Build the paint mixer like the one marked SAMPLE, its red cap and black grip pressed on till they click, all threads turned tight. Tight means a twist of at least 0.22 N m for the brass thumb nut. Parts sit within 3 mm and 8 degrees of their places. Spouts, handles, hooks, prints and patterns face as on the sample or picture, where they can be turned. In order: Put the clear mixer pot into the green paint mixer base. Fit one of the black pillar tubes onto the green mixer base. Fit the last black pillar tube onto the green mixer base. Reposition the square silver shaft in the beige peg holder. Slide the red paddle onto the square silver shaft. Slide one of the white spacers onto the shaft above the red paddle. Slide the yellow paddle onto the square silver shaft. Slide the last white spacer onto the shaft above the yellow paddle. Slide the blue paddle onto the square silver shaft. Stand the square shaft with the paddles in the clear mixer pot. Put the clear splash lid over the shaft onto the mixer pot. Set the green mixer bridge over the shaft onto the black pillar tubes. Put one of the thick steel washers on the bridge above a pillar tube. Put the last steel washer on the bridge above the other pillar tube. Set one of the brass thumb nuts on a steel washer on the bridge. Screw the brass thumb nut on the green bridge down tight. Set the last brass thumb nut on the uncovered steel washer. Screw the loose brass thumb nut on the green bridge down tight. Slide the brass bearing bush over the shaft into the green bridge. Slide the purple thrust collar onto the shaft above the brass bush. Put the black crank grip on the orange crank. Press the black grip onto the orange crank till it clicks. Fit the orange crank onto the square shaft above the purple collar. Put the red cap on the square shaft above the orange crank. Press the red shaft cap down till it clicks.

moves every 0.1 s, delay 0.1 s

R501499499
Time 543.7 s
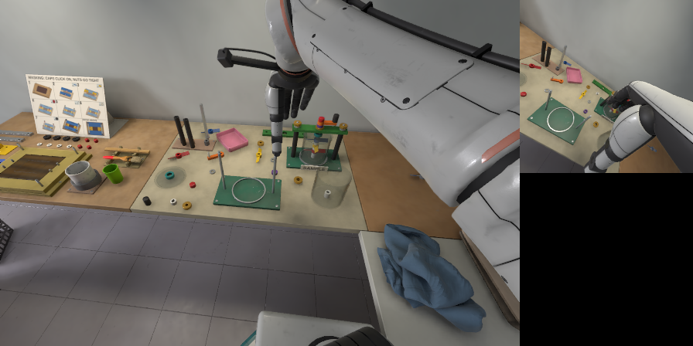C545 R511580372500600500511501599136t521485675i530648677m506649678r482650673l460647646e545532242

hold
R501500500i501500500m501500500r500485502l500497502
Ri503500500m502500500r501441491l502469509
Rm503500500r502417458l509424494
Ri502501500r503434425l510416453
Rr502472437l506450436
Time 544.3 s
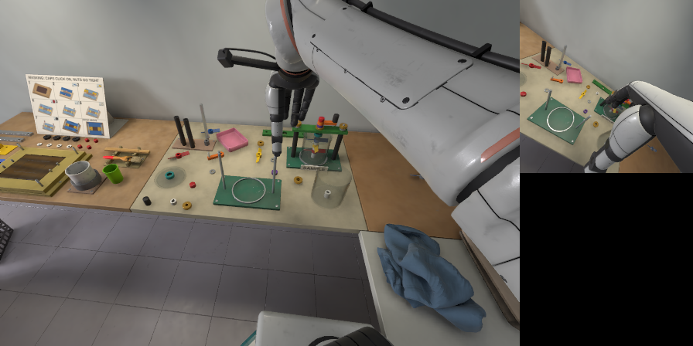C545 R511580372500600499511501599136t521485675i533648677m508649678r484570643l467583648e545532242

Rl501488454
Rr501500493l500502481
Rr500500497
R503502500500499500500l501501496
R508506502500497500500
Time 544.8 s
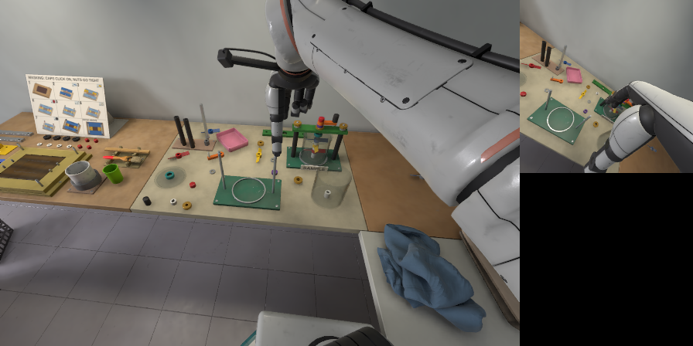C545 R511580372500600499511501599136t521484675i533648677m509649678r486557594l469555587e545532242

R516514506500495500500
R525522509500492500500
R531528511501489501500
R534531513501488501500
R537533514501488500500
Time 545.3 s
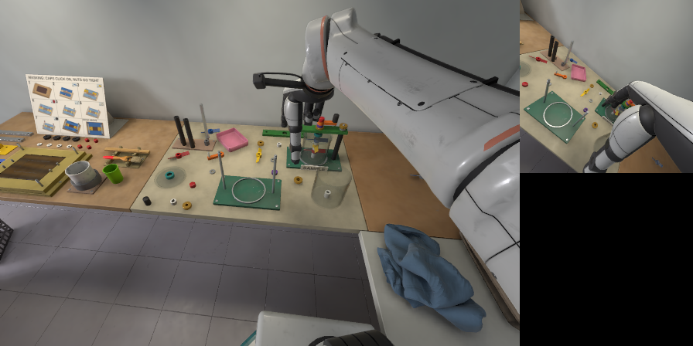C545 R522591377500600499495501600136t521484675i533648677m509649678r486557593l470555585e543532241

R536532513501488500500
R537533513501487500500
R537533514501487500500
R537534514501487500500
R537533513501488500500
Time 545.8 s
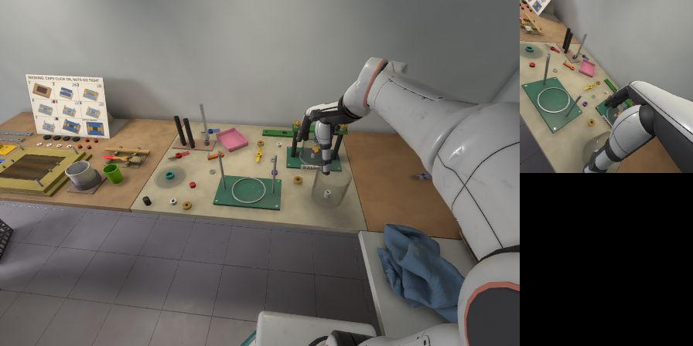C545 R542609384499600500471500596136t521484675i533648677m509649678r486557593l470555585e540531252

R536532513501488500500
R536533513501487500500
R534532513501488500500
R530530511501490500500
R522525507501493499500
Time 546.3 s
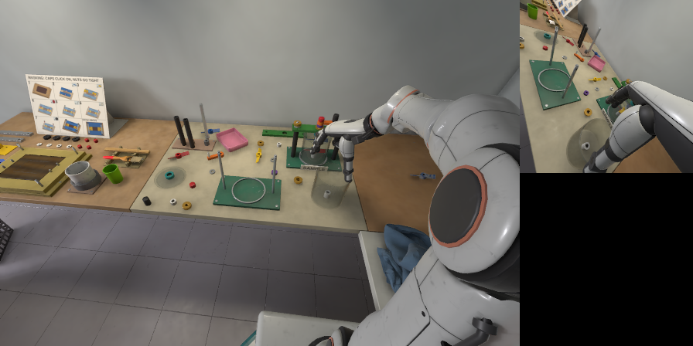C545 R561627392498600500449499586136t521484675i533648677m509649678r486557593l470555585e547533271

R511518503500496499500
R503510500
hold
hold
hold
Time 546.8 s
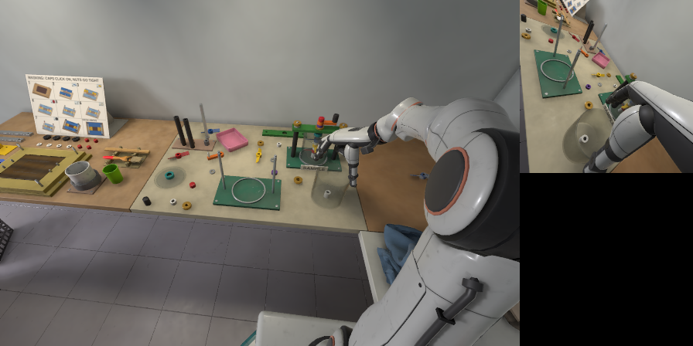C545 R565635393499600500445499583136t521484675i533648677m509649678r486557593l470555585e551535279

R500499499
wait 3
R500498498
hold
R500499499
hold
R500501499
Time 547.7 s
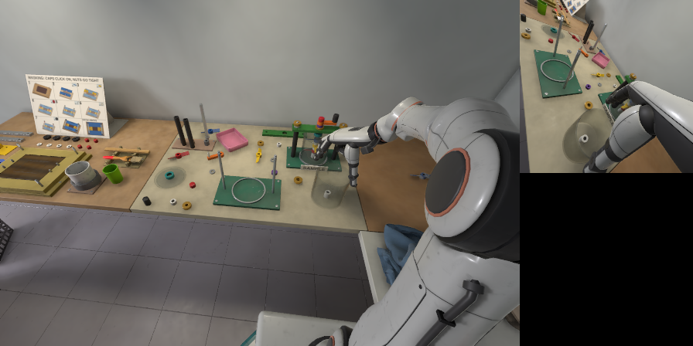C545 R565634393499600500445499583136t521484675i533648677m509649678r486557593l470555585e551535279

R500506499
R501513500
R501518500
R501519500
R501515499501500500500
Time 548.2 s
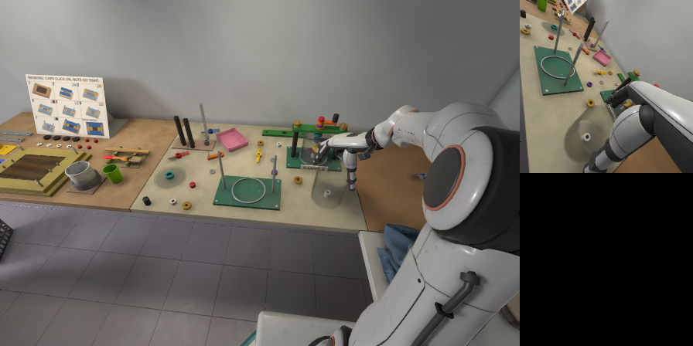C545 R565641393499600500445499583136t521484675i533648677m509649678r486557593l470555585e552536281

R501510499
R500504499
hold
R500499499
hold
Rt500503501i500496501m500497500
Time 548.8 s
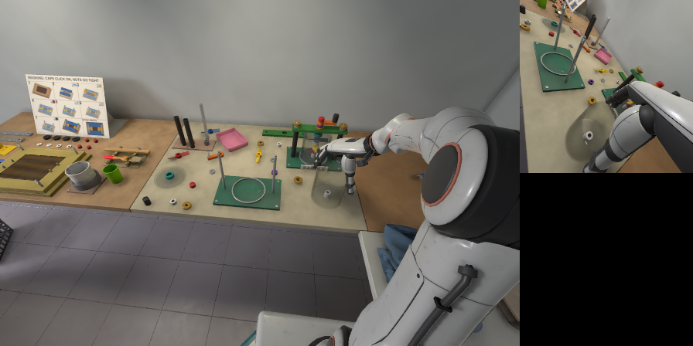C545 R566645393499600501445499583136t521484675i533648677m509649678r486557593l470555585e552536282

Rt500505501i500495501m500495500
Ri501498500m500495500
Rt500499500i501505499m500495500
Rm500495500
Rm500495500
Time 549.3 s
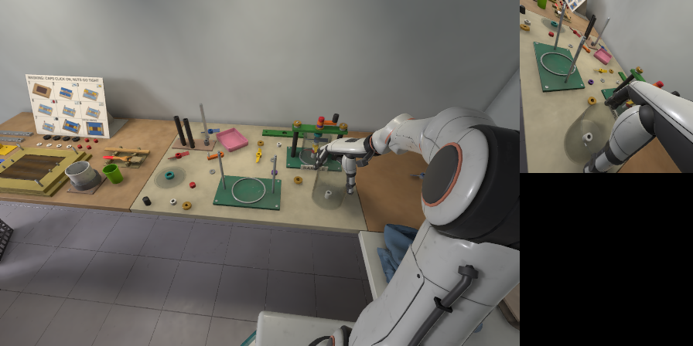C545 R566645393498600501445498583136t521485675i534643679m509642678r486557593l470555585e552536282

Rm500495500
Rm500495500
Rm500495500
Rm500495500
Rm500495500
Rt500505501m501500500
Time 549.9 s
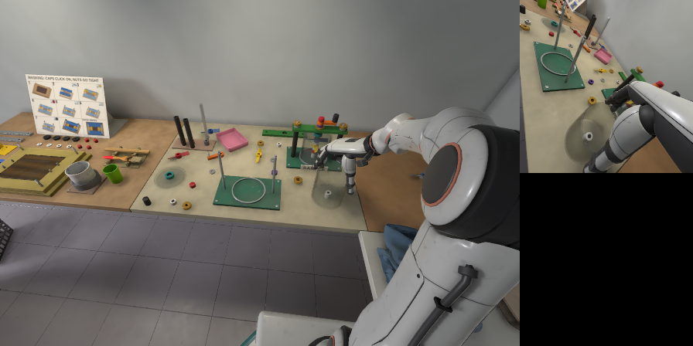C545 R566645393499600501445499583133t521484675i534645678m509633678r486557593l470555585e552536282

Rt500512503i500498501m500497500r500501499l500500498
Rt500518504i500495502m500494500r500500496l501500496
Rt500519504i499493502m500489500r500500496l501501496
Ri499494502m500487500r500500496l501501496
Rr500501496l501501496
Rr500501496
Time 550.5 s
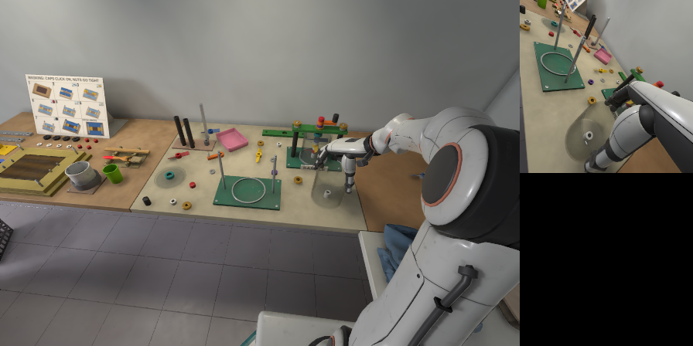C545 R566645393499600501445499583125t522492677i533642679m509634678r486557589l470556580e552536282

Rm500486499r500501496l500501497
R500498499i500496501r500501496l500501497
R500492499
R499482499t499515502r500501497l500501497
R493468500
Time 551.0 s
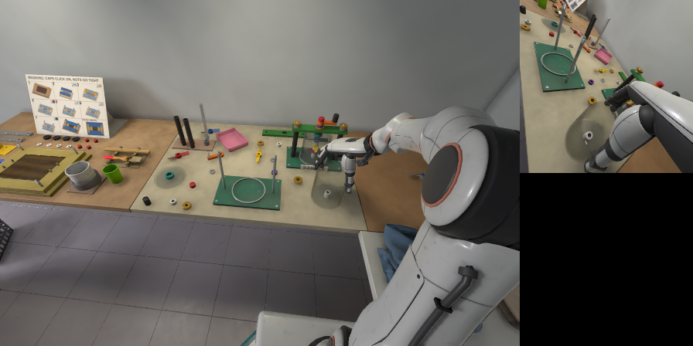C545 R566644393499600501445499583125t522492677i533641679m509634678r486558583l469558575e552536282

R486458500r499502498l500501498
R479454500
R475453501
R473454501i500496501r500502499
R473453501
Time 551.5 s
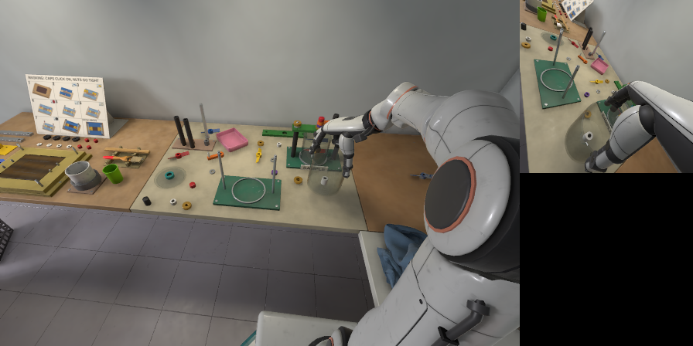C545 R557623394499600501445499583123t522493677i534641679m509634678r485560580l469559572e547533274

R473454501
R470454501
R468458501
R464459502t499514502i500497500m500486499
R459465502
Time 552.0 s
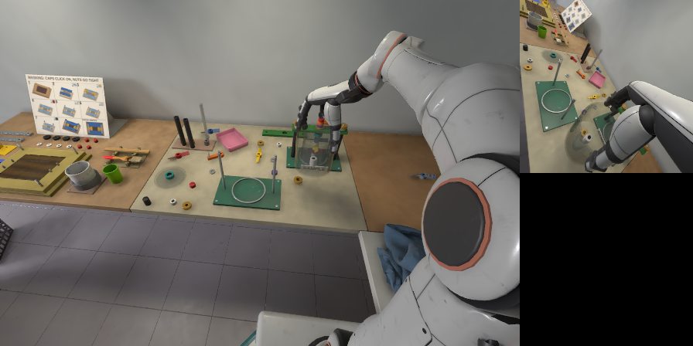C545 R541599395499600501445499583121t522493677i534639680m508633678r486561580l469559572e543532269

R456471502
R453478502
R451484502
R448493503
R449501503
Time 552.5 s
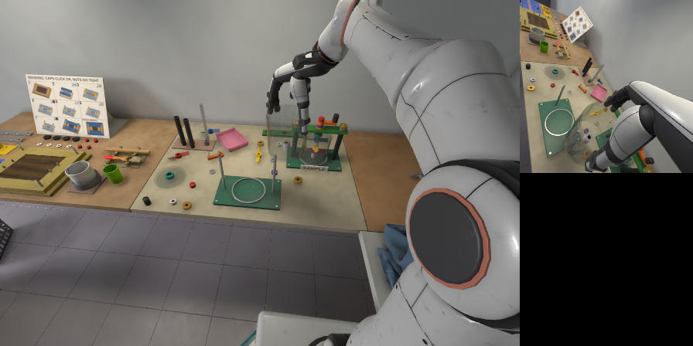C545 R516585397499600500445499583120t522494677i534637680m508633678r486561580l469559572e541532269

R453512503
R457522502
R466535502
R477543501
R488549500
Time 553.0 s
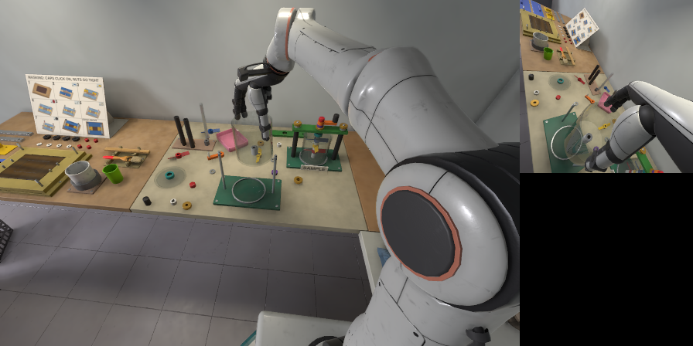C545 R491594399500600500445500583120t522494677i534637680m508633678r486561580l469559572e537533273

R495552499
R500552500
R502552499
R503549499
R503544499
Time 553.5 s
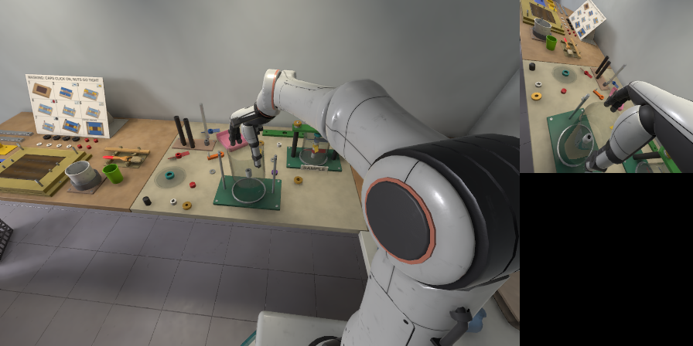C545 R487622399499600500445499583120t522494677i534637680m508633678r486561580l469559572e535534277

R503532499
R503519499
R502507499t498513502i500500501m501485500
hold
R501498498500499500500
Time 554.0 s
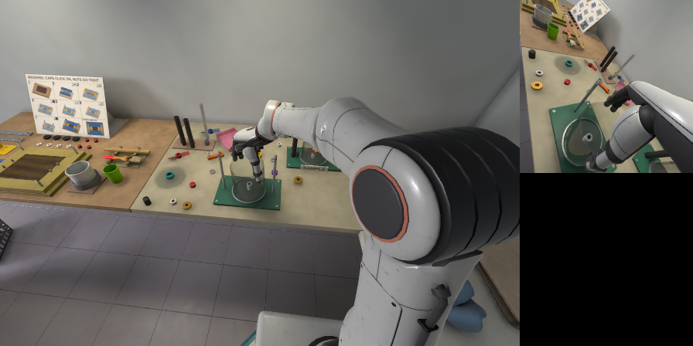C545 R487638399499600501445499583121t521494677i534638680m509633678r486561580l469559572e534535281

Ri499496500m500486499
hold
hold
Rt501516503i499500500m500489499
R502498499
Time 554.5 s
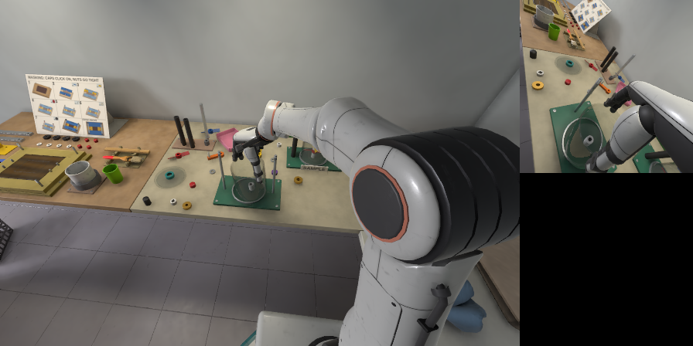C545 R487638399499600500444499583122t520491676i534637680m509631679r486561580l469559572e534535281

hold
hold
hold
R501498499500500502500
R502497500500500504500
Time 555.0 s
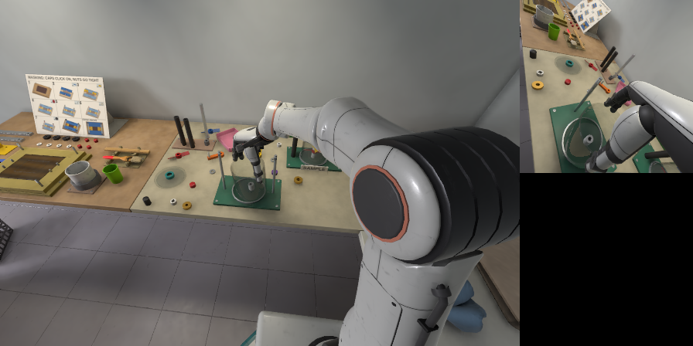C545 R487638399498600500444499583122t521492677i533638680m508632679r486561580l469559572e535535281

R503498500500500506500
R502499500500500507500
R502501500500500505500
R502502500500500503500
R501503499
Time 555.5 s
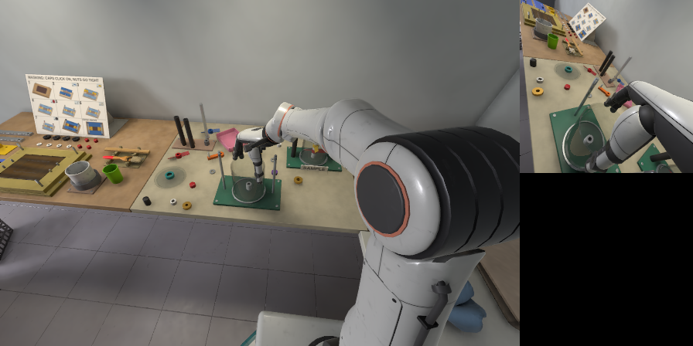C545 R488638400489599500444494583122t521492677i533638680m508632679r486561580l469559572e536535282

R501502499
R501501499
R501499499
hold
hold
R500499499
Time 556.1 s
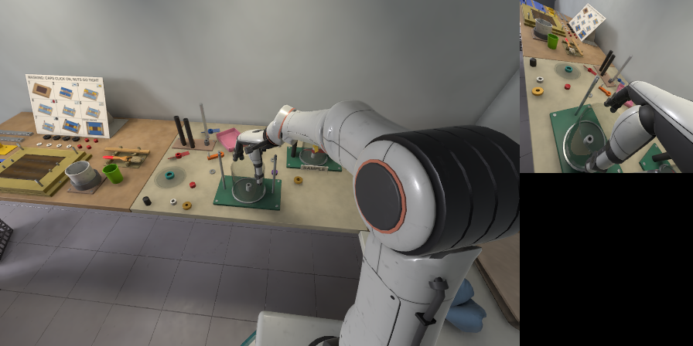C545 R488640400488599500444493583122t521492677i533638680m508632679r486561580l469559572e536536282

R500500499
R501501498
R501500498
R501499499
hold
hold
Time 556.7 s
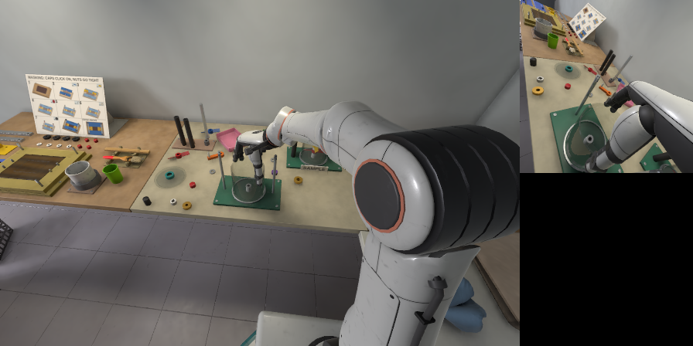C545 R488641400488599500444493583122t521491677i533638680m508632679r486561580l469559572e536536283

hold
R501499499t501508502m500494500
Rt500499500i500501500m500499500
Rm500501500
Rt500499500i500502499m500502500
Rt500499500i500501500m500502500
Rt500498500m500502500
Rt500496499i500504499m500512500r500497504l501498504
Rt501496498i500506498m501514499r500498504
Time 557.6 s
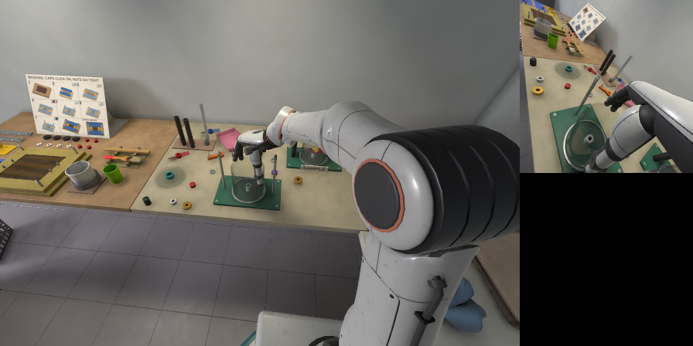C545 R488641400488599500444493583129t521487676i533640680m508635679r486561580l469559572e536536283

Rt501497499i500506498r500497509l501497505
Rt500499500i500505499r500499506l501499507
Rt500501500
Rr500500503l501500505
Rr500500503l500500503
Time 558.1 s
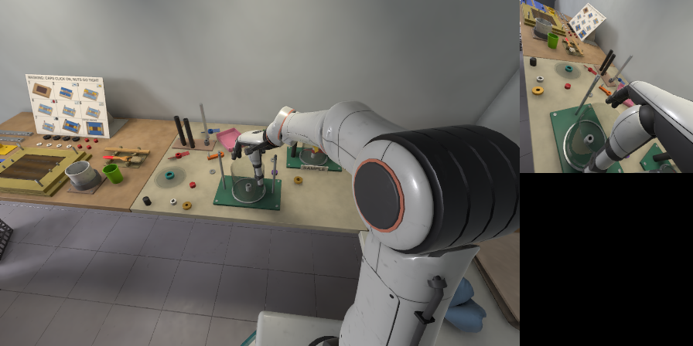C545 R488641400488599500444493583136t521483675i533648677m509649678r486558589l470556581e536536283

Rr500500503
Rr500499502
Rr500499502
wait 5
Rt500500499
Rt500498499
Rt500496498
hold
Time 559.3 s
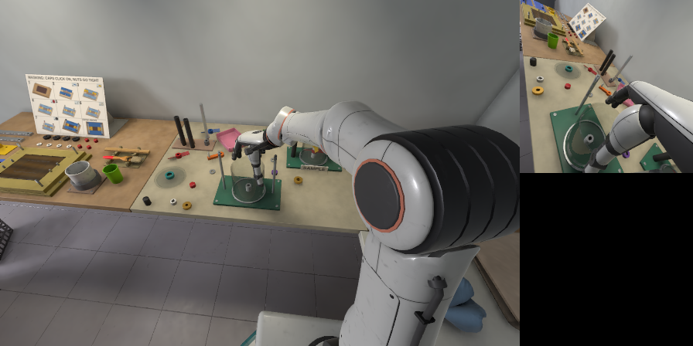C545 R488641400488599500444493583136t521482673i533647678m509649678r486557594l469556584e536536283

Rt500501501
Rt500503502
Rt500503502
hold
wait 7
R501495499
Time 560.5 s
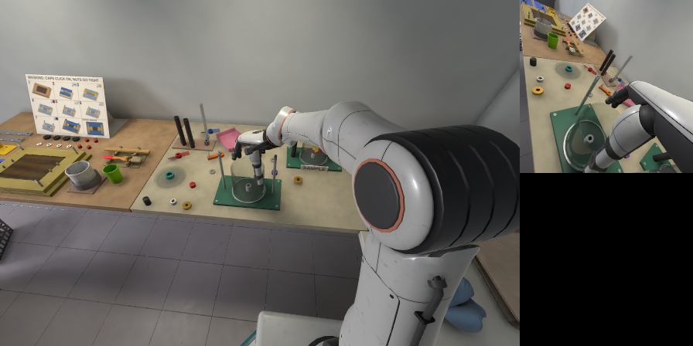C545 R488641400488599500444493583136t521484675i533647678m509649678r486557594l469556584e536536283

R501489499
R501479499
R501468499
R501459498
R501453498
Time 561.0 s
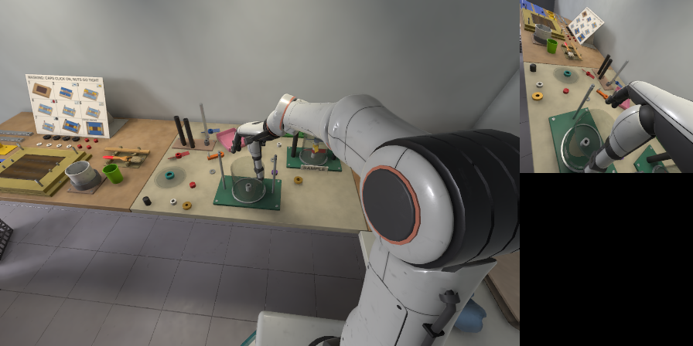C545 R488630400488599500444493583136t521484675i533647678m509649678r486557594l469556584e536535280

R501451499i500502499
R501455499
R500463499500500500500
R500475499
R501487499
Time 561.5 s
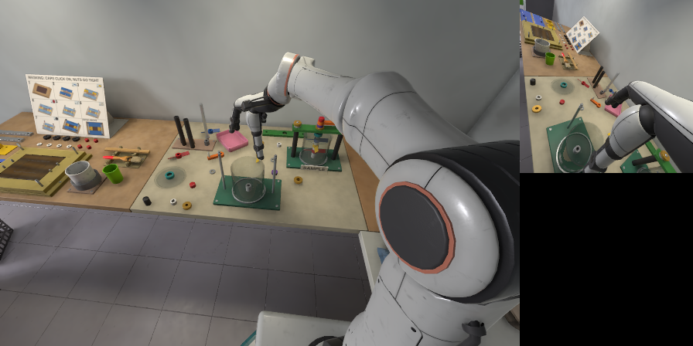C545 R488607400488599501445493583136t521484675i533644679m509649678r486557594l469556584e537533274

R501494500
hold
hold
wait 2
B501502500
B503507500
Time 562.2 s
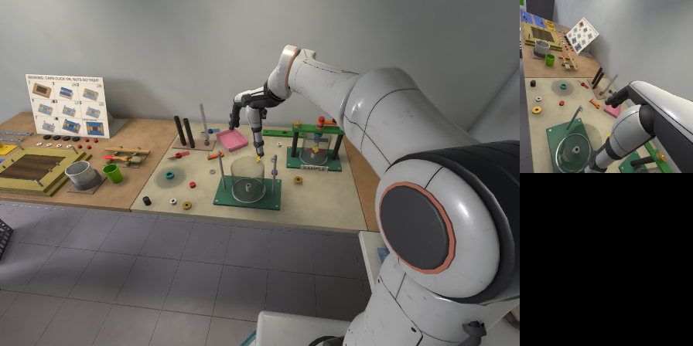C545 R488605400488599501444493583136t521484675i533644679m509649678r486557594l469556584e537533274

B506514500
B509522500
B512529500
B514536500
B517543499
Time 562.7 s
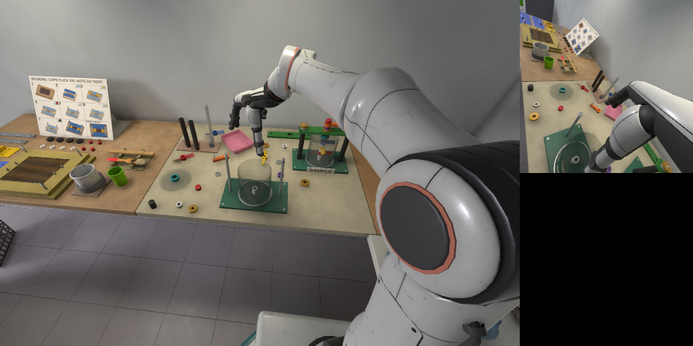C545 R487605400488599501444493583136t521484675i533644679m509649678r486557594l469556584e537533274

B519547499
B521552500
B523557500
B524560500
B525562499
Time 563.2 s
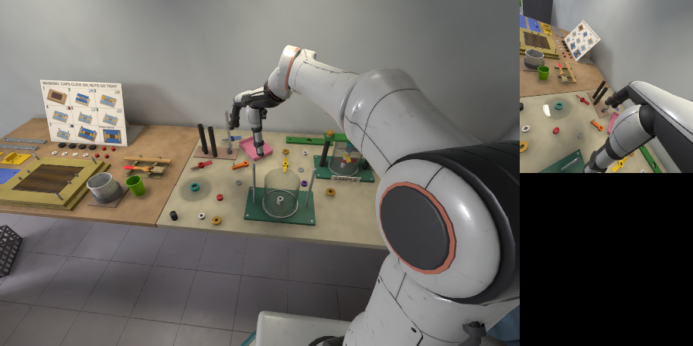C545 R488605400488599501444493583136t521484675i533644679m509649678r486557594l469556584e537533274

B526563499
B526564500
B526563500
B525562499
B525562499
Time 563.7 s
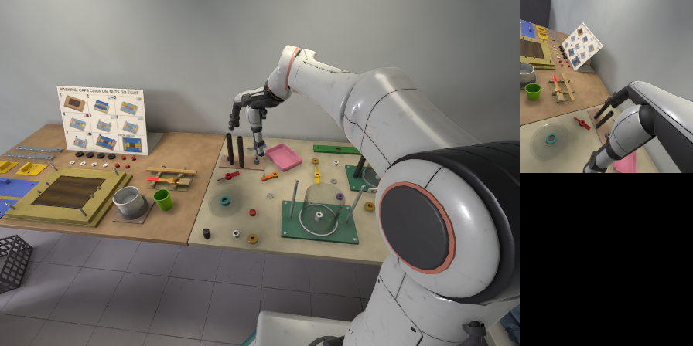C545 R488605400488599501444493583136t521484675i533644679m509649678r486557594l469556584e538533274

B524560500
B522556500
B520551500
B519545500
B517540500
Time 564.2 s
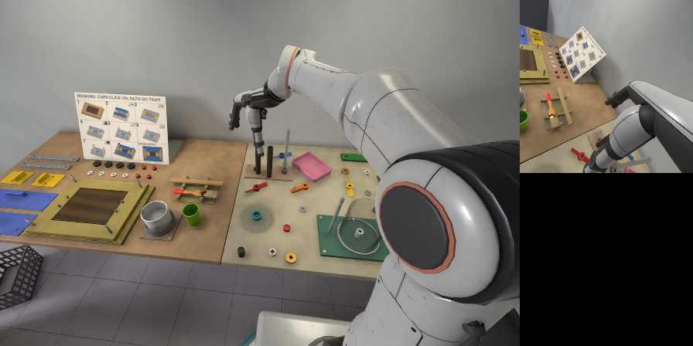C545 R488605400488599500444493583136t521484675i533644679m509649678r486557594l469556584e538533274

B514535499
B511528499
B508520500
B505513500
hold
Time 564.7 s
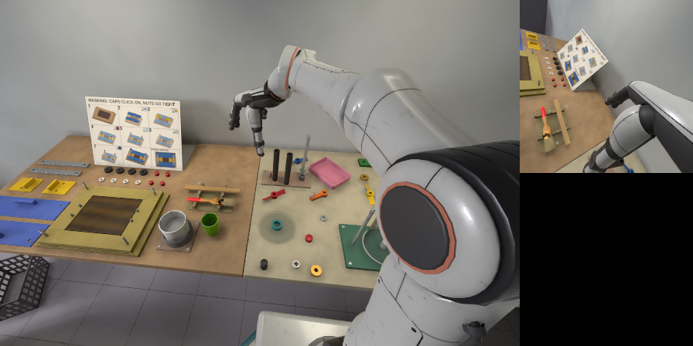C545 R488605400488599500444493583136t521484675i533644679m509649678r486557594l469556584e538533273

hold
hold
hold
hold
R501499499m500499500
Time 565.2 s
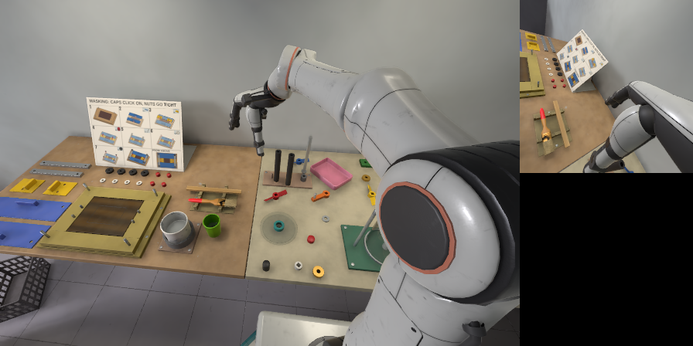C545 R488605400488599501444493583136t521484675i533644679m509649678r486557594l469556584e537533274

Ri497505498m499483501
Ri493505498m498440483
Ri491505498m499421448
Ri492504498m501442437
Rm502478456
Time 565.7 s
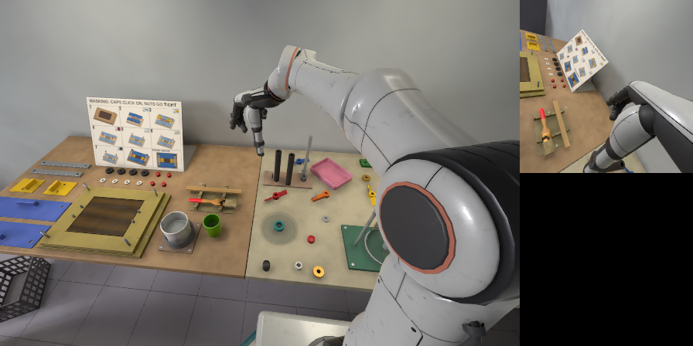C545 R488605400488599501444493583110t521484675i526647677m507584655r486557594l469556584e537533274

Rm501495483
Rm500499491
Rm500500494
R503500500500501500500t500510502i500495502
R507503502500502501500t500516502i500490502
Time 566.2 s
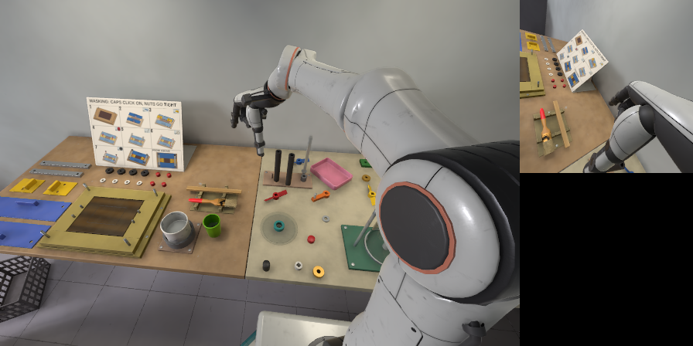C545 R488605400488599501444493583100t521484675i521648676m509562606r486557594l469556584e537533274

R513509505499504501500t500515501i500490502
R521516510499507502500t500510500i500489500
R528521514498509503500t500509500i500489500
R533523516498510503500t500511500i500490500
R535526517498511503500t500510500i500490500
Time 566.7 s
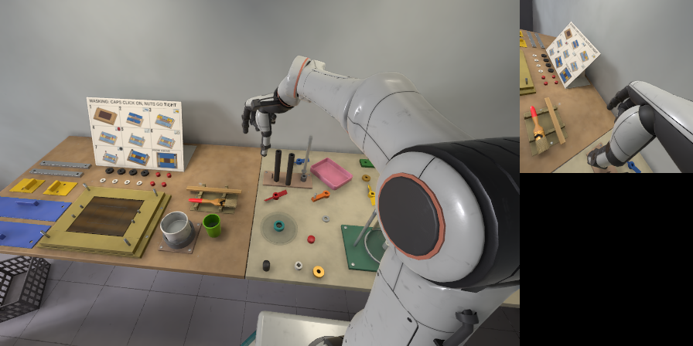C545 R496612404485599500453493588070t521505677i521630678m509562606r486557594l469556584e538534276

R535527516498512503500t500509500i500490500
R533525515499511503500t500508499i500490499
R528522513499509503500t500508495i500489494
R521519510500507502500t500508490i500488486
R512515505500504500500t501509483i502488480
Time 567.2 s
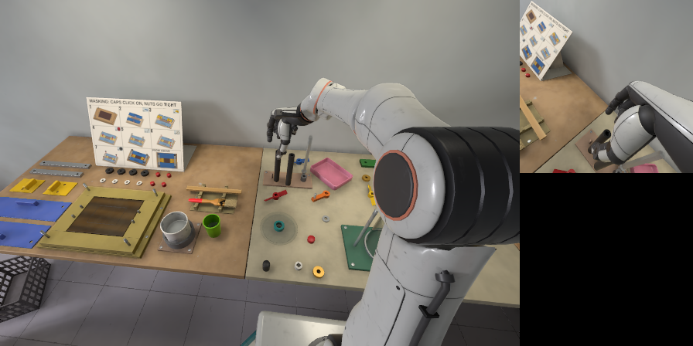C545 R513626413478598499472495596045t522521675i522613676m509562606r486557594l469556584e541536285

R504510500500502499500t500504490i502490485
R501504499t501504491i501497494
Rt501507493i500497499
Rt502509494i499503505m500500499r500500499
Rt500499499i500498500m501500500r499500500
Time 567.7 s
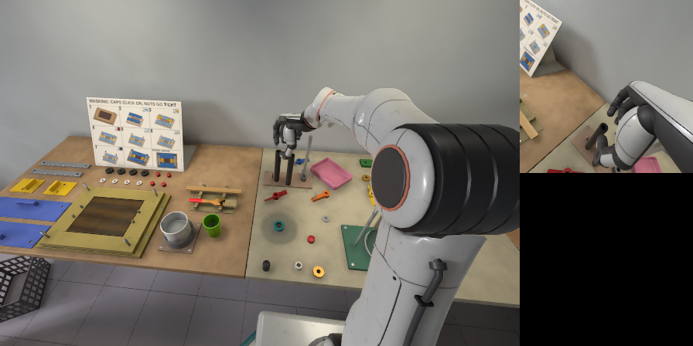C545 R517631415478598499476495597027t523532657i523599657m509562606r486557594l469556584e541537287

Rt500501500i500498498m500500501r500500501
Ri501498497m500500501r500500501
Ri500499499
R500503499
R500509499
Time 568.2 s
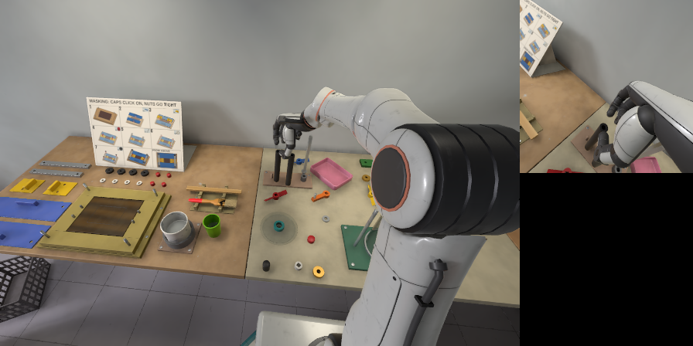C545 R517631415478598500476495597023t523536655i524597656m509562606r486557594l469556584e541537286

R500514500
R500515500
R500513499
R500510498
R500504499
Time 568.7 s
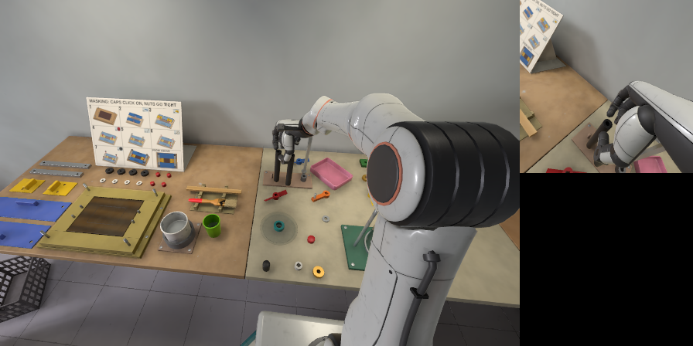C545 R516638415479598499476495597022t523536655i524597656m509562606r486557594l469556584e541538289

R501500499
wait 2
Rt500502500i500498500
Rt501505500i501495500
hold
Ri501495500
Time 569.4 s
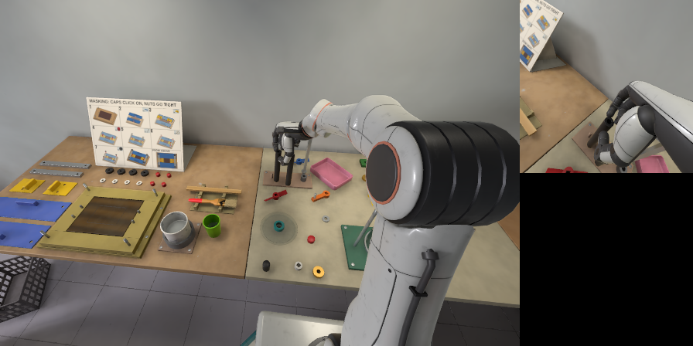C545 R516640415478598500476495597019t523538655i524595656m509562606r486557594l469556584e541538290

Rt500502499i500495500
Ri500495500
Rt500502500i500495500
Rt500503500i500495500
Rt500504500i500495500
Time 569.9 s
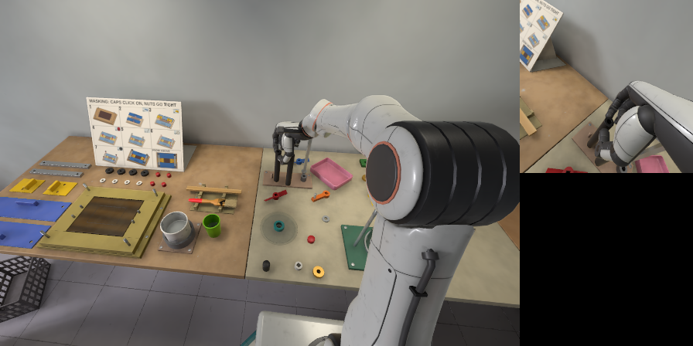C545 R516640415478598500476495597011t524542654i525587657m509562606r486557594l469556584e541538290

Rt500501500i501495500
Rt501502499i501497498m500500499r500500499
Rt501506497i501494496m500500495r500500496l501500497
Rt501511496i501491495l501501496
Rt501510496m500500495r500500496
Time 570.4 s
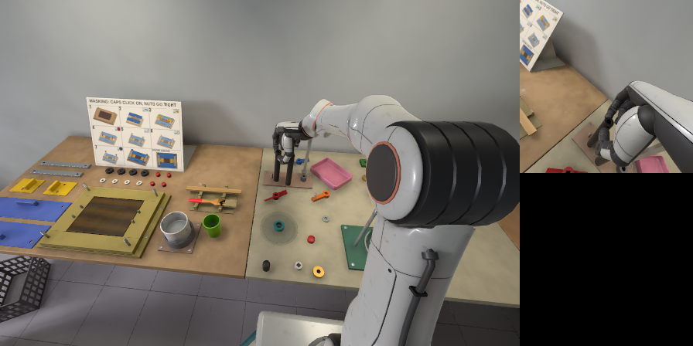C545 R516640415478598499476495597007t525544654i525584656m509562603r486557592l470556582e541538290

Rt501511496i502490496m500500495r500500496l501501496
Rr500500496
Rm500500496r500501496l501501497
R500498499m500500496r500501496l500501497
R500492499
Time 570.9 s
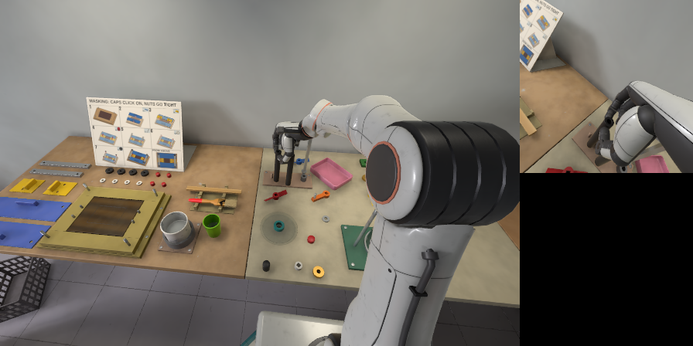C545 R516640415478598499476495597006t525545654i526583656m509562595r486557585l470558577e541538290

R500483499m500500496r500501496l500501497
R501470499
R501460499m500501497r499501497l500501497
R501451498
R501447498m500502498r499502499
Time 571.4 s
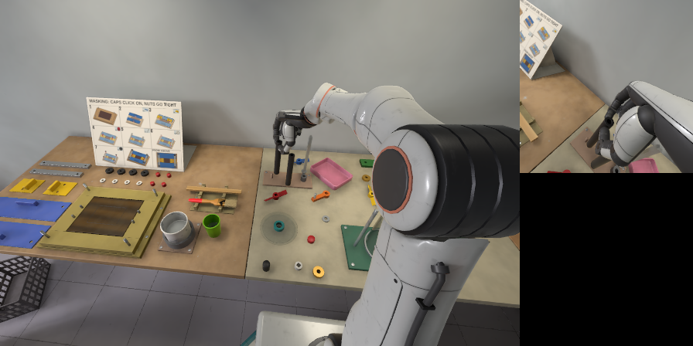C545 R516626415478598500476495597007t525545654i526583657m509563590r486558580l469559573e541537286

R501445498
R502445498
R510448493r500502499
R519452486
R529461478
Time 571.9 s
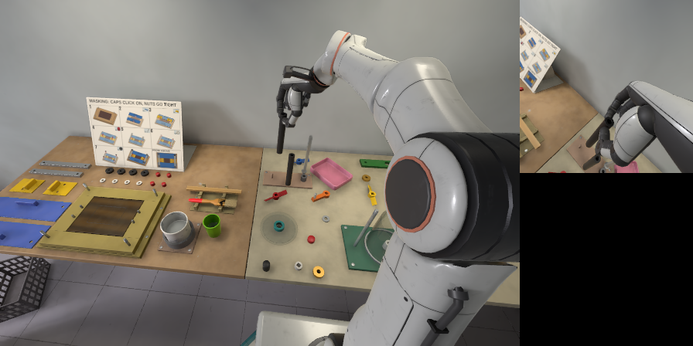C545 R519597413478598500476495597007t525545654i526583657m509564589r486561579l469560572e542535279

R536472473
R541482470
R543489468
R545495467
R545499467499499500500
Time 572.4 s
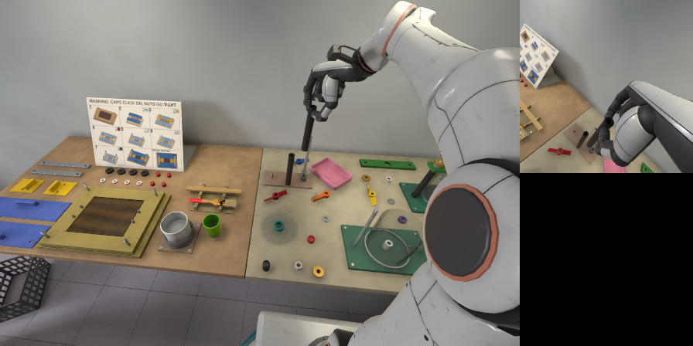C545 R539585398478598501476494597007t525545654i526583657m509564589r486561579l469560572e543532267

R546500467
R545500467
R545501467
R545501467
R544501467
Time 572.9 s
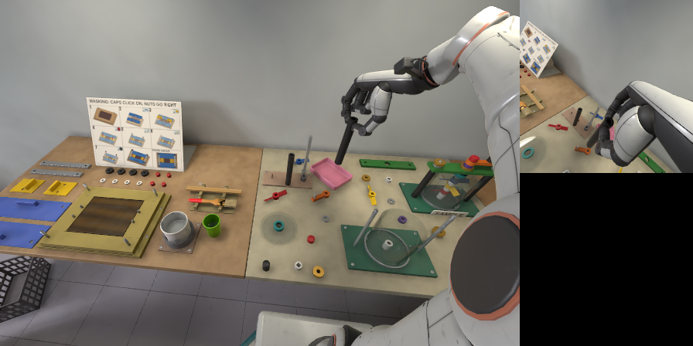C545 R564585381477597501476493597007t525545654i526583657m509564589r486561579l469560572e542531259

R545500467
R545500467
R545501468
R545501468
R545501468
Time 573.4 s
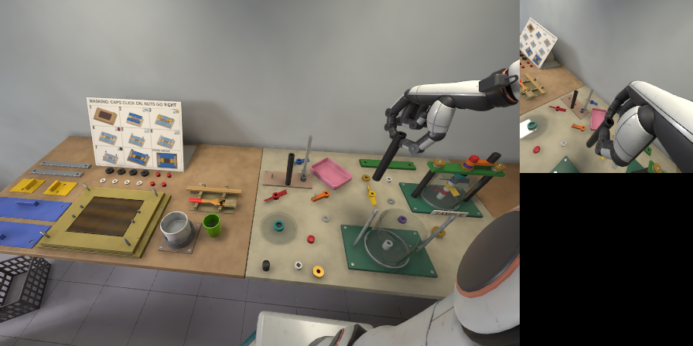C545 R588585363478597501476493597007t525545654i526583657m509564589r486561579l469560572e543531257

R545501467
R545501467
R545501468
R544501469
R541501470
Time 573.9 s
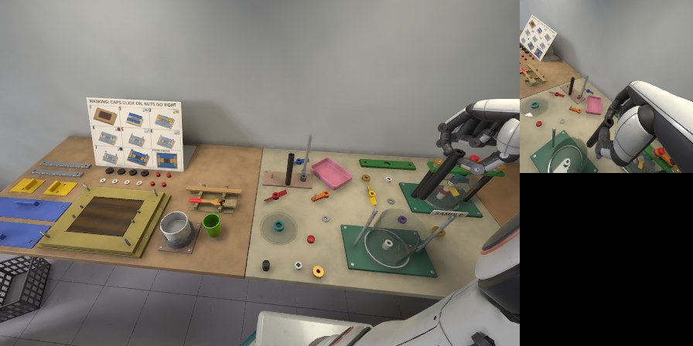C545 R612585346478597501476493597007t525545654i526583657m509564589r486561579l469560572e550532261

R535502474
R525504482
R514506490
R506504496
hold
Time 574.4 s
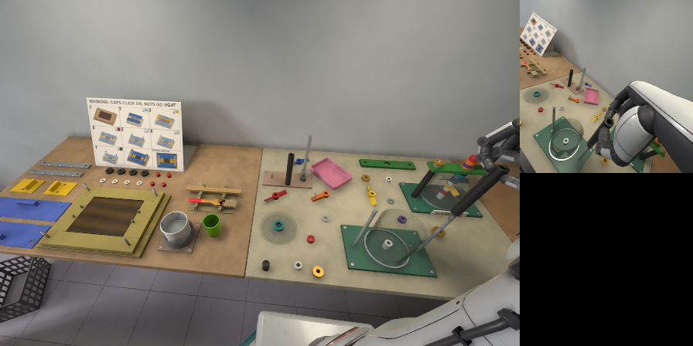C545 R626586335478597501476494597007t525545654i526583657m509564589r486561579l469560572e559533263

hold
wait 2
R499499499
R498500500
hold
hold
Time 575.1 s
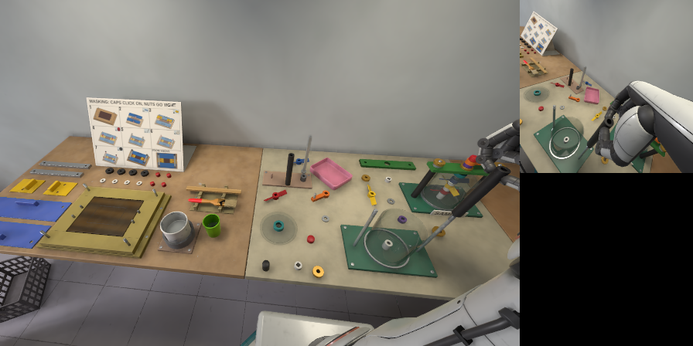C545 R626587335478598500476494597007t525545654i526583657m509564589r486561579l469560572e559533263

hold
R500502499
R500505499
R500506499
R500505499
R500505499
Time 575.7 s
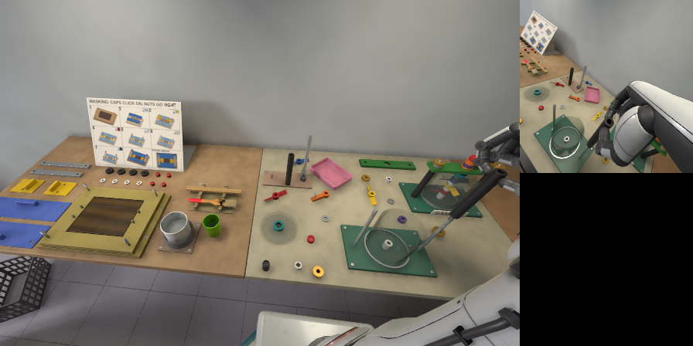C545 R626589335478597500476494597007t525545654i526583657m509564589r486561579l469560572e559533263

R499505500
hold
hold
hold
R499506499
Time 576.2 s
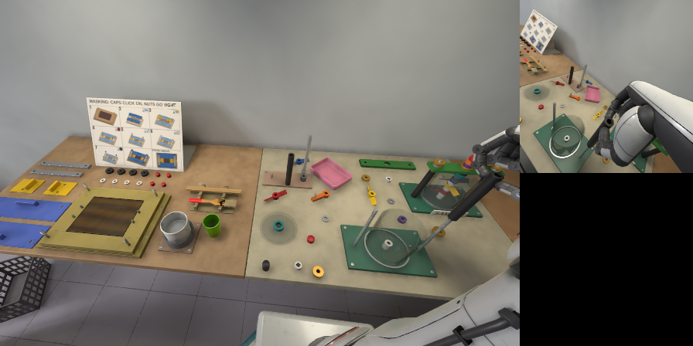C545 R626591335478597500476494597007t525545654i526583657m509564589r486561579l469560572e559533263

R499513499
R499517500
R499520500500500499500
R499527499
R499534499
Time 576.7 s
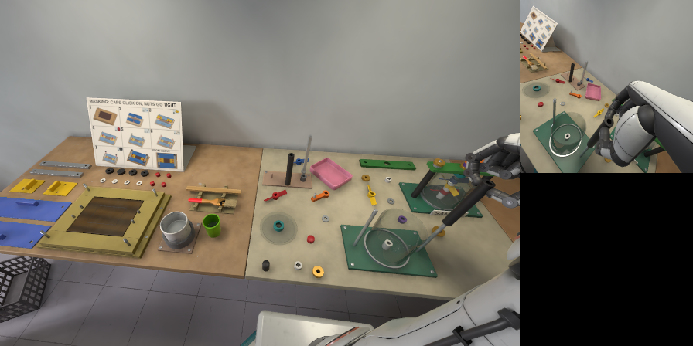C545 R626598335478598500476495597007t525545654i526583657m509564589r486561579l469560572e559533263

R499538500
R499540500
R500540500
R500542499
R499539499
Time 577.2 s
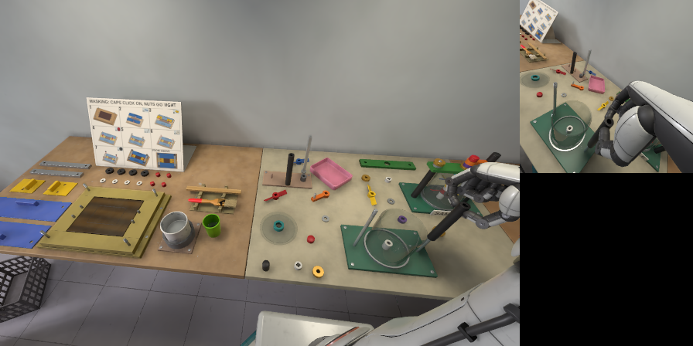C545 R626620335478598500476495597007t525545654i526583657m509564589r486561579l469560572e561534265

R499533499
R499523500
R499515500
R499509500
R499507499
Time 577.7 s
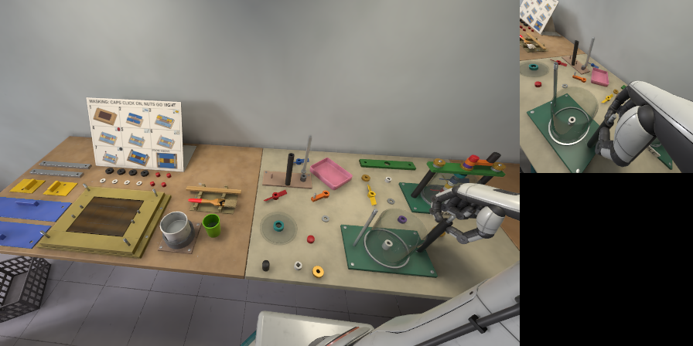C545 R626636335478598500476495597007t524545654i526583657m509564589r486561579l469560572e566536266

R499504499
hold
hold
Rt501508497i501492496
Rt500503499i500497499
Rt500499500i500501500
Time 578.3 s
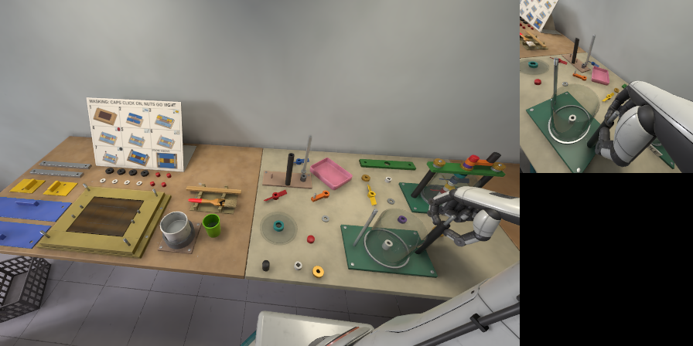C545 R626638335478598500476495597007t524545654i526583657m509564589r486561579l469560572e566536267

Rt500499500
Rt500498500i500502500
Rt500498500i500502500
Rt500494500i499507500m500499503r500499502l500499502
Rt500491501i499511499m500499508
Rt500495500m500499508r500497508l500499506
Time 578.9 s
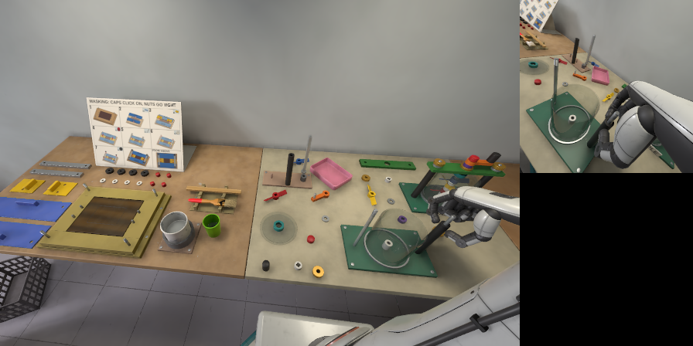C545 R626638335479598500476495597016t524539654i525590657m509563591r486560580l469559573e566536267

Ri499504500m500500509r500498505l501497509
Rm500499508r500496506
Rm500499507r500497505l500500503
Rl501500503
Rr500500503l501500502
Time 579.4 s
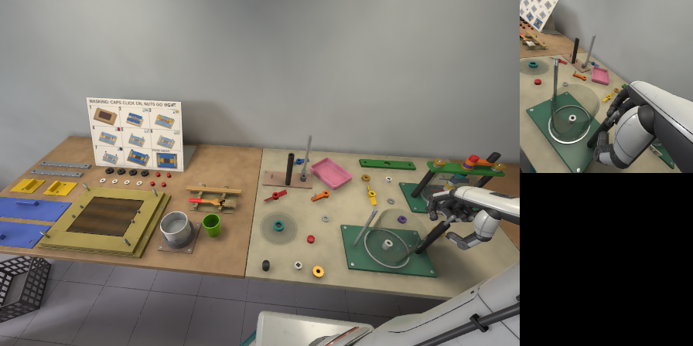C545 R626638335479598500476495597022t524536654i524597657m509562604r486555590l469556582e566536267

Rr500501502
Rl501499501
R500498500r500501502
R500492500r500501501
R499485500
R499473499
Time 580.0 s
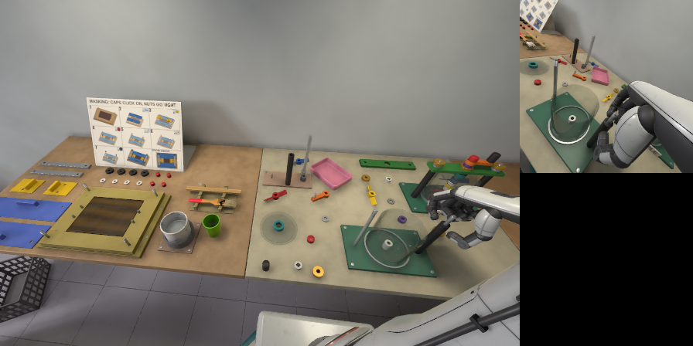C545 R626637335479598500476495597022t524536654i524597657m509562605r486556594l470555585e566536266

R497464500500499500500
R491463506500497500500
R483470512500495501500
R473476520500492501500
R465479527500490501500
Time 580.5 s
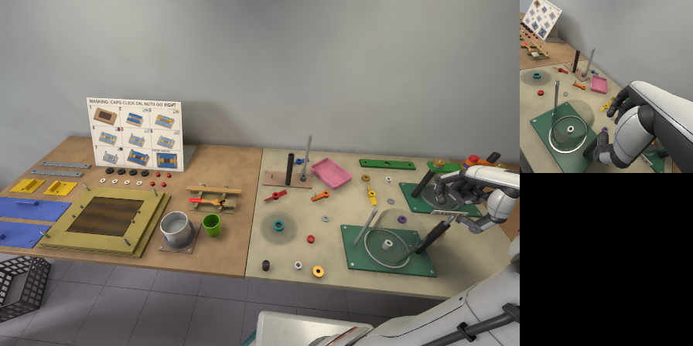C545 R622620338479598500472494596022t524536654i524597657m509562605r486556593l470555585e560534265

R460482531499488500500
R460485530500488500500
R459488530501488501500
R459491531501488501500
R458494532500488501500
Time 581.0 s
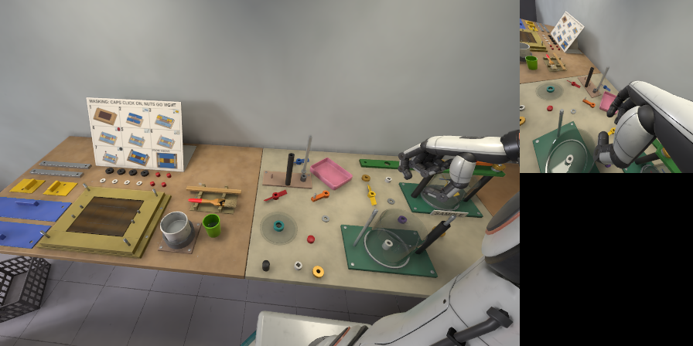C545 R602611353480598494452495587022t524536654i524597657m509562605r486556593l470555585e555533267

R459495531500489501500
R459497531501489501500
R459498531501489502500
R458500531501488502500
R459501531501488501500
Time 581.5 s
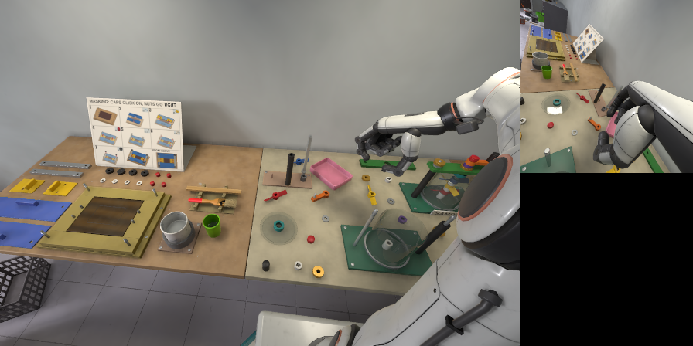C545 R579609371481598489433496574022t524536654i524597657m509562605r486556593l470555585e555535275

R458503532501489501500
R458505531501489501500
R458507531501488501500
R459510531501488501500
R460515530501488501500
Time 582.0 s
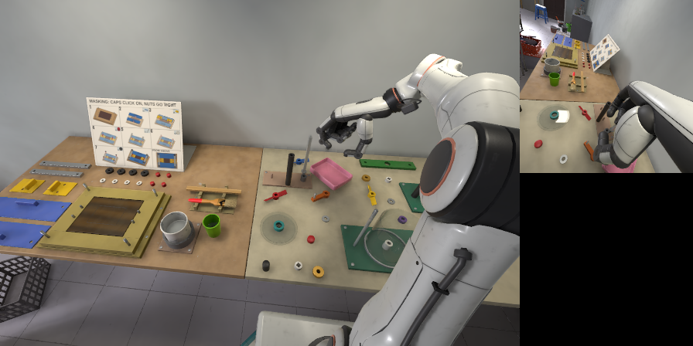C545 R556611388484597484418496557022t524536654i524597657m509562605r486556593l470555585e555539289

R461518529502489501500
R463522528502489501500
R465525526501489501500
R469526524501490501500
R474524520501491501500
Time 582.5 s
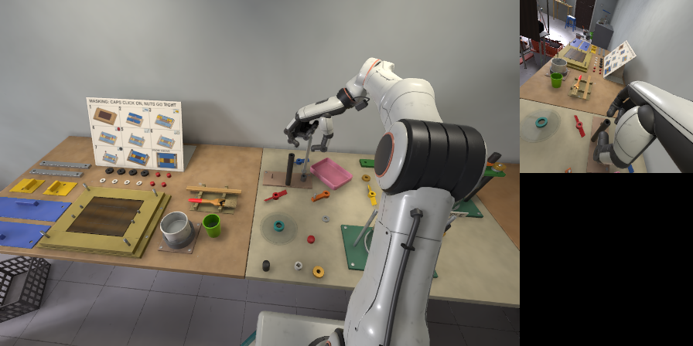C545 R535621403488597481407496536022t524536654i524597657m509562605r486556593l470555585e553550308

R484520512501495501500
R493515505501498501500
R499507501
hold
hold
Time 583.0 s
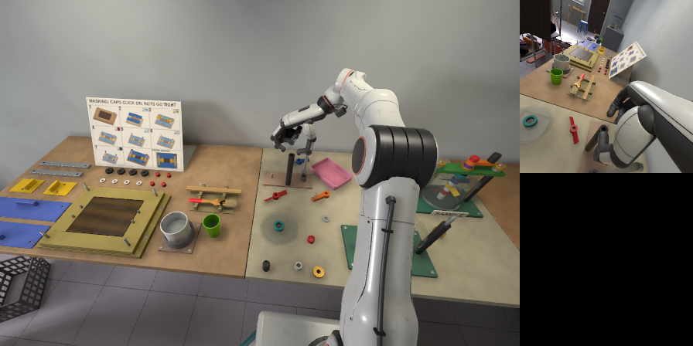C545 R527631409489597480404495527022t524536654i524597657m509562605r486556593l470555585e551557317

hold
hold
hold
R501499499
R502499499
hold
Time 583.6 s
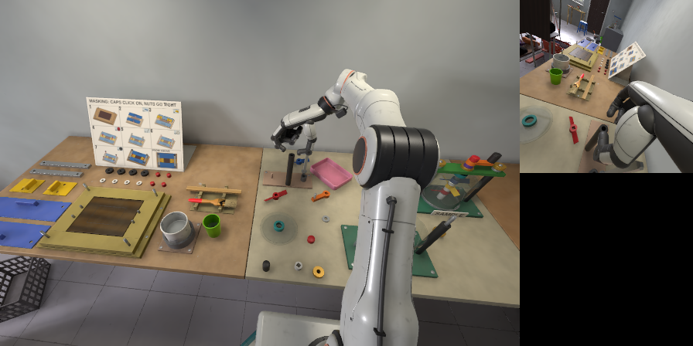C545 R527631409489597480404495527022t524536654i524597657m509562605r486556593l470555585e551557317

hold
hold
R500504498
R500510498
R500514499
R500515499
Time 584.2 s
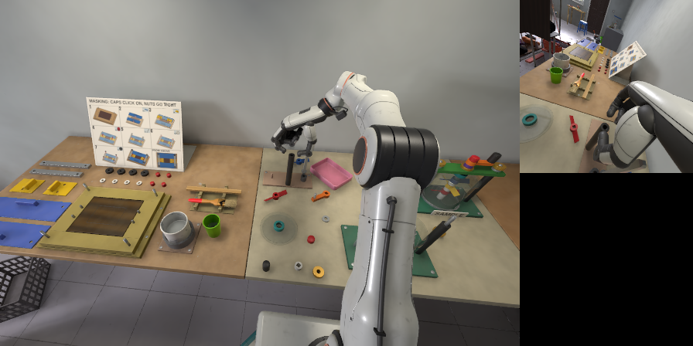C545 R528633409489597480404495527022t524536654i524597657m509562605r486556593l470555585e551557317

R500513499
R501508499501500499500
R501503499
R500500499
hold
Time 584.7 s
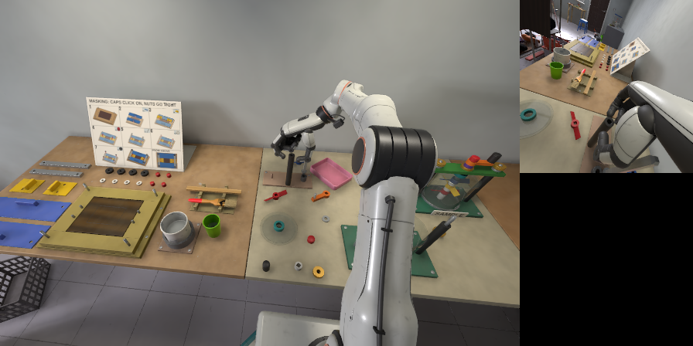C545 R528640409490598481404495527022t524536654i524597657m509562605r486556593l470555585e551558318

hold
Rt500503500i500497500
Rt500505500i501495500
Rt500505500i501495500
Ri501495500
Rt500502500i500495500
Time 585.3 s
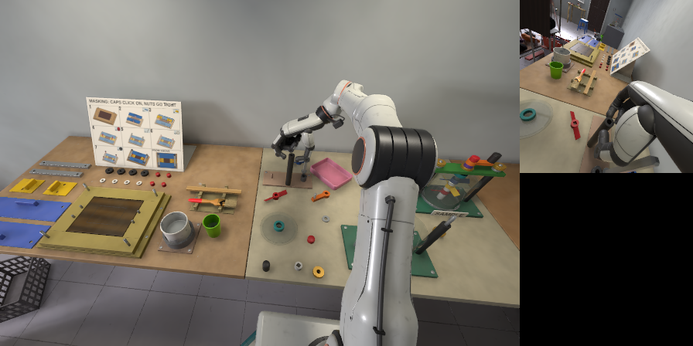C545 R528640409490598481404495527016t524540654i525592657m509562605r486556593l470555585e551558317

Rt500502500i500495500
Rt500502500i500495500
Rt500503500i501495500
Rt500504500i501495500
Rt500501500i500498499
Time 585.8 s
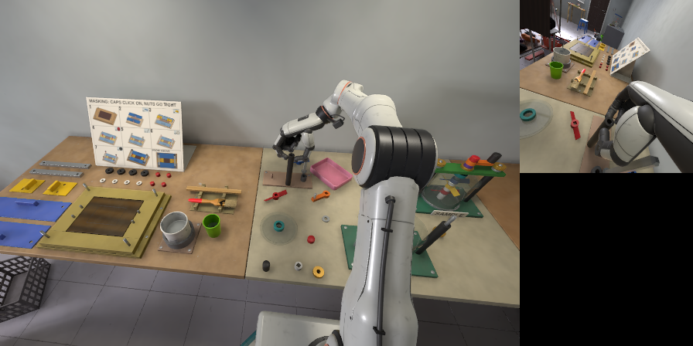C545 R528640409490598481404495527009t524543655i525585657m509562605r486556593l470555585e551558317

Rt501504498i501495497m500500497r500501498l500501498
Rt501508496i501492495m500499495r500500496l501500496
Rt501510496i502491495r500500496l501501496
Rt501511496i502490495m500500495r500500496l501501496
Ri502490496m500500495r500500496l501501496
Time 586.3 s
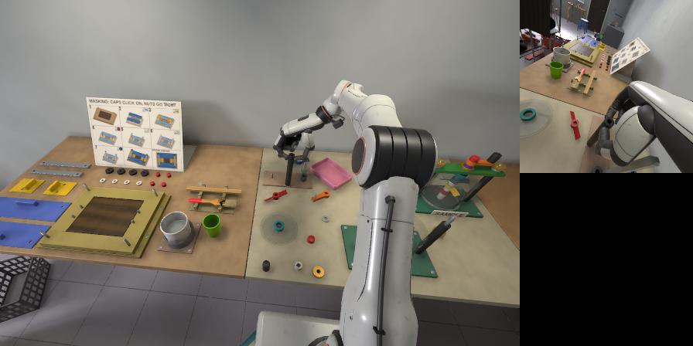C545 R528640409490598481404495527006t525545654i526583656m509561601r486557590l470556581e551558317

Rm500500496r500501496l500501497
Rm500500496r499501496l500500497
R500498499m500500496r499501496l500501497
R500492499m500500496r500501496l500501497
R501483498m500501497l500501497
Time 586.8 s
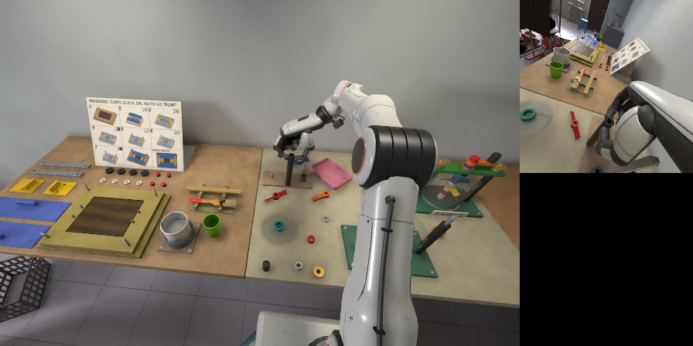C545 R528640409490598481404495527006t525545654i526583656m509561593r486557583l470557576e551558317

R504472495500502500500m500502498r500502498l500501498
R508466489500504500500
R516467478500507500500m500502499r499502499
R523472467500511500500
R527474461500513500500
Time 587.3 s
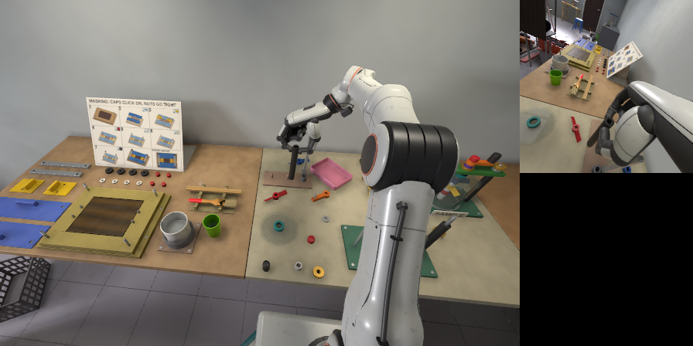C545 R531626404489598482406495533007t525545654i526583656m509564590r486560580l469559573e552550309

R528474460499513500500
R528475461499513500500
R528475460499514500500
R527476460499513500500
R527476460499513500500
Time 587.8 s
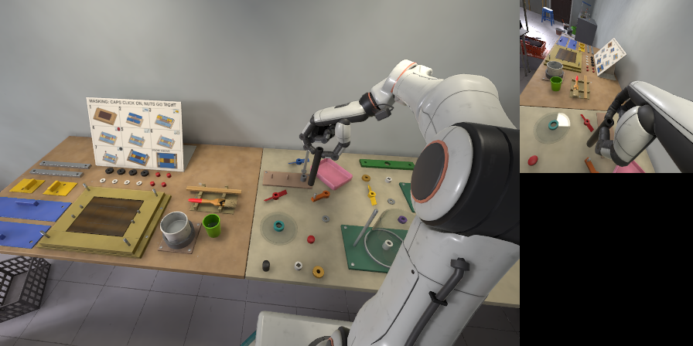C545 R546612384484598486418494557007t525545654i526583656m509564589r486560580l469559573e551536282

R528475460499513500500
R528475461498513499500
R528475460498513499500
R528475460498513499500
R528475460498513500500
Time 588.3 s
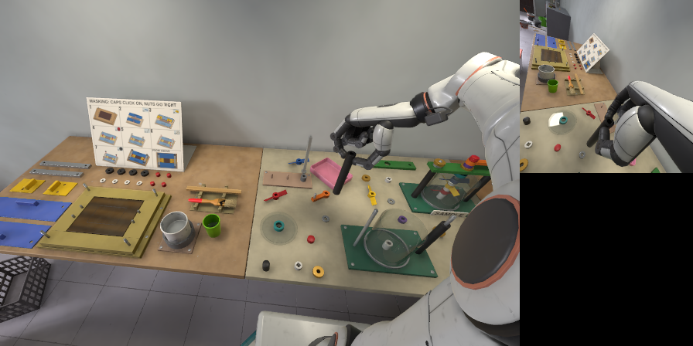C545 R561599363480598491435494576007t525545654i526583656m509564589r486560580l469559573e543531259

R527476462498513500500
R525478464498512499500
R521482469498510499500
R515490479498506500500
R509497488498503500500
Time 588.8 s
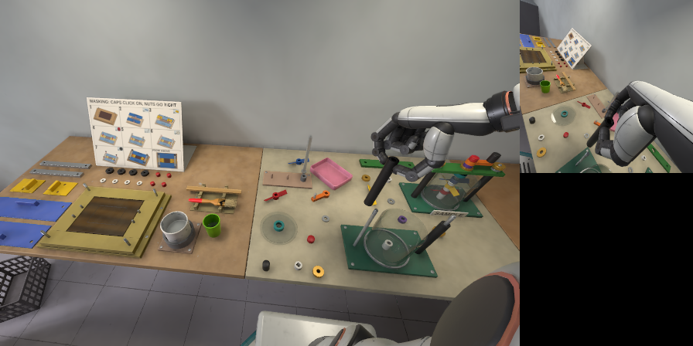C545 R574587343479598496456494590007t525545654i526583656m509564589r486560580l469559573e532532247

R504501496
R502500499499500499500
hold
R500499500
hold
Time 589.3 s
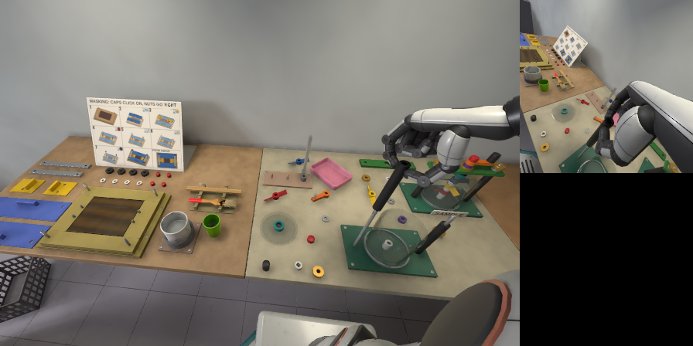C545 R577587340479598496459495591007t525545654i526583656m509564589r486560580l469559573e531532247

hold
R500500500
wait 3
R501503501
R503506501
R503506500
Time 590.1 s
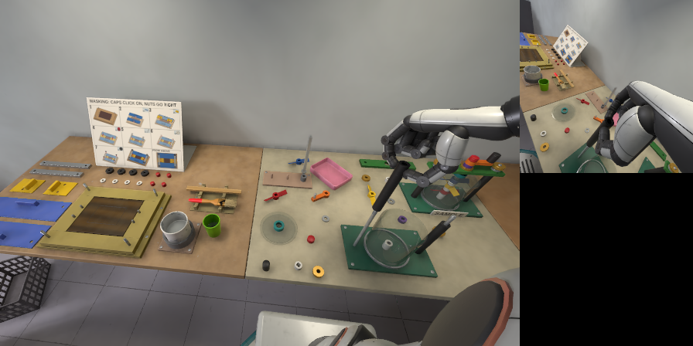C545 R577588340479598495458495591007t525545654i526583656m509564589r486560580l469559573e531532247

R501505500
R500505500
R500505500
R500503500
hold
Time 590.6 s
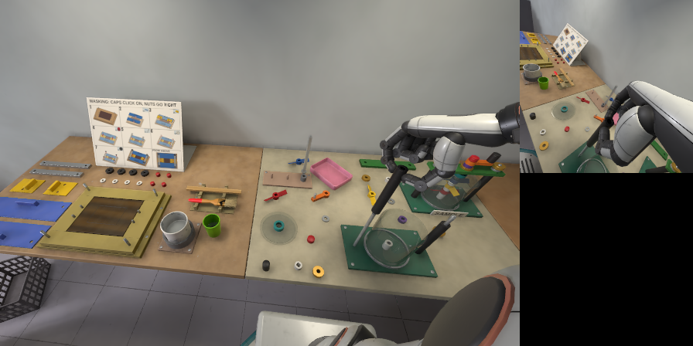C545 R578591340479598495458495591007t525545654i526583656m509564589r486560580l469559573e532532248

hold
R499506499
R499513499
R499517499
R499520499501500499500
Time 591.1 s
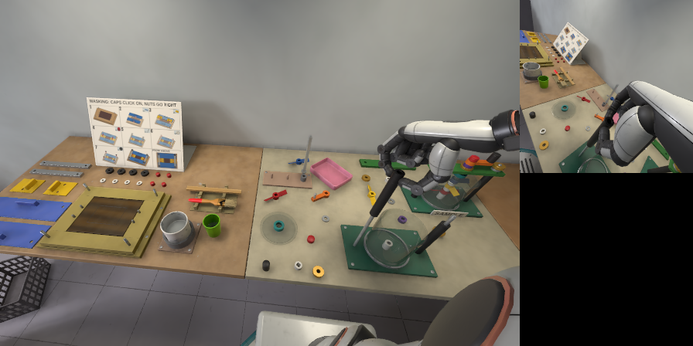C545 R577595340479598495458495591007t525545654i526583657m509564589r486560580l469559573e531532247

R499527500
R500534500
R500539500
R500541499
R500542499
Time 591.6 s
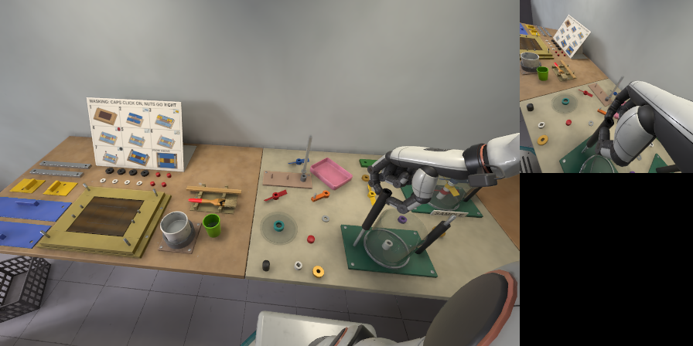C545 R577613340479598496458495591007t525545654i526583657m509564589r486560580l469559573e532532248

R500541500
R500539500
R500533500
R500524500
R500514500
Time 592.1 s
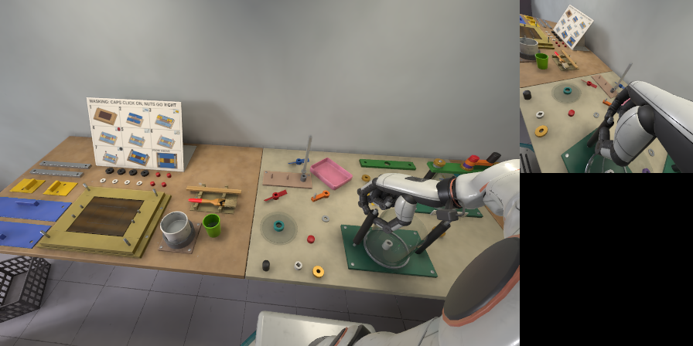C545 R577634340479598496458495591007t525545654i526583657m509564589r486560580l469559573e537531253

R500510499
R500508500
R500504500
hold
hold
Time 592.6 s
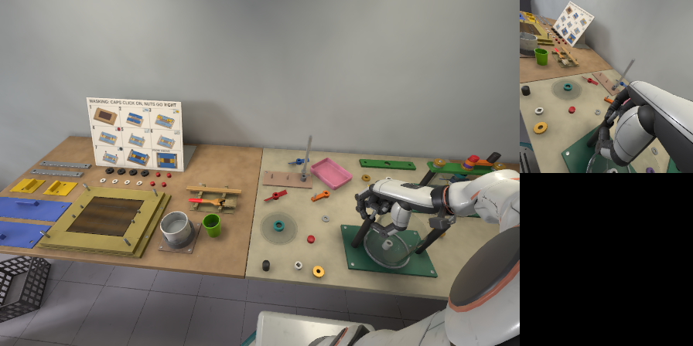C545 R577639340480598496459495591007t525545654i526583657m509564589r486560580l469559573e539531254

R500500500t502508497i501493497r500501499
Rt500503499i500497499
Rt500499500i500501500r500499500
Rt499499500i500501500r500499500
Rt500498500i500502500
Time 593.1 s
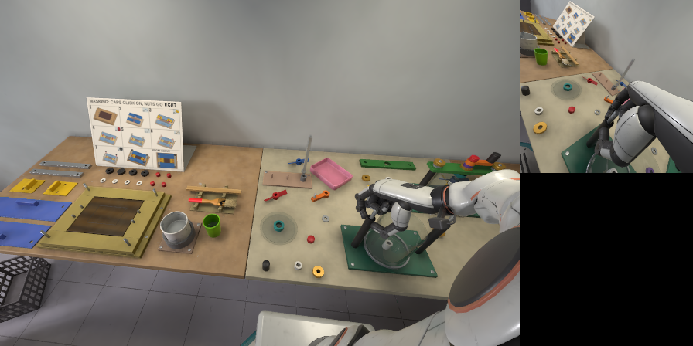C545 R577639340480598496459495591009t525544654i526585657m509564589r486560580l469559572e539531254

Rt500498500i500502500
Rt499495500i499507500m500499502r500500502l500499502
Rt499494500i499508499m500499508r500499502
Rt499498500m500497511r500498508l501498507
Rm499499510r500499506l501499505
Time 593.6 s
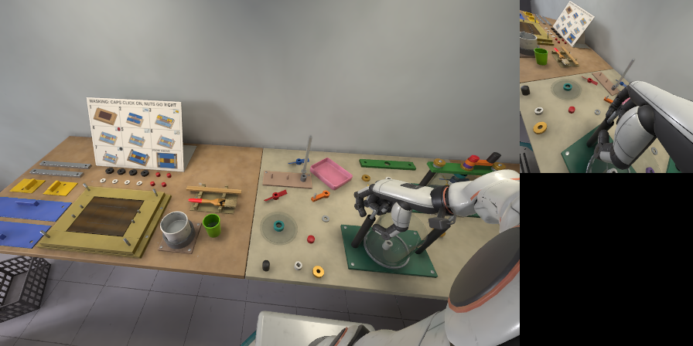C545 R577639340480598496459495591018t524538654i525593656m509563595r486559582l469558575e539531254

Rm499500507r500499504
Rt500501500m500500504r500500503l501498504
Rl501498504
Rm500500501r500500503l501499504
R500498500m500500501r500500503
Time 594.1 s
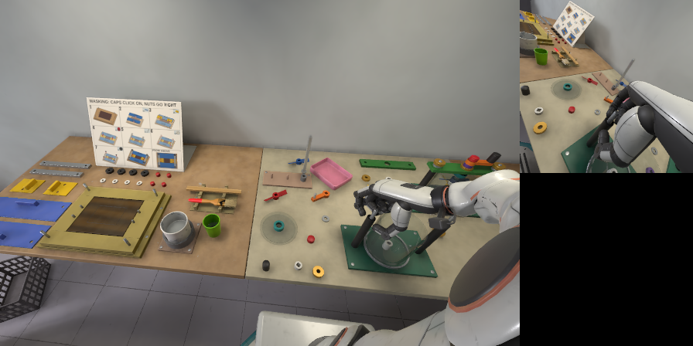C545 R577639340480598496459495591017t524539654i525594656m509561604r486558590l470555582e539531254

R500491499r500500503l500500502
R500483499
R499471500
R499462502
R495461512499502500500
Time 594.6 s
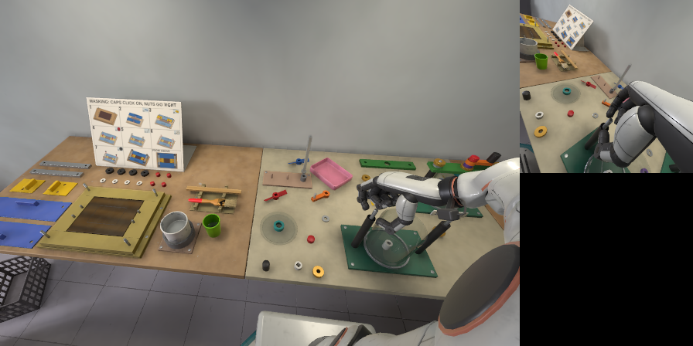C545 R577629340480598497459495591017t524539654i525594656m509561605r486557593l470555585e536531252

R491465524499505500500
R486471535500506501500
R483475542501507501500
R482481547501508501500
R481486549501508500500
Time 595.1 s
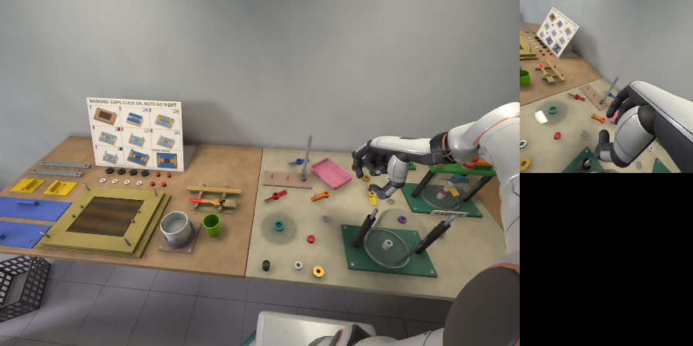C545 R570612357479598497468496595017t524539654i525594656m509561605r486557593l470555585e536531250

R481492549501508500500
R480495551502509501500
R481498550502509501500
R480500550503509500500
R480502550503508500500
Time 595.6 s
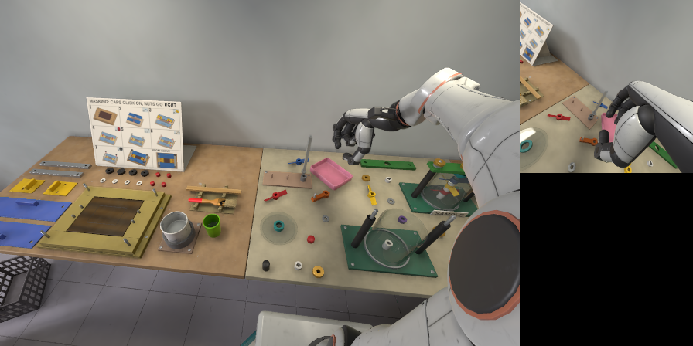C545 R560609385479598499483497598017t524539654i525594656m509561605r486557593l470555585e542531259

R481503550502508500500
R481507551502509500500
R481510549503509500500
R483512544503508500500
R485513537502506500500
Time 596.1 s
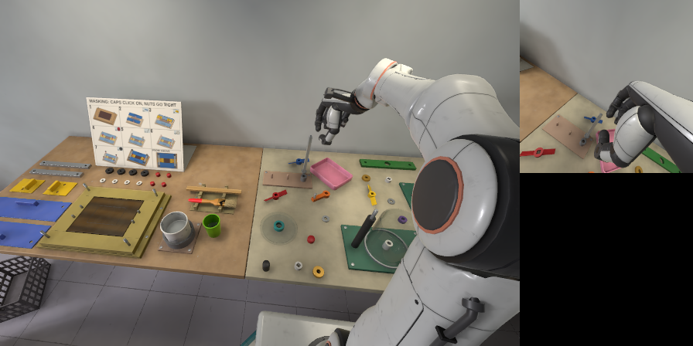C545 R549612412479598503498497600017t524539654i525594656m509561605r486557593l470555585e546534276

R491513523502504500500
R496512510
R499507502502501500500
hold
hold
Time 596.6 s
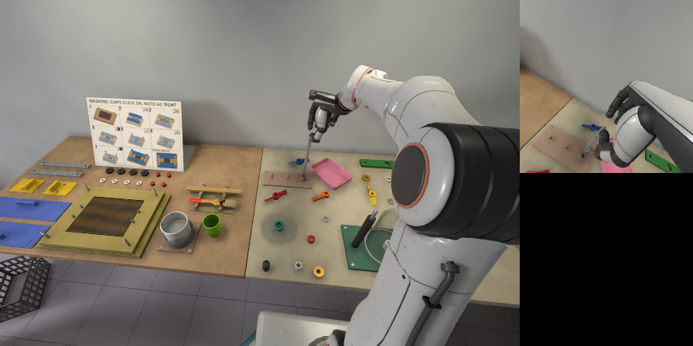C545 R546618421479598505503496600017t524539654i525594656m509561605r486557593l470555585e546537285

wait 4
R501499498
hold
hold
hold
R500504499
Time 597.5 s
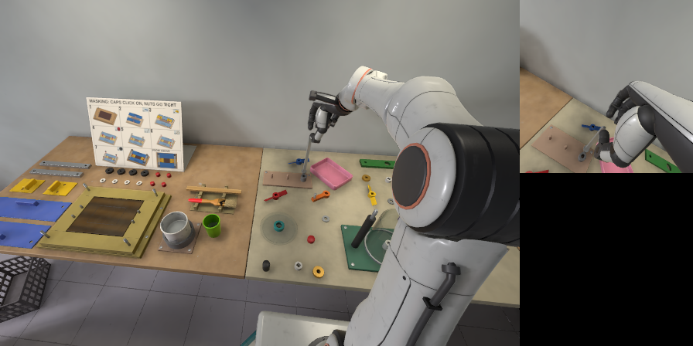C545 R546618421479598505503495600017t524539654i525594656m509561605r486557593l470555585e546536285

R500509499
R501514499
R501514499500501501500
R501511499
R500508499
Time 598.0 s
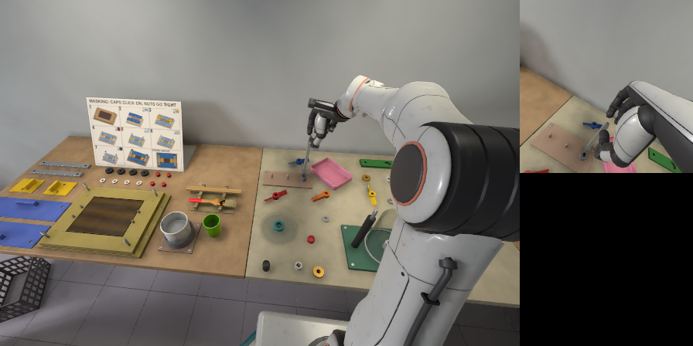C545 R546625421479598505504495600017t524539654i525594656m509561605r486557593l470555585e546537286

R500504499
hold
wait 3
Rt500505500i500496500
hold
Ri500496500
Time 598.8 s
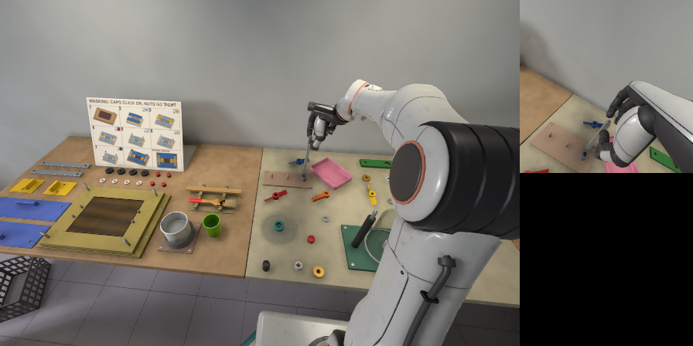C545 R546626421478598505504495600015t524541654i525593656m509561605r486557593l470555585e546537287

Ri500496500
Rt500501500i500496500
Rt500502500i500495500
Rt500503500i500495500
Rt500503500i500495500
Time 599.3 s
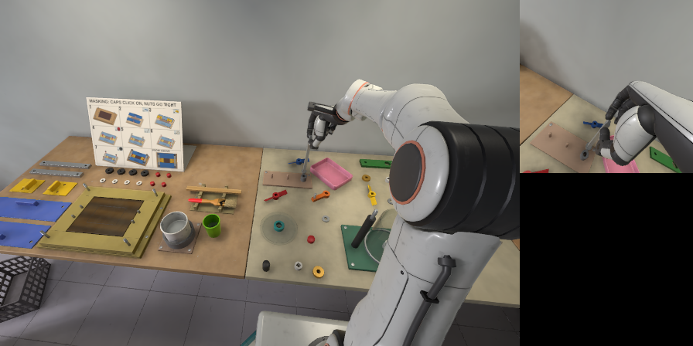C545 R546626421478598505504495600008t524545654i525587656m509561605r486557593l470555585e546537287

Rt500503500i500495500
Rt500503500i500495500
Rt500504500i500495500
Rt500504500i500495500
Rt500499500i500499500
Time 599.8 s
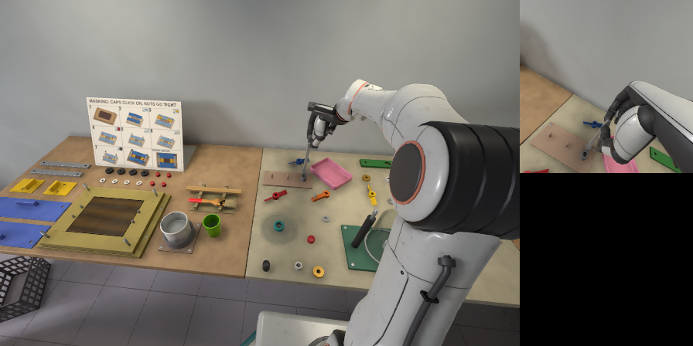C545 R546626421478598505504495600000t524550655i526580657m509561605r486557593l470555585e546537287

Rt501503498i501496497m500500499r500500499l501501498
Rt502508496i502492495m500500496r500500496l501501496
Rt502512495i502489494m500500495
Rm500500495r500500496l501501496
Rt501512495i502489494m500500495r500500496l501501496
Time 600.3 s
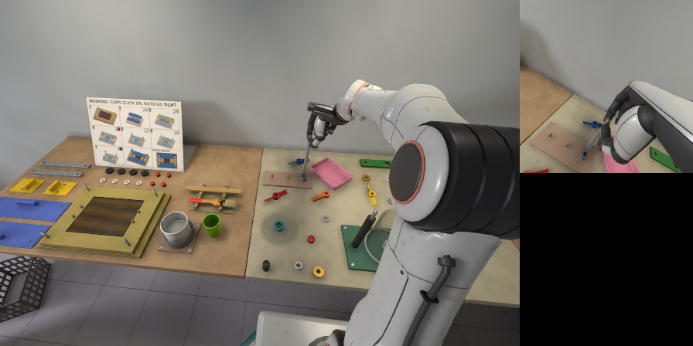C545 R546626421478598505504495600000t524551654i526578656m509561601r486557590l470556581e546537287

Rm500500496r499500496
Rm500500496r499501496l500500497
Rt502511495m500500496r500501496l500500497
Rm500500496r500501496l500501497
Rm500501496r500501497l500501497
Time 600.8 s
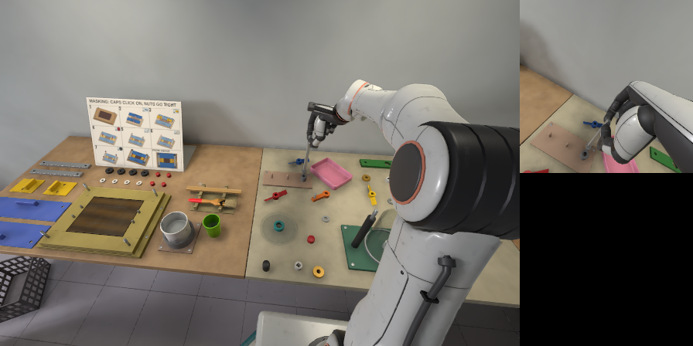C545 R546626421478598505504495600000t524552654i526578656m509562594r486558584l470557576e546537287

R500498499
Rm500502498r499502498l500501498
hold
R500498499
hold
R500497499
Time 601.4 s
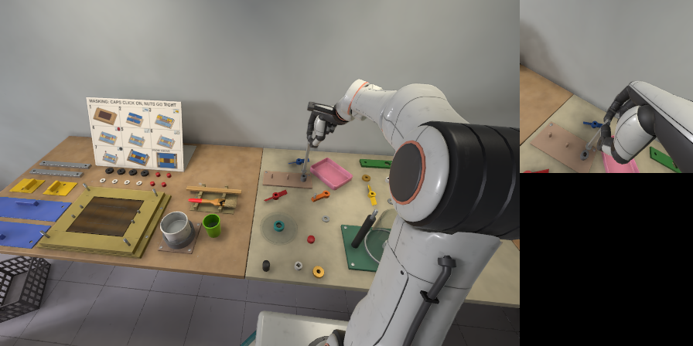C545 R546626421478598505504495600000t524552654i526578656m509564589r485560580l469559572e546537287

R501492499
R501486499500499500500
R500483497500496500500
R499484496500493500500
R500488495500489500500
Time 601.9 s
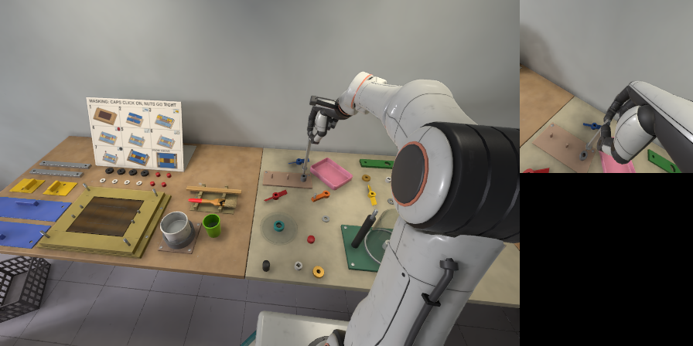C545 R546621421478598505500495600000t524552654i526578656m509564589r485560580l469559572e546537286

R500493493500486500500
R500496492500484501500
R499497492500484501500
R499498493500484501500
R499499494499486501500
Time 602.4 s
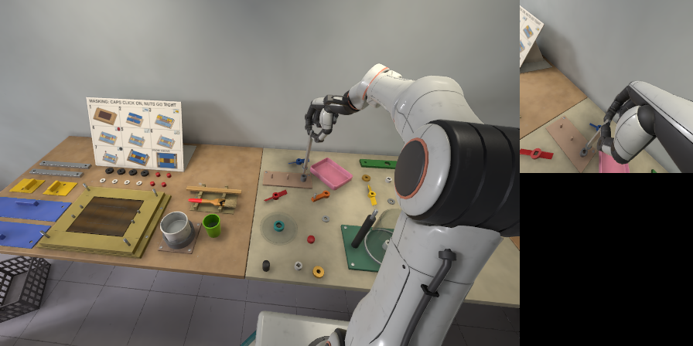C545 R545618417478598499473495596000t524552654i526578656m509564589r485560580l469559572e549538288

R500499495499490501500
R500499496500494501500
R500498497500497501500
hold
hold
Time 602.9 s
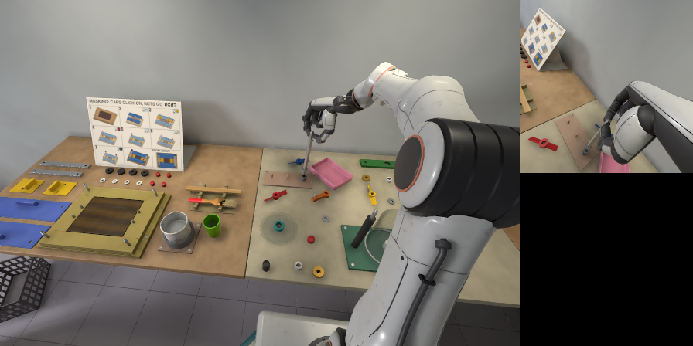C545 R545618416478597496459495591000t524552654i526578656m509564589r485560580l469559572e551540292

hold
hold
hold
R501501499
R502504499
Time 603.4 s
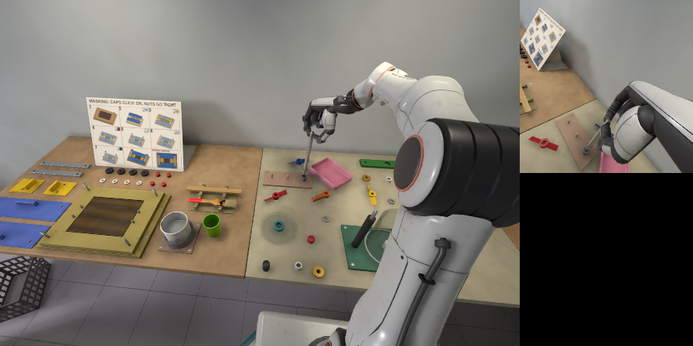C545 R545618416477597496460495591000t524552654i526578656m509564589r485560580l469559572e551540292

R502505499
R501504499
R500503499
R500503499
R500503499
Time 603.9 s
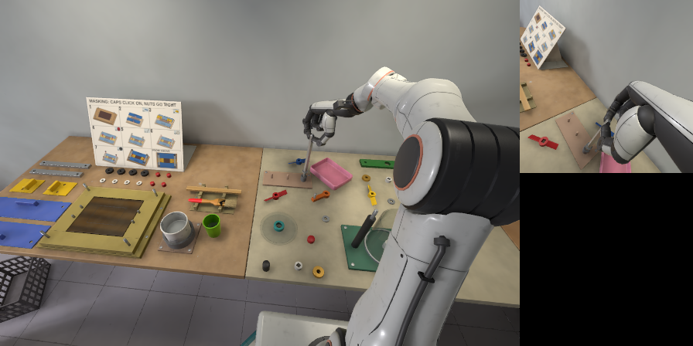C545 R545621416477597495460495591000t524552654i526578656m509564589r485560580l469559572e551540292

R500503499
hold
hold
hold
R500501499
R500504499
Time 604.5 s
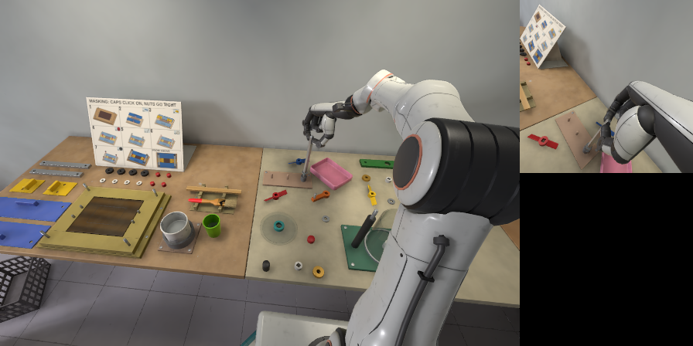C545 R545622416477597496460495591000t524552654i526578656m509564589r485560580l469559572e551540293

R500505499
R500505499500500499500
R500505499
R500504499
R500502499
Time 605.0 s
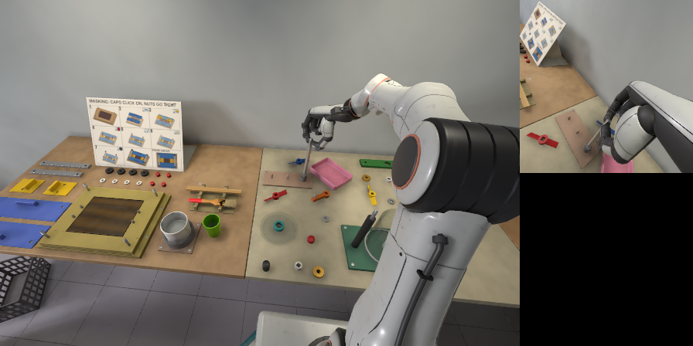C545 R545626416478597495460495591000t524552654i526578656m509564589r485560580l469559572e551540293

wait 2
R500500499t501506497i501494497
Rt500500501i500499500
Rt500499500i500501500
Rt500498500i500502500
Rt500498500i500502500
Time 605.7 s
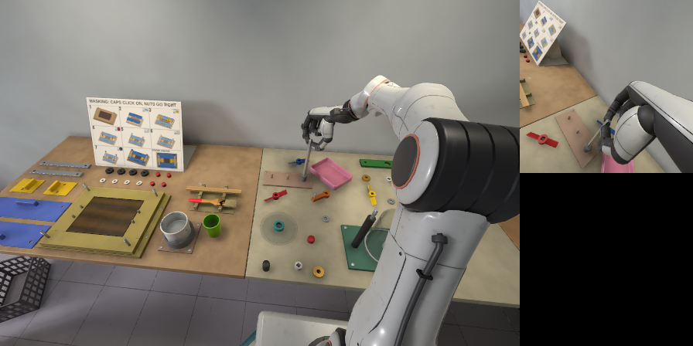C545 R545626416478598495460495591000t524550655i526579657m509564589r485560580l469559572e551541294

Rt500497500i500503500
Rt500492500i498510500m500499506r500500504l501498504
Rt500487502i498514499m500499508r500498505l500498505
Rt499487501i498514500m500500508r501496506l501498508
Rt500493500m499500508r500498507l501499506
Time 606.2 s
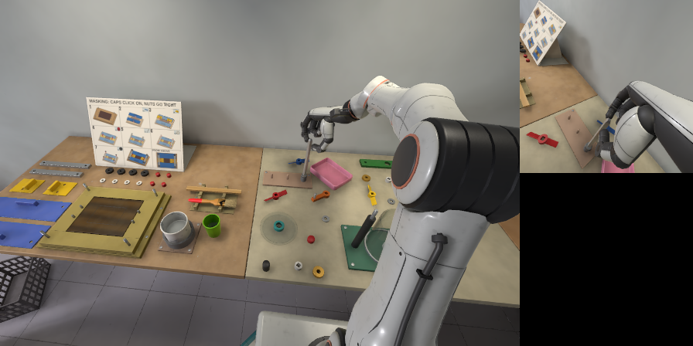C545 R545627416478598495460495591018t524539656i524592656m509563596r486558584l469557577e551541294

Rt500498499m499499507r500500506l500500504
Rm500499505r500501505l500500502
Rr500500503l501500502
Rm500500501r500500503
Rm500500501l501500502
Rl500499501
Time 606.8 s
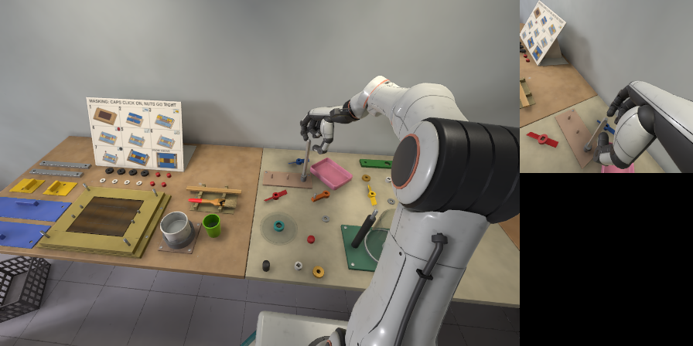C545 R545627416478598495460495591024t524534655i524598657m509562605r486557593l470556583e551541294

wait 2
R500495499
R500488499
R499480497
R497474496500499500500
R489476491499498501500
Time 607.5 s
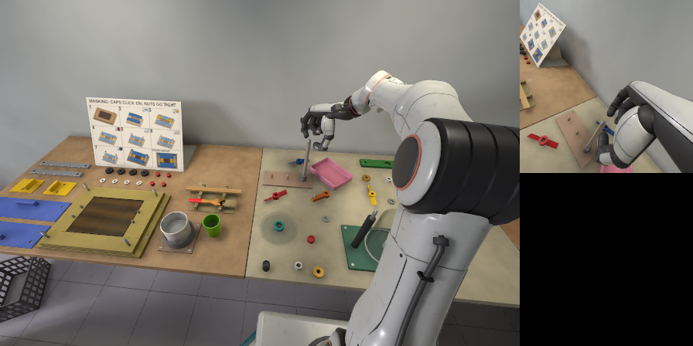C545 R545622415478598495460495591024t524534655i524598657m509562605r486557594l469555584e551540292

R479486484499497501500
R470495477499496502500
R464498473499494502500
R465506474499493502500
R468519476498493503500
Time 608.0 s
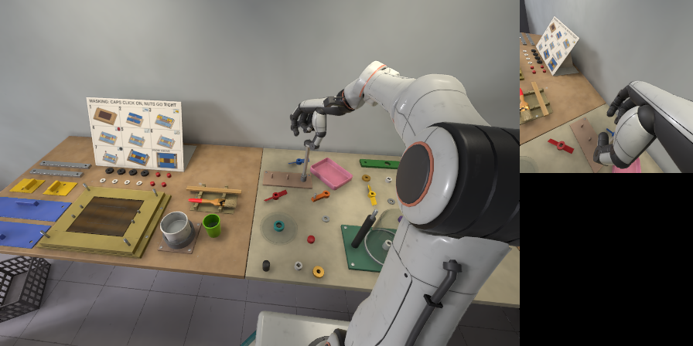C545 R532615406476597493454495589024t524534655i524598657m509562605r486557594l469555584e547536284

R475532481498493503500
R481542486498493503500
R487547490498493503500
R490549492498493503500
R492549494498494503500
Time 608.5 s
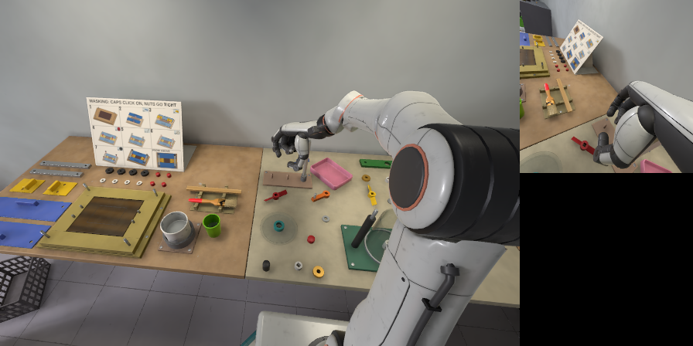C545 R519634397474596487442496582024t524534655i524598657m509562605r486557594l469555584e545537286

R493549494499494503500
R493548494499495502500
R494544494499496502500
R496536496500496502500
R498525498500498501500
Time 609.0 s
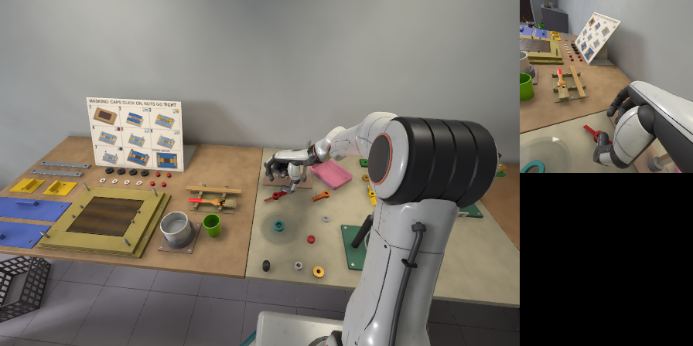C545 R515660393472594480434496575024t524534655i524598657m509562605r486557594l469555584e547544300

R500512498
hold
R501500499
hold
hold
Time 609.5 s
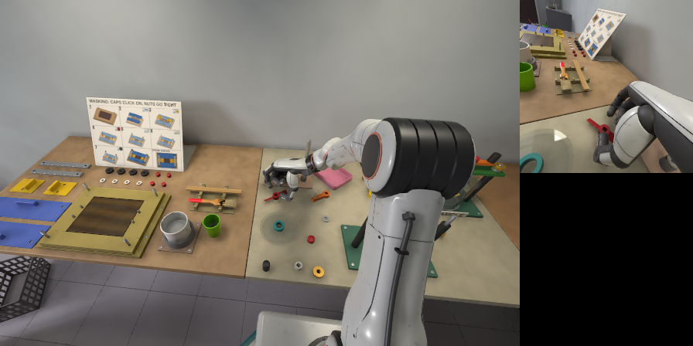C545 R514668393471594480432495574024t524534655i524598657m509562605r486557594l469555584e548546305

hold
R500503499
R500507499
R500511499
R501511499
R501510499
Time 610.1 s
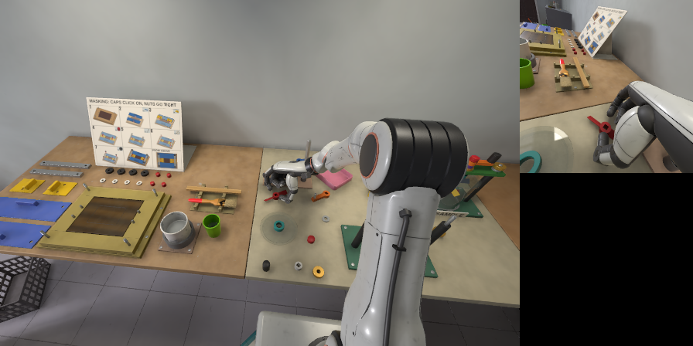C545 R514672393471594479432495574024t524534655i524598657m509562605r486557594l469555584e548548306

R501508499
R500504499
hold
hold
Rt501506500i501495500
hold
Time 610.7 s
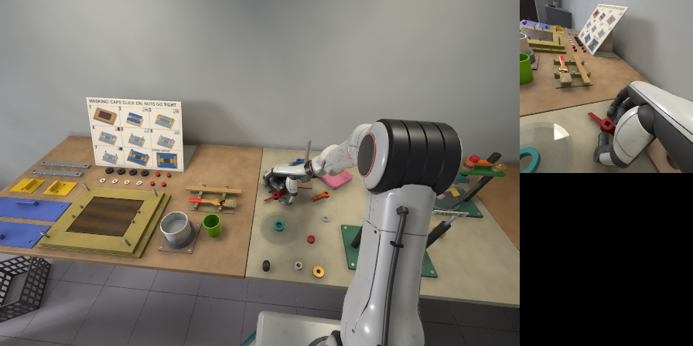C545 R514675393471594480432495574024t524534655i524598657m509562605r486557594l469555584e548549308

Ri500495500
Rt500502500i500495500
Ri501495500
Rt500502500i501495500
Rt500503500i501495500
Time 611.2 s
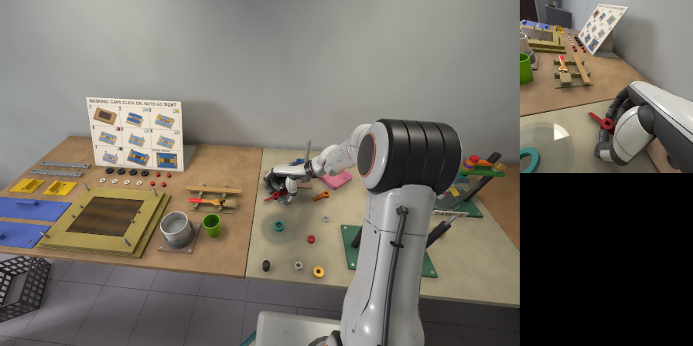C545 R514675393471594480432495574014t525541655i525590657m509562605r486557594l469555584e548549308

Rt500504500i500495500
Rt500501499i500498499r500500499
Rt500503498i500497497m500500497r500500497l501501498
Rt500506497i501494496m500499495r500500496l501501496
Rr500500496
Rt501507498i501493498m500500495r500500496l501501496
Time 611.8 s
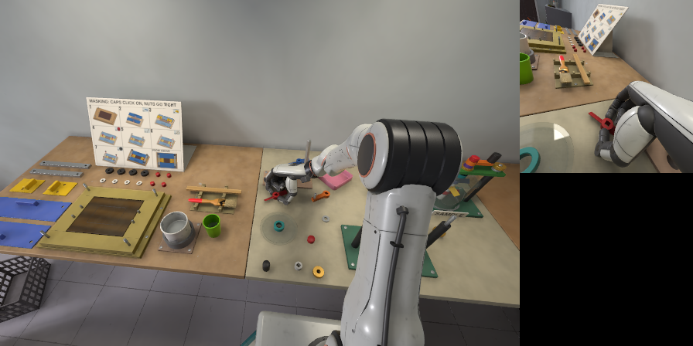C545 R514675393471594480432495574010t524542654i525586656m509562602r486557591l470556582e548549308

Rm500500495r500500496l501501497
Rm500500496r500501496l501501497
Rm500500496r500501496l500501497
Rm500500496r499501496l500501497
R501495499m500500496r499501496l500501497
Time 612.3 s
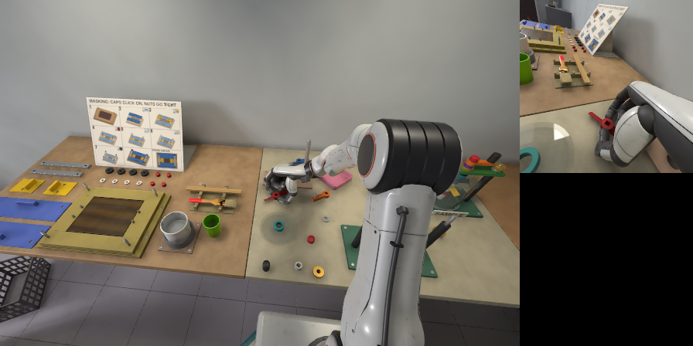C545 R514675392471594480432495574010t525543655i525586656m509561595r486558585l470558577e548549308

R501489499m500501497l500501497
R500478499m500502498r500502497l500501498
R500466499
R500456499m500502498r500502499
R501451499500499500500
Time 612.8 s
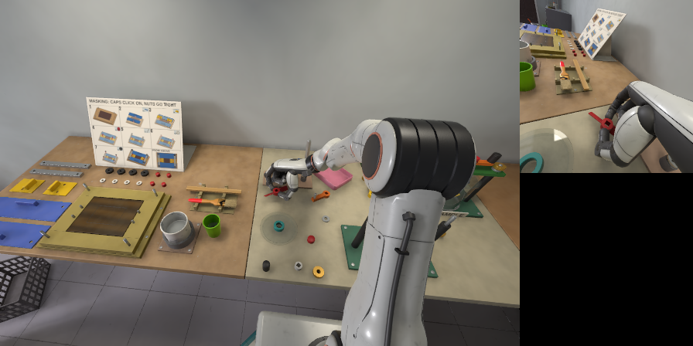C545 R514666392471594480433495574010t525543655i525586656m509563590r486560580l469560573e547546303

R501447499
R501448499
R501448500
R502448502
R506449504
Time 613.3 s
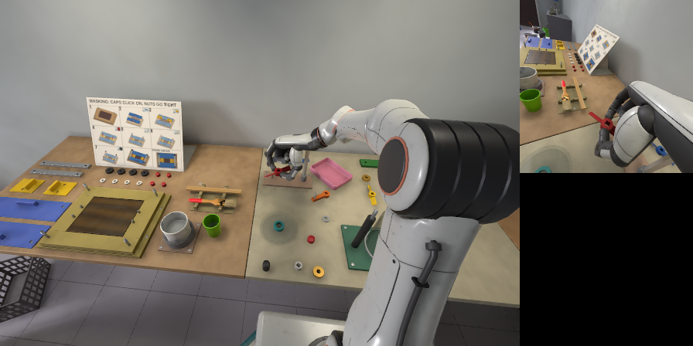C545 R514638393471594481432495573011t525543655i525586656m509564589r486561580l469560573e546539291

R511452507
R518460513
R526476519
R533489524
R538497528
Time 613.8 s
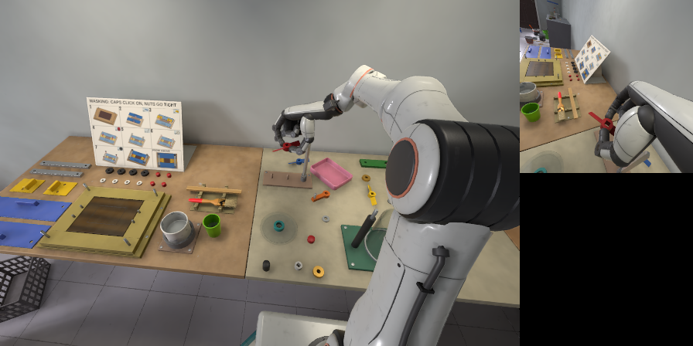C545 R522615399472594480432495573011t525543655i525586656m509564589r486561580l469560573e548539291

R538500529
R536502527
R527503519500500500500
R516504510
R508503504
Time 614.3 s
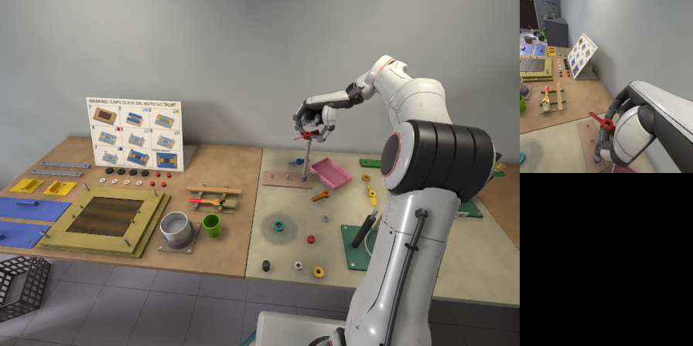C545 R540615413471593479432495573011t525543655i525586656m509564589r486561580l469560573e556549306

R502502501
R500500500
hold
hold
R500500499500500497500
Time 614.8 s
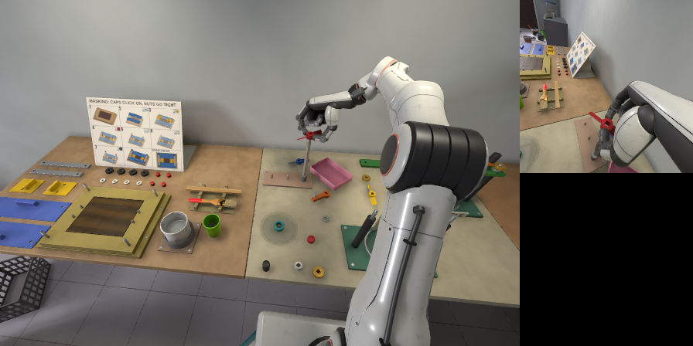C545 R542617414471593479432495573011t525543655i525586656m509564589r486561580l469560573e557551308

R500502499501500495500
R499503500501500495500
R500505500500500496500
R500506499
R500506499
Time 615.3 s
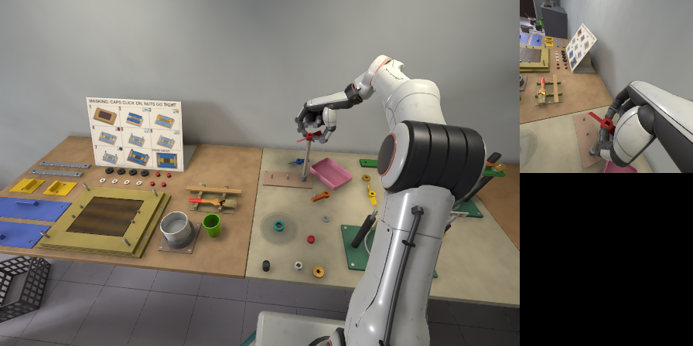C545 R543619415478595480432500573011t525543655i525586656m509564589r486561580l469560573e556550308

R500506499
R500506499
R501505499
R501504499
hold
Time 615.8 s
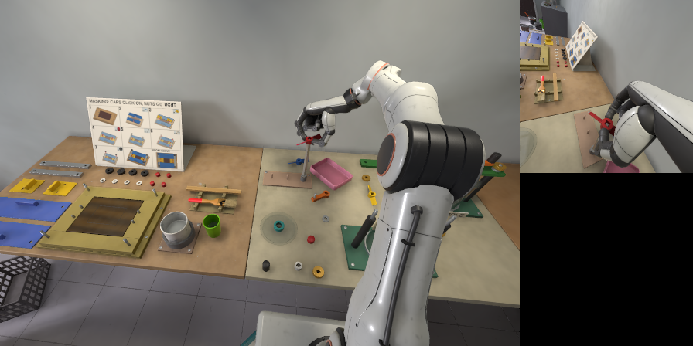C545 R543623415478595480432500573011t525543655i525586656m509564589r486561580l469560573e556550308

R500500499
hold
hold
R501505499
R503512499500500501500
R504519500500500502500
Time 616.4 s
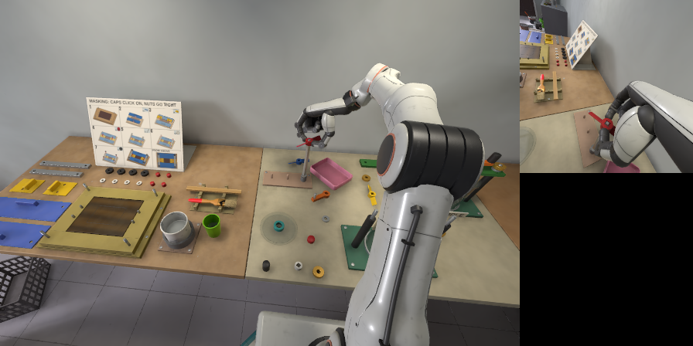C545 R543625415478595480431500573011t525543655i525586656m509564589r486561580l469560573e556550308

R504522500500500503500
R503526499
R503528499500500501500
R501532499
R501535500
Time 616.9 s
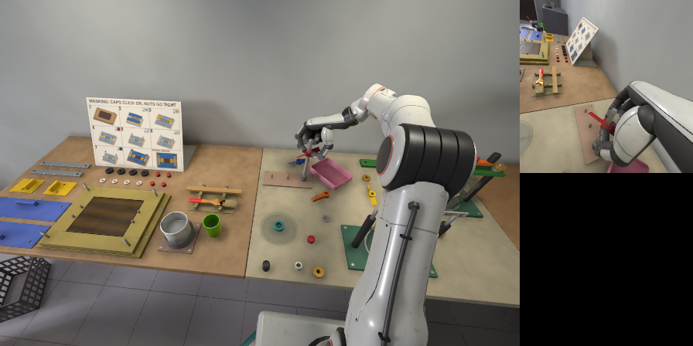C545 R545639415475594479431498573011t525543655i525586656m509564589r486561580l469560573e558554312

R500536499500500500500
R500535499
R500532499
R500526499
R500518499
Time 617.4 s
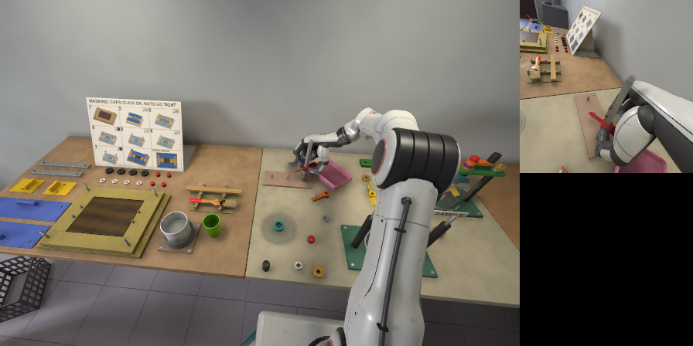C545 R545658415474594478431498573011t525543655i525586656m509564589r486561580l469560573e559559317

R500512499
R500508499
R500506499
R500503499
hold
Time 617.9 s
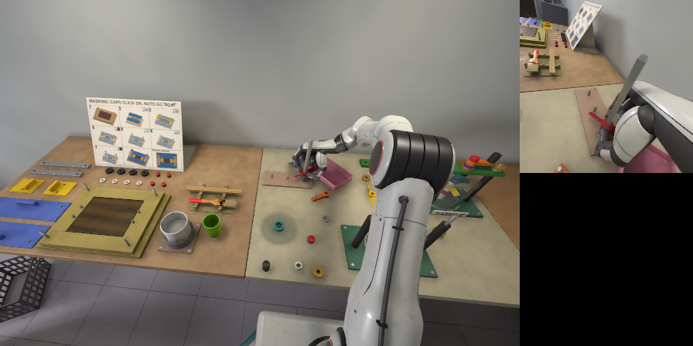C545 R545664415475594479431498573011t525543655i525586656m509564589r486561580l469560573e560561318

hold
Rt500505498i501495498
Rt500502499i500498499
Rt500499500i500501500
Rt500499500i500501500
Rt500498500i500502500
Rt500498500i500502500
Rt500495500i499507500m500499503r500499502l500499502
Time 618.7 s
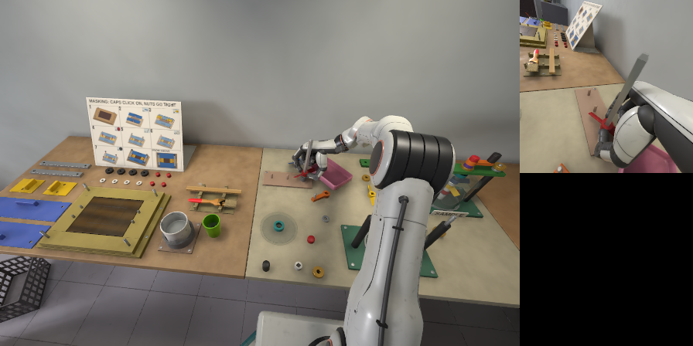C545 R545664415475594479431498573014t524541655i525588657m509564589r486561580l469560573e560561319

Rt500495500i499508500m500499508r500498506l500500504
Rt499497500m500499508r500498505l501497507
Rm500500509r500498509l500499504
Rm500499508l501497505
Rt500501500m500499506r500499506l501498504
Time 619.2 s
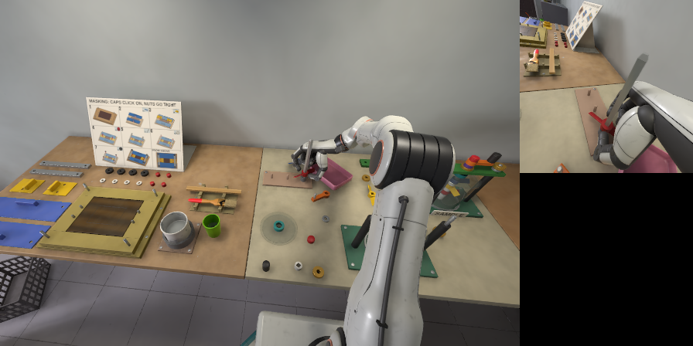C545 R545664415475594479431498573023t524536655i524597657m509563598r486558587l469557579e560561319

Rm500499504l501498504
Rl500500503
Rr500500501
hold
R500498499
R502491501l501500500
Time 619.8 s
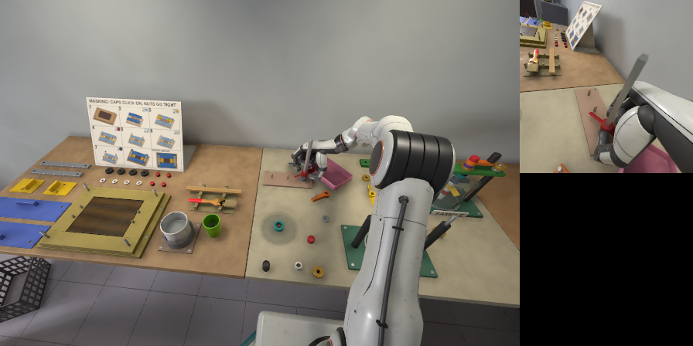C545 R545664415475594479431498573021t524536655i524597657m509562605r486557594l469555585e560561319

R505484504
R513475511
R520468517500499500500
R517459516500496500500
R510453510500492500500
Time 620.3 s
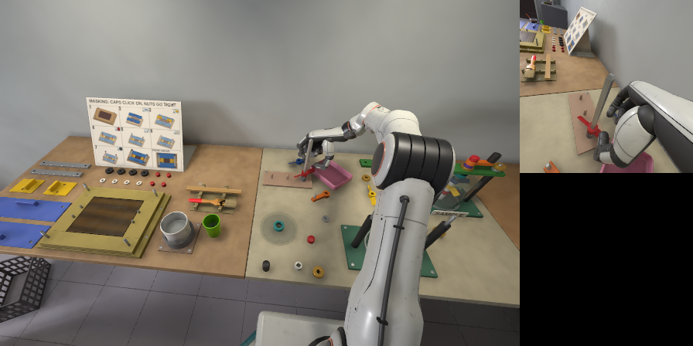C545 R551652421475594479430498572021t524536655i524597657m509562605r486557594l470555585e562563319

R504447504500489500500
R501446498500488500500
R497447489499486501500
R493451480499484501500
R490461467499484501500
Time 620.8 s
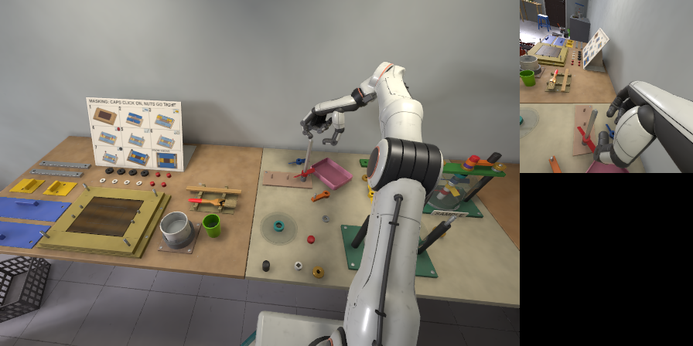C545 R552624420480595475416497554021t524536655i524597657m509562605r486557594l470555585e563569324

R487470455498484501500
R486481449498484501500
R485489446498484501500
R485496445498485501500
R486500445498486500500
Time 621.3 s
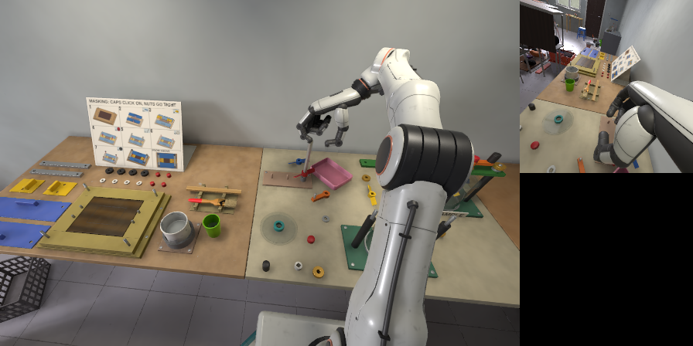C545 R546612395487595470404496528021t524536655i524597657m509562605r486557594l470555585e558554312

R486506445498486500500
R486511445498486501500
R486517448497486501500
R486521450497486500500
R487527452498486500500
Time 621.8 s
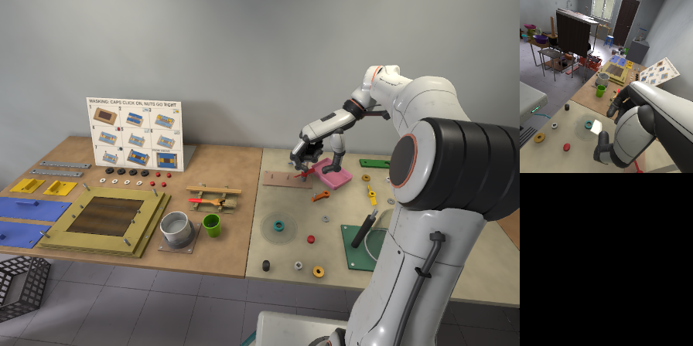C545 R539618367495594467400496503021t524536655i524597657m509562605r486557594l470555585e551541294

R488531453498486501500
R489536456498486501500
R490539459499486501500
R490541463499487500500
R491542465499487500500
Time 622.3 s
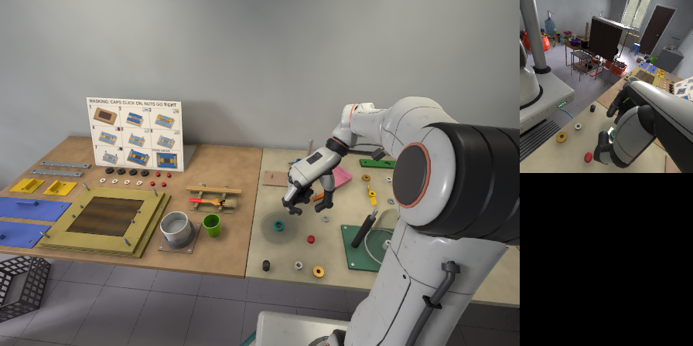C545 R533637343503594466403495478021t524536655i524597657m509562605r486557594l470555585e546537285

R491545464499487501500
R491544465499487501500
R491541468500489501500
R492537472500490501500
R496528481500493501500
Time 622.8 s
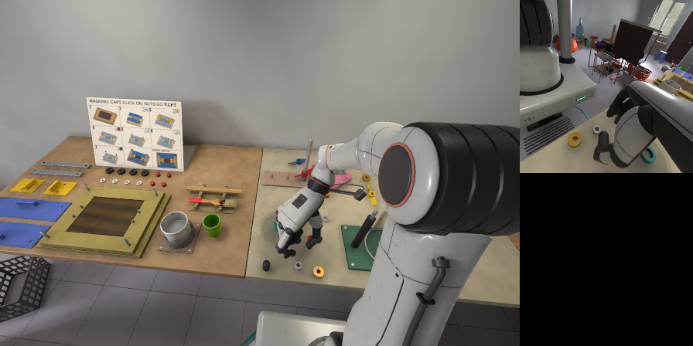C545 R529660325511593466410495456021t524536655i524597657m509562605r486557594l470555585e544537287

R498519490
R500509497
hold
R500499499501500500500
R500499499
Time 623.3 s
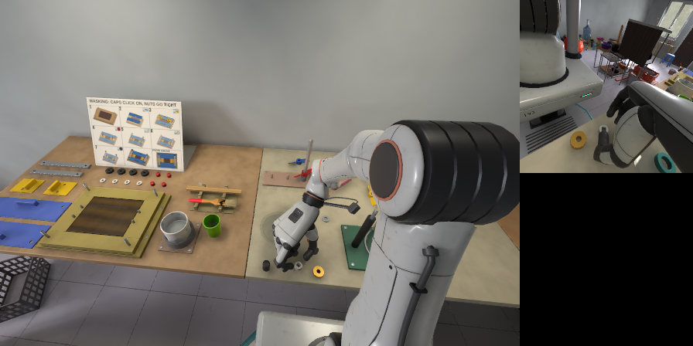C545 R528668322512594467412494452021t524536655i524597657m509562605r486557594l470555585e543538291

hold
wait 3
R501500500
hold
hold
hold
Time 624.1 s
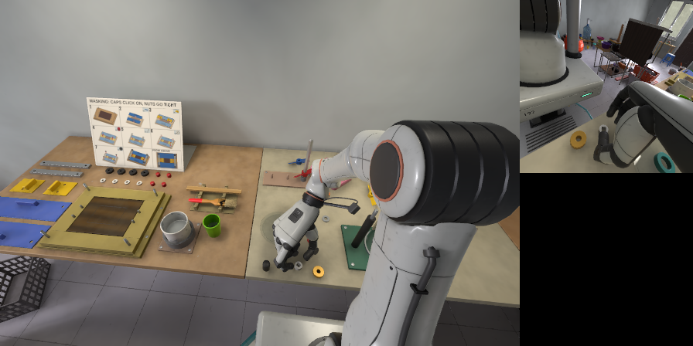C545 R528668322512594467413495452021t524536655i524597657m509562605r486557594l470555585e543538290

R500504499
R500508499
R501511498
R501512498
R501510499
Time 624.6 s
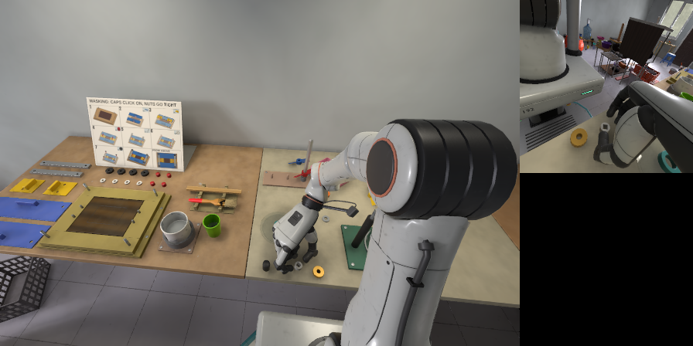C545 R528672321512594467413495452021t524536655i524597657m509562605r486557594l470555585e543539292

R501508500
hold
hold
R500500499
hold
Rt500503500i500497500
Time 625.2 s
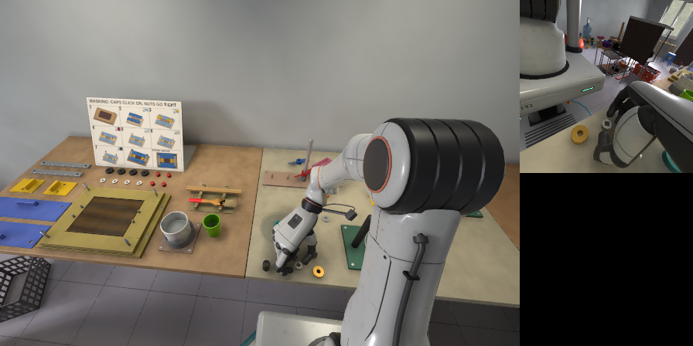C545 R528675321512594467413495452021t524537654i524597657m509562605r486557594l470555585e543540295

Rt500505500i500495500
Ri500495500
Rt500503500i501495500
Ri501495500
Rt500502500i501495500
Rt500502500i500495500
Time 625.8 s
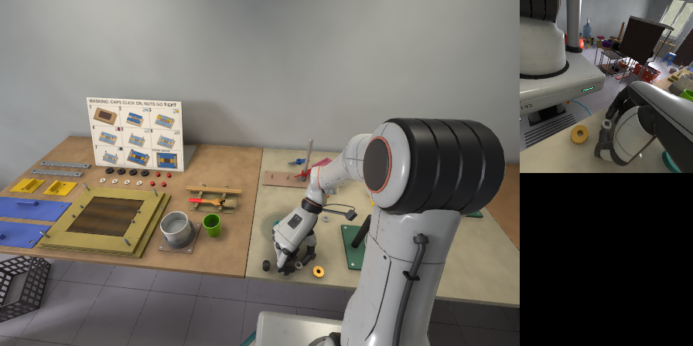C545 R528675321512594467413495452012t524542654i525589657m509562605r486557594l470555585e543540295

Rt500503500i500495500
Rt500504500i500494500
Rt500500499i500498499
Rt500503498i501497497m500500497r500501497l500500498
Rt500505497i501495496m500499495r500500496l501500496
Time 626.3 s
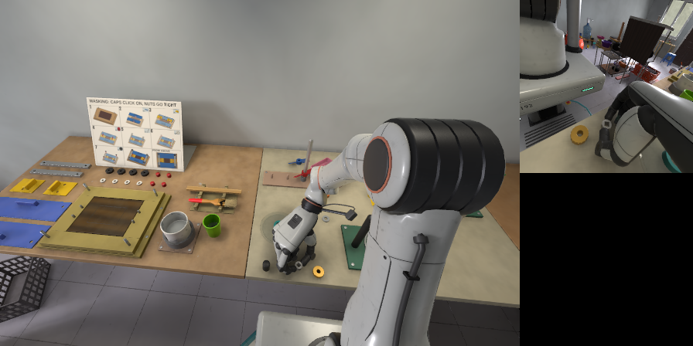C545 R528675321512594467413495452008t524543654i525584657m509562605r486557594l470555585e543540295

Rr500500496
Rt501506498i501494498m500500495r500500496l501501496
Rt501506499m500500495r500500496l501501496
Rm500500496r499500496
Rm500500496r499501496l500501497
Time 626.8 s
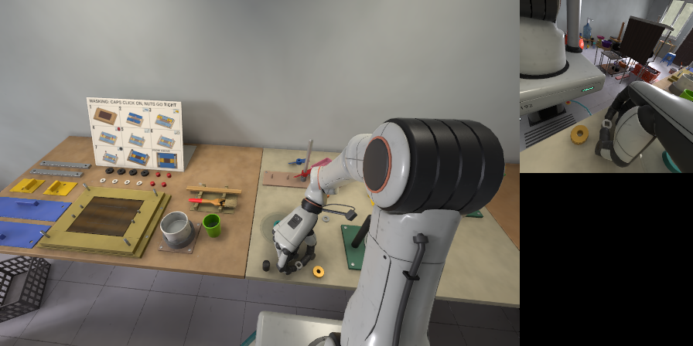C545 R528675321512594467413495452007t524544654i526584656m509561597r487557587l471556578e543540295

R500498499m500500496r500501496l500501497
R500492499m500500496r500501496l500501497
R501485501m500501497r500501497l500501497
R502476508500504500500
R503471516499509500500m500502498r499502498l500501499
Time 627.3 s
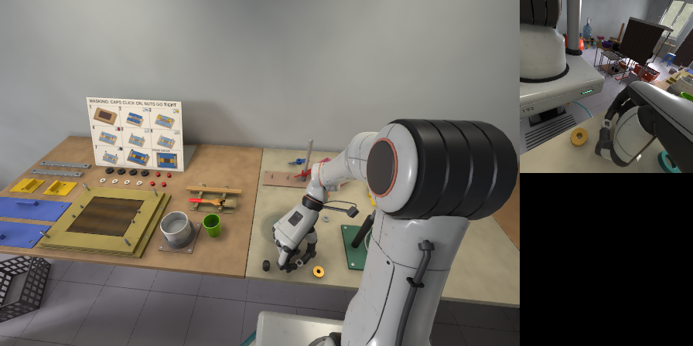C545 R528670322512594467412495452007t525544654i526584656m509562591r486558581l469558573e543539292

R505471523499514500500
R505475527500517500500
R506476529500518500500m500501499r500502499
R506476529500517500500
R505476529500517500500
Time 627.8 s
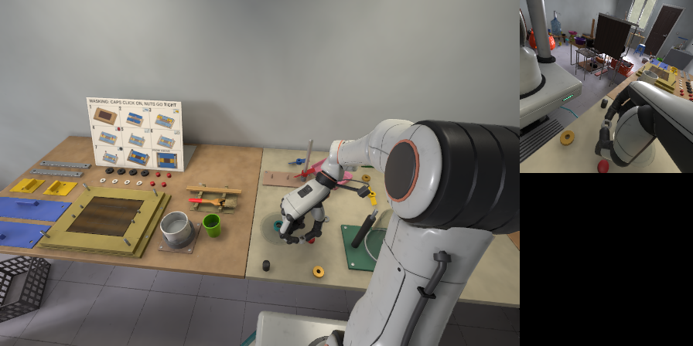C545 R530655336502594465402494479008t525544654i526584656m509564589r486560579l469559573e546538288

R505477527500517500500
R505477527500518500500
R505477527501518500500
R505477527501518500500
R505477526501518500500
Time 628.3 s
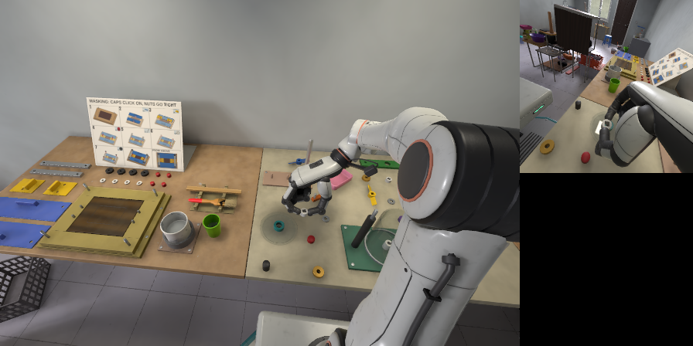C545 R532642352490593466401494513008t525544654i526584656m509564589r486561579l469559573e549537287

R505478526501517500500
R505477527501517500500
R505478527501518500500
R505478527501518500500
R505478528501518499500
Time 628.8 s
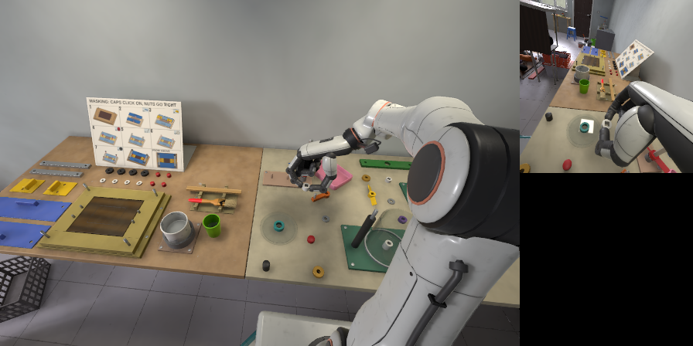C545 R534630368479593470411495545008t525544654i526584656m509564589r486561579l469559573e550537285

R505479528501518499500
R505481528501517500500
R506482530502518500500
R507485530501518500500
R508486531501518500500
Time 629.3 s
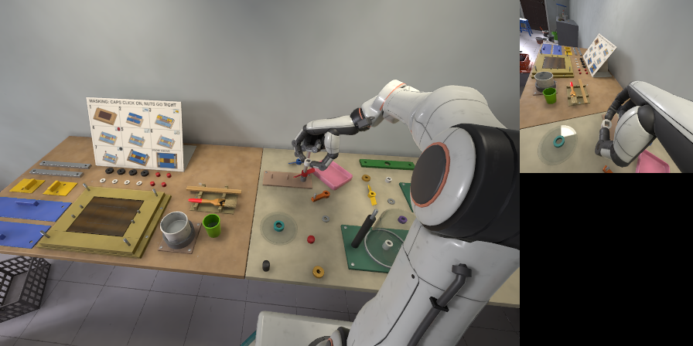C545 R537620385471593478431495572008t525544654i526584656m509564589r486561579l469559573e550536283

R508489532502518499500
R509492533502518499500
R510495533501518499500
R510499533501518499500
R509500532502517500500
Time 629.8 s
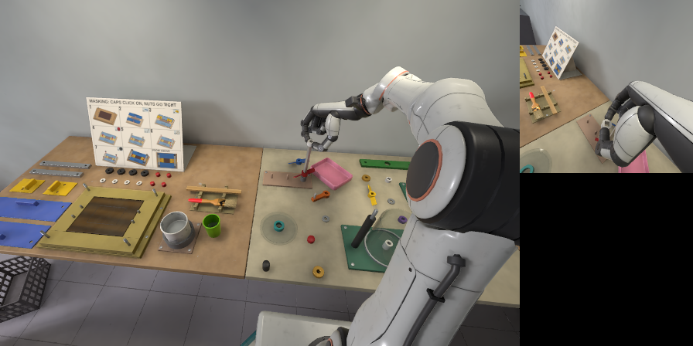C545 R542615404466593488459496591008t525544654i526584656m509564589r486561579l469559573e551537286

R508501528502515500500
R506503519502511499500
R503505510502507499500
R501503503
hold
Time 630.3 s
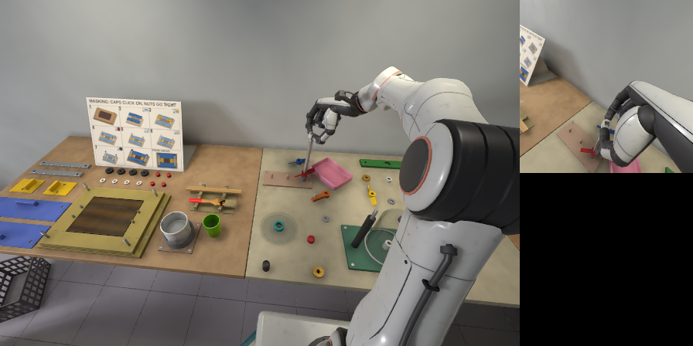C545 R545617415464593496478495597008t525544654i526584656m509564589r486561579l469559573e551539289

hold
R500500499
hold
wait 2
R500500498
hold
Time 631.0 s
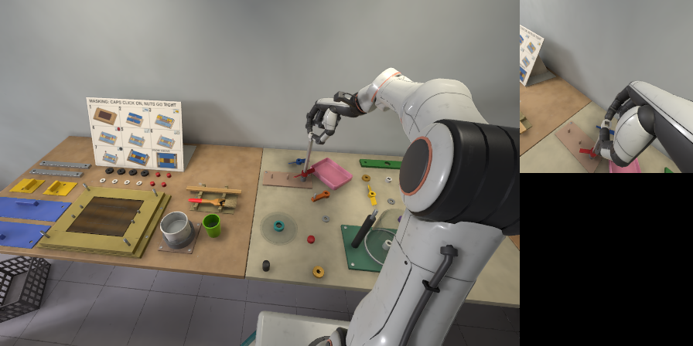C545 R545617416465594497478495597008t525544654i526584656m509564589r486561579l469559573e551539289

R500499499
hold
hold
R501502500498499499500
R501505500497499499500
R501506500
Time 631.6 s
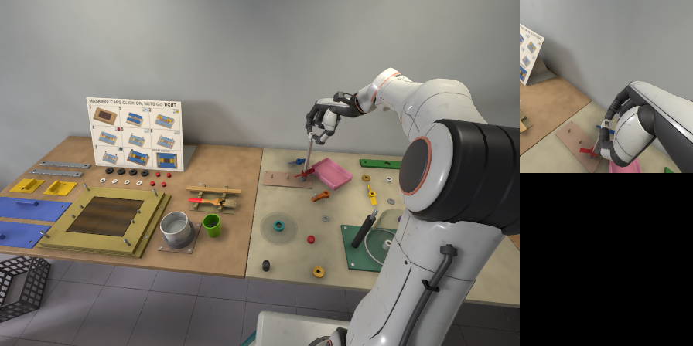C545 R545617416465594496478496597008t525544654i526584656m509564589r486561579l469559573e551539290

R500505499
R500505499500500499500
R500505499i501495498
R500505499
R500505499
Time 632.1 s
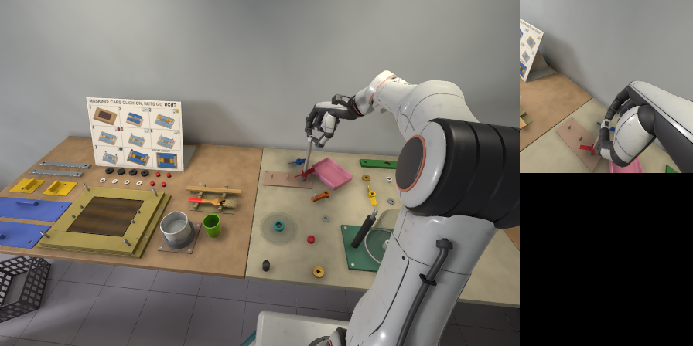C545 R545621416466594494477498597008t525544654i526584656m509564589r486561579l469559573e551540292

R500504499
R500504499
hold
hold
hold
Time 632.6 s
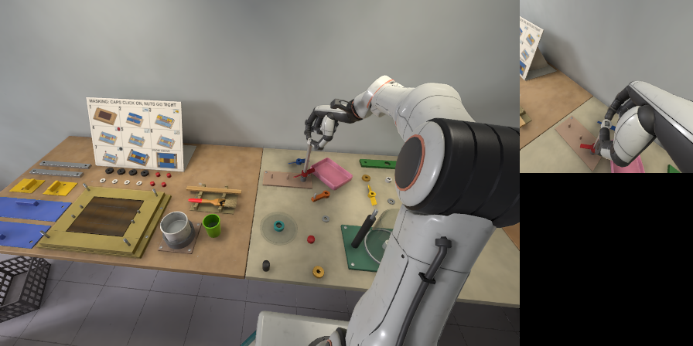C545 R545624416466594494477498597008t525544654i526584657m509564589r486561579l469559573e551540292

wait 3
R501498499
hold
R500499499
hold
R500500499
R500506498t501506497
R500514498
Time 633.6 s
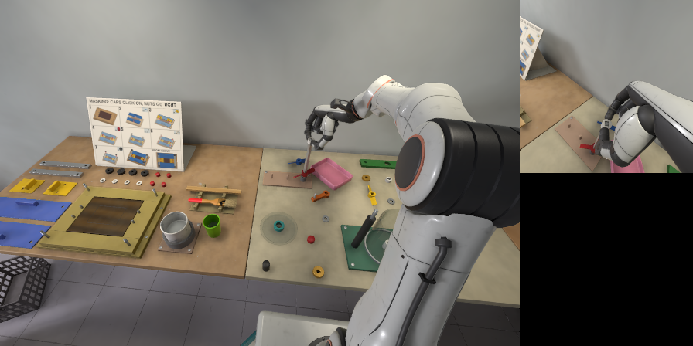C545 R545624416466594494477498597008t525544654i526584657m509564589r486561579l469559573e551540292

R500520499
R500523499
R500528498
R500532498501500500500
R500535499
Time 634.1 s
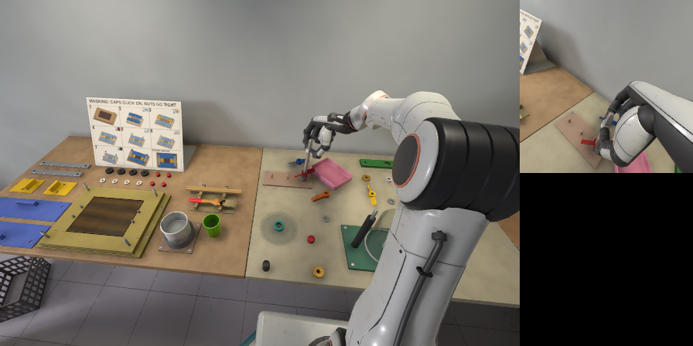C545 R545635416466594494477498597008t525545654i526584657m509564589r486561579l469559573e552541295

R500537499
R500536499
R500531499
R500523499
R500515499
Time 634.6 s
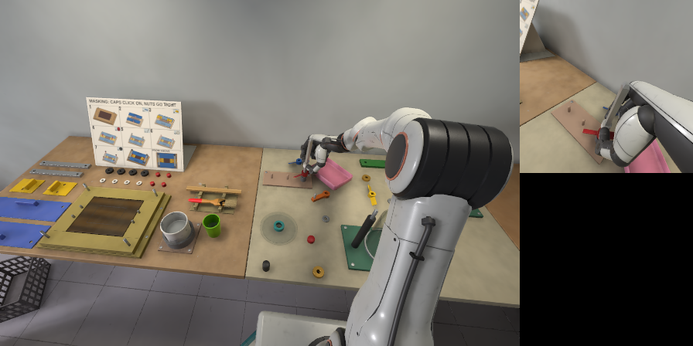C545 R545655415466594494477498597008t525545654i526584657m509564589r486561579l469559573e554546302

R501508499
R500507499
R500504499
hold
hold
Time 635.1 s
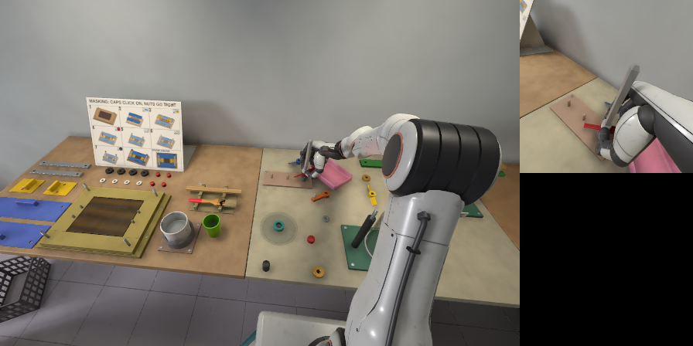C545 R545661415466594494477498597008t525545654i526584657m509564589r486561579l469559573e555547304

hold
hold
Rt500504499i500496499
Rt500501500i500499500
Rt500499500i500501500
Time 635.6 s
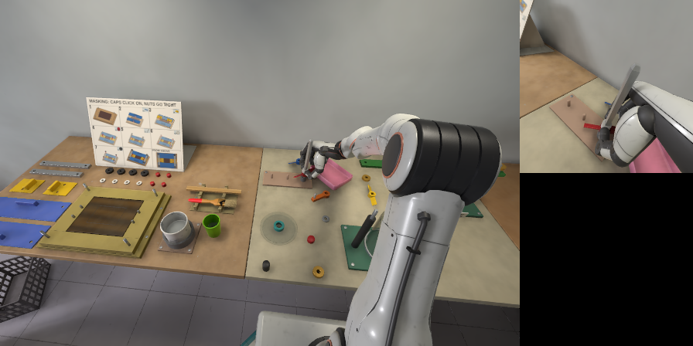C545 R545661415466594494477498597008t525545654i525584657m509564589r486561579l469559573e555547304

Rt500499500
Rt500498499i500502499
Rt500497499i500502499
Rt500494500i499508500m500499503r500499502l500499502
Rt499493501i499510500m500498509r500498506
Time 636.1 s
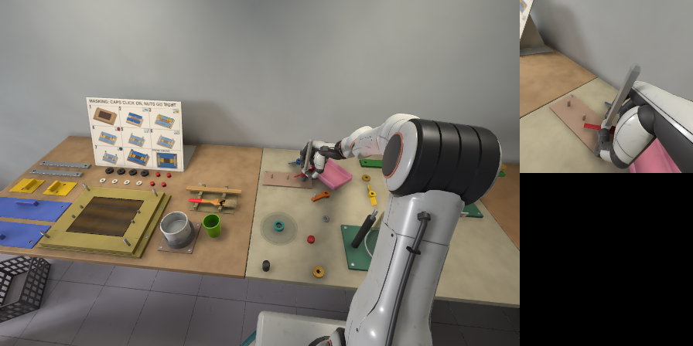C545 R545661415466594494477498597013t525541653i525587656m509564589r486561579l469559573e555547304

Rt499496501m500497511r500498505l501497507
Rt499499501m499499510r500498509l501499505
Rm499500507l500499503
Rt500501500r500499507l500500502
Rm500500502r500500503l500500502
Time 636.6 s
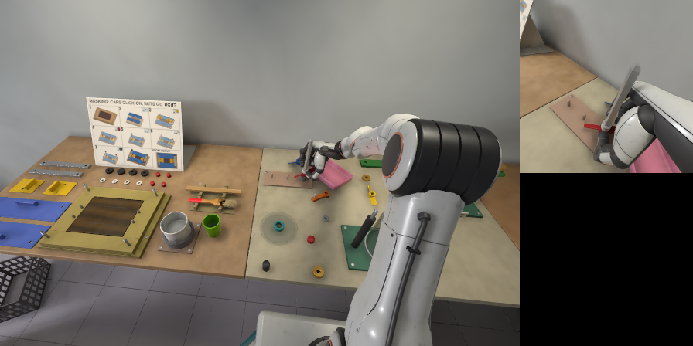C545 R545661415466594494477498597022t524536655i524597656m508561604r486557591l469556579e555547304

Rm500500501r500500502l501500502
R501497499l501500502
R502492500l501500502
R506485501m500500501l500500502
R516477502l500499502
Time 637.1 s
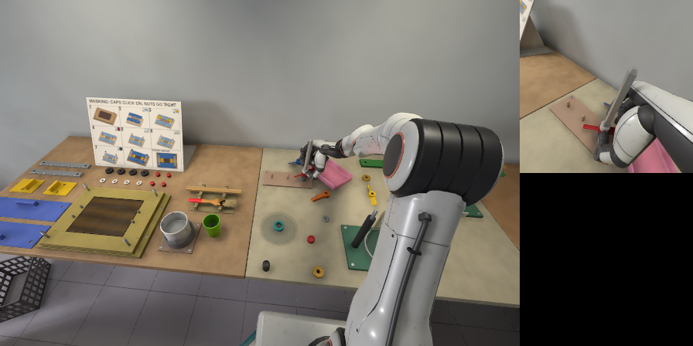C545 R546659416466594495477497597021t524537654i524597656m508561605r486557594l470556583e555547303

R528474503
R537481499
R541492493500501500500
R544502486
R547509481500502500500
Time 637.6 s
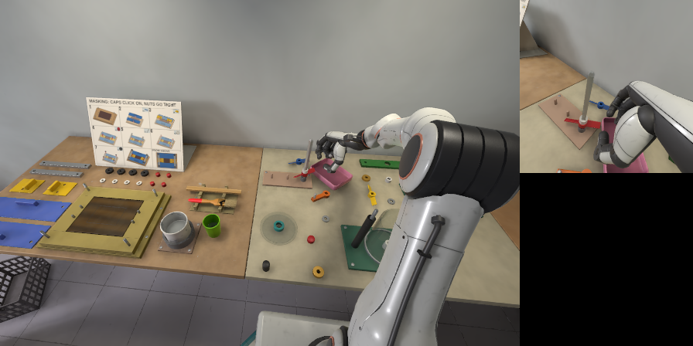C545 R563650415467594495478497598021t524537654i524597656m508561606r486557594l469555584e559546301

R546512479
R545511479500501500500
R546511479500502500500
R547511479
R546511480499502500500
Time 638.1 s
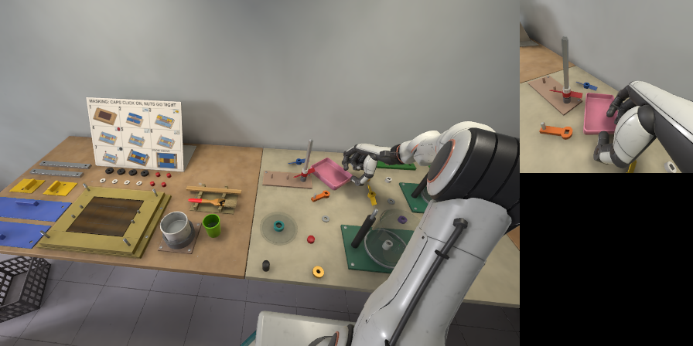C545 R589657404466594497482496598021t524537654i524597656m508561606r486557594l469555584e569549299

R544511481
R539511482500501500500
R531511486
R518511491500501499500
R508510496
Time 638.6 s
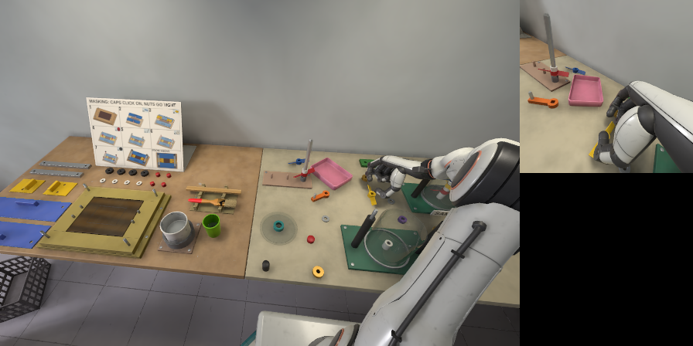C545 R610663395465594498484496599021t524537654i524597656m508561606r486557594l469555584e580554299

R501504498
hold
hold
hold
hold
hold
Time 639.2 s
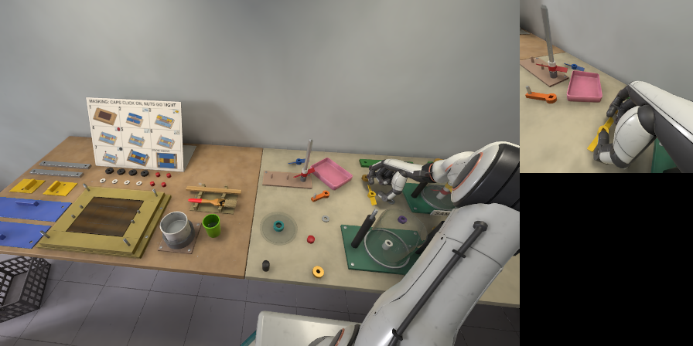C545 R611665394466594498484496599021t524537654i524597656m508561606r486557594l469555584e582555299

R499499500
hold
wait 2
R499503499
R499507499
R499511499
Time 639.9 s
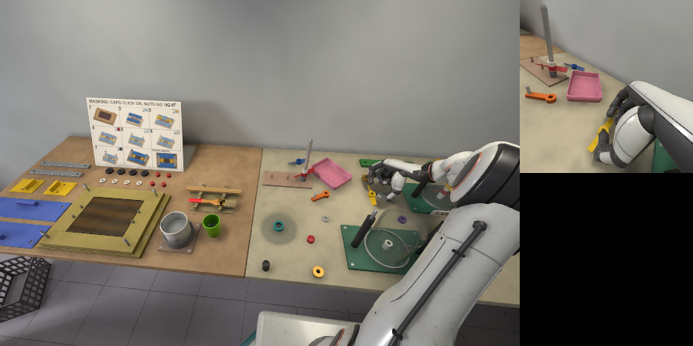C545 R611666395466594498484496599021t524537654i524597656m508561606r486557594l469555584e582555299

R499512499500501500500
R499510499
R500506499500500500500
R500503499
hold
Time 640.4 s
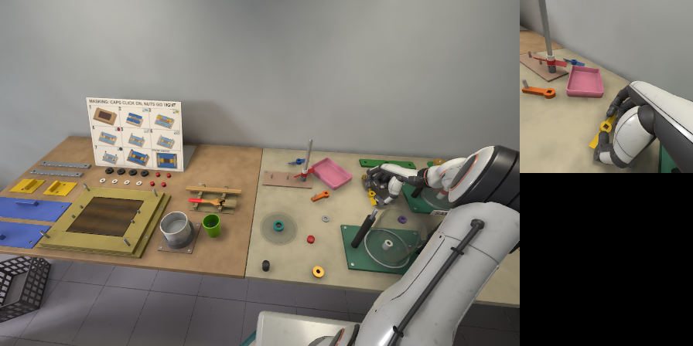C545 R611671395465594498485497599021t524537654i524597656m508561606r486557594l469555584e583557301

Ri499500500
hold
Rt500499501
hold
Rt500502501i500498501
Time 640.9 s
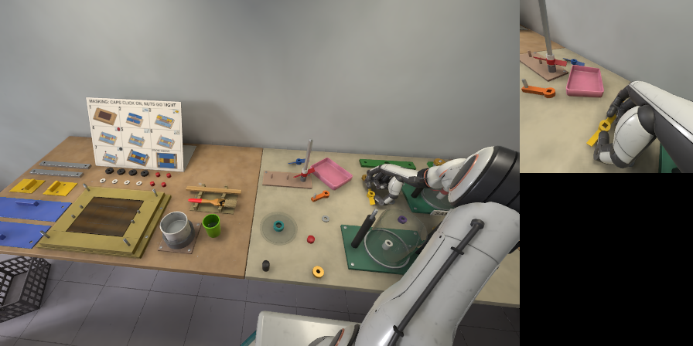C545 R611672395465594498485497599021t524537654i524596656m509561606r486557594l469555584e584557301

Rt500505500i500496500
Ri500495500
Ri500495500
Rt500502500i500495500
Ri500495500
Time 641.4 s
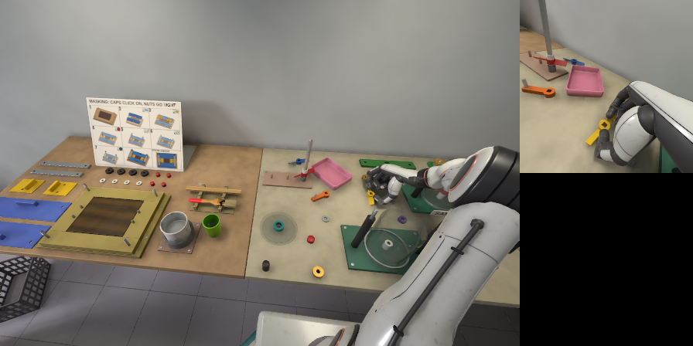C545 R611672395465594498485497599014t524541654i524592656m509561605r486557594l469555584e584557301

Rt500502500i500495500
Rt500503500i500495500
Rt500503500i500495500
Rt500504500i500495500
Rt500499500i500499500
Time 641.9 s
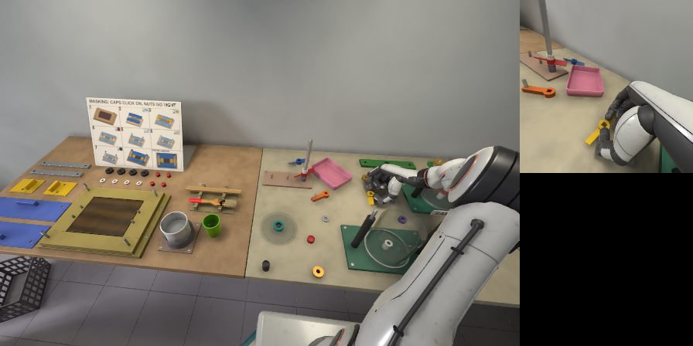C545 R611672395465594498485497599007t524545655i525585657m509561605r486557594l469555584e584557301

Rt501504498i501495497m500501498r500500498l501500499
Rt501508496i502491495m500500495r500500496l501501496
Rt501512495i502489494r500500496
Rm500500495r500500496l501501496
Rt501513495i502488494m500500496r500500496l501501497
Rm500500496r500500496l501501497
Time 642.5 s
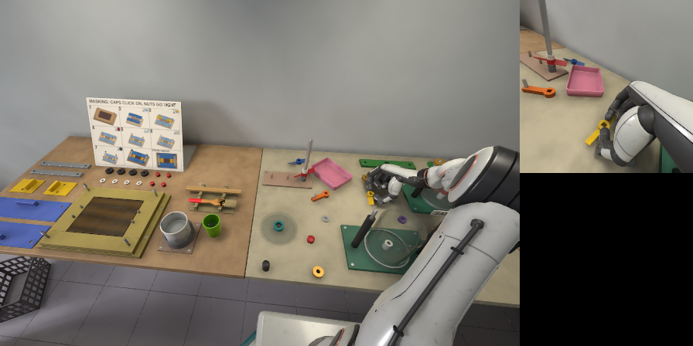C545 R611672395465594498485497599007t524545654i525585657m509562599r486557588l470557579e584557301

Rm500500496r500501496l500501497
Rm500500496r499501496l500501497
R499499499m500500496r499501496l500501497
R499493499m500501496l500501497
R498484500t502511496i502489495r500502497l500501498
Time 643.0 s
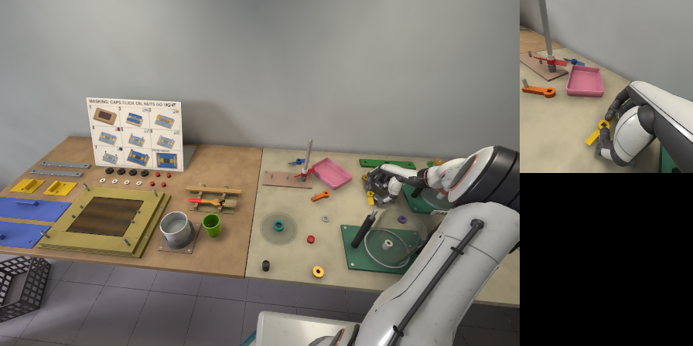C545 R611672394465594498485497599007t524545655i525585657m509562592r486558582l470558574e584557301

R490473502500498500500t502509497i502491496m500502498l500501498
R480467505500494500500m500502498r500502499
R469465510500491500500t501510496i502490495r499502499
R462466512500490500500t501511495
R458467513500489500500t501512495i502488494
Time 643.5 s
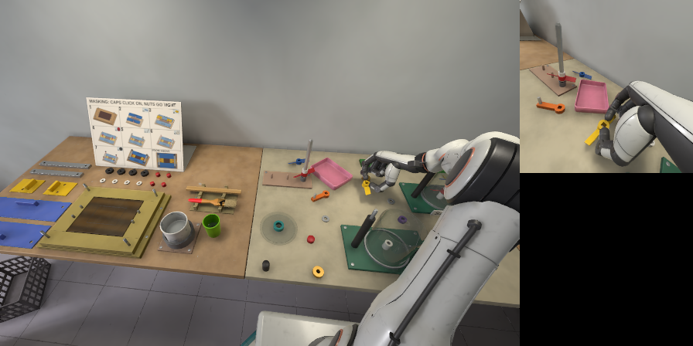C545 R601657398466594495476496597008t524545655i526585657m509564589r486561579l469560572e578552299

R459467512500489501500t502513495
R459467512500489501500
R459467512500489501500
R459468513499489501500
R459468513499489501500
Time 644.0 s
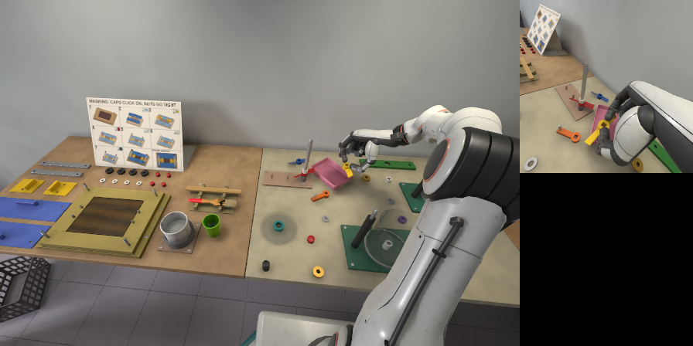C545 R579639404468594488456497590008t524545655i526585657m509564589r485561579l469560572e568549300

R460468512500489501500
R459467512500489501500
R459467512500489501500
R461469512500490501500
R463471511500490501500
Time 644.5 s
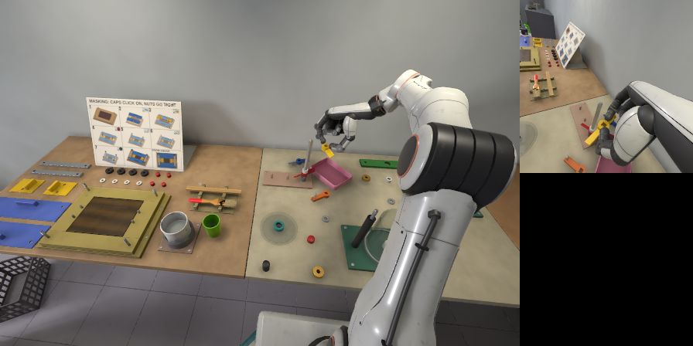C545 R557622411471594481438497579008t524545655i526585657m509564589r485561579l469560572e562549305

R469477509500492501500
R479486506500495501500
R488494503500497501500
hold
hold
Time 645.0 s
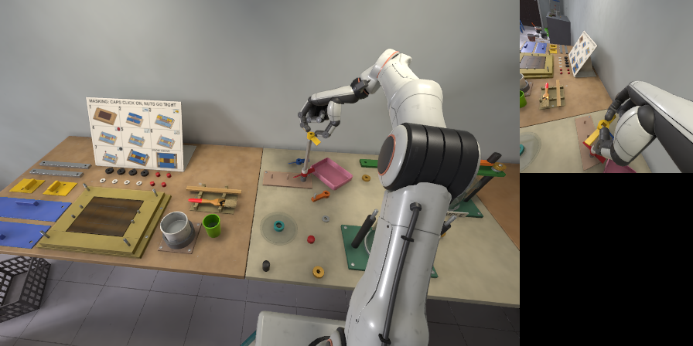C545 R544614415474594477430497571008t524545655i526585657m509564589r485561579l469560572e558553310

hold
hold
hold
R501500499
hold
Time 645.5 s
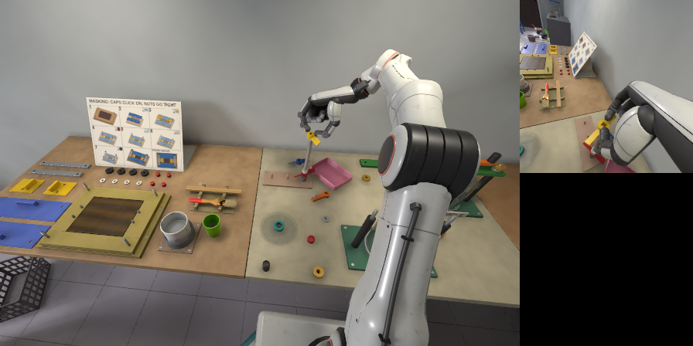C545 R544614415473594478430497571008t524545655i526585657m509564589r485561579l469560572e558553311

hold
hold
hold
R500500500500498500500
R501501501499496499500
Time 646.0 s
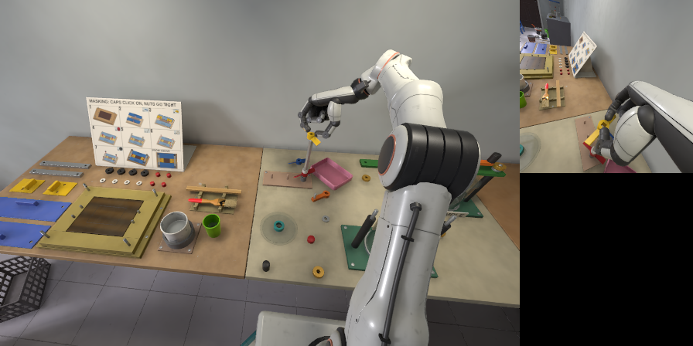C545 R545614415473594477430497571008t524545655i526585657m509564589r485561579l469560572e558553311

R501503502498494499500
R501503502498493499500
R501504501499494500500
R501504500500497500500
R501505499
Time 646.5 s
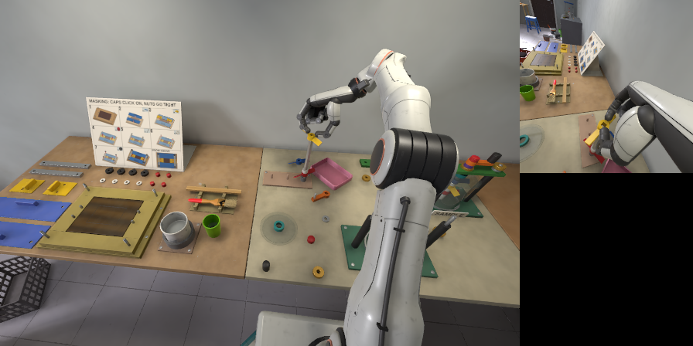C545 R545616416477593473423499563008t524545655i526585657m509564589r485561579l469560572e559559317

R500505499
R500505499
R500505499
R500505499
R500504499
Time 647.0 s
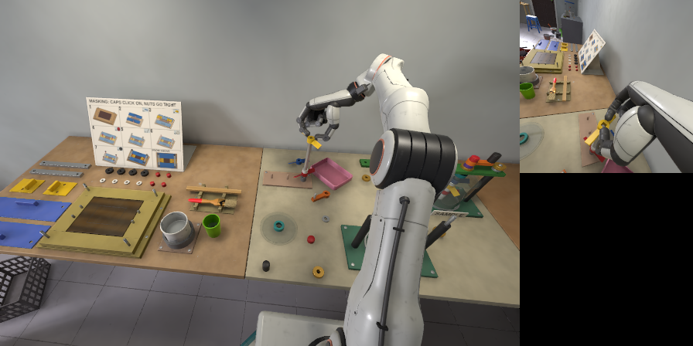C545 R545619416477593473423499563008t524545655i526585657m509564589r485561579l469560572e559560317

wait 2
R500499499
hold
R500500499
R500505499
R501512498
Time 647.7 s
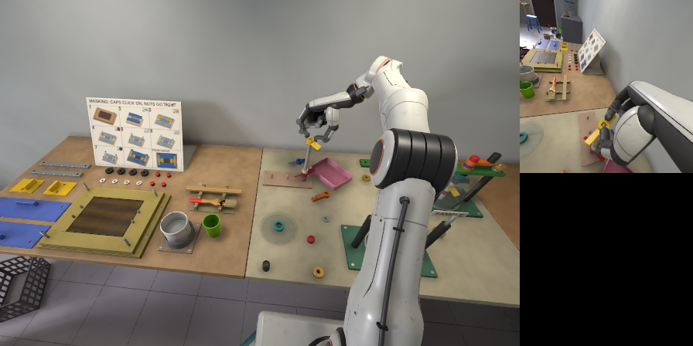C545 R545621416477593473423499563008t524545655i526585657m509564589r485561579l469560572e559560317

R501519498
R501522498
R500525498
R500528499
R500532499
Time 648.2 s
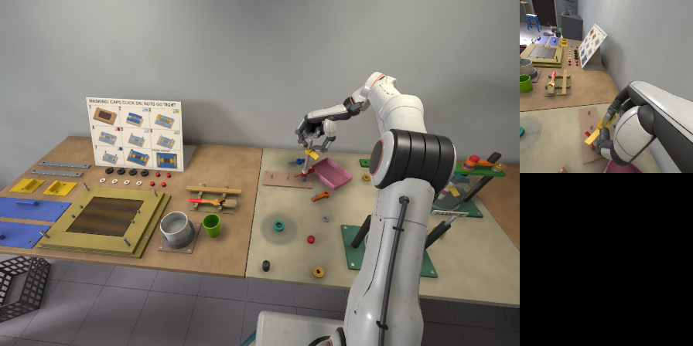C545 R545633416477593473423499563008t524545655i526585657m509564589r485561579l469560572e560560318

R500534499
R500531499
R500526499
R500519498501500500500
R500512499
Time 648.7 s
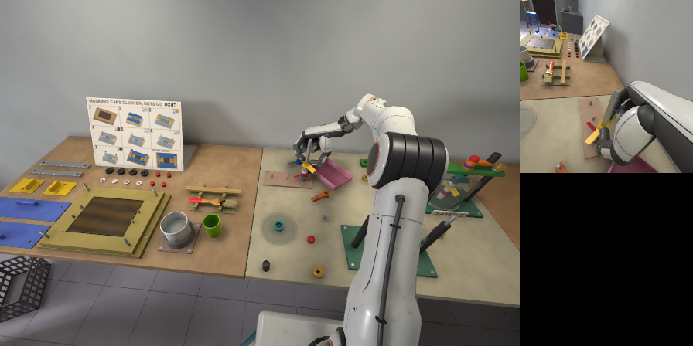C545 R545650416477593472422499563008t524545655i526585657m509564589r485561579l469560572e560563321

R501508499
R501507499
R500503499
hold
hold
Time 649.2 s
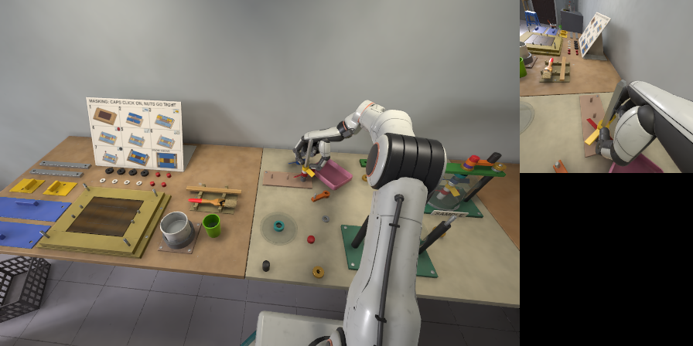C545 R545654416477593473423499563008t524545655i526585657m509564589r485561579l469560572e561565321

Rt501507497i501494497
Rt500499500i500499500
Ri500501500
Rt500498500i500502500
Rt500497500i500503500
Rt500496500i499504500
Rt500492500i499509500m500498506r500498505l501498505
Ri499509500m500499508l500498504
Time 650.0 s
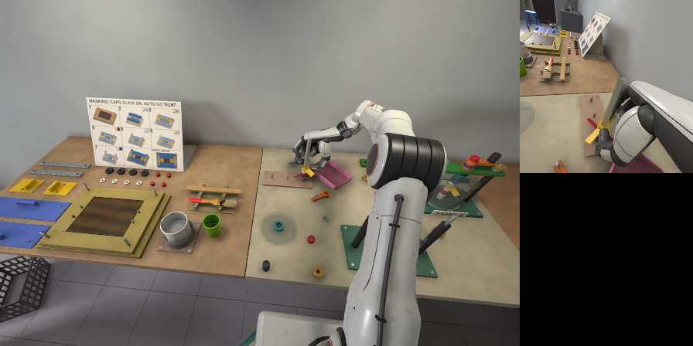C545 R545654416477593473423499563013t524542655i525588657m509564589r485561579l469560572e561564321

Rt500496500m500499508r500498509l501497508
Rm500500509r500498507l500499505
Rm500499508r500500505l500500504
Rt500501500m500499506r500500503l501500502
Rr500500503l501500502
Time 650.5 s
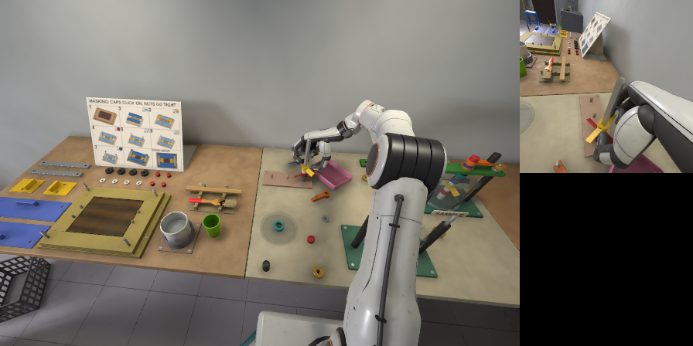C545 R545654416477593473423499563023t524535655i524597657m509562603r486558590l469557581e561564321

Rl501500502
Rr500499502l501500502
Rl501499501
R501495500l501499501
R502488502
R507481507
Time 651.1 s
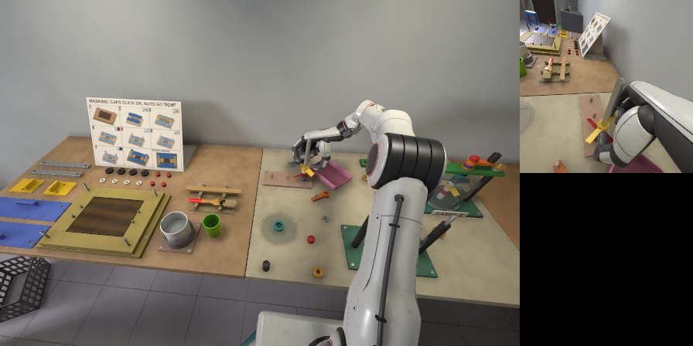C545 R546653416477593473423499563021t524536655i524597657m509562605r486557594l470556584e561564321

R514475515
R520475519500503501500
R523480518500509501500
R523487513500514501500
R522490508500517500500
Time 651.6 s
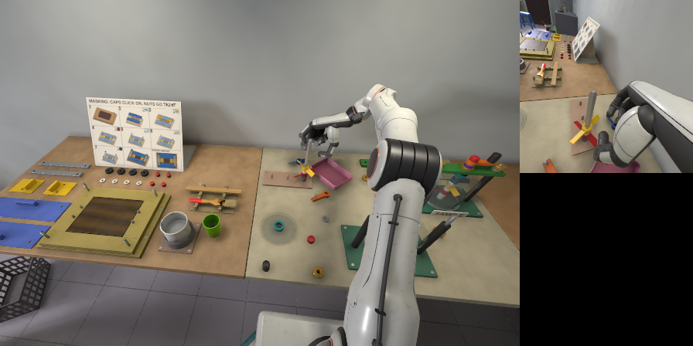C545 R554642424475593475426498568021t524536655i524597657m509562605r486557594l470555584e564570324

R520493505501518500500
R519494504501518501500
R518495504501518501500
R518495504501519500500
R518494504501519500500
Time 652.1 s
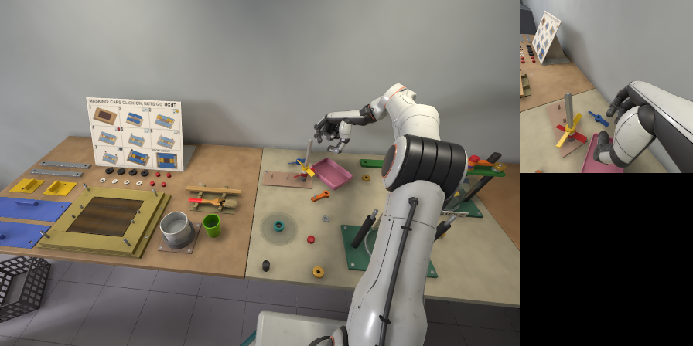C545 R564638429466593484453498588021t524536655i524597657m509562605r486557594l470555584e567563318

R517495504501518500500
R517495503501518500500
R517495503501519500500
R516495503501519500500
R516495503501518500500
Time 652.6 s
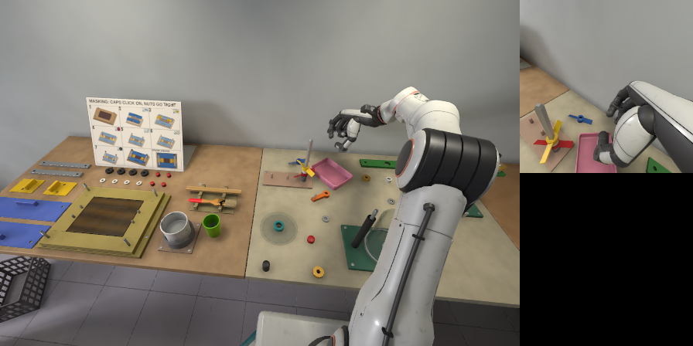C545 R574635432461592497486497599021t524536655i524597657m509562605r486557594l470555584e566555310

R516495503501518499500
R516496502501518499500
R516497501501518500500
R516498501500518500500
R515499500500519499500
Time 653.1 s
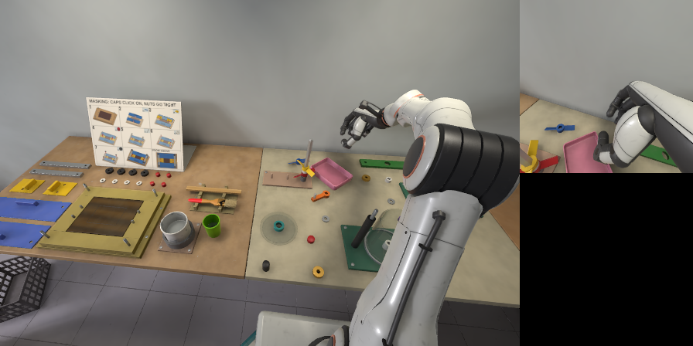C545 R583633435462592512520496598021t524536655i524597657m509562605r486557594l470555584e563549304

R515499500500519499500
R515500499501518499500
R515501499501518499500
R514502497500518500500
R514503497500518499500
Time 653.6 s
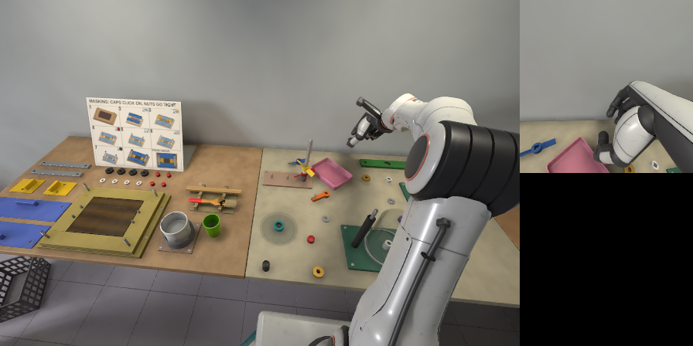C545 R592634436468591524553496585021t524536655i524597657m509562605r486557594l470555584e560546299

R513503497500517499500
R511504497500516499500
R512503496500516499500
R511504496500515499500
R511504496501515499500
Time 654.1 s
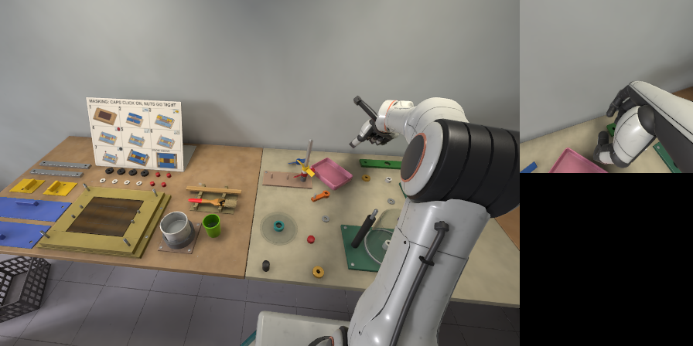C545 R600636435477591534577496564021t524536655i524597657m509562605r486557594l470555584e557544298

R511505495500516499500
R512506494500517499500
R513507494500518499500
R512508494500519499500
R512508494501519499500
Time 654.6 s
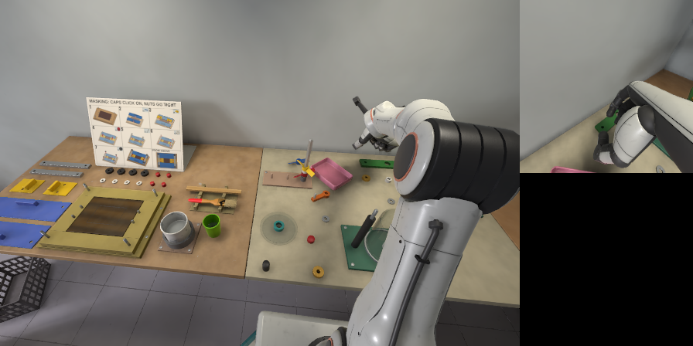C545 R607639433488591540593496537021t524536655i524597657m509562605r486557594l470555584e555545300

R512509493501519499500
R511509493500518499500
R510508493500518499500
R510510492500519499500
R510510492500519499500
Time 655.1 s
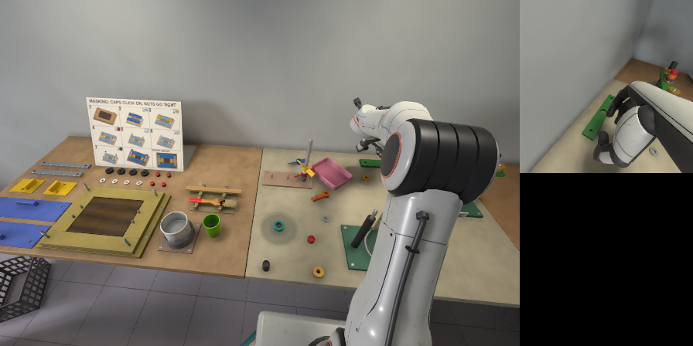C545 R615644430503590543600495503021t524536655i524597657m509562605r486557594l470555584e554548305

R510511492500519499500
R510511492500518499500
R510511492500518499500
R510511492500519499500
R510511492500518499500
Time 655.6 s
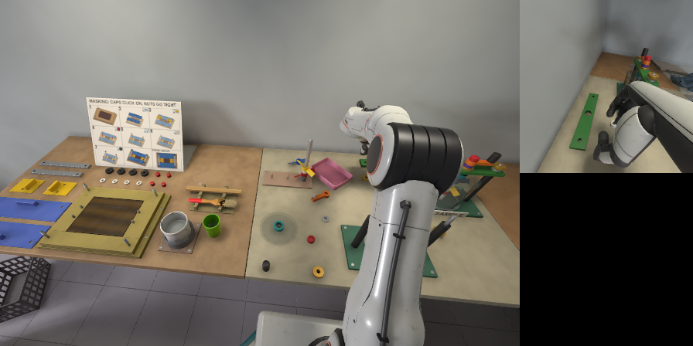C545 R621649426519590540595494469021t524536655i524597657m509562605r486557594l470555584e554555314

R511511492500518499500
R511511492500518500500
R511511492500518500500
R512512492501519499500
R512512492501518499500
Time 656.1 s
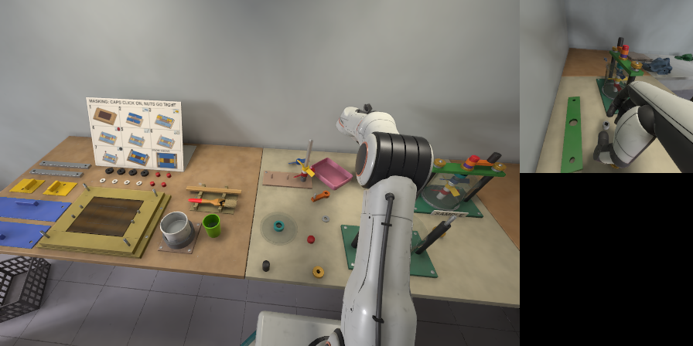C545 R628655421532589531578494438021t524536655i524597657m509562605r486557594l470555584e556566324

R512512492500518500500
R513512492500518500500
R512513492501517499500
R512514492501516499500
R510513494501512500500
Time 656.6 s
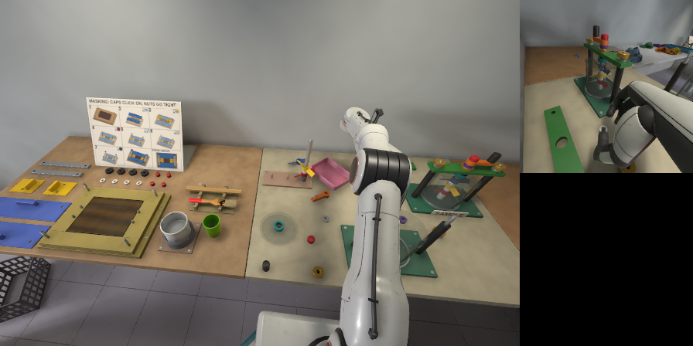C545 R635662416542589519552494415021t524536655i524597657m509562605r486557594l470555584e561583333

R506513496500507500500
R502508498500503499500
R500503499
R500500499
hold
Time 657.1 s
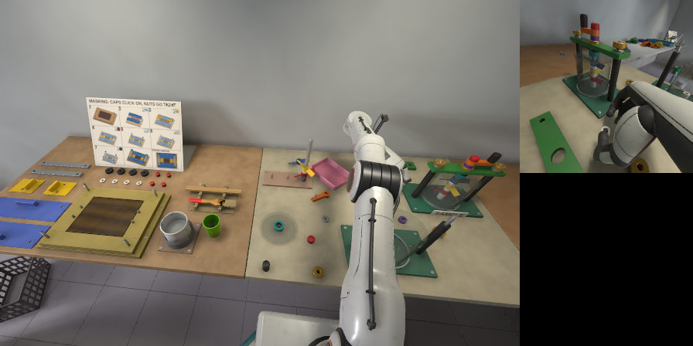C545 R638668415545588514541494409021t524536655i524597657m509562605r486557594l470555584e564594336

hold
R500501499
R500506500
R500510500500500501500
R499512499
R499511499
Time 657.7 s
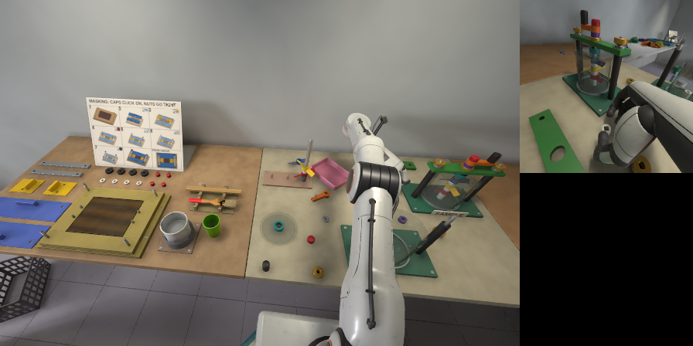C545 R638671415545588514541494409021t524536655i524597657m509562605r486557594l470555584e564595337

R499509499
R500504499
R500501499
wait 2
Rt500503500i500496500
Rt500505500i500494500
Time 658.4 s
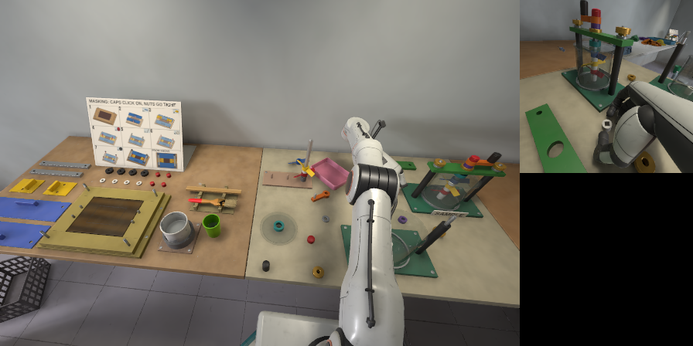C545 R638675415544588514541494409021t524537655i524597657m509562605r486557594l470555584e564597337

Ri500494500
Ri501494500
Rt500502500i501494500
Rt500502500i501494500
Rt500503500i500494500
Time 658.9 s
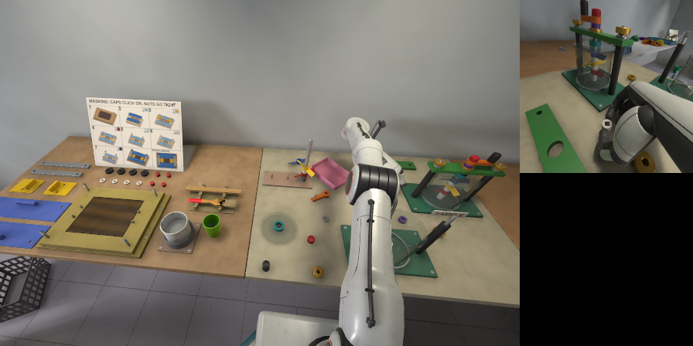C545 R638675415544589514541494409011t524542655i525588657m509561605r486557594l470555584e564597337

Rt500503500i501494500
Rt500500499i500498498
Rt500502498i500497497m500500498r500501498l500500498
Rt501505497i501495496m500500495r500500496l501500496
Ri501495498r500500496
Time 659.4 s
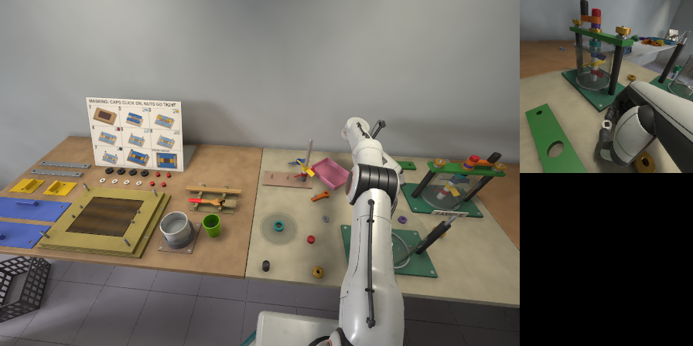C545 R638675415544589514541494409008t524543655i525584656m509562605r486557593l470555584e564597337

Rt501507498i501494498m500500495r500500496l501501496
Rm500500496r500500496l501501496
Rm500500496r500501496
Rm500500496r500501496l500501497
Rm500500496r500501496l500501497
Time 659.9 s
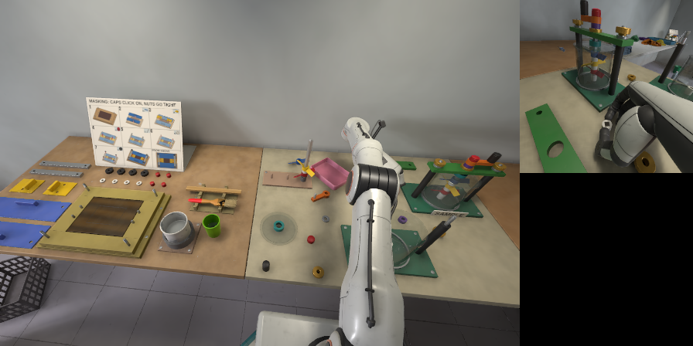C545 R638675415544588514541494409007t525544654i526583656m509562597r486557586l470557577e564597337

R500497499m500500496r500501496l500501497
R500490499m500501496r499501497l500501497
R499482499500499500500
R494475498500494500500m500502498r499502498l500501499
R488473498500489500500
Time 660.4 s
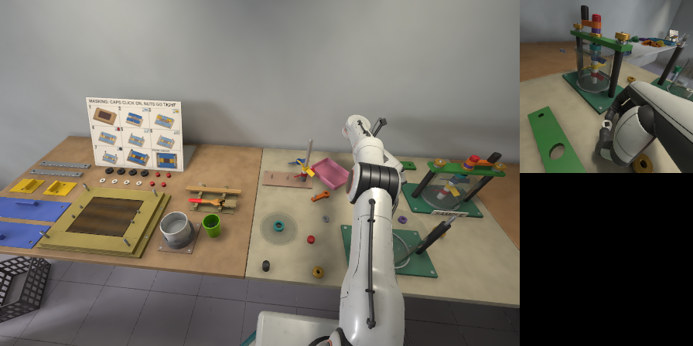C545 R638671415544588515542494409007t525544654i526583656m509563590r486558581l469558573e564594337

R484473498500486500500
R482476497500483500500r500502499
R482478497500482500500
R482478497500482500500
R483478497500482500500
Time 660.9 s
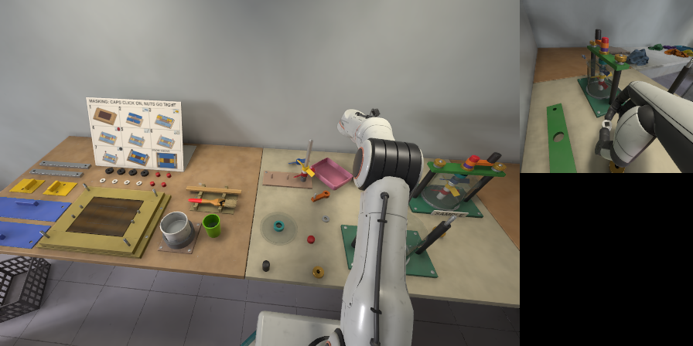C545 R630658415539588527565494424008t525544654i526583656m509564589r486561580l469559572e557569326

R484479497500482501500
R484480498500482501500
R484480498500482500500
R484480498500482500500
R485480498500482500500
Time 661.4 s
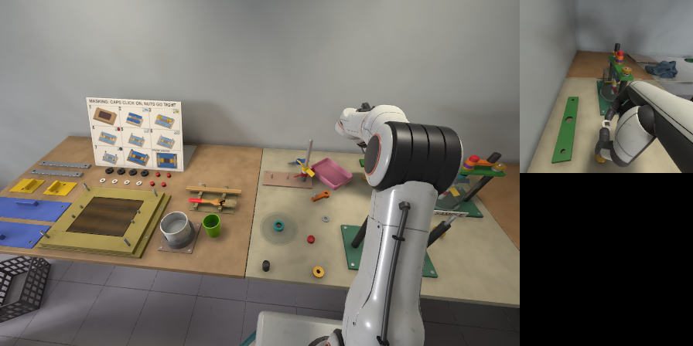C545 R620647415527588539588494452008t525544654i526583656m509564589r486561580l469559572e552551310

R485480498500482500500
R485480498500482500500
R485480498500481501500
R485481498500482501500
R485481499500482500500
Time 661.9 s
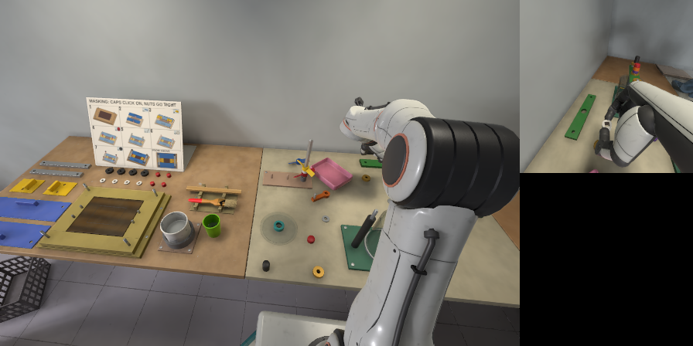C545 R610637415511588545599494486008t525544654i526583656m509564589r486561580l469559572e549541294

R484481499500481500500
R483482498500482500500
R482483499501482501500
R482484499500481501500
R482484499500481501500
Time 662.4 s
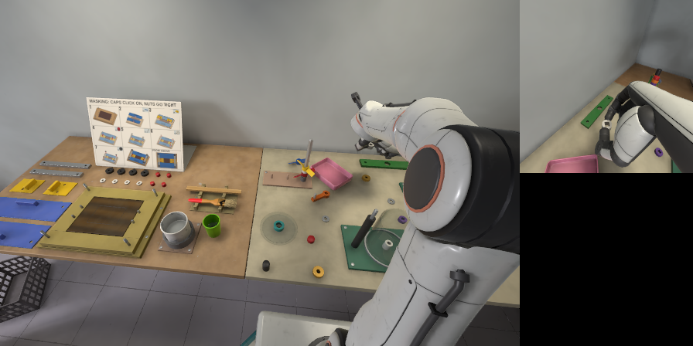C545 R600627415496588547598494520008t525544654i526583656m509564589r486561580l469559572e547535281

R481485499500481501500
R480487500500481501500
R481488500500483500500
R482489500500484500500
R481491500500484501500
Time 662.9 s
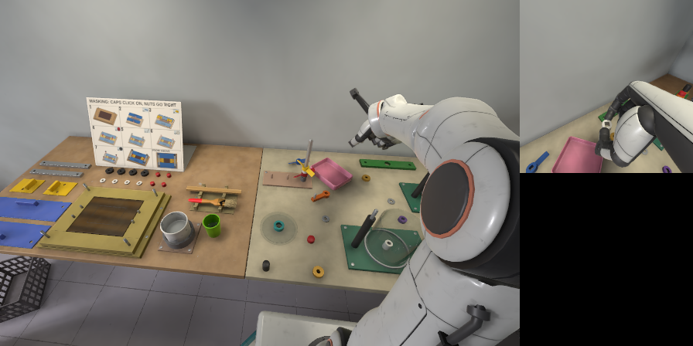C545 R589620415480589542585494552008t525544654i526583656m509564589r486561580l469559572e546533274

R481493500500484502500
R481493500500484501500
R479493501501483501500
R476494501501482501500
R475495501500481501500
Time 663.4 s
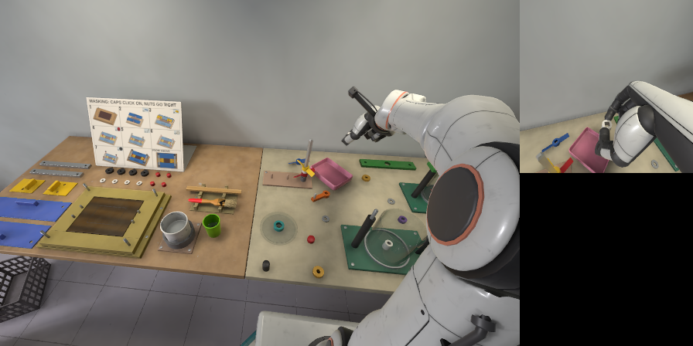C545 R578616415469589534566494575008t525544654i526583656m509564589r486561580l469559572e547533272

R474496501500481502500
R474498501500481502500
R474499501500481502500
R474500501500481502500
R474500501500481502500
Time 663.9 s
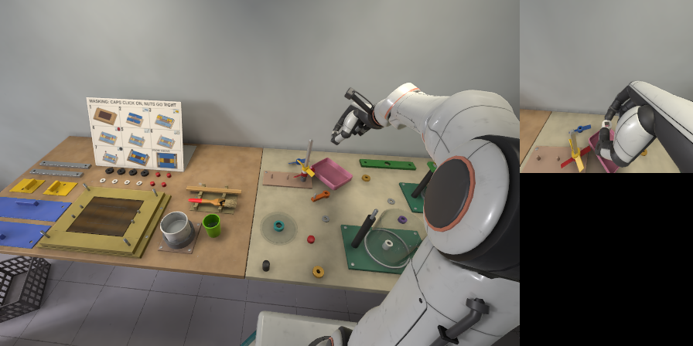C545 R563615415459589521535494593008t525544654i526583656m509564589r486561580l469559572e548534276

R473499501500481502500
R473499501500481501500
R475500501500483501500
R477502501500485502500
R484503500500489502500
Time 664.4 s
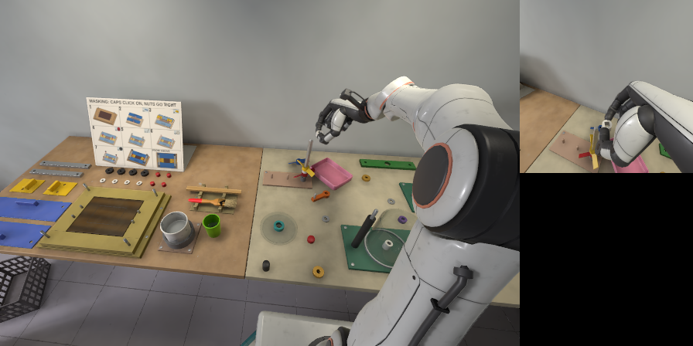C545 R549615415454589506502494600008t525544654i526583656m509564589r486561580l469559572e550536284

R491503500500494501500
R496502499
hold
hold
R500501499499502501500
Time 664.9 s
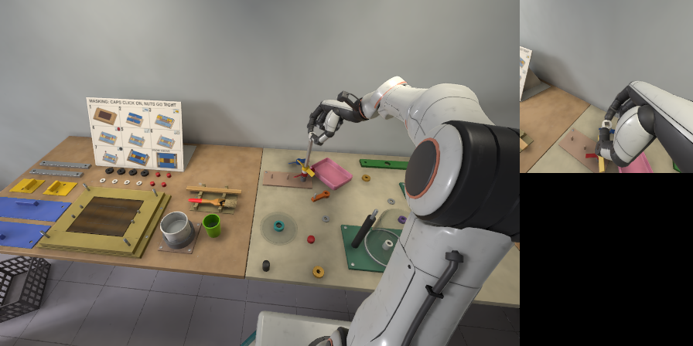C545 R544617416453588501491494599008t525544654i526583656m509564589r486561580l469559572e551538287

R500503499498504501500
R500504499498504500500
R500505499499503500500
R500505499
R500505499
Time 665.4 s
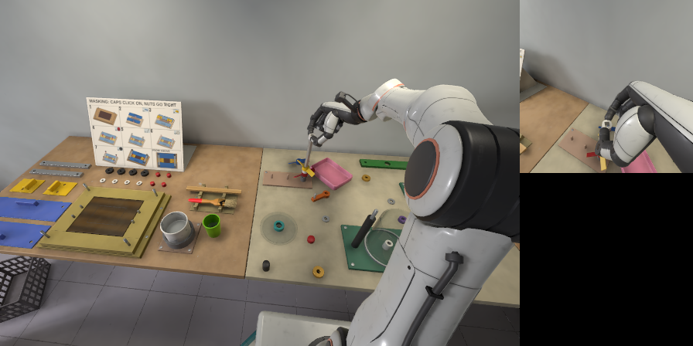C545 R545619416453588501496497600008t525544654i526583656m509564589r486561580l469559572e551538287

R500505499
R500505499
R500505499
R500505498
R500503498
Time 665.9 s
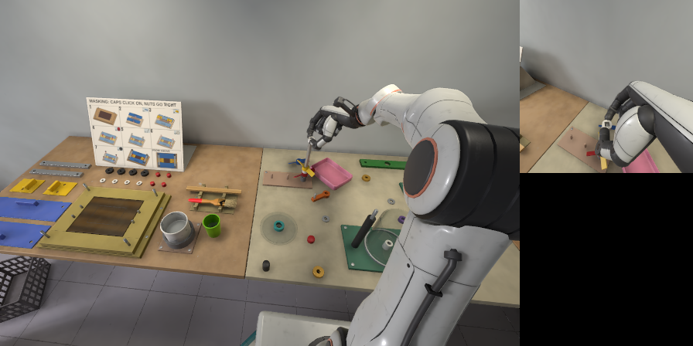C545 R544622416452588501497497600008t525544654i526583656m509564589r486561580l469559572e551538288

hold
hold
R500506499
R500514499
R500521499
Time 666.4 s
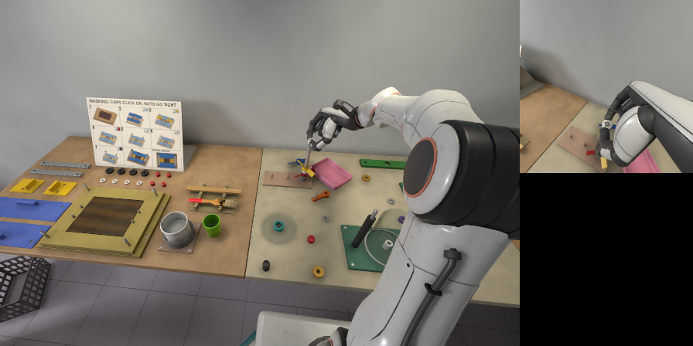C545 R545624416453588501497497600008t525544654i526583656m509564589r486561580l469559572e551538288

R500524499
R500529498
R500532499
R500534499
R500531499
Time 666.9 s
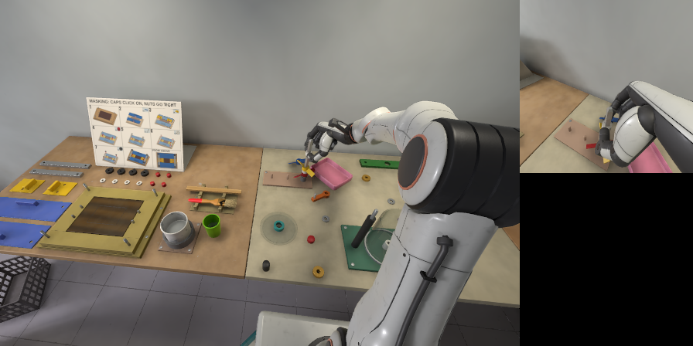C545 R544639415452588501496497600008t525544654i526583656m509564589r486561580l469559572e553541293

R500524498
R500514498
R501510499
R501507499
R500504499
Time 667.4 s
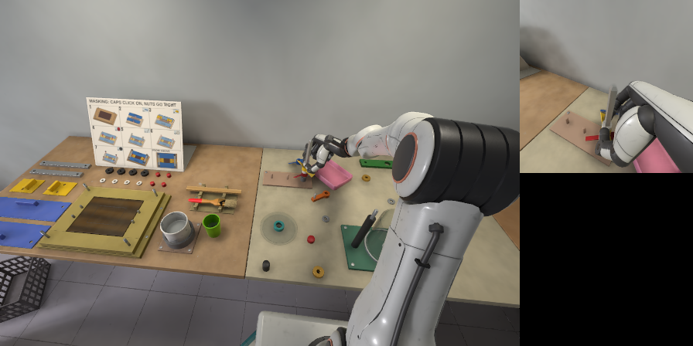C545 R544651415452588501497497600008t525544654i526583656m509564589r486561580l469559572e554543298

hold
hold
hold
Rt500503499i500497499
Rt500499500i500499500
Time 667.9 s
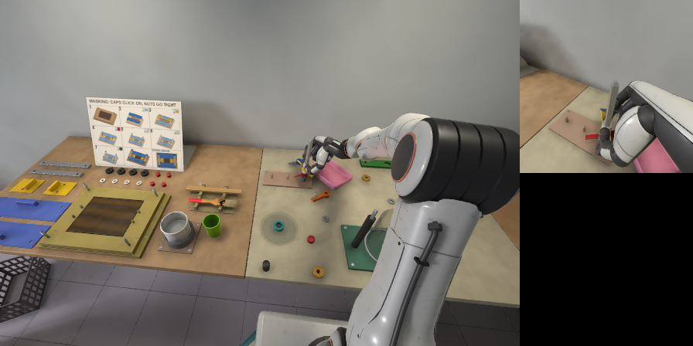C545 R544653415453588501497497600008t525544654i525583657m509564589r486561580l469559572e554544298

Ri500501500
Rt500499500i500502500
Rt500498500i500502500
Rt500497500i500503500
Rt500492500i499510499m500499506r500497504l501498504
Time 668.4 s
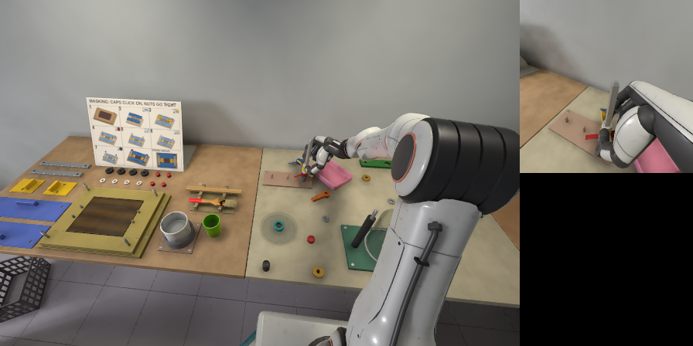C545 R544652415453588501497497600012t524542654i525586657m509564589r486561580l469559572e554544298

Rt499492500i498512499m500499508r500496505l500498504
Rt499495500m500500508r500498508l501496505
Rt499499500m500500508r500499505l501499507
Rm500499507l501499505
Rm500499505r500500503l500501504
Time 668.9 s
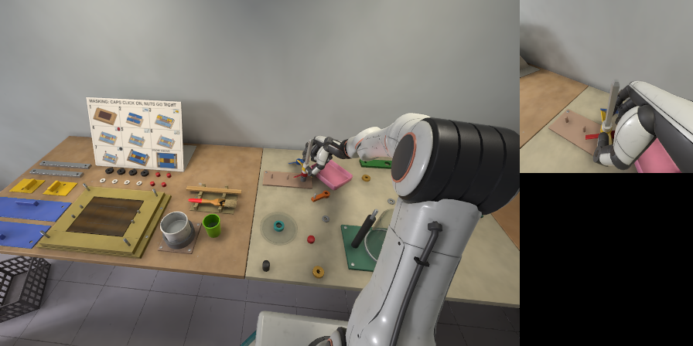C545 R544652415453588501497497600025t523534654i524598656m509563601r486557588l470555581e554544298

Rm500499503r500500503l500500503
Rr500500503
Rr500500503
hold
R501495499
R503488499l501500500
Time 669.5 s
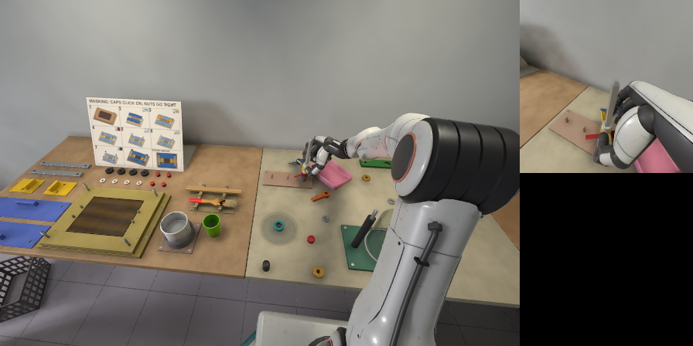C545 R544652415453588501497497600024t523534654i524598656m509561605r486557593l469556584e554544298

R511480500
R523475500
R530475507
R530481519500498500500
R526491531500496500500
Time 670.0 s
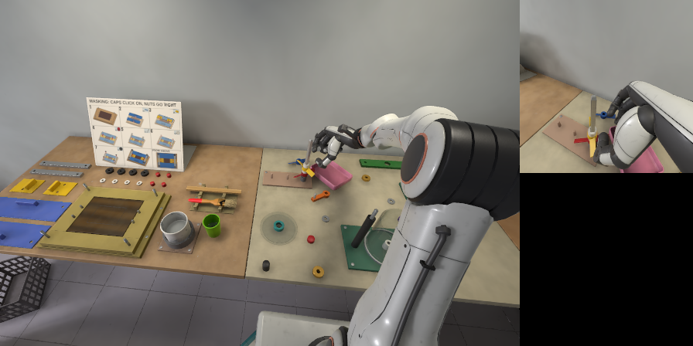C545 R555641418453588501496497600024t523534654i524598656m509561605r486557593l470556584e556543297

R519501539500495500500
R508511541501495500500
R493522536502495500500
R479530527502495500500
R470535519502496500500
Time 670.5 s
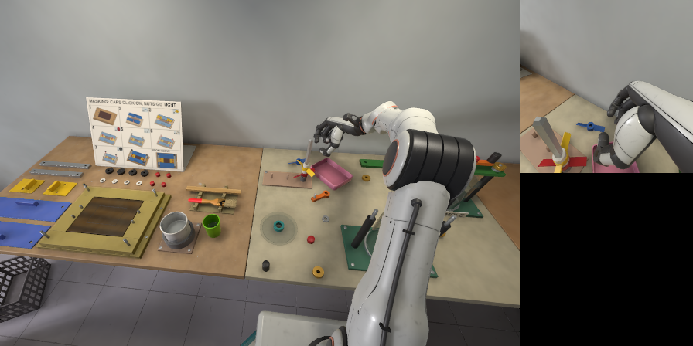C545 R559647438453588496486497599024t523534654i524598656m509561605r486557593l470556584e564559315

R468537514502496500500
R469535511502496500500
R476530508
R486521504501499500500
R495512500
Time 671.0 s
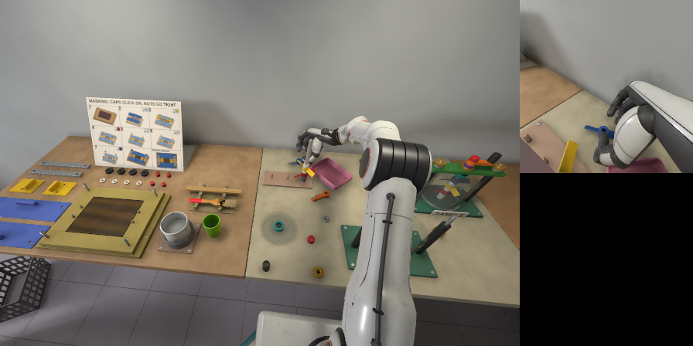C545 R545666445453588493478496598024t523534654i524598656m509561605r486557593l470556584e561570326

R498505499
hold
hold
hold
hold
R500503499
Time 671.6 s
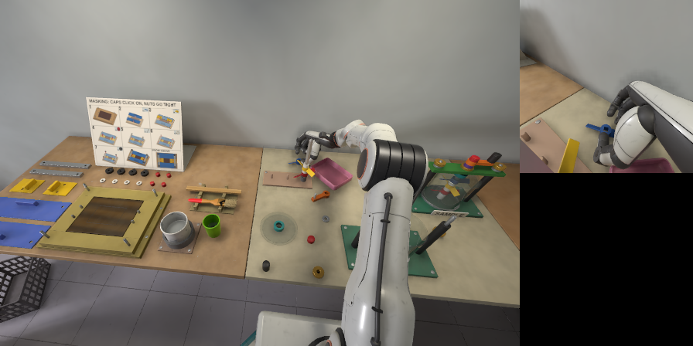C545 R544668445453588494478496598024t523534654i524598656m509561605r486557593l470556584e560572327

R500507499501500501500
R500511499
R500512499500501500500
R500510500500501500500
R500507500
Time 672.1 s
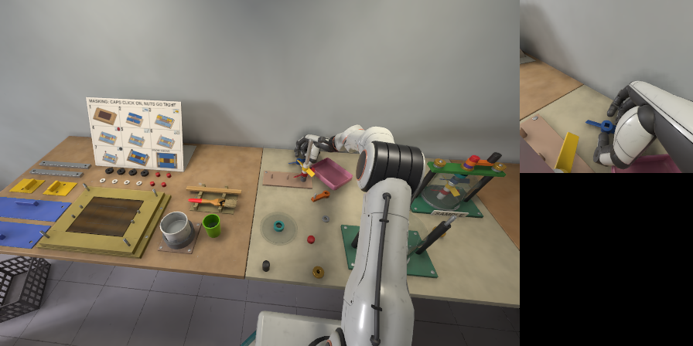C545 R543673445452588494479495598024t523534654i524598656m509561605r486557593l470556584e561574328

R501504499
Rt499501500
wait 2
R500501499t500506500i501495500
hold
Ri500495500
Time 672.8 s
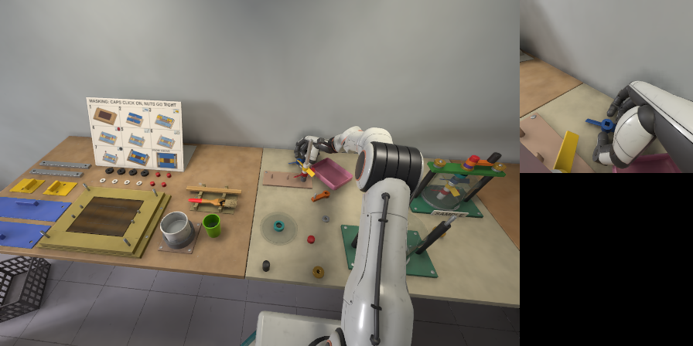C545 R544674445453588494480495598022t525536654i524597656m509561605r486557593l470556584e561574328

Ri500495500
Rt499501500i500495500
Rt499502500i500495500
Rt499503500i500495500
Rt500504500i501495500
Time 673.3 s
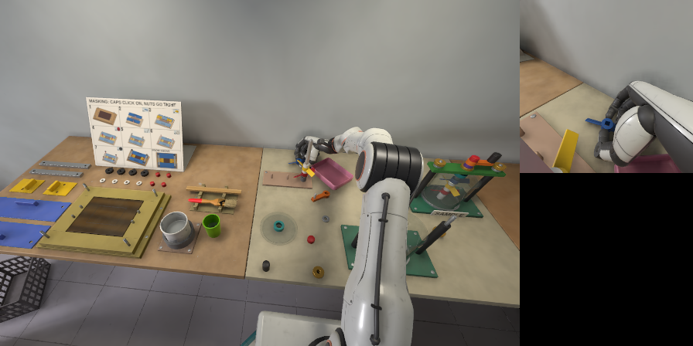C545 R544675445453588494479495598013t525541654i525589656m509561605r486557593l470556584e561574328

Rt500499500i500499500
Rt500501499i500498498m500500499r500500499l500500499
Rt500504498i500496497m500499495r500500496l501500496
Rt500503499i500498499r500500496
Rt500503500i500497500m500500495r500500496l501501496
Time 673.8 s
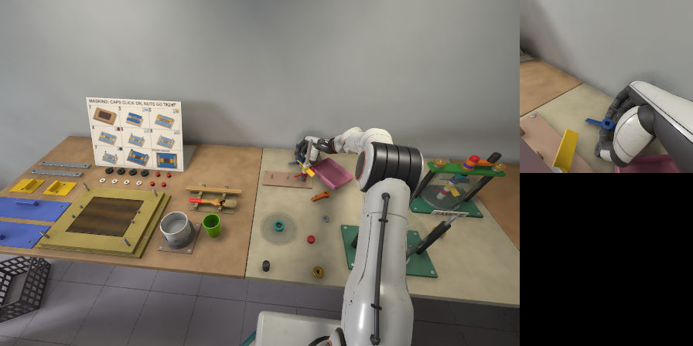C545 R544675445453588495479495598010t524542654i525586656m509561603r486557592l470556583e561574328

Rm500500496r500500496l500501496
Rt501503499m500500496r500501496
Rm500501497l500501497
Rm500501497r499502498
R500496499
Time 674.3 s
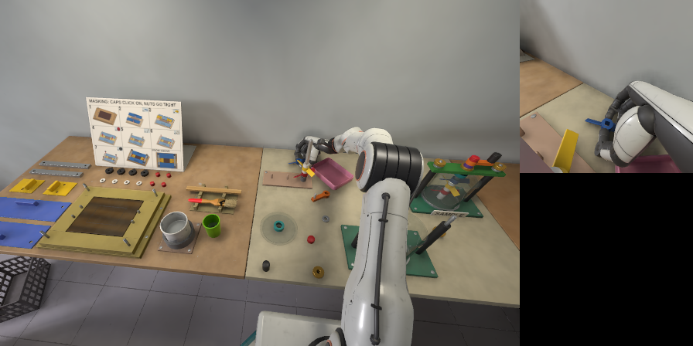C545 R544675445453588495479495598010t525543654i525586657m509561596r486558585l470557577e561574328

R500489499
R500479498
R501468496500499500500
R501459493500497500500
R500454491500496500500t500504499i501496498m500501499r500501498
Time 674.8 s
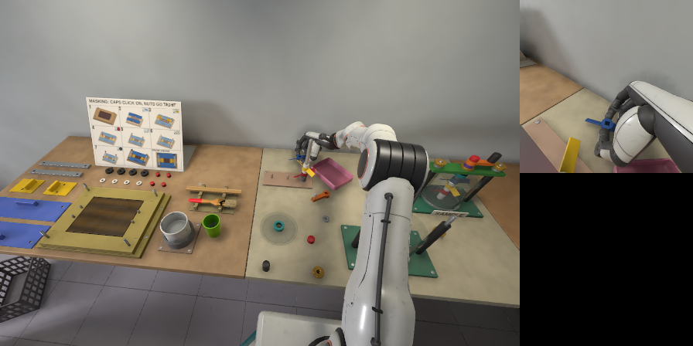C545 R544667444453588495479495598010t525543654i525586657m509562594r486559584l469558576e560570326

R500451489500495500500t500505499i501495498m500501498r500501497l500501498
R500450488499495500500m500501497r500501497
R500450488499495500500t500506498i501494497m500501497r500501497l500501498
R501450487499494500500
R501451485499494501500t501507497i501493497m500501498r500501498l500501499
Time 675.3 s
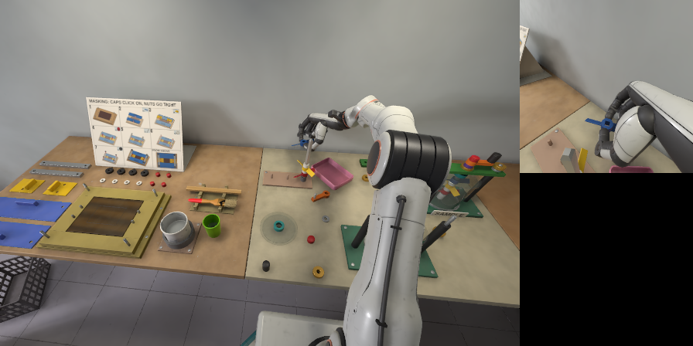C545 R544641439453588491471494596010t525543655i525586657m509563591r486560581l469559574e559561318

R501453483500494501500
R501458477500494500500t501507498
R501465471499494500500
R500477466499494501500
R500490465499495501500
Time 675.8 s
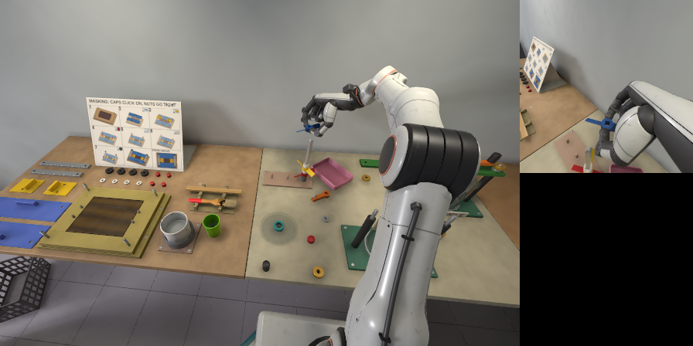C545 R544618428455588487462494592010t525543654i525586656m509564589r486561580l468560573e558552310

R501500471
R501504481499498500500
R500504490499498500500
hold
Rt501504498i501496498
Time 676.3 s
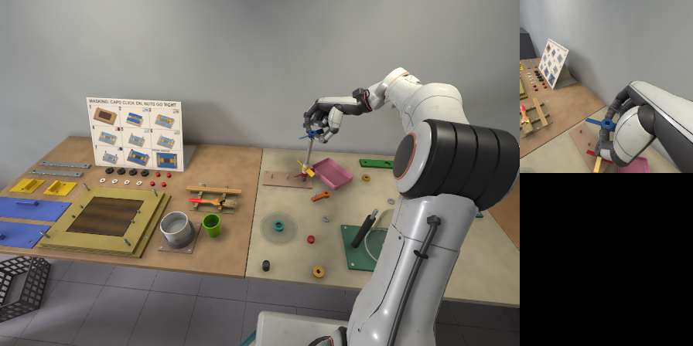C545 R544616415455588485457494590010t525543654i525586656m509564589r486561580l468560573e557546301

Rt500503499i500497499m500499501l501499500
Rm500499503r500500502l501499501
R500501498499500500500r500499502l501499502
R500504498498500499500m500500503r500499502l501499502
R500505499498500499500
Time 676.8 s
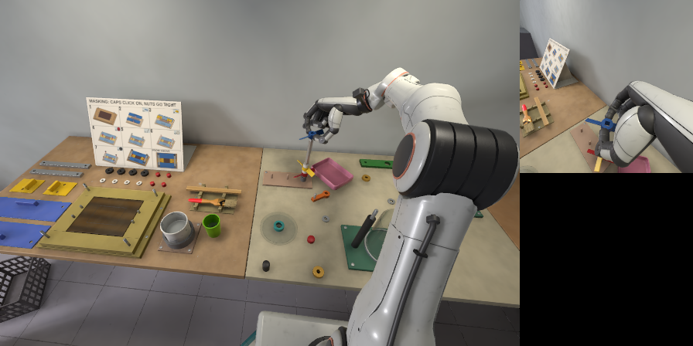C545 R544617415455588484457495590011t525543655i525586657m509563592r486560581l469559574e557546302

R500505499
R501505499
R500505499500501500500
R500505499
R500504499
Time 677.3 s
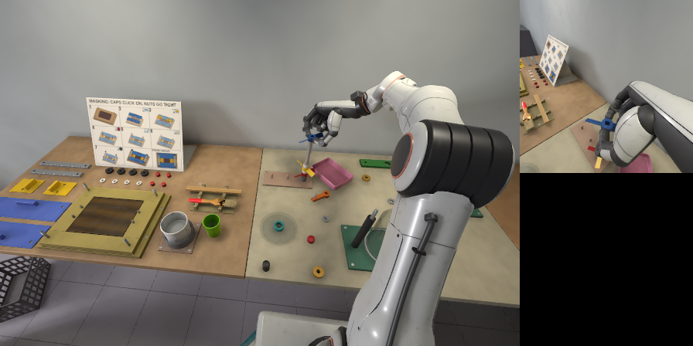C545 R544620415456588482457497590011t524543655i525586657m509563593r486560582l469558575e557547303

R500505499
R500505499
R500503499r499500501l501500501
hold
hold
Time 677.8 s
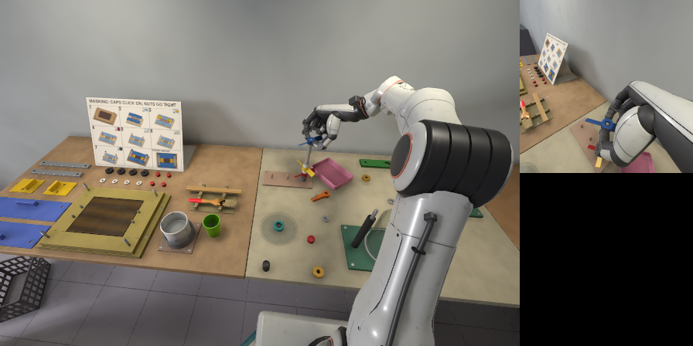C545 R544623415456588482458497590011t524543655i525586657m509563593r486560582l469558575e558547303

hold
R500505499
R500512499
R500519498
R500522498501500499500
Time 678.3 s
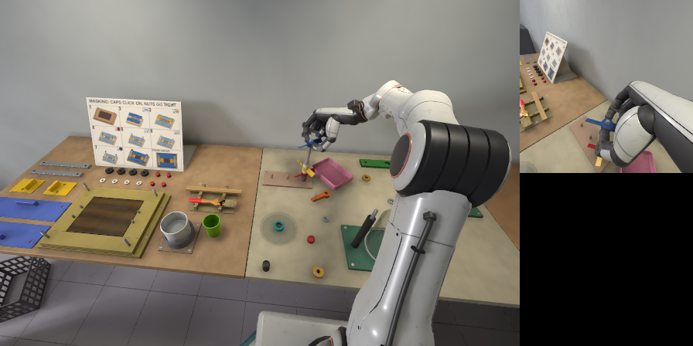C545 R544627415456588482458497591011t524543655i525586657m509563593r485560583l469558576e558548304

R500526499
R499529499
R500529499
R500526499
R500519499t501505498i501496498m500500499r500501498l500501499
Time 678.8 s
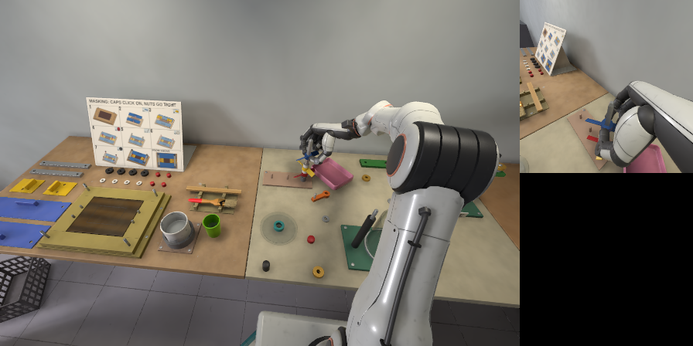C545 R544642415456588482457497590011t524543655i525586657m509563593r485560583l469558576e559550307

R500512499t501503499i501497499
R500507499r500500499l501500500
R500507499i500497499m500500501r500499501
hold
hold
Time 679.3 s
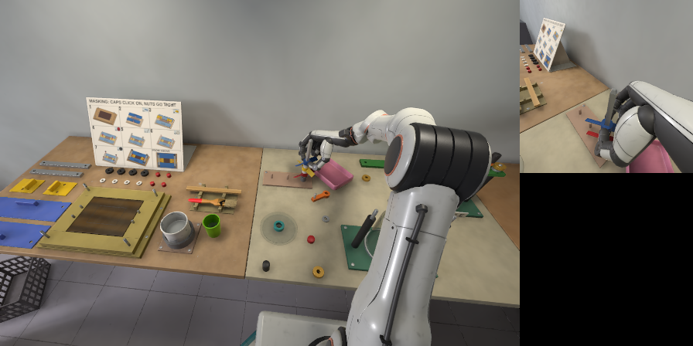C545 R544649415456588483458497591011t525543655i525586657m509563593r486560583l469558575e559552309

hold
hold
Ri500498499
Rt500501500i500499500
Rt500499500i500501500l500500501
Rt500498500i500501500l500500501
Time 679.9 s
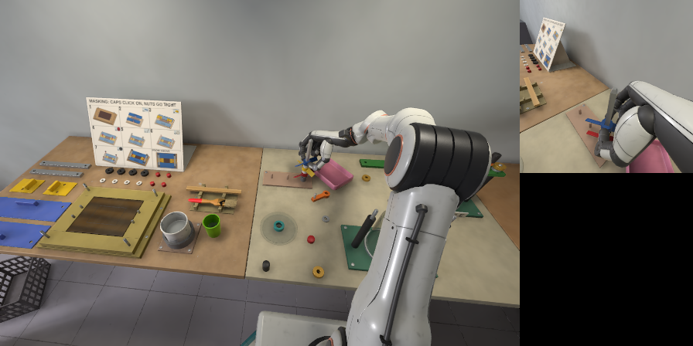C545 R544649415456588483458497591011t525542655i525587657m509563593r486559583l469558575e559552309

Rt500498500i500502500l500500499
Rt500497500i500502500l501500499
Rt499495500i499507500m500500502r500499502l501499501
Rt499495500i499508499m500499506r500500504l500499502
Rt499498500m500499508r500500505l500499502
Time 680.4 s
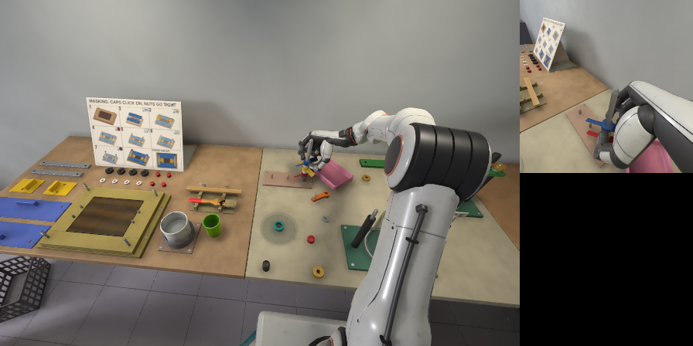C545 R544649415456588483458497591019t524537655i524593657m509563595r486559584l469557576e559552309

Rm499499507r500501505l500500502
Rm499500505r500500503l501500502
Rm500500503r500500503l501500502
Rm500500502l501500502
Rr500499502l500500502
R500498499m500500501r500499502l500500502
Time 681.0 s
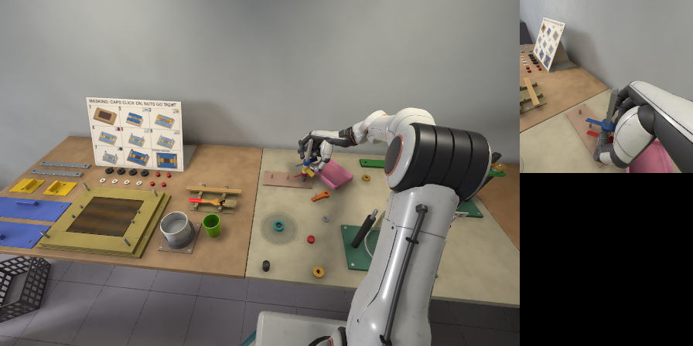C545 R544649415456588483458497591022t524536655i524597656m509562605r486559591l469557580e559552309

R500493499l500500502
R500487499r500499502l501500502
R500478499501499499500r500499501l501500502
R500470499502499497500l501499502
R500467499505499492500
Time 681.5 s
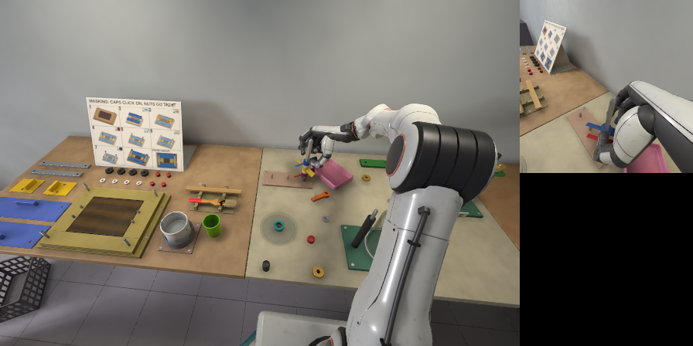C545 R544642415457589483457496590022t524536655i524597656m509562605r486557594l470557583e559550307

R499471499506498489500
R499474499506498489500
R499477499506498489500
R499482498505499492500
R500488499503499495500
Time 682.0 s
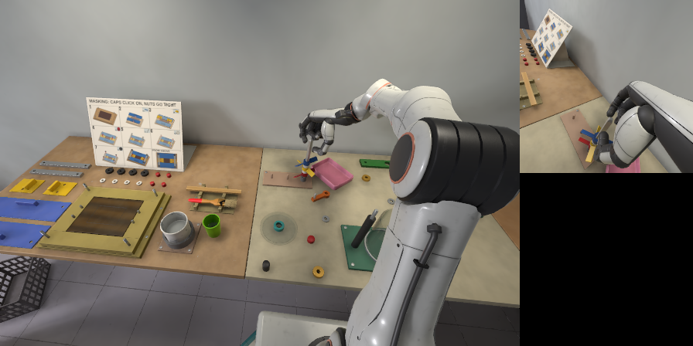C545 R545628415476597493454495588022t524536655i524597656m509562605r486557594l470556584e553543298

hold
R500498499
R500499498500500500500
hold
Rt500503500i500497500
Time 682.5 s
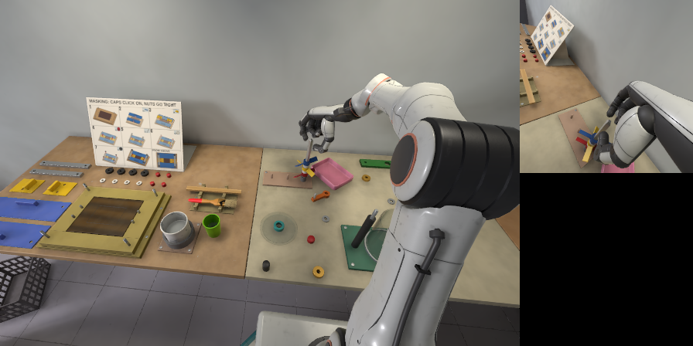C545 R545626415479598494453495588022t524536655i524597656m509562605r486557594l470556584e552542295

Rt501505500i501495500
hold
Rt500503500i500495500
Ri500495500
Rt500502500i500495500
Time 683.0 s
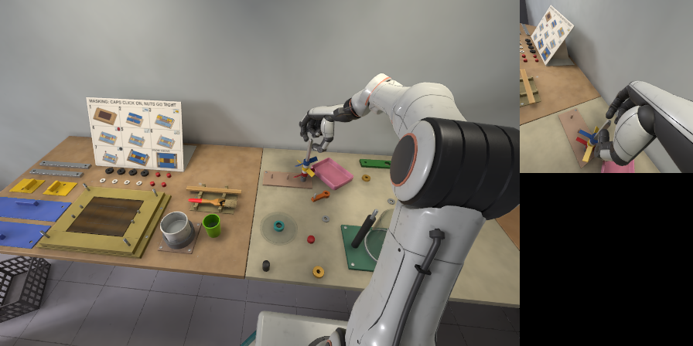C545 R545626415479598494453495588014t524541655i525591656m509562605r486557594l470556584e552542295

Rt500502500i501495500
Rt500503500i501495500
Rt500504500i501495500
Rt500504500i500495500
Rt500504500i500495500
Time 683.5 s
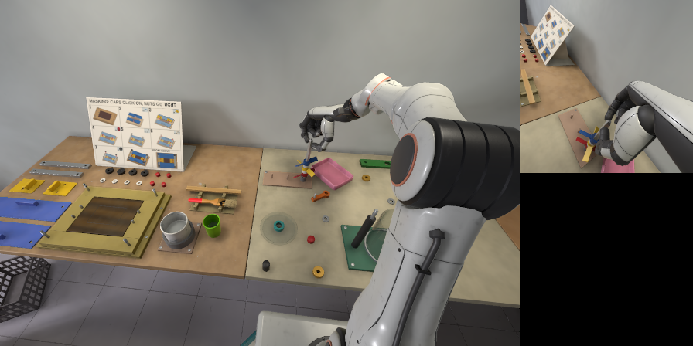C545 R545626415479598494453495588005t524546655i526583657m509562605r486557594l470556584e552542295

Rt500504500i500495500
Rt500504500i501495500
Rt500504500i501495500
Rt500503498i500497498
Rt501509495i501491494m500500496r500500496l500500497
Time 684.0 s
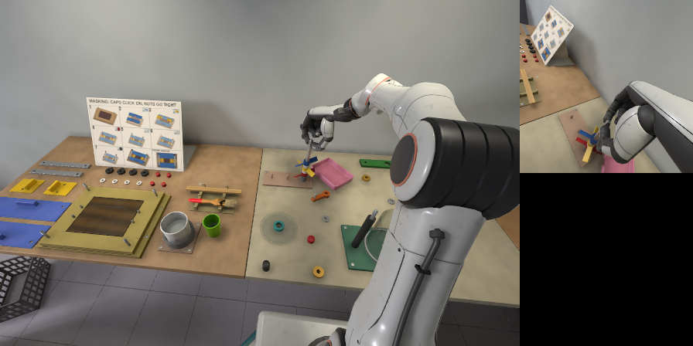C545 R545626415479598494453495588000t524550656i526578658m509562605r486557594l470556584e552542295

Rt502515491i503485490l501500496
Rt502516491i503484490m500500495r500500496l501501496
Rt503517492i504483491m500500495r500500496l501501496
Ri501483490m500500496r500500496
Rm500500496r500501496l500501497
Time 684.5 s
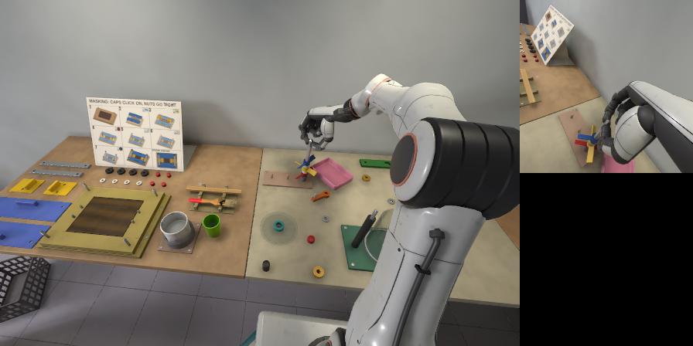C545 R545626415479598494453495588000t523551654i526577657m509562598r486557588l470557579e552542295

Rt504517492m500500496r500501496l500501497
hold
R500498499m500500496r500501496l500501497
R500493499
R500486499m500501497r499501497l500501498
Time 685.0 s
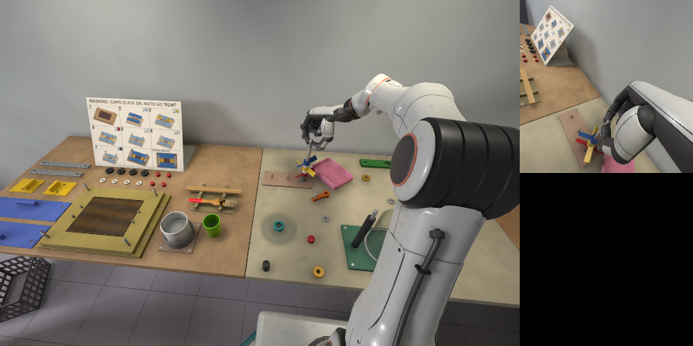C545 R545626415479598494453495588000t524551654i526577657m509562592r486558582l469558574e552542295

R500480499
R501478499m500502498r499502499
R503477496
R506477491500502500500
R514478479500505500500
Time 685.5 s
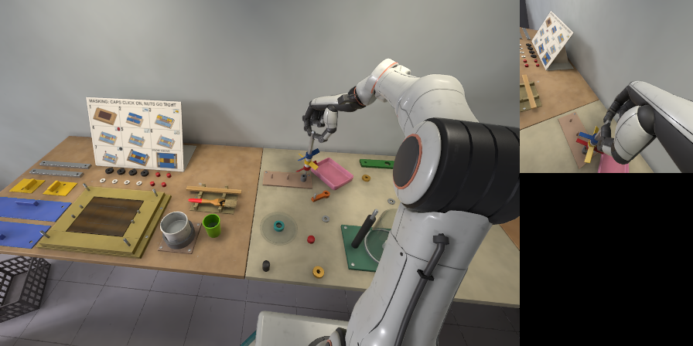C545 R546616414479598494453495588000t524551654i526577657m509564589r485560580l469559573e551540293

R523481467500506500500
R529483460500508500500
R531484458499509500500
R530484457499509500500
R530484457499508500500
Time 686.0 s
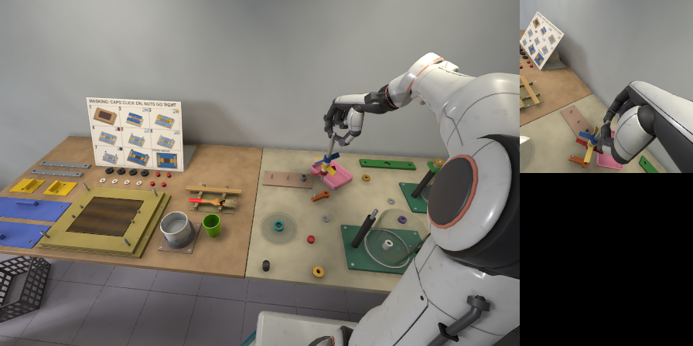C545 R559606396478598498467494594000t524551654i526577657m509564589r485560580l469559573e549534275

R531483456499508499500
R531483456499509499500
R530484457498509500500
R531484456498508500500
R532484457498508499500
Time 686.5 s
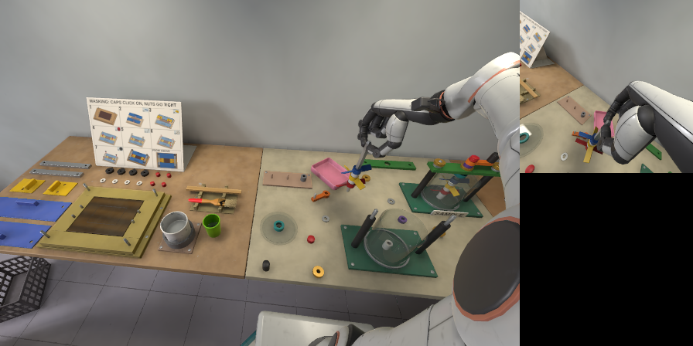C545 R576598373477597503484493598000t524551654i526577657m509564589r485560580l469559573e542531257

R531483457498509499500
R530484457498509500500
R531484457498508500500
R530485459498508500500
R529487460498508500500
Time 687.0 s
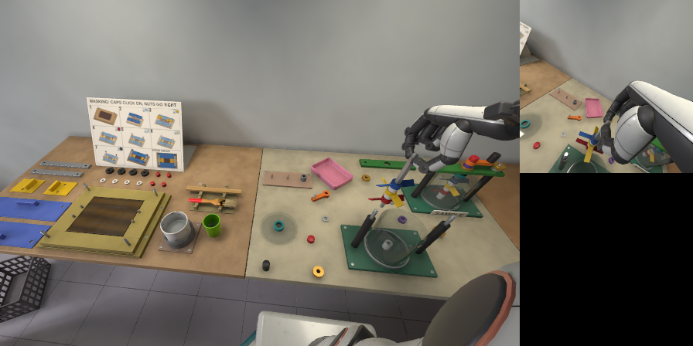C545 R593589350478597507501493600000t524551654i526577657m509564589r485560580l469559573e532532248

R523495468498506500500
R516504478498504499500
R508515489
R503522497
R501523500499500500500
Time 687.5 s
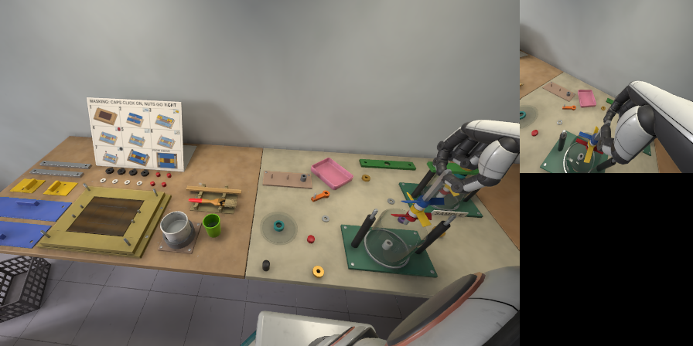C545 R601591338479597508510494599000t524551654i526577657m509564589r485560580l469559573e527532248

R500517500
R500509500
hold
hold
hold
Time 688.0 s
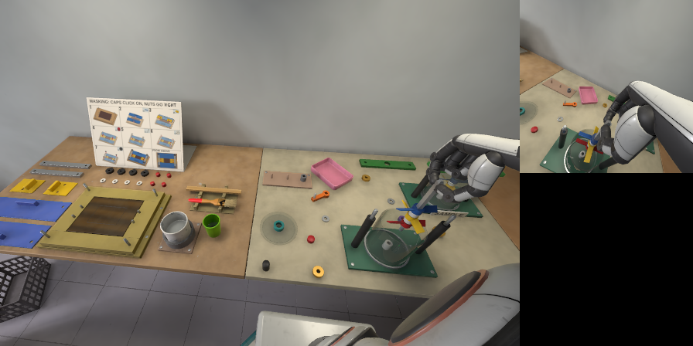C545 R602598338479598507510495599000t524551654i526577657m509564589r485560580l469559573e528532248

R500502500500502500500
R500506500500504500500
R499510500500505500500
R499513500500504500500
R500516500500502500500
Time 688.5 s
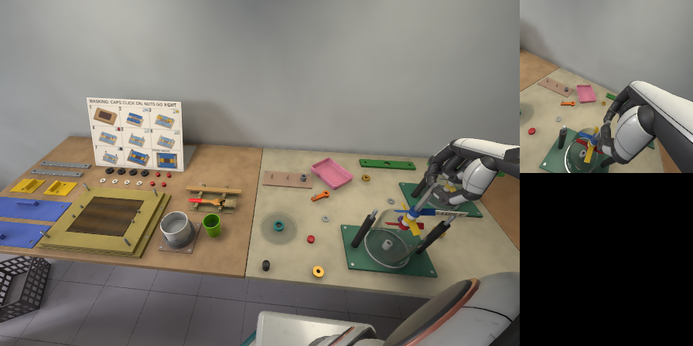C545 R601601338479597508515495599000t524551654i526577657m509564589r485560580l469559573e526533247

R500519500
R500520500
R500520499
R500517499
R500513499
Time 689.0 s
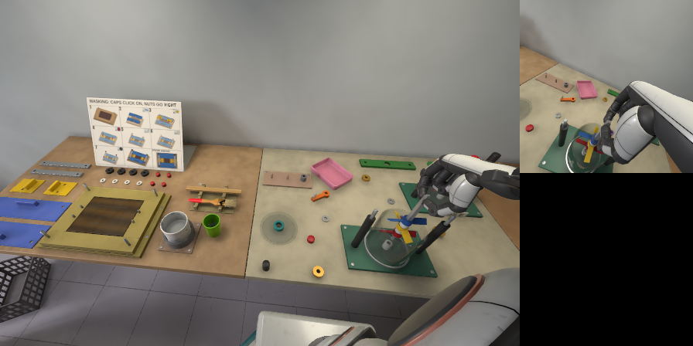C545 R601612338479597508516495599000t524551654i526577657m509564589r485560580l469559573e527532247

R500507500
hold
hold
hold
R501502499
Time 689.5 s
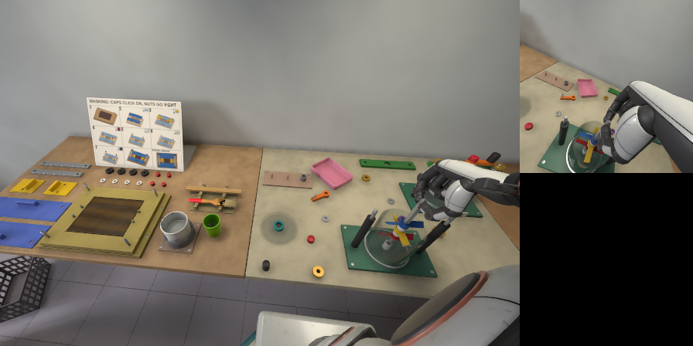C545 R601615338479597508516495599000t524551654i526577657m509564589r485560580l469559573e528532248

R501505499
R501505500
R500505500
R499505500
R499505500t505517492r500501499
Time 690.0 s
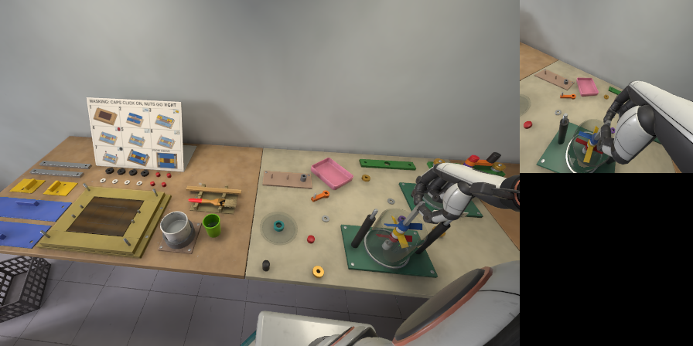C545 R602618338479597508516495599000t524551654i526577657m509564589r485560580l469559573e528532248

R500502500
hold
hold
R500502500
R500505500
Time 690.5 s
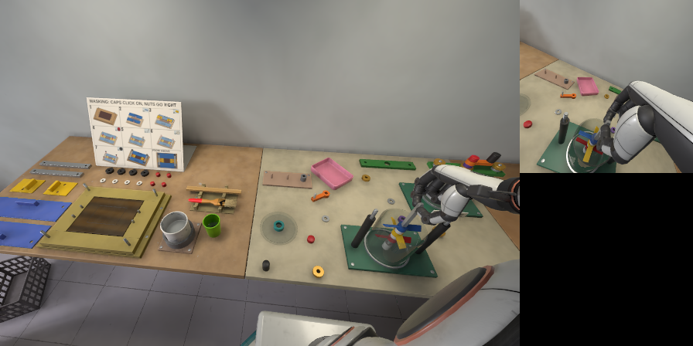C545 R602619338479597508516495599000t525551655i526577657m509564589r486561580l469559573e529532248

R500506500
R500506500500501500500
R500506500
R499505500
R499503500
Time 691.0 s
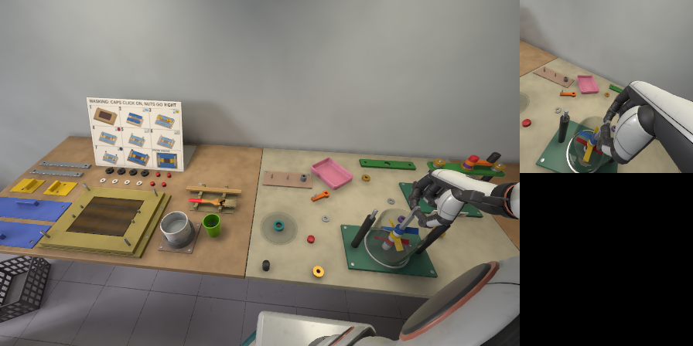C545 R602623338479597508517495598000t525551655i526577657m509564589r486561580l469559573e530532249

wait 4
R500499500
hold
hold
R500500500t502509496i502491495
Rt500500501i500499500
Rt500499500i500501500
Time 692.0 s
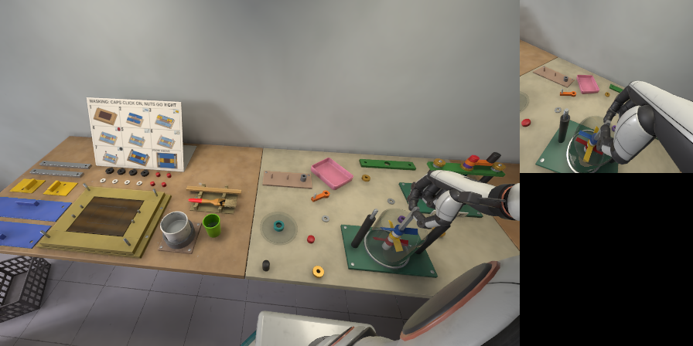C545 R602624338479597508517495598000t525551655i526577657m509564589r486561580l469559572e530532249

Rt500498500i500502500
Rt500498499i500502499
Rt500497500i499502500
Rt500493500i498510500m500498506r500500504l501498503
Rt500495500i499509500m500497510r500498505l501496505
Rt500499500m500498511r500497510l500499506
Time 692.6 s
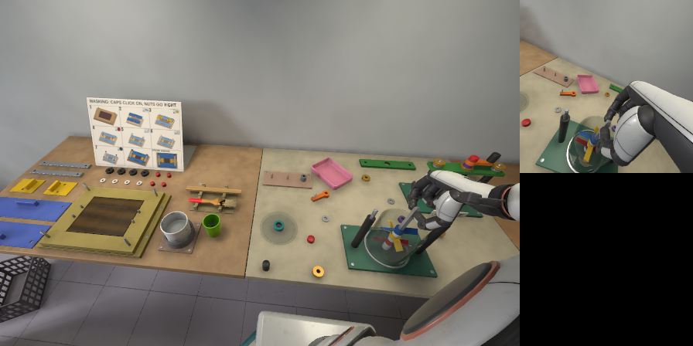C545 R602624338479597508517495598006t524545655i525583657m509563591r486560581l469558573e530532249

Rm500500509l500499504
Rt500502500r500501505
Ri500499500m499500503r500500503l501500502
R500499500m499500502r500500503l501500502
Rl501500502
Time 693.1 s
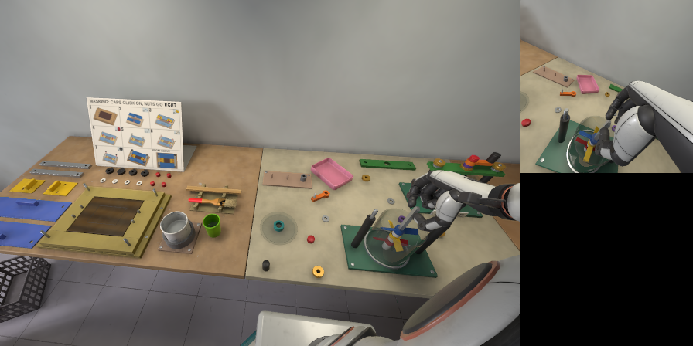C545 R602624338479597508517495598009t524545655i525589657m509561604r486558592l469556581e530532249

R500496500r500499502l500500502
R499490500r500499501l500500503
R499481500
R500473500
R500472500
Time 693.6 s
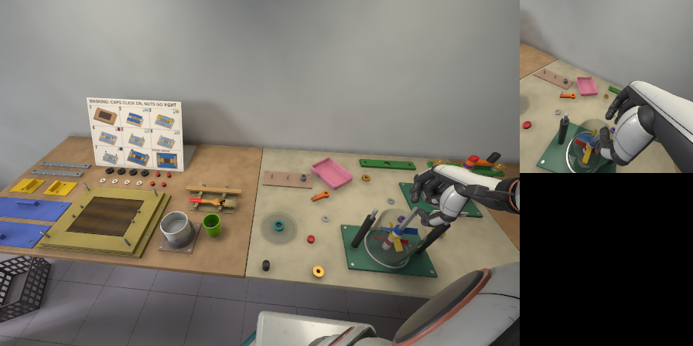C545 R601618338480598509517495598009t524545655i525589657m509561605r486557594l469556584e528532248

R500478500
R500487500
hold
hold
hold
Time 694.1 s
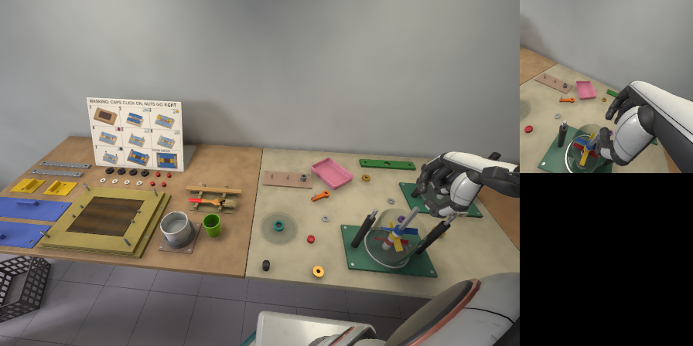C545 R601610338480598508517495598009t524545655i525589657m509561605r486557594l469556584e526533247

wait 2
Rt500496505i499506507m500500506
Rt500480518i497525519m499503528
Rt500458522i504544520m498531559
Rt499453513i507543510m497578561
Rt498464502i506528500m499572537
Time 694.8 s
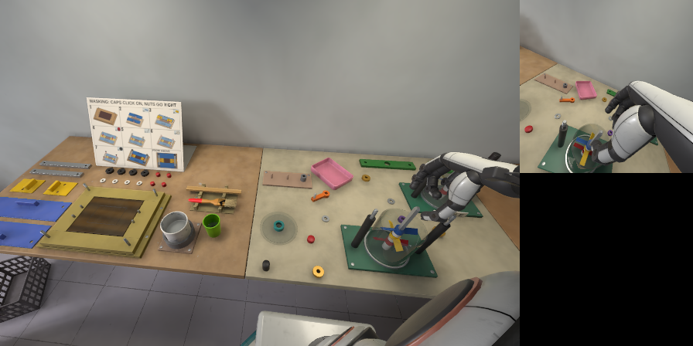C545 R601610338479597508517495598070t524512677i526628679m507579656r486557594l469556584e527533247

Rt497482498i506510499m503542509
Rt498492498i504506499m503520500
hold
hold
hold
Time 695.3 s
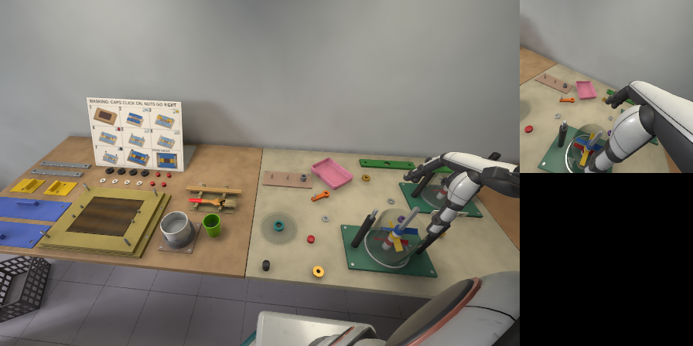C545 R601610338479597508517495598136t521485675i533646678m509648678r486557594l469556584e527533247

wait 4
R494499501500498500500t500507501i501498500m500497500
R488499502500495499500t500513501i501493500m500492500
R478500505500490498500t500516501i500491500m500488500
R470500507500487498500t500513500i500493499m500488500
R464500508500484498500t500513500i500491499m500488500
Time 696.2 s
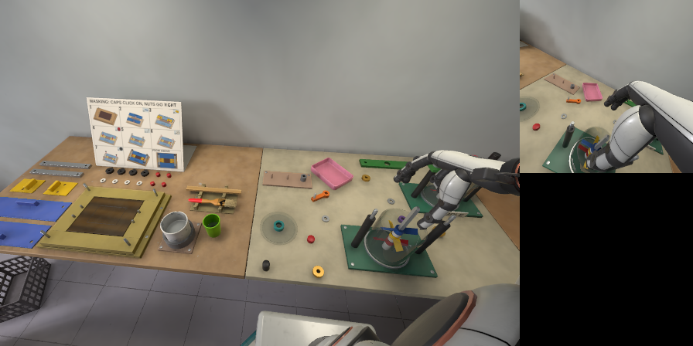C545 R594610340481598506506495600116t521500677i533636679m509638678r486557594l469556584e526533246

R461499509500483499500t500514500i500490499m500488500
R460500509500483499500t500514500i500489500m500488500
R460502509501482499500t500512500i500488500m500488500
R463504508501483499500t500510500i500487500m500488500
R463507508501483499500t500509500i500488500m500488500
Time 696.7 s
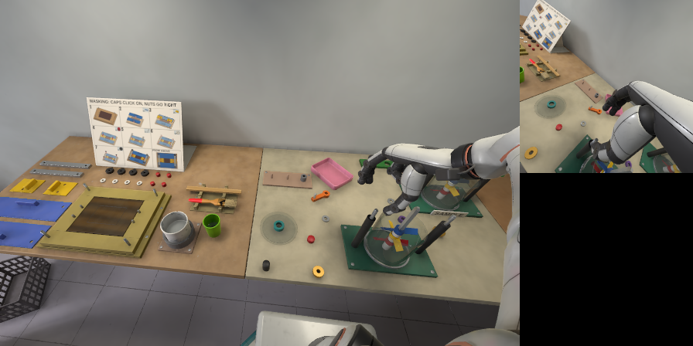C545 R573611344484599500474495596076t521521677i533618678m508618678r486557594l469556584e526534241

R465511508501483499500t500508500i500488500m500488500
R466514508502483499500t500499500i500499500m500499500
R467517507502483500500t501510498i500495499m500495499r500501497l501500498
R469519507502483500500t500502500i500496500m501496500r500500499l501500500
R470521507502483500500t500505500m500496500r500500499l501500500
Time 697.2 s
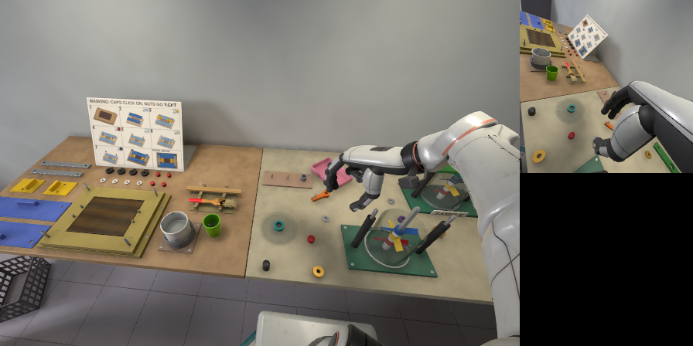C545 R555618348488599497444496582053t522532676i533606677m509606677r486557592l470556583e531533240

R470523506502482500500t501515497i499491499m500491498r500500497l500500497
R471525506502482499500t500501500i500499500m500499500r500500501l500500501
R472526506502483499500t499493501
R472527506502483500500i501504501
R473528506502483500500
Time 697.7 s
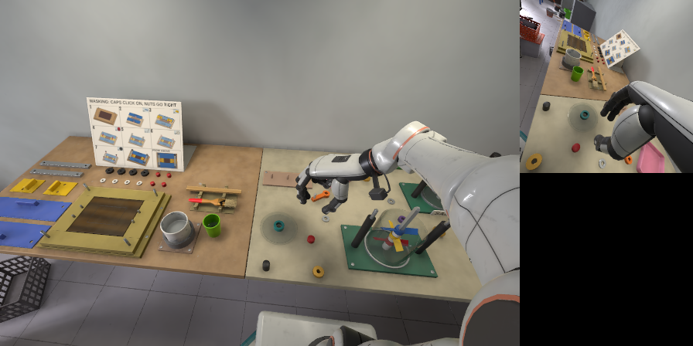C545 R539631351493600497419496559048t521532676i533602678m509602677r486557593l470556584e538531248

R473529506503483500500
R474529506503483500500
R474529505502483500500
R474529505503483500500
R475528505503484499500
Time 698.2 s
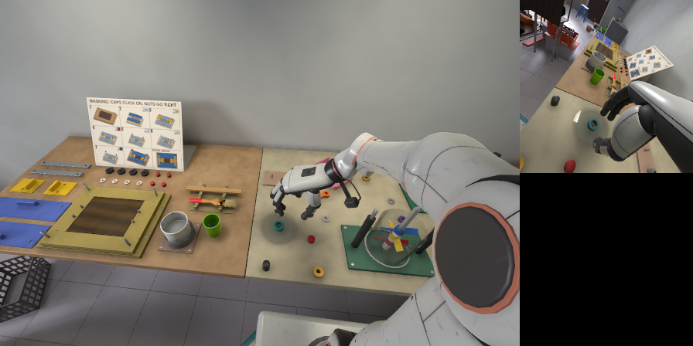C545 R524647355495600498404496529052t521530676i534603678m509603678r486557594l470556585e542531263

R478527504502487499500
R485522503502491500500
R493516502501496501500
R499508500501499501500
hold
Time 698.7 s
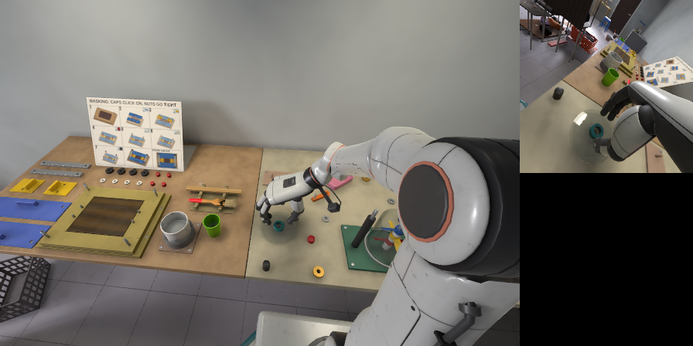C545 R515660356497600499401497511052t521530676i534603678m509603678r486557594l470556585e543534276

hold
hold
R500504500
R501508500
R501511499
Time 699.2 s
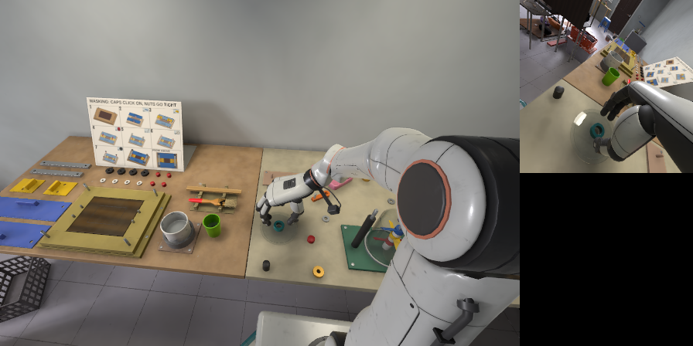C545 R515661357497600500401497511052t521530676i534603678m509603678r486557594l470556585e543534277

R501512499500500501500
R501511499
R501508499
R500504499
hold
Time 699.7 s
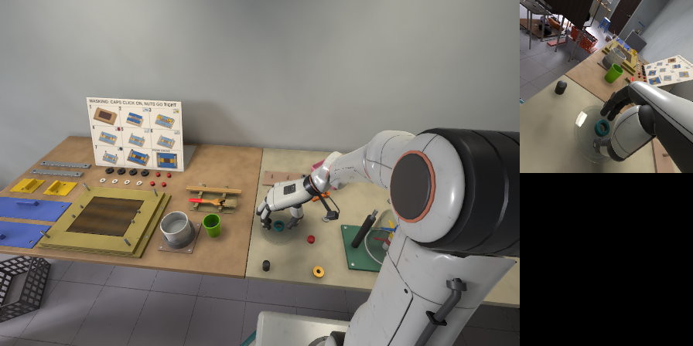C545 R515666356496600500401496511052t521530676i534603678m509603678r486557594l470556585e544535281

hold
Rt500503500i500496500m500498500
Rt500505500i500494500m500496500
Ri500494500m500496500
Rt500505500i500494500m500496500
Rt500505500i500494500m500496500
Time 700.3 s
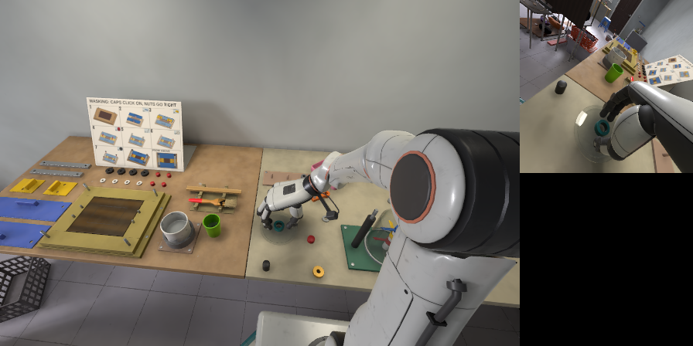C545 R515666356496600500401497511045t521532677i534597678m509599678r486557594l470556585e543535281

Ri500494500m500496500
Rt500505500i500494500m500496501
Rt500505500i500494500m500496501
Rt500506500i500499500m500495500
Rt500506499m500494499
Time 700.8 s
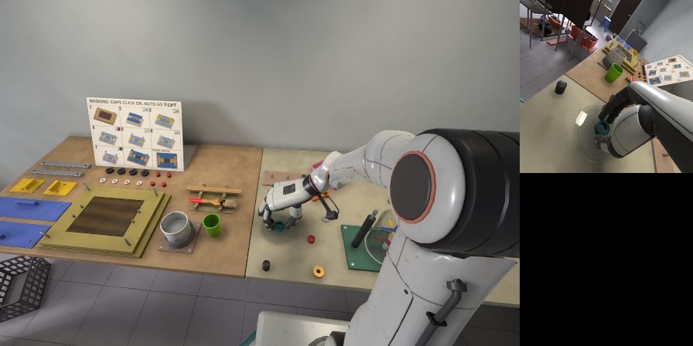C545 R515666356496600500401496511033t521537677i534589679m509593678r486557594l470556585e543535281

Rt500501499i499500499m500494499
Rt500505499i499494499m500498499
Rt501511498i499491498m500496498r500501497l500500497
Rt502517496i499490497m500494497r500500496l501500496
Rt502517496r500500496l501501496
Rr500500496l501501496
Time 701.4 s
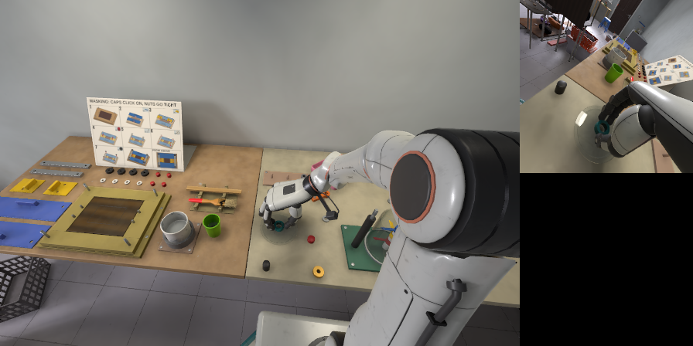C545 R515666356496600500401496511029t521539677i534588678m509589678r486558591l470556582e543535281

Rr500500496
Rr500501496l500501497
Rr500501496l500501497
R501499499
R501493499r499501496l500501497
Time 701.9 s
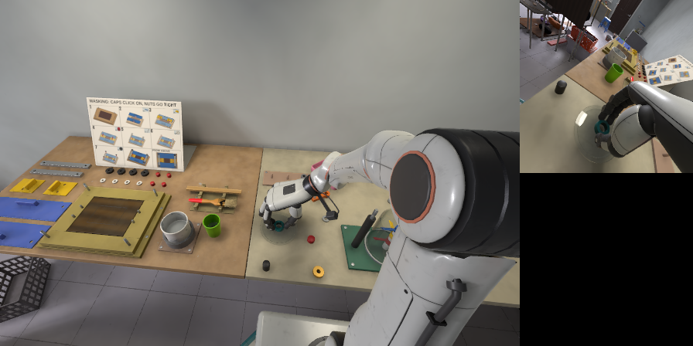C545 R515667356496600500401496511028t521539676i534588678m509589678r486558585l470558576e543535281

R502485499
R508472498500502500500
R515462496500504500500m499494498r500502498l500501498
R524458494500505500500
R530459493499506500500
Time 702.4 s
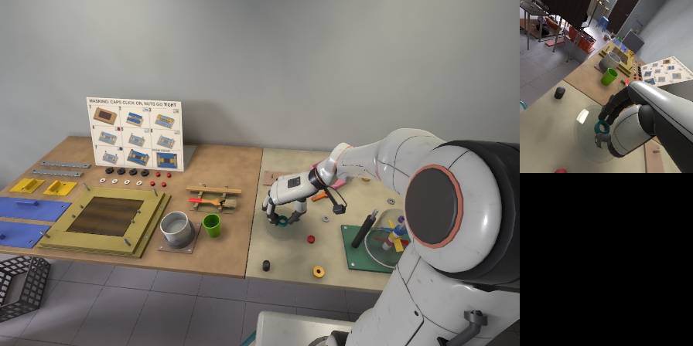C545 R519656356496600500401496514028t521539676i534588678m509589678r486559581l469559573e543533273

R533458493499507500500
R534457492499507499500
R534458491499506499500
R533459492499506499500
R534460492498507499500
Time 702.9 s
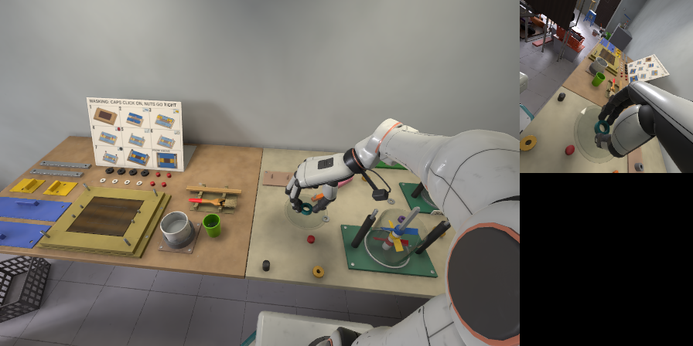C545 R536633352495600502403495526028t521539676i534588678m508589678r486560580l469560572e541531257

R536461492498508499500
R539464492499507500500
R541467491499507500500
R544472490498507499500
R547476489498508499500
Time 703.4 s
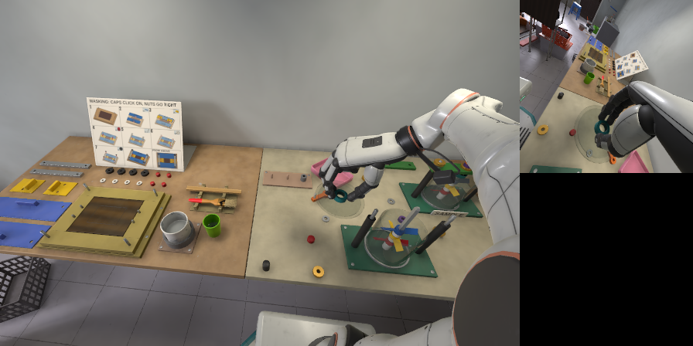C545 R556613348495600502408494539028t521539676i534588678m508589678r486560580l469560572e538531252

R549483489498508499500
R551489489499507499500
R552495489499507499500
R552498488499507499500
R547501489499506499500
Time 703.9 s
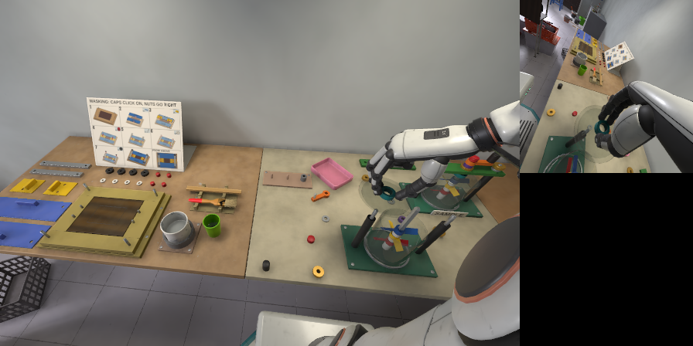C545 R583604342495600502414495551028t521539676i534588678m508589678r486560580l469560572e542531257

R541502490499505499500
R528504493499503499500
R515505497499502498500
R505504499
hold
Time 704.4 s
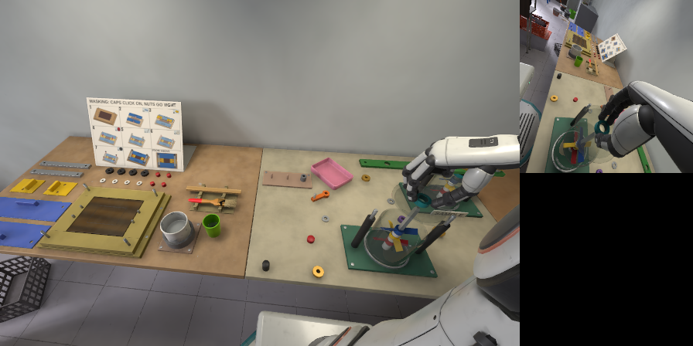C545 R601606337495600502419495558028t521539676i534588678m508589678r486560580l469560572e550532262

hold
hold
R500501499501500499500
R500504499503500498500
R500508499
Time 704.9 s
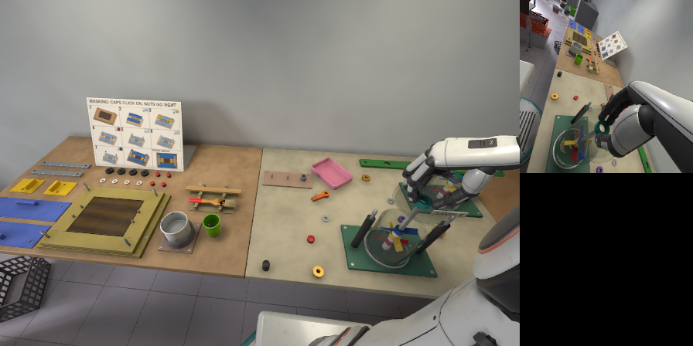C545 R601607337497600502419496559028t521539676i534588678m508589678r486560580l469560572e549532262

R499511499
R499513499
R499514499t500516497i498491498r499501499
R500515499
R500516499
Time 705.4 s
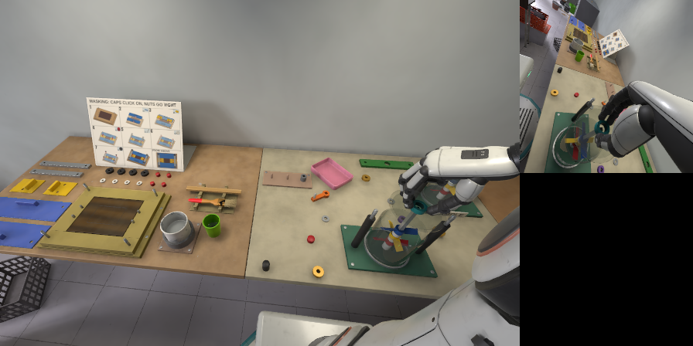C545 R601614337498600504419496558028t521539677i534588678m508589678r486561579l469560572e549532261

R500517500
R500517500
R500517500
R499516499
R499516499
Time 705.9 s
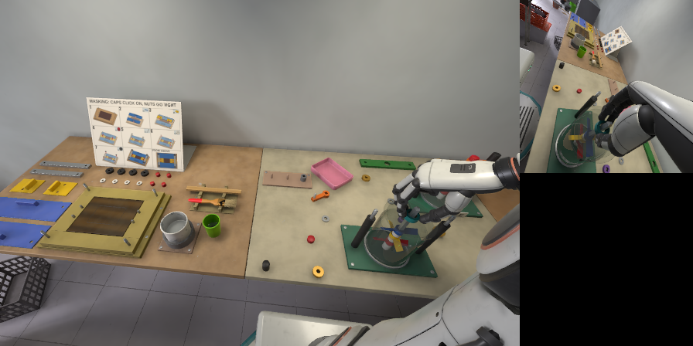C545 R601623337498600504419496559028t520539677i534588679m508589678r485561579l469560572e551532263

R500515499t502516495
R500511500
R499507500
R499505499
R500504499
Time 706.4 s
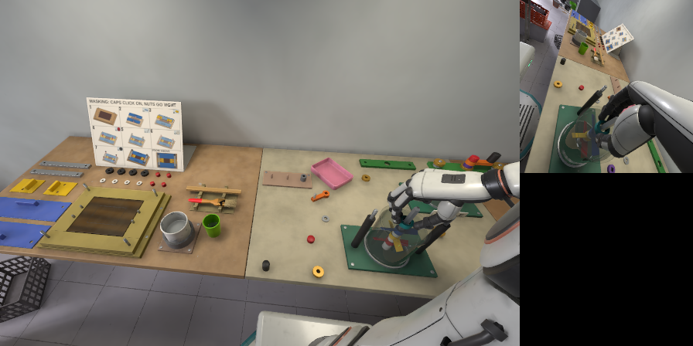C545 R601631337498600504419496559028t520539676i534588679m508589678r485561579l469560572e553532264

R500502500
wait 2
Rt502512498i499493498m500495498
Rt501504499i500498499m500498499
Rt500499500i500501500m500501500
Rt500499500i500501500
Rt500499500i500502500m500502500
Rt500498500i500503500m500503500
Rt500495500i499507500m500507500r500499502l500499502
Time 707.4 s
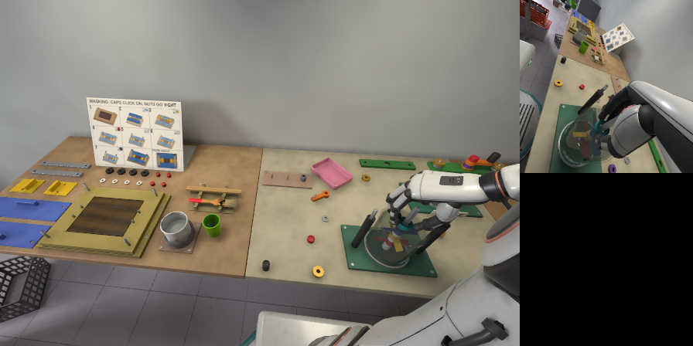C545 R601632337498600504419496559032t520537677i534590679m508591678r485561579l469560572e553532264

Rt501492500i499510500m500508500
Rt501492500i500507500r500497508l501497507
R500500499t501494500r500498506l502496506
Rl501498507
Rt501498500r501498505l501499506
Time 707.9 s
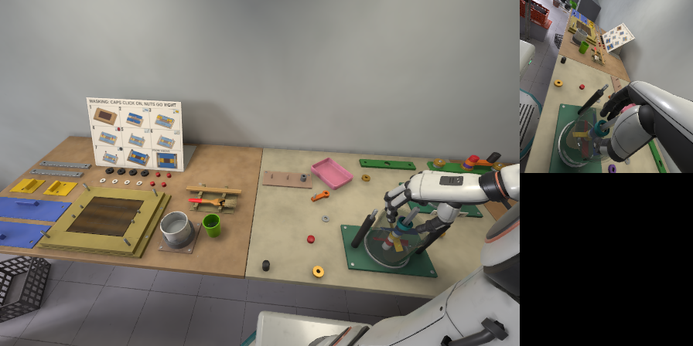C545 R601632337498600504419496559050t521529676i534600679m508600678r486558586l469556578e553532264

Rt501499500l500501504
Rt501500501r500500503l501500502
R500499500r500501502
R499494500t500501501r500501502
R499488500t500502500r500500502
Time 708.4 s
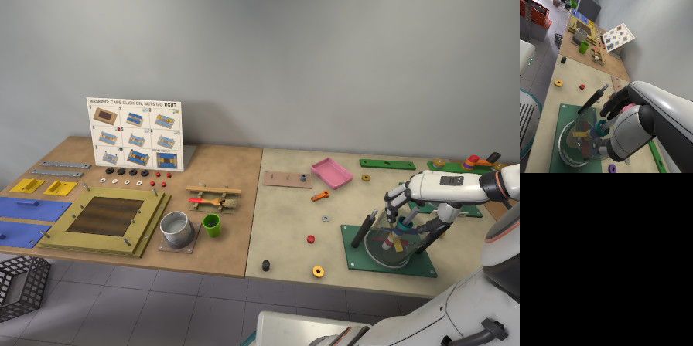C545 R601632337498600504419496559051t522528677i534600679m508600678r486557592l470555584e553532264

R499477499t500504500
R500469499t500504500
R500464500
R500466500
R499475500
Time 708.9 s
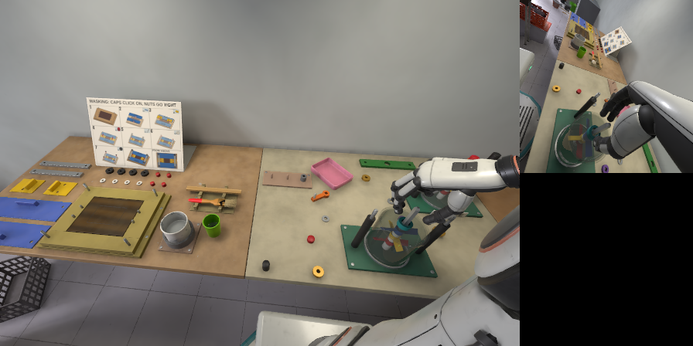C545 R601619337498600505419496558046t522532677i534600679m508600678r486557593l470555584e550532262

R499484500
R500493500
hold
R500500500
hold
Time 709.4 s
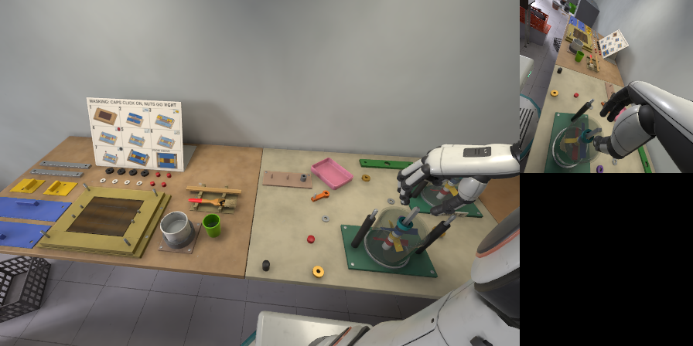C545 R601611337498600504419496558046t522533677i534600679m508600678r486557593l470555584e549532261

Rt500501499
Rt521510500i501514501m501507502r500500502
Rt556536489i503550495m501538505r499500522l501497507
Rt569563467i504584474m500571498r494537568l495510540
Rt546581445i502577463m497597469r487609565l481558562
Rt498580439i500544469m497572463r491637519l468607532
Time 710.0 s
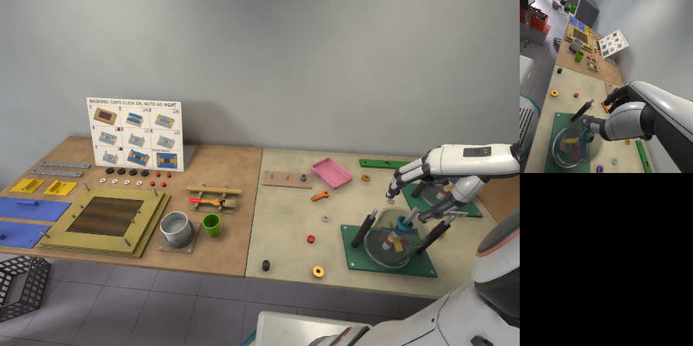C545 R601611337498600504419496558059t581569665i537655672m509643684r485560629l474555601e549532261

Rt480550462i500518483m498536473r496597478l479602492
Rt485518486m499505495r501536478l493543485
Rt500497504i495488512m499487512r500511490l499510491
Rt499480514i487446537m498432531r501472517l501493506
Rt486461518i487401540m500373503r505404521l511445517
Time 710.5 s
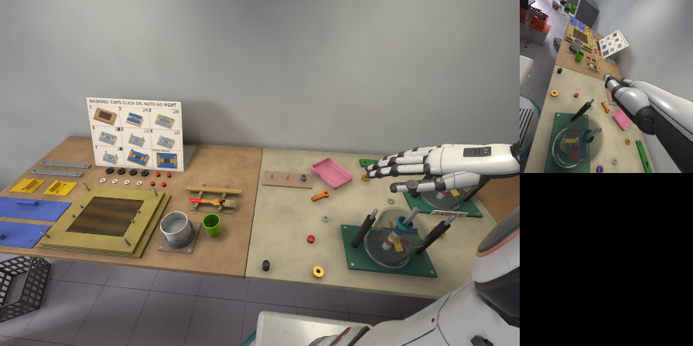C545 R601611337498600504419496558038t583644608i536698643m506709653r475699645l440663632e549532261

Rt469446510i494390519m503378452r509367474l524398489
Rt454439492i499429501m504430434r508404432l522410452
Rt467458493i501473496r504463434l526462444
Rt483481493i499496499m501497488l507494470
Rt493497498i501492498m500499497l501499488
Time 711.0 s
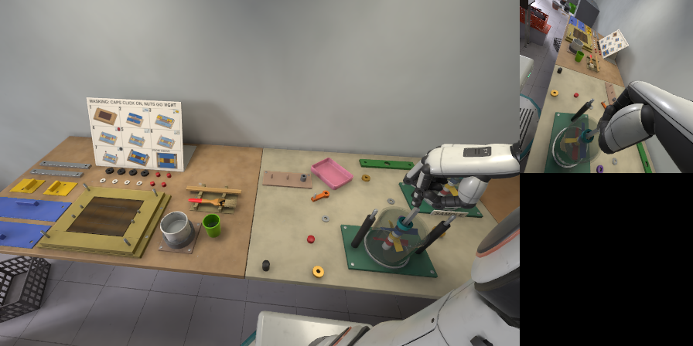C545 R601611337498600504419496558000t538568618i523576679m508563614r485558603l468556598e549532261

R500499500t498498498i500496499m500500493l500501494
R502495505501502500500t498498498i501497499
R505490512501505501500t498498498i500497499m500500496l500500499
R509483522501509501500
R513478531501512501500
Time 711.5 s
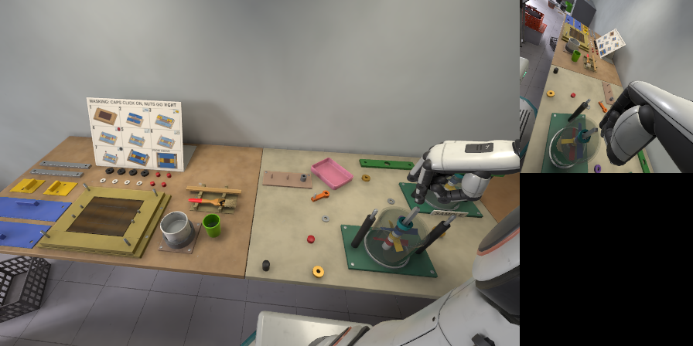C545 R602609340498600505421495561000t531564614i524570677m509562606r486557594l468555585e550532262

R516472537501515501500
R517470539502516501500
R517470541502516501500
R518472541503517501500
R518475543503517501500
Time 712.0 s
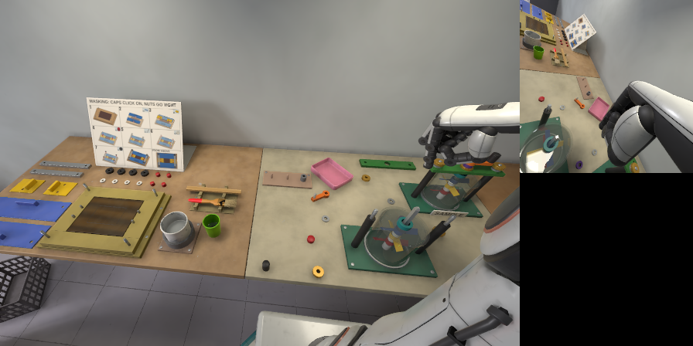C545 R611595360496600506441493580000t530563614i524568677m509562605r486557594l468555585e557534268

R519478544503517501500
R520482547504517500500
R520485547504518500500
R520488547504518500500
R520491547504517499500
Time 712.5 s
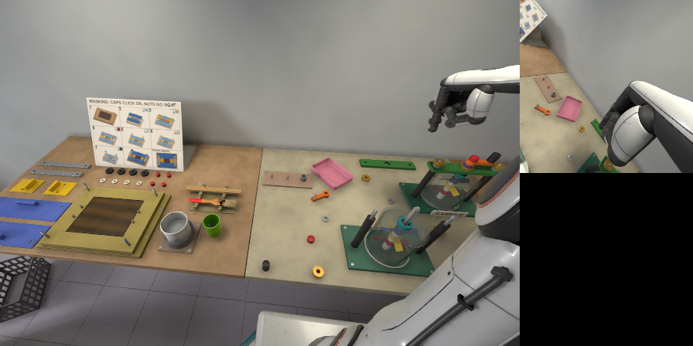C545 R622584385495599509469490595000t530563614i524568677m509562605r486557594l468555585e566538279

R520494548504517499500
R520497548505517500500
R521500548505517499500
R520504547504518499500
R518509544504518499500
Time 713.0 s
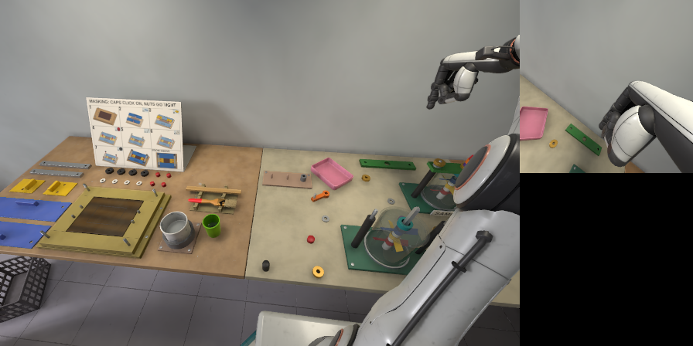C545 R633582412497599514501486599000t530563614i524568677m509562605r486557594l468555585e574547294

R516515539504518499500
R514522533505519498500
R512528529505519498500
R509534523504518498500
R506541517503519498500
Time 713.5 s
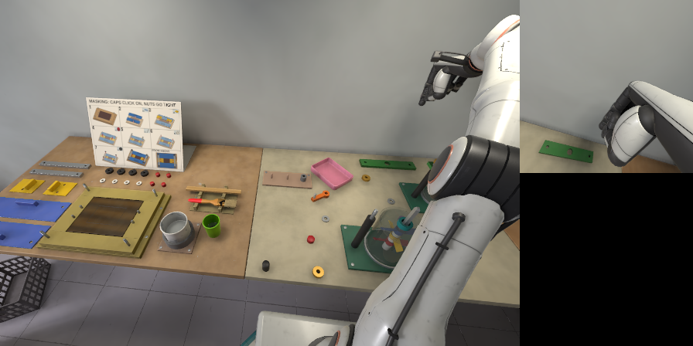C545 R642592432502598519534481592000t530563614i524568677m509562605r486557594l468555585e575555305

R504548511503519498500
R501550506503518497500
R500548501503516497500
R498545499503514498500
R498544499502514498500
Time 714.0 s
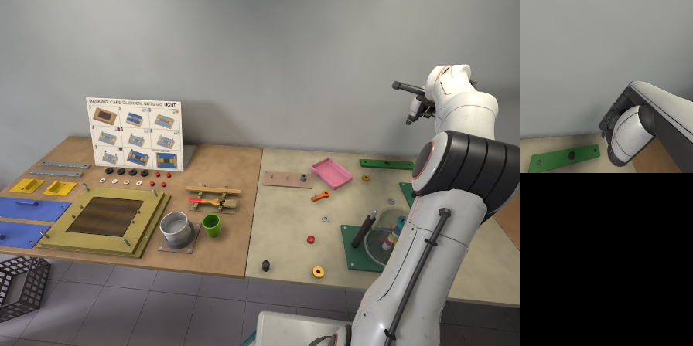C545 R645618438511597521562477575000t530563614i524568677m509562605r486557594l468555585e570554307

R499544500501514498500
R498546500501514498500
R499550499502515498500
R498550499502515498500
R499549499502514498500
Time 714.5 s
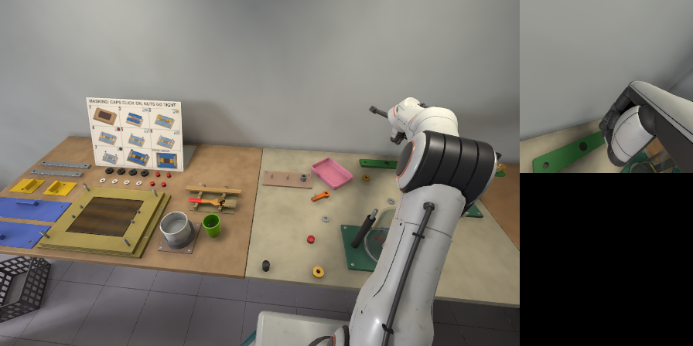C545 R644643439518596521579473555000t530563614i524568677m509562605r486557594l468555585e568559313

R499545499501512499500
R500534499500508499500
R499519499500504499500
R499508499
hold
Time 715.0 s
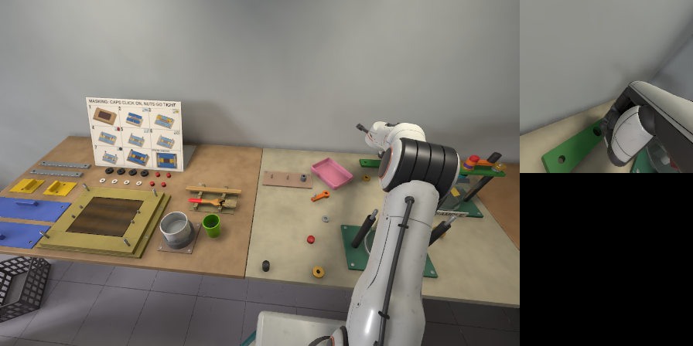C545 R644663438523596519587471539000t530563614i524568677m509562605r486557594l468555585e567568321

hold
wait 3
R500498498
hold
hold
hold
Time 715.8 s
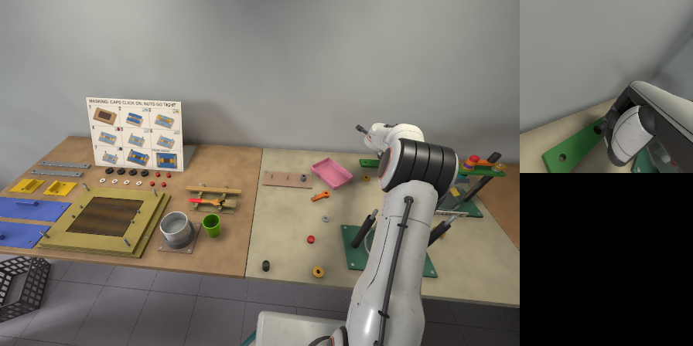C545 R644664438523596519587471539000t530563614i524568677m509562605r486557594l468555585e567568322

R500505500501500500500
R501511501
R501513500
R500509500501500500500
R495505498
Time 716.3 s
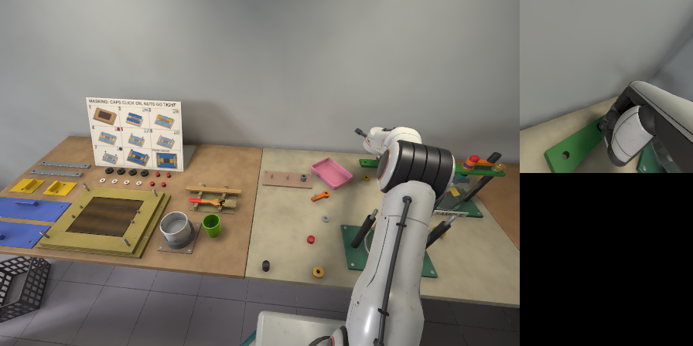C545 R645668439523595519587471539000t530563614i524568677m509562605r486557594l468555585e568570323

R490503496
R483500495i500499500
R478501494
R476499494
R476499493i500499500
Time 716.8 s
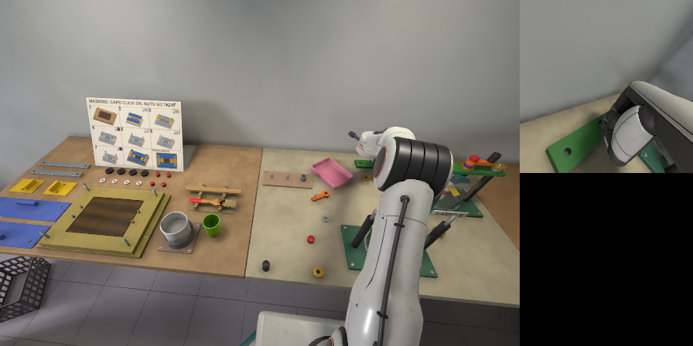C545 R637670437523595520587471539000t530563614i524567677m509562605r486557594l468555585e565567322

R477499493
R477499493
R479499493
R484499495
R491500497
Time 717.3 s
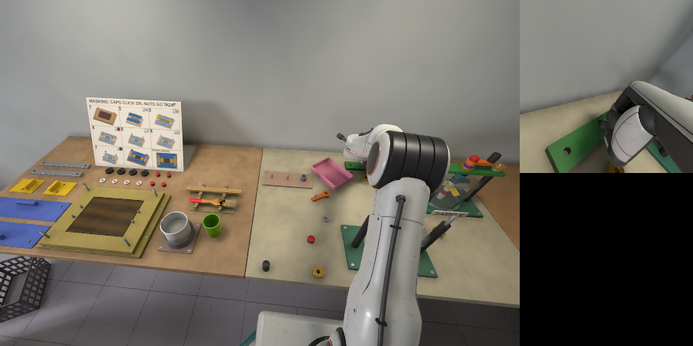C545 R625670433523595520587471539000t530563614i524568677m509562605r486557594l468555585e560562320

hold
Ri500498500
R500499499
R500498499i500499500
R501494499
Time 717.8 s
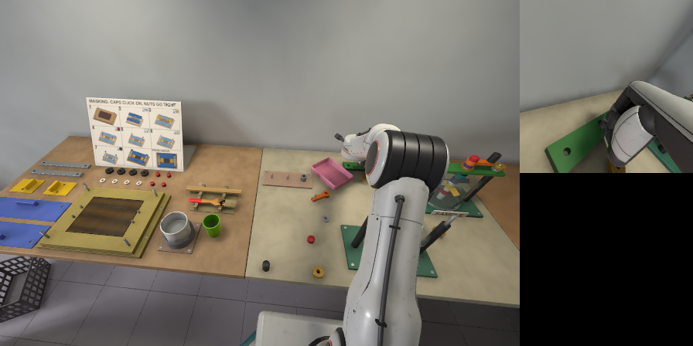C545 R624670433523595520587471539000t530563614i525567677m509562605r486557594l468555585e559562319

R502488500
R503480500i500501500
R503476500
R502478499
R500485499i500499500
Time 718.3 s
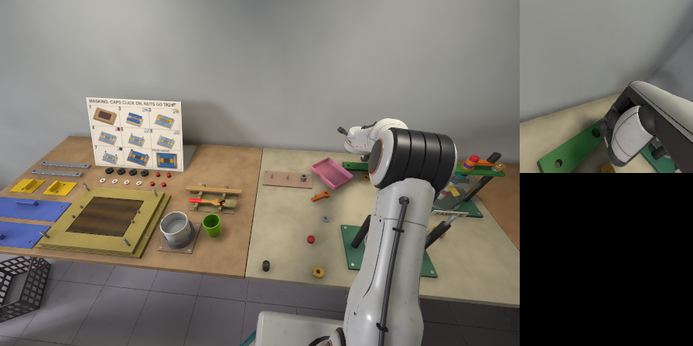C545 R625661433523595520587471539000t530563614i525567676m509562605r486557594l468555585e558559317

R500492499
Ri500501500
Ri500501500
hold
Ri499503501
Rt500502508i498515504
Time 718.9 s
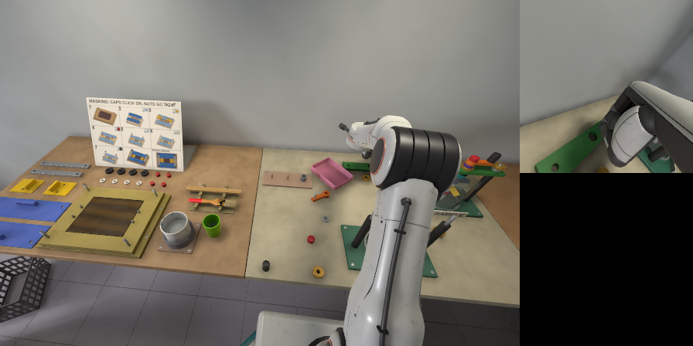C545 R625659433523595520587471539000t530562614i525565676m509562605r486557594l468555585e558557316

Rt497489542i497533507
Rt493455561i495559504l501500500
Rt493429547i498568497
Rt496440517i500547493l501500500
Rt498466498
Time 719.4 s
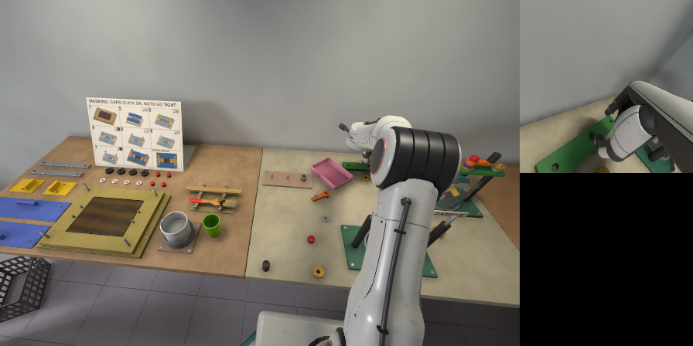C545 R625659433523595520587471539054t523519677i520627682m509562605r486557594l469555585e558557316

Rt499487497
hold
hold
hold
R500492499t500502501i500498501
R500483499t500508502i500492501
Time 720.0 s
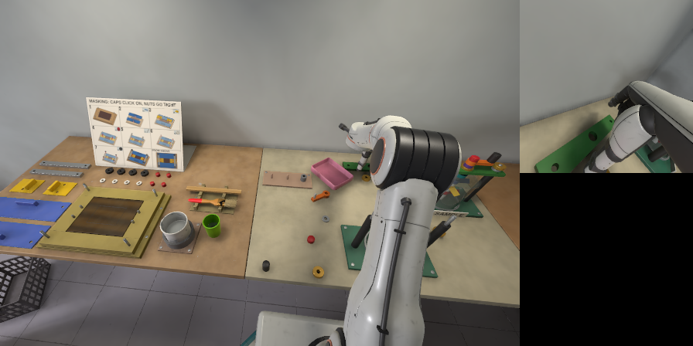C545 R625659433523595520587471539098t521485675i521645677m509562605r486557594l469555585e558557316

R500469499t500512501i500489500
R500459499t500513501i500489500
R499450499i500490500
R499448499i500488500
R500448498499499501500t500503498i500490500
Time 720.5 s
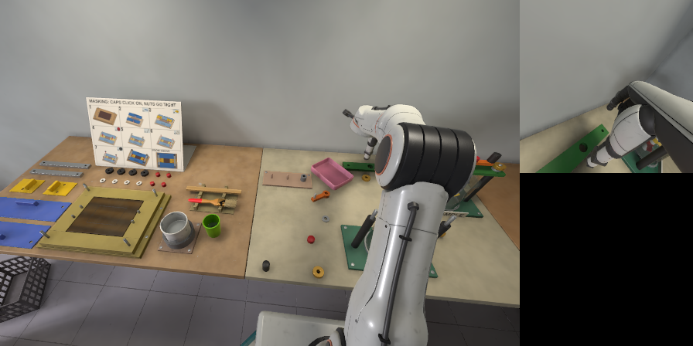C545 R625641433523595520587471539073t521501678i521629678m509562605r486557594l469555585e556552310

R500453498498499501500t500508499i500490500
R500465497496497502500t500510500i500489494
R500483496493496504500t500511500i500489489
R501504495491494505500t500511500
R500523495490491507500t500510497i500496491
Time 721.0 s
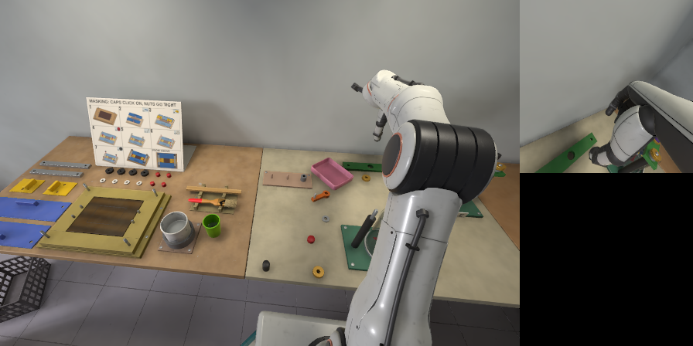C545 R625621432519597515587477544052t521512677i521609672m509562605r486557594l469555585e556549306

R500532495489489508500t500509493i500497494
R499532494490489508500t501510485i501498496
R498532495491487508500t501505497i500498500r500500499l501501499
R498531496492486508500t500504503i501495498m500500497r500501496l501501497
R497529496493486508500t499499500i500500499m500499500r501500500l501500500
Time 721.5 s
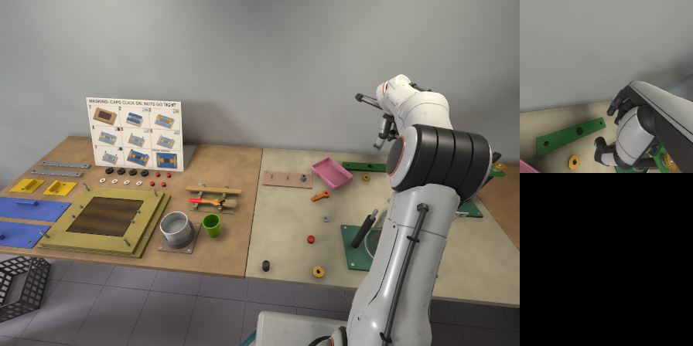C545 R623637429504600497577499563034t523528666i522604662m509562605r486557594l469555585e562554310

R497527498495486508500t500501492i500502500m500500501r500500501
R498525499497485508500t499503495i500499500m500500499r499500500l501500500
R498524500498484508500t500500496i500501500m500500501r500500501l500500501
R499521502500484507500t500500497m500500501
R500520503502484507500t500499497r500500501l500500501
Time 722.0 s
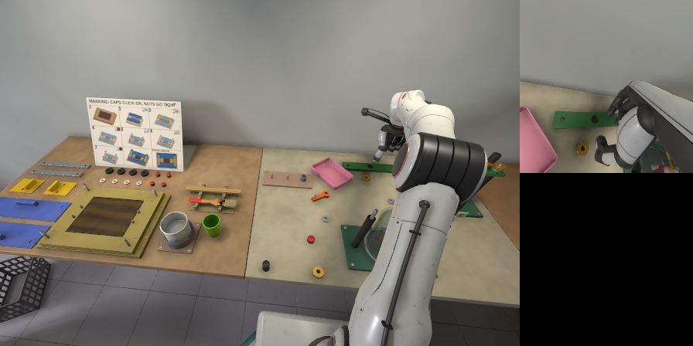C545 R621652428491599486555516582030t522530663i522602661m509562604r486557593l470555584e569561315

R502518504504484506500
R503517506506484506500
R505515507508485505500
R507514507509486503500
R508511507510487502500
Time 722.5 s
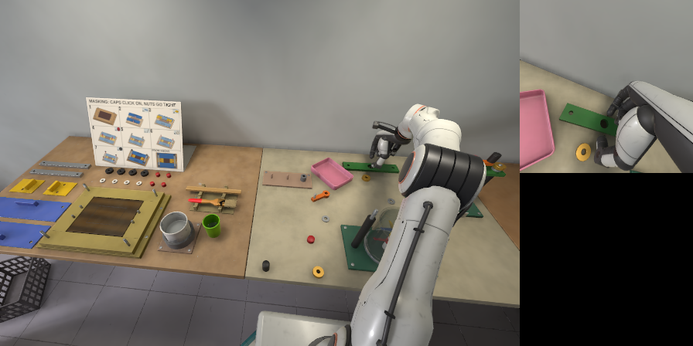C545 R622662431485598489526514596032t522529660i522604662m509562606r486557594l470555585e577569318

R508511506509489502500
R505511504506494501500
R502511502503498501500
R500506500
R500502499501500500500
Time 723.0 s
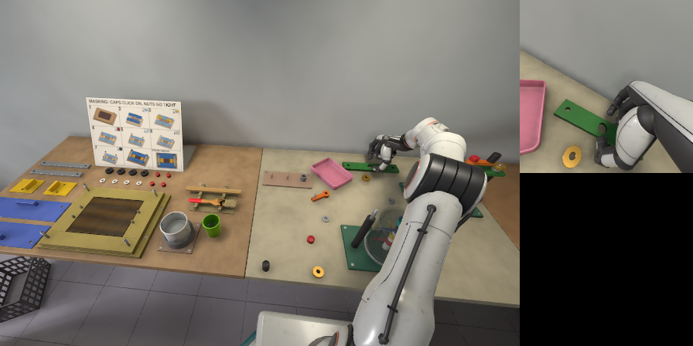C545 R625669435484599499509503600032t522529660i522604662m509562606r486557594l470555585e583576319

hold
hold
R499504499
R498509499
R498510499
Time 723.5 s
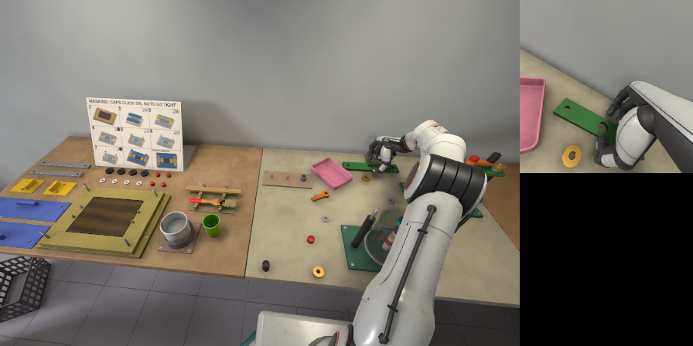C545 R625670435484599499509502600032t522529660i522604662m509562606r486557594l470555585e583576319

R499507500
R500504499
hold
hold
Rt500499500
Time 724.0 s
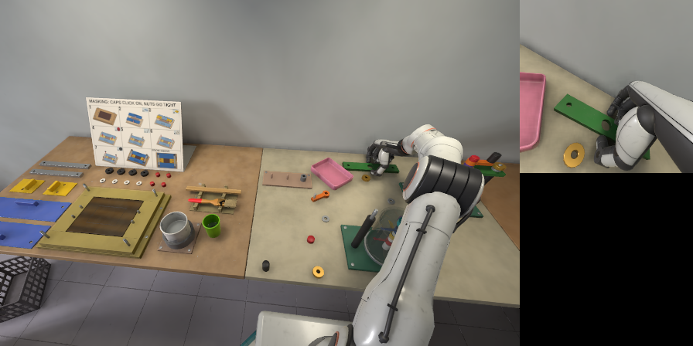C545 R625674435484599499509502600032t522530660i522604662m509562606r486557594l470555585e583577320

Rt501502495i501498495
R499501499t501504495i501495495
R499502499500500500500t501504496
R499502500i501496499
R499501500t501502500i501495500
R499500499t500500502i501497499r500500499
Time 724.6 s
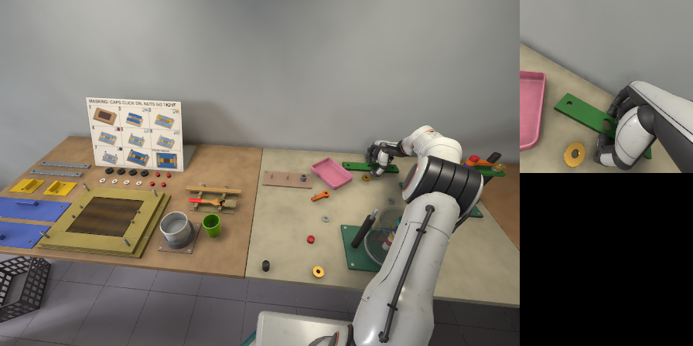C545 R624675435484599499509502600026t523533655i524599657m509562606r486557594l470555585e583578320

Rt500507500i501493497m500500496r500501496l501501497
Rt501514498i502487495m500499495r500500496l501501496
Rt501516496i502486494m500500495r500500496l501501496
Rt502517493i503483494m500500495r500500496l501501496
Rm500500496r500500496
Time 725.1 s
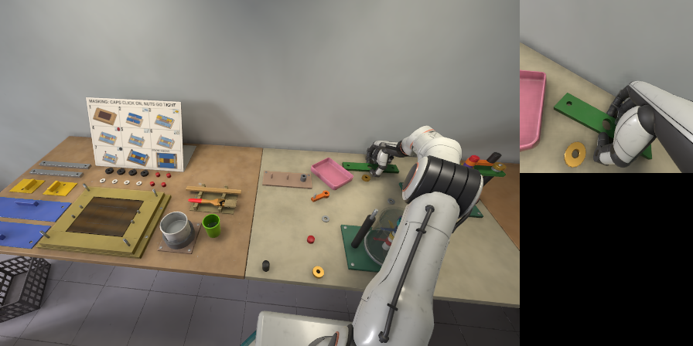C545 R624675435484599499509503600023t523535656i524596656m509561601r486557590l470556581e583578320

Rm500500496r500501496l500501497
Rm501500496r500501496l500501497
Rm501500496r500501496l500501497
Rm500500496r500501496l500501497
hold
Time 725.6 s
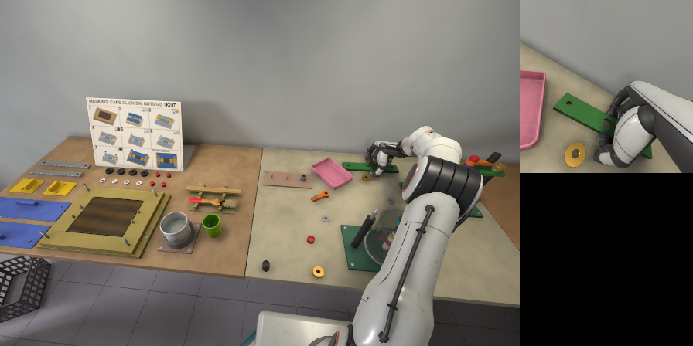C545 R624675435484599499509502600022t524535655i525596656m509562594r486558584l469558575e583578320

Rm500501497r499502498l500501498
R499498499
R499491499m500502498r499502498
R498482498
R494470492
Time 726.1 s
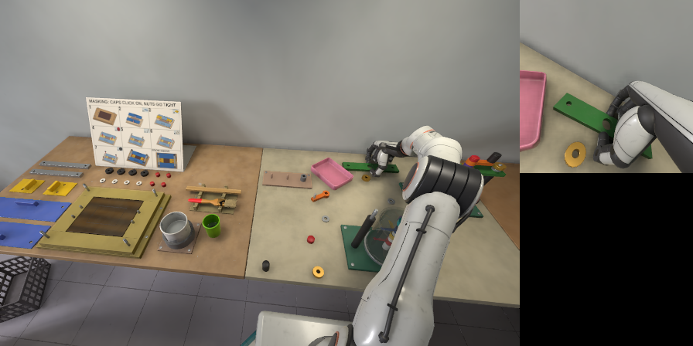C545 R624675435484599499509502600023t524535655i525596656m509563589r485560580l469560573e583577320

R489461483
R483457475
R480459470
R477459468499500500500
R477459468
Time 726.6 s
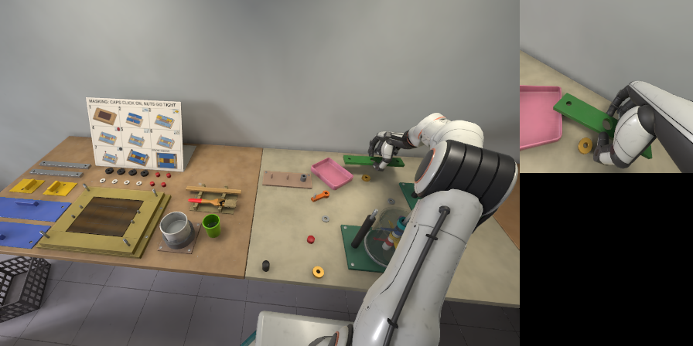C545 R618656425484599500509501600023t524535655i525596656m509564589r485561580l469560572e576559309

R477460467
R478460467
R478460466
R479461465
R482464462
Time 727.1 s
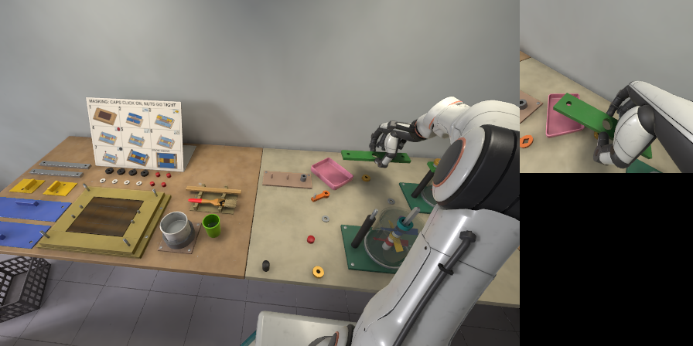C545 R606635408485599501510501600023t524535655i525596656m509564589r485561580l469560572e563542290

R484466459
R486469455499500501500
R489473452
R494479449
R498484446
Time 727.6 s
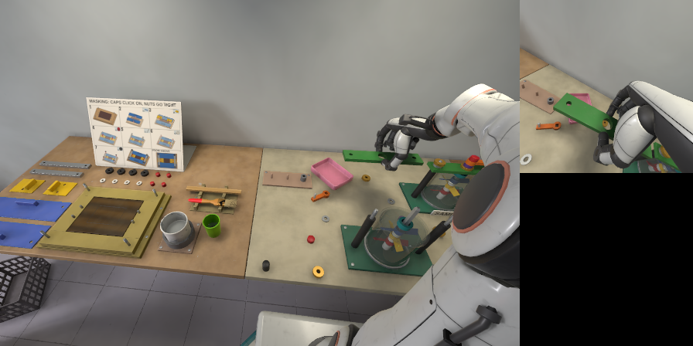C545 R597618385485599501510500599023t524535655i525596656m509564589r485561580l469560572e550533269

R502490445
R506494445
R508497446
R508499447498500501500
R508500450
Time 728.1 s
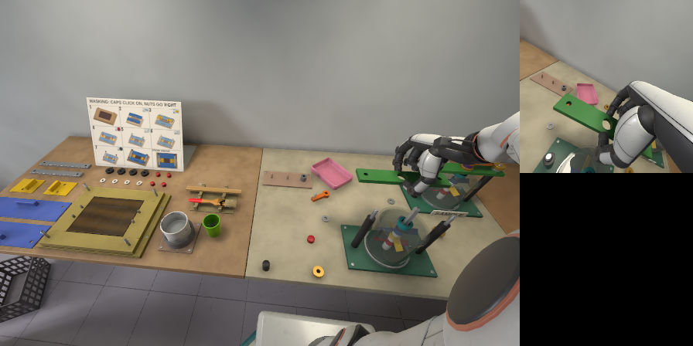C545 R599614356484599502510500599023t524535655i525596656m509564589r485561580l469560572e537531252

R507501458
R505503471
R503505484
R501504494
hold
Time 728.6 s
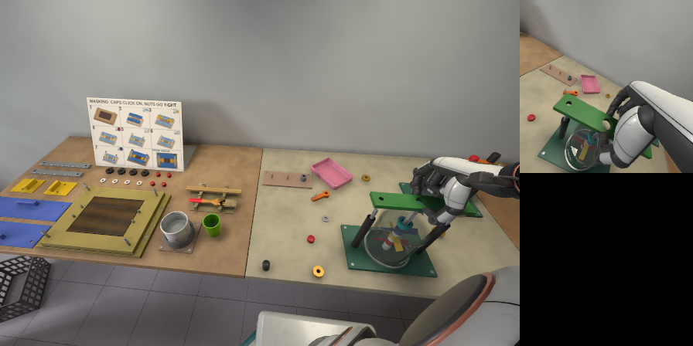C545 R601615337484599501511500599023t524535655i525596656m509564589r485561580l469560572e529532248

hold
hold
hold
hold
R501499500
hold
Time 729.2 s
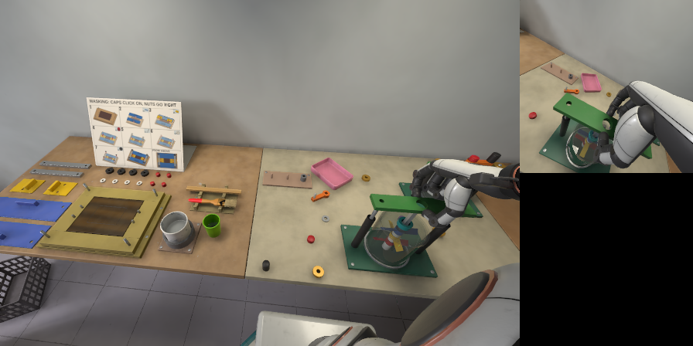C545 R601616337484599500510502599023t524535655i525596656m509564589r485561580l469560572e529532248

hold
hold
R500504500501500499500
R500509499502501499500t503517494i502484494
R500512499502501499500
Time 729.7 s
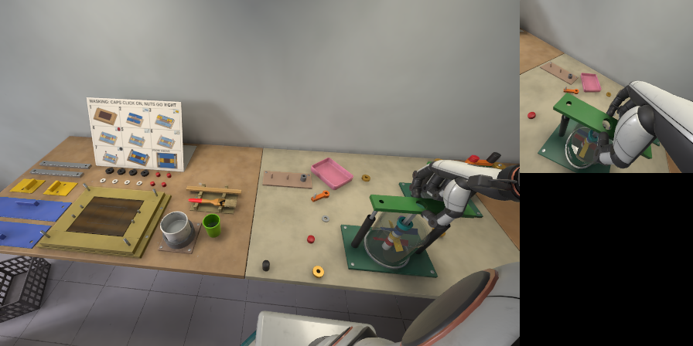C545 R602617337484599501510501599023t524535655i525596656m509564589r485561580l469560572e529532248

R499510499502501499500
R500506499
R500501499
hold
hold
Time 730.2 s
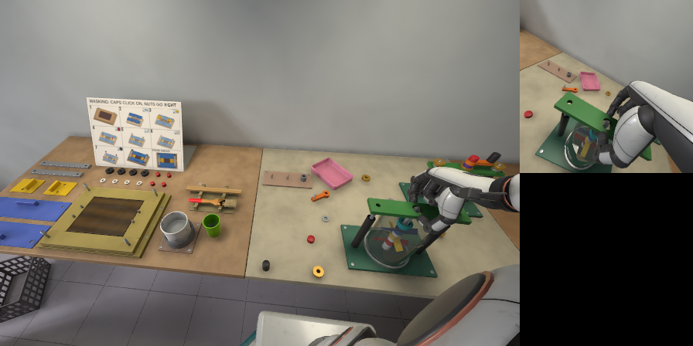C545 R602622337485599503512499599024t525535655i524596656m509564589r485561580l469560572e529532248

R500499500500498500500
R500499501500497500500
R501501501500497500500
R500503500
R500505499
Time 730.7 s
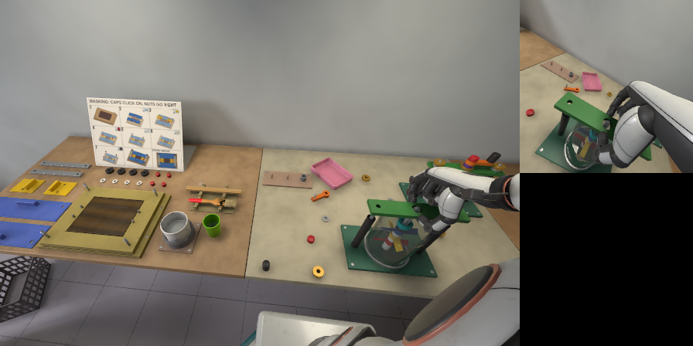C545 R602622337485599502508499600024t525535655i524596656m509564589r485561580l469560572e530532249

R500505500
hold
hold
hold
R500504499
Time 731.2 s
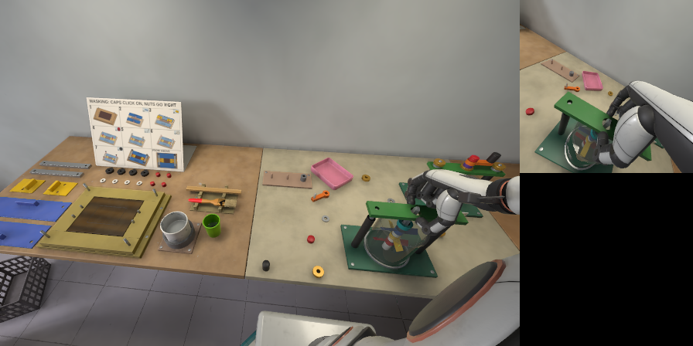C545 R602624337485599503508499600024t525535655i524596656m509564589r485561580l469560572e531532249

R500510499
R499512499
R500512500501500499500
R500510500
R500508499
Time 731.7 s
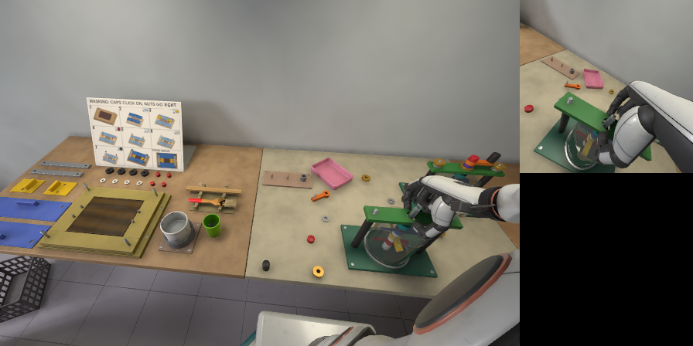C545 R602630337486599503508498600024t525535655i524596656m509564589r485561580l469560572e532532250

R500503500
hold
hold
hold
Rt500509497i501491497
Rt500499500i500499500
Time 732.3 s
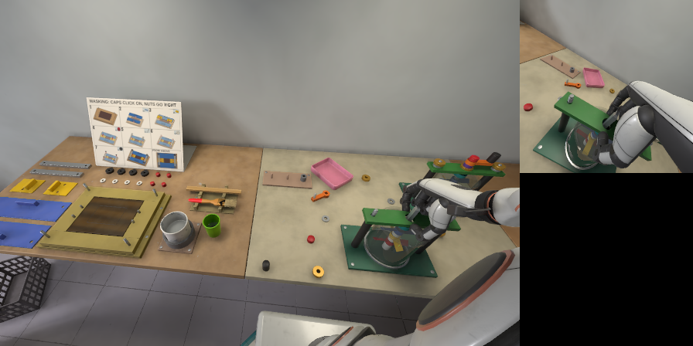C545 R602632337486599503508498600024t525535655i524596656m509564589r485561580l469560572e532532250

Ri500501500
Rt500499500i500502500
Rt500499499i500502499
Rt500498500i500502499
Rt498493510i498508508m500498506r500500504l501497503
Rt496496508i498506508m500497510r500499506l500498504
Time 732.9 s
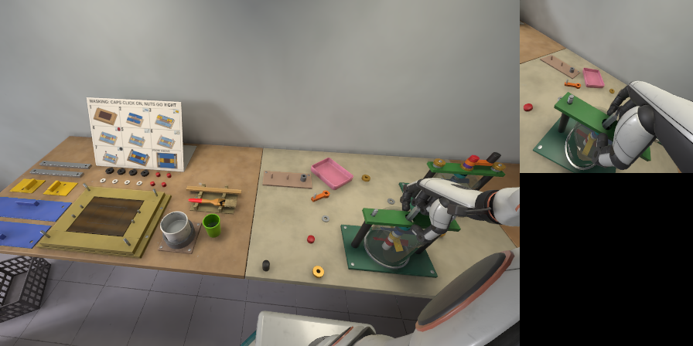C545 R602631337486599503508498600029t524531655i524600657m509564589r485561580l469560573e532532250

Rt497498505m500498511r501495507l501497508
Ri500500501m500500509r500498507l501499505
Rm500501506r500501505
Rr500501505l501500502
Rm500500502r500500503l500500502
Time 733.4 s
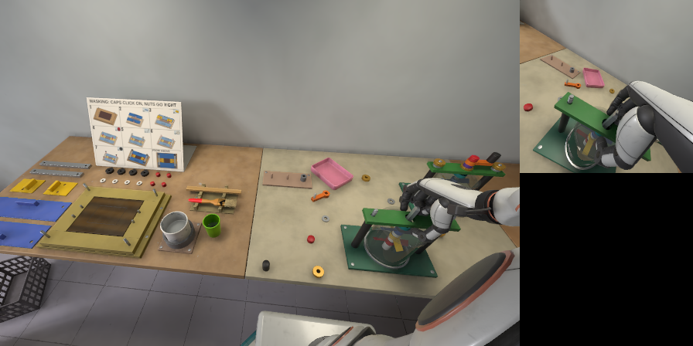C545 R602632337486599503508498600035t521528663i522606665m509562604r486558590l469556580e532532250

Rl500500502
R500496500r500499501l500500502
R500490500r500499501
R500479499l501499502
R499467499
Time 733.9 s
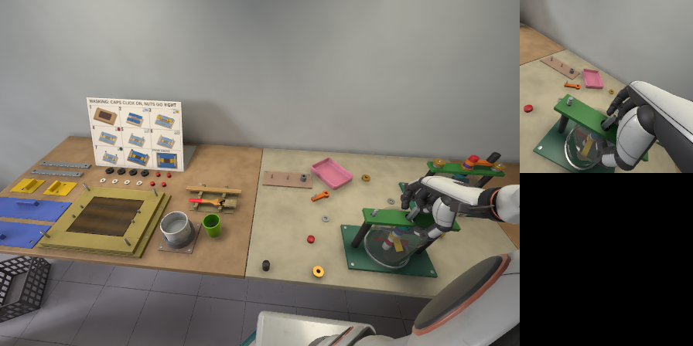C545 R602628337486599503508498600035t521528663i522606665m509562605r486557593l469556584e532532250

R499460500
R500458500
R500465500
R500475500
R500486500
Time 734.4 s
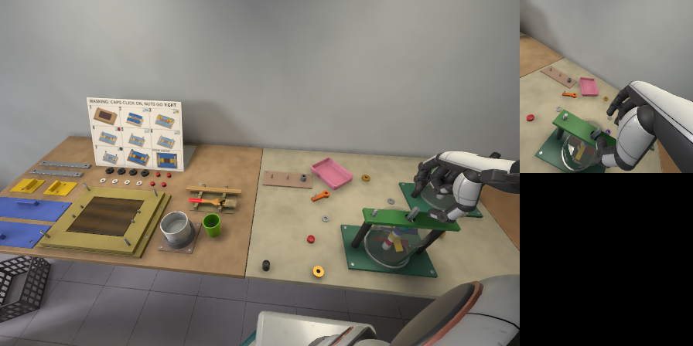C545 R602608337486599504508497600035t521528663i522606665m509562605r486557594l470555585e527533247

hold
hold
hold
hold
B496498500
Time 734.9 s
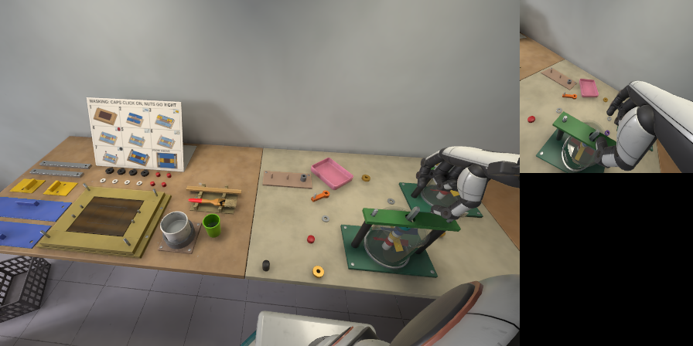C545 R602606337486599503508498600035t521528663i522606665m509562605r486557594l470555585e527533247

B486493501
B472486501
B460480502
B454477502
B452476502
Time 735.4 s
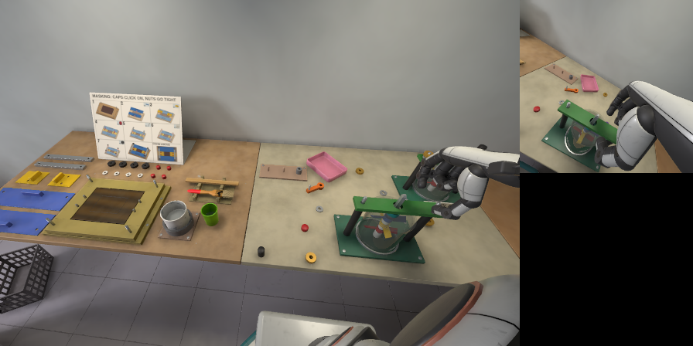C545 R602606337486599503508498600035t521528663i522606665m509562605r486557594l470555585e526533249

B458479502
B466483502
B479489501
hold
hold
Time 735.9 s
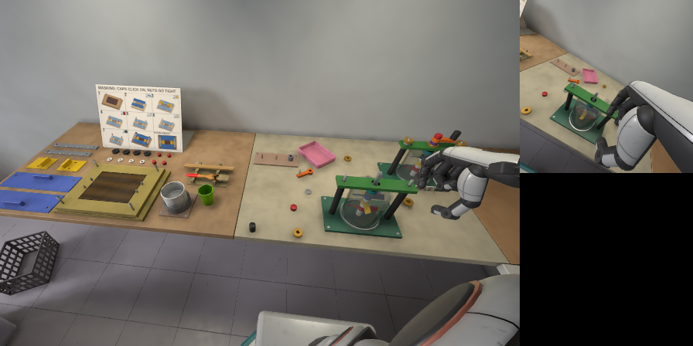C545 R602606337486599504508497600035t521528663i522606665m509562605r486557594l470555585e526533248

hold
hold
R500499499
hold
hold
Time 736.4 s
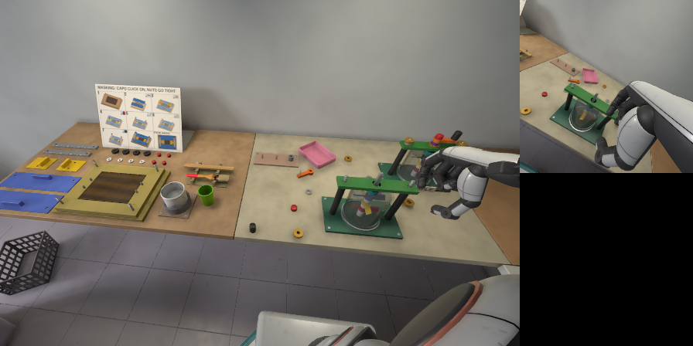C545 R602606337486599503508498600035t521528663i522606665m509562605r486557594l470555585e527533247

R495500505500501500500t501500498i500499498
R489500512500502499500t502505492i501495492
R481499522500504499500
R473499531500505499500t501504495i501496496
R468499536501506498500t501502498i501496499
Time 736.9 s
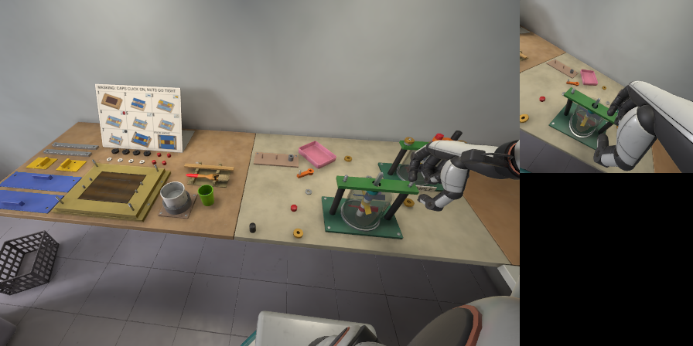C545 R596606344487599503512498599027t523532656i523601657m509562605r486557594l470555585e526533244

R466499539501507498500
R465499540501507498500t500502500
R465500541501507498500t500502500i500499500
R464501541502507498500t500503500i500498500
R466505540502507498500t500504499i500496499m500500497r500501497l500501497
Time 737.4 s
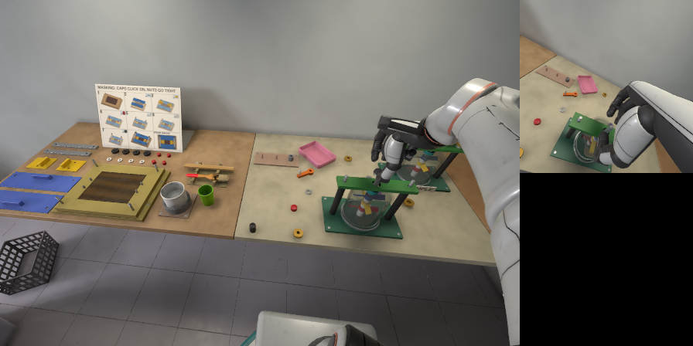C545 R578607366491600503525499597022t523535654i524597657m509562605r486557594l470555585e531533239

R467515538501508498500t500501500i500500499m499500500r500500501l500501500
R470525535501508498500i500501500m500500501r500500501l500500501
R474534530501508498500
R478540525501508498500
R481546521501508498500
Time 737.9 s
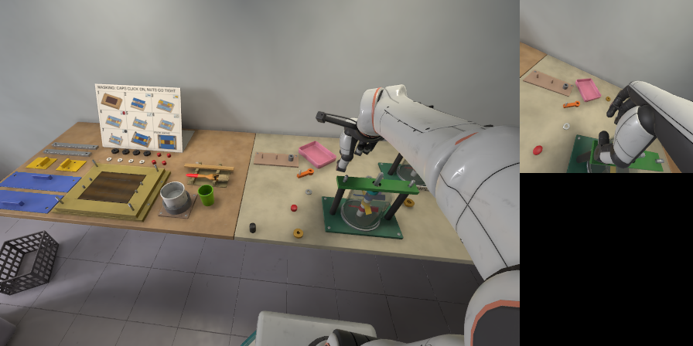C545 R562619385496600503539498592021t523537654i524596656m509561605r486557594l469555585e539531249

R485548518501507498500
R487550515501507499500
R488550513501507499500
R489550513500507498500
R489550512500507498500
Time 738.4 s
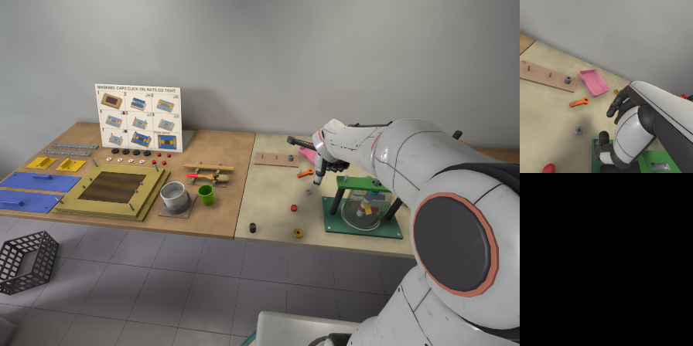C545 R554646394499600503551498586021t523537654i524596656m509562605r486557594l469555585e541532268

R490547511500506498500
R492543510501506498500
R495532506501504499500
R498520502
R500509500
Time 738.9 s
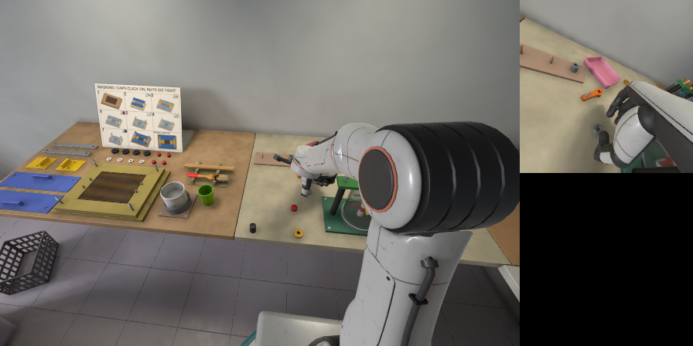C545 R550668398502600502559497581021t523537654i524596656m509562605r486557594l469555585e539537287

hold
hold
R501499499
hold
R501502499
R501508499500501500500
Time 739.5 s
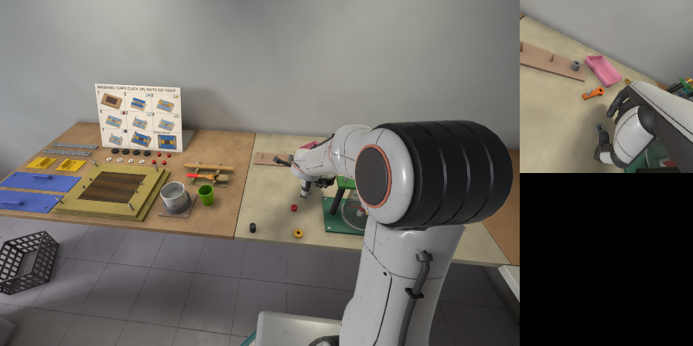C545 R550669399502600503559497581021t523537654i524596656m509562605r486557594l469555585e538538289

R502512499
R501511499
R501507499
R501503499
hold
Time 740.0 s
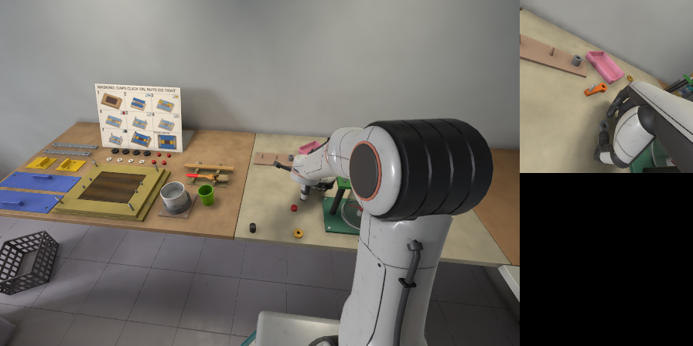C545 R550675399502600502560497580021t523537654i524596656m509562605r486557594l469555585e538540293

hold
R500499499t501503500i500497500
Rt501505500i500495500
hold
Rt500503500i500495500
Ri501495500
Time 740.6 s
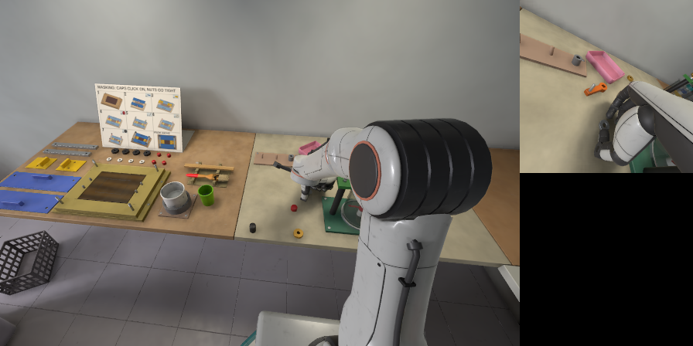C545 R550675399502600502560497580014t524541654i524592656m509561605r486557594l469555585e538540293

Rt500501500i501495500
Rt500502500i501495500
Rt500503500i500495500
Rt500504500i500495500
Rt500499500i500499500
Rt501504498i501495497m500500498r500500498l501500498
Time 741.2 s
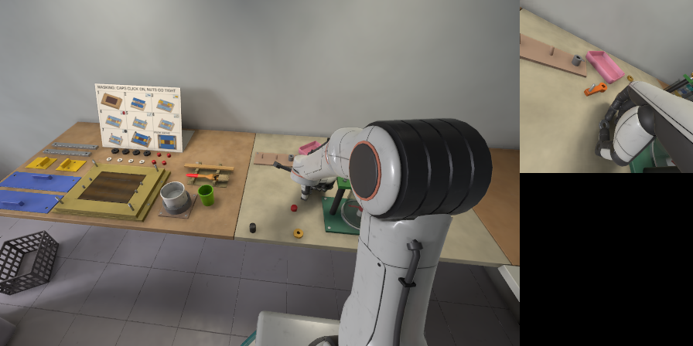C545 R550675399502600503560497580008t524544655i525585657m509561605r486557594l469555585e538540293

Rt501509496i502491495m500500495r500500496l501501496
Rt501512495i502489494r500500496
Rm500500495r500500496l501501496
Rt501514495i502487494m500500495r500500496l501501497
Rm500500496r500500496l501501497
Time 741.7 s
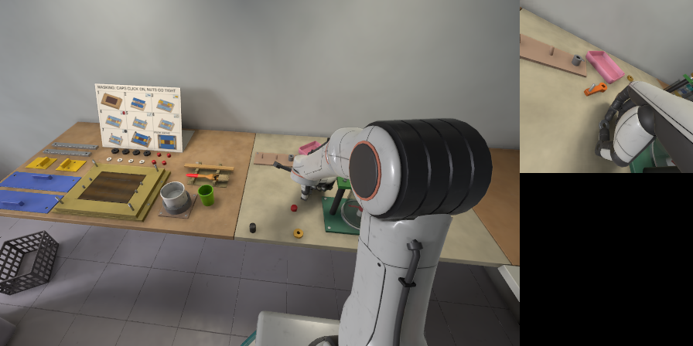C545 R550675399502600502560497580008t524544655i525584657m509562599r486557588l470557580e538540293

Rm500500496r500501496l500501497
R500498499m500500496r500501496l500501497
R500493499m500500496r500501496l500501497
R500485499m500501496r499501496l500501497
R499472496500496500500
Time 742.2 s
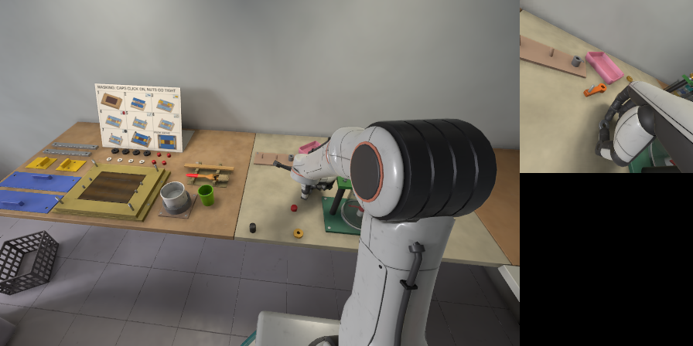C545 R550673398502600502560497580008t524544655i525584657m509562592r486558582l470559574e538539292

R497462492500492500500m500502498r499502498l500501498
R495457488500488500500
R493458486500485500500
R493459486500484501500
R493461486499484501500
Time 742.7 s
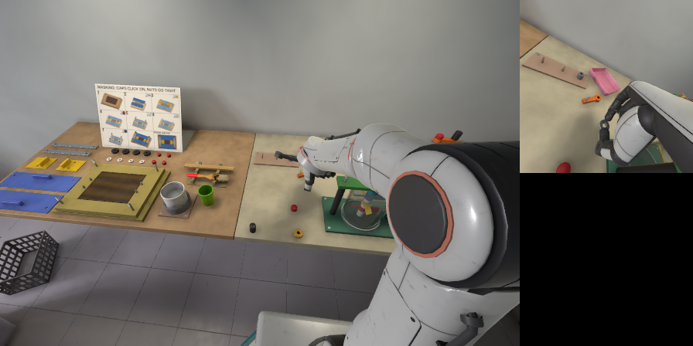C545 R547652394502600504542496590009t524544655i525584657m509564589r486560580l469560572e540533275

R493463488499485500500
R493464488499485501500
R493464487499485501500
R494463486500484501500
R495463485499484501500
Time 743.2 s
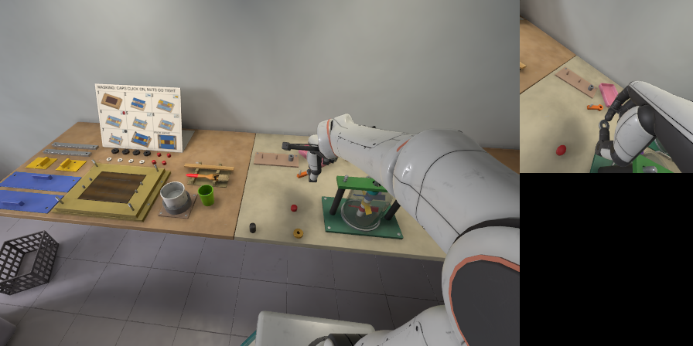C545 R543632387501600504515496599009t524544655i525584657m509564589r486560580l469560572e541531256

R495463484499484501500
R497464482499483501500
R500468480499483501500
R506476479499484501500
R516489479499484501500
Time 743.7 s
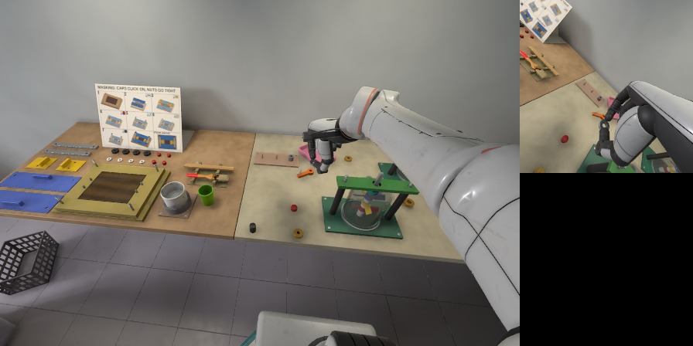C545 R542614378500600505484496599009t524544655i525584657m509564589r486560580l469560572e539532243

R526500482499484501500
R535508490499484501500
R540511497499484501500
R541513502498484501500
R535513503498487500500
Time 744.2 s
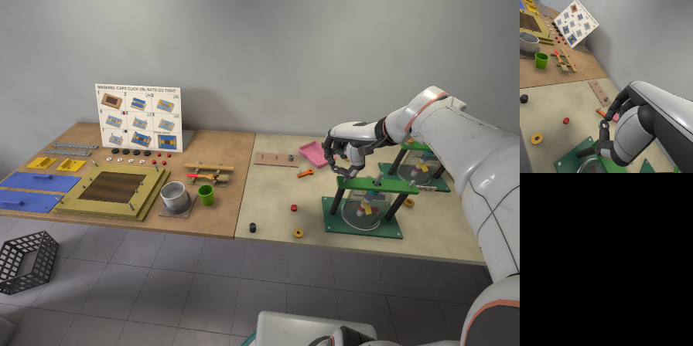C545 R558615372498600505455495589009t524544655i525584657m509564589r486560580l469560572e537532247

R524512502499491500500
R512509501
R504505500500499500500
hold
hold
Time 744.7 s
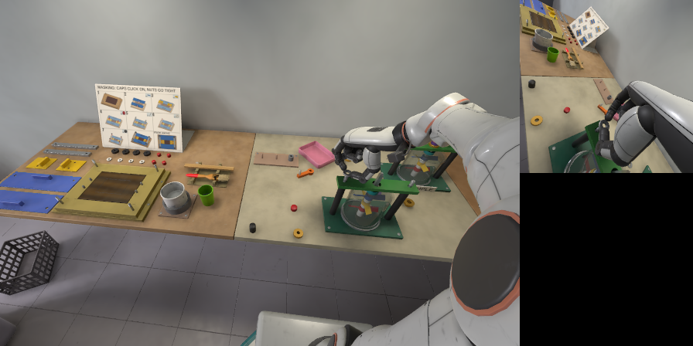C545 R567620373497600504445495583009t524544655i525584657m509564589r486560580l469560572e542531258

R500500500499500499500
R501502500
R501505500499500499500
R500506500
R500506500
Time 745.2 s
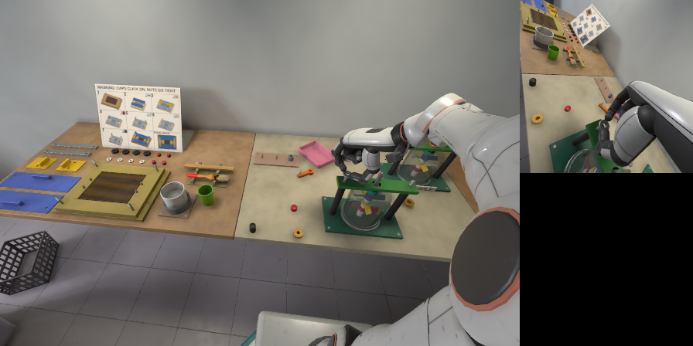C545 R567622373498600502445497583009t524544655i525584657m509564589r486560580l469560572e543531259

R500505499
R500506499
R500507500
R500508500
R500508499
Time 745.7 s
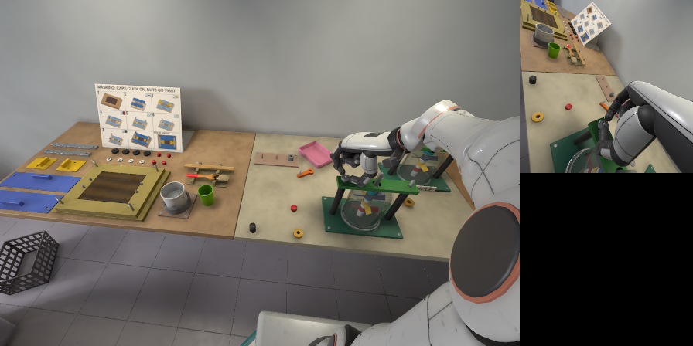C545 R567625373498600502445497583008t524544655i525584657m509564589r486560580l469560572e543531260

R500507499
R500504499
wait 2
R499500500t501510495i502491495r500501499
Rt500503499i500497499r500501500
Rt500499500i500501500r500499500
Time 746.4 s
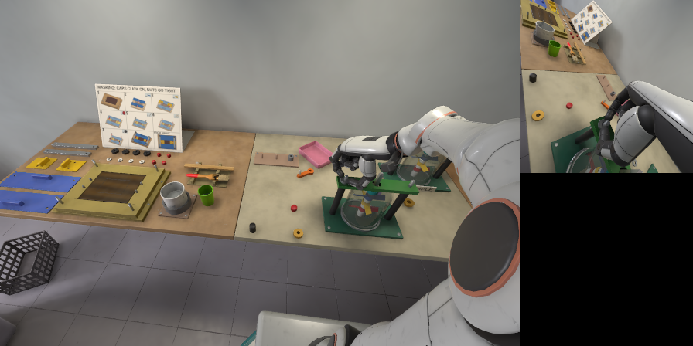C545 R567628373498600502445497583008t524544655i525584657m509564589r486560580l469560572e544531261

Ri500502500r500499500
Rt500498500i499503500
Rt500497500i499503500
Rt500494500i499507500m500499502r500500502l500499502
Rt500492500i499510499m500499508r500499505
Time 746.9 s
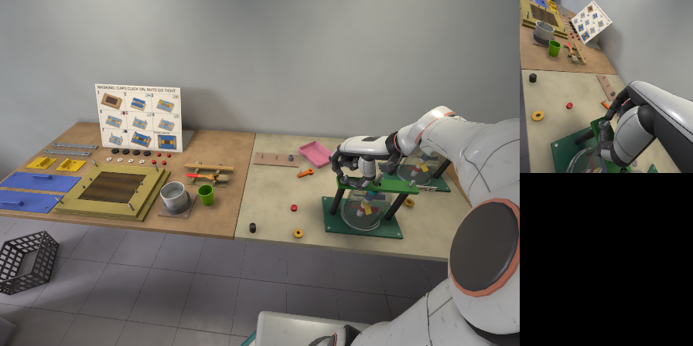C545 R567628373498600502445497583012t524542655i525587657m509564589r486559580l469560572e544531261

Rt500496499m500497510l501497507
Rm500499510r500498509l501498504
Rt500501500m499500508r500499507l501498507
Rr500499506l501499506
Rr500500503l501499505
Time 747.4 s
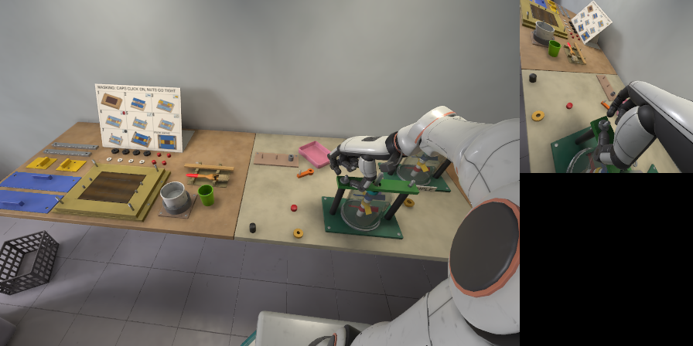C545 R567628373498600502445497583022t524536654i524597656m509562602r486557590l469556579e544531261

Rm500500501r500500503
hold
hold
R501498499
R501492499
R501484500
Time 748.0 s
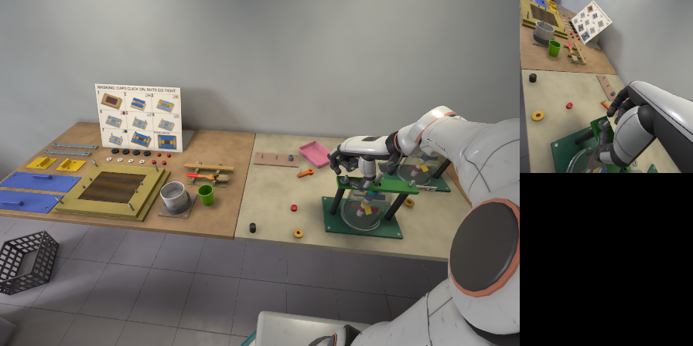C545 R567628373498600502445497583021t524537655i524597656m509562605r486557594l470555584e544531261

R504478503500503500500
R510478508500507500500
R517483514500512500500
R522490519500515500500
R525493521501517500500
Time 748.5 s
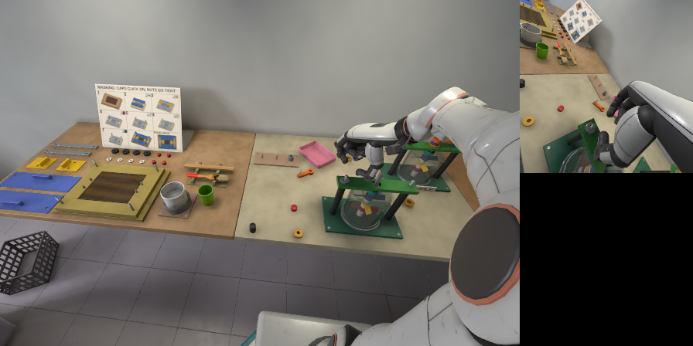C545 R571618377499600502454497589021t524537655i524597656m509562605r486557594l470555584e543531260

R526494522501518499500
R525497521501519499500
R525500521501519499500
R523505520501518499500
R522509519501519499500
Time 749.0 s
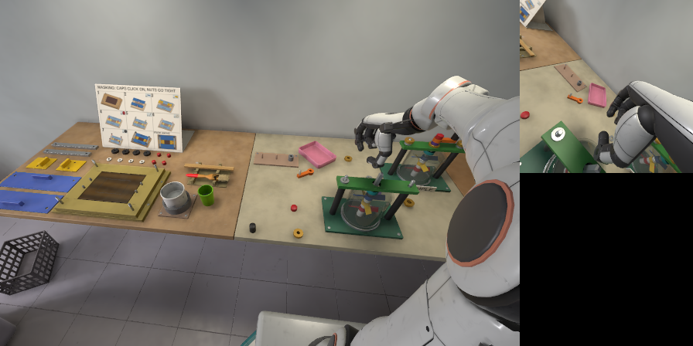C545 R585616389499600502486498599021t524537655i524597656m509562605r486557594l470555584e547532266

R520514517501519499500
R519515516501518498500
R518519516501518498500
R517521515501518498500
R516524514501518499500
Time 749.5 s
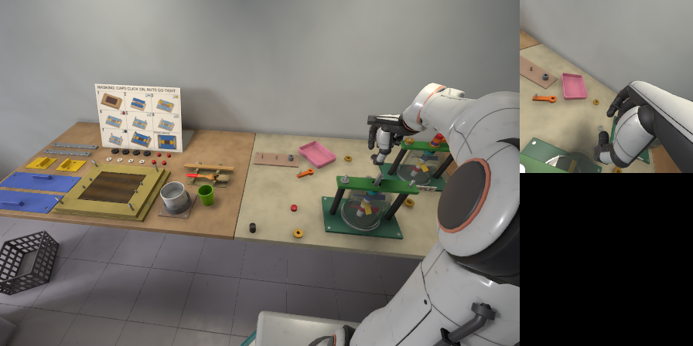C545 R597624398500600502521498598021t524537655i524597656m509562605r486557594l470555584e550534274

R515525514501519499500
R515527513501519498500
R514528513501518498500
R514529512501518498500
R514529512500519498500
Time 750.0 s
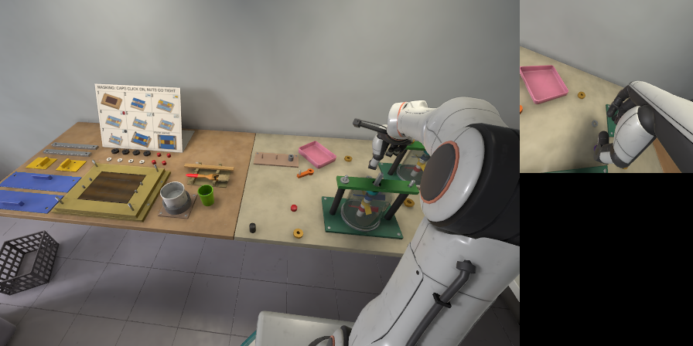C545 R605638406501600502554498584021t524537655i524597656m509562605r486557594l470555584e553537285

R514529512500519499500
R515530512501519499500
R514530512501518498500
R514530512500518498500
R514530512500518499500
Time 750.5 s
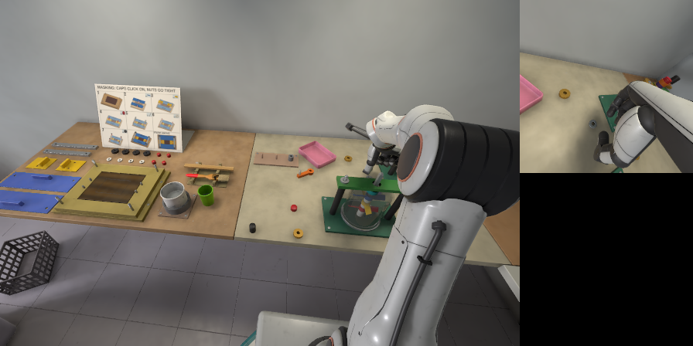C545 R613654413502600502579497561021t524537655i524597656m509562605r486557594l470555584e557545300

R512529510500515499500
R507524506500510499500
R504518503500506499500
R501509501
R500503499
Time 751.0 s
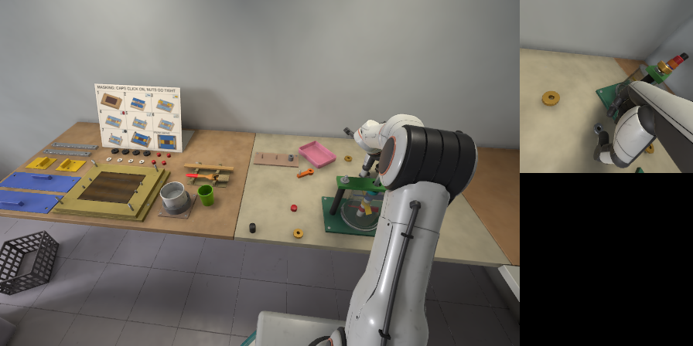C545 R619668418503600501592497540021t524537655i524597656m509562605r486557594l470555584e560555313

hold
hold
R500506499
R499511499
R499513499
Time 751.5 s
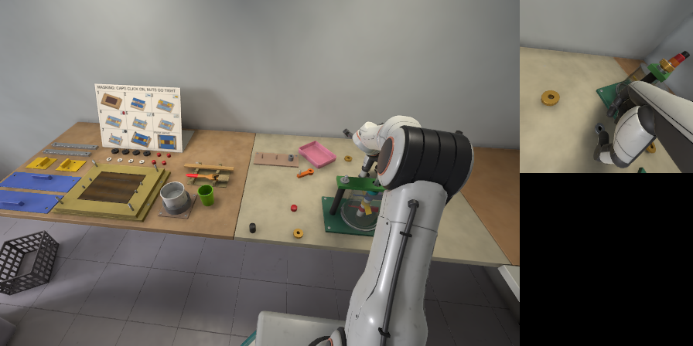C545 R619670418503600501592497540021t524537655i524597656m509562605r486557594l470555584e560556314

R500509500501499500500
R500505499
hold
hold
hold
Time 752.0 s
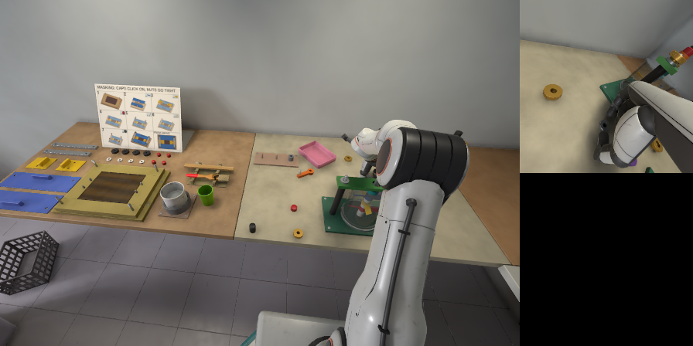C545 R619675418503600501591497540021t524537655i524597656m509562605r486557594l470555584e560557315

Rt500503500i500497500
Rt501505500i501495500
hold
Ri500495500
Rt500501500i500495500
Rt500501500i500495500
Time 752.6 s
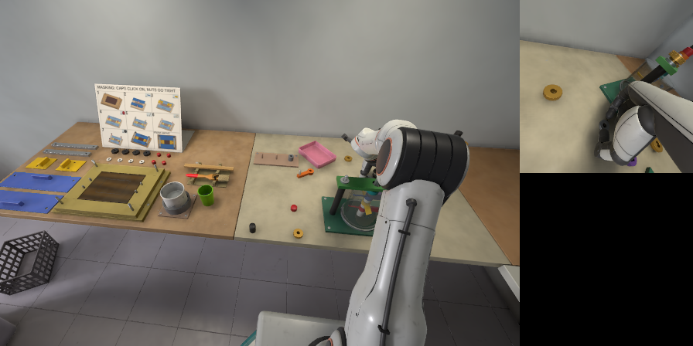C545 R619675418503600501591497540013t525542655i525591657m509562605r486557594l470555584e560557315

Rt500502500i501495500
Rt500504500i501495500
Rt500504500i501495500
Rt500504500i500495500
Rt500501498i500497498r500500499
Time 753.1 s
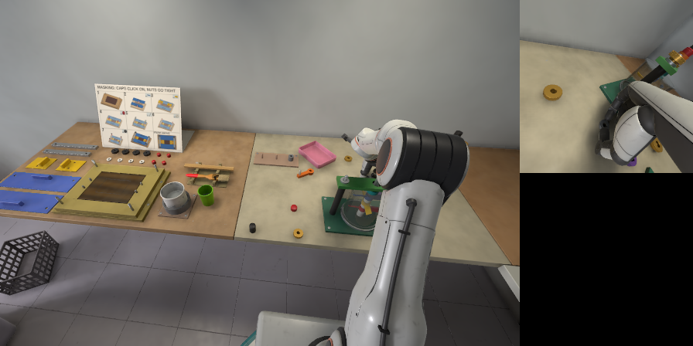C545 R619675418503600501591497540007t524545655i526585658m509562605r486557594l470555584e560557315

R500500499t501506497i501493496m500500497r500501496l500501497
Rt501511495i502489494m500500495r500500496l501500496
Rt501512495i502489494r500500496l501501496
Rt501514495i502487494m500500495r500500496l501501496
Rm500500496r500500496
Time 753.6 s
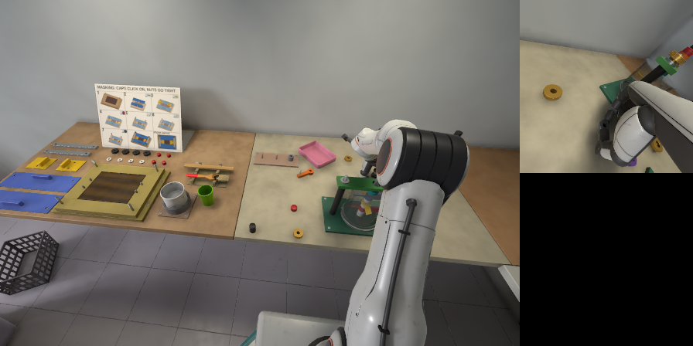C545 R619675418503600501591497540008t525544655i525585657m509562600r486557589l470556580e560557315

Rm500500496r500501496l500501497
Rm500500496r500501496l500501497
Rm500500496r499501496l500501497
R500498500m500500496r499501496l500501497
R500493500m500501497
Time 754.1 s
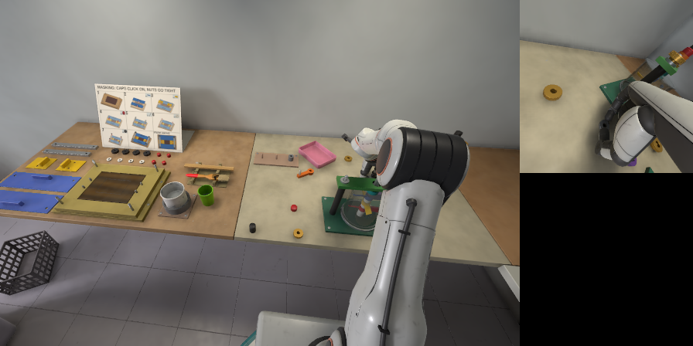C545 R619675418503600501591497540007t525544655i525585657m509562593r486558582l470558575e560557315

R499485498m500501497r500502498l500501498
R497473494500497499500
R493463489500494500500t501513494m500501499r500502499
R489457483500490500500
R486456479500487500500
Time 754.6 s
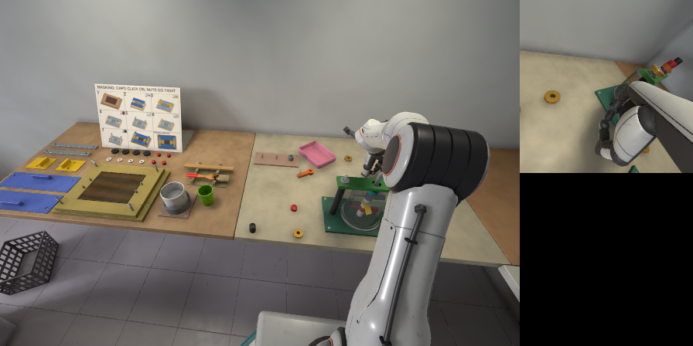C545 R617662415504600502589496546008t525544655i525585657m509563589r486560580l469559572e558552309

R485457477499486501500
R484456476499485501500
R484456476500485501500
R486457475500485501500
R488457472499484501500
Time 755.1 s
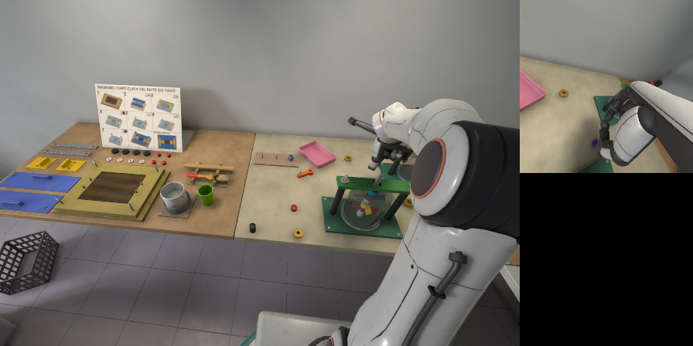C545 R608638403504600503573495568008t525544655i525585657m509563589r486561580l469559572e552538287

R491460469499483501500
R497465465499483501500
R502471463499484501500
R509481464499485501500
R515490463499486501500
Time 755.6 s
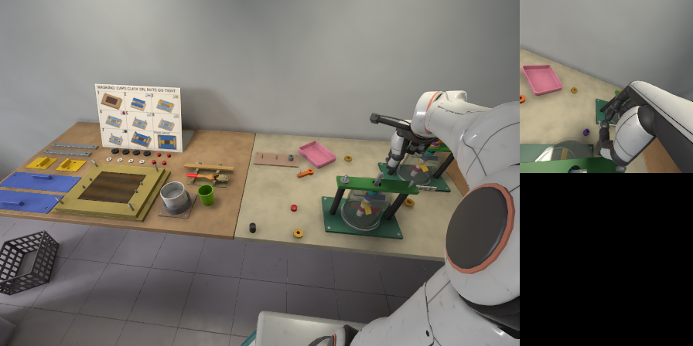C545 R607620385503600504549495587008t525544655i525585657m509564589r486561580l469559572e546532265

R519497462499487502500
R520499463500488502500
R518502470500490501500
R511505482499494500500
R506506491
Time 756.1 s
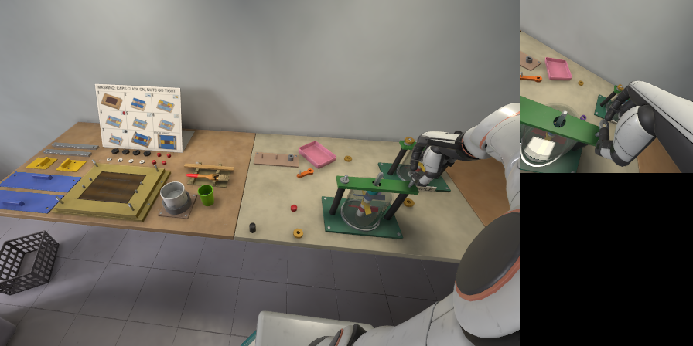C545 R616618368502600505529495596008t525544655i525585657m509564589r486561580l469559572e542531257

hold
R500501499
hold
hold
R500499499
hold
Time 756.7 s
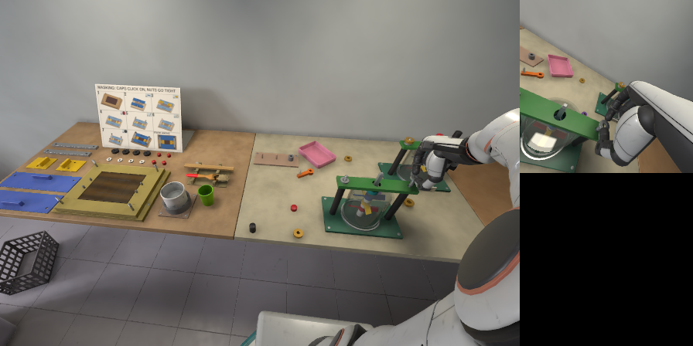C545 R617620366501600504528496596008t525544655i525585657m509564589r486561580l469559572e543531258

R500502500
R500505500500500501500
R500507500
R500506499
R499505499
R499505500501500500500
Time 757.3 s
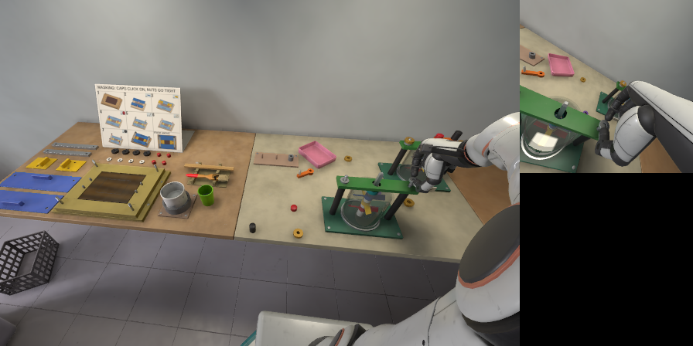C545 R617623366500600503528497596008t525544655i525585657m509564589r486561580l469559572e544531259

R500506500
R500508499
R500509499
R500508499
R500504500
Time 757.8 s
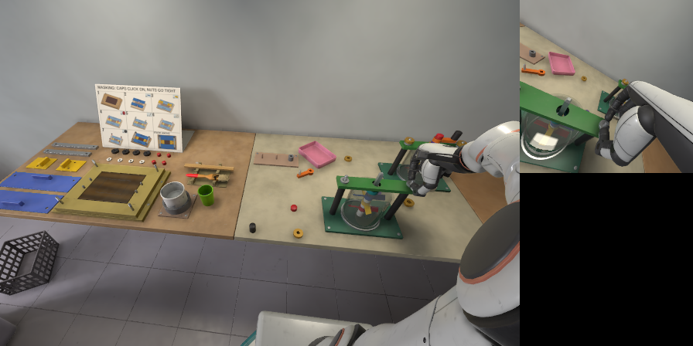C545 R616627366500600504528496596008t525544655i525585657m509564589r486561580l469559572e544531259

hold
hold
Rt500511495i502489494
Rt500504498i501496498
Rt500499500i500501500
hold
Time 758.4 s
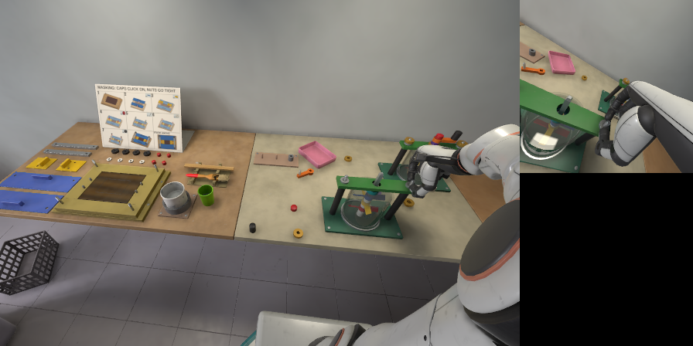C545 R616628366500600504528496596008t525544655i525585657m509564589r486561580l469559572e545531260

Rt500498500i499502500
Rt500495500i499506500m500499504r500499502l500499502
Rt499491499i499511499m500499508r500498506l501496504
Rt499489500i499513499m500499508r500498505l500499506
Rt499494500m500500509r500498509l501499504
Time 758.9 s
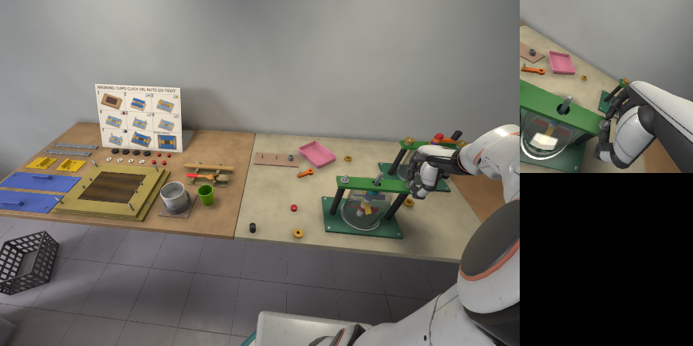C545 R616628366500600504528496596020t524537655i524594657m509562595r486559584l469556575e545531260

Ri499504500m500500508l500501505
Rm500500506r500499506
Rl500500502
Rr500500502l500500502
hold
Rl501499502
hold
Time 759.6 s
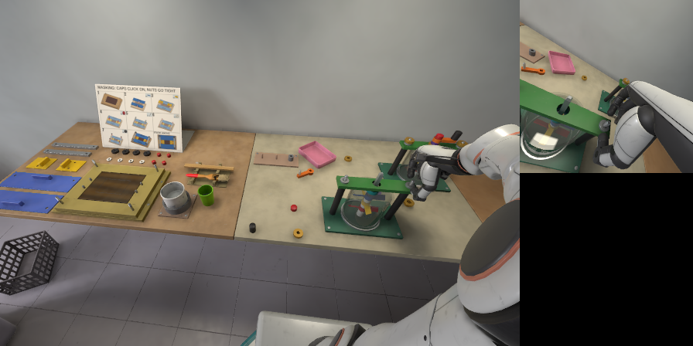C545 R616628366500600504528496596027t523533655i523601657m509562605r486557594l469557583e545531260

R500498499
R500493499l500499501
R499486499500499500500
R495480496500497500500
R489477492500495500500
R478481485499490500500
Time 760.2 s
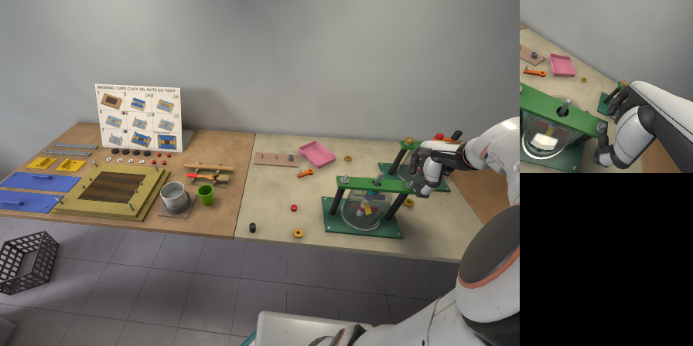C545 R616623366500600504526496596027t523533655i523601657m509562605r486557594l469555584e543531258

R468489478499486500500
R464494474499484500500
R462494473499482501500
R462496475499481501500
R461499477498481501500
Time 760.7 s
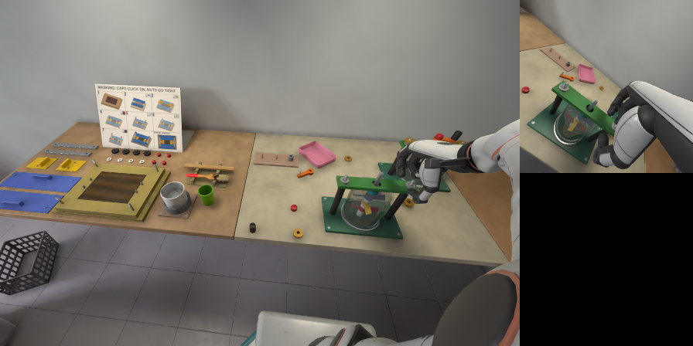C545 R599616354501600504501496600027t523533655i523601657m509562605r486557594l469555584e532532247

R463504481498482502500
R463508484498481502500
R464513489498481502500
R465517492498482501500
R466521495499482501500
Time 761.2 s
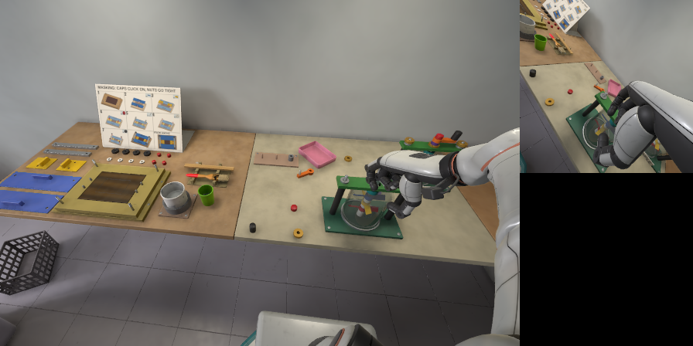C545 R579619345500600503466497594027t523533655i523601657m509562605r486557594l469555584e526534240

R466524498499481501500
R467528501499481501500
R468530504499482501500
R469532506499482501500
R469534507500482501500
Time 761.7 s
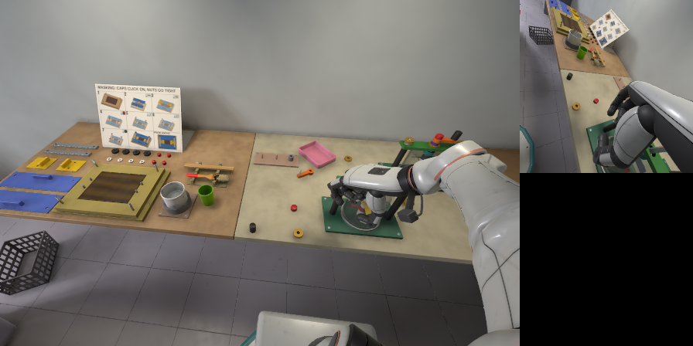C545 R561632344500600501436499577027t523533655i523601657m509562605r486557594l469555584e531533242

R469535508500482501500
R468535508500482501500
R469535508500482501500
R470535507501483501500
R470535507501483501500
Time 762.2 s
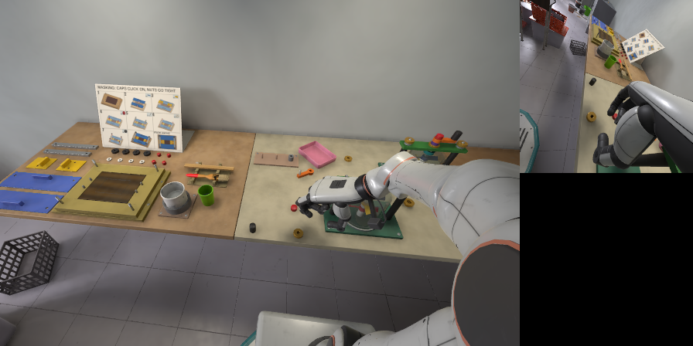C545 R544651348500600499413501550027t523533655i523601657m509562605r486557594l469555584e541531256

R473533506500485501500
R481527505501490501500
R490520502501495501500
R496510500501498501500
hold
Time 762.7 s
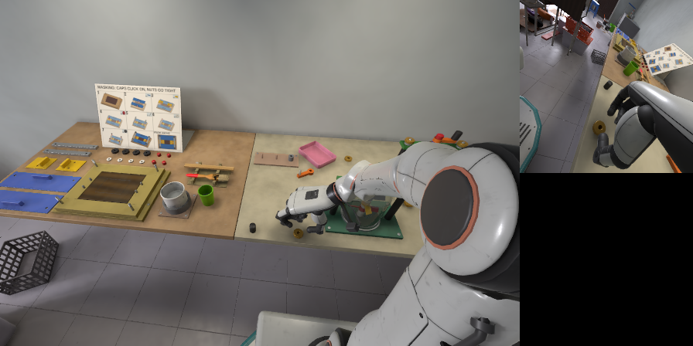C545 R532667351500600499404501529027t523533655i523601657m509562605r486557594l469555584e546533273

R501500499
hold
hold
R500504499
R500508499
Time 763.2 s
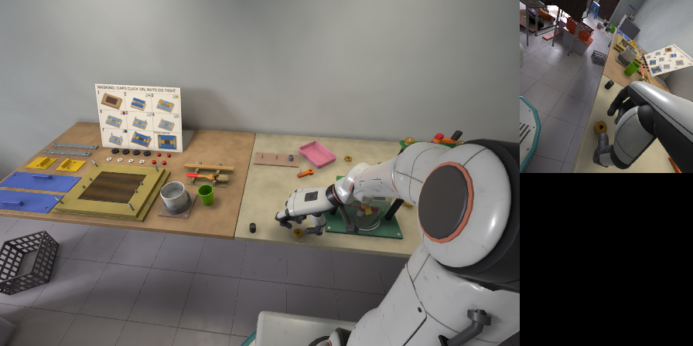C545 R532668351500600500404500529027t523533655i523601657m509562605r486557594l469555584e546533274

R501511499
R501512499
R501511499
R500508500
R500504500
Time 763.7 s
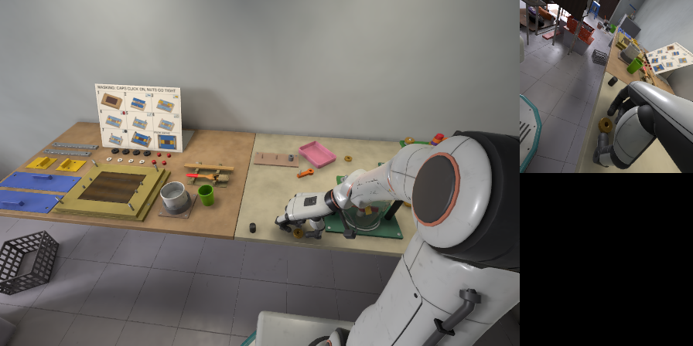C545 R532674351500600499404500529027t523533655i523601657m509562605r486557594l469555584e547534278

hold
hold
Rt500504500i500498500
Rt501507500i501495500
Ri501495500
Ri501495500
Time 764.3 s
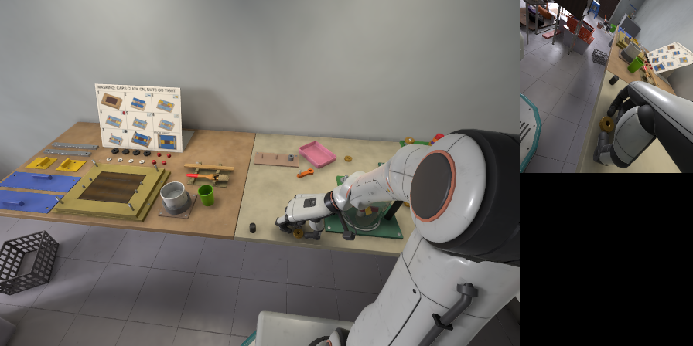C545 R532675351500600500404500529022t524536655i524598657m509562605r486557594l469555584e547535279

Ri500495500
Rt500501500i500495500
Rt500502500i500495500
Rt500500499i500498499
Rt500504497i501495497m500500498r500501497l501501498
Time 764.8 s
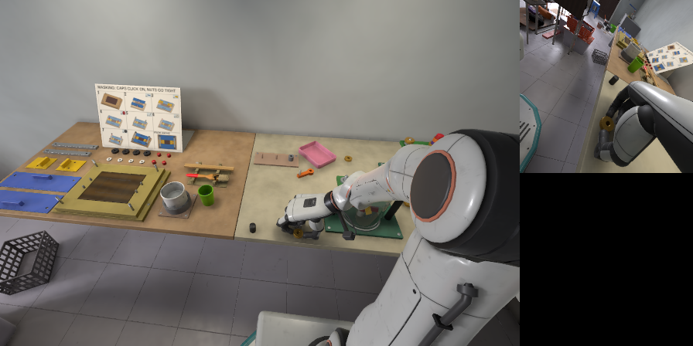C545 R532675351500600500404500529016t524540655i524591657m509562605r486557594l469555584e547535279

Rt501509496i502491495m500500495r500500496l501501496
Rt501511496i502490495r500500496
Rt502511497i502489496m500500495r500500496l501501496
Rt501511497m500500496r500500496l501501497
Rm500500496r499500496l501501497
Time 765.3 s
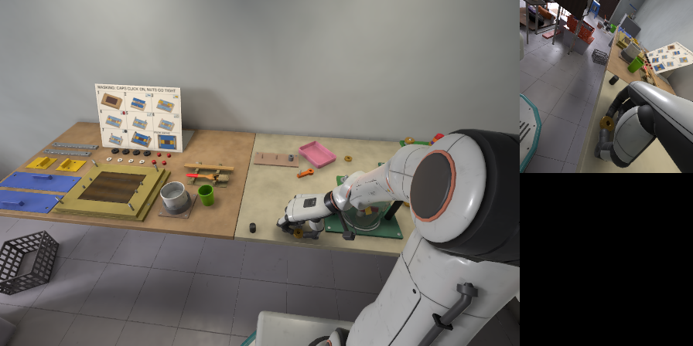C545 R532675351500600500404500529013t524541654i525590655m509562599r486557589l470557580e547535279

Rm500500496r499501496l500501497
R500498499m500500496r500501496l500501497
R500493499t502511496m500500496r500501496l500501497
R501486500m500501496r500501497l500501497
R503474502
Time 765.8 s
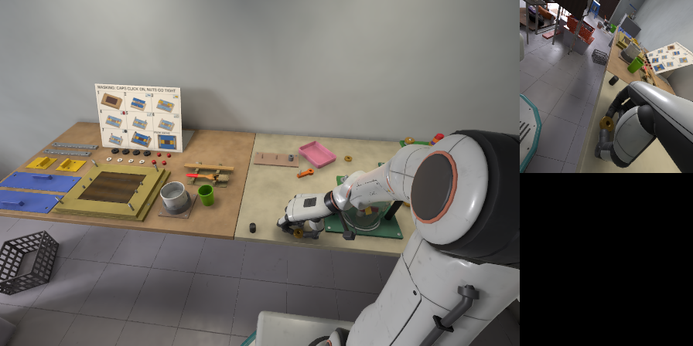C545 R532674351500600500404500529013t524541654i525589656m509562592r486558582l470559575e547534278

R507464503500499499500m500502498r499502498
R511457506500497500500
R515455508499496500500
R517453510499496500500
R517453510499497500500
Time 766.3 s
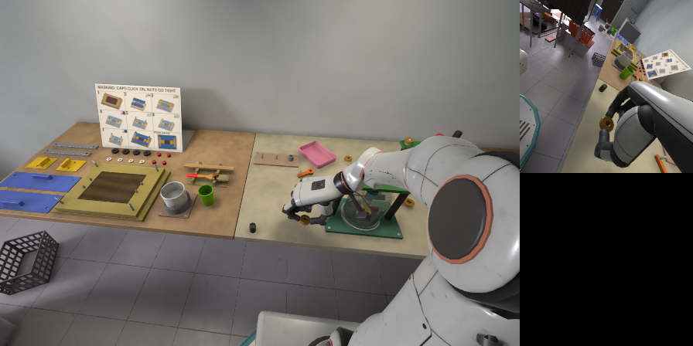C545 R536654354500600501403500525014t524541654i525589656m509564589r486560580l469559573e545532268

R517454510498497500500
R519454511498496500500
R521457513499496500500
R524459515499496500500
R529466518499496500500
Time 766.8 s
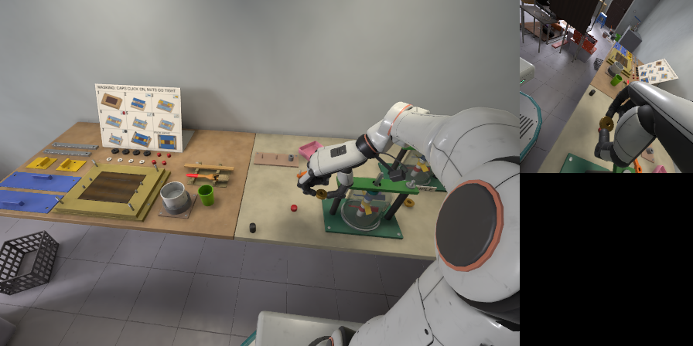C545 R546629360499600500402499519014t524541654i525589656m509564589r486560580l469559573e545532267

R533477520499496500500
R534488520499496500500
R532498519499497500500
R522504514
R512506507500499499500
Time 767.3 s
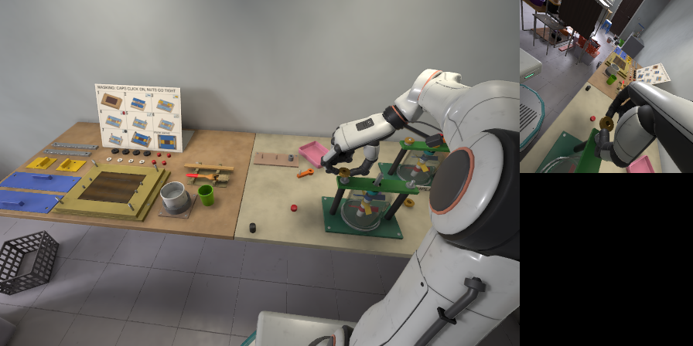C545 R563618370499600500401499511014t524541654i525589656m509564589r486560580l469559573e553536281

R504504502
hold
hold
hold
hold
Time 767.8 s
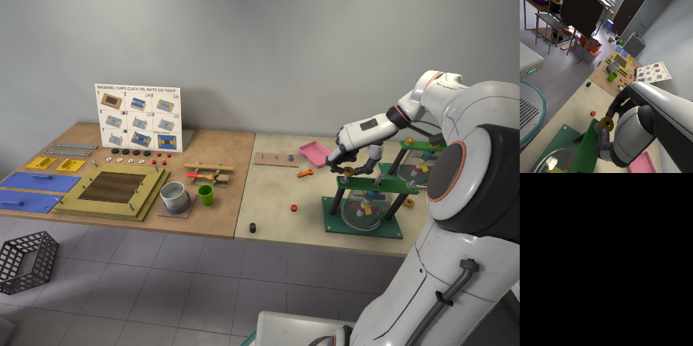C545 R566620372499600499401499511014t524541654i525589656m509564589r486560580l469559573e555537284

R500503499
R500506499
R500506499
R500505499
R500505499
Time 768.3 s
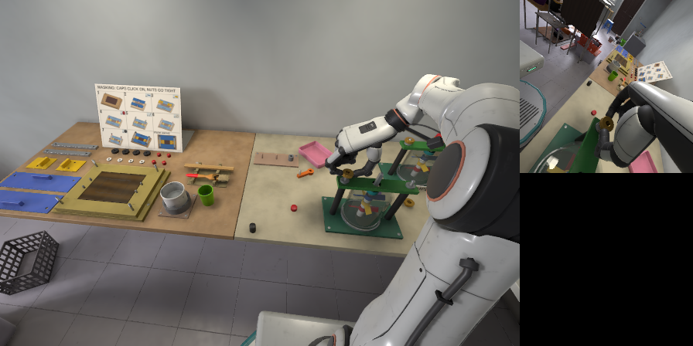C545 R566623372499600499401499511014t524541654i525589656m509564589r486560580l469559573e555537284

R500505499
R500505499
R500505499
R500503499t503511496i501490496r500502499
hold
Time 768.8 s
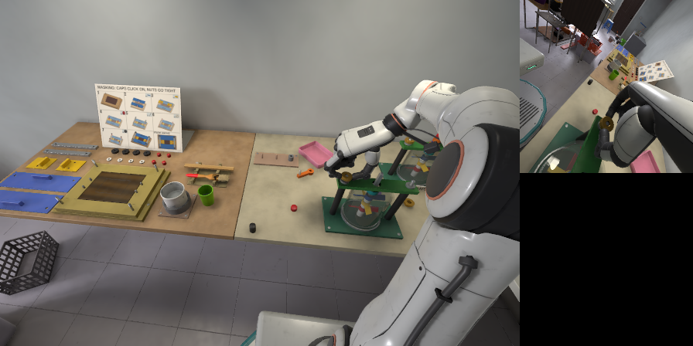C545 R566626372499600499401499511014t524541654i525589656m509564589r486560580l469559573e555537285

hold
R500498499500519500500
R501498499501539500500
R501497498501547500500
R501497498501546499500
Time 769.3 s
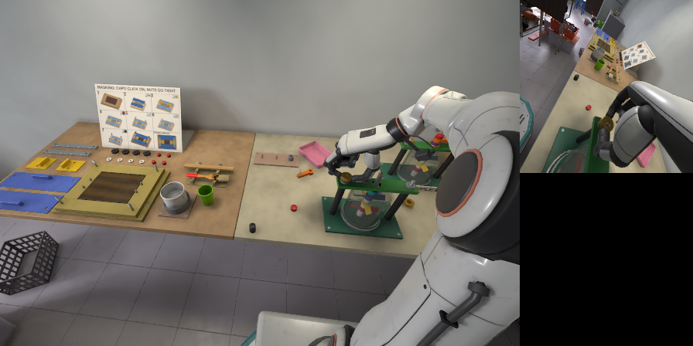C545 R566626372499600499411500546014t526541654i525589656m509564589r486561579l469559572e552535278

R501498498502543499500
R500498498502540499500
R500497498502535499500
R500497498502531499500
R500498498501528499500
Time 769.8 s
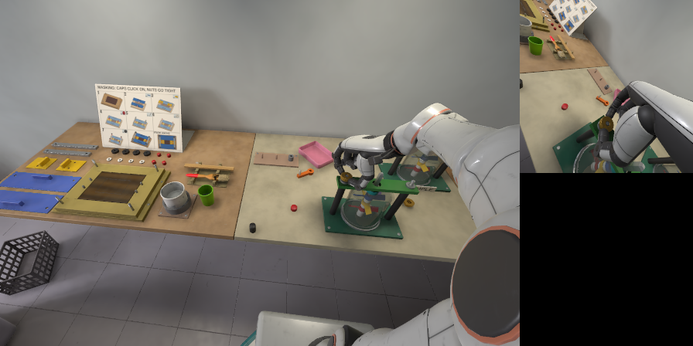C545 R567626372499600499466500594014t526541654i525590656m509564589r486561579l469559572e541531256

R500498499501526499500
R500498499501522499500
R500498498501520499500
R500498499501519499500
R500498499500519499500
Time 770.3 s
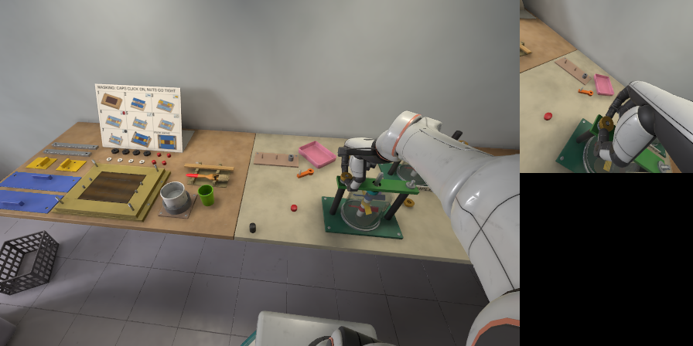C545 R567626372499600500510500600014t526541654i525590656m509564589r486561579l469559572e537532245

R500498499500516499500
R500498499500508499500
R500498500500502499500
hold
hold
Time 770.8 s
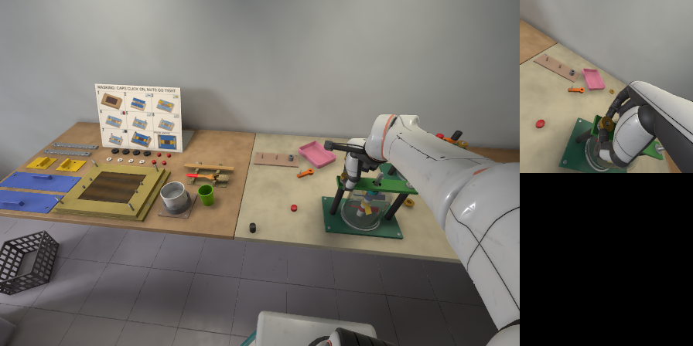C545 R567626372500600500528500596014t526541654i525590656m509564589r486561579l469559572e537532243

Rt500506498i501494498
Rt500501500i500499500
Rt500499500i500501500
R500499499t500499499i500501499
Rt500498499i500502499
Rt500498500i500502500
Rt499493501i499509500m500498505r500499502l500499502
Rt496489509i497513508m500499508r500497509l500499505
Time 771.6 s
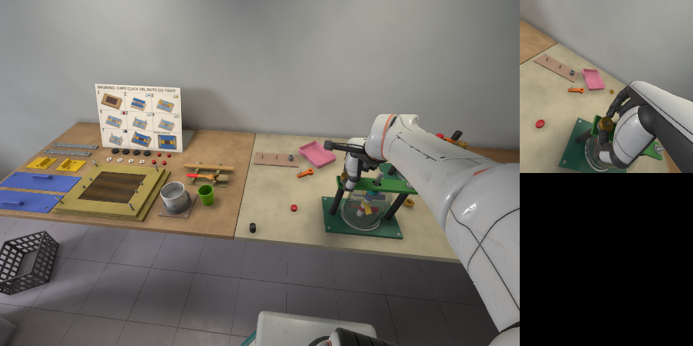C545 R567626372500600500528500596019t525538654i524593656m509564589r486561579l469559572e537532242

Rt495488516i497516518m500500508r500498506l500498504
Rt498486519i498515519m500500509r500496506l501498507
Rt502490512m500499507r500497505
Rt501495505i501504504m500499506l500501504
Rr500500503l501500502
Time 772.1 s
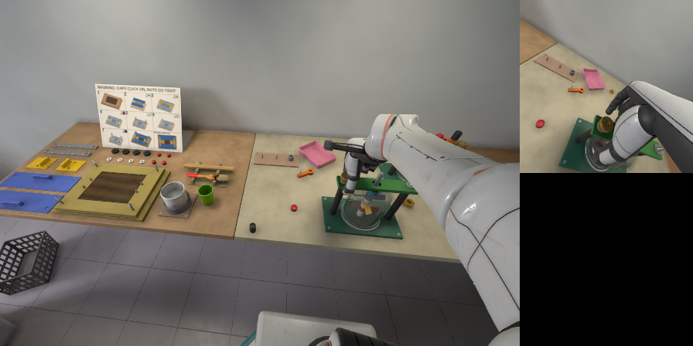C545 R567626372500600500528500596050t522518675i521616677m509563602r486556589l469556581e537532242

Rt501498500r500501502
Rt500498500r500501502l501499501
Rt499498500r500501502l500499501
Rl500499501
R500499499t499500500
R500499498501498500500
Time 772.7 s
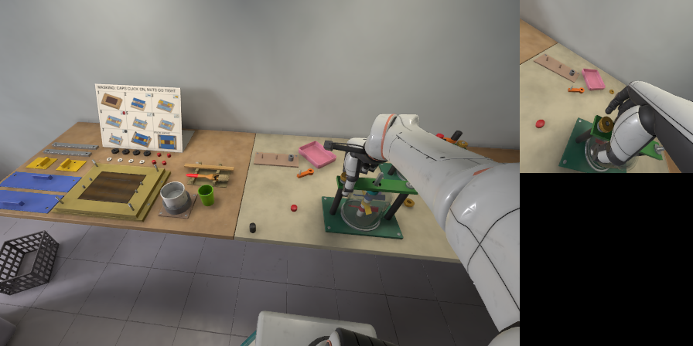C545 R567626372500600500528500596053t522516677i522617679m509562605r486557594l470556584e537532242

R499499498503494499500
R499499498505490499500
R500499498506489500500
R501498498507489501500
R501497497507489501500
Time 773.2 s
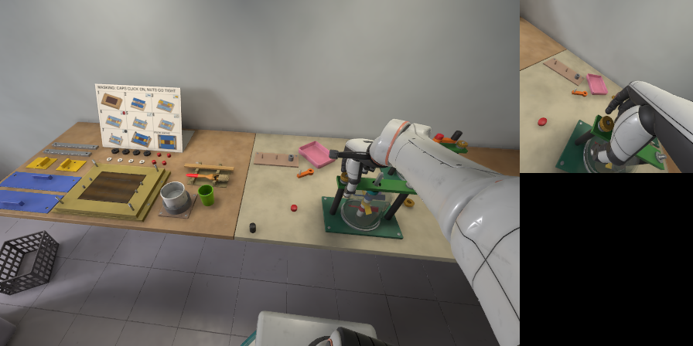C545 R567626371501600507515493599052t521516677i522617679m509562605r486557594l470555584e536533240

R501496497506489501500
R501496496506488501500
R501497495506488501500
R501498495507488502500
R502498496506488502500
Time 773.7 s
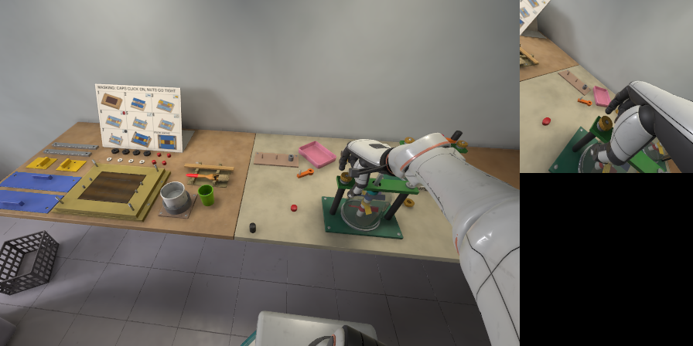C545 R567624370497598518494481598052t521516677i522617679m509562605r486557594l470555584e532533239

R503500496506489502500
R503501496506489503500
R503503496505488503500
R503504496505488503500
R503507497505488503500
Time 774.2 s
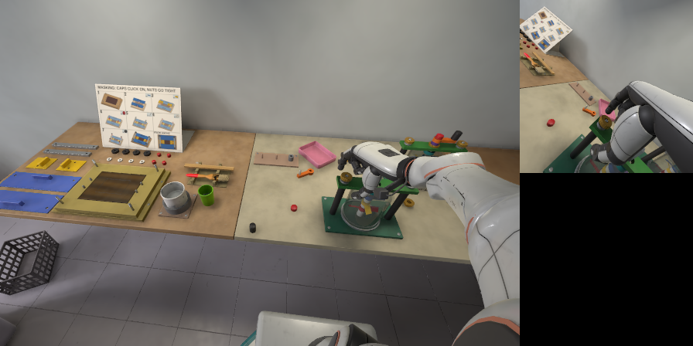C545 R568624369488595529474469591052t521516677i522617679m509562605r486557594l470555584e533532245

R504506496504490503500
R505504493
R509502491
R516501493
R521501492i499497499
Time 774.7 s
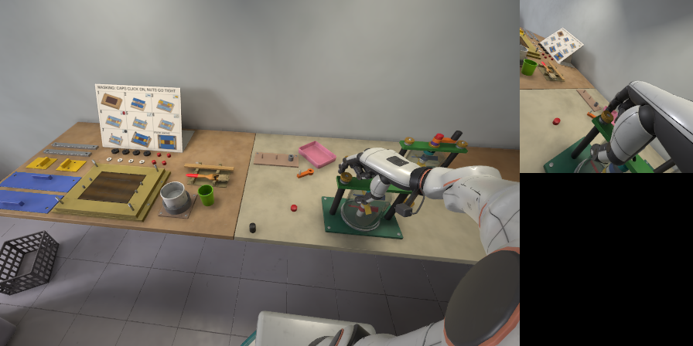C545 R570626366481593533463462585054t521516677i522620679m509562605r486557594l470555584e537531252

R518500484i499494499
R507500477i500492499
R494500476i502492500
R483501482i503495500
R475501491i504498501
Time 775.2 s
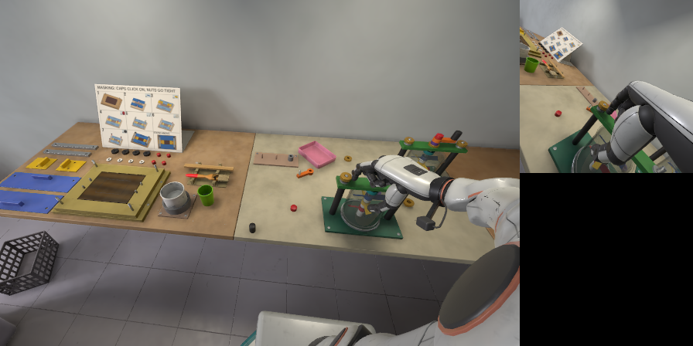C545 R576626358481592533465462585051t521516677i518615677m509562605r486557594l470555584e535531251

R474502504i503503501
R482501516i501505501
R492501522i500509501
R505501524i498511501
R517500519i498509500
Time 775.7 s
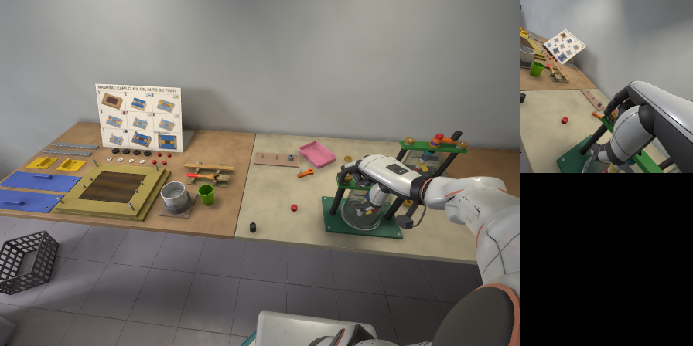C545 R566626361480593532463463585049t521516677i524612678m509562605r486557594l470555584e533532248

R524499507i497503499
R523500495i497499499
R517500484i498495500
R507500478i499493500
R495500476i501491500
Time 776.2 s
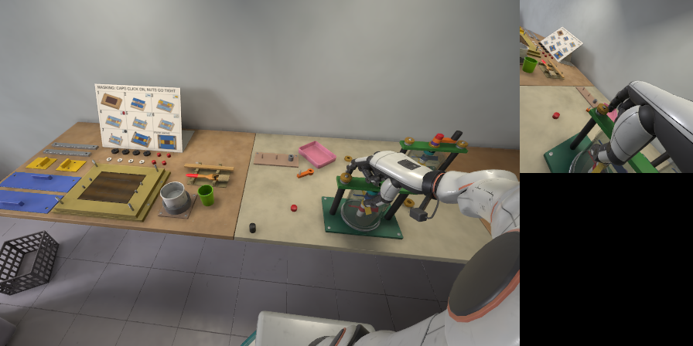C545 R576627362480593532463463585056t521516677i519625678m509562605r486557594l470555584e538531253

R483501481i503492500
R473501490i504496500
R472503503
R480502517i502504501
R492501524i500508501
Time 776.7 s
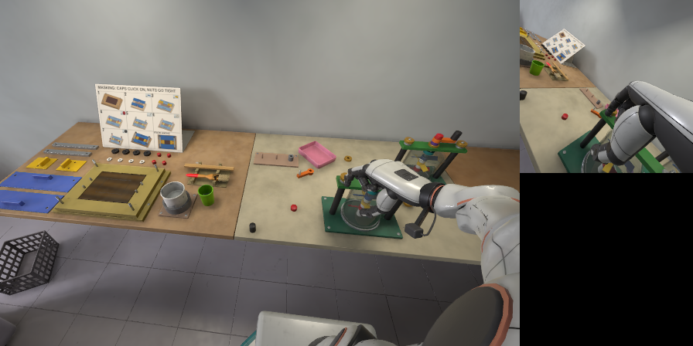C545 R568626356481592533464462585048t521516677i522609677m509562605r486557594l470555584e531532246

R505500526i499508501
R511499522i499506500
R507499515i498502500
R500499508i499500500
R498498503i499499500
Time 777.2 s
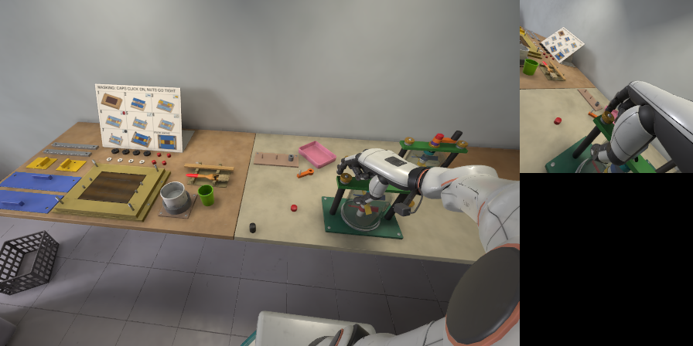C545 R568627367480593531463463585053t521516677i522619678m509562605r486557594l470555584e538531252

hold
Ri500498500
hold
R500499500499500499500t500504500i500496500
R499496502497501498500t501505498i500496499
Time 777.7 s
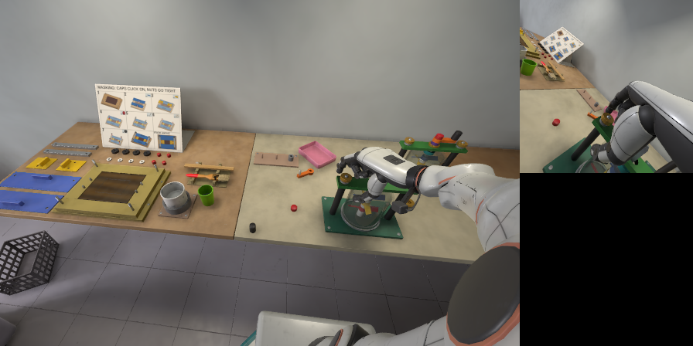C545 R568626368481593532463463585052t521516677i521617678m509562605r486557594l470555584e538531252

R498493504495501497500t500505497i500495497
R498494504494501496500t500504495i500495493
R498496505494500496500t500504493i500495491
R498499504494500496500t500501496i500496491
R498500505494500496500t500498503i501496491
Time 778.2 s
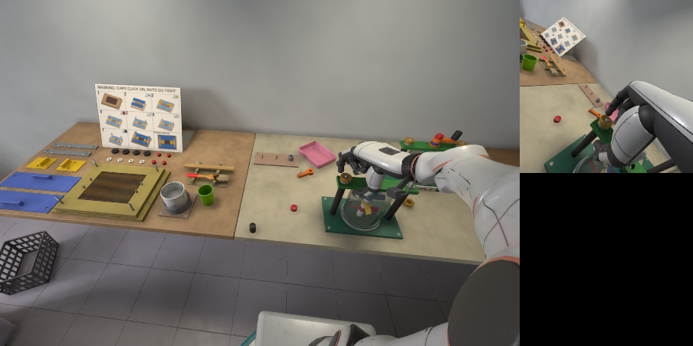C545 R568624369486596523462473589039t522524671i522608671m509562605r486557594l470555584e537531251

R498501505494500497500t500499502i501496491
R499502504494501497500t500505494i501496492
R499503504494501496500t500506488i501496495
R498503503494500496500t500504489i501496498
R499502502494500496500t501503491i500496500
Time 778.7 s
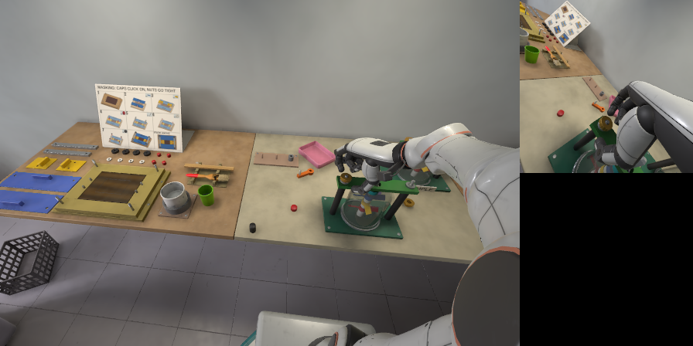C545 R567626371493599511462487592032t522528665i523601657m509562605r486557594l470555584e539531253

R500501501494500496500t502504494i501495500
R500500501495500496500t501504496i500495500
R499500502496500497500t501504499i501495500
R499500502i500495500
Rt501504500i501495500
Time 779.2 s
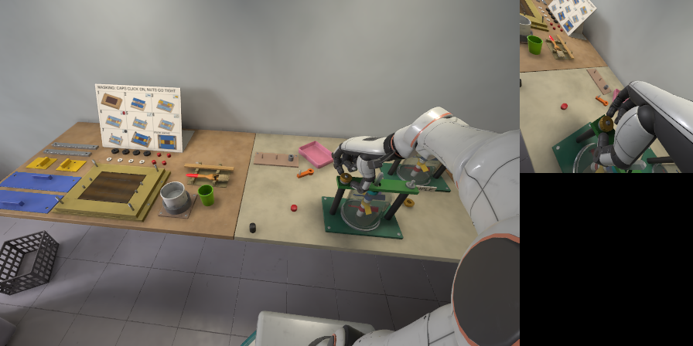C545 R567627372500600500461500592022t523534655i524593657m509562605r486557594l470555584e541531255

Rt500506500i500498500
Rt500505500i500500499
Rt501504500
Rt501502498i501495498
Rt501510496i502486495m500500496r500501497l501501497
Rt502518492i504479490m500499495r500500496l501501496
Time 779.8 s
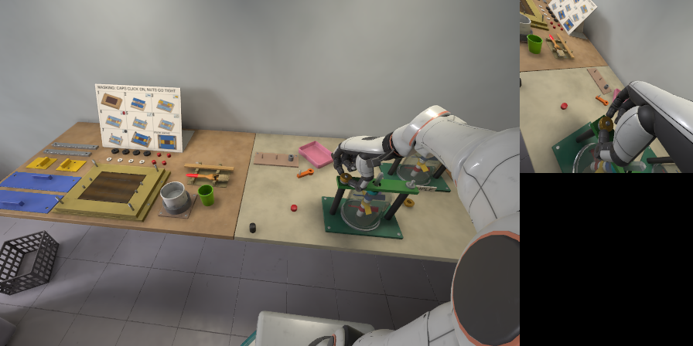C545 R567627372500600500461500592015t524540655i525591656m509562605r486557594l470555584e541531255

Rt502521491i504478489m500500495r500500496
R500499499t502522491i504478489m500500495r500500496l501501496
R500499499500505500500i504478490m500500496r500500496
R500499499500516500500m500500496r500501496l500501497
R501499498500524500500m500500496r500501496l500501497
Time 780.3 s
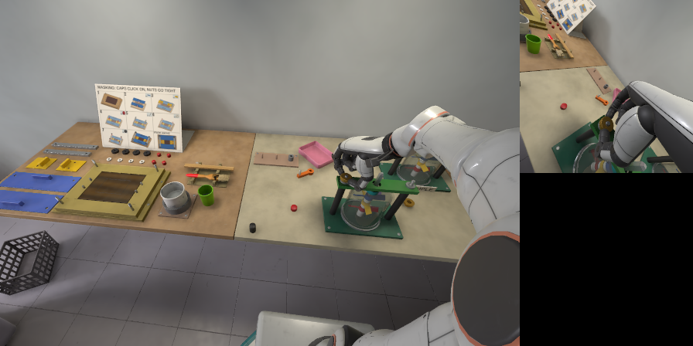C545 R567627372500600500464500593012t524541654i525588656m509562597r486557587l470557578e540531255

R501499498501526500500t503522491m500500496r499501496l500501497
R500499498501522499500m500500496r499501496l500501497
R500499498500520499500
R500500498500520499500i504478489m500502498r500502498l500501498
R500500498500520499500
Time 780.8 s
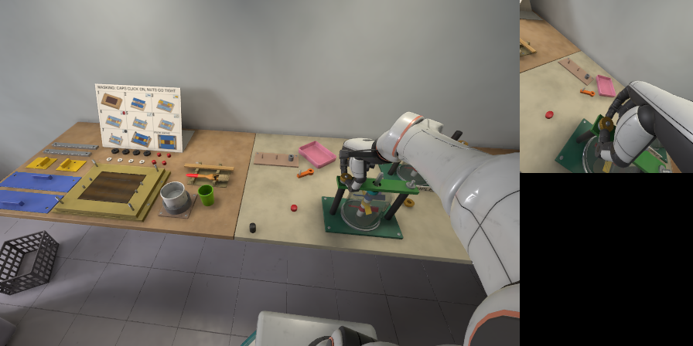C545 R567627372499600500506500600012t523541654i525589656m509562591r486558581l469559574e537532246

R500500498500519500500
R500500498500519500500m500501499r499502499
R500500498500519499500
R501500498500520499500
R501500498500522499500
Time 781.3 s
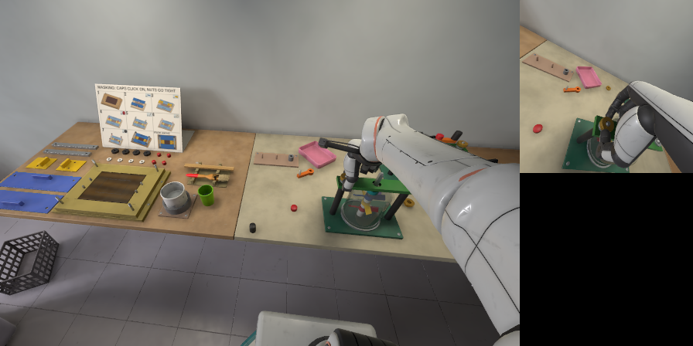C545 R567627372499600501541500591014t521542654i525589656m509564589r485561580l469560572e538532242

R500500498499525499500
R500499498499528500500
R500499498500533500500
R499499498500538499500t508521491
R499500498499533499500
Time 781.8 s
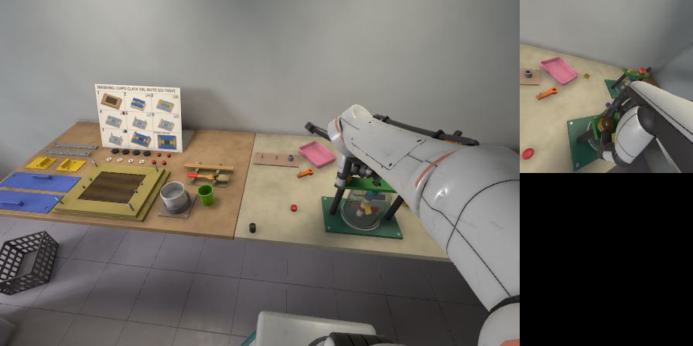C545 R567627371499600501580500561013t519542654i525588656m509564589r485561580l469560572e540531248

R499500499499518499500
Rt510521491
R500499498
hold
R500499498500511500500
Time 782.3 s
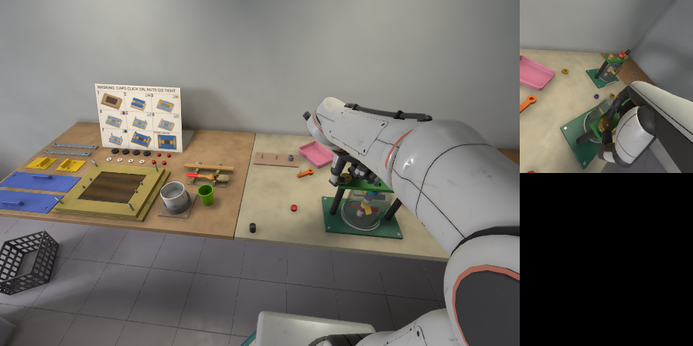C545 R567627371501600501594499535013t518542654i525588656m509564589r485561580l469560572e541531256

R499499498500528501500t512522491
R498499498500541501500
R497499502499546500500
R497499503498547500500t508520491
R498498507499546500500
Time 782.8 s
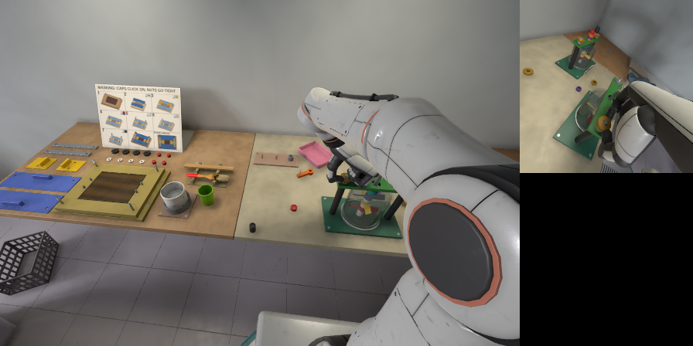C545 R567627369500600501599500484010t518544653i525585655m509564589r485561580l469560572e540532271

R499498508499545500500
R500498508499544501500
R502498509499545501500
R503497509499546501500
R506497510499544501500t513516494i504480491
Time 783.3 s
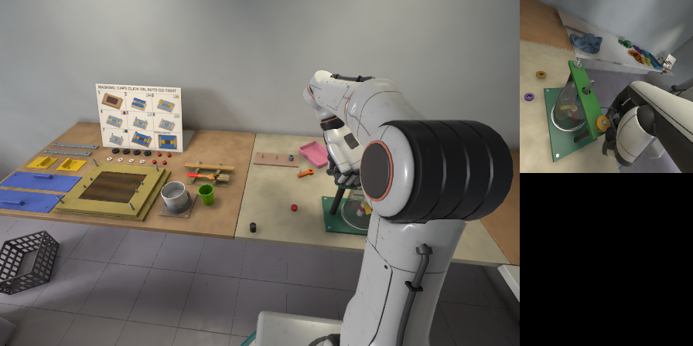C545 R565628369501600501552500414000t514552651i526582654m509564589r485561580l469560572e541540294

R508497509499544502500
R510497508500545502500t513513494i504479491
R512498507500545502500t511511496i504478490
R512500505499544502500i505477487
R512501505500542502500t511507499i505476487
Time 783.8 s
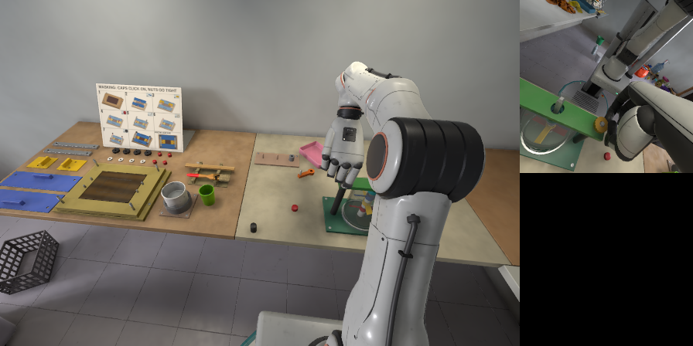C545 R563627371501600500469501405000t515565646i526580656m509564589r485561580l469560572e550546304

R512502505500535502500t512507498i505475486
R511501504500519502500i505475486
R511502504501506501500t513507498i505474485
hold
Ri505474484
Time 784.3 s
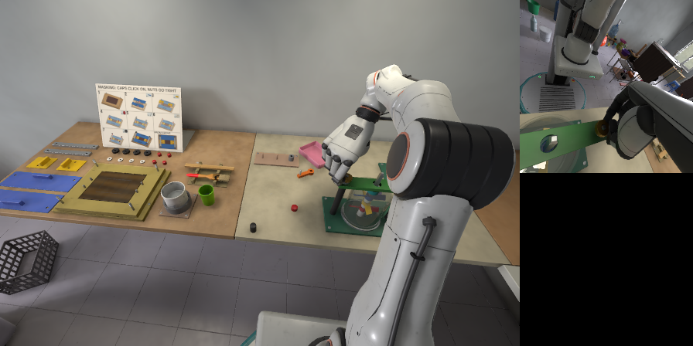C545 R563626371500600499427500431000t513569646i527577657m509564589r485561580l469560572e555545301

Rt512505498i504476485m500499501
R511502503t510494503i502490492m500498506r500498503l501499502
Rt509478507i499510498m500499508r500498505l501498506
Rt508468508i497519499m500498512r500498507l501497511
Rt509463509i497518500m500499511r500499505l501497509
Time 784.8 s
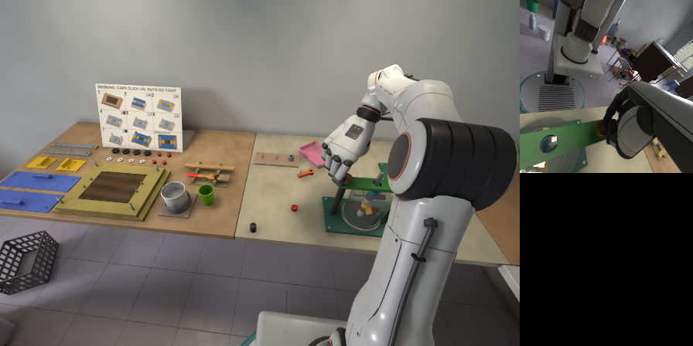C545 R563626371500600500427500431000t514569646i527580656m509563595r485559583l469558575e555545301

Rt509459511i498510501
R516500502t511456511i499503500r500500503
Rt512453511r500500503
Rt513451509r500500503l500500501
R521502504500499500500t513452508r500500503
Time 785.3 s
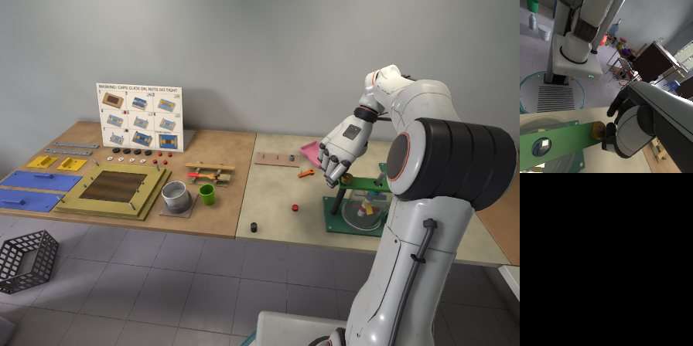C545 R562626371500600500427500431001t517557646i524598656m509562605r486558590l470555584e555544301

R523502505499492500500t516456508
R524503505499476500500t512458507r500499502l501500500
R523503505500462500500t514459507
R521504504499454500500t515462507
R506503499497451502500t504500499
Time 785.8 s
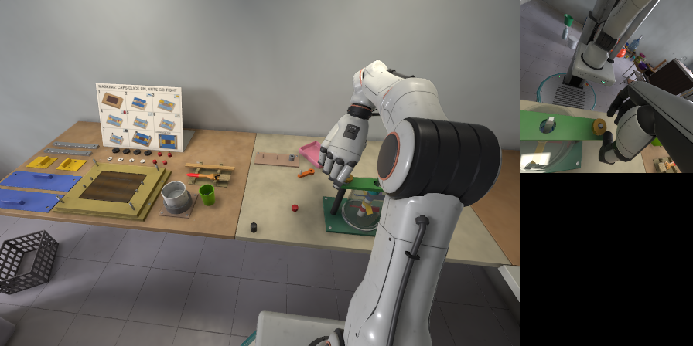C545 R565626371502600502454502411033t524525655i524598656m509562606r486557594l470555585e552546303

R498500497498448500500t494516498
R498499497499448499500t493517499
R500498498499448499500
R502498498500447498500
R502499498500448499500
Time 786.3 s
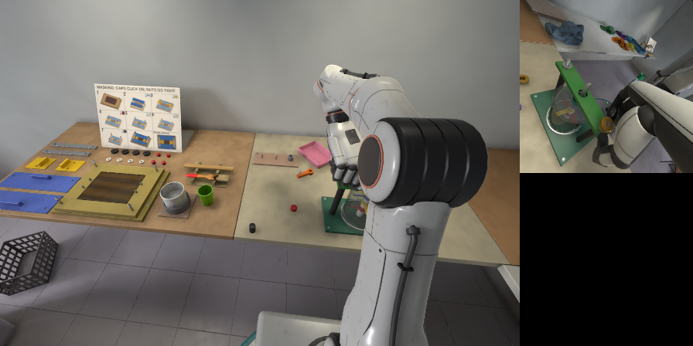C545 R566627371499600500548500412024t524534654i524598656m509562606r486557594l470555585e542541296

R501498498500449499500
R500498499500467499500
hold
hold
R502500500501478500500
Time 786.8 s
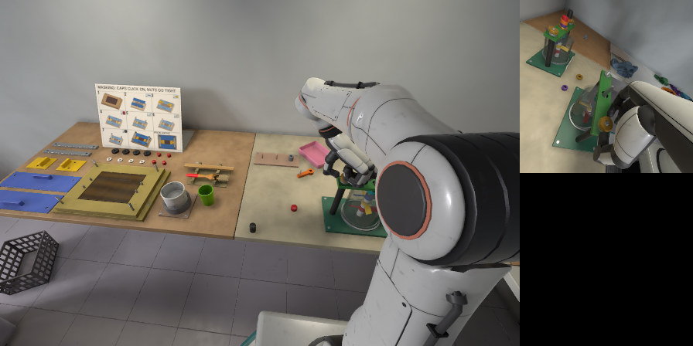C545 R566627371500600499593500463023t524535654i524598656m509562606r486557594l470555585e539534279

R503499499500456500500
R502498498500449499500
R501498499501449499500
R501499499501453500500
R501498499502459500500
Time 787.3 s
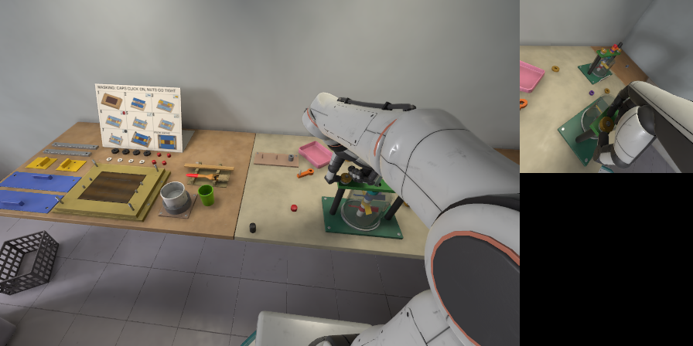C545 R567627371501600499595500532023t524535654i524598656m509562606r486557594l470555585e541531258

R501499500502464500500
R501498500501470500500
R501498500501476501500
R501498500501479501500
R501499500501479500500
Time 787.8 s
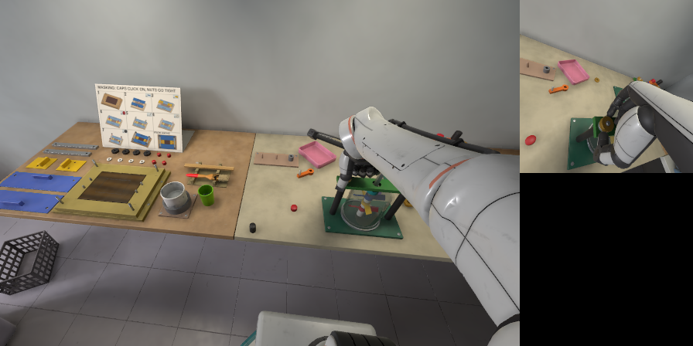C545 R567627371500600499557501582023t524535654i524598656m509562606r486557594l470555585e539532244

R501499500501479500500
R501499500501481501500
R501499500501481501500
R501499501501481500500
R501499501501481500500
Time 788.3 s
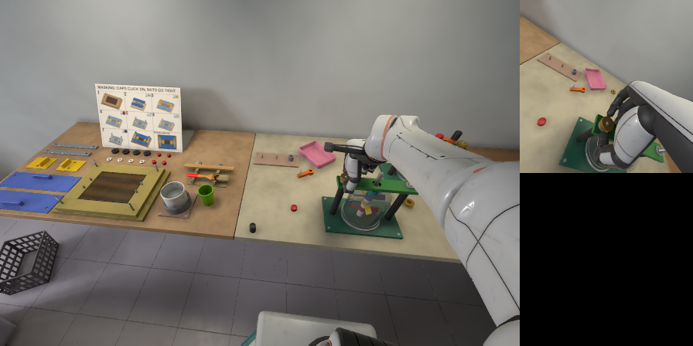C545 R567627371500600500522500598023t524535654i524598656m509562606r486557594l470555585e537532243

R500500500500481501500
R500500500500479501500
R500499501500477501500
R500499501500475501500
R501499501500475501500
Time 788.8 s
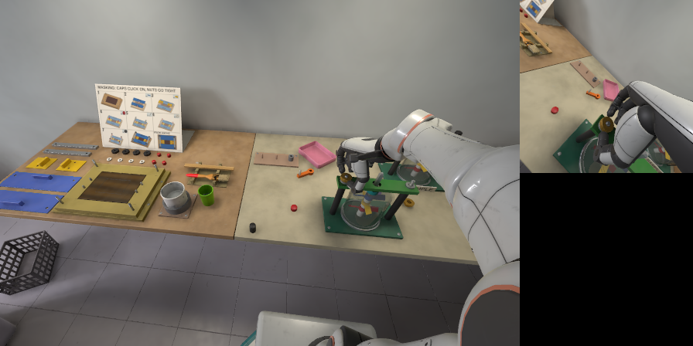C545 R567627372501600500482500598023t524535654i524598656m509562606r486557594l470555585e538531250

R501500500500471501500
R500500500500466501500
R499500501499462501500
R499500500499458501500
R499500500498453501500
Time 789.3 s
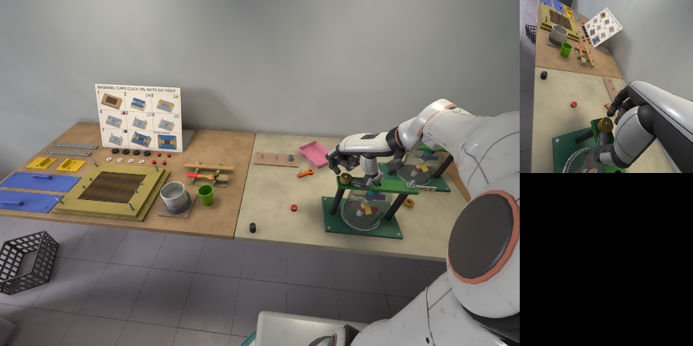C545 R566627373501600501430500571023t524535654i524598656m509562606r486557594l470555585e546532265

R500500500498450501500
R499501500498452500500
R499500499498466500500
hold
R501500499498498501500
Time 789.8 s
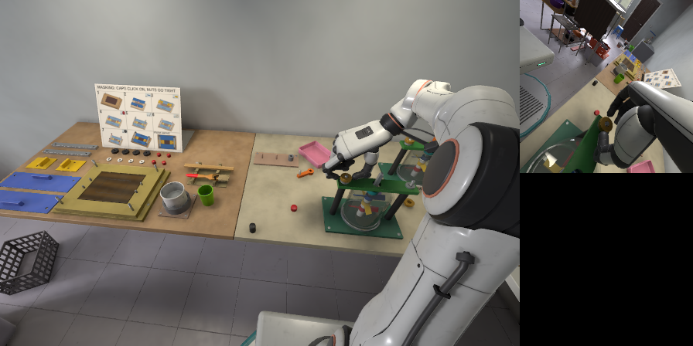C545 R566627372500600502400500495023t524535654i524598656m509562606r486557594l470555585e556538287

hold
R500500499499500500500
Rt499497500i500499500
Rt500501500i501495500
Rt501505500
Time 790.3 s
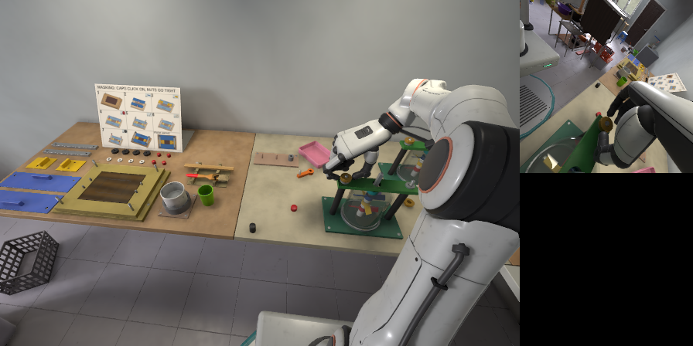C545 R566627373499600500400499493024t523535654i524598656m509562606r486557594l470555585e556539289

Rt501506500i501495500
Rt500505500i500495500
Rt500498500i500495500
Rt500499500i500499500
Rt501508497i502492496m500500497r500500497l500501498
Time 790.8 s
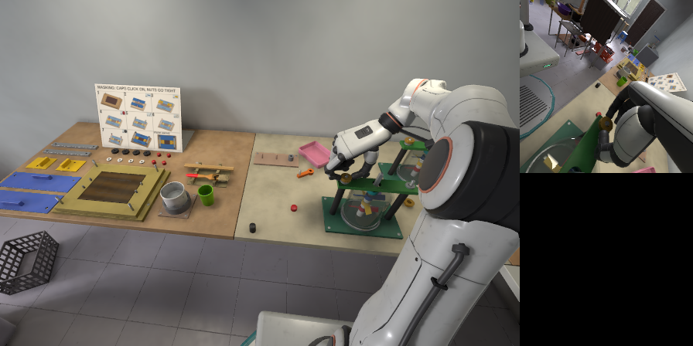C545 R566627372499600500400499493017t524538655i524590657m509562605r486557594l470555585e556539289

Rt501518493i503484491m500499495r500500496l501500496
Rt502521491i504480489r500500496l501501496
Rt502520492m500500495r500500496l501501496
Rt503521492i504479490m500500495r500500496l501501496
R500498498500501500500m500500496r500501496
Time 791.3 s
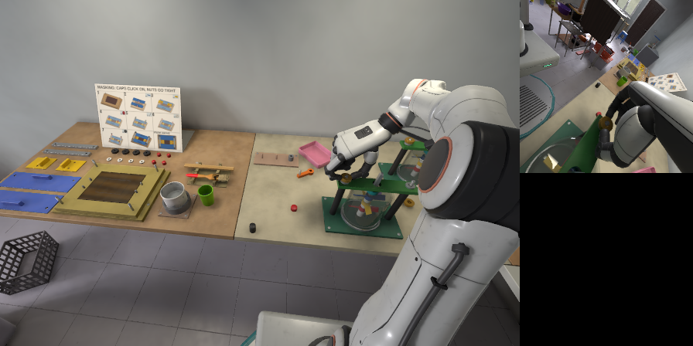C545 R566627373499600500400499493012t524541653i526589655m509561599r486557588l470557579e556539289

Rm500500496r500501496l500501497
R500498498500501500500m500500496r500501496l500501497
R500499498500513500500m500500496r500501496l500501497
R501499498500529500500m500501497l500501497
R501498498501539500500m500502498r499502498
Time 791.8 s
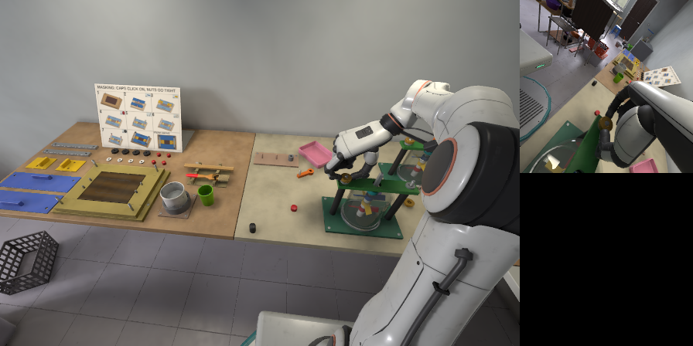C545 R566627372500600499400500508012t522541654i526588656m509561592r486558582l470558574e556538287

R501498499502543500500
R501498499502544500500t508521491i502480490m500502498r499502498l500501499
R502498498502543499500
R501499497502542499500t510520492
R499498495502538499500
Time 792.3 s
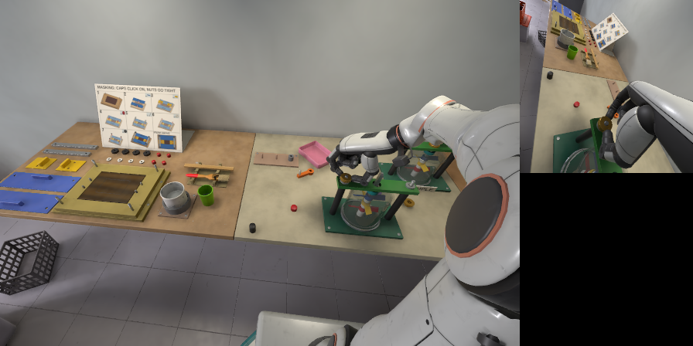C545 R567627373499600499435501576011t516543653i525587655m509564589r485560579l469560572e547532267

R497498494502534500500
R496498494502530499500
R495498494501527499500
R494498494501526499500
R492498494501523499500
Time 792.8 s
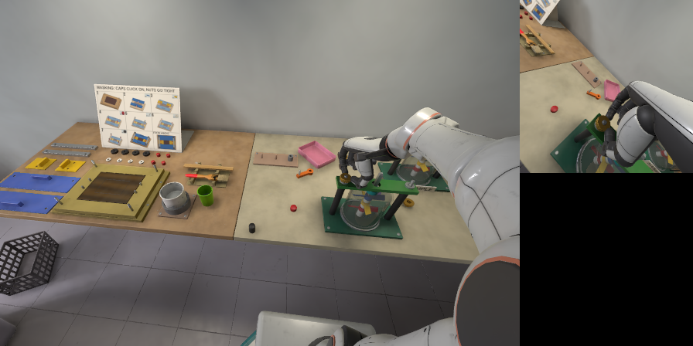C545 R568627373499600499488501599004t514549652i526584654m509564589r485560579l469560572e538531251

R491498494501521499500
R491498495501521499500
R492498495501520498500
R491498495500520498500
R490498496500520499500t514517493i504479491r500501500
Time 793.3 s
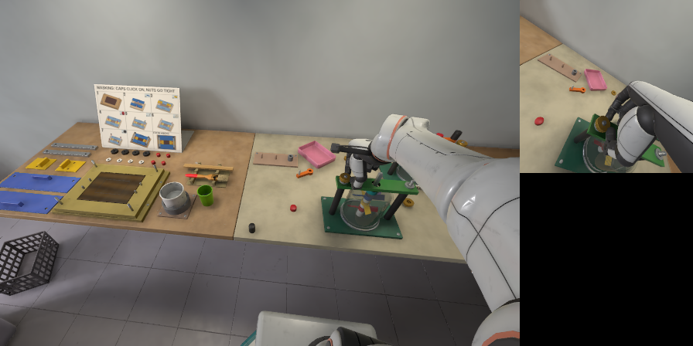C545 R569628372499600500526500597000t512552651i526583654m509564589r485560579l469560572e536532244

R490497497500520498500
R489497497500521498500
R489498498500519498500
R490498499500511498500
hold
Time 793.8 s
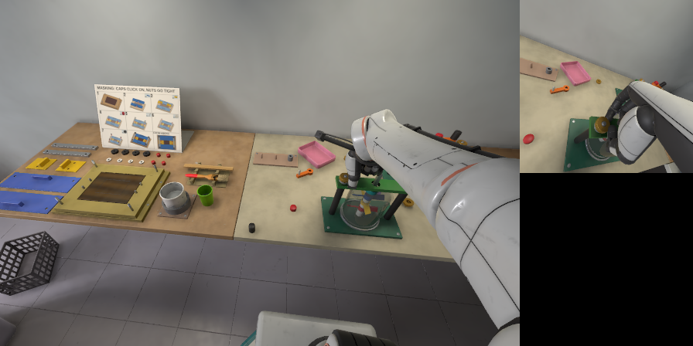C545 R568627371498600500557501582000t510557650i526582655m509564589r486561580l469560572e538532243

R489499499500501498500
Ri505479488
hold
R490501499500503498500
R489501498500515499500
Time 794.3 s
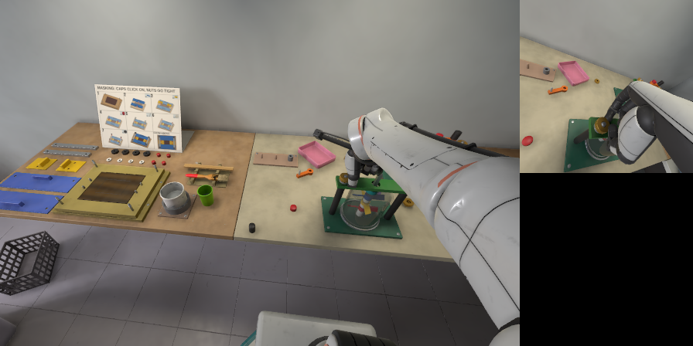C545 R568627371499600500558500581000t510559648i526582656m509564589r486561580l469560572e538532243

R489501498500526499500
R489501499500533498500
R488501501500538498500
R488501502499541499500t513508499i505476487
R488500503499542499500
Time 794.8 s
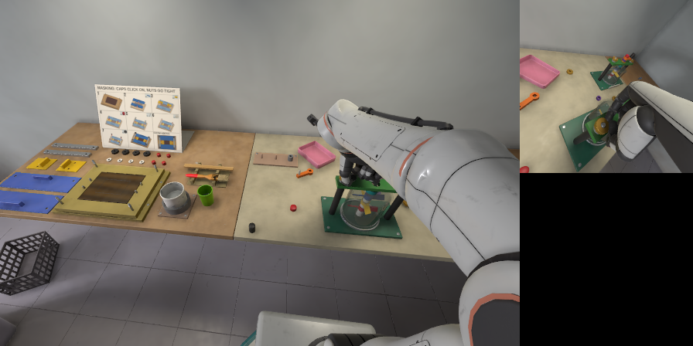C545 R569627370499600501593501537000t513566645i526580656m509564589r486561580l469560572e540531252

R488501503499542498500
R488502503498542499500t513507498i505475486
R487502504498541500500
R487502504498542500500
R487503504498543500500t513504499i504475485
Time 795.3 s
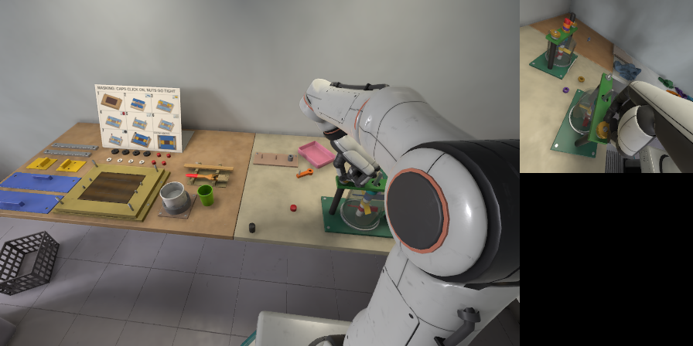C545 R568626370500600501591501459000t514572645i527577657m509564589r486561580l469560572e539534276

R487503504499543500500
R486503504499534500500
R487504504498518501500i504475484
hold
hold
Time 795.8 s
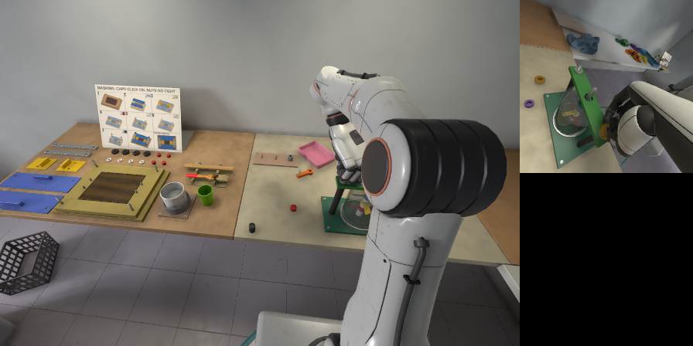C545 R568626370501600501555500416000t514573645i527577659m509564589r486561580l469560572e541540294

hold
hold
R499500501500500500500
hold
R497500502t513507498i505474482
Rt513509498i505475482
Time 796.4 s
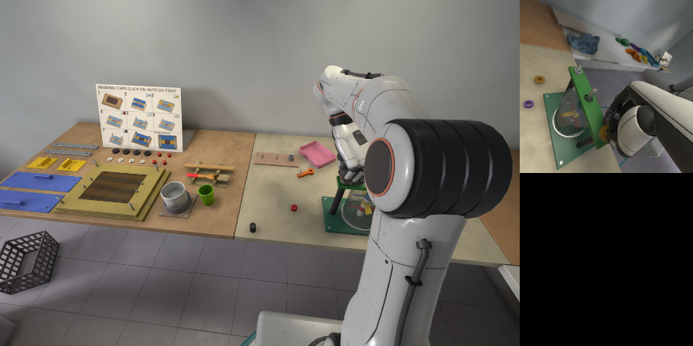C545 R570626370500600501555501417000t514571646i527574659m509564589r486561580l469560572e542540293

Rt513508497
Rt513508496i505476482r500501499
R495501503t512504498i504480485m500501497r500501497l499501498
Rt512500501i504484489m500501496
Rt511496503i503488492r500501497l499501498
Rt508494504i502492494m500501498r500501498l500501498
R496499503500499499500t506491505i500496495m500500499r500500499l501500500
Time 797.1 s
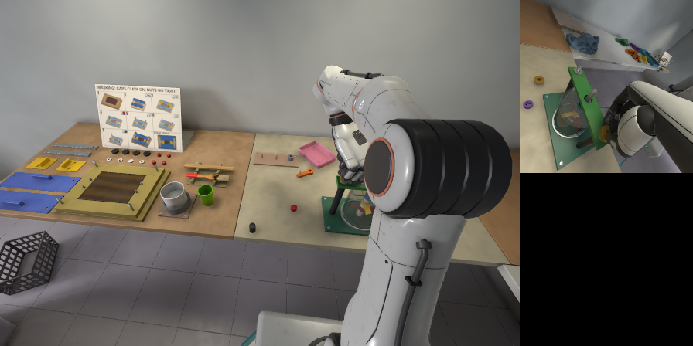C545 R569626370500600501555501416000t514571647i528573659m509565585r486562577l467561570e542540293

R497496502499498500500t502480507i494510498m500498507r500499504l502497504
R495494501499494500500t506469507i495523499m500498513r500496514l502497510
R495495500500489500500t506470507i496524499m500498513r500496512l502495514
R498498499500486499500t503477504m500500509
R499498499500483499500t504487502i499506499m499500508r500500503l501498504
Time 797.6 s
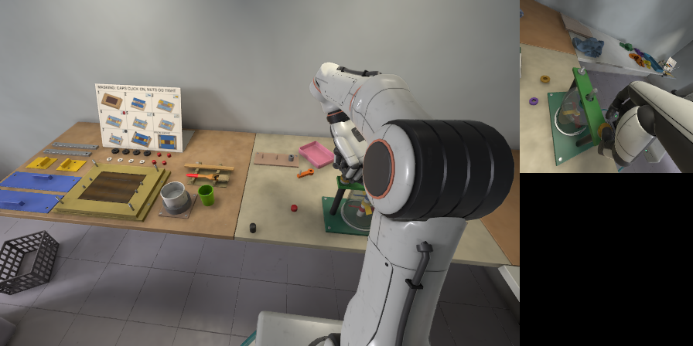C545 R569623370500600500563500422015t521542654i524594657m509563597r486558588l469557579e541539291

R499498500500482500500t503496499m499499506r500500503l501500502
R499499500500482500500t501501499m500499504r500500503
R499499500500482500500r500500503
R499499499500482500500t499502500
R499498499501481500500
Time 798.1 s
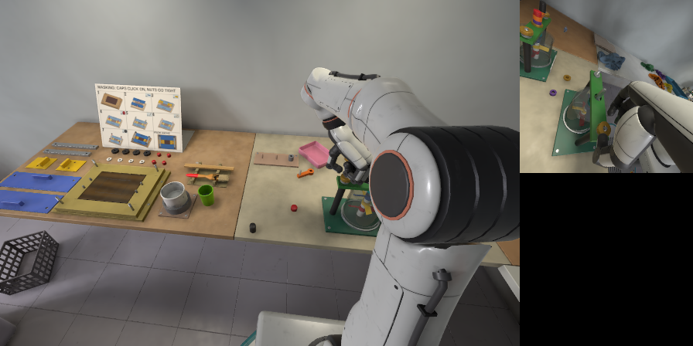C545 R568623371500600500585500447028t524532655i523600656m509562605r486557593l470555585e540536283

R499499499501482500500
R499499499500482499500
R499499500500482499500
R499499500501482500500
R500499499501482500500
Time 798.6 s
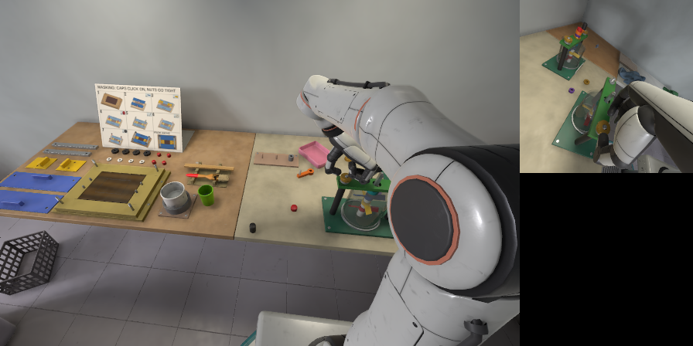C545 R567623371501600500598499481026t523533655i523600656m509562605r486558594l470555585e540533273

R500499499500482500500
R499499500500482500500
R499499500501482500500
R499499499501482500500
R500499500500483500500
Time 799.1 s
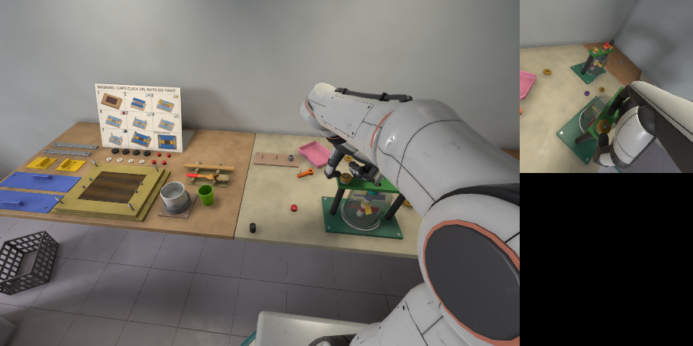C545 R567623371500600500599500516026t523533655i523600656m509562605r486558594l470555585e540531262

R500500500500482500500
R499500500501483500500
R499499499501484500500
R500499499501487500500
R500499499501491500500
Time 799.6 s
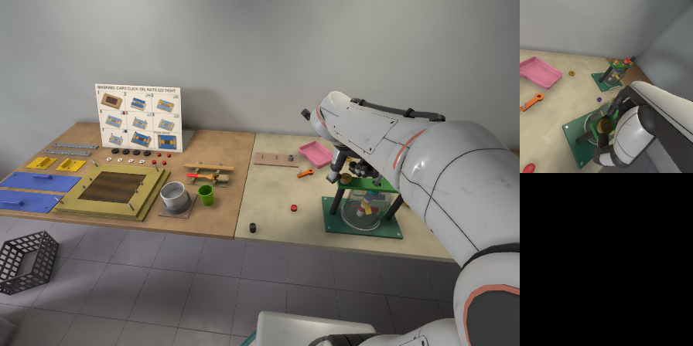C545 R566624372501600499588500548026t523533655i523600656m509562606r486558594l470555585e541531252

R500499500500495500500
hold
hold
hold
R502503498501501501500
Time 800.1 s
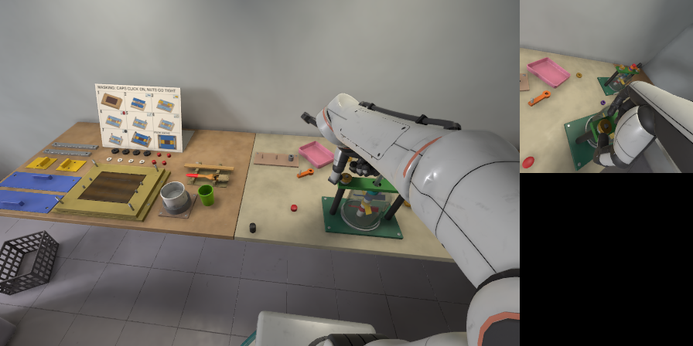C545 R566623372501600500583500555026t523533655i523600656m509562606r486558594l470555585e541531250

R504506497
R504508497500500501500
R502508499
hold
hold
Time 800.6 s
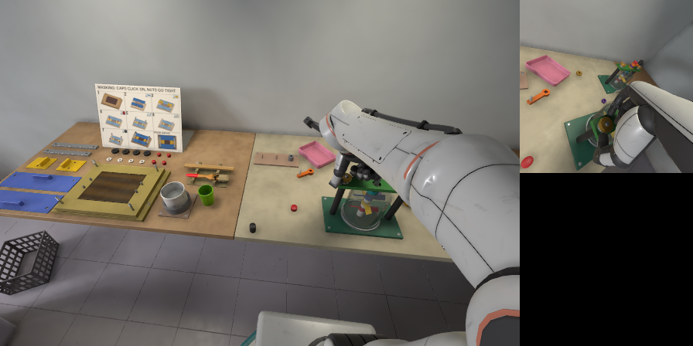C545 R567627371499600500584501555026t523533655i523600656m509562606r486558594l470555585e541531250

hold
R500500499
Rt501504500i500497500
Rt501506500i501495500
hold
Rt500503499i500495500
Ri500495500
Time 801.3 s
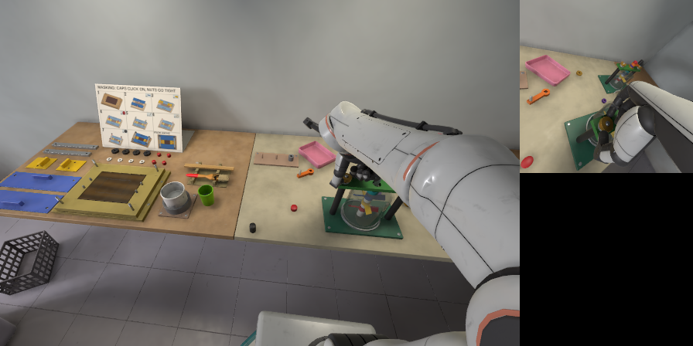C545 R567627371499600500584500555019t524538655i524596656m509562605r486558594l470555585e541531250

Rt500497500i501495500
Ri501495500
Rt500503499i500497499l500500499
Rt501513496i502489495m500500496r500500497l500501497
Rt502521492i503482490m500499495r500500496l501500496
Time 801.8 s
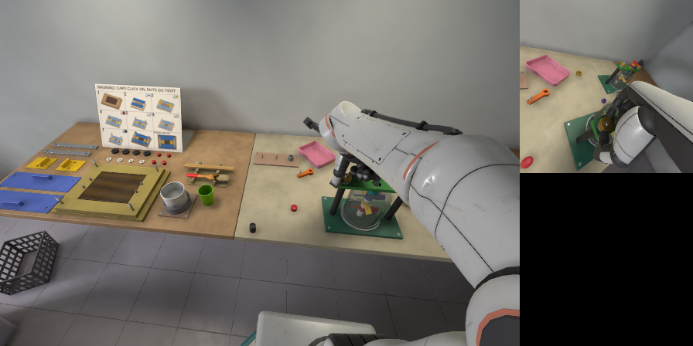C545 R567627371499600500584501555016t524539654i525590656m509562605r486557594l470555585e541531250

Rt502521492i504480490m500500495r500500496l501501496
Rt502522492i504479490m500500495r500500496l501501496
Rm500500496r500500496l501501496
Rm500500496r500501496l500501497
Rt503521491m500500496r499501496l500501497
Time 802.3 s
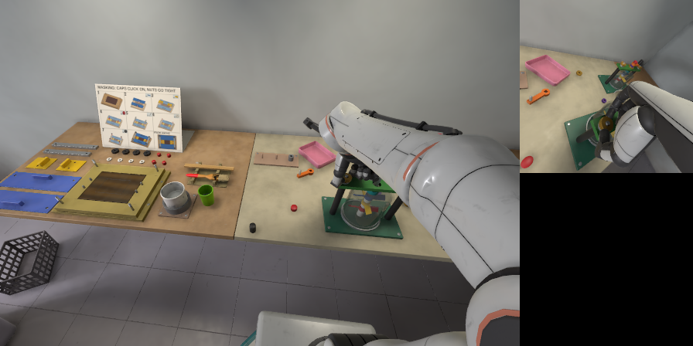C545 R567627371499600500584500555013t524541654i525589656m509561597r486557586l470557578e541531250

R500499500500501500500m500500496r499501496l500501497
R500499500500509500500m500500496r500501496l500501497
R500499499501516500500
R500499500501513500500m500501497r500502498l500501498
hold
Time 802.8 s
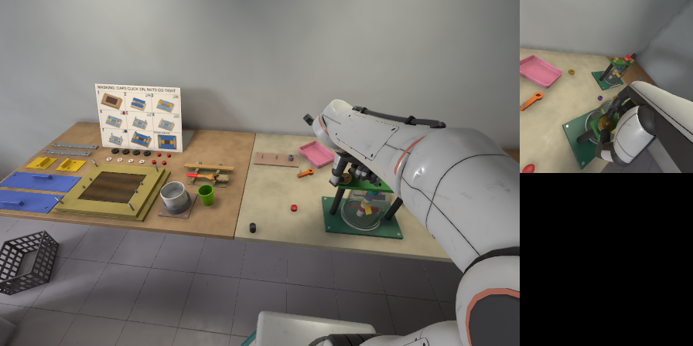C545 R567627371499600501591500542012t522542654i525589656m509562591r486559581l469559573e541531252

Rm500502498r499502498
hold
R501499499500502500500
R500499499500510500500
R500499499500517500500
R500499499500513500500
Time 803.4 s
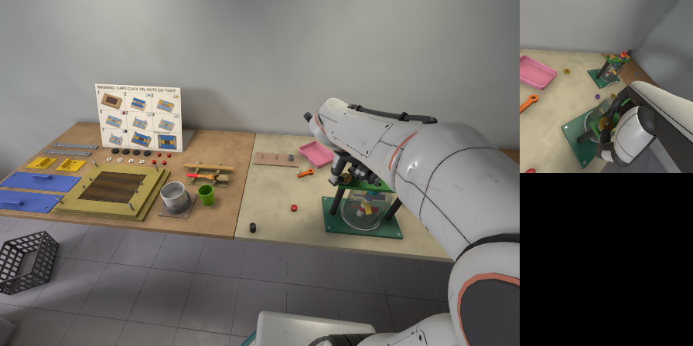C545 R567627371500600501594500534013t521542654i525589656m509564588r486561579l469559572e541531255

Rt508521491
hold
hold
hold
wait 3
R500498498500511500500
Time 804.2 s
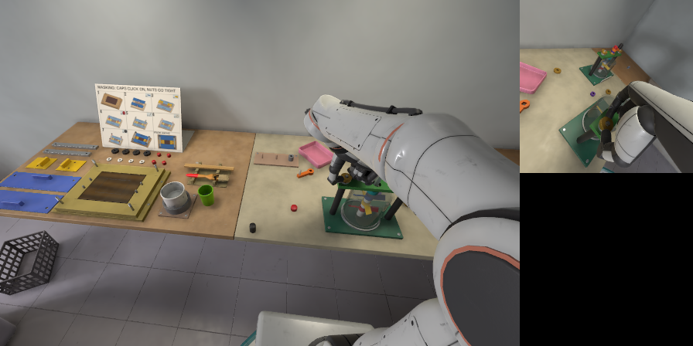C545 R567627371500600501597500524013t520542654i525589656m509564588r486561579l469559572e541531258

R500498498500519500500
R499499499500514500500
R500499499t510521491i503481491
hold
hold
R500499499500511501500
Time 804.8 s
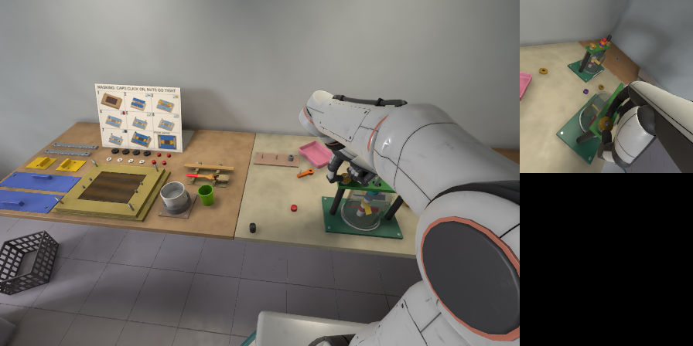C545 R567627371500600501600500507013t519542654i526589656m509564588r486561579l469559572e540531264

R499499499500519501500
R499499501500514500500
hold
Rt511521491
hold
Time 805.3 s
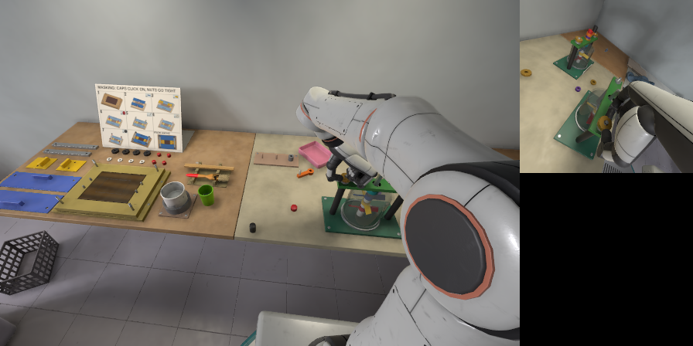C545 R567627370500600502599500489011t520543654i526588656m509564588r486561579l469559572e540532269

R500498503499502500500
R500498503499510500500
R500499503500518500500
R500499504500514500500
hold
hold
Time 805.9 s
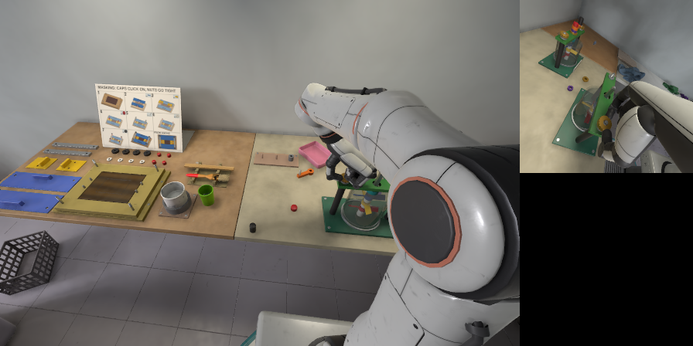C545 R566627370501600502596500473011t519544653i526588656m509564588r486561579l469559572e539533274

Rt510516494i502486494
Rt504505498i501495498
R501498504t500499500i500501500
Rt501499500
Rt502498500i500501500
Rt502498500i500501500
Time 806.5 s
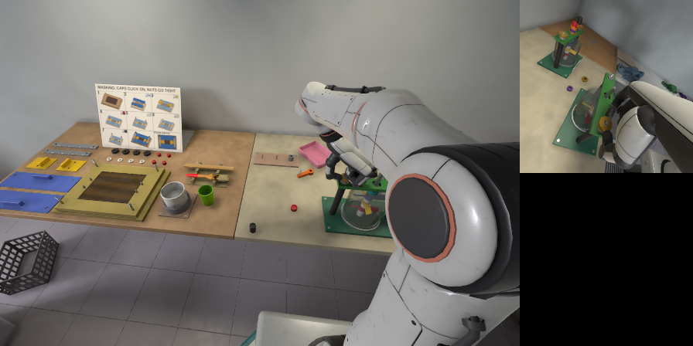C545 R566627370501600501596500472014t517542654i526590656m509564588r486561579l469559572e539533275

Rt502495500i499505500m500499503r500499502l500499502
Rt503490502i498510499m500499508
Rt504493501i498508500m500499508r500497508l501497507
Rt503498500m500500509r500498506l501499504
Rm500500508l501498507
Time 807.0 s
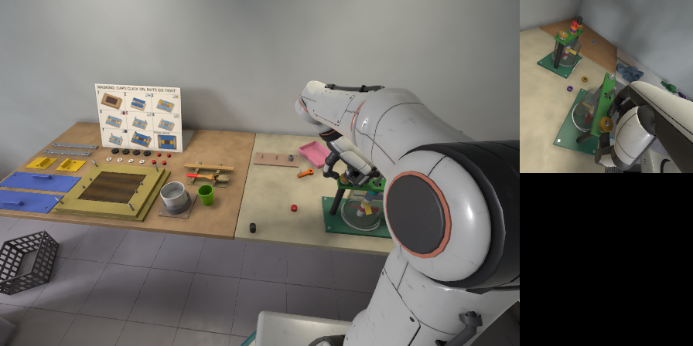C545 R566627370501600501596500472028t521532655i524600656m509563596r486559583l469558576e539533275

Rt501501500m500499507r500500503l501499506
Rl501498504
Rr500500503l501500502
R500498499r500500503
R500492499r500500503l500500501
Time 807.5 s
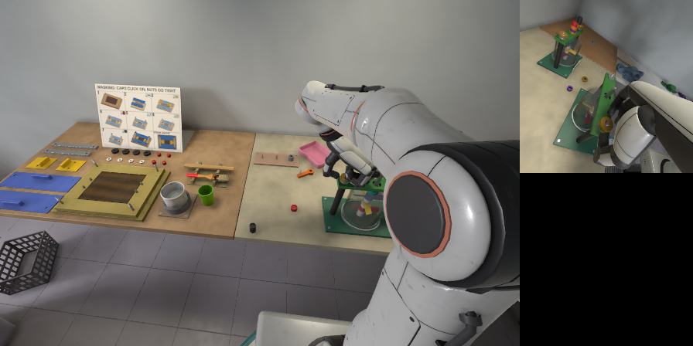C545 R566627370500600501596500472026t523533655i524600656m509561605r486558590l470555583e539533275

R501485500r500500503
R504483506500496500500
R507484514500492500500
R512490523500488500500
R516496529500485500500
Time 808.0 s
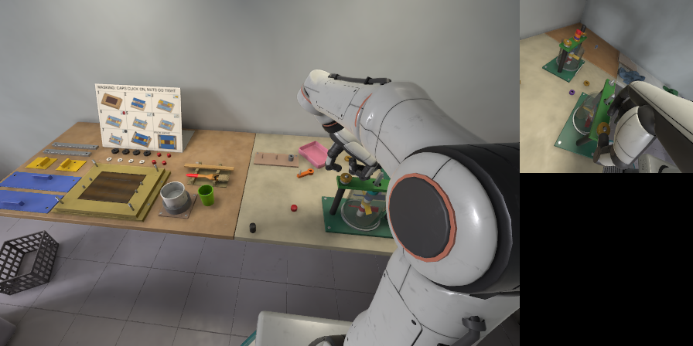C545 R568620374500600501597500478026t523533655i524600656m509561605r486558594l469555584e540533275

R517500533500483500500
R517500534501482500500
R517500533502482500500
R517501533502481500500
R516504532502481500500
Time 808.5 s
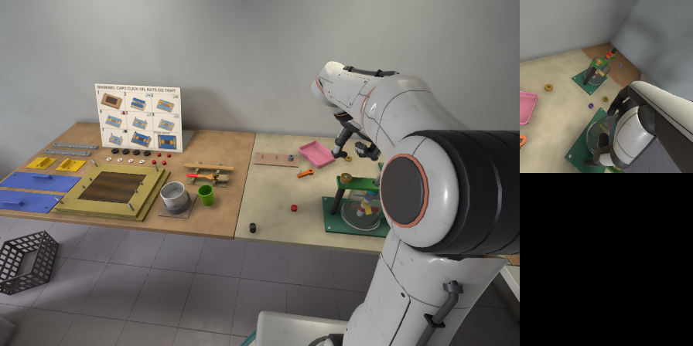C545 R577620391499600500600501509026t523533655i524600656m509561605r486558594l469555584e541535282

R516507531502482500500
R515510530502482500500
R515513530502482499500
R514516528502482499500
R513518527502482500500
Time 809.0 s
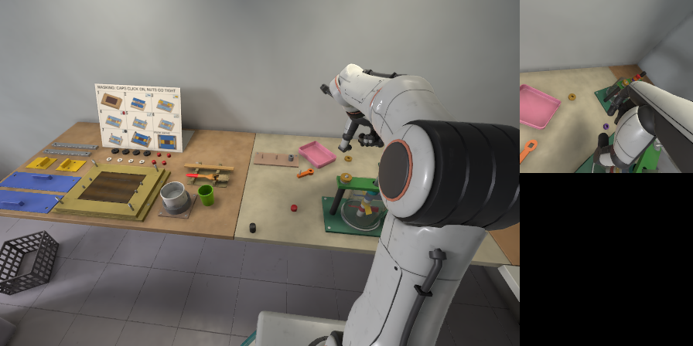C545 R585625409499600499590501543026t523533655i524600656m509561605r486558594l469555584e545538290

R514519526502482500500
R514521526502482500500
R513522525502482500500
R513524524502482500500
R511525523502482501500
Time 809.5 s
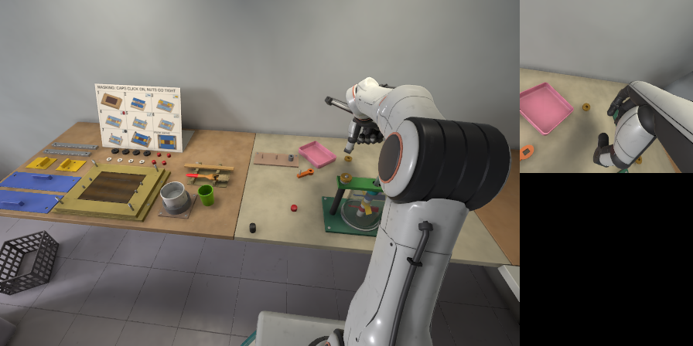C545 R592636424499600498570502572026t523533655i524600656m509561605r486558594l469555584e551544300

R511527523502482501500
R512527523502482500500
R512527523502482500500
R512527524502482501500
R512528524502482501500
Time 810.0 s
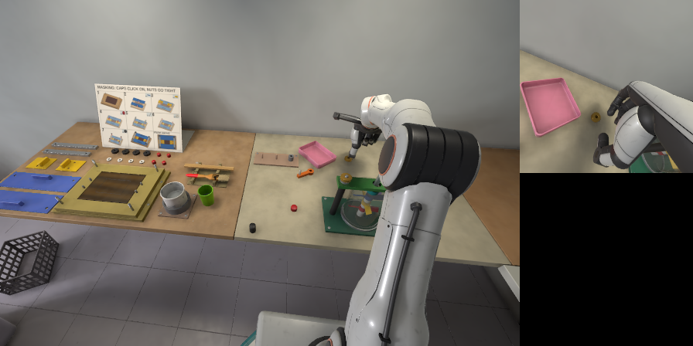C545 R598651437500600498541502591026t523533655i524600656m509561605r486558594l469555584e559554312

R512527522502483501500
R510526520502485501500
R507522514502490501500
R503517507502496500500
R501508502502499500500
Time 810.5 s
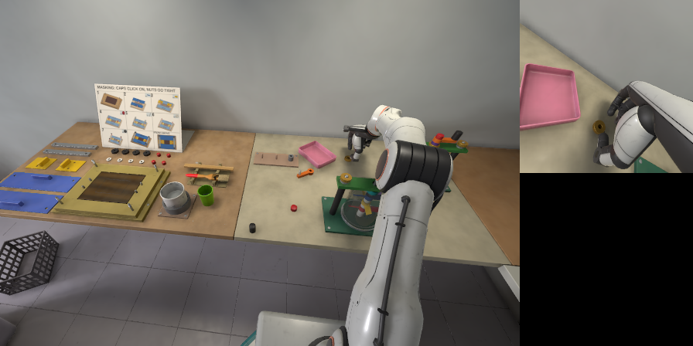C545 R604666448499600498513502599026t523533655i524600656m509561605r486558594l469555584e568571324

hold
hold
hold
hold
hold
R499504499
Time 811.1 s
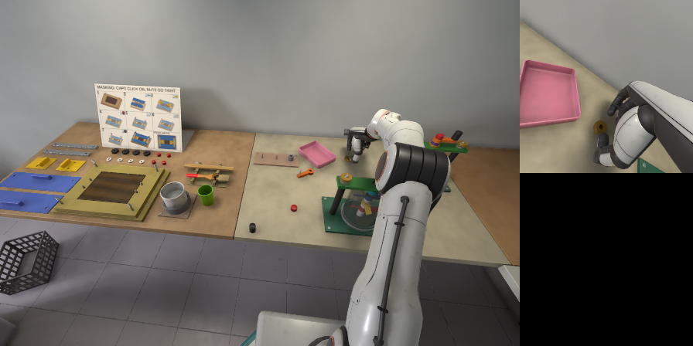C545 R604668449499600500512500599026t523533655i524600656m509561605r486558594l469555584e569572324

R499508499
R499512499500499500500
R499512499500499499500
R500510499
R499507499
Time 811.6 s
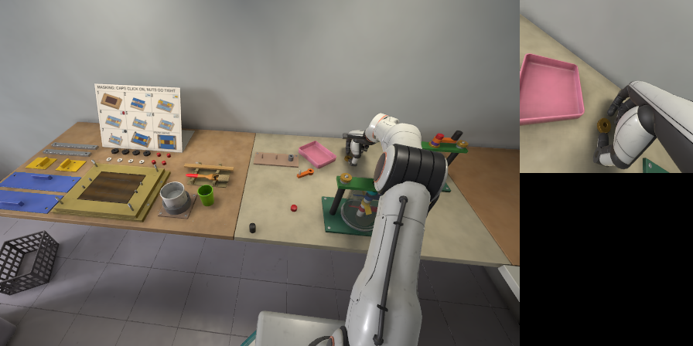C545 R604673449500600499511501599026t523533655i524600656m509561605r486558594l469555584e569574325

R500503499
hold
hold
hold
Rt501504500i500497500
Rt501507500i500495500
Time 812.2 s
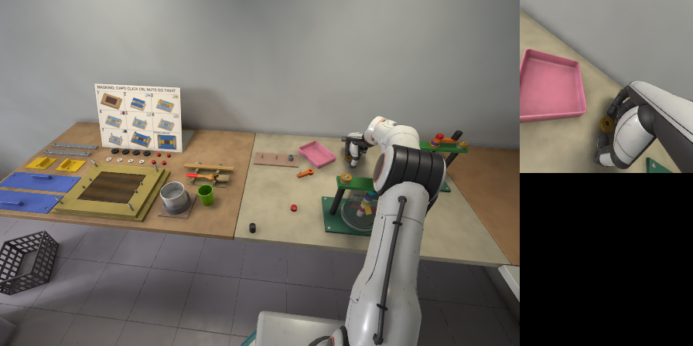C545 R604675449500600500511501599026t523533655i524600656m509561605r486558594l469555584e569575326

hold
Ri501495500
Ri500495500
Rt500501500i500495500
Rt500502500i500499500
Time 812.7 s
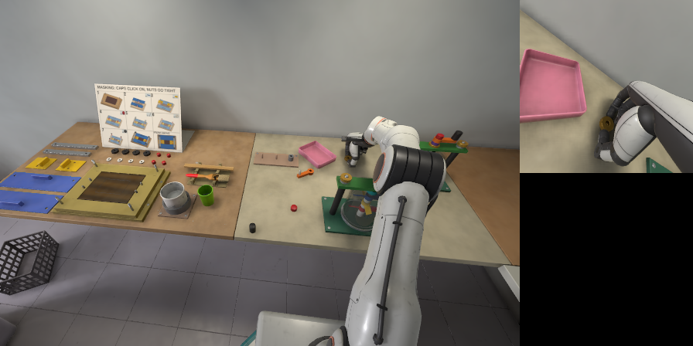C545 R604675449500600500511500599016t524540655i524593657m509561605r486558594l469555584e569575326

Rt500500499i500498499
Rt501504497i501494497m500500497r500500497l501501497
Rt501509496i502489495m500499495r500500496l501501496
Rt501510497r500500496
Rt501511497i502489497m500500495r500500496l501501496
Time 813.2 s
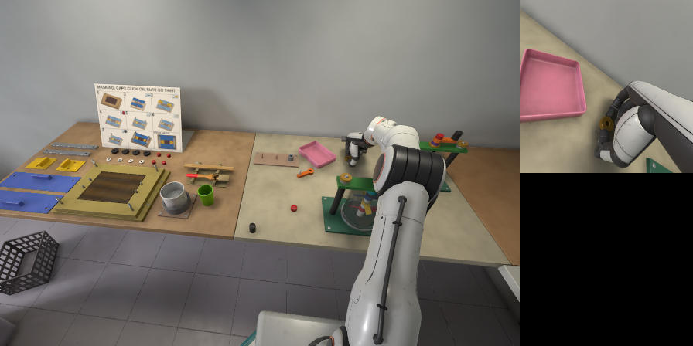C545 R604675449500600499511501599013t524541654i525590655m509561601r486558590l470556581e569575326

Rm500500495r500500496
Rt502512496i502489496m500500496r500501496l501501497
Rm500500496r500501496l500501497
R499498499m500500496r500501496l500501497
R499491499
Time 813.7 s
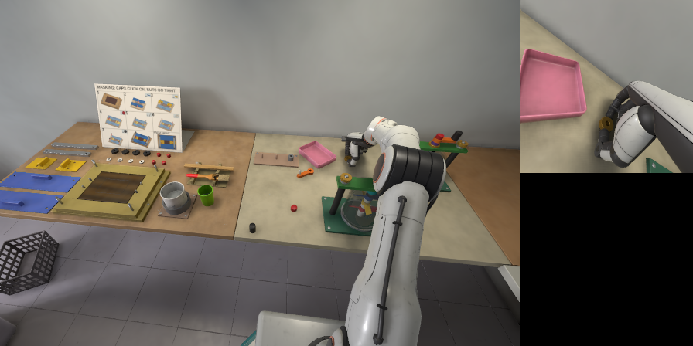C545 R604675449500600500511500599012t524541654i525589656m509561594r486558584l470558576e569575326

R500483497500499500500m500501497r499501497l500501497
R502473488500495500500
R503469476500491500500m500502498r499502498l500501498
R505468464500486501500
R505471457499483501500
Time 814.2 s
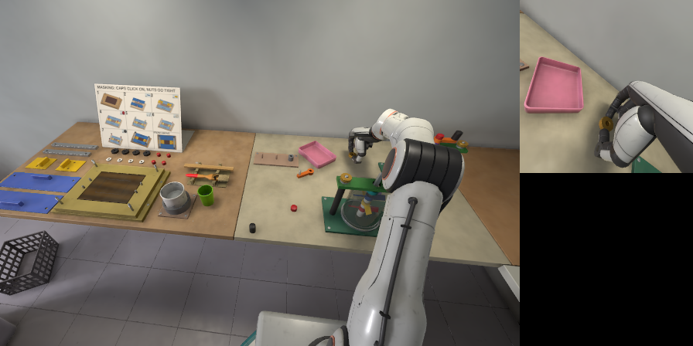C545 R605664442500600500501500600013t524542654i525589656m509563590r485560580l469559572e569567321

R506473455499481501500
R506474456499481501500
R506474456499481501500
R505473456498481501500
R506473455498481501500
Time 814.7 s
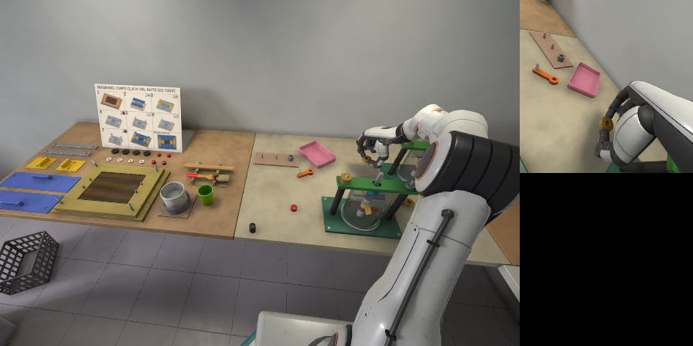C545 R608649419501600501467499594013t524541654i525589656m509563590r485560580l469559572e571554306

R506474456498481502500
R505474456497481502500
R505475456497481501500
R506474456498481501500
R506473455498481501500
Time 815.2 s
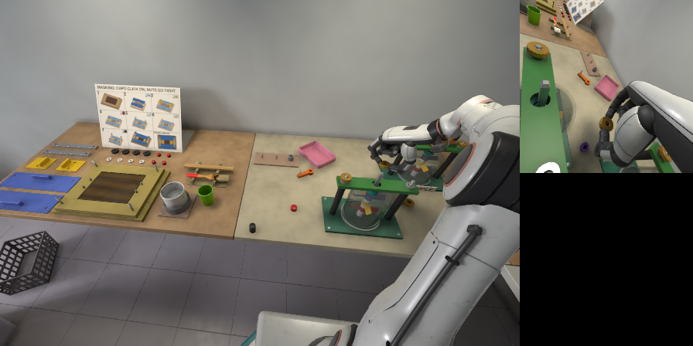C545 R612635395501600501436500577013t524542654i525589656m509563590r485560580l469559572e572548295

R505473456497482501500
R505474455497481501500
R505476458497483502500
R505479463497485501500
R503488474497489501500
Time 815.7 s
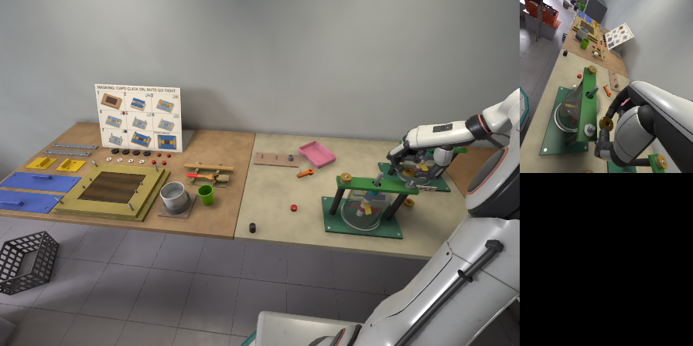C545 R615621372501600501414500552013t524542654i525589656m509563590r485560580l469559572e572544287

R501498486497494501500
R500502494
hold
hold
hold
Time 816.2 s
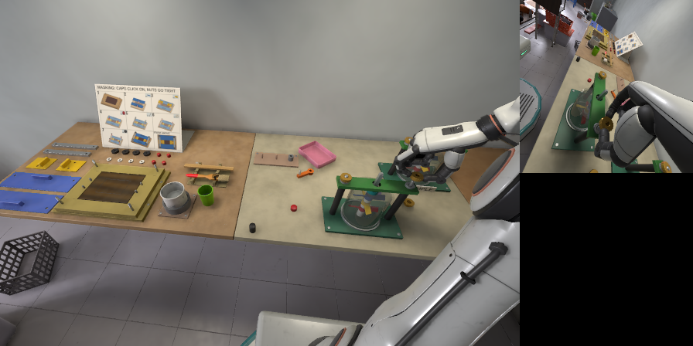C545 R616620367500600499411501545013t524542654i525589656m509563590r485560580l469559572e573543286

hold
hold
R498499499
hold
hold
hold
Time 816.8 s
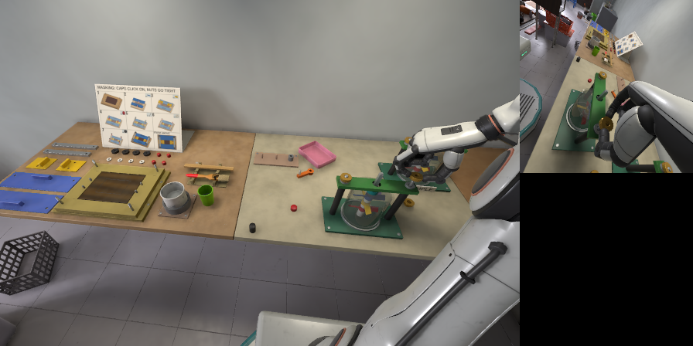C545 R615620367500600499411501545013t524542654i525589656m509563590r485560580l469559572e573544287

R500500499502500499500
R500501499504500499500
R500502498504500499500
R500503498504500498500
R499504499
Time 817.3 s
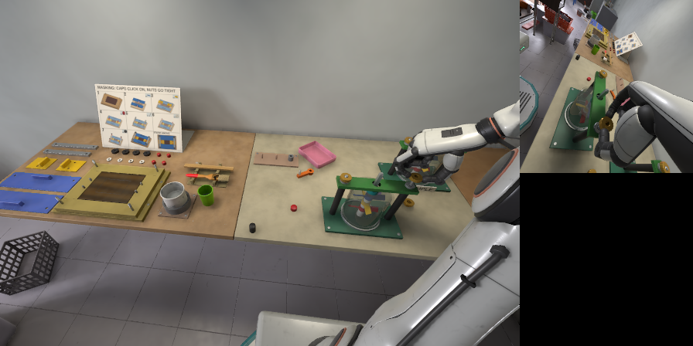C545 R616622367502600503411500545013t524542654i525589656m509563590r485560580l469559572e572543285

R499504499
R500504499
R500504499
R499505499
R499505499
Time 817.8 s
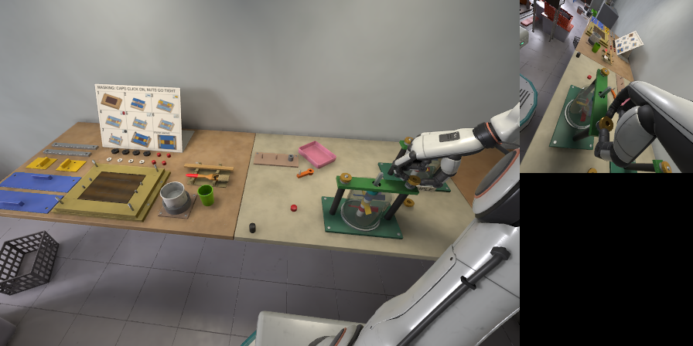C545 R616624367503600505411500545013t524542654i525589656m509563590r485560580l469559572e572542284

R499503499
hold
hold
R500499499497519502500
R500499500495539504500
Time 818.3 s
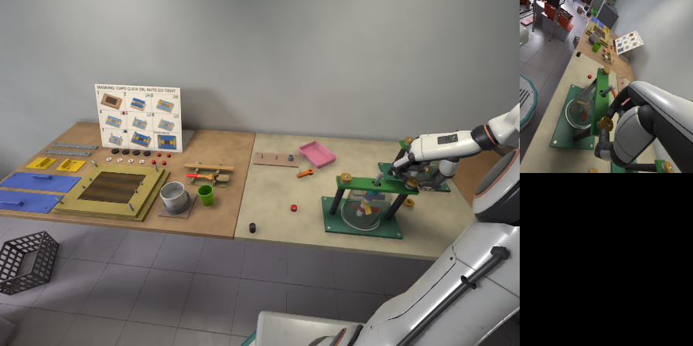C545 R615626367502600504412500548013t524541654i525589656m509563590r485560580l469559572e572542284

R500499499497546503500
R500499498500545500500t502511497m500501499r500501499
R500498498501543499500
R499498498502541498500
R499499498502536498500
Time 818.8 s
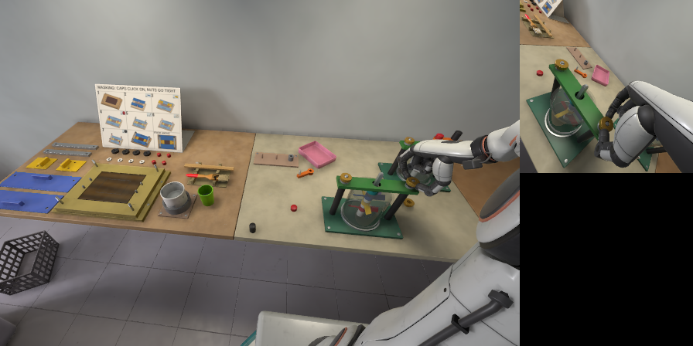C545 R616626367497600498476501597014t524541655i525589656m509564589r486561580l469559572e559535271

R499499498501531498500
R499499498500529499500
R499499498500527499500
R499499498501523498500
R499499498501521498500
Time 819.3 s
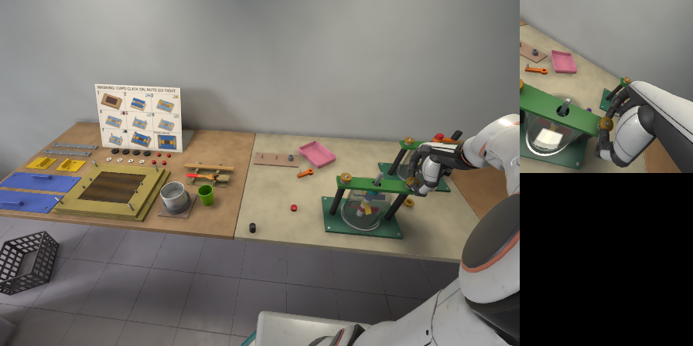C545 R616626366498600500532501595014t524541655i525589656m509564589r486561580l469559572e546531261

R499499498500520499500
R499499499500519499500
R499499499500513499500
hold
hold
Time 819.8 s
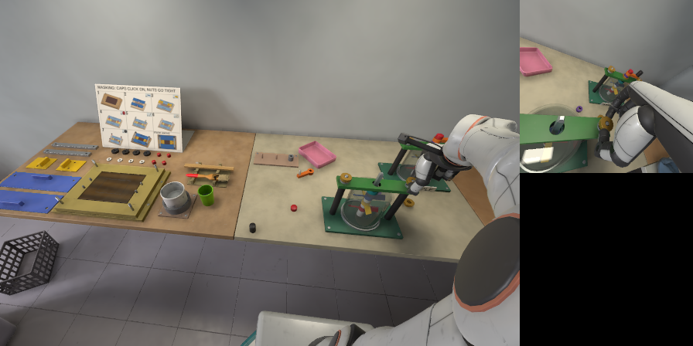C545 R616626366498600501560500580014t525542655i525590656m509564589r486561580l469559572e542531257

hold
Rt501506498i501494497
Rt500501500i500499500
Rt500499500i500501500
Rt500498500i500501500
Rt500498500i500501500
Rt500497500i500502500
Rt499493500i499508499m500499505r500499502l500499502
Rt496489508i497514507m500499508r500499505l501497508
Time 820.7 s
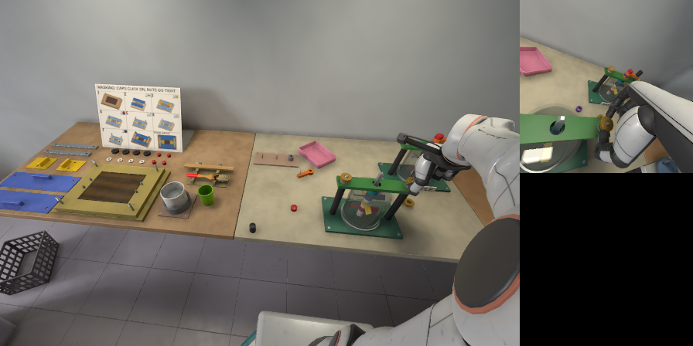C545 R616626366499600500559500580019t524539655i525593657m509564589r486561580l469559572e542531257

Rt496488515i497516517m500499508r500495507l501498505
Rt499487518i498514519m500500509r500498508l502497505
Rt503490512i500508511m500499508r500500505l501498504
Rt501495505i500504504m500499506r500501505l501498504
Rt501498501r500500503l500500503
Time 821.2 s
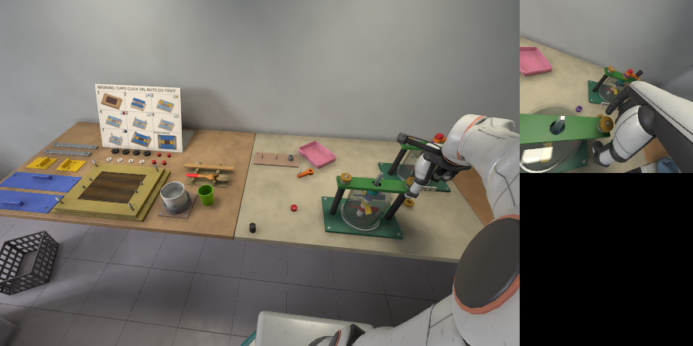C545 R616626366499600500559500580048t522519675i521615677m509562602r486558589l470555580e542531257

Rt499499500r500500503
Rt500497501r500499502l500501502
Rt499498501
hold
R499499499
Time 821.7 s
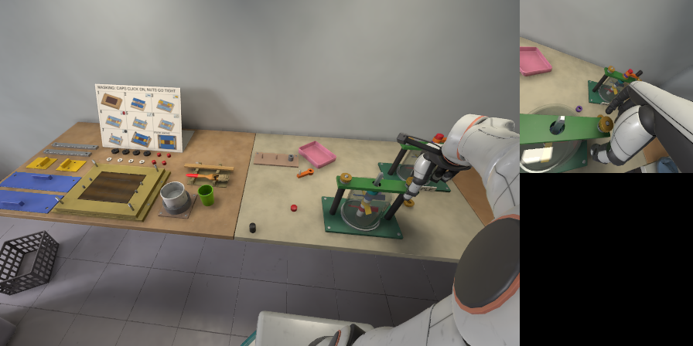C545 R616626366499600500559500580052t522516677i521617678m509562605r486557594l469555584e542531257

R498499498501498500500
R498499498503493499500
R499499498505489497500
R500498498506489497500
R500498498506489498500
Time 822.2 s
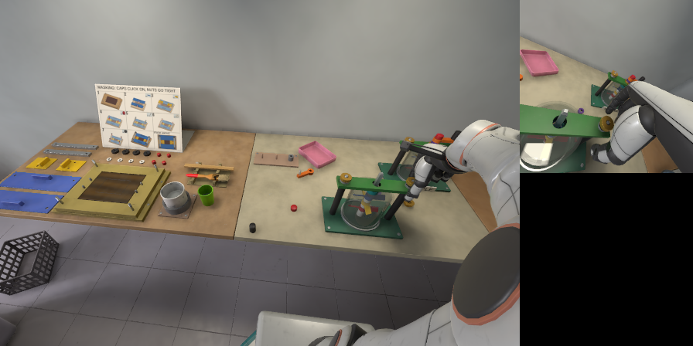C545 R616626365502600505549494587052t522516677i521617678m509562605r486557594l469555584e540531255

R500497498506489499500
R499497497506489499500
R499496496507489499500
R500497495507488499500
R500498495506488499500
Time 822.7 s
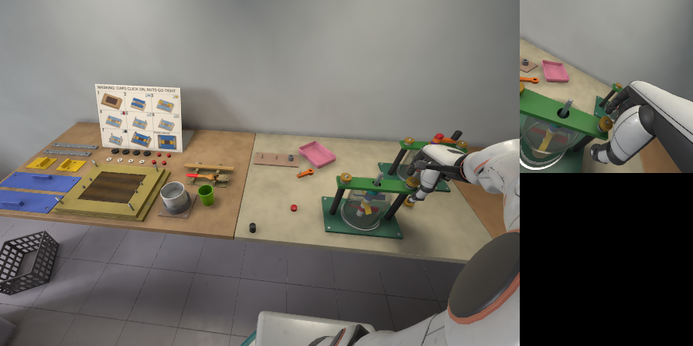C545 R615624365502598518530482594052t522516677i521617678m509562605r486557594l469555584e539531254

R500499495506489500500
R500499495506488500500
R501500495506488500500
R502502495506488501500
R502505495506488502500
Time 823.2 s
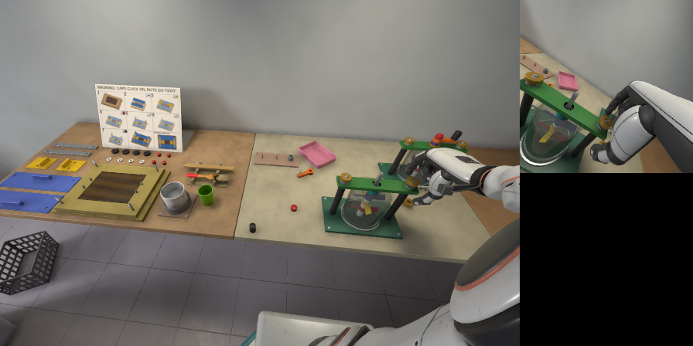C545 R615623363498596529508471595052t522516677i521617678m509562605r486557594l469555584e541531256

R502506496506489502500
R502506495505491501500
R501504491
R505502488
R513500488
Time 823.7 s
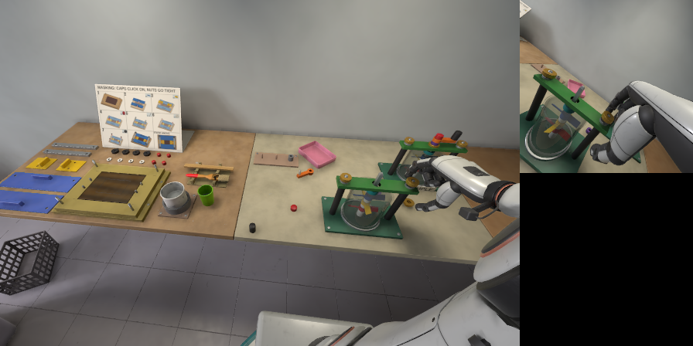C545 R616626360492593537495463593053t522516677i521618678m509562605r486557594l469555584e549532260

R517501485
R511500479i500493500
R499500476i501491500
R485500479500499500500
R477500488i503494500
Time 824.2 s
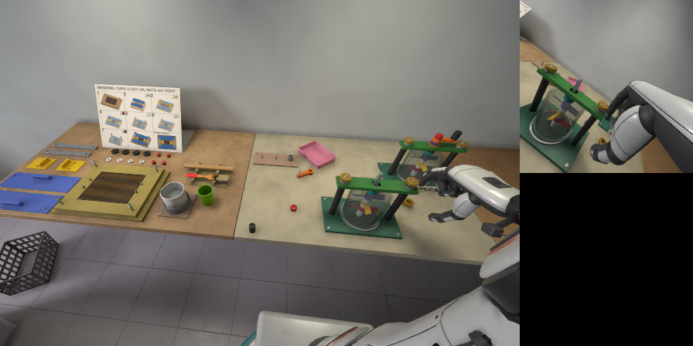C545 R620626350492593537496463593052t521516677i519617678m509562605r486557594l469555584e549532259

R474502501
R479502513i502501501
R488500521i501504501
R500500523i500508501
R513500520i499509500
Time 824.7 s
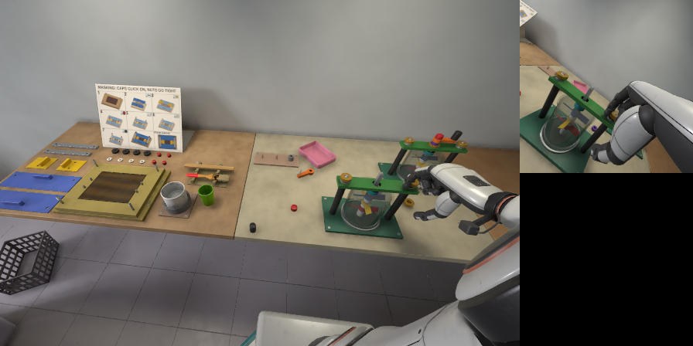C545 R611626355492593537494463593048t522516677i524610678m509562605r486557594l469555584e543531257

R522500512i498509500
R526499499
R520499487i497499500
R511499478i498495500
R499499476i499492500
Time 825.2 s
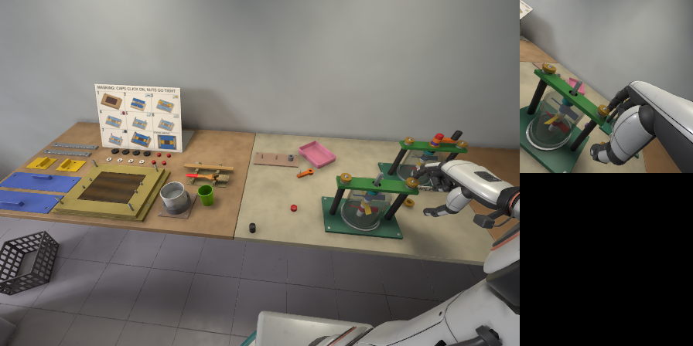C545 R621627355491593536494463593057t521516677i520626678m509562605r486557594l469555585e551532261

R487500479i502490500
R477500488i504492500
R471501500i504495500
R476503513i503501500
R487501522i501503500
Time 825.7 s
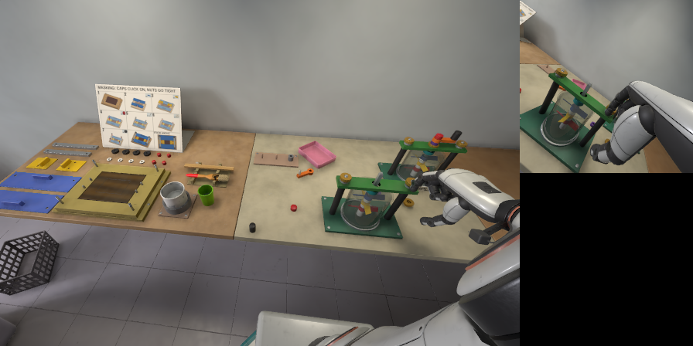C545 R613627350492592537495462592049t521516677i522610677m509562605r486557594l469555585e543531257

R501500524i500506501
R514500521i499506501
R518499516i499506500
R512498511i498503500
R503498507
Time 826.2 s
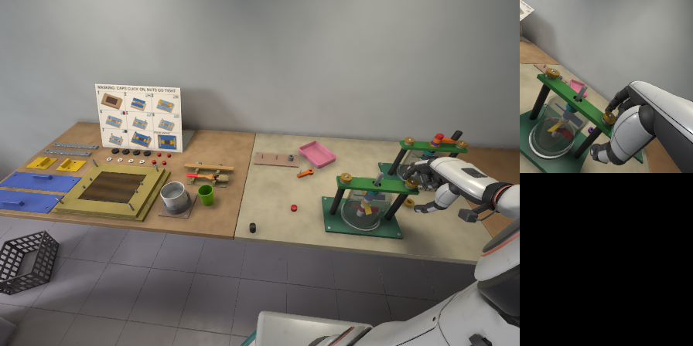C545 R616627360491593536494464593052t522516677i522618678m509562605r486557594l469555585e549532260

Ri499499500
hold
hold
hold
R499496501497500500500t500504500i500496500
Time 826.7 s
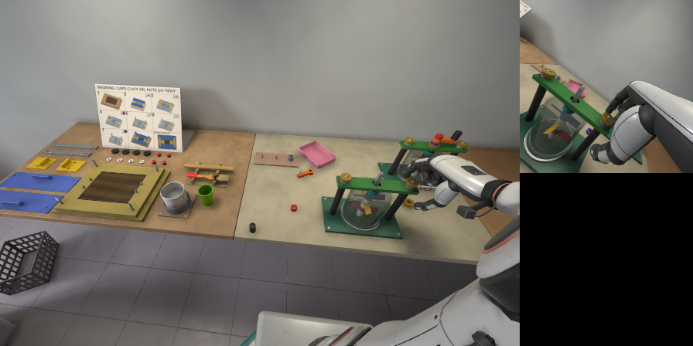C545 R616627362492593536494463593052t521516677i521618678m509562605r486557594l469555585e550532261

R499493503494501499500t500505499i500495500
R500493505493501498500t500504498i500495497
R500496505493500498500t500504495i500495493
R500498505493500499500t500504493i500495491
R499499505493501499500t500502496i500496491
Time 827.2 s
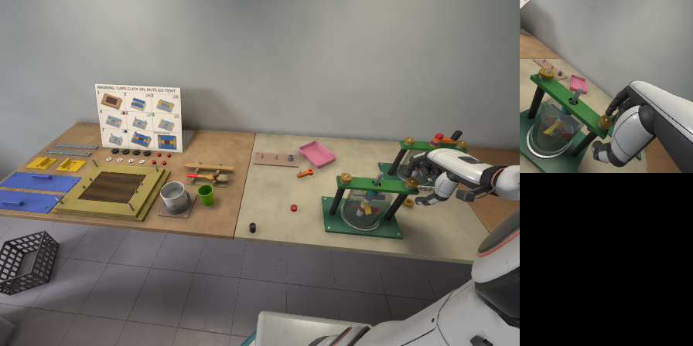C545 R616625363493596526494474596041t522523673i521609673m509562605r486557594l469555585e549532261

R499500506493501498500t500499501i501496491
R500501505493500498500t500497504i501496491
R499503504493500498500t500502498i501496492
R500503504494500498500t500506488i501496495
R499502503494500499500t500506488i501496498
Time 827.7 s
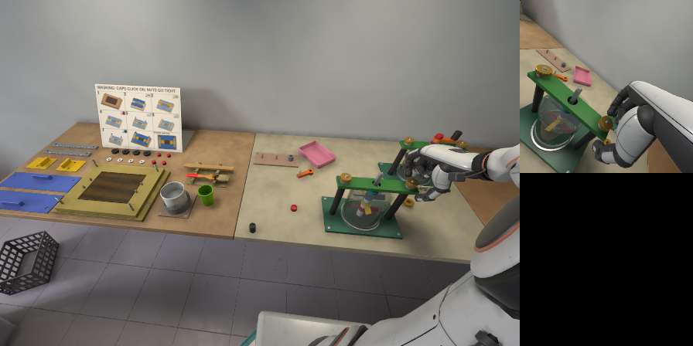C545 R616626365496599512494488599036t522524671i523601658m509562605r486557594l469555585e550532263

R500501502493500499500t501504490i501496499
R500501501493500498500t502504493i501495500
R500500501494500498500t501504495i500495500
R499500501496500499500t500503497i500495500
R499500502t500503499i500495500
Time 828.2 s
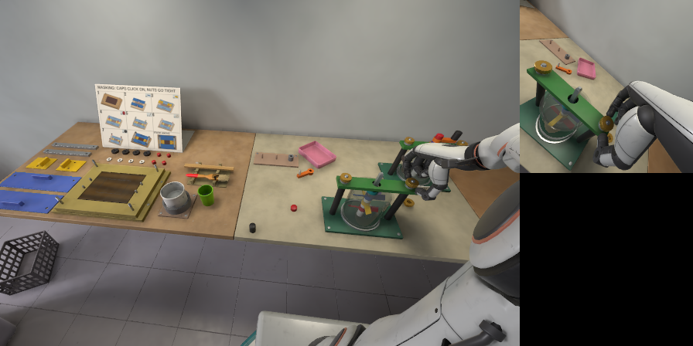C545 R616627366499600500494500600024t523533655i524594657m509562605r486557594l469555585e552532266

Rt501503500i501495500
Rt501506500i500501500
R500499499t501506500
Rt501505500
Rt500501500
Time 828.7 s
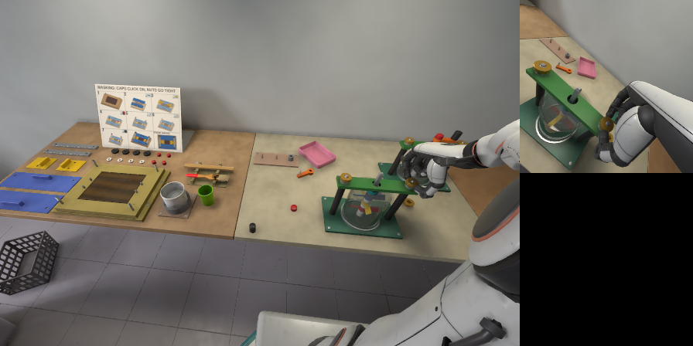C545 R616627366499600499494501600016t524539655i524593657m509562605r486557594l469555585e552533266

Rt500506497i501491497m500500499r500501498l501500499
Rt501515494i503483493m500500496r500500496l501501496
Rt502521490i504479489m500500495r500500496
Rm500500495r500500496l501501496
Rt503522491i504479490m500500495r500500496l501501497
Rm500500496r500500496l501501497
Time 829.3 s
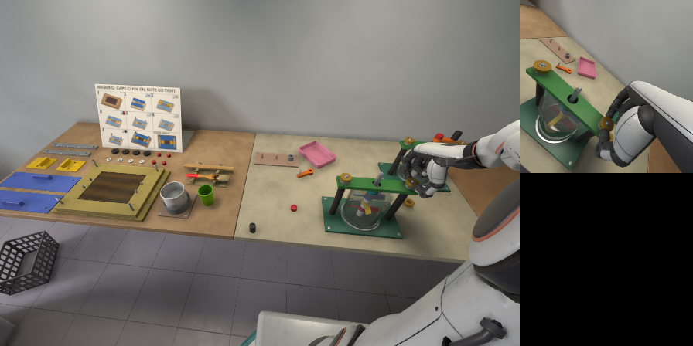C545 R616627366499600499494501600012t524542654i525589655m509562599r486557589l470556580e552533266

R500498500m500500496r500501496l500501497
R500498500m500500496r500501496l500501497
Rm500500496r499501496l500501497
Rm500501496r499501496l500501497
hold
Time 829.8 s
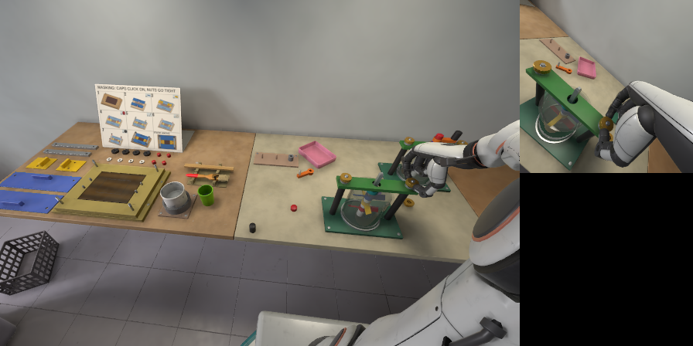C545 R616627366499600499494501600012t524542654i525589656m509562592r486558583l470558575e552533266

R500498499500506500500m500502498r500502498l500501498
R500498499500517500500
R500498499500525499500
R499499499500526499500r499502499
R499499499501523499500
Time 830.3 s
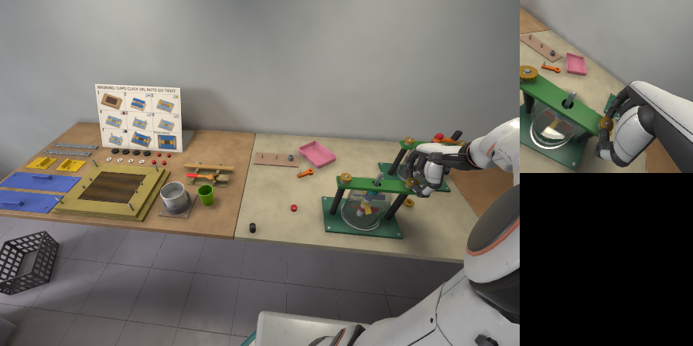C545 R616627366498600499517501599013t524542654i525589656m509564589r486560580l469560572e548532263

R500499499500521499500
R500499499500521499500
R500499499500520500500
R500499499500520500500
R500499498500521500500
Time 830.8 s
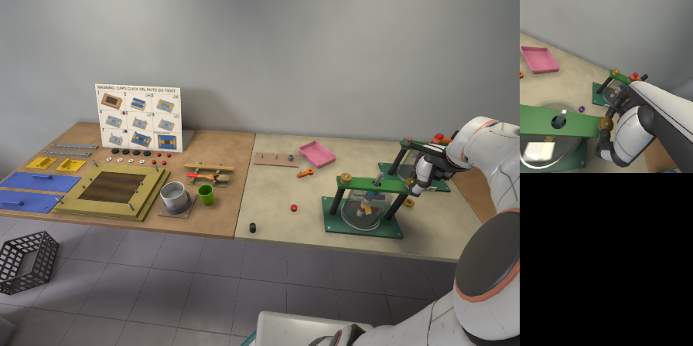C545 R616627366499600501555500584013t523542654i525589656m509564589r485561579l469560572e542531258

R499499498500521499500
R500499499499521499500
R500499498499523500500
R500499498500527500500
R500499498500529500500t508522490
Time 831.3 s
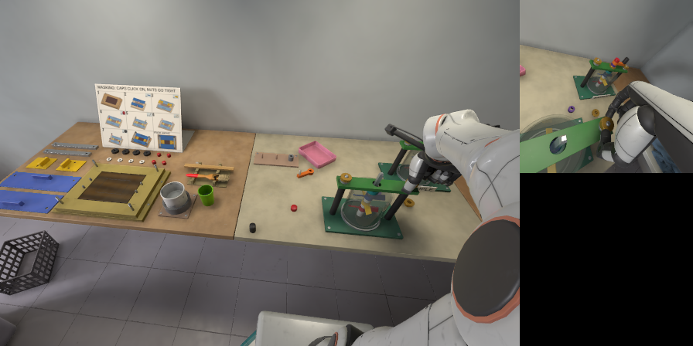C545 R616627366499600501583501556013t521542654i526589656m509564589r485561579l469560572e542531257

R501498497500522499500
R500498499500510499500
hold
hold
R499499500500510501500
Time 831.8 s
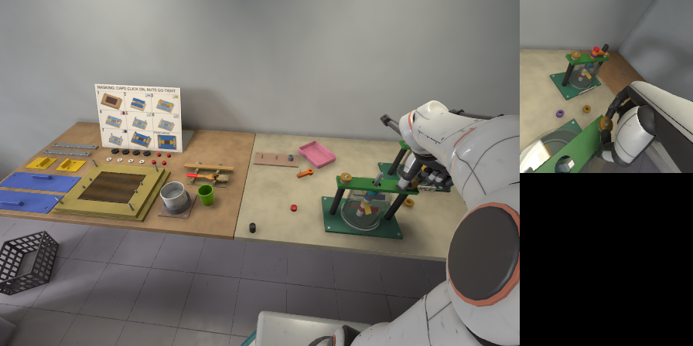C545 R616627365500600501595499530013t520542654i526588656m509564589r485561579l469560572e543531261

R499499500500519501500
R499499500499514500500
Rt510522490i503480490
hold
hold
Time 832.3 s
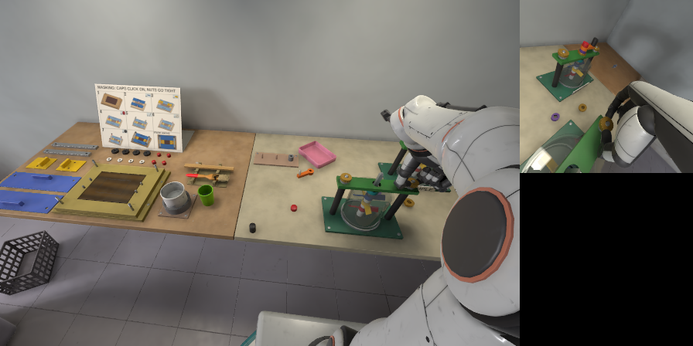C545 R616627365500600501599500513013t519542654i526589656m509564589r485561579l469560572e544532264

R499499499500511500500
R499499499500519500500
R499499499500514500500
R499499499500506501500
Rt512522490
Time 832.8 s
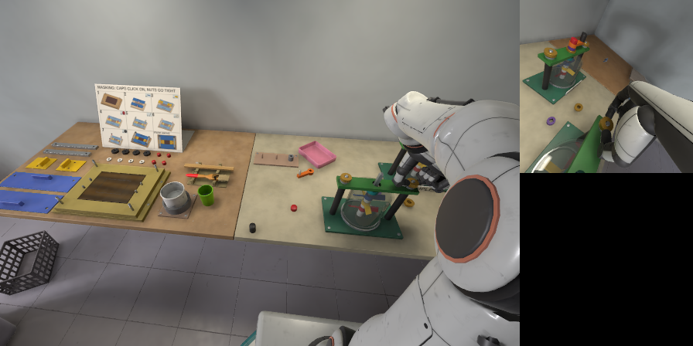C545 R616627365500600501600500497013t520542654i526589656m509564589r485561579l469560572e546532268

hold
R499499499500503500500
R499499499500512500500
R499499499500519500500
R499499499500515500500
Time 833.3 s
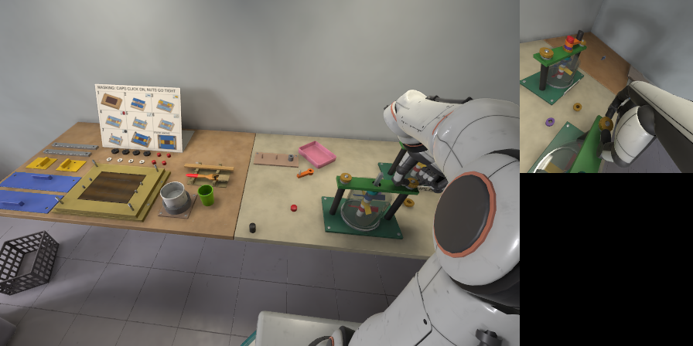C545 R616627365500600501600500490013t521542654i526589656m509564589r485561579l469560572e546533270

hold
R500498503
hold
Rt508517493i502486493
Rt503506498i501495498
Rt500499500i501500500
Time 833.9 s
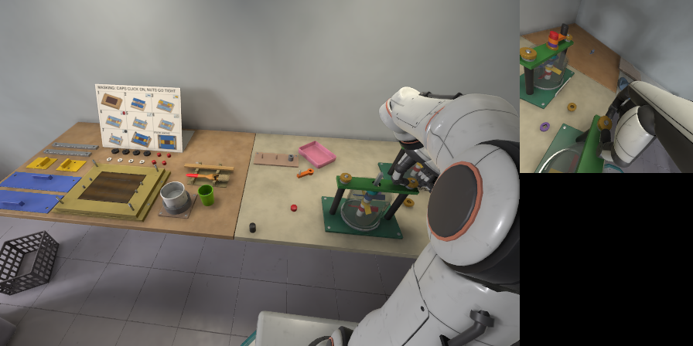C545 R615627365500600502598500478012t522543654i525588656m509564589r485561579l469560572e547533273

Ri500501500
Rt501498500
Rt501498499i499501499
Rt501495500i499506499m500499502r500499502l500499502
Rt501490502i499511499m500499508
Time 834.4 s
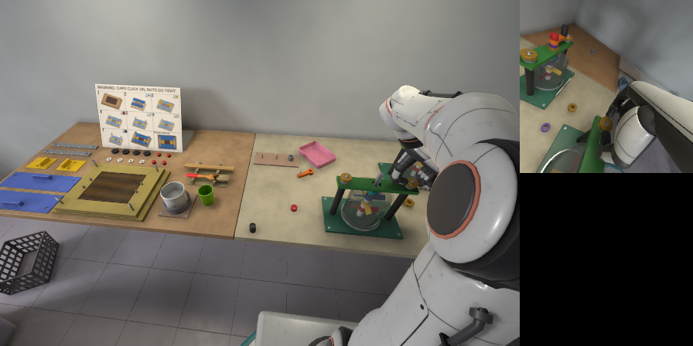C545 R615627365500600502597500477017t521539654i524591656m509564589r485561579l469560572e547533273

Rt502493501i499509500m500497511r500497508l501497507
Rt502497500m500499510r500498506l502496506
Rt501501499i500500501m499500507r501496506l501498507
Rm499501504r501498505l501499506
Rm500500503r500499504l500501504
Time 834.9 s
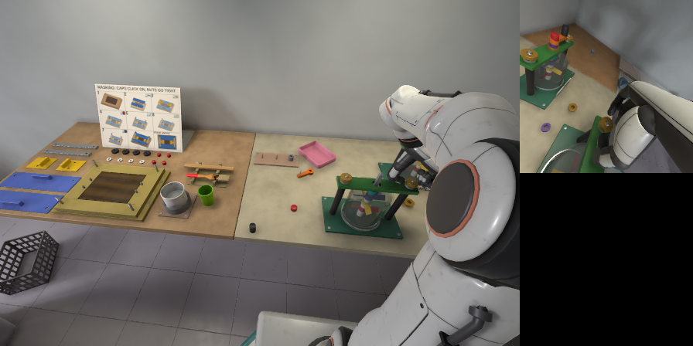C545 R615627365500600501597500478029t523532655i523602656m509562602r486557588l469555580e547533274

Rl501500502
R500498499m500500501r500501502
R500492499r500501502
R501485499500499500500
R505481498500496500500
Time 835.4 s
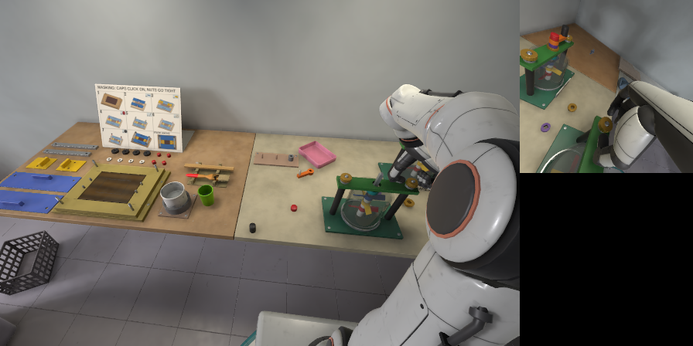C545 R615626365500600501597500478028t523532654i523601657m509562605r486557593l470555584e547533273

R510481498500492500500
R516485498500487500500
R521489498500484499500
R522492497500482499500
R521494497500482500500
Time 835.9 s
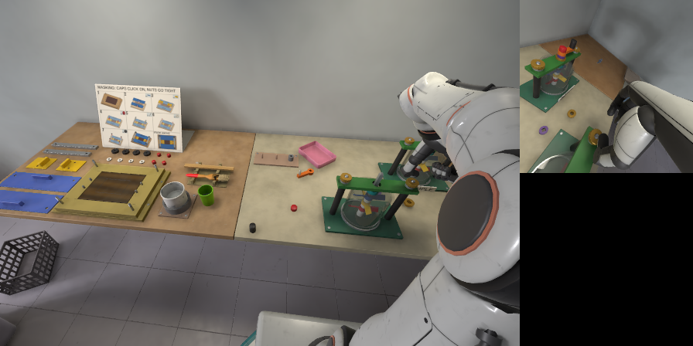C545 R622618365500600501600500496028t523532654i523601657m509562605r486557593l470555584e547532268

R520498499501482500500
R517502501501482499500
R514505502501482499500
R512508503501482499500
R510511504501482500500
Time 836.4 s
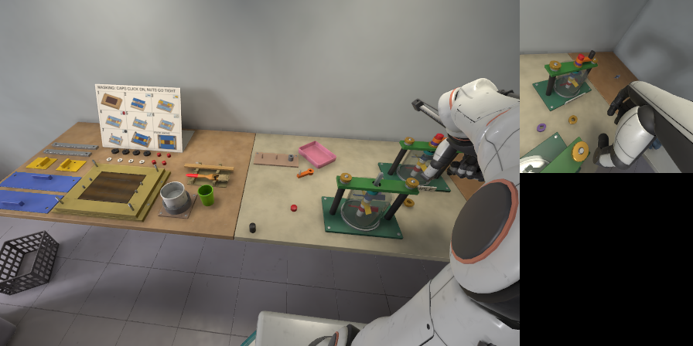C545 R632617365499600500595501531028t523532654i523601657m509562605r486557593l470555584e547532265

R509514505501482500500
R508515506501482499500
R506516506501482500500
R505518506501482500500
R505518506502483500500
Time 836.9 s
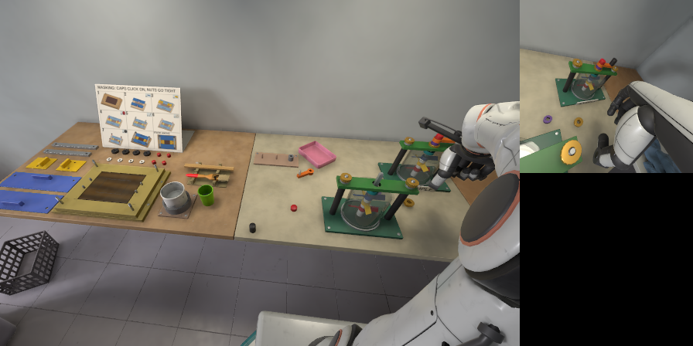C545 R637625368499600500579501562028t523532654i523601657m509562605r486557593l470555584e551533267

R504519507502483500500
R504519507501482500500
R503521508501481500500
R503520508501482500500
R502520508501482501500
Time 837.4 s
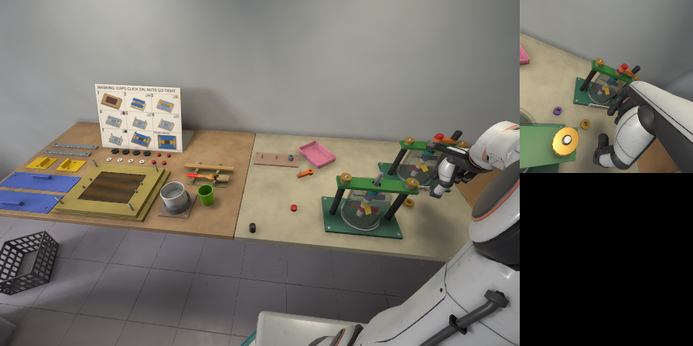C545 R640635372500600500553500585028t523532654i523601657m509562605r486557593l470555584e558535273

R502521508501482501500
R502522509501482500500
R502521508502483500500
R502521508502482501500
R502521508501482501500
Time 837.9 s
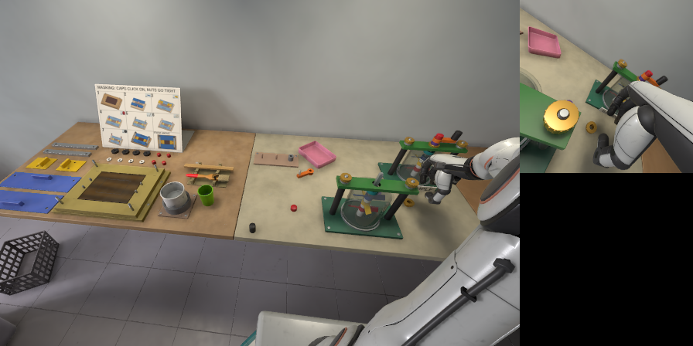C545 R642647377500600501521499598028t523532654i523601657m509562605r486557593l470555584e569540281

R502523509500482501500
R502522509501483500500
R502523508501483500500
R502521506501485501500
R501519504500490501500
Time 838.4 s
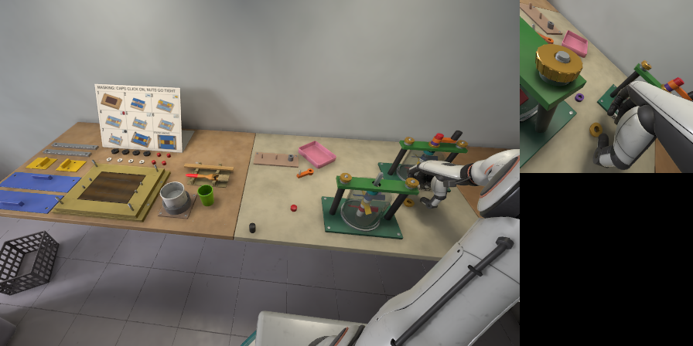C545 R643659382499600501487499599028t523532654i523601657m509562605r486557593l470555584e582550290

R500514502500495500500
R499507501
hold
hold
hold
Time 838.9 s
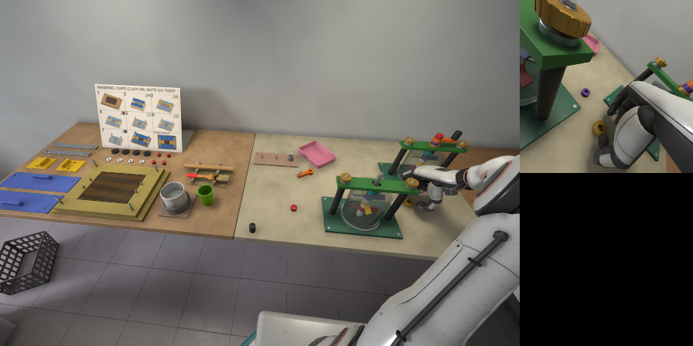C545 R643666384498600501477499597028t523532654i523601657m509562605r486557593l470555584e587555294

R499504498
R499510498501501499500
R499512499
R499509499
R499505499
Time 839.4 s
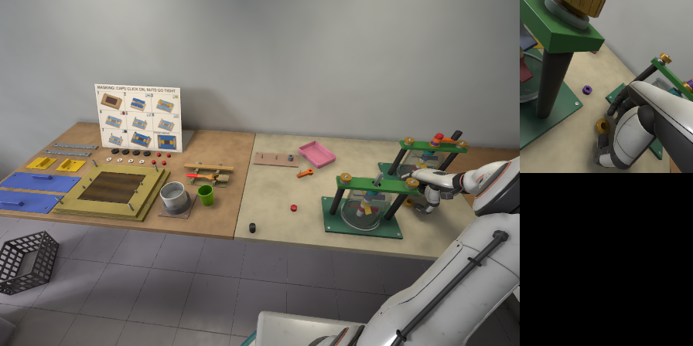C545 R643670384499600502478498597028t523532654i523601657m509562605r486557593l470555584e587555294

hold
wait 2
Rt501507500i500495500
hold
Rt501506500i501495500
Ri501495500
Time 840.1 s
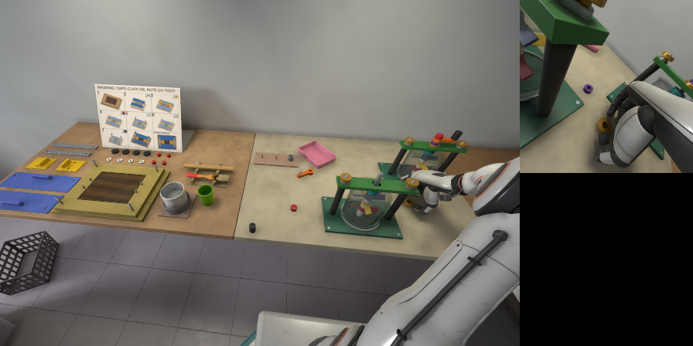C545 R643671383499600502478498597021t524537654i524597657m509562605r486557593l470555584e587556294

Ri500495500
Rt500501500i500495500
Rt500502500i500495500
Rt500503500i501495500
Rt500502499i500497498
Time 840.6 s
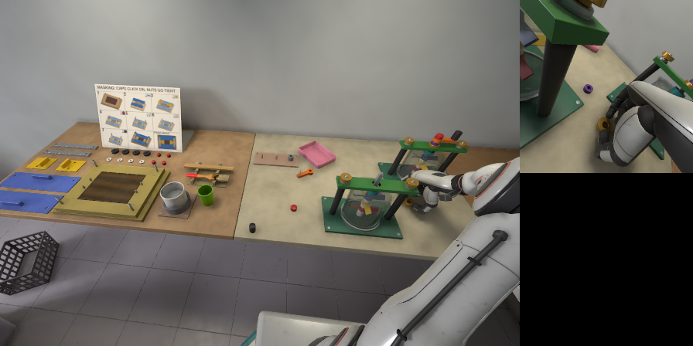C545 R643671383499600502478498597015t524540655i524591657m509562605r486557593l470555584e587556294

Rt501508496i502491495m500500496r500501497l500501497
Rt502514494i503486492r500500496l501500496
Rt502516494i503484493m500500495r500500496l501501496
Rt502518493i503483492m500500495r500500496l501501496
Rr500500496
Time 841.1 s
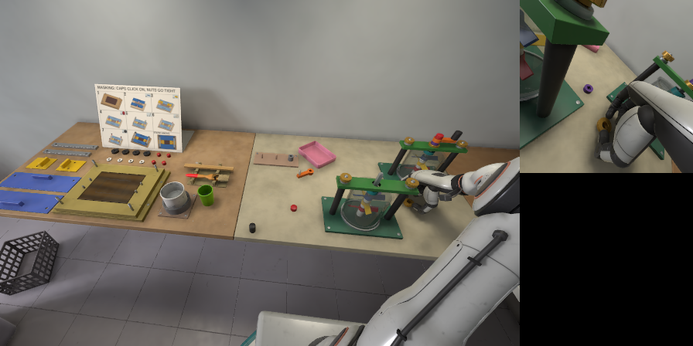C545 R643671383499600502478498597015t524540655i525591657m509562601r486557589l470556581e587556294

R500499499m500500496r500501496l500501497
Rm500500496r499501496l500501497
Rm500500496r499501496l500501497
R499495499m500500496r499501496l500501497
R499489499m500501496l500501497
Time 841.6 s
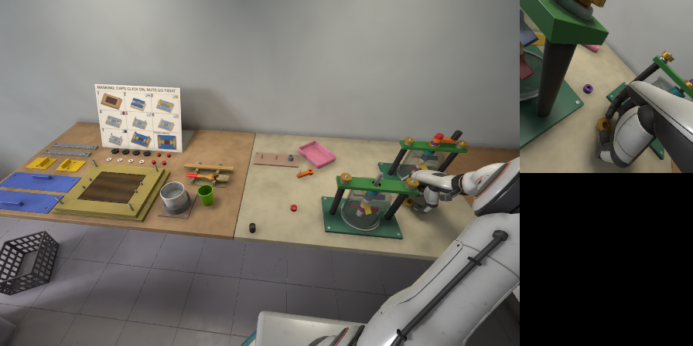C545 R643671383499600502478498597015t523540655i525591657m509562594r486558583l470558575e587556294

R497478499
R492466498t503518493m500502498r500502499
R486457496
R481455494
R478453494r500502499
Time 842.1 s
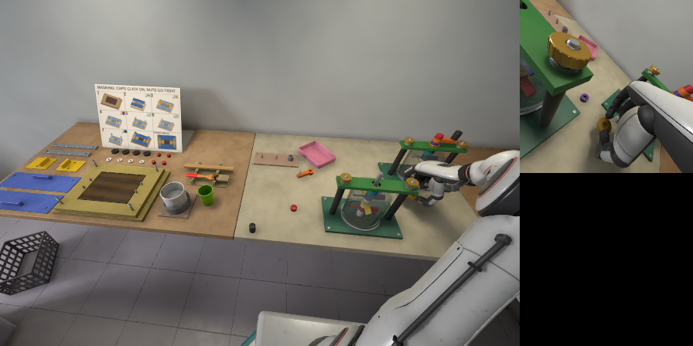C545 R640658383500600502478498597016t523540655i525590657m509564589r486560580l469559572e582550290

R477453493
R476453493
R476454493
R475454493499499501500
R472455492
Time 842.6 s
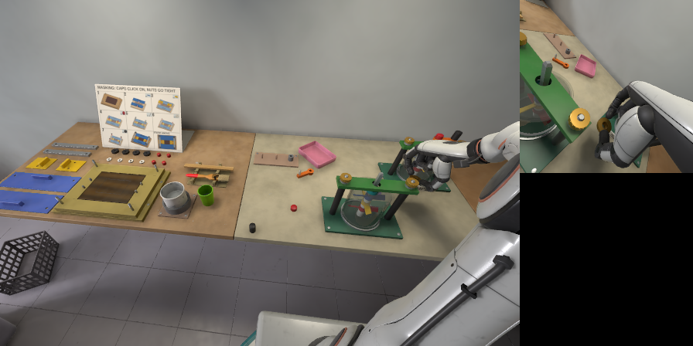C545 R628633379500600502478498597016t523540655i525590657m509564589r486561579l469559572e568539280

R469459492
R465462491
R460470489
R456481487
R455491488
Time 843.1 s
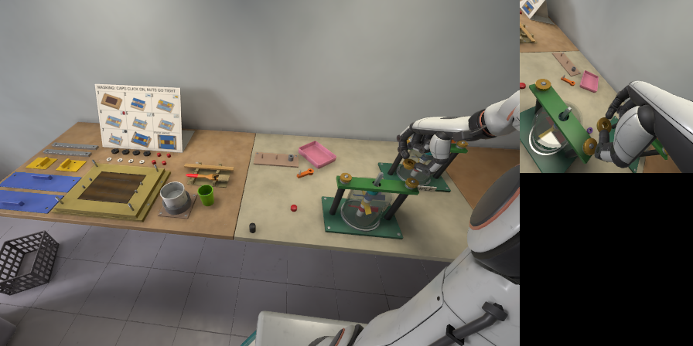C545 R611612375500600502477498597016t523540655i525590657m509564589r486561579l469559572e553533268

R458497489t504518493i502484493
R467502491
R481505495
R492505498
hold
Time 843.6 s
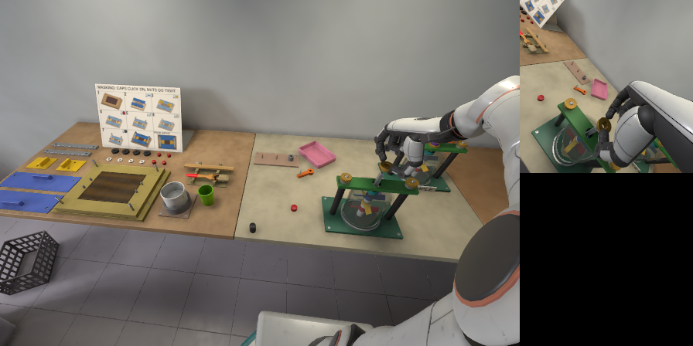C545 R592610370500600502477498597016t525540655i524591657m509564589r486561579l469559572e542531257

hold
R500499500500500501500
hold
R501502499
R501505499
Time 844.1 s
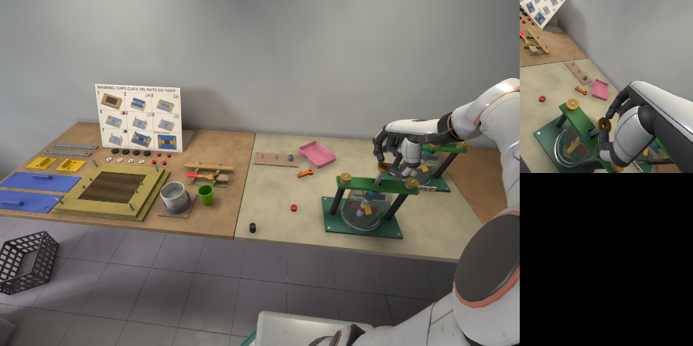C545 R591611370499600501477498597016t525540655i524591657m509564589r486561579l469559572e542531257

R500507500
R500508500
R500508500
R500507499
R500508499
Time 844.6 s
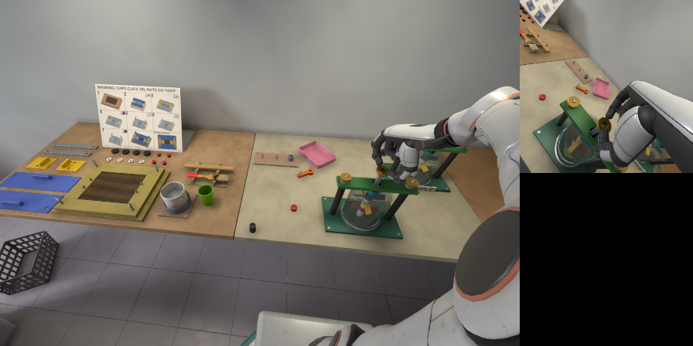C545 R591615370499600501477499597016t525540655i524591657m509564589r486561579l469559572e543531258

R500510499
R500512498
R500514498
R500513499
R500510499
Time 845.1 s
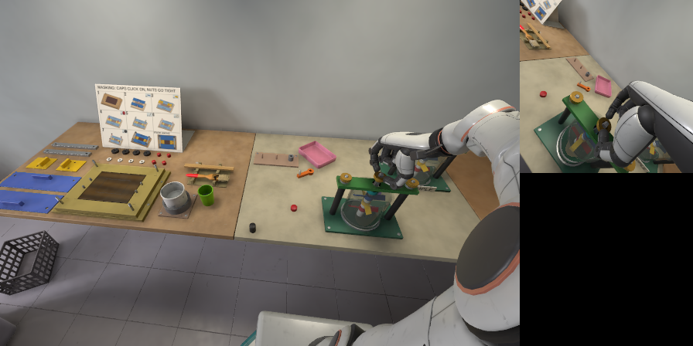C545 R591622370498600501477498597016t525540655i524591657m509564589r486561579l469559572e544531259

R500508499
R500506500
R500505500
R500505500
R500504499
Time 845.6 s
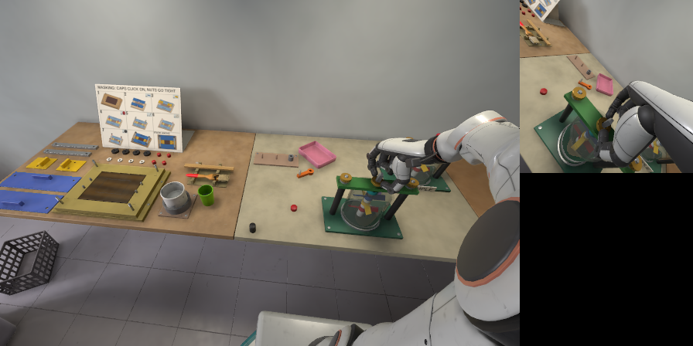C545 R592626370499600501477498597016t525540655i524591657m509564589r486561579l469559572e544531260

hold
hold
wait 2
Rt501509496i502491496
Rt501500500i500499500
Rt500499500i500501500
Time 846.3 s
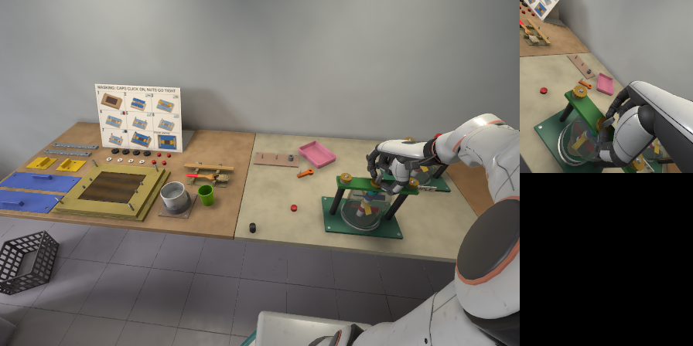C545 R592627369499600501477498597016t525540655i525591657m509564589r486561579l469559572e545531260

Rt500498500i500502500
Rt499497500i499503500
Rt499494500i499507500m500498506r500498505l501498504
R500499500t499496500i499506499m500497510l500498504
Rm500498511r500497509l501497505
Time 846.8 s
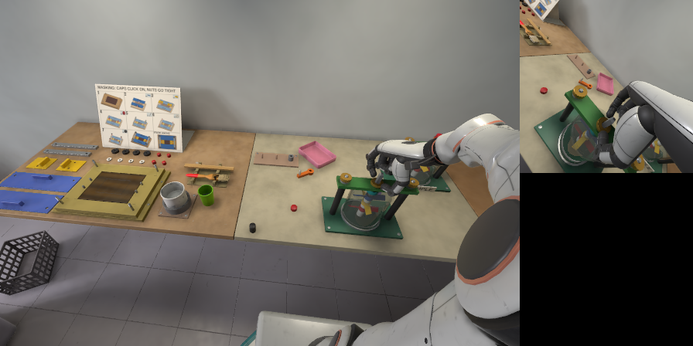C545 R592627369499600501477498597023t524535655i524596657m509563593r486560582l469558575e545531260

Rm500500509r500499506l501498507
Rm500501506r499500505
Rr500500503l500500505
Rr500500503
Rm500500501
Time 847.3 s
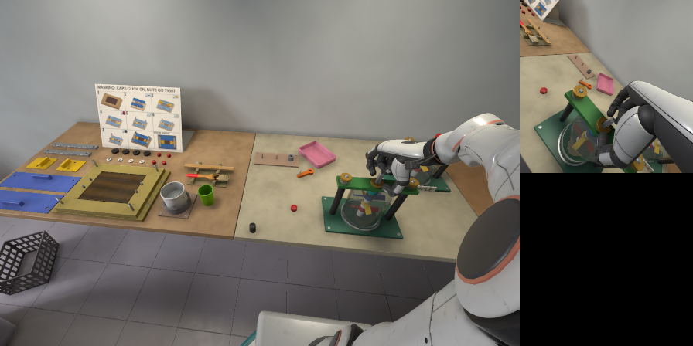C545 R592627370499600501477498597025t524534655i524598657m509562605r486558591l470555583e545531260

Rr500499502
R500496499
R500489499
R500480500
R500472502500499500500
R501473509500497501500
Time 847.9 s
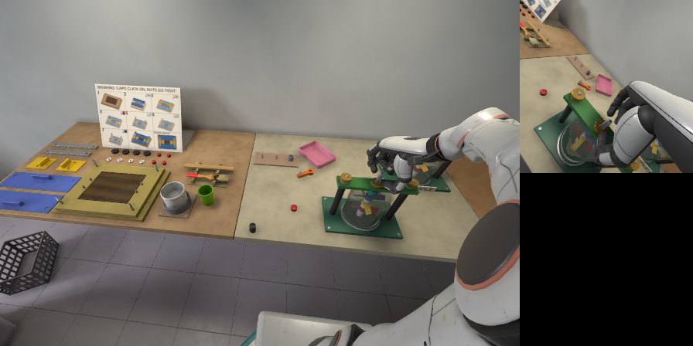C545 R592623370499600501477498597025t524534655i524599657m509562605r486557594l469555584e544531259

R504482520500495502500
R507494532499491503500
R510504541498488504500
R514516540498486505500
R519529532499484506500
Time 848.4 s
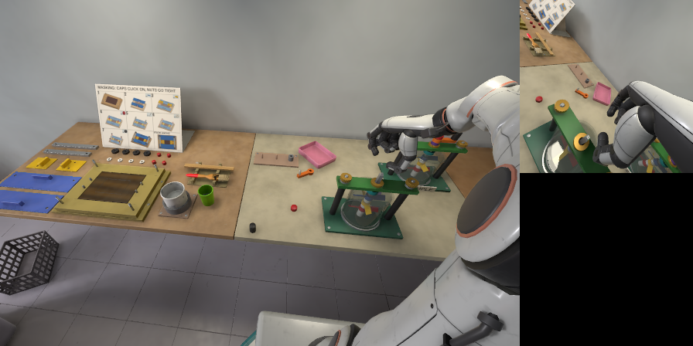C545 R594615383495600499464499593025t524534655i524599657m509562605r486557594l469555584e554534273

R522539522499484506500
R523544515499486505500
R522546510498486504500
R522546506498487504500
R522547505498487504500
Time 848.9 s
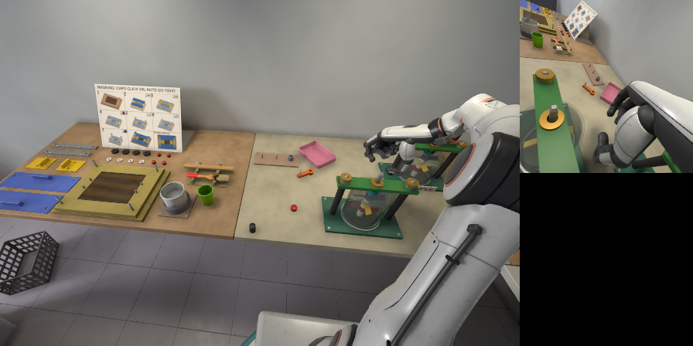C545 R605636394486599492439498579025t524534655i524599657m509562605r486557594l469555584e575550298

R521546504498487504500
R519544504498488503500
R518542504498489503500
R513534503499492502500
R506523501500496501500
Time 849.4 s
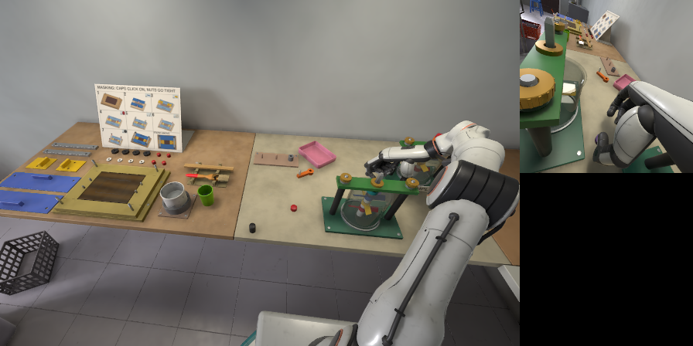C545 R616661397481597484422495562025t524534655i524599657m509562605r486557594l469555584e591577314

R502511500
R500504500
hold
hold
R499498499
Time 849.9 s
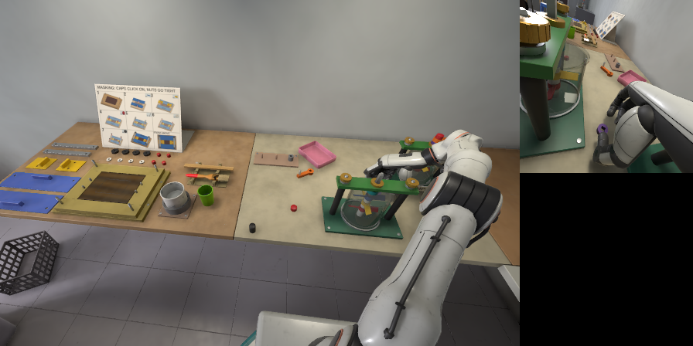C545 R618668397481597483420494559025t524534655i524599657m509562605r486557594l469555584e594585317

R499501499
R499505499
R499509499
R499511499
R499511499
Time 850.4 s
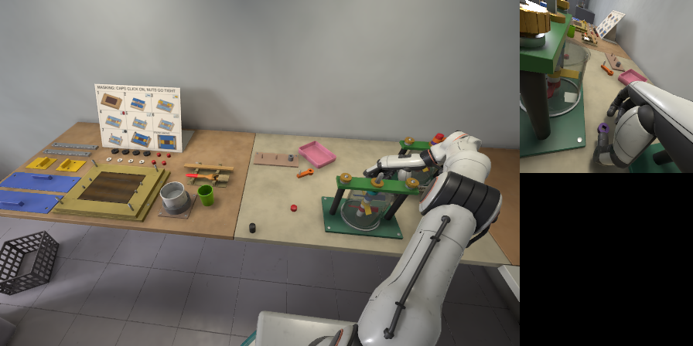C545 R618670397481597483420494559025t524534655i524599657m509562605r486557594l469555584e594585317

R499509499
R499505499500500499500
hold
hold
hold
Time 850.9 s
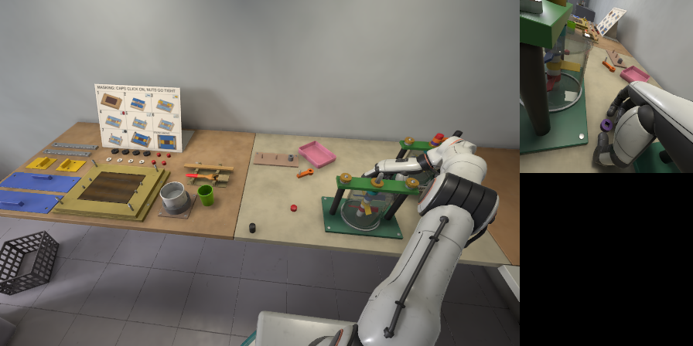C545 R618675397482597483420495559025t524534655i524599657m509562605r486557594l469555584e594586317

Rt500506500i500495500
hold
Ri501495500
Ri501495500
Rt500501500i500495500
Rt500502500i500495500
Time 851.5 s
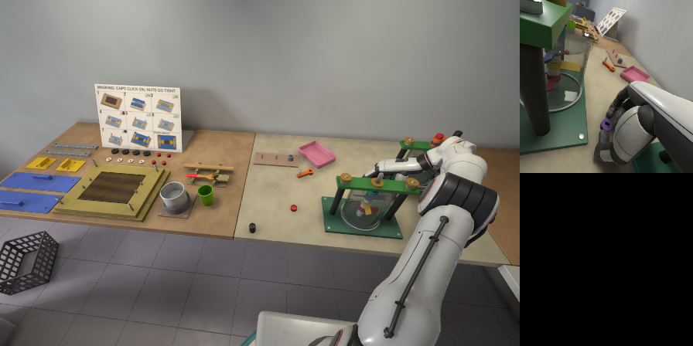C545 R618675397482597483420495559016t524540655i525592657m509562605r486557594l469555584e594586317

Rt500503500i500495500
Rt501504500i501494500
Rt500500499i500498499
Rt500501498i500498498
Rt501503498i501496497m500500496r500501496l501501497
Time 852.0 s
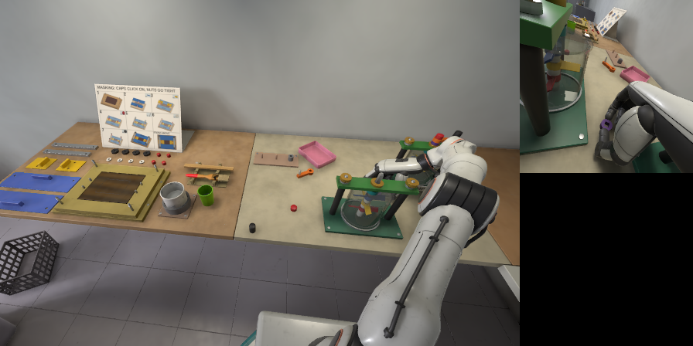C545 R618675397482597483420495559011t524542655i525587657m509562605r486557594l469555584e594586317

Rt501506498i501495498r500500496l501501496
Rm500500495r500500496
Rt501506498i501494498m500500495r500500496l501501497
Rr500500496l501501497
Rm500500496r500501496l500501497
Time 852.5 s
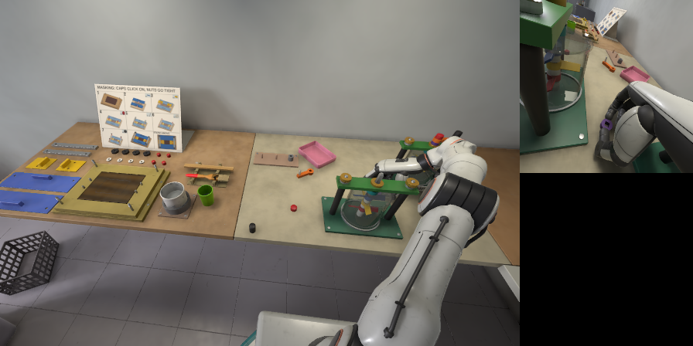C545 R618675397482597483420495559010t525543654i525586656m509562599r486557588l470557580e594586317

Rm500500496r500501496l500501497
R500496499
R500489499t500506498m500500496r499501496l500501497
R497478499500502500500
R493467498500506500500m500501497r499501497l500501497
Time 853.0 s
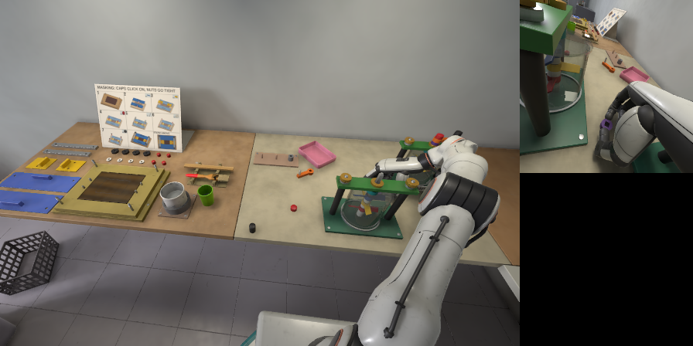C545 R618673397482597483420495559010t525543654i525586656m509562593r486559583l470558575e594586317

R488460497500510500500
R483454495500514500500m500502498r500502499
R480452495500516500500
R480452495500517500500
R480454494500517500500
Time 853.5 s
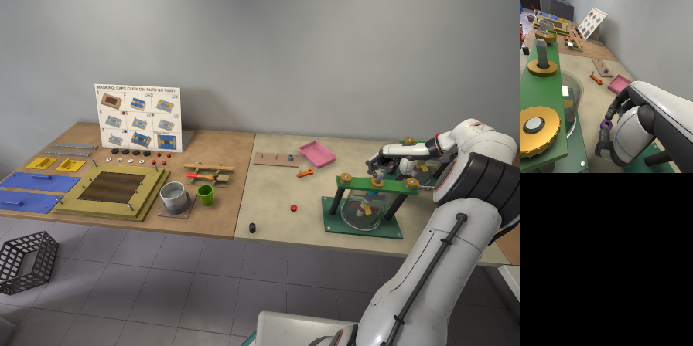C545 R611651396479597487434495575011t524543654i525586656m509564589r486560580l469559572e585564307

R480453493501517500500
R481455492501517500500
R481457491500517501500
R482461487500516501500
R483465483500516500500
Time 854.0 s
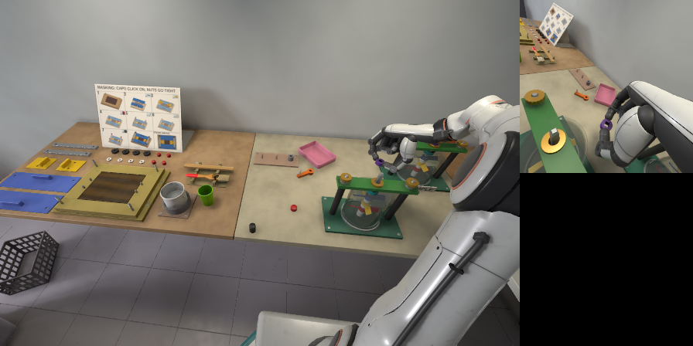C545 R600627393475597495462495593011t524543654i525586656m509564589r486561580l469559572e569543290

R484470477500517500500
R485478469500517500500
R488487463500515500500
R490495460500514500500
R494501468499511500500
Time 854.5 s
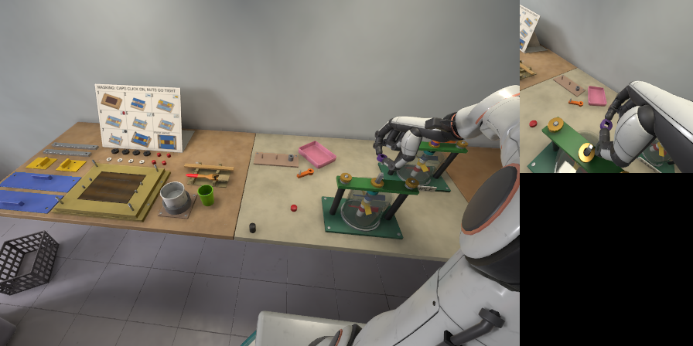C545 R592613379475597504494494600011t524543654i525586656m509564589r486561580l469559572e551532267

R496505480499506500500
R499506491499503500500
R500503497
hold
R500500500499499500500
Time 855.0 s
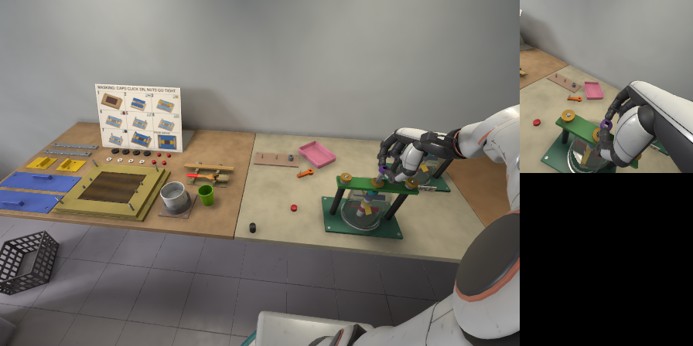C545 R591615370475597507506494600011t524543654i525586656m509564589r486561580l469559572e542531257

hold
hold
hold
R500501499500502499500
R500503499499503499500
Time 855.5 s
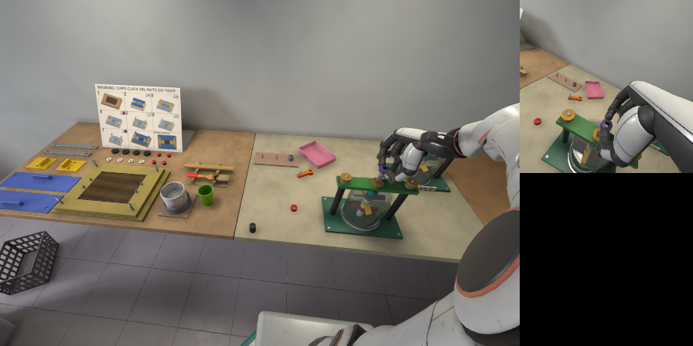C545 R591615370475597506506495600011t524543654i525586656m509564589r486561580l469559572e543531258

R499504499499503499500
R499505500
R500505500500501499500
R500506499
R499506499
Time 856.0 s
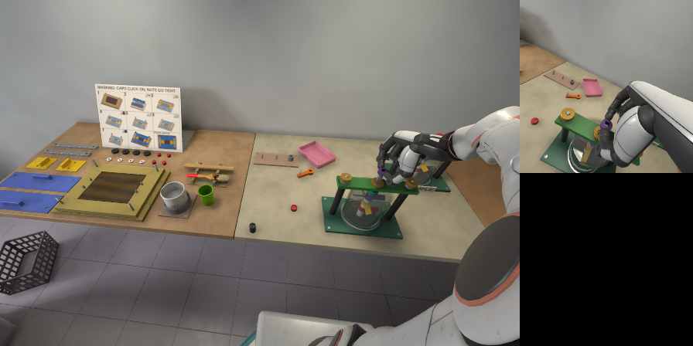C545 R591618370477597506510496599011t524543654i525586656m509564589r486561580l469559572e542531257

R500506499t502506499
R500507500
R500508500
R500509500
R500509499
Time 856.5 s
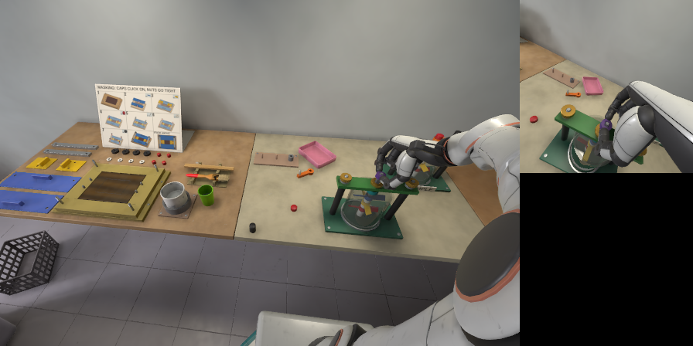C545 R591622370477597506510496599011t525543655i525586656m509564589r486561580l469559572e542531258

R500509499
R500508499
R500505500
hold
hold
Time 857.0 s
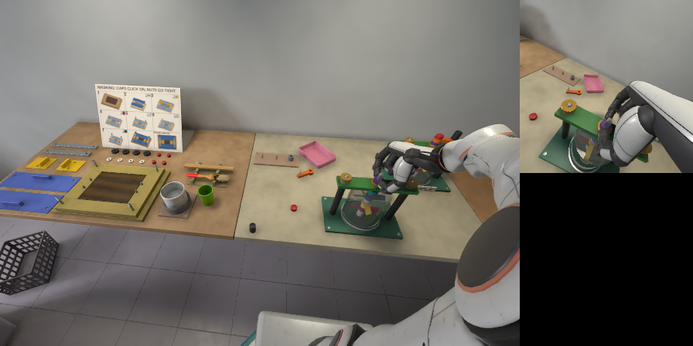C545 R591626369477597506510496599011t525543655i525586656m509564589r486561580l469559572e543531259

hold
Rt500503499i500497499
Rt500499500i500499500
Ri500501500
Rt500499500i500502500
Rt500498500i500502500
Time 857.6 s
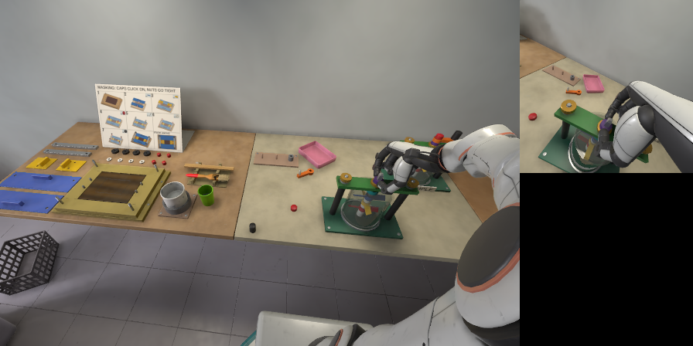C545 R591626370477597506510496599013t525541655i525587657m509564589r486561580l469559572e543531259

Rt500497500i500503500
Rt499494500i499508500m500498506r500499502l501498504
Rt499497500m500497510r500497509l500498505
Rm500497511r500499507l501497508
Rm500500509r500499504l500499505
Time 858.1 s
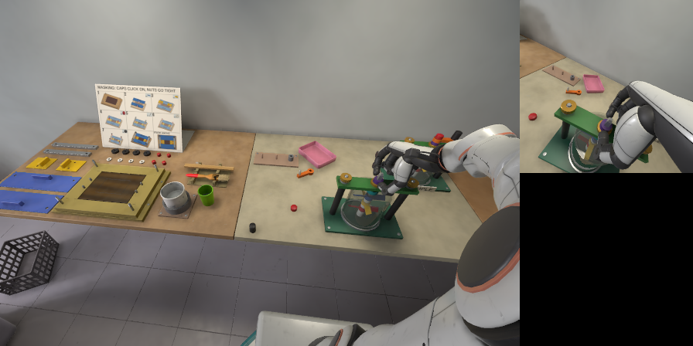C545 R591626370477597506510496599021t524537655i524595657m509562595r486559583l469558575e543531259

Rm500501506r500500503l500500504
Rr500500503l500500502
Rm500500502r500500503l501500502
Rr500500503l501500502
Rl501500502
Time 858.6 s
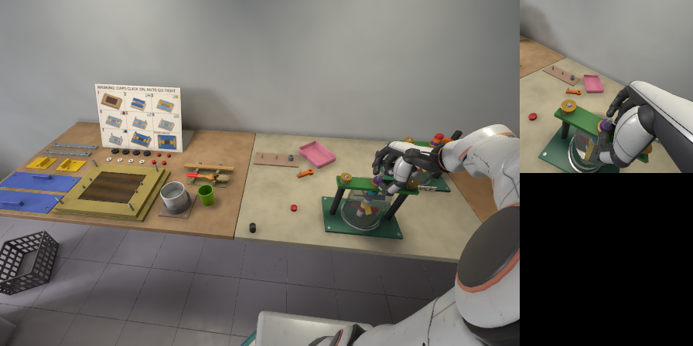C545 R591626370477597506510496599021t524537655i524596657m509562605r486558591l469556583e543531259

R500499499r500499502
R500495499l500499501
R500489499r500499501
R498481499
R494474499500498500500
R487476498500494500500l501500500
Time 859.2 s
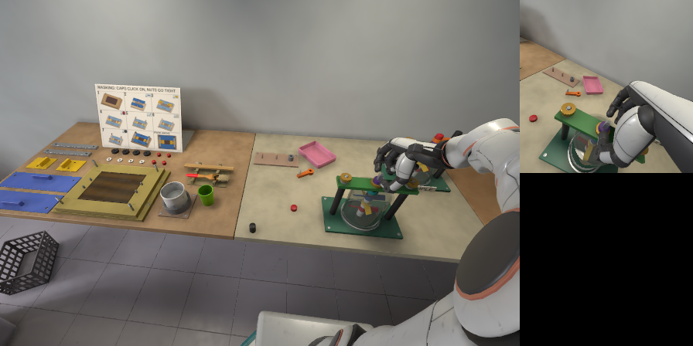C545 R590622369477597506510496599021t524537655i524596657m509562605r486557594l469555585e542531257

R478486497500489499500
R470495496500486498500
R465499495500484498500
R461499495501482499500
R461500495501482499500
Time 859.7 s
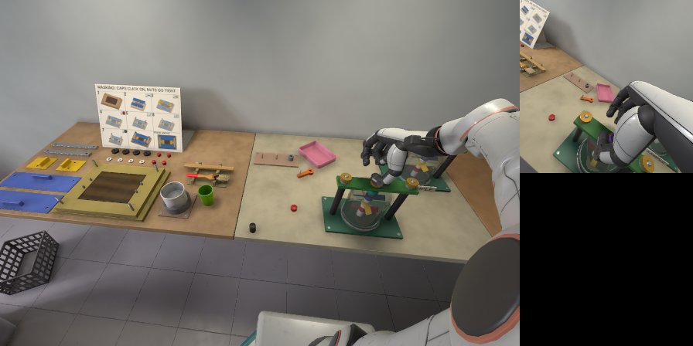C545 R578615368480598502489496599021t524537655i524596657m509562605r486557594l470555585e539531253

R463501495500482499500
R463502495500482499500
R464503495500483499500
R464505495501482500500
R464508495501482500500
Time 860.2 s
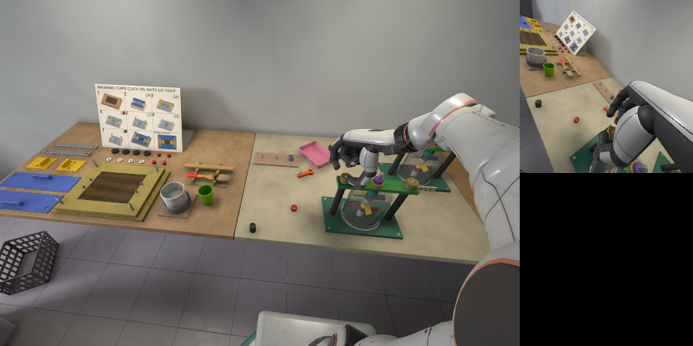C545 R557616365484599497457496590021t524537655i524596657m509562605r486557594l470555585e538531251

R465511495501482500500
R466513495501482499500
R467515496501482499500
R468517496501483500500
R470518495501483500500
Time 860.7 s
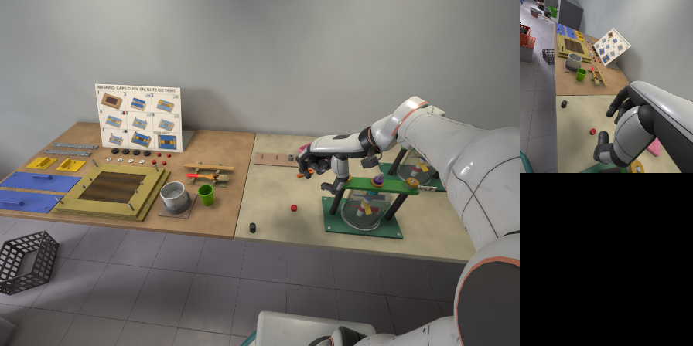C545 R538622362489599494428496570021t524537655i524596657m509562605r486557594l470555585e540531253

R469519495502482500500
R470521495502482500500
R472522496502483500500
R473523496502483501500
R472524496502483501500
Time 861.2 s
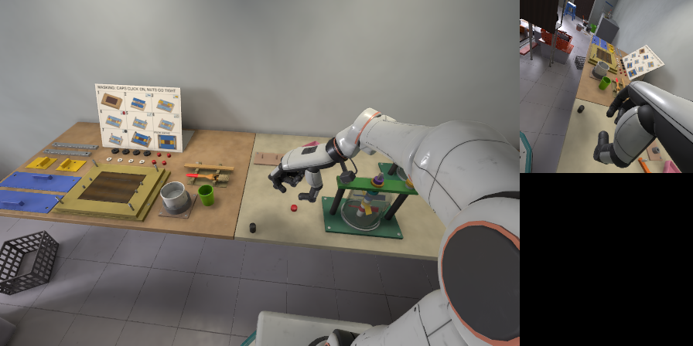C545 R522633360493600494409496542021t524537655i524596657m509562605r486557594l470555585e542531261

R472525496502483500500
R473524495502483500500
R474524495502483500500
R473525496502483500500
R472525496502483500500
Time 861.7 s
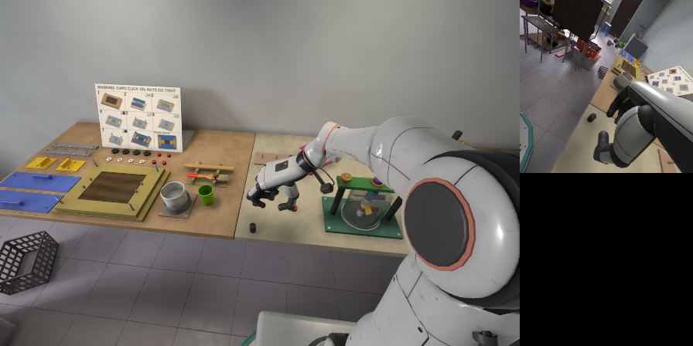C545 R507647357496600495401497509021t524537655i524596657m509562605r486557594l470555585e541533273

R473525495502483501500
R475525496503484501500
R481522497502488501500
R489518497501493500500
R496511498
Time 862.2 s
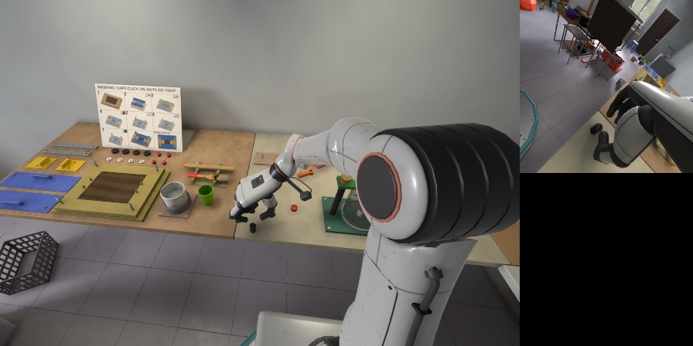C545 R493660356498600498402497479021t524537655i524596657m509562605r486557594l470555585e537537286

R499504499
hold
hold
hold
hold
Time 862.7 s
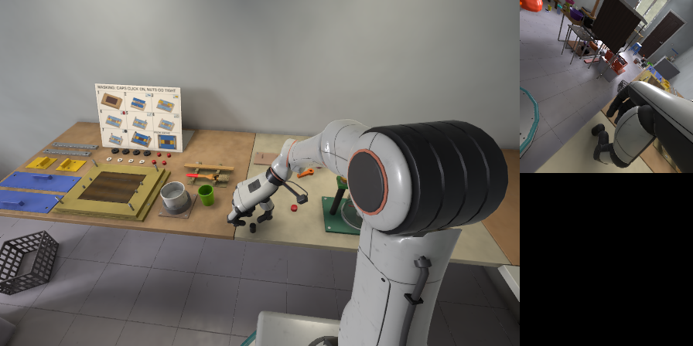C545 R491664355498600498403498477021t524537655i524596657m509562605r486557594l470555585e536538288

hold
R502500500
hold
R501499499
hold
hold
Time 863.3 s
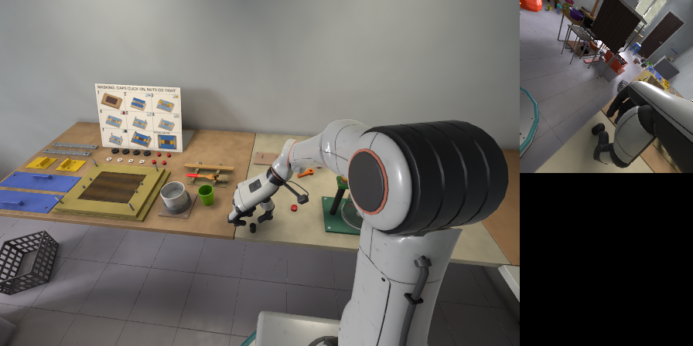C545 R492664355498600498403497477021t524537655i524596657m509562605r486557594l470555585e536538288

R501505499500500501500
R501510499
R501513499500500501500
R501514499501499501500
R501512499
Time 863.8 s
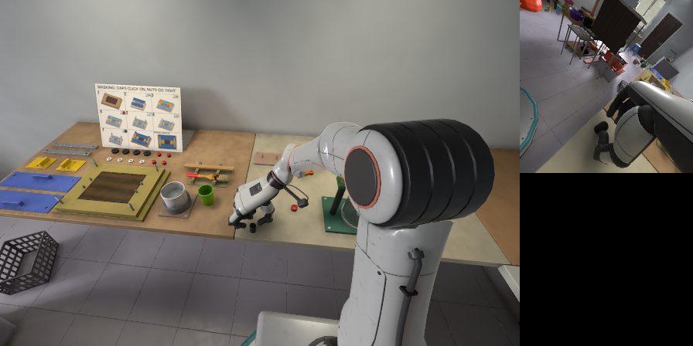C545 R492668355497600498403496477021t524537655i524596657m509562605r486557594l470555585e536539290

R501508499
R501504499
hold
hold
Rt500503500i500497500
Rt500505500i500494500
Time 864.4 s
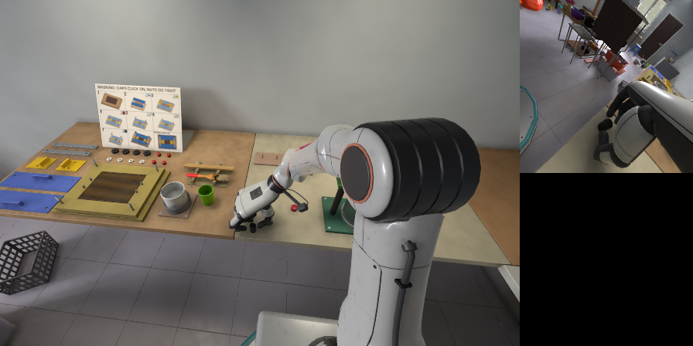C545 R492672355496600499403496476021t524537655i524596657m509562605r486557594l470555585e536540293

hold
Ri501494500
Rt500502500i501494500
Ri501494500
Rt500503499i500494499
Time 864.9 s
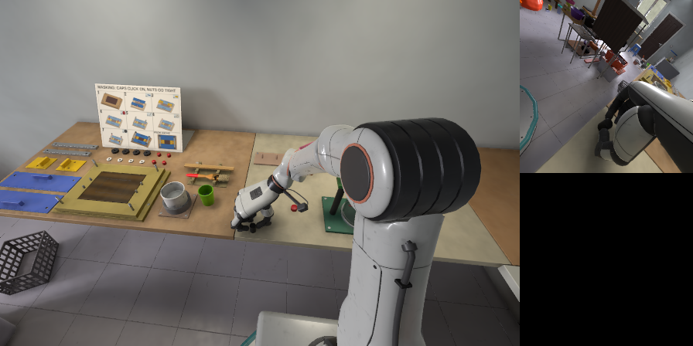C545 R492672355496600499403496476010t524543655i525587657m509562605r486557594l470555585e536540293

Rt500504499i500494499
Rt500501499i500498499
Rt501504498i501495497m500500497r500501497l500501497
Rt502508496i502492495m500499495r500500496l501500496
Rt502509497i502491496r500500496l501501496
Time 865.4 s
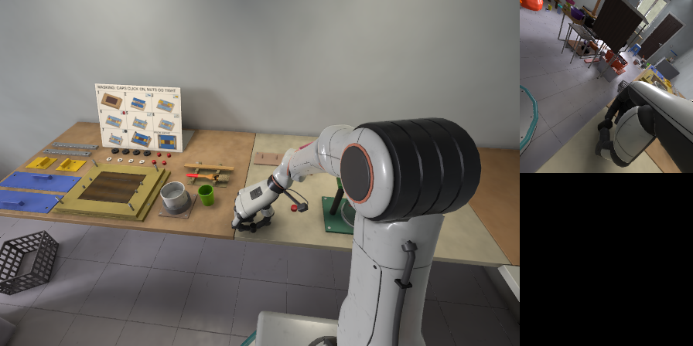C545 R492672355496600499403496476007t524544654i525583656m509562603r486557592l470556583e536540293

Rt501510497i502491496m500500495r500500496l501501496
Rm500500495r500500496
Ri501491496m500500496r500501496l500501497
Rm500500496r500501496l500501497
Rm500500496r499501496l500501497
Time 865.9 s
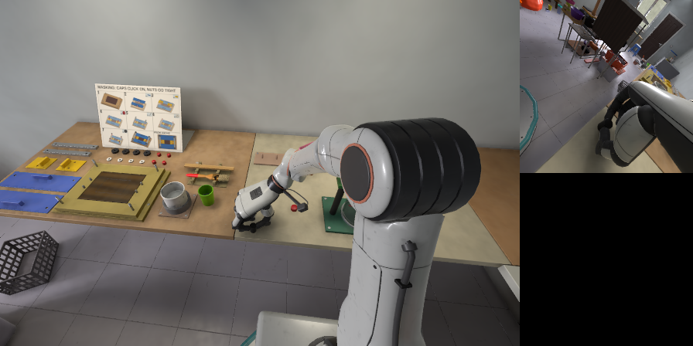C545 R492672355496600499403496476006t524545654i526583656m509561596r486558585l470557577e536540293

R500498499m500500496r499501496l500501497
R500492499m500501497l500501497
R502486500
R507482506m500502498r500502498
R512481514
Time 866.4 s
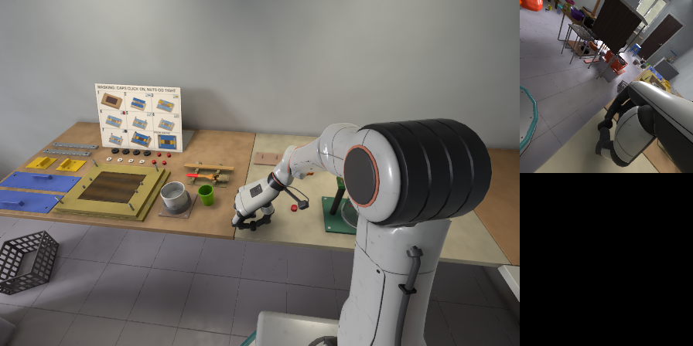C545 R492668356496600499403496476006t524545654i526583656m509562591r486559581l469559573e536539291

R520487526
R528493536
R531496541
R532496542
R531496540
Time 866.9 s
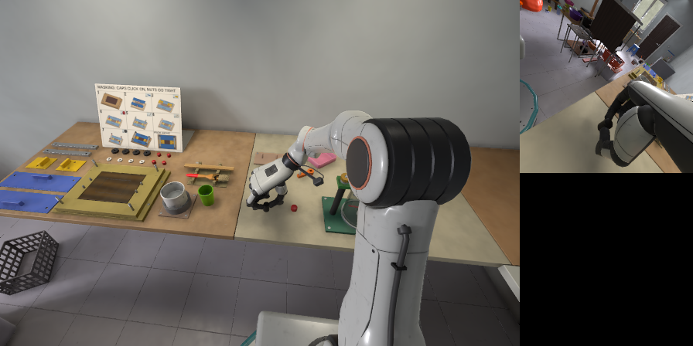C545 R505662373495600498403495476007t524545654i526583656m509563589r486560580l469559572e540543299

R531495540
R532495541
R532496541
R531495541
R531495541500500499500
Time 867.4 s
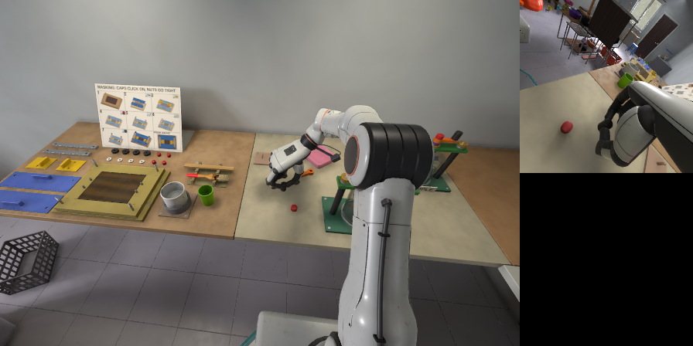C545 R522660396495600498403495476007t524545654i526583656m509563589r486560580l469559572e546554314

R531496540
R531496541
R527496536501500499500
R523498530
R516502520
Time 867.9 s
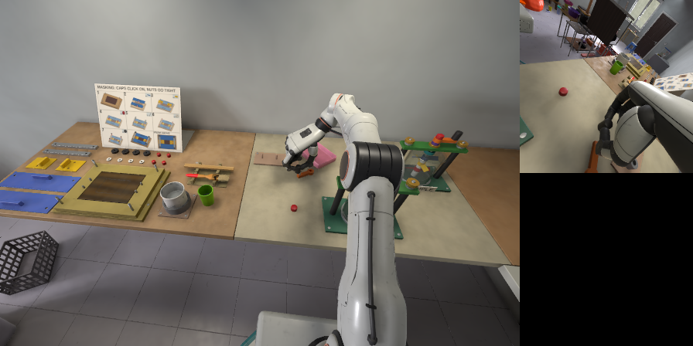C545 R538658417496600497403495476007t524545654i526583656m509563589r486560580l469559572e553575330

R508505511
R502503504
hold
hold
R500499499501500499500
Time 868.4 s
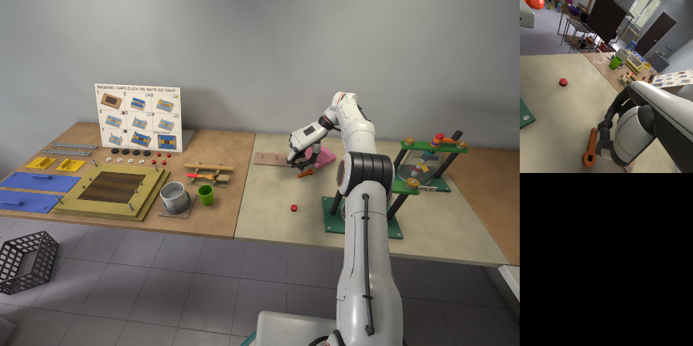C545 R542660422496600498403496476007t524545654i526583656m509563589r486560580l469559572e556586335

hold
R499500499501500500500
R499502499
R499504499501500500500
R500505499
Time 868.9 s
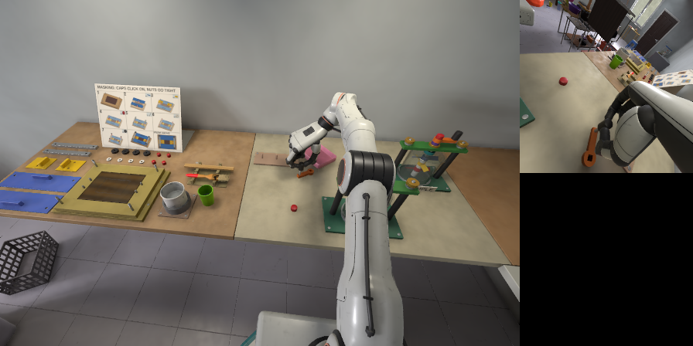C545 R541661422497600499403497476007t524545654i526583656m509563589r486560580l469559572e555584335

R500504499
R500505499
R500505499
R500504499
R500503499
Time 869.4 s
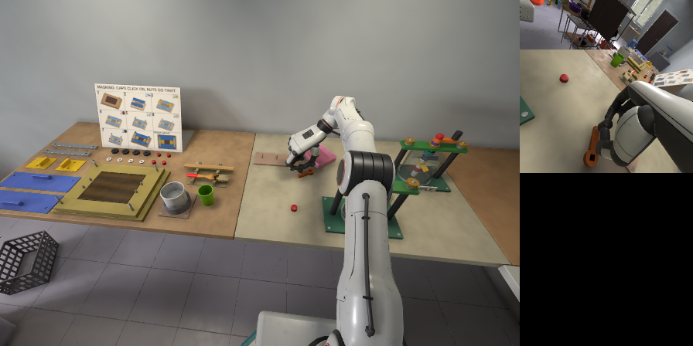C545 R541664422497600499403497476007t524545654i526583656m509563589r486560580l469559572e555585335

hold
hold
hold
R500502499
R500506499
R501508499
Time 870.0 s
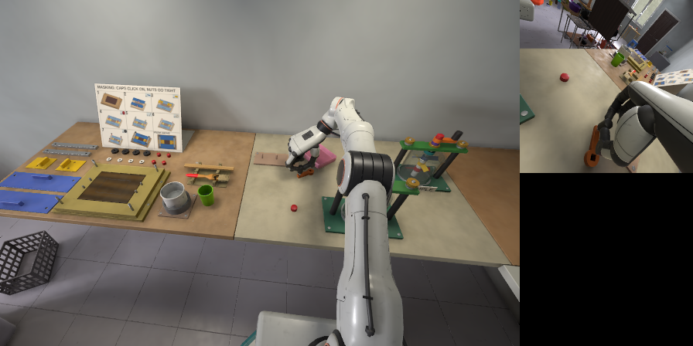C545 R541665422497600499403497476007t524545654i526583656m509563589r486560580l469559572e555585335

R501506499
R500502499
hold
R500499499
hold
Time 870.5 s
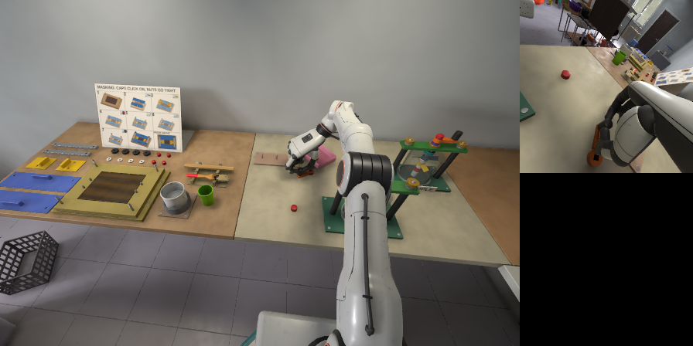C545 R541668422497600499403497476007t524545654i526583656m509563589r486560580l469559572e556586336

Rt502507497i501493497r500501500
Rt500503499i500498499
Rt500499500i500501500r500499500
Rt500499500i500501500r500499500
Rt500498500i500501500
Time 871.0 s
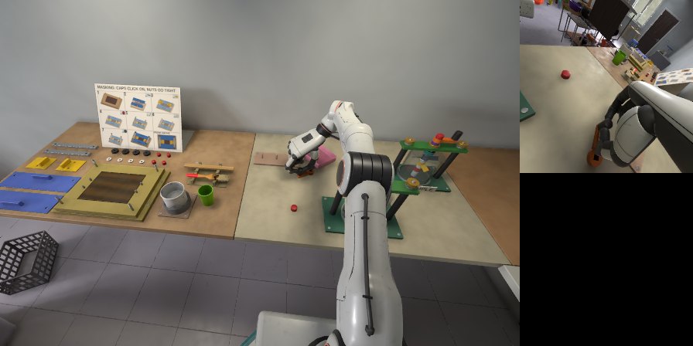C545 R541668422497600499403497476009t524543654i525584657m509563589r486560580l469559572e556586336

Rt500498500i500502500
Rt500496500i499506499m500499502r500500502l500499502
Ri499506500m500499508r500497504l501497504
Rt501500500m500499508r500498508l501498507
Rt500502500m500500509l500499504
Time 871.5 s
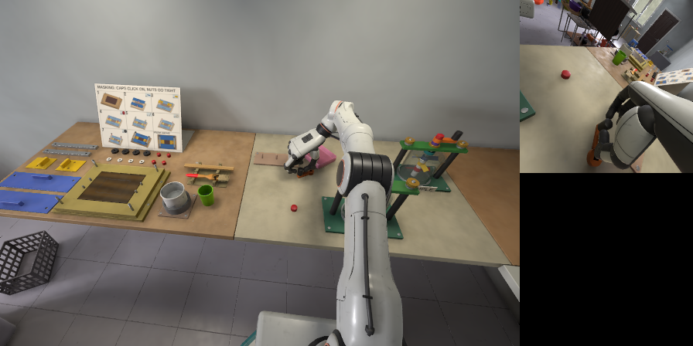C545 R541668422497600499403497476016t524539654i525591656m509562595r486558583l469557576e556586335

Rm500500508r500500504l500499502
Rr500500503l500500502
Rr500500503
Rm500500502r499500503l501500502
R500498499r499500503l501500502
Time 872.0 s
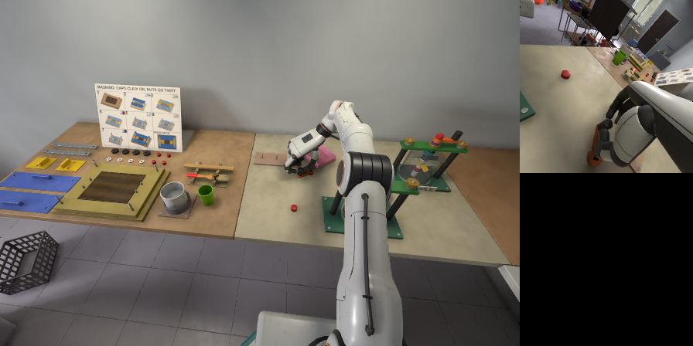C545 R541668422497600499403497476014t524541654i524592657m509562604r486557591l469556581e556586335

R500494499r500500503l500500502
R500490499r500500502l500500502
R500485499l501500502
R501484499500500501500
R501489499l501499501
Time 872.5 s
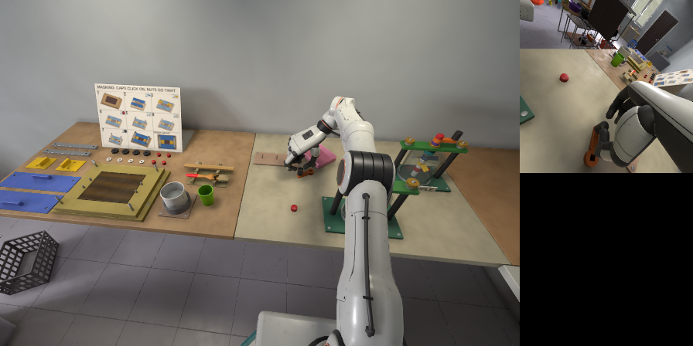C545 R541663422497600500403497476014t524541654i524592657m509562605r486557594l470556584e555585335

R502495499499500501500
R501498500499500501500
hold
hold
hold
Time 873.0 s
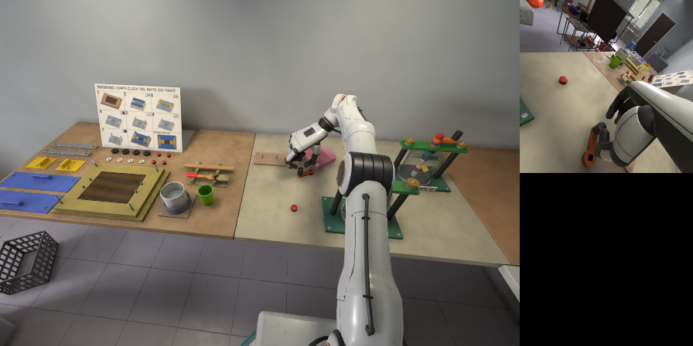C545 R541661422495600499403495476014t524541654i524592657m509562605r486557594l470555585e556586335

Rt500503500i500497500
Rt500505500i500495500
Ri500495500
Rt500503500i501495500
Rt500502500i501495500
Rt500502500i501495500
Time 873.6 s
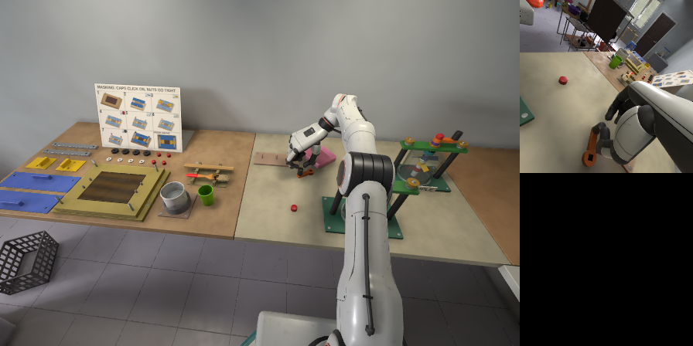C545 R541661422495600499403495476006t524547655i525585657m509562605r486557594l470555585e556586335

Rt500503500i500495500
Rt500504500i500495500
Rt500504500i500495500
Rt500504500i501494500
Rt500504500
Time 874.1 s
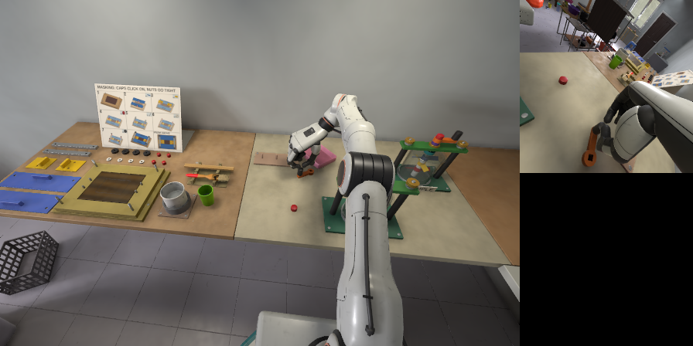C545 R541661422495600499403495476000t524552655i526578657m509562605r486557594l470555585e556586335

Rt500504500
Rt500504500
Rt500505500
R500500499t500502498i500497498
Rt501503497i501495497m500499495r500500496l501500496
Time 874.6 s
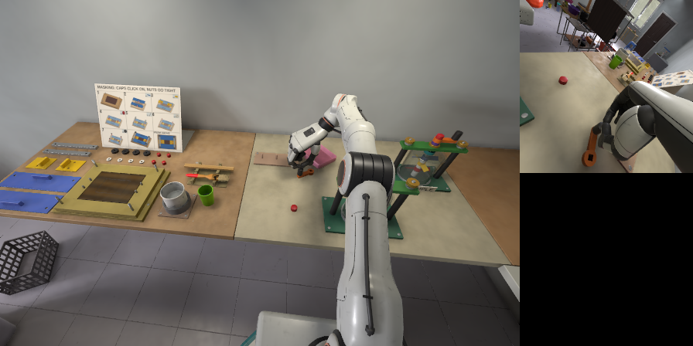C545 R541661422495600499403495476000t524557655i527575658m509562605r486557594l470555585e556586335

Rt501501498i501497498
Rm500500495r500500496l501500496
R501500499t500502500i500498499m500500496r500501496l500501497
Rm500501497
Rr500501497l500501498
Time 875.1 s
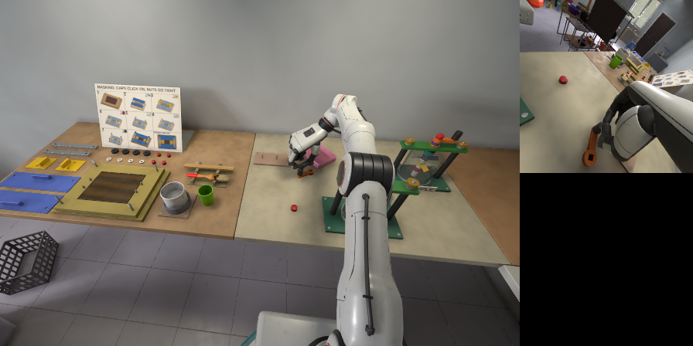C545 R542662422495600499403495476000t524556654i527574656m510561598r486557588l470556579e556586336

Rr499501498
R500500498i500499499
R500503498
R500505499r500501500
R500506499t500501499
R500508499t501505497i501495498l501500501
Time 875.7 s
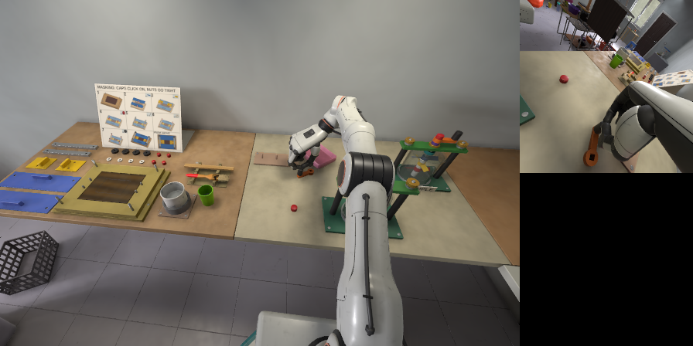C545 R542663422495600499403495476000t524556654i527574656m510562597r486558586l470557578e556586336

R500511499t502513493i502488493l501500500
R500513499t503521489i504481489m500501497r500501498l500501498
R501515499t503521489i504481489m500500496r500501496l500501497
R501517499m500500496l500501497
Rm500500496r500501496l500501497
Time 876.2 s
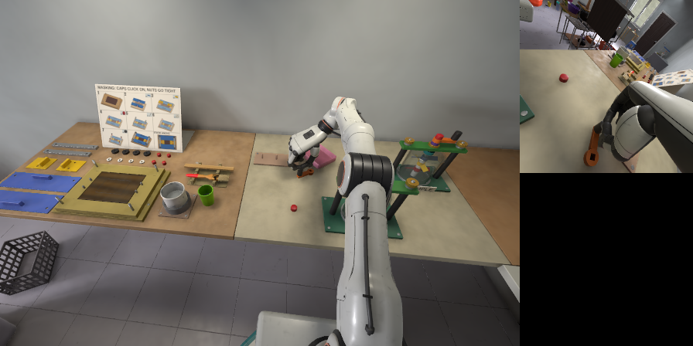C545 R541664423495600499403495476000t524557652i527572653m510563595r486559584l469558576e556587336

R501517498
Rm499501497r499502498l500501498
Rr499501498
R500516498t503520491m500501499r500501499
R500510498t502511495i502491495m500500503r500499502l501499502
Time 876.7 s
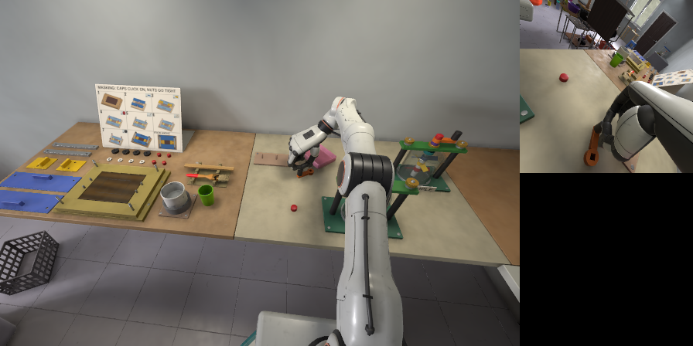C545 R541664423496600500403496476000t524557652i527572653m509564589r485561580l468559572e556586336

R501502499t501494500i499509501m500500506r500499506l501498504
R501497499499502501500t500482505i497520503m500496511r500495510l501497510
R500491500500505501500t499482502i496521503m500498511r500497510l501498506
R500489501501510500500t499485502i497515502m500498506
R501492503501514500500t500494500i499505500m500501505r500500503l501500502
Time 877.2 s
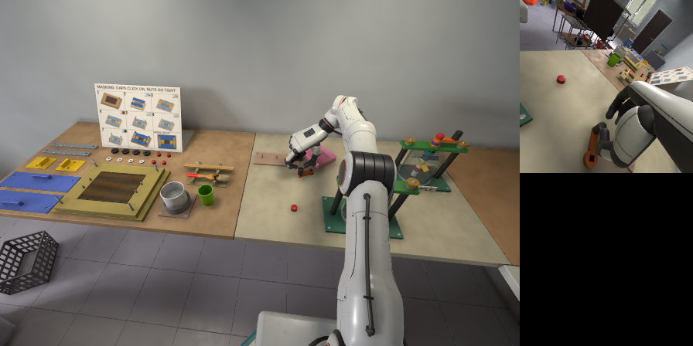C545 R541662423495600499402495482014t524541654i524593656m509561602r486556591l469556581e556585335

R501495504500517501500i500501500r500501502
R500496504500518501500l500500503
R500495504501519500500
R500495504501519500500t500501500
R501495504501519500500
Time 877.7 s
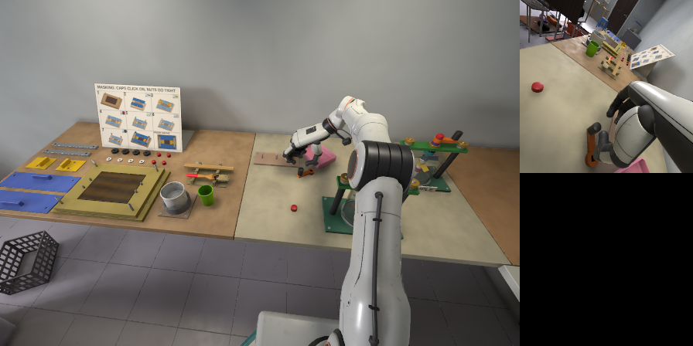C545 R542660426495600499401495515020t524537655i524596656m509561606r486557594l469556584e557574329

R501496505501519500500
R500495505502519500500
R500496504502518500500
R500496503501518500500
R500496504501519500500
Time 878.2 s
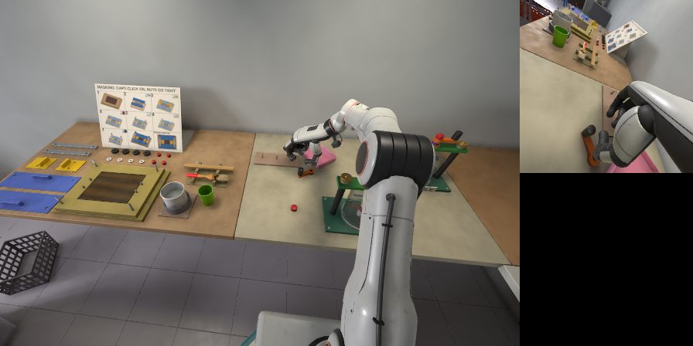C545 R542658429495600501412495548019t524538655i524595656m509561606r486557594l469556584e555563321

R500495504501519499500
R500495504501518499500
R499496504501518500500
R499496504501519500500
R500495504501518499500
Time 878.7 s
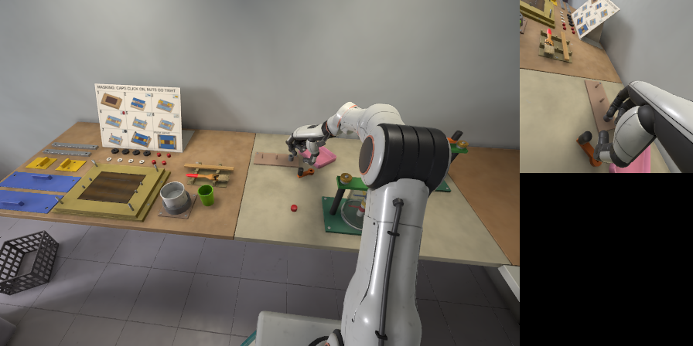C545 R542657431496600503435495576019t524538655i524595656m509561606r486557594l469556584e552555315

R500495504501518499500
R499496504501518500500
R500496504501518500500
R500496504500518499500
R499495504500519499500
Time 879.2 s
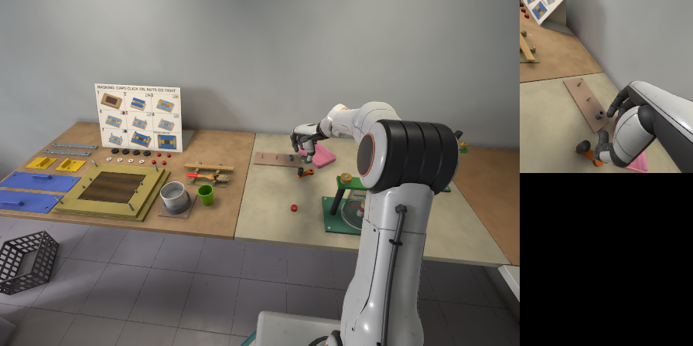C545 R542655434497600504465495594019t524538655i524595656m509561606r486557594l469556584e548550309

R500496504500518499500
R500496503500517499500
R501497501501517499500
R500498499501516499500
R501499497500515499500
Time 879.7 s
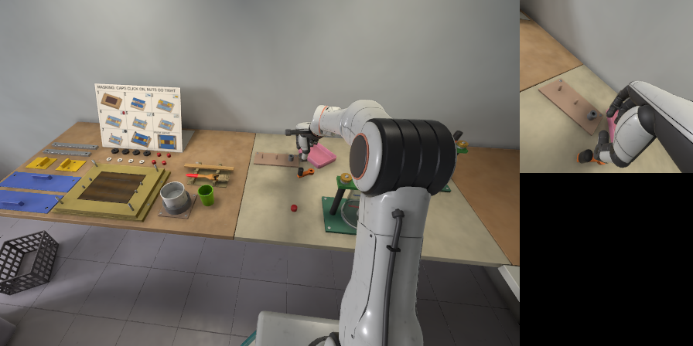C545 R542654436498600504499496600019t524538655i524595656m509561606r486557594l469556584e544547306

R501499495500515499500
R501501494500516499500
R500502494500517499500
R500501494500518499500
R501501493499519499500
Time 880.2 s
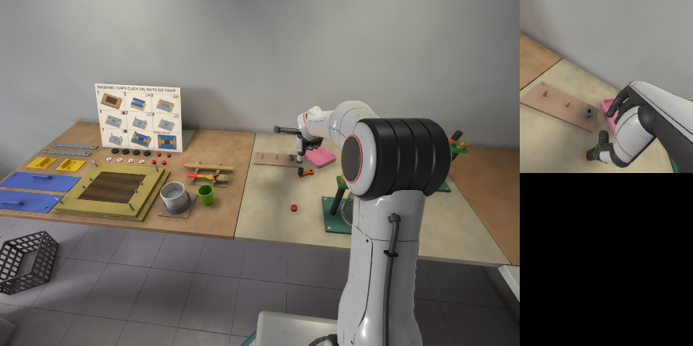C545 R542654434499600505529495596019t524538655i524595656m509561606r486557594l469556584e540546304

R501501493499519498500
R500501494500518498500
R500501494500519499500
R501502494500519499500
R501502494499519499500
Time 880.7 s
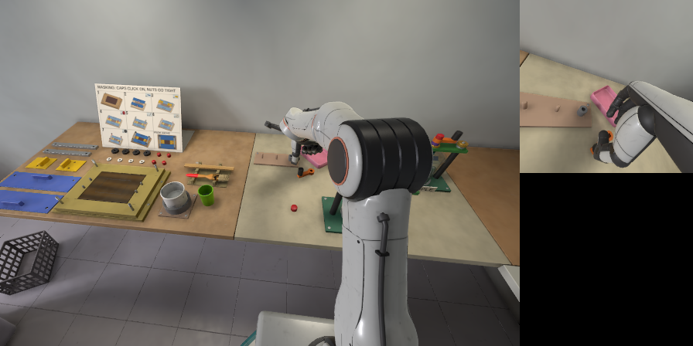C545 R543655430501600505561496579019t524538655i524595656m509561606r486557594l469556584e536547305

R500501494499518499500
R501502493499519499500
R501502493500519500500
R501502494500518500500
R500502494499518500500
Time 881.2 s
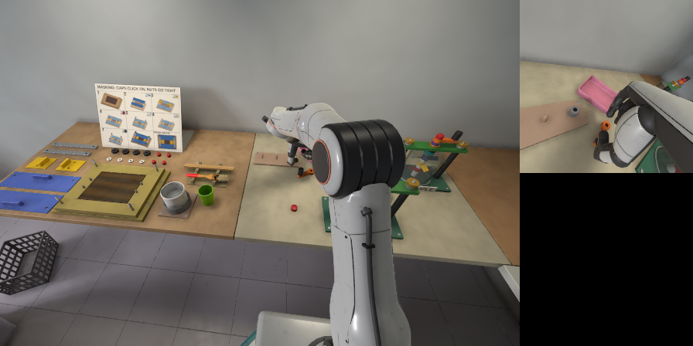C545 R543656427503600504585496553019t524538655i524595656m509561606r486557594l469556584e532550309

R500502494499519500500
R500502493499519499500
R500502493499519499500
R500502494499518500500
R501503494499518500500
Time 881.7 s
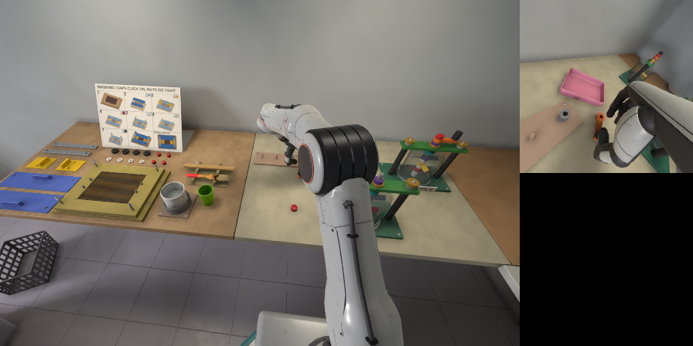C545 R543658424504600502598495520019t524538655i524595656m509561606r486557594l469556584e528556316

R501503493499518500500
R501503493500518500500
R501503494500517500500
R501505494499514501500
R501507496499509501500
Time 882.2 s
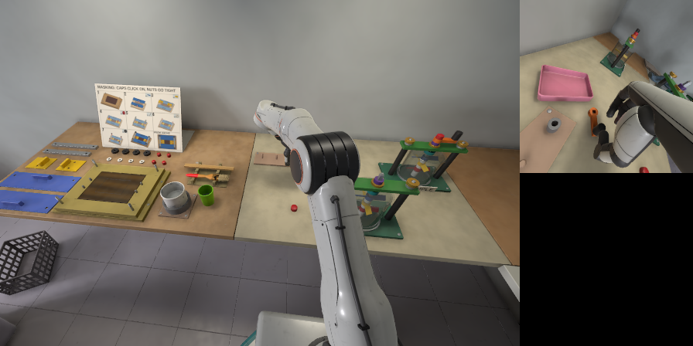C545 R543660421505600501599496487019t524538655i524595656m509561606r486557594l469556584e526564323

R501507498500505500500
hold
hold
R501500499
R501506499499500501500
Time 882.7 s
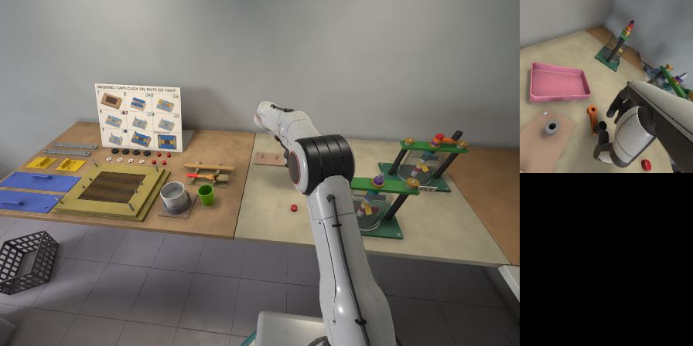C545 R543662421504600501598496480019t524538655i524595656m509561606r486557594l469556584e526567325

R502512500498501501500
R502513500
R502511500
R501505499500500500500
R501501499
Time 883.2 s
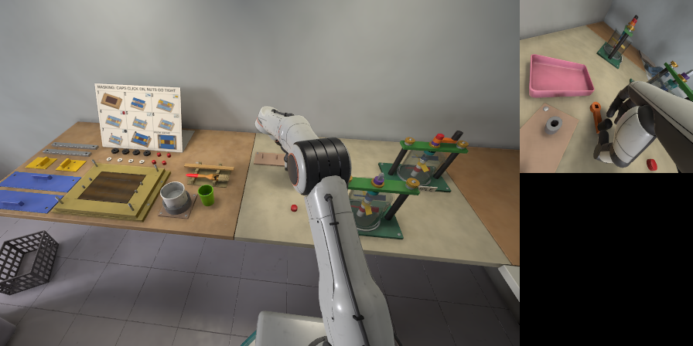C545 R543668421504600498598496479019t524538655i524595656m509561606r486557594l469556584e526571327

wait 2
Rt500505500i500495500
hold
Ri501495500
Rt500502500i501495500
Ri501495500
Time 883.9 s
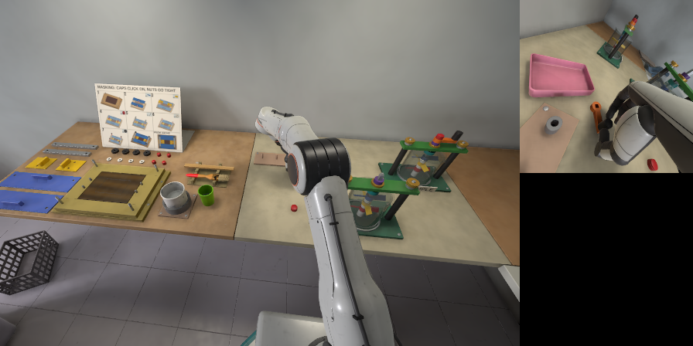C545 R543668421504600498598496479012t524542655i525591656m509561606r486557594l469556584e526571328

Rt500502500i500495500
Rt500503500i500495500
Rt500499500i499500500
Rt501503498i501497498m500500498r500500498l501500499
Rt501508496i502492496m500500495r500500496l501501496
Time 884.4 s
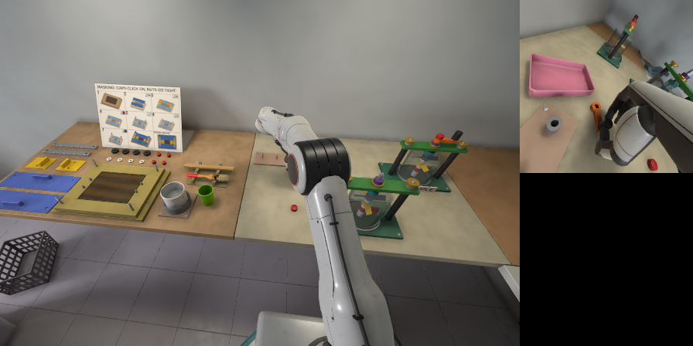C545 R543668421504600498598496479008t524544655i525586657m509561606r486557594l469556584e526571328

Rt501511495i502489495r500500496
Rm500500495r500500496l501501496
Rt501512496i501489495m500500495r500500496l501501497
Rm500500496r500501496l501501497
Rm500500496r500501496l500501497
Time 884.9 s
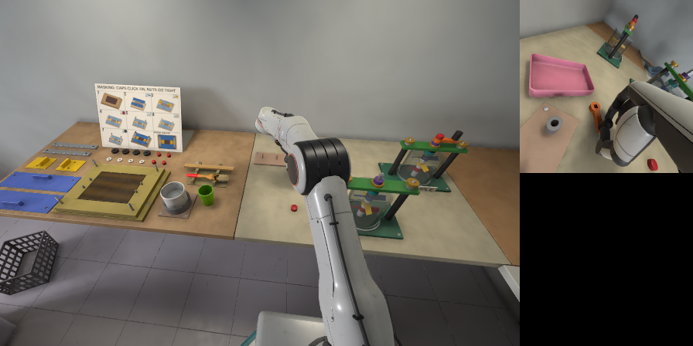C545 R543668421504600498598496479006t524546654i526583656m509562597r486557587l470558578e526571328

Rm500500496r500501496l500500497
Rm500500496r500501496l500501497
R501495499m500501496r500501496l500501497
R501488499
R502479497500497500500m500502498r499502498
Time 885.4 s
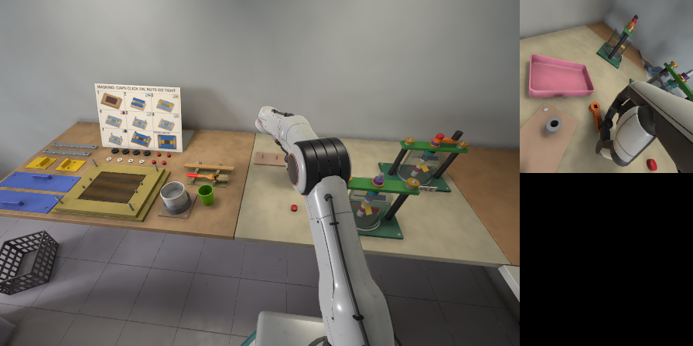C545 R543667421504600498598496479006t524546654i525584656m509562591r486559581l469559573e526571327

R505473494500493500500
R509471491500489500500
R512473489500485500500
R513475489500483500500
R514476489500482500500
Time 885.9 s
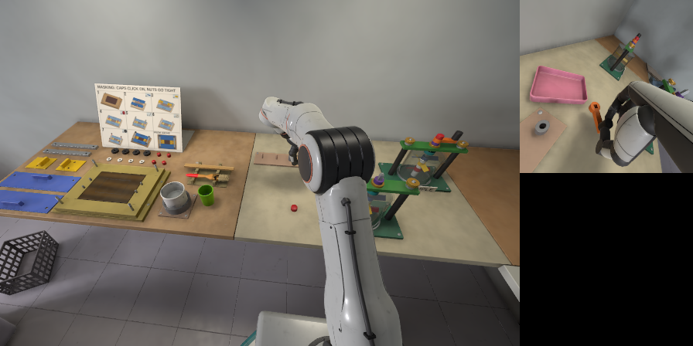C545 R547654417504600499600496499007t524546654i525584656m509564589r486560580l469559573e529559318

R513477488500482500500
R512478488500483500500
R512478489500483500500
R513479489501483499500
R512479489501483499500
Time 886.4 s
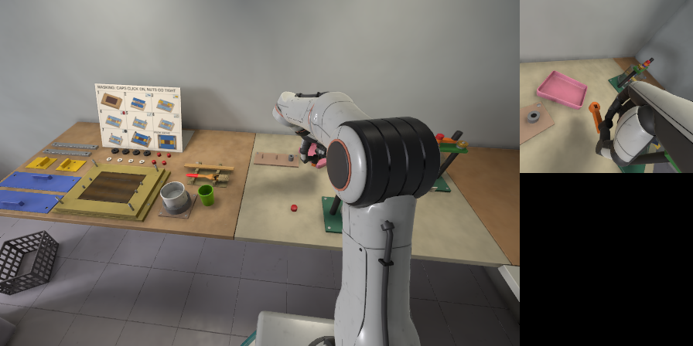C545 R554642412504600500594497533007t524546654i525584656m509564589r486560580l469559573e534544301

R512478488500483500500
R512478489500482500500
R512479489501482500500
R512479489501483500500
R513479488500483500500
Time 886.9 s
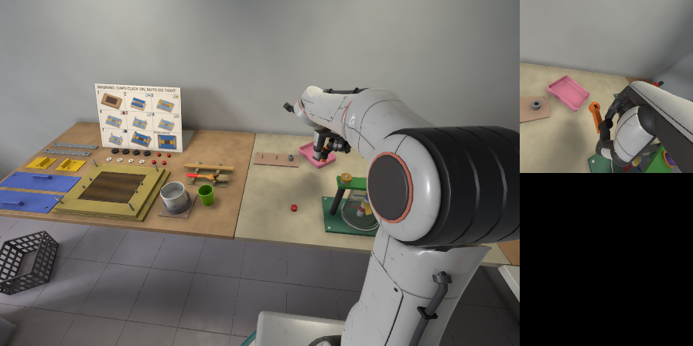C545 R560631406504600502578496563007t524546654i525584656m509564589r486560580l469559573e539536284

R513480488500483501500
R513480488500482501500
R513481488500482500500
R514481488500483500500
R515482487500483500500
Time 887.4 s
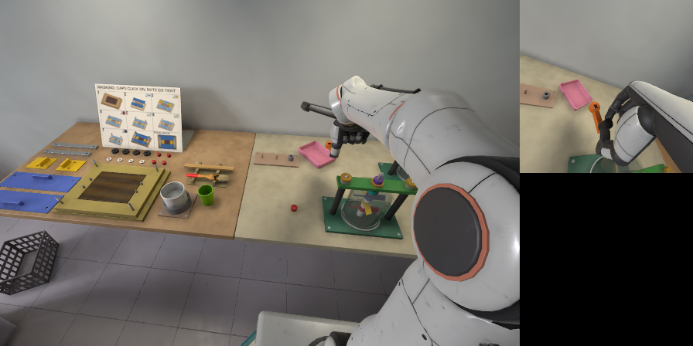C545 R567621401503600503552496585007t524546654i525584656m509564589r486560580l469559573e542532269

R515483486500482501500
R515484486500482501500
R516485486500483500500
R516486486500482500500
R517487485500482501500
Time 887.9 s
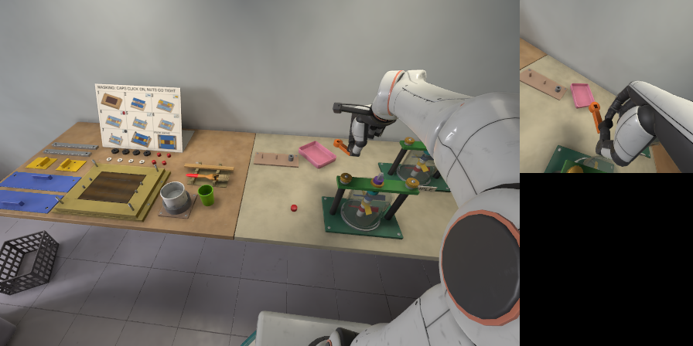C545 R575612394502600504521496598007t524546654i525584656m509564589r486560580l469559573e542531261

R517489485500482501500
R517491485500482500500
R518493484499482500500
R518494483499482501500
R519496483499482501500
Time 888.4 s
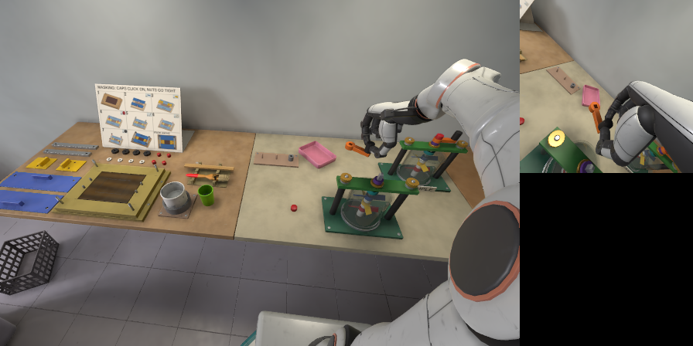C545 R585607386500600505486496599007t524546654i525584656m509564589r486560580l469559573e543531261

R519498483499483501500
R520500483499483501500
R520500482499482501500
R520501482498482501500
R520501482498482500500
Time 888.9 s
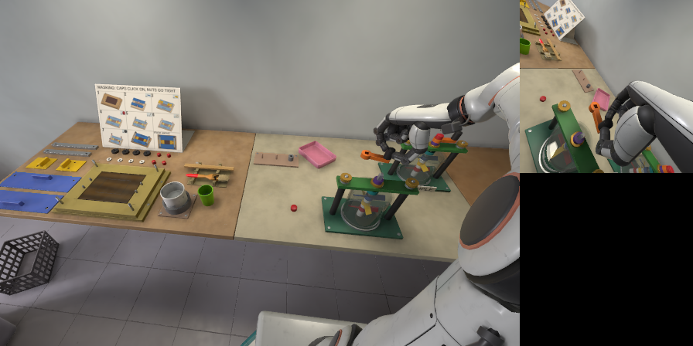C545 R595605376498600505454494589007t524546654i525584656m509564589r486560580l469559573e549532266

R520502482498482500500
R518502484498484501500
R514504487498488501500
R508506492498493500500
R504506495498496500500t503512496i502490496r500501499
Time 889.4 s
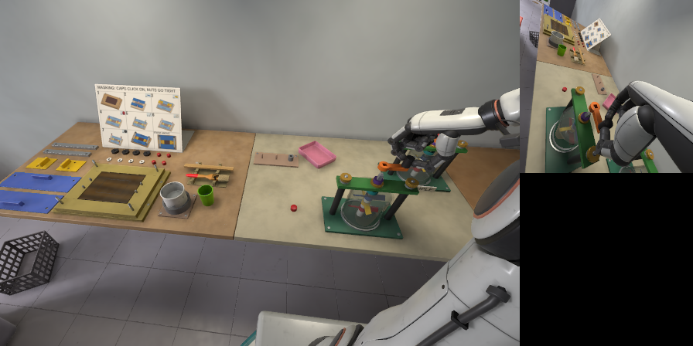C545 R605607369497600505431494573007t524546654i525584656m509564589r486560580l469559573e559535273

hold
hold
hold
R499500499
hold
R498501499
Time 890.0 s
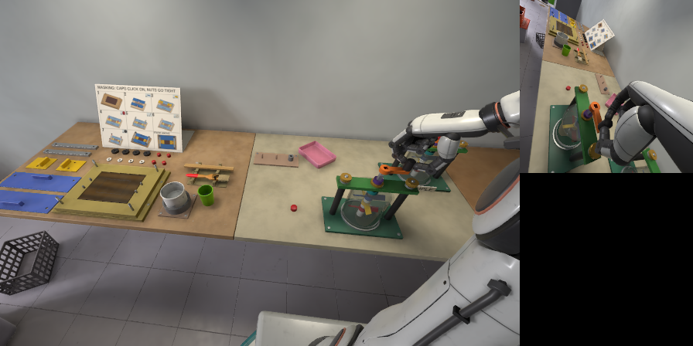C545 R605608368497600503430495571006t525546654i526584656m509564589r486561579l469559572e560536274

hold
hold
hold
R500501499500502500500
R501503500500504501500
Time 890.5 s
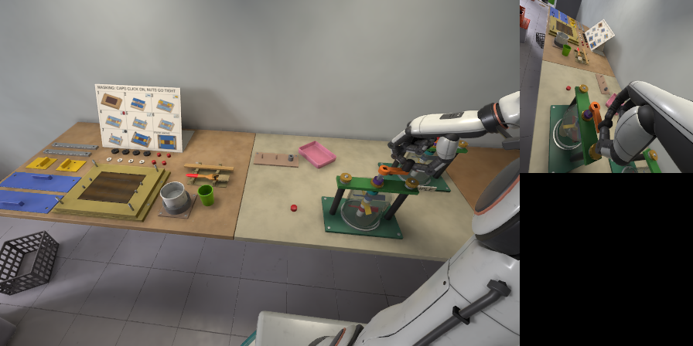C545 R605608368497600503430495571006t525546654i526584656m509564589r486561579l469559572e560536274

R501504500500503501500
R500504499500502500500
R499505499
R500505499500501500500
R500505500
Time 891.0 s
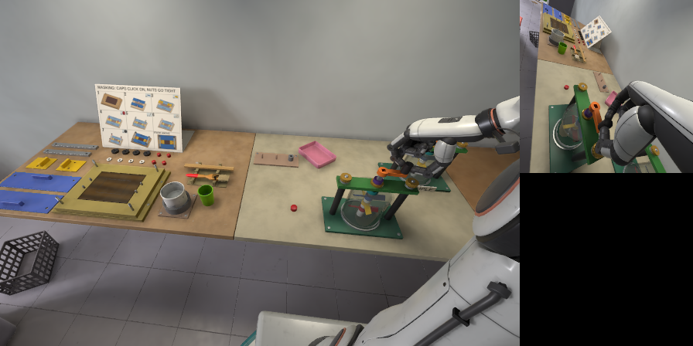C545 R605611368496600503433495574006t525546654i526584656m509564589r486561579l469559572e560535274

R500505500
R499506499
R499507499
R499507499
R500507499
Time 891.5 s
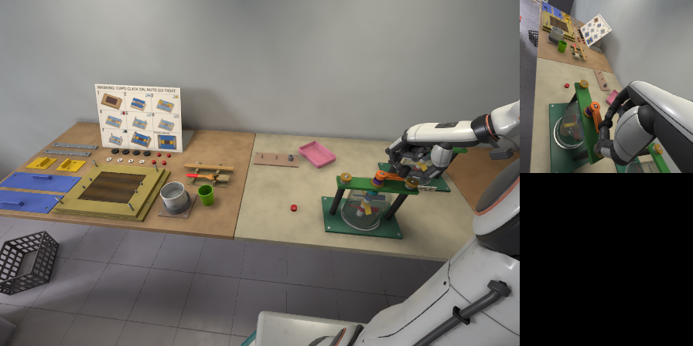C545 R605615368496600503434495575006t525546654i526584656m509564589r486561579l469559572e560535274

hold
hold
R499499499
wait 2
R500499500500498500500
R500499501500496500500
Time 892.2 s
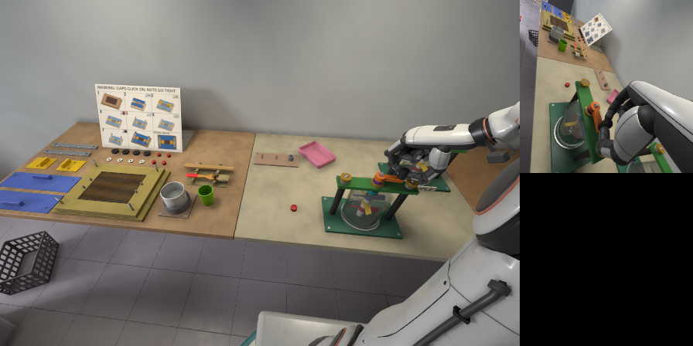C545 R605617368496600503434495575006t525546654i526584656m509564589r486561579l469559572e560536274

R499500503500494500500
R499499504500493500500
R499499502500494500500
R500499501500496500500
R500499500500498500500
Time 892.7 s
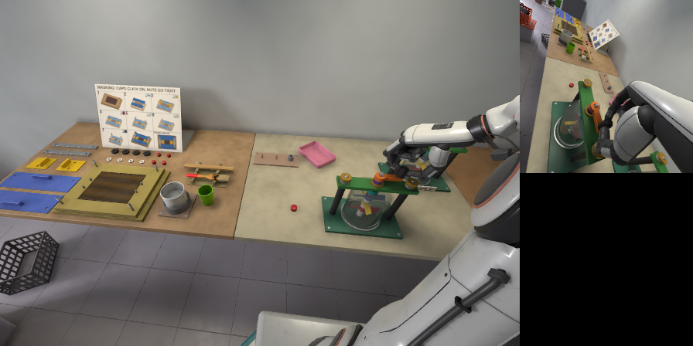C545 R605617369496600502426495567006t525546654i526584656m509564589r486561579l469559572e563537278

hold
R499499498500502500500
R499500497500504500500
R500499496500505500500
R500499496500505500500
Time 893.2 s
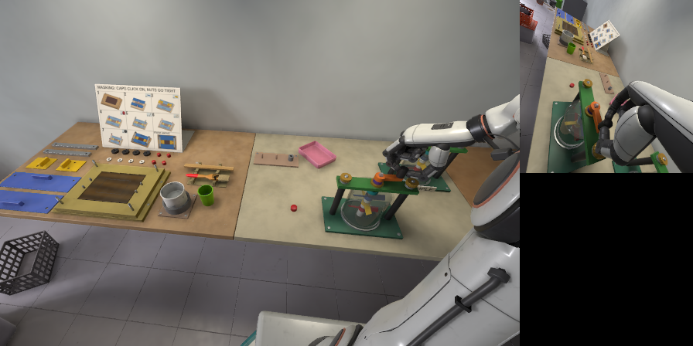C545 R605617369496600502427496568006t525546655i526584656m509564589r486561579l469559572e563537277

R499499498500503500500
R499499499
hold
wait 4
R500498499
hold
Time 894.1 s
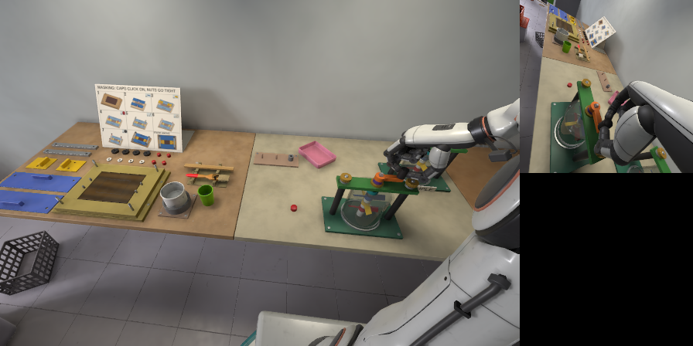C545 R605617368496600502430495572006t525546655i526584656m509564589r486561579l469559572e562536276

Rt502511495i502489494
hold
Rt501508497i501491496
Rt500503499i500497499
Rt500499500i500501500
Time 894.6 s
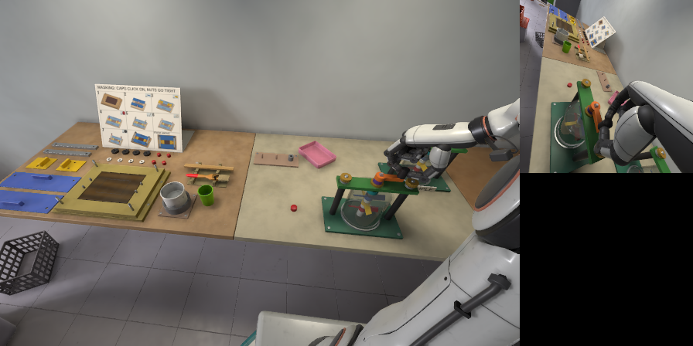C545 R605616368496600502430495572006t525546654i526584656m509564589r486561579l469559572e562536276

Rt500499500i500501500
Rt500498500i500502500
Rt500498500i500502500
Rt500495500i500507499m500499502r500499502l500499502
Rt499491501i499510500m500499508l500500504
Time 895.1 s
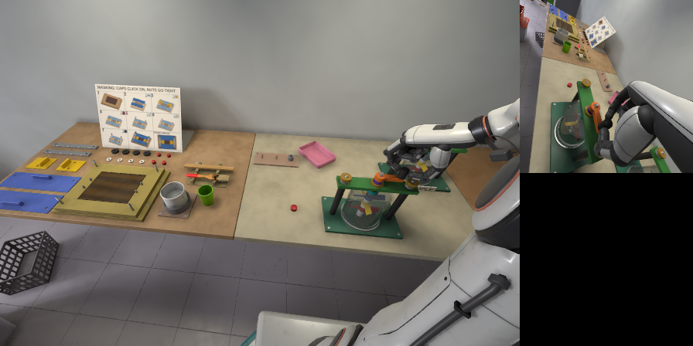C545 R605616368496600502430495572011t525543655i525587657m509564589r486561579l469559572e562536276

Rt499494500m500497510r500497508l500499505
Ri499504500m500499510r500498506l500499505
Rm499500507l501497507
Rm499501505r500500503l501498504
Rr500500503l501498504
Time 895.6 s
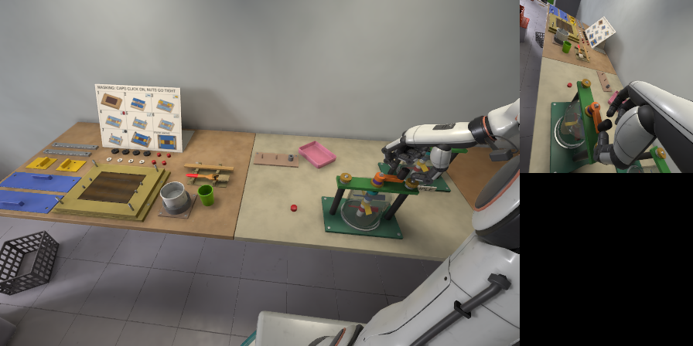C545 R605616368496600502430495572022t524536655i524597656m509561602r486558587l469557580e562536276

Rr500500503l501500502
Rr500500503l501500502
Rr500500503
R499498500
R499492500
R498484499501501500500
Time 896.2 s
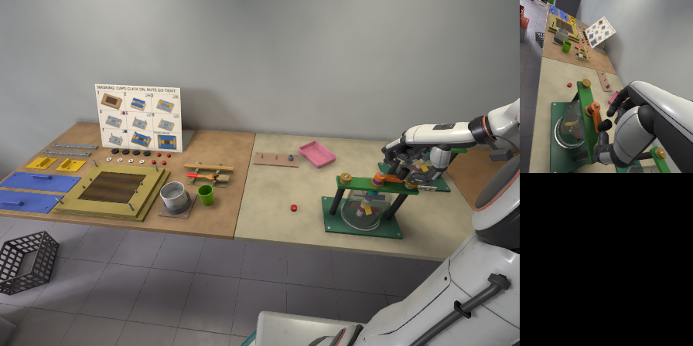C545 R605616369496600502430495572022t524536655i524597656m508562605r486558593l470556585e562536276

R490472500501505500500
R481463501500509500500
R471460502500513499500
R463461503500516500500
R456468504500518500500
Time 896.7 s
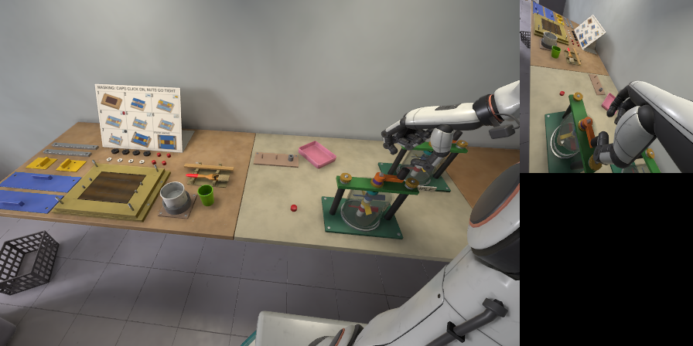C545 R598601369496600503440495580022t524536655i524597656m508562605r486558593l470556585e553533269

R452475505501518500500
R450484505501518500500
R448491505501518500500
R448500505501518500500
R453509505501517500500
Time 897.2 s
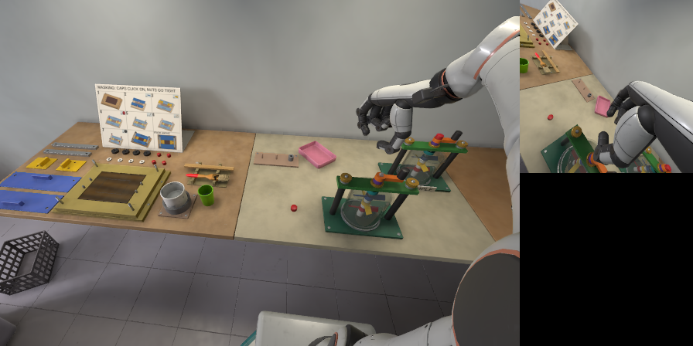C545 R572589373498600503471496596022t524536655i524597656m508562605r486558593l470556585e538531250

R460519504501517500500
R467526503501516500500
R473532503501516500500
R477536503501516500500
R481538502501515501500
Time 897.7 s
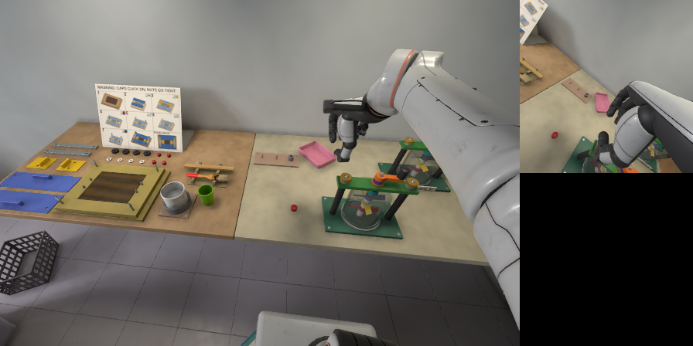C545 R551600375500600504504496600022t524536655i524597656m508562605r486558593l470556585e538533238

R484541502501515501500
R486544502500515500500
R488543501500515500500
R490544501500515500500
R490544502501515500500
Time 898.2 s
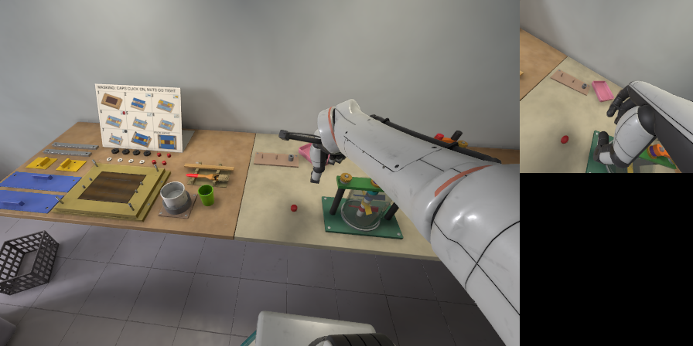C545 R542623376500600504532496595022t524536655i524597656m508562605r486558593l470556585e542532241

R489547502500516500500
R488550501500516500500
R488552501500517500500
R488550501501517500500
R489547502501515500500
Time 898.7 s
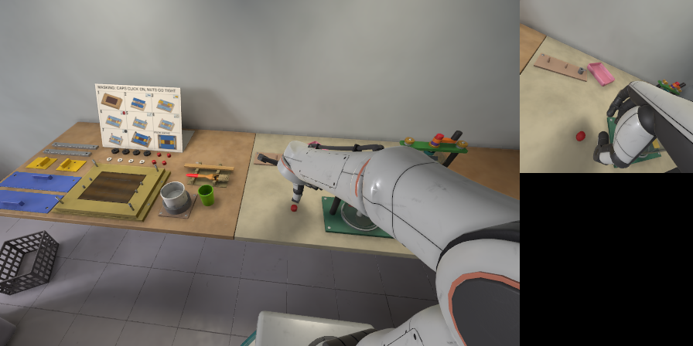C545 R536650377502600503559497581022t524536655i524597656m508562605r486558593l470556585e540531260

R491539501501512500500
R495528501500507500500
R499514500
R501505499
hold
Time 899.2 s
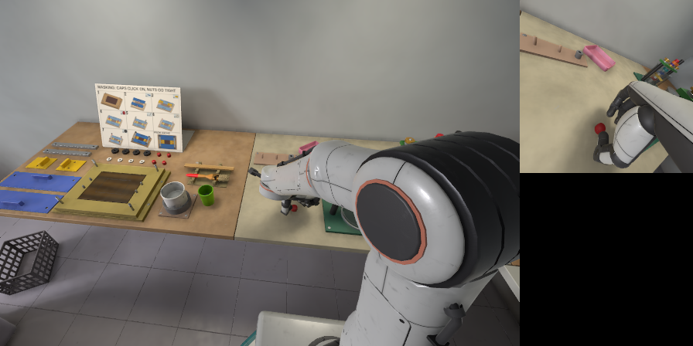C545 R532668377503600503572496569022t524536655i524597656m508562605r486558593l470556585e534534277

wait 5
R501499500
hold
hold
hold
R501504499
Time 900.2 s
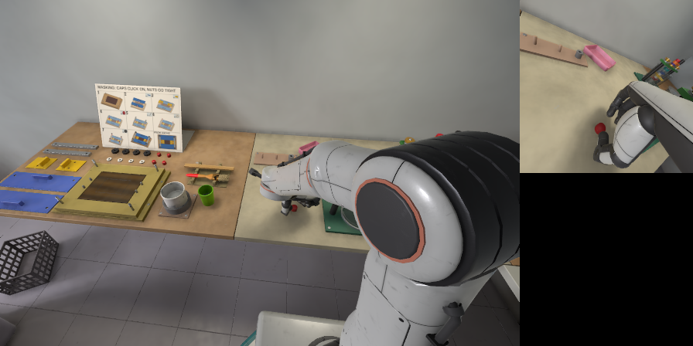C545 R532668377503600503572496569022t524536655i524597656m508562605r486558593l470556585e534534277

R501508499
R501512499500501500500
R501512499
R500510499
R500508499
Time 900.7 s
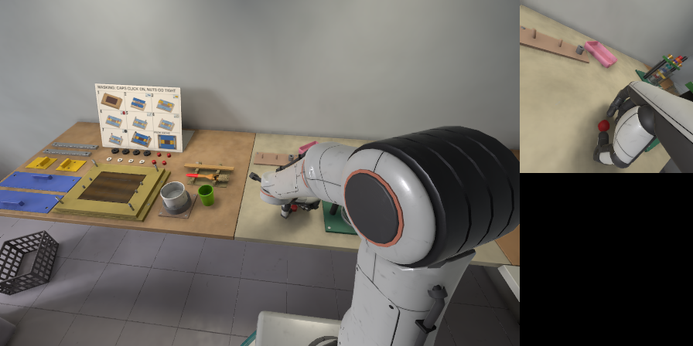C545 R533674377503600503573496568022t524536655i524597656m508562605r486558593l470556585e532535281

hold
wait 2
Rt500503500i500497500
Rt500505500i500495500
hold
Ri501495500
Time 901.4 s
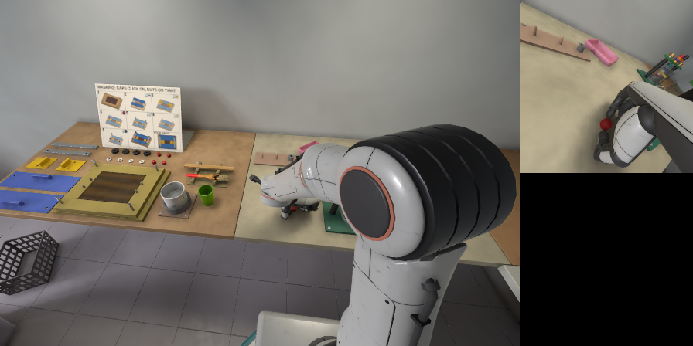C545 R532675377503600503573496568019t524538655i524595656m508562605r486558593l470556585e532536282

Rt501502500i501495500
Ri500495500
Rt500502500i500495500
Rt500503500i501495500
Rt500503500i501494500
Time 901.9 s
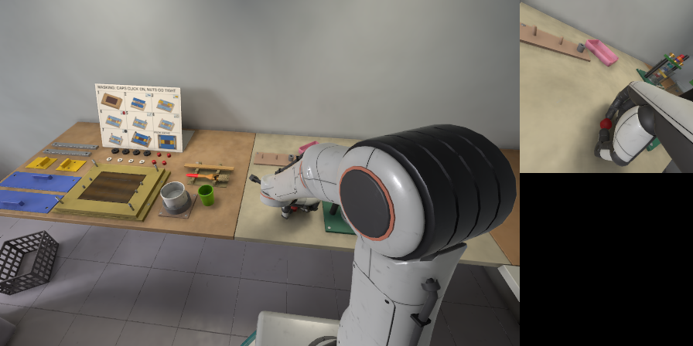C545 R533675377503600503573496568011t525542655i525588657m508562605r486558593l470556585e532536282

Rt500500499i500498499
Rt500504498i500496497m500500498r500500498l500500497
Rt501508496i501493495m500500495r500500496l501500496
Rt501509497i501492496r500500496
Rt501510497i501491497m500500495r500500496l501501496
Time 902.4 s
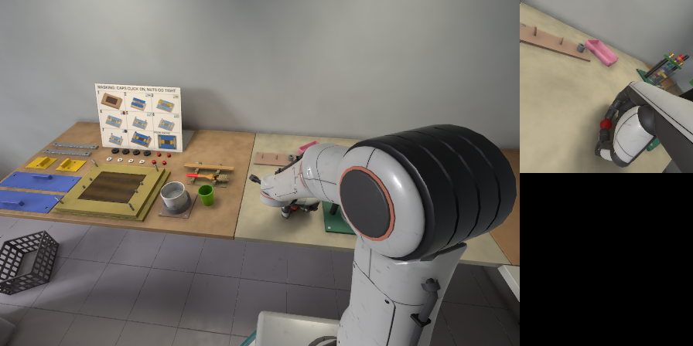C545 R532675377503600503573496568009t524543654i525585656m509562602r486558591l470556582e532536282

Rm500500496r500500496
Rm500500496r500501496l501501497
Rm500500496r500501496l500501497
Rm500500496r499501496l500501497
R501493500m500500496r499501496l500501497
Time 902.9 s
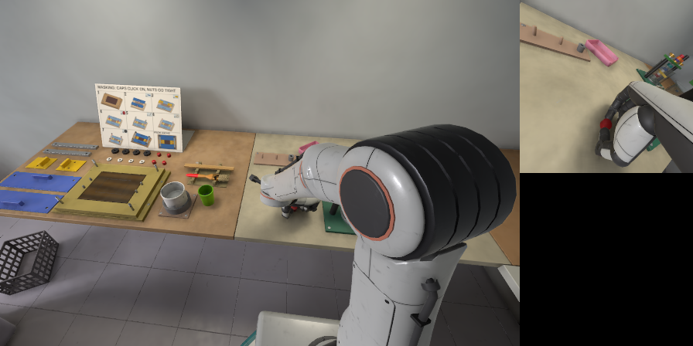C545 R532675377503600503573496568008t524544654i525585656m509562595r486558585l470557577e532536282

R501484500m500501496l500501497
R504472503500497501500
R508464506499495501500m500502498r500502498l500501498
R513457511499492500500
R515455515500489500500
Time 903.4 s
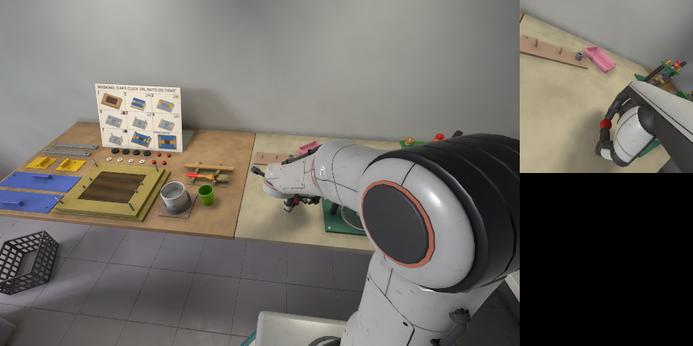C545 R534664379502600503570497571009t524544654i525585656m509563589r486559580l469559573e535533275

R516454517500488500500
R517454517500487500500
R517453517501487499500
R517455516501488499500
R517455516500488500500
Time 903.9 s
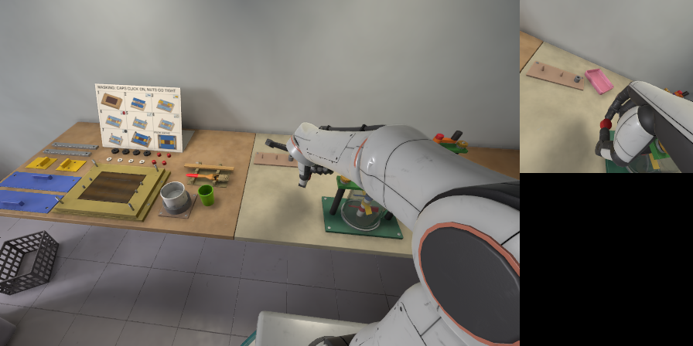C545 R542639388501600503552497585009t524544654i525585656m509564589r486560579l469559572e540531263

R519455516500487500500
R523456515501486500500
R526458513501486500500
R531464510501486500500
R535473507501486500500
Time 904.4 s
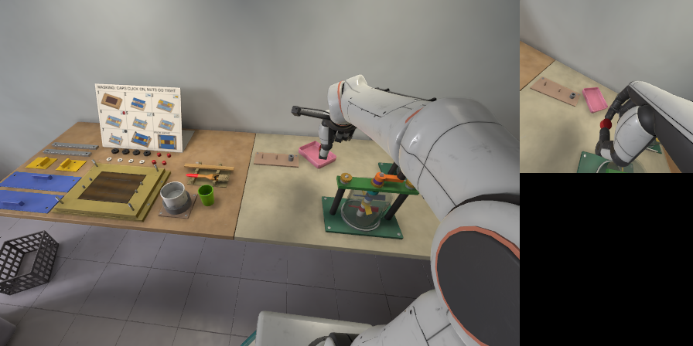C545 R554615397500600504529496596009t524544654i525585656m509564589r486560579l469559572e541531261

R541483499500486500500
R545494489500487500500
R544502478501487500500
R540506468501486500500
R532508461500486500500
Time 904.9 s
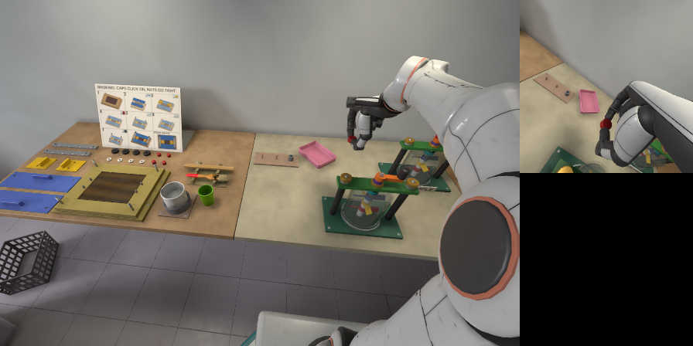C545 R576608394499600504504496600009t524544654i525585656m509564589r486560579l469559572e543531262

R526509457500487499500
R521509459500489499500
R519510463499490500500
R513510474498493500500
R507510485498496500500
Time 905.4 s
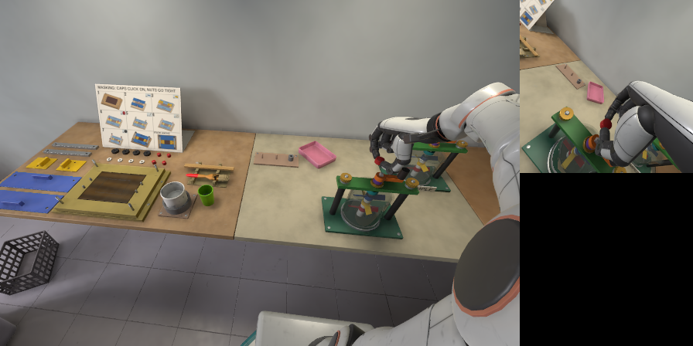C545 R590612374498600507481493598009t524544654i525585656m509564589r486560579l469559572e542531257

R501506494498498500500
R500503498
hold
hold
hold
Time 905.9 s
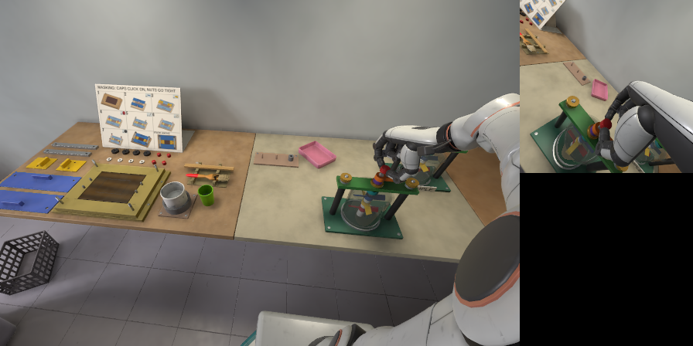C545 R592615370498600505477495597009t524544654i525585656m509564589r486560579l469559572e542531257

Rt502510496r499501500
R499500499
hold
R499500499
hold
hold
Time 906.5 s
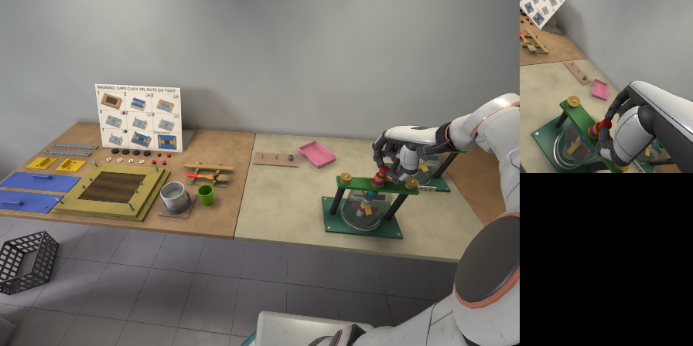C545 R591616370498600505477495597009t525544654i525585657m509564589r485561580l469559572e542531257

R500503500499499500500
R500506501
R500507501
R500506500
R500505499
R500504499
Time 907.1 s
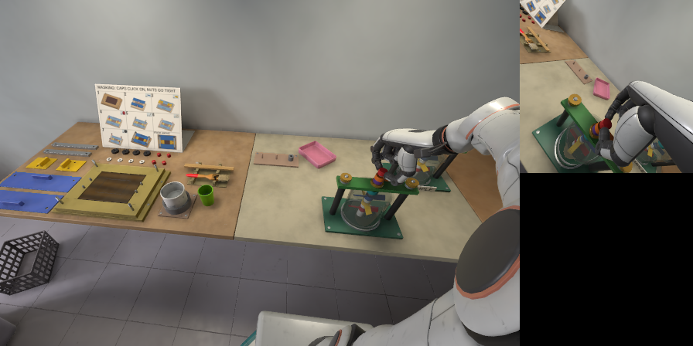C545 R591619370498600504476496597009t525544654i525585657m509564589r485561580l469559572e543531258

hold
hold
hold
Rt501505498i501496498
Rt500500499i500499500
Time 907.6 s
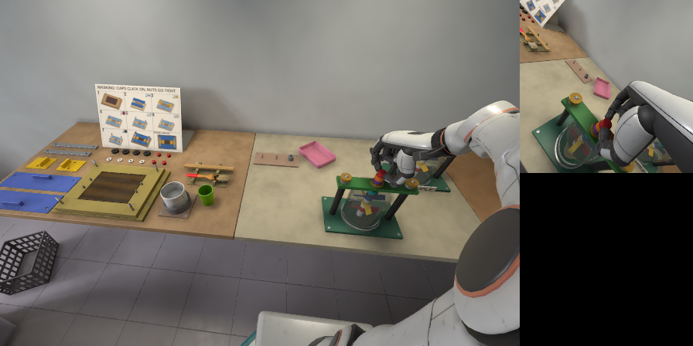C545 R592620370498600504476496597009t525544654i525585657m509564589r485561580l469559572e543531258

Rt500499500i500501500
Rt500499500i500501500
Rt500498500i500502500
Rt500497500i500503500
Rt500496500i499506499m500498506r500497504l501498505
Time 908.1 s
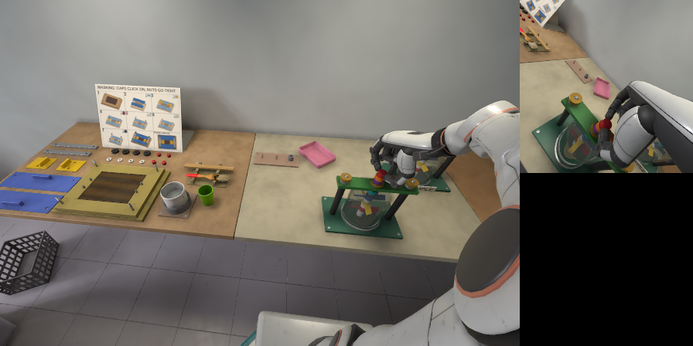C545 R592620370498600504476496597013t525542654i525588657m509564589r485561580l469559572e543531258

Rt500498500m500497510r501496505
Rt500501501i500502500m500498511r500498508l501497508
Rm500500509r500499505l500499505
Rl500500504
Rm500500503r500500503l501500502
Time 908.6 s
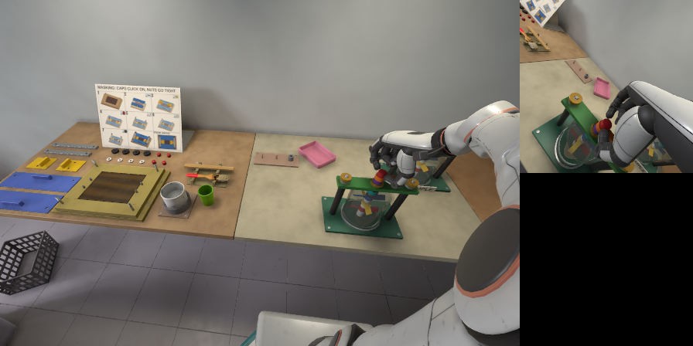C545 R592620370498600504476496597015t525540655i525593657m509562603r486557588l469556581e543531258

Rm500500502r500500503l501500502
Rr500500503l501500502
R500496499r500500503l501500502
R500489499
R500486500l500499501
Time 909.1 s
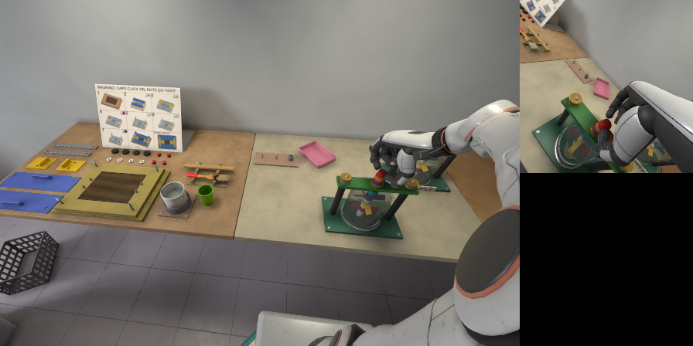C545 R592619370498600504476496597015t525541655i525593657m509562605r486557593l470556584e543531258

R500488499501500499500r500500501
R500493499
R500496499500499500500
hold
hold
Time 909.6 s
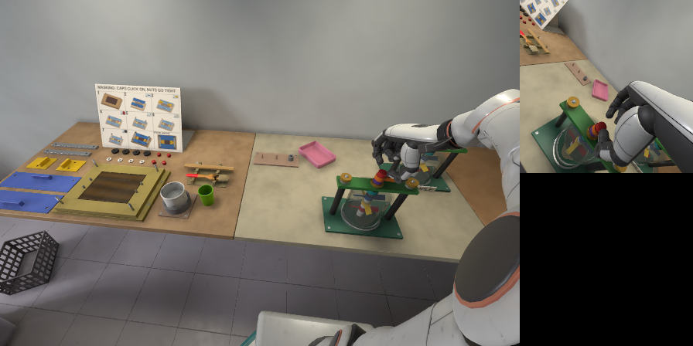C545 R592614370499600504476495597015t525541655i525593657m509562605r486557594l469555585e542531257

Rt500503500i500497500
R500500500t500505500i500495500
Ri500495500
Ri501495500
Rt500502500i501495500
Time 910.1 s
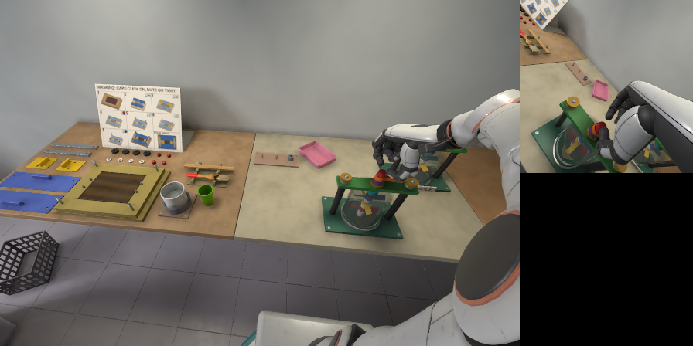C545 R592614370498600504476495597008t525545655i525588657m509562605r486557594l469555585e542531257

R500500499t500502500i501495500
Rt499503500i500495500
Rt500504500i500495500
Rt500504500i500494500
Rt500504499i500494499
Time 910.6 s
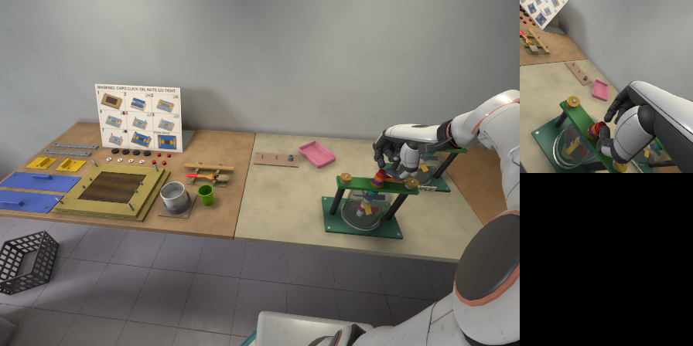C545 R592614370498600504476495597000t524550655i526580657m509562605r486557594l469555585e542531257

Rt500504499i501494499
Rt500504500
Rt500504500i500498500
Rt500504500
Rt500505500
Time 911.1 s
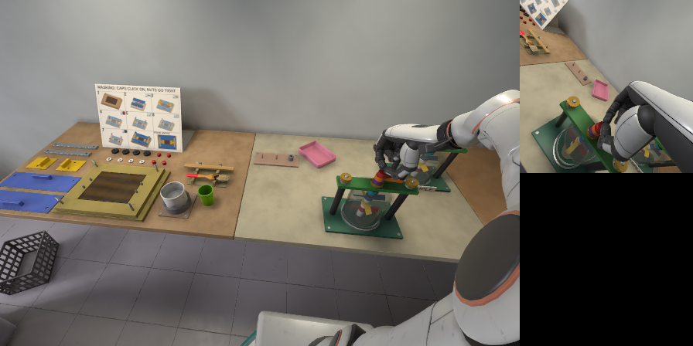C545 R592614370498600504476495597000t524555655i527575657m509561605r486557594l469555585e542531257

Rt501505497i501494497m500500499r500500499l501500499
R500500500t501502498i501496498m500500495r500500496l501501496
Rr500500496
R500500499t500502499m500500495r500500496l501501496
R500500499t500502499i500498499m500500496r500501496l500501497
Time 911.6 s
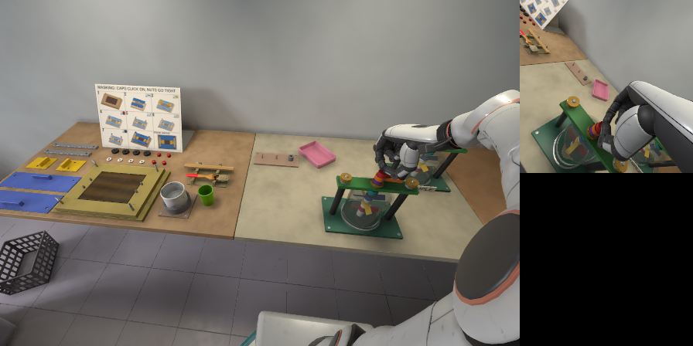C545 R592615370498600504476495597000t525556655i527574657m509562600r486557590l470556581e542531257

Rm500501497
R500501500i500499499r500501498
Rt500502499
R499503499
R499505499
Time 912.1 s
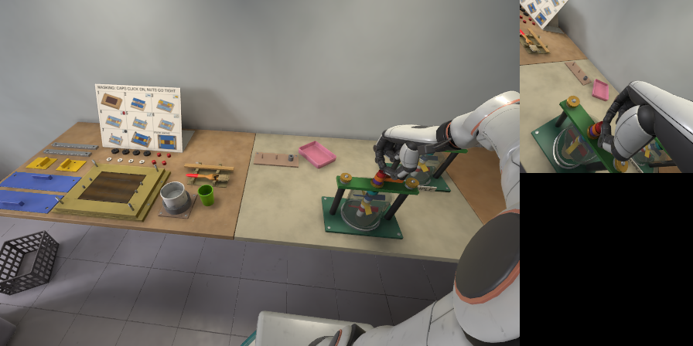C545 R592615370498600504476495597000t524556654i527574657m509563597r486558586l469557578e542531258

R500507499t500501499
R500509499t501505498i501495498m500500501
R500511499t502514494i503488494m500499500l501500499
R499514499t503521489i504481488m500500498r499501497l500501498
R499516499t503521489i501481488m500500496r500501496l500501497
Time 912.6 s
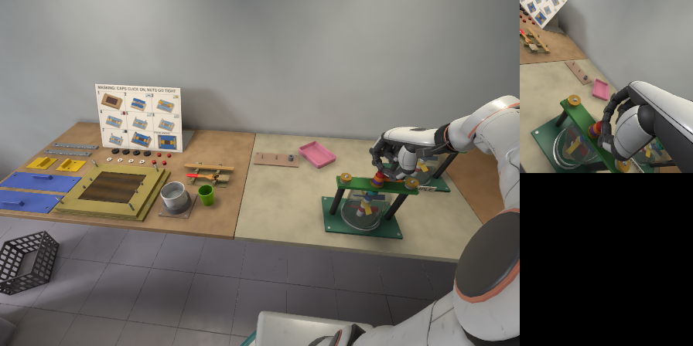C545 R592617370498600505476495597000t525558652i533571654m509562597r486558586l470557578e543531258

R499517500i499483490m500500496r500501496l500501497
R501517500t505520491i502482490m500500496r500501497l500501497
Rm500501497r499501497l500501497
Rm500501497r499502498
Rm500501498
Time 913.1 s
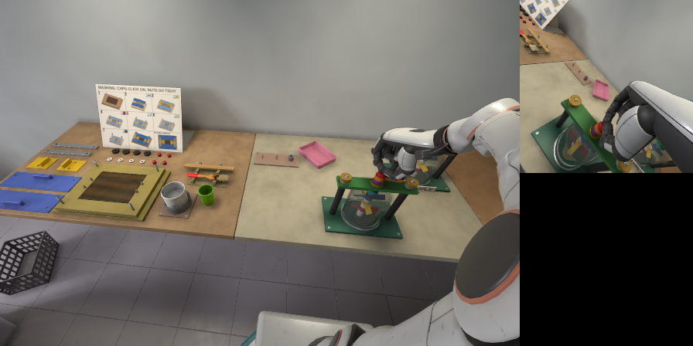C545 R591617370498600506476494597000t522558651i528572653m509563591r486560580l469559573e543531258

R501516500t505519492i503483491
R501511500t503509498i500493499m500500503r500499502l501499502
R500506500t499489510i497515509m500499508r500499505l501498505
R499500501t498474513i495530513m500497511r501496510l502496508
R499493502t498470512i494535512m499499511r500498510l501498509
R499484501t499469509i496528507r500499507
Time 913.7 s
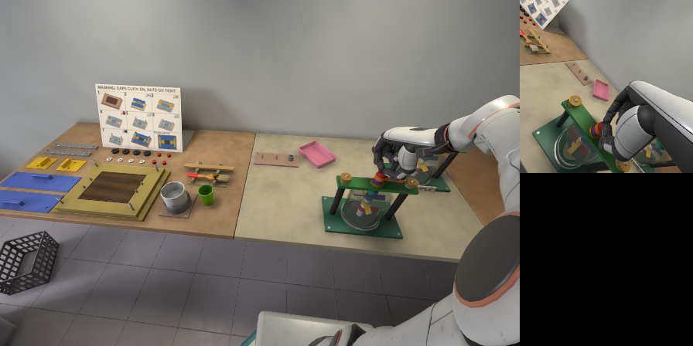C545 R591615370498600505476495597000t522552657i525583661m509562597r486558586l469556578e542531257

R500471499t499482504i499509501m500501505r500500503l500500503
R500459499t500496501i500501500r500500502
R500457499m500500501l501500501
R500468500t500503500
R500479500t501501500i500499500
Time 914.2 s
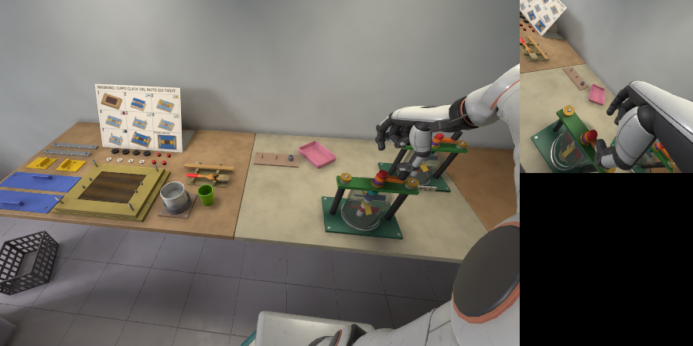C545 R591599370499600505476495597039t520525666i521608667m509562606r486557594l470555584e541531255

R500490500
hold
hold
hold
R505505498t501503495i501497495
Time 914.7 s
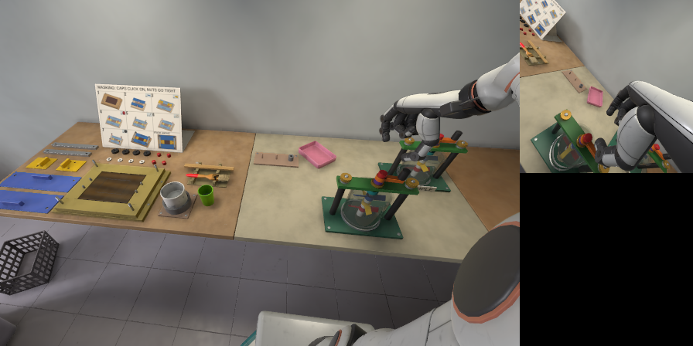C545 R591594370498600504475495597037t521526666i521607667m509562606r486557594l470556585e541531255

R511510497500501500500t502508489i502492489
R519519497t502509493i501494496
R525526496t500506499i500495499m500500498r500500498l500500499
R528529495t500498499i500500497m500501500r500499500l500499500
R526528495499501500500t501499497i501500496m500500501l500500501
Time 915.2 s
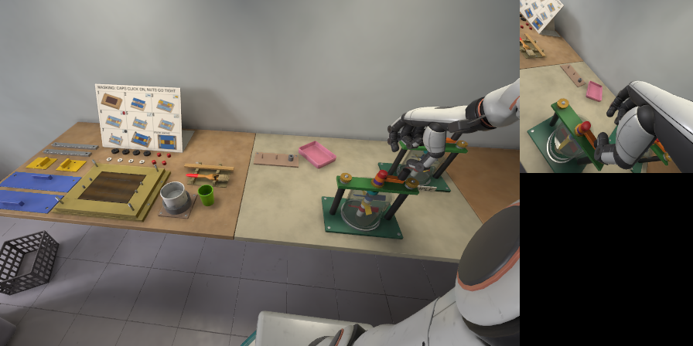C545 R600603369498600504476495597024t523535658i523598660m509562604r486557593l470556584e544531259

R516522497t501500497i500500498m500500501r500500501l500500501
R507516498500500499500t500502499i500496500
R502507499t500502500i500499500
R500501499t501511497i501492497m500500497r500501497l501501497
Rt500502500i500499500m500500501r499500500l501500500
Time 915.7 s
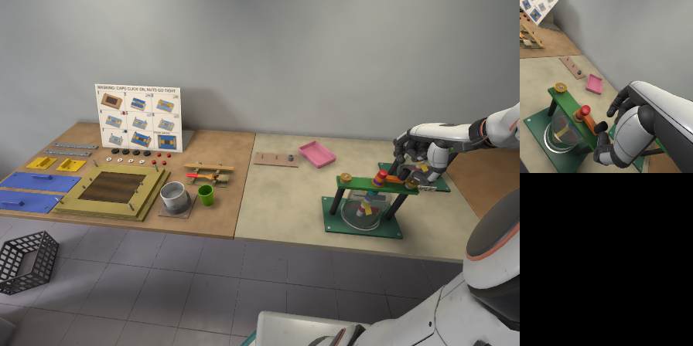C545 R606612368498600504477496597022t524536655i524597656m509562605r486557594l470555585e548532263

Rt500503499i500496499m500500499r500500499l500500499
R499500500t500497501i500502501m500500502r500500501l500500501
R499505500m500500501r500500501
R500510500
R500512500
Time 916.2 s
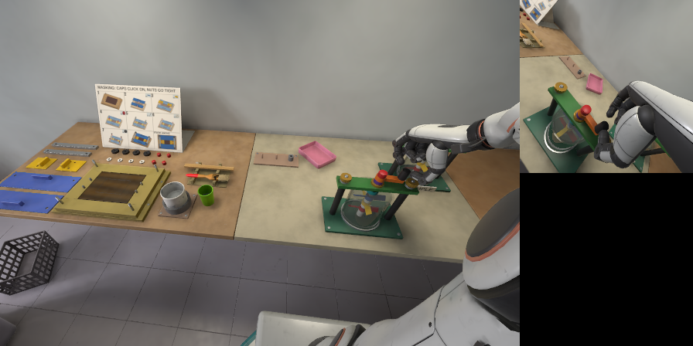C545 R606614368499600504477496597019t524538654i524595656m509562606r486557594l470556584e548532262

R500509499
R499505499
hold
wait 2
Rt500506500i500495500
hold
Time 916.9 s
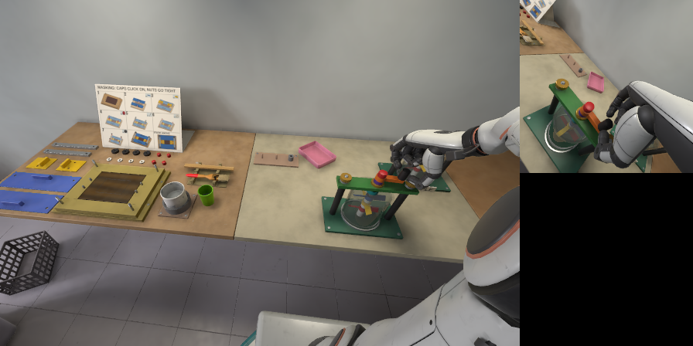C545 R606617368499600504477496597019t524538654i524595656m509562606r486557594l470556585e548532263

Ri500495500
Ri500495500
Ri500495500
Rt500501500i500495500
Rt500503500i500495500
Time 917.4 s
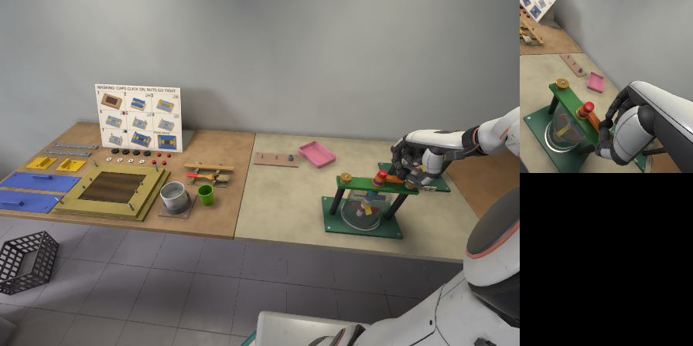C545 R606617368499600504477496597009t524544654i525588657m509561605r486557594l470556585e548532263

Rt501500500i500495500
Rt500501499i500498498m500500499r500500499
Rt501503498i501497497m500500496r500501497l501500497
Rt501506498i501496497m500499495r500500496
Rm500500495r500500496l501501496
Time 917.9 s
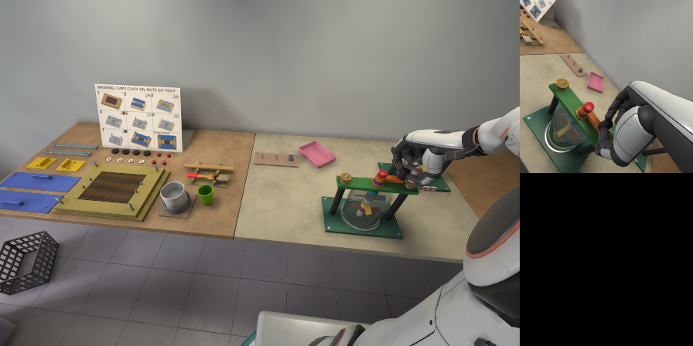C545 R606617368499600504477496597007t524545654i525585656m509562604r486557593l470556584e548532263

Rt500506498i500495498m500500495r500500496l501501496
Ri501495498m500500496r500500496
Rm500500496r500501496l500501497
Rm500500496r500501496l500501497
Rm500500496r500501496l500501497
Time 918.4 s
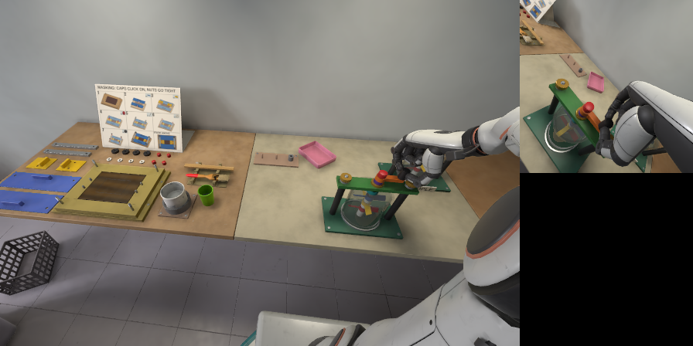C545 R606617368499600504477496597006t524546654i526585656m509561596r486557586l470557578e548532263

R500499500500499500500m500501496r500501496l500501497
R499499502500497500500
R499500503500495500500m500502498r499502498l500501498
R498500503500495500500
R498499502500497500500
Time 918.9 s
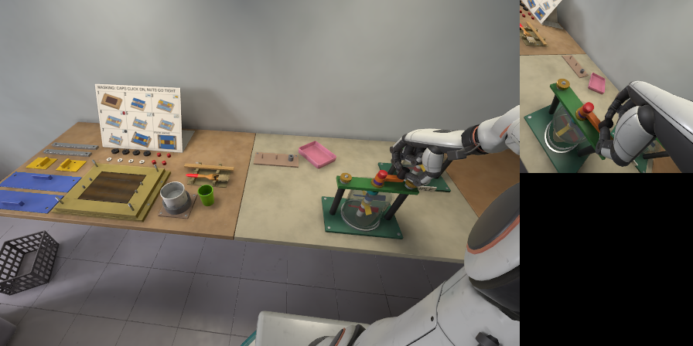C545 R606617368499600504473496596006t524546654i526585656m509563590r486559581l469559573e550532264

Rm500501499r500502499
R499500499
R499500497500503500500
R500499496500505500500
R499499497500505500500
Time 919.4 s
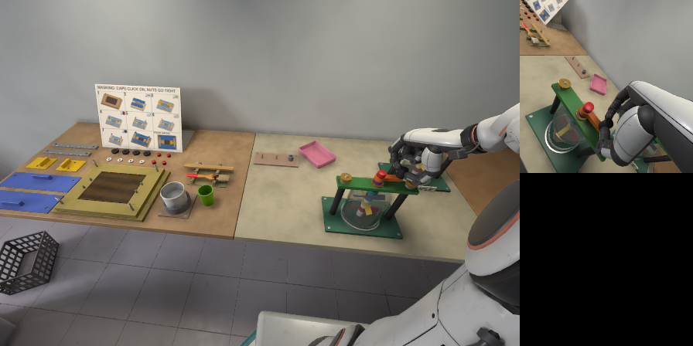C545 R605617369499600503472496596007t524546654i526585656m509564589r486561580l469559573e550532264

R499499498500504500500
hold
hold
hold
Rt501503499i500497499
Rt500499500i500499500
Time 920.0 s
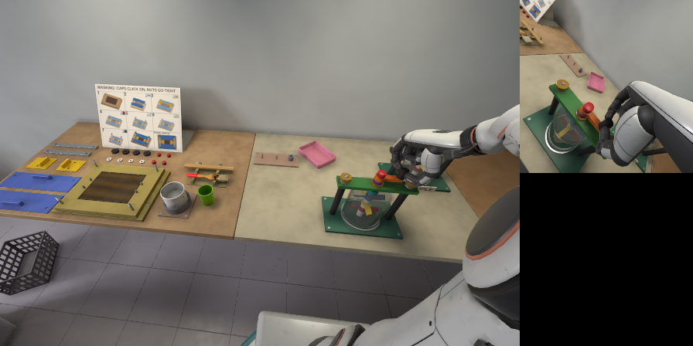C545 R605617368499600503477496597007t524546654i526585656m509564589r486561580l469559573e548532263

Ri500501500
Rt500499500i500502500
Rt500498500i500503500
Rt500497500i500503500
Rt500492501i499509500m500498506r500497504l501498503
Rt499487503i498513501m500497510r500498504l500498504
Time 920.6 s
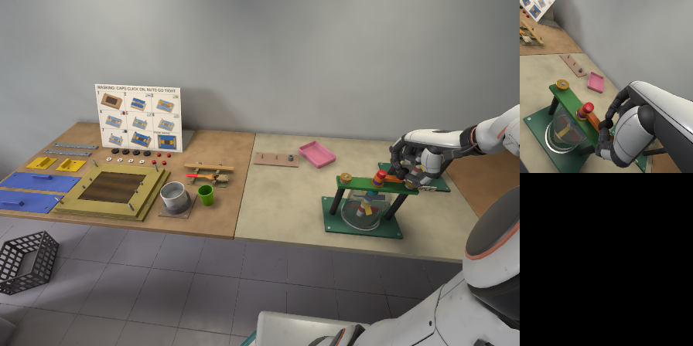C545 R605617368499600503477496597012t524543654i525588656m509564589r486561580l469559573e548532263

Rt495485513i497513509m500498511r500497509l501497508
Rt495491510m500500508r500499506
Rt496497505i498506507m500500506l500500504
Rr500500503l500500502
Rt499500500m500500502r500500503l501500503
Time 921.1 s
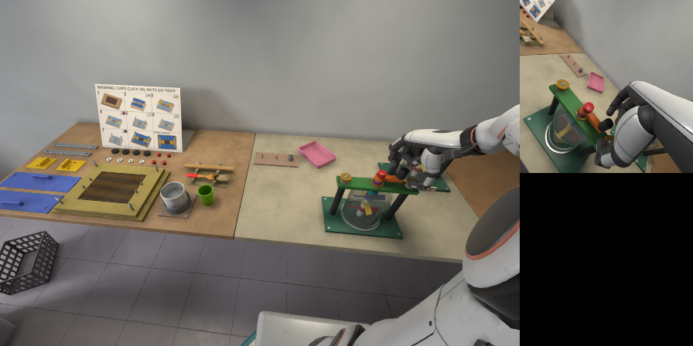C545 R605617368499600503477496597035t519527665i522605666m509562603r486558589l469556581e548532263

Rt501499501r500500503l501500502
Rt503499500r500500502l501500502
Rt503499500r500499502
hold
R500499499
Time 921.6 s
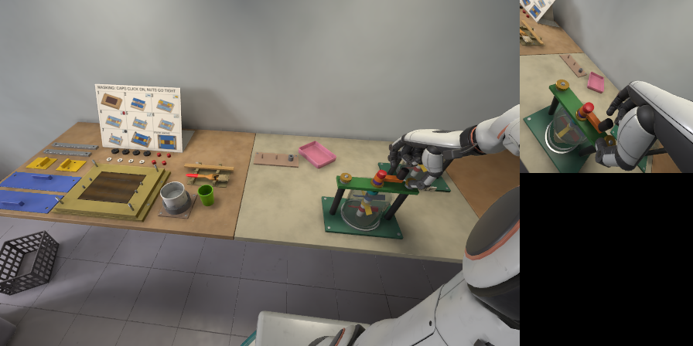C545 R605617368499600503477496597037t521526666i521607667m509562605r486557594l470556585e548532263

R500496499
R500490499
R500481499
R500471499
R499465499
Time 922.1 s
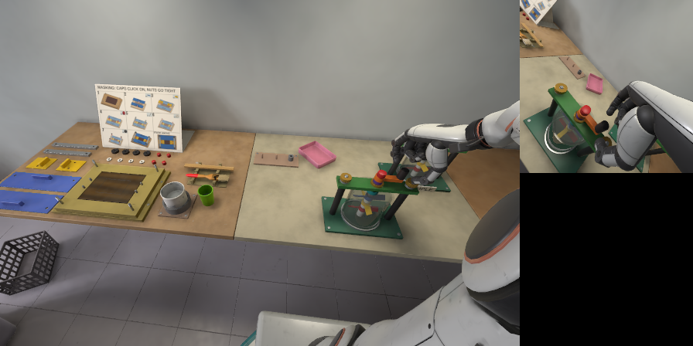C545 R605611368499600503477496597037t521526666i521607667m509562605r486557594l470556585e547532262

R499464499
R499469500
R500477500
R500488500
R500495500
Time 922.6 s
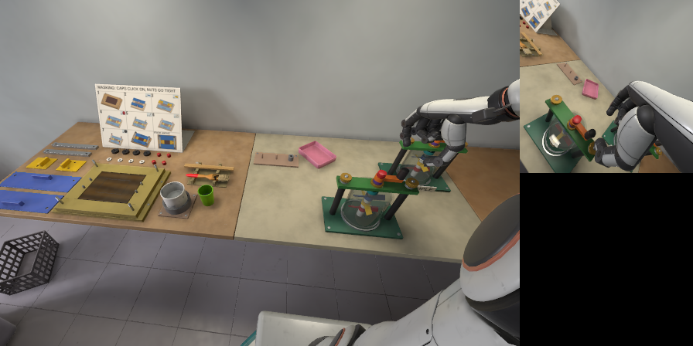C545 R605595368499600504477496597037t521526666i521607667m509562605r486557594l470556585e546531261

hold
hold
hold
hold
hold
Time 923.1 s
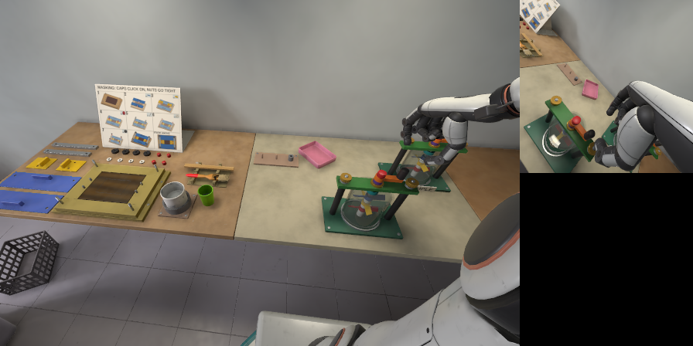C545 R605595368499600503477496597037t521526666i521607667m509562605r486557594l470556585e546532261

hold
hold
hold
hold
hold
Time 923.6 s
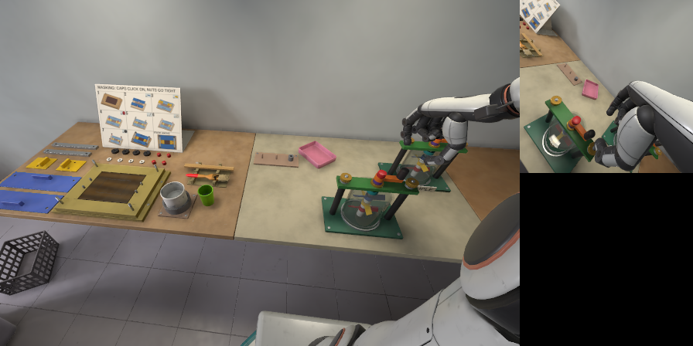C545 R605595368499600503477496597037t521526666i521607667m509562605r486557594l470556585e546532261

done
